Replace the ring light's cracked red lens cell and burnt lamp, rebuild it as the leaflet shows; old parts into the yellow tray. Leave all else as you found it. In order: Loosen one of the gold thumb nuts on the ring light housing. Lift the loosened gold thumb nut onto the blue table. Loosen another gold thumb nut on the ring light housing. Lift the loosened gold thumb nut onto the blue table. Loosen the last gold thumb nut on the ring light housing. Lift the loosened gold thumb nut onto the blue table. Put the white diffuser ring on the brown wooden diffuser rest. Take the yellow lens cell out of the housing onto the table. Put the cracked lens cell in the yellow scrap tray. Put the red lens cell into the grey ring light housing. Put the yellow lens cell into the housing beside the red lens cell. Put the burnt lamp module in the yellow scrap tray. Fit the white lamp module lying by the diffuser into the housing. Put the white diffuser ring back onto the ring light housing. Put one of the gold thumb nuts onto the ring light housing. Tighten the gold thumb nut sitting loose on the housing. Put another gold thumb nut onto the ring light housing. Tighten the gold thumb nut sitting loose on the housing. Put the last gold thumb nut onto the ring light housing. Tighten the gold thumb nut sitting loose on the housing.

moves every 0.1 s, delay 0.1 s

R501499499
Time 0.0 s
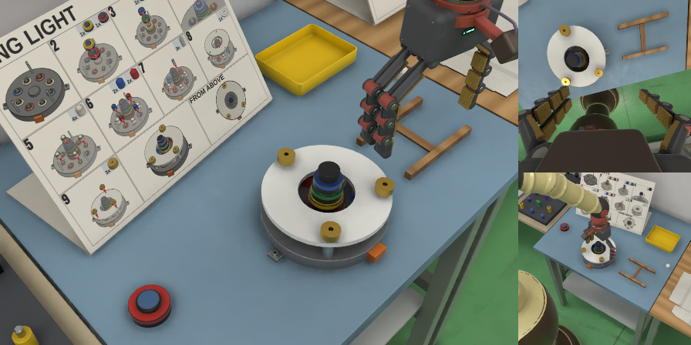C547 R551625381500600500586500551132e577482311

B503499500
B511497500
B521494500
B529492500
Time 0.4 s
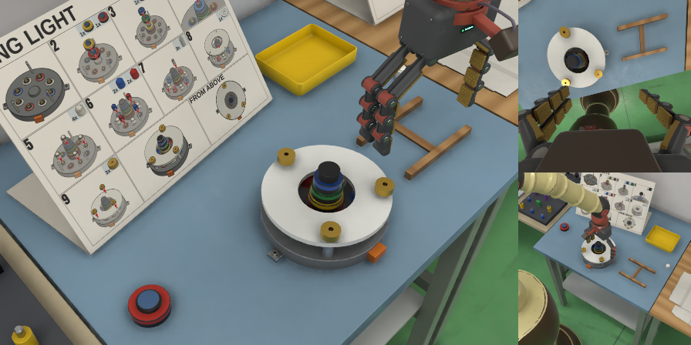C547 R550624383500600500586500551132e576482313

B532491500
B531491500
B524493500
B515496500
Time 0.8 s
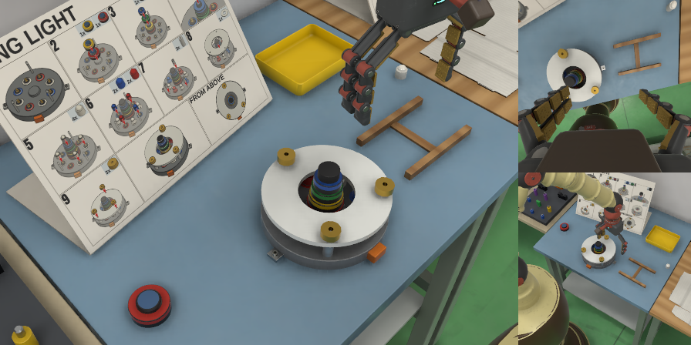C547 R546625398500600499586500551132e572482327

hold
hold
hold
hold
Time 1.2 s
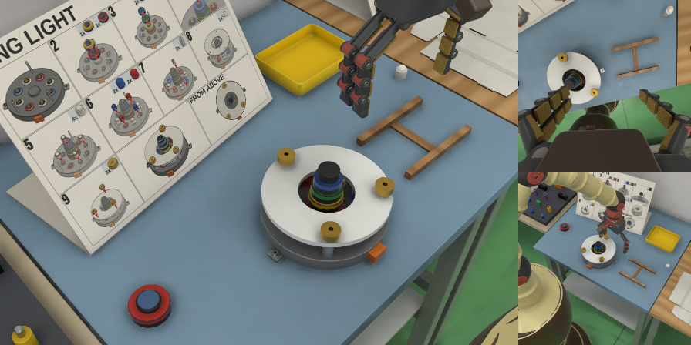C547 R546624398500600500586500551132e572482328

hold
R500499501
hold
hold
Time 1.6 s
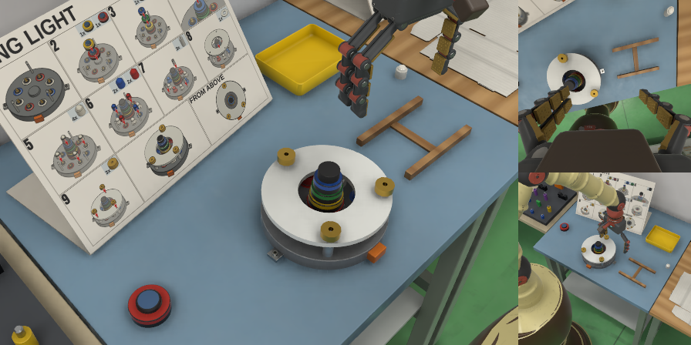C547 R546625398500600500586500551132e572482329

hold
hold
R500502497500506500460
R500505494500513500460
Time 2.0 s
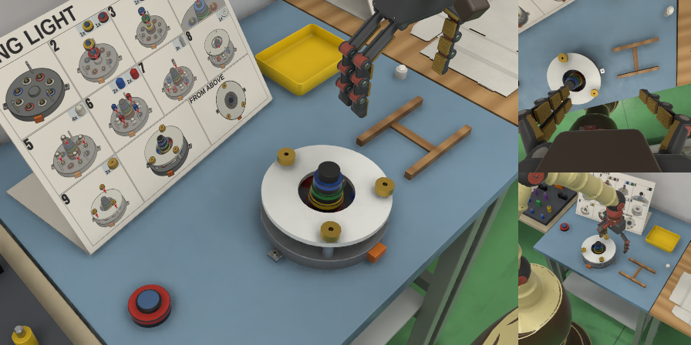C547 R546625398500600500586500551132e572482328

R500507492500518500460
R500507492501519500500
R500508491501519500500
R500508491500519500500
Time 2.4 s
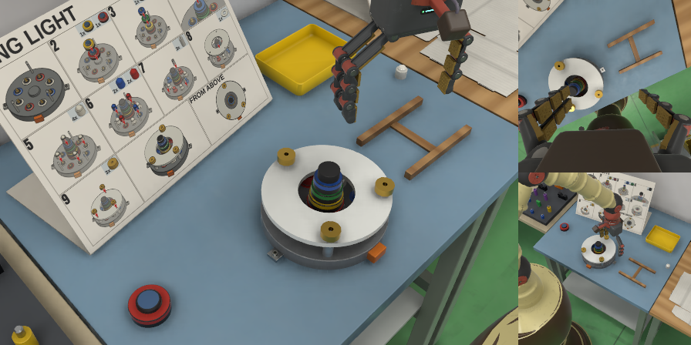C547 R546628395500600500596500527129e571483328

R500508492500520500460
R500508492500520501460
R501508491500519501460
R501508491500519500460
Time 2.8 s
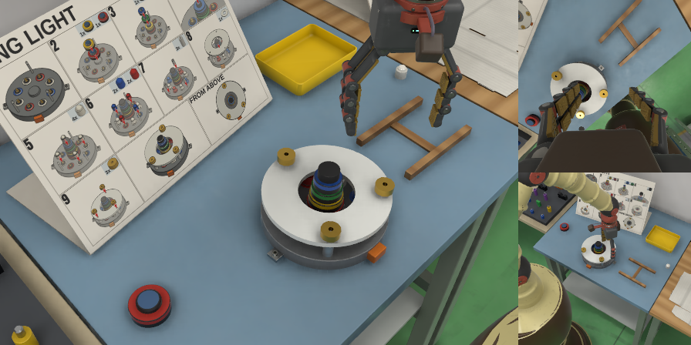C547 R545633392500600500600500495092e570483329

R500508492500520500460
R499508492500520500460
R499508492500519500460
R500508491500519500500
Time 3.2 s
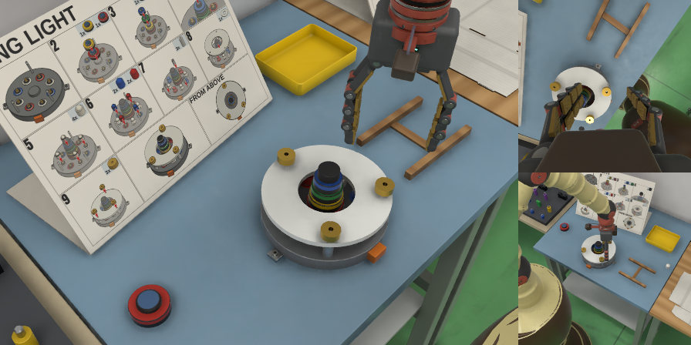C547 R545636389500600500595500470090e570484329

R501508491500520501460
R501508492500520501460
R500508492500520500500
R499508492500519500500
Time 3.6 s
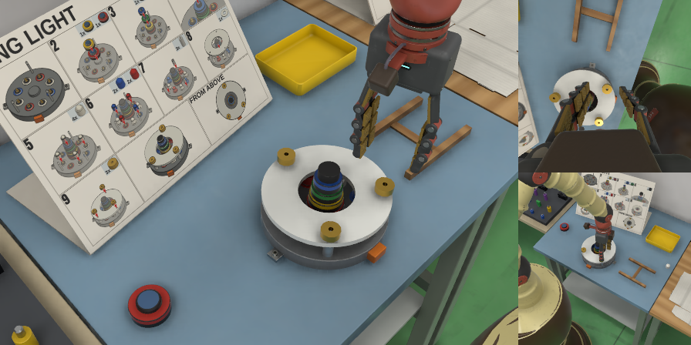C547 R545640386500600500583500445058e569485330

R500507493500517500500
R501505493500514500500
R501502495500509500500
hold
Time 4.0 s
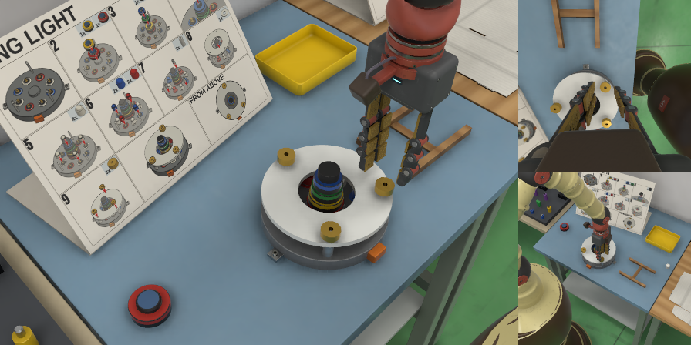C547 R544643383501600500568499426040e567486331

hold
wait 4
R501498499
R502497499
hold
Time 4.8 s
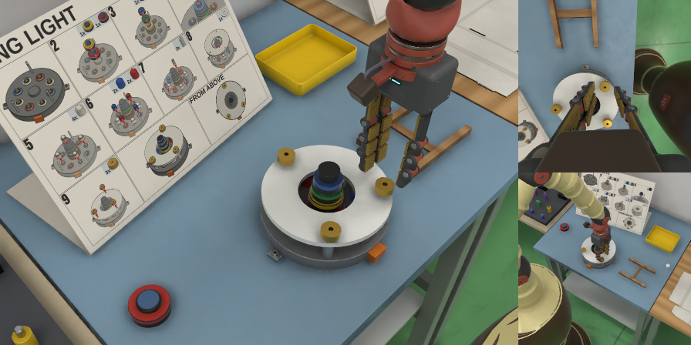C547 R545643383501600500567499426040e568486331

R501498500
hold
R501500500
R501504499
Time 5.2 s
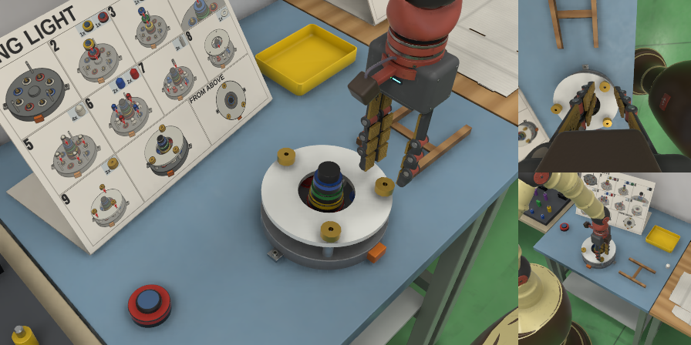C547 R545643383500600500567499426040e568486331

R501509499
R501513499
R501514499501500501477
R501512498
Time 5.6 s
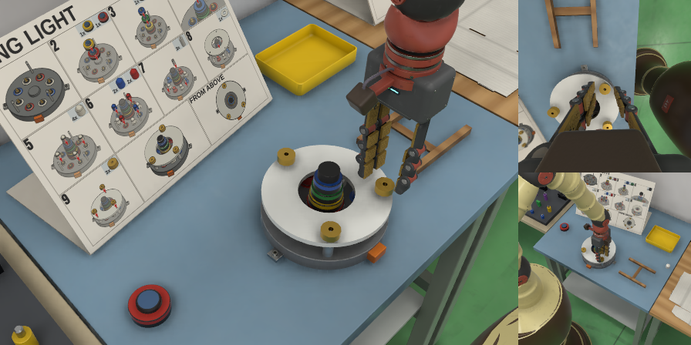C547 R545647383501600500567499426040e566488333

R502508498
R501504499
hold
hold
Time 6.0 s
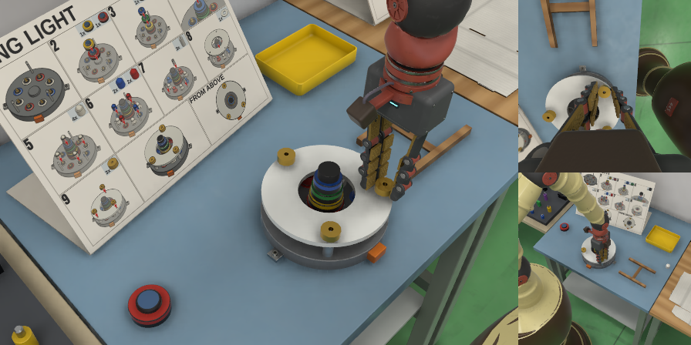C547 R545651383500600500567500426026e566490336

hold
R501498500500477500500
R501498500500454500500
R501498500500443500490
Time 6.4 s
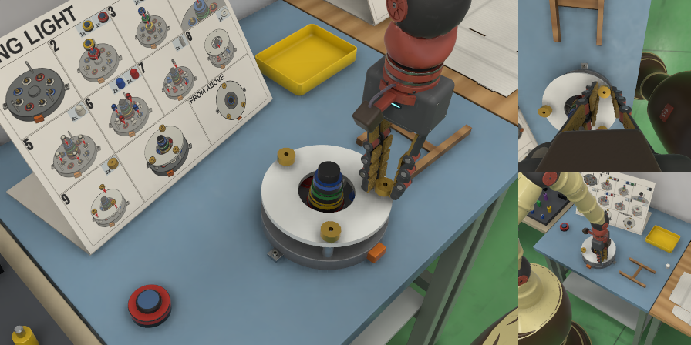C547 R545651383500600500581500442025e565490336

R501498500500442500500
R501498499500442500500
R501498499500442500500
R501498499500442499500
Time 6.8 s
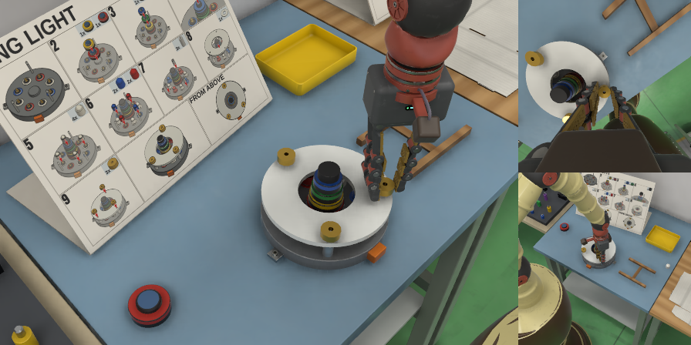C547 R545651383500600500598500520024e566490336

R501498499500442499500
R501498499500442500500
R501498499500442500500
R501498499500442500500
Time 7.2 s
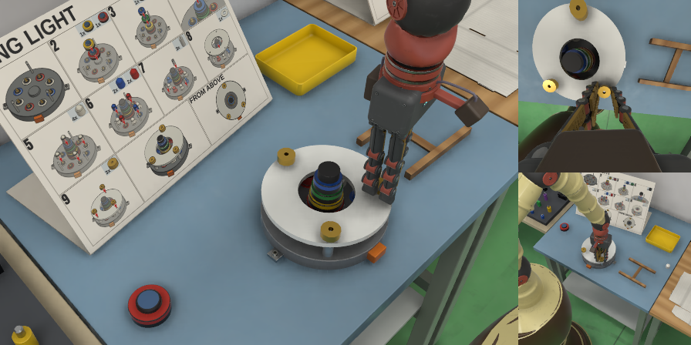C547 R545651383500600500552500585024e566490336

R501498499500442499500
R501498499500442499500
R501498499500442500500
R502498499500443500500
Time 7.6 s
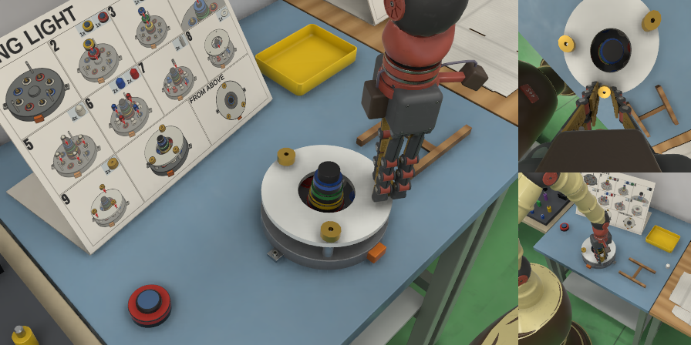C547 R544651383500600500472500596024e565490336

R502498499500443500500
R502498499500442500500
R502498499500442500500
R502498499500442500500
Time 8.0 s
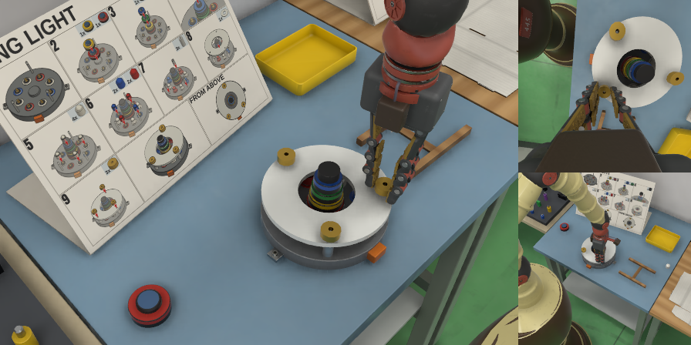C547 R544651383500600500411500545024e565490336

R502498499500446500514
R502498499500463500510
R502498500500482500500
R502498500500494500500
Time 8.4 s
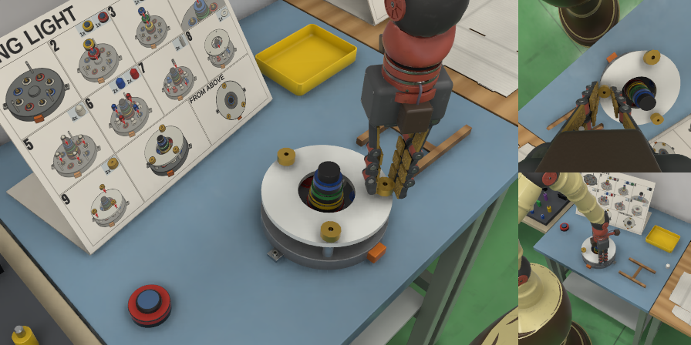C547 R544651383500600500401500483024e566490336

hold
hold
hold
hold
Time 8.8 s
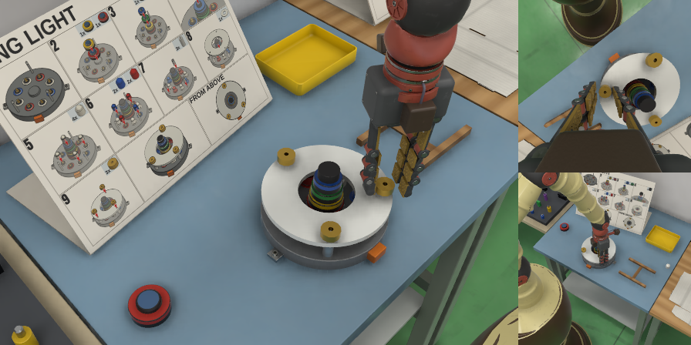C547 R545651383500600500402500480035e566490336

hold
hold
R501498499500523500500
R501498499500546500500
R501499499500558500500
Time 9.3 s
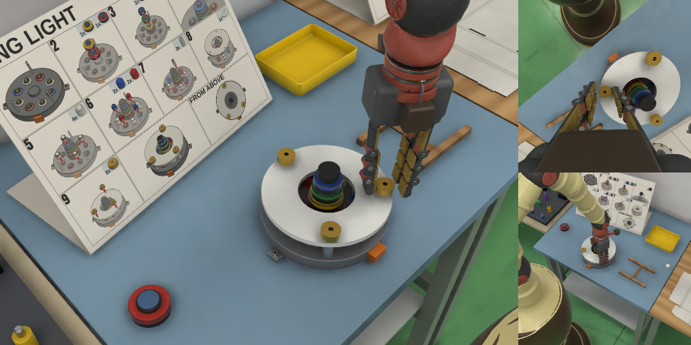C547 R545651383500600500400500491034e566490336

R501499500500558500500
R501499500500558500500
R501499500501558500500
R501499499501558500500
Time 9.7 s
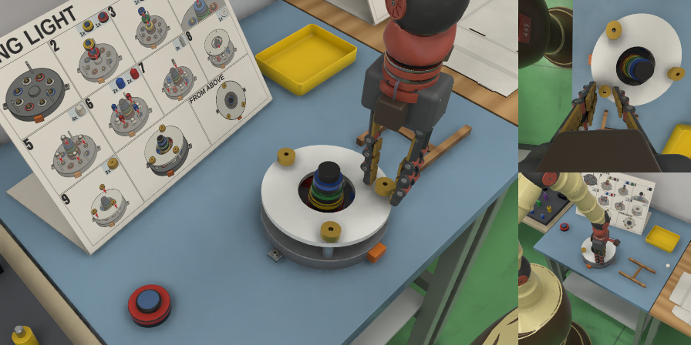C547 R545651383500600500426500567035e566490336

R501498499500558500500
R501498499500558500500
R501499500500558500500
R501499499500558500500
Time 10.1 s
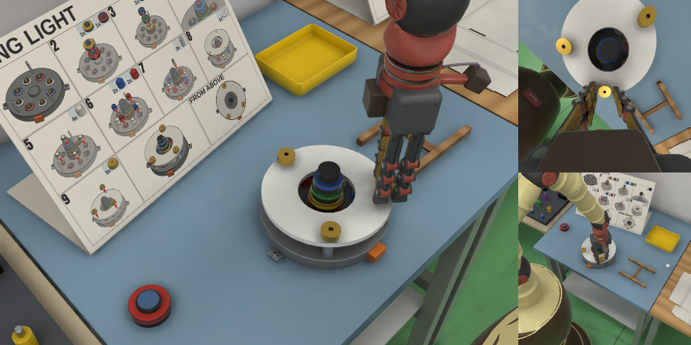C547 R545651383500600500500500600035e566490336

R501499499500558501500
R501499499500558501500
R501499500500558500500
R501498500500558500500
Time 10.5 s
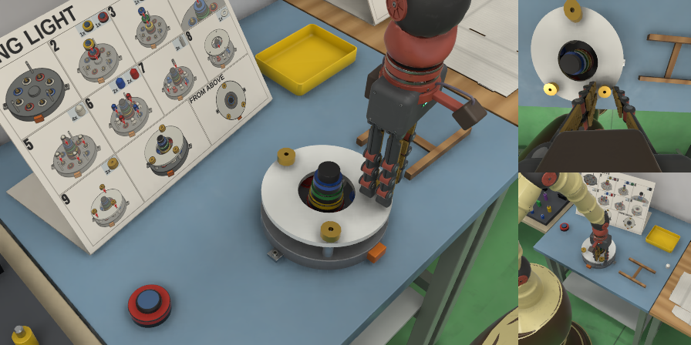C547 R545651383500600500573500568035e566491336

R501498500500558500500
R501499499500558500500
R501499499500558500500
R501499499500558500500
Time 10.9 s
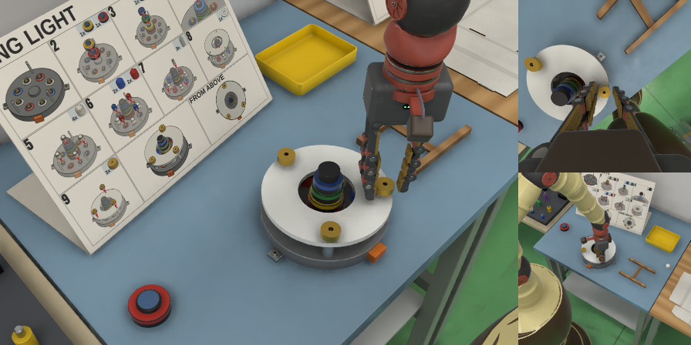C547 R545651383500600500598500481035e566491336

R501498499500558500500e498500504
R501499499500558500500
R500499500501558500500
R501499499501558500500
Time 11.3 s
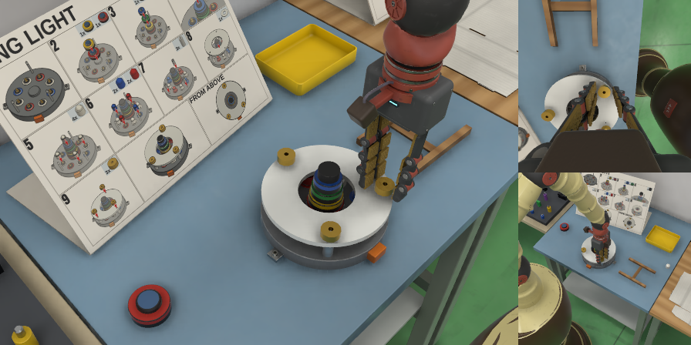C547 R545651383500600500561500421035e565490336

R501498499501558501500
R501499499500558501500
R501499499500558500500
R501499500500558500500
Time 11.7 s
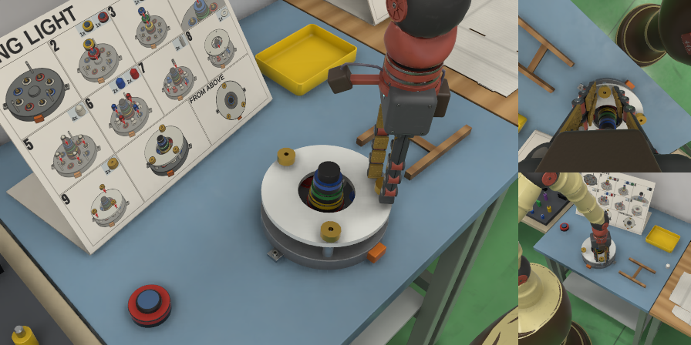C547 R545651383500600500473500404035e565491336

R501499500500554500485
R501499499500537500500
R501498499500518500500
hold
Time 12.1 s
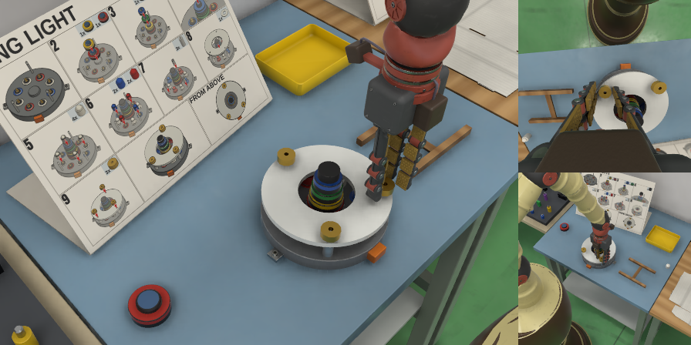C547 R545651383500600500422500437034e565491336

hold
hold
hold
R501499500500500500492
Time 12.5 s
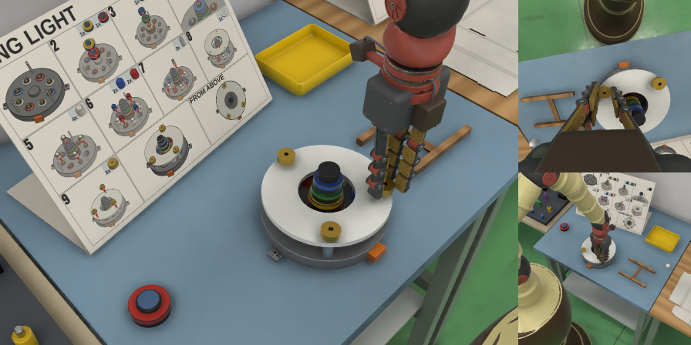C547 R545651382500600500420500441025e565491336

hold
hold
R501499500500477500500
R501499500500454500500
R501499500500442500500
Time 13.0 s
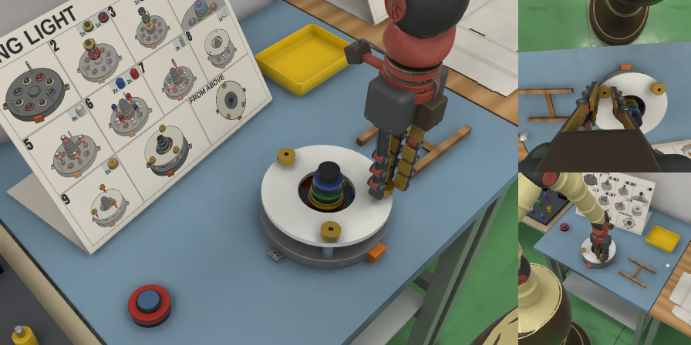C547 R545651383500600500433500425025e565491336

R501499500500442500500
R501499500500442500500
R501499500500442500500
R501498499500442500500
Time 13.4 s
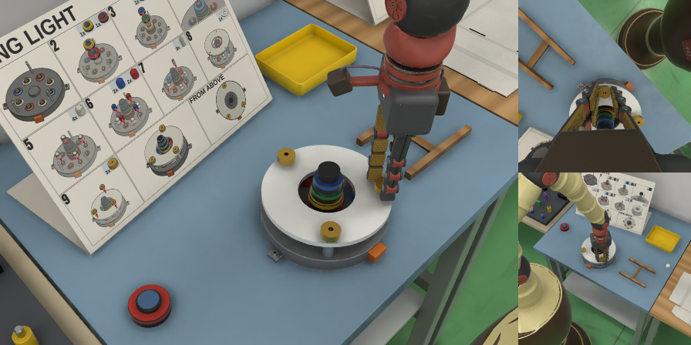C547 R545651383500600500520500402025e565491336

R501498499500442500500
R501498499500442500500
R501498499500442500500
R501498499500442500500
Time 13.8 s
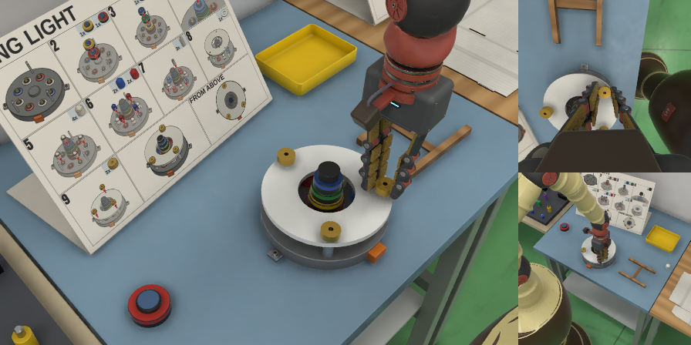C547 R545651383500600500580500440025e566490336

R501498499500442500500
R501498499500442500500
R501498499500442500500
R501498499500442499500
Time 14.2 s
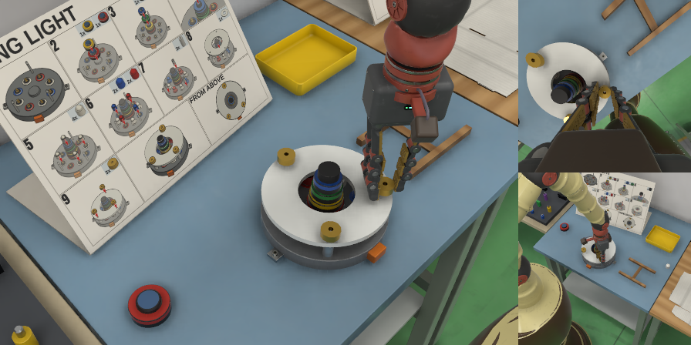C547 R544651383499600500596500528025e566490336

R502498499500442499500
R502498499500442499500
R502498499500442499500
R502498499500442499500
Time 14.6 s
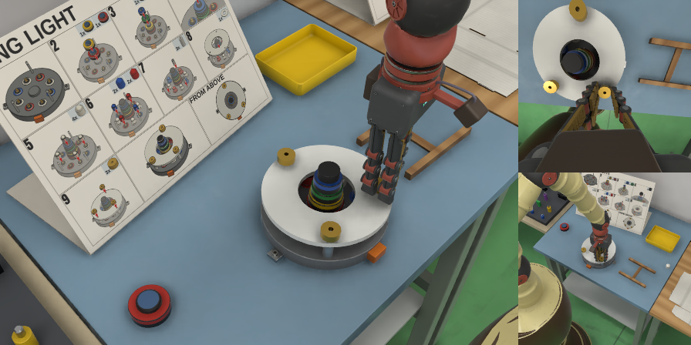C547 R544651383499600500544500590025e566490336

R502498499500441499500
R502498499500441499500
R502498499500442499500
R502498500500442500500
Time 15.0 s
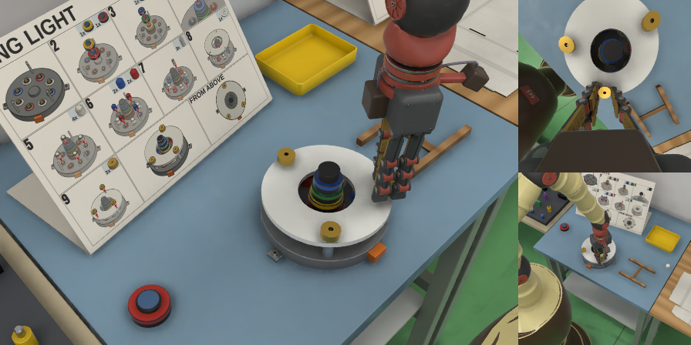C547 R544651383500600500473500596025e566490336

R502498500500442500500
R502498500500442500500
R502498500501441500500
R502498500501441500500
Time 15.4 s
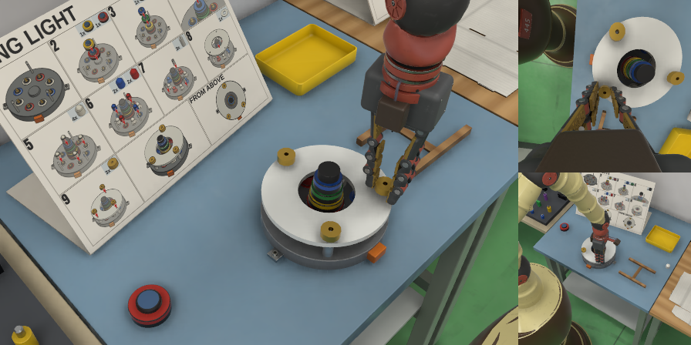C547 R544651382500600499411500546025e566490336

R502498500501445500514
R501498500500463500510
R501498500500482500500
hold
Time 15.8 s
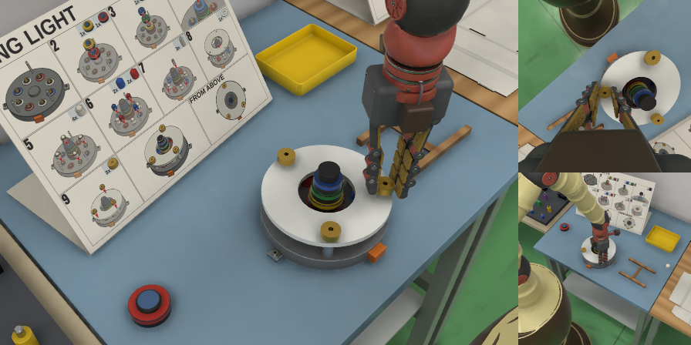C547 R545651382500600499401500483025e566490336

hold
R501498500501500500500
hold
hold
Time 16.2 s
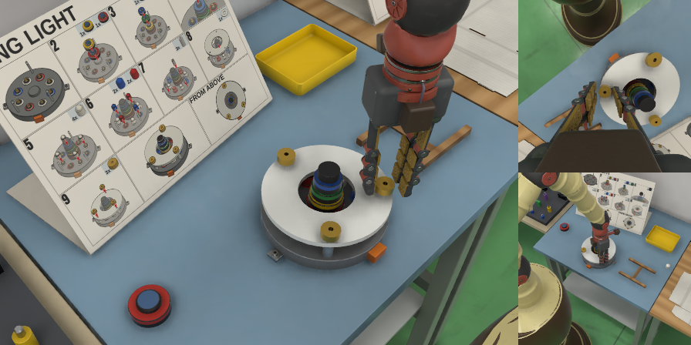C547 R545651383500600500402500481035e566490335

hold
R501499499500523500500
R501499499500546500500
R501499500500557500500
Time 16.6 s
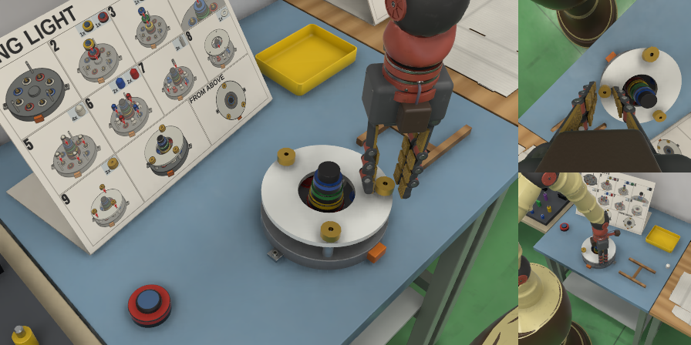C547 R545651383500600500400500501035e566490335

R501498500500558500500
R501498500500558500500
R501499499500558500500
R501499499501558500500
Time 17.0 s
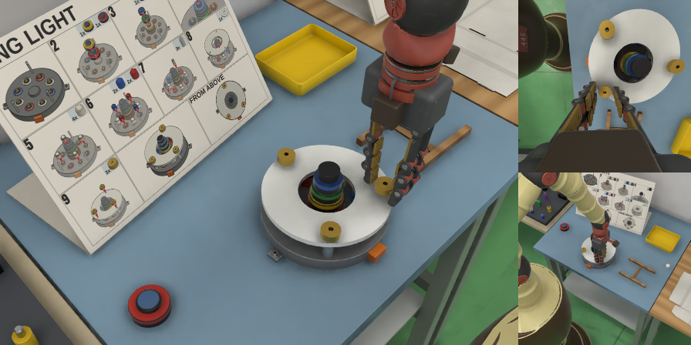C547 R545651383500600499441501581035e566491336

R501499500501558500500
R501498500500558501500
R501498500500558501500
R501498500500558500500
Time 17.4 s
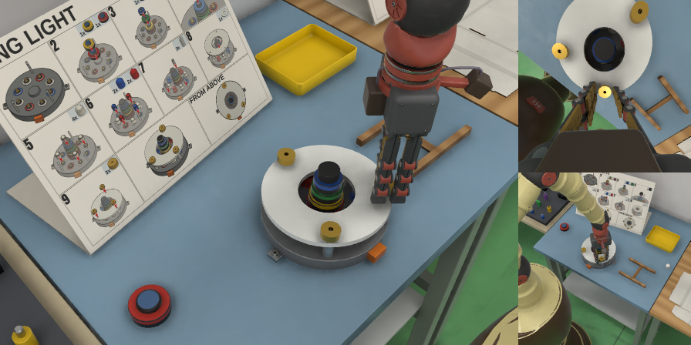C547 R545651383500600500510500600035e566491336

R501498499500558500500
R501499499500558500500
R501499499500558500500
R501499500500558500500
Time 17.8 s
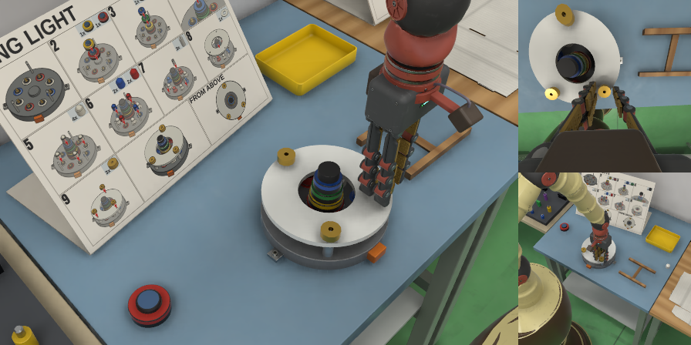C547 R545651382500600500580500560035e566490335

R500498500500558500500
R501498500500558500500
R501498499501558500500
R501499499501558500500
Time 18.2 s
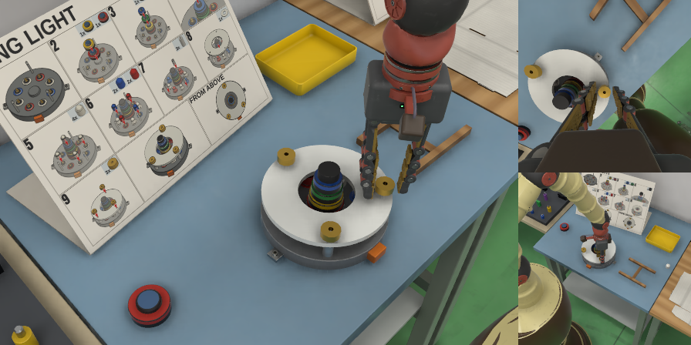C547 R545651383500600500598500482035e566491335

R501499499500558501500
R501499500500558501500
R501498500500558500500
R501498499500558500500
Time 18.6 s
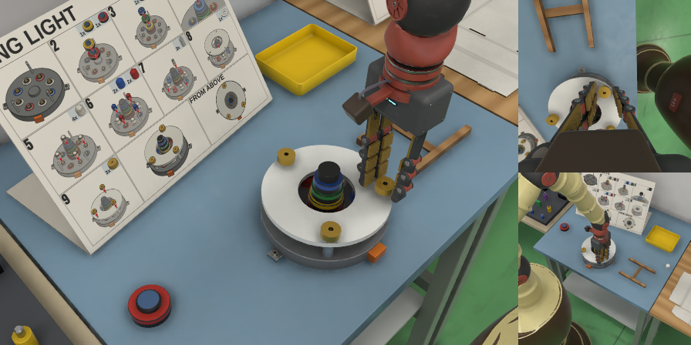C547 R545651383500600500544500410035e566491335

R500498499500558500500
R501499499500558500500
R501499500501558500500
R501499500501558500500
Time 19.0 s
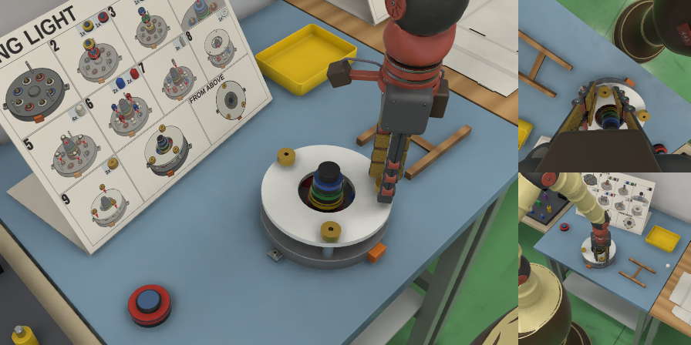C547 R545651383500600500463500407035e566491335

R501498499500554500485
R501498499500537500500
R501499499500518500500
hold
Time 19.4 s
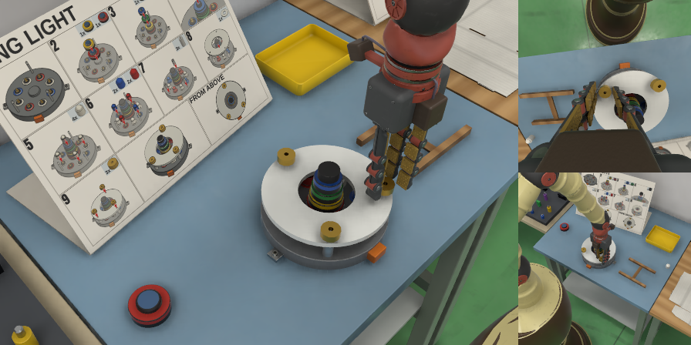C547 R545651383500600500421500439035e566491335

hold
hold
R501498500
hold
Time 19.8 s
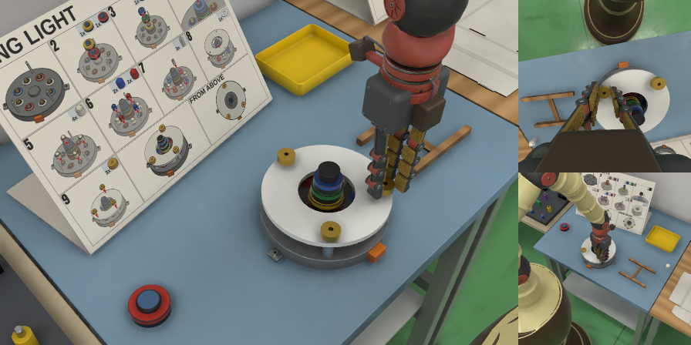C547 R544651382500600500420500440025e566491335

hold
R502498500501477500492
R502498500500454500500
R501498500500443500500
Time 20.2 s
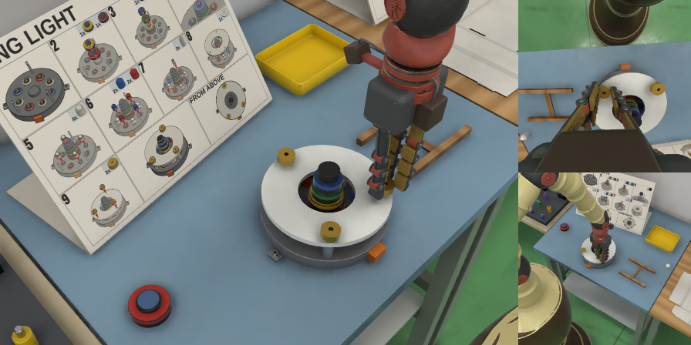C547 R545651382500600500433500425025e566491335

R501498500500442500500
R501498500500441501500
R501498500500442501500
R501498500500442500500
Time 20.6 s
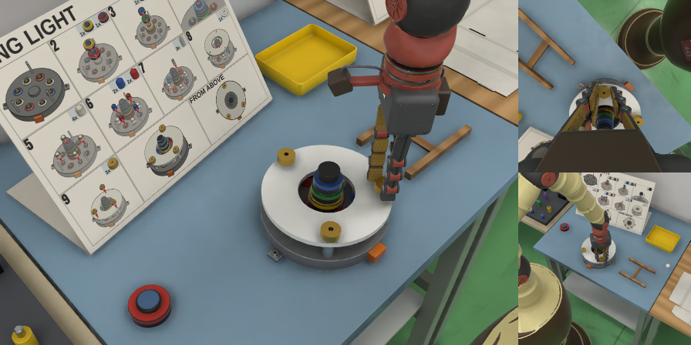C547 R545651382500600500510500401025e566491335

R501498500500442500500
R500498500500442500500
R500498500500442500500
R500498499500442500500
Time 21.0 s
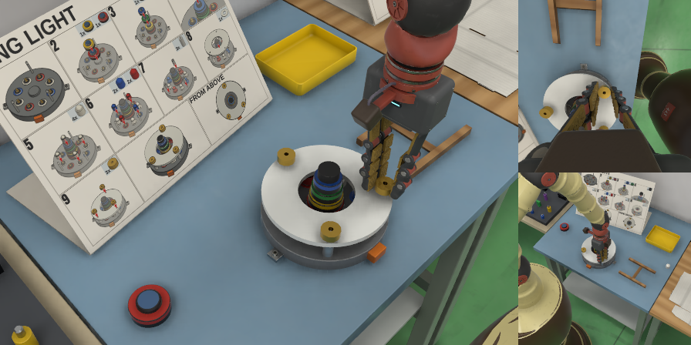C547 R545651383500600500586500449025e566491335

R500498499500442500500
R500498499500442500500
R501498499500442500500
R501498499500442500500
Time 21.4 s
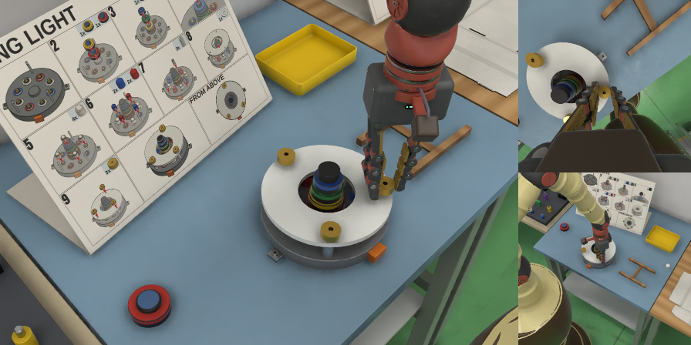C547 R545651383500600500596500528025e566491335

R501498498500442500500
R501498498500442500500
R501498498500442499500
R501498498500441499500
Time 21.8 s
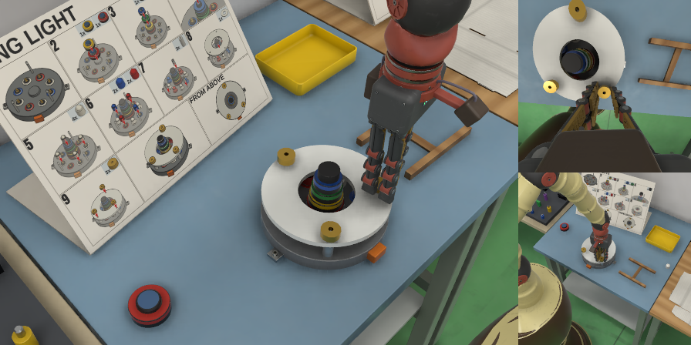C547 R544651383500600500544500590025e566491335

R502498498500441499500
R502498498500442500500
R502498499500442500500
R502498499500442500500
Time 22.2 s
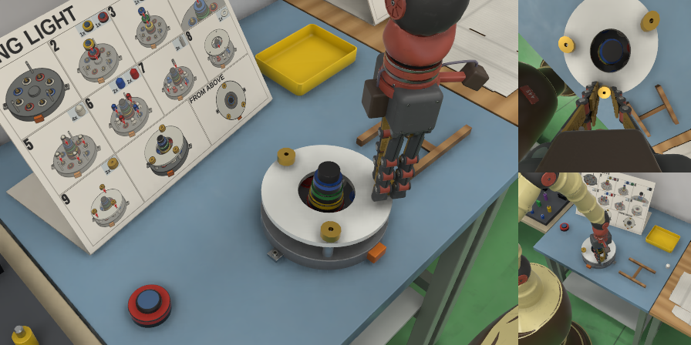C547 R544651383500600500463500593025e566491335

R502498499500442500500
R502498499500442499500
R502498499500442499500
R502498500500442500500
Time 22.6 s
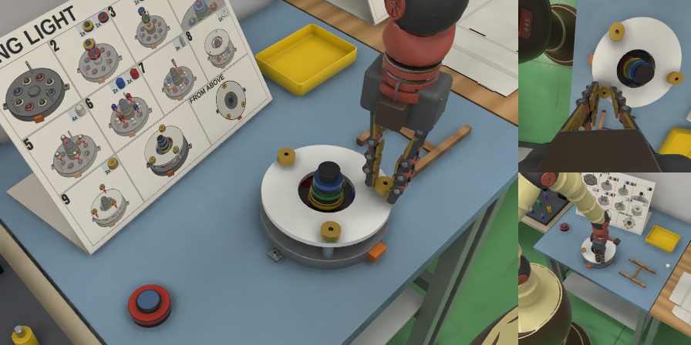C547 R544651383500600500407500536025e566491335

R502498500500445500514
R502498500500462500510
R502498500500482500500
Re498497505
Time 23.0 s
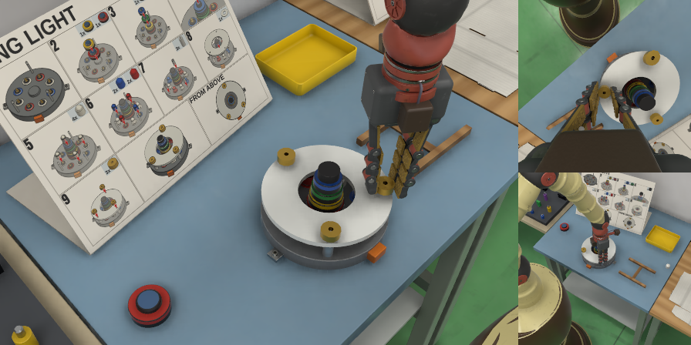C547 R544651382500600500402500483025e566491335

R502498500501499500500
hold
hold
hold
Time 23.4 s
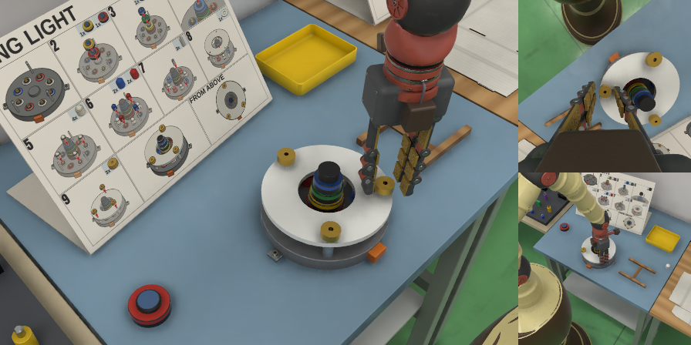C547 R545650383500600500402500481039e566490335

hold
hold
hold
R501498499500523500500
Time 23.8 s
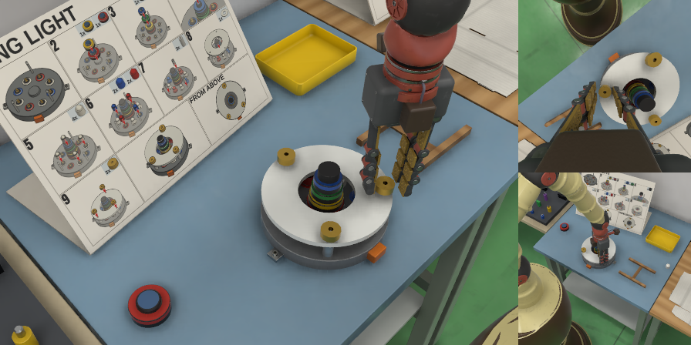C547 R545650383500600500402500481035e566490335

R501498499500546500500
R501499500500557500500
R501499500500558500500
R501499500500558500500
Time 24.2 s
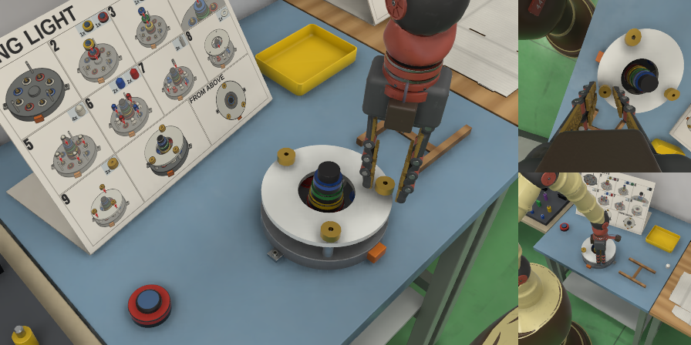C547 R545650383500600500409500541035e566490335

R501498499500558500500
R501498499500558501500
R501498500501558500500
R501499500500558500500
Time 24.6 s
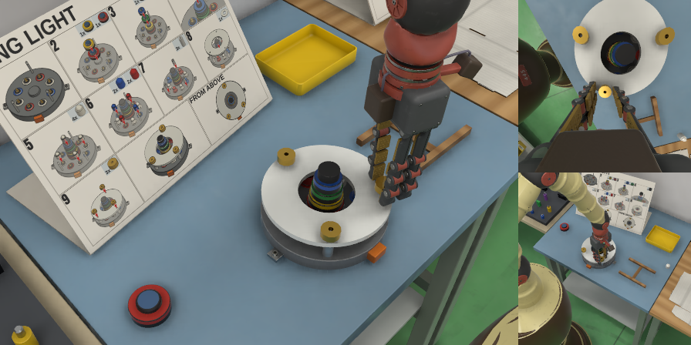C547 R545650382500600500469500595035e566490335

R500499500500558500500
R501499500500558500500
R501498499500558500500
R501498499500558500500
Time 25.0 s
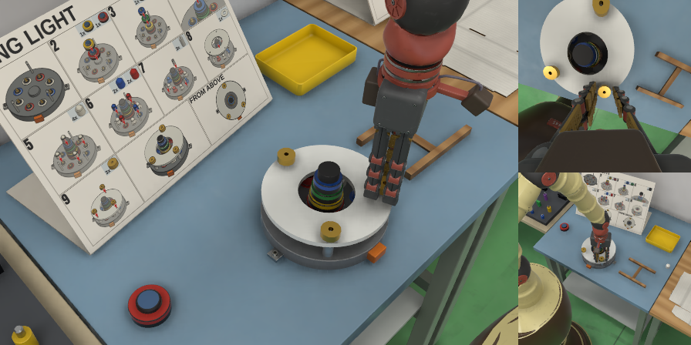C547 R545650383500600500558500582035e566490335

R501498499500558500500
R501499500501558500500
R501499500501558500500
R501498499500558501500
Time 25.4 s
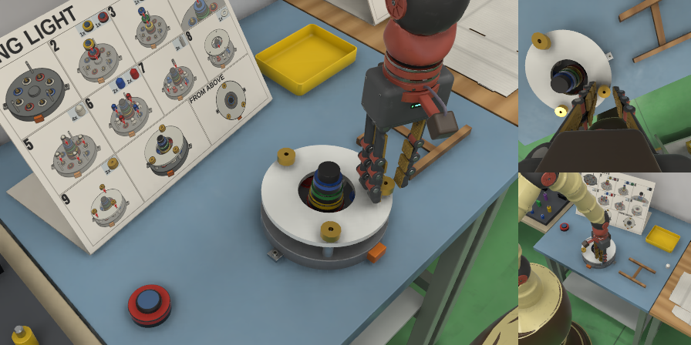C547 R545650383500600500597500523035e566490335

R501498499500558501500
R501499499500558500500
R500499500500558500500
R500498500500558500500
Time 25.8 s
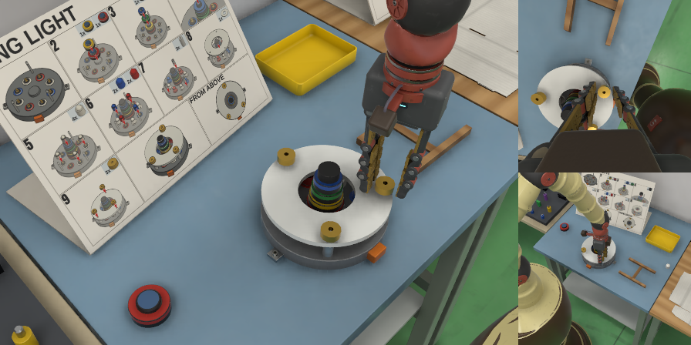C547 R545650383500600500583500444035e566490335

R501498499500558500500
R501499499500558500500
R501499499501558500500
R501499500501558500500
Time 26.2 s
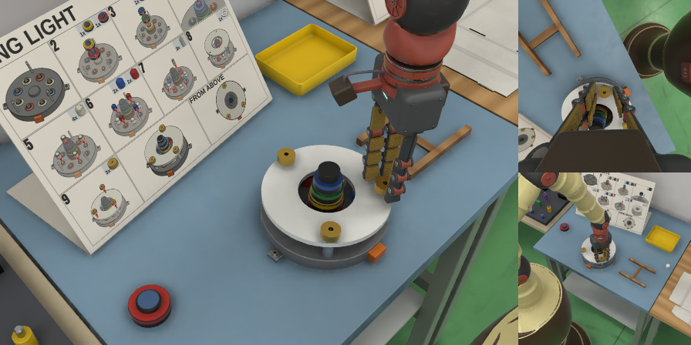C547 R545650383500600500504500400035e566491335

R501498499500558500500
R501498499500558501500
R501499500501554500485
R501499499500537500500
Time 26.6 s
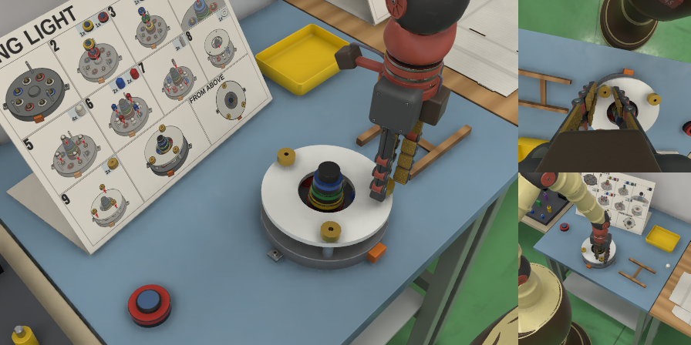C547 R545650383500600500437500423035e566490335

R501499499500518500500
hold
hold
hold
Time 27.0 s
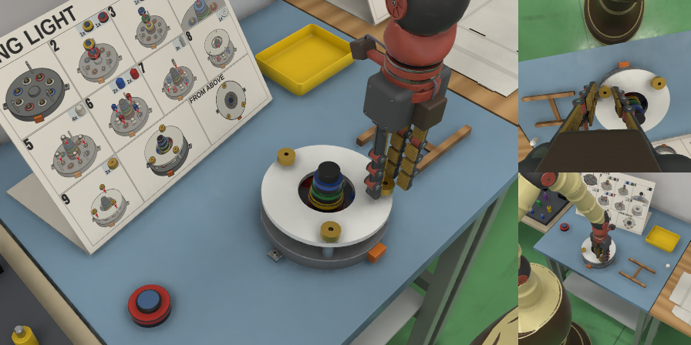C547 R545650383500600500420500441027e566491335

hold
R501498500
hold
hold
R501498500500477500490
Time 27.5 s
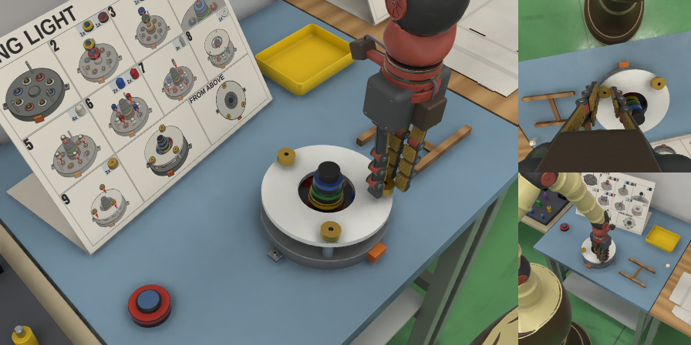C547 R545650382500600500420500440025e566491335

R501498500500454500500
R501498500500443500500
R501498500500443500500
R501498500500442500500
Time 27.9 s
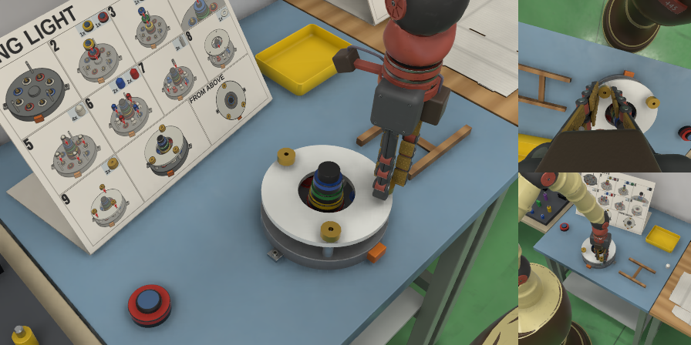C547 R545650383501600500469500405025e566491335

R501498500500442500500
R501498499500442500500
R501498499500442500500
R501498499499442500500
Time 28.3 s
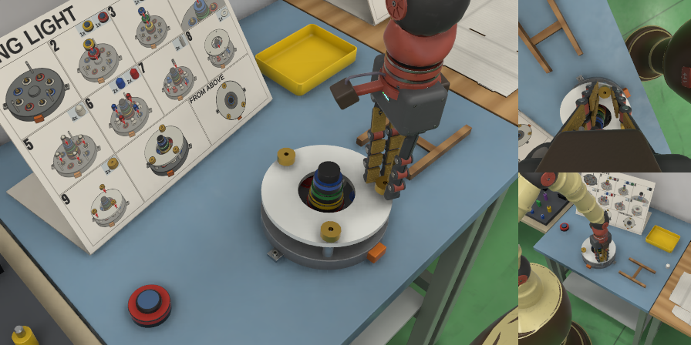C547 R545650383500600501549500413025e566490335

R501498499499442500500
R501498499500442500500
R501498499500442500500
R501498499500442500500
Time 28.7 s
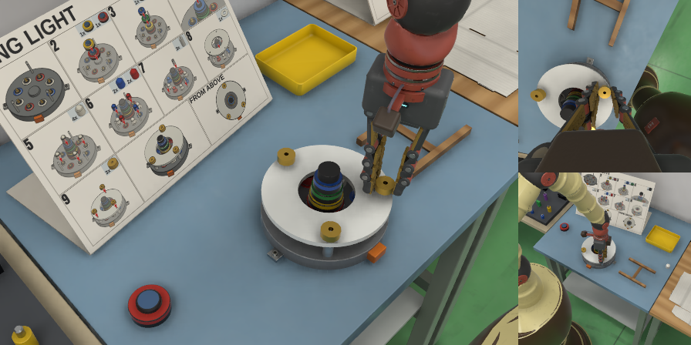C547 R545650383500600500594500467025e566490335

R501498499500442499500
R501498499500441499500
R501498499500441499500
R501498499500442500500
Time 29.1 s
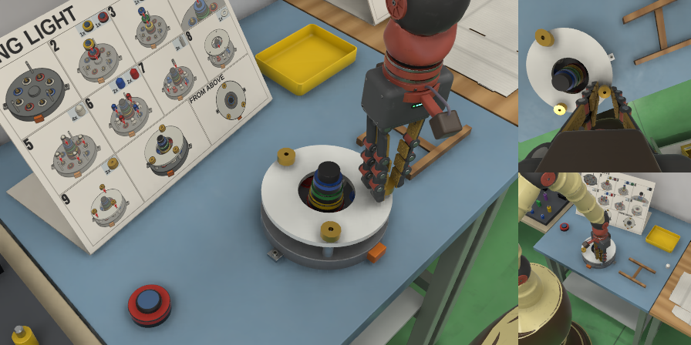C547 R544650383500600500582500557025e566490335

R502498499500442500500
R502498499500442500500
R502498499500442499500
R502498499500442499500
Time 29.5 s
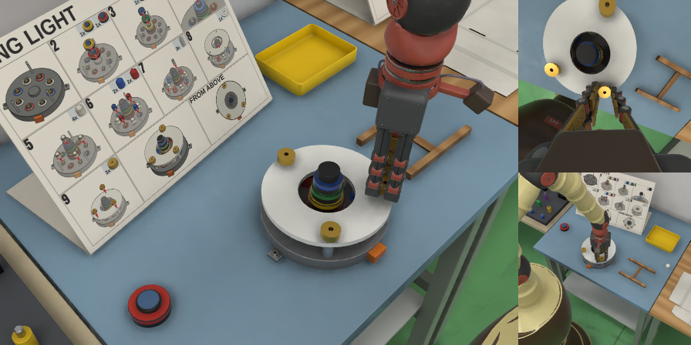C547 R544650383500600500524500597025e566490335

R502498499500442500500
R502498500500442500500
R502498500500442499500
R501498500500442499500
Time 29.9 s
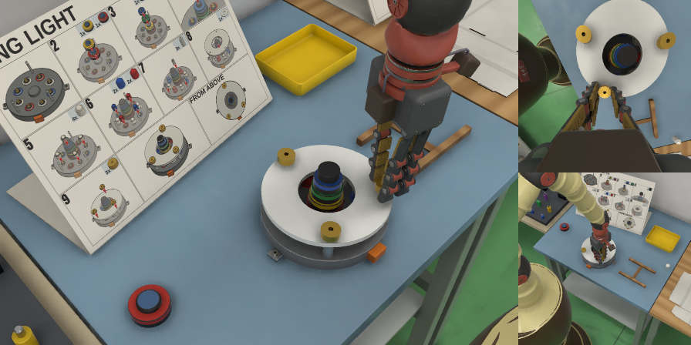C547 R544650383499600500445500584025e566490335

R501498500500442499500
R501498500500442500500
R501498500500445500515
R501498500500463500510
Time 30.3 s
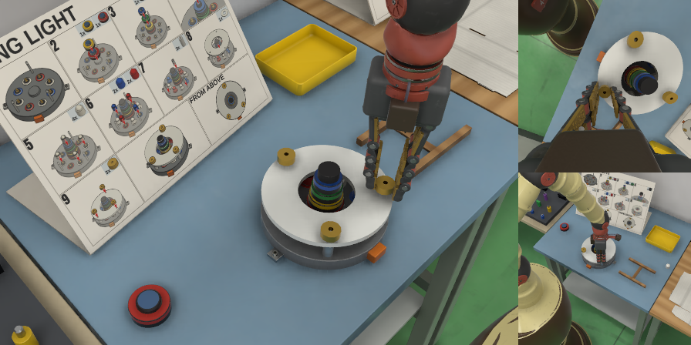C547 R545650383500600500401500516025e566490335

R501498500500482500500
hold
hold
hold
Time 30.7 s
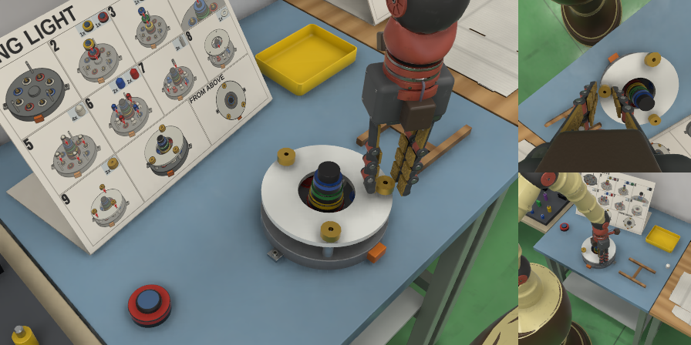C547 R545650383500600500402500481035e566490335

hold
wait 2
R501498499500523500500
R501499499500546500500
R501499499500557500500
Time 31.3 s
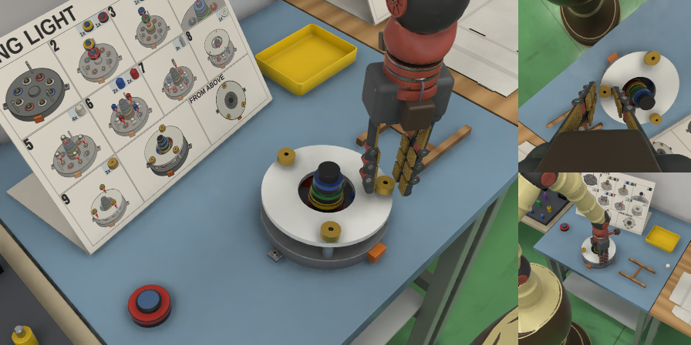C547 R545650383500600500400500492035e566490335

R501499499500557500500
R501498500500558500500
R501498500500558500500
R501499500500558500500
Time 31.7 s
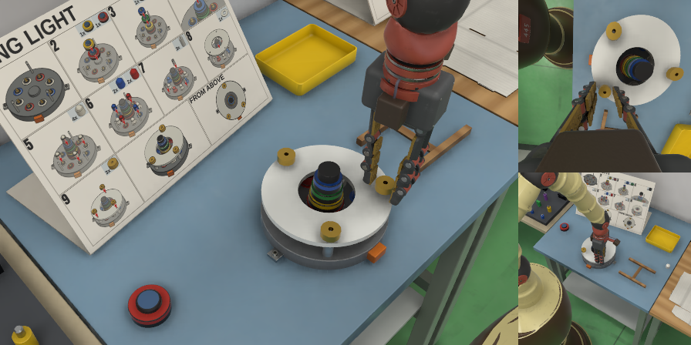C547 R545650383500600500426500567035e566490335

R501499499500558500500
R501499499500558500500
R501498499500558500500
R501499499500558500500
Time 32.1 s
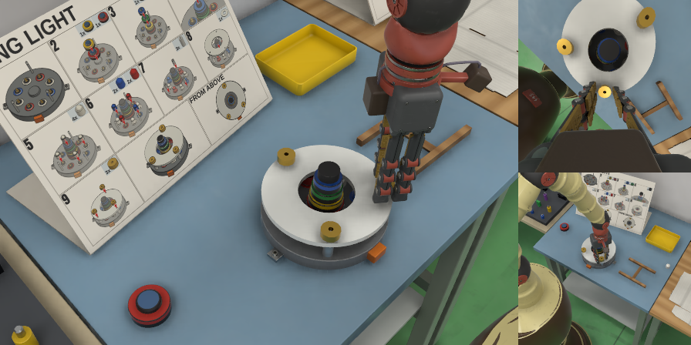C547 R545650383500600500500500600035e566490335

R501499500500558500500
R501499500500558500500
R501498500500558500500
R501498499500558500500
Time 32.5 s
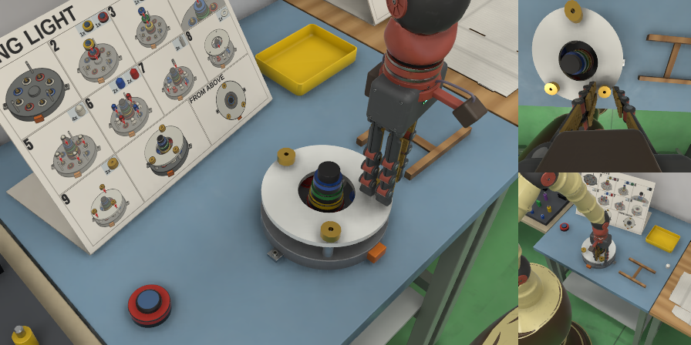C547 R545650383500600500573500568035e566490335

R501499499500558500500
R501499499500558500500
R501499500500558500500
R501498500500558500500
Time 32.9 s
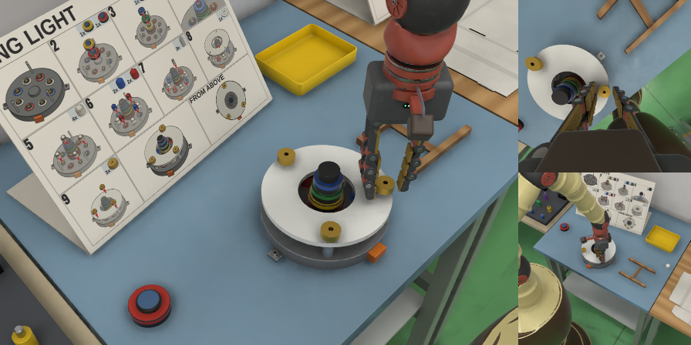C547 R545650383500600500600500492035e566490335

R501499499500558500500
R501499499501558500500
R501499499501558500500
R501498499500558501500
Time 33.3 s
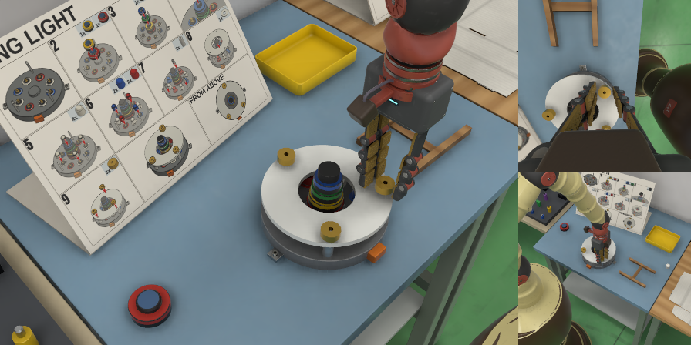C547 R545650383500600500561500421035e566490335

R501499499500558501500
R501499500500558500500
R501499500500558500500
R500498500500558500500
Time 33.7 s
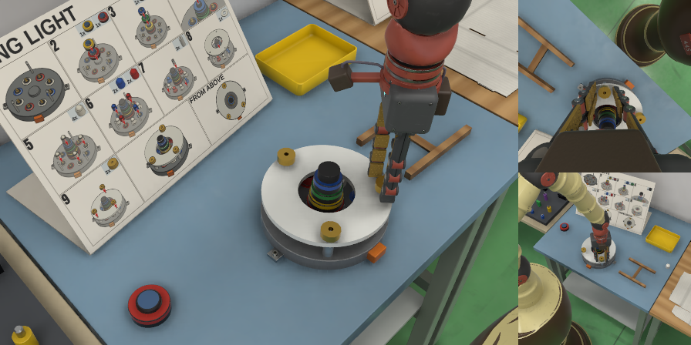C547 R545650383500600500473500404035e566491335

R501499499500554500482
R501499499501537500500
R501499499501518500500
hold
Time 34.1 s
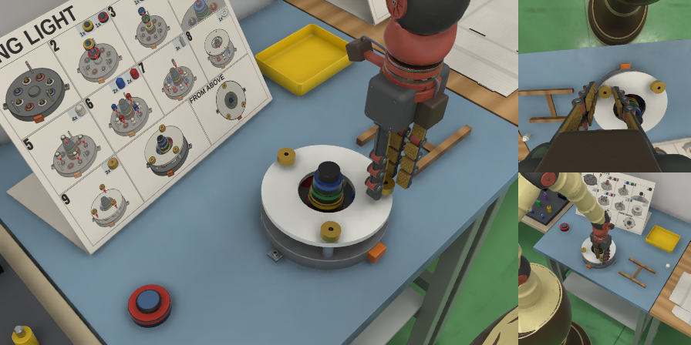C547 R545650383500600500422500437035e566491335

hold
hold
hold
hold
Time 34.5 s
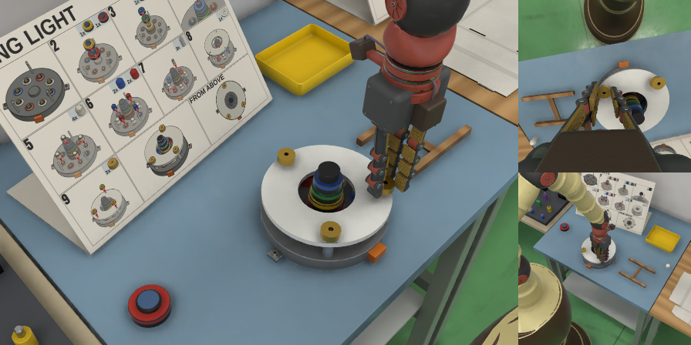C547 R544650382500600500420500441025e566490335

R502498500500477500500
R502498500500455500490
R502498500500444500500
R501498500500442500500
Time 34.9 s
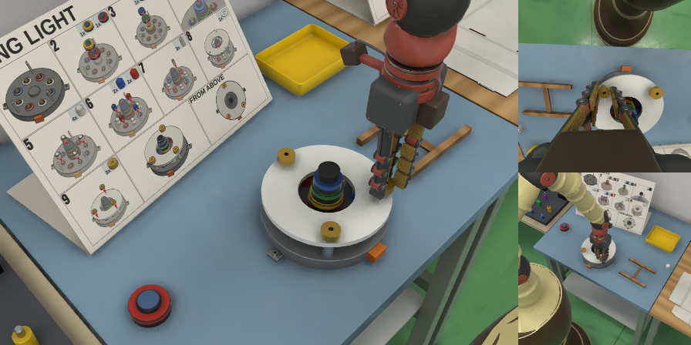C547 R544650382500600500441500420024e566490335

R501498500500442500500
R501497500500442500500
R501497500500443500500
R501497500500443499500
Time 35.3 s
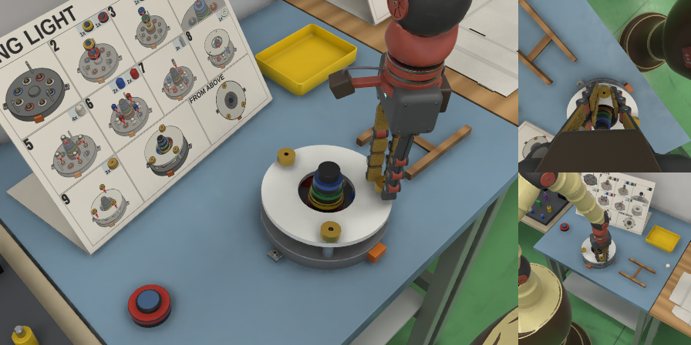C547 R545650382500600500518500402024e566490335

R501497500500443499500
R501497500500443500500
R501497500500443500500
R501497500500443500500
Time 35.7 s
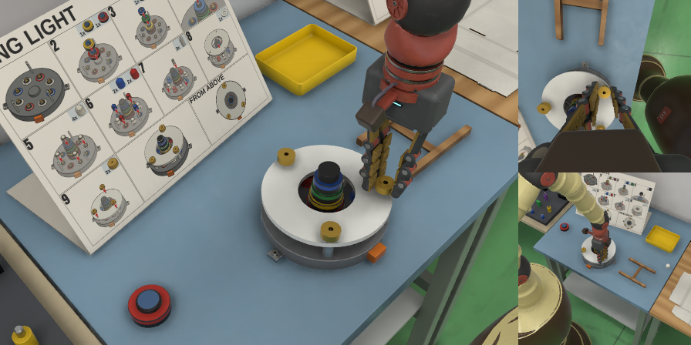C547 R545650383500600500584500446024e566490335

R501497499500442500500
R501497499500443500500
R501496499500443499500
R501496499500443499500
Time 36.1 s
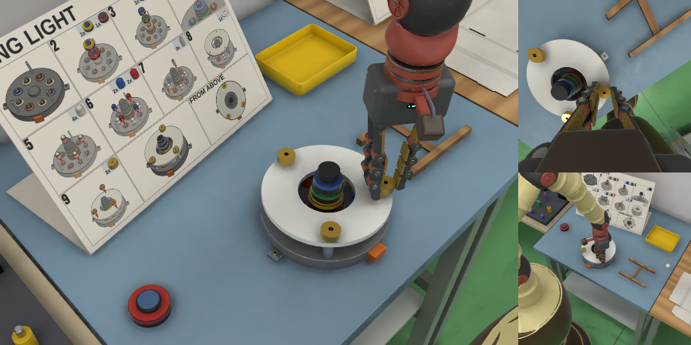C547 R545650383499600500594500534024e566490335

R501496499500442500500
R501496499500443500500
R501496499500443499500
R501496499500446499500
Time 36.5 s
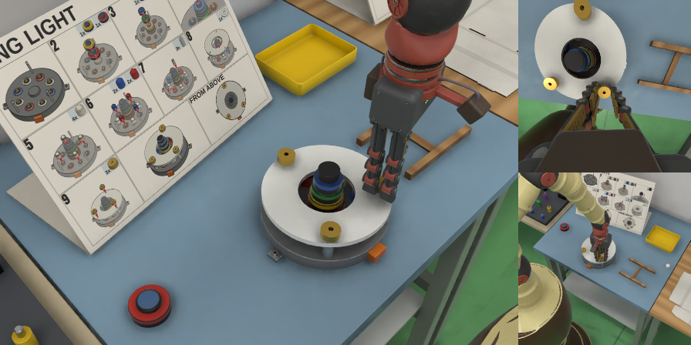C547 R545650383500600500540500592024e566490334

R501499499500465500500
hold
hold
hold
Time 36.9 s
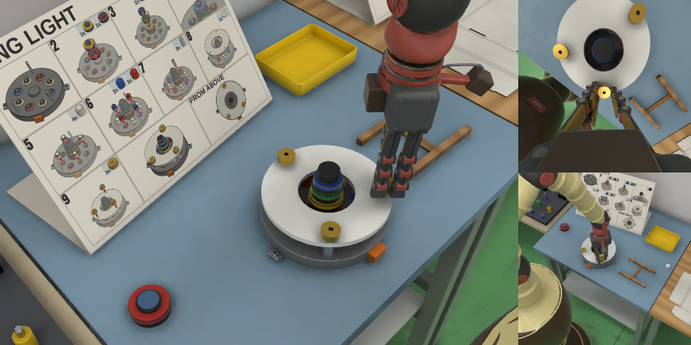C547 R545650383500600500500500600024e566490334

R501492499500504500500
R502486499500509500500
R507484500500514500500
R512489502500518500500
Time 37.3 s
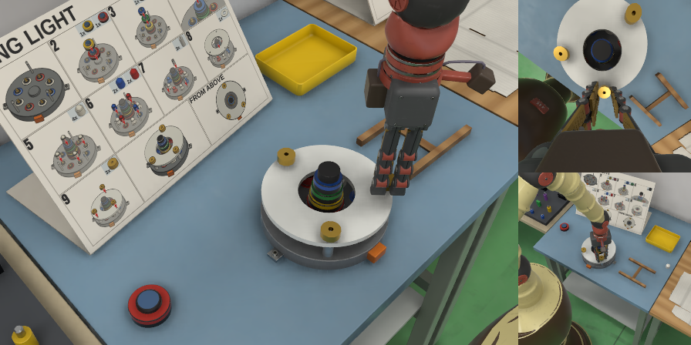C547 R545647383500600500506500600024e567489332

R518498505500519500500
R522507506499519500500
R524512506500519500500
R523514505500519500500
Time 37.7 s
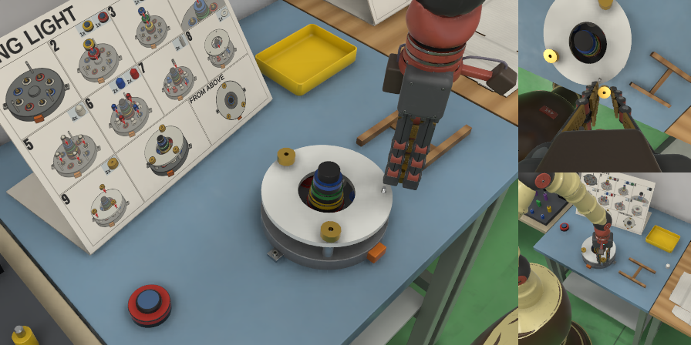C547 R552647385499600499535501594024e571489334

R520514504501519499500
R517516503500519499500
R513519502501519499500
R510521502501519500500
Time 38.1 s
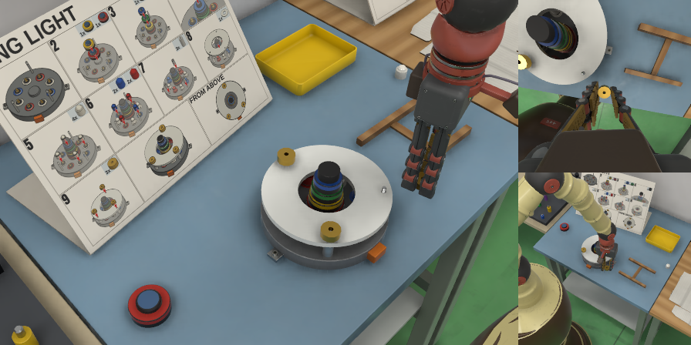C547 R560654387500600499559501581024e573493341

R507523501501519500500
R505522500500517500516
R502518499500511500500
R501512499501505500500
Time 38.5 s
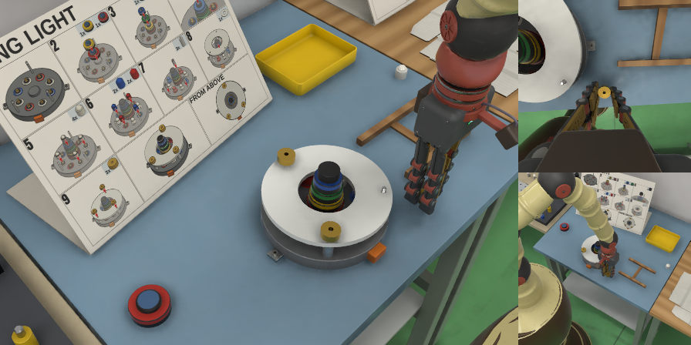C547 R562663387500600499576500565024e572498347

Re497504513
R500500499
R500499499500500500500
hold
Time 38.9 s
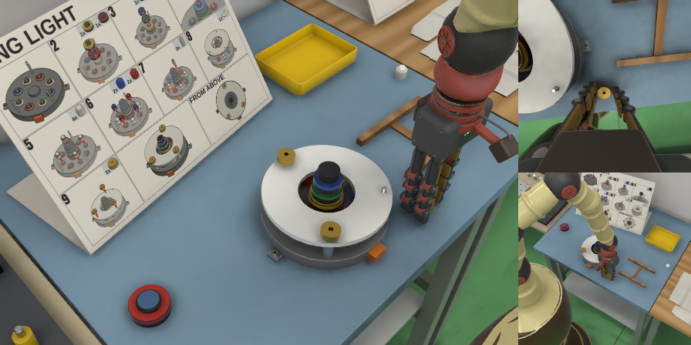C547 R562667387500600500579500561041e571500350

hold
hold
R501491499500504500500
R500482499500508500500
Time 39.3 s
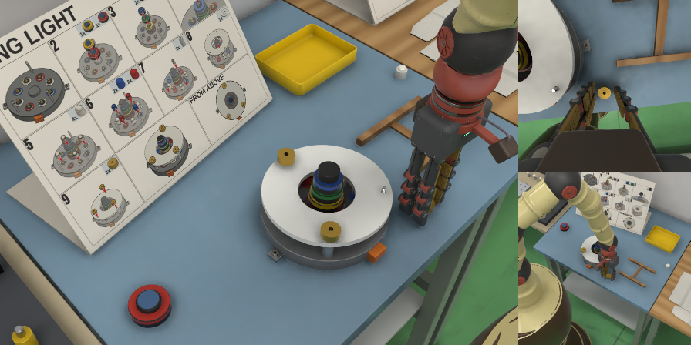C547 R562666387500600500580500560040e572500349

R499473499500513500500
R498468497500517500500
R495467496500519500500
R492469495500519500500
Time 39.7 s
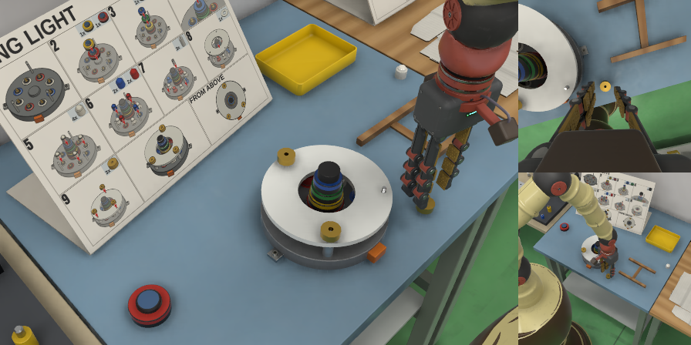C547 R562655387500600500590500544040e573494343

R489475492499519500500
R486478491500519500500
R483482488500519500500
R479485486500519501500
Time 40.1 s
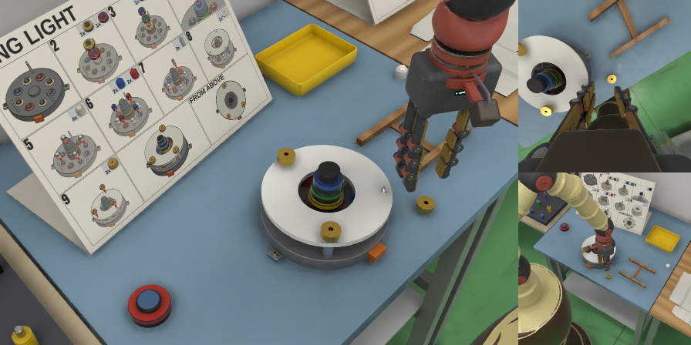C547 R557646384500600501598499518040e573487333

R476489484499519501500
R474493483499520501500
R471497481499520500500
R469499480500519501500
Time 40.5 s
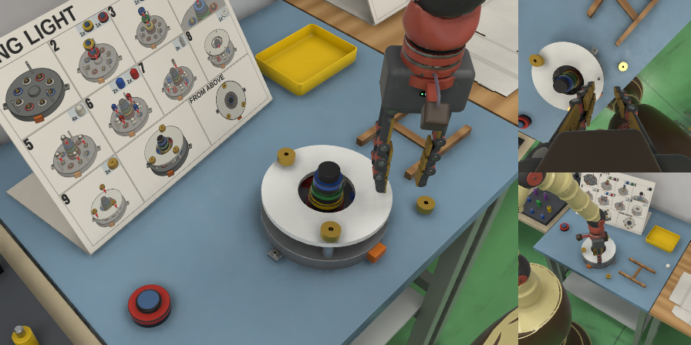C547 R545642376501600500599499486040e569485326

R468500479500519501500
R468501478500519501500
R469501479499519501500
R471500482499517501500
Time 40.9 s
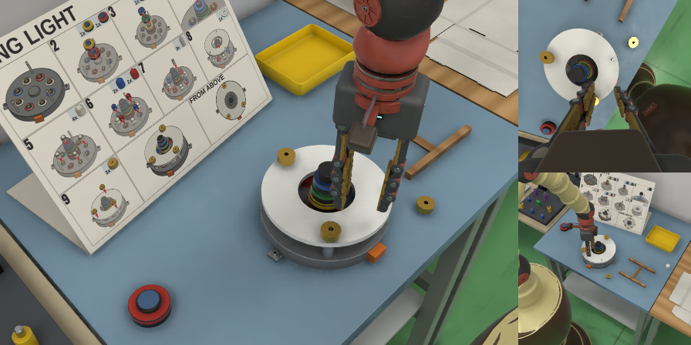C547 R533643369501600501593499463040e564485323

R478500486500513502500
R486500491500509502500
R495499495
hold
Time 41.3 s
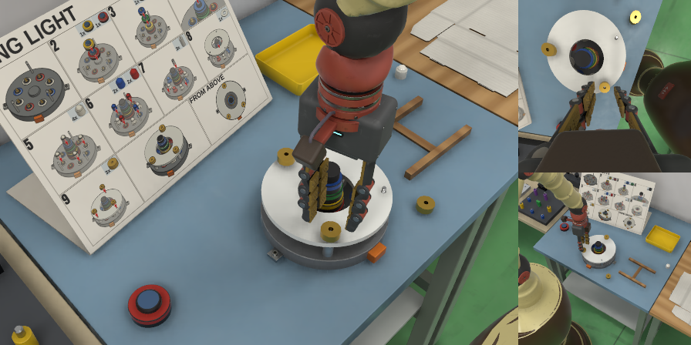C547 R524643363500600500585500448040e560485321

hold
R501499500
R501499500500500500500
hold
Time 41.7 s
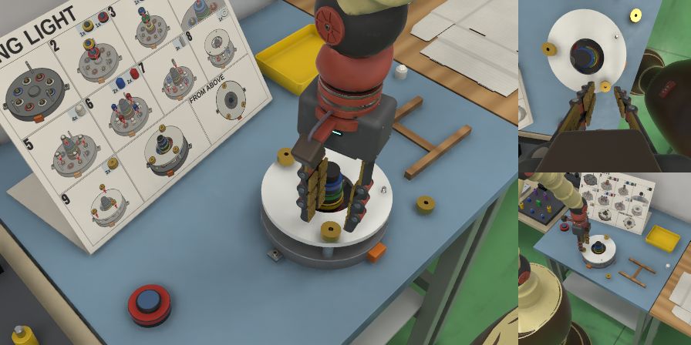C547 R524643363500600500585500448040e560485321

hold
R501504499
R502509499
R502514499
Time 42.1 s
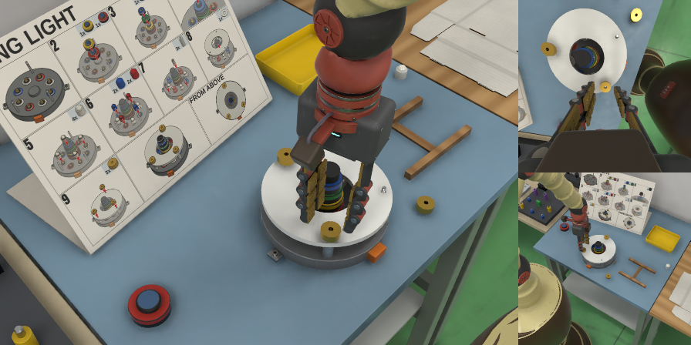C547 R524645363500600500585500448040e559486322

R502515500500500500477
R502513499
R501509499
hold
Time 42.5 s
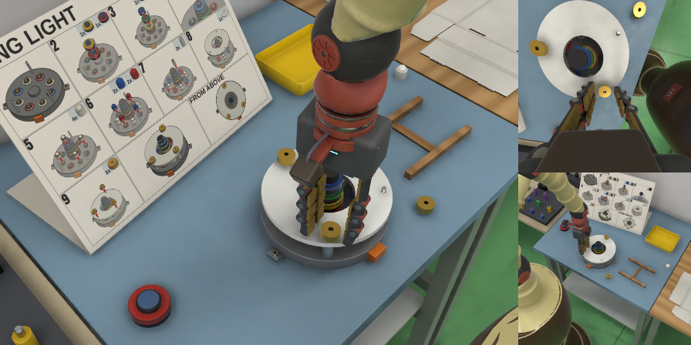C547 R525651363500600500585500448040e556489326

hold
hold
hold
hold
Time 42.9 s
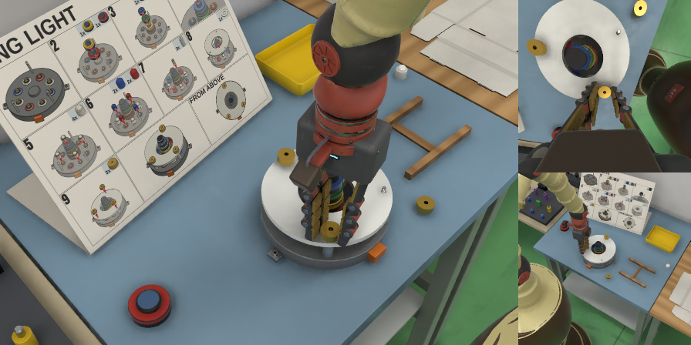C547 R525651363500600500585500448026e555490326

hold
R501498500500477501500
R501498500500454500490
R500498500500443500500
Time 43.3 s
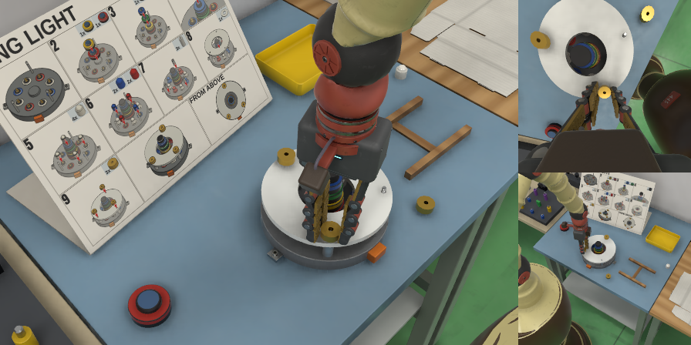C547 R525652363500600500594500466025e556490326

R500498500500442500500
R500498500500441500500
R500498500500441500500
R500498500500442500500
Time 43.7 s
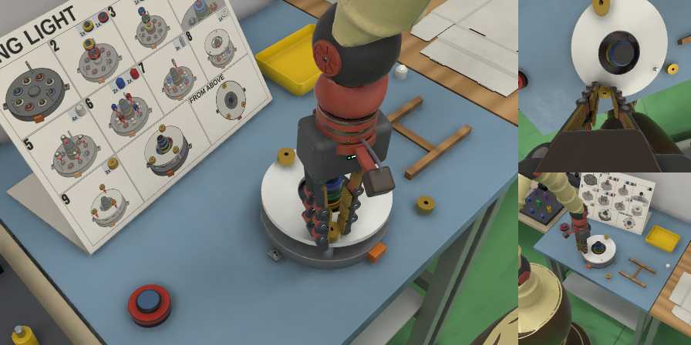C547 R525651363500600500583500555024e556490326

R500498500500442500500
R501498500500442500500
R501498500500442500500
R501498500500442500500
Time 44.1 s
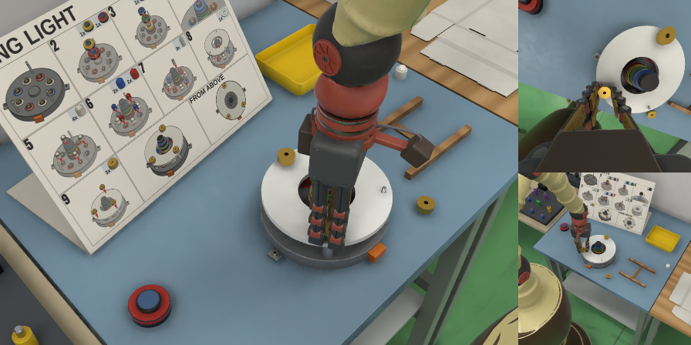C547 R525651363500600500516500599024e556489326

R501498500500442500500
R500498500500442500500
R500498500500442500500
R500498500500442500500
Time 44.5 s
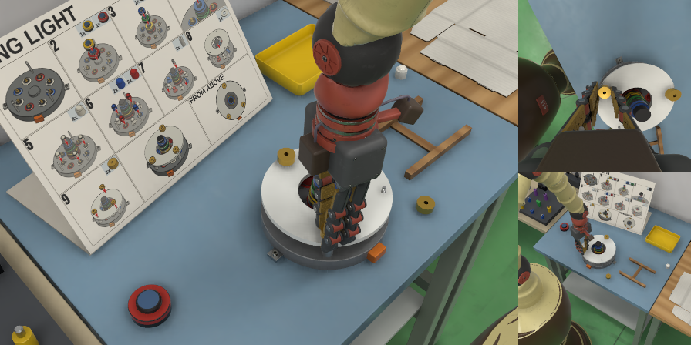C547 R525651363500600500438500579024e556489326

R501498500500442500500
R501498500500442500500
R500498500500442500500
R500498500500442500500
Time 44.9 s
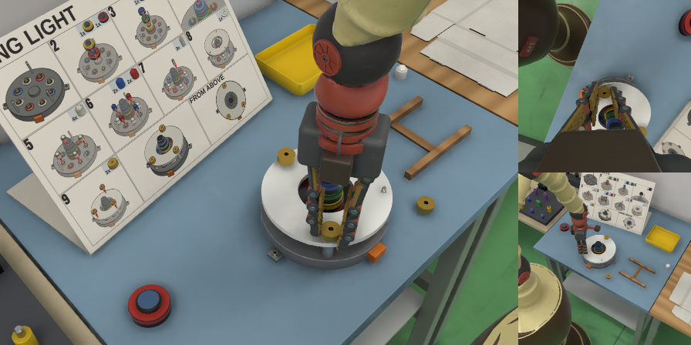C547 R525651363500600500402500518024e556489326

R500498500500445500514
R500498500500463500510
R500498500500482500500
hold
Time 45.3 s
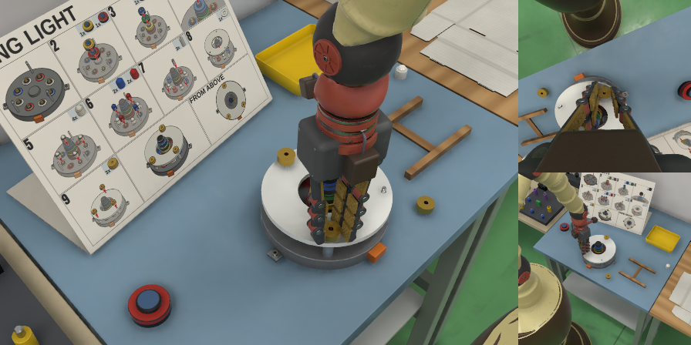C547 R525651363500600500410500456024e556489326

hold
hold
hold
hold
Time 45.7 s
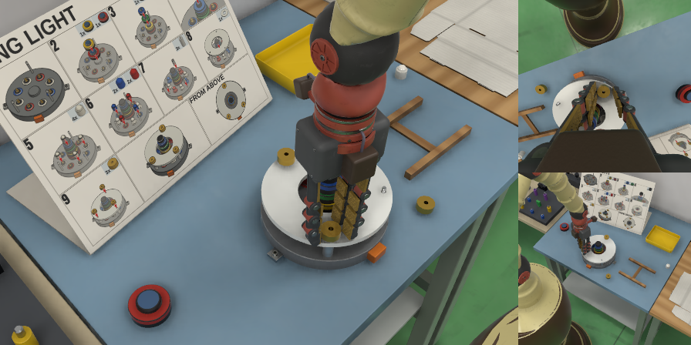C547 R524651363500600500411500454035e556489326

hold
hold
R502498500500523500500
R501498500500546500500
R501498500500557500500
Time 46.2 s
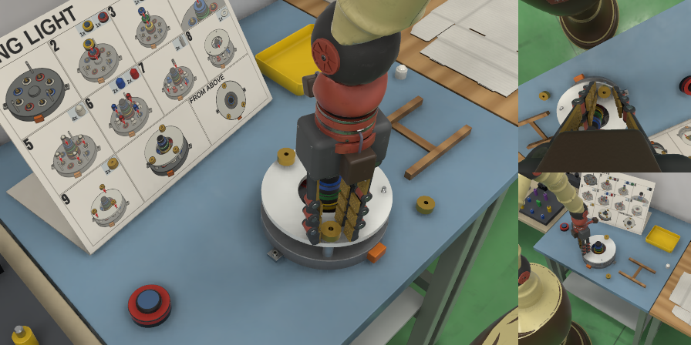C547 R525651363500600500404500473035e556489326

R501499499500558500500
R502499499500558500500
R501499500501558500500
R501498500501558500500
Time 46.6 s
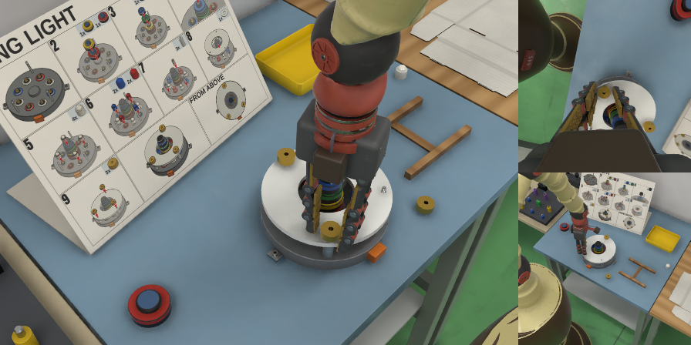C547 R524651363500600500421500561035e556489326

R501498499500558500500
R502499499500558501500
R502499500500558500500
R502499500500558500500
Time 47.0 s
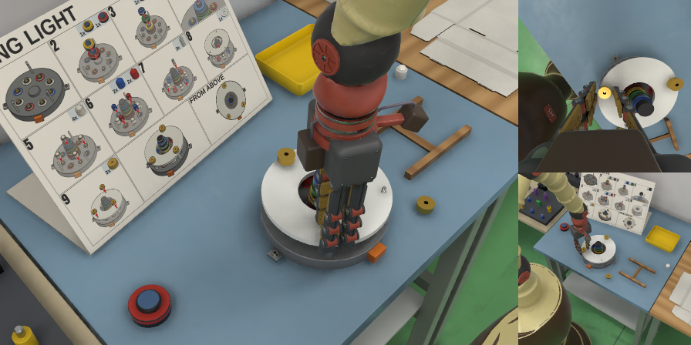C547 R524651363500600500481500598035e556489326

R501498500500558500500
R501499499500558501500
R501498500500558501500
R502498500500558500500
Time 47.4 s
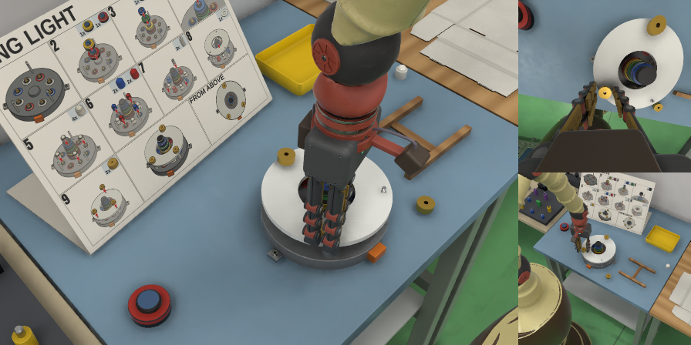C547 R524651363500600500560500580035e556489326

R501498500500558500500
R501499499500558500500
R501499499500558500500
R501499499500558500500
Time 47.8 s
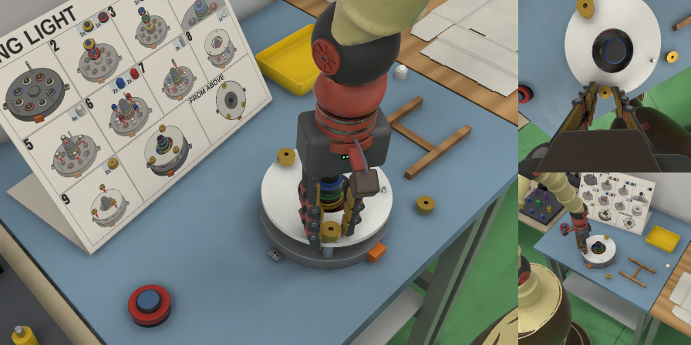C547 R524651363500600500600500510035e556490326

R501499500500558501500
R502498500500558501500
R502498500500558500500
R501498499500558500500
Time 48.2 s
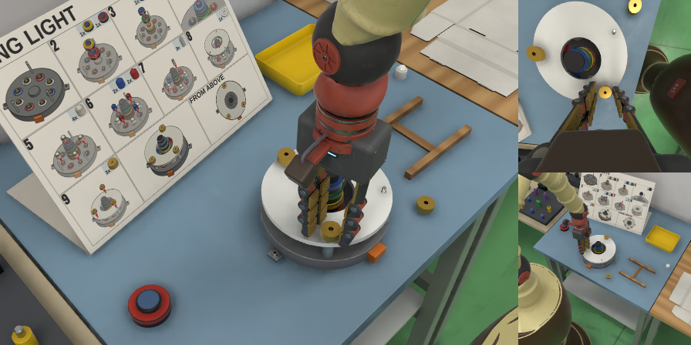C547 R525651363500600500567500426035e556490326

R501499499500558500500
R501499500500558500500
R501499500500557500500
R501498500501557500500
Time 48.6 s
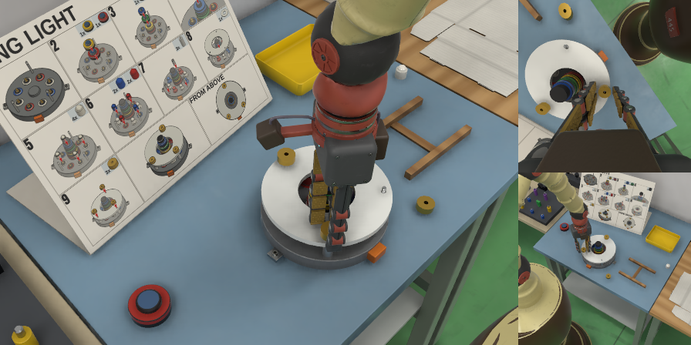C547 R524651363500600500501500400035e556490326

R501498499501555500485
R501498499500538501500
R501499500500518501500
R502499500
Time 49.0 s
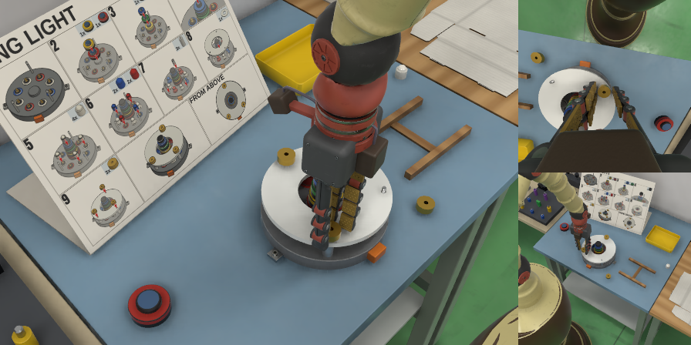C547 R524651363500600500441500419033e556490326

hold
hold
hold
R502498499500500500491
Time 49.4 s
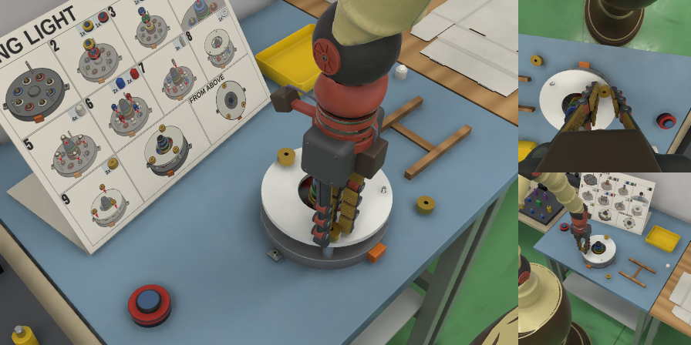C547 R524651363500600500440500420025e556490326

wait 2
R502498500500477500500
R502498500500454499500
R502498500500443499500
R502498500500442500500
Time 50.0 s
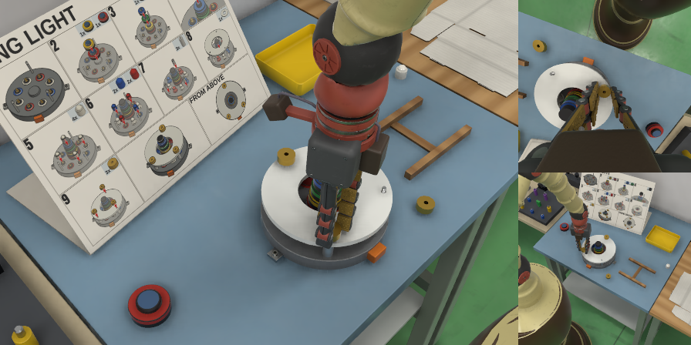C547 R524651363500600500476500403025e556490326

R502498500500441500500
R501498500500441500500
R501498501500441500500
R501498501500441500500
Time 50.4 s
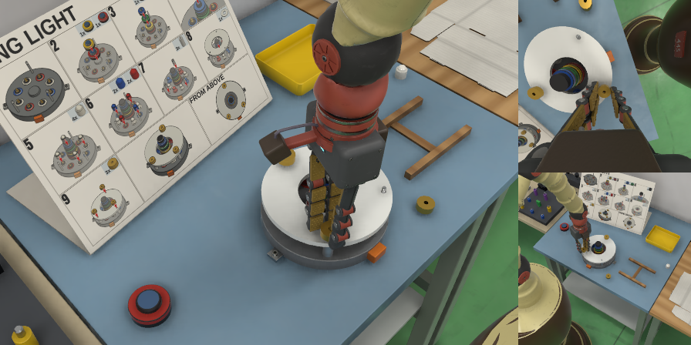C547 R524651363500600500546500411025e556490326

R501498501500441500500
R501498501500442500500
R500498501500442500500
R500498501500442500500
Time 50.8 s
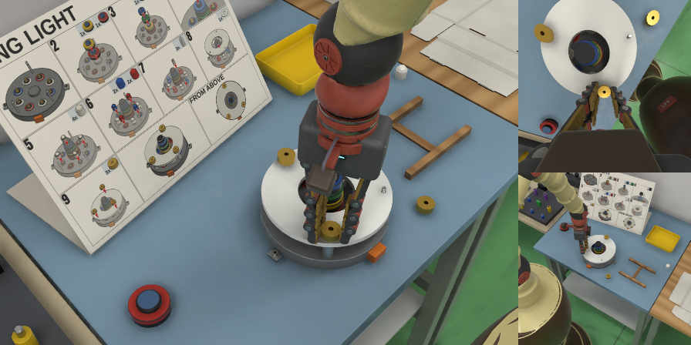C547 R525651363500600500597500475025e556490326

R500498501500441500500
R500498501500441500500
R499498501501442500500
R499498500501442500500
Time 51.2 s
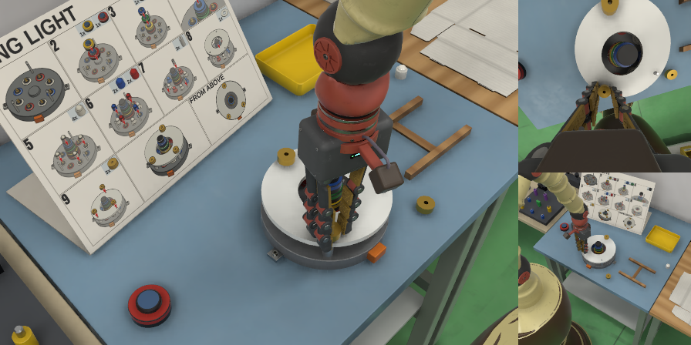C547 R525651363500600499584500554025e556490326

R499498500500441501500
R499498500500441501500
R499498500500442500500
R499498499500442500500
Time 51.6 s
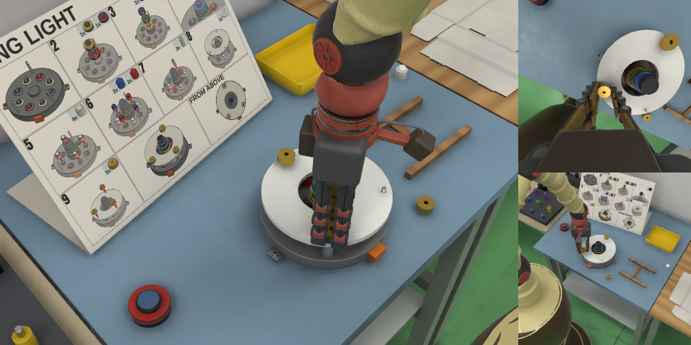C547 R525651363500600500517500599025e556490326

R499498499500441500500
R500498499500441501500
R500498499499442501500
R500498499499442500500
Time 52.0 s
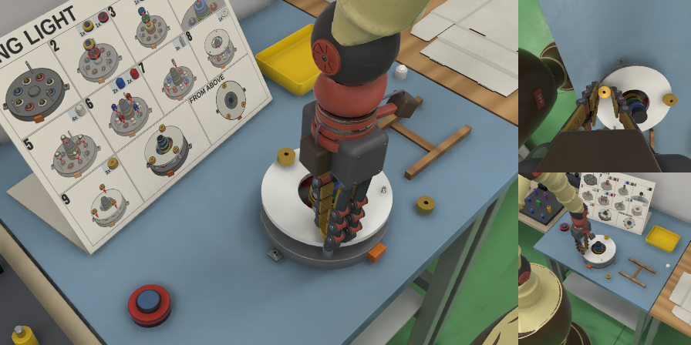C547 R525651364501600500439500579025e556490326

R500498499500442500500
R500498499500441500500
R501498499500441500500
R501498499500445500515
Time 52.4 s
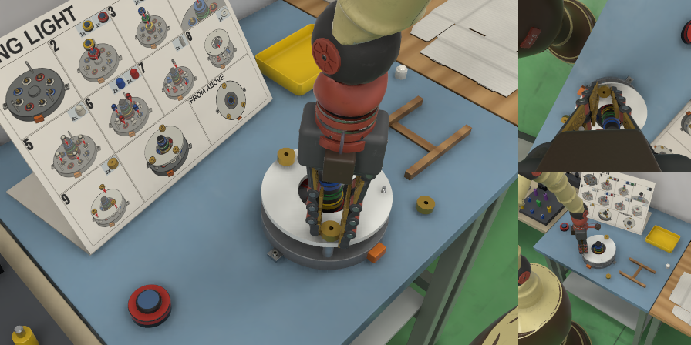C547 R525651364500600500400500508025e556489326

R501498499500463500510
R501498499500482500500
hold
hold
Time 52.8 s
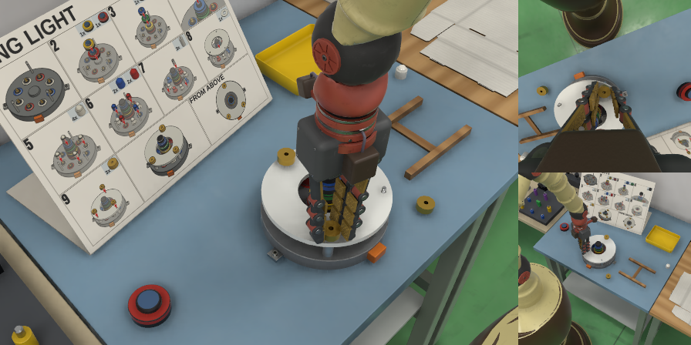C547 R524651363500600500411500454029e556489325

R501498500500500500500
hold
hold
hold
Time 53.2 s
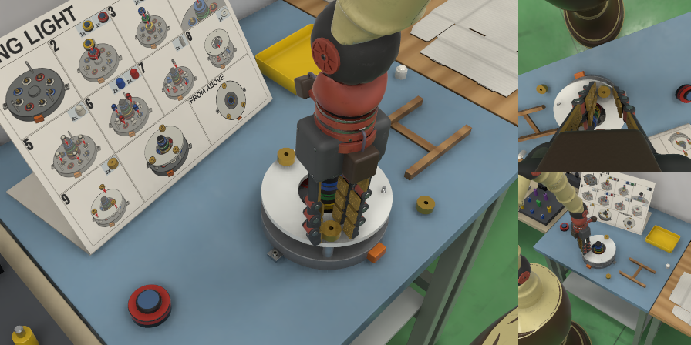C547 R524651363500600500411500454035e556489325

R502499500500523500500
R502499500500546500500
R502499499500557500500
R501499499500558501500
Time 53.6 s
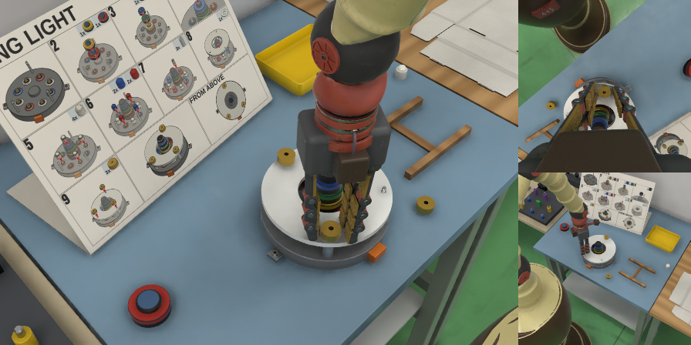C547 R524651363500600500400500493035e556489326

R501498499500558501500
R501498500500558500500
R501499500500558500500
R501499500500558500500
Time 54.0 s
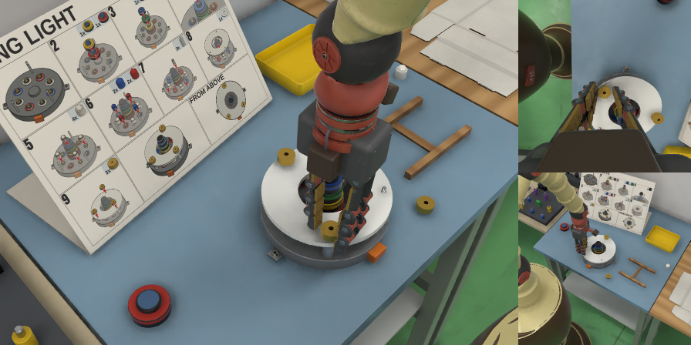C547 R524651363500600500435500576035e556489326

R502499500500558500500
R501498500500558500500
R501499499500558500500
R501499499500558500500
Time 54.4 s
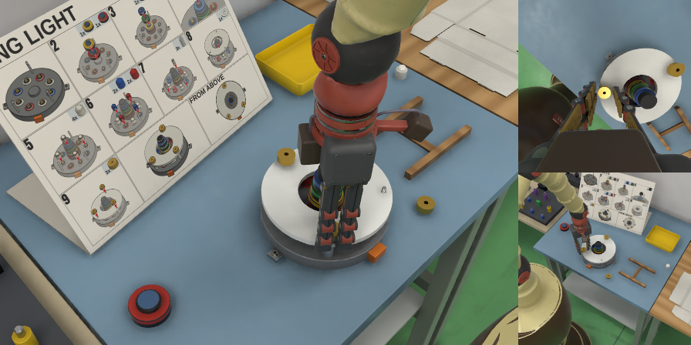C547 R524651363500600500502500600035e556490326

R502499500500558500500
R501498500500558500500
R501498500500558500500
R501498499500558501500
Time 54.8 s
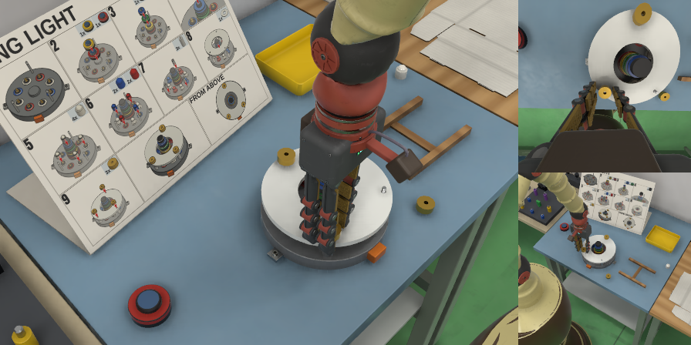C547 R524651363500600500581500558035e556490326

R502499499500558501500
R502499500500558500500
R501499500500558500500
R501498500500558500500
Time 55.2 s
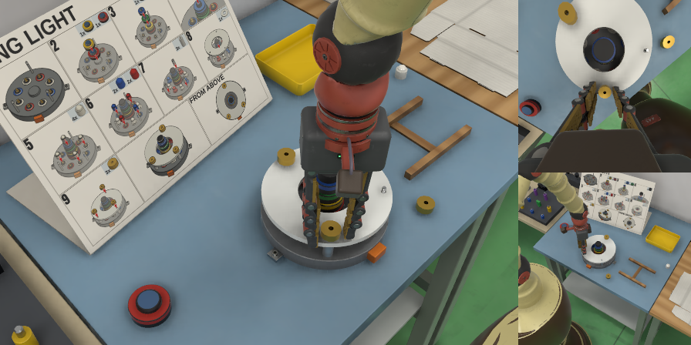C547 R524651363500600500598500479035e556490326

R501498499500558500500
R501499500500558500500
R501499500500558500500
R502499500500558500500
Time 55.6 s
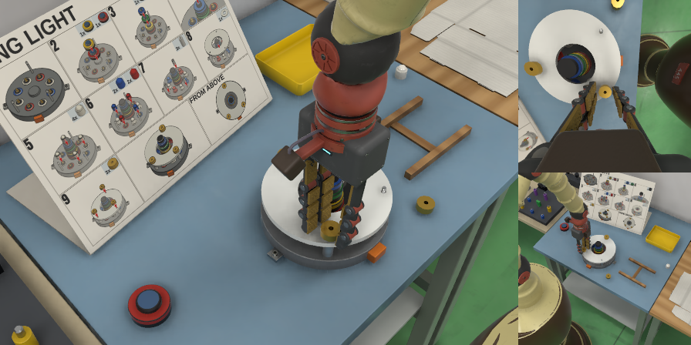C547 R524651363500600500551500414035e556490326

R501498499501558500500
R501499499501558500500
R501499499500558501500
R502499500500554501485
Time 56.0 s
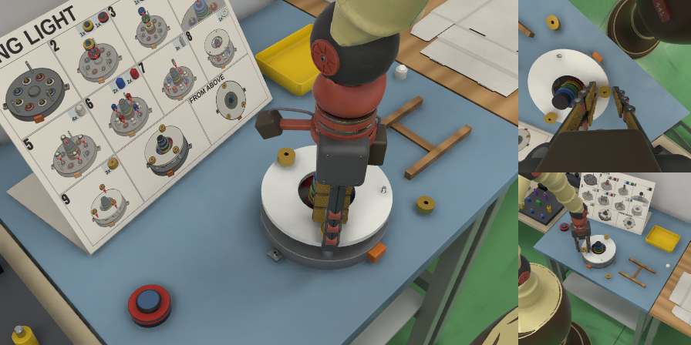C547 R524651363500600500481500402035e556490326

R502498500500537500500
R501498500500518500500
hold
hold
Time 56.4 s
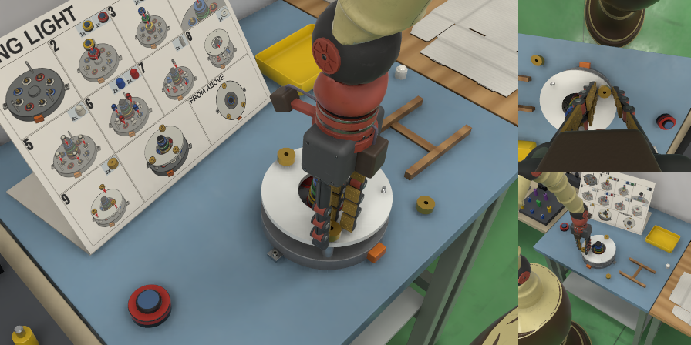C547 R524651363500600500440500420031e556490326

hold
hold
R501499499500500500500
R501499499500500500492
hold
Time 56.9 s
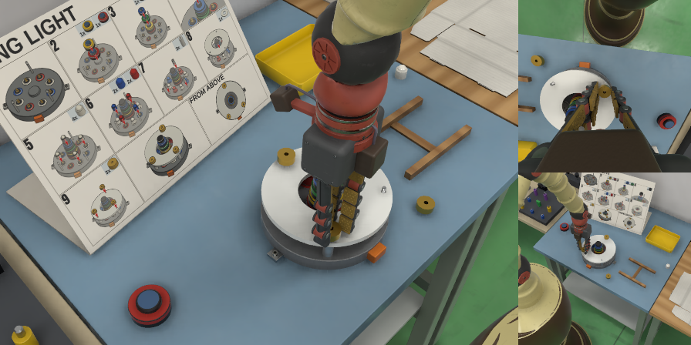C547 R524651363500600500440500420025e556490326

hold
R501499499500477500500
R501499499500454500500
R501499499500443500500
R501499499500442500500
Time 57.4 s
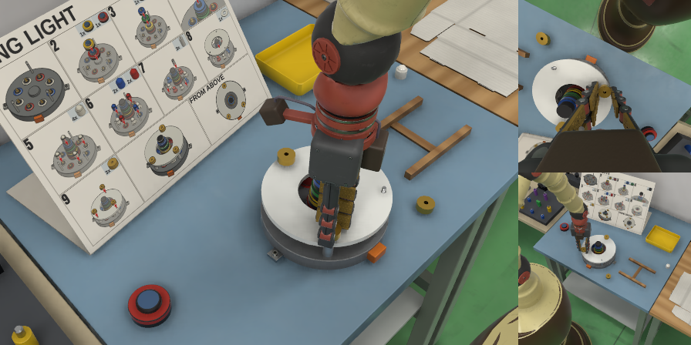C547 R524651363500600500477500403025e556490326

R502498500500442500500
R502498500500442500500
R501498500500442500500
R501498500500442500500
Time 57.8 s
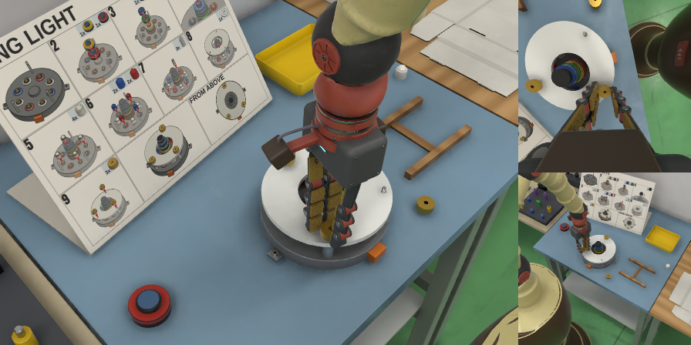C547 R524651363500600500556500417024e556490326

R501498500500442500500
R501498501500442500500
R501498501500442500500
R501498501500442500500
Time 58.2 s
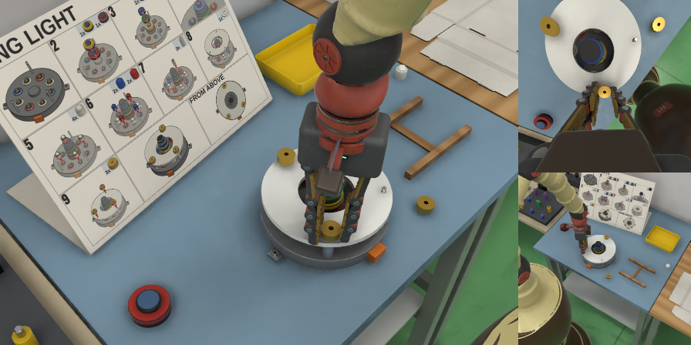C547 R525651363500600500599500485024e556490325

R500498501500442500500
R500498501500442500500
R500498501500442500500
R500498501500442500500
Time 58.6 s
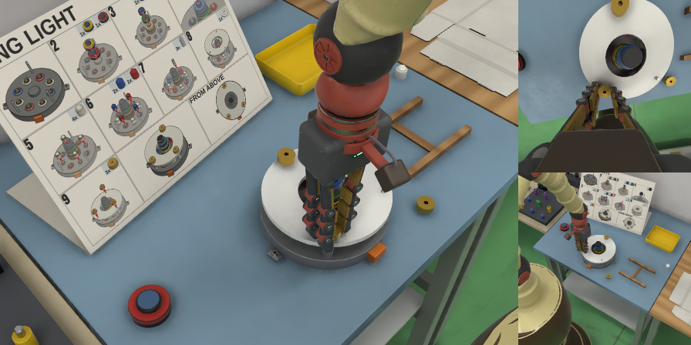C547 R525651363500600500578500563024e556490326

R500498501500442500500
R499498500500442500500
R499498500500442500500
R499498500500441501500
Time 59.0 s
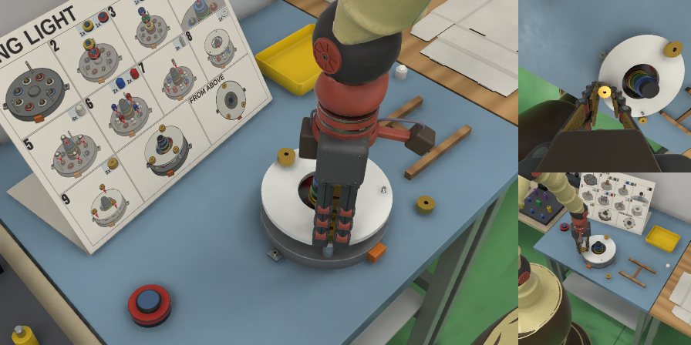C547 R525651363501600500497500600024e556490326

R499498500500441501500
R499498500500442501500
R499498499500442500500
R499498499500442500500
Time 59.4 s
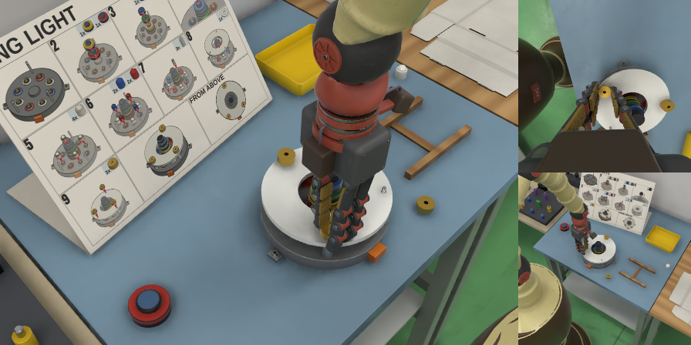C547 R525651363500600500431500572024e556490326

R500498499500442500500
R500498499500442500500
R500498499499442500500
R500498499499445500515
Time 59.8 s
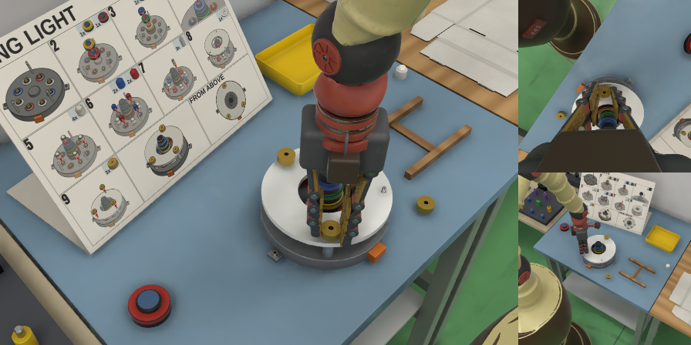C547 R525651364500600501400500498024e556490325

R500498499500463500510
R501498499500482500500
hold
hold
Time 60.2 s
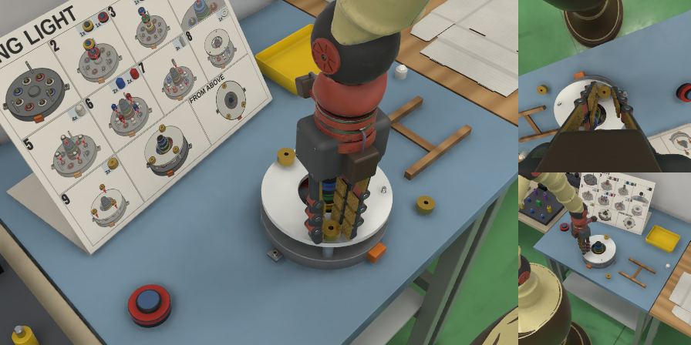C547 R524651363500600500411500454035e556489325

hold
hold
hold
R501499499500523500500
R501499499500546500500
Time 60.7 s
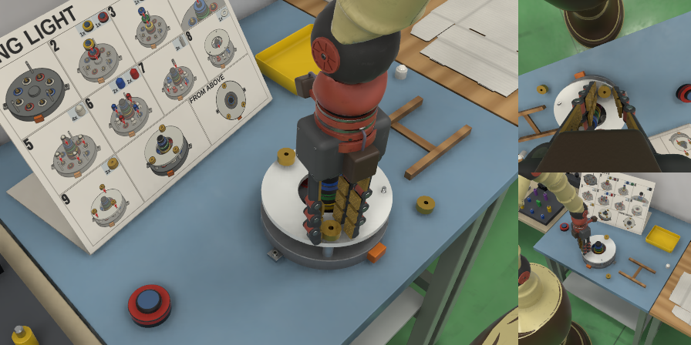C547 R524651363500600500410500456035e556489325

R501499499500557501500
R501498500500557501500
R502498500500558500500
R501498500500558500500
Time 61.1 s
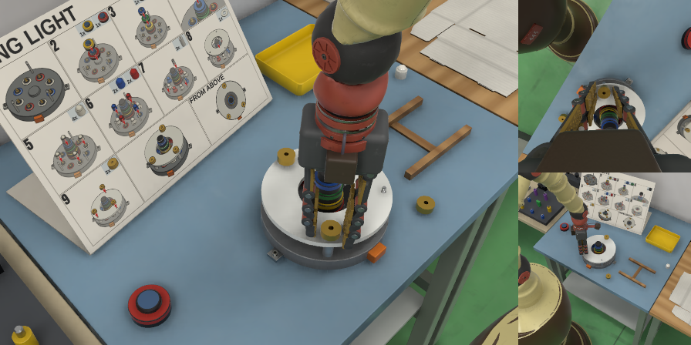C547 R524651363500600500403500524035e556490325

R501499499500558500500
R501499499500558500500
R502499500500558500500
R501498500500558500500
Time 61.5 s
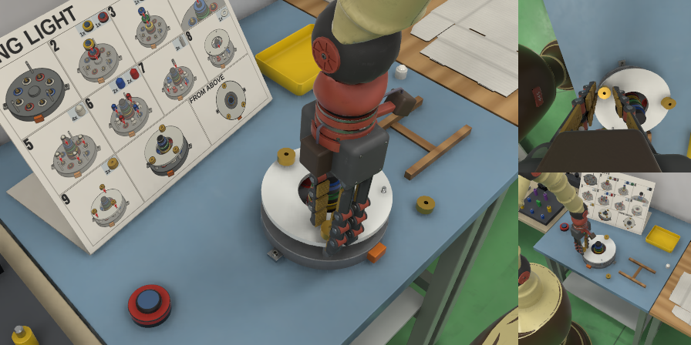C547 R524651363500600500452500588035e556490325

R501498500500558500500
R501498500500558500500
R502499500500558500500
R502499499500558500500
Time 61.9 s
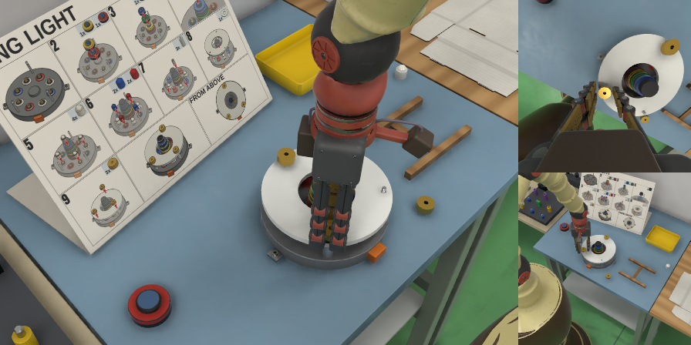C547 R524651363500600500542500591035e556490326

R501499499500558500500
R501498499500558500500
R501498500500558500500
R501498500500558501500
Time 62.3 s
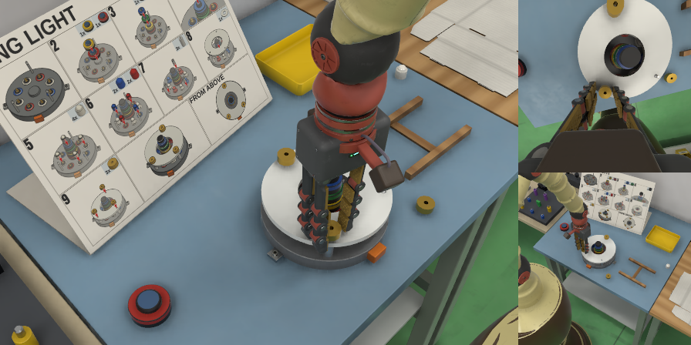C547 R524651363500600500592500540035e556490325

R501499500500558501500
R502499499500558500500
R502499499500558500500
R501498500500558500500
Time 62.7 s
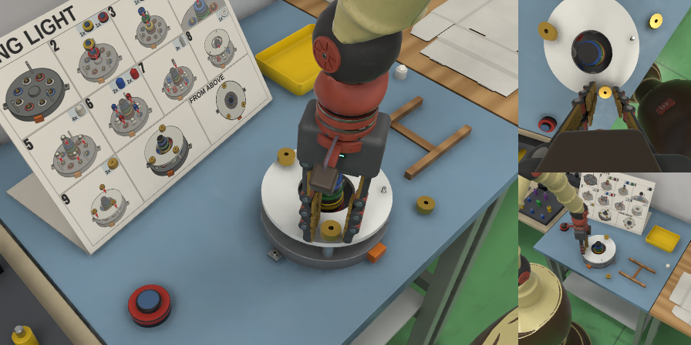C547 R524651363500600500591500459035e556490326

R501498500500558500500
R501498500500558500500
R501499499501558500500
R501499499501558500500
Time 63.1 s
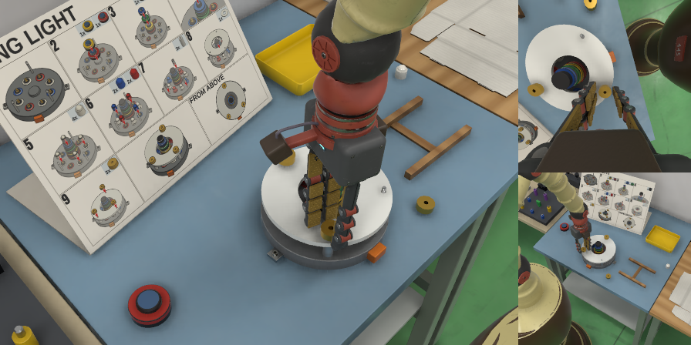C547 R524651363500600500522500402035e556489325

R501498499500558500500
R501498500500554501485
R502499500500537500500
R502499500500518500500
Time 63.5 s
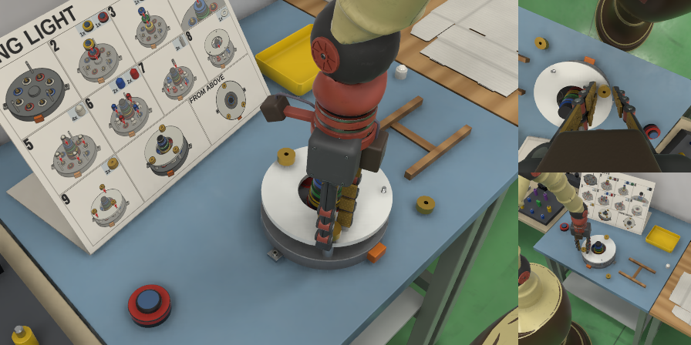C547 R524651363500600500453500412035e556489325

hold
hold
hold
hold
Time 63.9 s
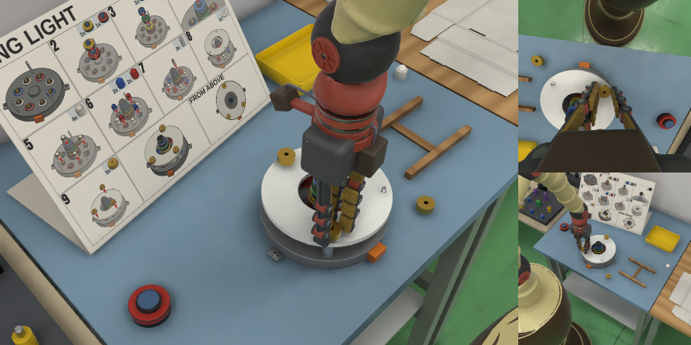C547 R524651363500600500440500420026e556490325

hold
hold
R501498499500477500490
R501498499500454500500
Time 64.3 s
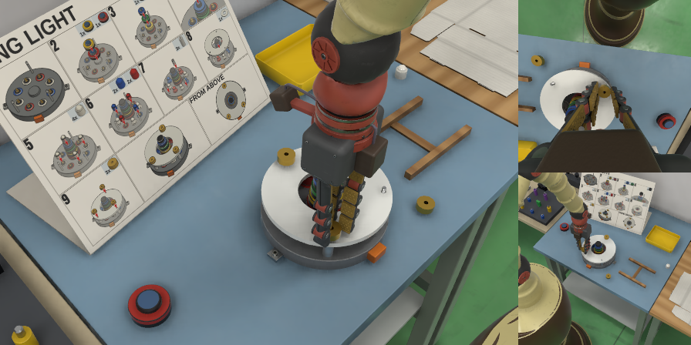C547 R524651363500600500440500420025e556490325

R502498500500443500500
R502498500500443500500
R501498500500442500500
R501498500500442500500
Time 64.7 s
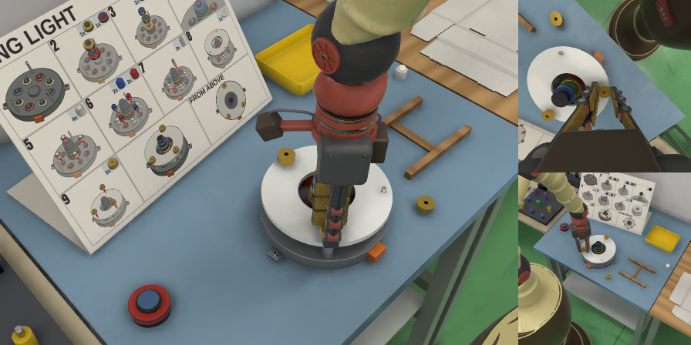C547 R524651363500600500507500400025e556490325

R501498501500442500500
R501498501500442500500
R501498501500442500500
R501498501500442500500
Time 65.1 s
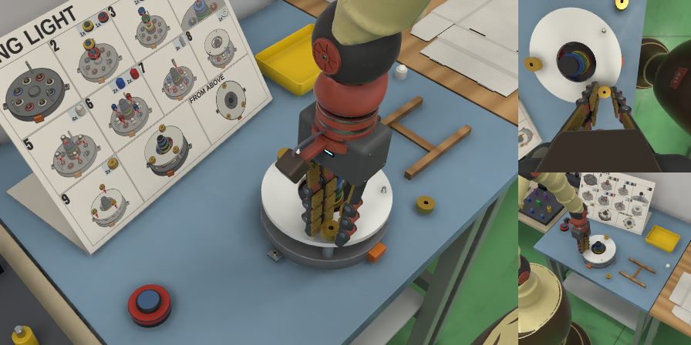C547 R525651363500600500578500438025e556489325

R500498501500442500500
R500498501500442500500
R500498501500442500500
R500498501500442500500
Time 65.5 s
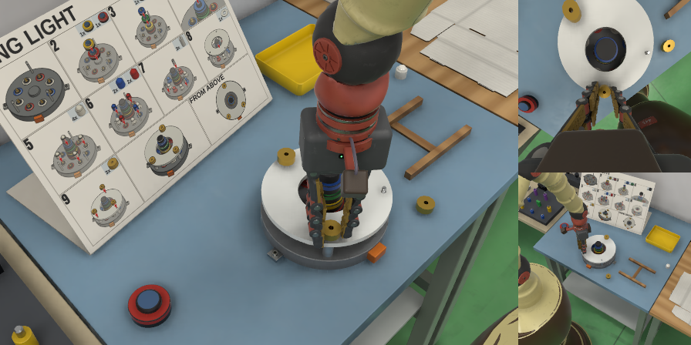C547 R525651363500600500597500526025e556489325

R500498500500442500500
R499498500500441500500
R499498500500441500500
R499498500500442500500
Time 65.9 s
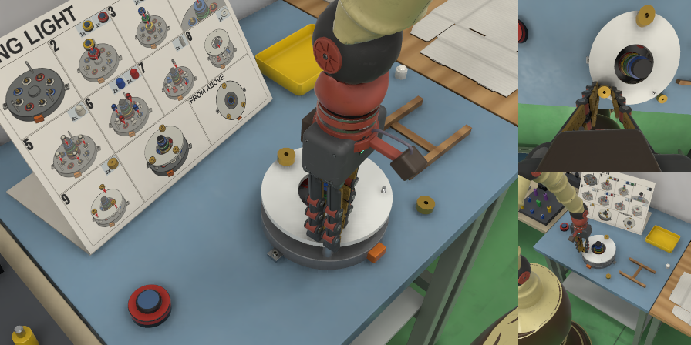C547 R525651363501600500555500584025e556489325

R500498500500442501500
R500498499500442501500
R500498499500442500500
R500498499500442500500
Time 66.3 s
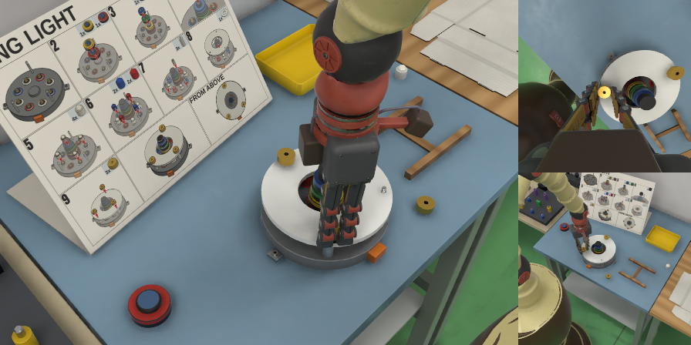C547 R525651363500600500466500594025e556489325

R500498499500442500500
R500498499499442500500
R500498499499442500500
R501498499500442500500
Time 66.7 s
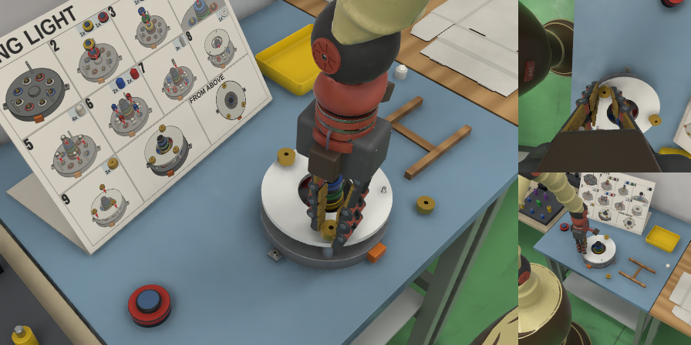C547 R525651363501600500408501538025e556489326

R501498499500442500500
R501498499500445500514
R501498499499463500510
R501498499500482500500
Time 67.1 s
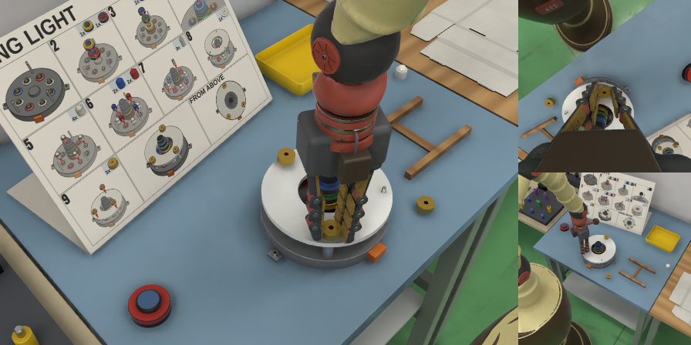C547 R524651363500600500408500462025e556489325

hold
hold
hold
hold
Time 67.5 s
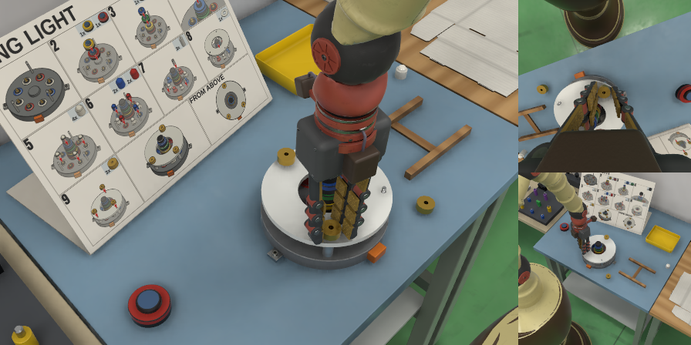C547 R524650363500600501411501454033e556489325

hold
hold
R502498500500522500500
R502498500500545500500
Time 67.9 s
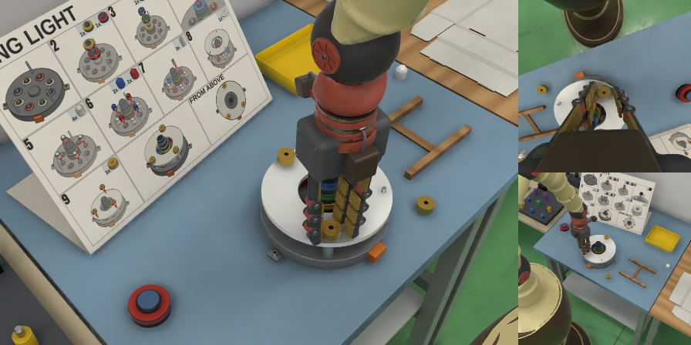C547 R524651363500600500410501456035e556489325

R501499500500557501500
R501499500500558501500
R501499500500558500500
R501498500500558500500
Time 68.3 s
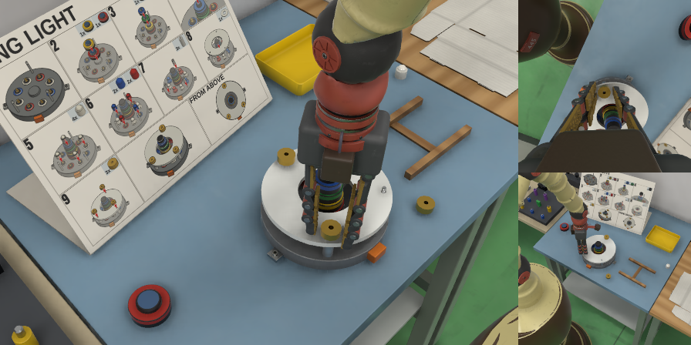C547 R524651363500600500406500534035e556489325

R501498499500558500500
R502498499500558500500
R502499499500558500500
R501499500500558500500
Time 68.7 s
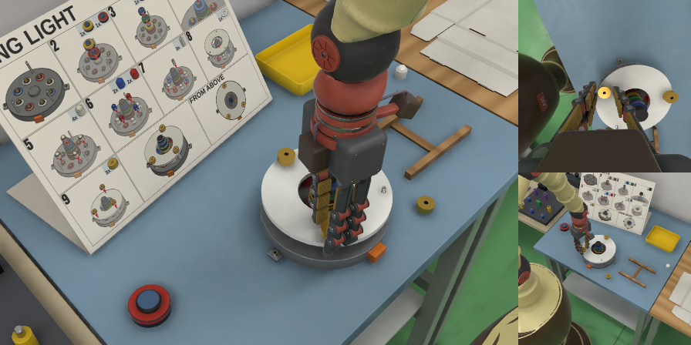C547 R525650363500600500471500596035e556489325

R501499500500558500500
R501498500500558500500
R502498499500558500500
R501498499500558501500
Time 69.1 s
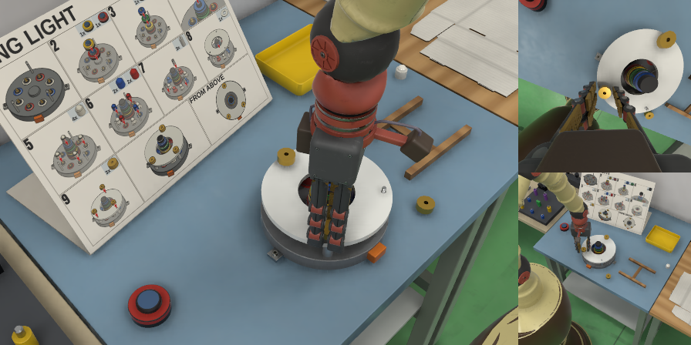C547 R524650363500600500551500586035e556489325

R502499499500558501500
R501499500500558500500
R501499500500558500500
R501498500500558500500
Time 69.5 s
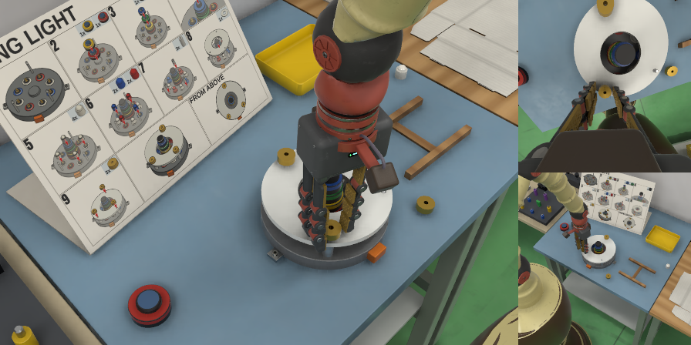C547 R524651363500600500598500521035e556489325

R502498499500558500500
R501498500500558500500
R501499500500558500500
R501499500500558500500
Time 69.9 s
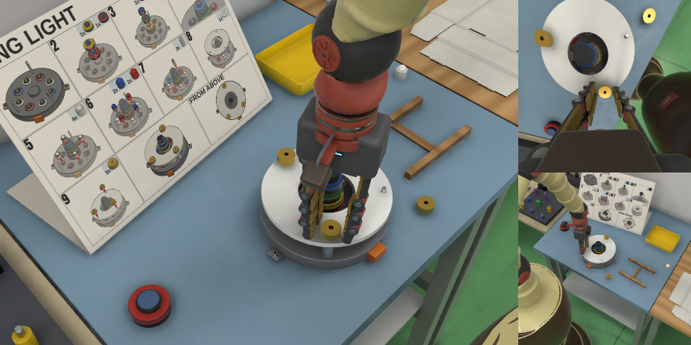C547 R524650363500600500587500450035e556489325

R501499499500558500500
R501498499501558500500
R502498499501558500500
R502498499500558501500
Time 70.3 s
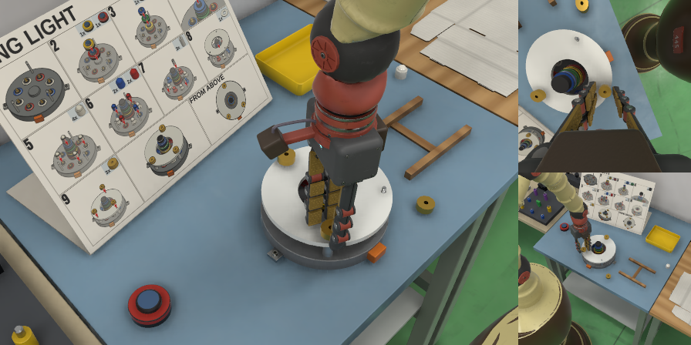C547 R524650363500600500522500402035e556489325

R501499500500558501500
R501499500500555500482
R501499500500537500500
R501498500500518500500
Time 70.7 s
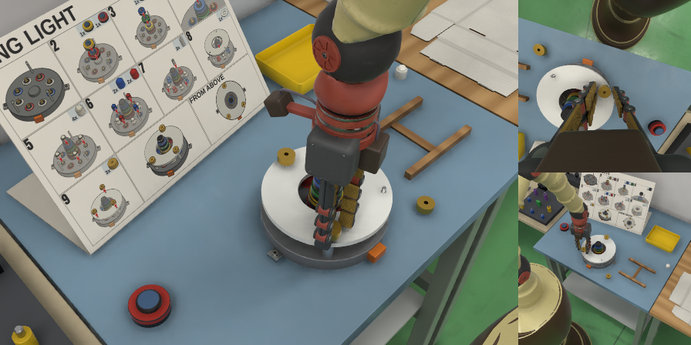C547 R525651363500600500446500416035e556489325

hold
hold
hold
hold
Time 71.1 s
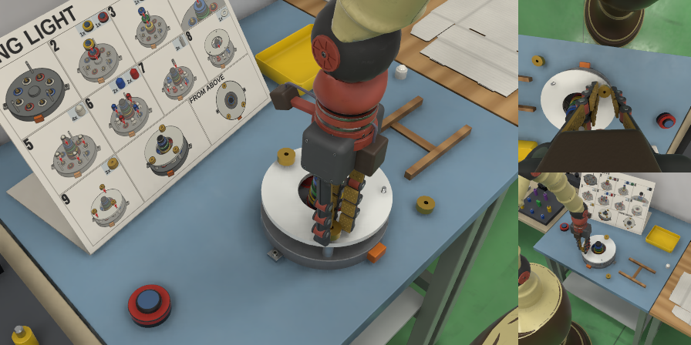C547 R524650363500600500440500420025e556489325

hold
hold
R501499499500478500490
R501498499500455500500
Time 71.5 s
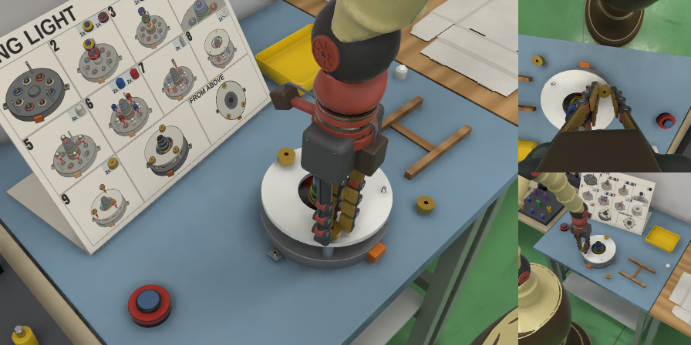C547 R524650363500600500441500419024e556489325

R501498500500443500500
R501498500500443500500
R501498500500443500500
R501498500500443500500
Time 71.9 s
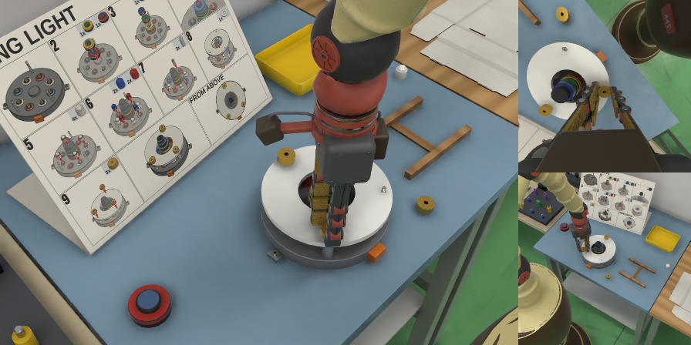C547 R524650363500600500516500401024e556489325

R501498500500443500500
R501497501500443500500
R501497501500443500500
R501497501500443500500
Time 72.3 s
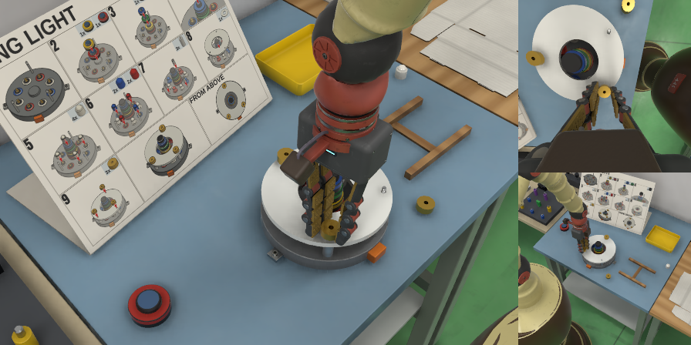C547 R525650363500600500588500453024e557489325

R500497501500443500500
R500497501500443500500
R500497501500443500500
R500496501500443500500
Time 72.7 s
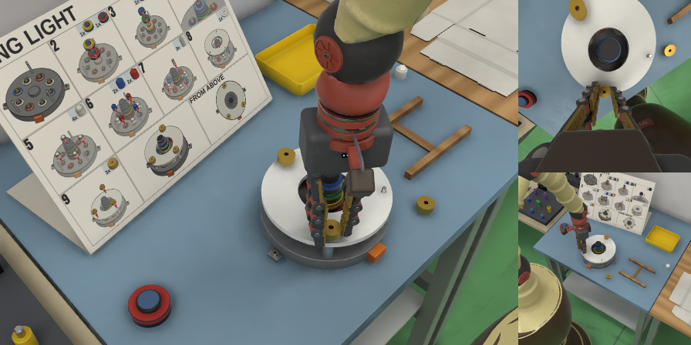C547 R525650363500600500595500532024e557489325

R500496501500443500500
R500496500500443500500
R499496500500443500500
R499496500500443500500
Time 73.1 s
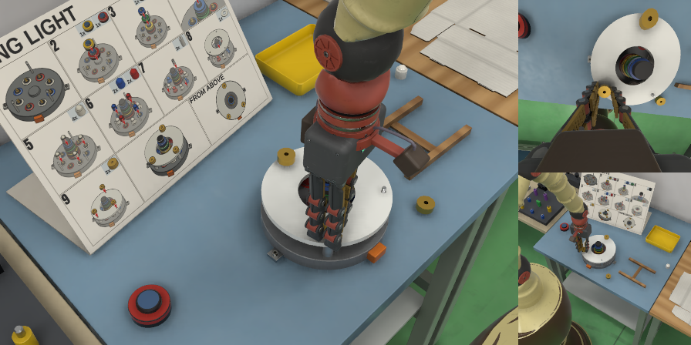C547 R525650363500600500551500586024e557489325

R499496500500443500500
R499495500500447500500
R500497499500466501500
R500498499500486501500
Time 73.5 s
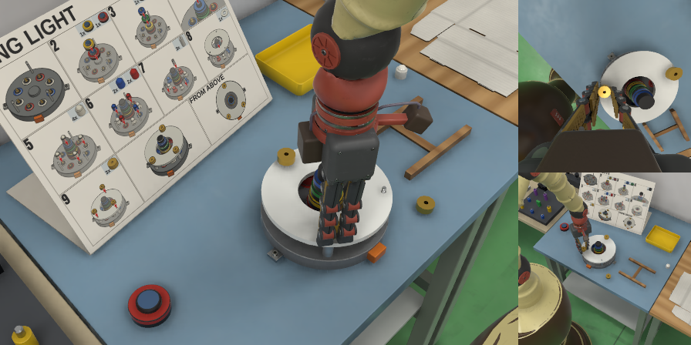C547 R525649363501600500477500597024e557489325

hold
hold
R500493499500505500500
R500487499500510501500
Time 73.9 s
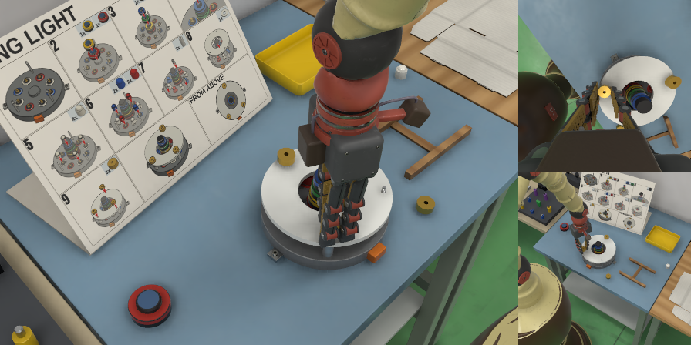C547 R525649363501600500472500596024e557489325

R499485496500515501500
R500488492500517500500
R498495487500518500500
R496502483500519500500
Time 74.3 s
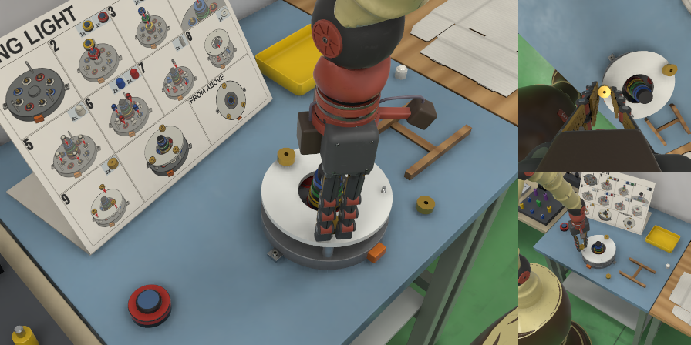C547 R524645360500600501496499600024e559486320

R495508480499519500500
R495510480499518500500
R495512481500518501500
R497513483500519501500
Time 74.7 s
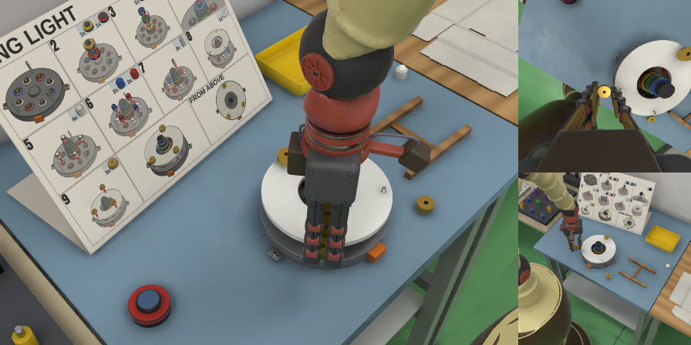C547 R521649353501600500523500597024e556487319

R497514485500519501500
R498515488499518501500
R498517490499518501500
R499519493500518501500
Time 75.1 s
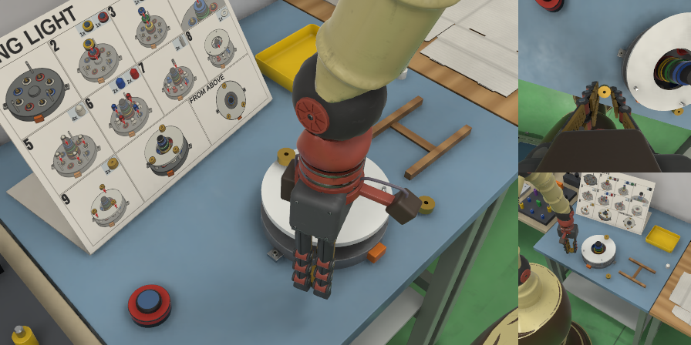C547 R520656347500600500548500588024e551491321

R500520495500518500500
R501520497500517500516
R500515499500511501500
R502511498500505501500
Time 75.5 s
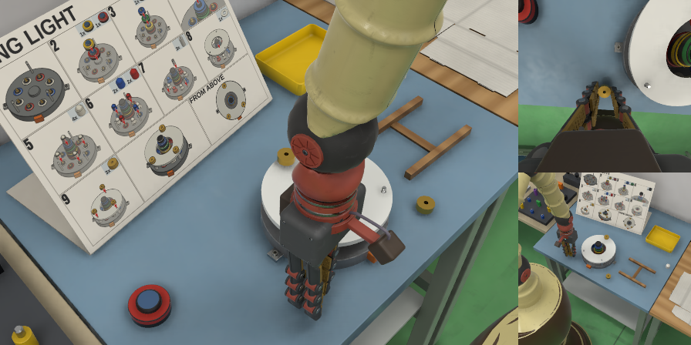C547 R519664346501600500566500575024e546495324

R501504500
hold
R501498500500500500500
hold
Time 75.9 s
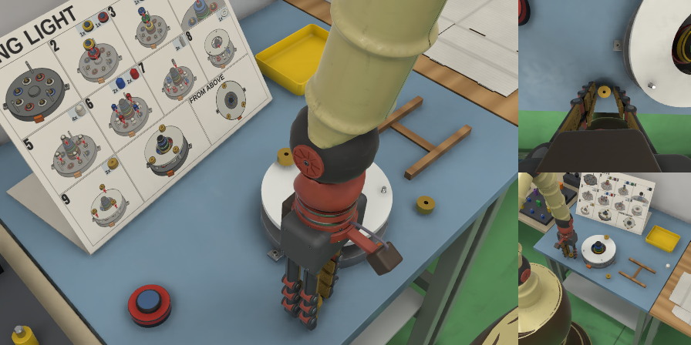C547 R519666346500600500567500574040e544498326

hold
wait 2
R501492500500504500500
R501484500500508500500
R501476500500513500500
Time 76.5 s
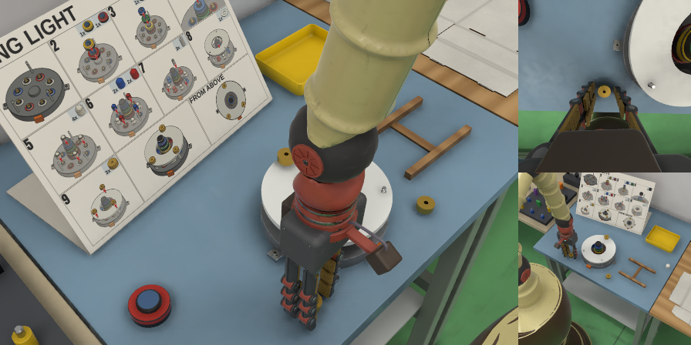C547 R519666346500600500569500573040e544497325

R501471501500517500500
R499472504500519500500
R496475509500519500500
R493482514500519500500
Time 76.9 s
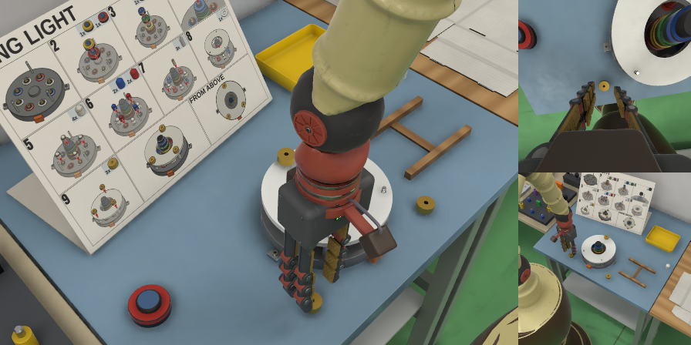C547 R519655347500600500583500556040e551490320

R489486520500519500500
R488491524500519500500
R488493527500519500500
R489494527500519500500
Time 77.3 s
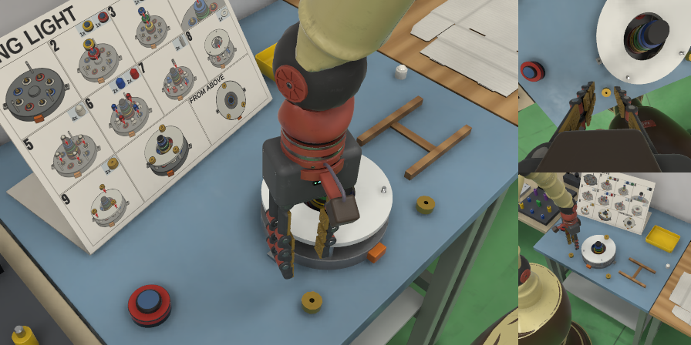C547 R514650354500600500595500531040e552489321

R491494527500518500500
R493494528500518500500
R495494529501519500500
R497494529501519500500
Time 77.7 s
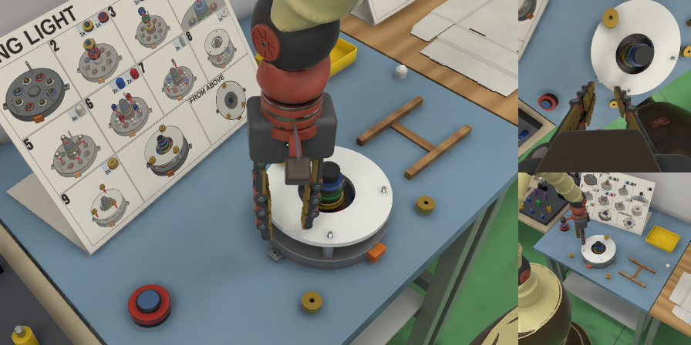C547 R510648366500600499600500505040e550491326

R498494529501519500500
R500494529500519500500
R502494529501519500500
R504494530501518500500
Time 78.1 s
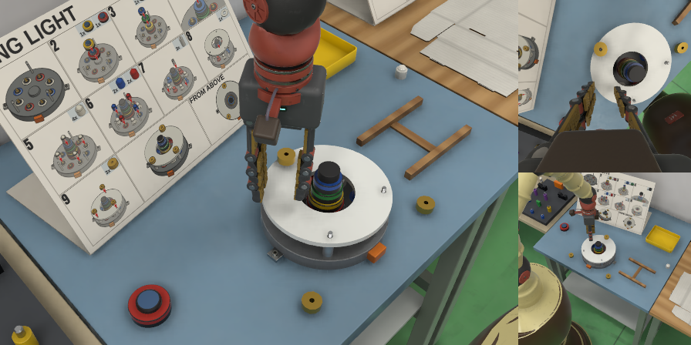C547 R508646380500600499597499474040e549493333

R505494530501518500500
R507494529500519500500
R507494528501518500500
R507495522501513500500
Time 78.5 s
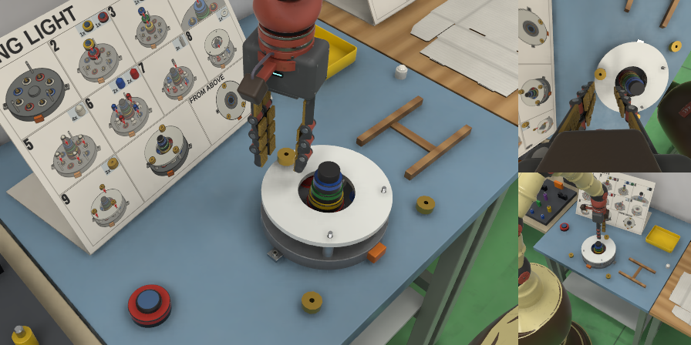C547 R510644391500600499588499452040e550494337

R505496514501508500500
R503497506500504500500
Re497499506
hold
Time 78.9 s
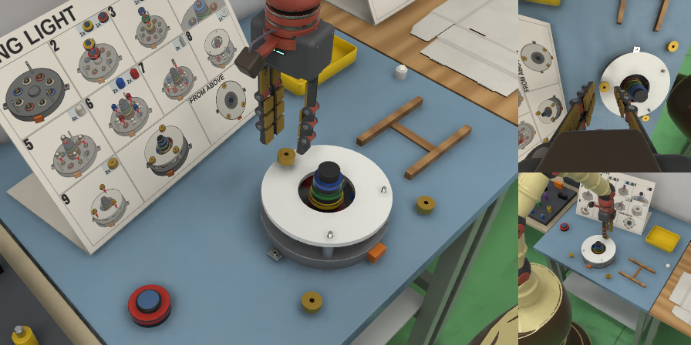C547 R511643397500600500580500440040e551495340

hold
hold
R501503500
R500509499501500501500
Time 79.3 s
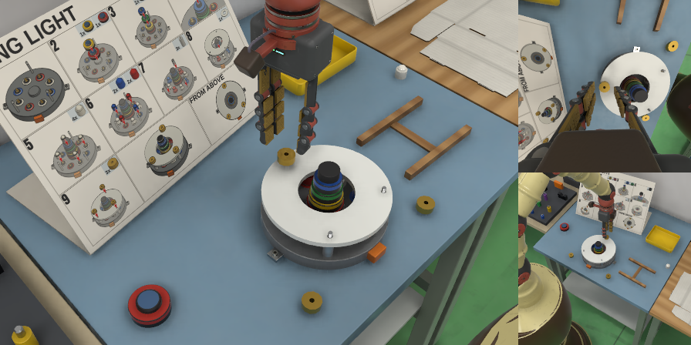C547 R511643397500600500580500440040e551495341

R500514498
R500515498500500500477
R501513499
R501509500
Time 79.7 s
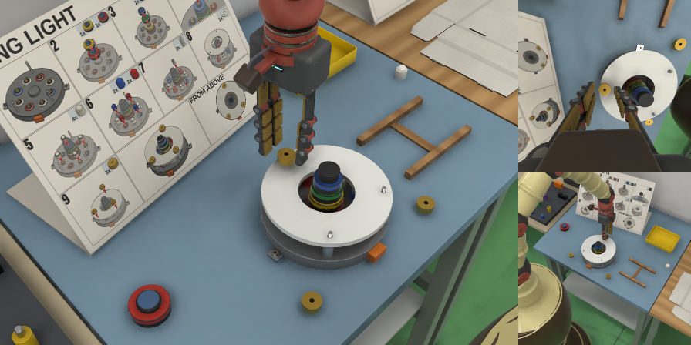C547 R511649397500600500580500440040e549498343

R502503500
hold
hold
hold
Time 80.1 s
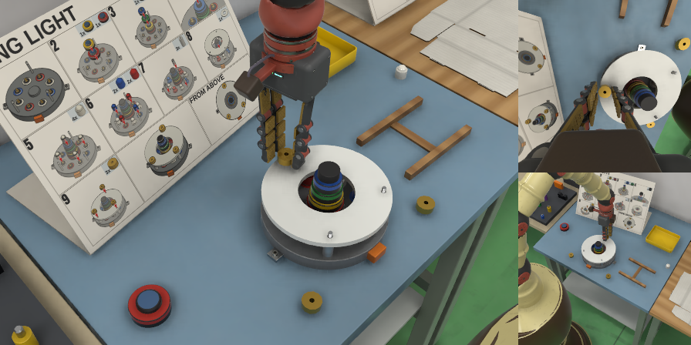C547 R511651397500600500580500440026e548499344

hold
hold
hold
R501498500500478501490
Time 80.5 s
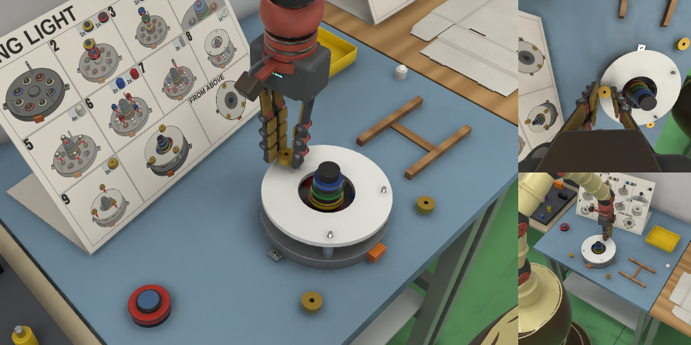C547 R511651397500600500580500440025e548499344

R501498500500455501500
R500498500500443500500
R500498500500442500500
R500498499500442500500
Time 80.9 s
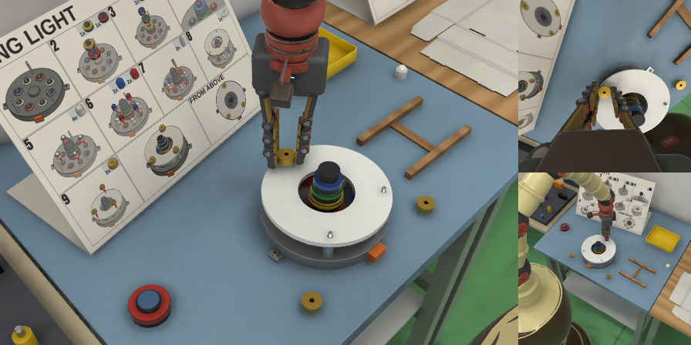C547 R511651397500600500600500507025e548499344

R500498499500442500500
R500498499500442500500
R500498499500442500500
R500498499500442500500
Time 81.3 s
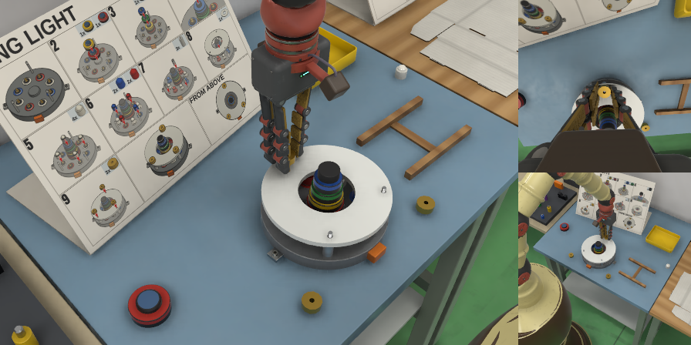C547 R511651397500600500562500578025e548499344

R500498499500442500500
R500498499500442500500
R500498499500442500500
R500498499500442500500
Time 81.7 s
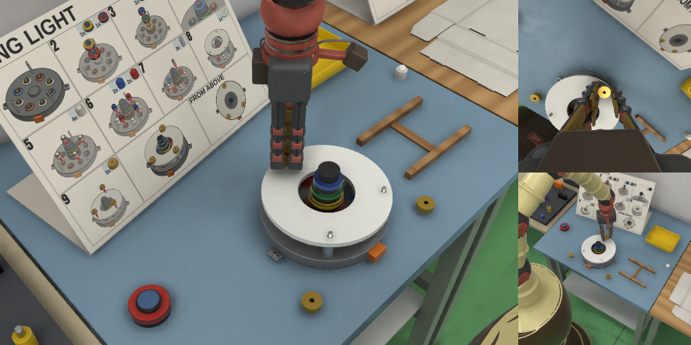C547 R511651397500600500484500599025e548499344

R500498498500442500500
R500498498500442500500
R500498498499442500500
R501498498499442500500
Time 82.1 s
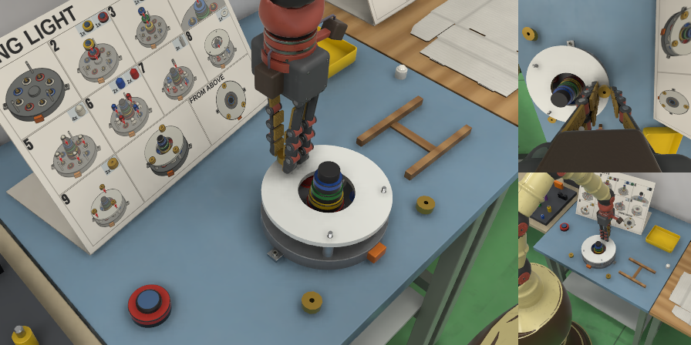C547 R511651397500600500423500564025e548499344

R501498499499442500500
R501498499500442500500
R501498499500446500515
R501498499500463500510
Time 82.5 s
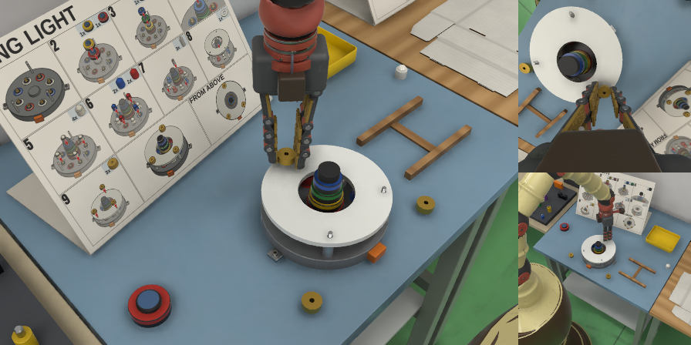C547 R511651397500600500401500487024e548499344

R501498499500482500500
hold
R501498499500499500500
hold
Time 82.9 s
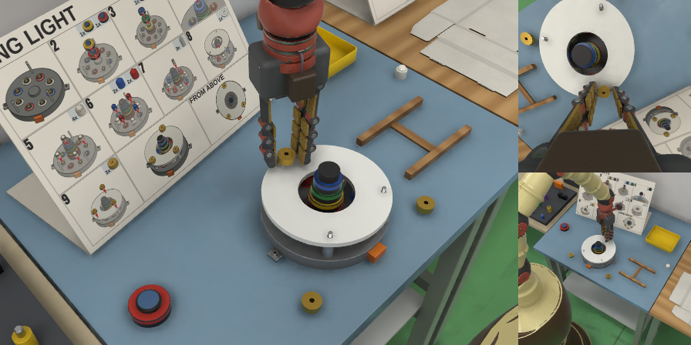C547 R511651397500600500407500463039e548499344

hold
hold
hold
hold
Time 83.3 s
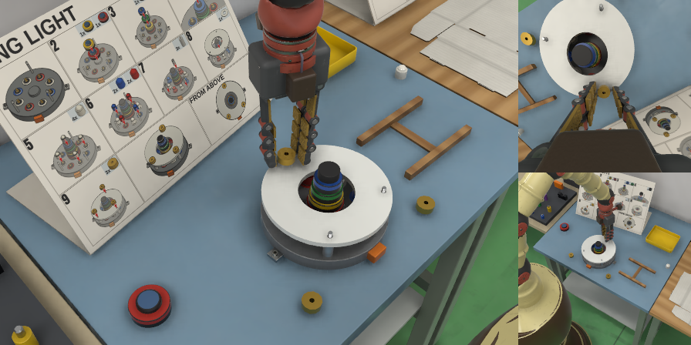C547 R511651397500600500407500463035e548499344

hold
R502499500500523500500
R502499500500546500500
R501499500500557500500
R501498500500558501500
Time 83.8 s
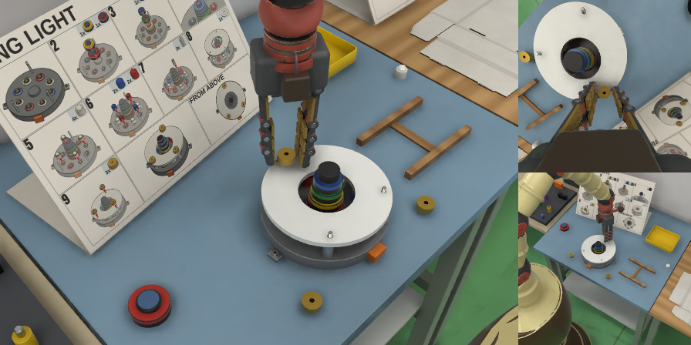C547 R511651397501600500400501503035e548499344

R501498499500558501500
R502498499500558500500
R501499499500558500500
R501499500500558500500
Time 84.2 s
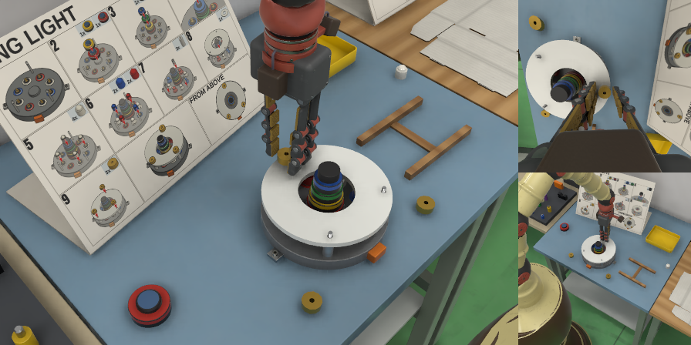C547 R511651397500600500435501576035e548499344

R501499500500558500500
R501498500500558500500
R501498500500558500500
R501498500500558500500
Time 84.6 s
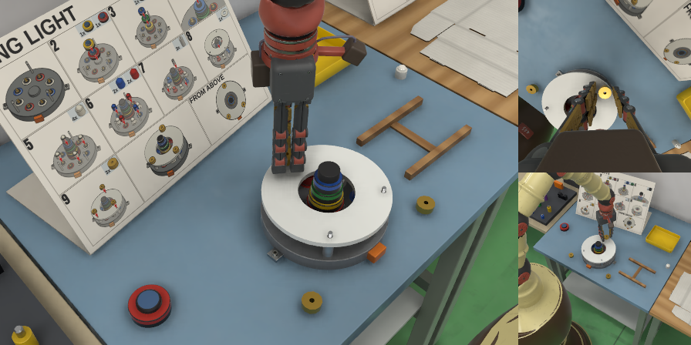C547 R511651397500600500512500599035e548499344

R502499499500558500500
R502499499500558500500
R501499499500558500500
R501498500501558500500
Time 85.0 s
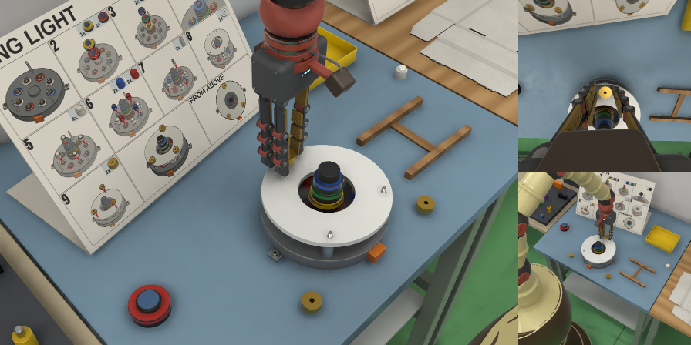C547 R511651397500600499575500567035e548499344

R501498500501558500500
R502498500500558501500
R502499499500558501500
R502499499500558500500
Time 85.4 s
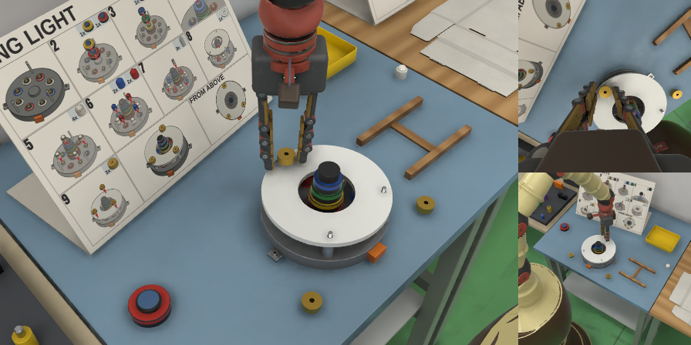C547 R511651397500600500599500490035e548499344

R501498499500558500500
R500498500500558500500
R501498500500558501500
R501499500500558501500
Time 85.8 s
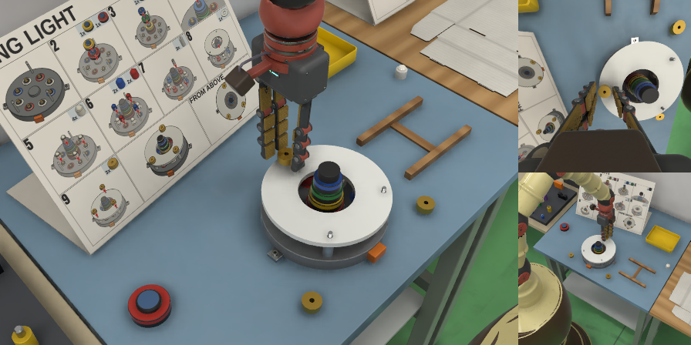C547 R511651397500600500560500420035e548499344

R502499500500558500500
R501499499500557500500
R501498499501557500500
R501498499501555500485
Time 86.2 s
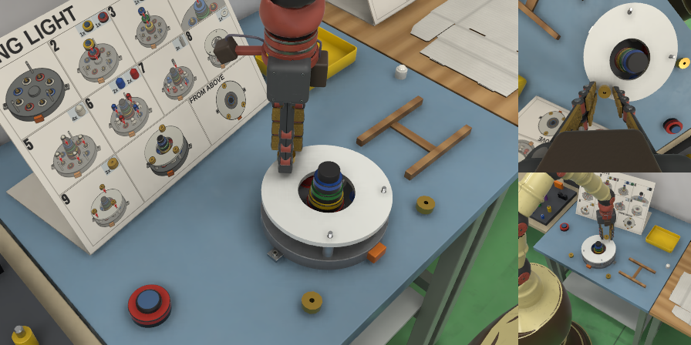C547 R511651397500600500482500402035e548500344

R501498500500538500500
R501499500500518500500
hold
hold
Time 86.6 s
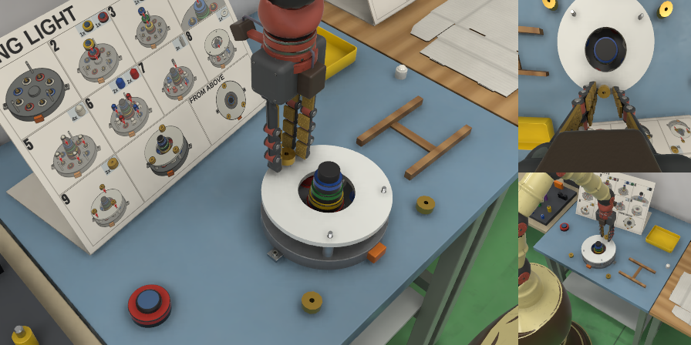C547 R511651397500600500433500426034e548500344

hold
hold
hold
R502498499500500500492
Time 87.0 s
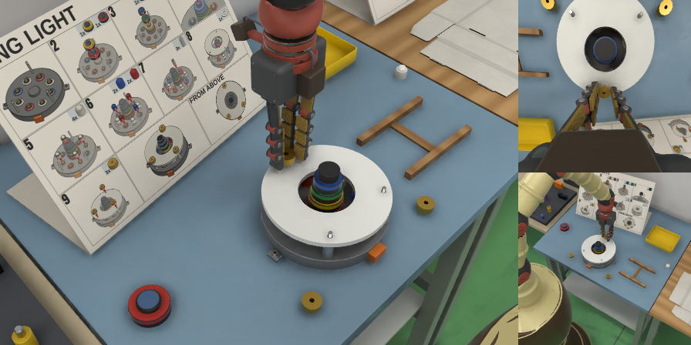C547 R511652397501600500432501426025e548500344

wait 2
R502497499500477500500
R501497499500454500500
R501497499500443500500
R501497499500442500500
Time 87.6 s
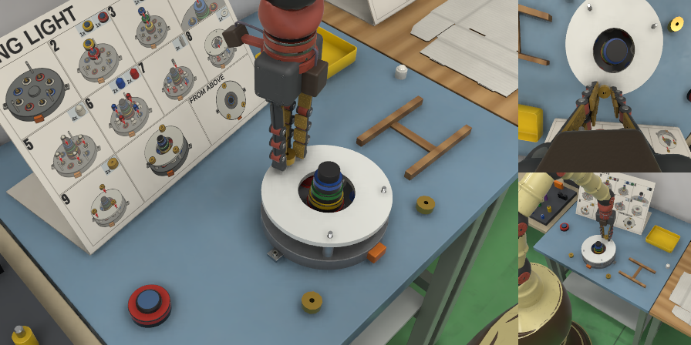C547 R511652397500600500458501409025e548499344

R501497500500442500500
R501497500500442500500
R501497500500442500500
R501497500500442500500
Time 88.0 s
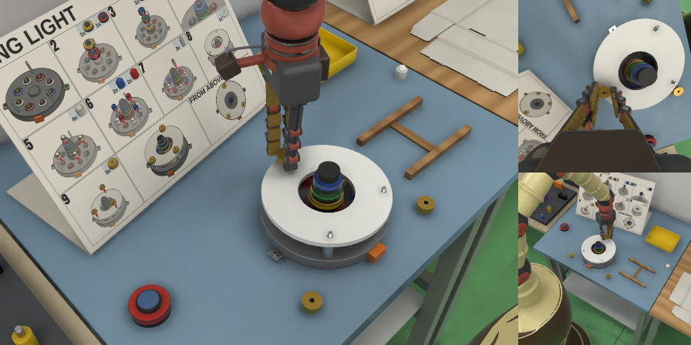C547 R511651397500600501548501412025e548499344

R501497500500442499500
R500497500500442499500
R500497500500442500500
R500497500499442500500
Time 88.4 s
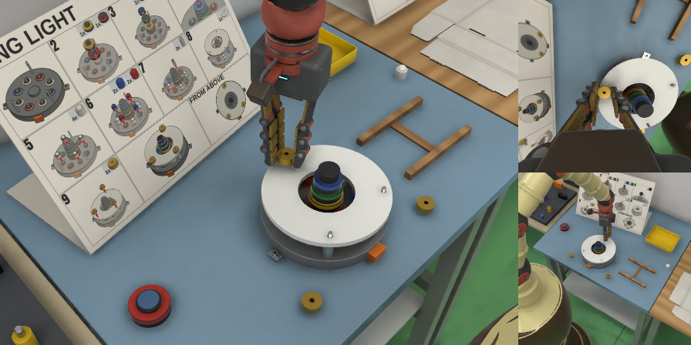C547 R511651397500600500597500475024e548499344

R500497500500442500500
R500497500500442500500
R500497499500442500500
R499497499500442500500
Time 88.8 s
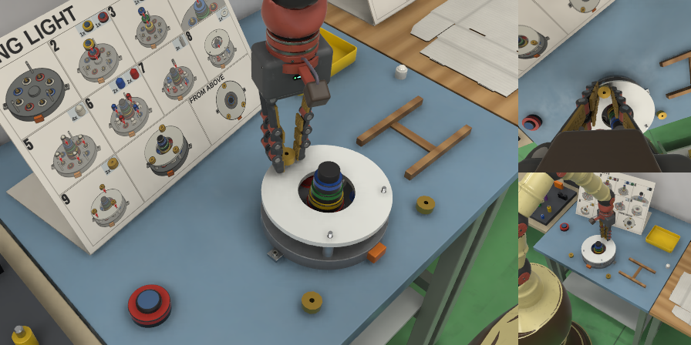C547 R511651397500600500589500546024e548499344

R499497499500442500500
R499497499500441500500
R500497499500441500500
R500497498500442500500
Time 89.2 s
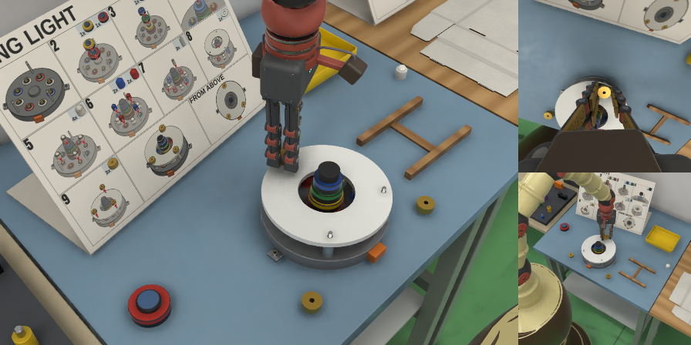C547 R511651397500600500516500599024e548500344

R500497498500442500500
R500497498500442500500
R500497498500442500500
R500497498500442500500
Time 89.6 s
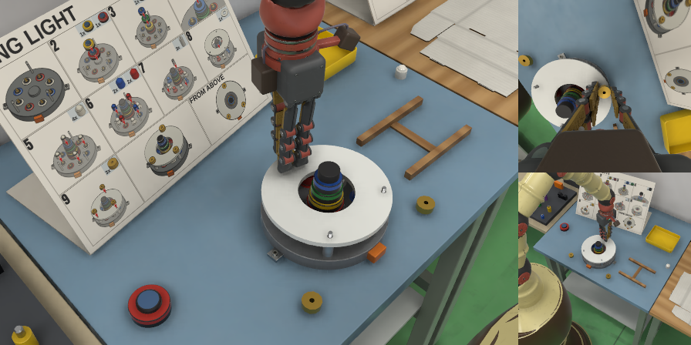C547 R511651397500600500438500578024e548500344

R501497498500442500500
R501497498500442500500
R501497498499442500500
R501497498499445500515
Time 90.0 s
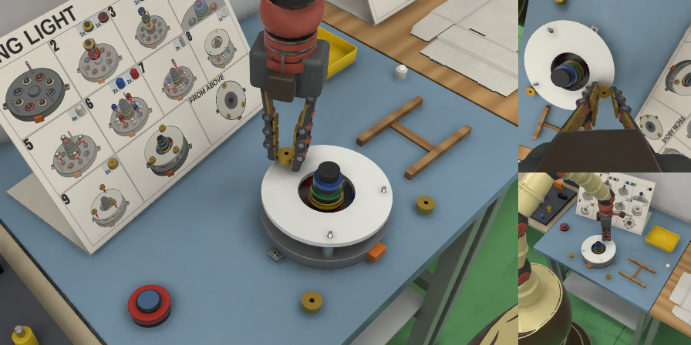C547 R511651397500600500400500507025e548499344

R501497498500462500510
R501497498500482500500
hold
hold
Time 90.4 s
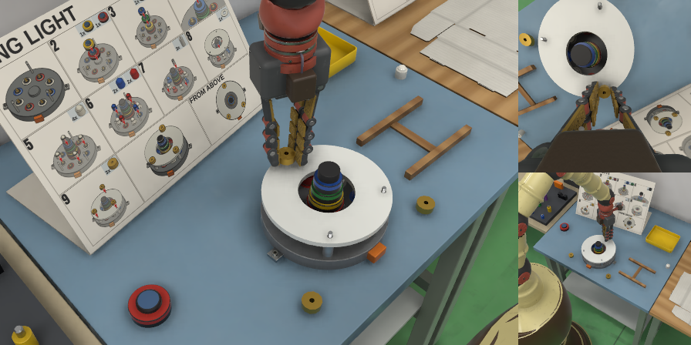C547 R511651397500600500407500463025e548499344

R502499500500500500500
hold
R502499500
hold
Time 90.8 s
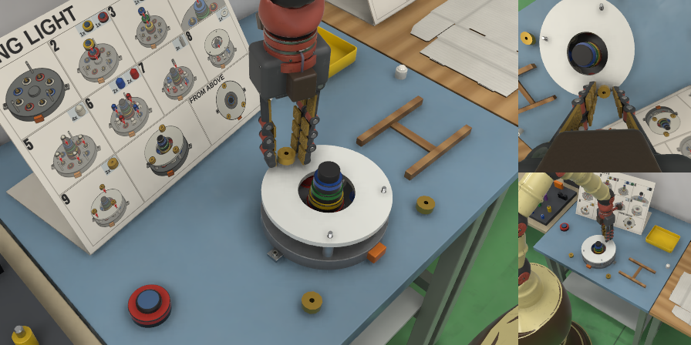C547 R511651397500600500407500462035e548499344

hold
hold
R501498500500523500500
R501499500500546500500
R501499500500557500500
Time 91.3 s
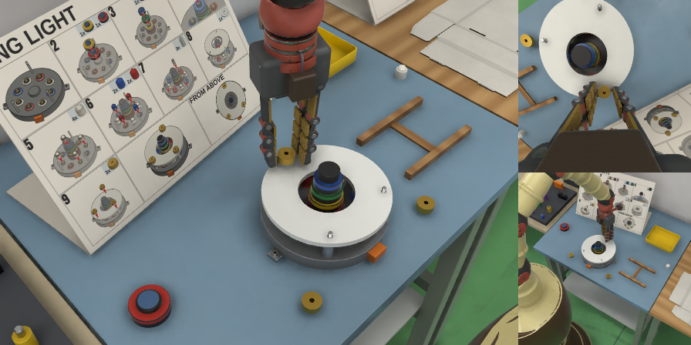C547 R511651397500600500404500473035e548499344

R501499499500558500500
R501498499500558500500
R502498499500558500500
R502498500500558500500
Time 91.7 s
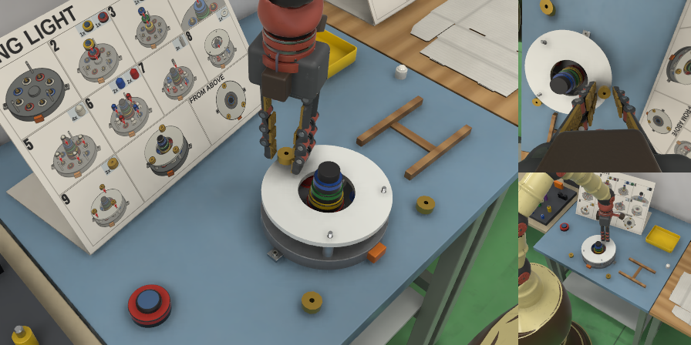C547 R511651397501600500415501552035e548500344

R501498500501558500500
R501498500501558500500
R501498499500558501500
R502499500500558501500
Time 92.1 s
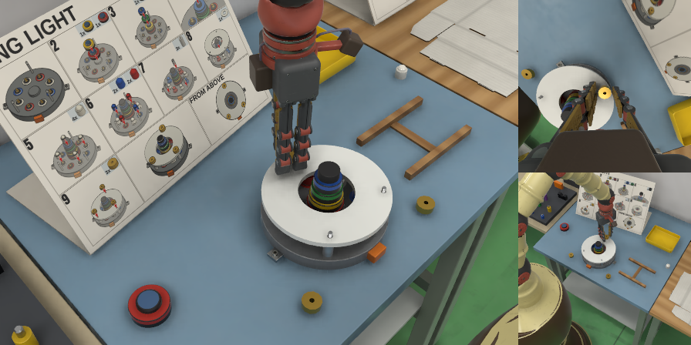C547 R511651397501600500480500598035e548500344

R502499500500558500500
R501499499500558500500
R501498499500558500500
R501498499500558500500
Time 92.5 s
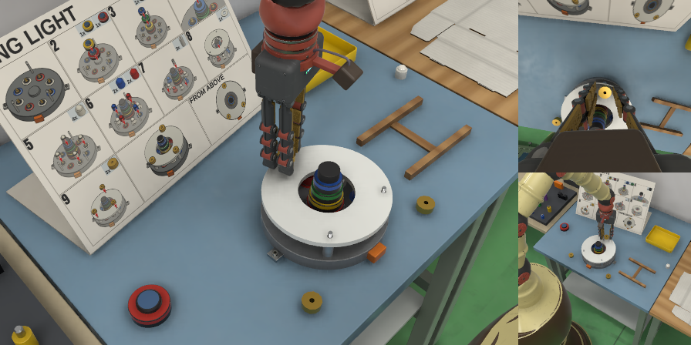C547 R511651397500600500567500574035e548500344

R501498500500558500500
R501499500500558501500
R502499500500558501500
R502498499500558500500
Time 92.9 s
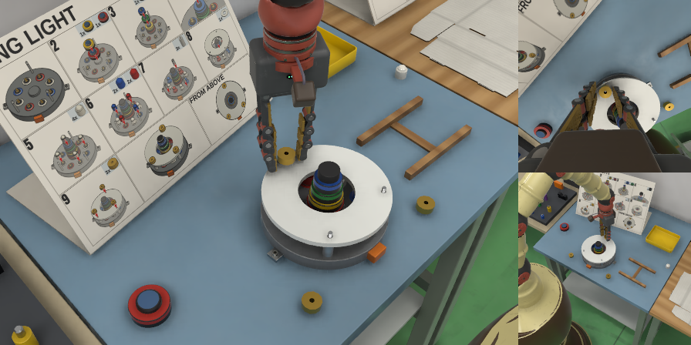C547 R511651397500600500599500511035e548500344

R501498499500558500500
R501498499500558500500
R501499500500558500500
R501498500500558500500
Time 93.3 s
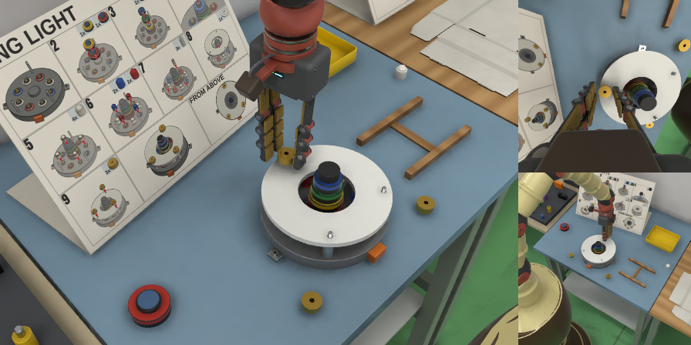C547 R511651397500600500575500434035e548500344

R501499500501558500500
R501498499501558500500
R502498499500558501500
R502498500500558501500
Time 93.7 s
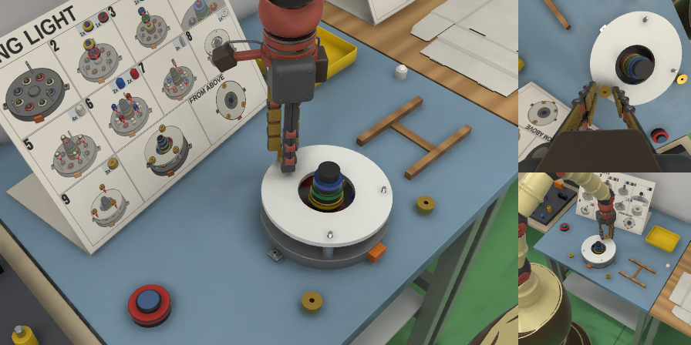C547 R511651397501600500502500400035e548500343

R502499500500554500485
R501499499500537500500
R501499499500518500500
hold
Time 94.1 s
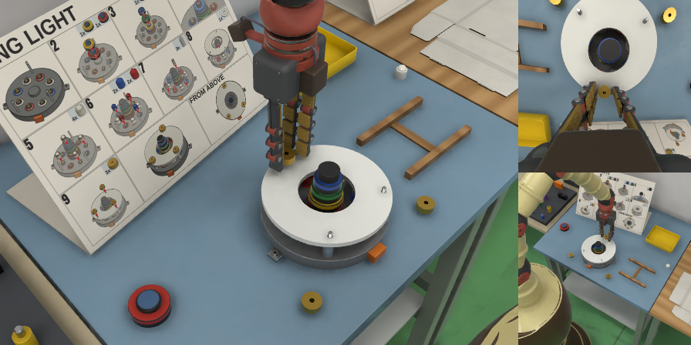C547 R511651397500600500436500423035e548500344

R501498500
R501498500
hold
hold
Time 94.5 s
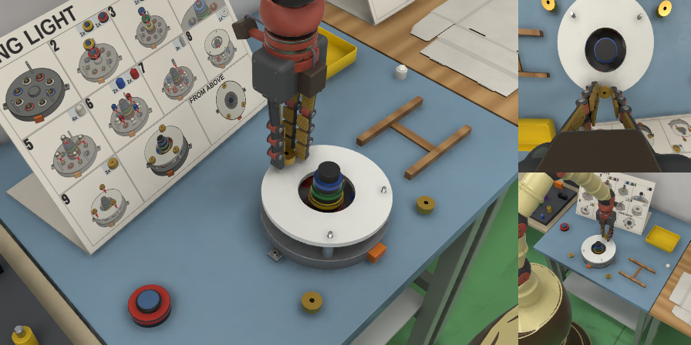C547 R511651397500600500432500426025e548500344

R500498499500500500492
Re495497506
hold
hold
R500498499500477500500
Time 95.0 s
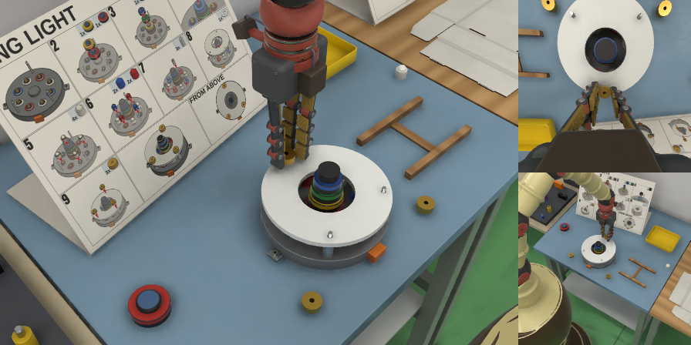C547 R511651397500600500432500427025e548499344

R500498499500454500500
R500498499500442500500
R500498499500441500500
R500498499500441500500
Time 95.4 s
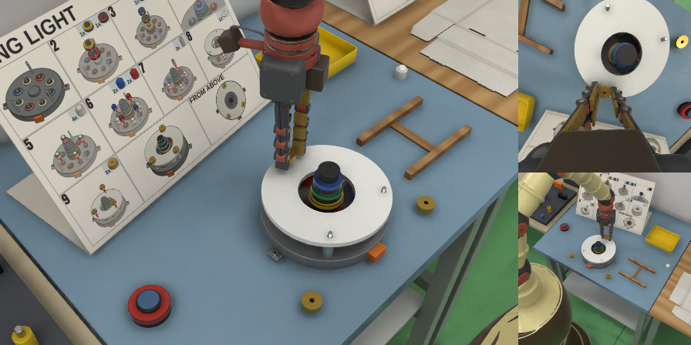C547 R511651397500600500487500401025e548499344

R500498499500441500500
R500498499500441500500
R500498499500441500500
R500498499500441500500
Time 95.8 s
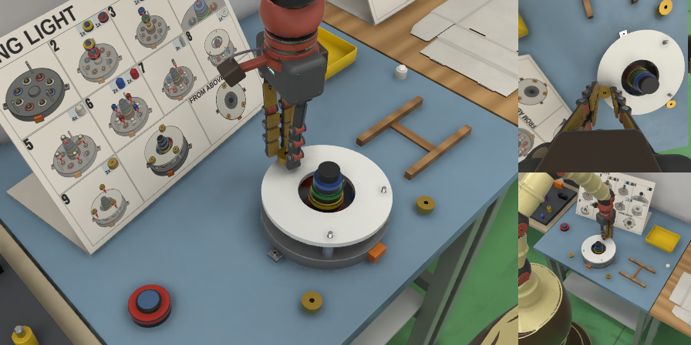C547 R511651397500600500556500417025e548499344

R500498499499441500500
R500498499499441500500
R500497499499441500500
R500497499499441500500
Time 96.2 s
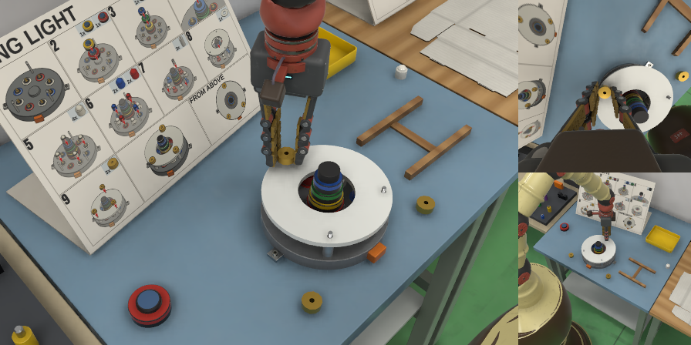C547 R511651397500600500600500495025e548499344

R500497499500441500500
R501497499500441500500
R501497499500441500500
R501497499500441500500
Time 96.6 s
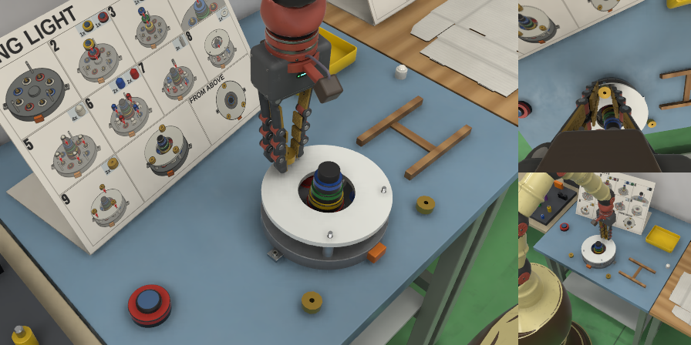C547 R511651397500600500578500563025e548499344

R501497499500441500500
R501497499500442499500
R501497499500442499500
R501497499500441500500
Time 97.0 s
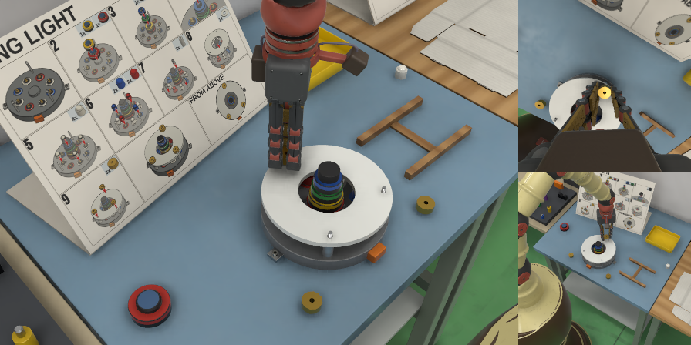C547 R511651397500600500496500600025e548499344

R501497499500441500500
R501497499500442500500
R501497499500442500500
R501497499500442500500
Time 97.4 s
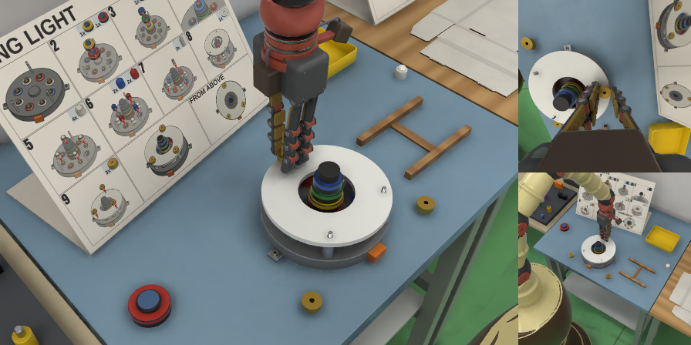C547 R511651397500600500430500572025e548499344

R501497499500442500500
R501497499500442500500
R500497499500445500515
R500497499500463500510
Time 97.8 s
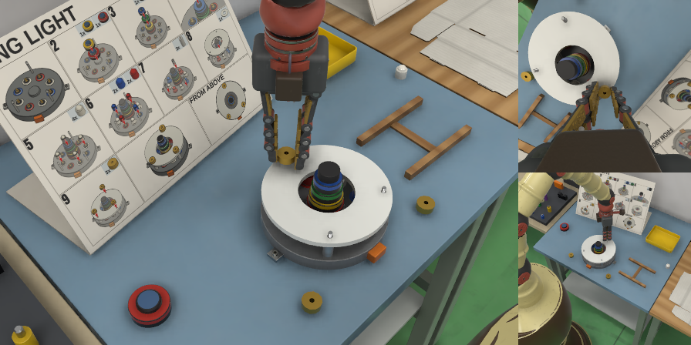C547 R511651397500600500400500497025e548499344

R500497499500482500500
hold
hold
hold
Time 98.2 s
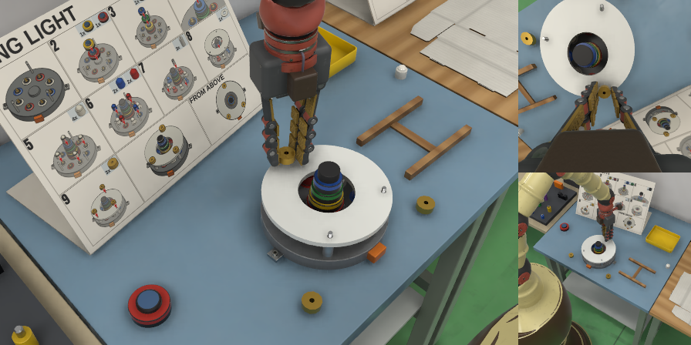C547 R511651397500600500407500462030e548499344

hold
hold
R502499500500500500500
hold
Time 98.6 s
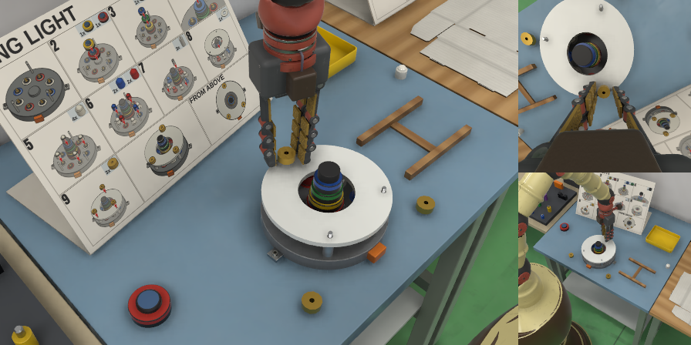C547 R511651397500600500407500463035e548499344

hold
hold
R501498500500523500500
R501498500500546500500
R501498500500557500500
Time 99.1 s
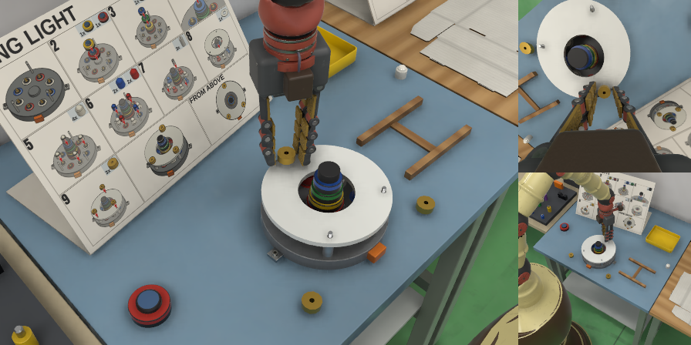C547 R511651397501600500400501493035e548499344

R502498499500558500500
R502499499500558500500
R501499500501558500500
R501498500501558500500
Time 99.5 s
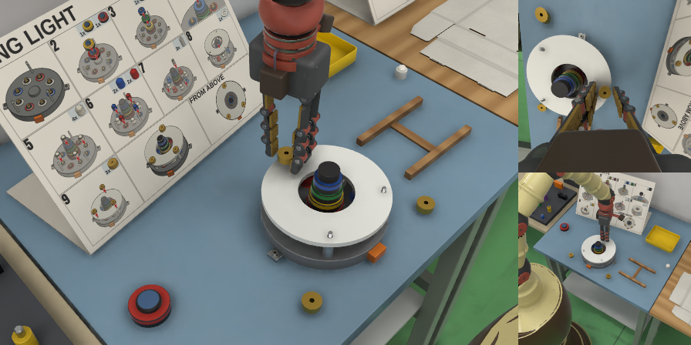C547 R511651397501600499420501560035e548499344

R501498500500558501500
R502498499500558501500
R501499500500558500500
R501498499500558500500
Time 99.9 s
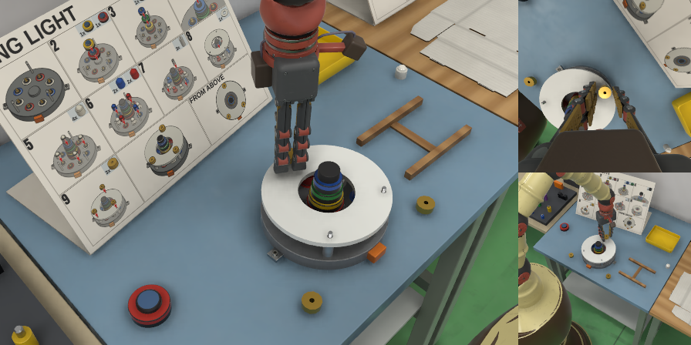C547 R511651397500600500501500600035e548499344

R501499499500558500500
R502498499500558500500
R501498500500558500500
R501498500500558501500
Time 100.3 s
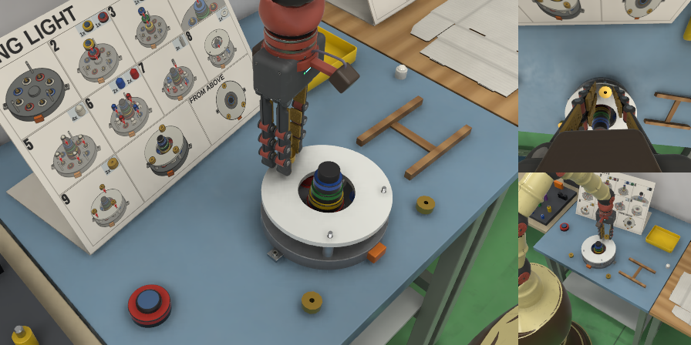C547 R511651397500600500567500574035e548499344

R501499500500558501500
R502499499500558500500
R501498500500558500500
R501498500500558500500
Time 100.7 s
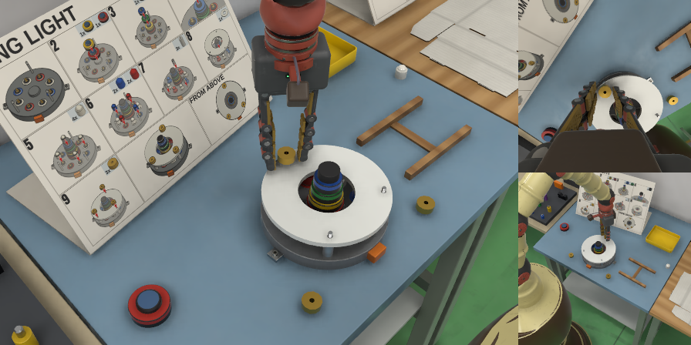C547 R511651397500600500600500500035e548499344

R501498500500558500500
R502499499500558500500
R501498499501558500500
R501498499501558500500
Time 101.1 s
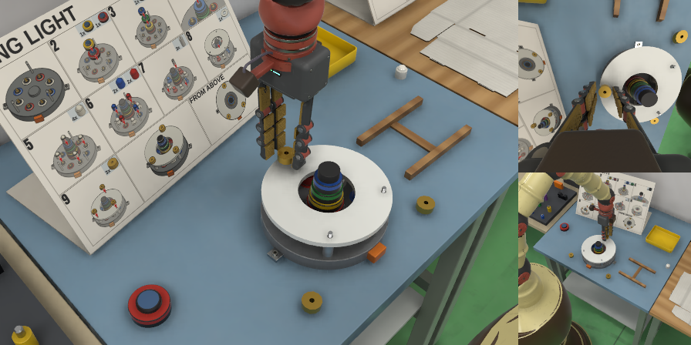C547 R511651397500600500560500420035e548499344

R501498500500558501500
R502499500500558501500
R502499500500558500500
R501498499500558500500
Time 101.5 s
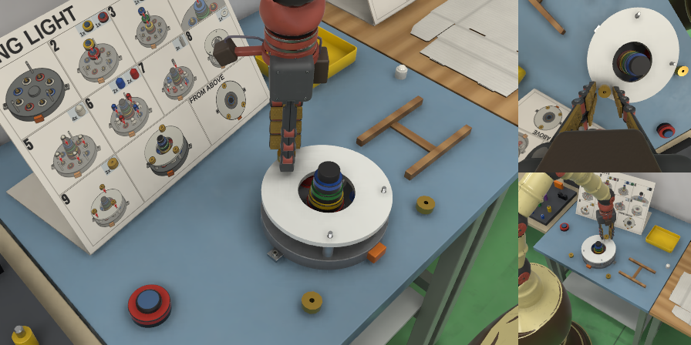C547 R511651397500600500481500402035e548499344

R501498499500554500485
R501498499501537500500
R501499500501518500500
hold
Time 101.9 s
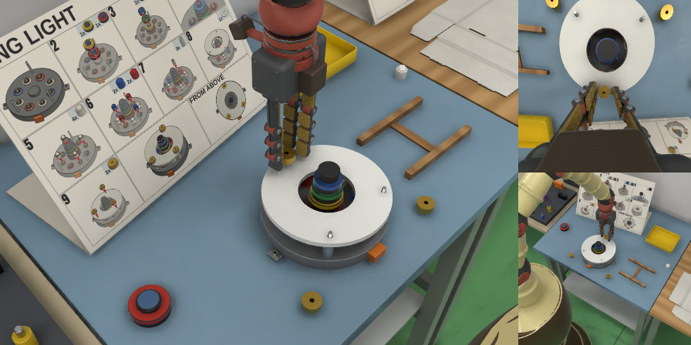C547 R511651397501600501433501426035e548499343

hold
hold
hold
hold
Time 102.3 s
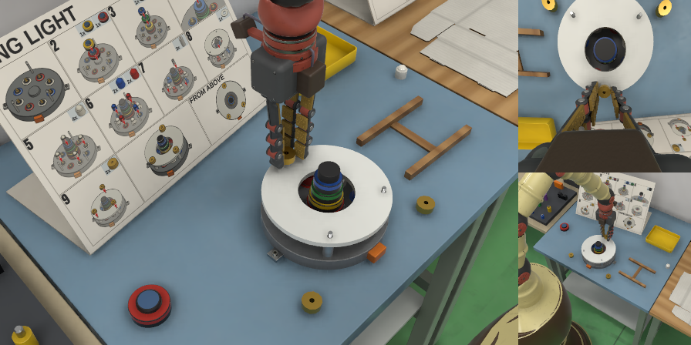C547 R511651397501600501432501426025e548499343

R502498499500500500491
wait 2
R501498499500477500500
R501498499499454500500
R501498499499443500500
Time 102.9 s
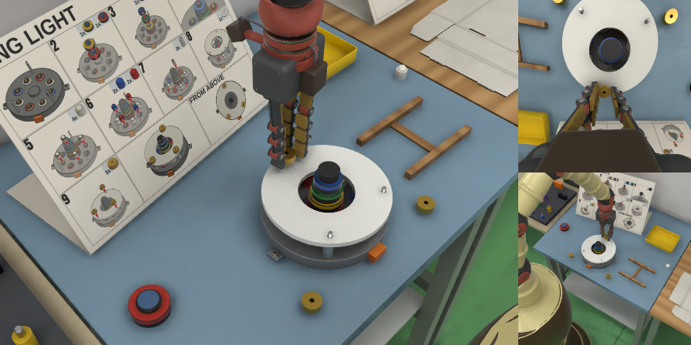C547 R511651397500600501449501414025e548499343

R501498499500442500500
R501498500500442500500
R501498500499442500500
R501498500500442500500
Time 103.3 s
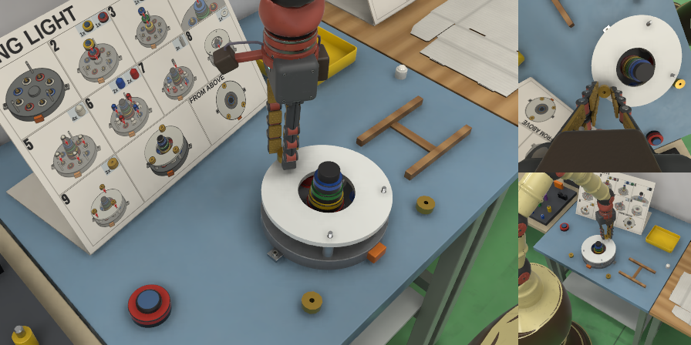C547 R511651397500600500529500404025e548499343

R501498500500442500500
R501498500499442500500
R500498500499442500500
R500498500500442500500
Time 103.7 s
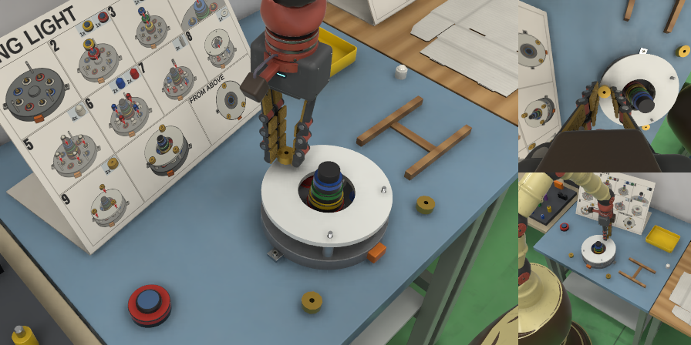C547 R511651397500600500590500456025e549499343

R500498500500442500500
R500498500500442500500
R500498500500442500500
R500498499500442500500
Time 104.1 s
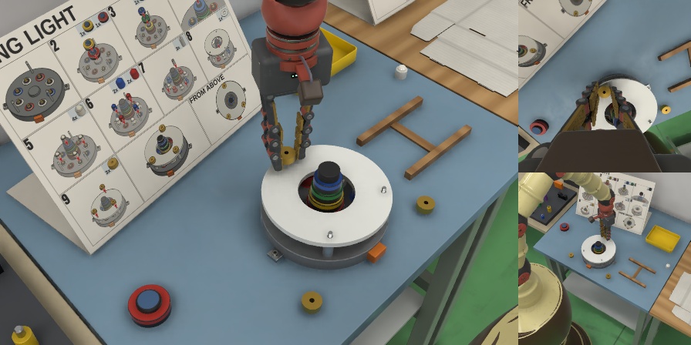C547 R511651397500600500593500537025e549499344

R500498499500442500500
R499498499500442500500
R500498499500442500500
R500498499500442500500
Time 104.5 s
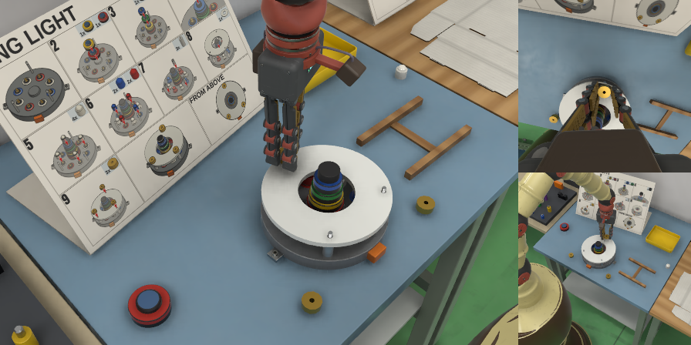C547 R511651397500600500526500597025e549499344

R500498498500442500500
R500498498500442500500
R500498498500442500500
R500498498500442500500
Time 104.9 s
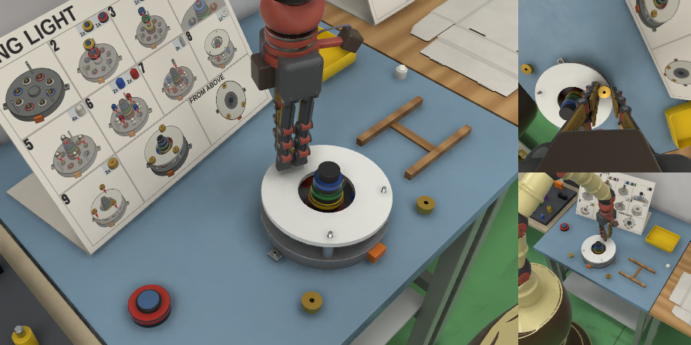C547 R511651397500600500456500590025e549499344

R500498498500442500500
R501498498500442500500
R501498498500442500500
R501498498499442500500
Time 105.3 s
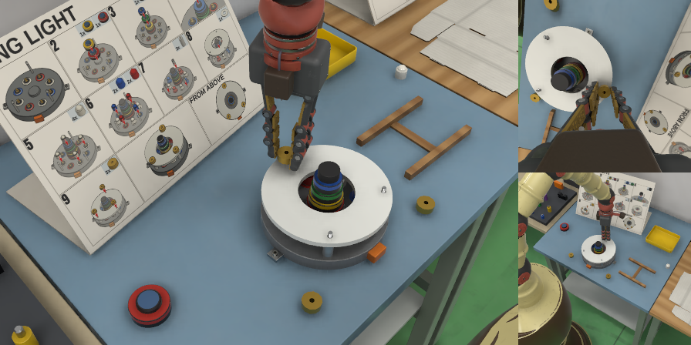C547 R511650397500600500404500528025e548499343

R501498498499445500514
R501498498500462500510
R501498499500482500500
hold
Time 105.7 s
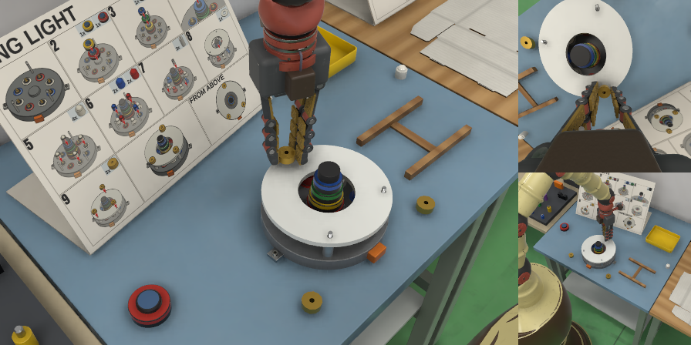C547 R511650397500600500406500465028e549499343

R502498500500499500500
hold
hold
hold
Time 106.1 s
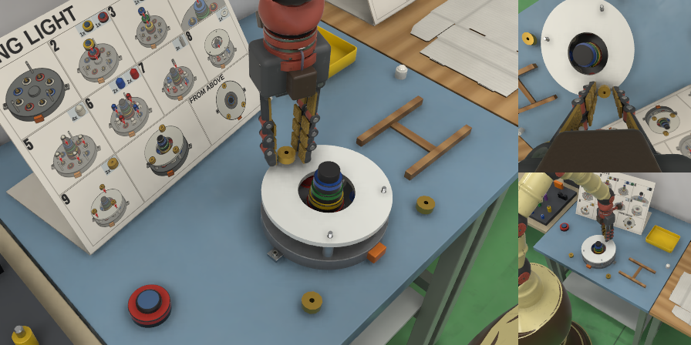C547 R511650397500600500407501463035e549499343

hold
R501499500500523500500
R501499500500546500500
R501499500500557501500
R501498499500558501500
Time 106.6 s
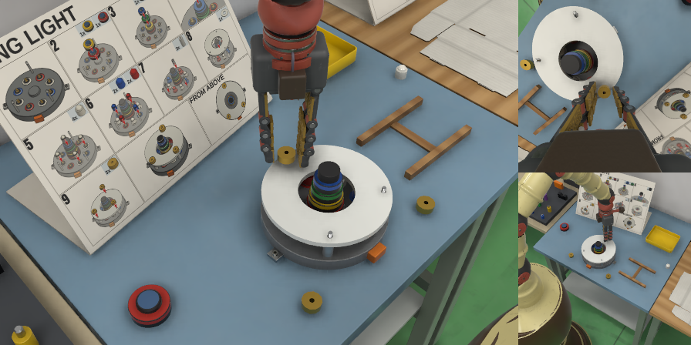C547 R511650397501600500400501503035e548499343

R502498499500558500500
R501498499500558500500
R501499500500558500500
R501499500500558500500
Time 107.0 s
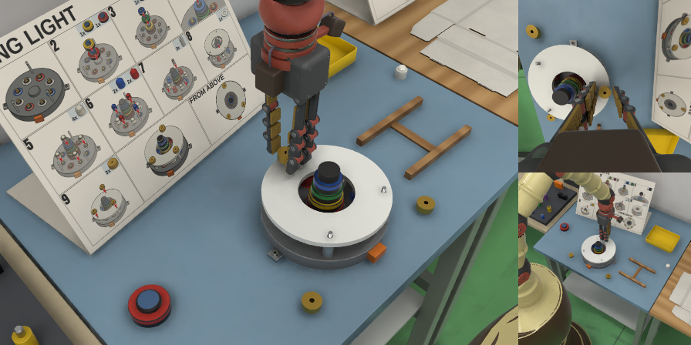C547 R511650397500600500443500582035e549499343

R502499500500558500500
R501498499500558500500
R501498499500558500500
R501498500500558500500
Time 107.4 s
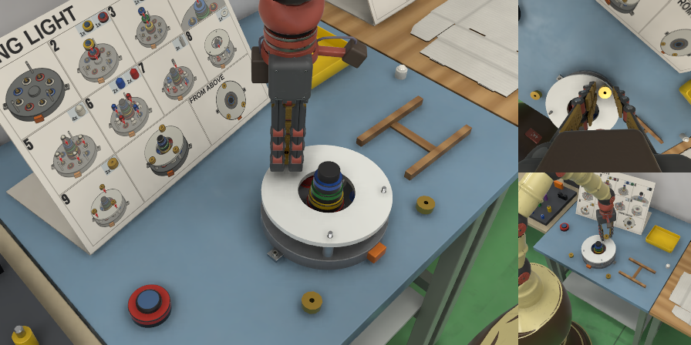C547 R511650397500600499511501599035e549499343

R502499500501558500500
R502499500501558500500
R501499499500558501500
R501498499500558501500
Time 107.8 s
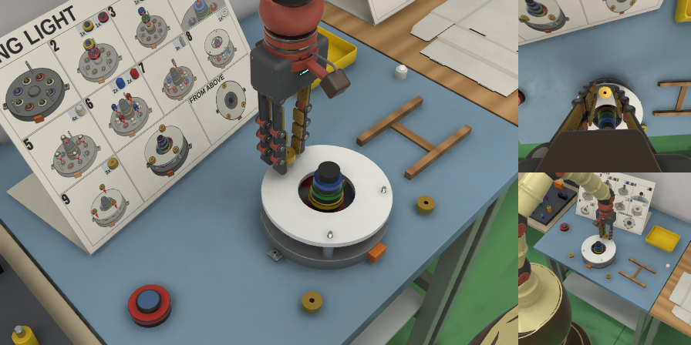C547 R511650397500600500581500559035e549499343

R501498499500558500500
R501498500500558500500
R501499500500558501500
R502499500500558501500
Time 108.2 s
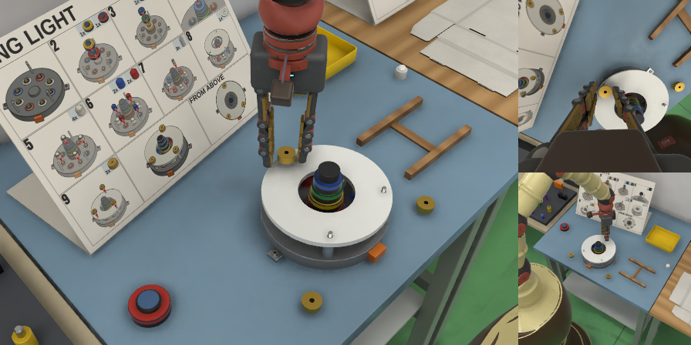C547 R511650397500600500595500470035e549499343

R502499499500558500500
R501498499500558500500
R501498499500558500500
R501498500500558500500
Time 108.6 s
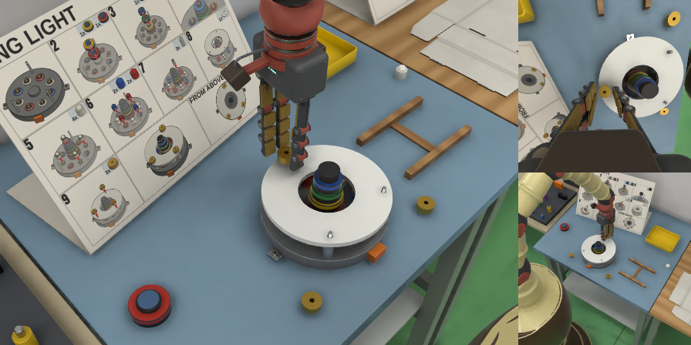C547 R511650397500600500551500414035e549499343

R502499500500558500500
R501499500501558500500
R501499499501558500500
R501498499500554501482
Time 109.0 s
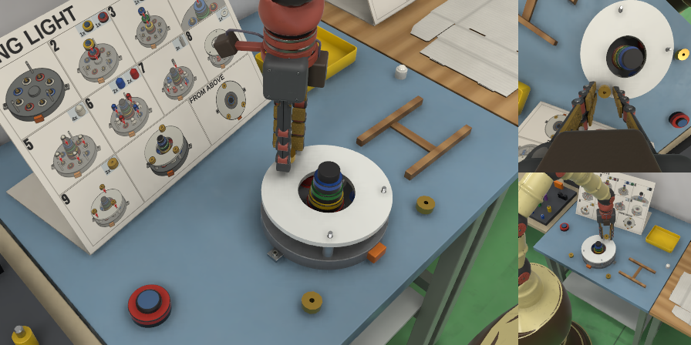C547 R511651397501600500471500404035e549500343

R502498499500537501500
R502498500500518500500
R501499500
hold
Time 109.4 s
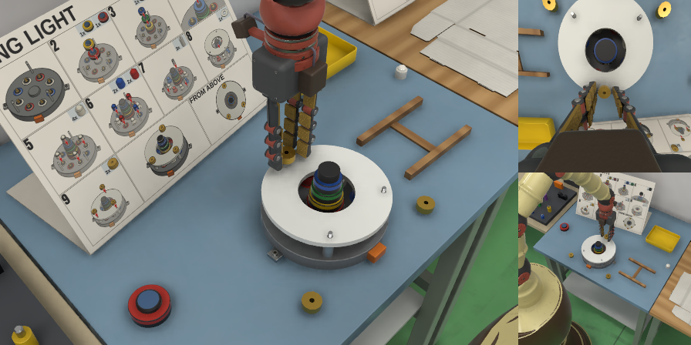C547 R511651397500600500432500426034e549500343

hold
hold
hold
Re496497506
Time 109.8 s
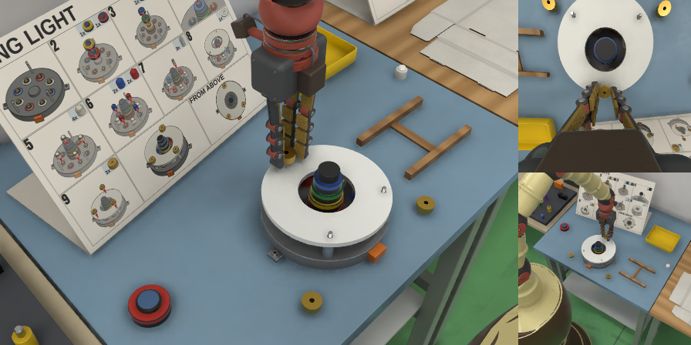C547 R511651397500600500432500426025e548500343

hold
R501498499500500500490
hold
R501498499500497500500
R501498499500478500500
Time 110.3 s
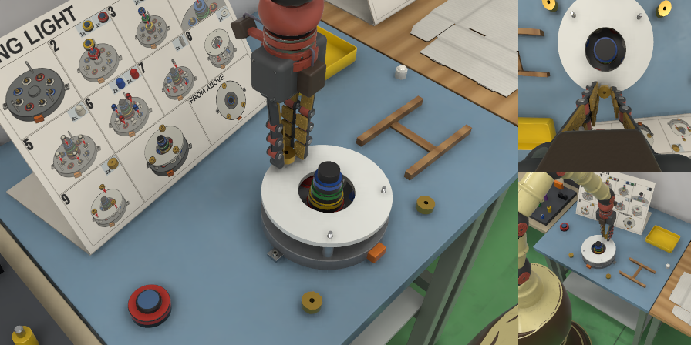C547 R511651397500600500433500426024e548499344

R501498499500457500500
R501498499500445500500
R501498499500443500500
R501498499500443500500
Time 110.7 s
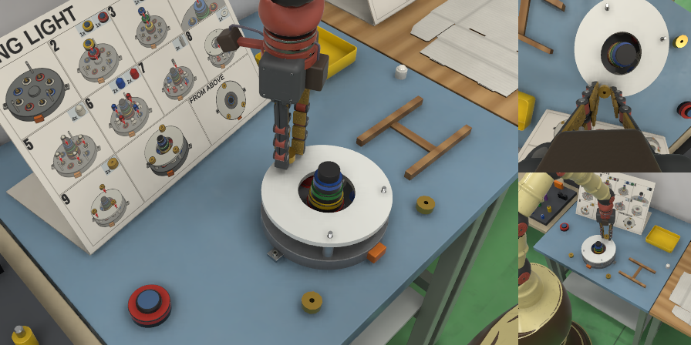C547 R511651397500600500476500403024e548499344

R501498500500443500500
R501497500500443500500
R501497500500443500500
R501497500500443500500
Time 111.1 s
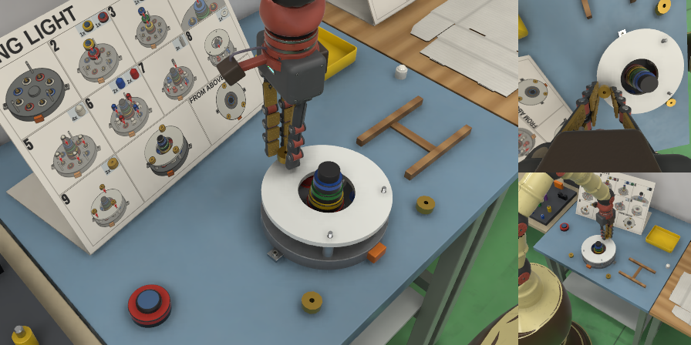C547 R511651397500600500554500416024e548499344

R500497500500443500500
R500497500500443500500
R500497500500443500500
R500497500500443500500
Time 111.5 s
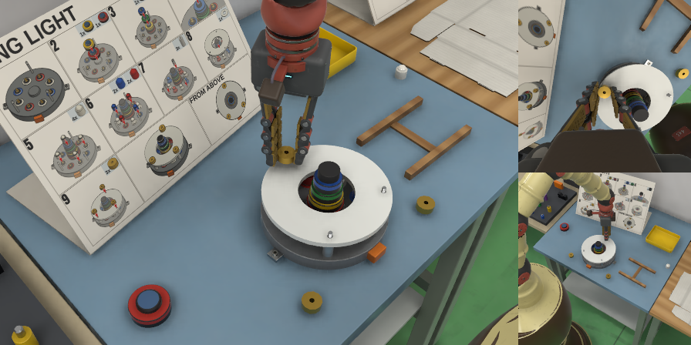C547 R511651397500600500600500492024e549499344

R500497500500443500500
R500497499500443500500
R500497499500443500500
R500497499500442499500
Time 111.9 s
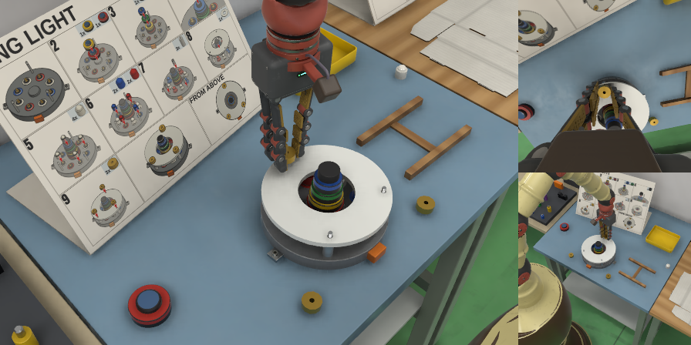C547 R511651397499600500574501567024e549499344

R500497499500442499500
R500497499500443500500
R500497499500447500500
R500497499500466500500
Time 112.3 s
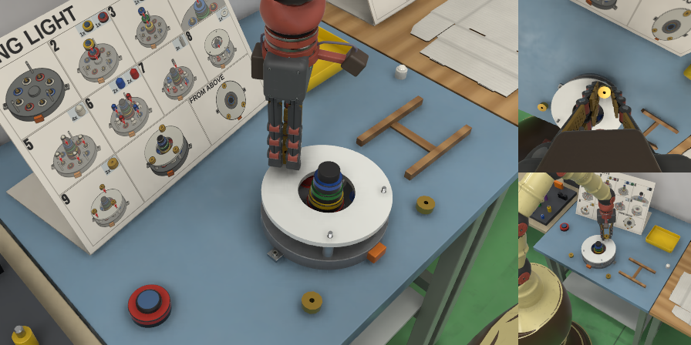C547 R511650397500600500502500600024e548499344

R500498499500486500500
hold
hold
R500491499500503501500
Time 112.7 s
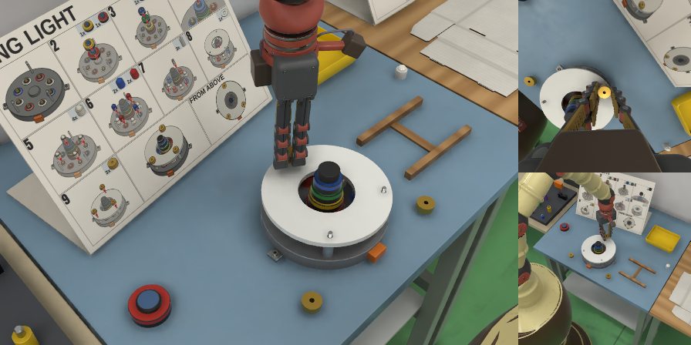C547 R511650397501600500481500598024e548499344

R499485499500507501500
R492486502500511500500
R484494506500514500500
R474506511500517500500
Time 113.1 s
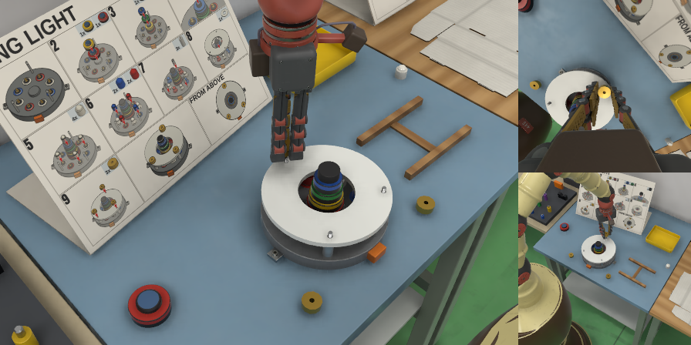C547 R510646397500600500489500599024e549497342

R469518514500519500500
R472527512500519500500
R478531509500519501500
R487531505501517502500
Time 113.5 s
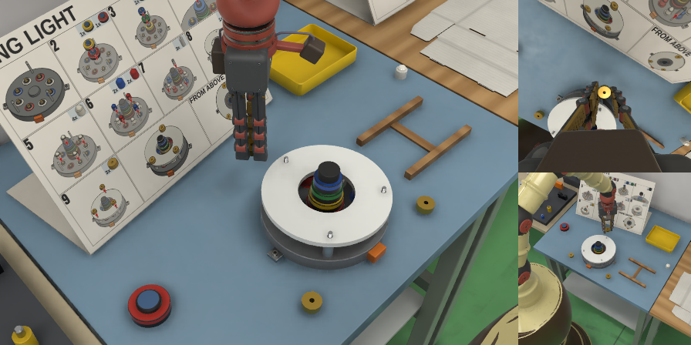C547 R498653402501600499515500599024e540505348

R495529502501514501516
R500522500501509501500
R501514499
hold
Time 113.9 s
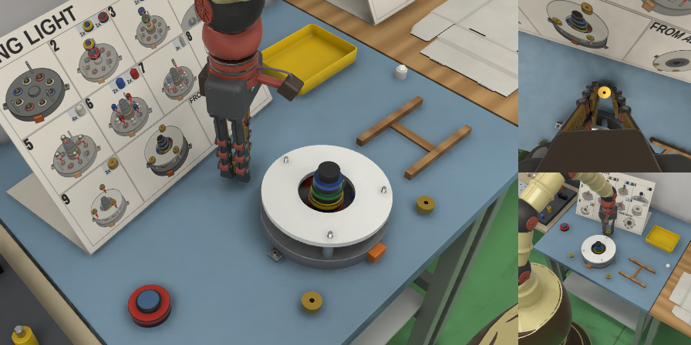C547 R494665404501600499534500594024e535514353

R501500500
hold
hold
hold
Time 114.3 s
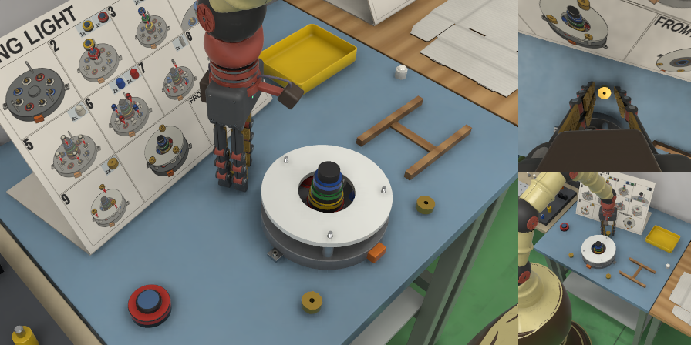C547 R494667404500600500534500594040e534515354

R502492499500503500500
R502485499501506500500
R503473497502510499500
R506467491503513499517
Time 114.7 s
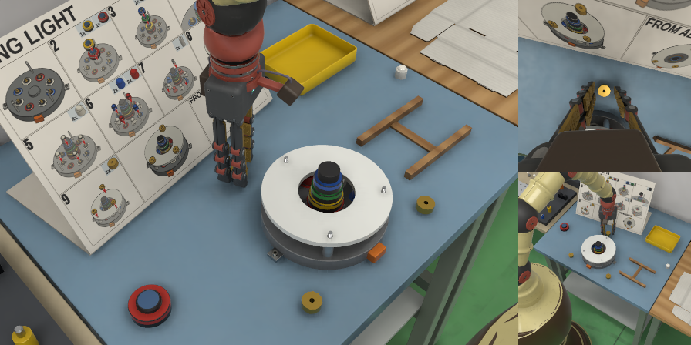C547 R494662403501600501542499591040e536511351

R510466483504516498500
R516471474504517497500
R519475467503517497500
R521478464503517497500
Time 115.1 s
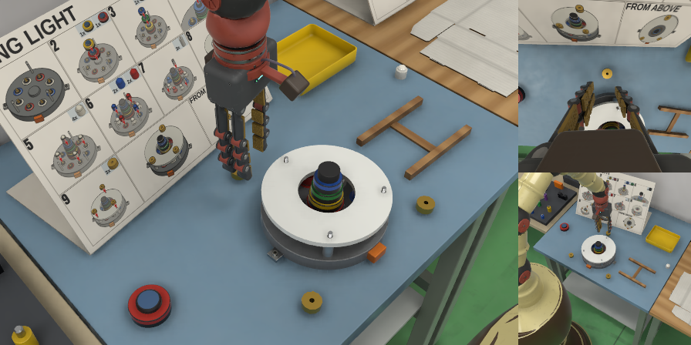C547 R499650394504600506562492578052e541500340

R522480463502517497500
R521480464502517497500
R519481468502515497500
R516485473501512497500
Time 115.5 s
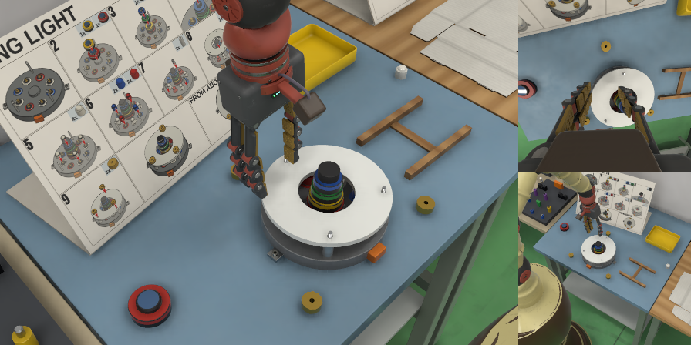C547 R507643381509599509576487563057e546493330

R512489481500508498500
R507493489500506498500
R504496495
hold
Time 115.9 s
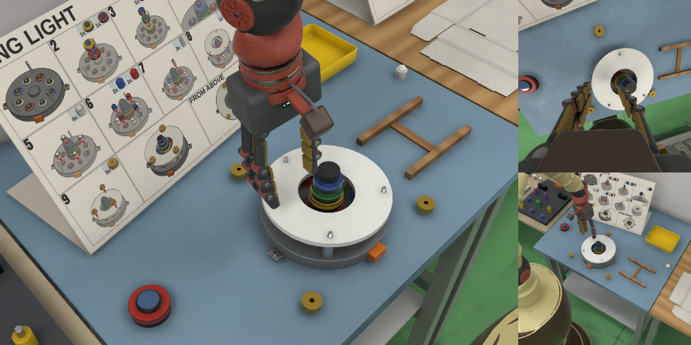C547 R511639374513599509583484554057e550489324

hold
hold
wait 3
R502504499
R502510498
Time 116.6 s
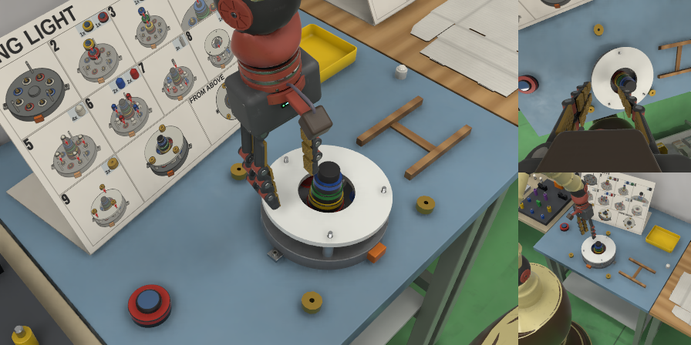C547 R511639374513599509583484554057e550490324

R502515498
R501516499
R502516499
R502515499
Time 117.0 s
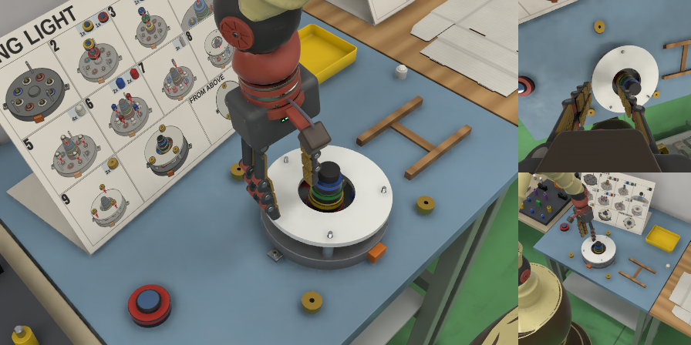C547 R511646374513599508583484554057e546493327

R502515499
R502515499
R501513500
R501509500
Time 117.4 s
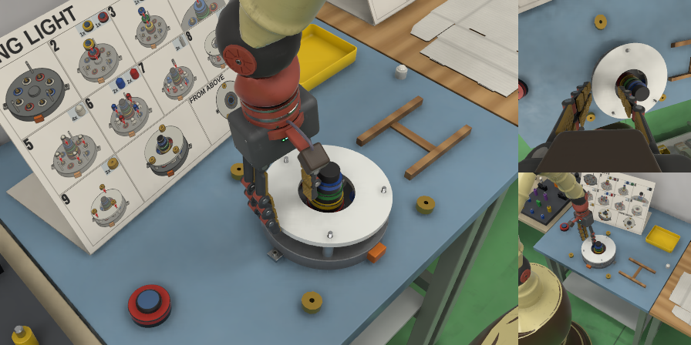C547 R511653373514599508583484554057e543497330

R501504500
hold
hold
R501498499500500501483
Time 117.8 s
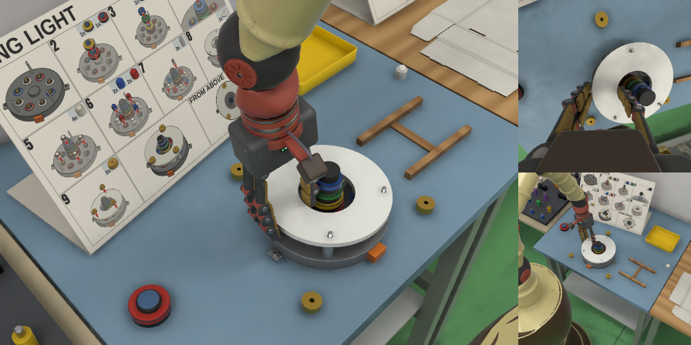C547 R511655373513599509583484554057e542498330

hold
hold
hold
hold
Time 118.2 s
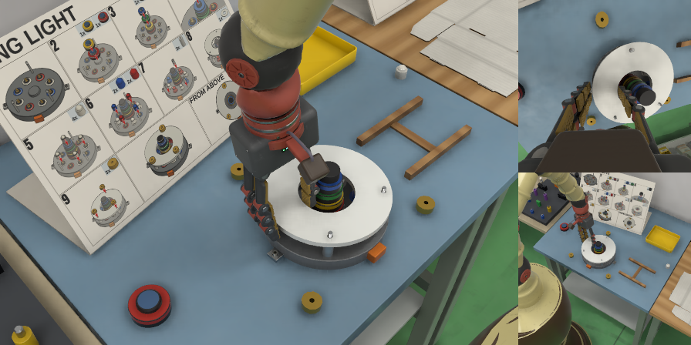C547 R511655373513599508583485554057e543497330

hold
hold
hold
hold
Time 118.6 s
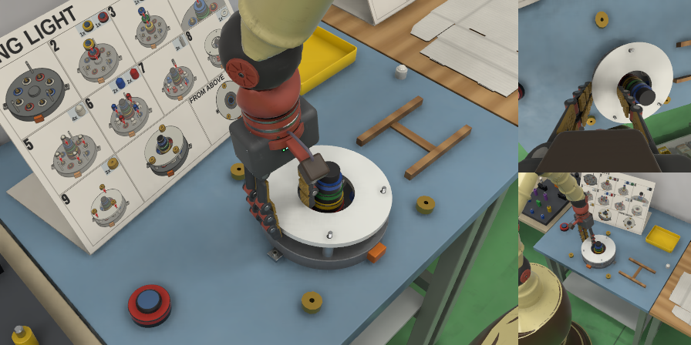C547 R511655373513599509583485554052e543497330

hold
R501491500
R501481500
R501465500
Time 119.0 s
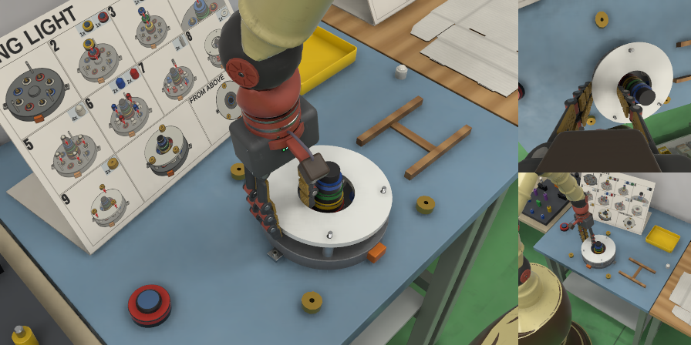C547 R511654373513599508583485554051e543497330

R503455501
R510456508500500499500
R519467518
R530483530
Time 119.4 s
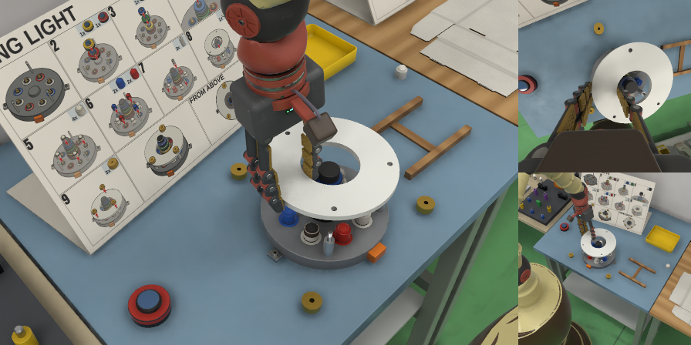C547 R512639374512599509583485554051e551489323

R537495537
R541501540
R542501541
R542500541
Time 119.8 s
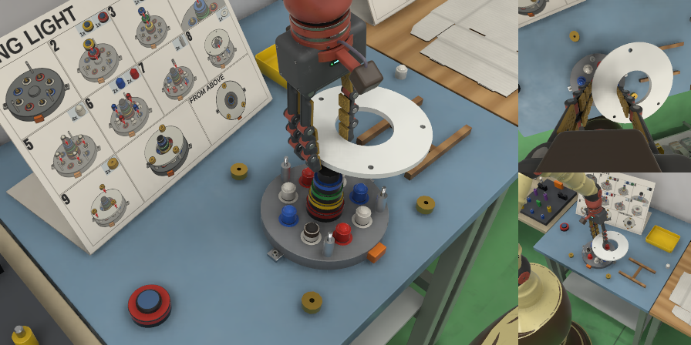C547 R525636388512599507583486554051e558488329

R542501540
R541502540
R539505539
R532513531
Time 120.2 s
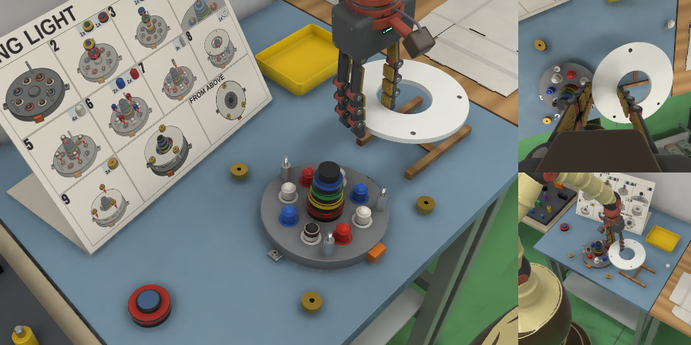C547 R542637405512599507583486554051e563490338

R522521521
R511520510
R504514502
R501505499
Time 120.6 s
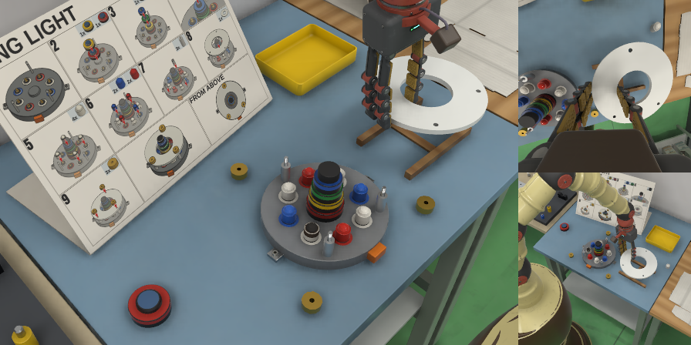C547 R551645415512599507583486554051e565496347

hold
R500498499
hold
hold
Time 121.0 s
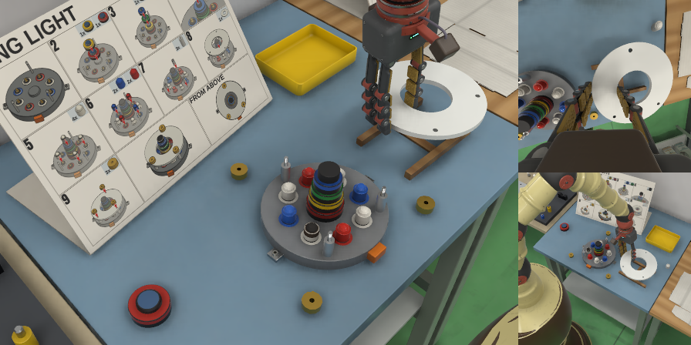C547 R552647415513599508583485554051e565497348

hold
R501504499
R501512499
R500524499
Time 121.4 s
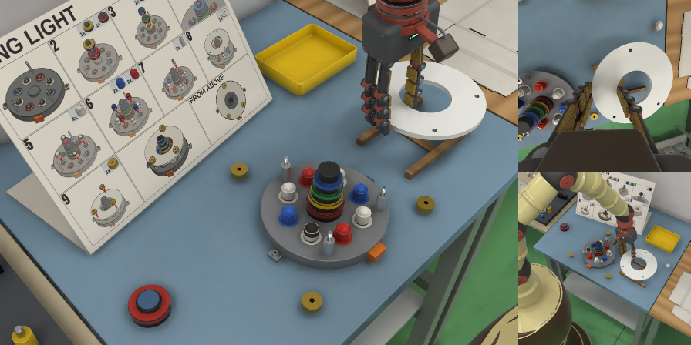C547 R551648415513599508583485554051e565497348

R500531500
R500530499
R500523499501500500515
R501514498501500500513
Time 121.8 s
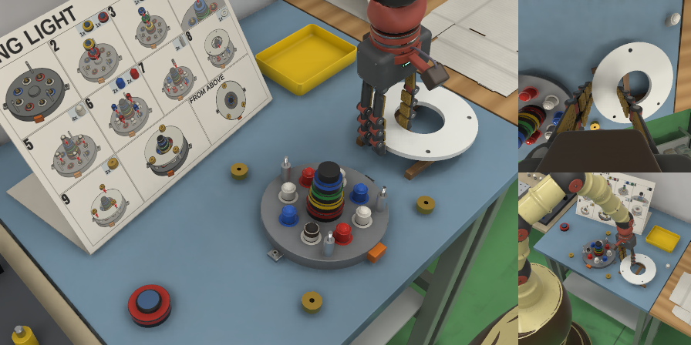C547 R551661416513599508583485554051e562505356

R501508498
hold
hold
hold
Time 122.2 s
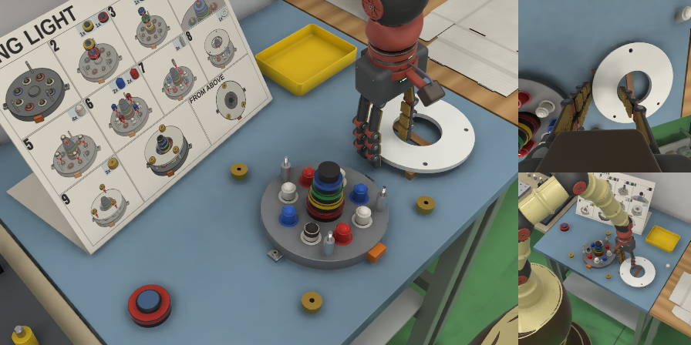C547 R551664415513599508583485554064e562507357

R501499500
hold
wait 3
R500492499
R500485498
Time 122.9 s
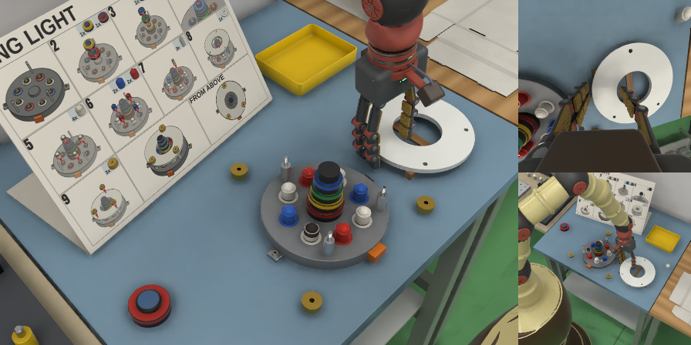C547 R551664415513599508583485554065e562507357

R498472497499501501500
R496462493498503502492
R489458486498505503500
R482462476498506504500
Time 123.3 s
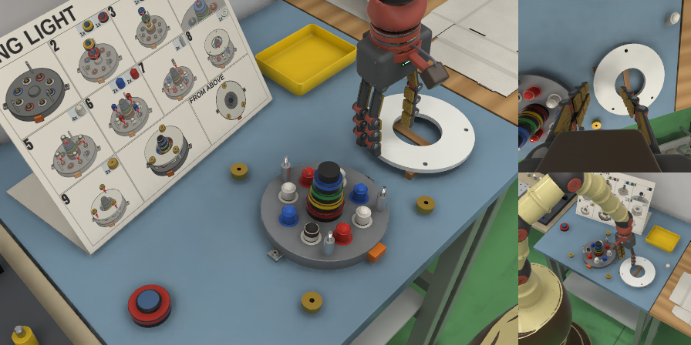C547 R550655414512599507584486553064e563501352

R474469468498506504500
R471476464497506504500
R469480462497505503500
R469480463497505504500
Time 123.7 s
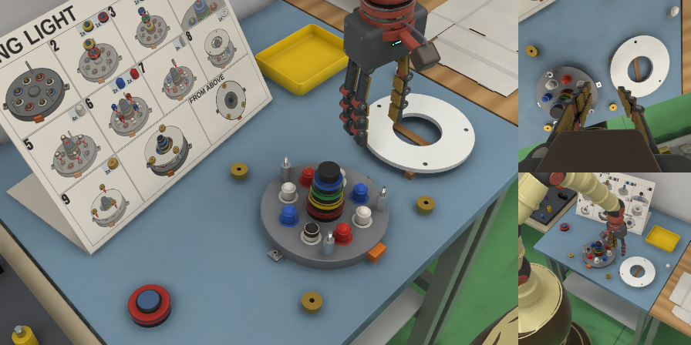C547 R540641401507600504589492545056e563490337

R471481464498505504500
R475483467498505504500
R480491473498504503500
R485499481497503503500
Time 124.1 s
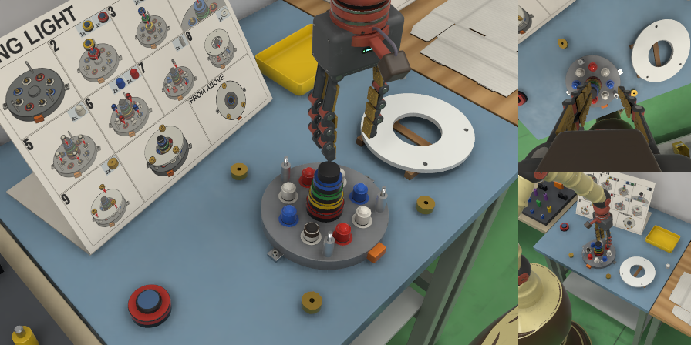C547 R528634387503600502592497539057e562486327

R492506490498503503500
R497508496
R500505498499501501500
hold
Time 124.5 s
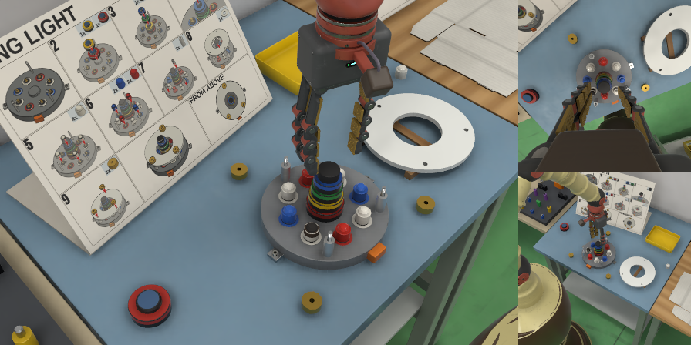C547 R525637383500600501593499536057e561487327

hold
hold
hold
R502506500
R502514499
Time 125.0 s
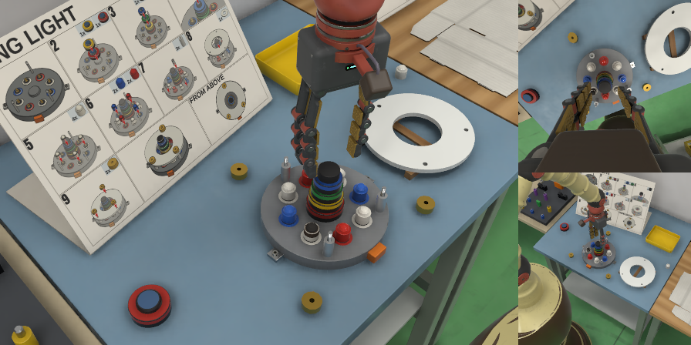C547 R525637383500600500593500536057e561487328

R502526499
R501532499
R501532499
R501526499501500501482
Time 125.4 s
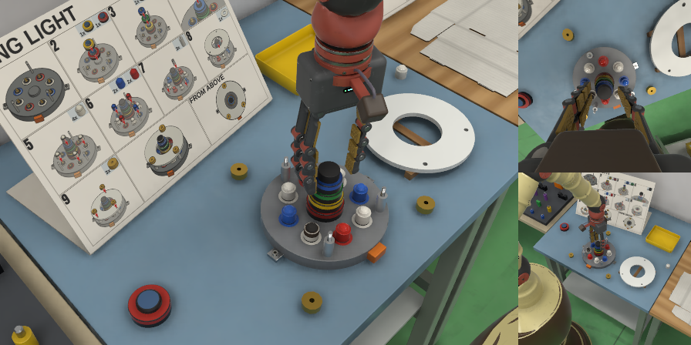C547 R525647383500600499593500536056e557492334

R502518499
R502511499
hold
R501500499
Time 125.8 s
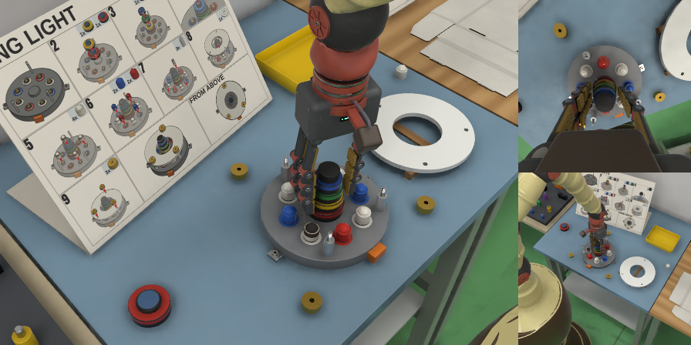C547 R525656383500600500593500536051e554497339

hold
hold
hold
R501492500
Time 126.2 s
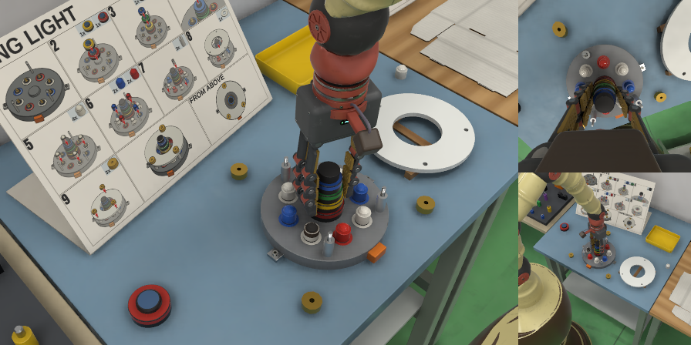C547 R525656383500600500593500536048e554497339

R500486500
R495480501
R489479500
R475486502
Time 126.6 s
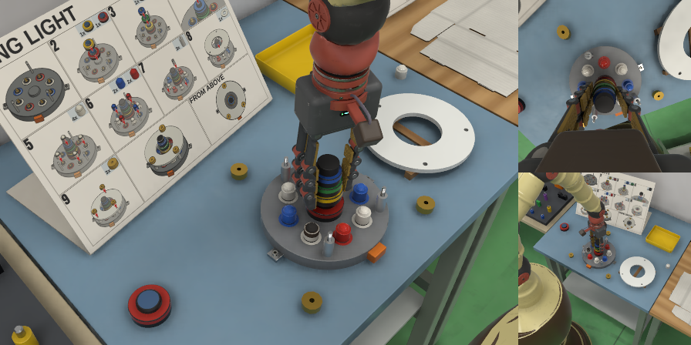C547 R523651383500600500593500536048e555493335

R463496503
R454503504
R451504504
R451504503
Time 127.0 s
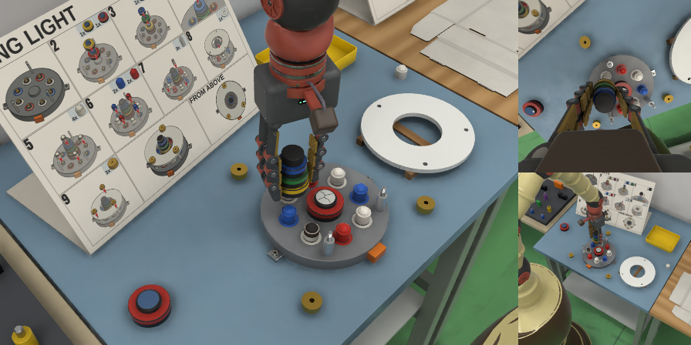C547 R510650384501600500593499536048e548496336

R453506503
R460516502
R469525502
R482528501
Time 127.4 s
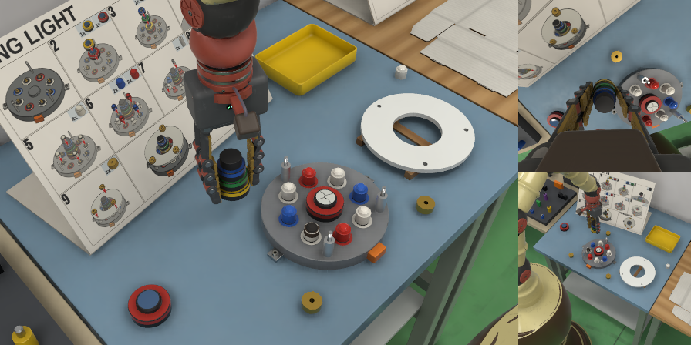C547 R489656385501600500593499536048e534506340

R492525501500500501517
R500518500
R502511500
R502504499
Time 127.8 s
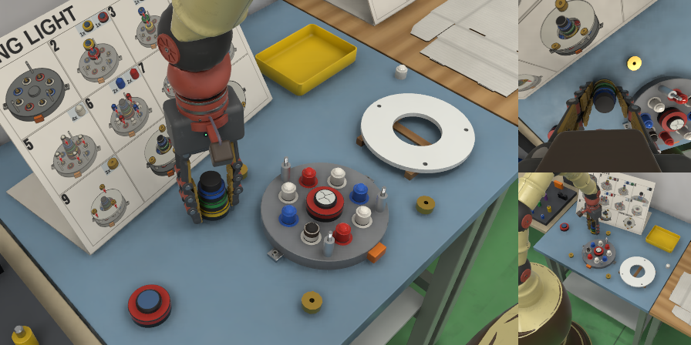C547 R485665386501600499593499536048e530511343

hold
hold
hold
hold
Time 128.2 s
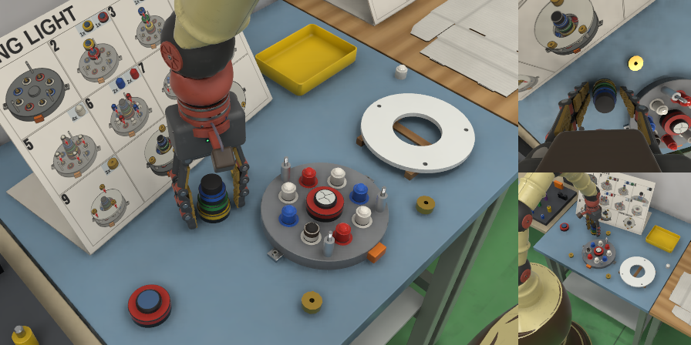C547 R485667386500600500593500536065e529512344

R502492500
R502484500
R501470500
R502461500
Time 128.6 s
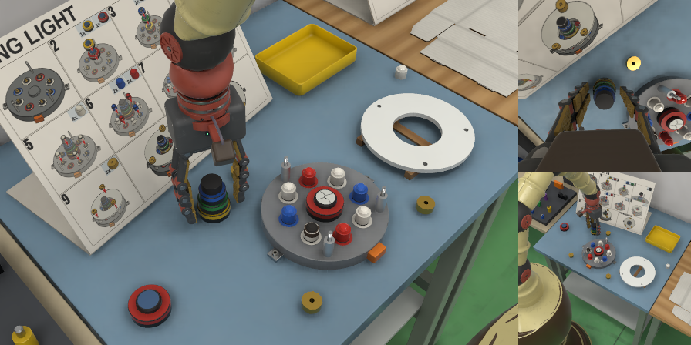C547 R485663386500600500593500536065e531510343

R506458503
R515463505500500500495
R528476510
R539488513
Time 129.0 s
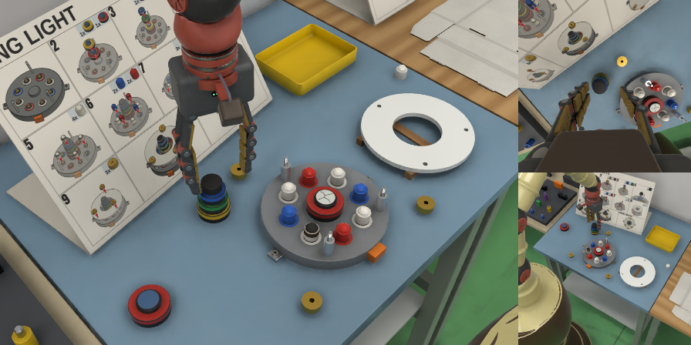C547 R489648387500600500593500536065e537501338

R548498510499500500505
R550500504
R550501494
R547500486501500499500
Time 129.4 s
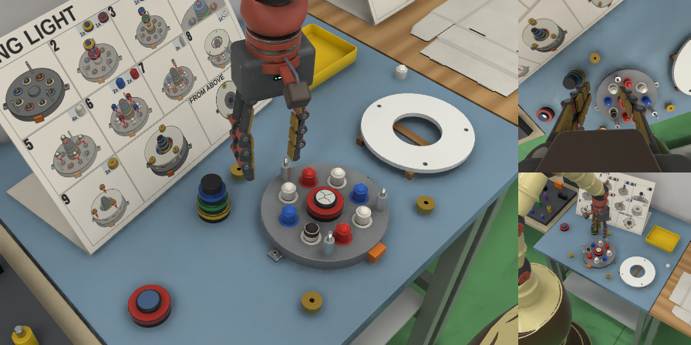C547 R510647390499600499593501536060e550496338

R540500482
R532499483
R522499488
R514499493
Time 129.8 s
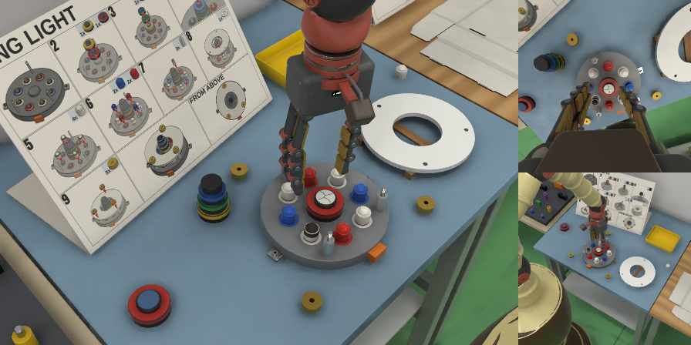C547 R523647384499600500593501536060e556493334

R507499497
hold
hold
hold
hold
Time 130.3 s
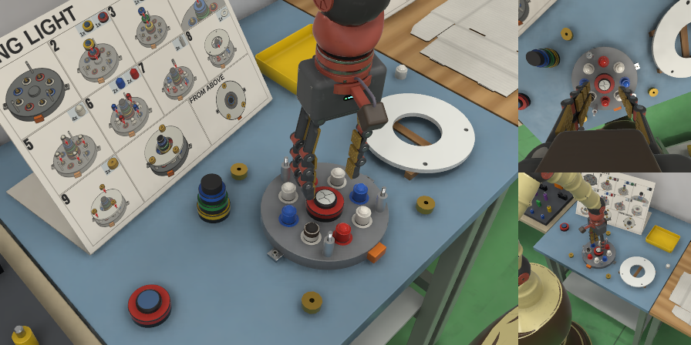C547 R525647383500600500593500536060e558492333

R501504499
R501510499
R501516500
R501518500
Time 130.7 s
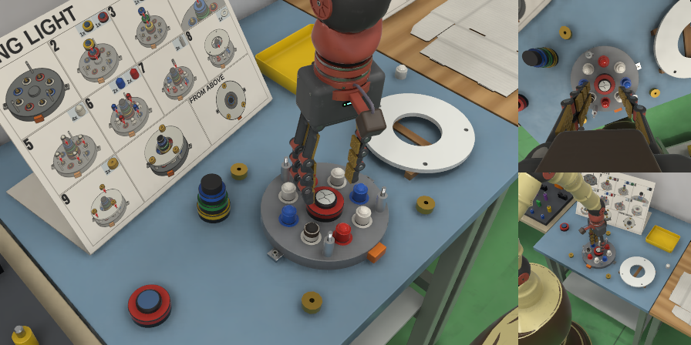C547 R525650383500600500593500536060e557493335

R501518499
R501515500500500500484
R501511500
R501508500
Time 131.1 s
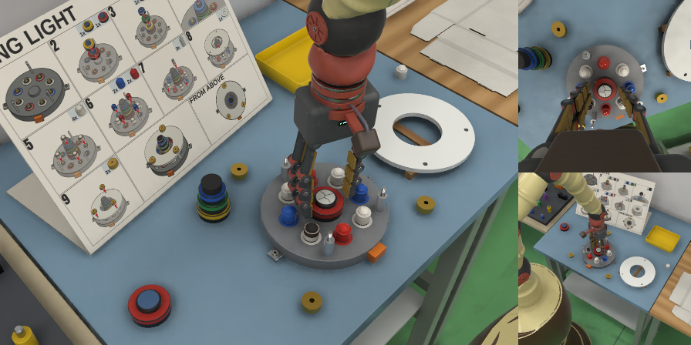C547 R525658383500600499593500536060e553498340

R502504499
hold
hold
hold
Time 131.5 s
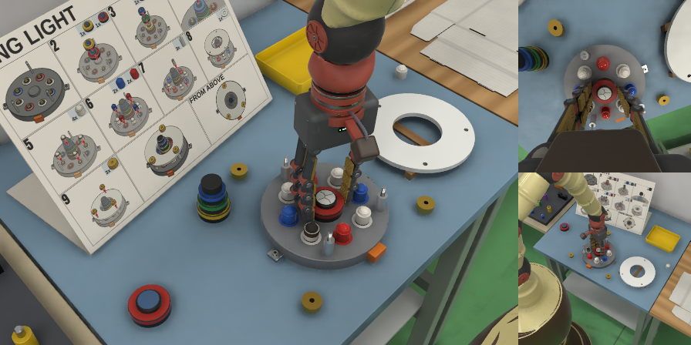C547 R525660383500600500593500536053e553499341

R501492499
R501483500
R501471503
R500465509
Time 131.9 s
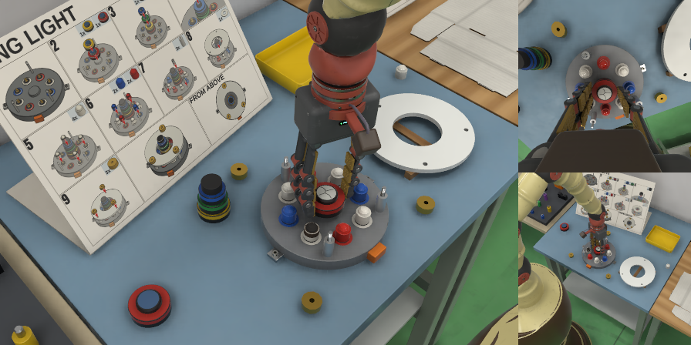C547 R525654383500600500593500536052e555495337

R500471523
R499485537
R498497549
R498502554
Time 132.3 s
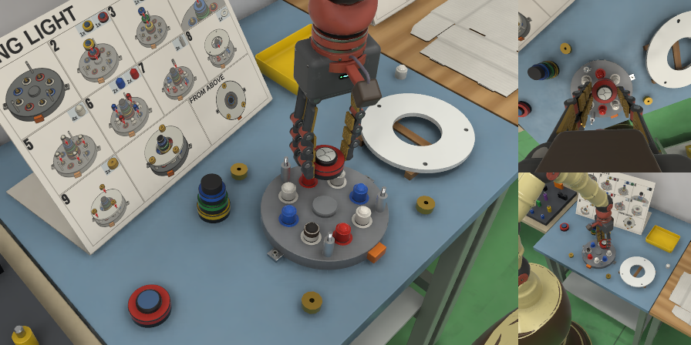C547 R524647397500600499593500536052e556496342

R499503555
R499503554
R499502554
R498503554
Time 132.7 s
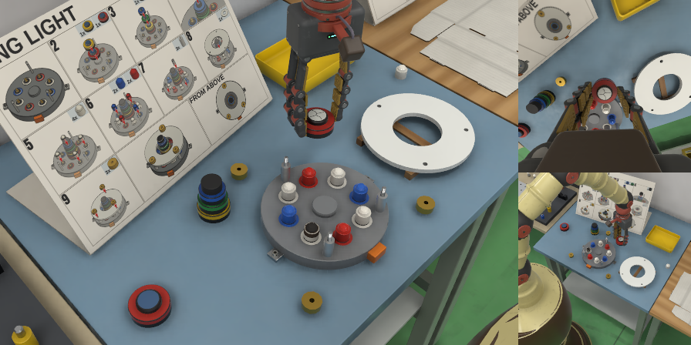C547 R523649417500600498593500536052e555502352

R498503554
R498504554
R498503554
R498503554
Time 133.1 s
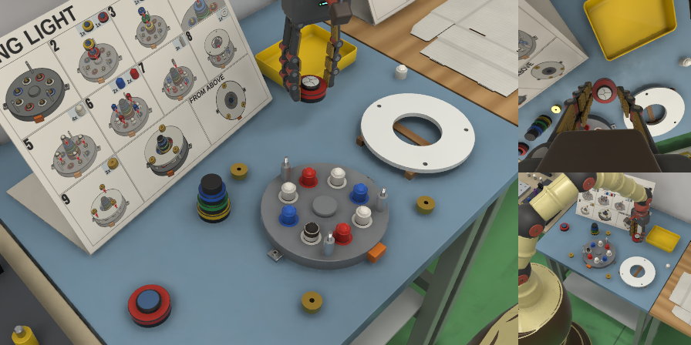C547 R521651440500600498593500536052e553512365

R498503554
R498503552
R498503546
R498502537
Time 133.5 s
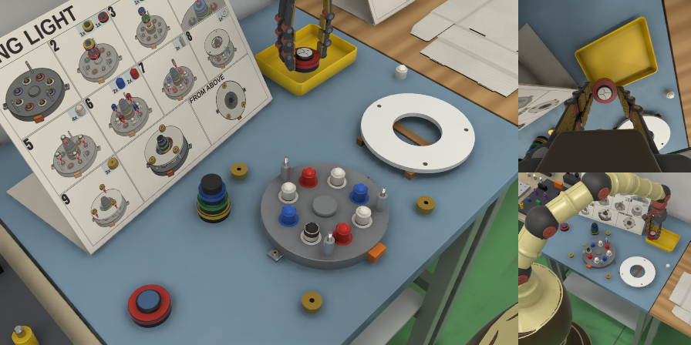C547 R520653462500600498593500536052e552526377

R499501525
R499499515
R500498506
hold
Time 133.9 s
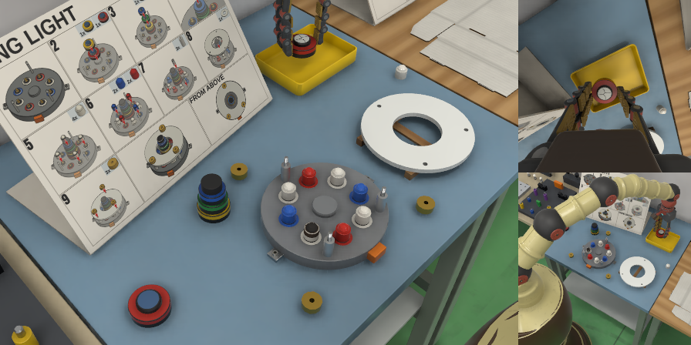C547 R519654472500600499593500536052e552536384

hold
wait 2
R500498499
hold
R499497498
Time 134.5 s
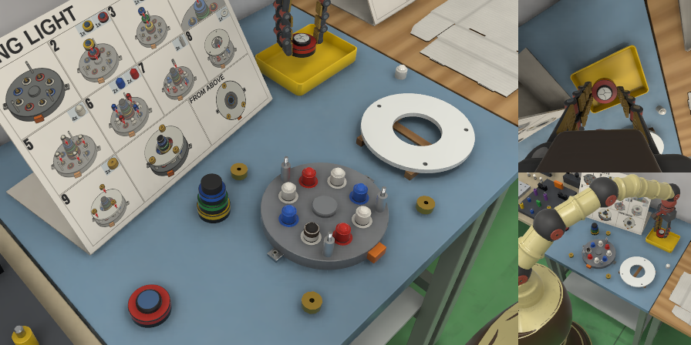C547 R519654472500600500593500536052e552536384

hold
hold
hold
R500505499
R500512498
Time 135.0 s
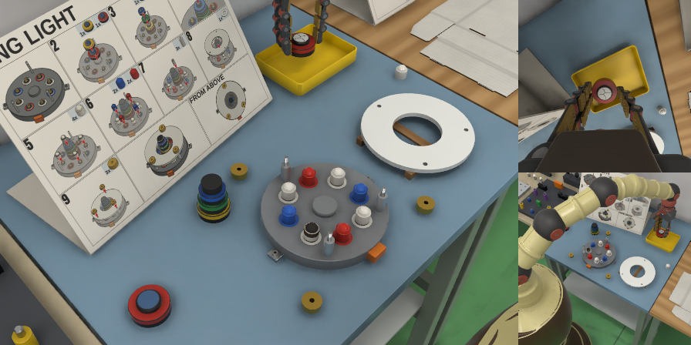C547 R519654472500600500593500536052e552536384

R500520497
R500521498501500500515
R500518498501500500511
R500511499
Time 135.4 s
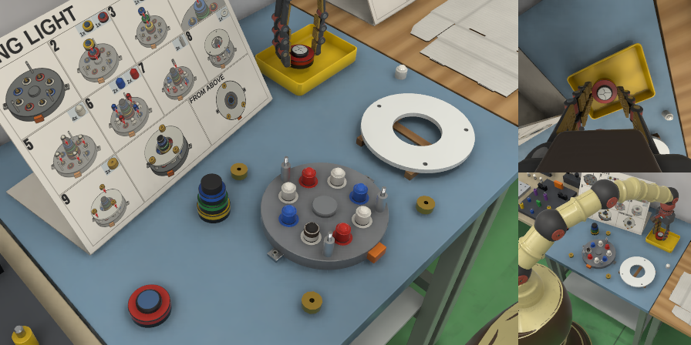C547 R519663472500600500593500536052e551541386

hold
hold
hold
hold
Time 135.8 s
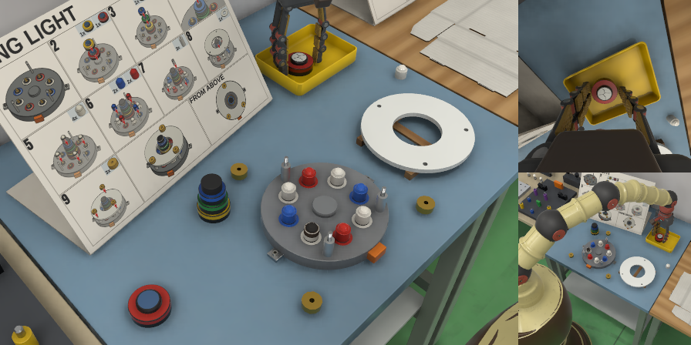C547 R519665472500600500593500536064e551542386

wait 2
R500491499
R500482498
R500467498
R500456494
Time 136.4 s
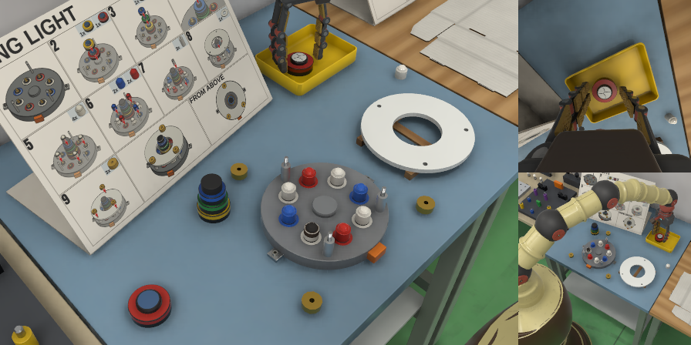C547 R519660472500600500593500536064e551538384

R498453483
R495460469499500500505
R493475456
R491488449
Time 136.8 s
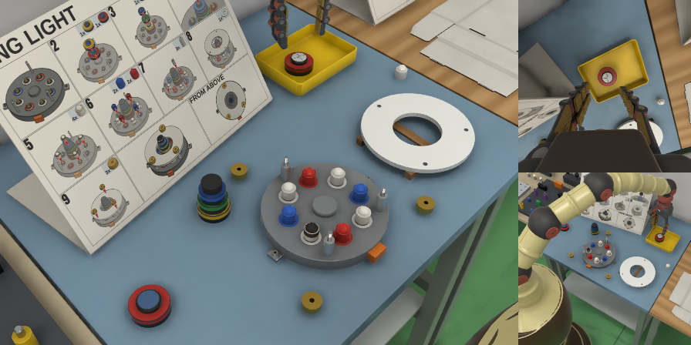C547 R518645465500600501593500536064e552526378

R490498445
R488500445
R487501445
R485501446
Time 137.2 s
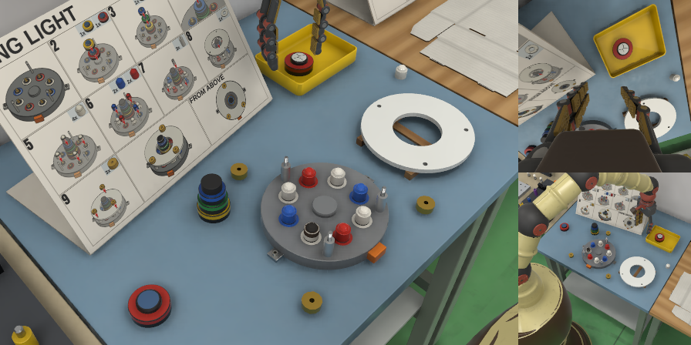C547 R514643444500600501593500536069e551513366

R483501447
R481501448
R479501449
R477501450
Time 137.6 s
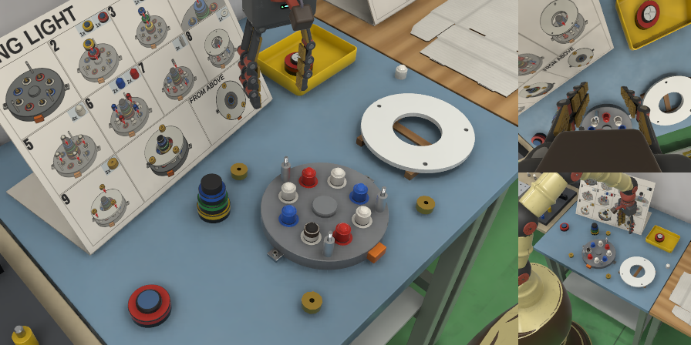C547 R506644419500600501593500536069e547504351

R476501450
R475500451
R475500451
R475501451
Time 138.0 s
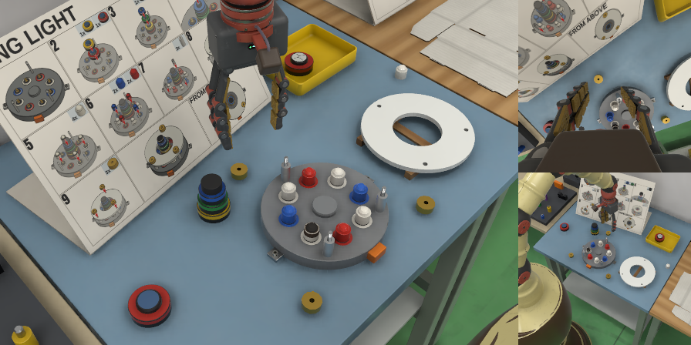C547 R495645399501600500593499536069e542500341

R474501451
R475501451
R474501452
R474501452
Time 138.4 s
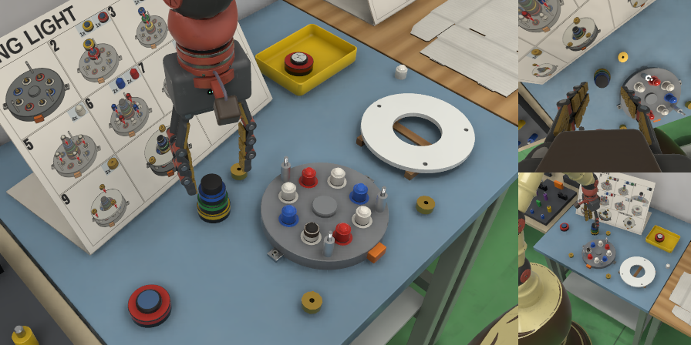C547 R486646381501600500593499536069e538499334

R474501451
R475500451
R475501452
R476504455
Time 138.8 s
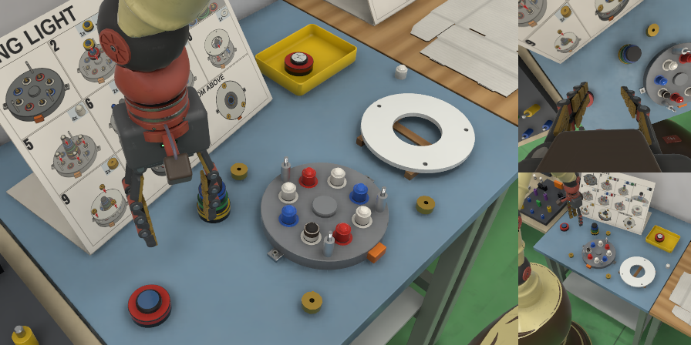C547 R475647361501600500593499536069e532498324

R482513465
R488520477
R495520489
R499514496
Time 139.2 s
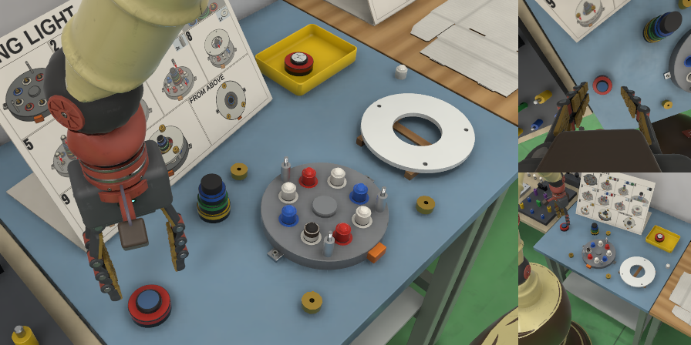C547 R467652346501600500593499536069e526501318

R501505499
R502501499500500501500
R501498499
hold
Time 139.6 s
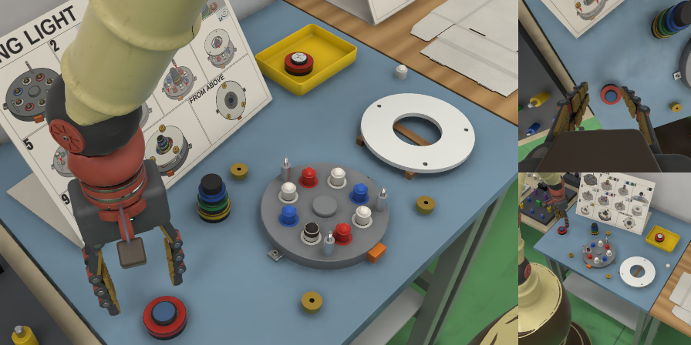C547 R466656345500600500593500536069e524503319

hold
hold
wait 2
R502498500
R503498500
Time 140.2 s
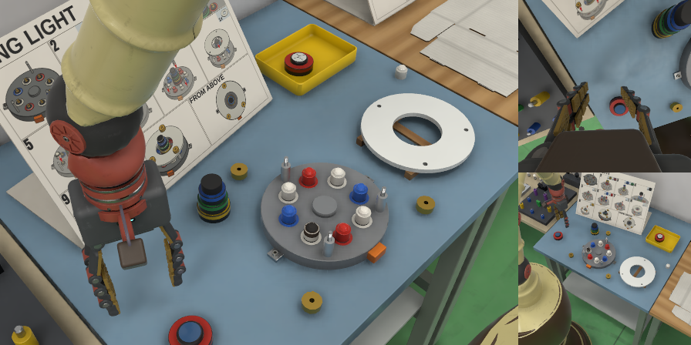C547 R466656345500600500593500536069e524503319

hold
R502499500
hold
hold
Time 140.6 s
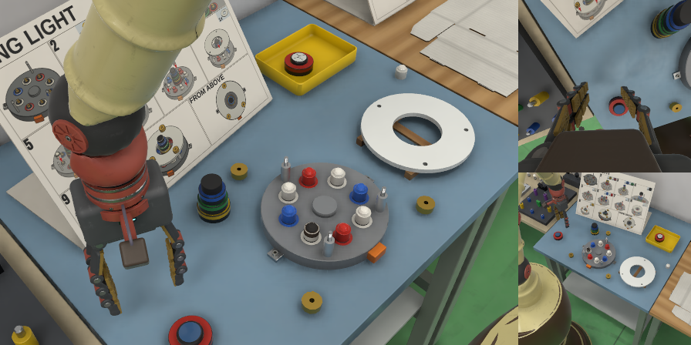C547 R467657345500600500593500536069e524503319

R505498496
R511498492
R520498484
R526498479
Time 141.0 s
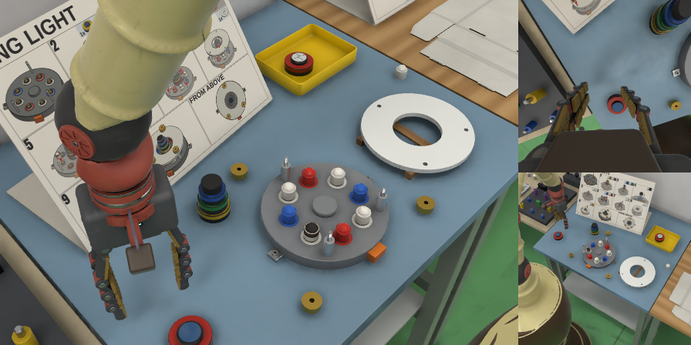C547 R471657342500600500593500536069e526501317

R527498478
R523498481
R517499487
R511499492
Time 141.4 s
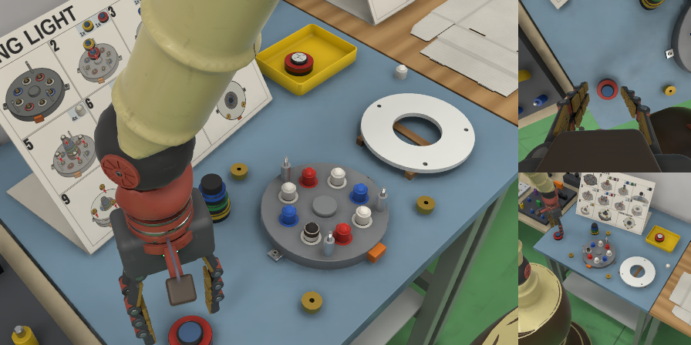C547 R479657335500600500593500536069e530499314

hold
hold
R501498499
hold
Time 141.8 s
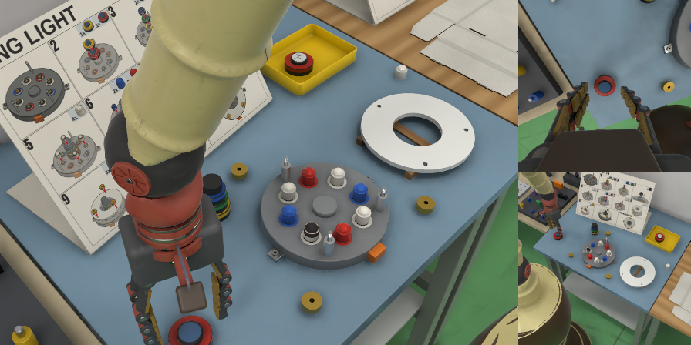C547 R481657334500600500593500536069e531498313

hold
hold
R502504500
R502510500
R502515499
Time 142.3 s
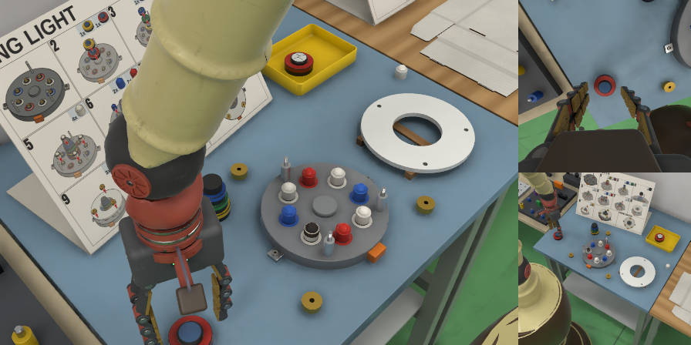C547 R481659334500600500593500536069e530499314

R501515499500500500475
R501513499
R502509500
R502504500
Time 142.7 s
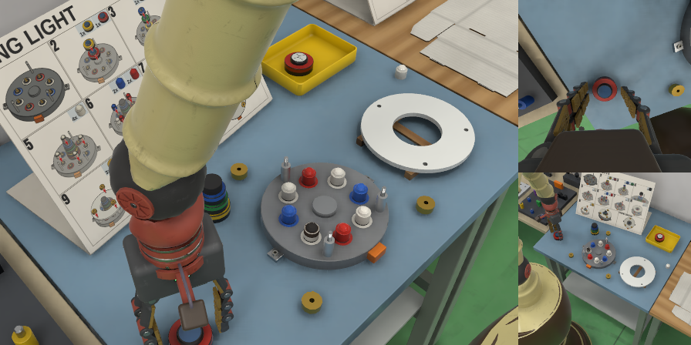C547 R481664333501600500593499536069e527502315

hold
hold
hold
hold
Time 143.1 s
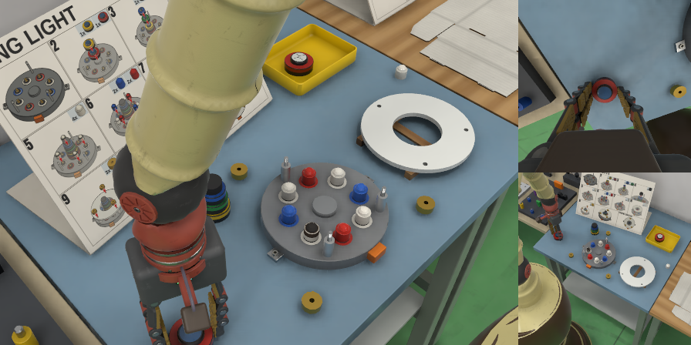C547 R481665334500600500593500536053e526503315

hold
hold
R501492500
R502485501
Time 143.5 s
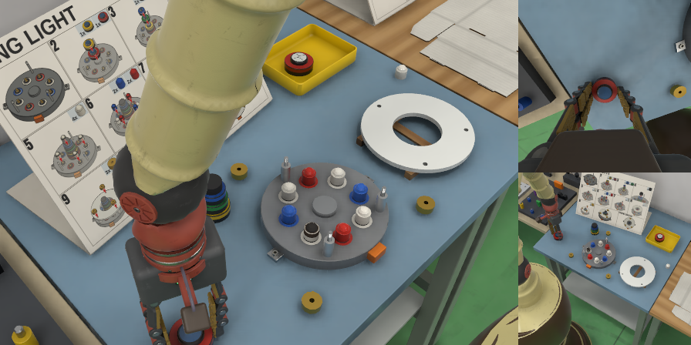C547 R481665334500600500593500536052e526503315

R508479509
R517479517
R527482528
R534486536
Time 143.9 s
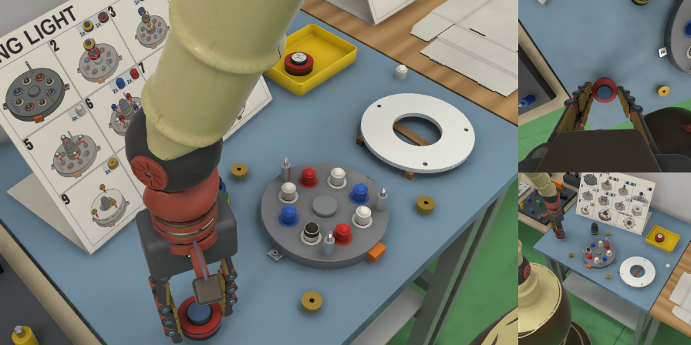C547 R485658338500600500593500536052e532499315

R537488539
R537488540
R537488539
R537488539
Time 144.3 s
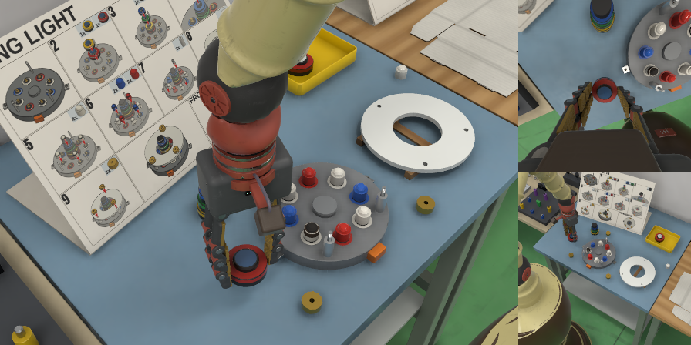C547 R501653357499600499593501536052e544494323

R537488539
R537488540
R537489539
R535490536
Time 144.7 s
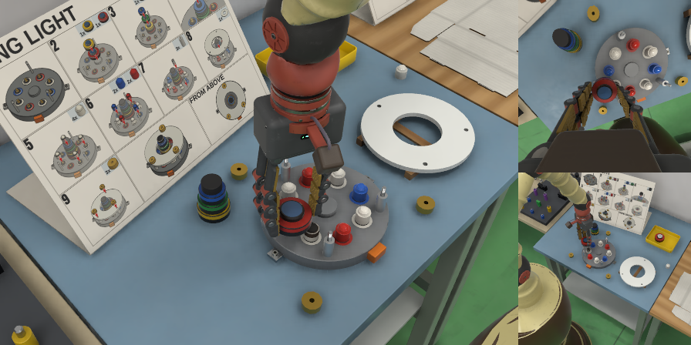C547 R516648373499600499593501536052e553492329

R529496529
R521503522
R512508513
R506509505
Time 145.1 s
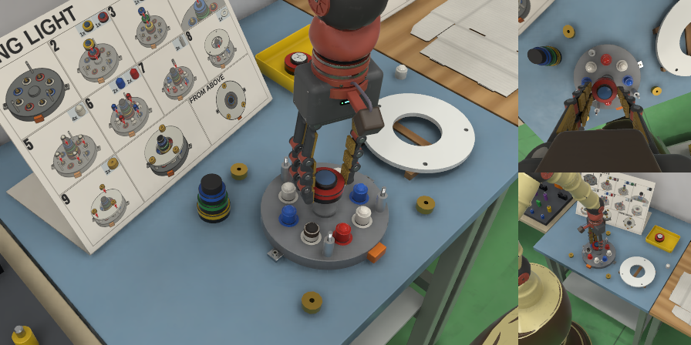C547 R524649382500600499593501536052e557492333

R502505500
R501501499
hold
hold
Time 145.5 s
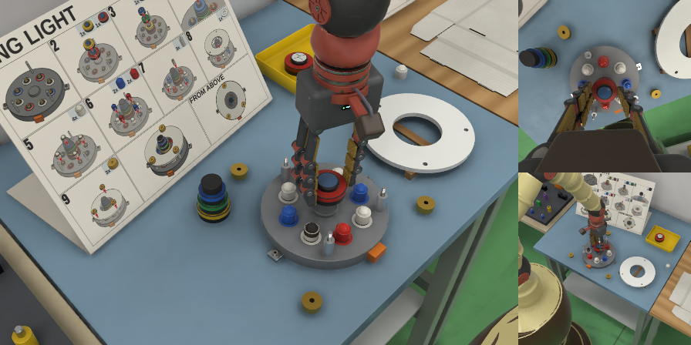C547 R525651383500600500593500536052e556494335

hold
R501504500
R501509499
R501514499
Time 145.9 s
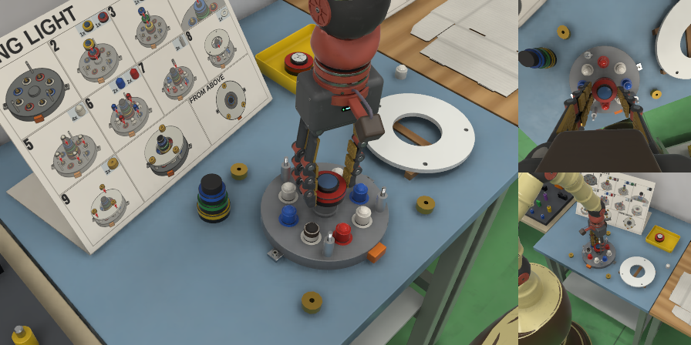C547 R525653383500600500593500536052e555495337

R501513500
R502511500
R502508499
R501506499
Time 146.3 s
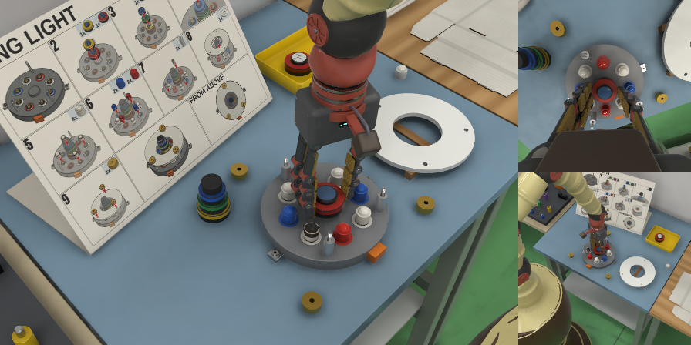C547 R525658383500600500593500536052e554498339

R501504499
R501502500
hold
hold
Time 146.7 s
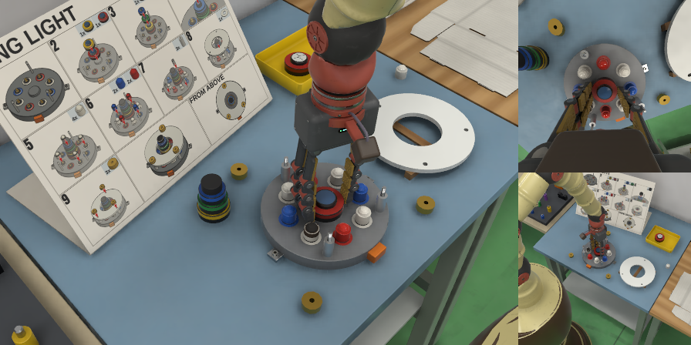C547 R525660383500600500593500536052e553499340

R502499500500500501514
R502499499500500501507
hold
R501499499
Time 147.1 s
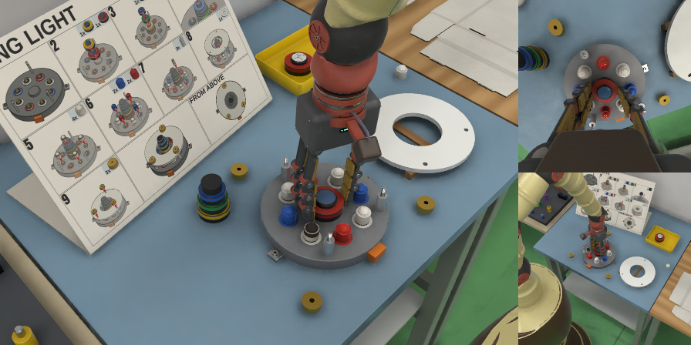C547 R525660383499600500593501536058e553499340

R501498500
hold
hold
hold
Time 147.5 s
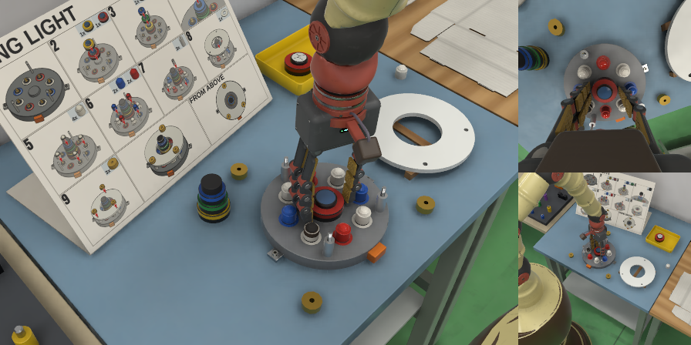C547 R525660383499600500593501536060e553499340

R501492500
R500485500
R498476500
R493473500500500500505
R480478501
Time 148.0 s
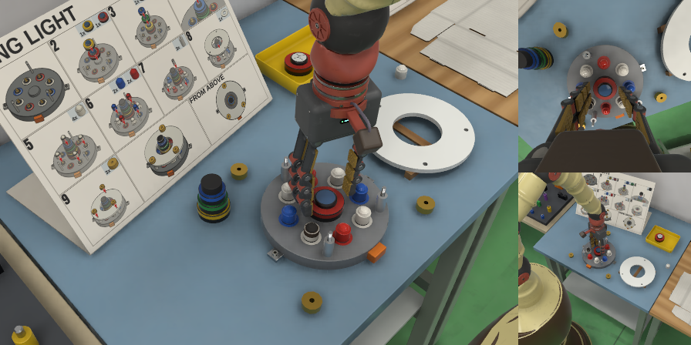C547 R524653383499600500593501536060e555494336

R466486503
R455493504
R450494505
R450494504500500500500
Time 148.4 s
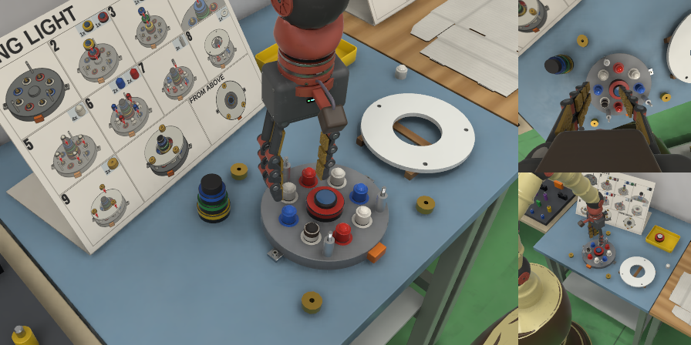C547 R512649384500600500593500536063e550495335

R453494504
R459494503
R468495502
R478496502
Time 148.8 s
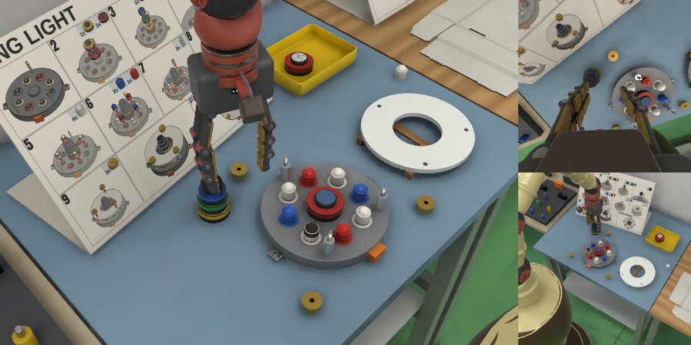C547 R490647385501600500593499536065e539499336

R487497502
R495498500
hold
hold
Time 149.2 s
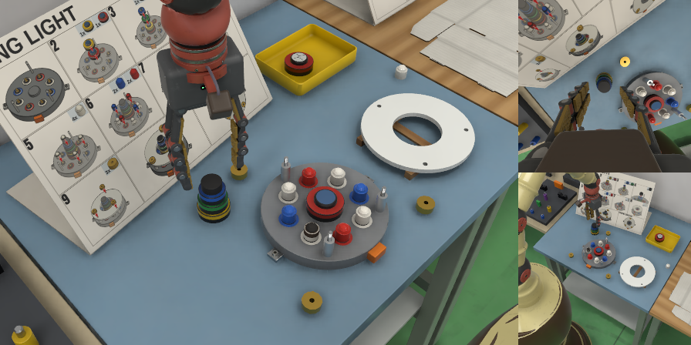C547 R485646386500600500593500536065e537500337

hold
hold
R501505500
R501511500
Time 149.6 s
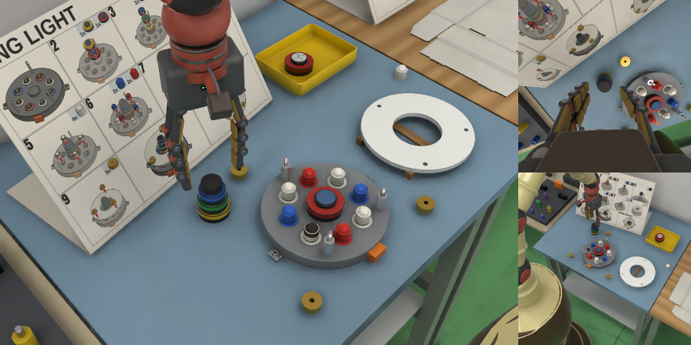C547 R485646386500600500593500536065e537500336

R502516500
R501516500
R502516499
R501515499
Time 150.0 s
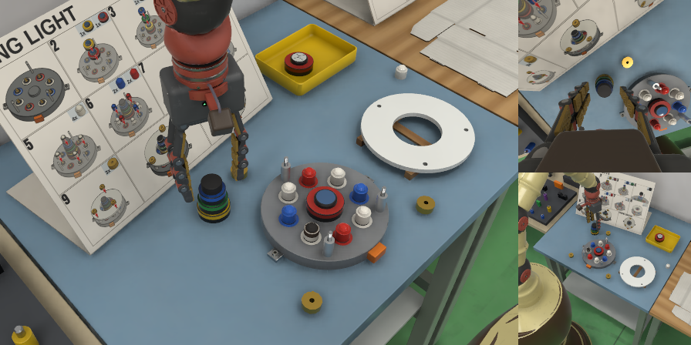C547 R485653386500600500593500536065e535504339

R501515500
R501516499
R501516500
R502515499500500501474
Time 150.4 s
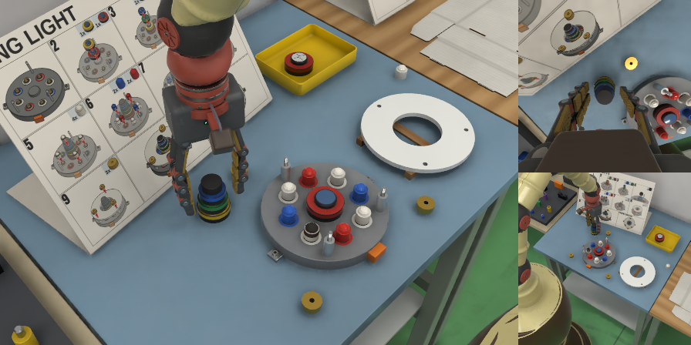C547 R485661386500600500593500536065e531509342

R502512499
R501509500
R501504500
hold
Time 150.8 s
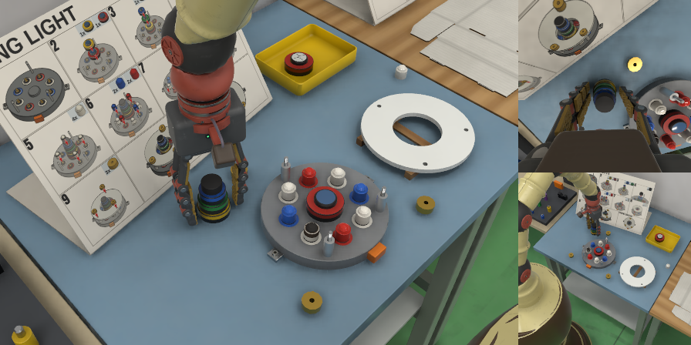C547 R485666386500600500593500536056e530512344

hold
hold
R501491500
R503483500
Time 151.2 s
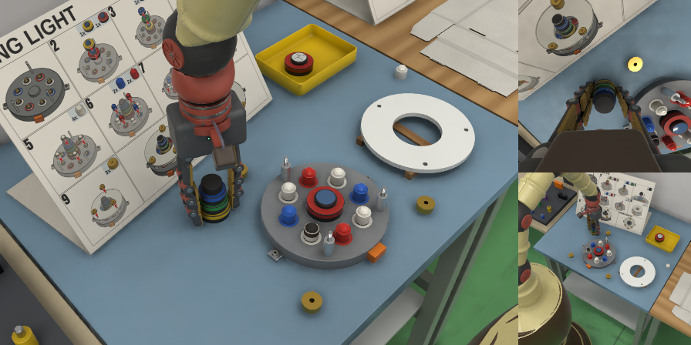C547 R485666386500600500593501536048e530512344

R509473499
R519467498
R533469497
R545477496
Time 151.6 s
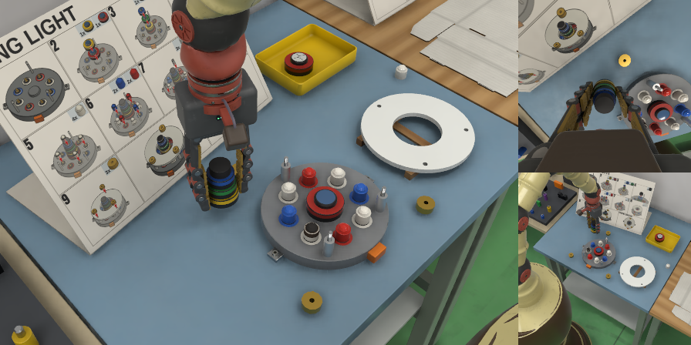C547 R490656386499600500593501536047e535505340

R552484496
R552485497
R550486496
R547487495
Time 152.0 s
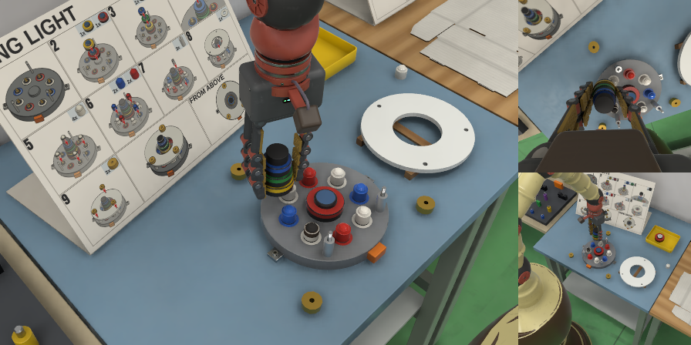C547 R513649384498600500593502536047e551495335

R539493496
R529501497
R517507499
R507508500
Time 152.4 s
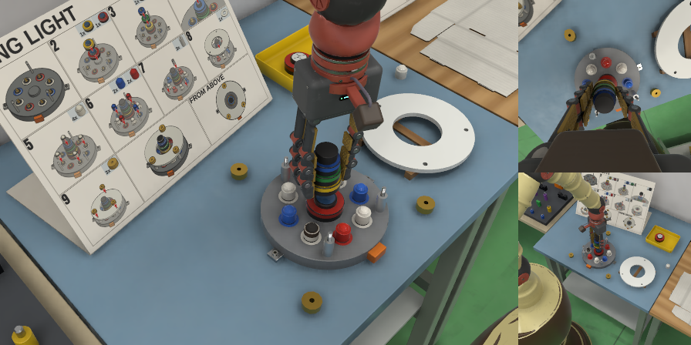C547 R524648383499600500593501536047e557492334

R502505500
R501501499
hold
hold
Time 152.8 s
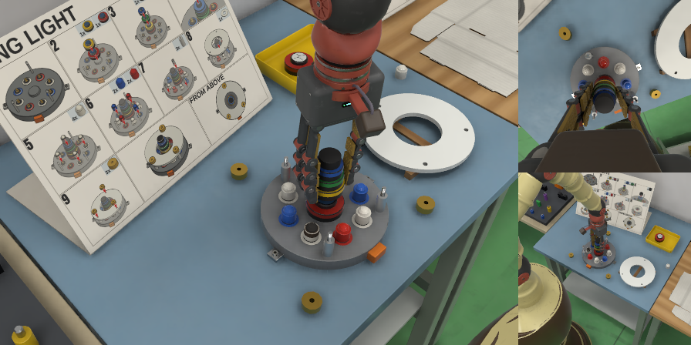C547 R525650383500600500593500536047e557493335

hold
hold
R501504500
R502510499
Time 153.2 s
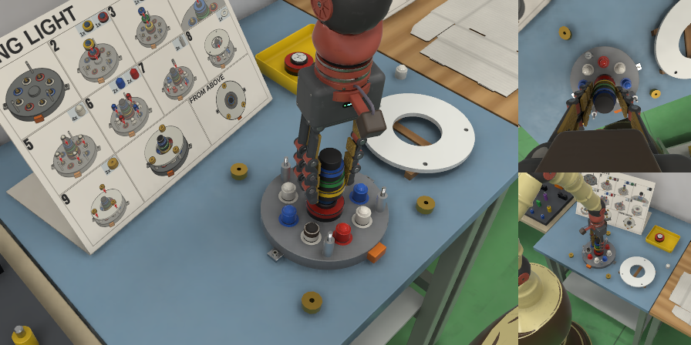C547 R525650383499600500593501536047e557493335

R502512498
R501509499
R501506500501500500500
R502505500
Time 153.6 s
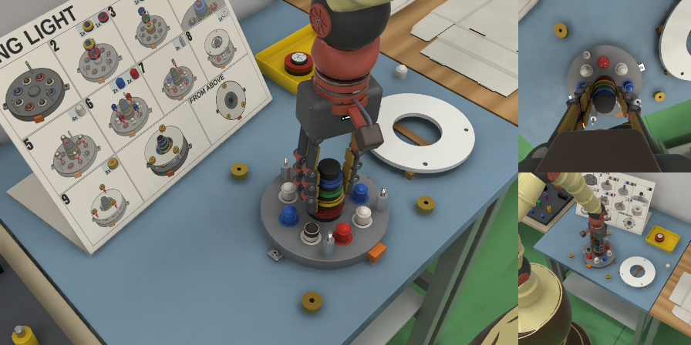C547 R525656383500600500593500536047e555497338

R501503499
R501500499
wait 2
R501500499500500500514
R501499500500500500509
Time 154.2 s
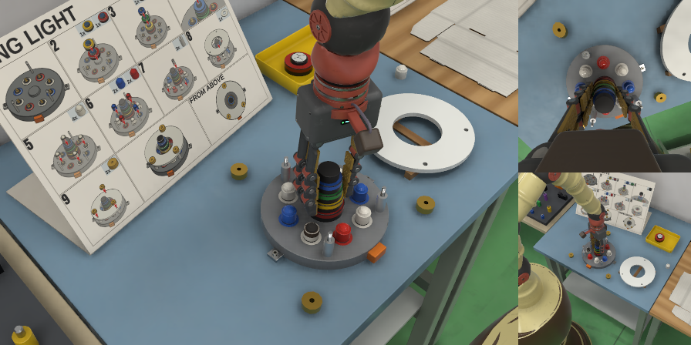C547 R525656383499600500593500536047e554497338

hold
hold
R502498499
hold
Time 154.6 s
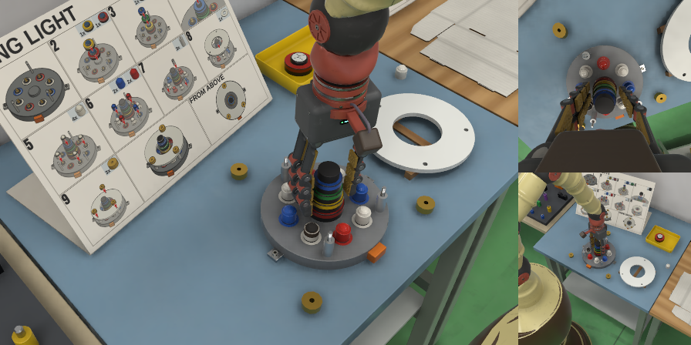C547 R525657383500600500593500536058e554497338

hold
hold
R501493500
R501485499500499500500
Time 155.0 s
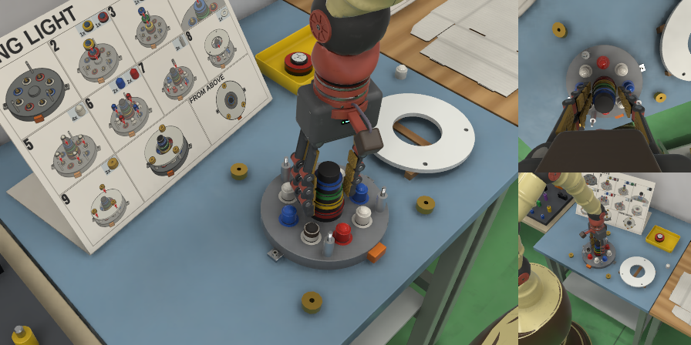C547 R525656383500600500593500536057e554497338

R501472499500497500500
R501462499500496500500
R501459499500496500500
R500464495499497500471
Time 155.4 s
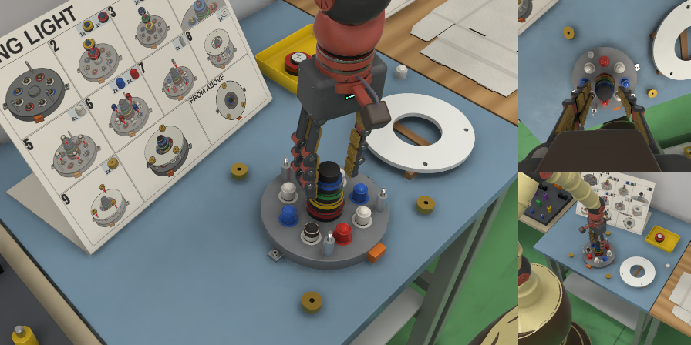C547 R525643382500600501592500540057e560489330

R494475487499497500500
R490487477500497499500
R489499472500496499500
R489506474500496500500
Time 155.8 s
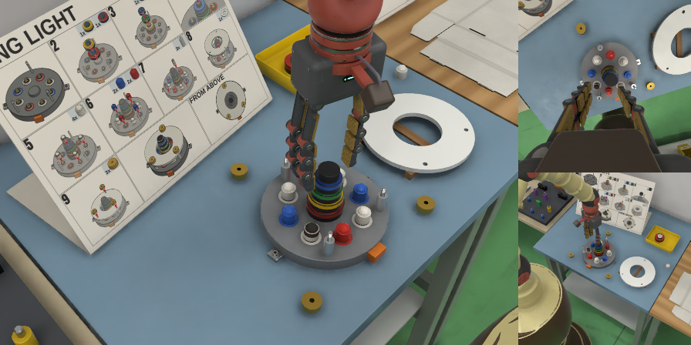C547 R522636376501600501590499544053e561486324

R494516483499497501500
R498522493499498501500
R501520499
R501512500
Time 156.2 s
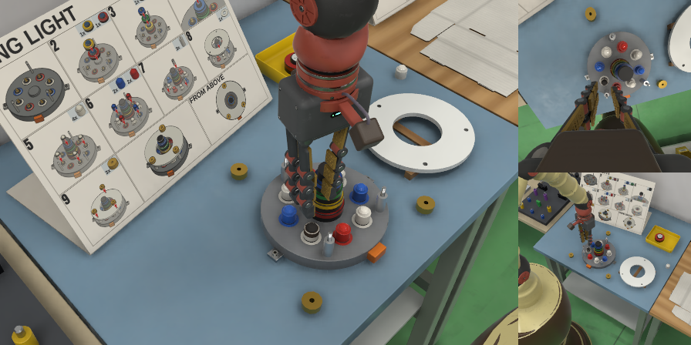C547 R519645370500600500588500547028e557489325

R502505499
hold
hold
hold
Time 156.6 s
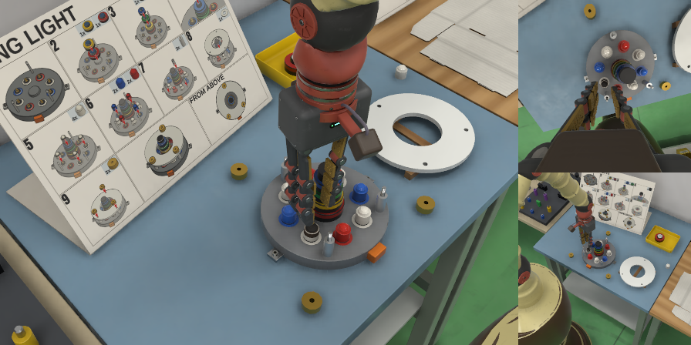C547 R520646370500600500588500547028e556490326

hold
R501504500
R501511499
R501518499
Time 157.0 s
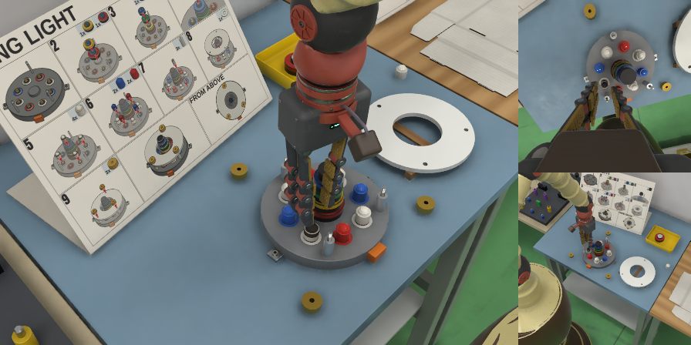C547 R519648370500600500588500547028e556490326

R501521500
R502520500
R502517500500500501483
R501512499
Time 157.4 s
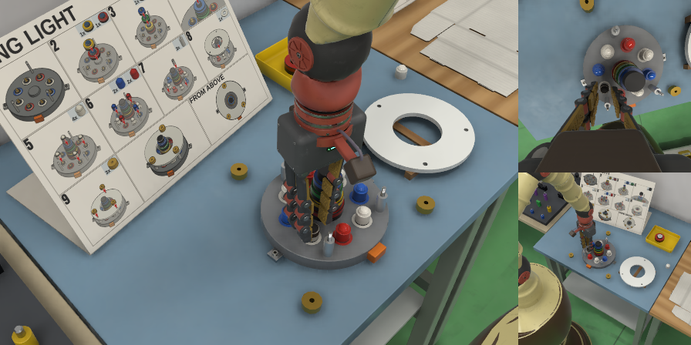C547 R519657370500600500588500547028e551496332

R501509499
hold
hold
hold
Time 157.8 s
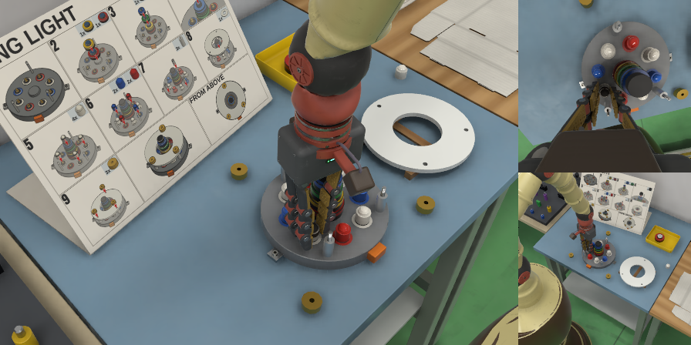C547 R519660370500600500588500547021e550497334

hold
hold
R501494500
R501489500
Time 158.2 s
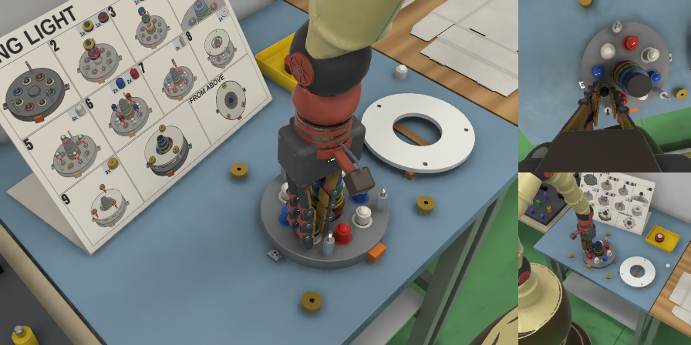C547 R520660370500600500588500547019e550497334

R501483500
R501478500500502500500
R502470499500504500500
R501462502500507500500
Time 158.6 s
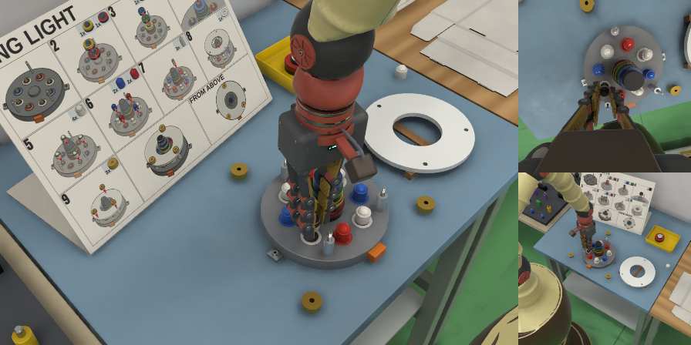C547 R520654370500600500589500546019e552494331

R499456511500510500500
R498459520500512499500
R495473535499513499500
R493489546499512500500
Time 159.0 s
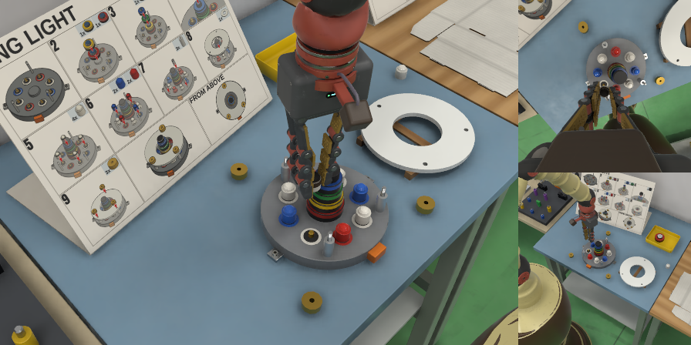C547 R518637378500600500595500531019e559487325

R492502553500512500500
R494507554501511500500
R498508553501510500500
R501508552501510500500
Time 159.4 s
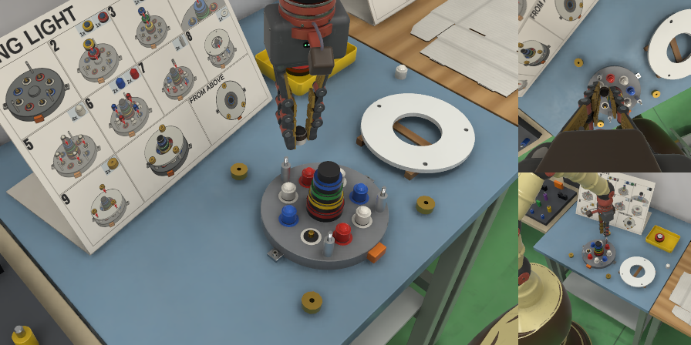C547 R515639400500600499599500515019e554494340

R504508552502510500500
R507508553502510500500
R510509553502511500500
R512509552501511500500
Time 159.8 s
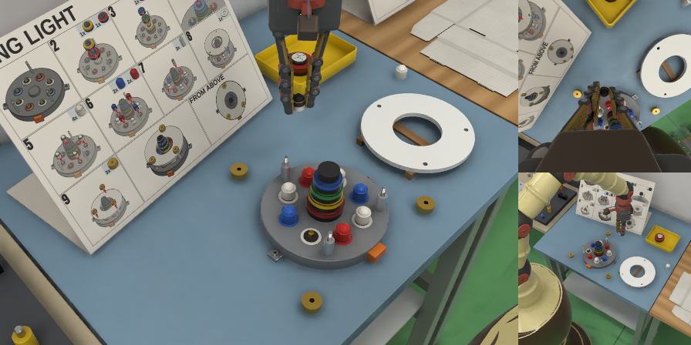C547 R517643422500600499600500500019e553503354

R513508552501510501500
R514508552501510501500
R514509552502510500500
R514509551501510500500
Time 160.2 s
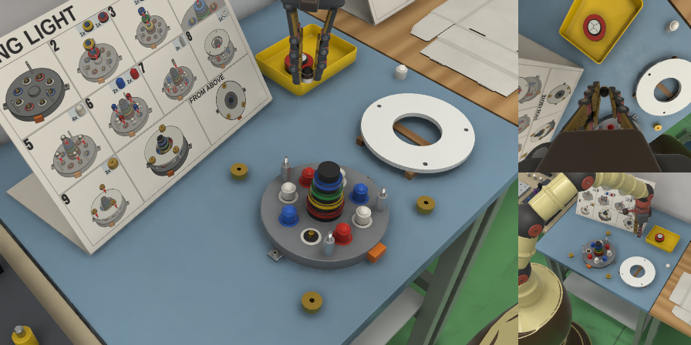C547 R522647444500600499599500486019e554514367

R513509551501510500500
R513508552501510500500
R513509551502510500500
R513508549502510500500
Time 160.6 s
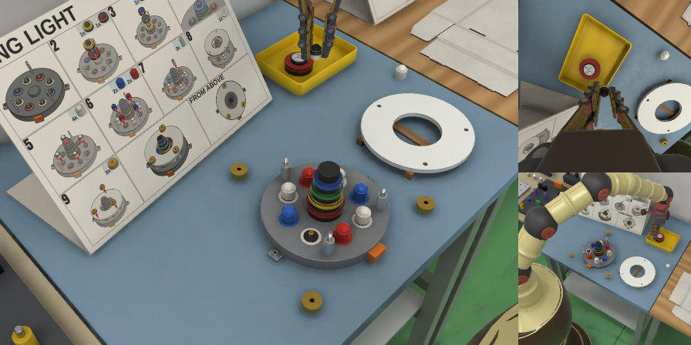C547 R526651463500600499596500473019e555524377

R511507543501509500500
R509505535501507500500
R506503524502505500500
R504501513502503500500
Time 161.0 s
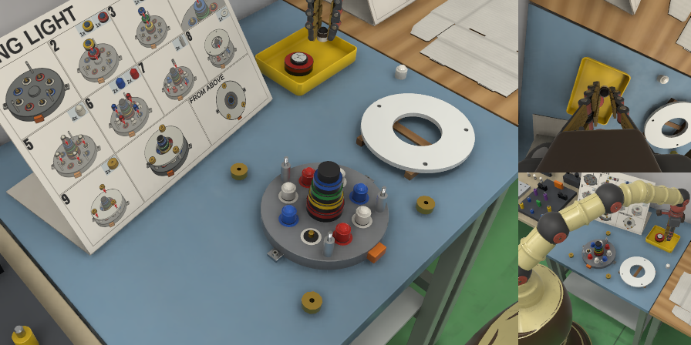C547 R530655481500600499592500462019e557541389

R502498505
hold
hold
hold
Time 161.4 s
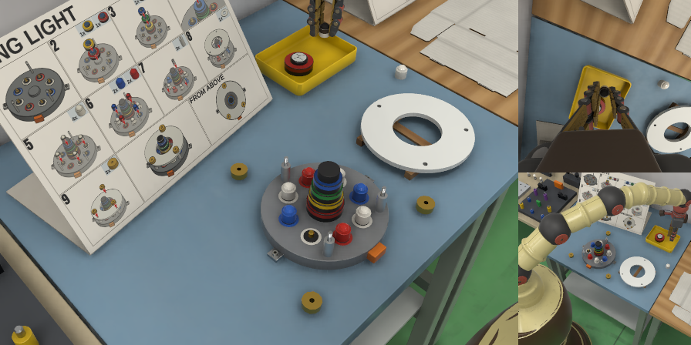C547 R531655483500600500592500461019e558543390

hold
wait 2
R498498498
hold
hold
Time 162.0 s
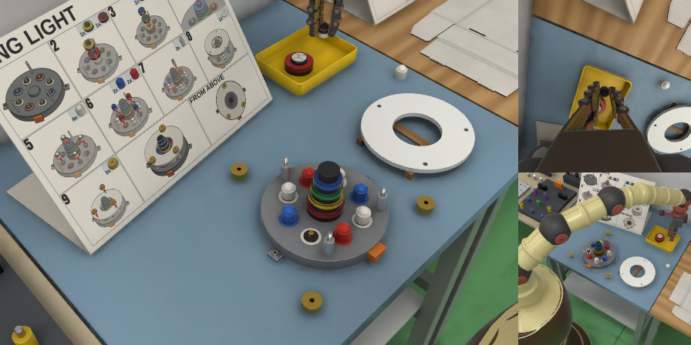C547 R530655483500600500592500461019e558543390

hold
R499504498
R499512498
R499520498
R499522499500500500515
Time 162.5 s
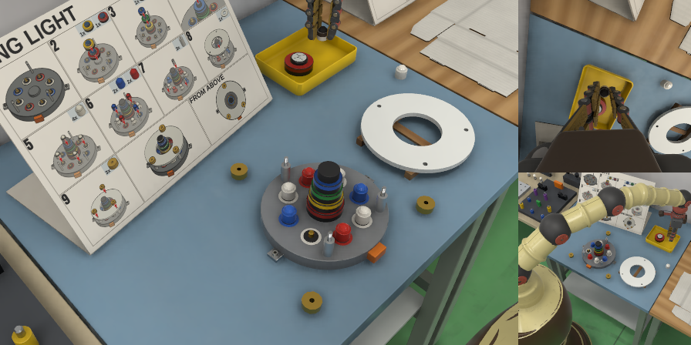C547 R530658483500600500592500461019e557546391

R500518499500500500511
R500511498
Re497509506
hold
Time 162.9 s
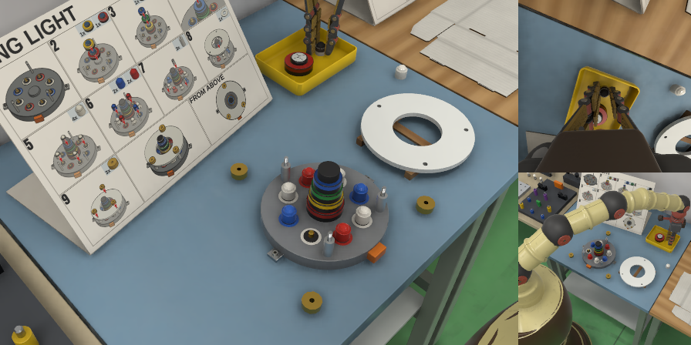C547 R530665483500600500592500461019e557550392

R500499499
hold
hold
hold
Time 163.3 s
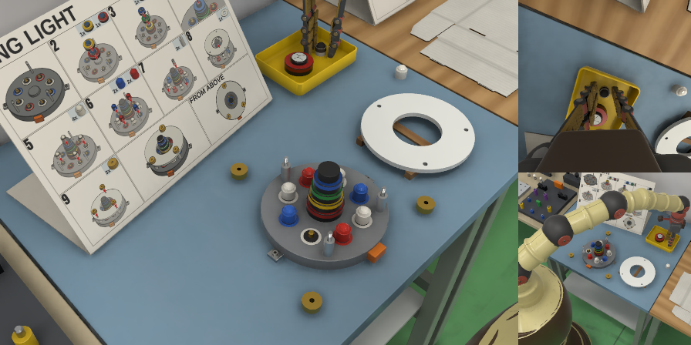C547 R530666483500600500592500461030e556550392

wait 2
R500492498
R500484498
R502475498500498500500
R507472495500496500506
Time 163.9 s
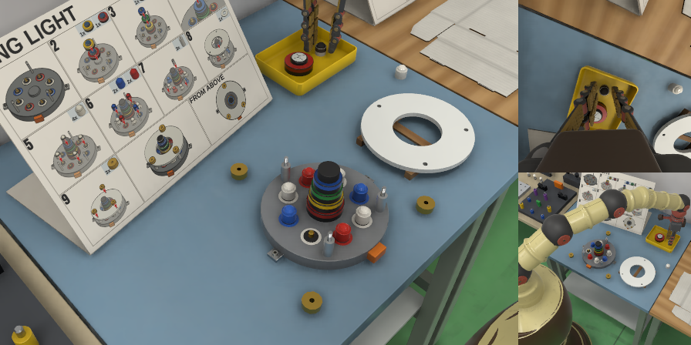C547 R530661483500600500592500462030e557546391

R518479490500494500500
R529489484500492500500
R539497480500490499500
R544498478500490499500
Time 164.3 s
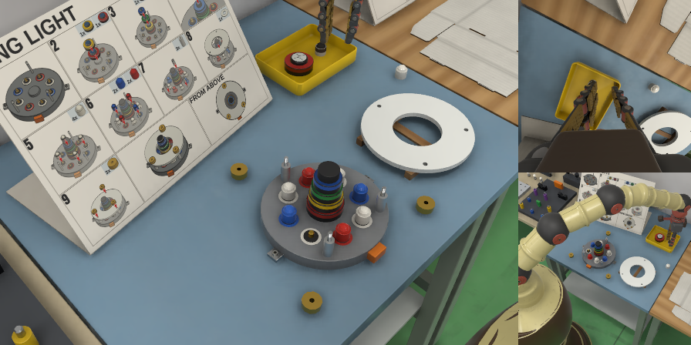C547 R538656479500600500595501470030e561538388

R547500477499490500500
R545500477499490500500
R539500480499491500500
R531499484500493499500
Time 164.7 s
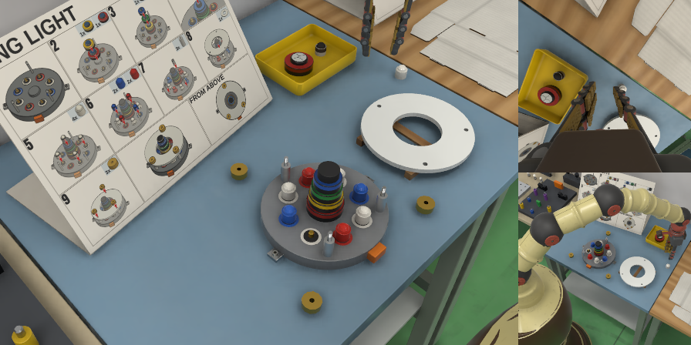C547 R557656470499600500599501484036e570528384

R521499488500495499500
R512498492500497499500
hold
R502498498
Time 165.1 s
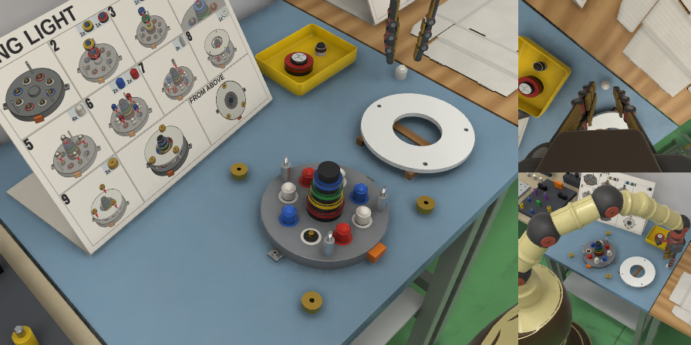C547 R565657466500600500600500491036e575524382

hold
hold
hold
R500504499
R500510500
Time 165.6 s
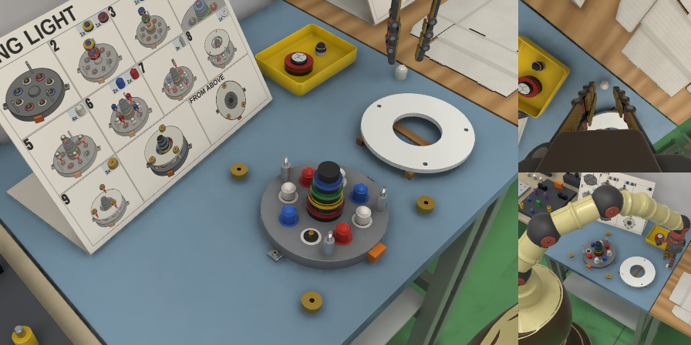C547 R566657466500600500600500491036e575524382

R500516500
R500515500500500500474
R500513498
R500509498
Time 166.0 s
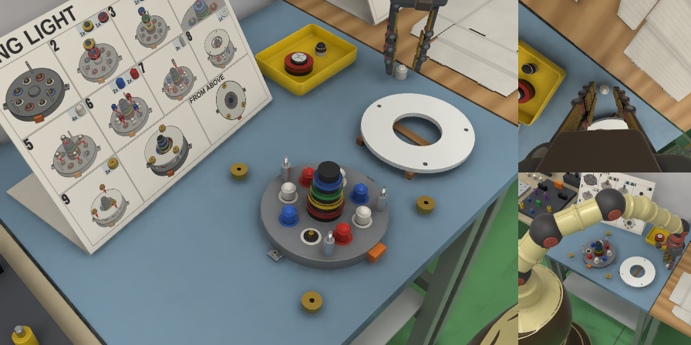C547 R566664467500600500600500490036e575529384

hold
R500500499
hold
hold
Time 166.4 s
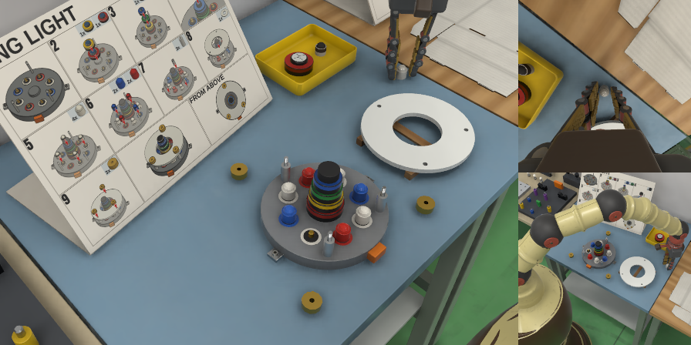C547 R566665466500600500600500490022e575530385

hold
hold
hold
R500491498500499500500
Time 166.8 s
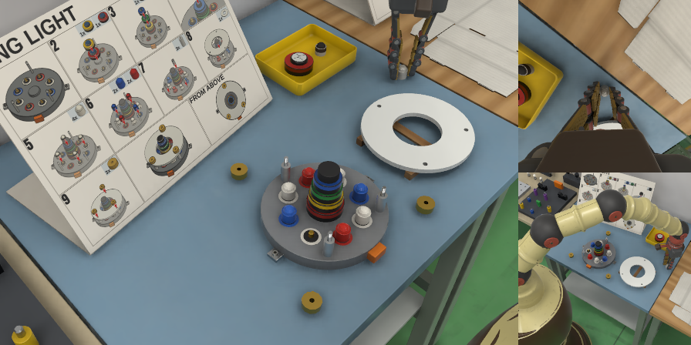C547 R566665467500600500600500490019e575530385

R499483497500497500500
R495472490500496500500
R490467479500494500500
R484470467500493500500
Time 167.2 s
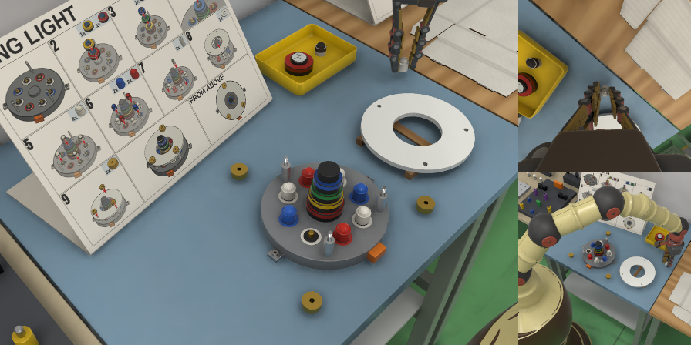C547 R565658464500600500600500495019e575526382

R479479456500493500500
R476487450499493500500
R475487450499493500500
R475487450499493500500
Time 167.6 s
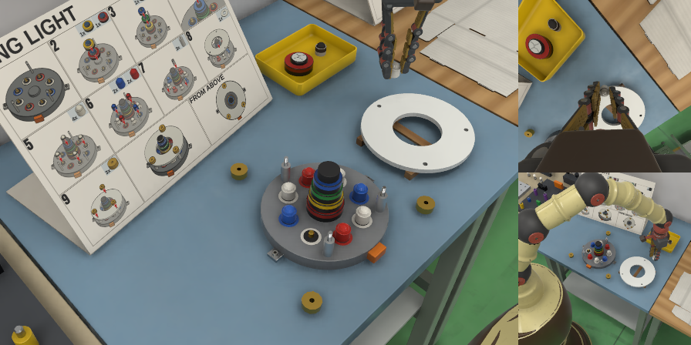C547 R556650446500600501600500505019e571512371

R476487450499493500500
R476486450499493500500
R476487450499493500500
R476487450499493501500
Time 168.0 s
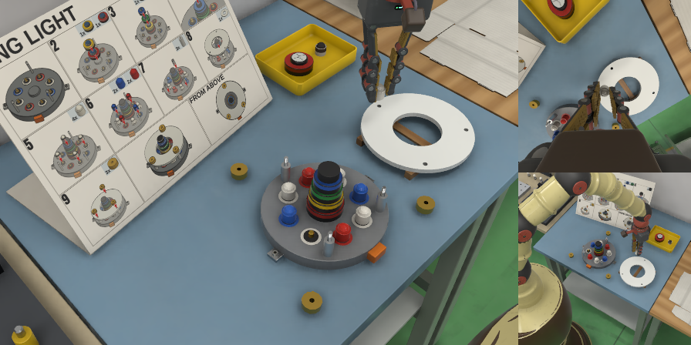C547 R546646426501600501599499515019e567502357

R476487450499493501500
R476486451499494500500
R476486451499494500500
R476487450498493500500
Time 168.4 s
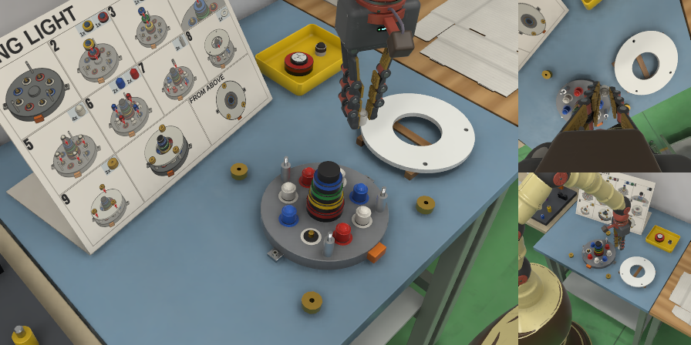C547 R537641406501600501597499524019e564493343

R476488450498493501500
R476488450499493501500
R477490451499493501500
R478500454499492500500
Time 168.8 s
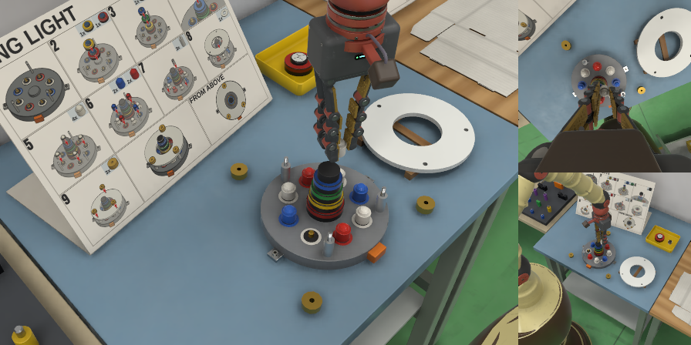C547 R526636383500600501594499535019e562486326

R481513460499491500500
R486528472499492501500
R492535484499493501500
R498534493499495501500
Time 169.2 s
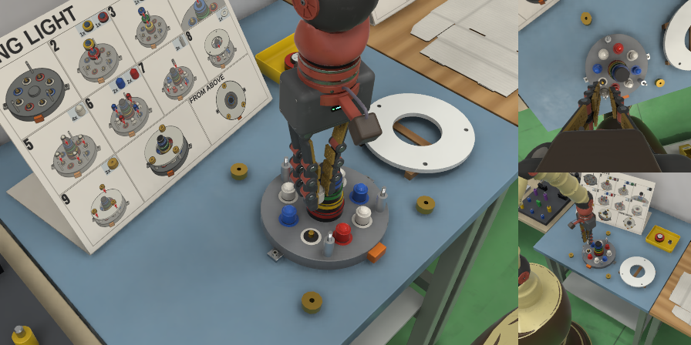C547 R520644371501600501590499544019e558487324

R500527498
R501519500
R502512499
R502506499
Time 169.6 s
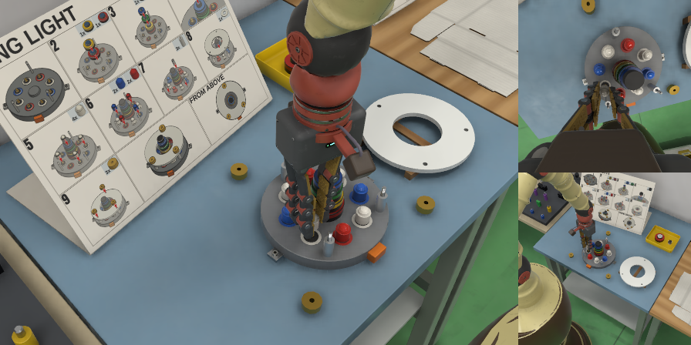C547 R519655370500600500588500547019e552494331

hold
R501499500
hold
hold
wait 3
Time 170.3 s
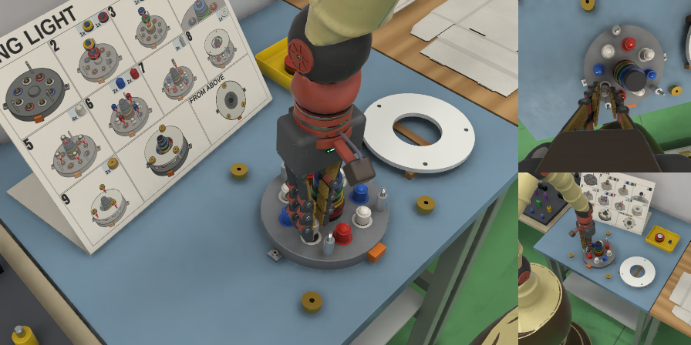C547 R519656370500600500588500547019e551494332

R502499501
hold
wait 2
R502501500
R502503500
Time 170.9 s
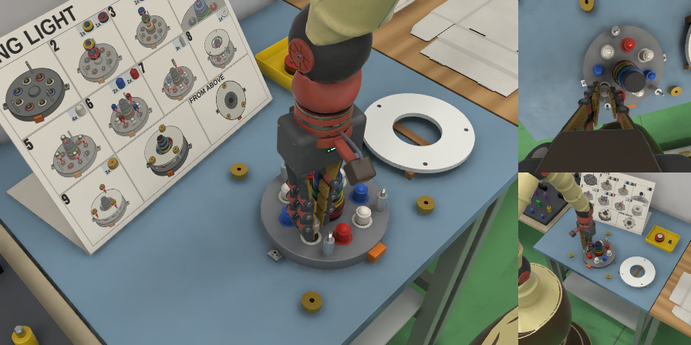C547 R519656370500600500588500547019e551495332

R502504500
R501504500
R501504499
R501504500
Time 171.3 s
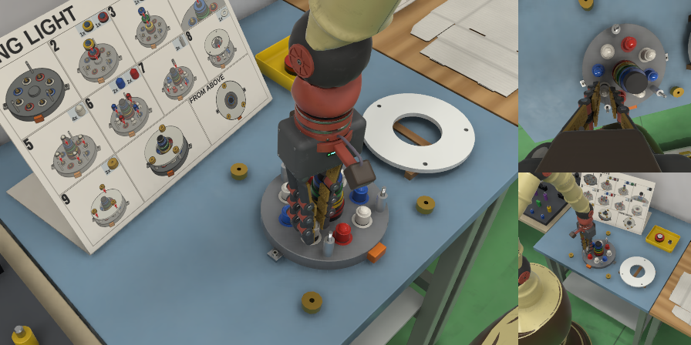C547 R520658370500600500588500547019e550496333

R501505500
R501506500
R501507500
R501506500
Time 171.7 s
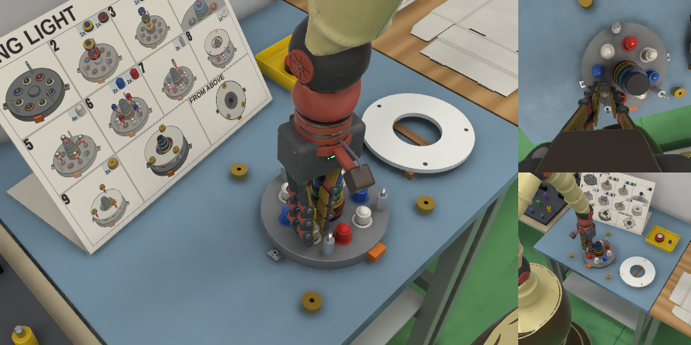C547 R520659370500600500588500547019e550497334

hold
hold
hold
R501503500
R501500500
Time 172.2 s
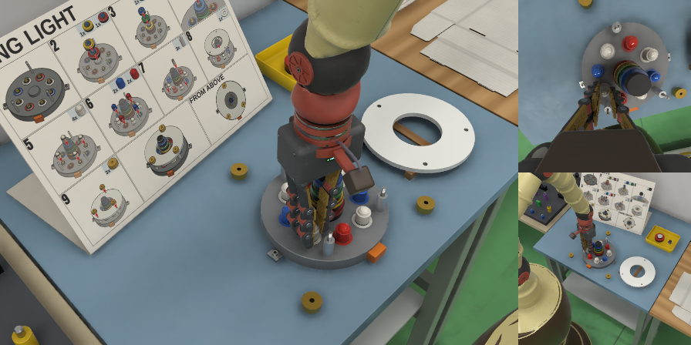C547 R520660370500600500588500547019e549497334

R501498500
R501497500
hold
hold
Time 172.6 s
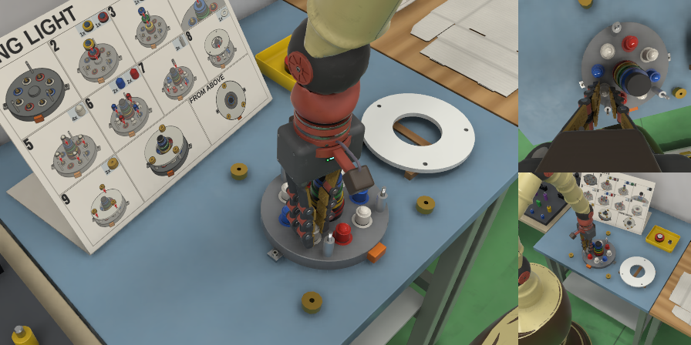C547 R520660370500600500588500547019e550497334

hold
R501498500500499500514
R501498500500499500508
hold
R501499500
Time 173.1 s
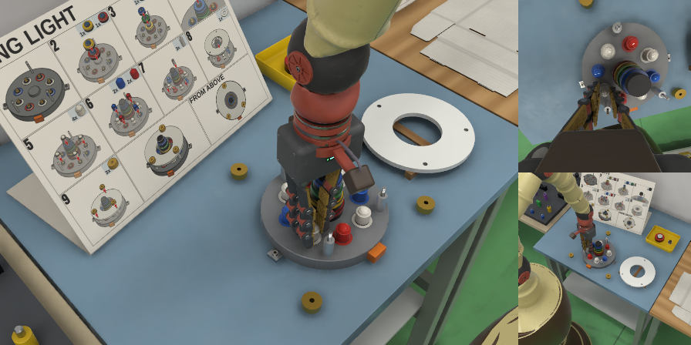C547 R519659370500600500588500548022e550497334

hold
hold
hold
hold
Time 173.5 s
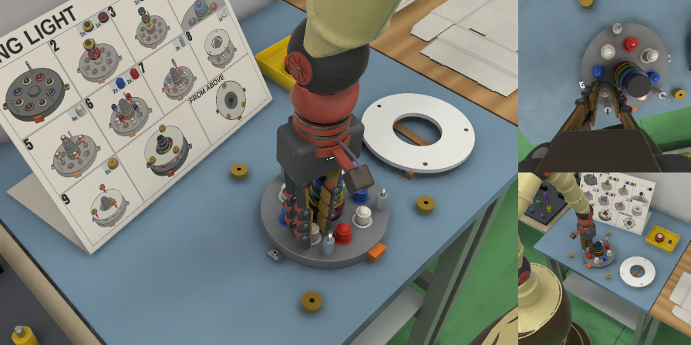C547 R519660370500600500588500548027e549497334

R502491500
R502482500
R502466501501500500500
R505456503501499499500
R511451513501499497500
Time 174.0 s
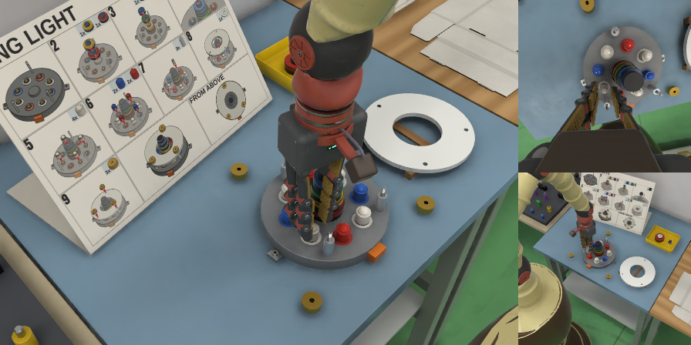C547 R520650371500600501588499548027e555490327

R518456523501498496537
R525470535502498496500
R531486542502498496500
R534499545501498496500
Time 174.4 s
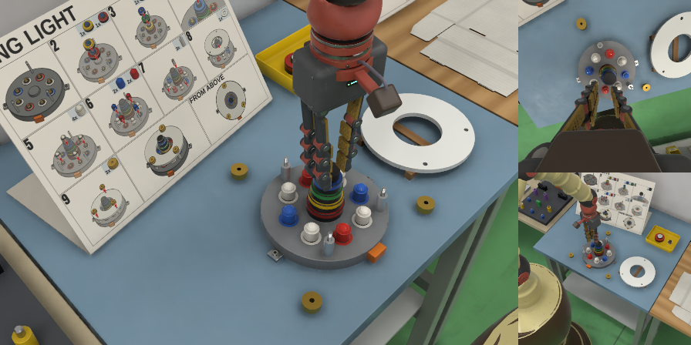C547 R527635381504600503586495550027e562486326

R535506546501498497500
R535509545502499497500
R535510545503499497500
R533515543503499496500
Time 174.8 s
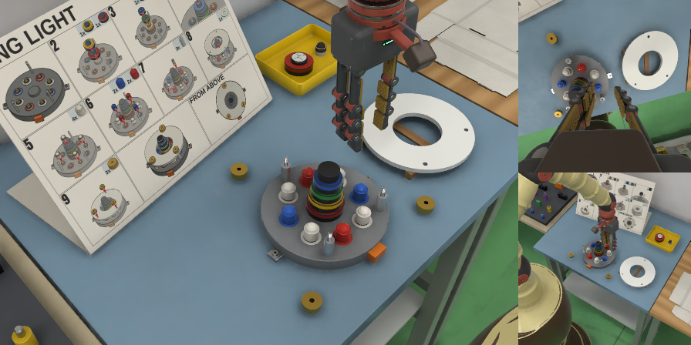C547 R539638398507600504585492552046e564489334

R530521539503498496500
R522528528502498497500
R514531517502498498500
R507526507502499498500
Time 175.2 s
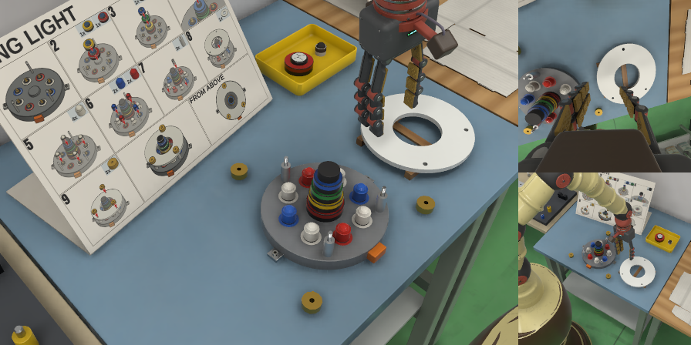C547 R550646413511599506583487554064e565496347

R503517501
R500507499
hold
hold
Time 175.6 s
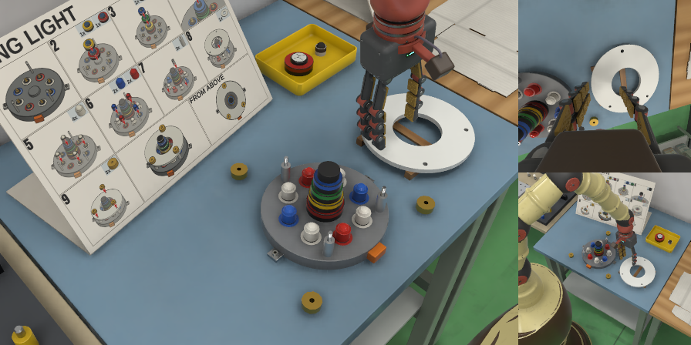C547 R552654415513599508583485554064e564501352

R501499499
hold
hold
R500505499
R500512499
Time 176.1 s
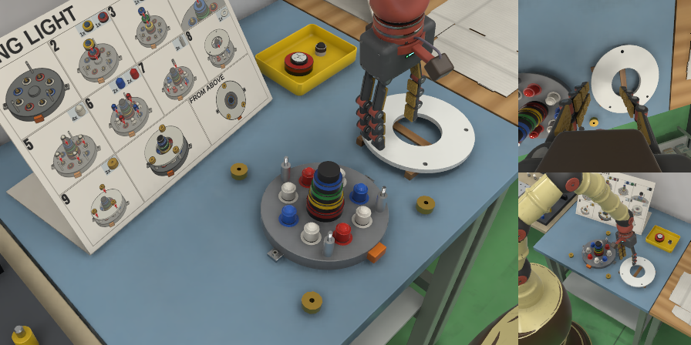C547 R552654415513599508583485554064e564501352

R500519499
R500519500501500500500
R501516499
R501511499
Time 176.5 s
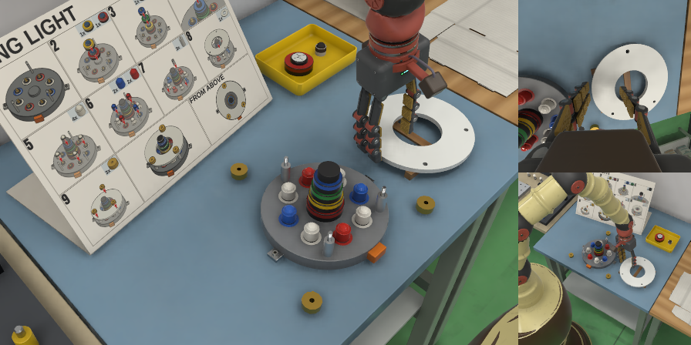C547 R551662416513599508583484554064e562505356

R501505499
hold
hold
R500498499500500500476
hold
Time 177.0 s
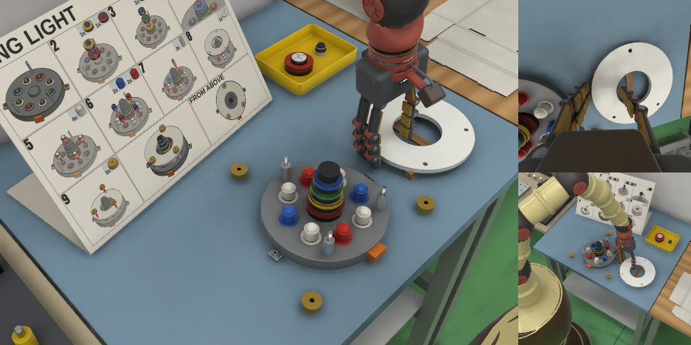C547 R552665415513599509583484554064e562507357

hold
hold
hold
hold
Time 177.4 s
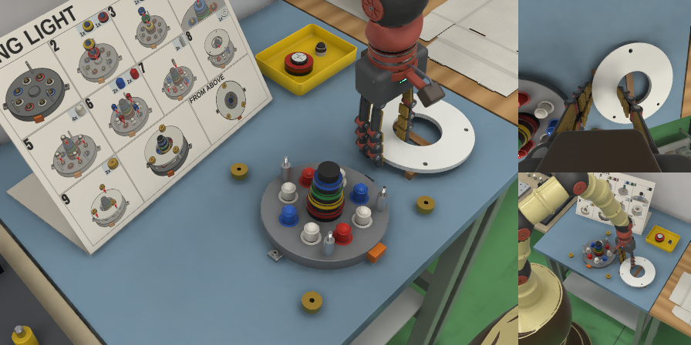C547 R551665415513599509583484554052e562507357

hold
hold
hold
hold
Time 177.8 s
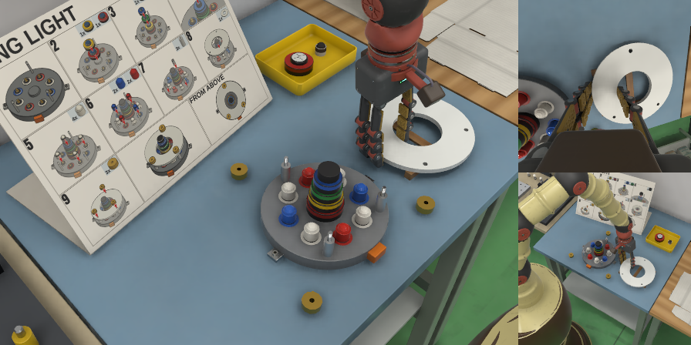C547 R551665415513599509583484554051e562507357

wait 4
R500491499
R500482498
R498466497
R494455493
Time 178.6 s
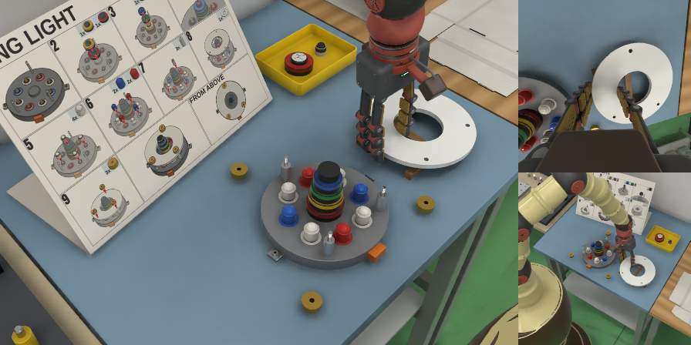C547 R551660415513599509583485554051e562505355

R486450486
R479454477
R471464469
R465475464
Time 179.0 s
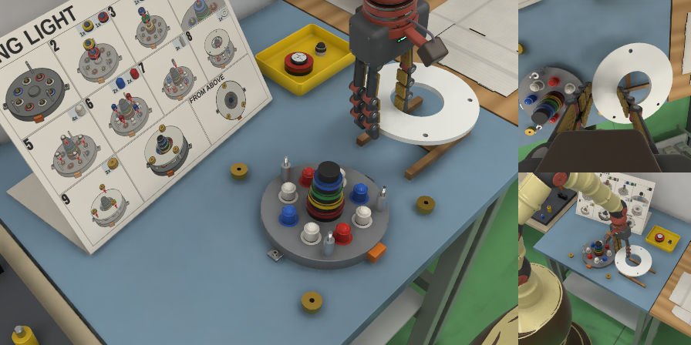C547 R545642408513599509583484554051e563494343

R462485460
R461490460
R461492459
R461492459
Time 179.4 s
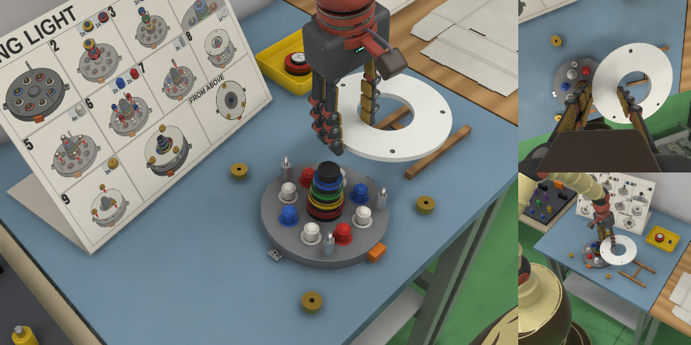C547 R529637393513599509583484554051e559489331

R462494459
R465497462
R473509471
R483521481
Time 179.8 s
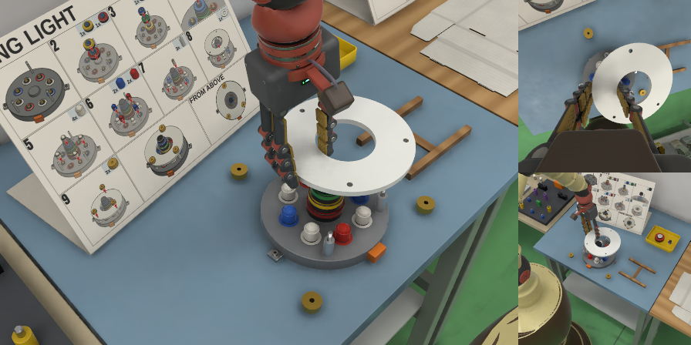C547 R513636376513599509583484554051e553488322

R492528490
R498527497
R501521499
R502513499
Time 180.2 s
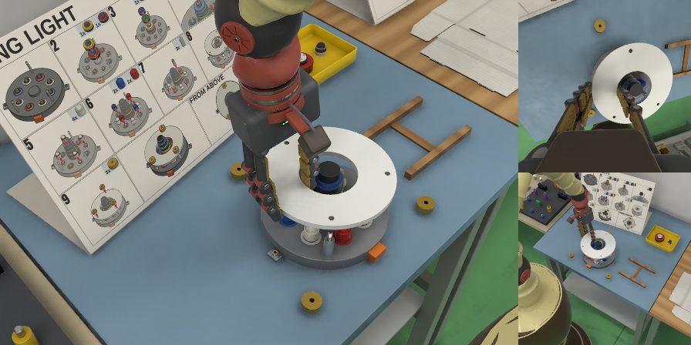C547 R511647373513599508583484554051e547492326

R501505499
hold
hold
hold
hold
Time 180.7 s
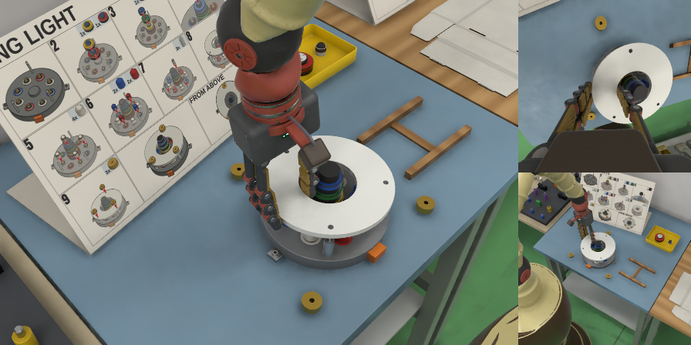C547 R511650373513599509583485554051e545494327

hold
hold
R502497500
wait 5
R501498500
hold
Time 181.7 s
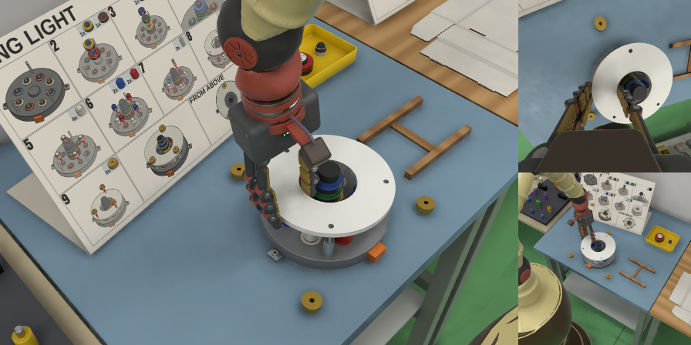C547 R511649374513599509583485554051e546494327

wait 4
R502500500500499499500
R502502500
R502505500
R501505500
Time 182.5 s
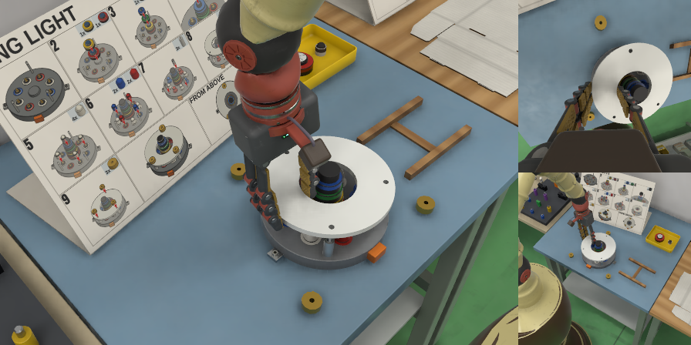C547 R511651374513599508582484555051e545495328

R501505500501500500500
R500504501
R500502500
R500499499500499500500
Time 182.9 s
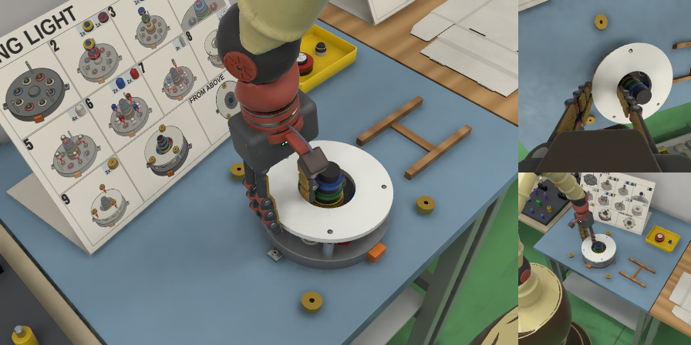C547 R511653374514599509582484554051e544497329

R501499498
R502500498
R503500498
R504500499
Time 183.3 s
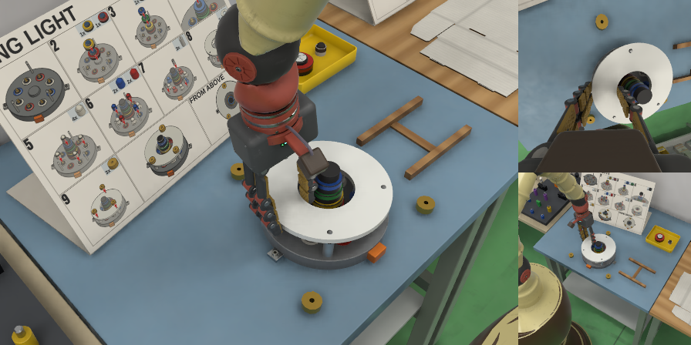C547 R511653374514599509582484555051e543497329

R504500500
hold
R502498502
R501498501
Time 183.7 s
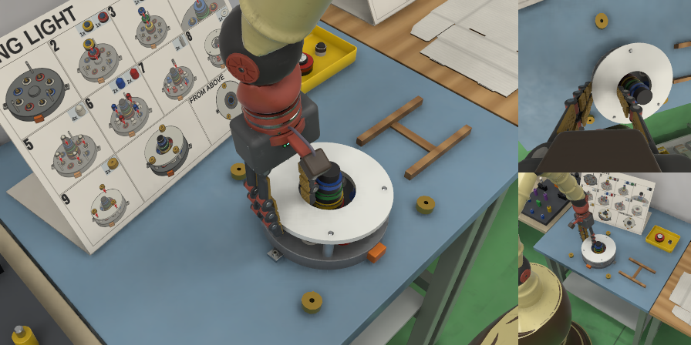C547 R511654374513599508582484555051e544497330

R501499500
hold
R501499499
hold
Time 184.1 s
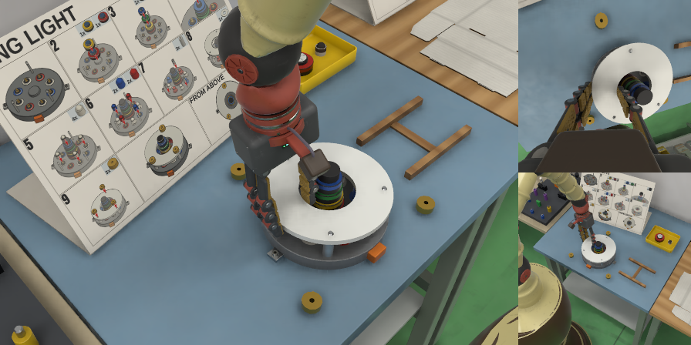C547 R511654374513599509582484555051e543497330

hold
R501498500
hold
R501500500
R501502500500500500515
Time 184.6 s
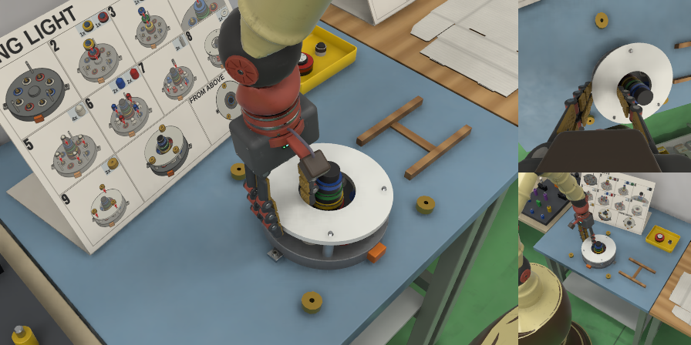C547 R511654374513599509582484555051e543497330

R502502500500500500505
hold
hold
R501499500
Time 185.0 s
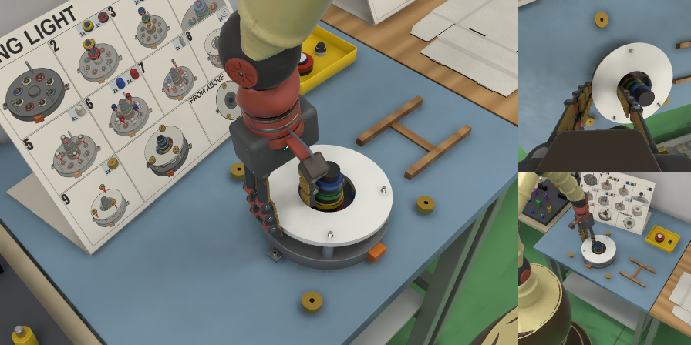C547 R511655374513599508582484555055e543498330

hold
hold
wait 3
R501492499
R501484499
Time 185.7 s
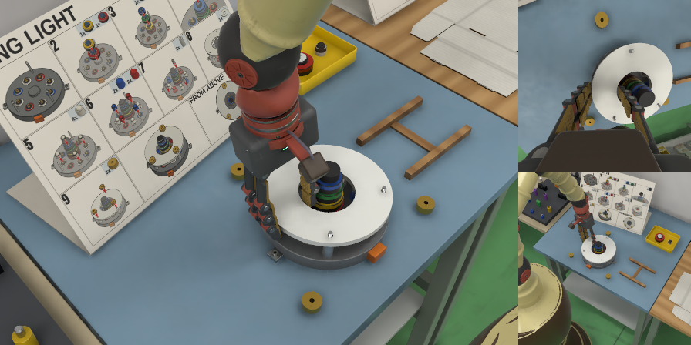C547 R511655374514599509582484555056e543498330

R501474499500497501500
R503471496499493502484
R504477489498488502500
R507490479498484502500
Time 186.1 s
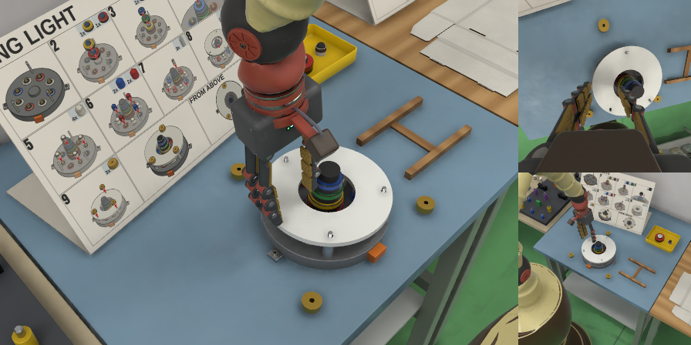C547 R511645373511599509578486561056e548492326

R509500472497482502500
R509505468497482503500
R510508466496482503500
R511509466496482502500
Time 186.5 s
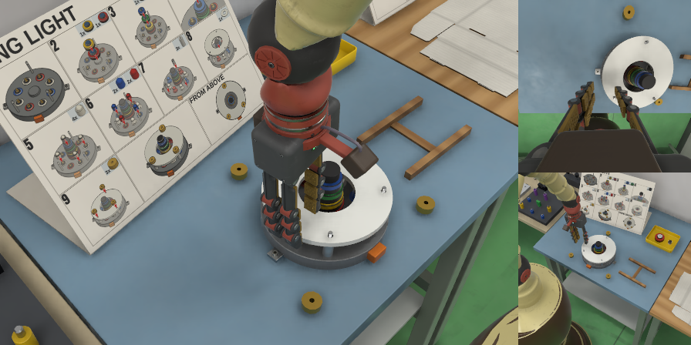C547 R515646361506600508561490579040e552489320

R510510469496482502500
R508513472496483502500
R507518479496483502500
R505521486496484502500
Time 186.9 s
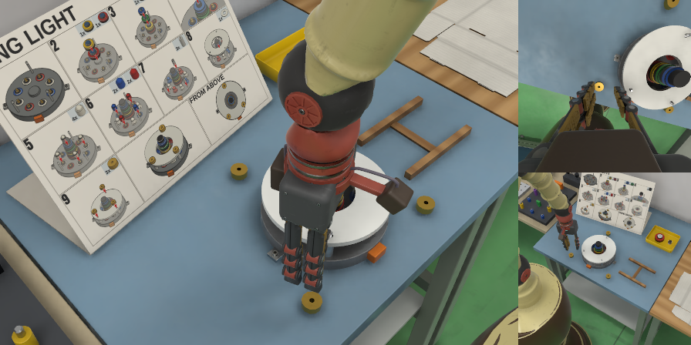C547 R518653348501600503536497593040e552489318

R504519493497488501500
R502512498498492501500
R502505499
hold
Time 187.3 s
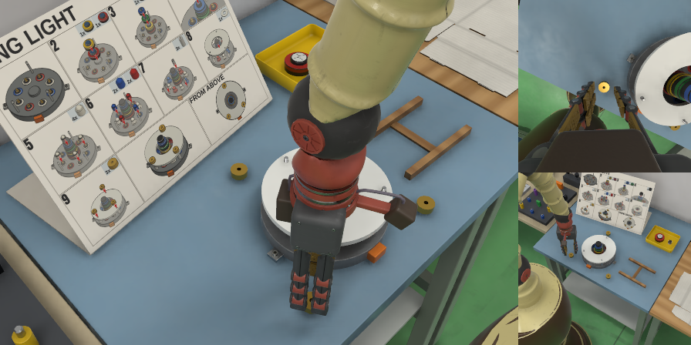C547 R519659346500600500524500597040e548492322

hold
hold
hold
R500503500
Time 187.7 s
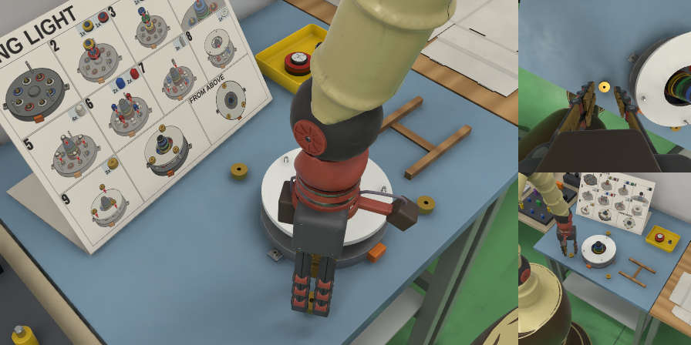C547 R519659346500600500524500597040e548492322

R501508500
R501513499
R501514500500499500477
R501511499
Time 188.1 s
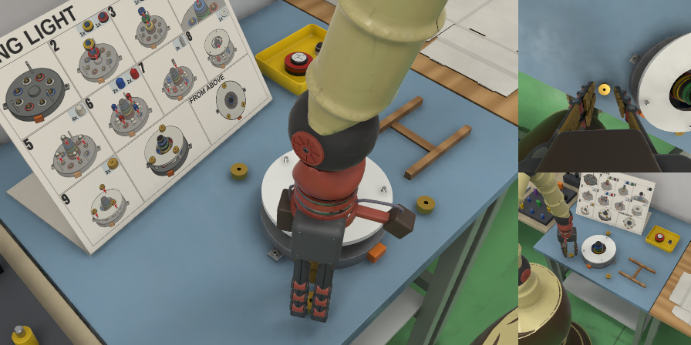C547 R519663346500600500524500597040e546495324

R501507499
R502503499
hold
hold
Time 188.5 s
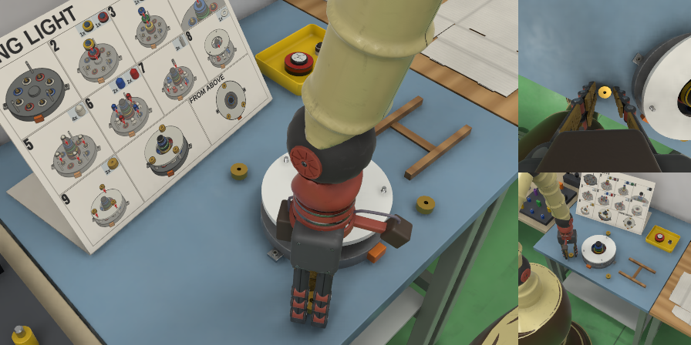C547 R519666346500600500523500597033e543498326

hold
hold
hold
hold
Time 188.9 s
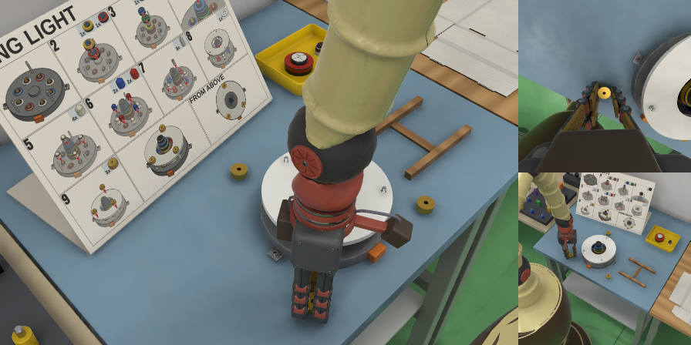C547 R519666346500600500523500597025e543498326

R501492500500497500500
R501484501500493500500
R502473503500488500490
R504467506500484500500
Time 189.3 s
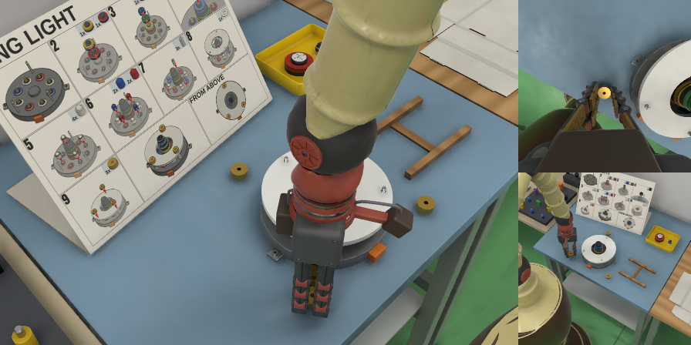C547 R519662347500600500517500599025e545496324

R506465513500482500500
R508467518500481500500
R508469523500481499500
R509470525500481499500
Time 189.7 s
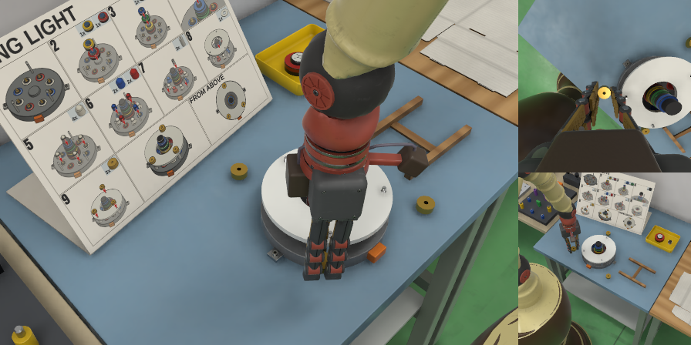C547 R521649352499600500491500600024e555488319

R509471524500482499500
R508474521501484500500
R507480516501488500500
R505487510500492499500
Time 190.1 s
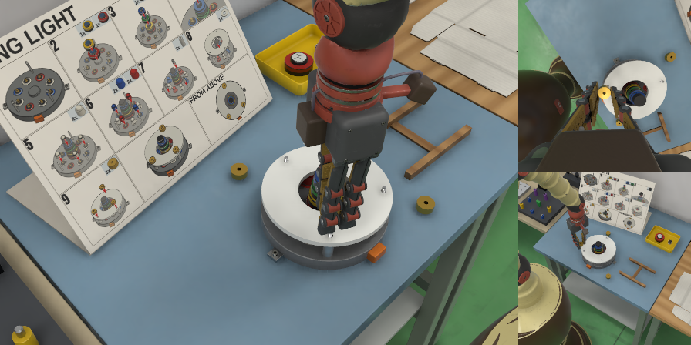C547 R524638362499600500466500594024e563483317

R503493505500496499500
hold
hold
hold
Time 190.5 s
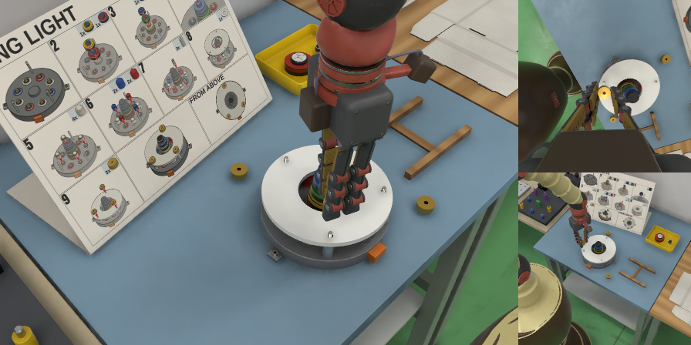C547 R524636364500600500462500593024e564482317

hold
hold
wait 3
R501506500
R501514499
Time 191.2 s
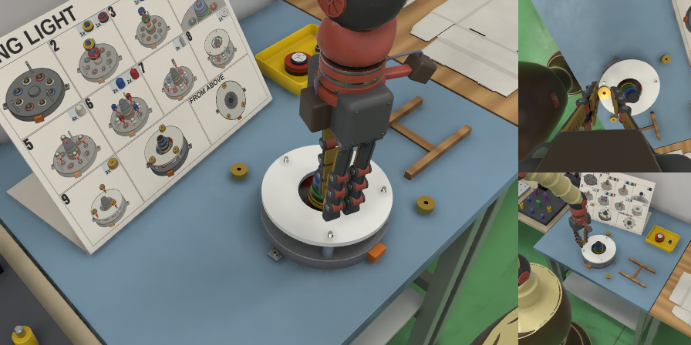C547 R524636364500600500462500593024e564482317

R501524499
R502527499
R502523499
R502515500
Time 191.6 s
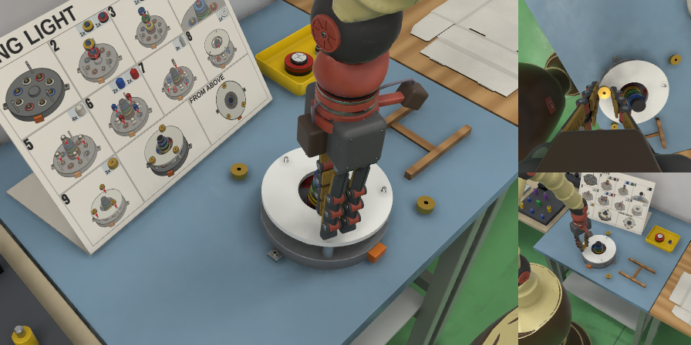C547 R524647364501600500462501593024e559486323

R501508500
R502506499
hold
hold
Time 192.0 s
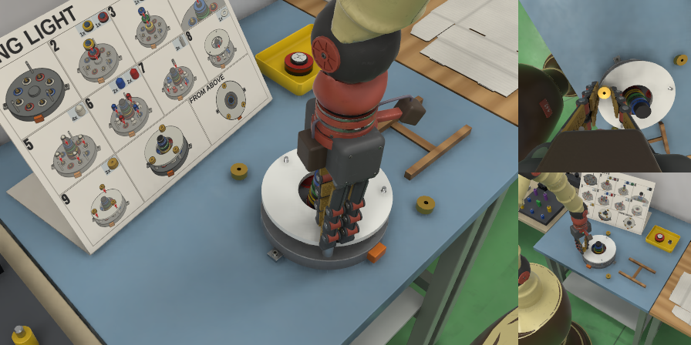C547 R524650363500600500463500593024e556489326

R501500500500523501500
R501500500500546501500
R501500500500558500500
R501500500500559500500
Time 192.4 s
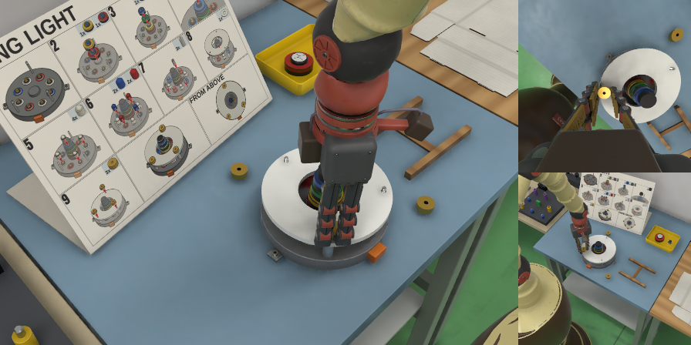C547 R525651363500600500513500599024e556489326

R501500500500559500500
R501500500501558501500
R501500500501558501500
R501500500501559500500
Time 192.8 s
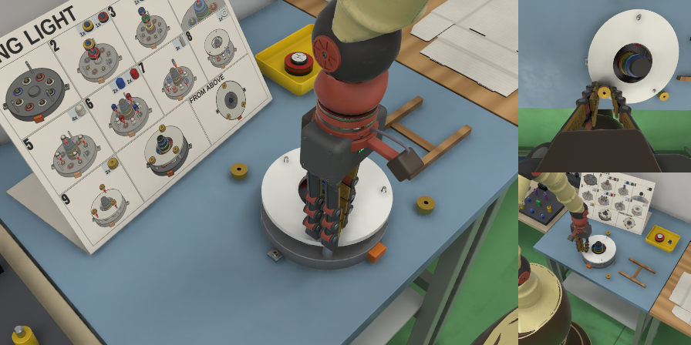C547 R525651364500600500581500558024e556489326

R501499500500559500500
R500499500500559501500
R500499500500558501500
R500499500501558500500
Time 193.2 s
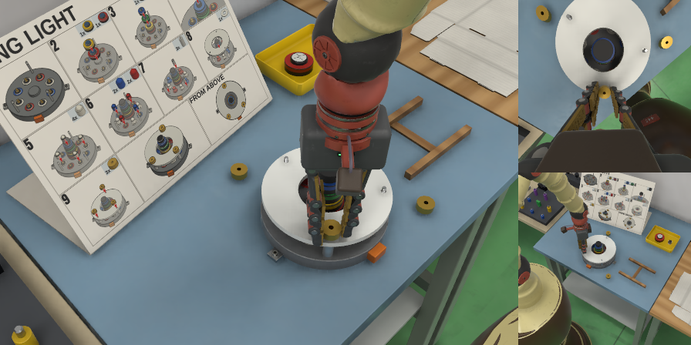C547 R525651363500600500599500489024e556489326

R500499500501559500500
R500499500501559501500
R500499500500559501500
R500498501500558501500
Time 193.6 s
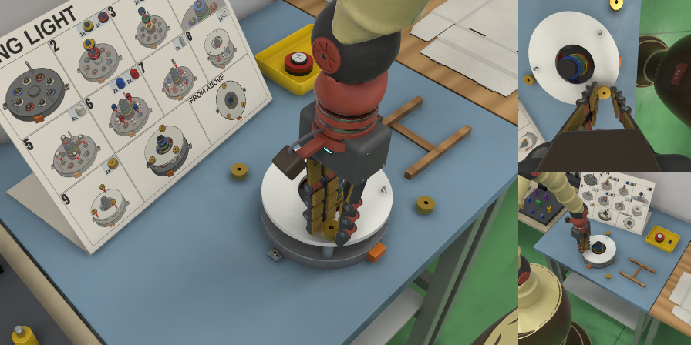C547 R525651363501600500559499419024e556489326

R500498501501558501500
R500498501501559501500
R501498501501559501500
R501498501501555500515
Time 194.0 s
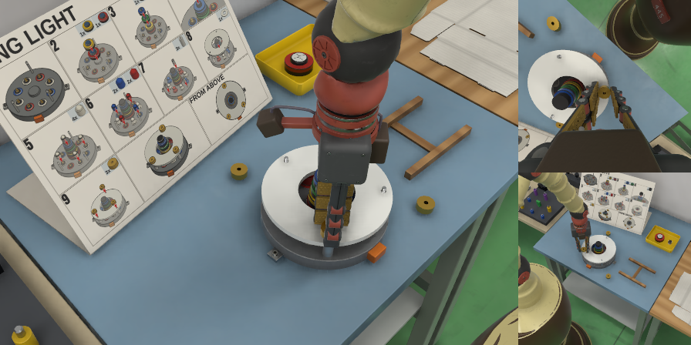C547 R525651363500600499481499402024e556489326

R501498501501538500510
R501498501501519500500
hold
hold
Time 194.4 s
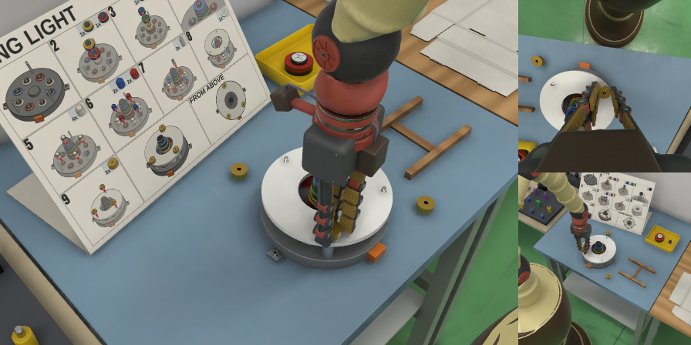C547 R525651363500600499440500420024e556489326

hold
hold
hold
hold
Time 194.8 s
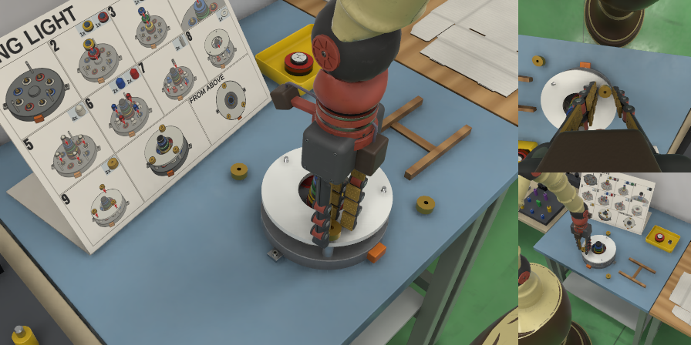C547 R525651364500600500439500420035e556489325

hold
hold
hold
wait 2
R502499499500478500500
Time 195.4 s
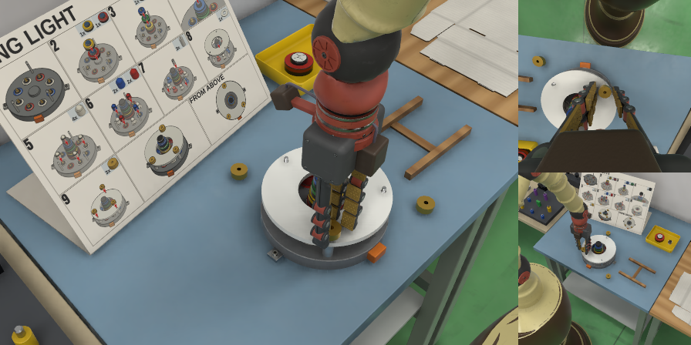C547 R525651363500600500440500420035e556489325

R502499499500454500500
R501498499500443500500
R501498500500442500500
R501498500499442500500
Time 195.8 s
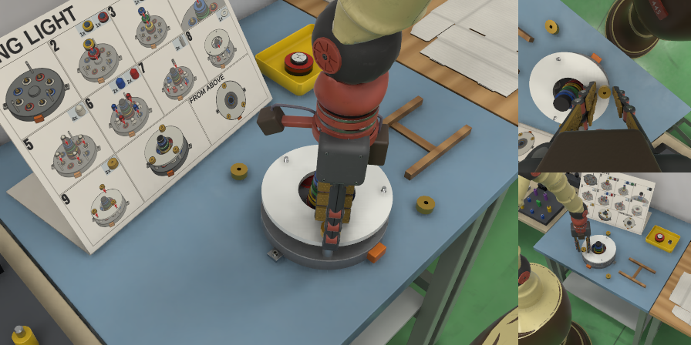C547 R525650363501600500507500400035e556489325

R501499500499442500500
R501499500500442500500
R502499499500442500500
R502498499500442500500
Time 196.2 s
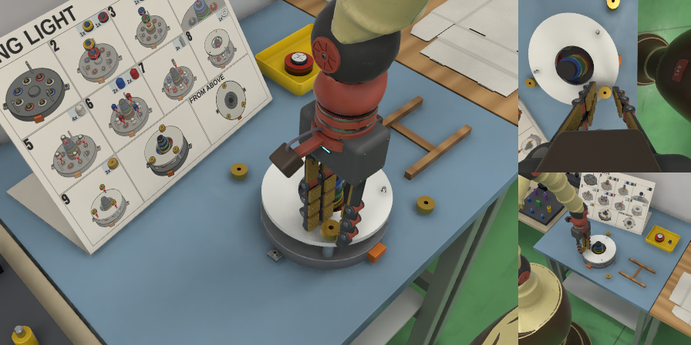C547 R525651363501600500578500438035e556489325

R501498500500442500500
R501499500500442500500
R501499500500442500500
R501499500499442500500
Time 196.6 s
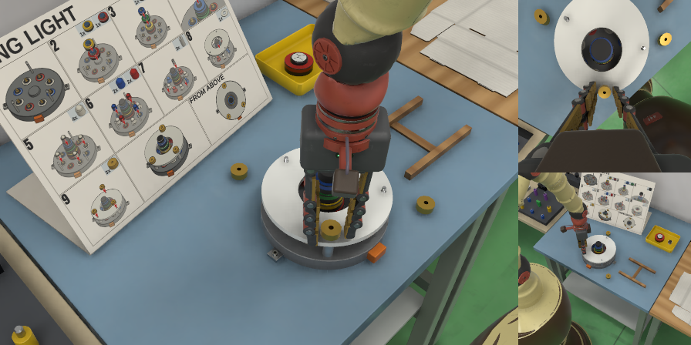C547 R525651363500600501600500505035e556489325

R501498500500442500500
R502498500500442500500
R502498499500442500500
R501499499500442500500
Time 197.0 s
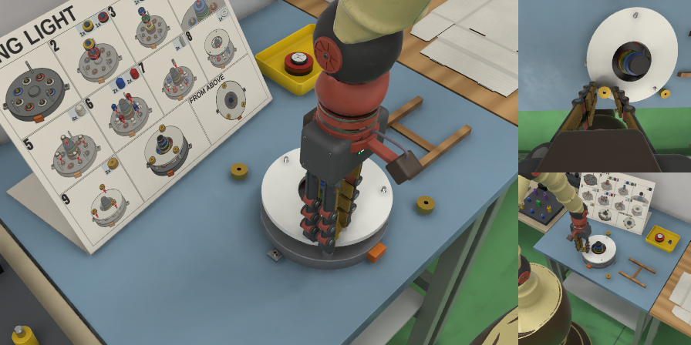C547 R525650363500600500555500583035e557489325

R501499500500442500500
R501499500500442500500
R501498500500442500500
R501499499500442500500
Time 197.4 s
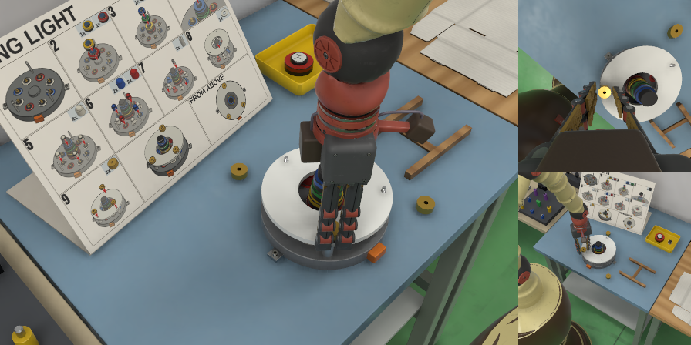C547 R525651363500600500486500599035e556489325

R501498500500442500500
R502499500500442500500
R502498500500442500500
R502499499500442500500
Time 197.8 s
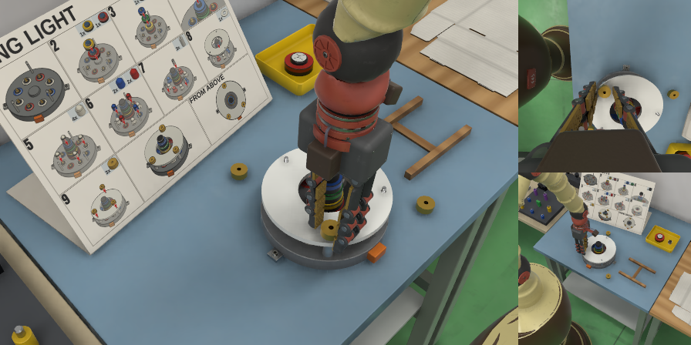C547 R525651363500600500417500556035e556489326

R501498499500442500500
R501499499500442500500
R501498500500446500485
R501499500500463500500
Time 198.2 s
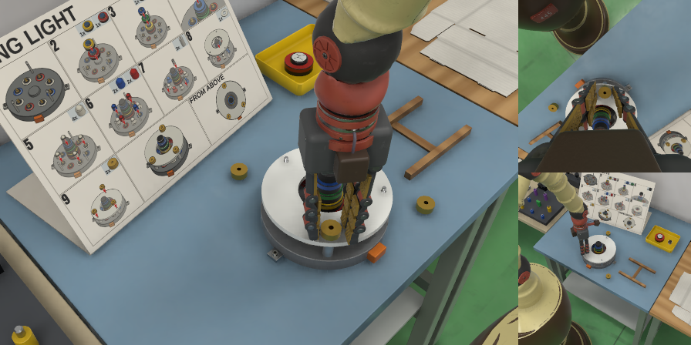C547 R525651363500600500403500478035e556489325

R501498500500482501500
hold
hold
hold
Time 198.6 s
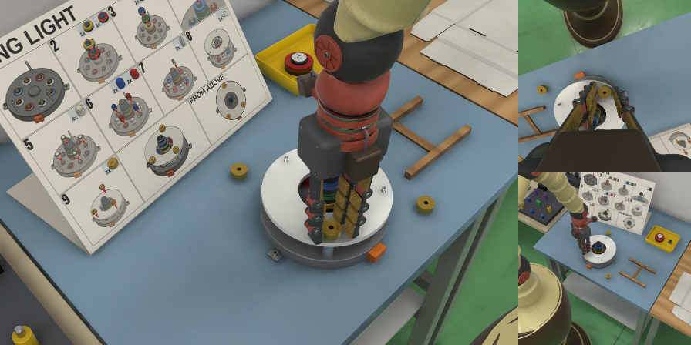C547 R525650363500600500411500454030e557489325

hold
hold
hold
R501499500500523500492
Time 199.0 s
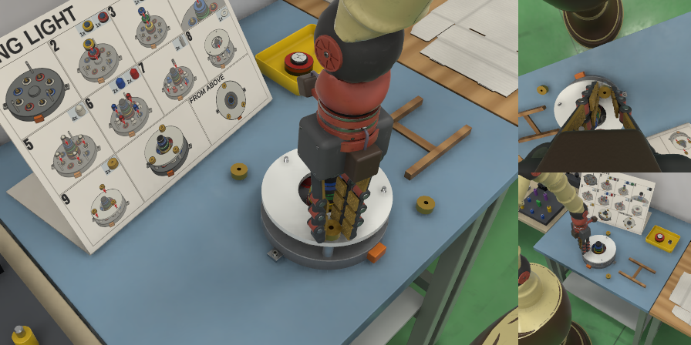C547 R525650363500600500411500454025e557489325

R501499500500546500500
R501499500500557500500
R501499500500558500500
R501499500500558500500
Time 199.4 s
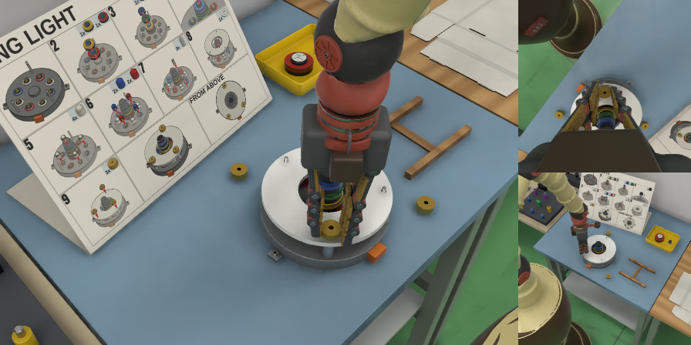C547 R525650363500600500401500514025e557489325

R502499500500558500500
R502499500500558500500
R502499500500558500500
R502499500500558500500
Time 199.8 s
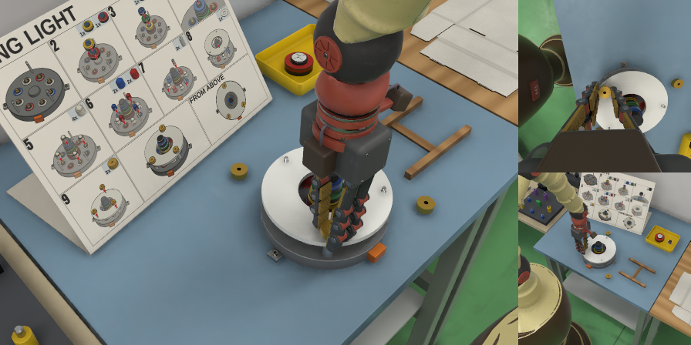C547 R525651363500600500453500588025e556489325

R502499500500558500500
R502499500500558500500
R502499500500558500500
R502499500500558500500
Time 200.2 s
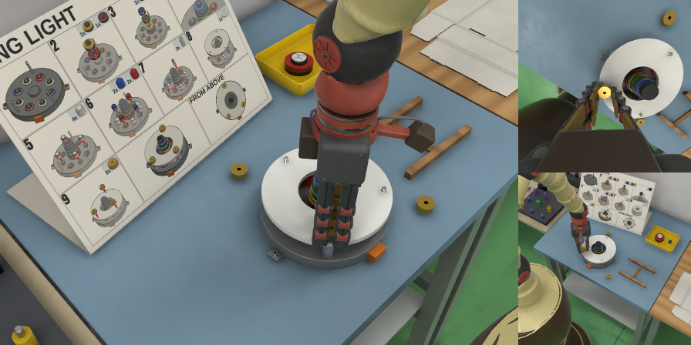C547 R525651363500600500523500597025e556489325

R502499500500558500500
R502499500500558500500
R502499499501558500500
R502499499501558500500
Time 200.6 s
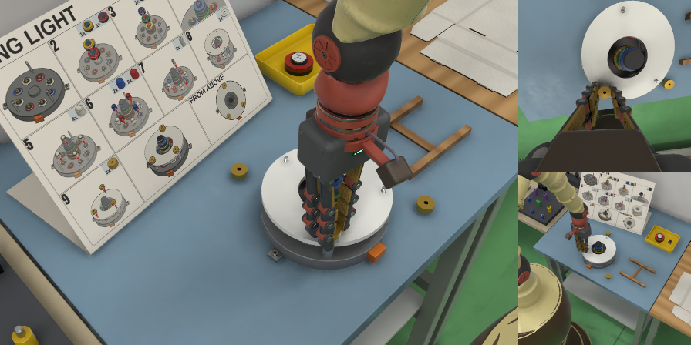C547 R525651363500600500587500549025e556489326

R502499499500558500500
R502499500500558500500
R502499499500558500500
R502499499500558500500
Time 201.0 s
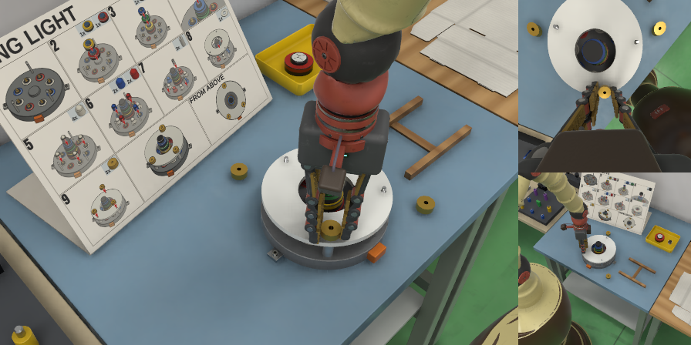C547 R525651363500600500591500460025e556489325

R502499499500559500500
R502499499500559500500
R502500499500558500500
R502500499500558500500
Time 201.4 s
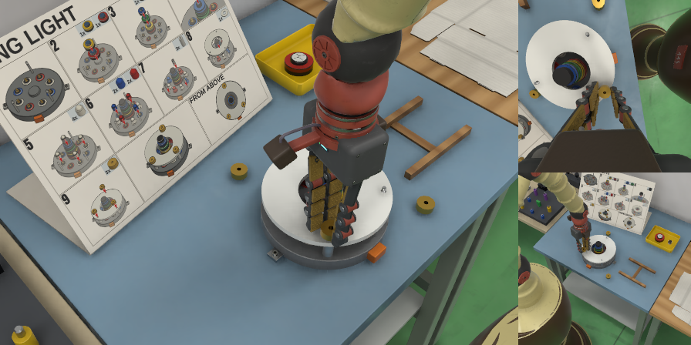C547 R525651363500600500541499409025e557489325

R501500499500558500500
R501500499500558500500
R501500500500554500515
R501500500500537500510
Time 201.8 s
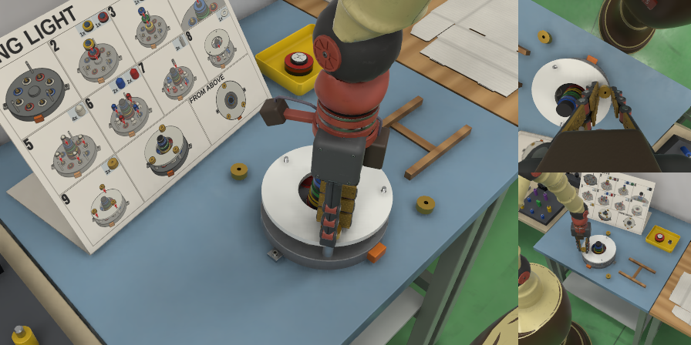C547 R525651363500600499453499412025e557489326

R501500500501518500500
R501500500501506500500
hold
R501499500
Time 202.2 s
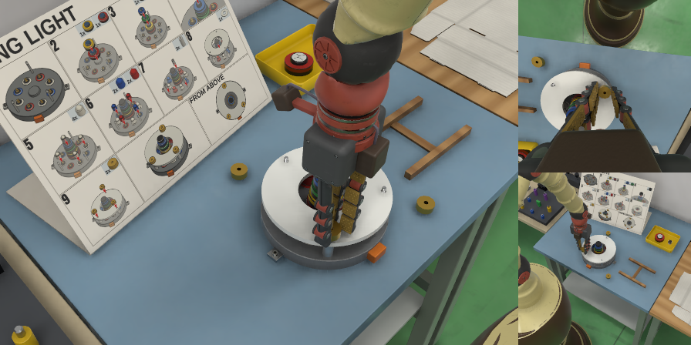C547 R525651363500600500439500421028e556490325

hold
hold
hold
hold
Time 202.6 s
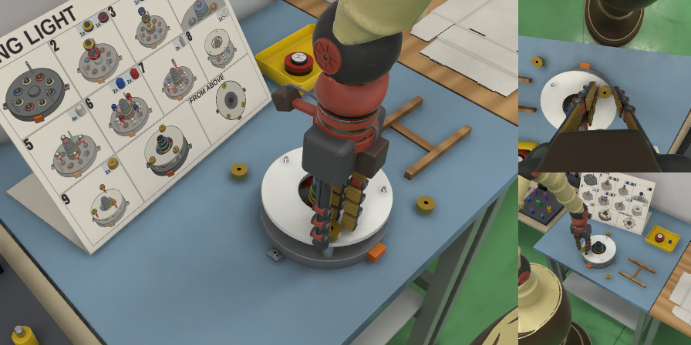C547 R525651363500600500439500421035e556490325

R501499500500477500500
R502499500500454500500
R502498499500442500500
R502498499500442500500
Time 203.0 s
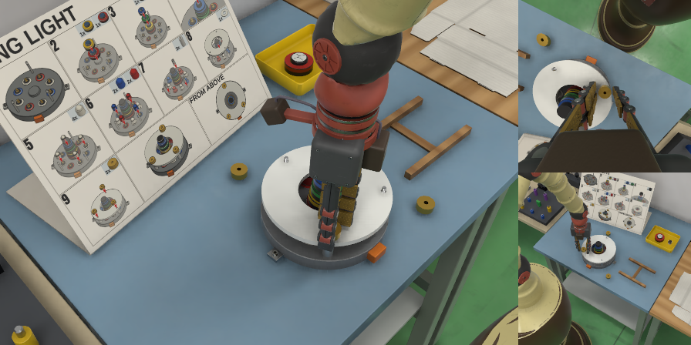C547 R525651363500600500486500401035e556489325

R501498500500442500500
R501499500500442500500
R501499500500442500500
R501499499500442500500
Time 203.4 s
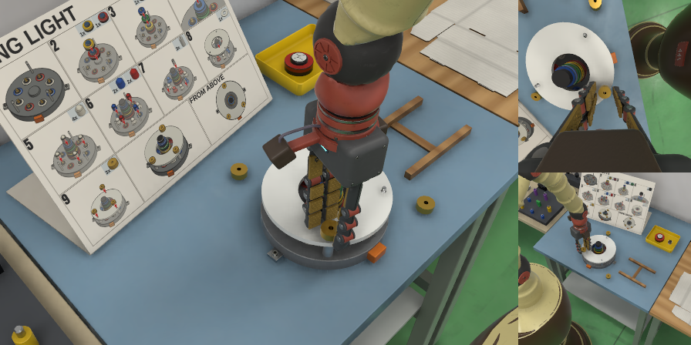C547 R525651363500600500555500417035e556489325

R501498500500442500500
R501498500500442500500
R502498500500442499500
R502499499500442499500
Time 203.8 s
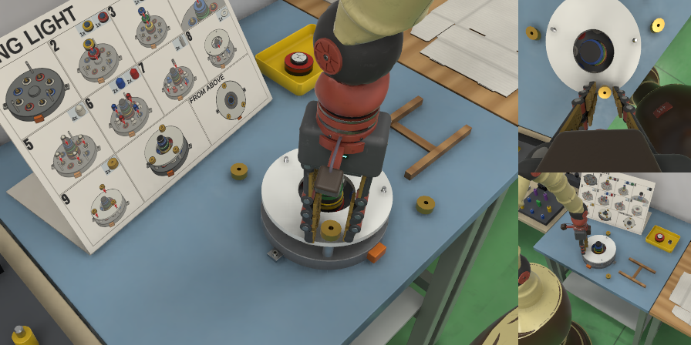C547 R525651363500600500599500485035e557489325

R501499500500442500500
R501499500500442500500
R501498500500442500500
R501498499500442500500
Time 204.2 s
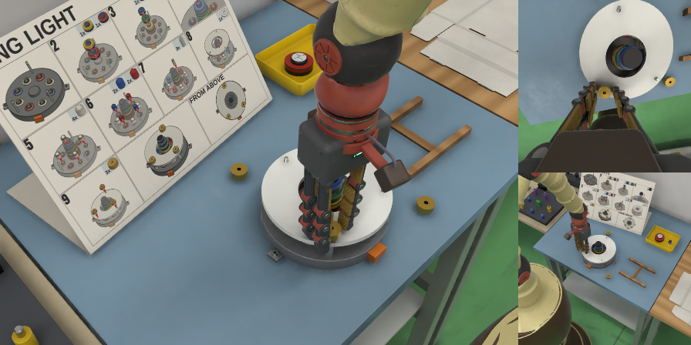C547 R525651363500600501578500563035e556489325

R501498500500442500500
R502499500500442500500
R502499500500442500500
R501499499500442500500
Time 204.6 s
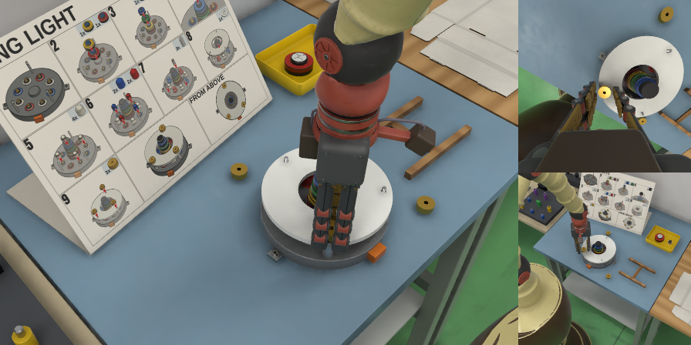C547 R525651363500600500507500600035e556489325

R501498499500442500500
R501498500500442500500
R501499500500442500500
R501499500500442500500
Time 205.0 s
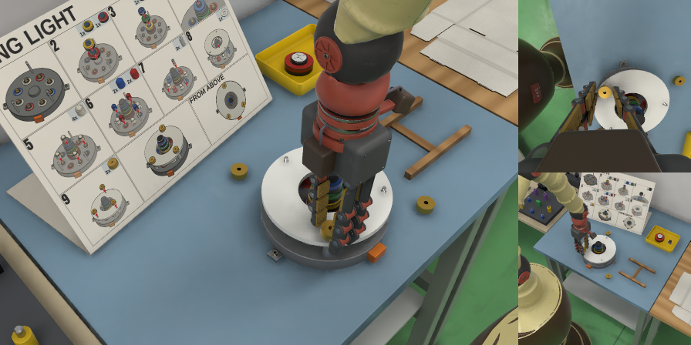C547 R525651363500600500424500565035e556489326

R502499499500442500500
R502498500500443500500
R502498499500443500500
R501498500500445500485
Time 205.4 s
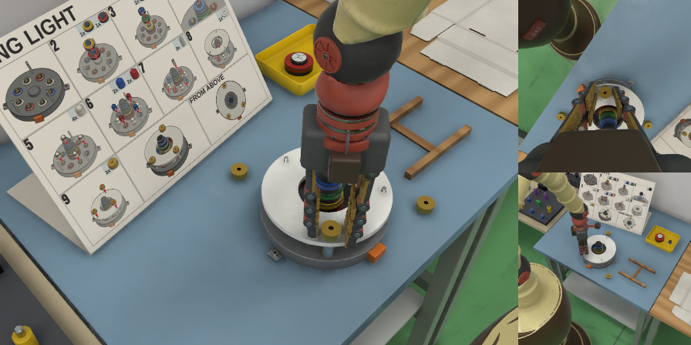C547 R525651363500600500400500498035e556489326

R501499499500462500500
R501499500500482501500
hold
R501498500500499500500
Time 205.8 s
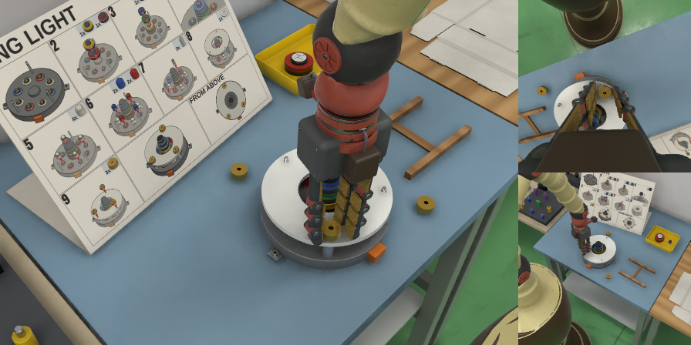C547 R525651363500600500411500454032e556490326

hold
hold
hold
R502498500500500500492
hold
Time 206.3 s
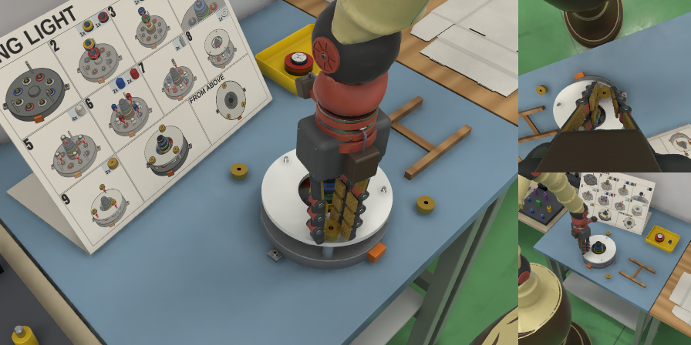C547 R525651363500600499411500454025e556490326

hold
R502498500500523500500
R502498500500546500500
R502498500500558500500
R502498500500559500500
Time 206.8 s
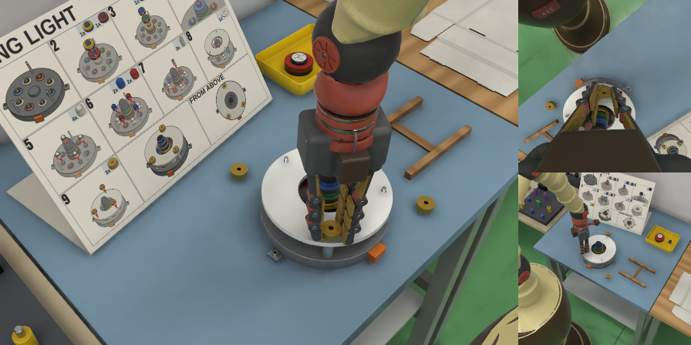C547 R524651363500600499400500493025e556490326

R502498499500559500500
R502498499500559500500
R502498499500559500500
R502498499500559500500
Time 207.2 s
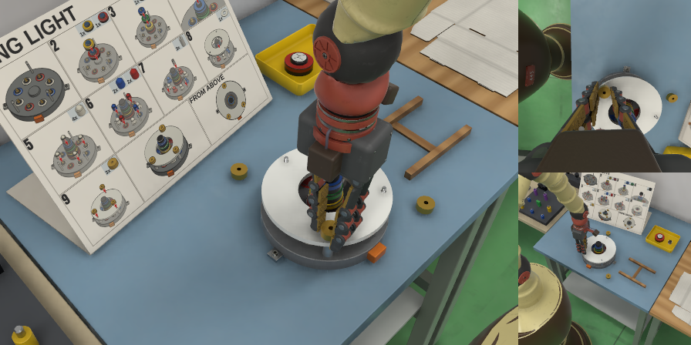C547 R525651363500600500427500569025e556489326

R502498499500559500500
R502498499500559500500
R502499499500558500500
R502499499500558500500
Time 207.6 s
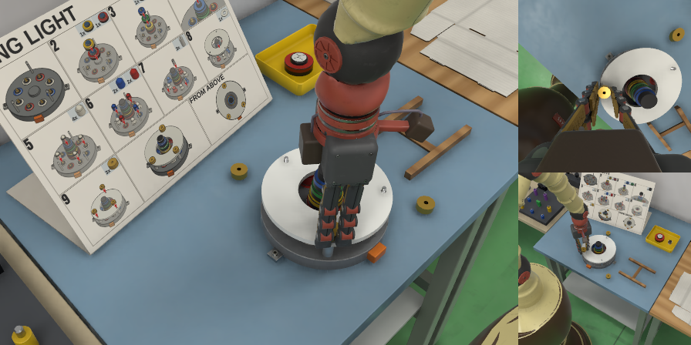C547 R525651363500600500512500599025e556489326

R501499499500559500500
R501499499500559500500
R501499499500558500500
R501499499500558500500
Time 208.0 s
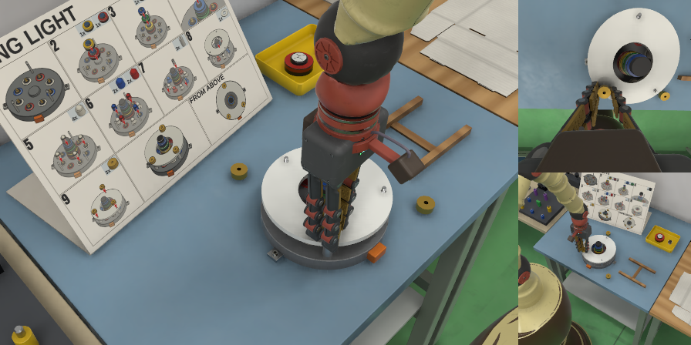C547 R525651363500600500582500558024e556489326

R501499499500558500500
R501499499500558500500
R501499499500558500500
R501499500500558500500
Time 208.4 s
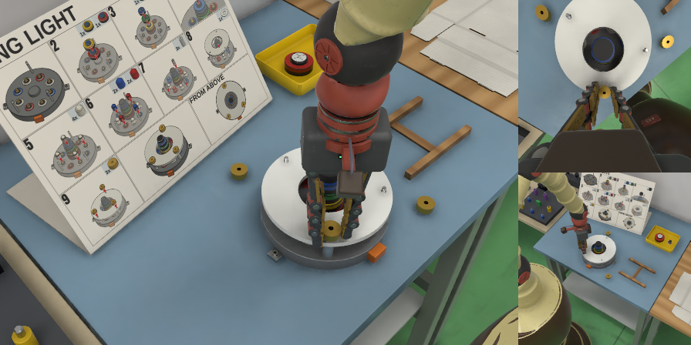C547 R525651363500600500598500479024e556490326

R501499500500558500500
R501499500500558500500
R501499500500558500500
R501499500500558500500
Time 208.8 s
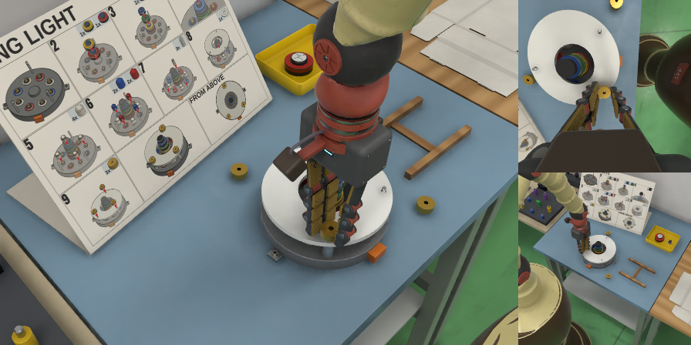C547 R525651363500600500550500414024e556490326

R501499500500558500500
R501499500500558500500
R501499500500558500500
R502499500500555500514
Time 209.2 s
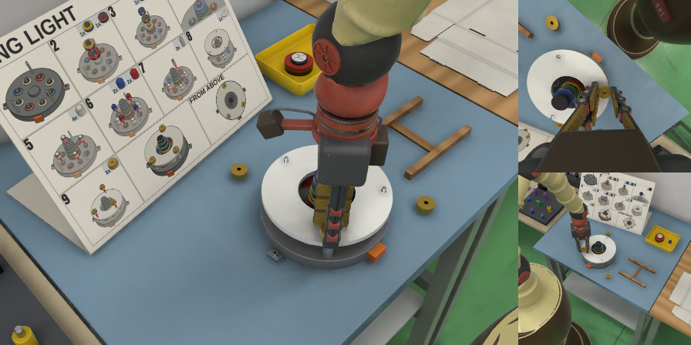C547 R525651363500600500470500404024e556490326

R502499500500537500510
R502499500500518500500
hold
hold
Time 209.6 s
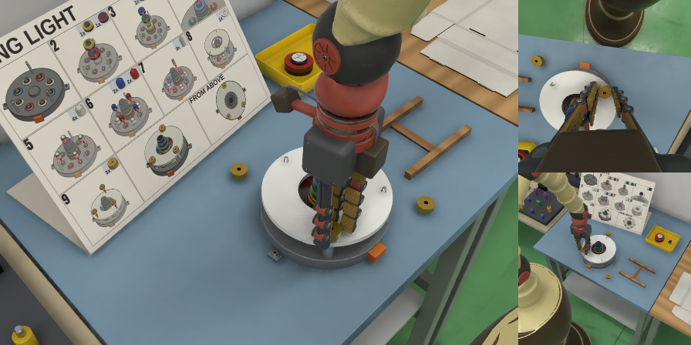C547 R525651363500600500439500421034e556490326

hold
hold
hold
R501498500500477500500
R501498500500454500500
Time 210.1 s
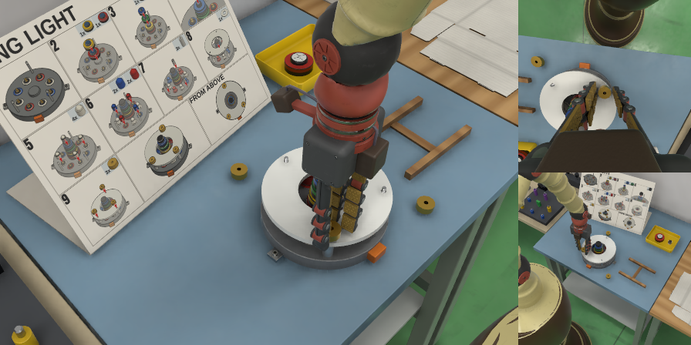C547 R525651363500600500441500419035e556490326

R501498500500443500500
R502499499500442500500
R502499499500442500500
R501498500500442500500
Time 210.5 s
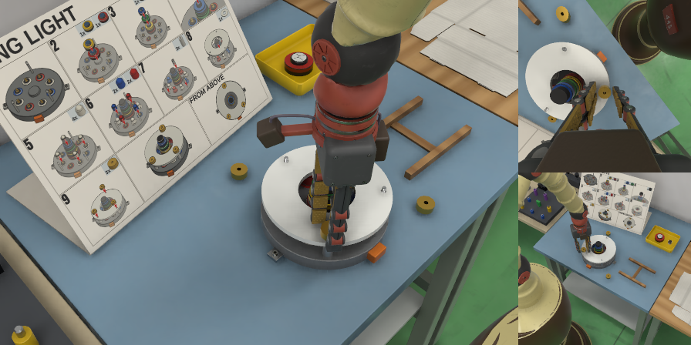C547 R525651363501600500527500404035e556490326

R501498500500442500500
R501498500500442500500
R502499500499442500500
R501498500499442500500
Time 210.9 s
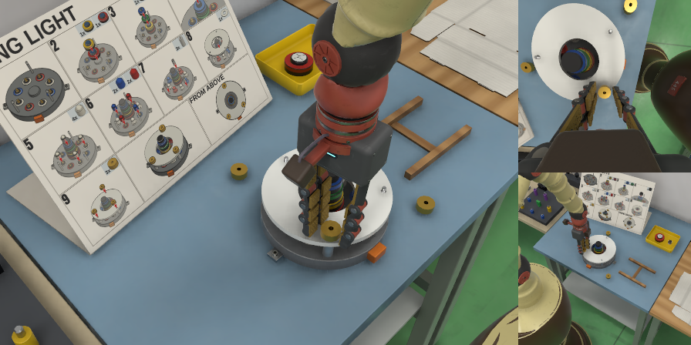C547 R525651363500600500589500455035e556490326

R501499500500442500500
R501498499500442500500
R502498499500442500500
R501498500500442500500
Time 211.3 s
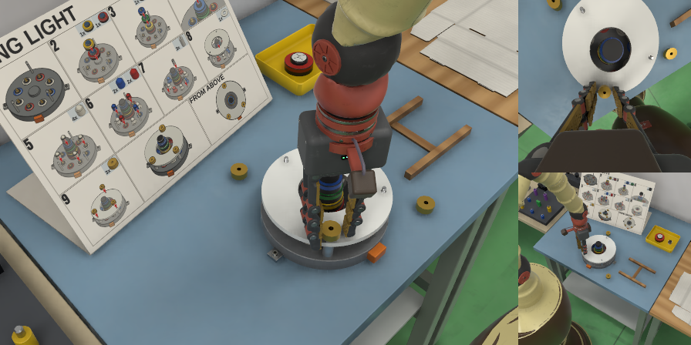C547 R525651363500600500593500536035e556489325

R501499500500442500500
R501499500500442500500
R502498500500442500500
R502498500500442500500
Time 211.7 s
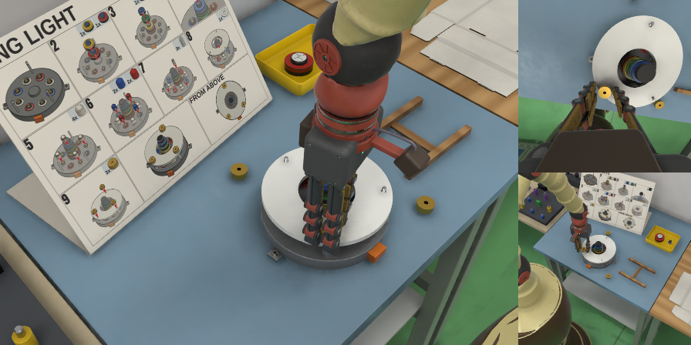C547 R525651363500600500546500589035e556489326

R501498499500442500500
R501499499500443500500
R501499500500442500500
R501499500500442500500
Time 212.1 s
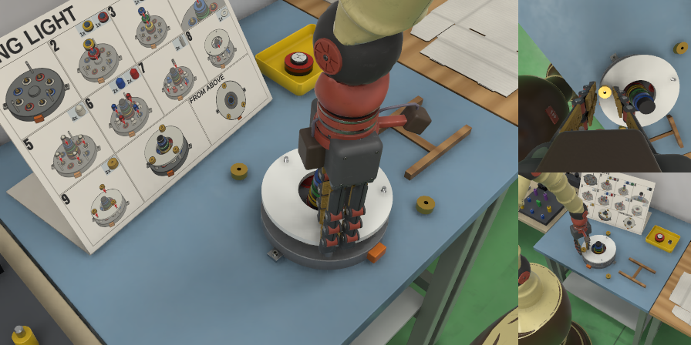C547 R525651363500600500456500590035e556489326

R501498500500442500500
R501498499500442500500
R502498499500442500500
R502499499500442500500
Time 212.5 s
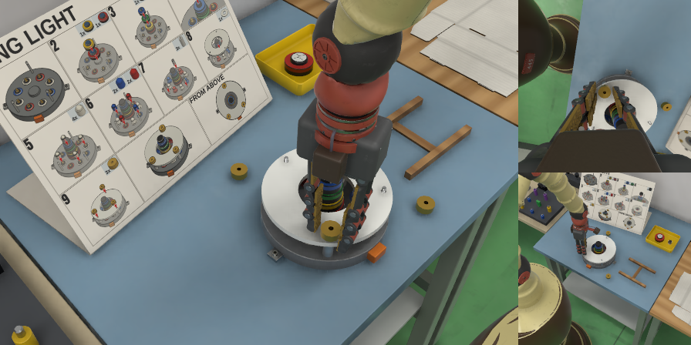C547 R525651363500600500408500538035e556489326

R501499500500442500500
R501498500500446500485
R501498500500463500500
R501498500500482500500
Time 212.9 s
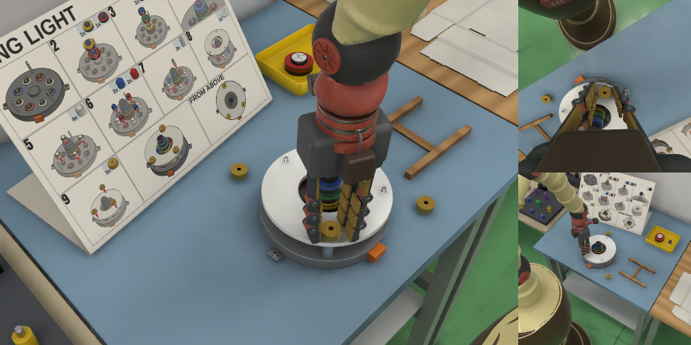C547 R525651363500600500407500462035e556489326

hold
hold
R502499499
hold
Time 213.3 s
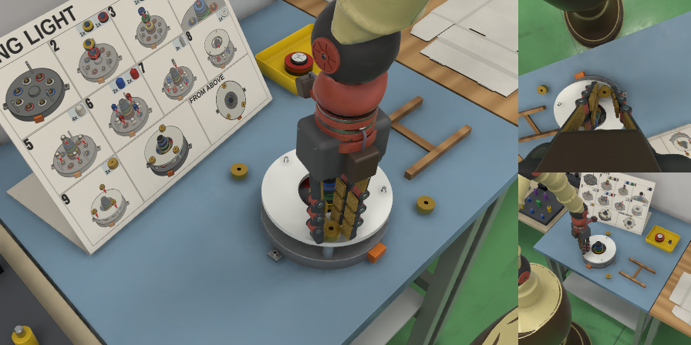C547 R525651363500600500411500454026e556489326

hold
hold
R502499500500523500492
R502499500500546500500
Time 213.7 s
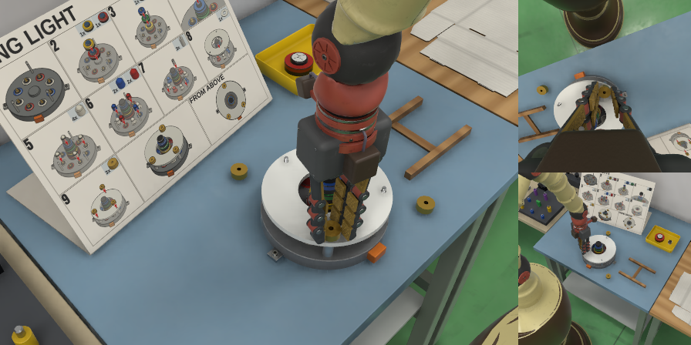C547 R525651363500600500410500456025e556489326

R502499500500557501500
R502499500500558501500
R502499500500559500500
R502499499500559500500
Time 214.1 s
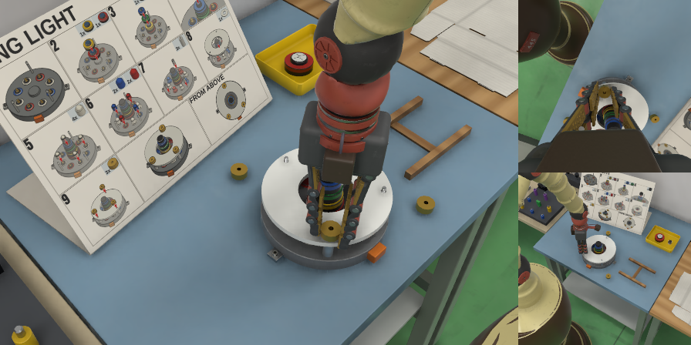C547 R525651363500600500406500534025e556489326

R502499499500559500500
R502499499500558500500
R502499499500558500500
R502499499500558500500
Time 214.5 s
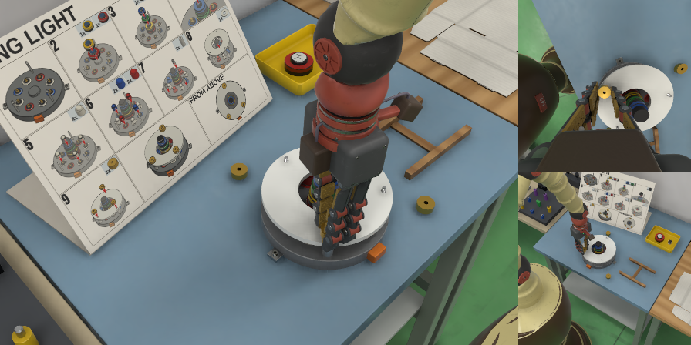C547 R525651363500600500462500592025e556489325

R502499499500559500500
R502499499500559500500
R502499499500558500500
R501499499500558500500
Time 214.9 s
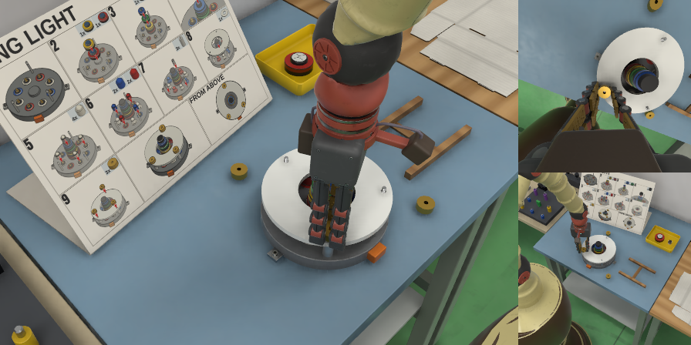C547 R525651363500600500543500590025e556489325

R501499499500558500500
R501499499500558500500
R501499499500558500500
R501499500500558500500
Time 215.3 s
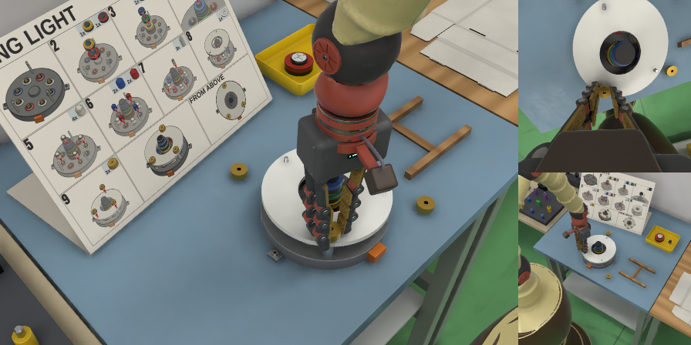C547 R525651363500600500598500520025e556490326

R501499500501558500500
R501499500501558500500
R501499500500558500500
R501499500500558501500
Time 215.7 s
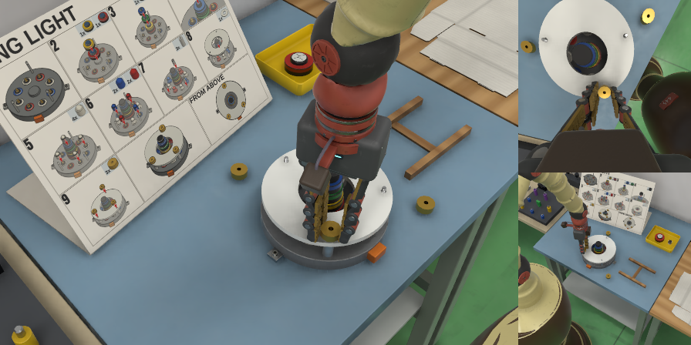C547 R525651363501600500587499450025e556490325

R501499500500558501500
R501499500501558500500
R501499500501558500500
R501499500501558500500
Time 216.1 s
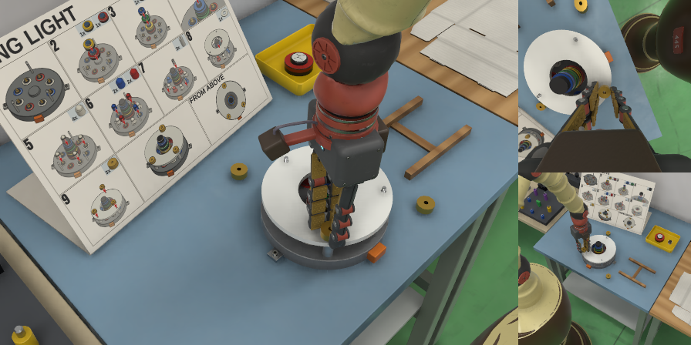C547 R525651363501600500512499401025e556490326

R501499500501558501500
R502499500501555500515
R502499500500538500510
R502499500500518500500
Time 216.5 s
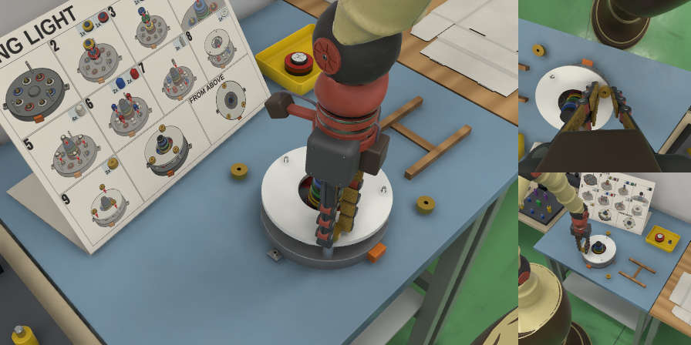C547 R525651363500600500446500416025e556490325

hold
hold
hold
hold
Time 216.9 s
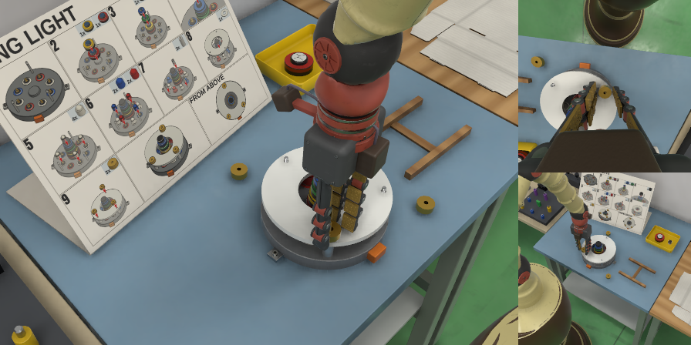C547 R525651363500600500439500420035e556490326

hold
hold
R501499500500477500500
R501499500500454500500
R501498499500443500500
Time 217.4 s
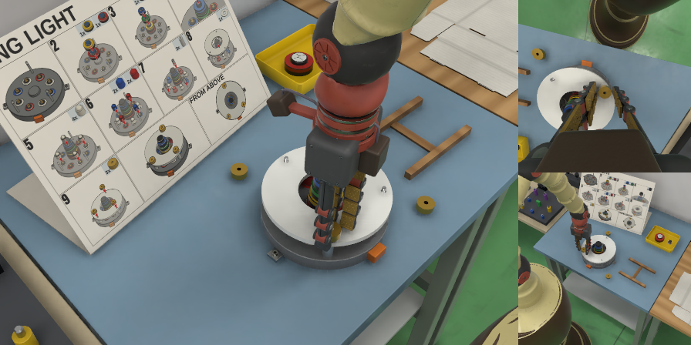C547 R525651363500600500467500406035e556490326

R501498499500443500500
R501498500500442500500
R502499500500442500500
R502499500500442500500
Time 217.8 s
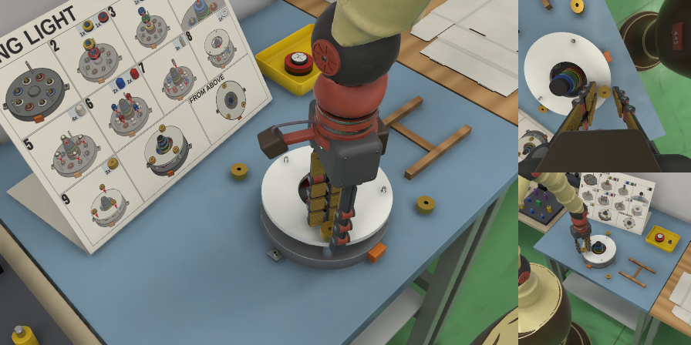C547 R525651363501600500537500407035e556490325

R502499499500442500500
R501498500500442500500
R501498500499442500500
R501498500499442500500
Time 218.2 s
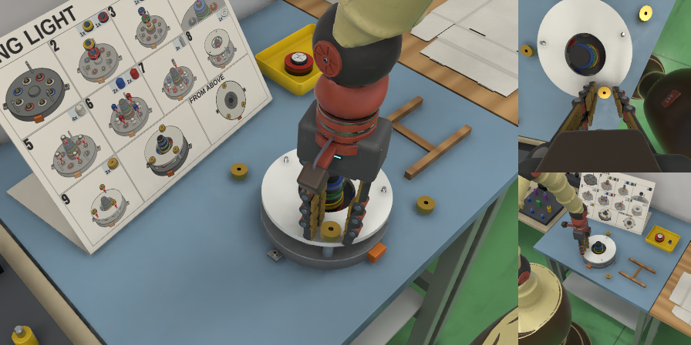C547 R525651363500600500597500474035e556490325

R501499500500442500500
R501499499500442500500
R502499499500442500500
R502498500500442500500
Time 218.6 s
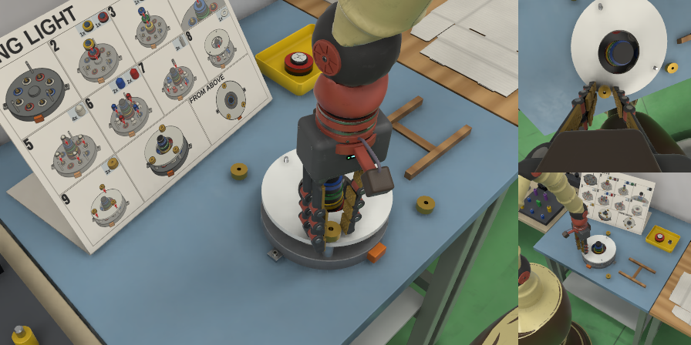C547 R525651363500600500589500545035e556490326

R501498500500442500500
R501498500500442500500
R501499500500442500500
R501499500500442500500
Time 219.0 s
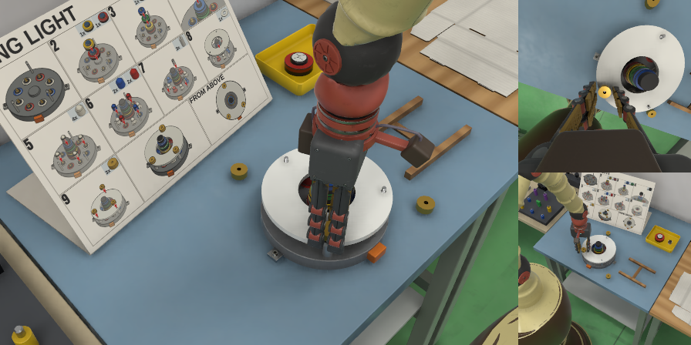C547 R525651363500600500527500596035e556490326

R501499499500442500500
R501498499500442500500
R501498499500442500500
R501498500500442500500
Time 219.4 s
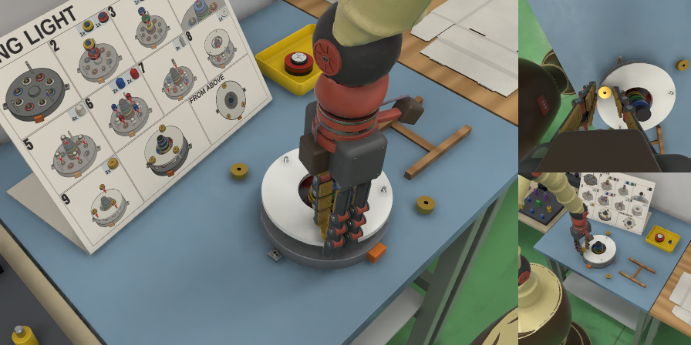C547 R525651363500600500439500579035e556490326

R502499500500442500500
R502499500500442500500
R501499500500442500500
R501498500500442500500
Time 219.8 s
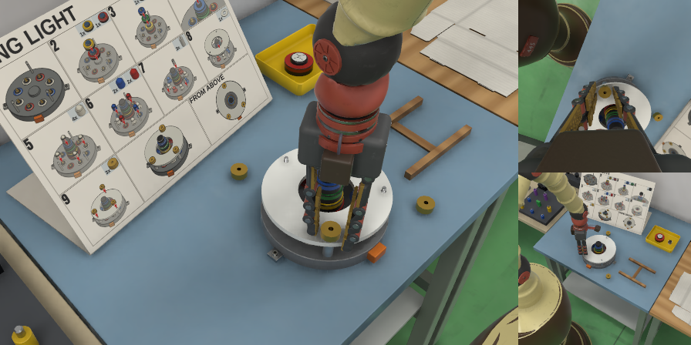C547 R525651363500600500402500518035e556490326

R501498499500446500482
R501498499500463500500
R501499499500482500500
hold
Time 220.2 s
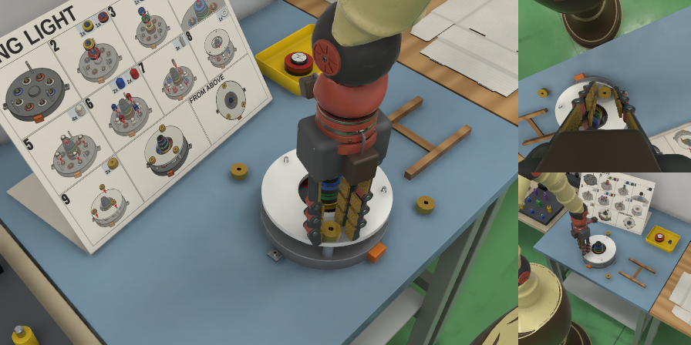C547 R525651363500600500410500456035e556490326

R502499500
hold
hold
hold
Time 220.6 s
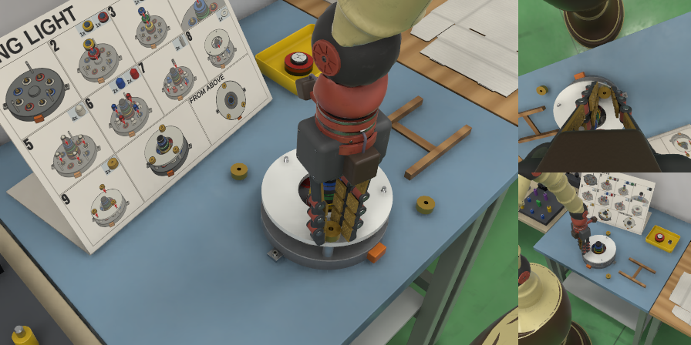C547 R525651363500600500411500454025e556490326

hold
R502498500500522501500
R502498500500544501500
R502498500500556500500
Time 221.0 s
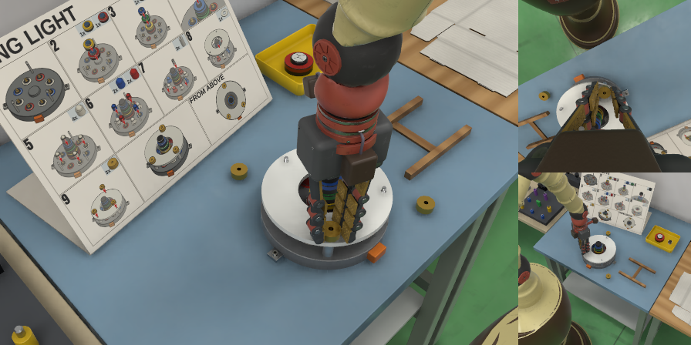C547 R525651363500600500404500472025e556490326

R502498500500557500500
R502498500500557500500
R502498500500557500500
R502498500500557500500
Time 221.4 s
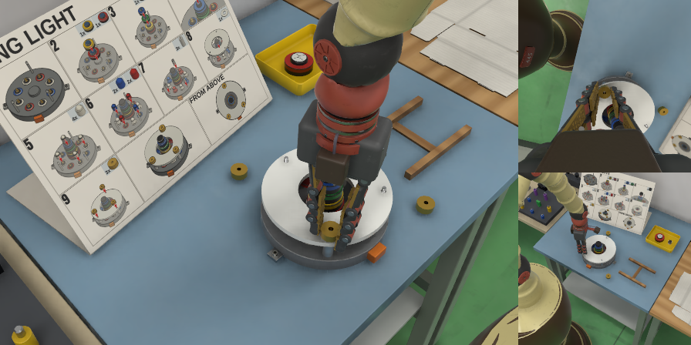C547 R525651363500600500413500549025e556490326

R502498500500557500500
R502498499500557500500
R502498499500557500500
R502498499500557500500
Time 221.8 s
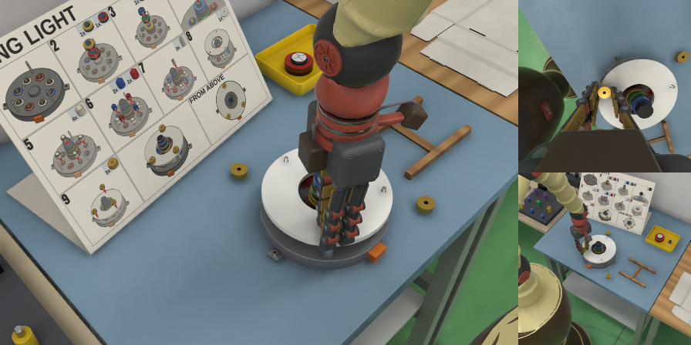C547 R525651363500600500486500599025e556490326

R502499499500556500500
R501499499500556500490
R501499499500555501500
R501499499500548501500
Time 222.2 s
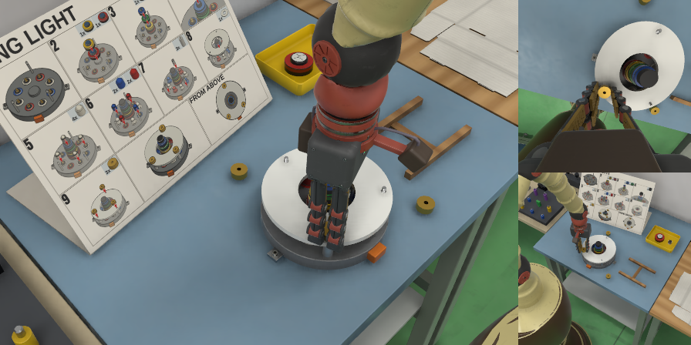C547 R525651363500600500553500585024e556490326

R501498500500540500500
R501498500500536500500
R501498500500535500500
R501498500500535500500
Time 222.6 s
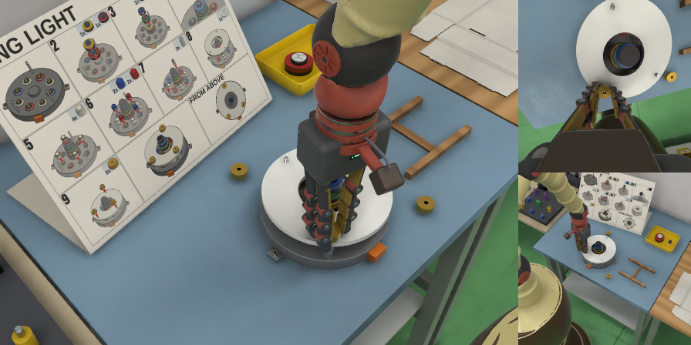C547 R525651363500600500593500536024e556490326

R501498500500535500500
R501498500500535500500
R501498500500535500500
R501498500501535500500
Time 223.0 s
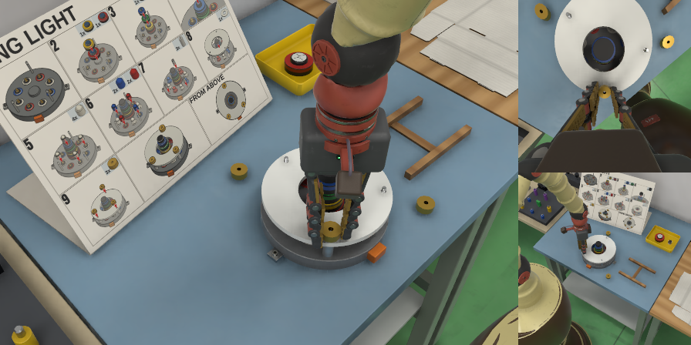C547 R525651363501600500599499487024e556490326

R501498500501535500500
R501498500500535501500
R502499500500490500500
hold
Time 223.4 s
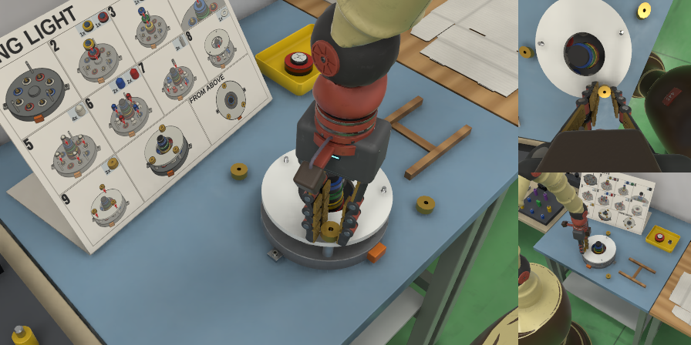C547 R525651363500600499587499451024e556490326

hold
hold
hold
R502499500500503500500
R502499500500506500500
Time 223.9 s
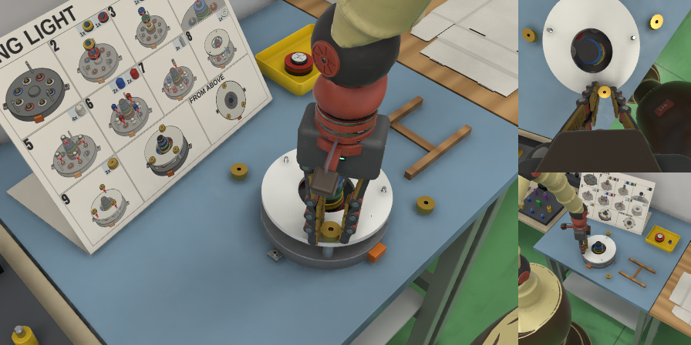C547 R525651363500600500596499471024e556490326

R502499500500507500500
R502499500500505500500
R502499500500503500500
hold
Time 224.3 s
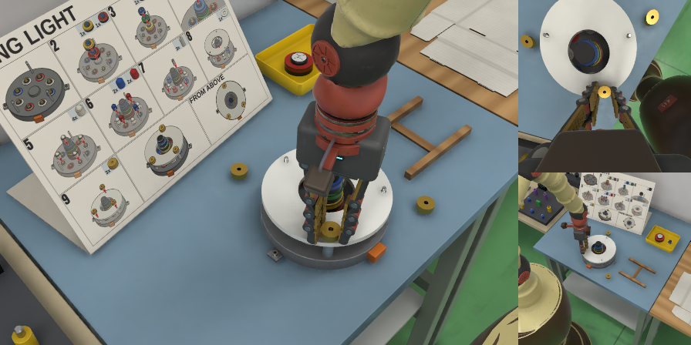C547 R525651363500600500593500463024e556490326

hold
R501499500
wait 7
R501499500500500500516
hold
hold
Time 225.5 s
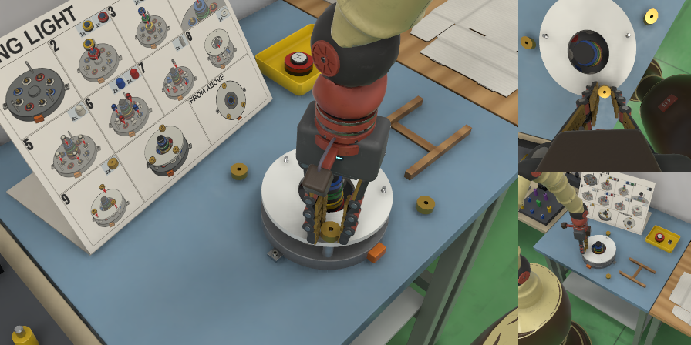C547 R525651363500600500593499463024e556490326

hold
hold
hold
hold
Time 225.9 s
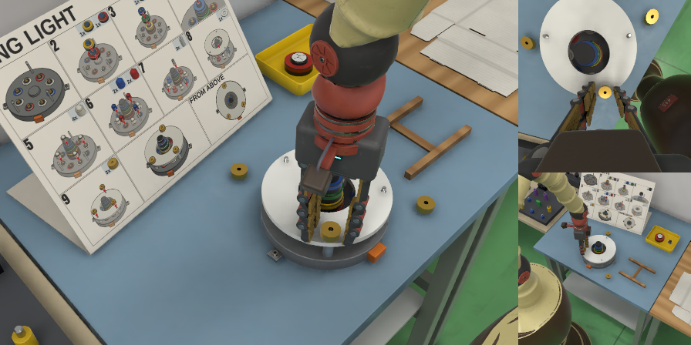C547 R524652363501600500593499463040e556490326

R502498499
hold
hold
R501497500
R501491500500496500500
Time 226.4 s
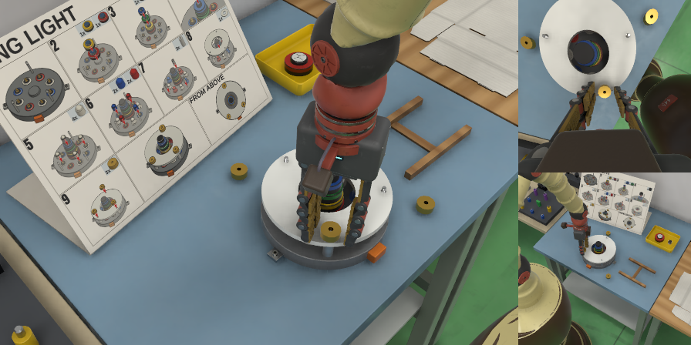C547 R525652363501600500593499463040e556490326

R503485500501492501500
R507480503501487501500
R513480507500483500500
R521487513500481500500
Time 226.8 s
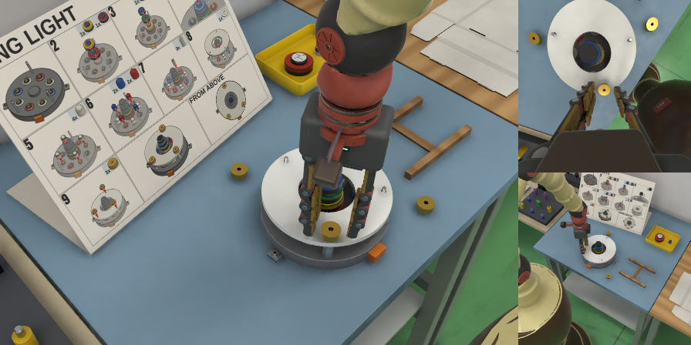C547 R526647363500600501596500473040e559487322

R528497517499481499500
R531501519500481499500
R531501519500481499500
R532501518500481500500
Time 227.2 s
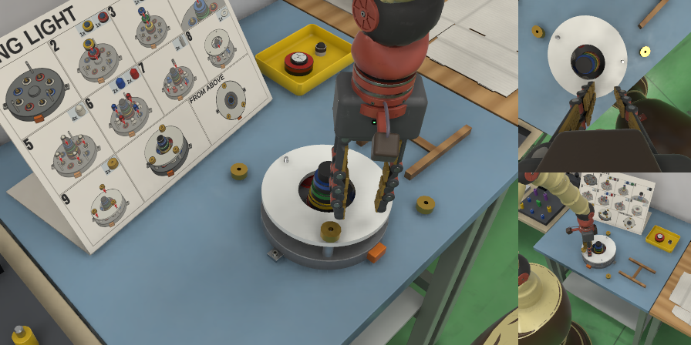C547 R537644371500600500600500503040e566486325

R532501518500481500500
R532501519501480499500
R532502519501480499500
R530504518501481499500
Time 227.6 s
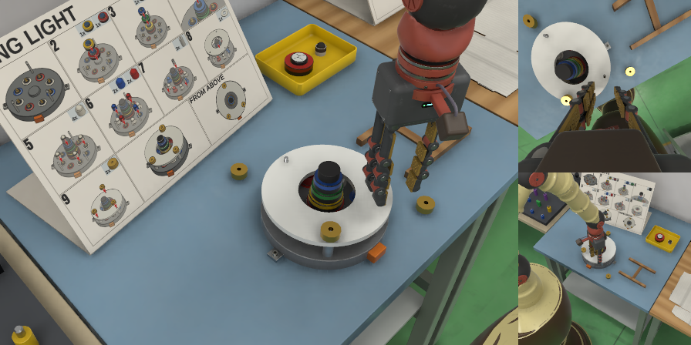C547 R548645378499600499596501527040e570487328

R527506517501481499500
R523510514501481499500
R519515511501481499500
R514520507500481499500
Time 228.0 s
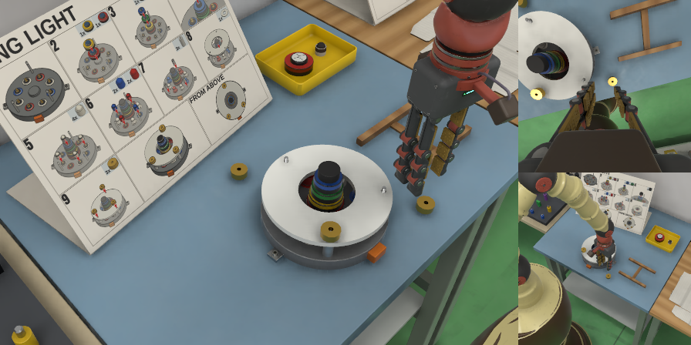C547 R558648385499600500585501553040e573489334

R509523504500482499500
R505519502501486500500
R502514500501491500500
R501506499501496500500
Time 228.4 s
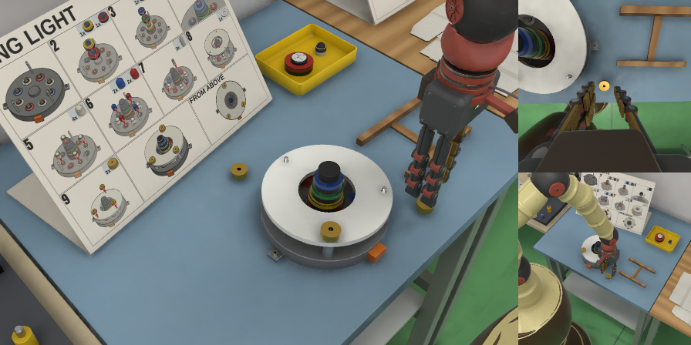C547 R563658387500600500568501573040e574495343

hold
hold
R500498499500500500500
hold
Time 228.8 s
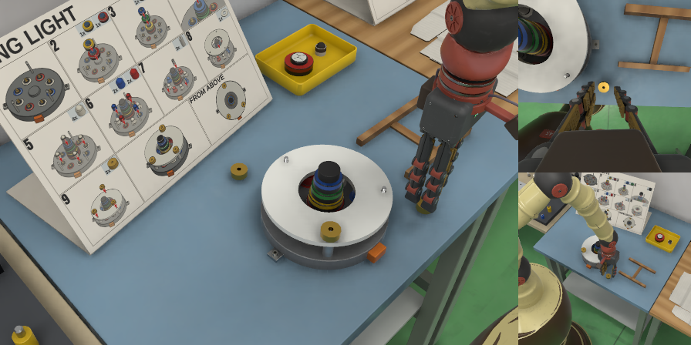C547 R563659387500600500567500574040e573495343

hold
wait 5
R500503499
R500508499
R500513499
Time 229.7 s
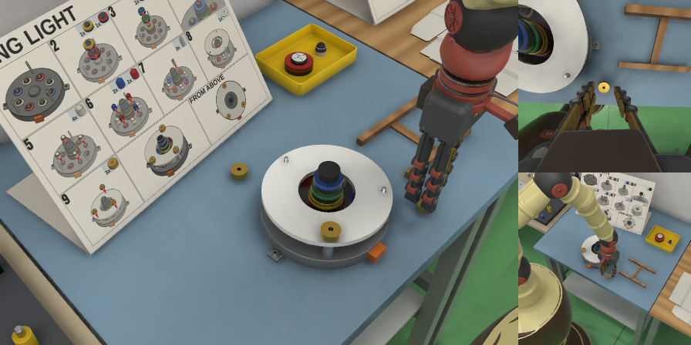C547 R562660387500600500567500574040e573497345

R500514499500500500477
R500512498
R500508498
hold
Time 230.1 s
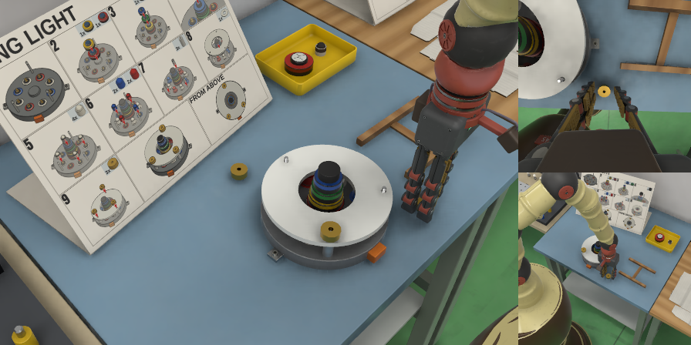C547 R562665387500600500567500574040e572500348

hold
hold
hold
R501492500500495500500
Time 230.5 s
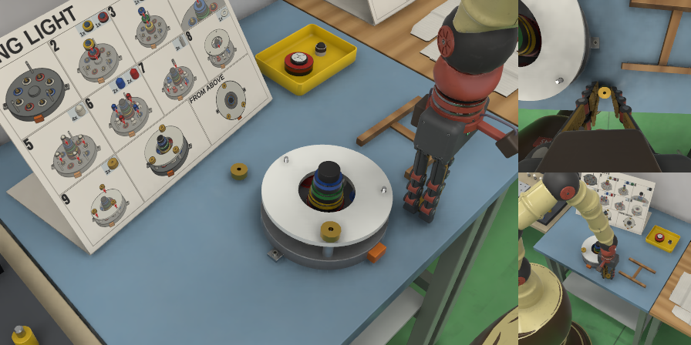C547 R562666387500600500567500574025e572500348

R500484500500490500500
R498476499501486500490
R496473497500483500500
R492472496500481500500
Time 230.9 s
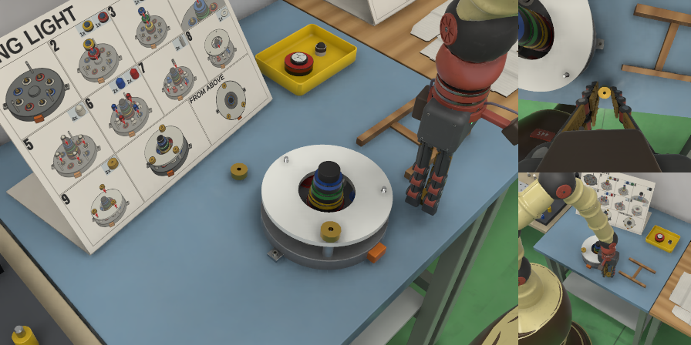C547 R562660387500600501555499584024e573495342

R488473496499480500500
R485475496499480500500
R482476496500481500500
R481477495500481500500
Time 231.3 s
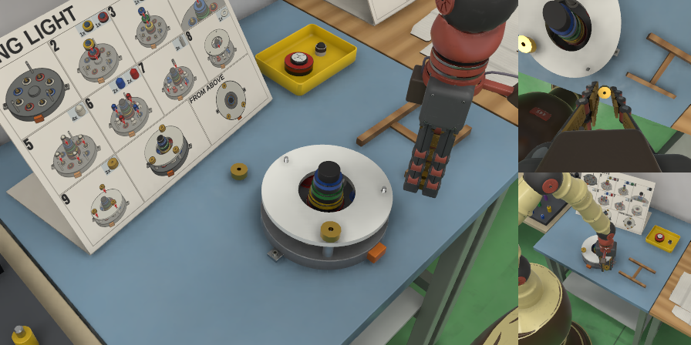C547 R556649386500600500529500596024e572489334

R481477494500481500500
R481477494499481501500
R482477495499481501500
R486482496499485500500
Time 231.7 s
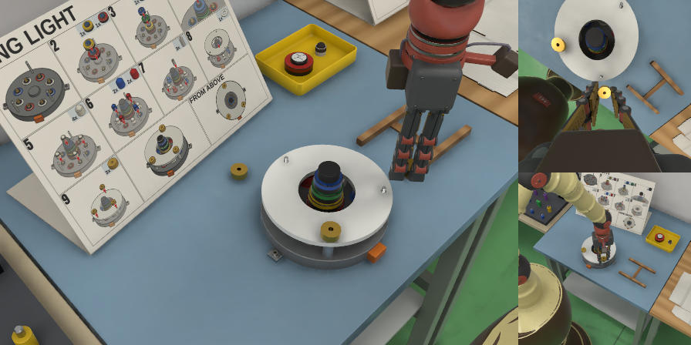C547 R548640384500600500502500600024e571485327

R490487497500490500500
hold
R500497499500498501500
hold
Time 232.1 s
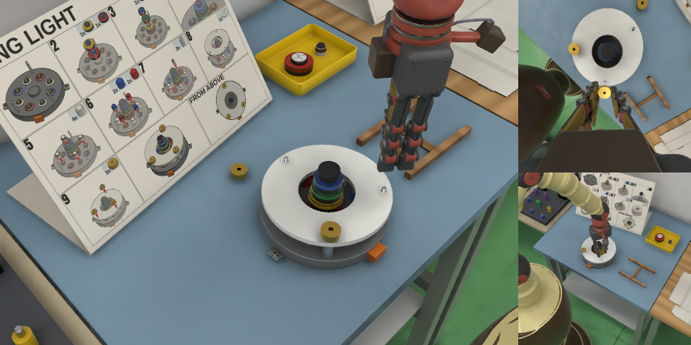C547 R544636383500600500490500599024e570484325

hold
hold
hold
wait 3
R501506500500501500500
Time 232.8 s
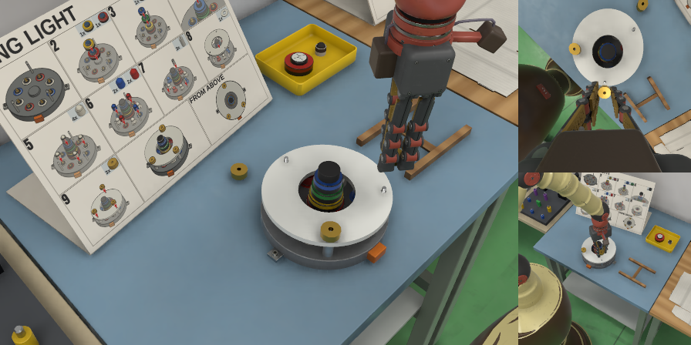C547 R545636383500600500489500599024e571484325

R500514500
R500523500
R500526500
R501522499
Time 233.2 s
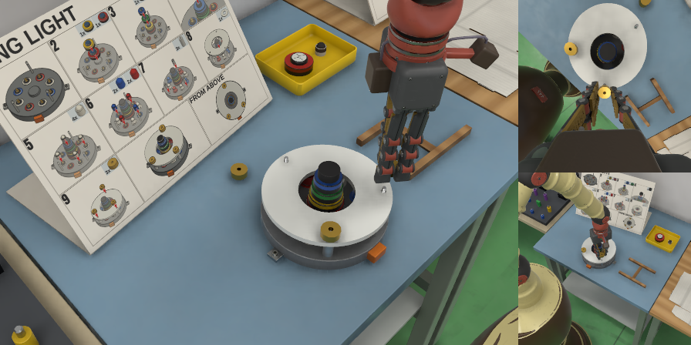C547 R544645383500600499490501599024e567488331

R501515499
R501508499
R501506499
R501503499
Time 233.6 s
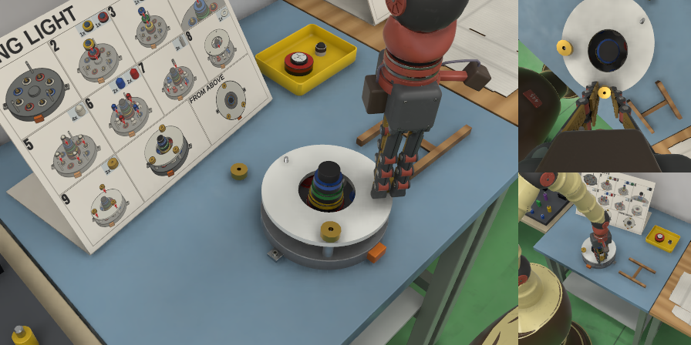C547 R544650383500600500490500600024e566491335

hold
hold
R501500500500523500500
R501500500500546500500
R501500500500557500500
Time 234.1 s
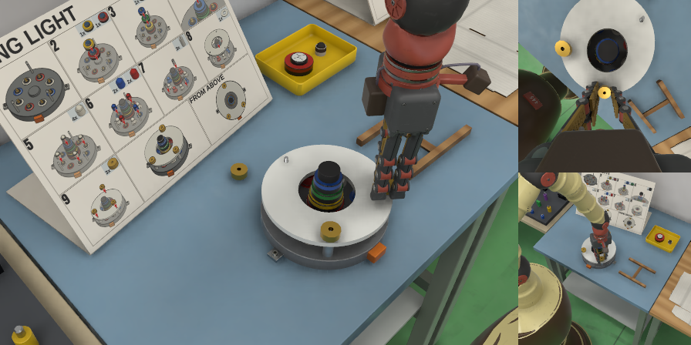C547 R544650383500600500501500600024e566491335

R501500500500558500500
R501500500501558500500
R501499500501559500500
R501499500500559500500
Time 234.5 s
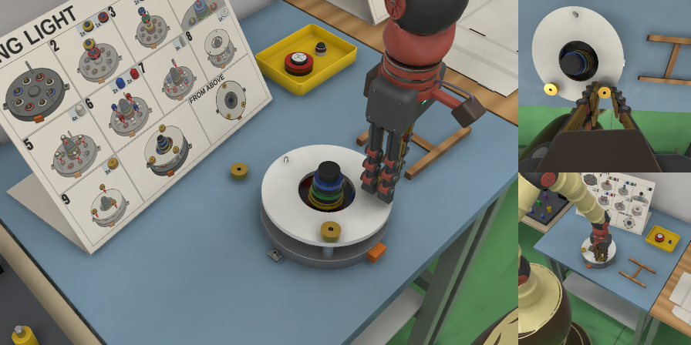C547 R544650383500600500580500561024e566491335

R501499500500558500500
R501499500501558500500
R500499500501558500500
R500499500501558500500
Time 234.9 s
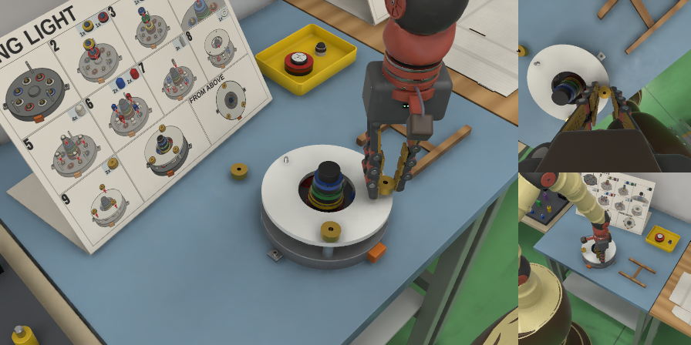C547 R545650383500600500600500492024e566491335

R500499500500558500500
R500499500500558500500
R500499500501558500500
R500499500501558500500
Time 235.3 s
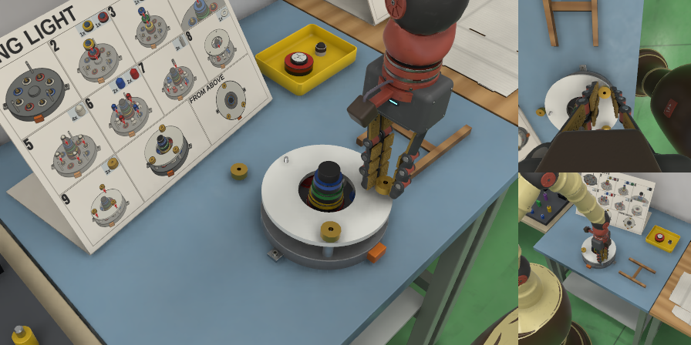C547 R545651383500600499561499421024e566491335

R500499500501558500500
R500499500501558500500
R500498501501558500500
R500498501501558500500
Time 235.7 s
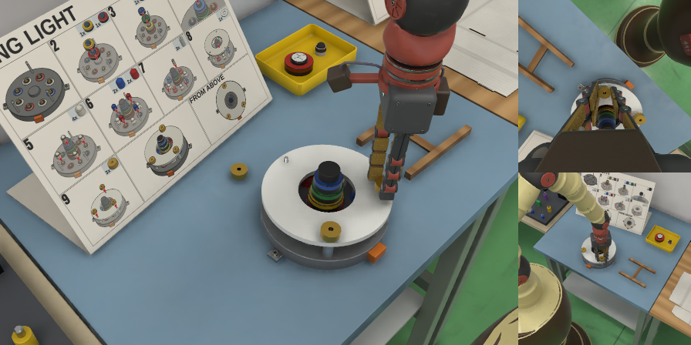C547 R545651383500600499483500401024e566491335

R500498501501555500515
R501498501501537500510
R501498501501518500500
hold
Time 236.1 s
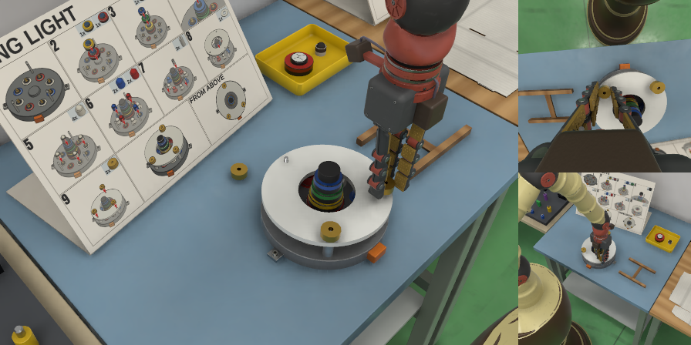C547 R545651382500600499423500437024e566491335

hold
hold
R501499499500500500500
hold
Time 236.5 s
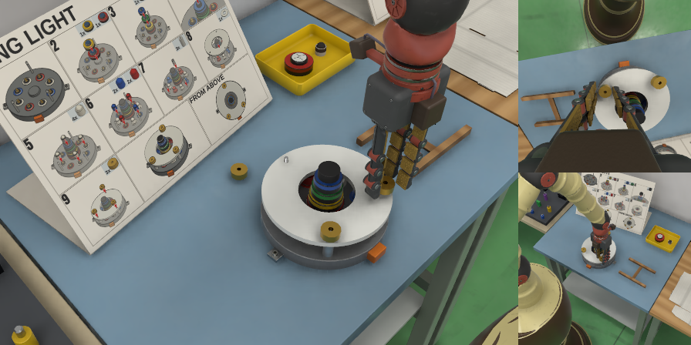C547 R545650383500600500420500440034e566491335

hold
hold
R501498499500477500500
R501498499500454500500
R501499499500443500500
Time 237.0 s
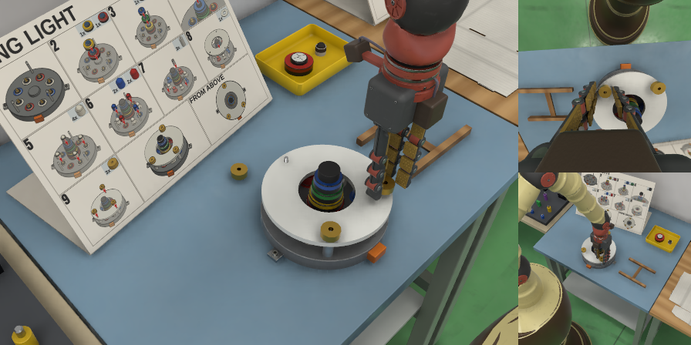C547 R545650383500600500434500425034e566491335

R501499500500442500500
R501499500500442500500
R501498500500442500500
R501498499500442500500
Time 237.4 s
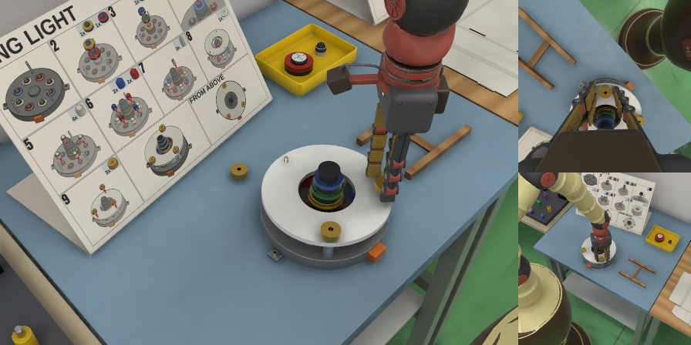C547 R545651383500600500510500400034e566491335

R501498499500442500500
R501499499499442500500
R501499500499442500500
R501499500500442500500
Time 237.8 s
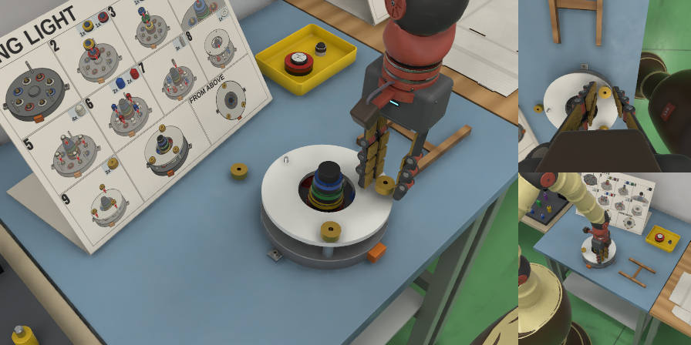C547 R545651383500600500586500449034e566491335

R501498499500442500500
R501498499500442500500
R501499500500442500500
R501499500500442500500
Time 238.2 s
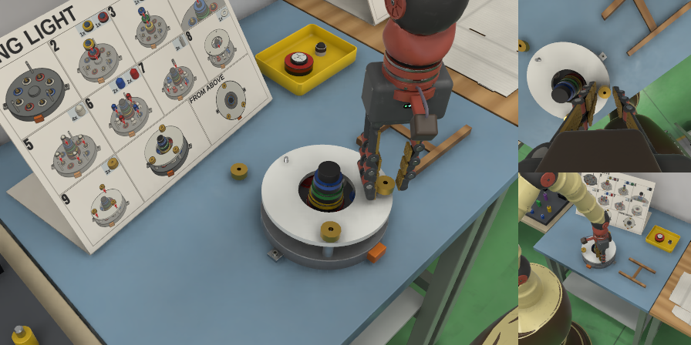C547 R545650383500600500598500519034e566491335

R501499499500442500500
R501498499500442500500
R501499499500442500500
R501499500500442500500
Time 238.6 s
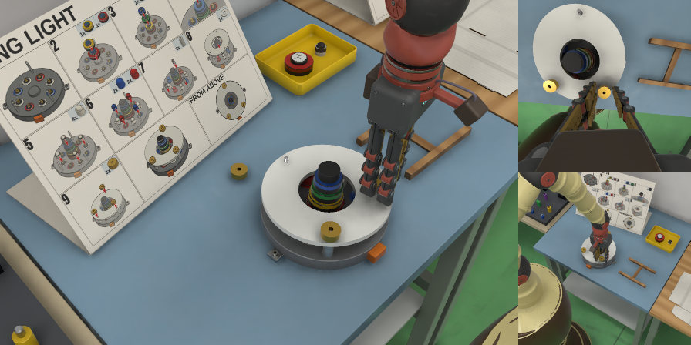C547 R545650383500600500553500585034e566491335

R501499500500442500500
R501498500500442500500
R501498499500442500500
R501498499500442500500
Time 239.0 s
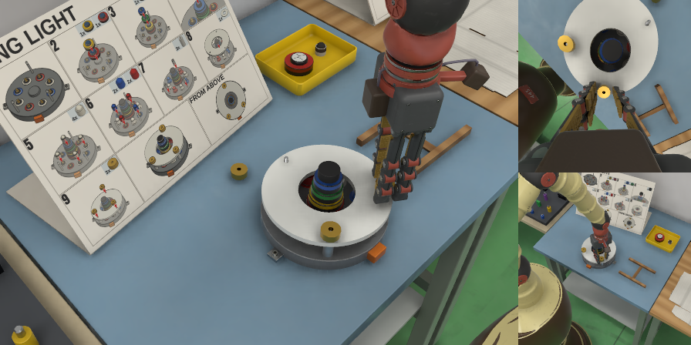C547 R545651383500600500473500596034e566491335

R501499499500442500500
R501499499500442500500
R501499499500442500500
R500498500500442500500
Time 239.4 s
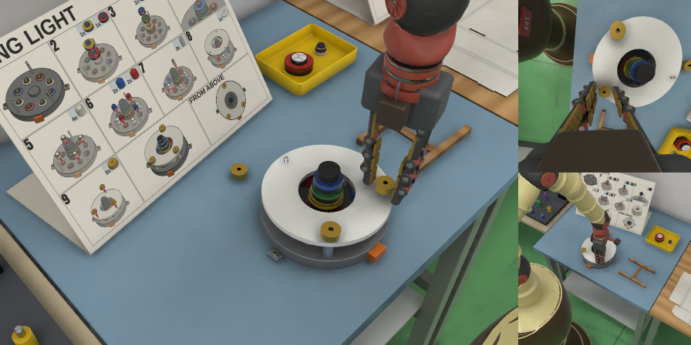C547 R545651383500600500411500545034e566491335

R500498500500446500485
R501499499500463500500
R501499499500482500500
hold
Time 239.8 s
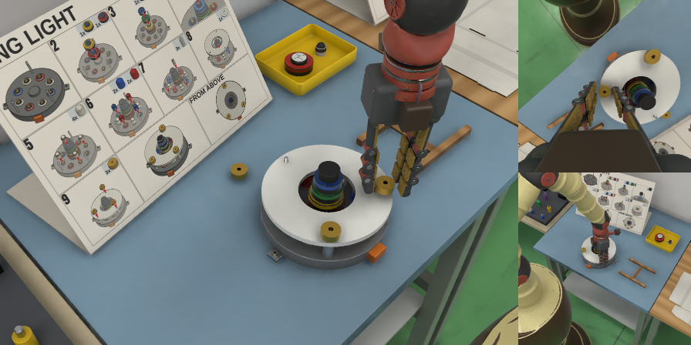C547 R544651383500600500402500482031e566491335

hold
hold
hold
R502498499500500500492
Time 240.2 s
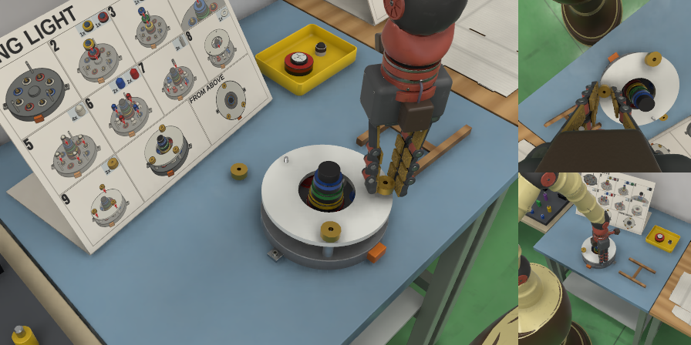C547 R544651383500600500402500481025e566491335

hold
hold
R502499499500523500500
R502499499500546500500
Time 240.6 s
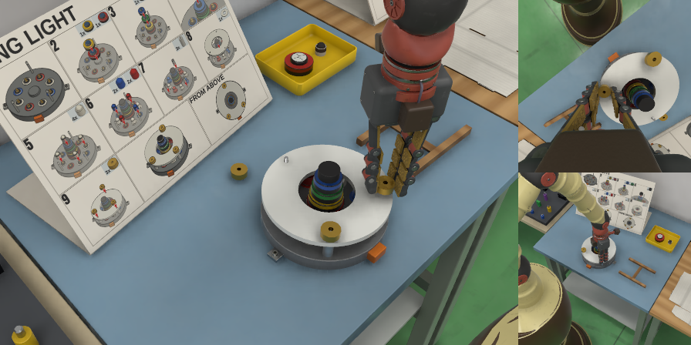C547 R544651383500600500401500483025e566491335

R502499499500557500500
R501499499500558500500
R501499499500558500500
R501499499500558501500
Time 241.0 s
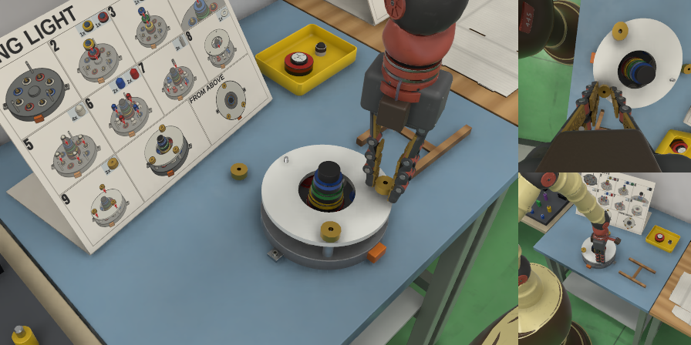C547 R545651383500600500419500559025e566491335

R501499499500558501500
R500499499500558500500
R500499500500558500500
R500499500500558500500
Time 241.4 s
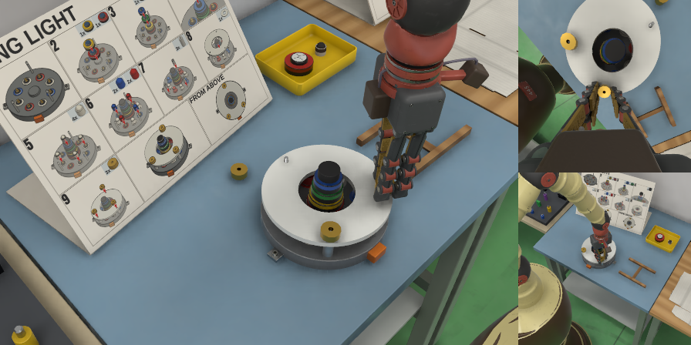C547 R545651383500600500499500600025e566491335

R500499500501558500500
R500499500501558500500
R500499500501558501500
R500499501501558501500
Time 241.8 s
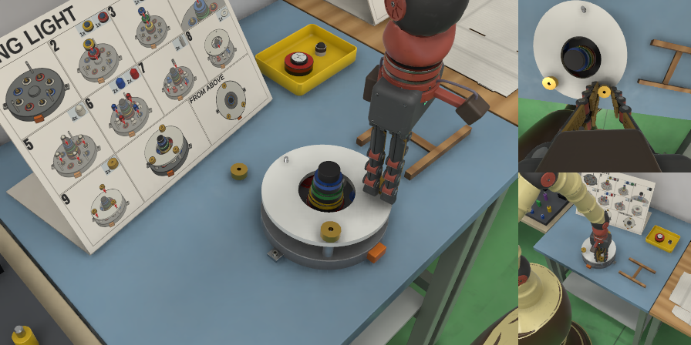C547 R545651383501600500573500568025e566491335

R500499501501558501500
R500499501500558500500
R500499501500559500500
R500499501501559500500
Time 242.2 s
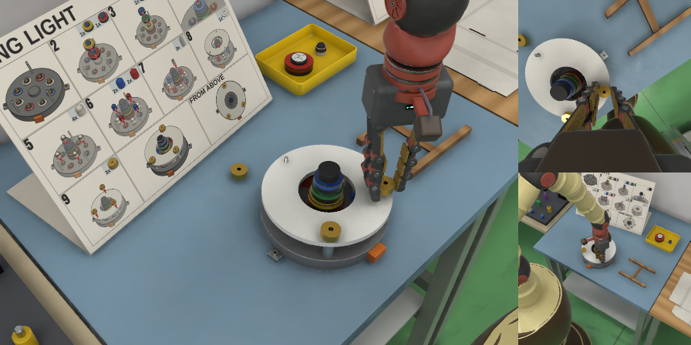C547 R545651382501600499600499503025e566491335

R500499501501558500500
R501499502501558500500
R501499502501558500500
R501499502501558500500
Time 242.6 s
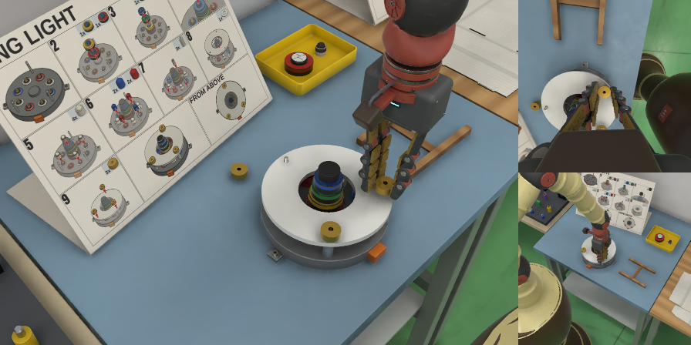C547 R544651382500600499569499428024e566491335

R501499502501558500500
R501499501501558500500
R502499501501558500500
R502499501501558500500
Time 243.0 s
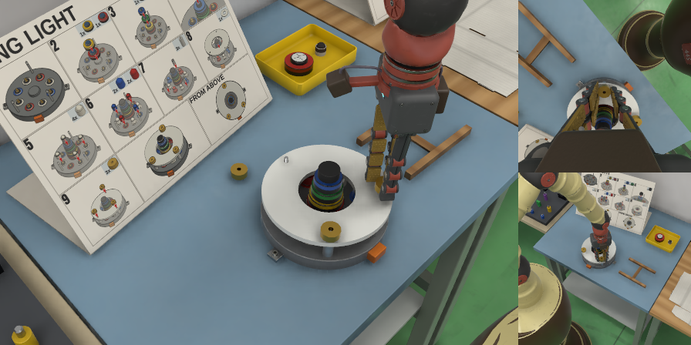C547 R544651382500600499494499400024e566491335

R502499501501558500500
R502499501501555500514
R502499501501537499510
R502499500500518499500
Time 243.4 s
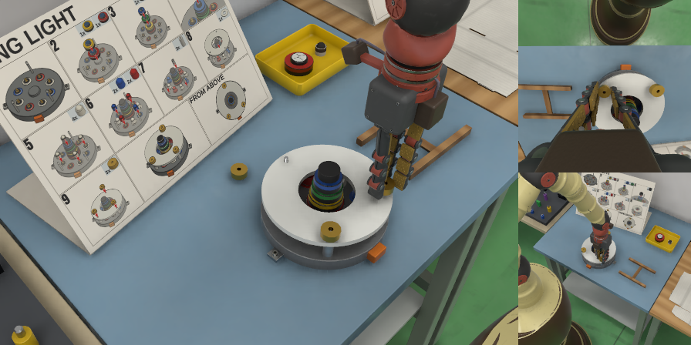C547 R544651383500600500423499437024e566491335

hold
hold
R501498500501500500500
hold
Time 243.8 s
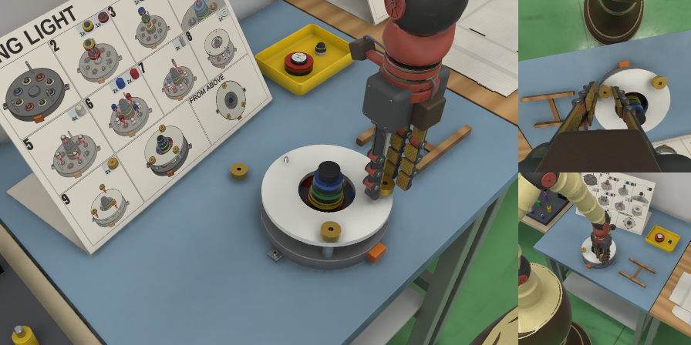C547 R545651383500600500420500441035e566491335

hold
hold
R501499499500477500500
R501499499500454500500
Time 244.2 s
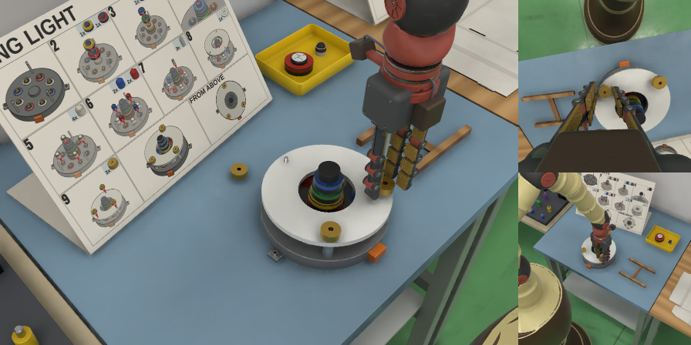C547 R545651383500600500421500439035e566491335

R501499499500442500500
R501498500500442500500
R501498500500442500500
R501499500500442500500
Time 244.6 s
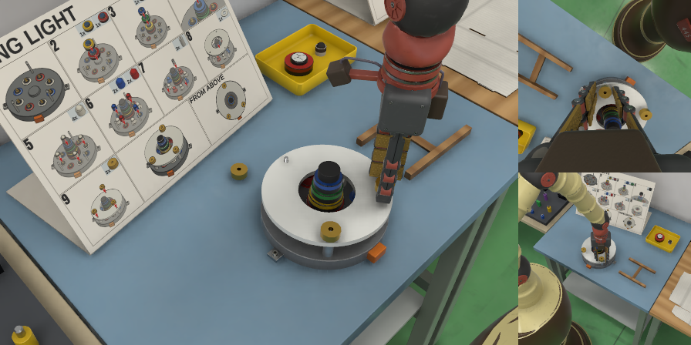C547 R545651383500600500500500400035e566491335

R501499499499442500500
R501499499499442500500
R501498500500442500500
R501498500500442500500
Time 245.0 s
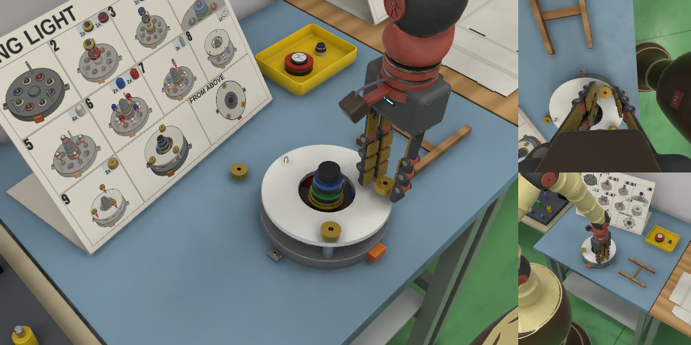C547 R545651383500600500574500432035e566491335

R501498499500442500500
R501499499500442500500
R501499499500442500500
R501499500500442500500
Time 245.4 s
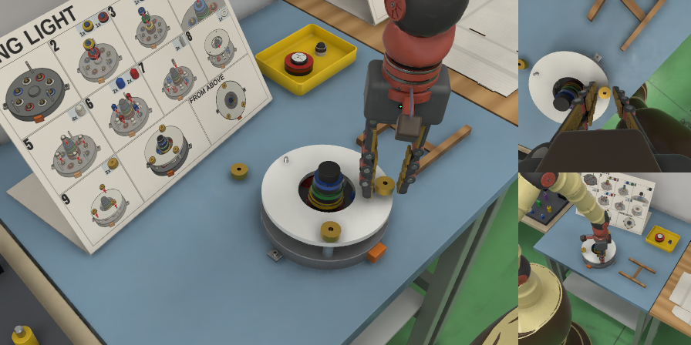C547 R545651383500600500600500498035e566491335

R501499500500442500500
R501499500500442500500
R501498499500442500500
R501498499500442500500
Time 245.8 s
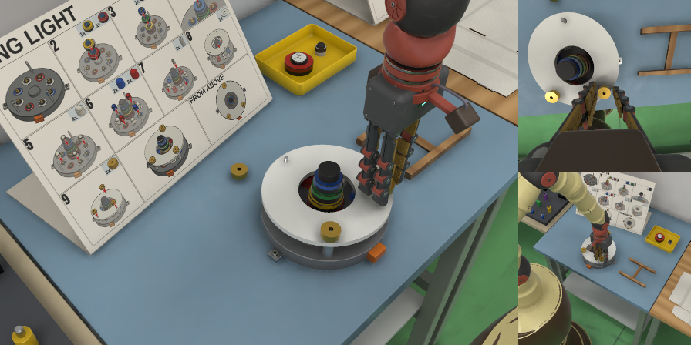C547 R545651383500600500561500579035e566491335

R501498499500442500500
R501499500500442500500
R501499500500442500500
R501499500500442500500
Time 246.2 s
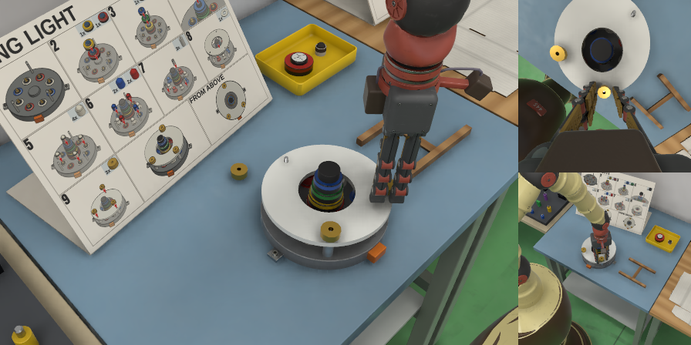C547 R545651383500600500493500600035e566491335

R501498499500442500500
R501498499500442500500
R501498499500442500500
R501499499500442500500
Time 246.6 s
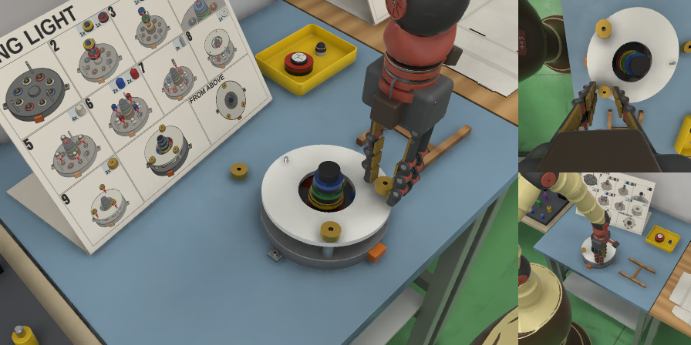C547 R545651383500600500416500554035e566491335

R500499500500442500500
R500499500500446500485
R501498499500463500500
R501498499500482500500
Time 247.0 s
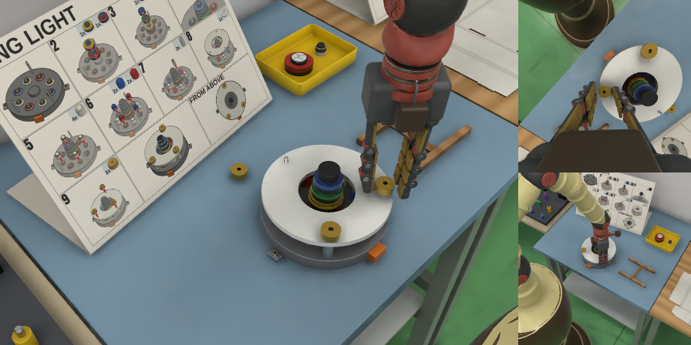C547 R544651383500600500401500489035e566491335

hold
hold
hold
hold
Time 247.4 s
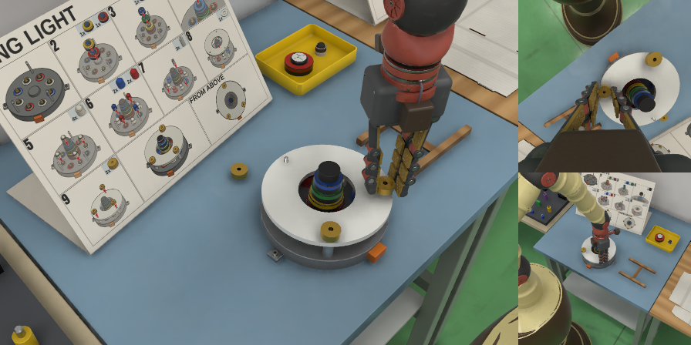C547 R544651383500600500402500481025e566491335

hold
R502499500500500501490
R502499500500504501500
R501499500500523500500
R501499500501544499500
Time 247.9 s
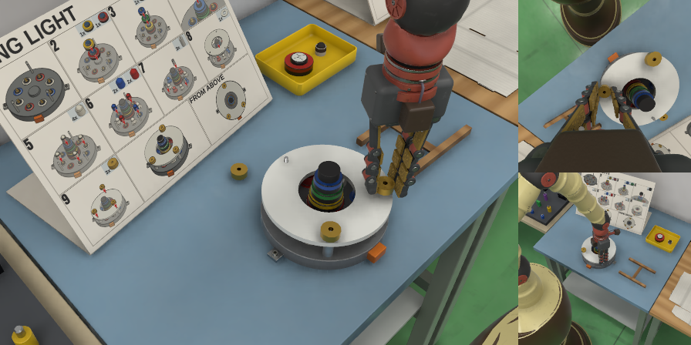C547 R544651383499600499402499483025e566491335

R501499500501555500500
R501499500500558500500
R501499500500558500500
R501499500500558500500
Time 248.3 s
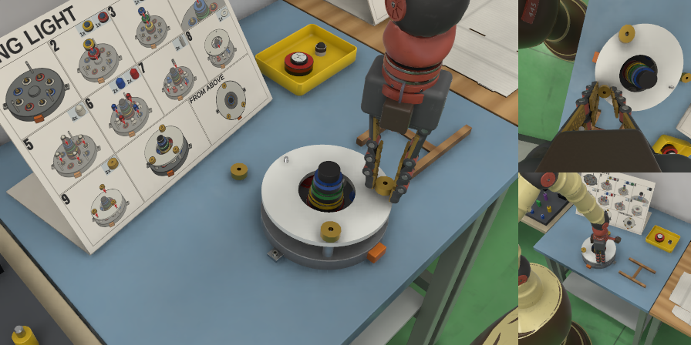C547 R544651383500600500419500559025e566491335

R501499500500558500500
R501499500500558501500
R501499500500558501500
R501499500500558500500
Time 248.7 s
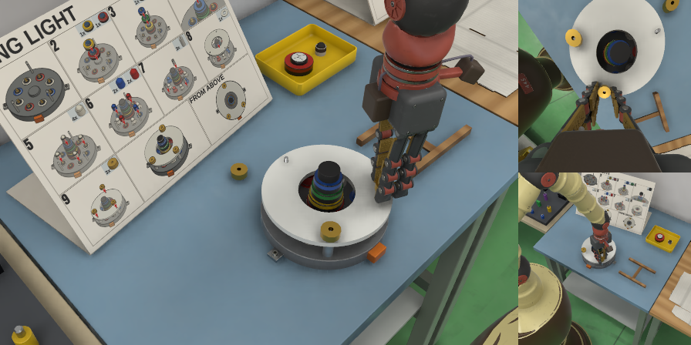C547 R545651383500600500489500599025e566491335

R501499500500558500500
R500499500501558500500
R500499500501559500500
R500499500501559500500
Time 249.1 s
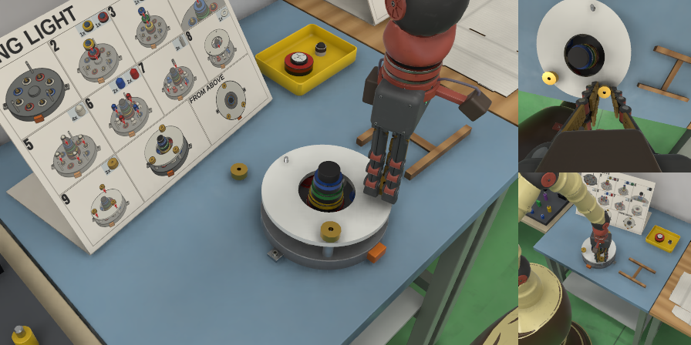C547 R545651383500600500557500582025e566491335

R500499500500558501500
R500499500501558501500
R500499501501558500500
R500499501501558500500
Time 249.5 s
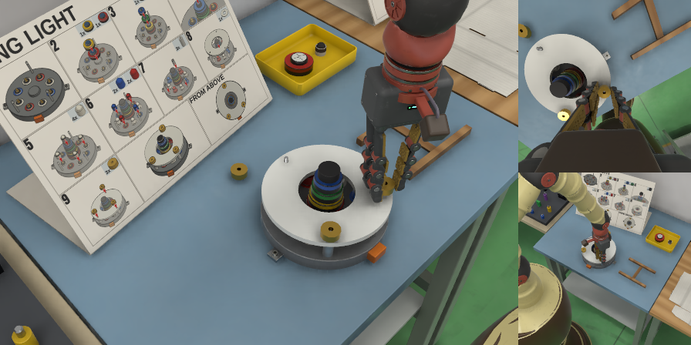C547 R545651383500600500599500513024e566491335

R500499501500558501500
R500499501501558501500
R500499501501558500500
R501499501501558500500
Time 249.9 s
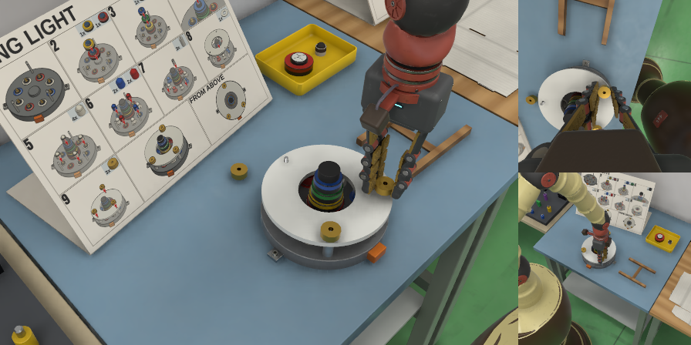C547 R545651382500600499576499436024e566491335

R501499501501558500500
R501499501501558500500
R501499501501558500500
R501499501501558500500
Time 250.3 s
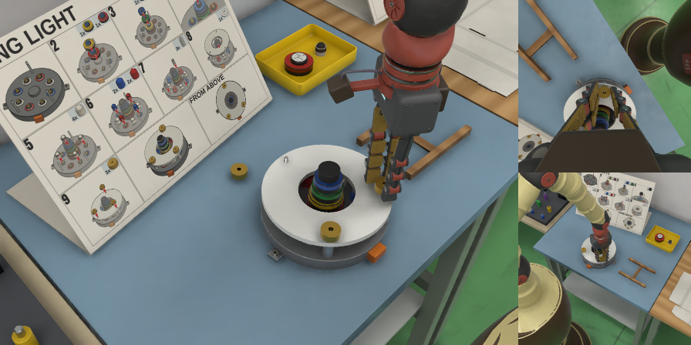C547 R544651382500600499494499400024e566492335

R501499501501558500500
R501499501501555500514
R501499501501538500510
R502499501501518500500
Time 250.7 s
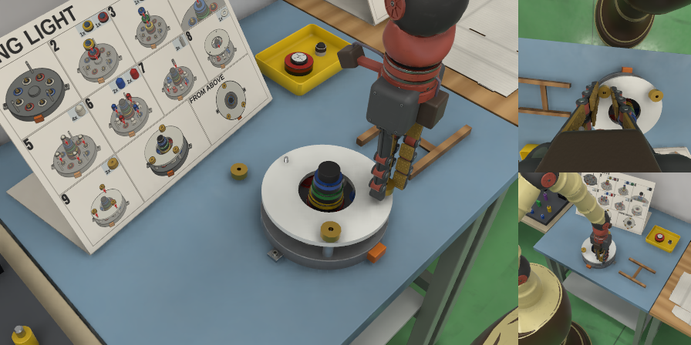C547 R544651383500600499430499428024e566492335

R502499501501505500500
hold
hold
hold
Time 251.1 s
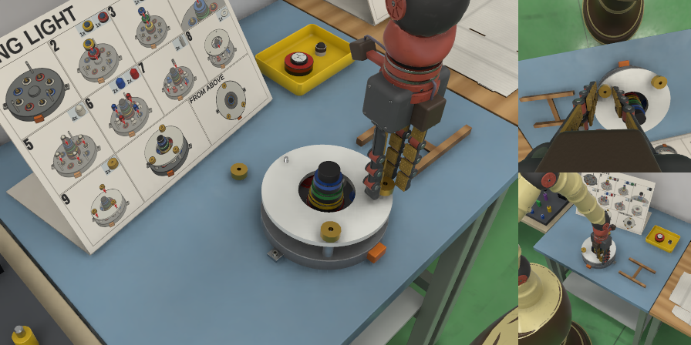C547 R545651383500600500420500441035e566492335

hold
hold
R500499499500477500500
R500499499500454500500
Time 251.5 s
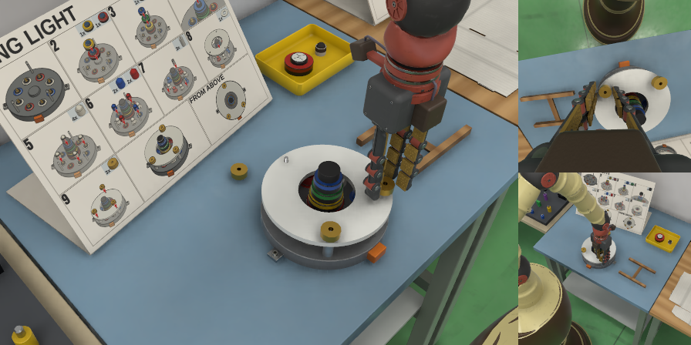C547 R545651383500600500420500440035e566491335

R501499499500443500500
R501498500500442500500
R501498500500442500500
R501498500500442500500
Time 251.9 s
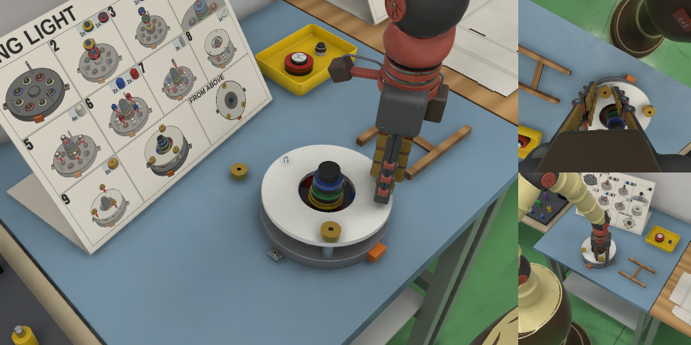C547 R544651383500600500490500401035e566492335

R501499499500442500500
R501499499500442500500
R501499499500442500500
R501498499500442500500
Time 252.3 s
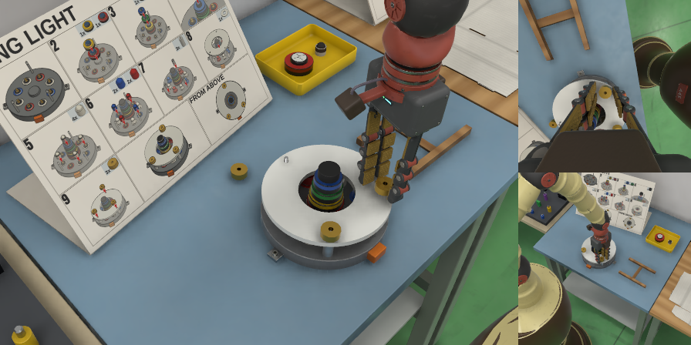C547 R544651383500600500566500425035e566492335

R501498500500442500500
R501498500500442500500
R501499500500442500500
R501499499500442500500
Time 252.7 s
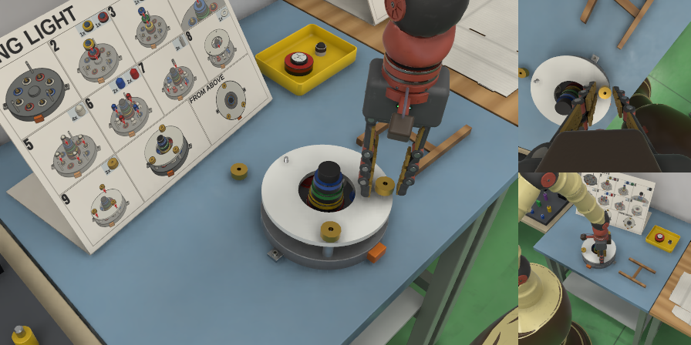C547 R544651383500600500600500498035e566491335

R501499499500442500500
R501498499500442500500
R501498500500443500500
R501498500500443500500
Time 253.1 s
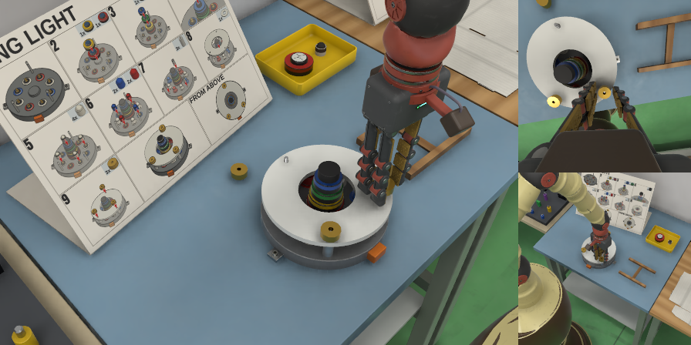C547 R544651383500600500576500565035e566491335

R501499500500442500500
R501499499500442500500
R501498499500442500500
R501498499500442500500
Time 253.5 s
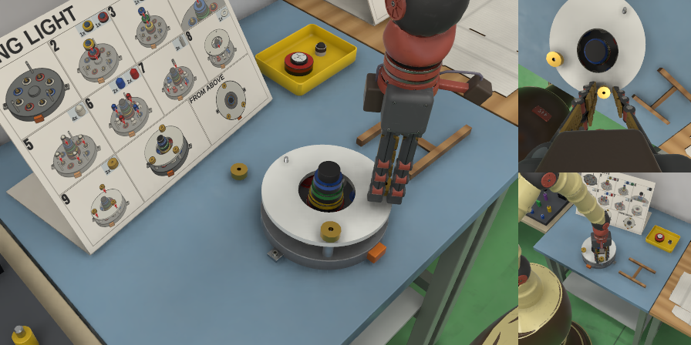C547 R544651383500600500504500600035e566491335

R501498500501442500500
R501499499500442500500
R501499499500442500500
R501499500500442500500
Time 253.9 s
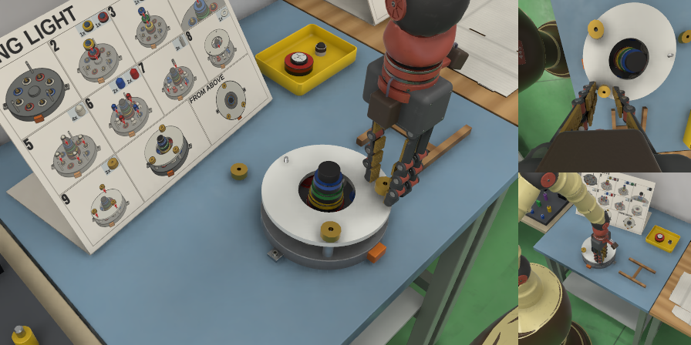C547 R545651383500600500429500570035e566491335

R501498500500442500500
R501498499500445500485
R501498499500463500500
R501499499500482500500
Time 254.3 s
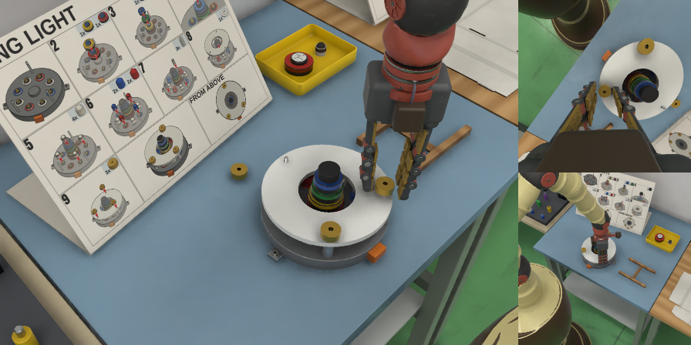C547 R545651383500600500401500489035e566491335

hold
hold
hold
hold
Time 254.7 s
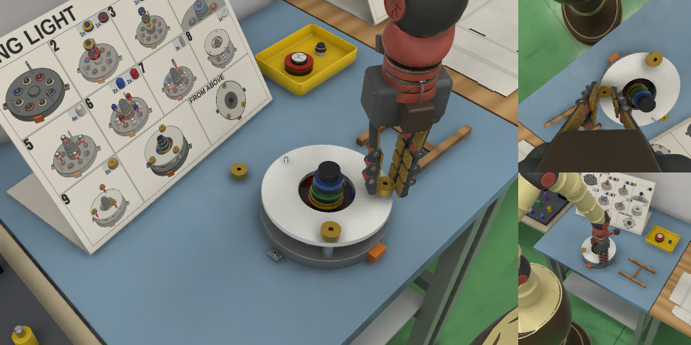C547 R544651383500600500402500481025e566491335

hold
R501498500500500500492
hold
hold
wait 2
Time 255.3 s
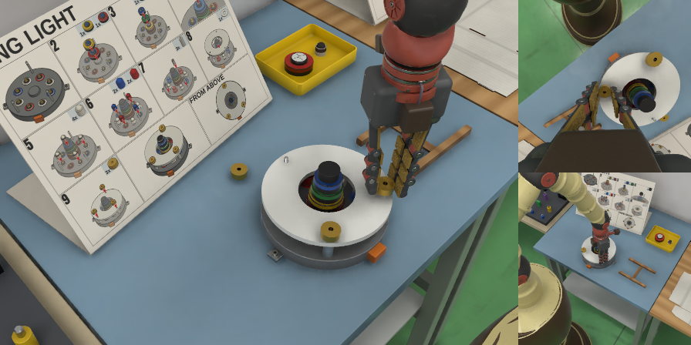C547 R544651383500600500402500481025e566491335

R502498500
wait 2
R502498500500523501500
R502498500500546501500
R502498500500557500500
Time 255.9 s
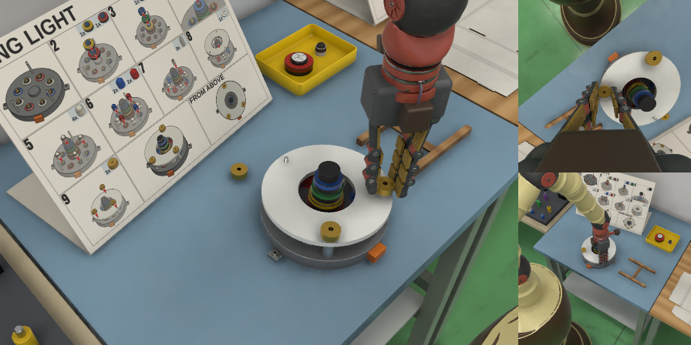C547 R545651383500600500400500501024e566491335

R501498500500558500500
R501498500501559500500
R501498500501558500500
R501498501500558500500
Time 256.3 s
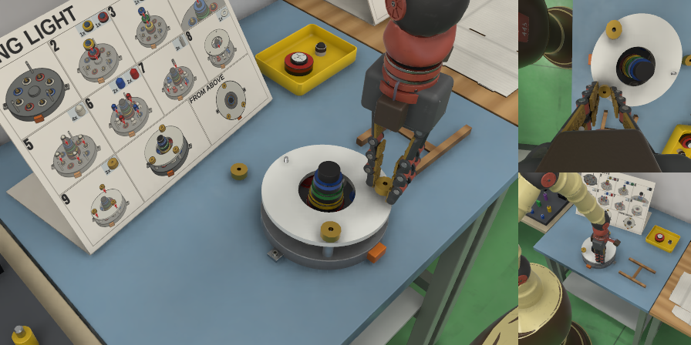C547 R545651383500600500433500574024e566491335

R501498501500558500500
R501498501501558500500
R501498501501558500500
R501498501501558500500
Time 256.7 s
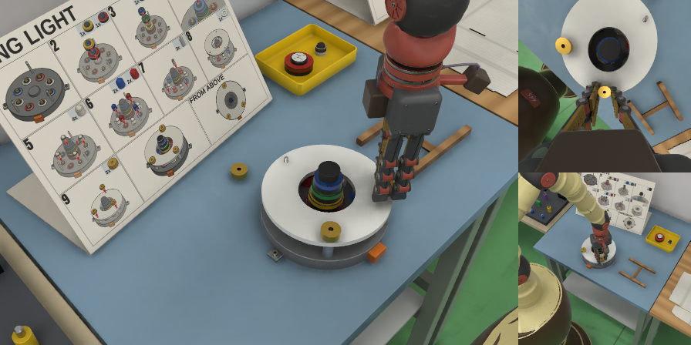C547 R545651383500600500509500600024e566492335

R501498501501558500500
R501498502501558500500
R501498502501558500500
R501498502501558500500
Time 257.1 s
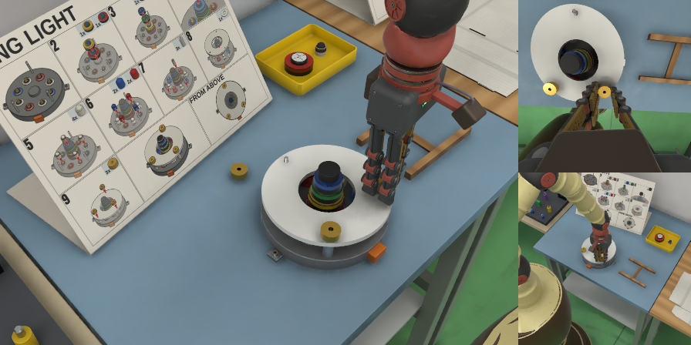C547 R545651382500600499580500560024e566492335

R501498502501559500500
R501498502501559500500
R501498502501558500500
R502498502501558500500
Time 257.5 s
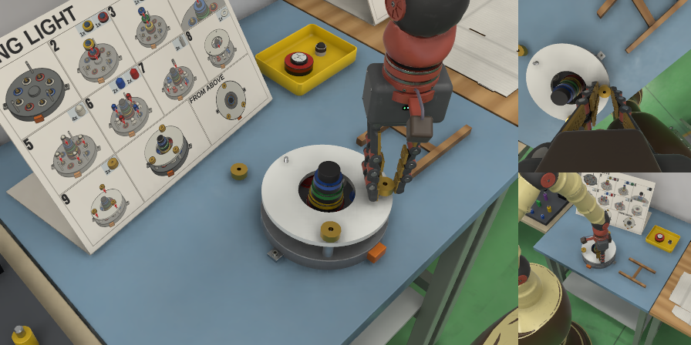C547 R545651382500600499600500492024e566492335

R502498502501558499500
R502498502501558499500
R502498502501558499500
R502498502501558500500
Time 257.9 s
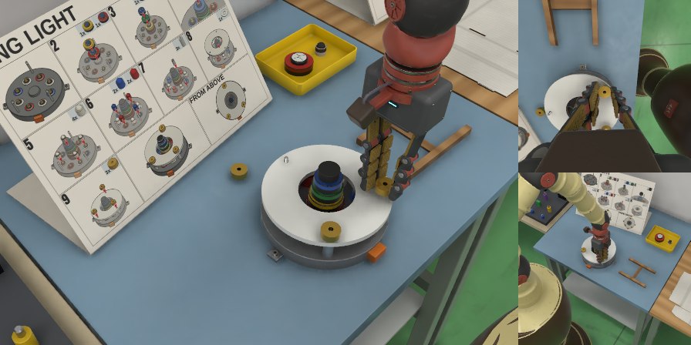C547 R544651382500600499561500421024e566492335

R502498502501558500500
R502498502500558500500
R502498501500558500500
R502498501500558499500
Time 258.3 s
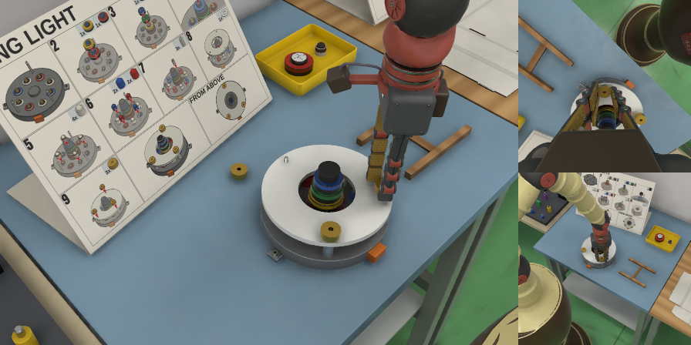C547 R544651383500600499483499401024e566492335

R502498501500554499515
R502498501500537500510
R502498501501518500500
hold
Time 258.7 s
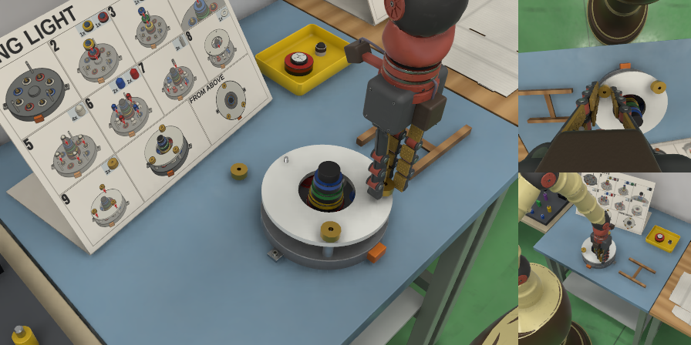C547 R544651383500600499423499437025e566492335

hold
R501499498500500500500
hold
hold
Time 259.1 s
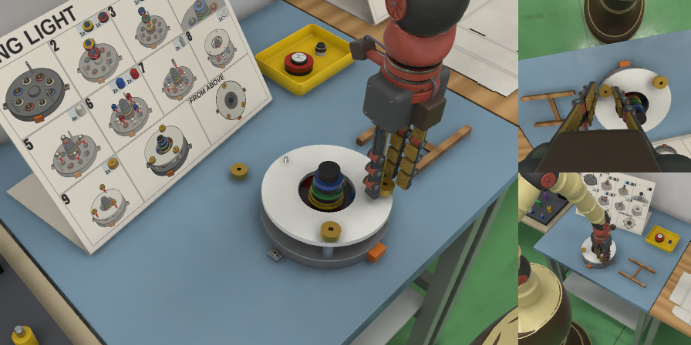C547 R545651383500600500420500441034e566492335

hold
hold
R501498500500477500500
R501498500500454500500
R501499500500443500500
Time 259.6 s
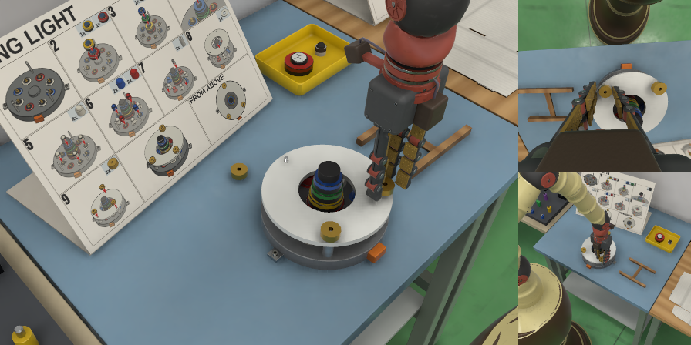C547 R545651383500600500434500425034e566492335

R501499499500442500500
R501499499500442500500
R501498499500442500500
R501498499500442500500
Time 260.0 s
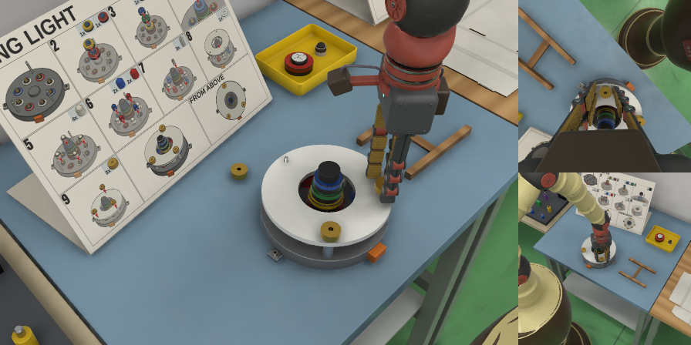C547 R545651383500600500510500400034e566492335

R501498500500442500500
R501499500500442500500
R501499500500442500500
R501499499500442500500
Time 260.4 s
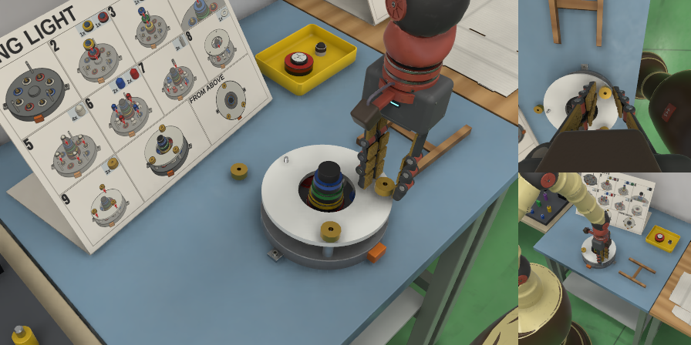C547 R545651383500600500586500449034e566492335

R501499499500442500500
R501499499500442500500
R501498500500442500500
R501498500500442499500
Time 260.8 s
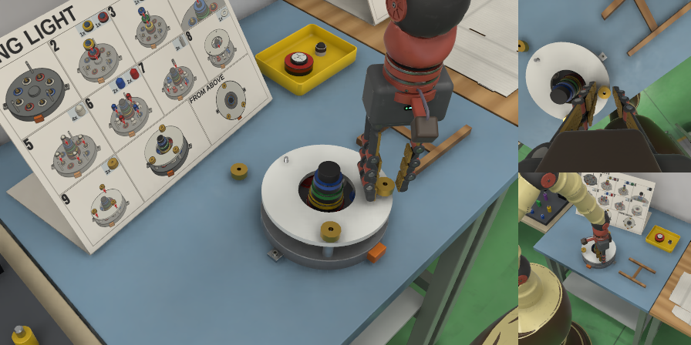C547 R545651383500600500596500529034e566492335

R501498500500442499500
R501499499500442500500
R501499499500442500500
R501499499500442500500
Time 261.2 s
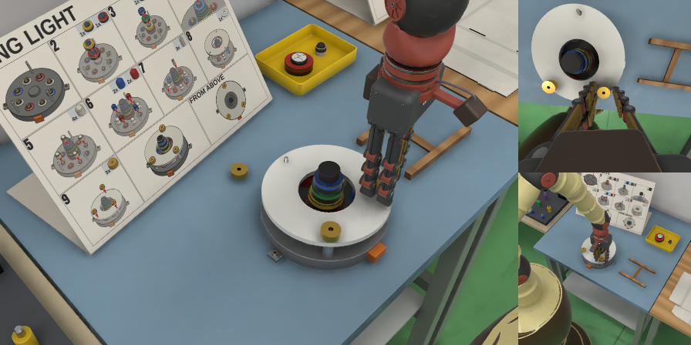C547 R545651383500600500553500585034e566492335

R501499500500442500500
R501499500500442500500
R501498499500442500500
R501498499500442500500
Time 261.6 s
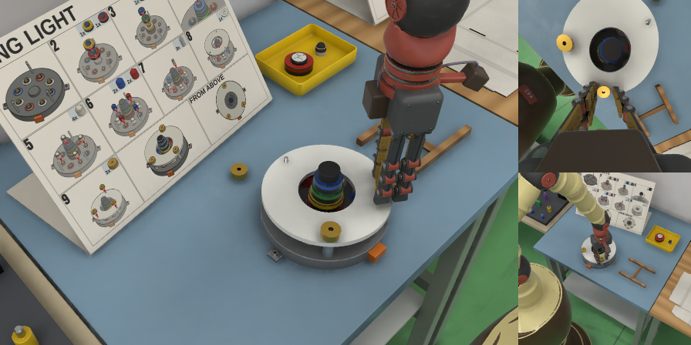C547 R545651383500600500463500593034e566492335

R501498499500442500500
R501499500500442500500
R501499500500442500500
R501499499500442500500
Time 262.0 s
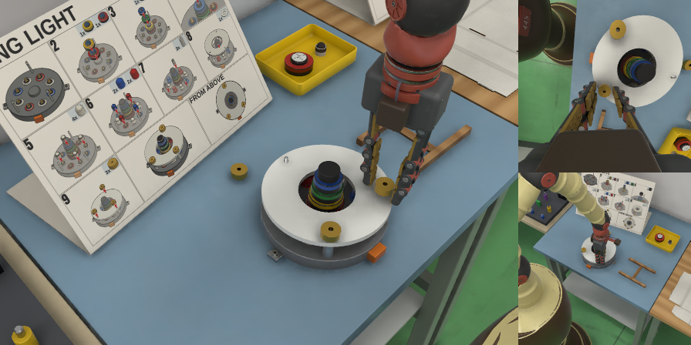C547 R545651383500600500411500545034e566491335

R501498499500446500482
R501498499500463500500
R501499499500482500500
hold
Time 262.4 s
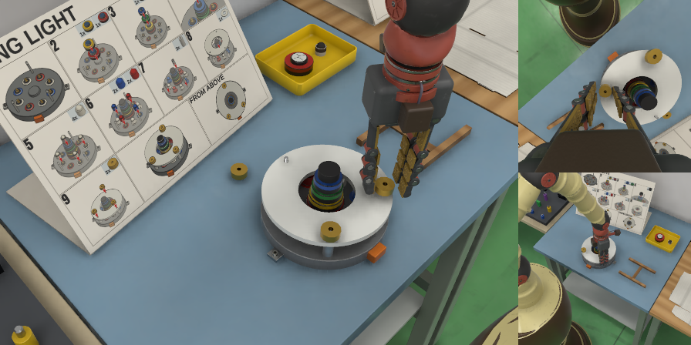C547 R545651383500600500401500483034e566491335

hold
R501498500
hold
hold
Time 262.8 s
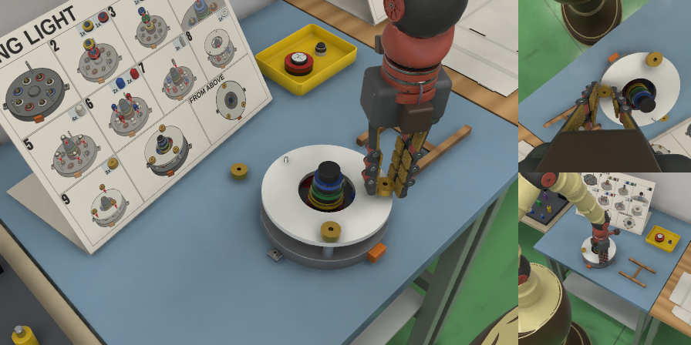C547 R544651383500600500402500481025e566492335

hold
R502498500500522500500
R502498500500545500500
R502498500500556500500
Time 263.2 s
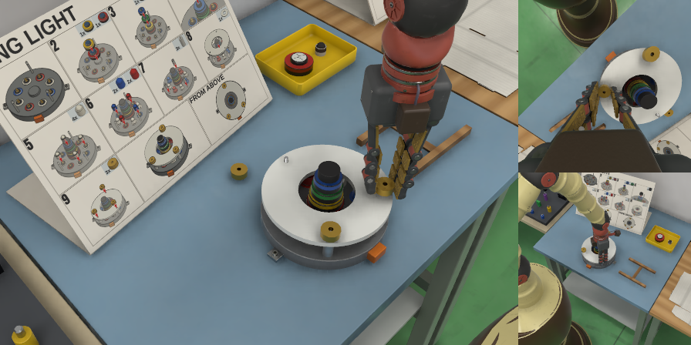C547 R544651383500600500400500510025e566492335

R502498500500557500500
R502498500500557500500
R502498500501557500500
R501498500501556500500
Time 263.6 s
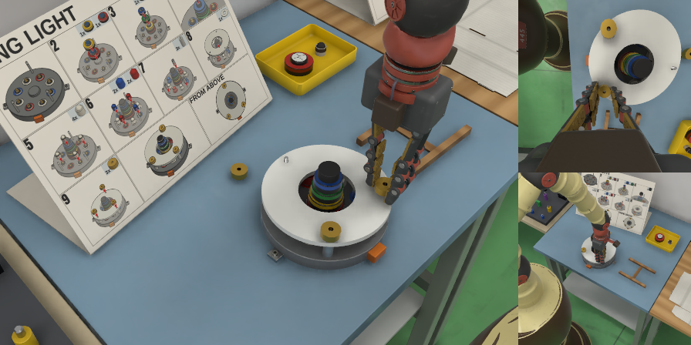C547 R545651383500600500438500579025e566492335

R501498500500556500500
R501498500500556501500
R501498500500556501500
R501498501500557500500
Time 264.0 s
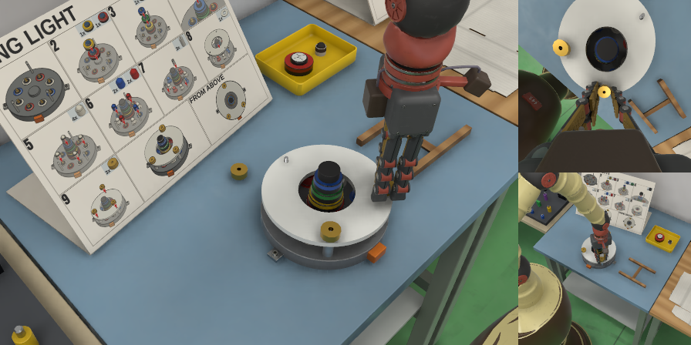C547 R545651383500600500513500599025e566492335

R500498501500557500500
R500498501501556500500
R500498501501554500500
R500498501501548500500
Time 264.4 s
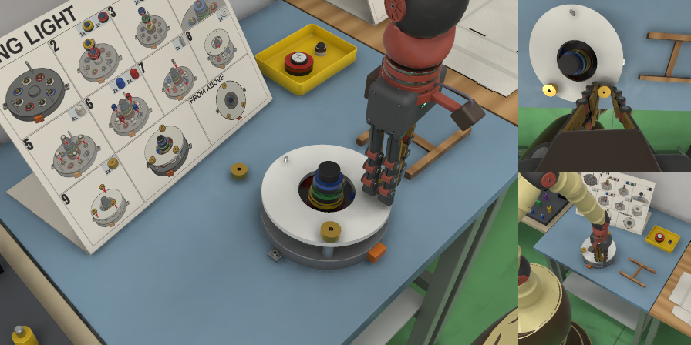C547 R545651383501600499574500567025e566492335

R501498502501540500500
R501498502501536500500
R501498502501535500500
R501498502501535500500
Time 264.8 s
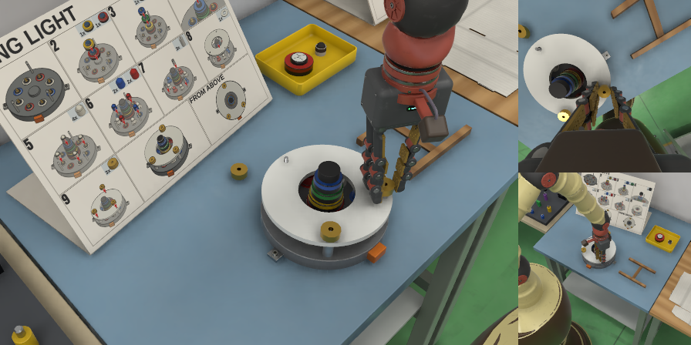C547 R545651382501600499599500515025e566492335

R501498502501535500500
R501498502501535500500
R501498502501535500500
R501498502501535500500
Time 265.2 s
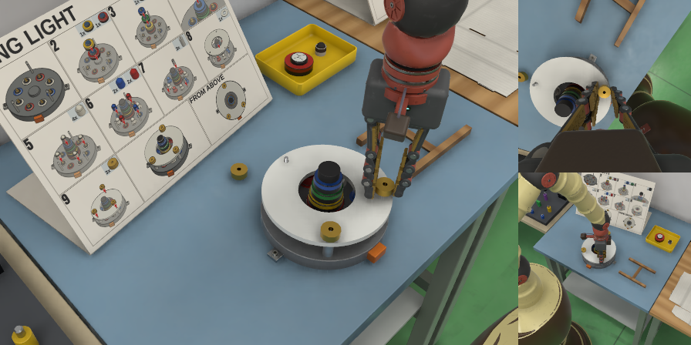C547 R545651382500600499592499461024e566492335

R501498502501535500500
R501498502501535500500
R501498502501534500500
R501499500500497500500
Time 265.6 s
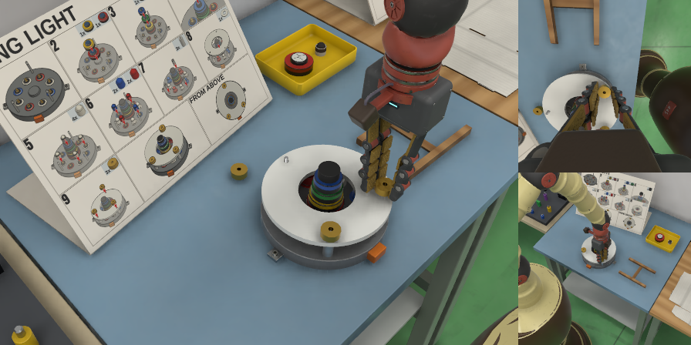C547 R544651382500600499567499426025e566492335

hold
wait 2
R502499500500499500490
hold
R502499500501502500500
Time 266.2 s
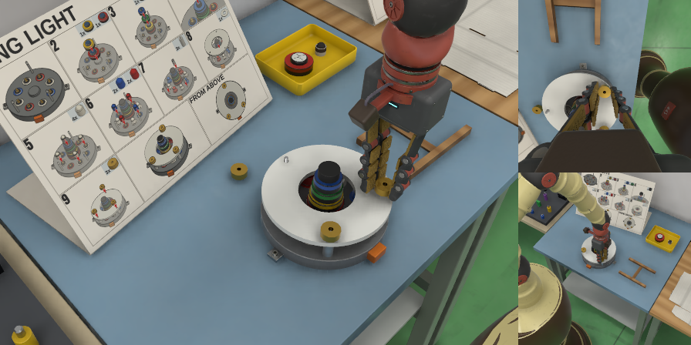C547 R544651382500600499573499431024e566492335

R502499500502506500500
R502499500502507500500
R502499500501506500500
hold
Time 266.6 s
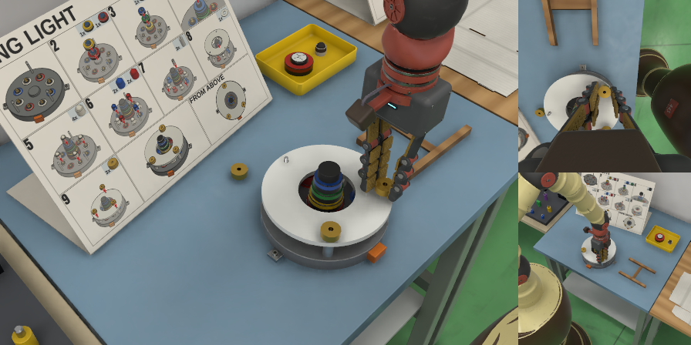C547 R544651382500600500568500426024e566492335

hold
R501499500
hold
hold
hold
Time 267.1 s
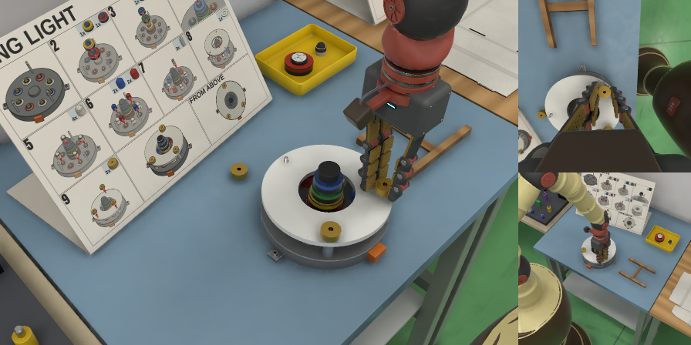C547 R544651382500600500566500425024e566492335

R501499500500500500516
R502499500
hold
hold
hold
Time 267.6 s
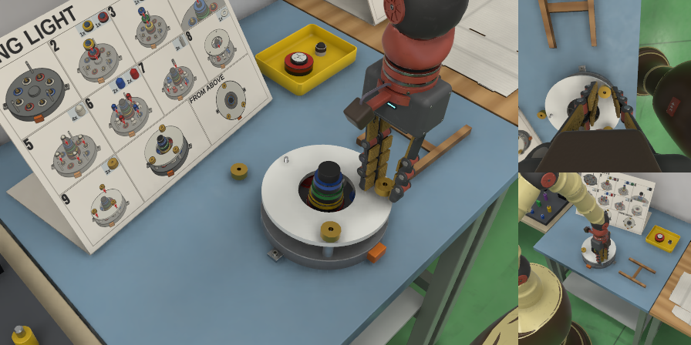C547 R545652383500600500566500425036e566492335

hold
R501498499
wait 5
R501499499
hold
hold
R501498499
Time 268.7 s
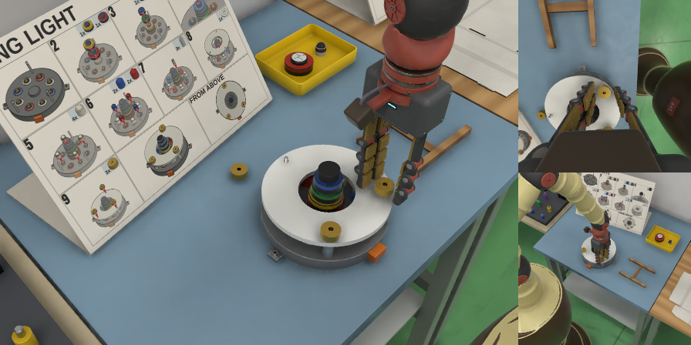C547 R545652382500600500566500425040e566492335

R501491499500496501500
R501483500500491501500
R499475501500486500500
R496473501500483500500
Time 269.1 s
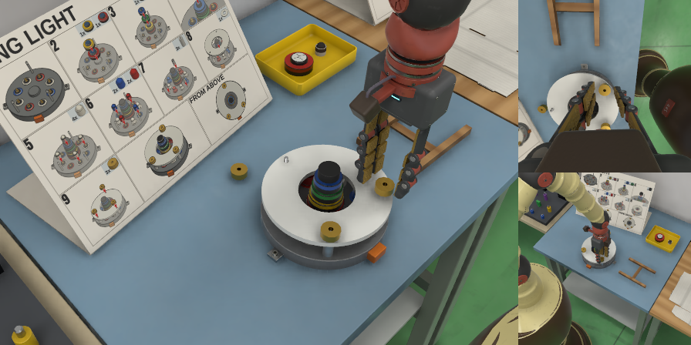C547 R544646383500600500574500433040e568489331

R491475503500481500500
R487480505500481500500
R481486509500481500500
R476492511500480500500
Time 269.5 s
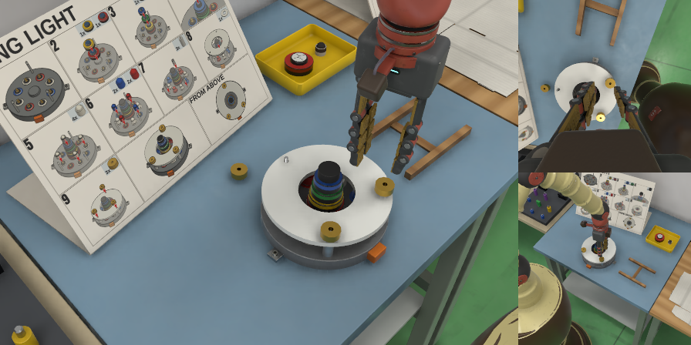C547 R539638385500600501590500456040e567486327

R472498512500480500500
R470501512500481500500
R468502513500481500500
R468501513500480500500
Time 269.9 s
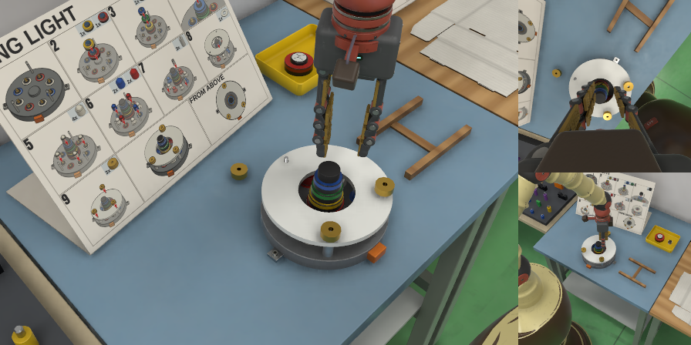C547 R526638390501600500598499482040e561489332

R468502514500480501500
R469502514500480501500
R469502513500481501500
R469502513500481501500
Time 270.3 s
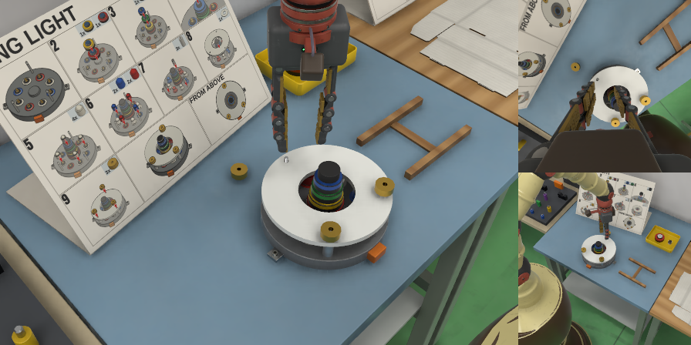C547 R514639395501600500600499508040e555492336

R471504512500480501500
R474507512500480501500
R477510510500481501500
R480514509501481501500
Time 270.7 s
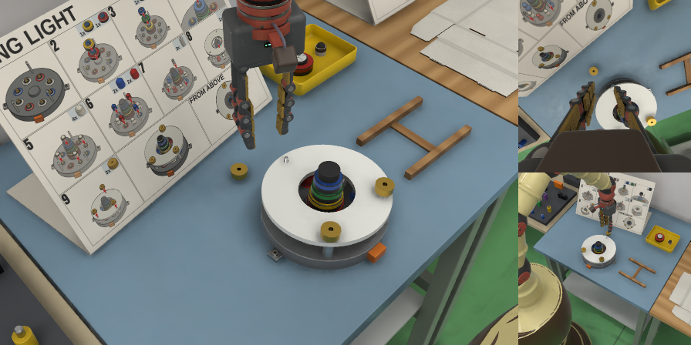C547 R501643401501600499592500538040e546499343

R484518507501481501500
R488521505500480501500
R492524503500480501500
R495525502501482501500
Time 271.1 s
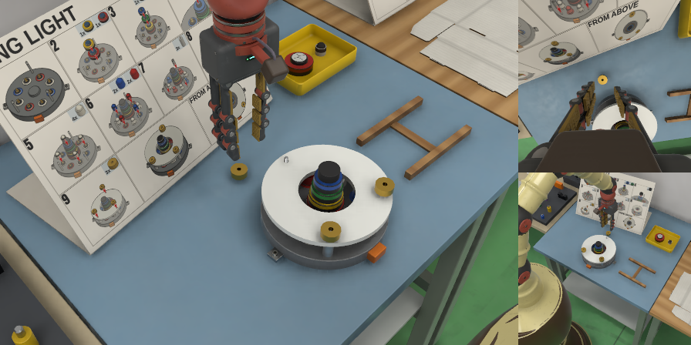C547 R495652403500600499578500563040e540506348

R498521501501486500500
R500513500501491500500
R501506500500496501500
R502501499
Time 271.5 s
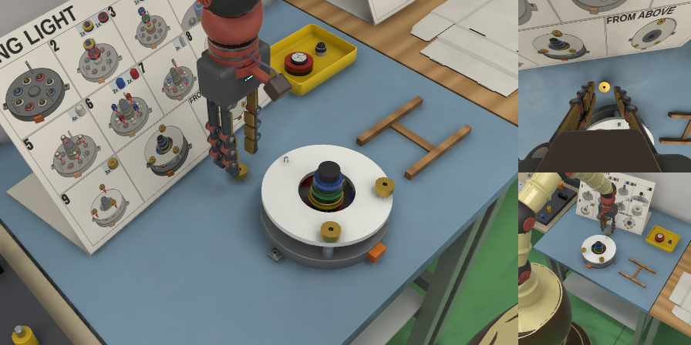C547 R494659404501600500568500573040e537510350

hold
R501498499500500500500
hold
R501498500
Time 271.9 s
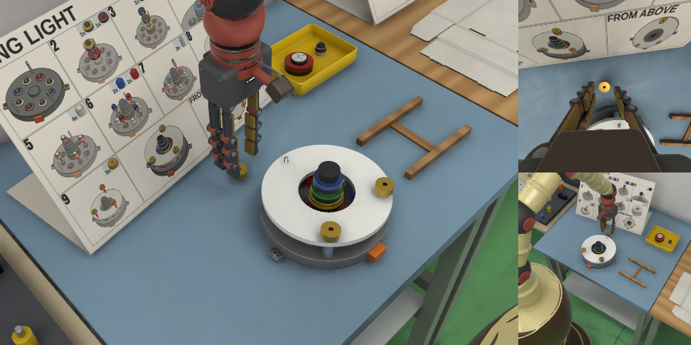C547 R494659404500600500568500574040e537510350

hold
hold
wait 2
R501503500
R501508500
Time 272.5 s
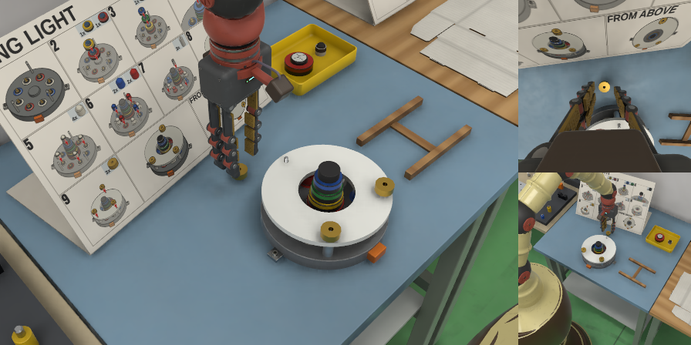C547 R494659404500600500568500574040e537510350

R501513499
R501513499501500500477
R501511499
R501507500
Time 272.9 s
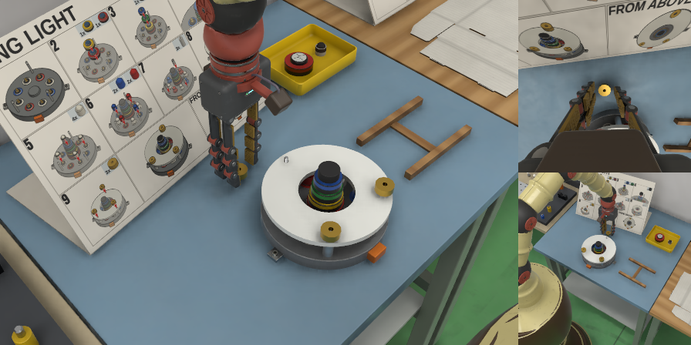C547 R494665404500600500568500573040e536513352

hold
hold
hold
hold
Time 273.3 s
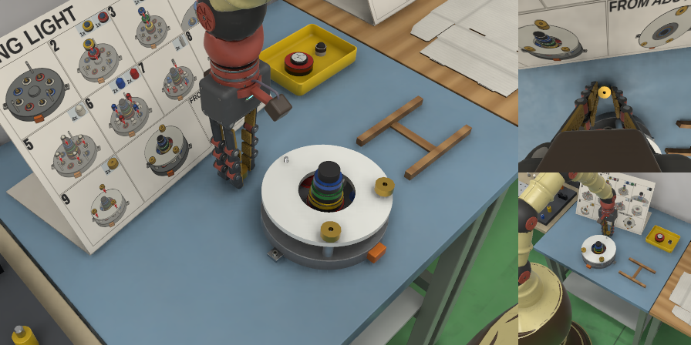C547 R494666404500600500568500573026e535515353

hold
hold
hold
R501493500500496500490
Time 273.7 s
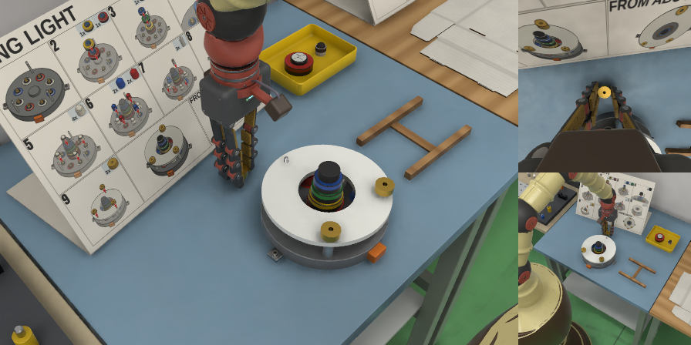C547 R494666404500600500568500573025e535515353

R502487500500491500500
R502481499500486500500
R504478498499484500500
R506477498499482500500
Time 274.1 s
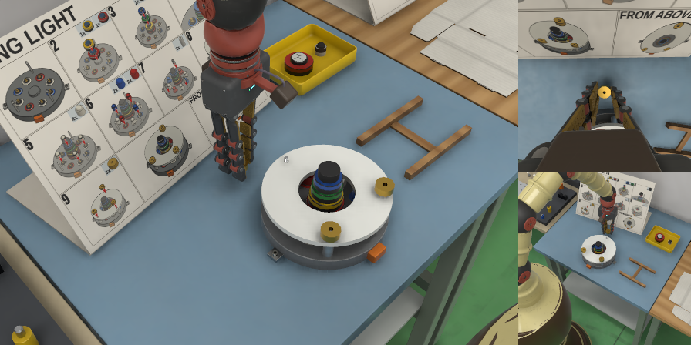C547 R494661404500600500556500583025e536512351

R508478497500482500500
R509480497500482500500
R511481496500482500500
R514481495499482500500
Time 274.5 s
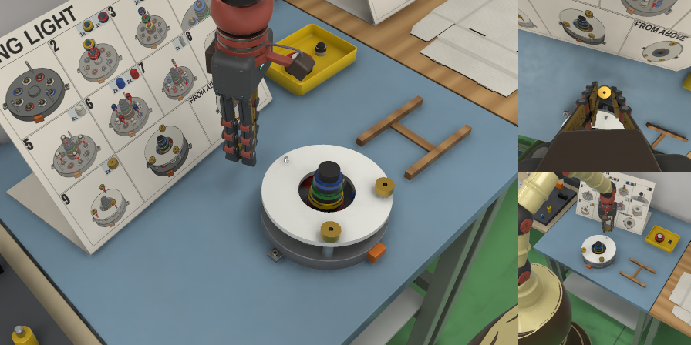C547 R497653403500600500533500594025e540506348

R515481494500483500500
R516482494500483500500
R516482494500482500500
R516482494500482499500
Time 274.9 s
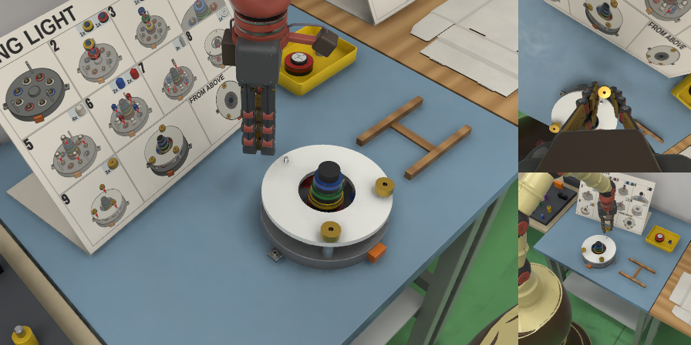C547 R503645400499600500505500600025e547499343

R516482494500482499500
R515483495499482499500
R515483495499483500500
R513486496500487500500
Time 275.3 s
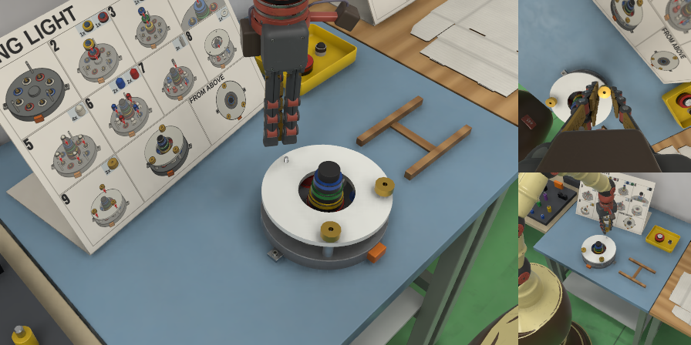C547 R508640398500600500482500598025e550495339

R509489497500491500500
R505494498500495500500
R502497499500498500500
hold
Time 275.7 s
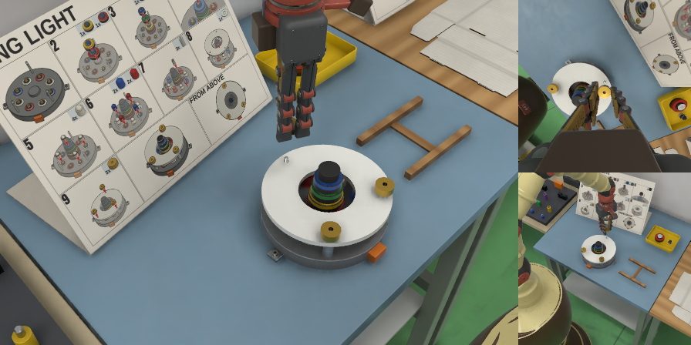C547 R511636397500600500471500596025e554492337

hold
hold
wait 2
R501505500
R501513500
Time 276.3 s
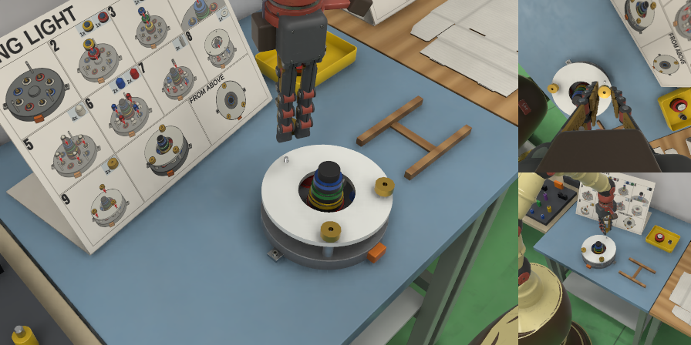C547 R511637397500600500471500596025e553493337

R501523500
R501526500
R502523499
R502514499
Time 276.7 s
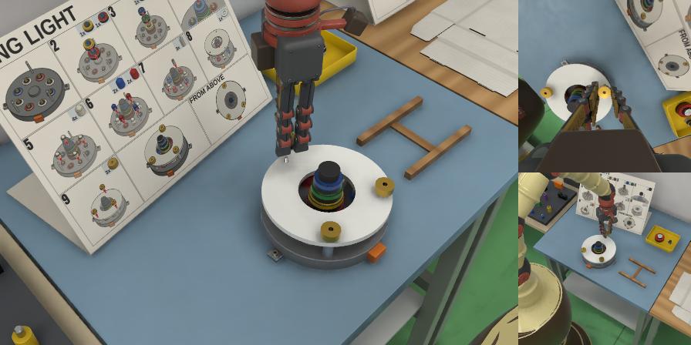C547 R511645397500600499471501596025e551497341

R502508499
R502506499
hold
hold
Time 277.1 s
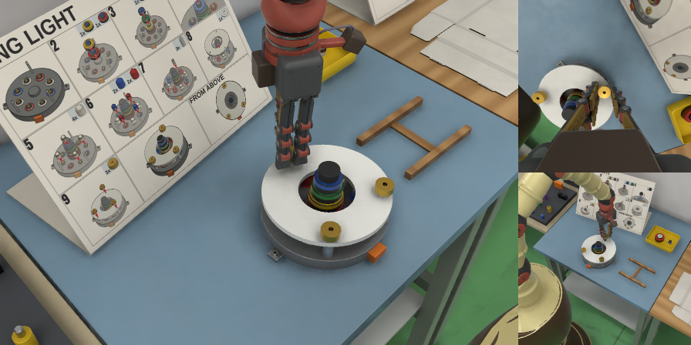C547 R511650397500600500471500596025e549499343

hold
R502500500500523500500
R502500500500546500500
R502500500500557500500
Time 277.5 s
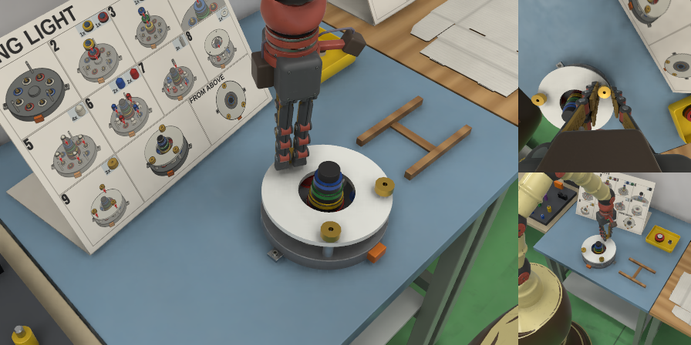C547 R511650397500600500482500598025e549500343

R502499500500558500500
R502499500500559500500
R501499500500559500500
R501499500500559500500
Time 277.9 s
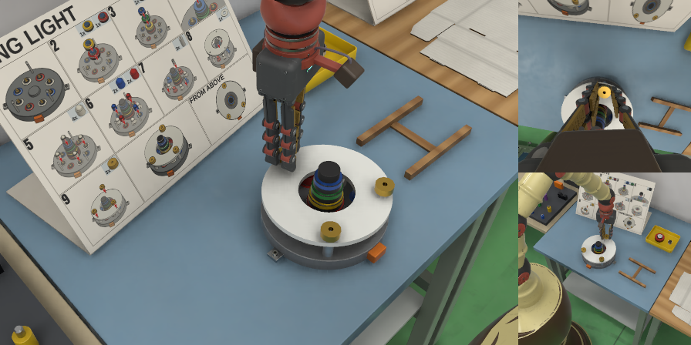C547 R511650397500600500559500581025e549500343

R501499500500559500500
R501499500501558500500
R501499500501558500500
R501499500501558500500
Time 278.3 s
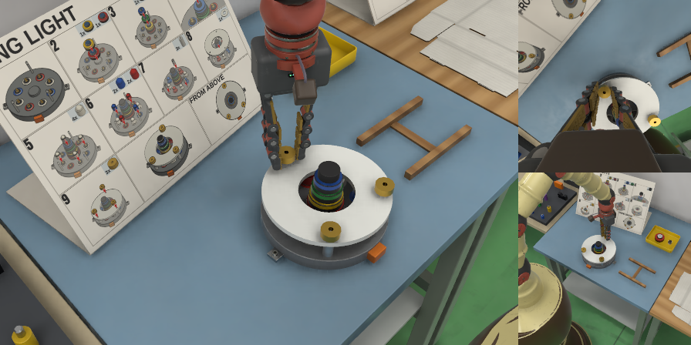C547 R511651397500600500600500500024e549500343

R501499500500558501500
R501499500501558501500
R501499500501558500500
R501499500501558500500
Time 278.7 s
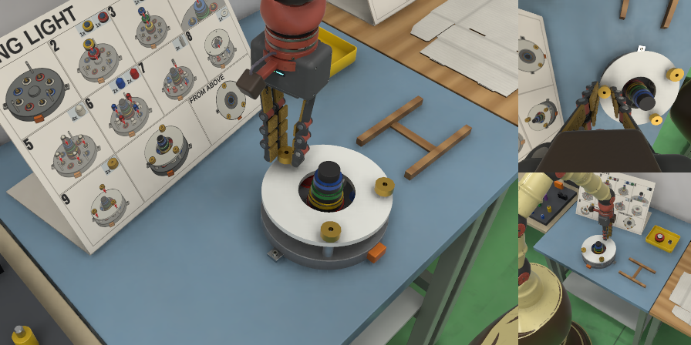C547 R511651397500600500568500426024e549500343

R501498500500558501500
R501498500500558501500
R502498500501558500500
R502498500501558500500
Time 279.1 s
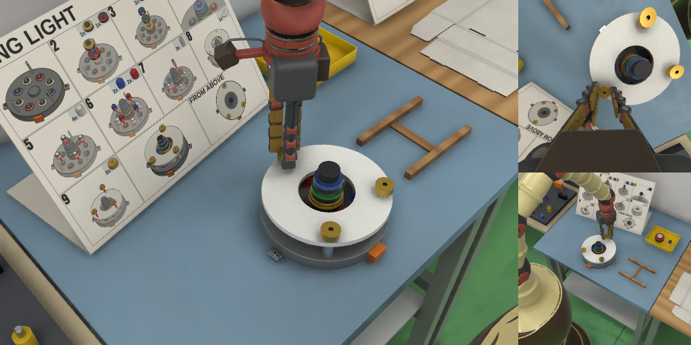C547 R511651397500600499502499400024e549500343

R502498500500555500514
R502498500500537500510
R502498500500518500500
hold
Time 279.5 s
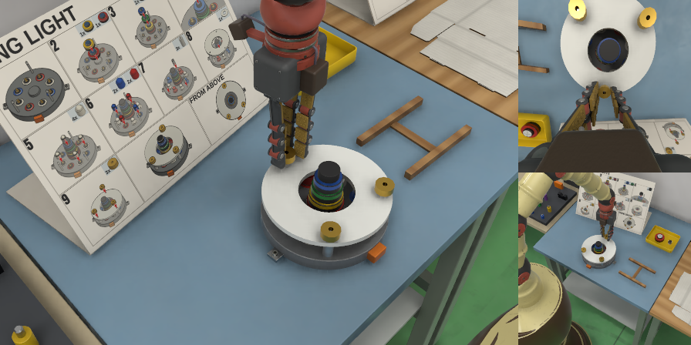C547 R511651397500600500434500425026e549500343

hold
hold
hold
hold
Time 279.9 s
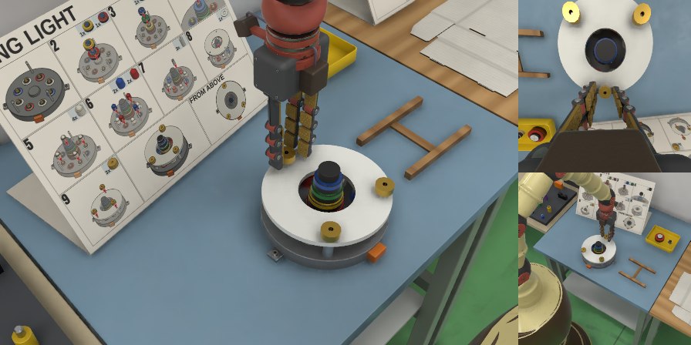C547 R511650397500600500432500427035e549500343

hold
R501499500500477500500
R501499500500454500500
R501498500500443500500
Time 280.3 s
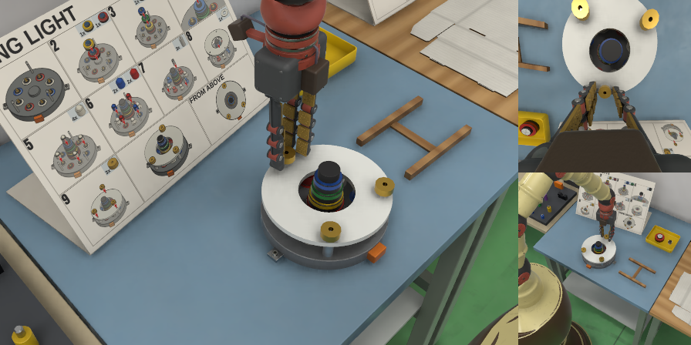C547 R511651397500600500449500414035e549500343

R501498499500442500500
R501498499500442500500
R502499499500442500500
R502498500500442500500
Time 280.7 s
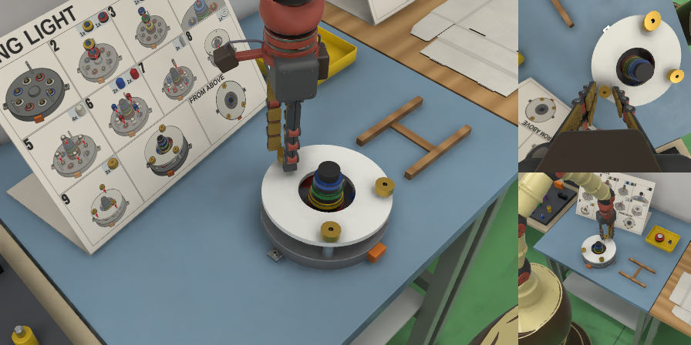C547 R511651397500600500538500408035e549500343

R502498500500442500500
R501498500500442500500
R501499500500442500500
R501499500500442500500
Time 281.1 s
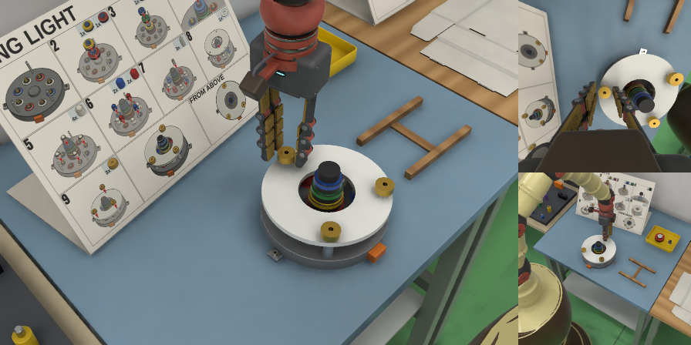C547 R511650397500600500590500456035e549500343

R501498500500442500500
R502498499500442500500
R502498499500442500500
R502499499500442500500
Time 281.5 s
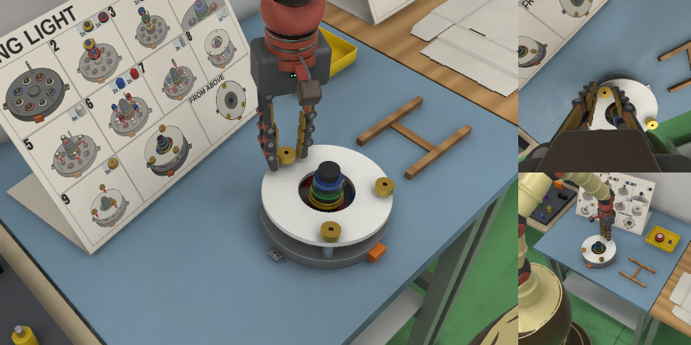C547 R511650397500600500593500537035e549499343

R501499500500442500500
R501499500500443500500
R501498500500443500500
R501498499500442500500
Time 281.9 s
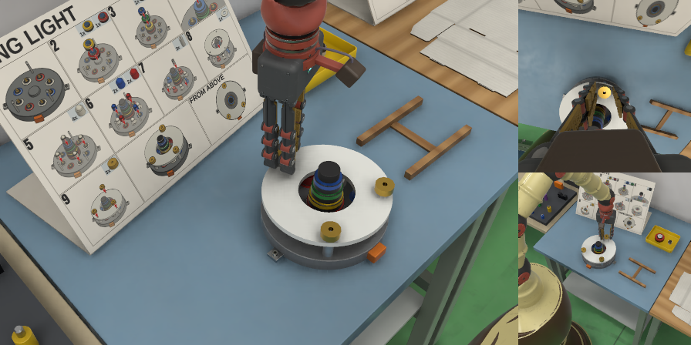C547 R511651397500600500536500593035e549500343

R501498499500442500500
R501498500500442499500
R501498500500442500500
R501499500500442500500
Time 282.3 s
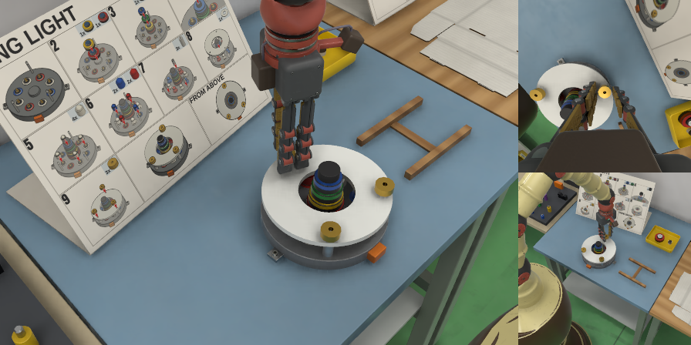C547 R511650397500600500456500590035e549500343

R502499499500442500500
R501498499500442500500
R501498500500442500500
R501498500500442500500
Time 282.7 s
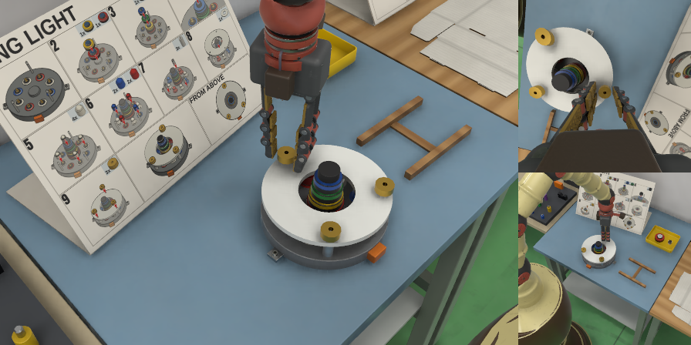C547 R511650397500600500402500518035e549500343

R502499500500445500485
R501499499500463500500
R501498499500482500500
hold
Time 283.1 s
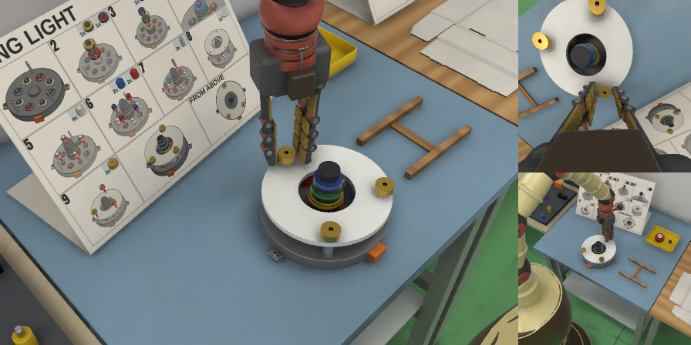C547 R511651397501600500406501465035e549500343

R502498500
hold
hold
hold
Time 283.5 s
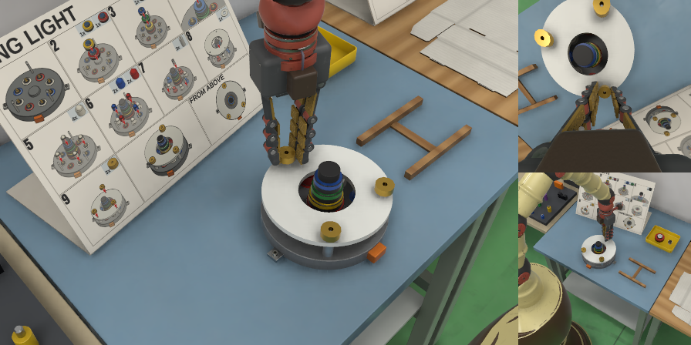C547 R511650397501600500407500463025e549500343

hold
R501499500500523501492
R501499500500546501500
R501499500500557500500
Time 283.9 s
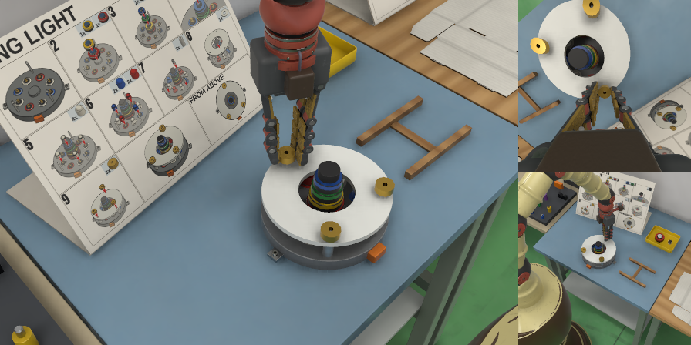C547 R511650397500600500401500483025e549500343

R501499500500558500500
R501499500500558500500
R501499500500558500500
R502499500501558500500
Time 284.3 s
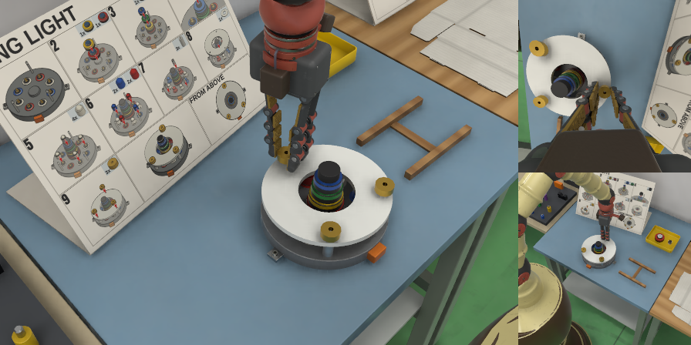C547 R511650397500600500427501569025e549500343

R502499500501558500500
R502499500500558500500
R502499500500558501500
R502499500501558500500
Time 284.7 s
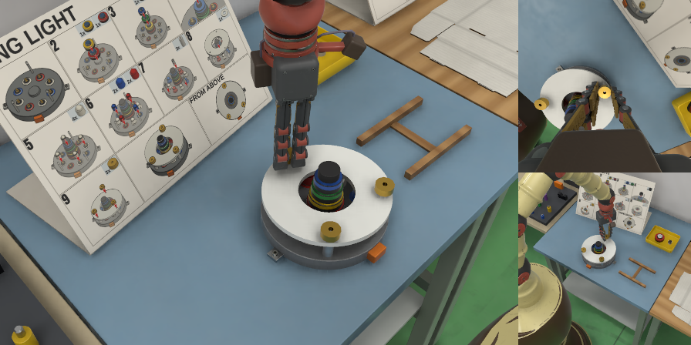C547 R511651397500600500491500600025e549500343

R502499500500558500500
R502499500500558500500
R502499500501558500500
R502499500501558500500
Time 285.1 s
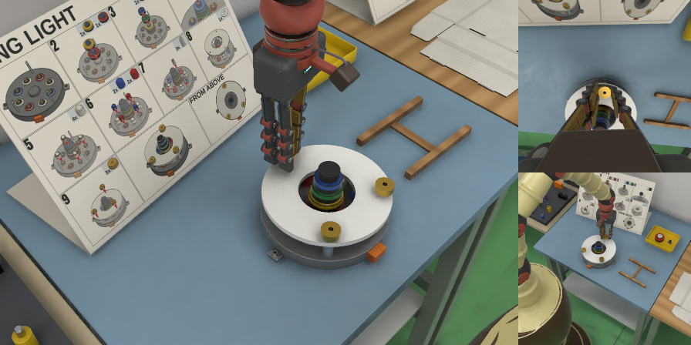C547 R511651397500600500575500567025e549500343

R502499500501558500500
R502499499501558500500
R502499499501558500500
R501499499500558500500
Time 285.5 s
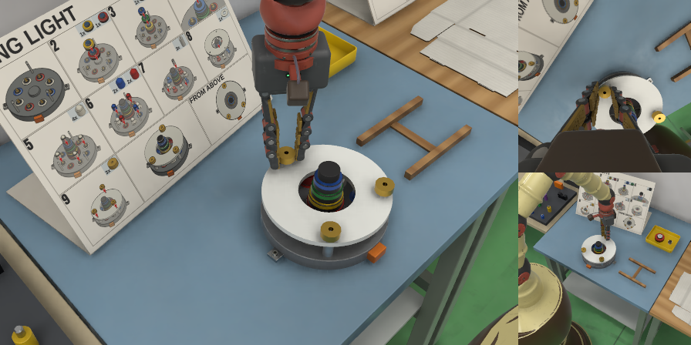C547 R511651397500600500600500500025e549500343

R501499500500558500500
R501499500500558500500
R501499500500558500500
R501499500501558500500
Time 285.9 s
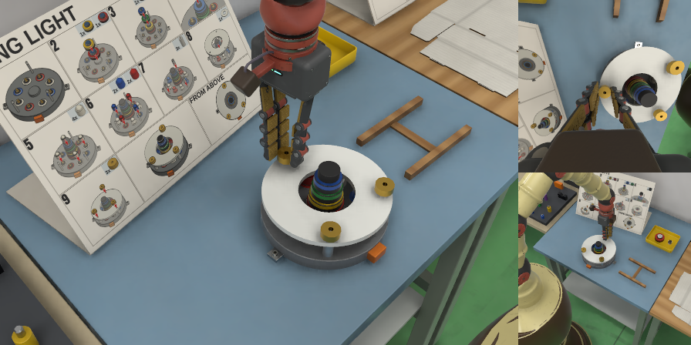C547 R511651397500600500568500427025e549500343

R501499500501558500500
R501499500500558500500
R501499500500558500500
R501499500501558500500
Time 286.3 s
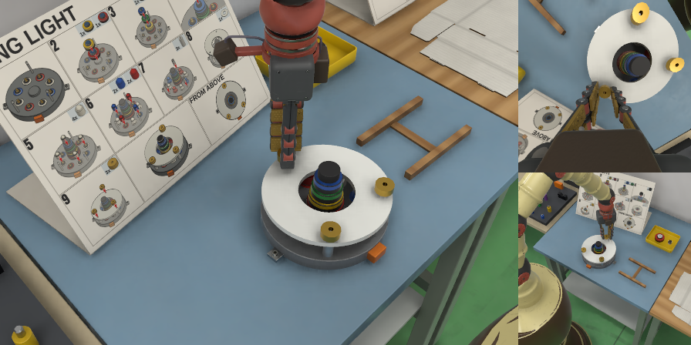C547 R511651397500600500482500402025e549500343

R501499500501555500514
R501499500500538500510
R501499500500518500500
hold
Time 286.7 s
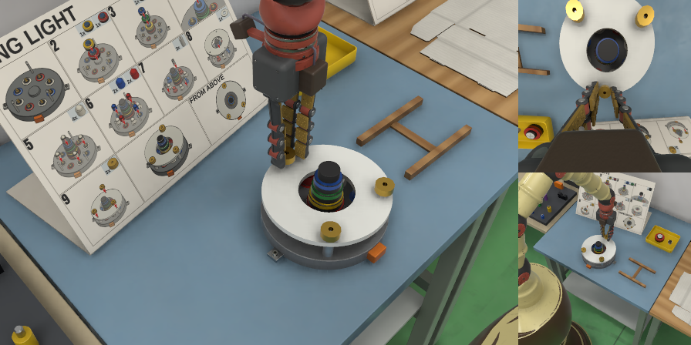C547 R511651397500600499434500425025e549500343

R501499500501501500500
hold
R502499499
hold
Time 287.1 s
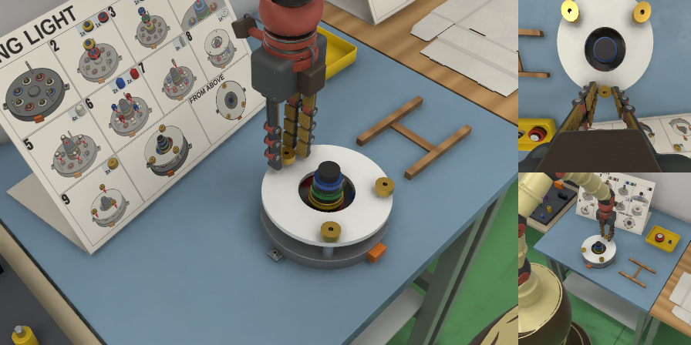C547 R511651397501600500432500427035e549500343

hold
hold
R501498500500477500500
R501498500500454500500
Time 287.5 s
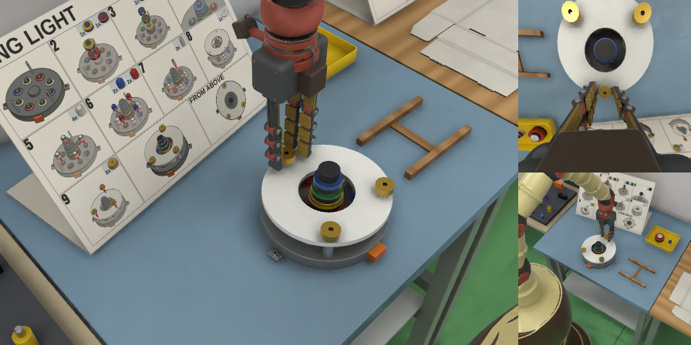C547 R511651397501600500434501425035e549500343

R501498499500443500500
R501499499499442500500
R501499500499442500500
R502499500500442500500
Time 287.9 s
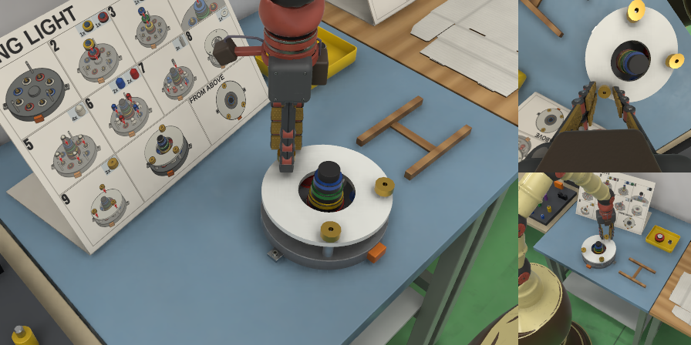C547 R511651397501600500518500402035e549500343

R502498500500442500500
R502498499500442500500
R501498500500442500500
R501499500500442500500
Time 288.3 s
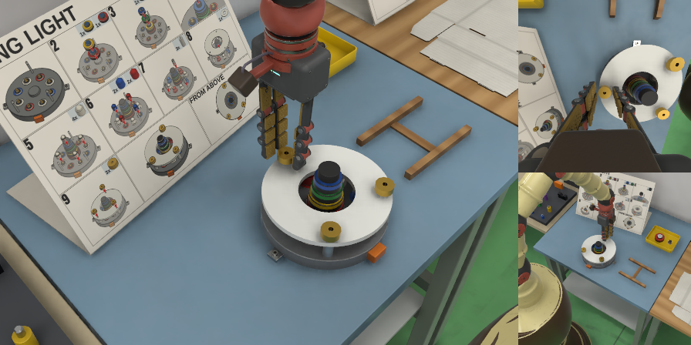C547 R511651397500600501585500447035e549500343

R501498500499442500500
R501498499499442500500
R501498500500442500500
R501499499500442500500
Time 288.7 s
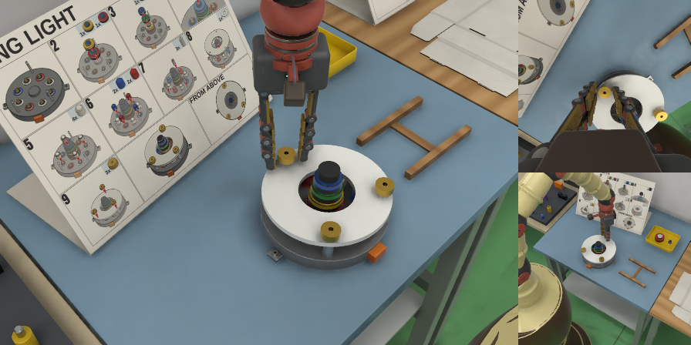C547 R511651397500600500599500516035e549500343

R501498499500442500500
R501498500500442500500
R502498500500442500500
R502499500500442500500
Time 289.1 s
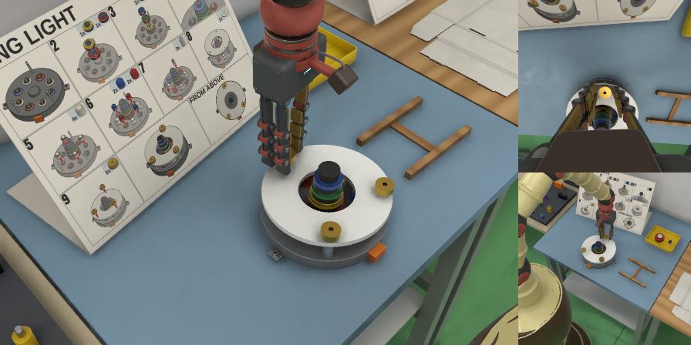C547 R511651397500600500554500584035e549500343

R501499500500442500500
R501499500500442500500
R501498499500442500500
R501498499500442500500
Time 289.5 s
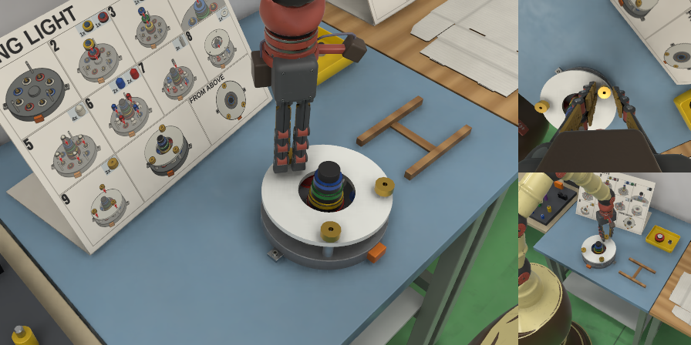C547 R511651397500600500475500597035e549500343

R501498499500442500500
R501498500500442500500
R502499500500442500500
R502499500500442500500
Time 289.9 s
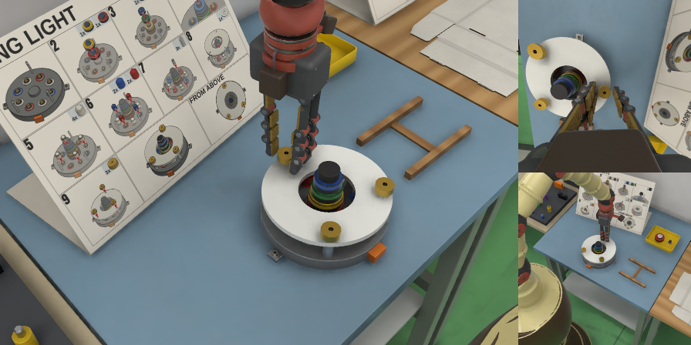C547 R511651397500600500407500537035e549500343

R502499499500442500500
R501498500500446500485
R501498500500463500500
R501498500500482500500
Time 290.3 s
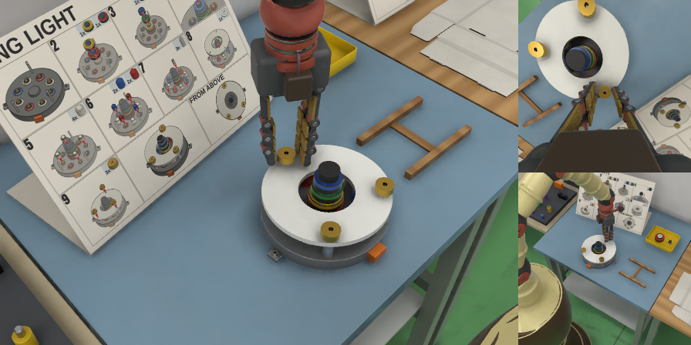C547 R511651397500600500404500471035e549500343

hold
hold
hold
hold
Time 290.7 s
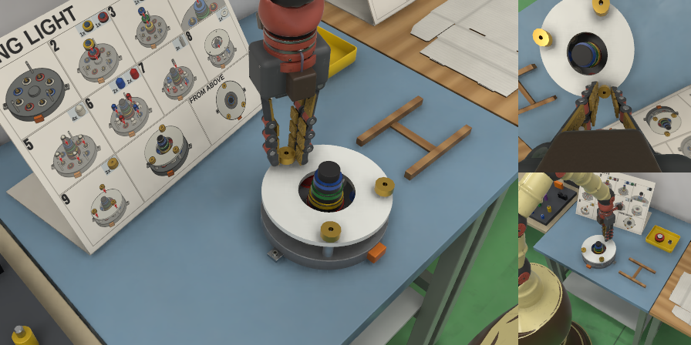C547 R511651397500600500407501463025e549500343

hold
R502498500500500500492
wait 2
R502498500500523500500
R502498500500546501500
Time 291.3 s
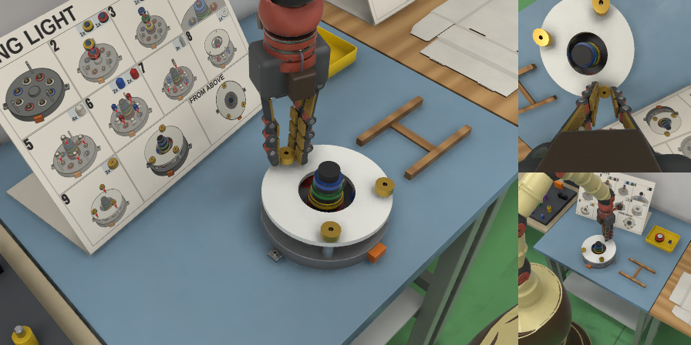C547 R511651397500600500404500473025e549500343

R502498499500558501500
R502498499500559500500
R502498499500559500500
R502498499500559500500
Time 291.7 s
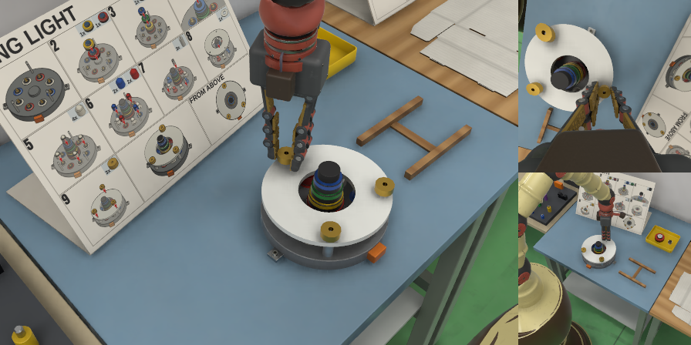C547 R511651397500600500415500552025e549500343

R502498499500558500500
R502498499500558500500
R502498499500558500500
R501498499500558500500
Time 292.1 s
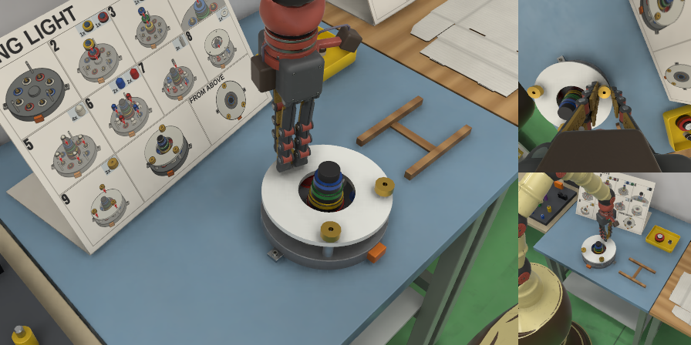C547 R511651397500600500481500598025e549500343

R501498499500558500500
R501498499501558500500
R501498499501558500500
R501499499501558500500
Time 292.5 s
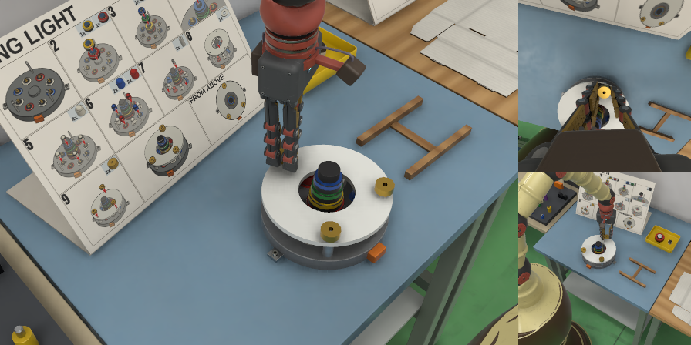C547 R511651397500600500551500586025e549500343

R501499499500558501500
R501499500500558501500
R501499500500558500500
R501499500500559500500
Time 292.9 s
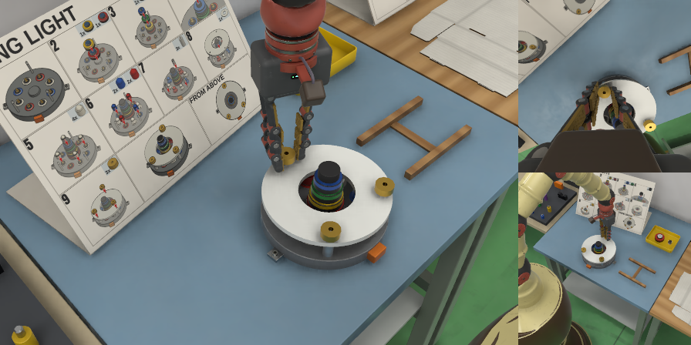C547 R511651397500600500598500521025e549500343

R501499500501558500500
R501499500501558500500
R501499500501558500500
R501499500500558501500
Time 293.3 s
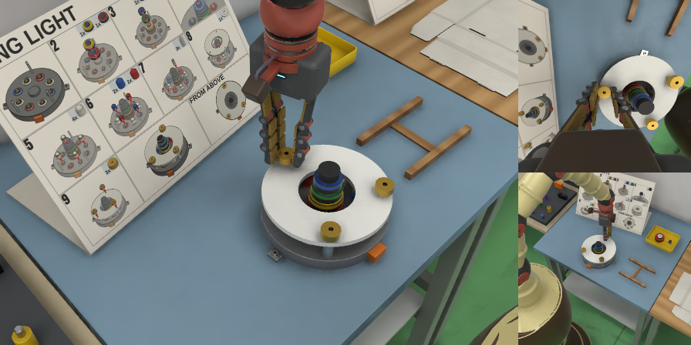C547 R511651397501600500575499434025e549500343

R501499500500558501500
R501499501501558500500
R501499500501558500500
R502499500501558500500
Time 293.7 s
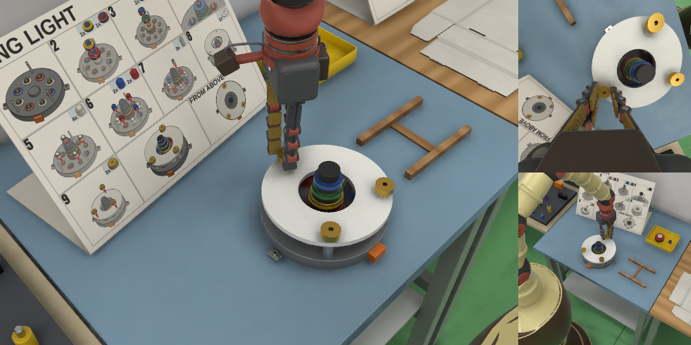C547 R511651397500600500512499401025e549500343

R502499500501558500500
R502499500501555500514
R502499500501538500510
R502499500501518500500
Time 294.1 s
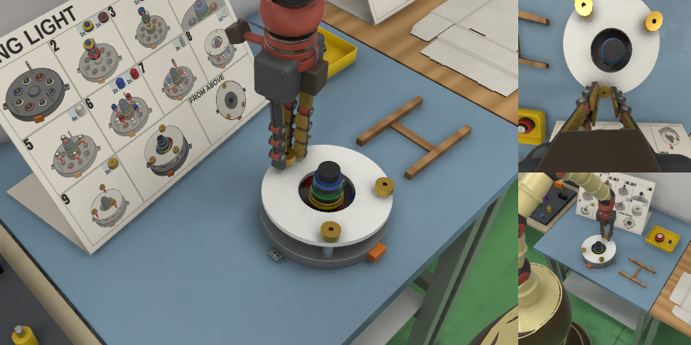C547 R511651397500600500438500421025e549500343

hold
hold
hold
R502499500500500500500
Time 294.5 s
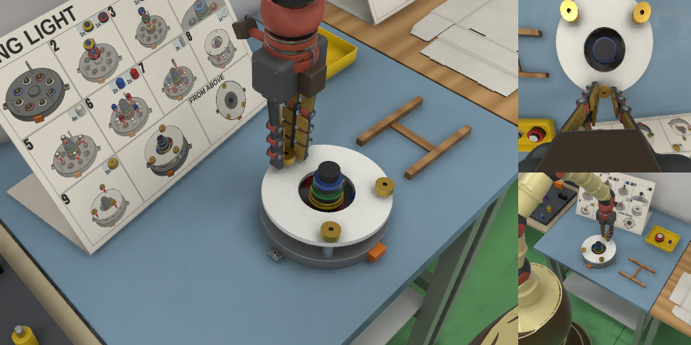C547 R511651397500600500432500427026e549500343

hold
hold
hold
R501498499500477500500
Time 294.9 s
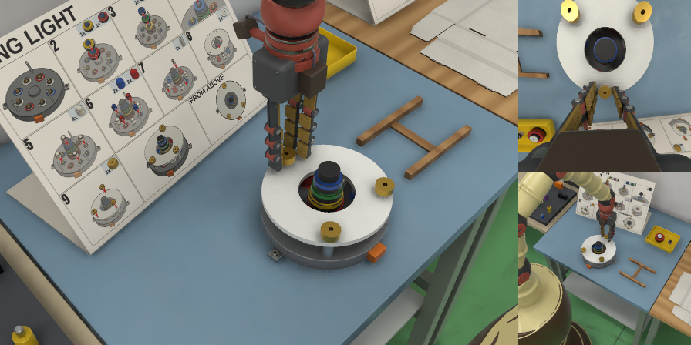C547 R511651397500600500432500427035e549500343

R501498499500454500500
R502498500500442500500
R502498500500442500500
R502498500500442500500
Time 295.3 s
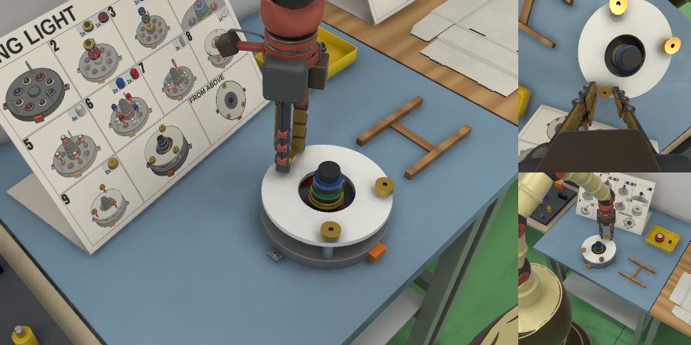C547 R511651397500600500487500401035e549500343

R501498499500442500500
R501498499500442500500
R501499500500442500500
R501499500500442500500
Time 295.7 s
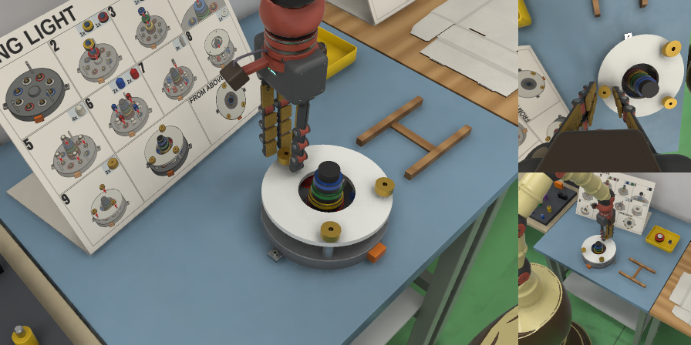C547 R511651397500600500564500424035e549500343

R501498500500442500500
R502498500500442500500
R502498500500442500500
R502498499500442500500
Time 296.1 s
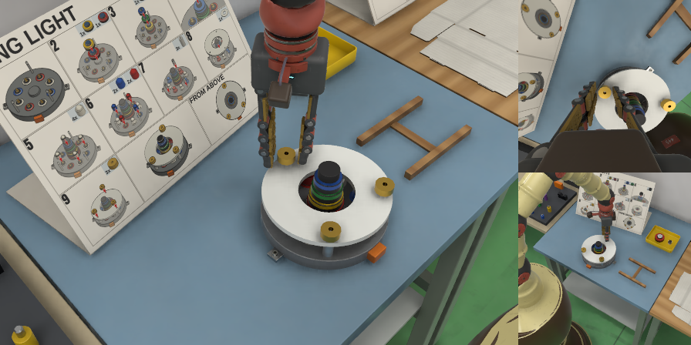C547 R511651397500600500600500496035e549500343

R501498499500442500500
R501498500500442500500
R501499500500442500500
R501499500500442500500
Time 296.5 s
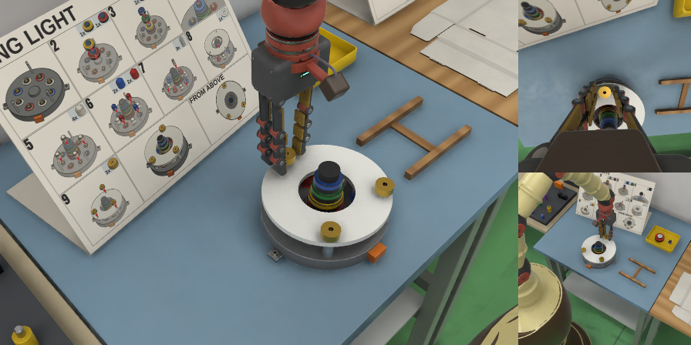C547 R511651397500600500570500571035e549500343

R501498499500442500500
R501498500500442499500
R501498500500442500500
R501498500500442500500
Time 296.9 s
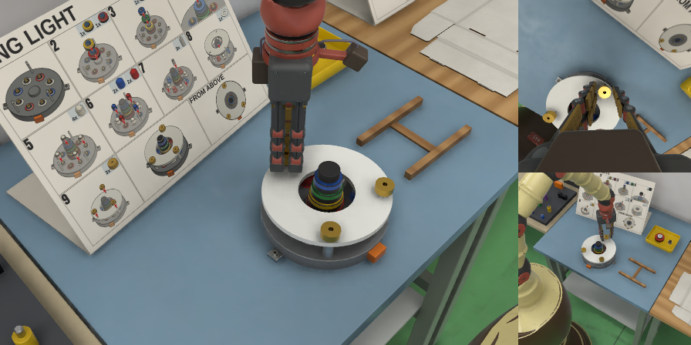C547 R511651397500600500495500600035e549500343

R502498500500442500500
R502498499500442500500
R501499499500442500500
R501498500500442500500
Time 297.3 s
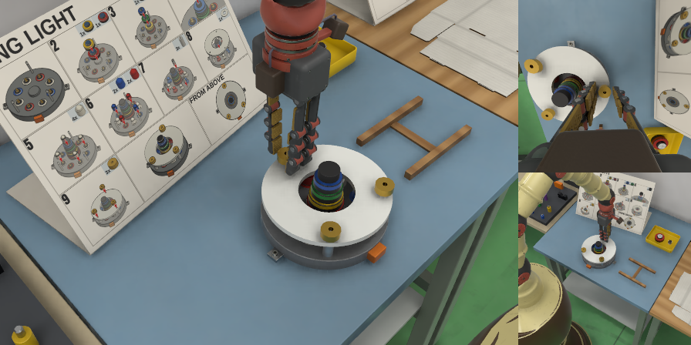C547 R511651397500600500417500556035e549500343

R501498500500442500500
R501498500500443500500
R501499499500446500485
R501499499500463500500
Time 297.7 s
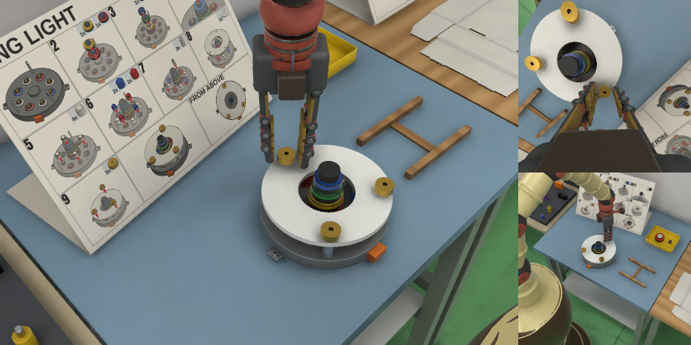C547 R511651397500600500402500478035e549500343

R502498499500482500500
R502498500
hold
hold
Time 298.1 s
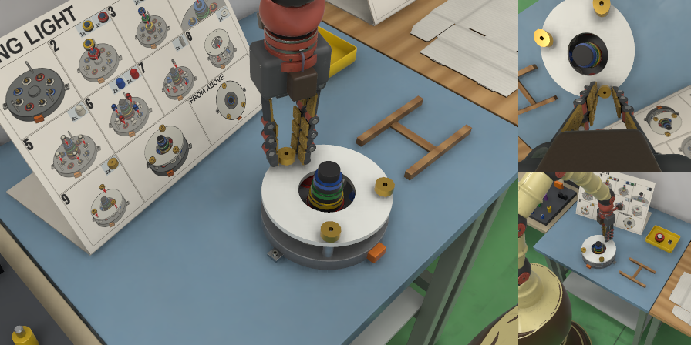C547 R511651397501600500407500463028e549500343

hold
hold
hold
R501498499500499500492
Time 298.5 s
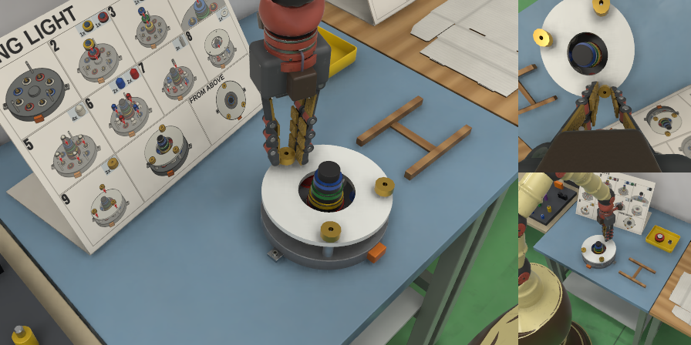C547 R511651397500600500407500463025e549500343

R502498499500503500500
R502498499500523500500
R502498499500544500500
R502498499500556501500
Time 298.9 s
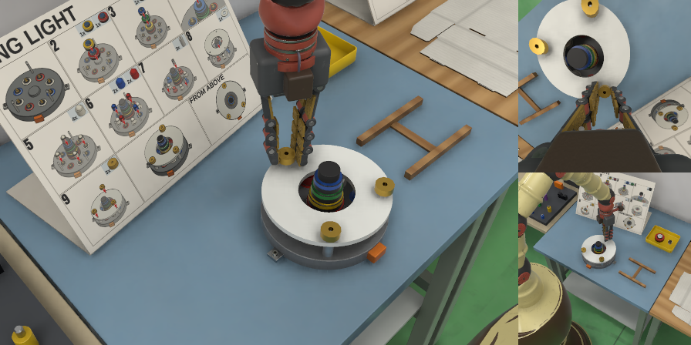C547 R511651397500600500401500483025e549500343

R501498499500558501500
R501498499500558500500
R501498499500558500500
R501498499500558500500
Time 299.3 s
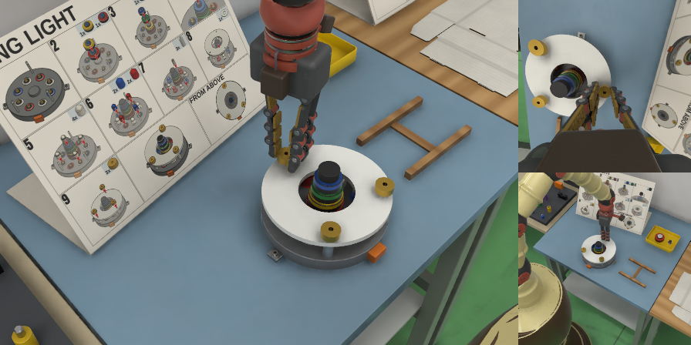C547 R511651397500600500427500569025e549500343

R501499500500558500500
R501499500501558500500
R501499500501558500500
R501499500500558500500
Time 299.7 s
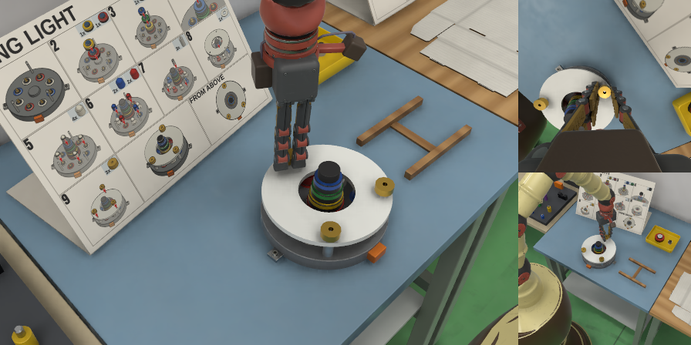C547 R511651397500600500501500600025e549500343

R501499500500558501500
R501499500501558501500
R501499500501558500500
R501499500500558500500
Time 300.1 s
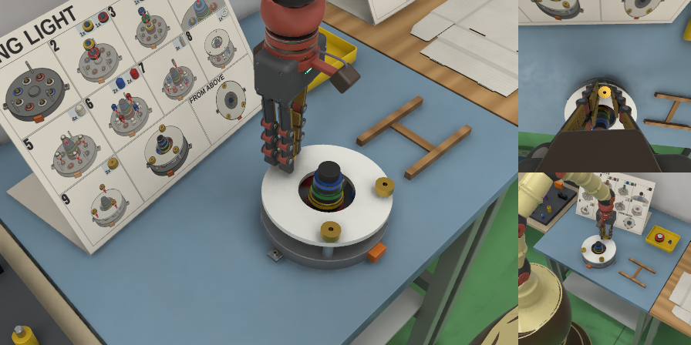C547 R511651397500600500574500567025e549500343

R501499500500558500500
R501499500501558500500
R501499500501558500500
R501499500501558500500
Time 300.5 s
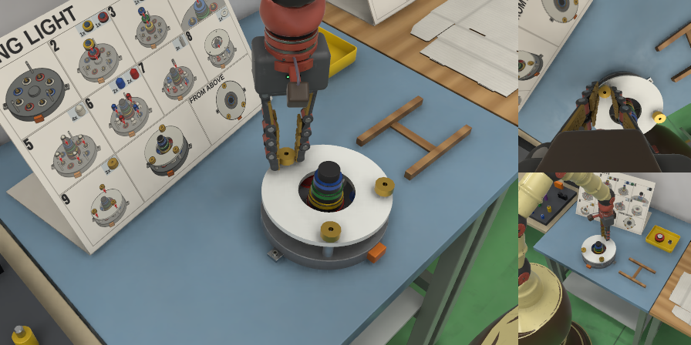C547 R511651397500600500600500501025e549500343

R502499500500558500500
R502499500500558500500
R502499500500558500500
R502499500501558500500
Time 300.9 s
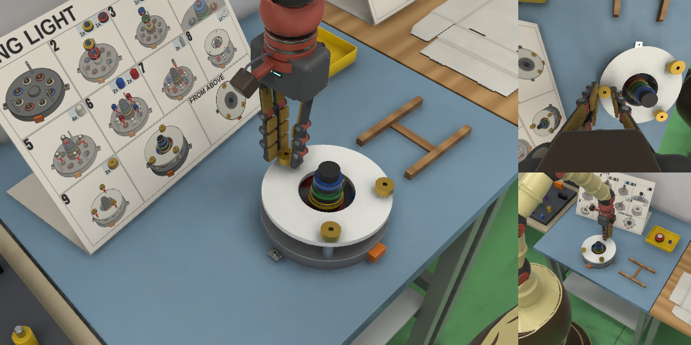C547 R511651397500600500568500427025e549500343

R502499500501558500500
R502499500501559500500
R502499500501559500500
R502499500501558500500
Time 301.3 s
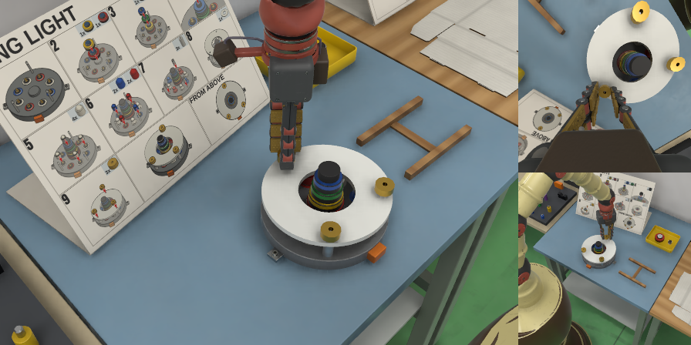C547 R511651397500600500491500400025e549500343

R502499500501554500514
R502499499501537500510
R502499499501518500500
hold
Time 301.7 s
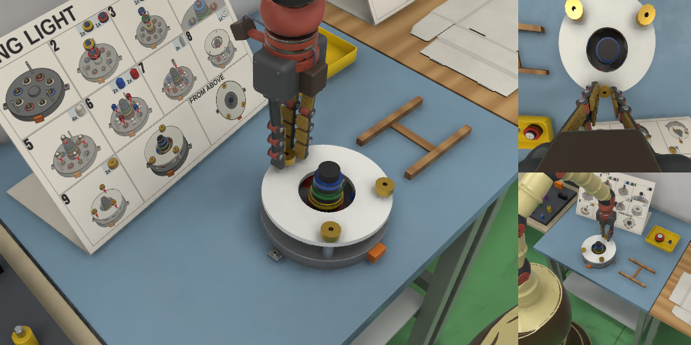C547 R511651397500600500434500425025e549500343

R501498500500501500500
hold
hold
hold
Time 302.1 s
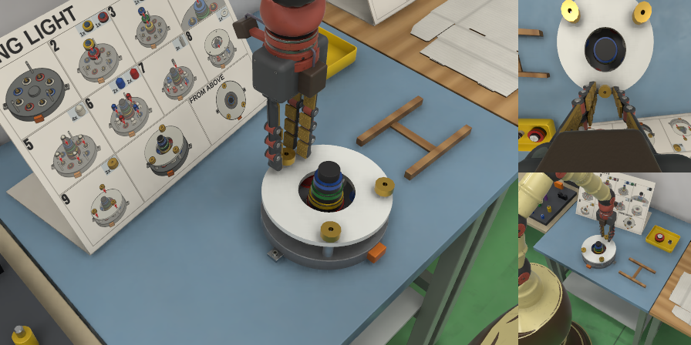C547 R511651397500600500432500427035e549500343

hold
R501499499500477500500
R501499499500454500500
R502499499500443500500
R502498500500442500500
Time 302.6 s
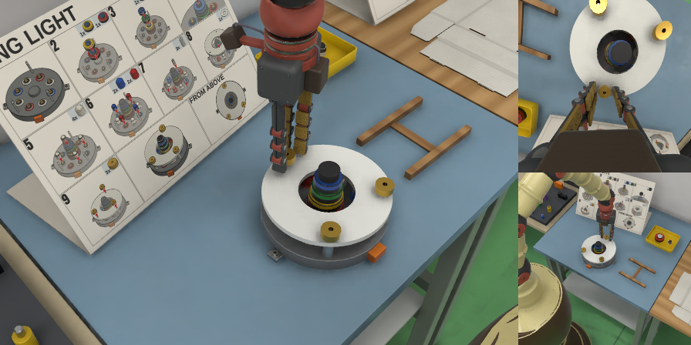C547 R511651397500600500467500406035e549500343

R502498500500442500500
R501498500500442500500
R501498499500442500500
R501498500500442500500
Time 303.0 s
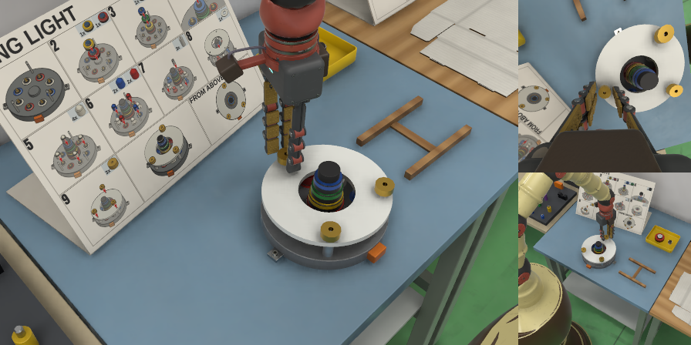C547 R511651397500600500556500417035e549500343

R501498500500442500500
R502499500500442500500
R502499499500442500500
R501499499500442500500
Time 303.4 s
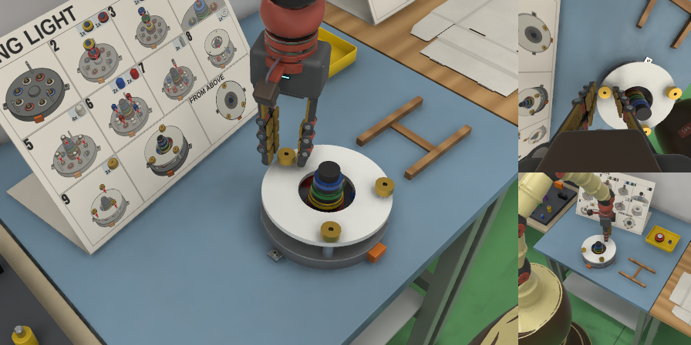C547 R511651397500600500597500475035e549500343

R501498500500442500500
R501498500500442500500
R501498500500442500500
R501498500500442499500
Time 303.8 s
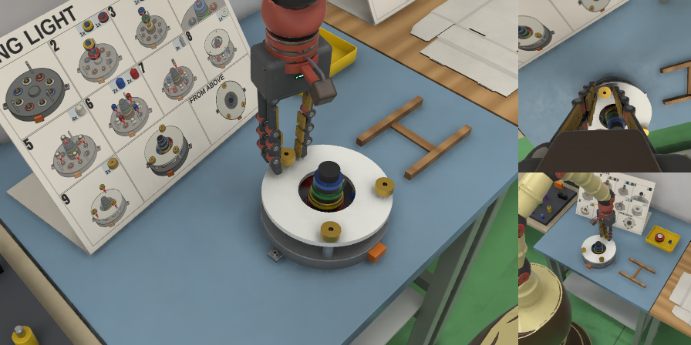C547 R511651397500600500584500555035e549500343

R502498500500442499500
R501499499500442500500
R501499499500442500500
R501498500500442500500
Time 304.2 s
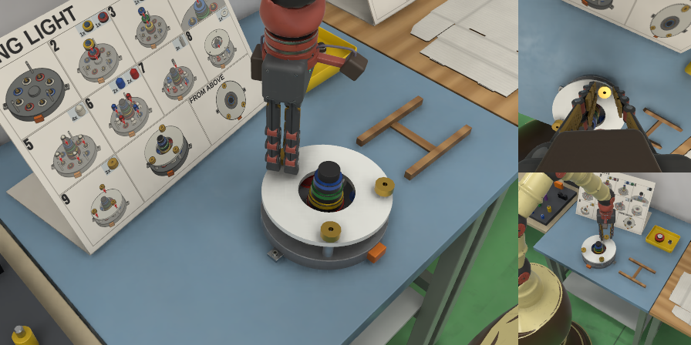C547 R511651397500600500516500599035e549500343

R501498500500442500500
R502499500500442500500
R502499499500442500500
R501498499500442500500
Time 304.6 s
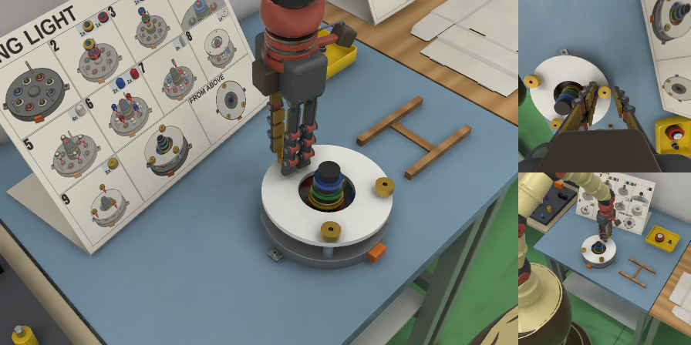C547 R511651397500600500438500578035e549500343

R501498500500442500500
R501498500500442500500
R501499500500442500500
R501498499500446500482
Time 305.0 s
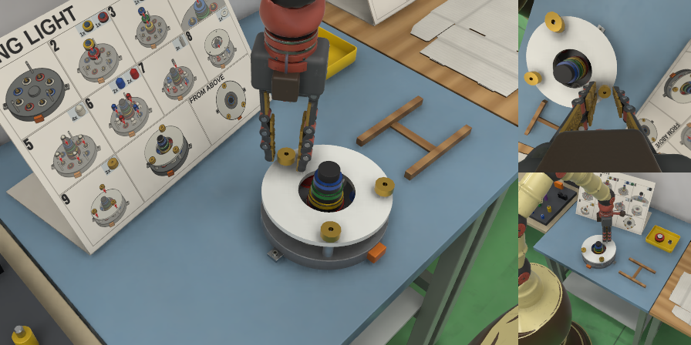C547 R511651397500600500400500497035e549500343

R502498499500463500500
R502498500500482500500
hold
hold
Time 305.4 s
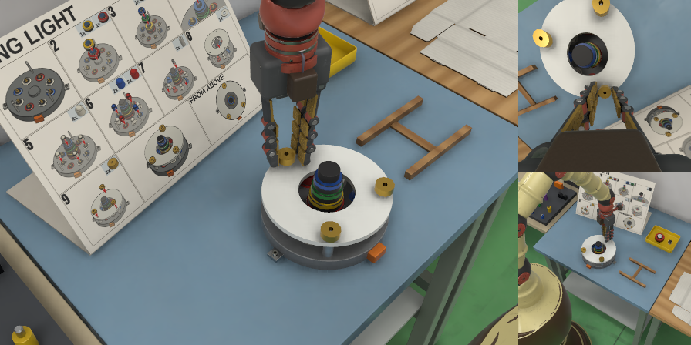C547 R511651397500600500407500463027e549500343

hold
hold
hold
R502498500500522500500
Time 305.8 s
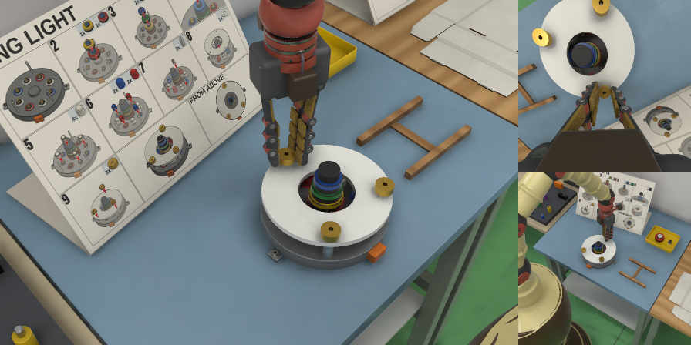C547 R511651397500600500407500463025e549500343

R502498500500545500490
R502499500500556500500
R502499500500554500500
R502499500500542500500
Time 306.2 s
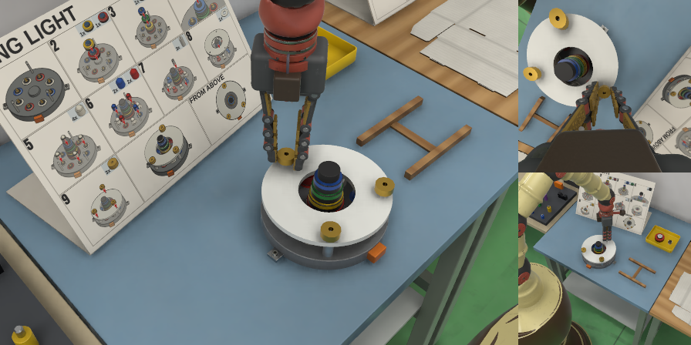C547 R511651397500600500404500529025e549500344

R502499500500529500500
R502498499500522500500
R502498499500520500500
R502499499500519500500
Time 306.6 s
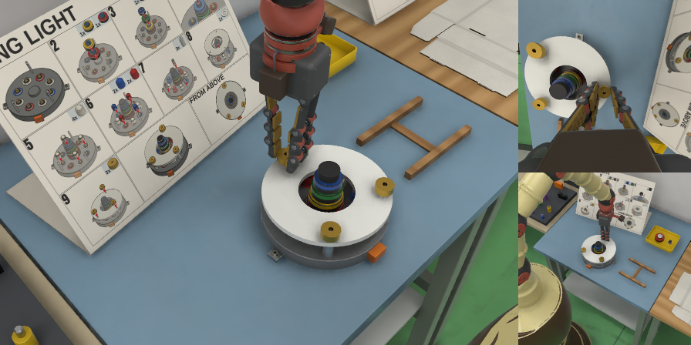C547 R511651397500600500420500561024e549500344

R502499499500521500500
R502499499501534500500
R502499499501548500500
R502499499500555500500
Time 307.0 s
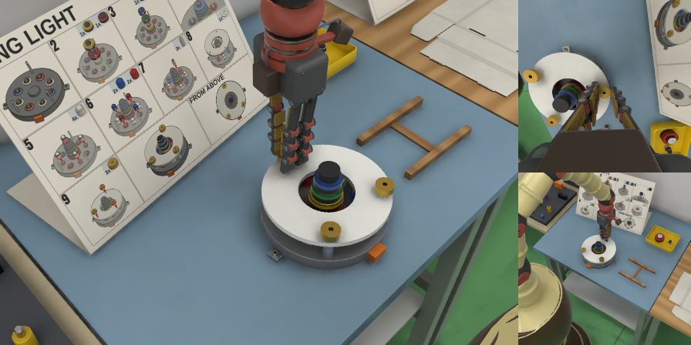C547 R511651397500600500448500585024e549500343

R502499499500556501500
R502499499500556501500
R502499499500556500500
R501499499500556500500
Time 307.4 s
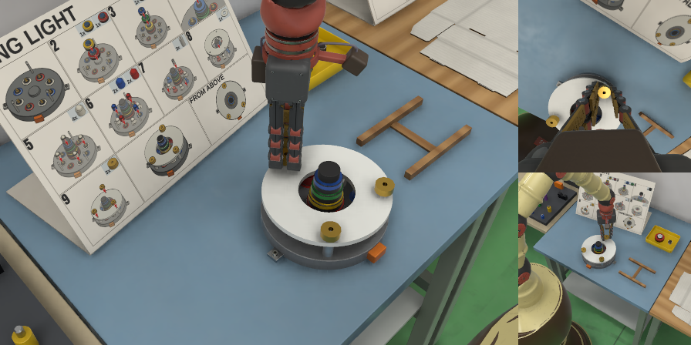C547 R511651397500600500534500594024e549500343

R501499499500555500500
R501499499500548500500
R501499499500540500500
R501499499500536500500
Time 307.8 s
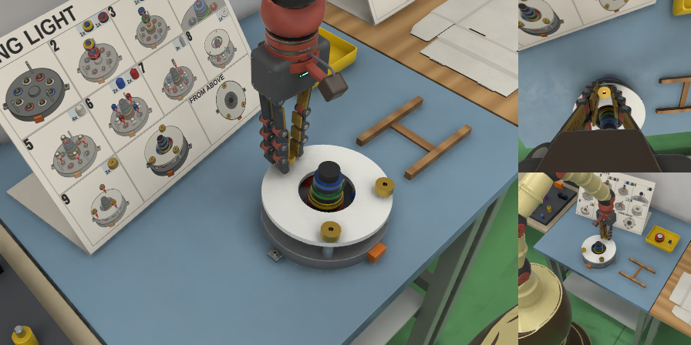C547 R511651397500600500586500551024e549500343

R501499499500535500500
R501499499500535500500
R501499500500535500500
R501499500500535500500
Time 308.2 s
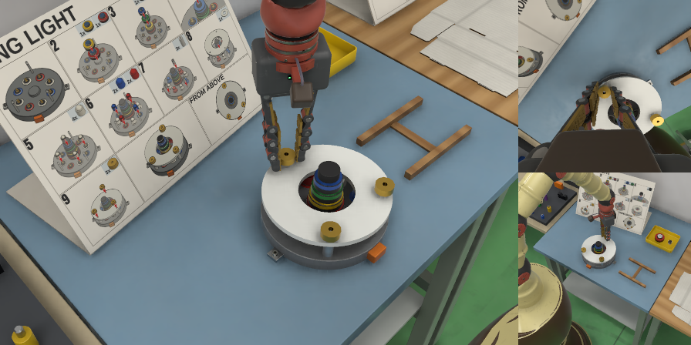C547 R511651397500600500600500503024e549500343

R501499500501535500500
R501498500501535500500
R501498500500533500500
R501498500500497500500
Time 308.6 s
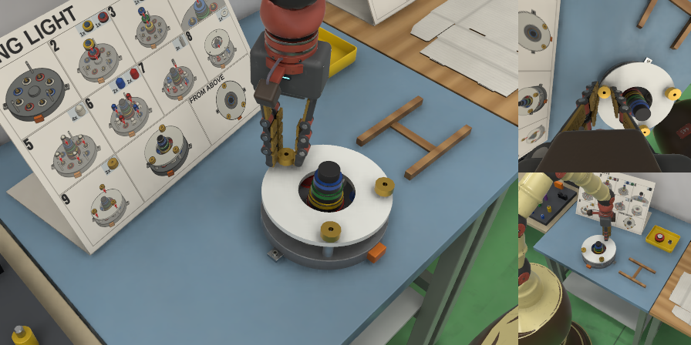C547 R511651397500600500590500456025e549500343

hold
hold
hold
hold
R502499500501503501500
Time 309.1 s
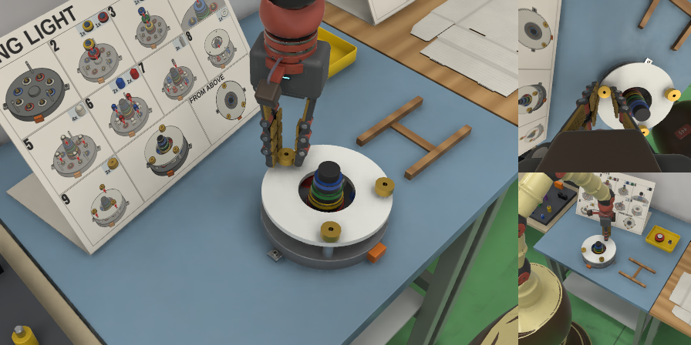C547 R511651397500600500595499469024e549500343

R502499500501507501500
R502498500500508501500
R502498500500506500500
hold
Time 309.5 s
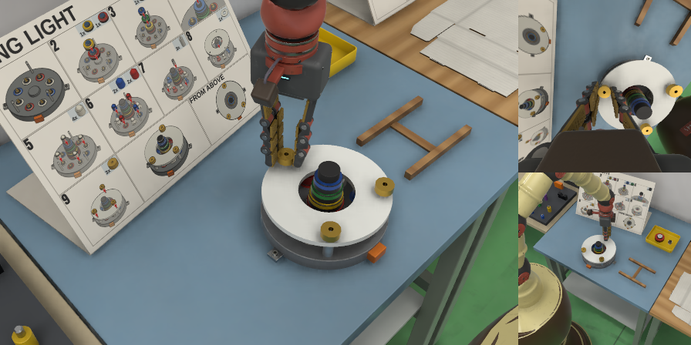C547 R511651397500600500592500461024e549500343

hold
hold
R502498501500514500500
R502498501500528500500
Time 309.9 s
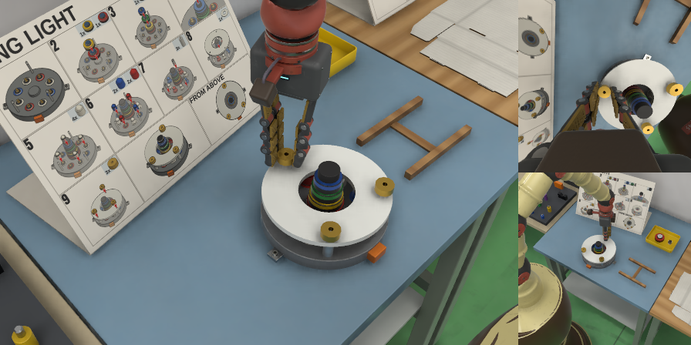C547 R511651397500600500591500459024e549500343

R502498501500536500500
R502498501501535500500
R502498500500494500500
hold
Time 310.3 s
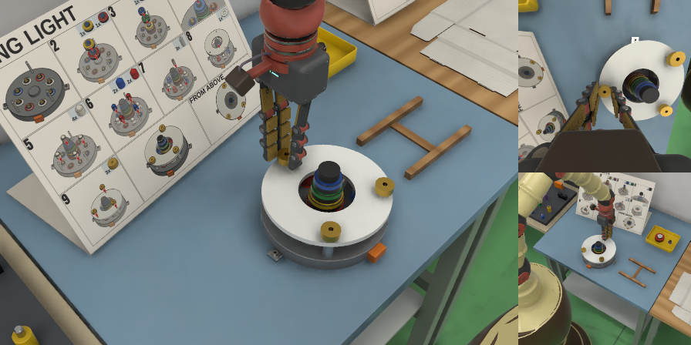C547 R511651397500600500566500425024e549500343

hold
hold
hold
R501498500501503500500
R501498500501506500500
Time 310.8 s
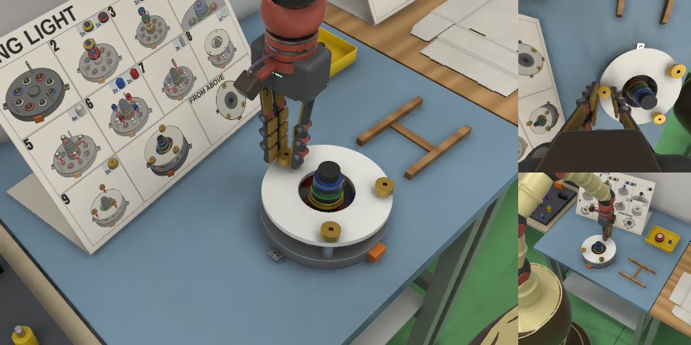C547 R511651397500600500578500437024e549500343

R501498500501507500500
R501498500500506500500
R501498500500504500500
hold
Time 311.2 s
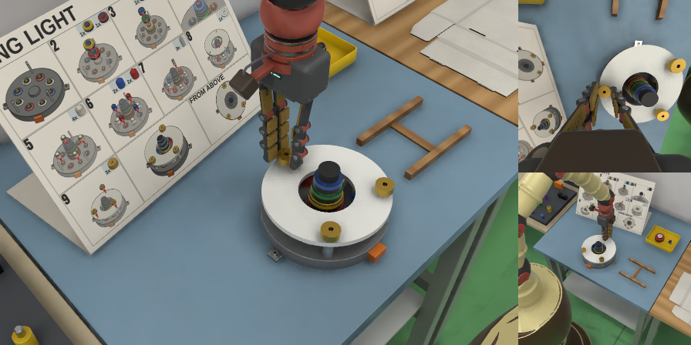C547 R511651397500600500573500432024e549500343

hold
R502498500500501500516
hold
hold
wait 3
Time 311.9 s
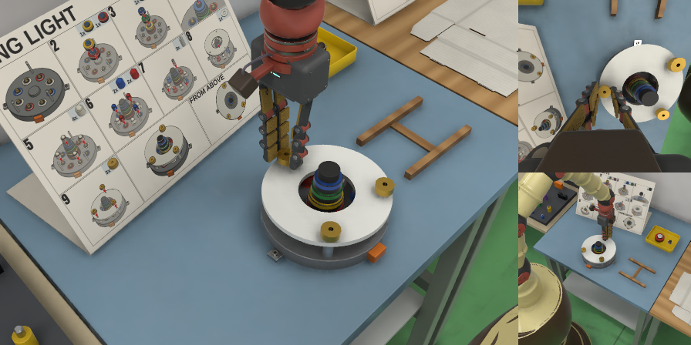C547 R511651397500600500573500431027e549500343

R501499499
hold
hold
hold
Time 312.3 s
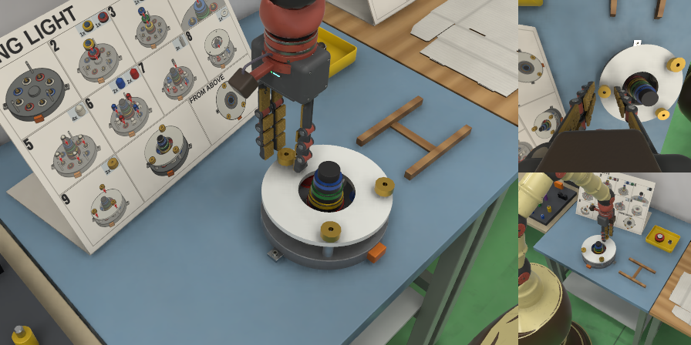C547 R511651397500600500573500431040e549500343

R501493500
R501486500
R501475499
R503466498
R505459495
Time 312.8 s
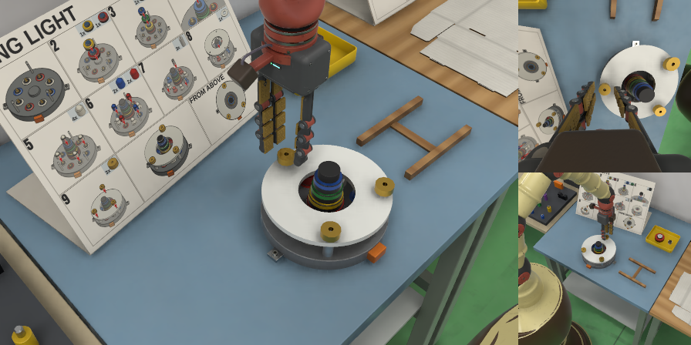C547 R511647397500600500573500431040e550498341

R508459491500500500530
R509465488
R510473487
R508483490
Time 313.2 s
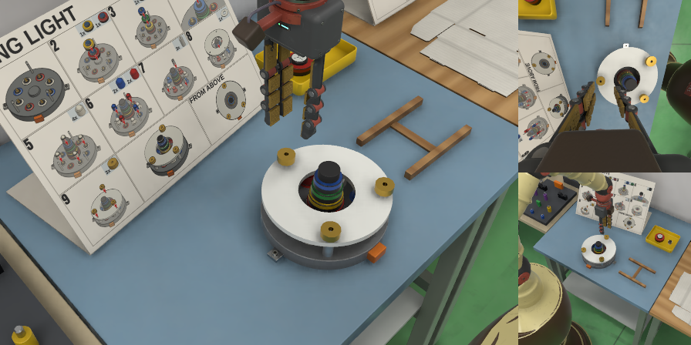C547 R514630393500600501573501431041e558488329

R505490494
R503495497
hold
hold
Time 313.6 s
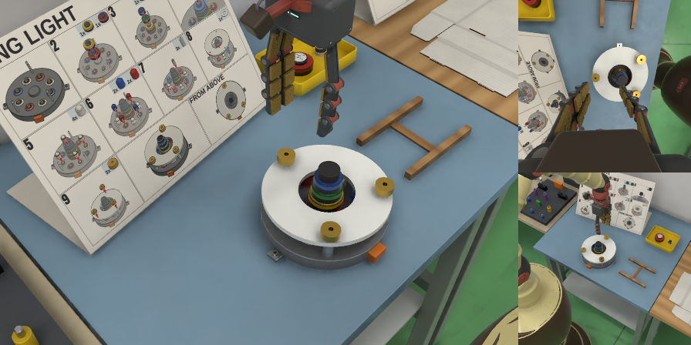C547 R515626391500600500573500431070e560486327

hold
hold
hold
hold
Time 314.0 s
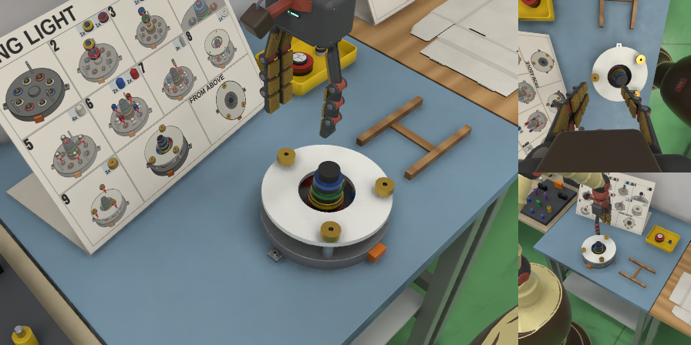C547 R515626391500600500573500431070e560486327

hold
hold
hold
hold
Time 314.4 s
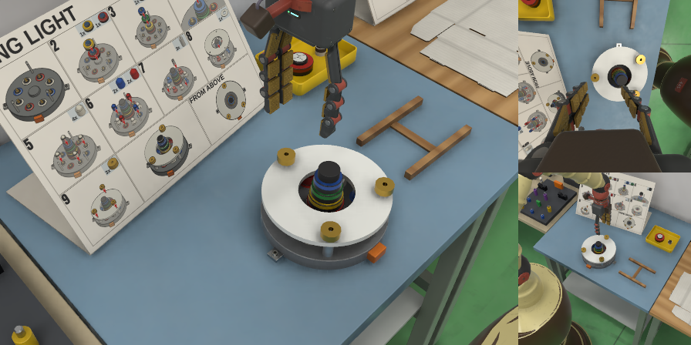C547 R515626391500600500573500431070e560486327

done
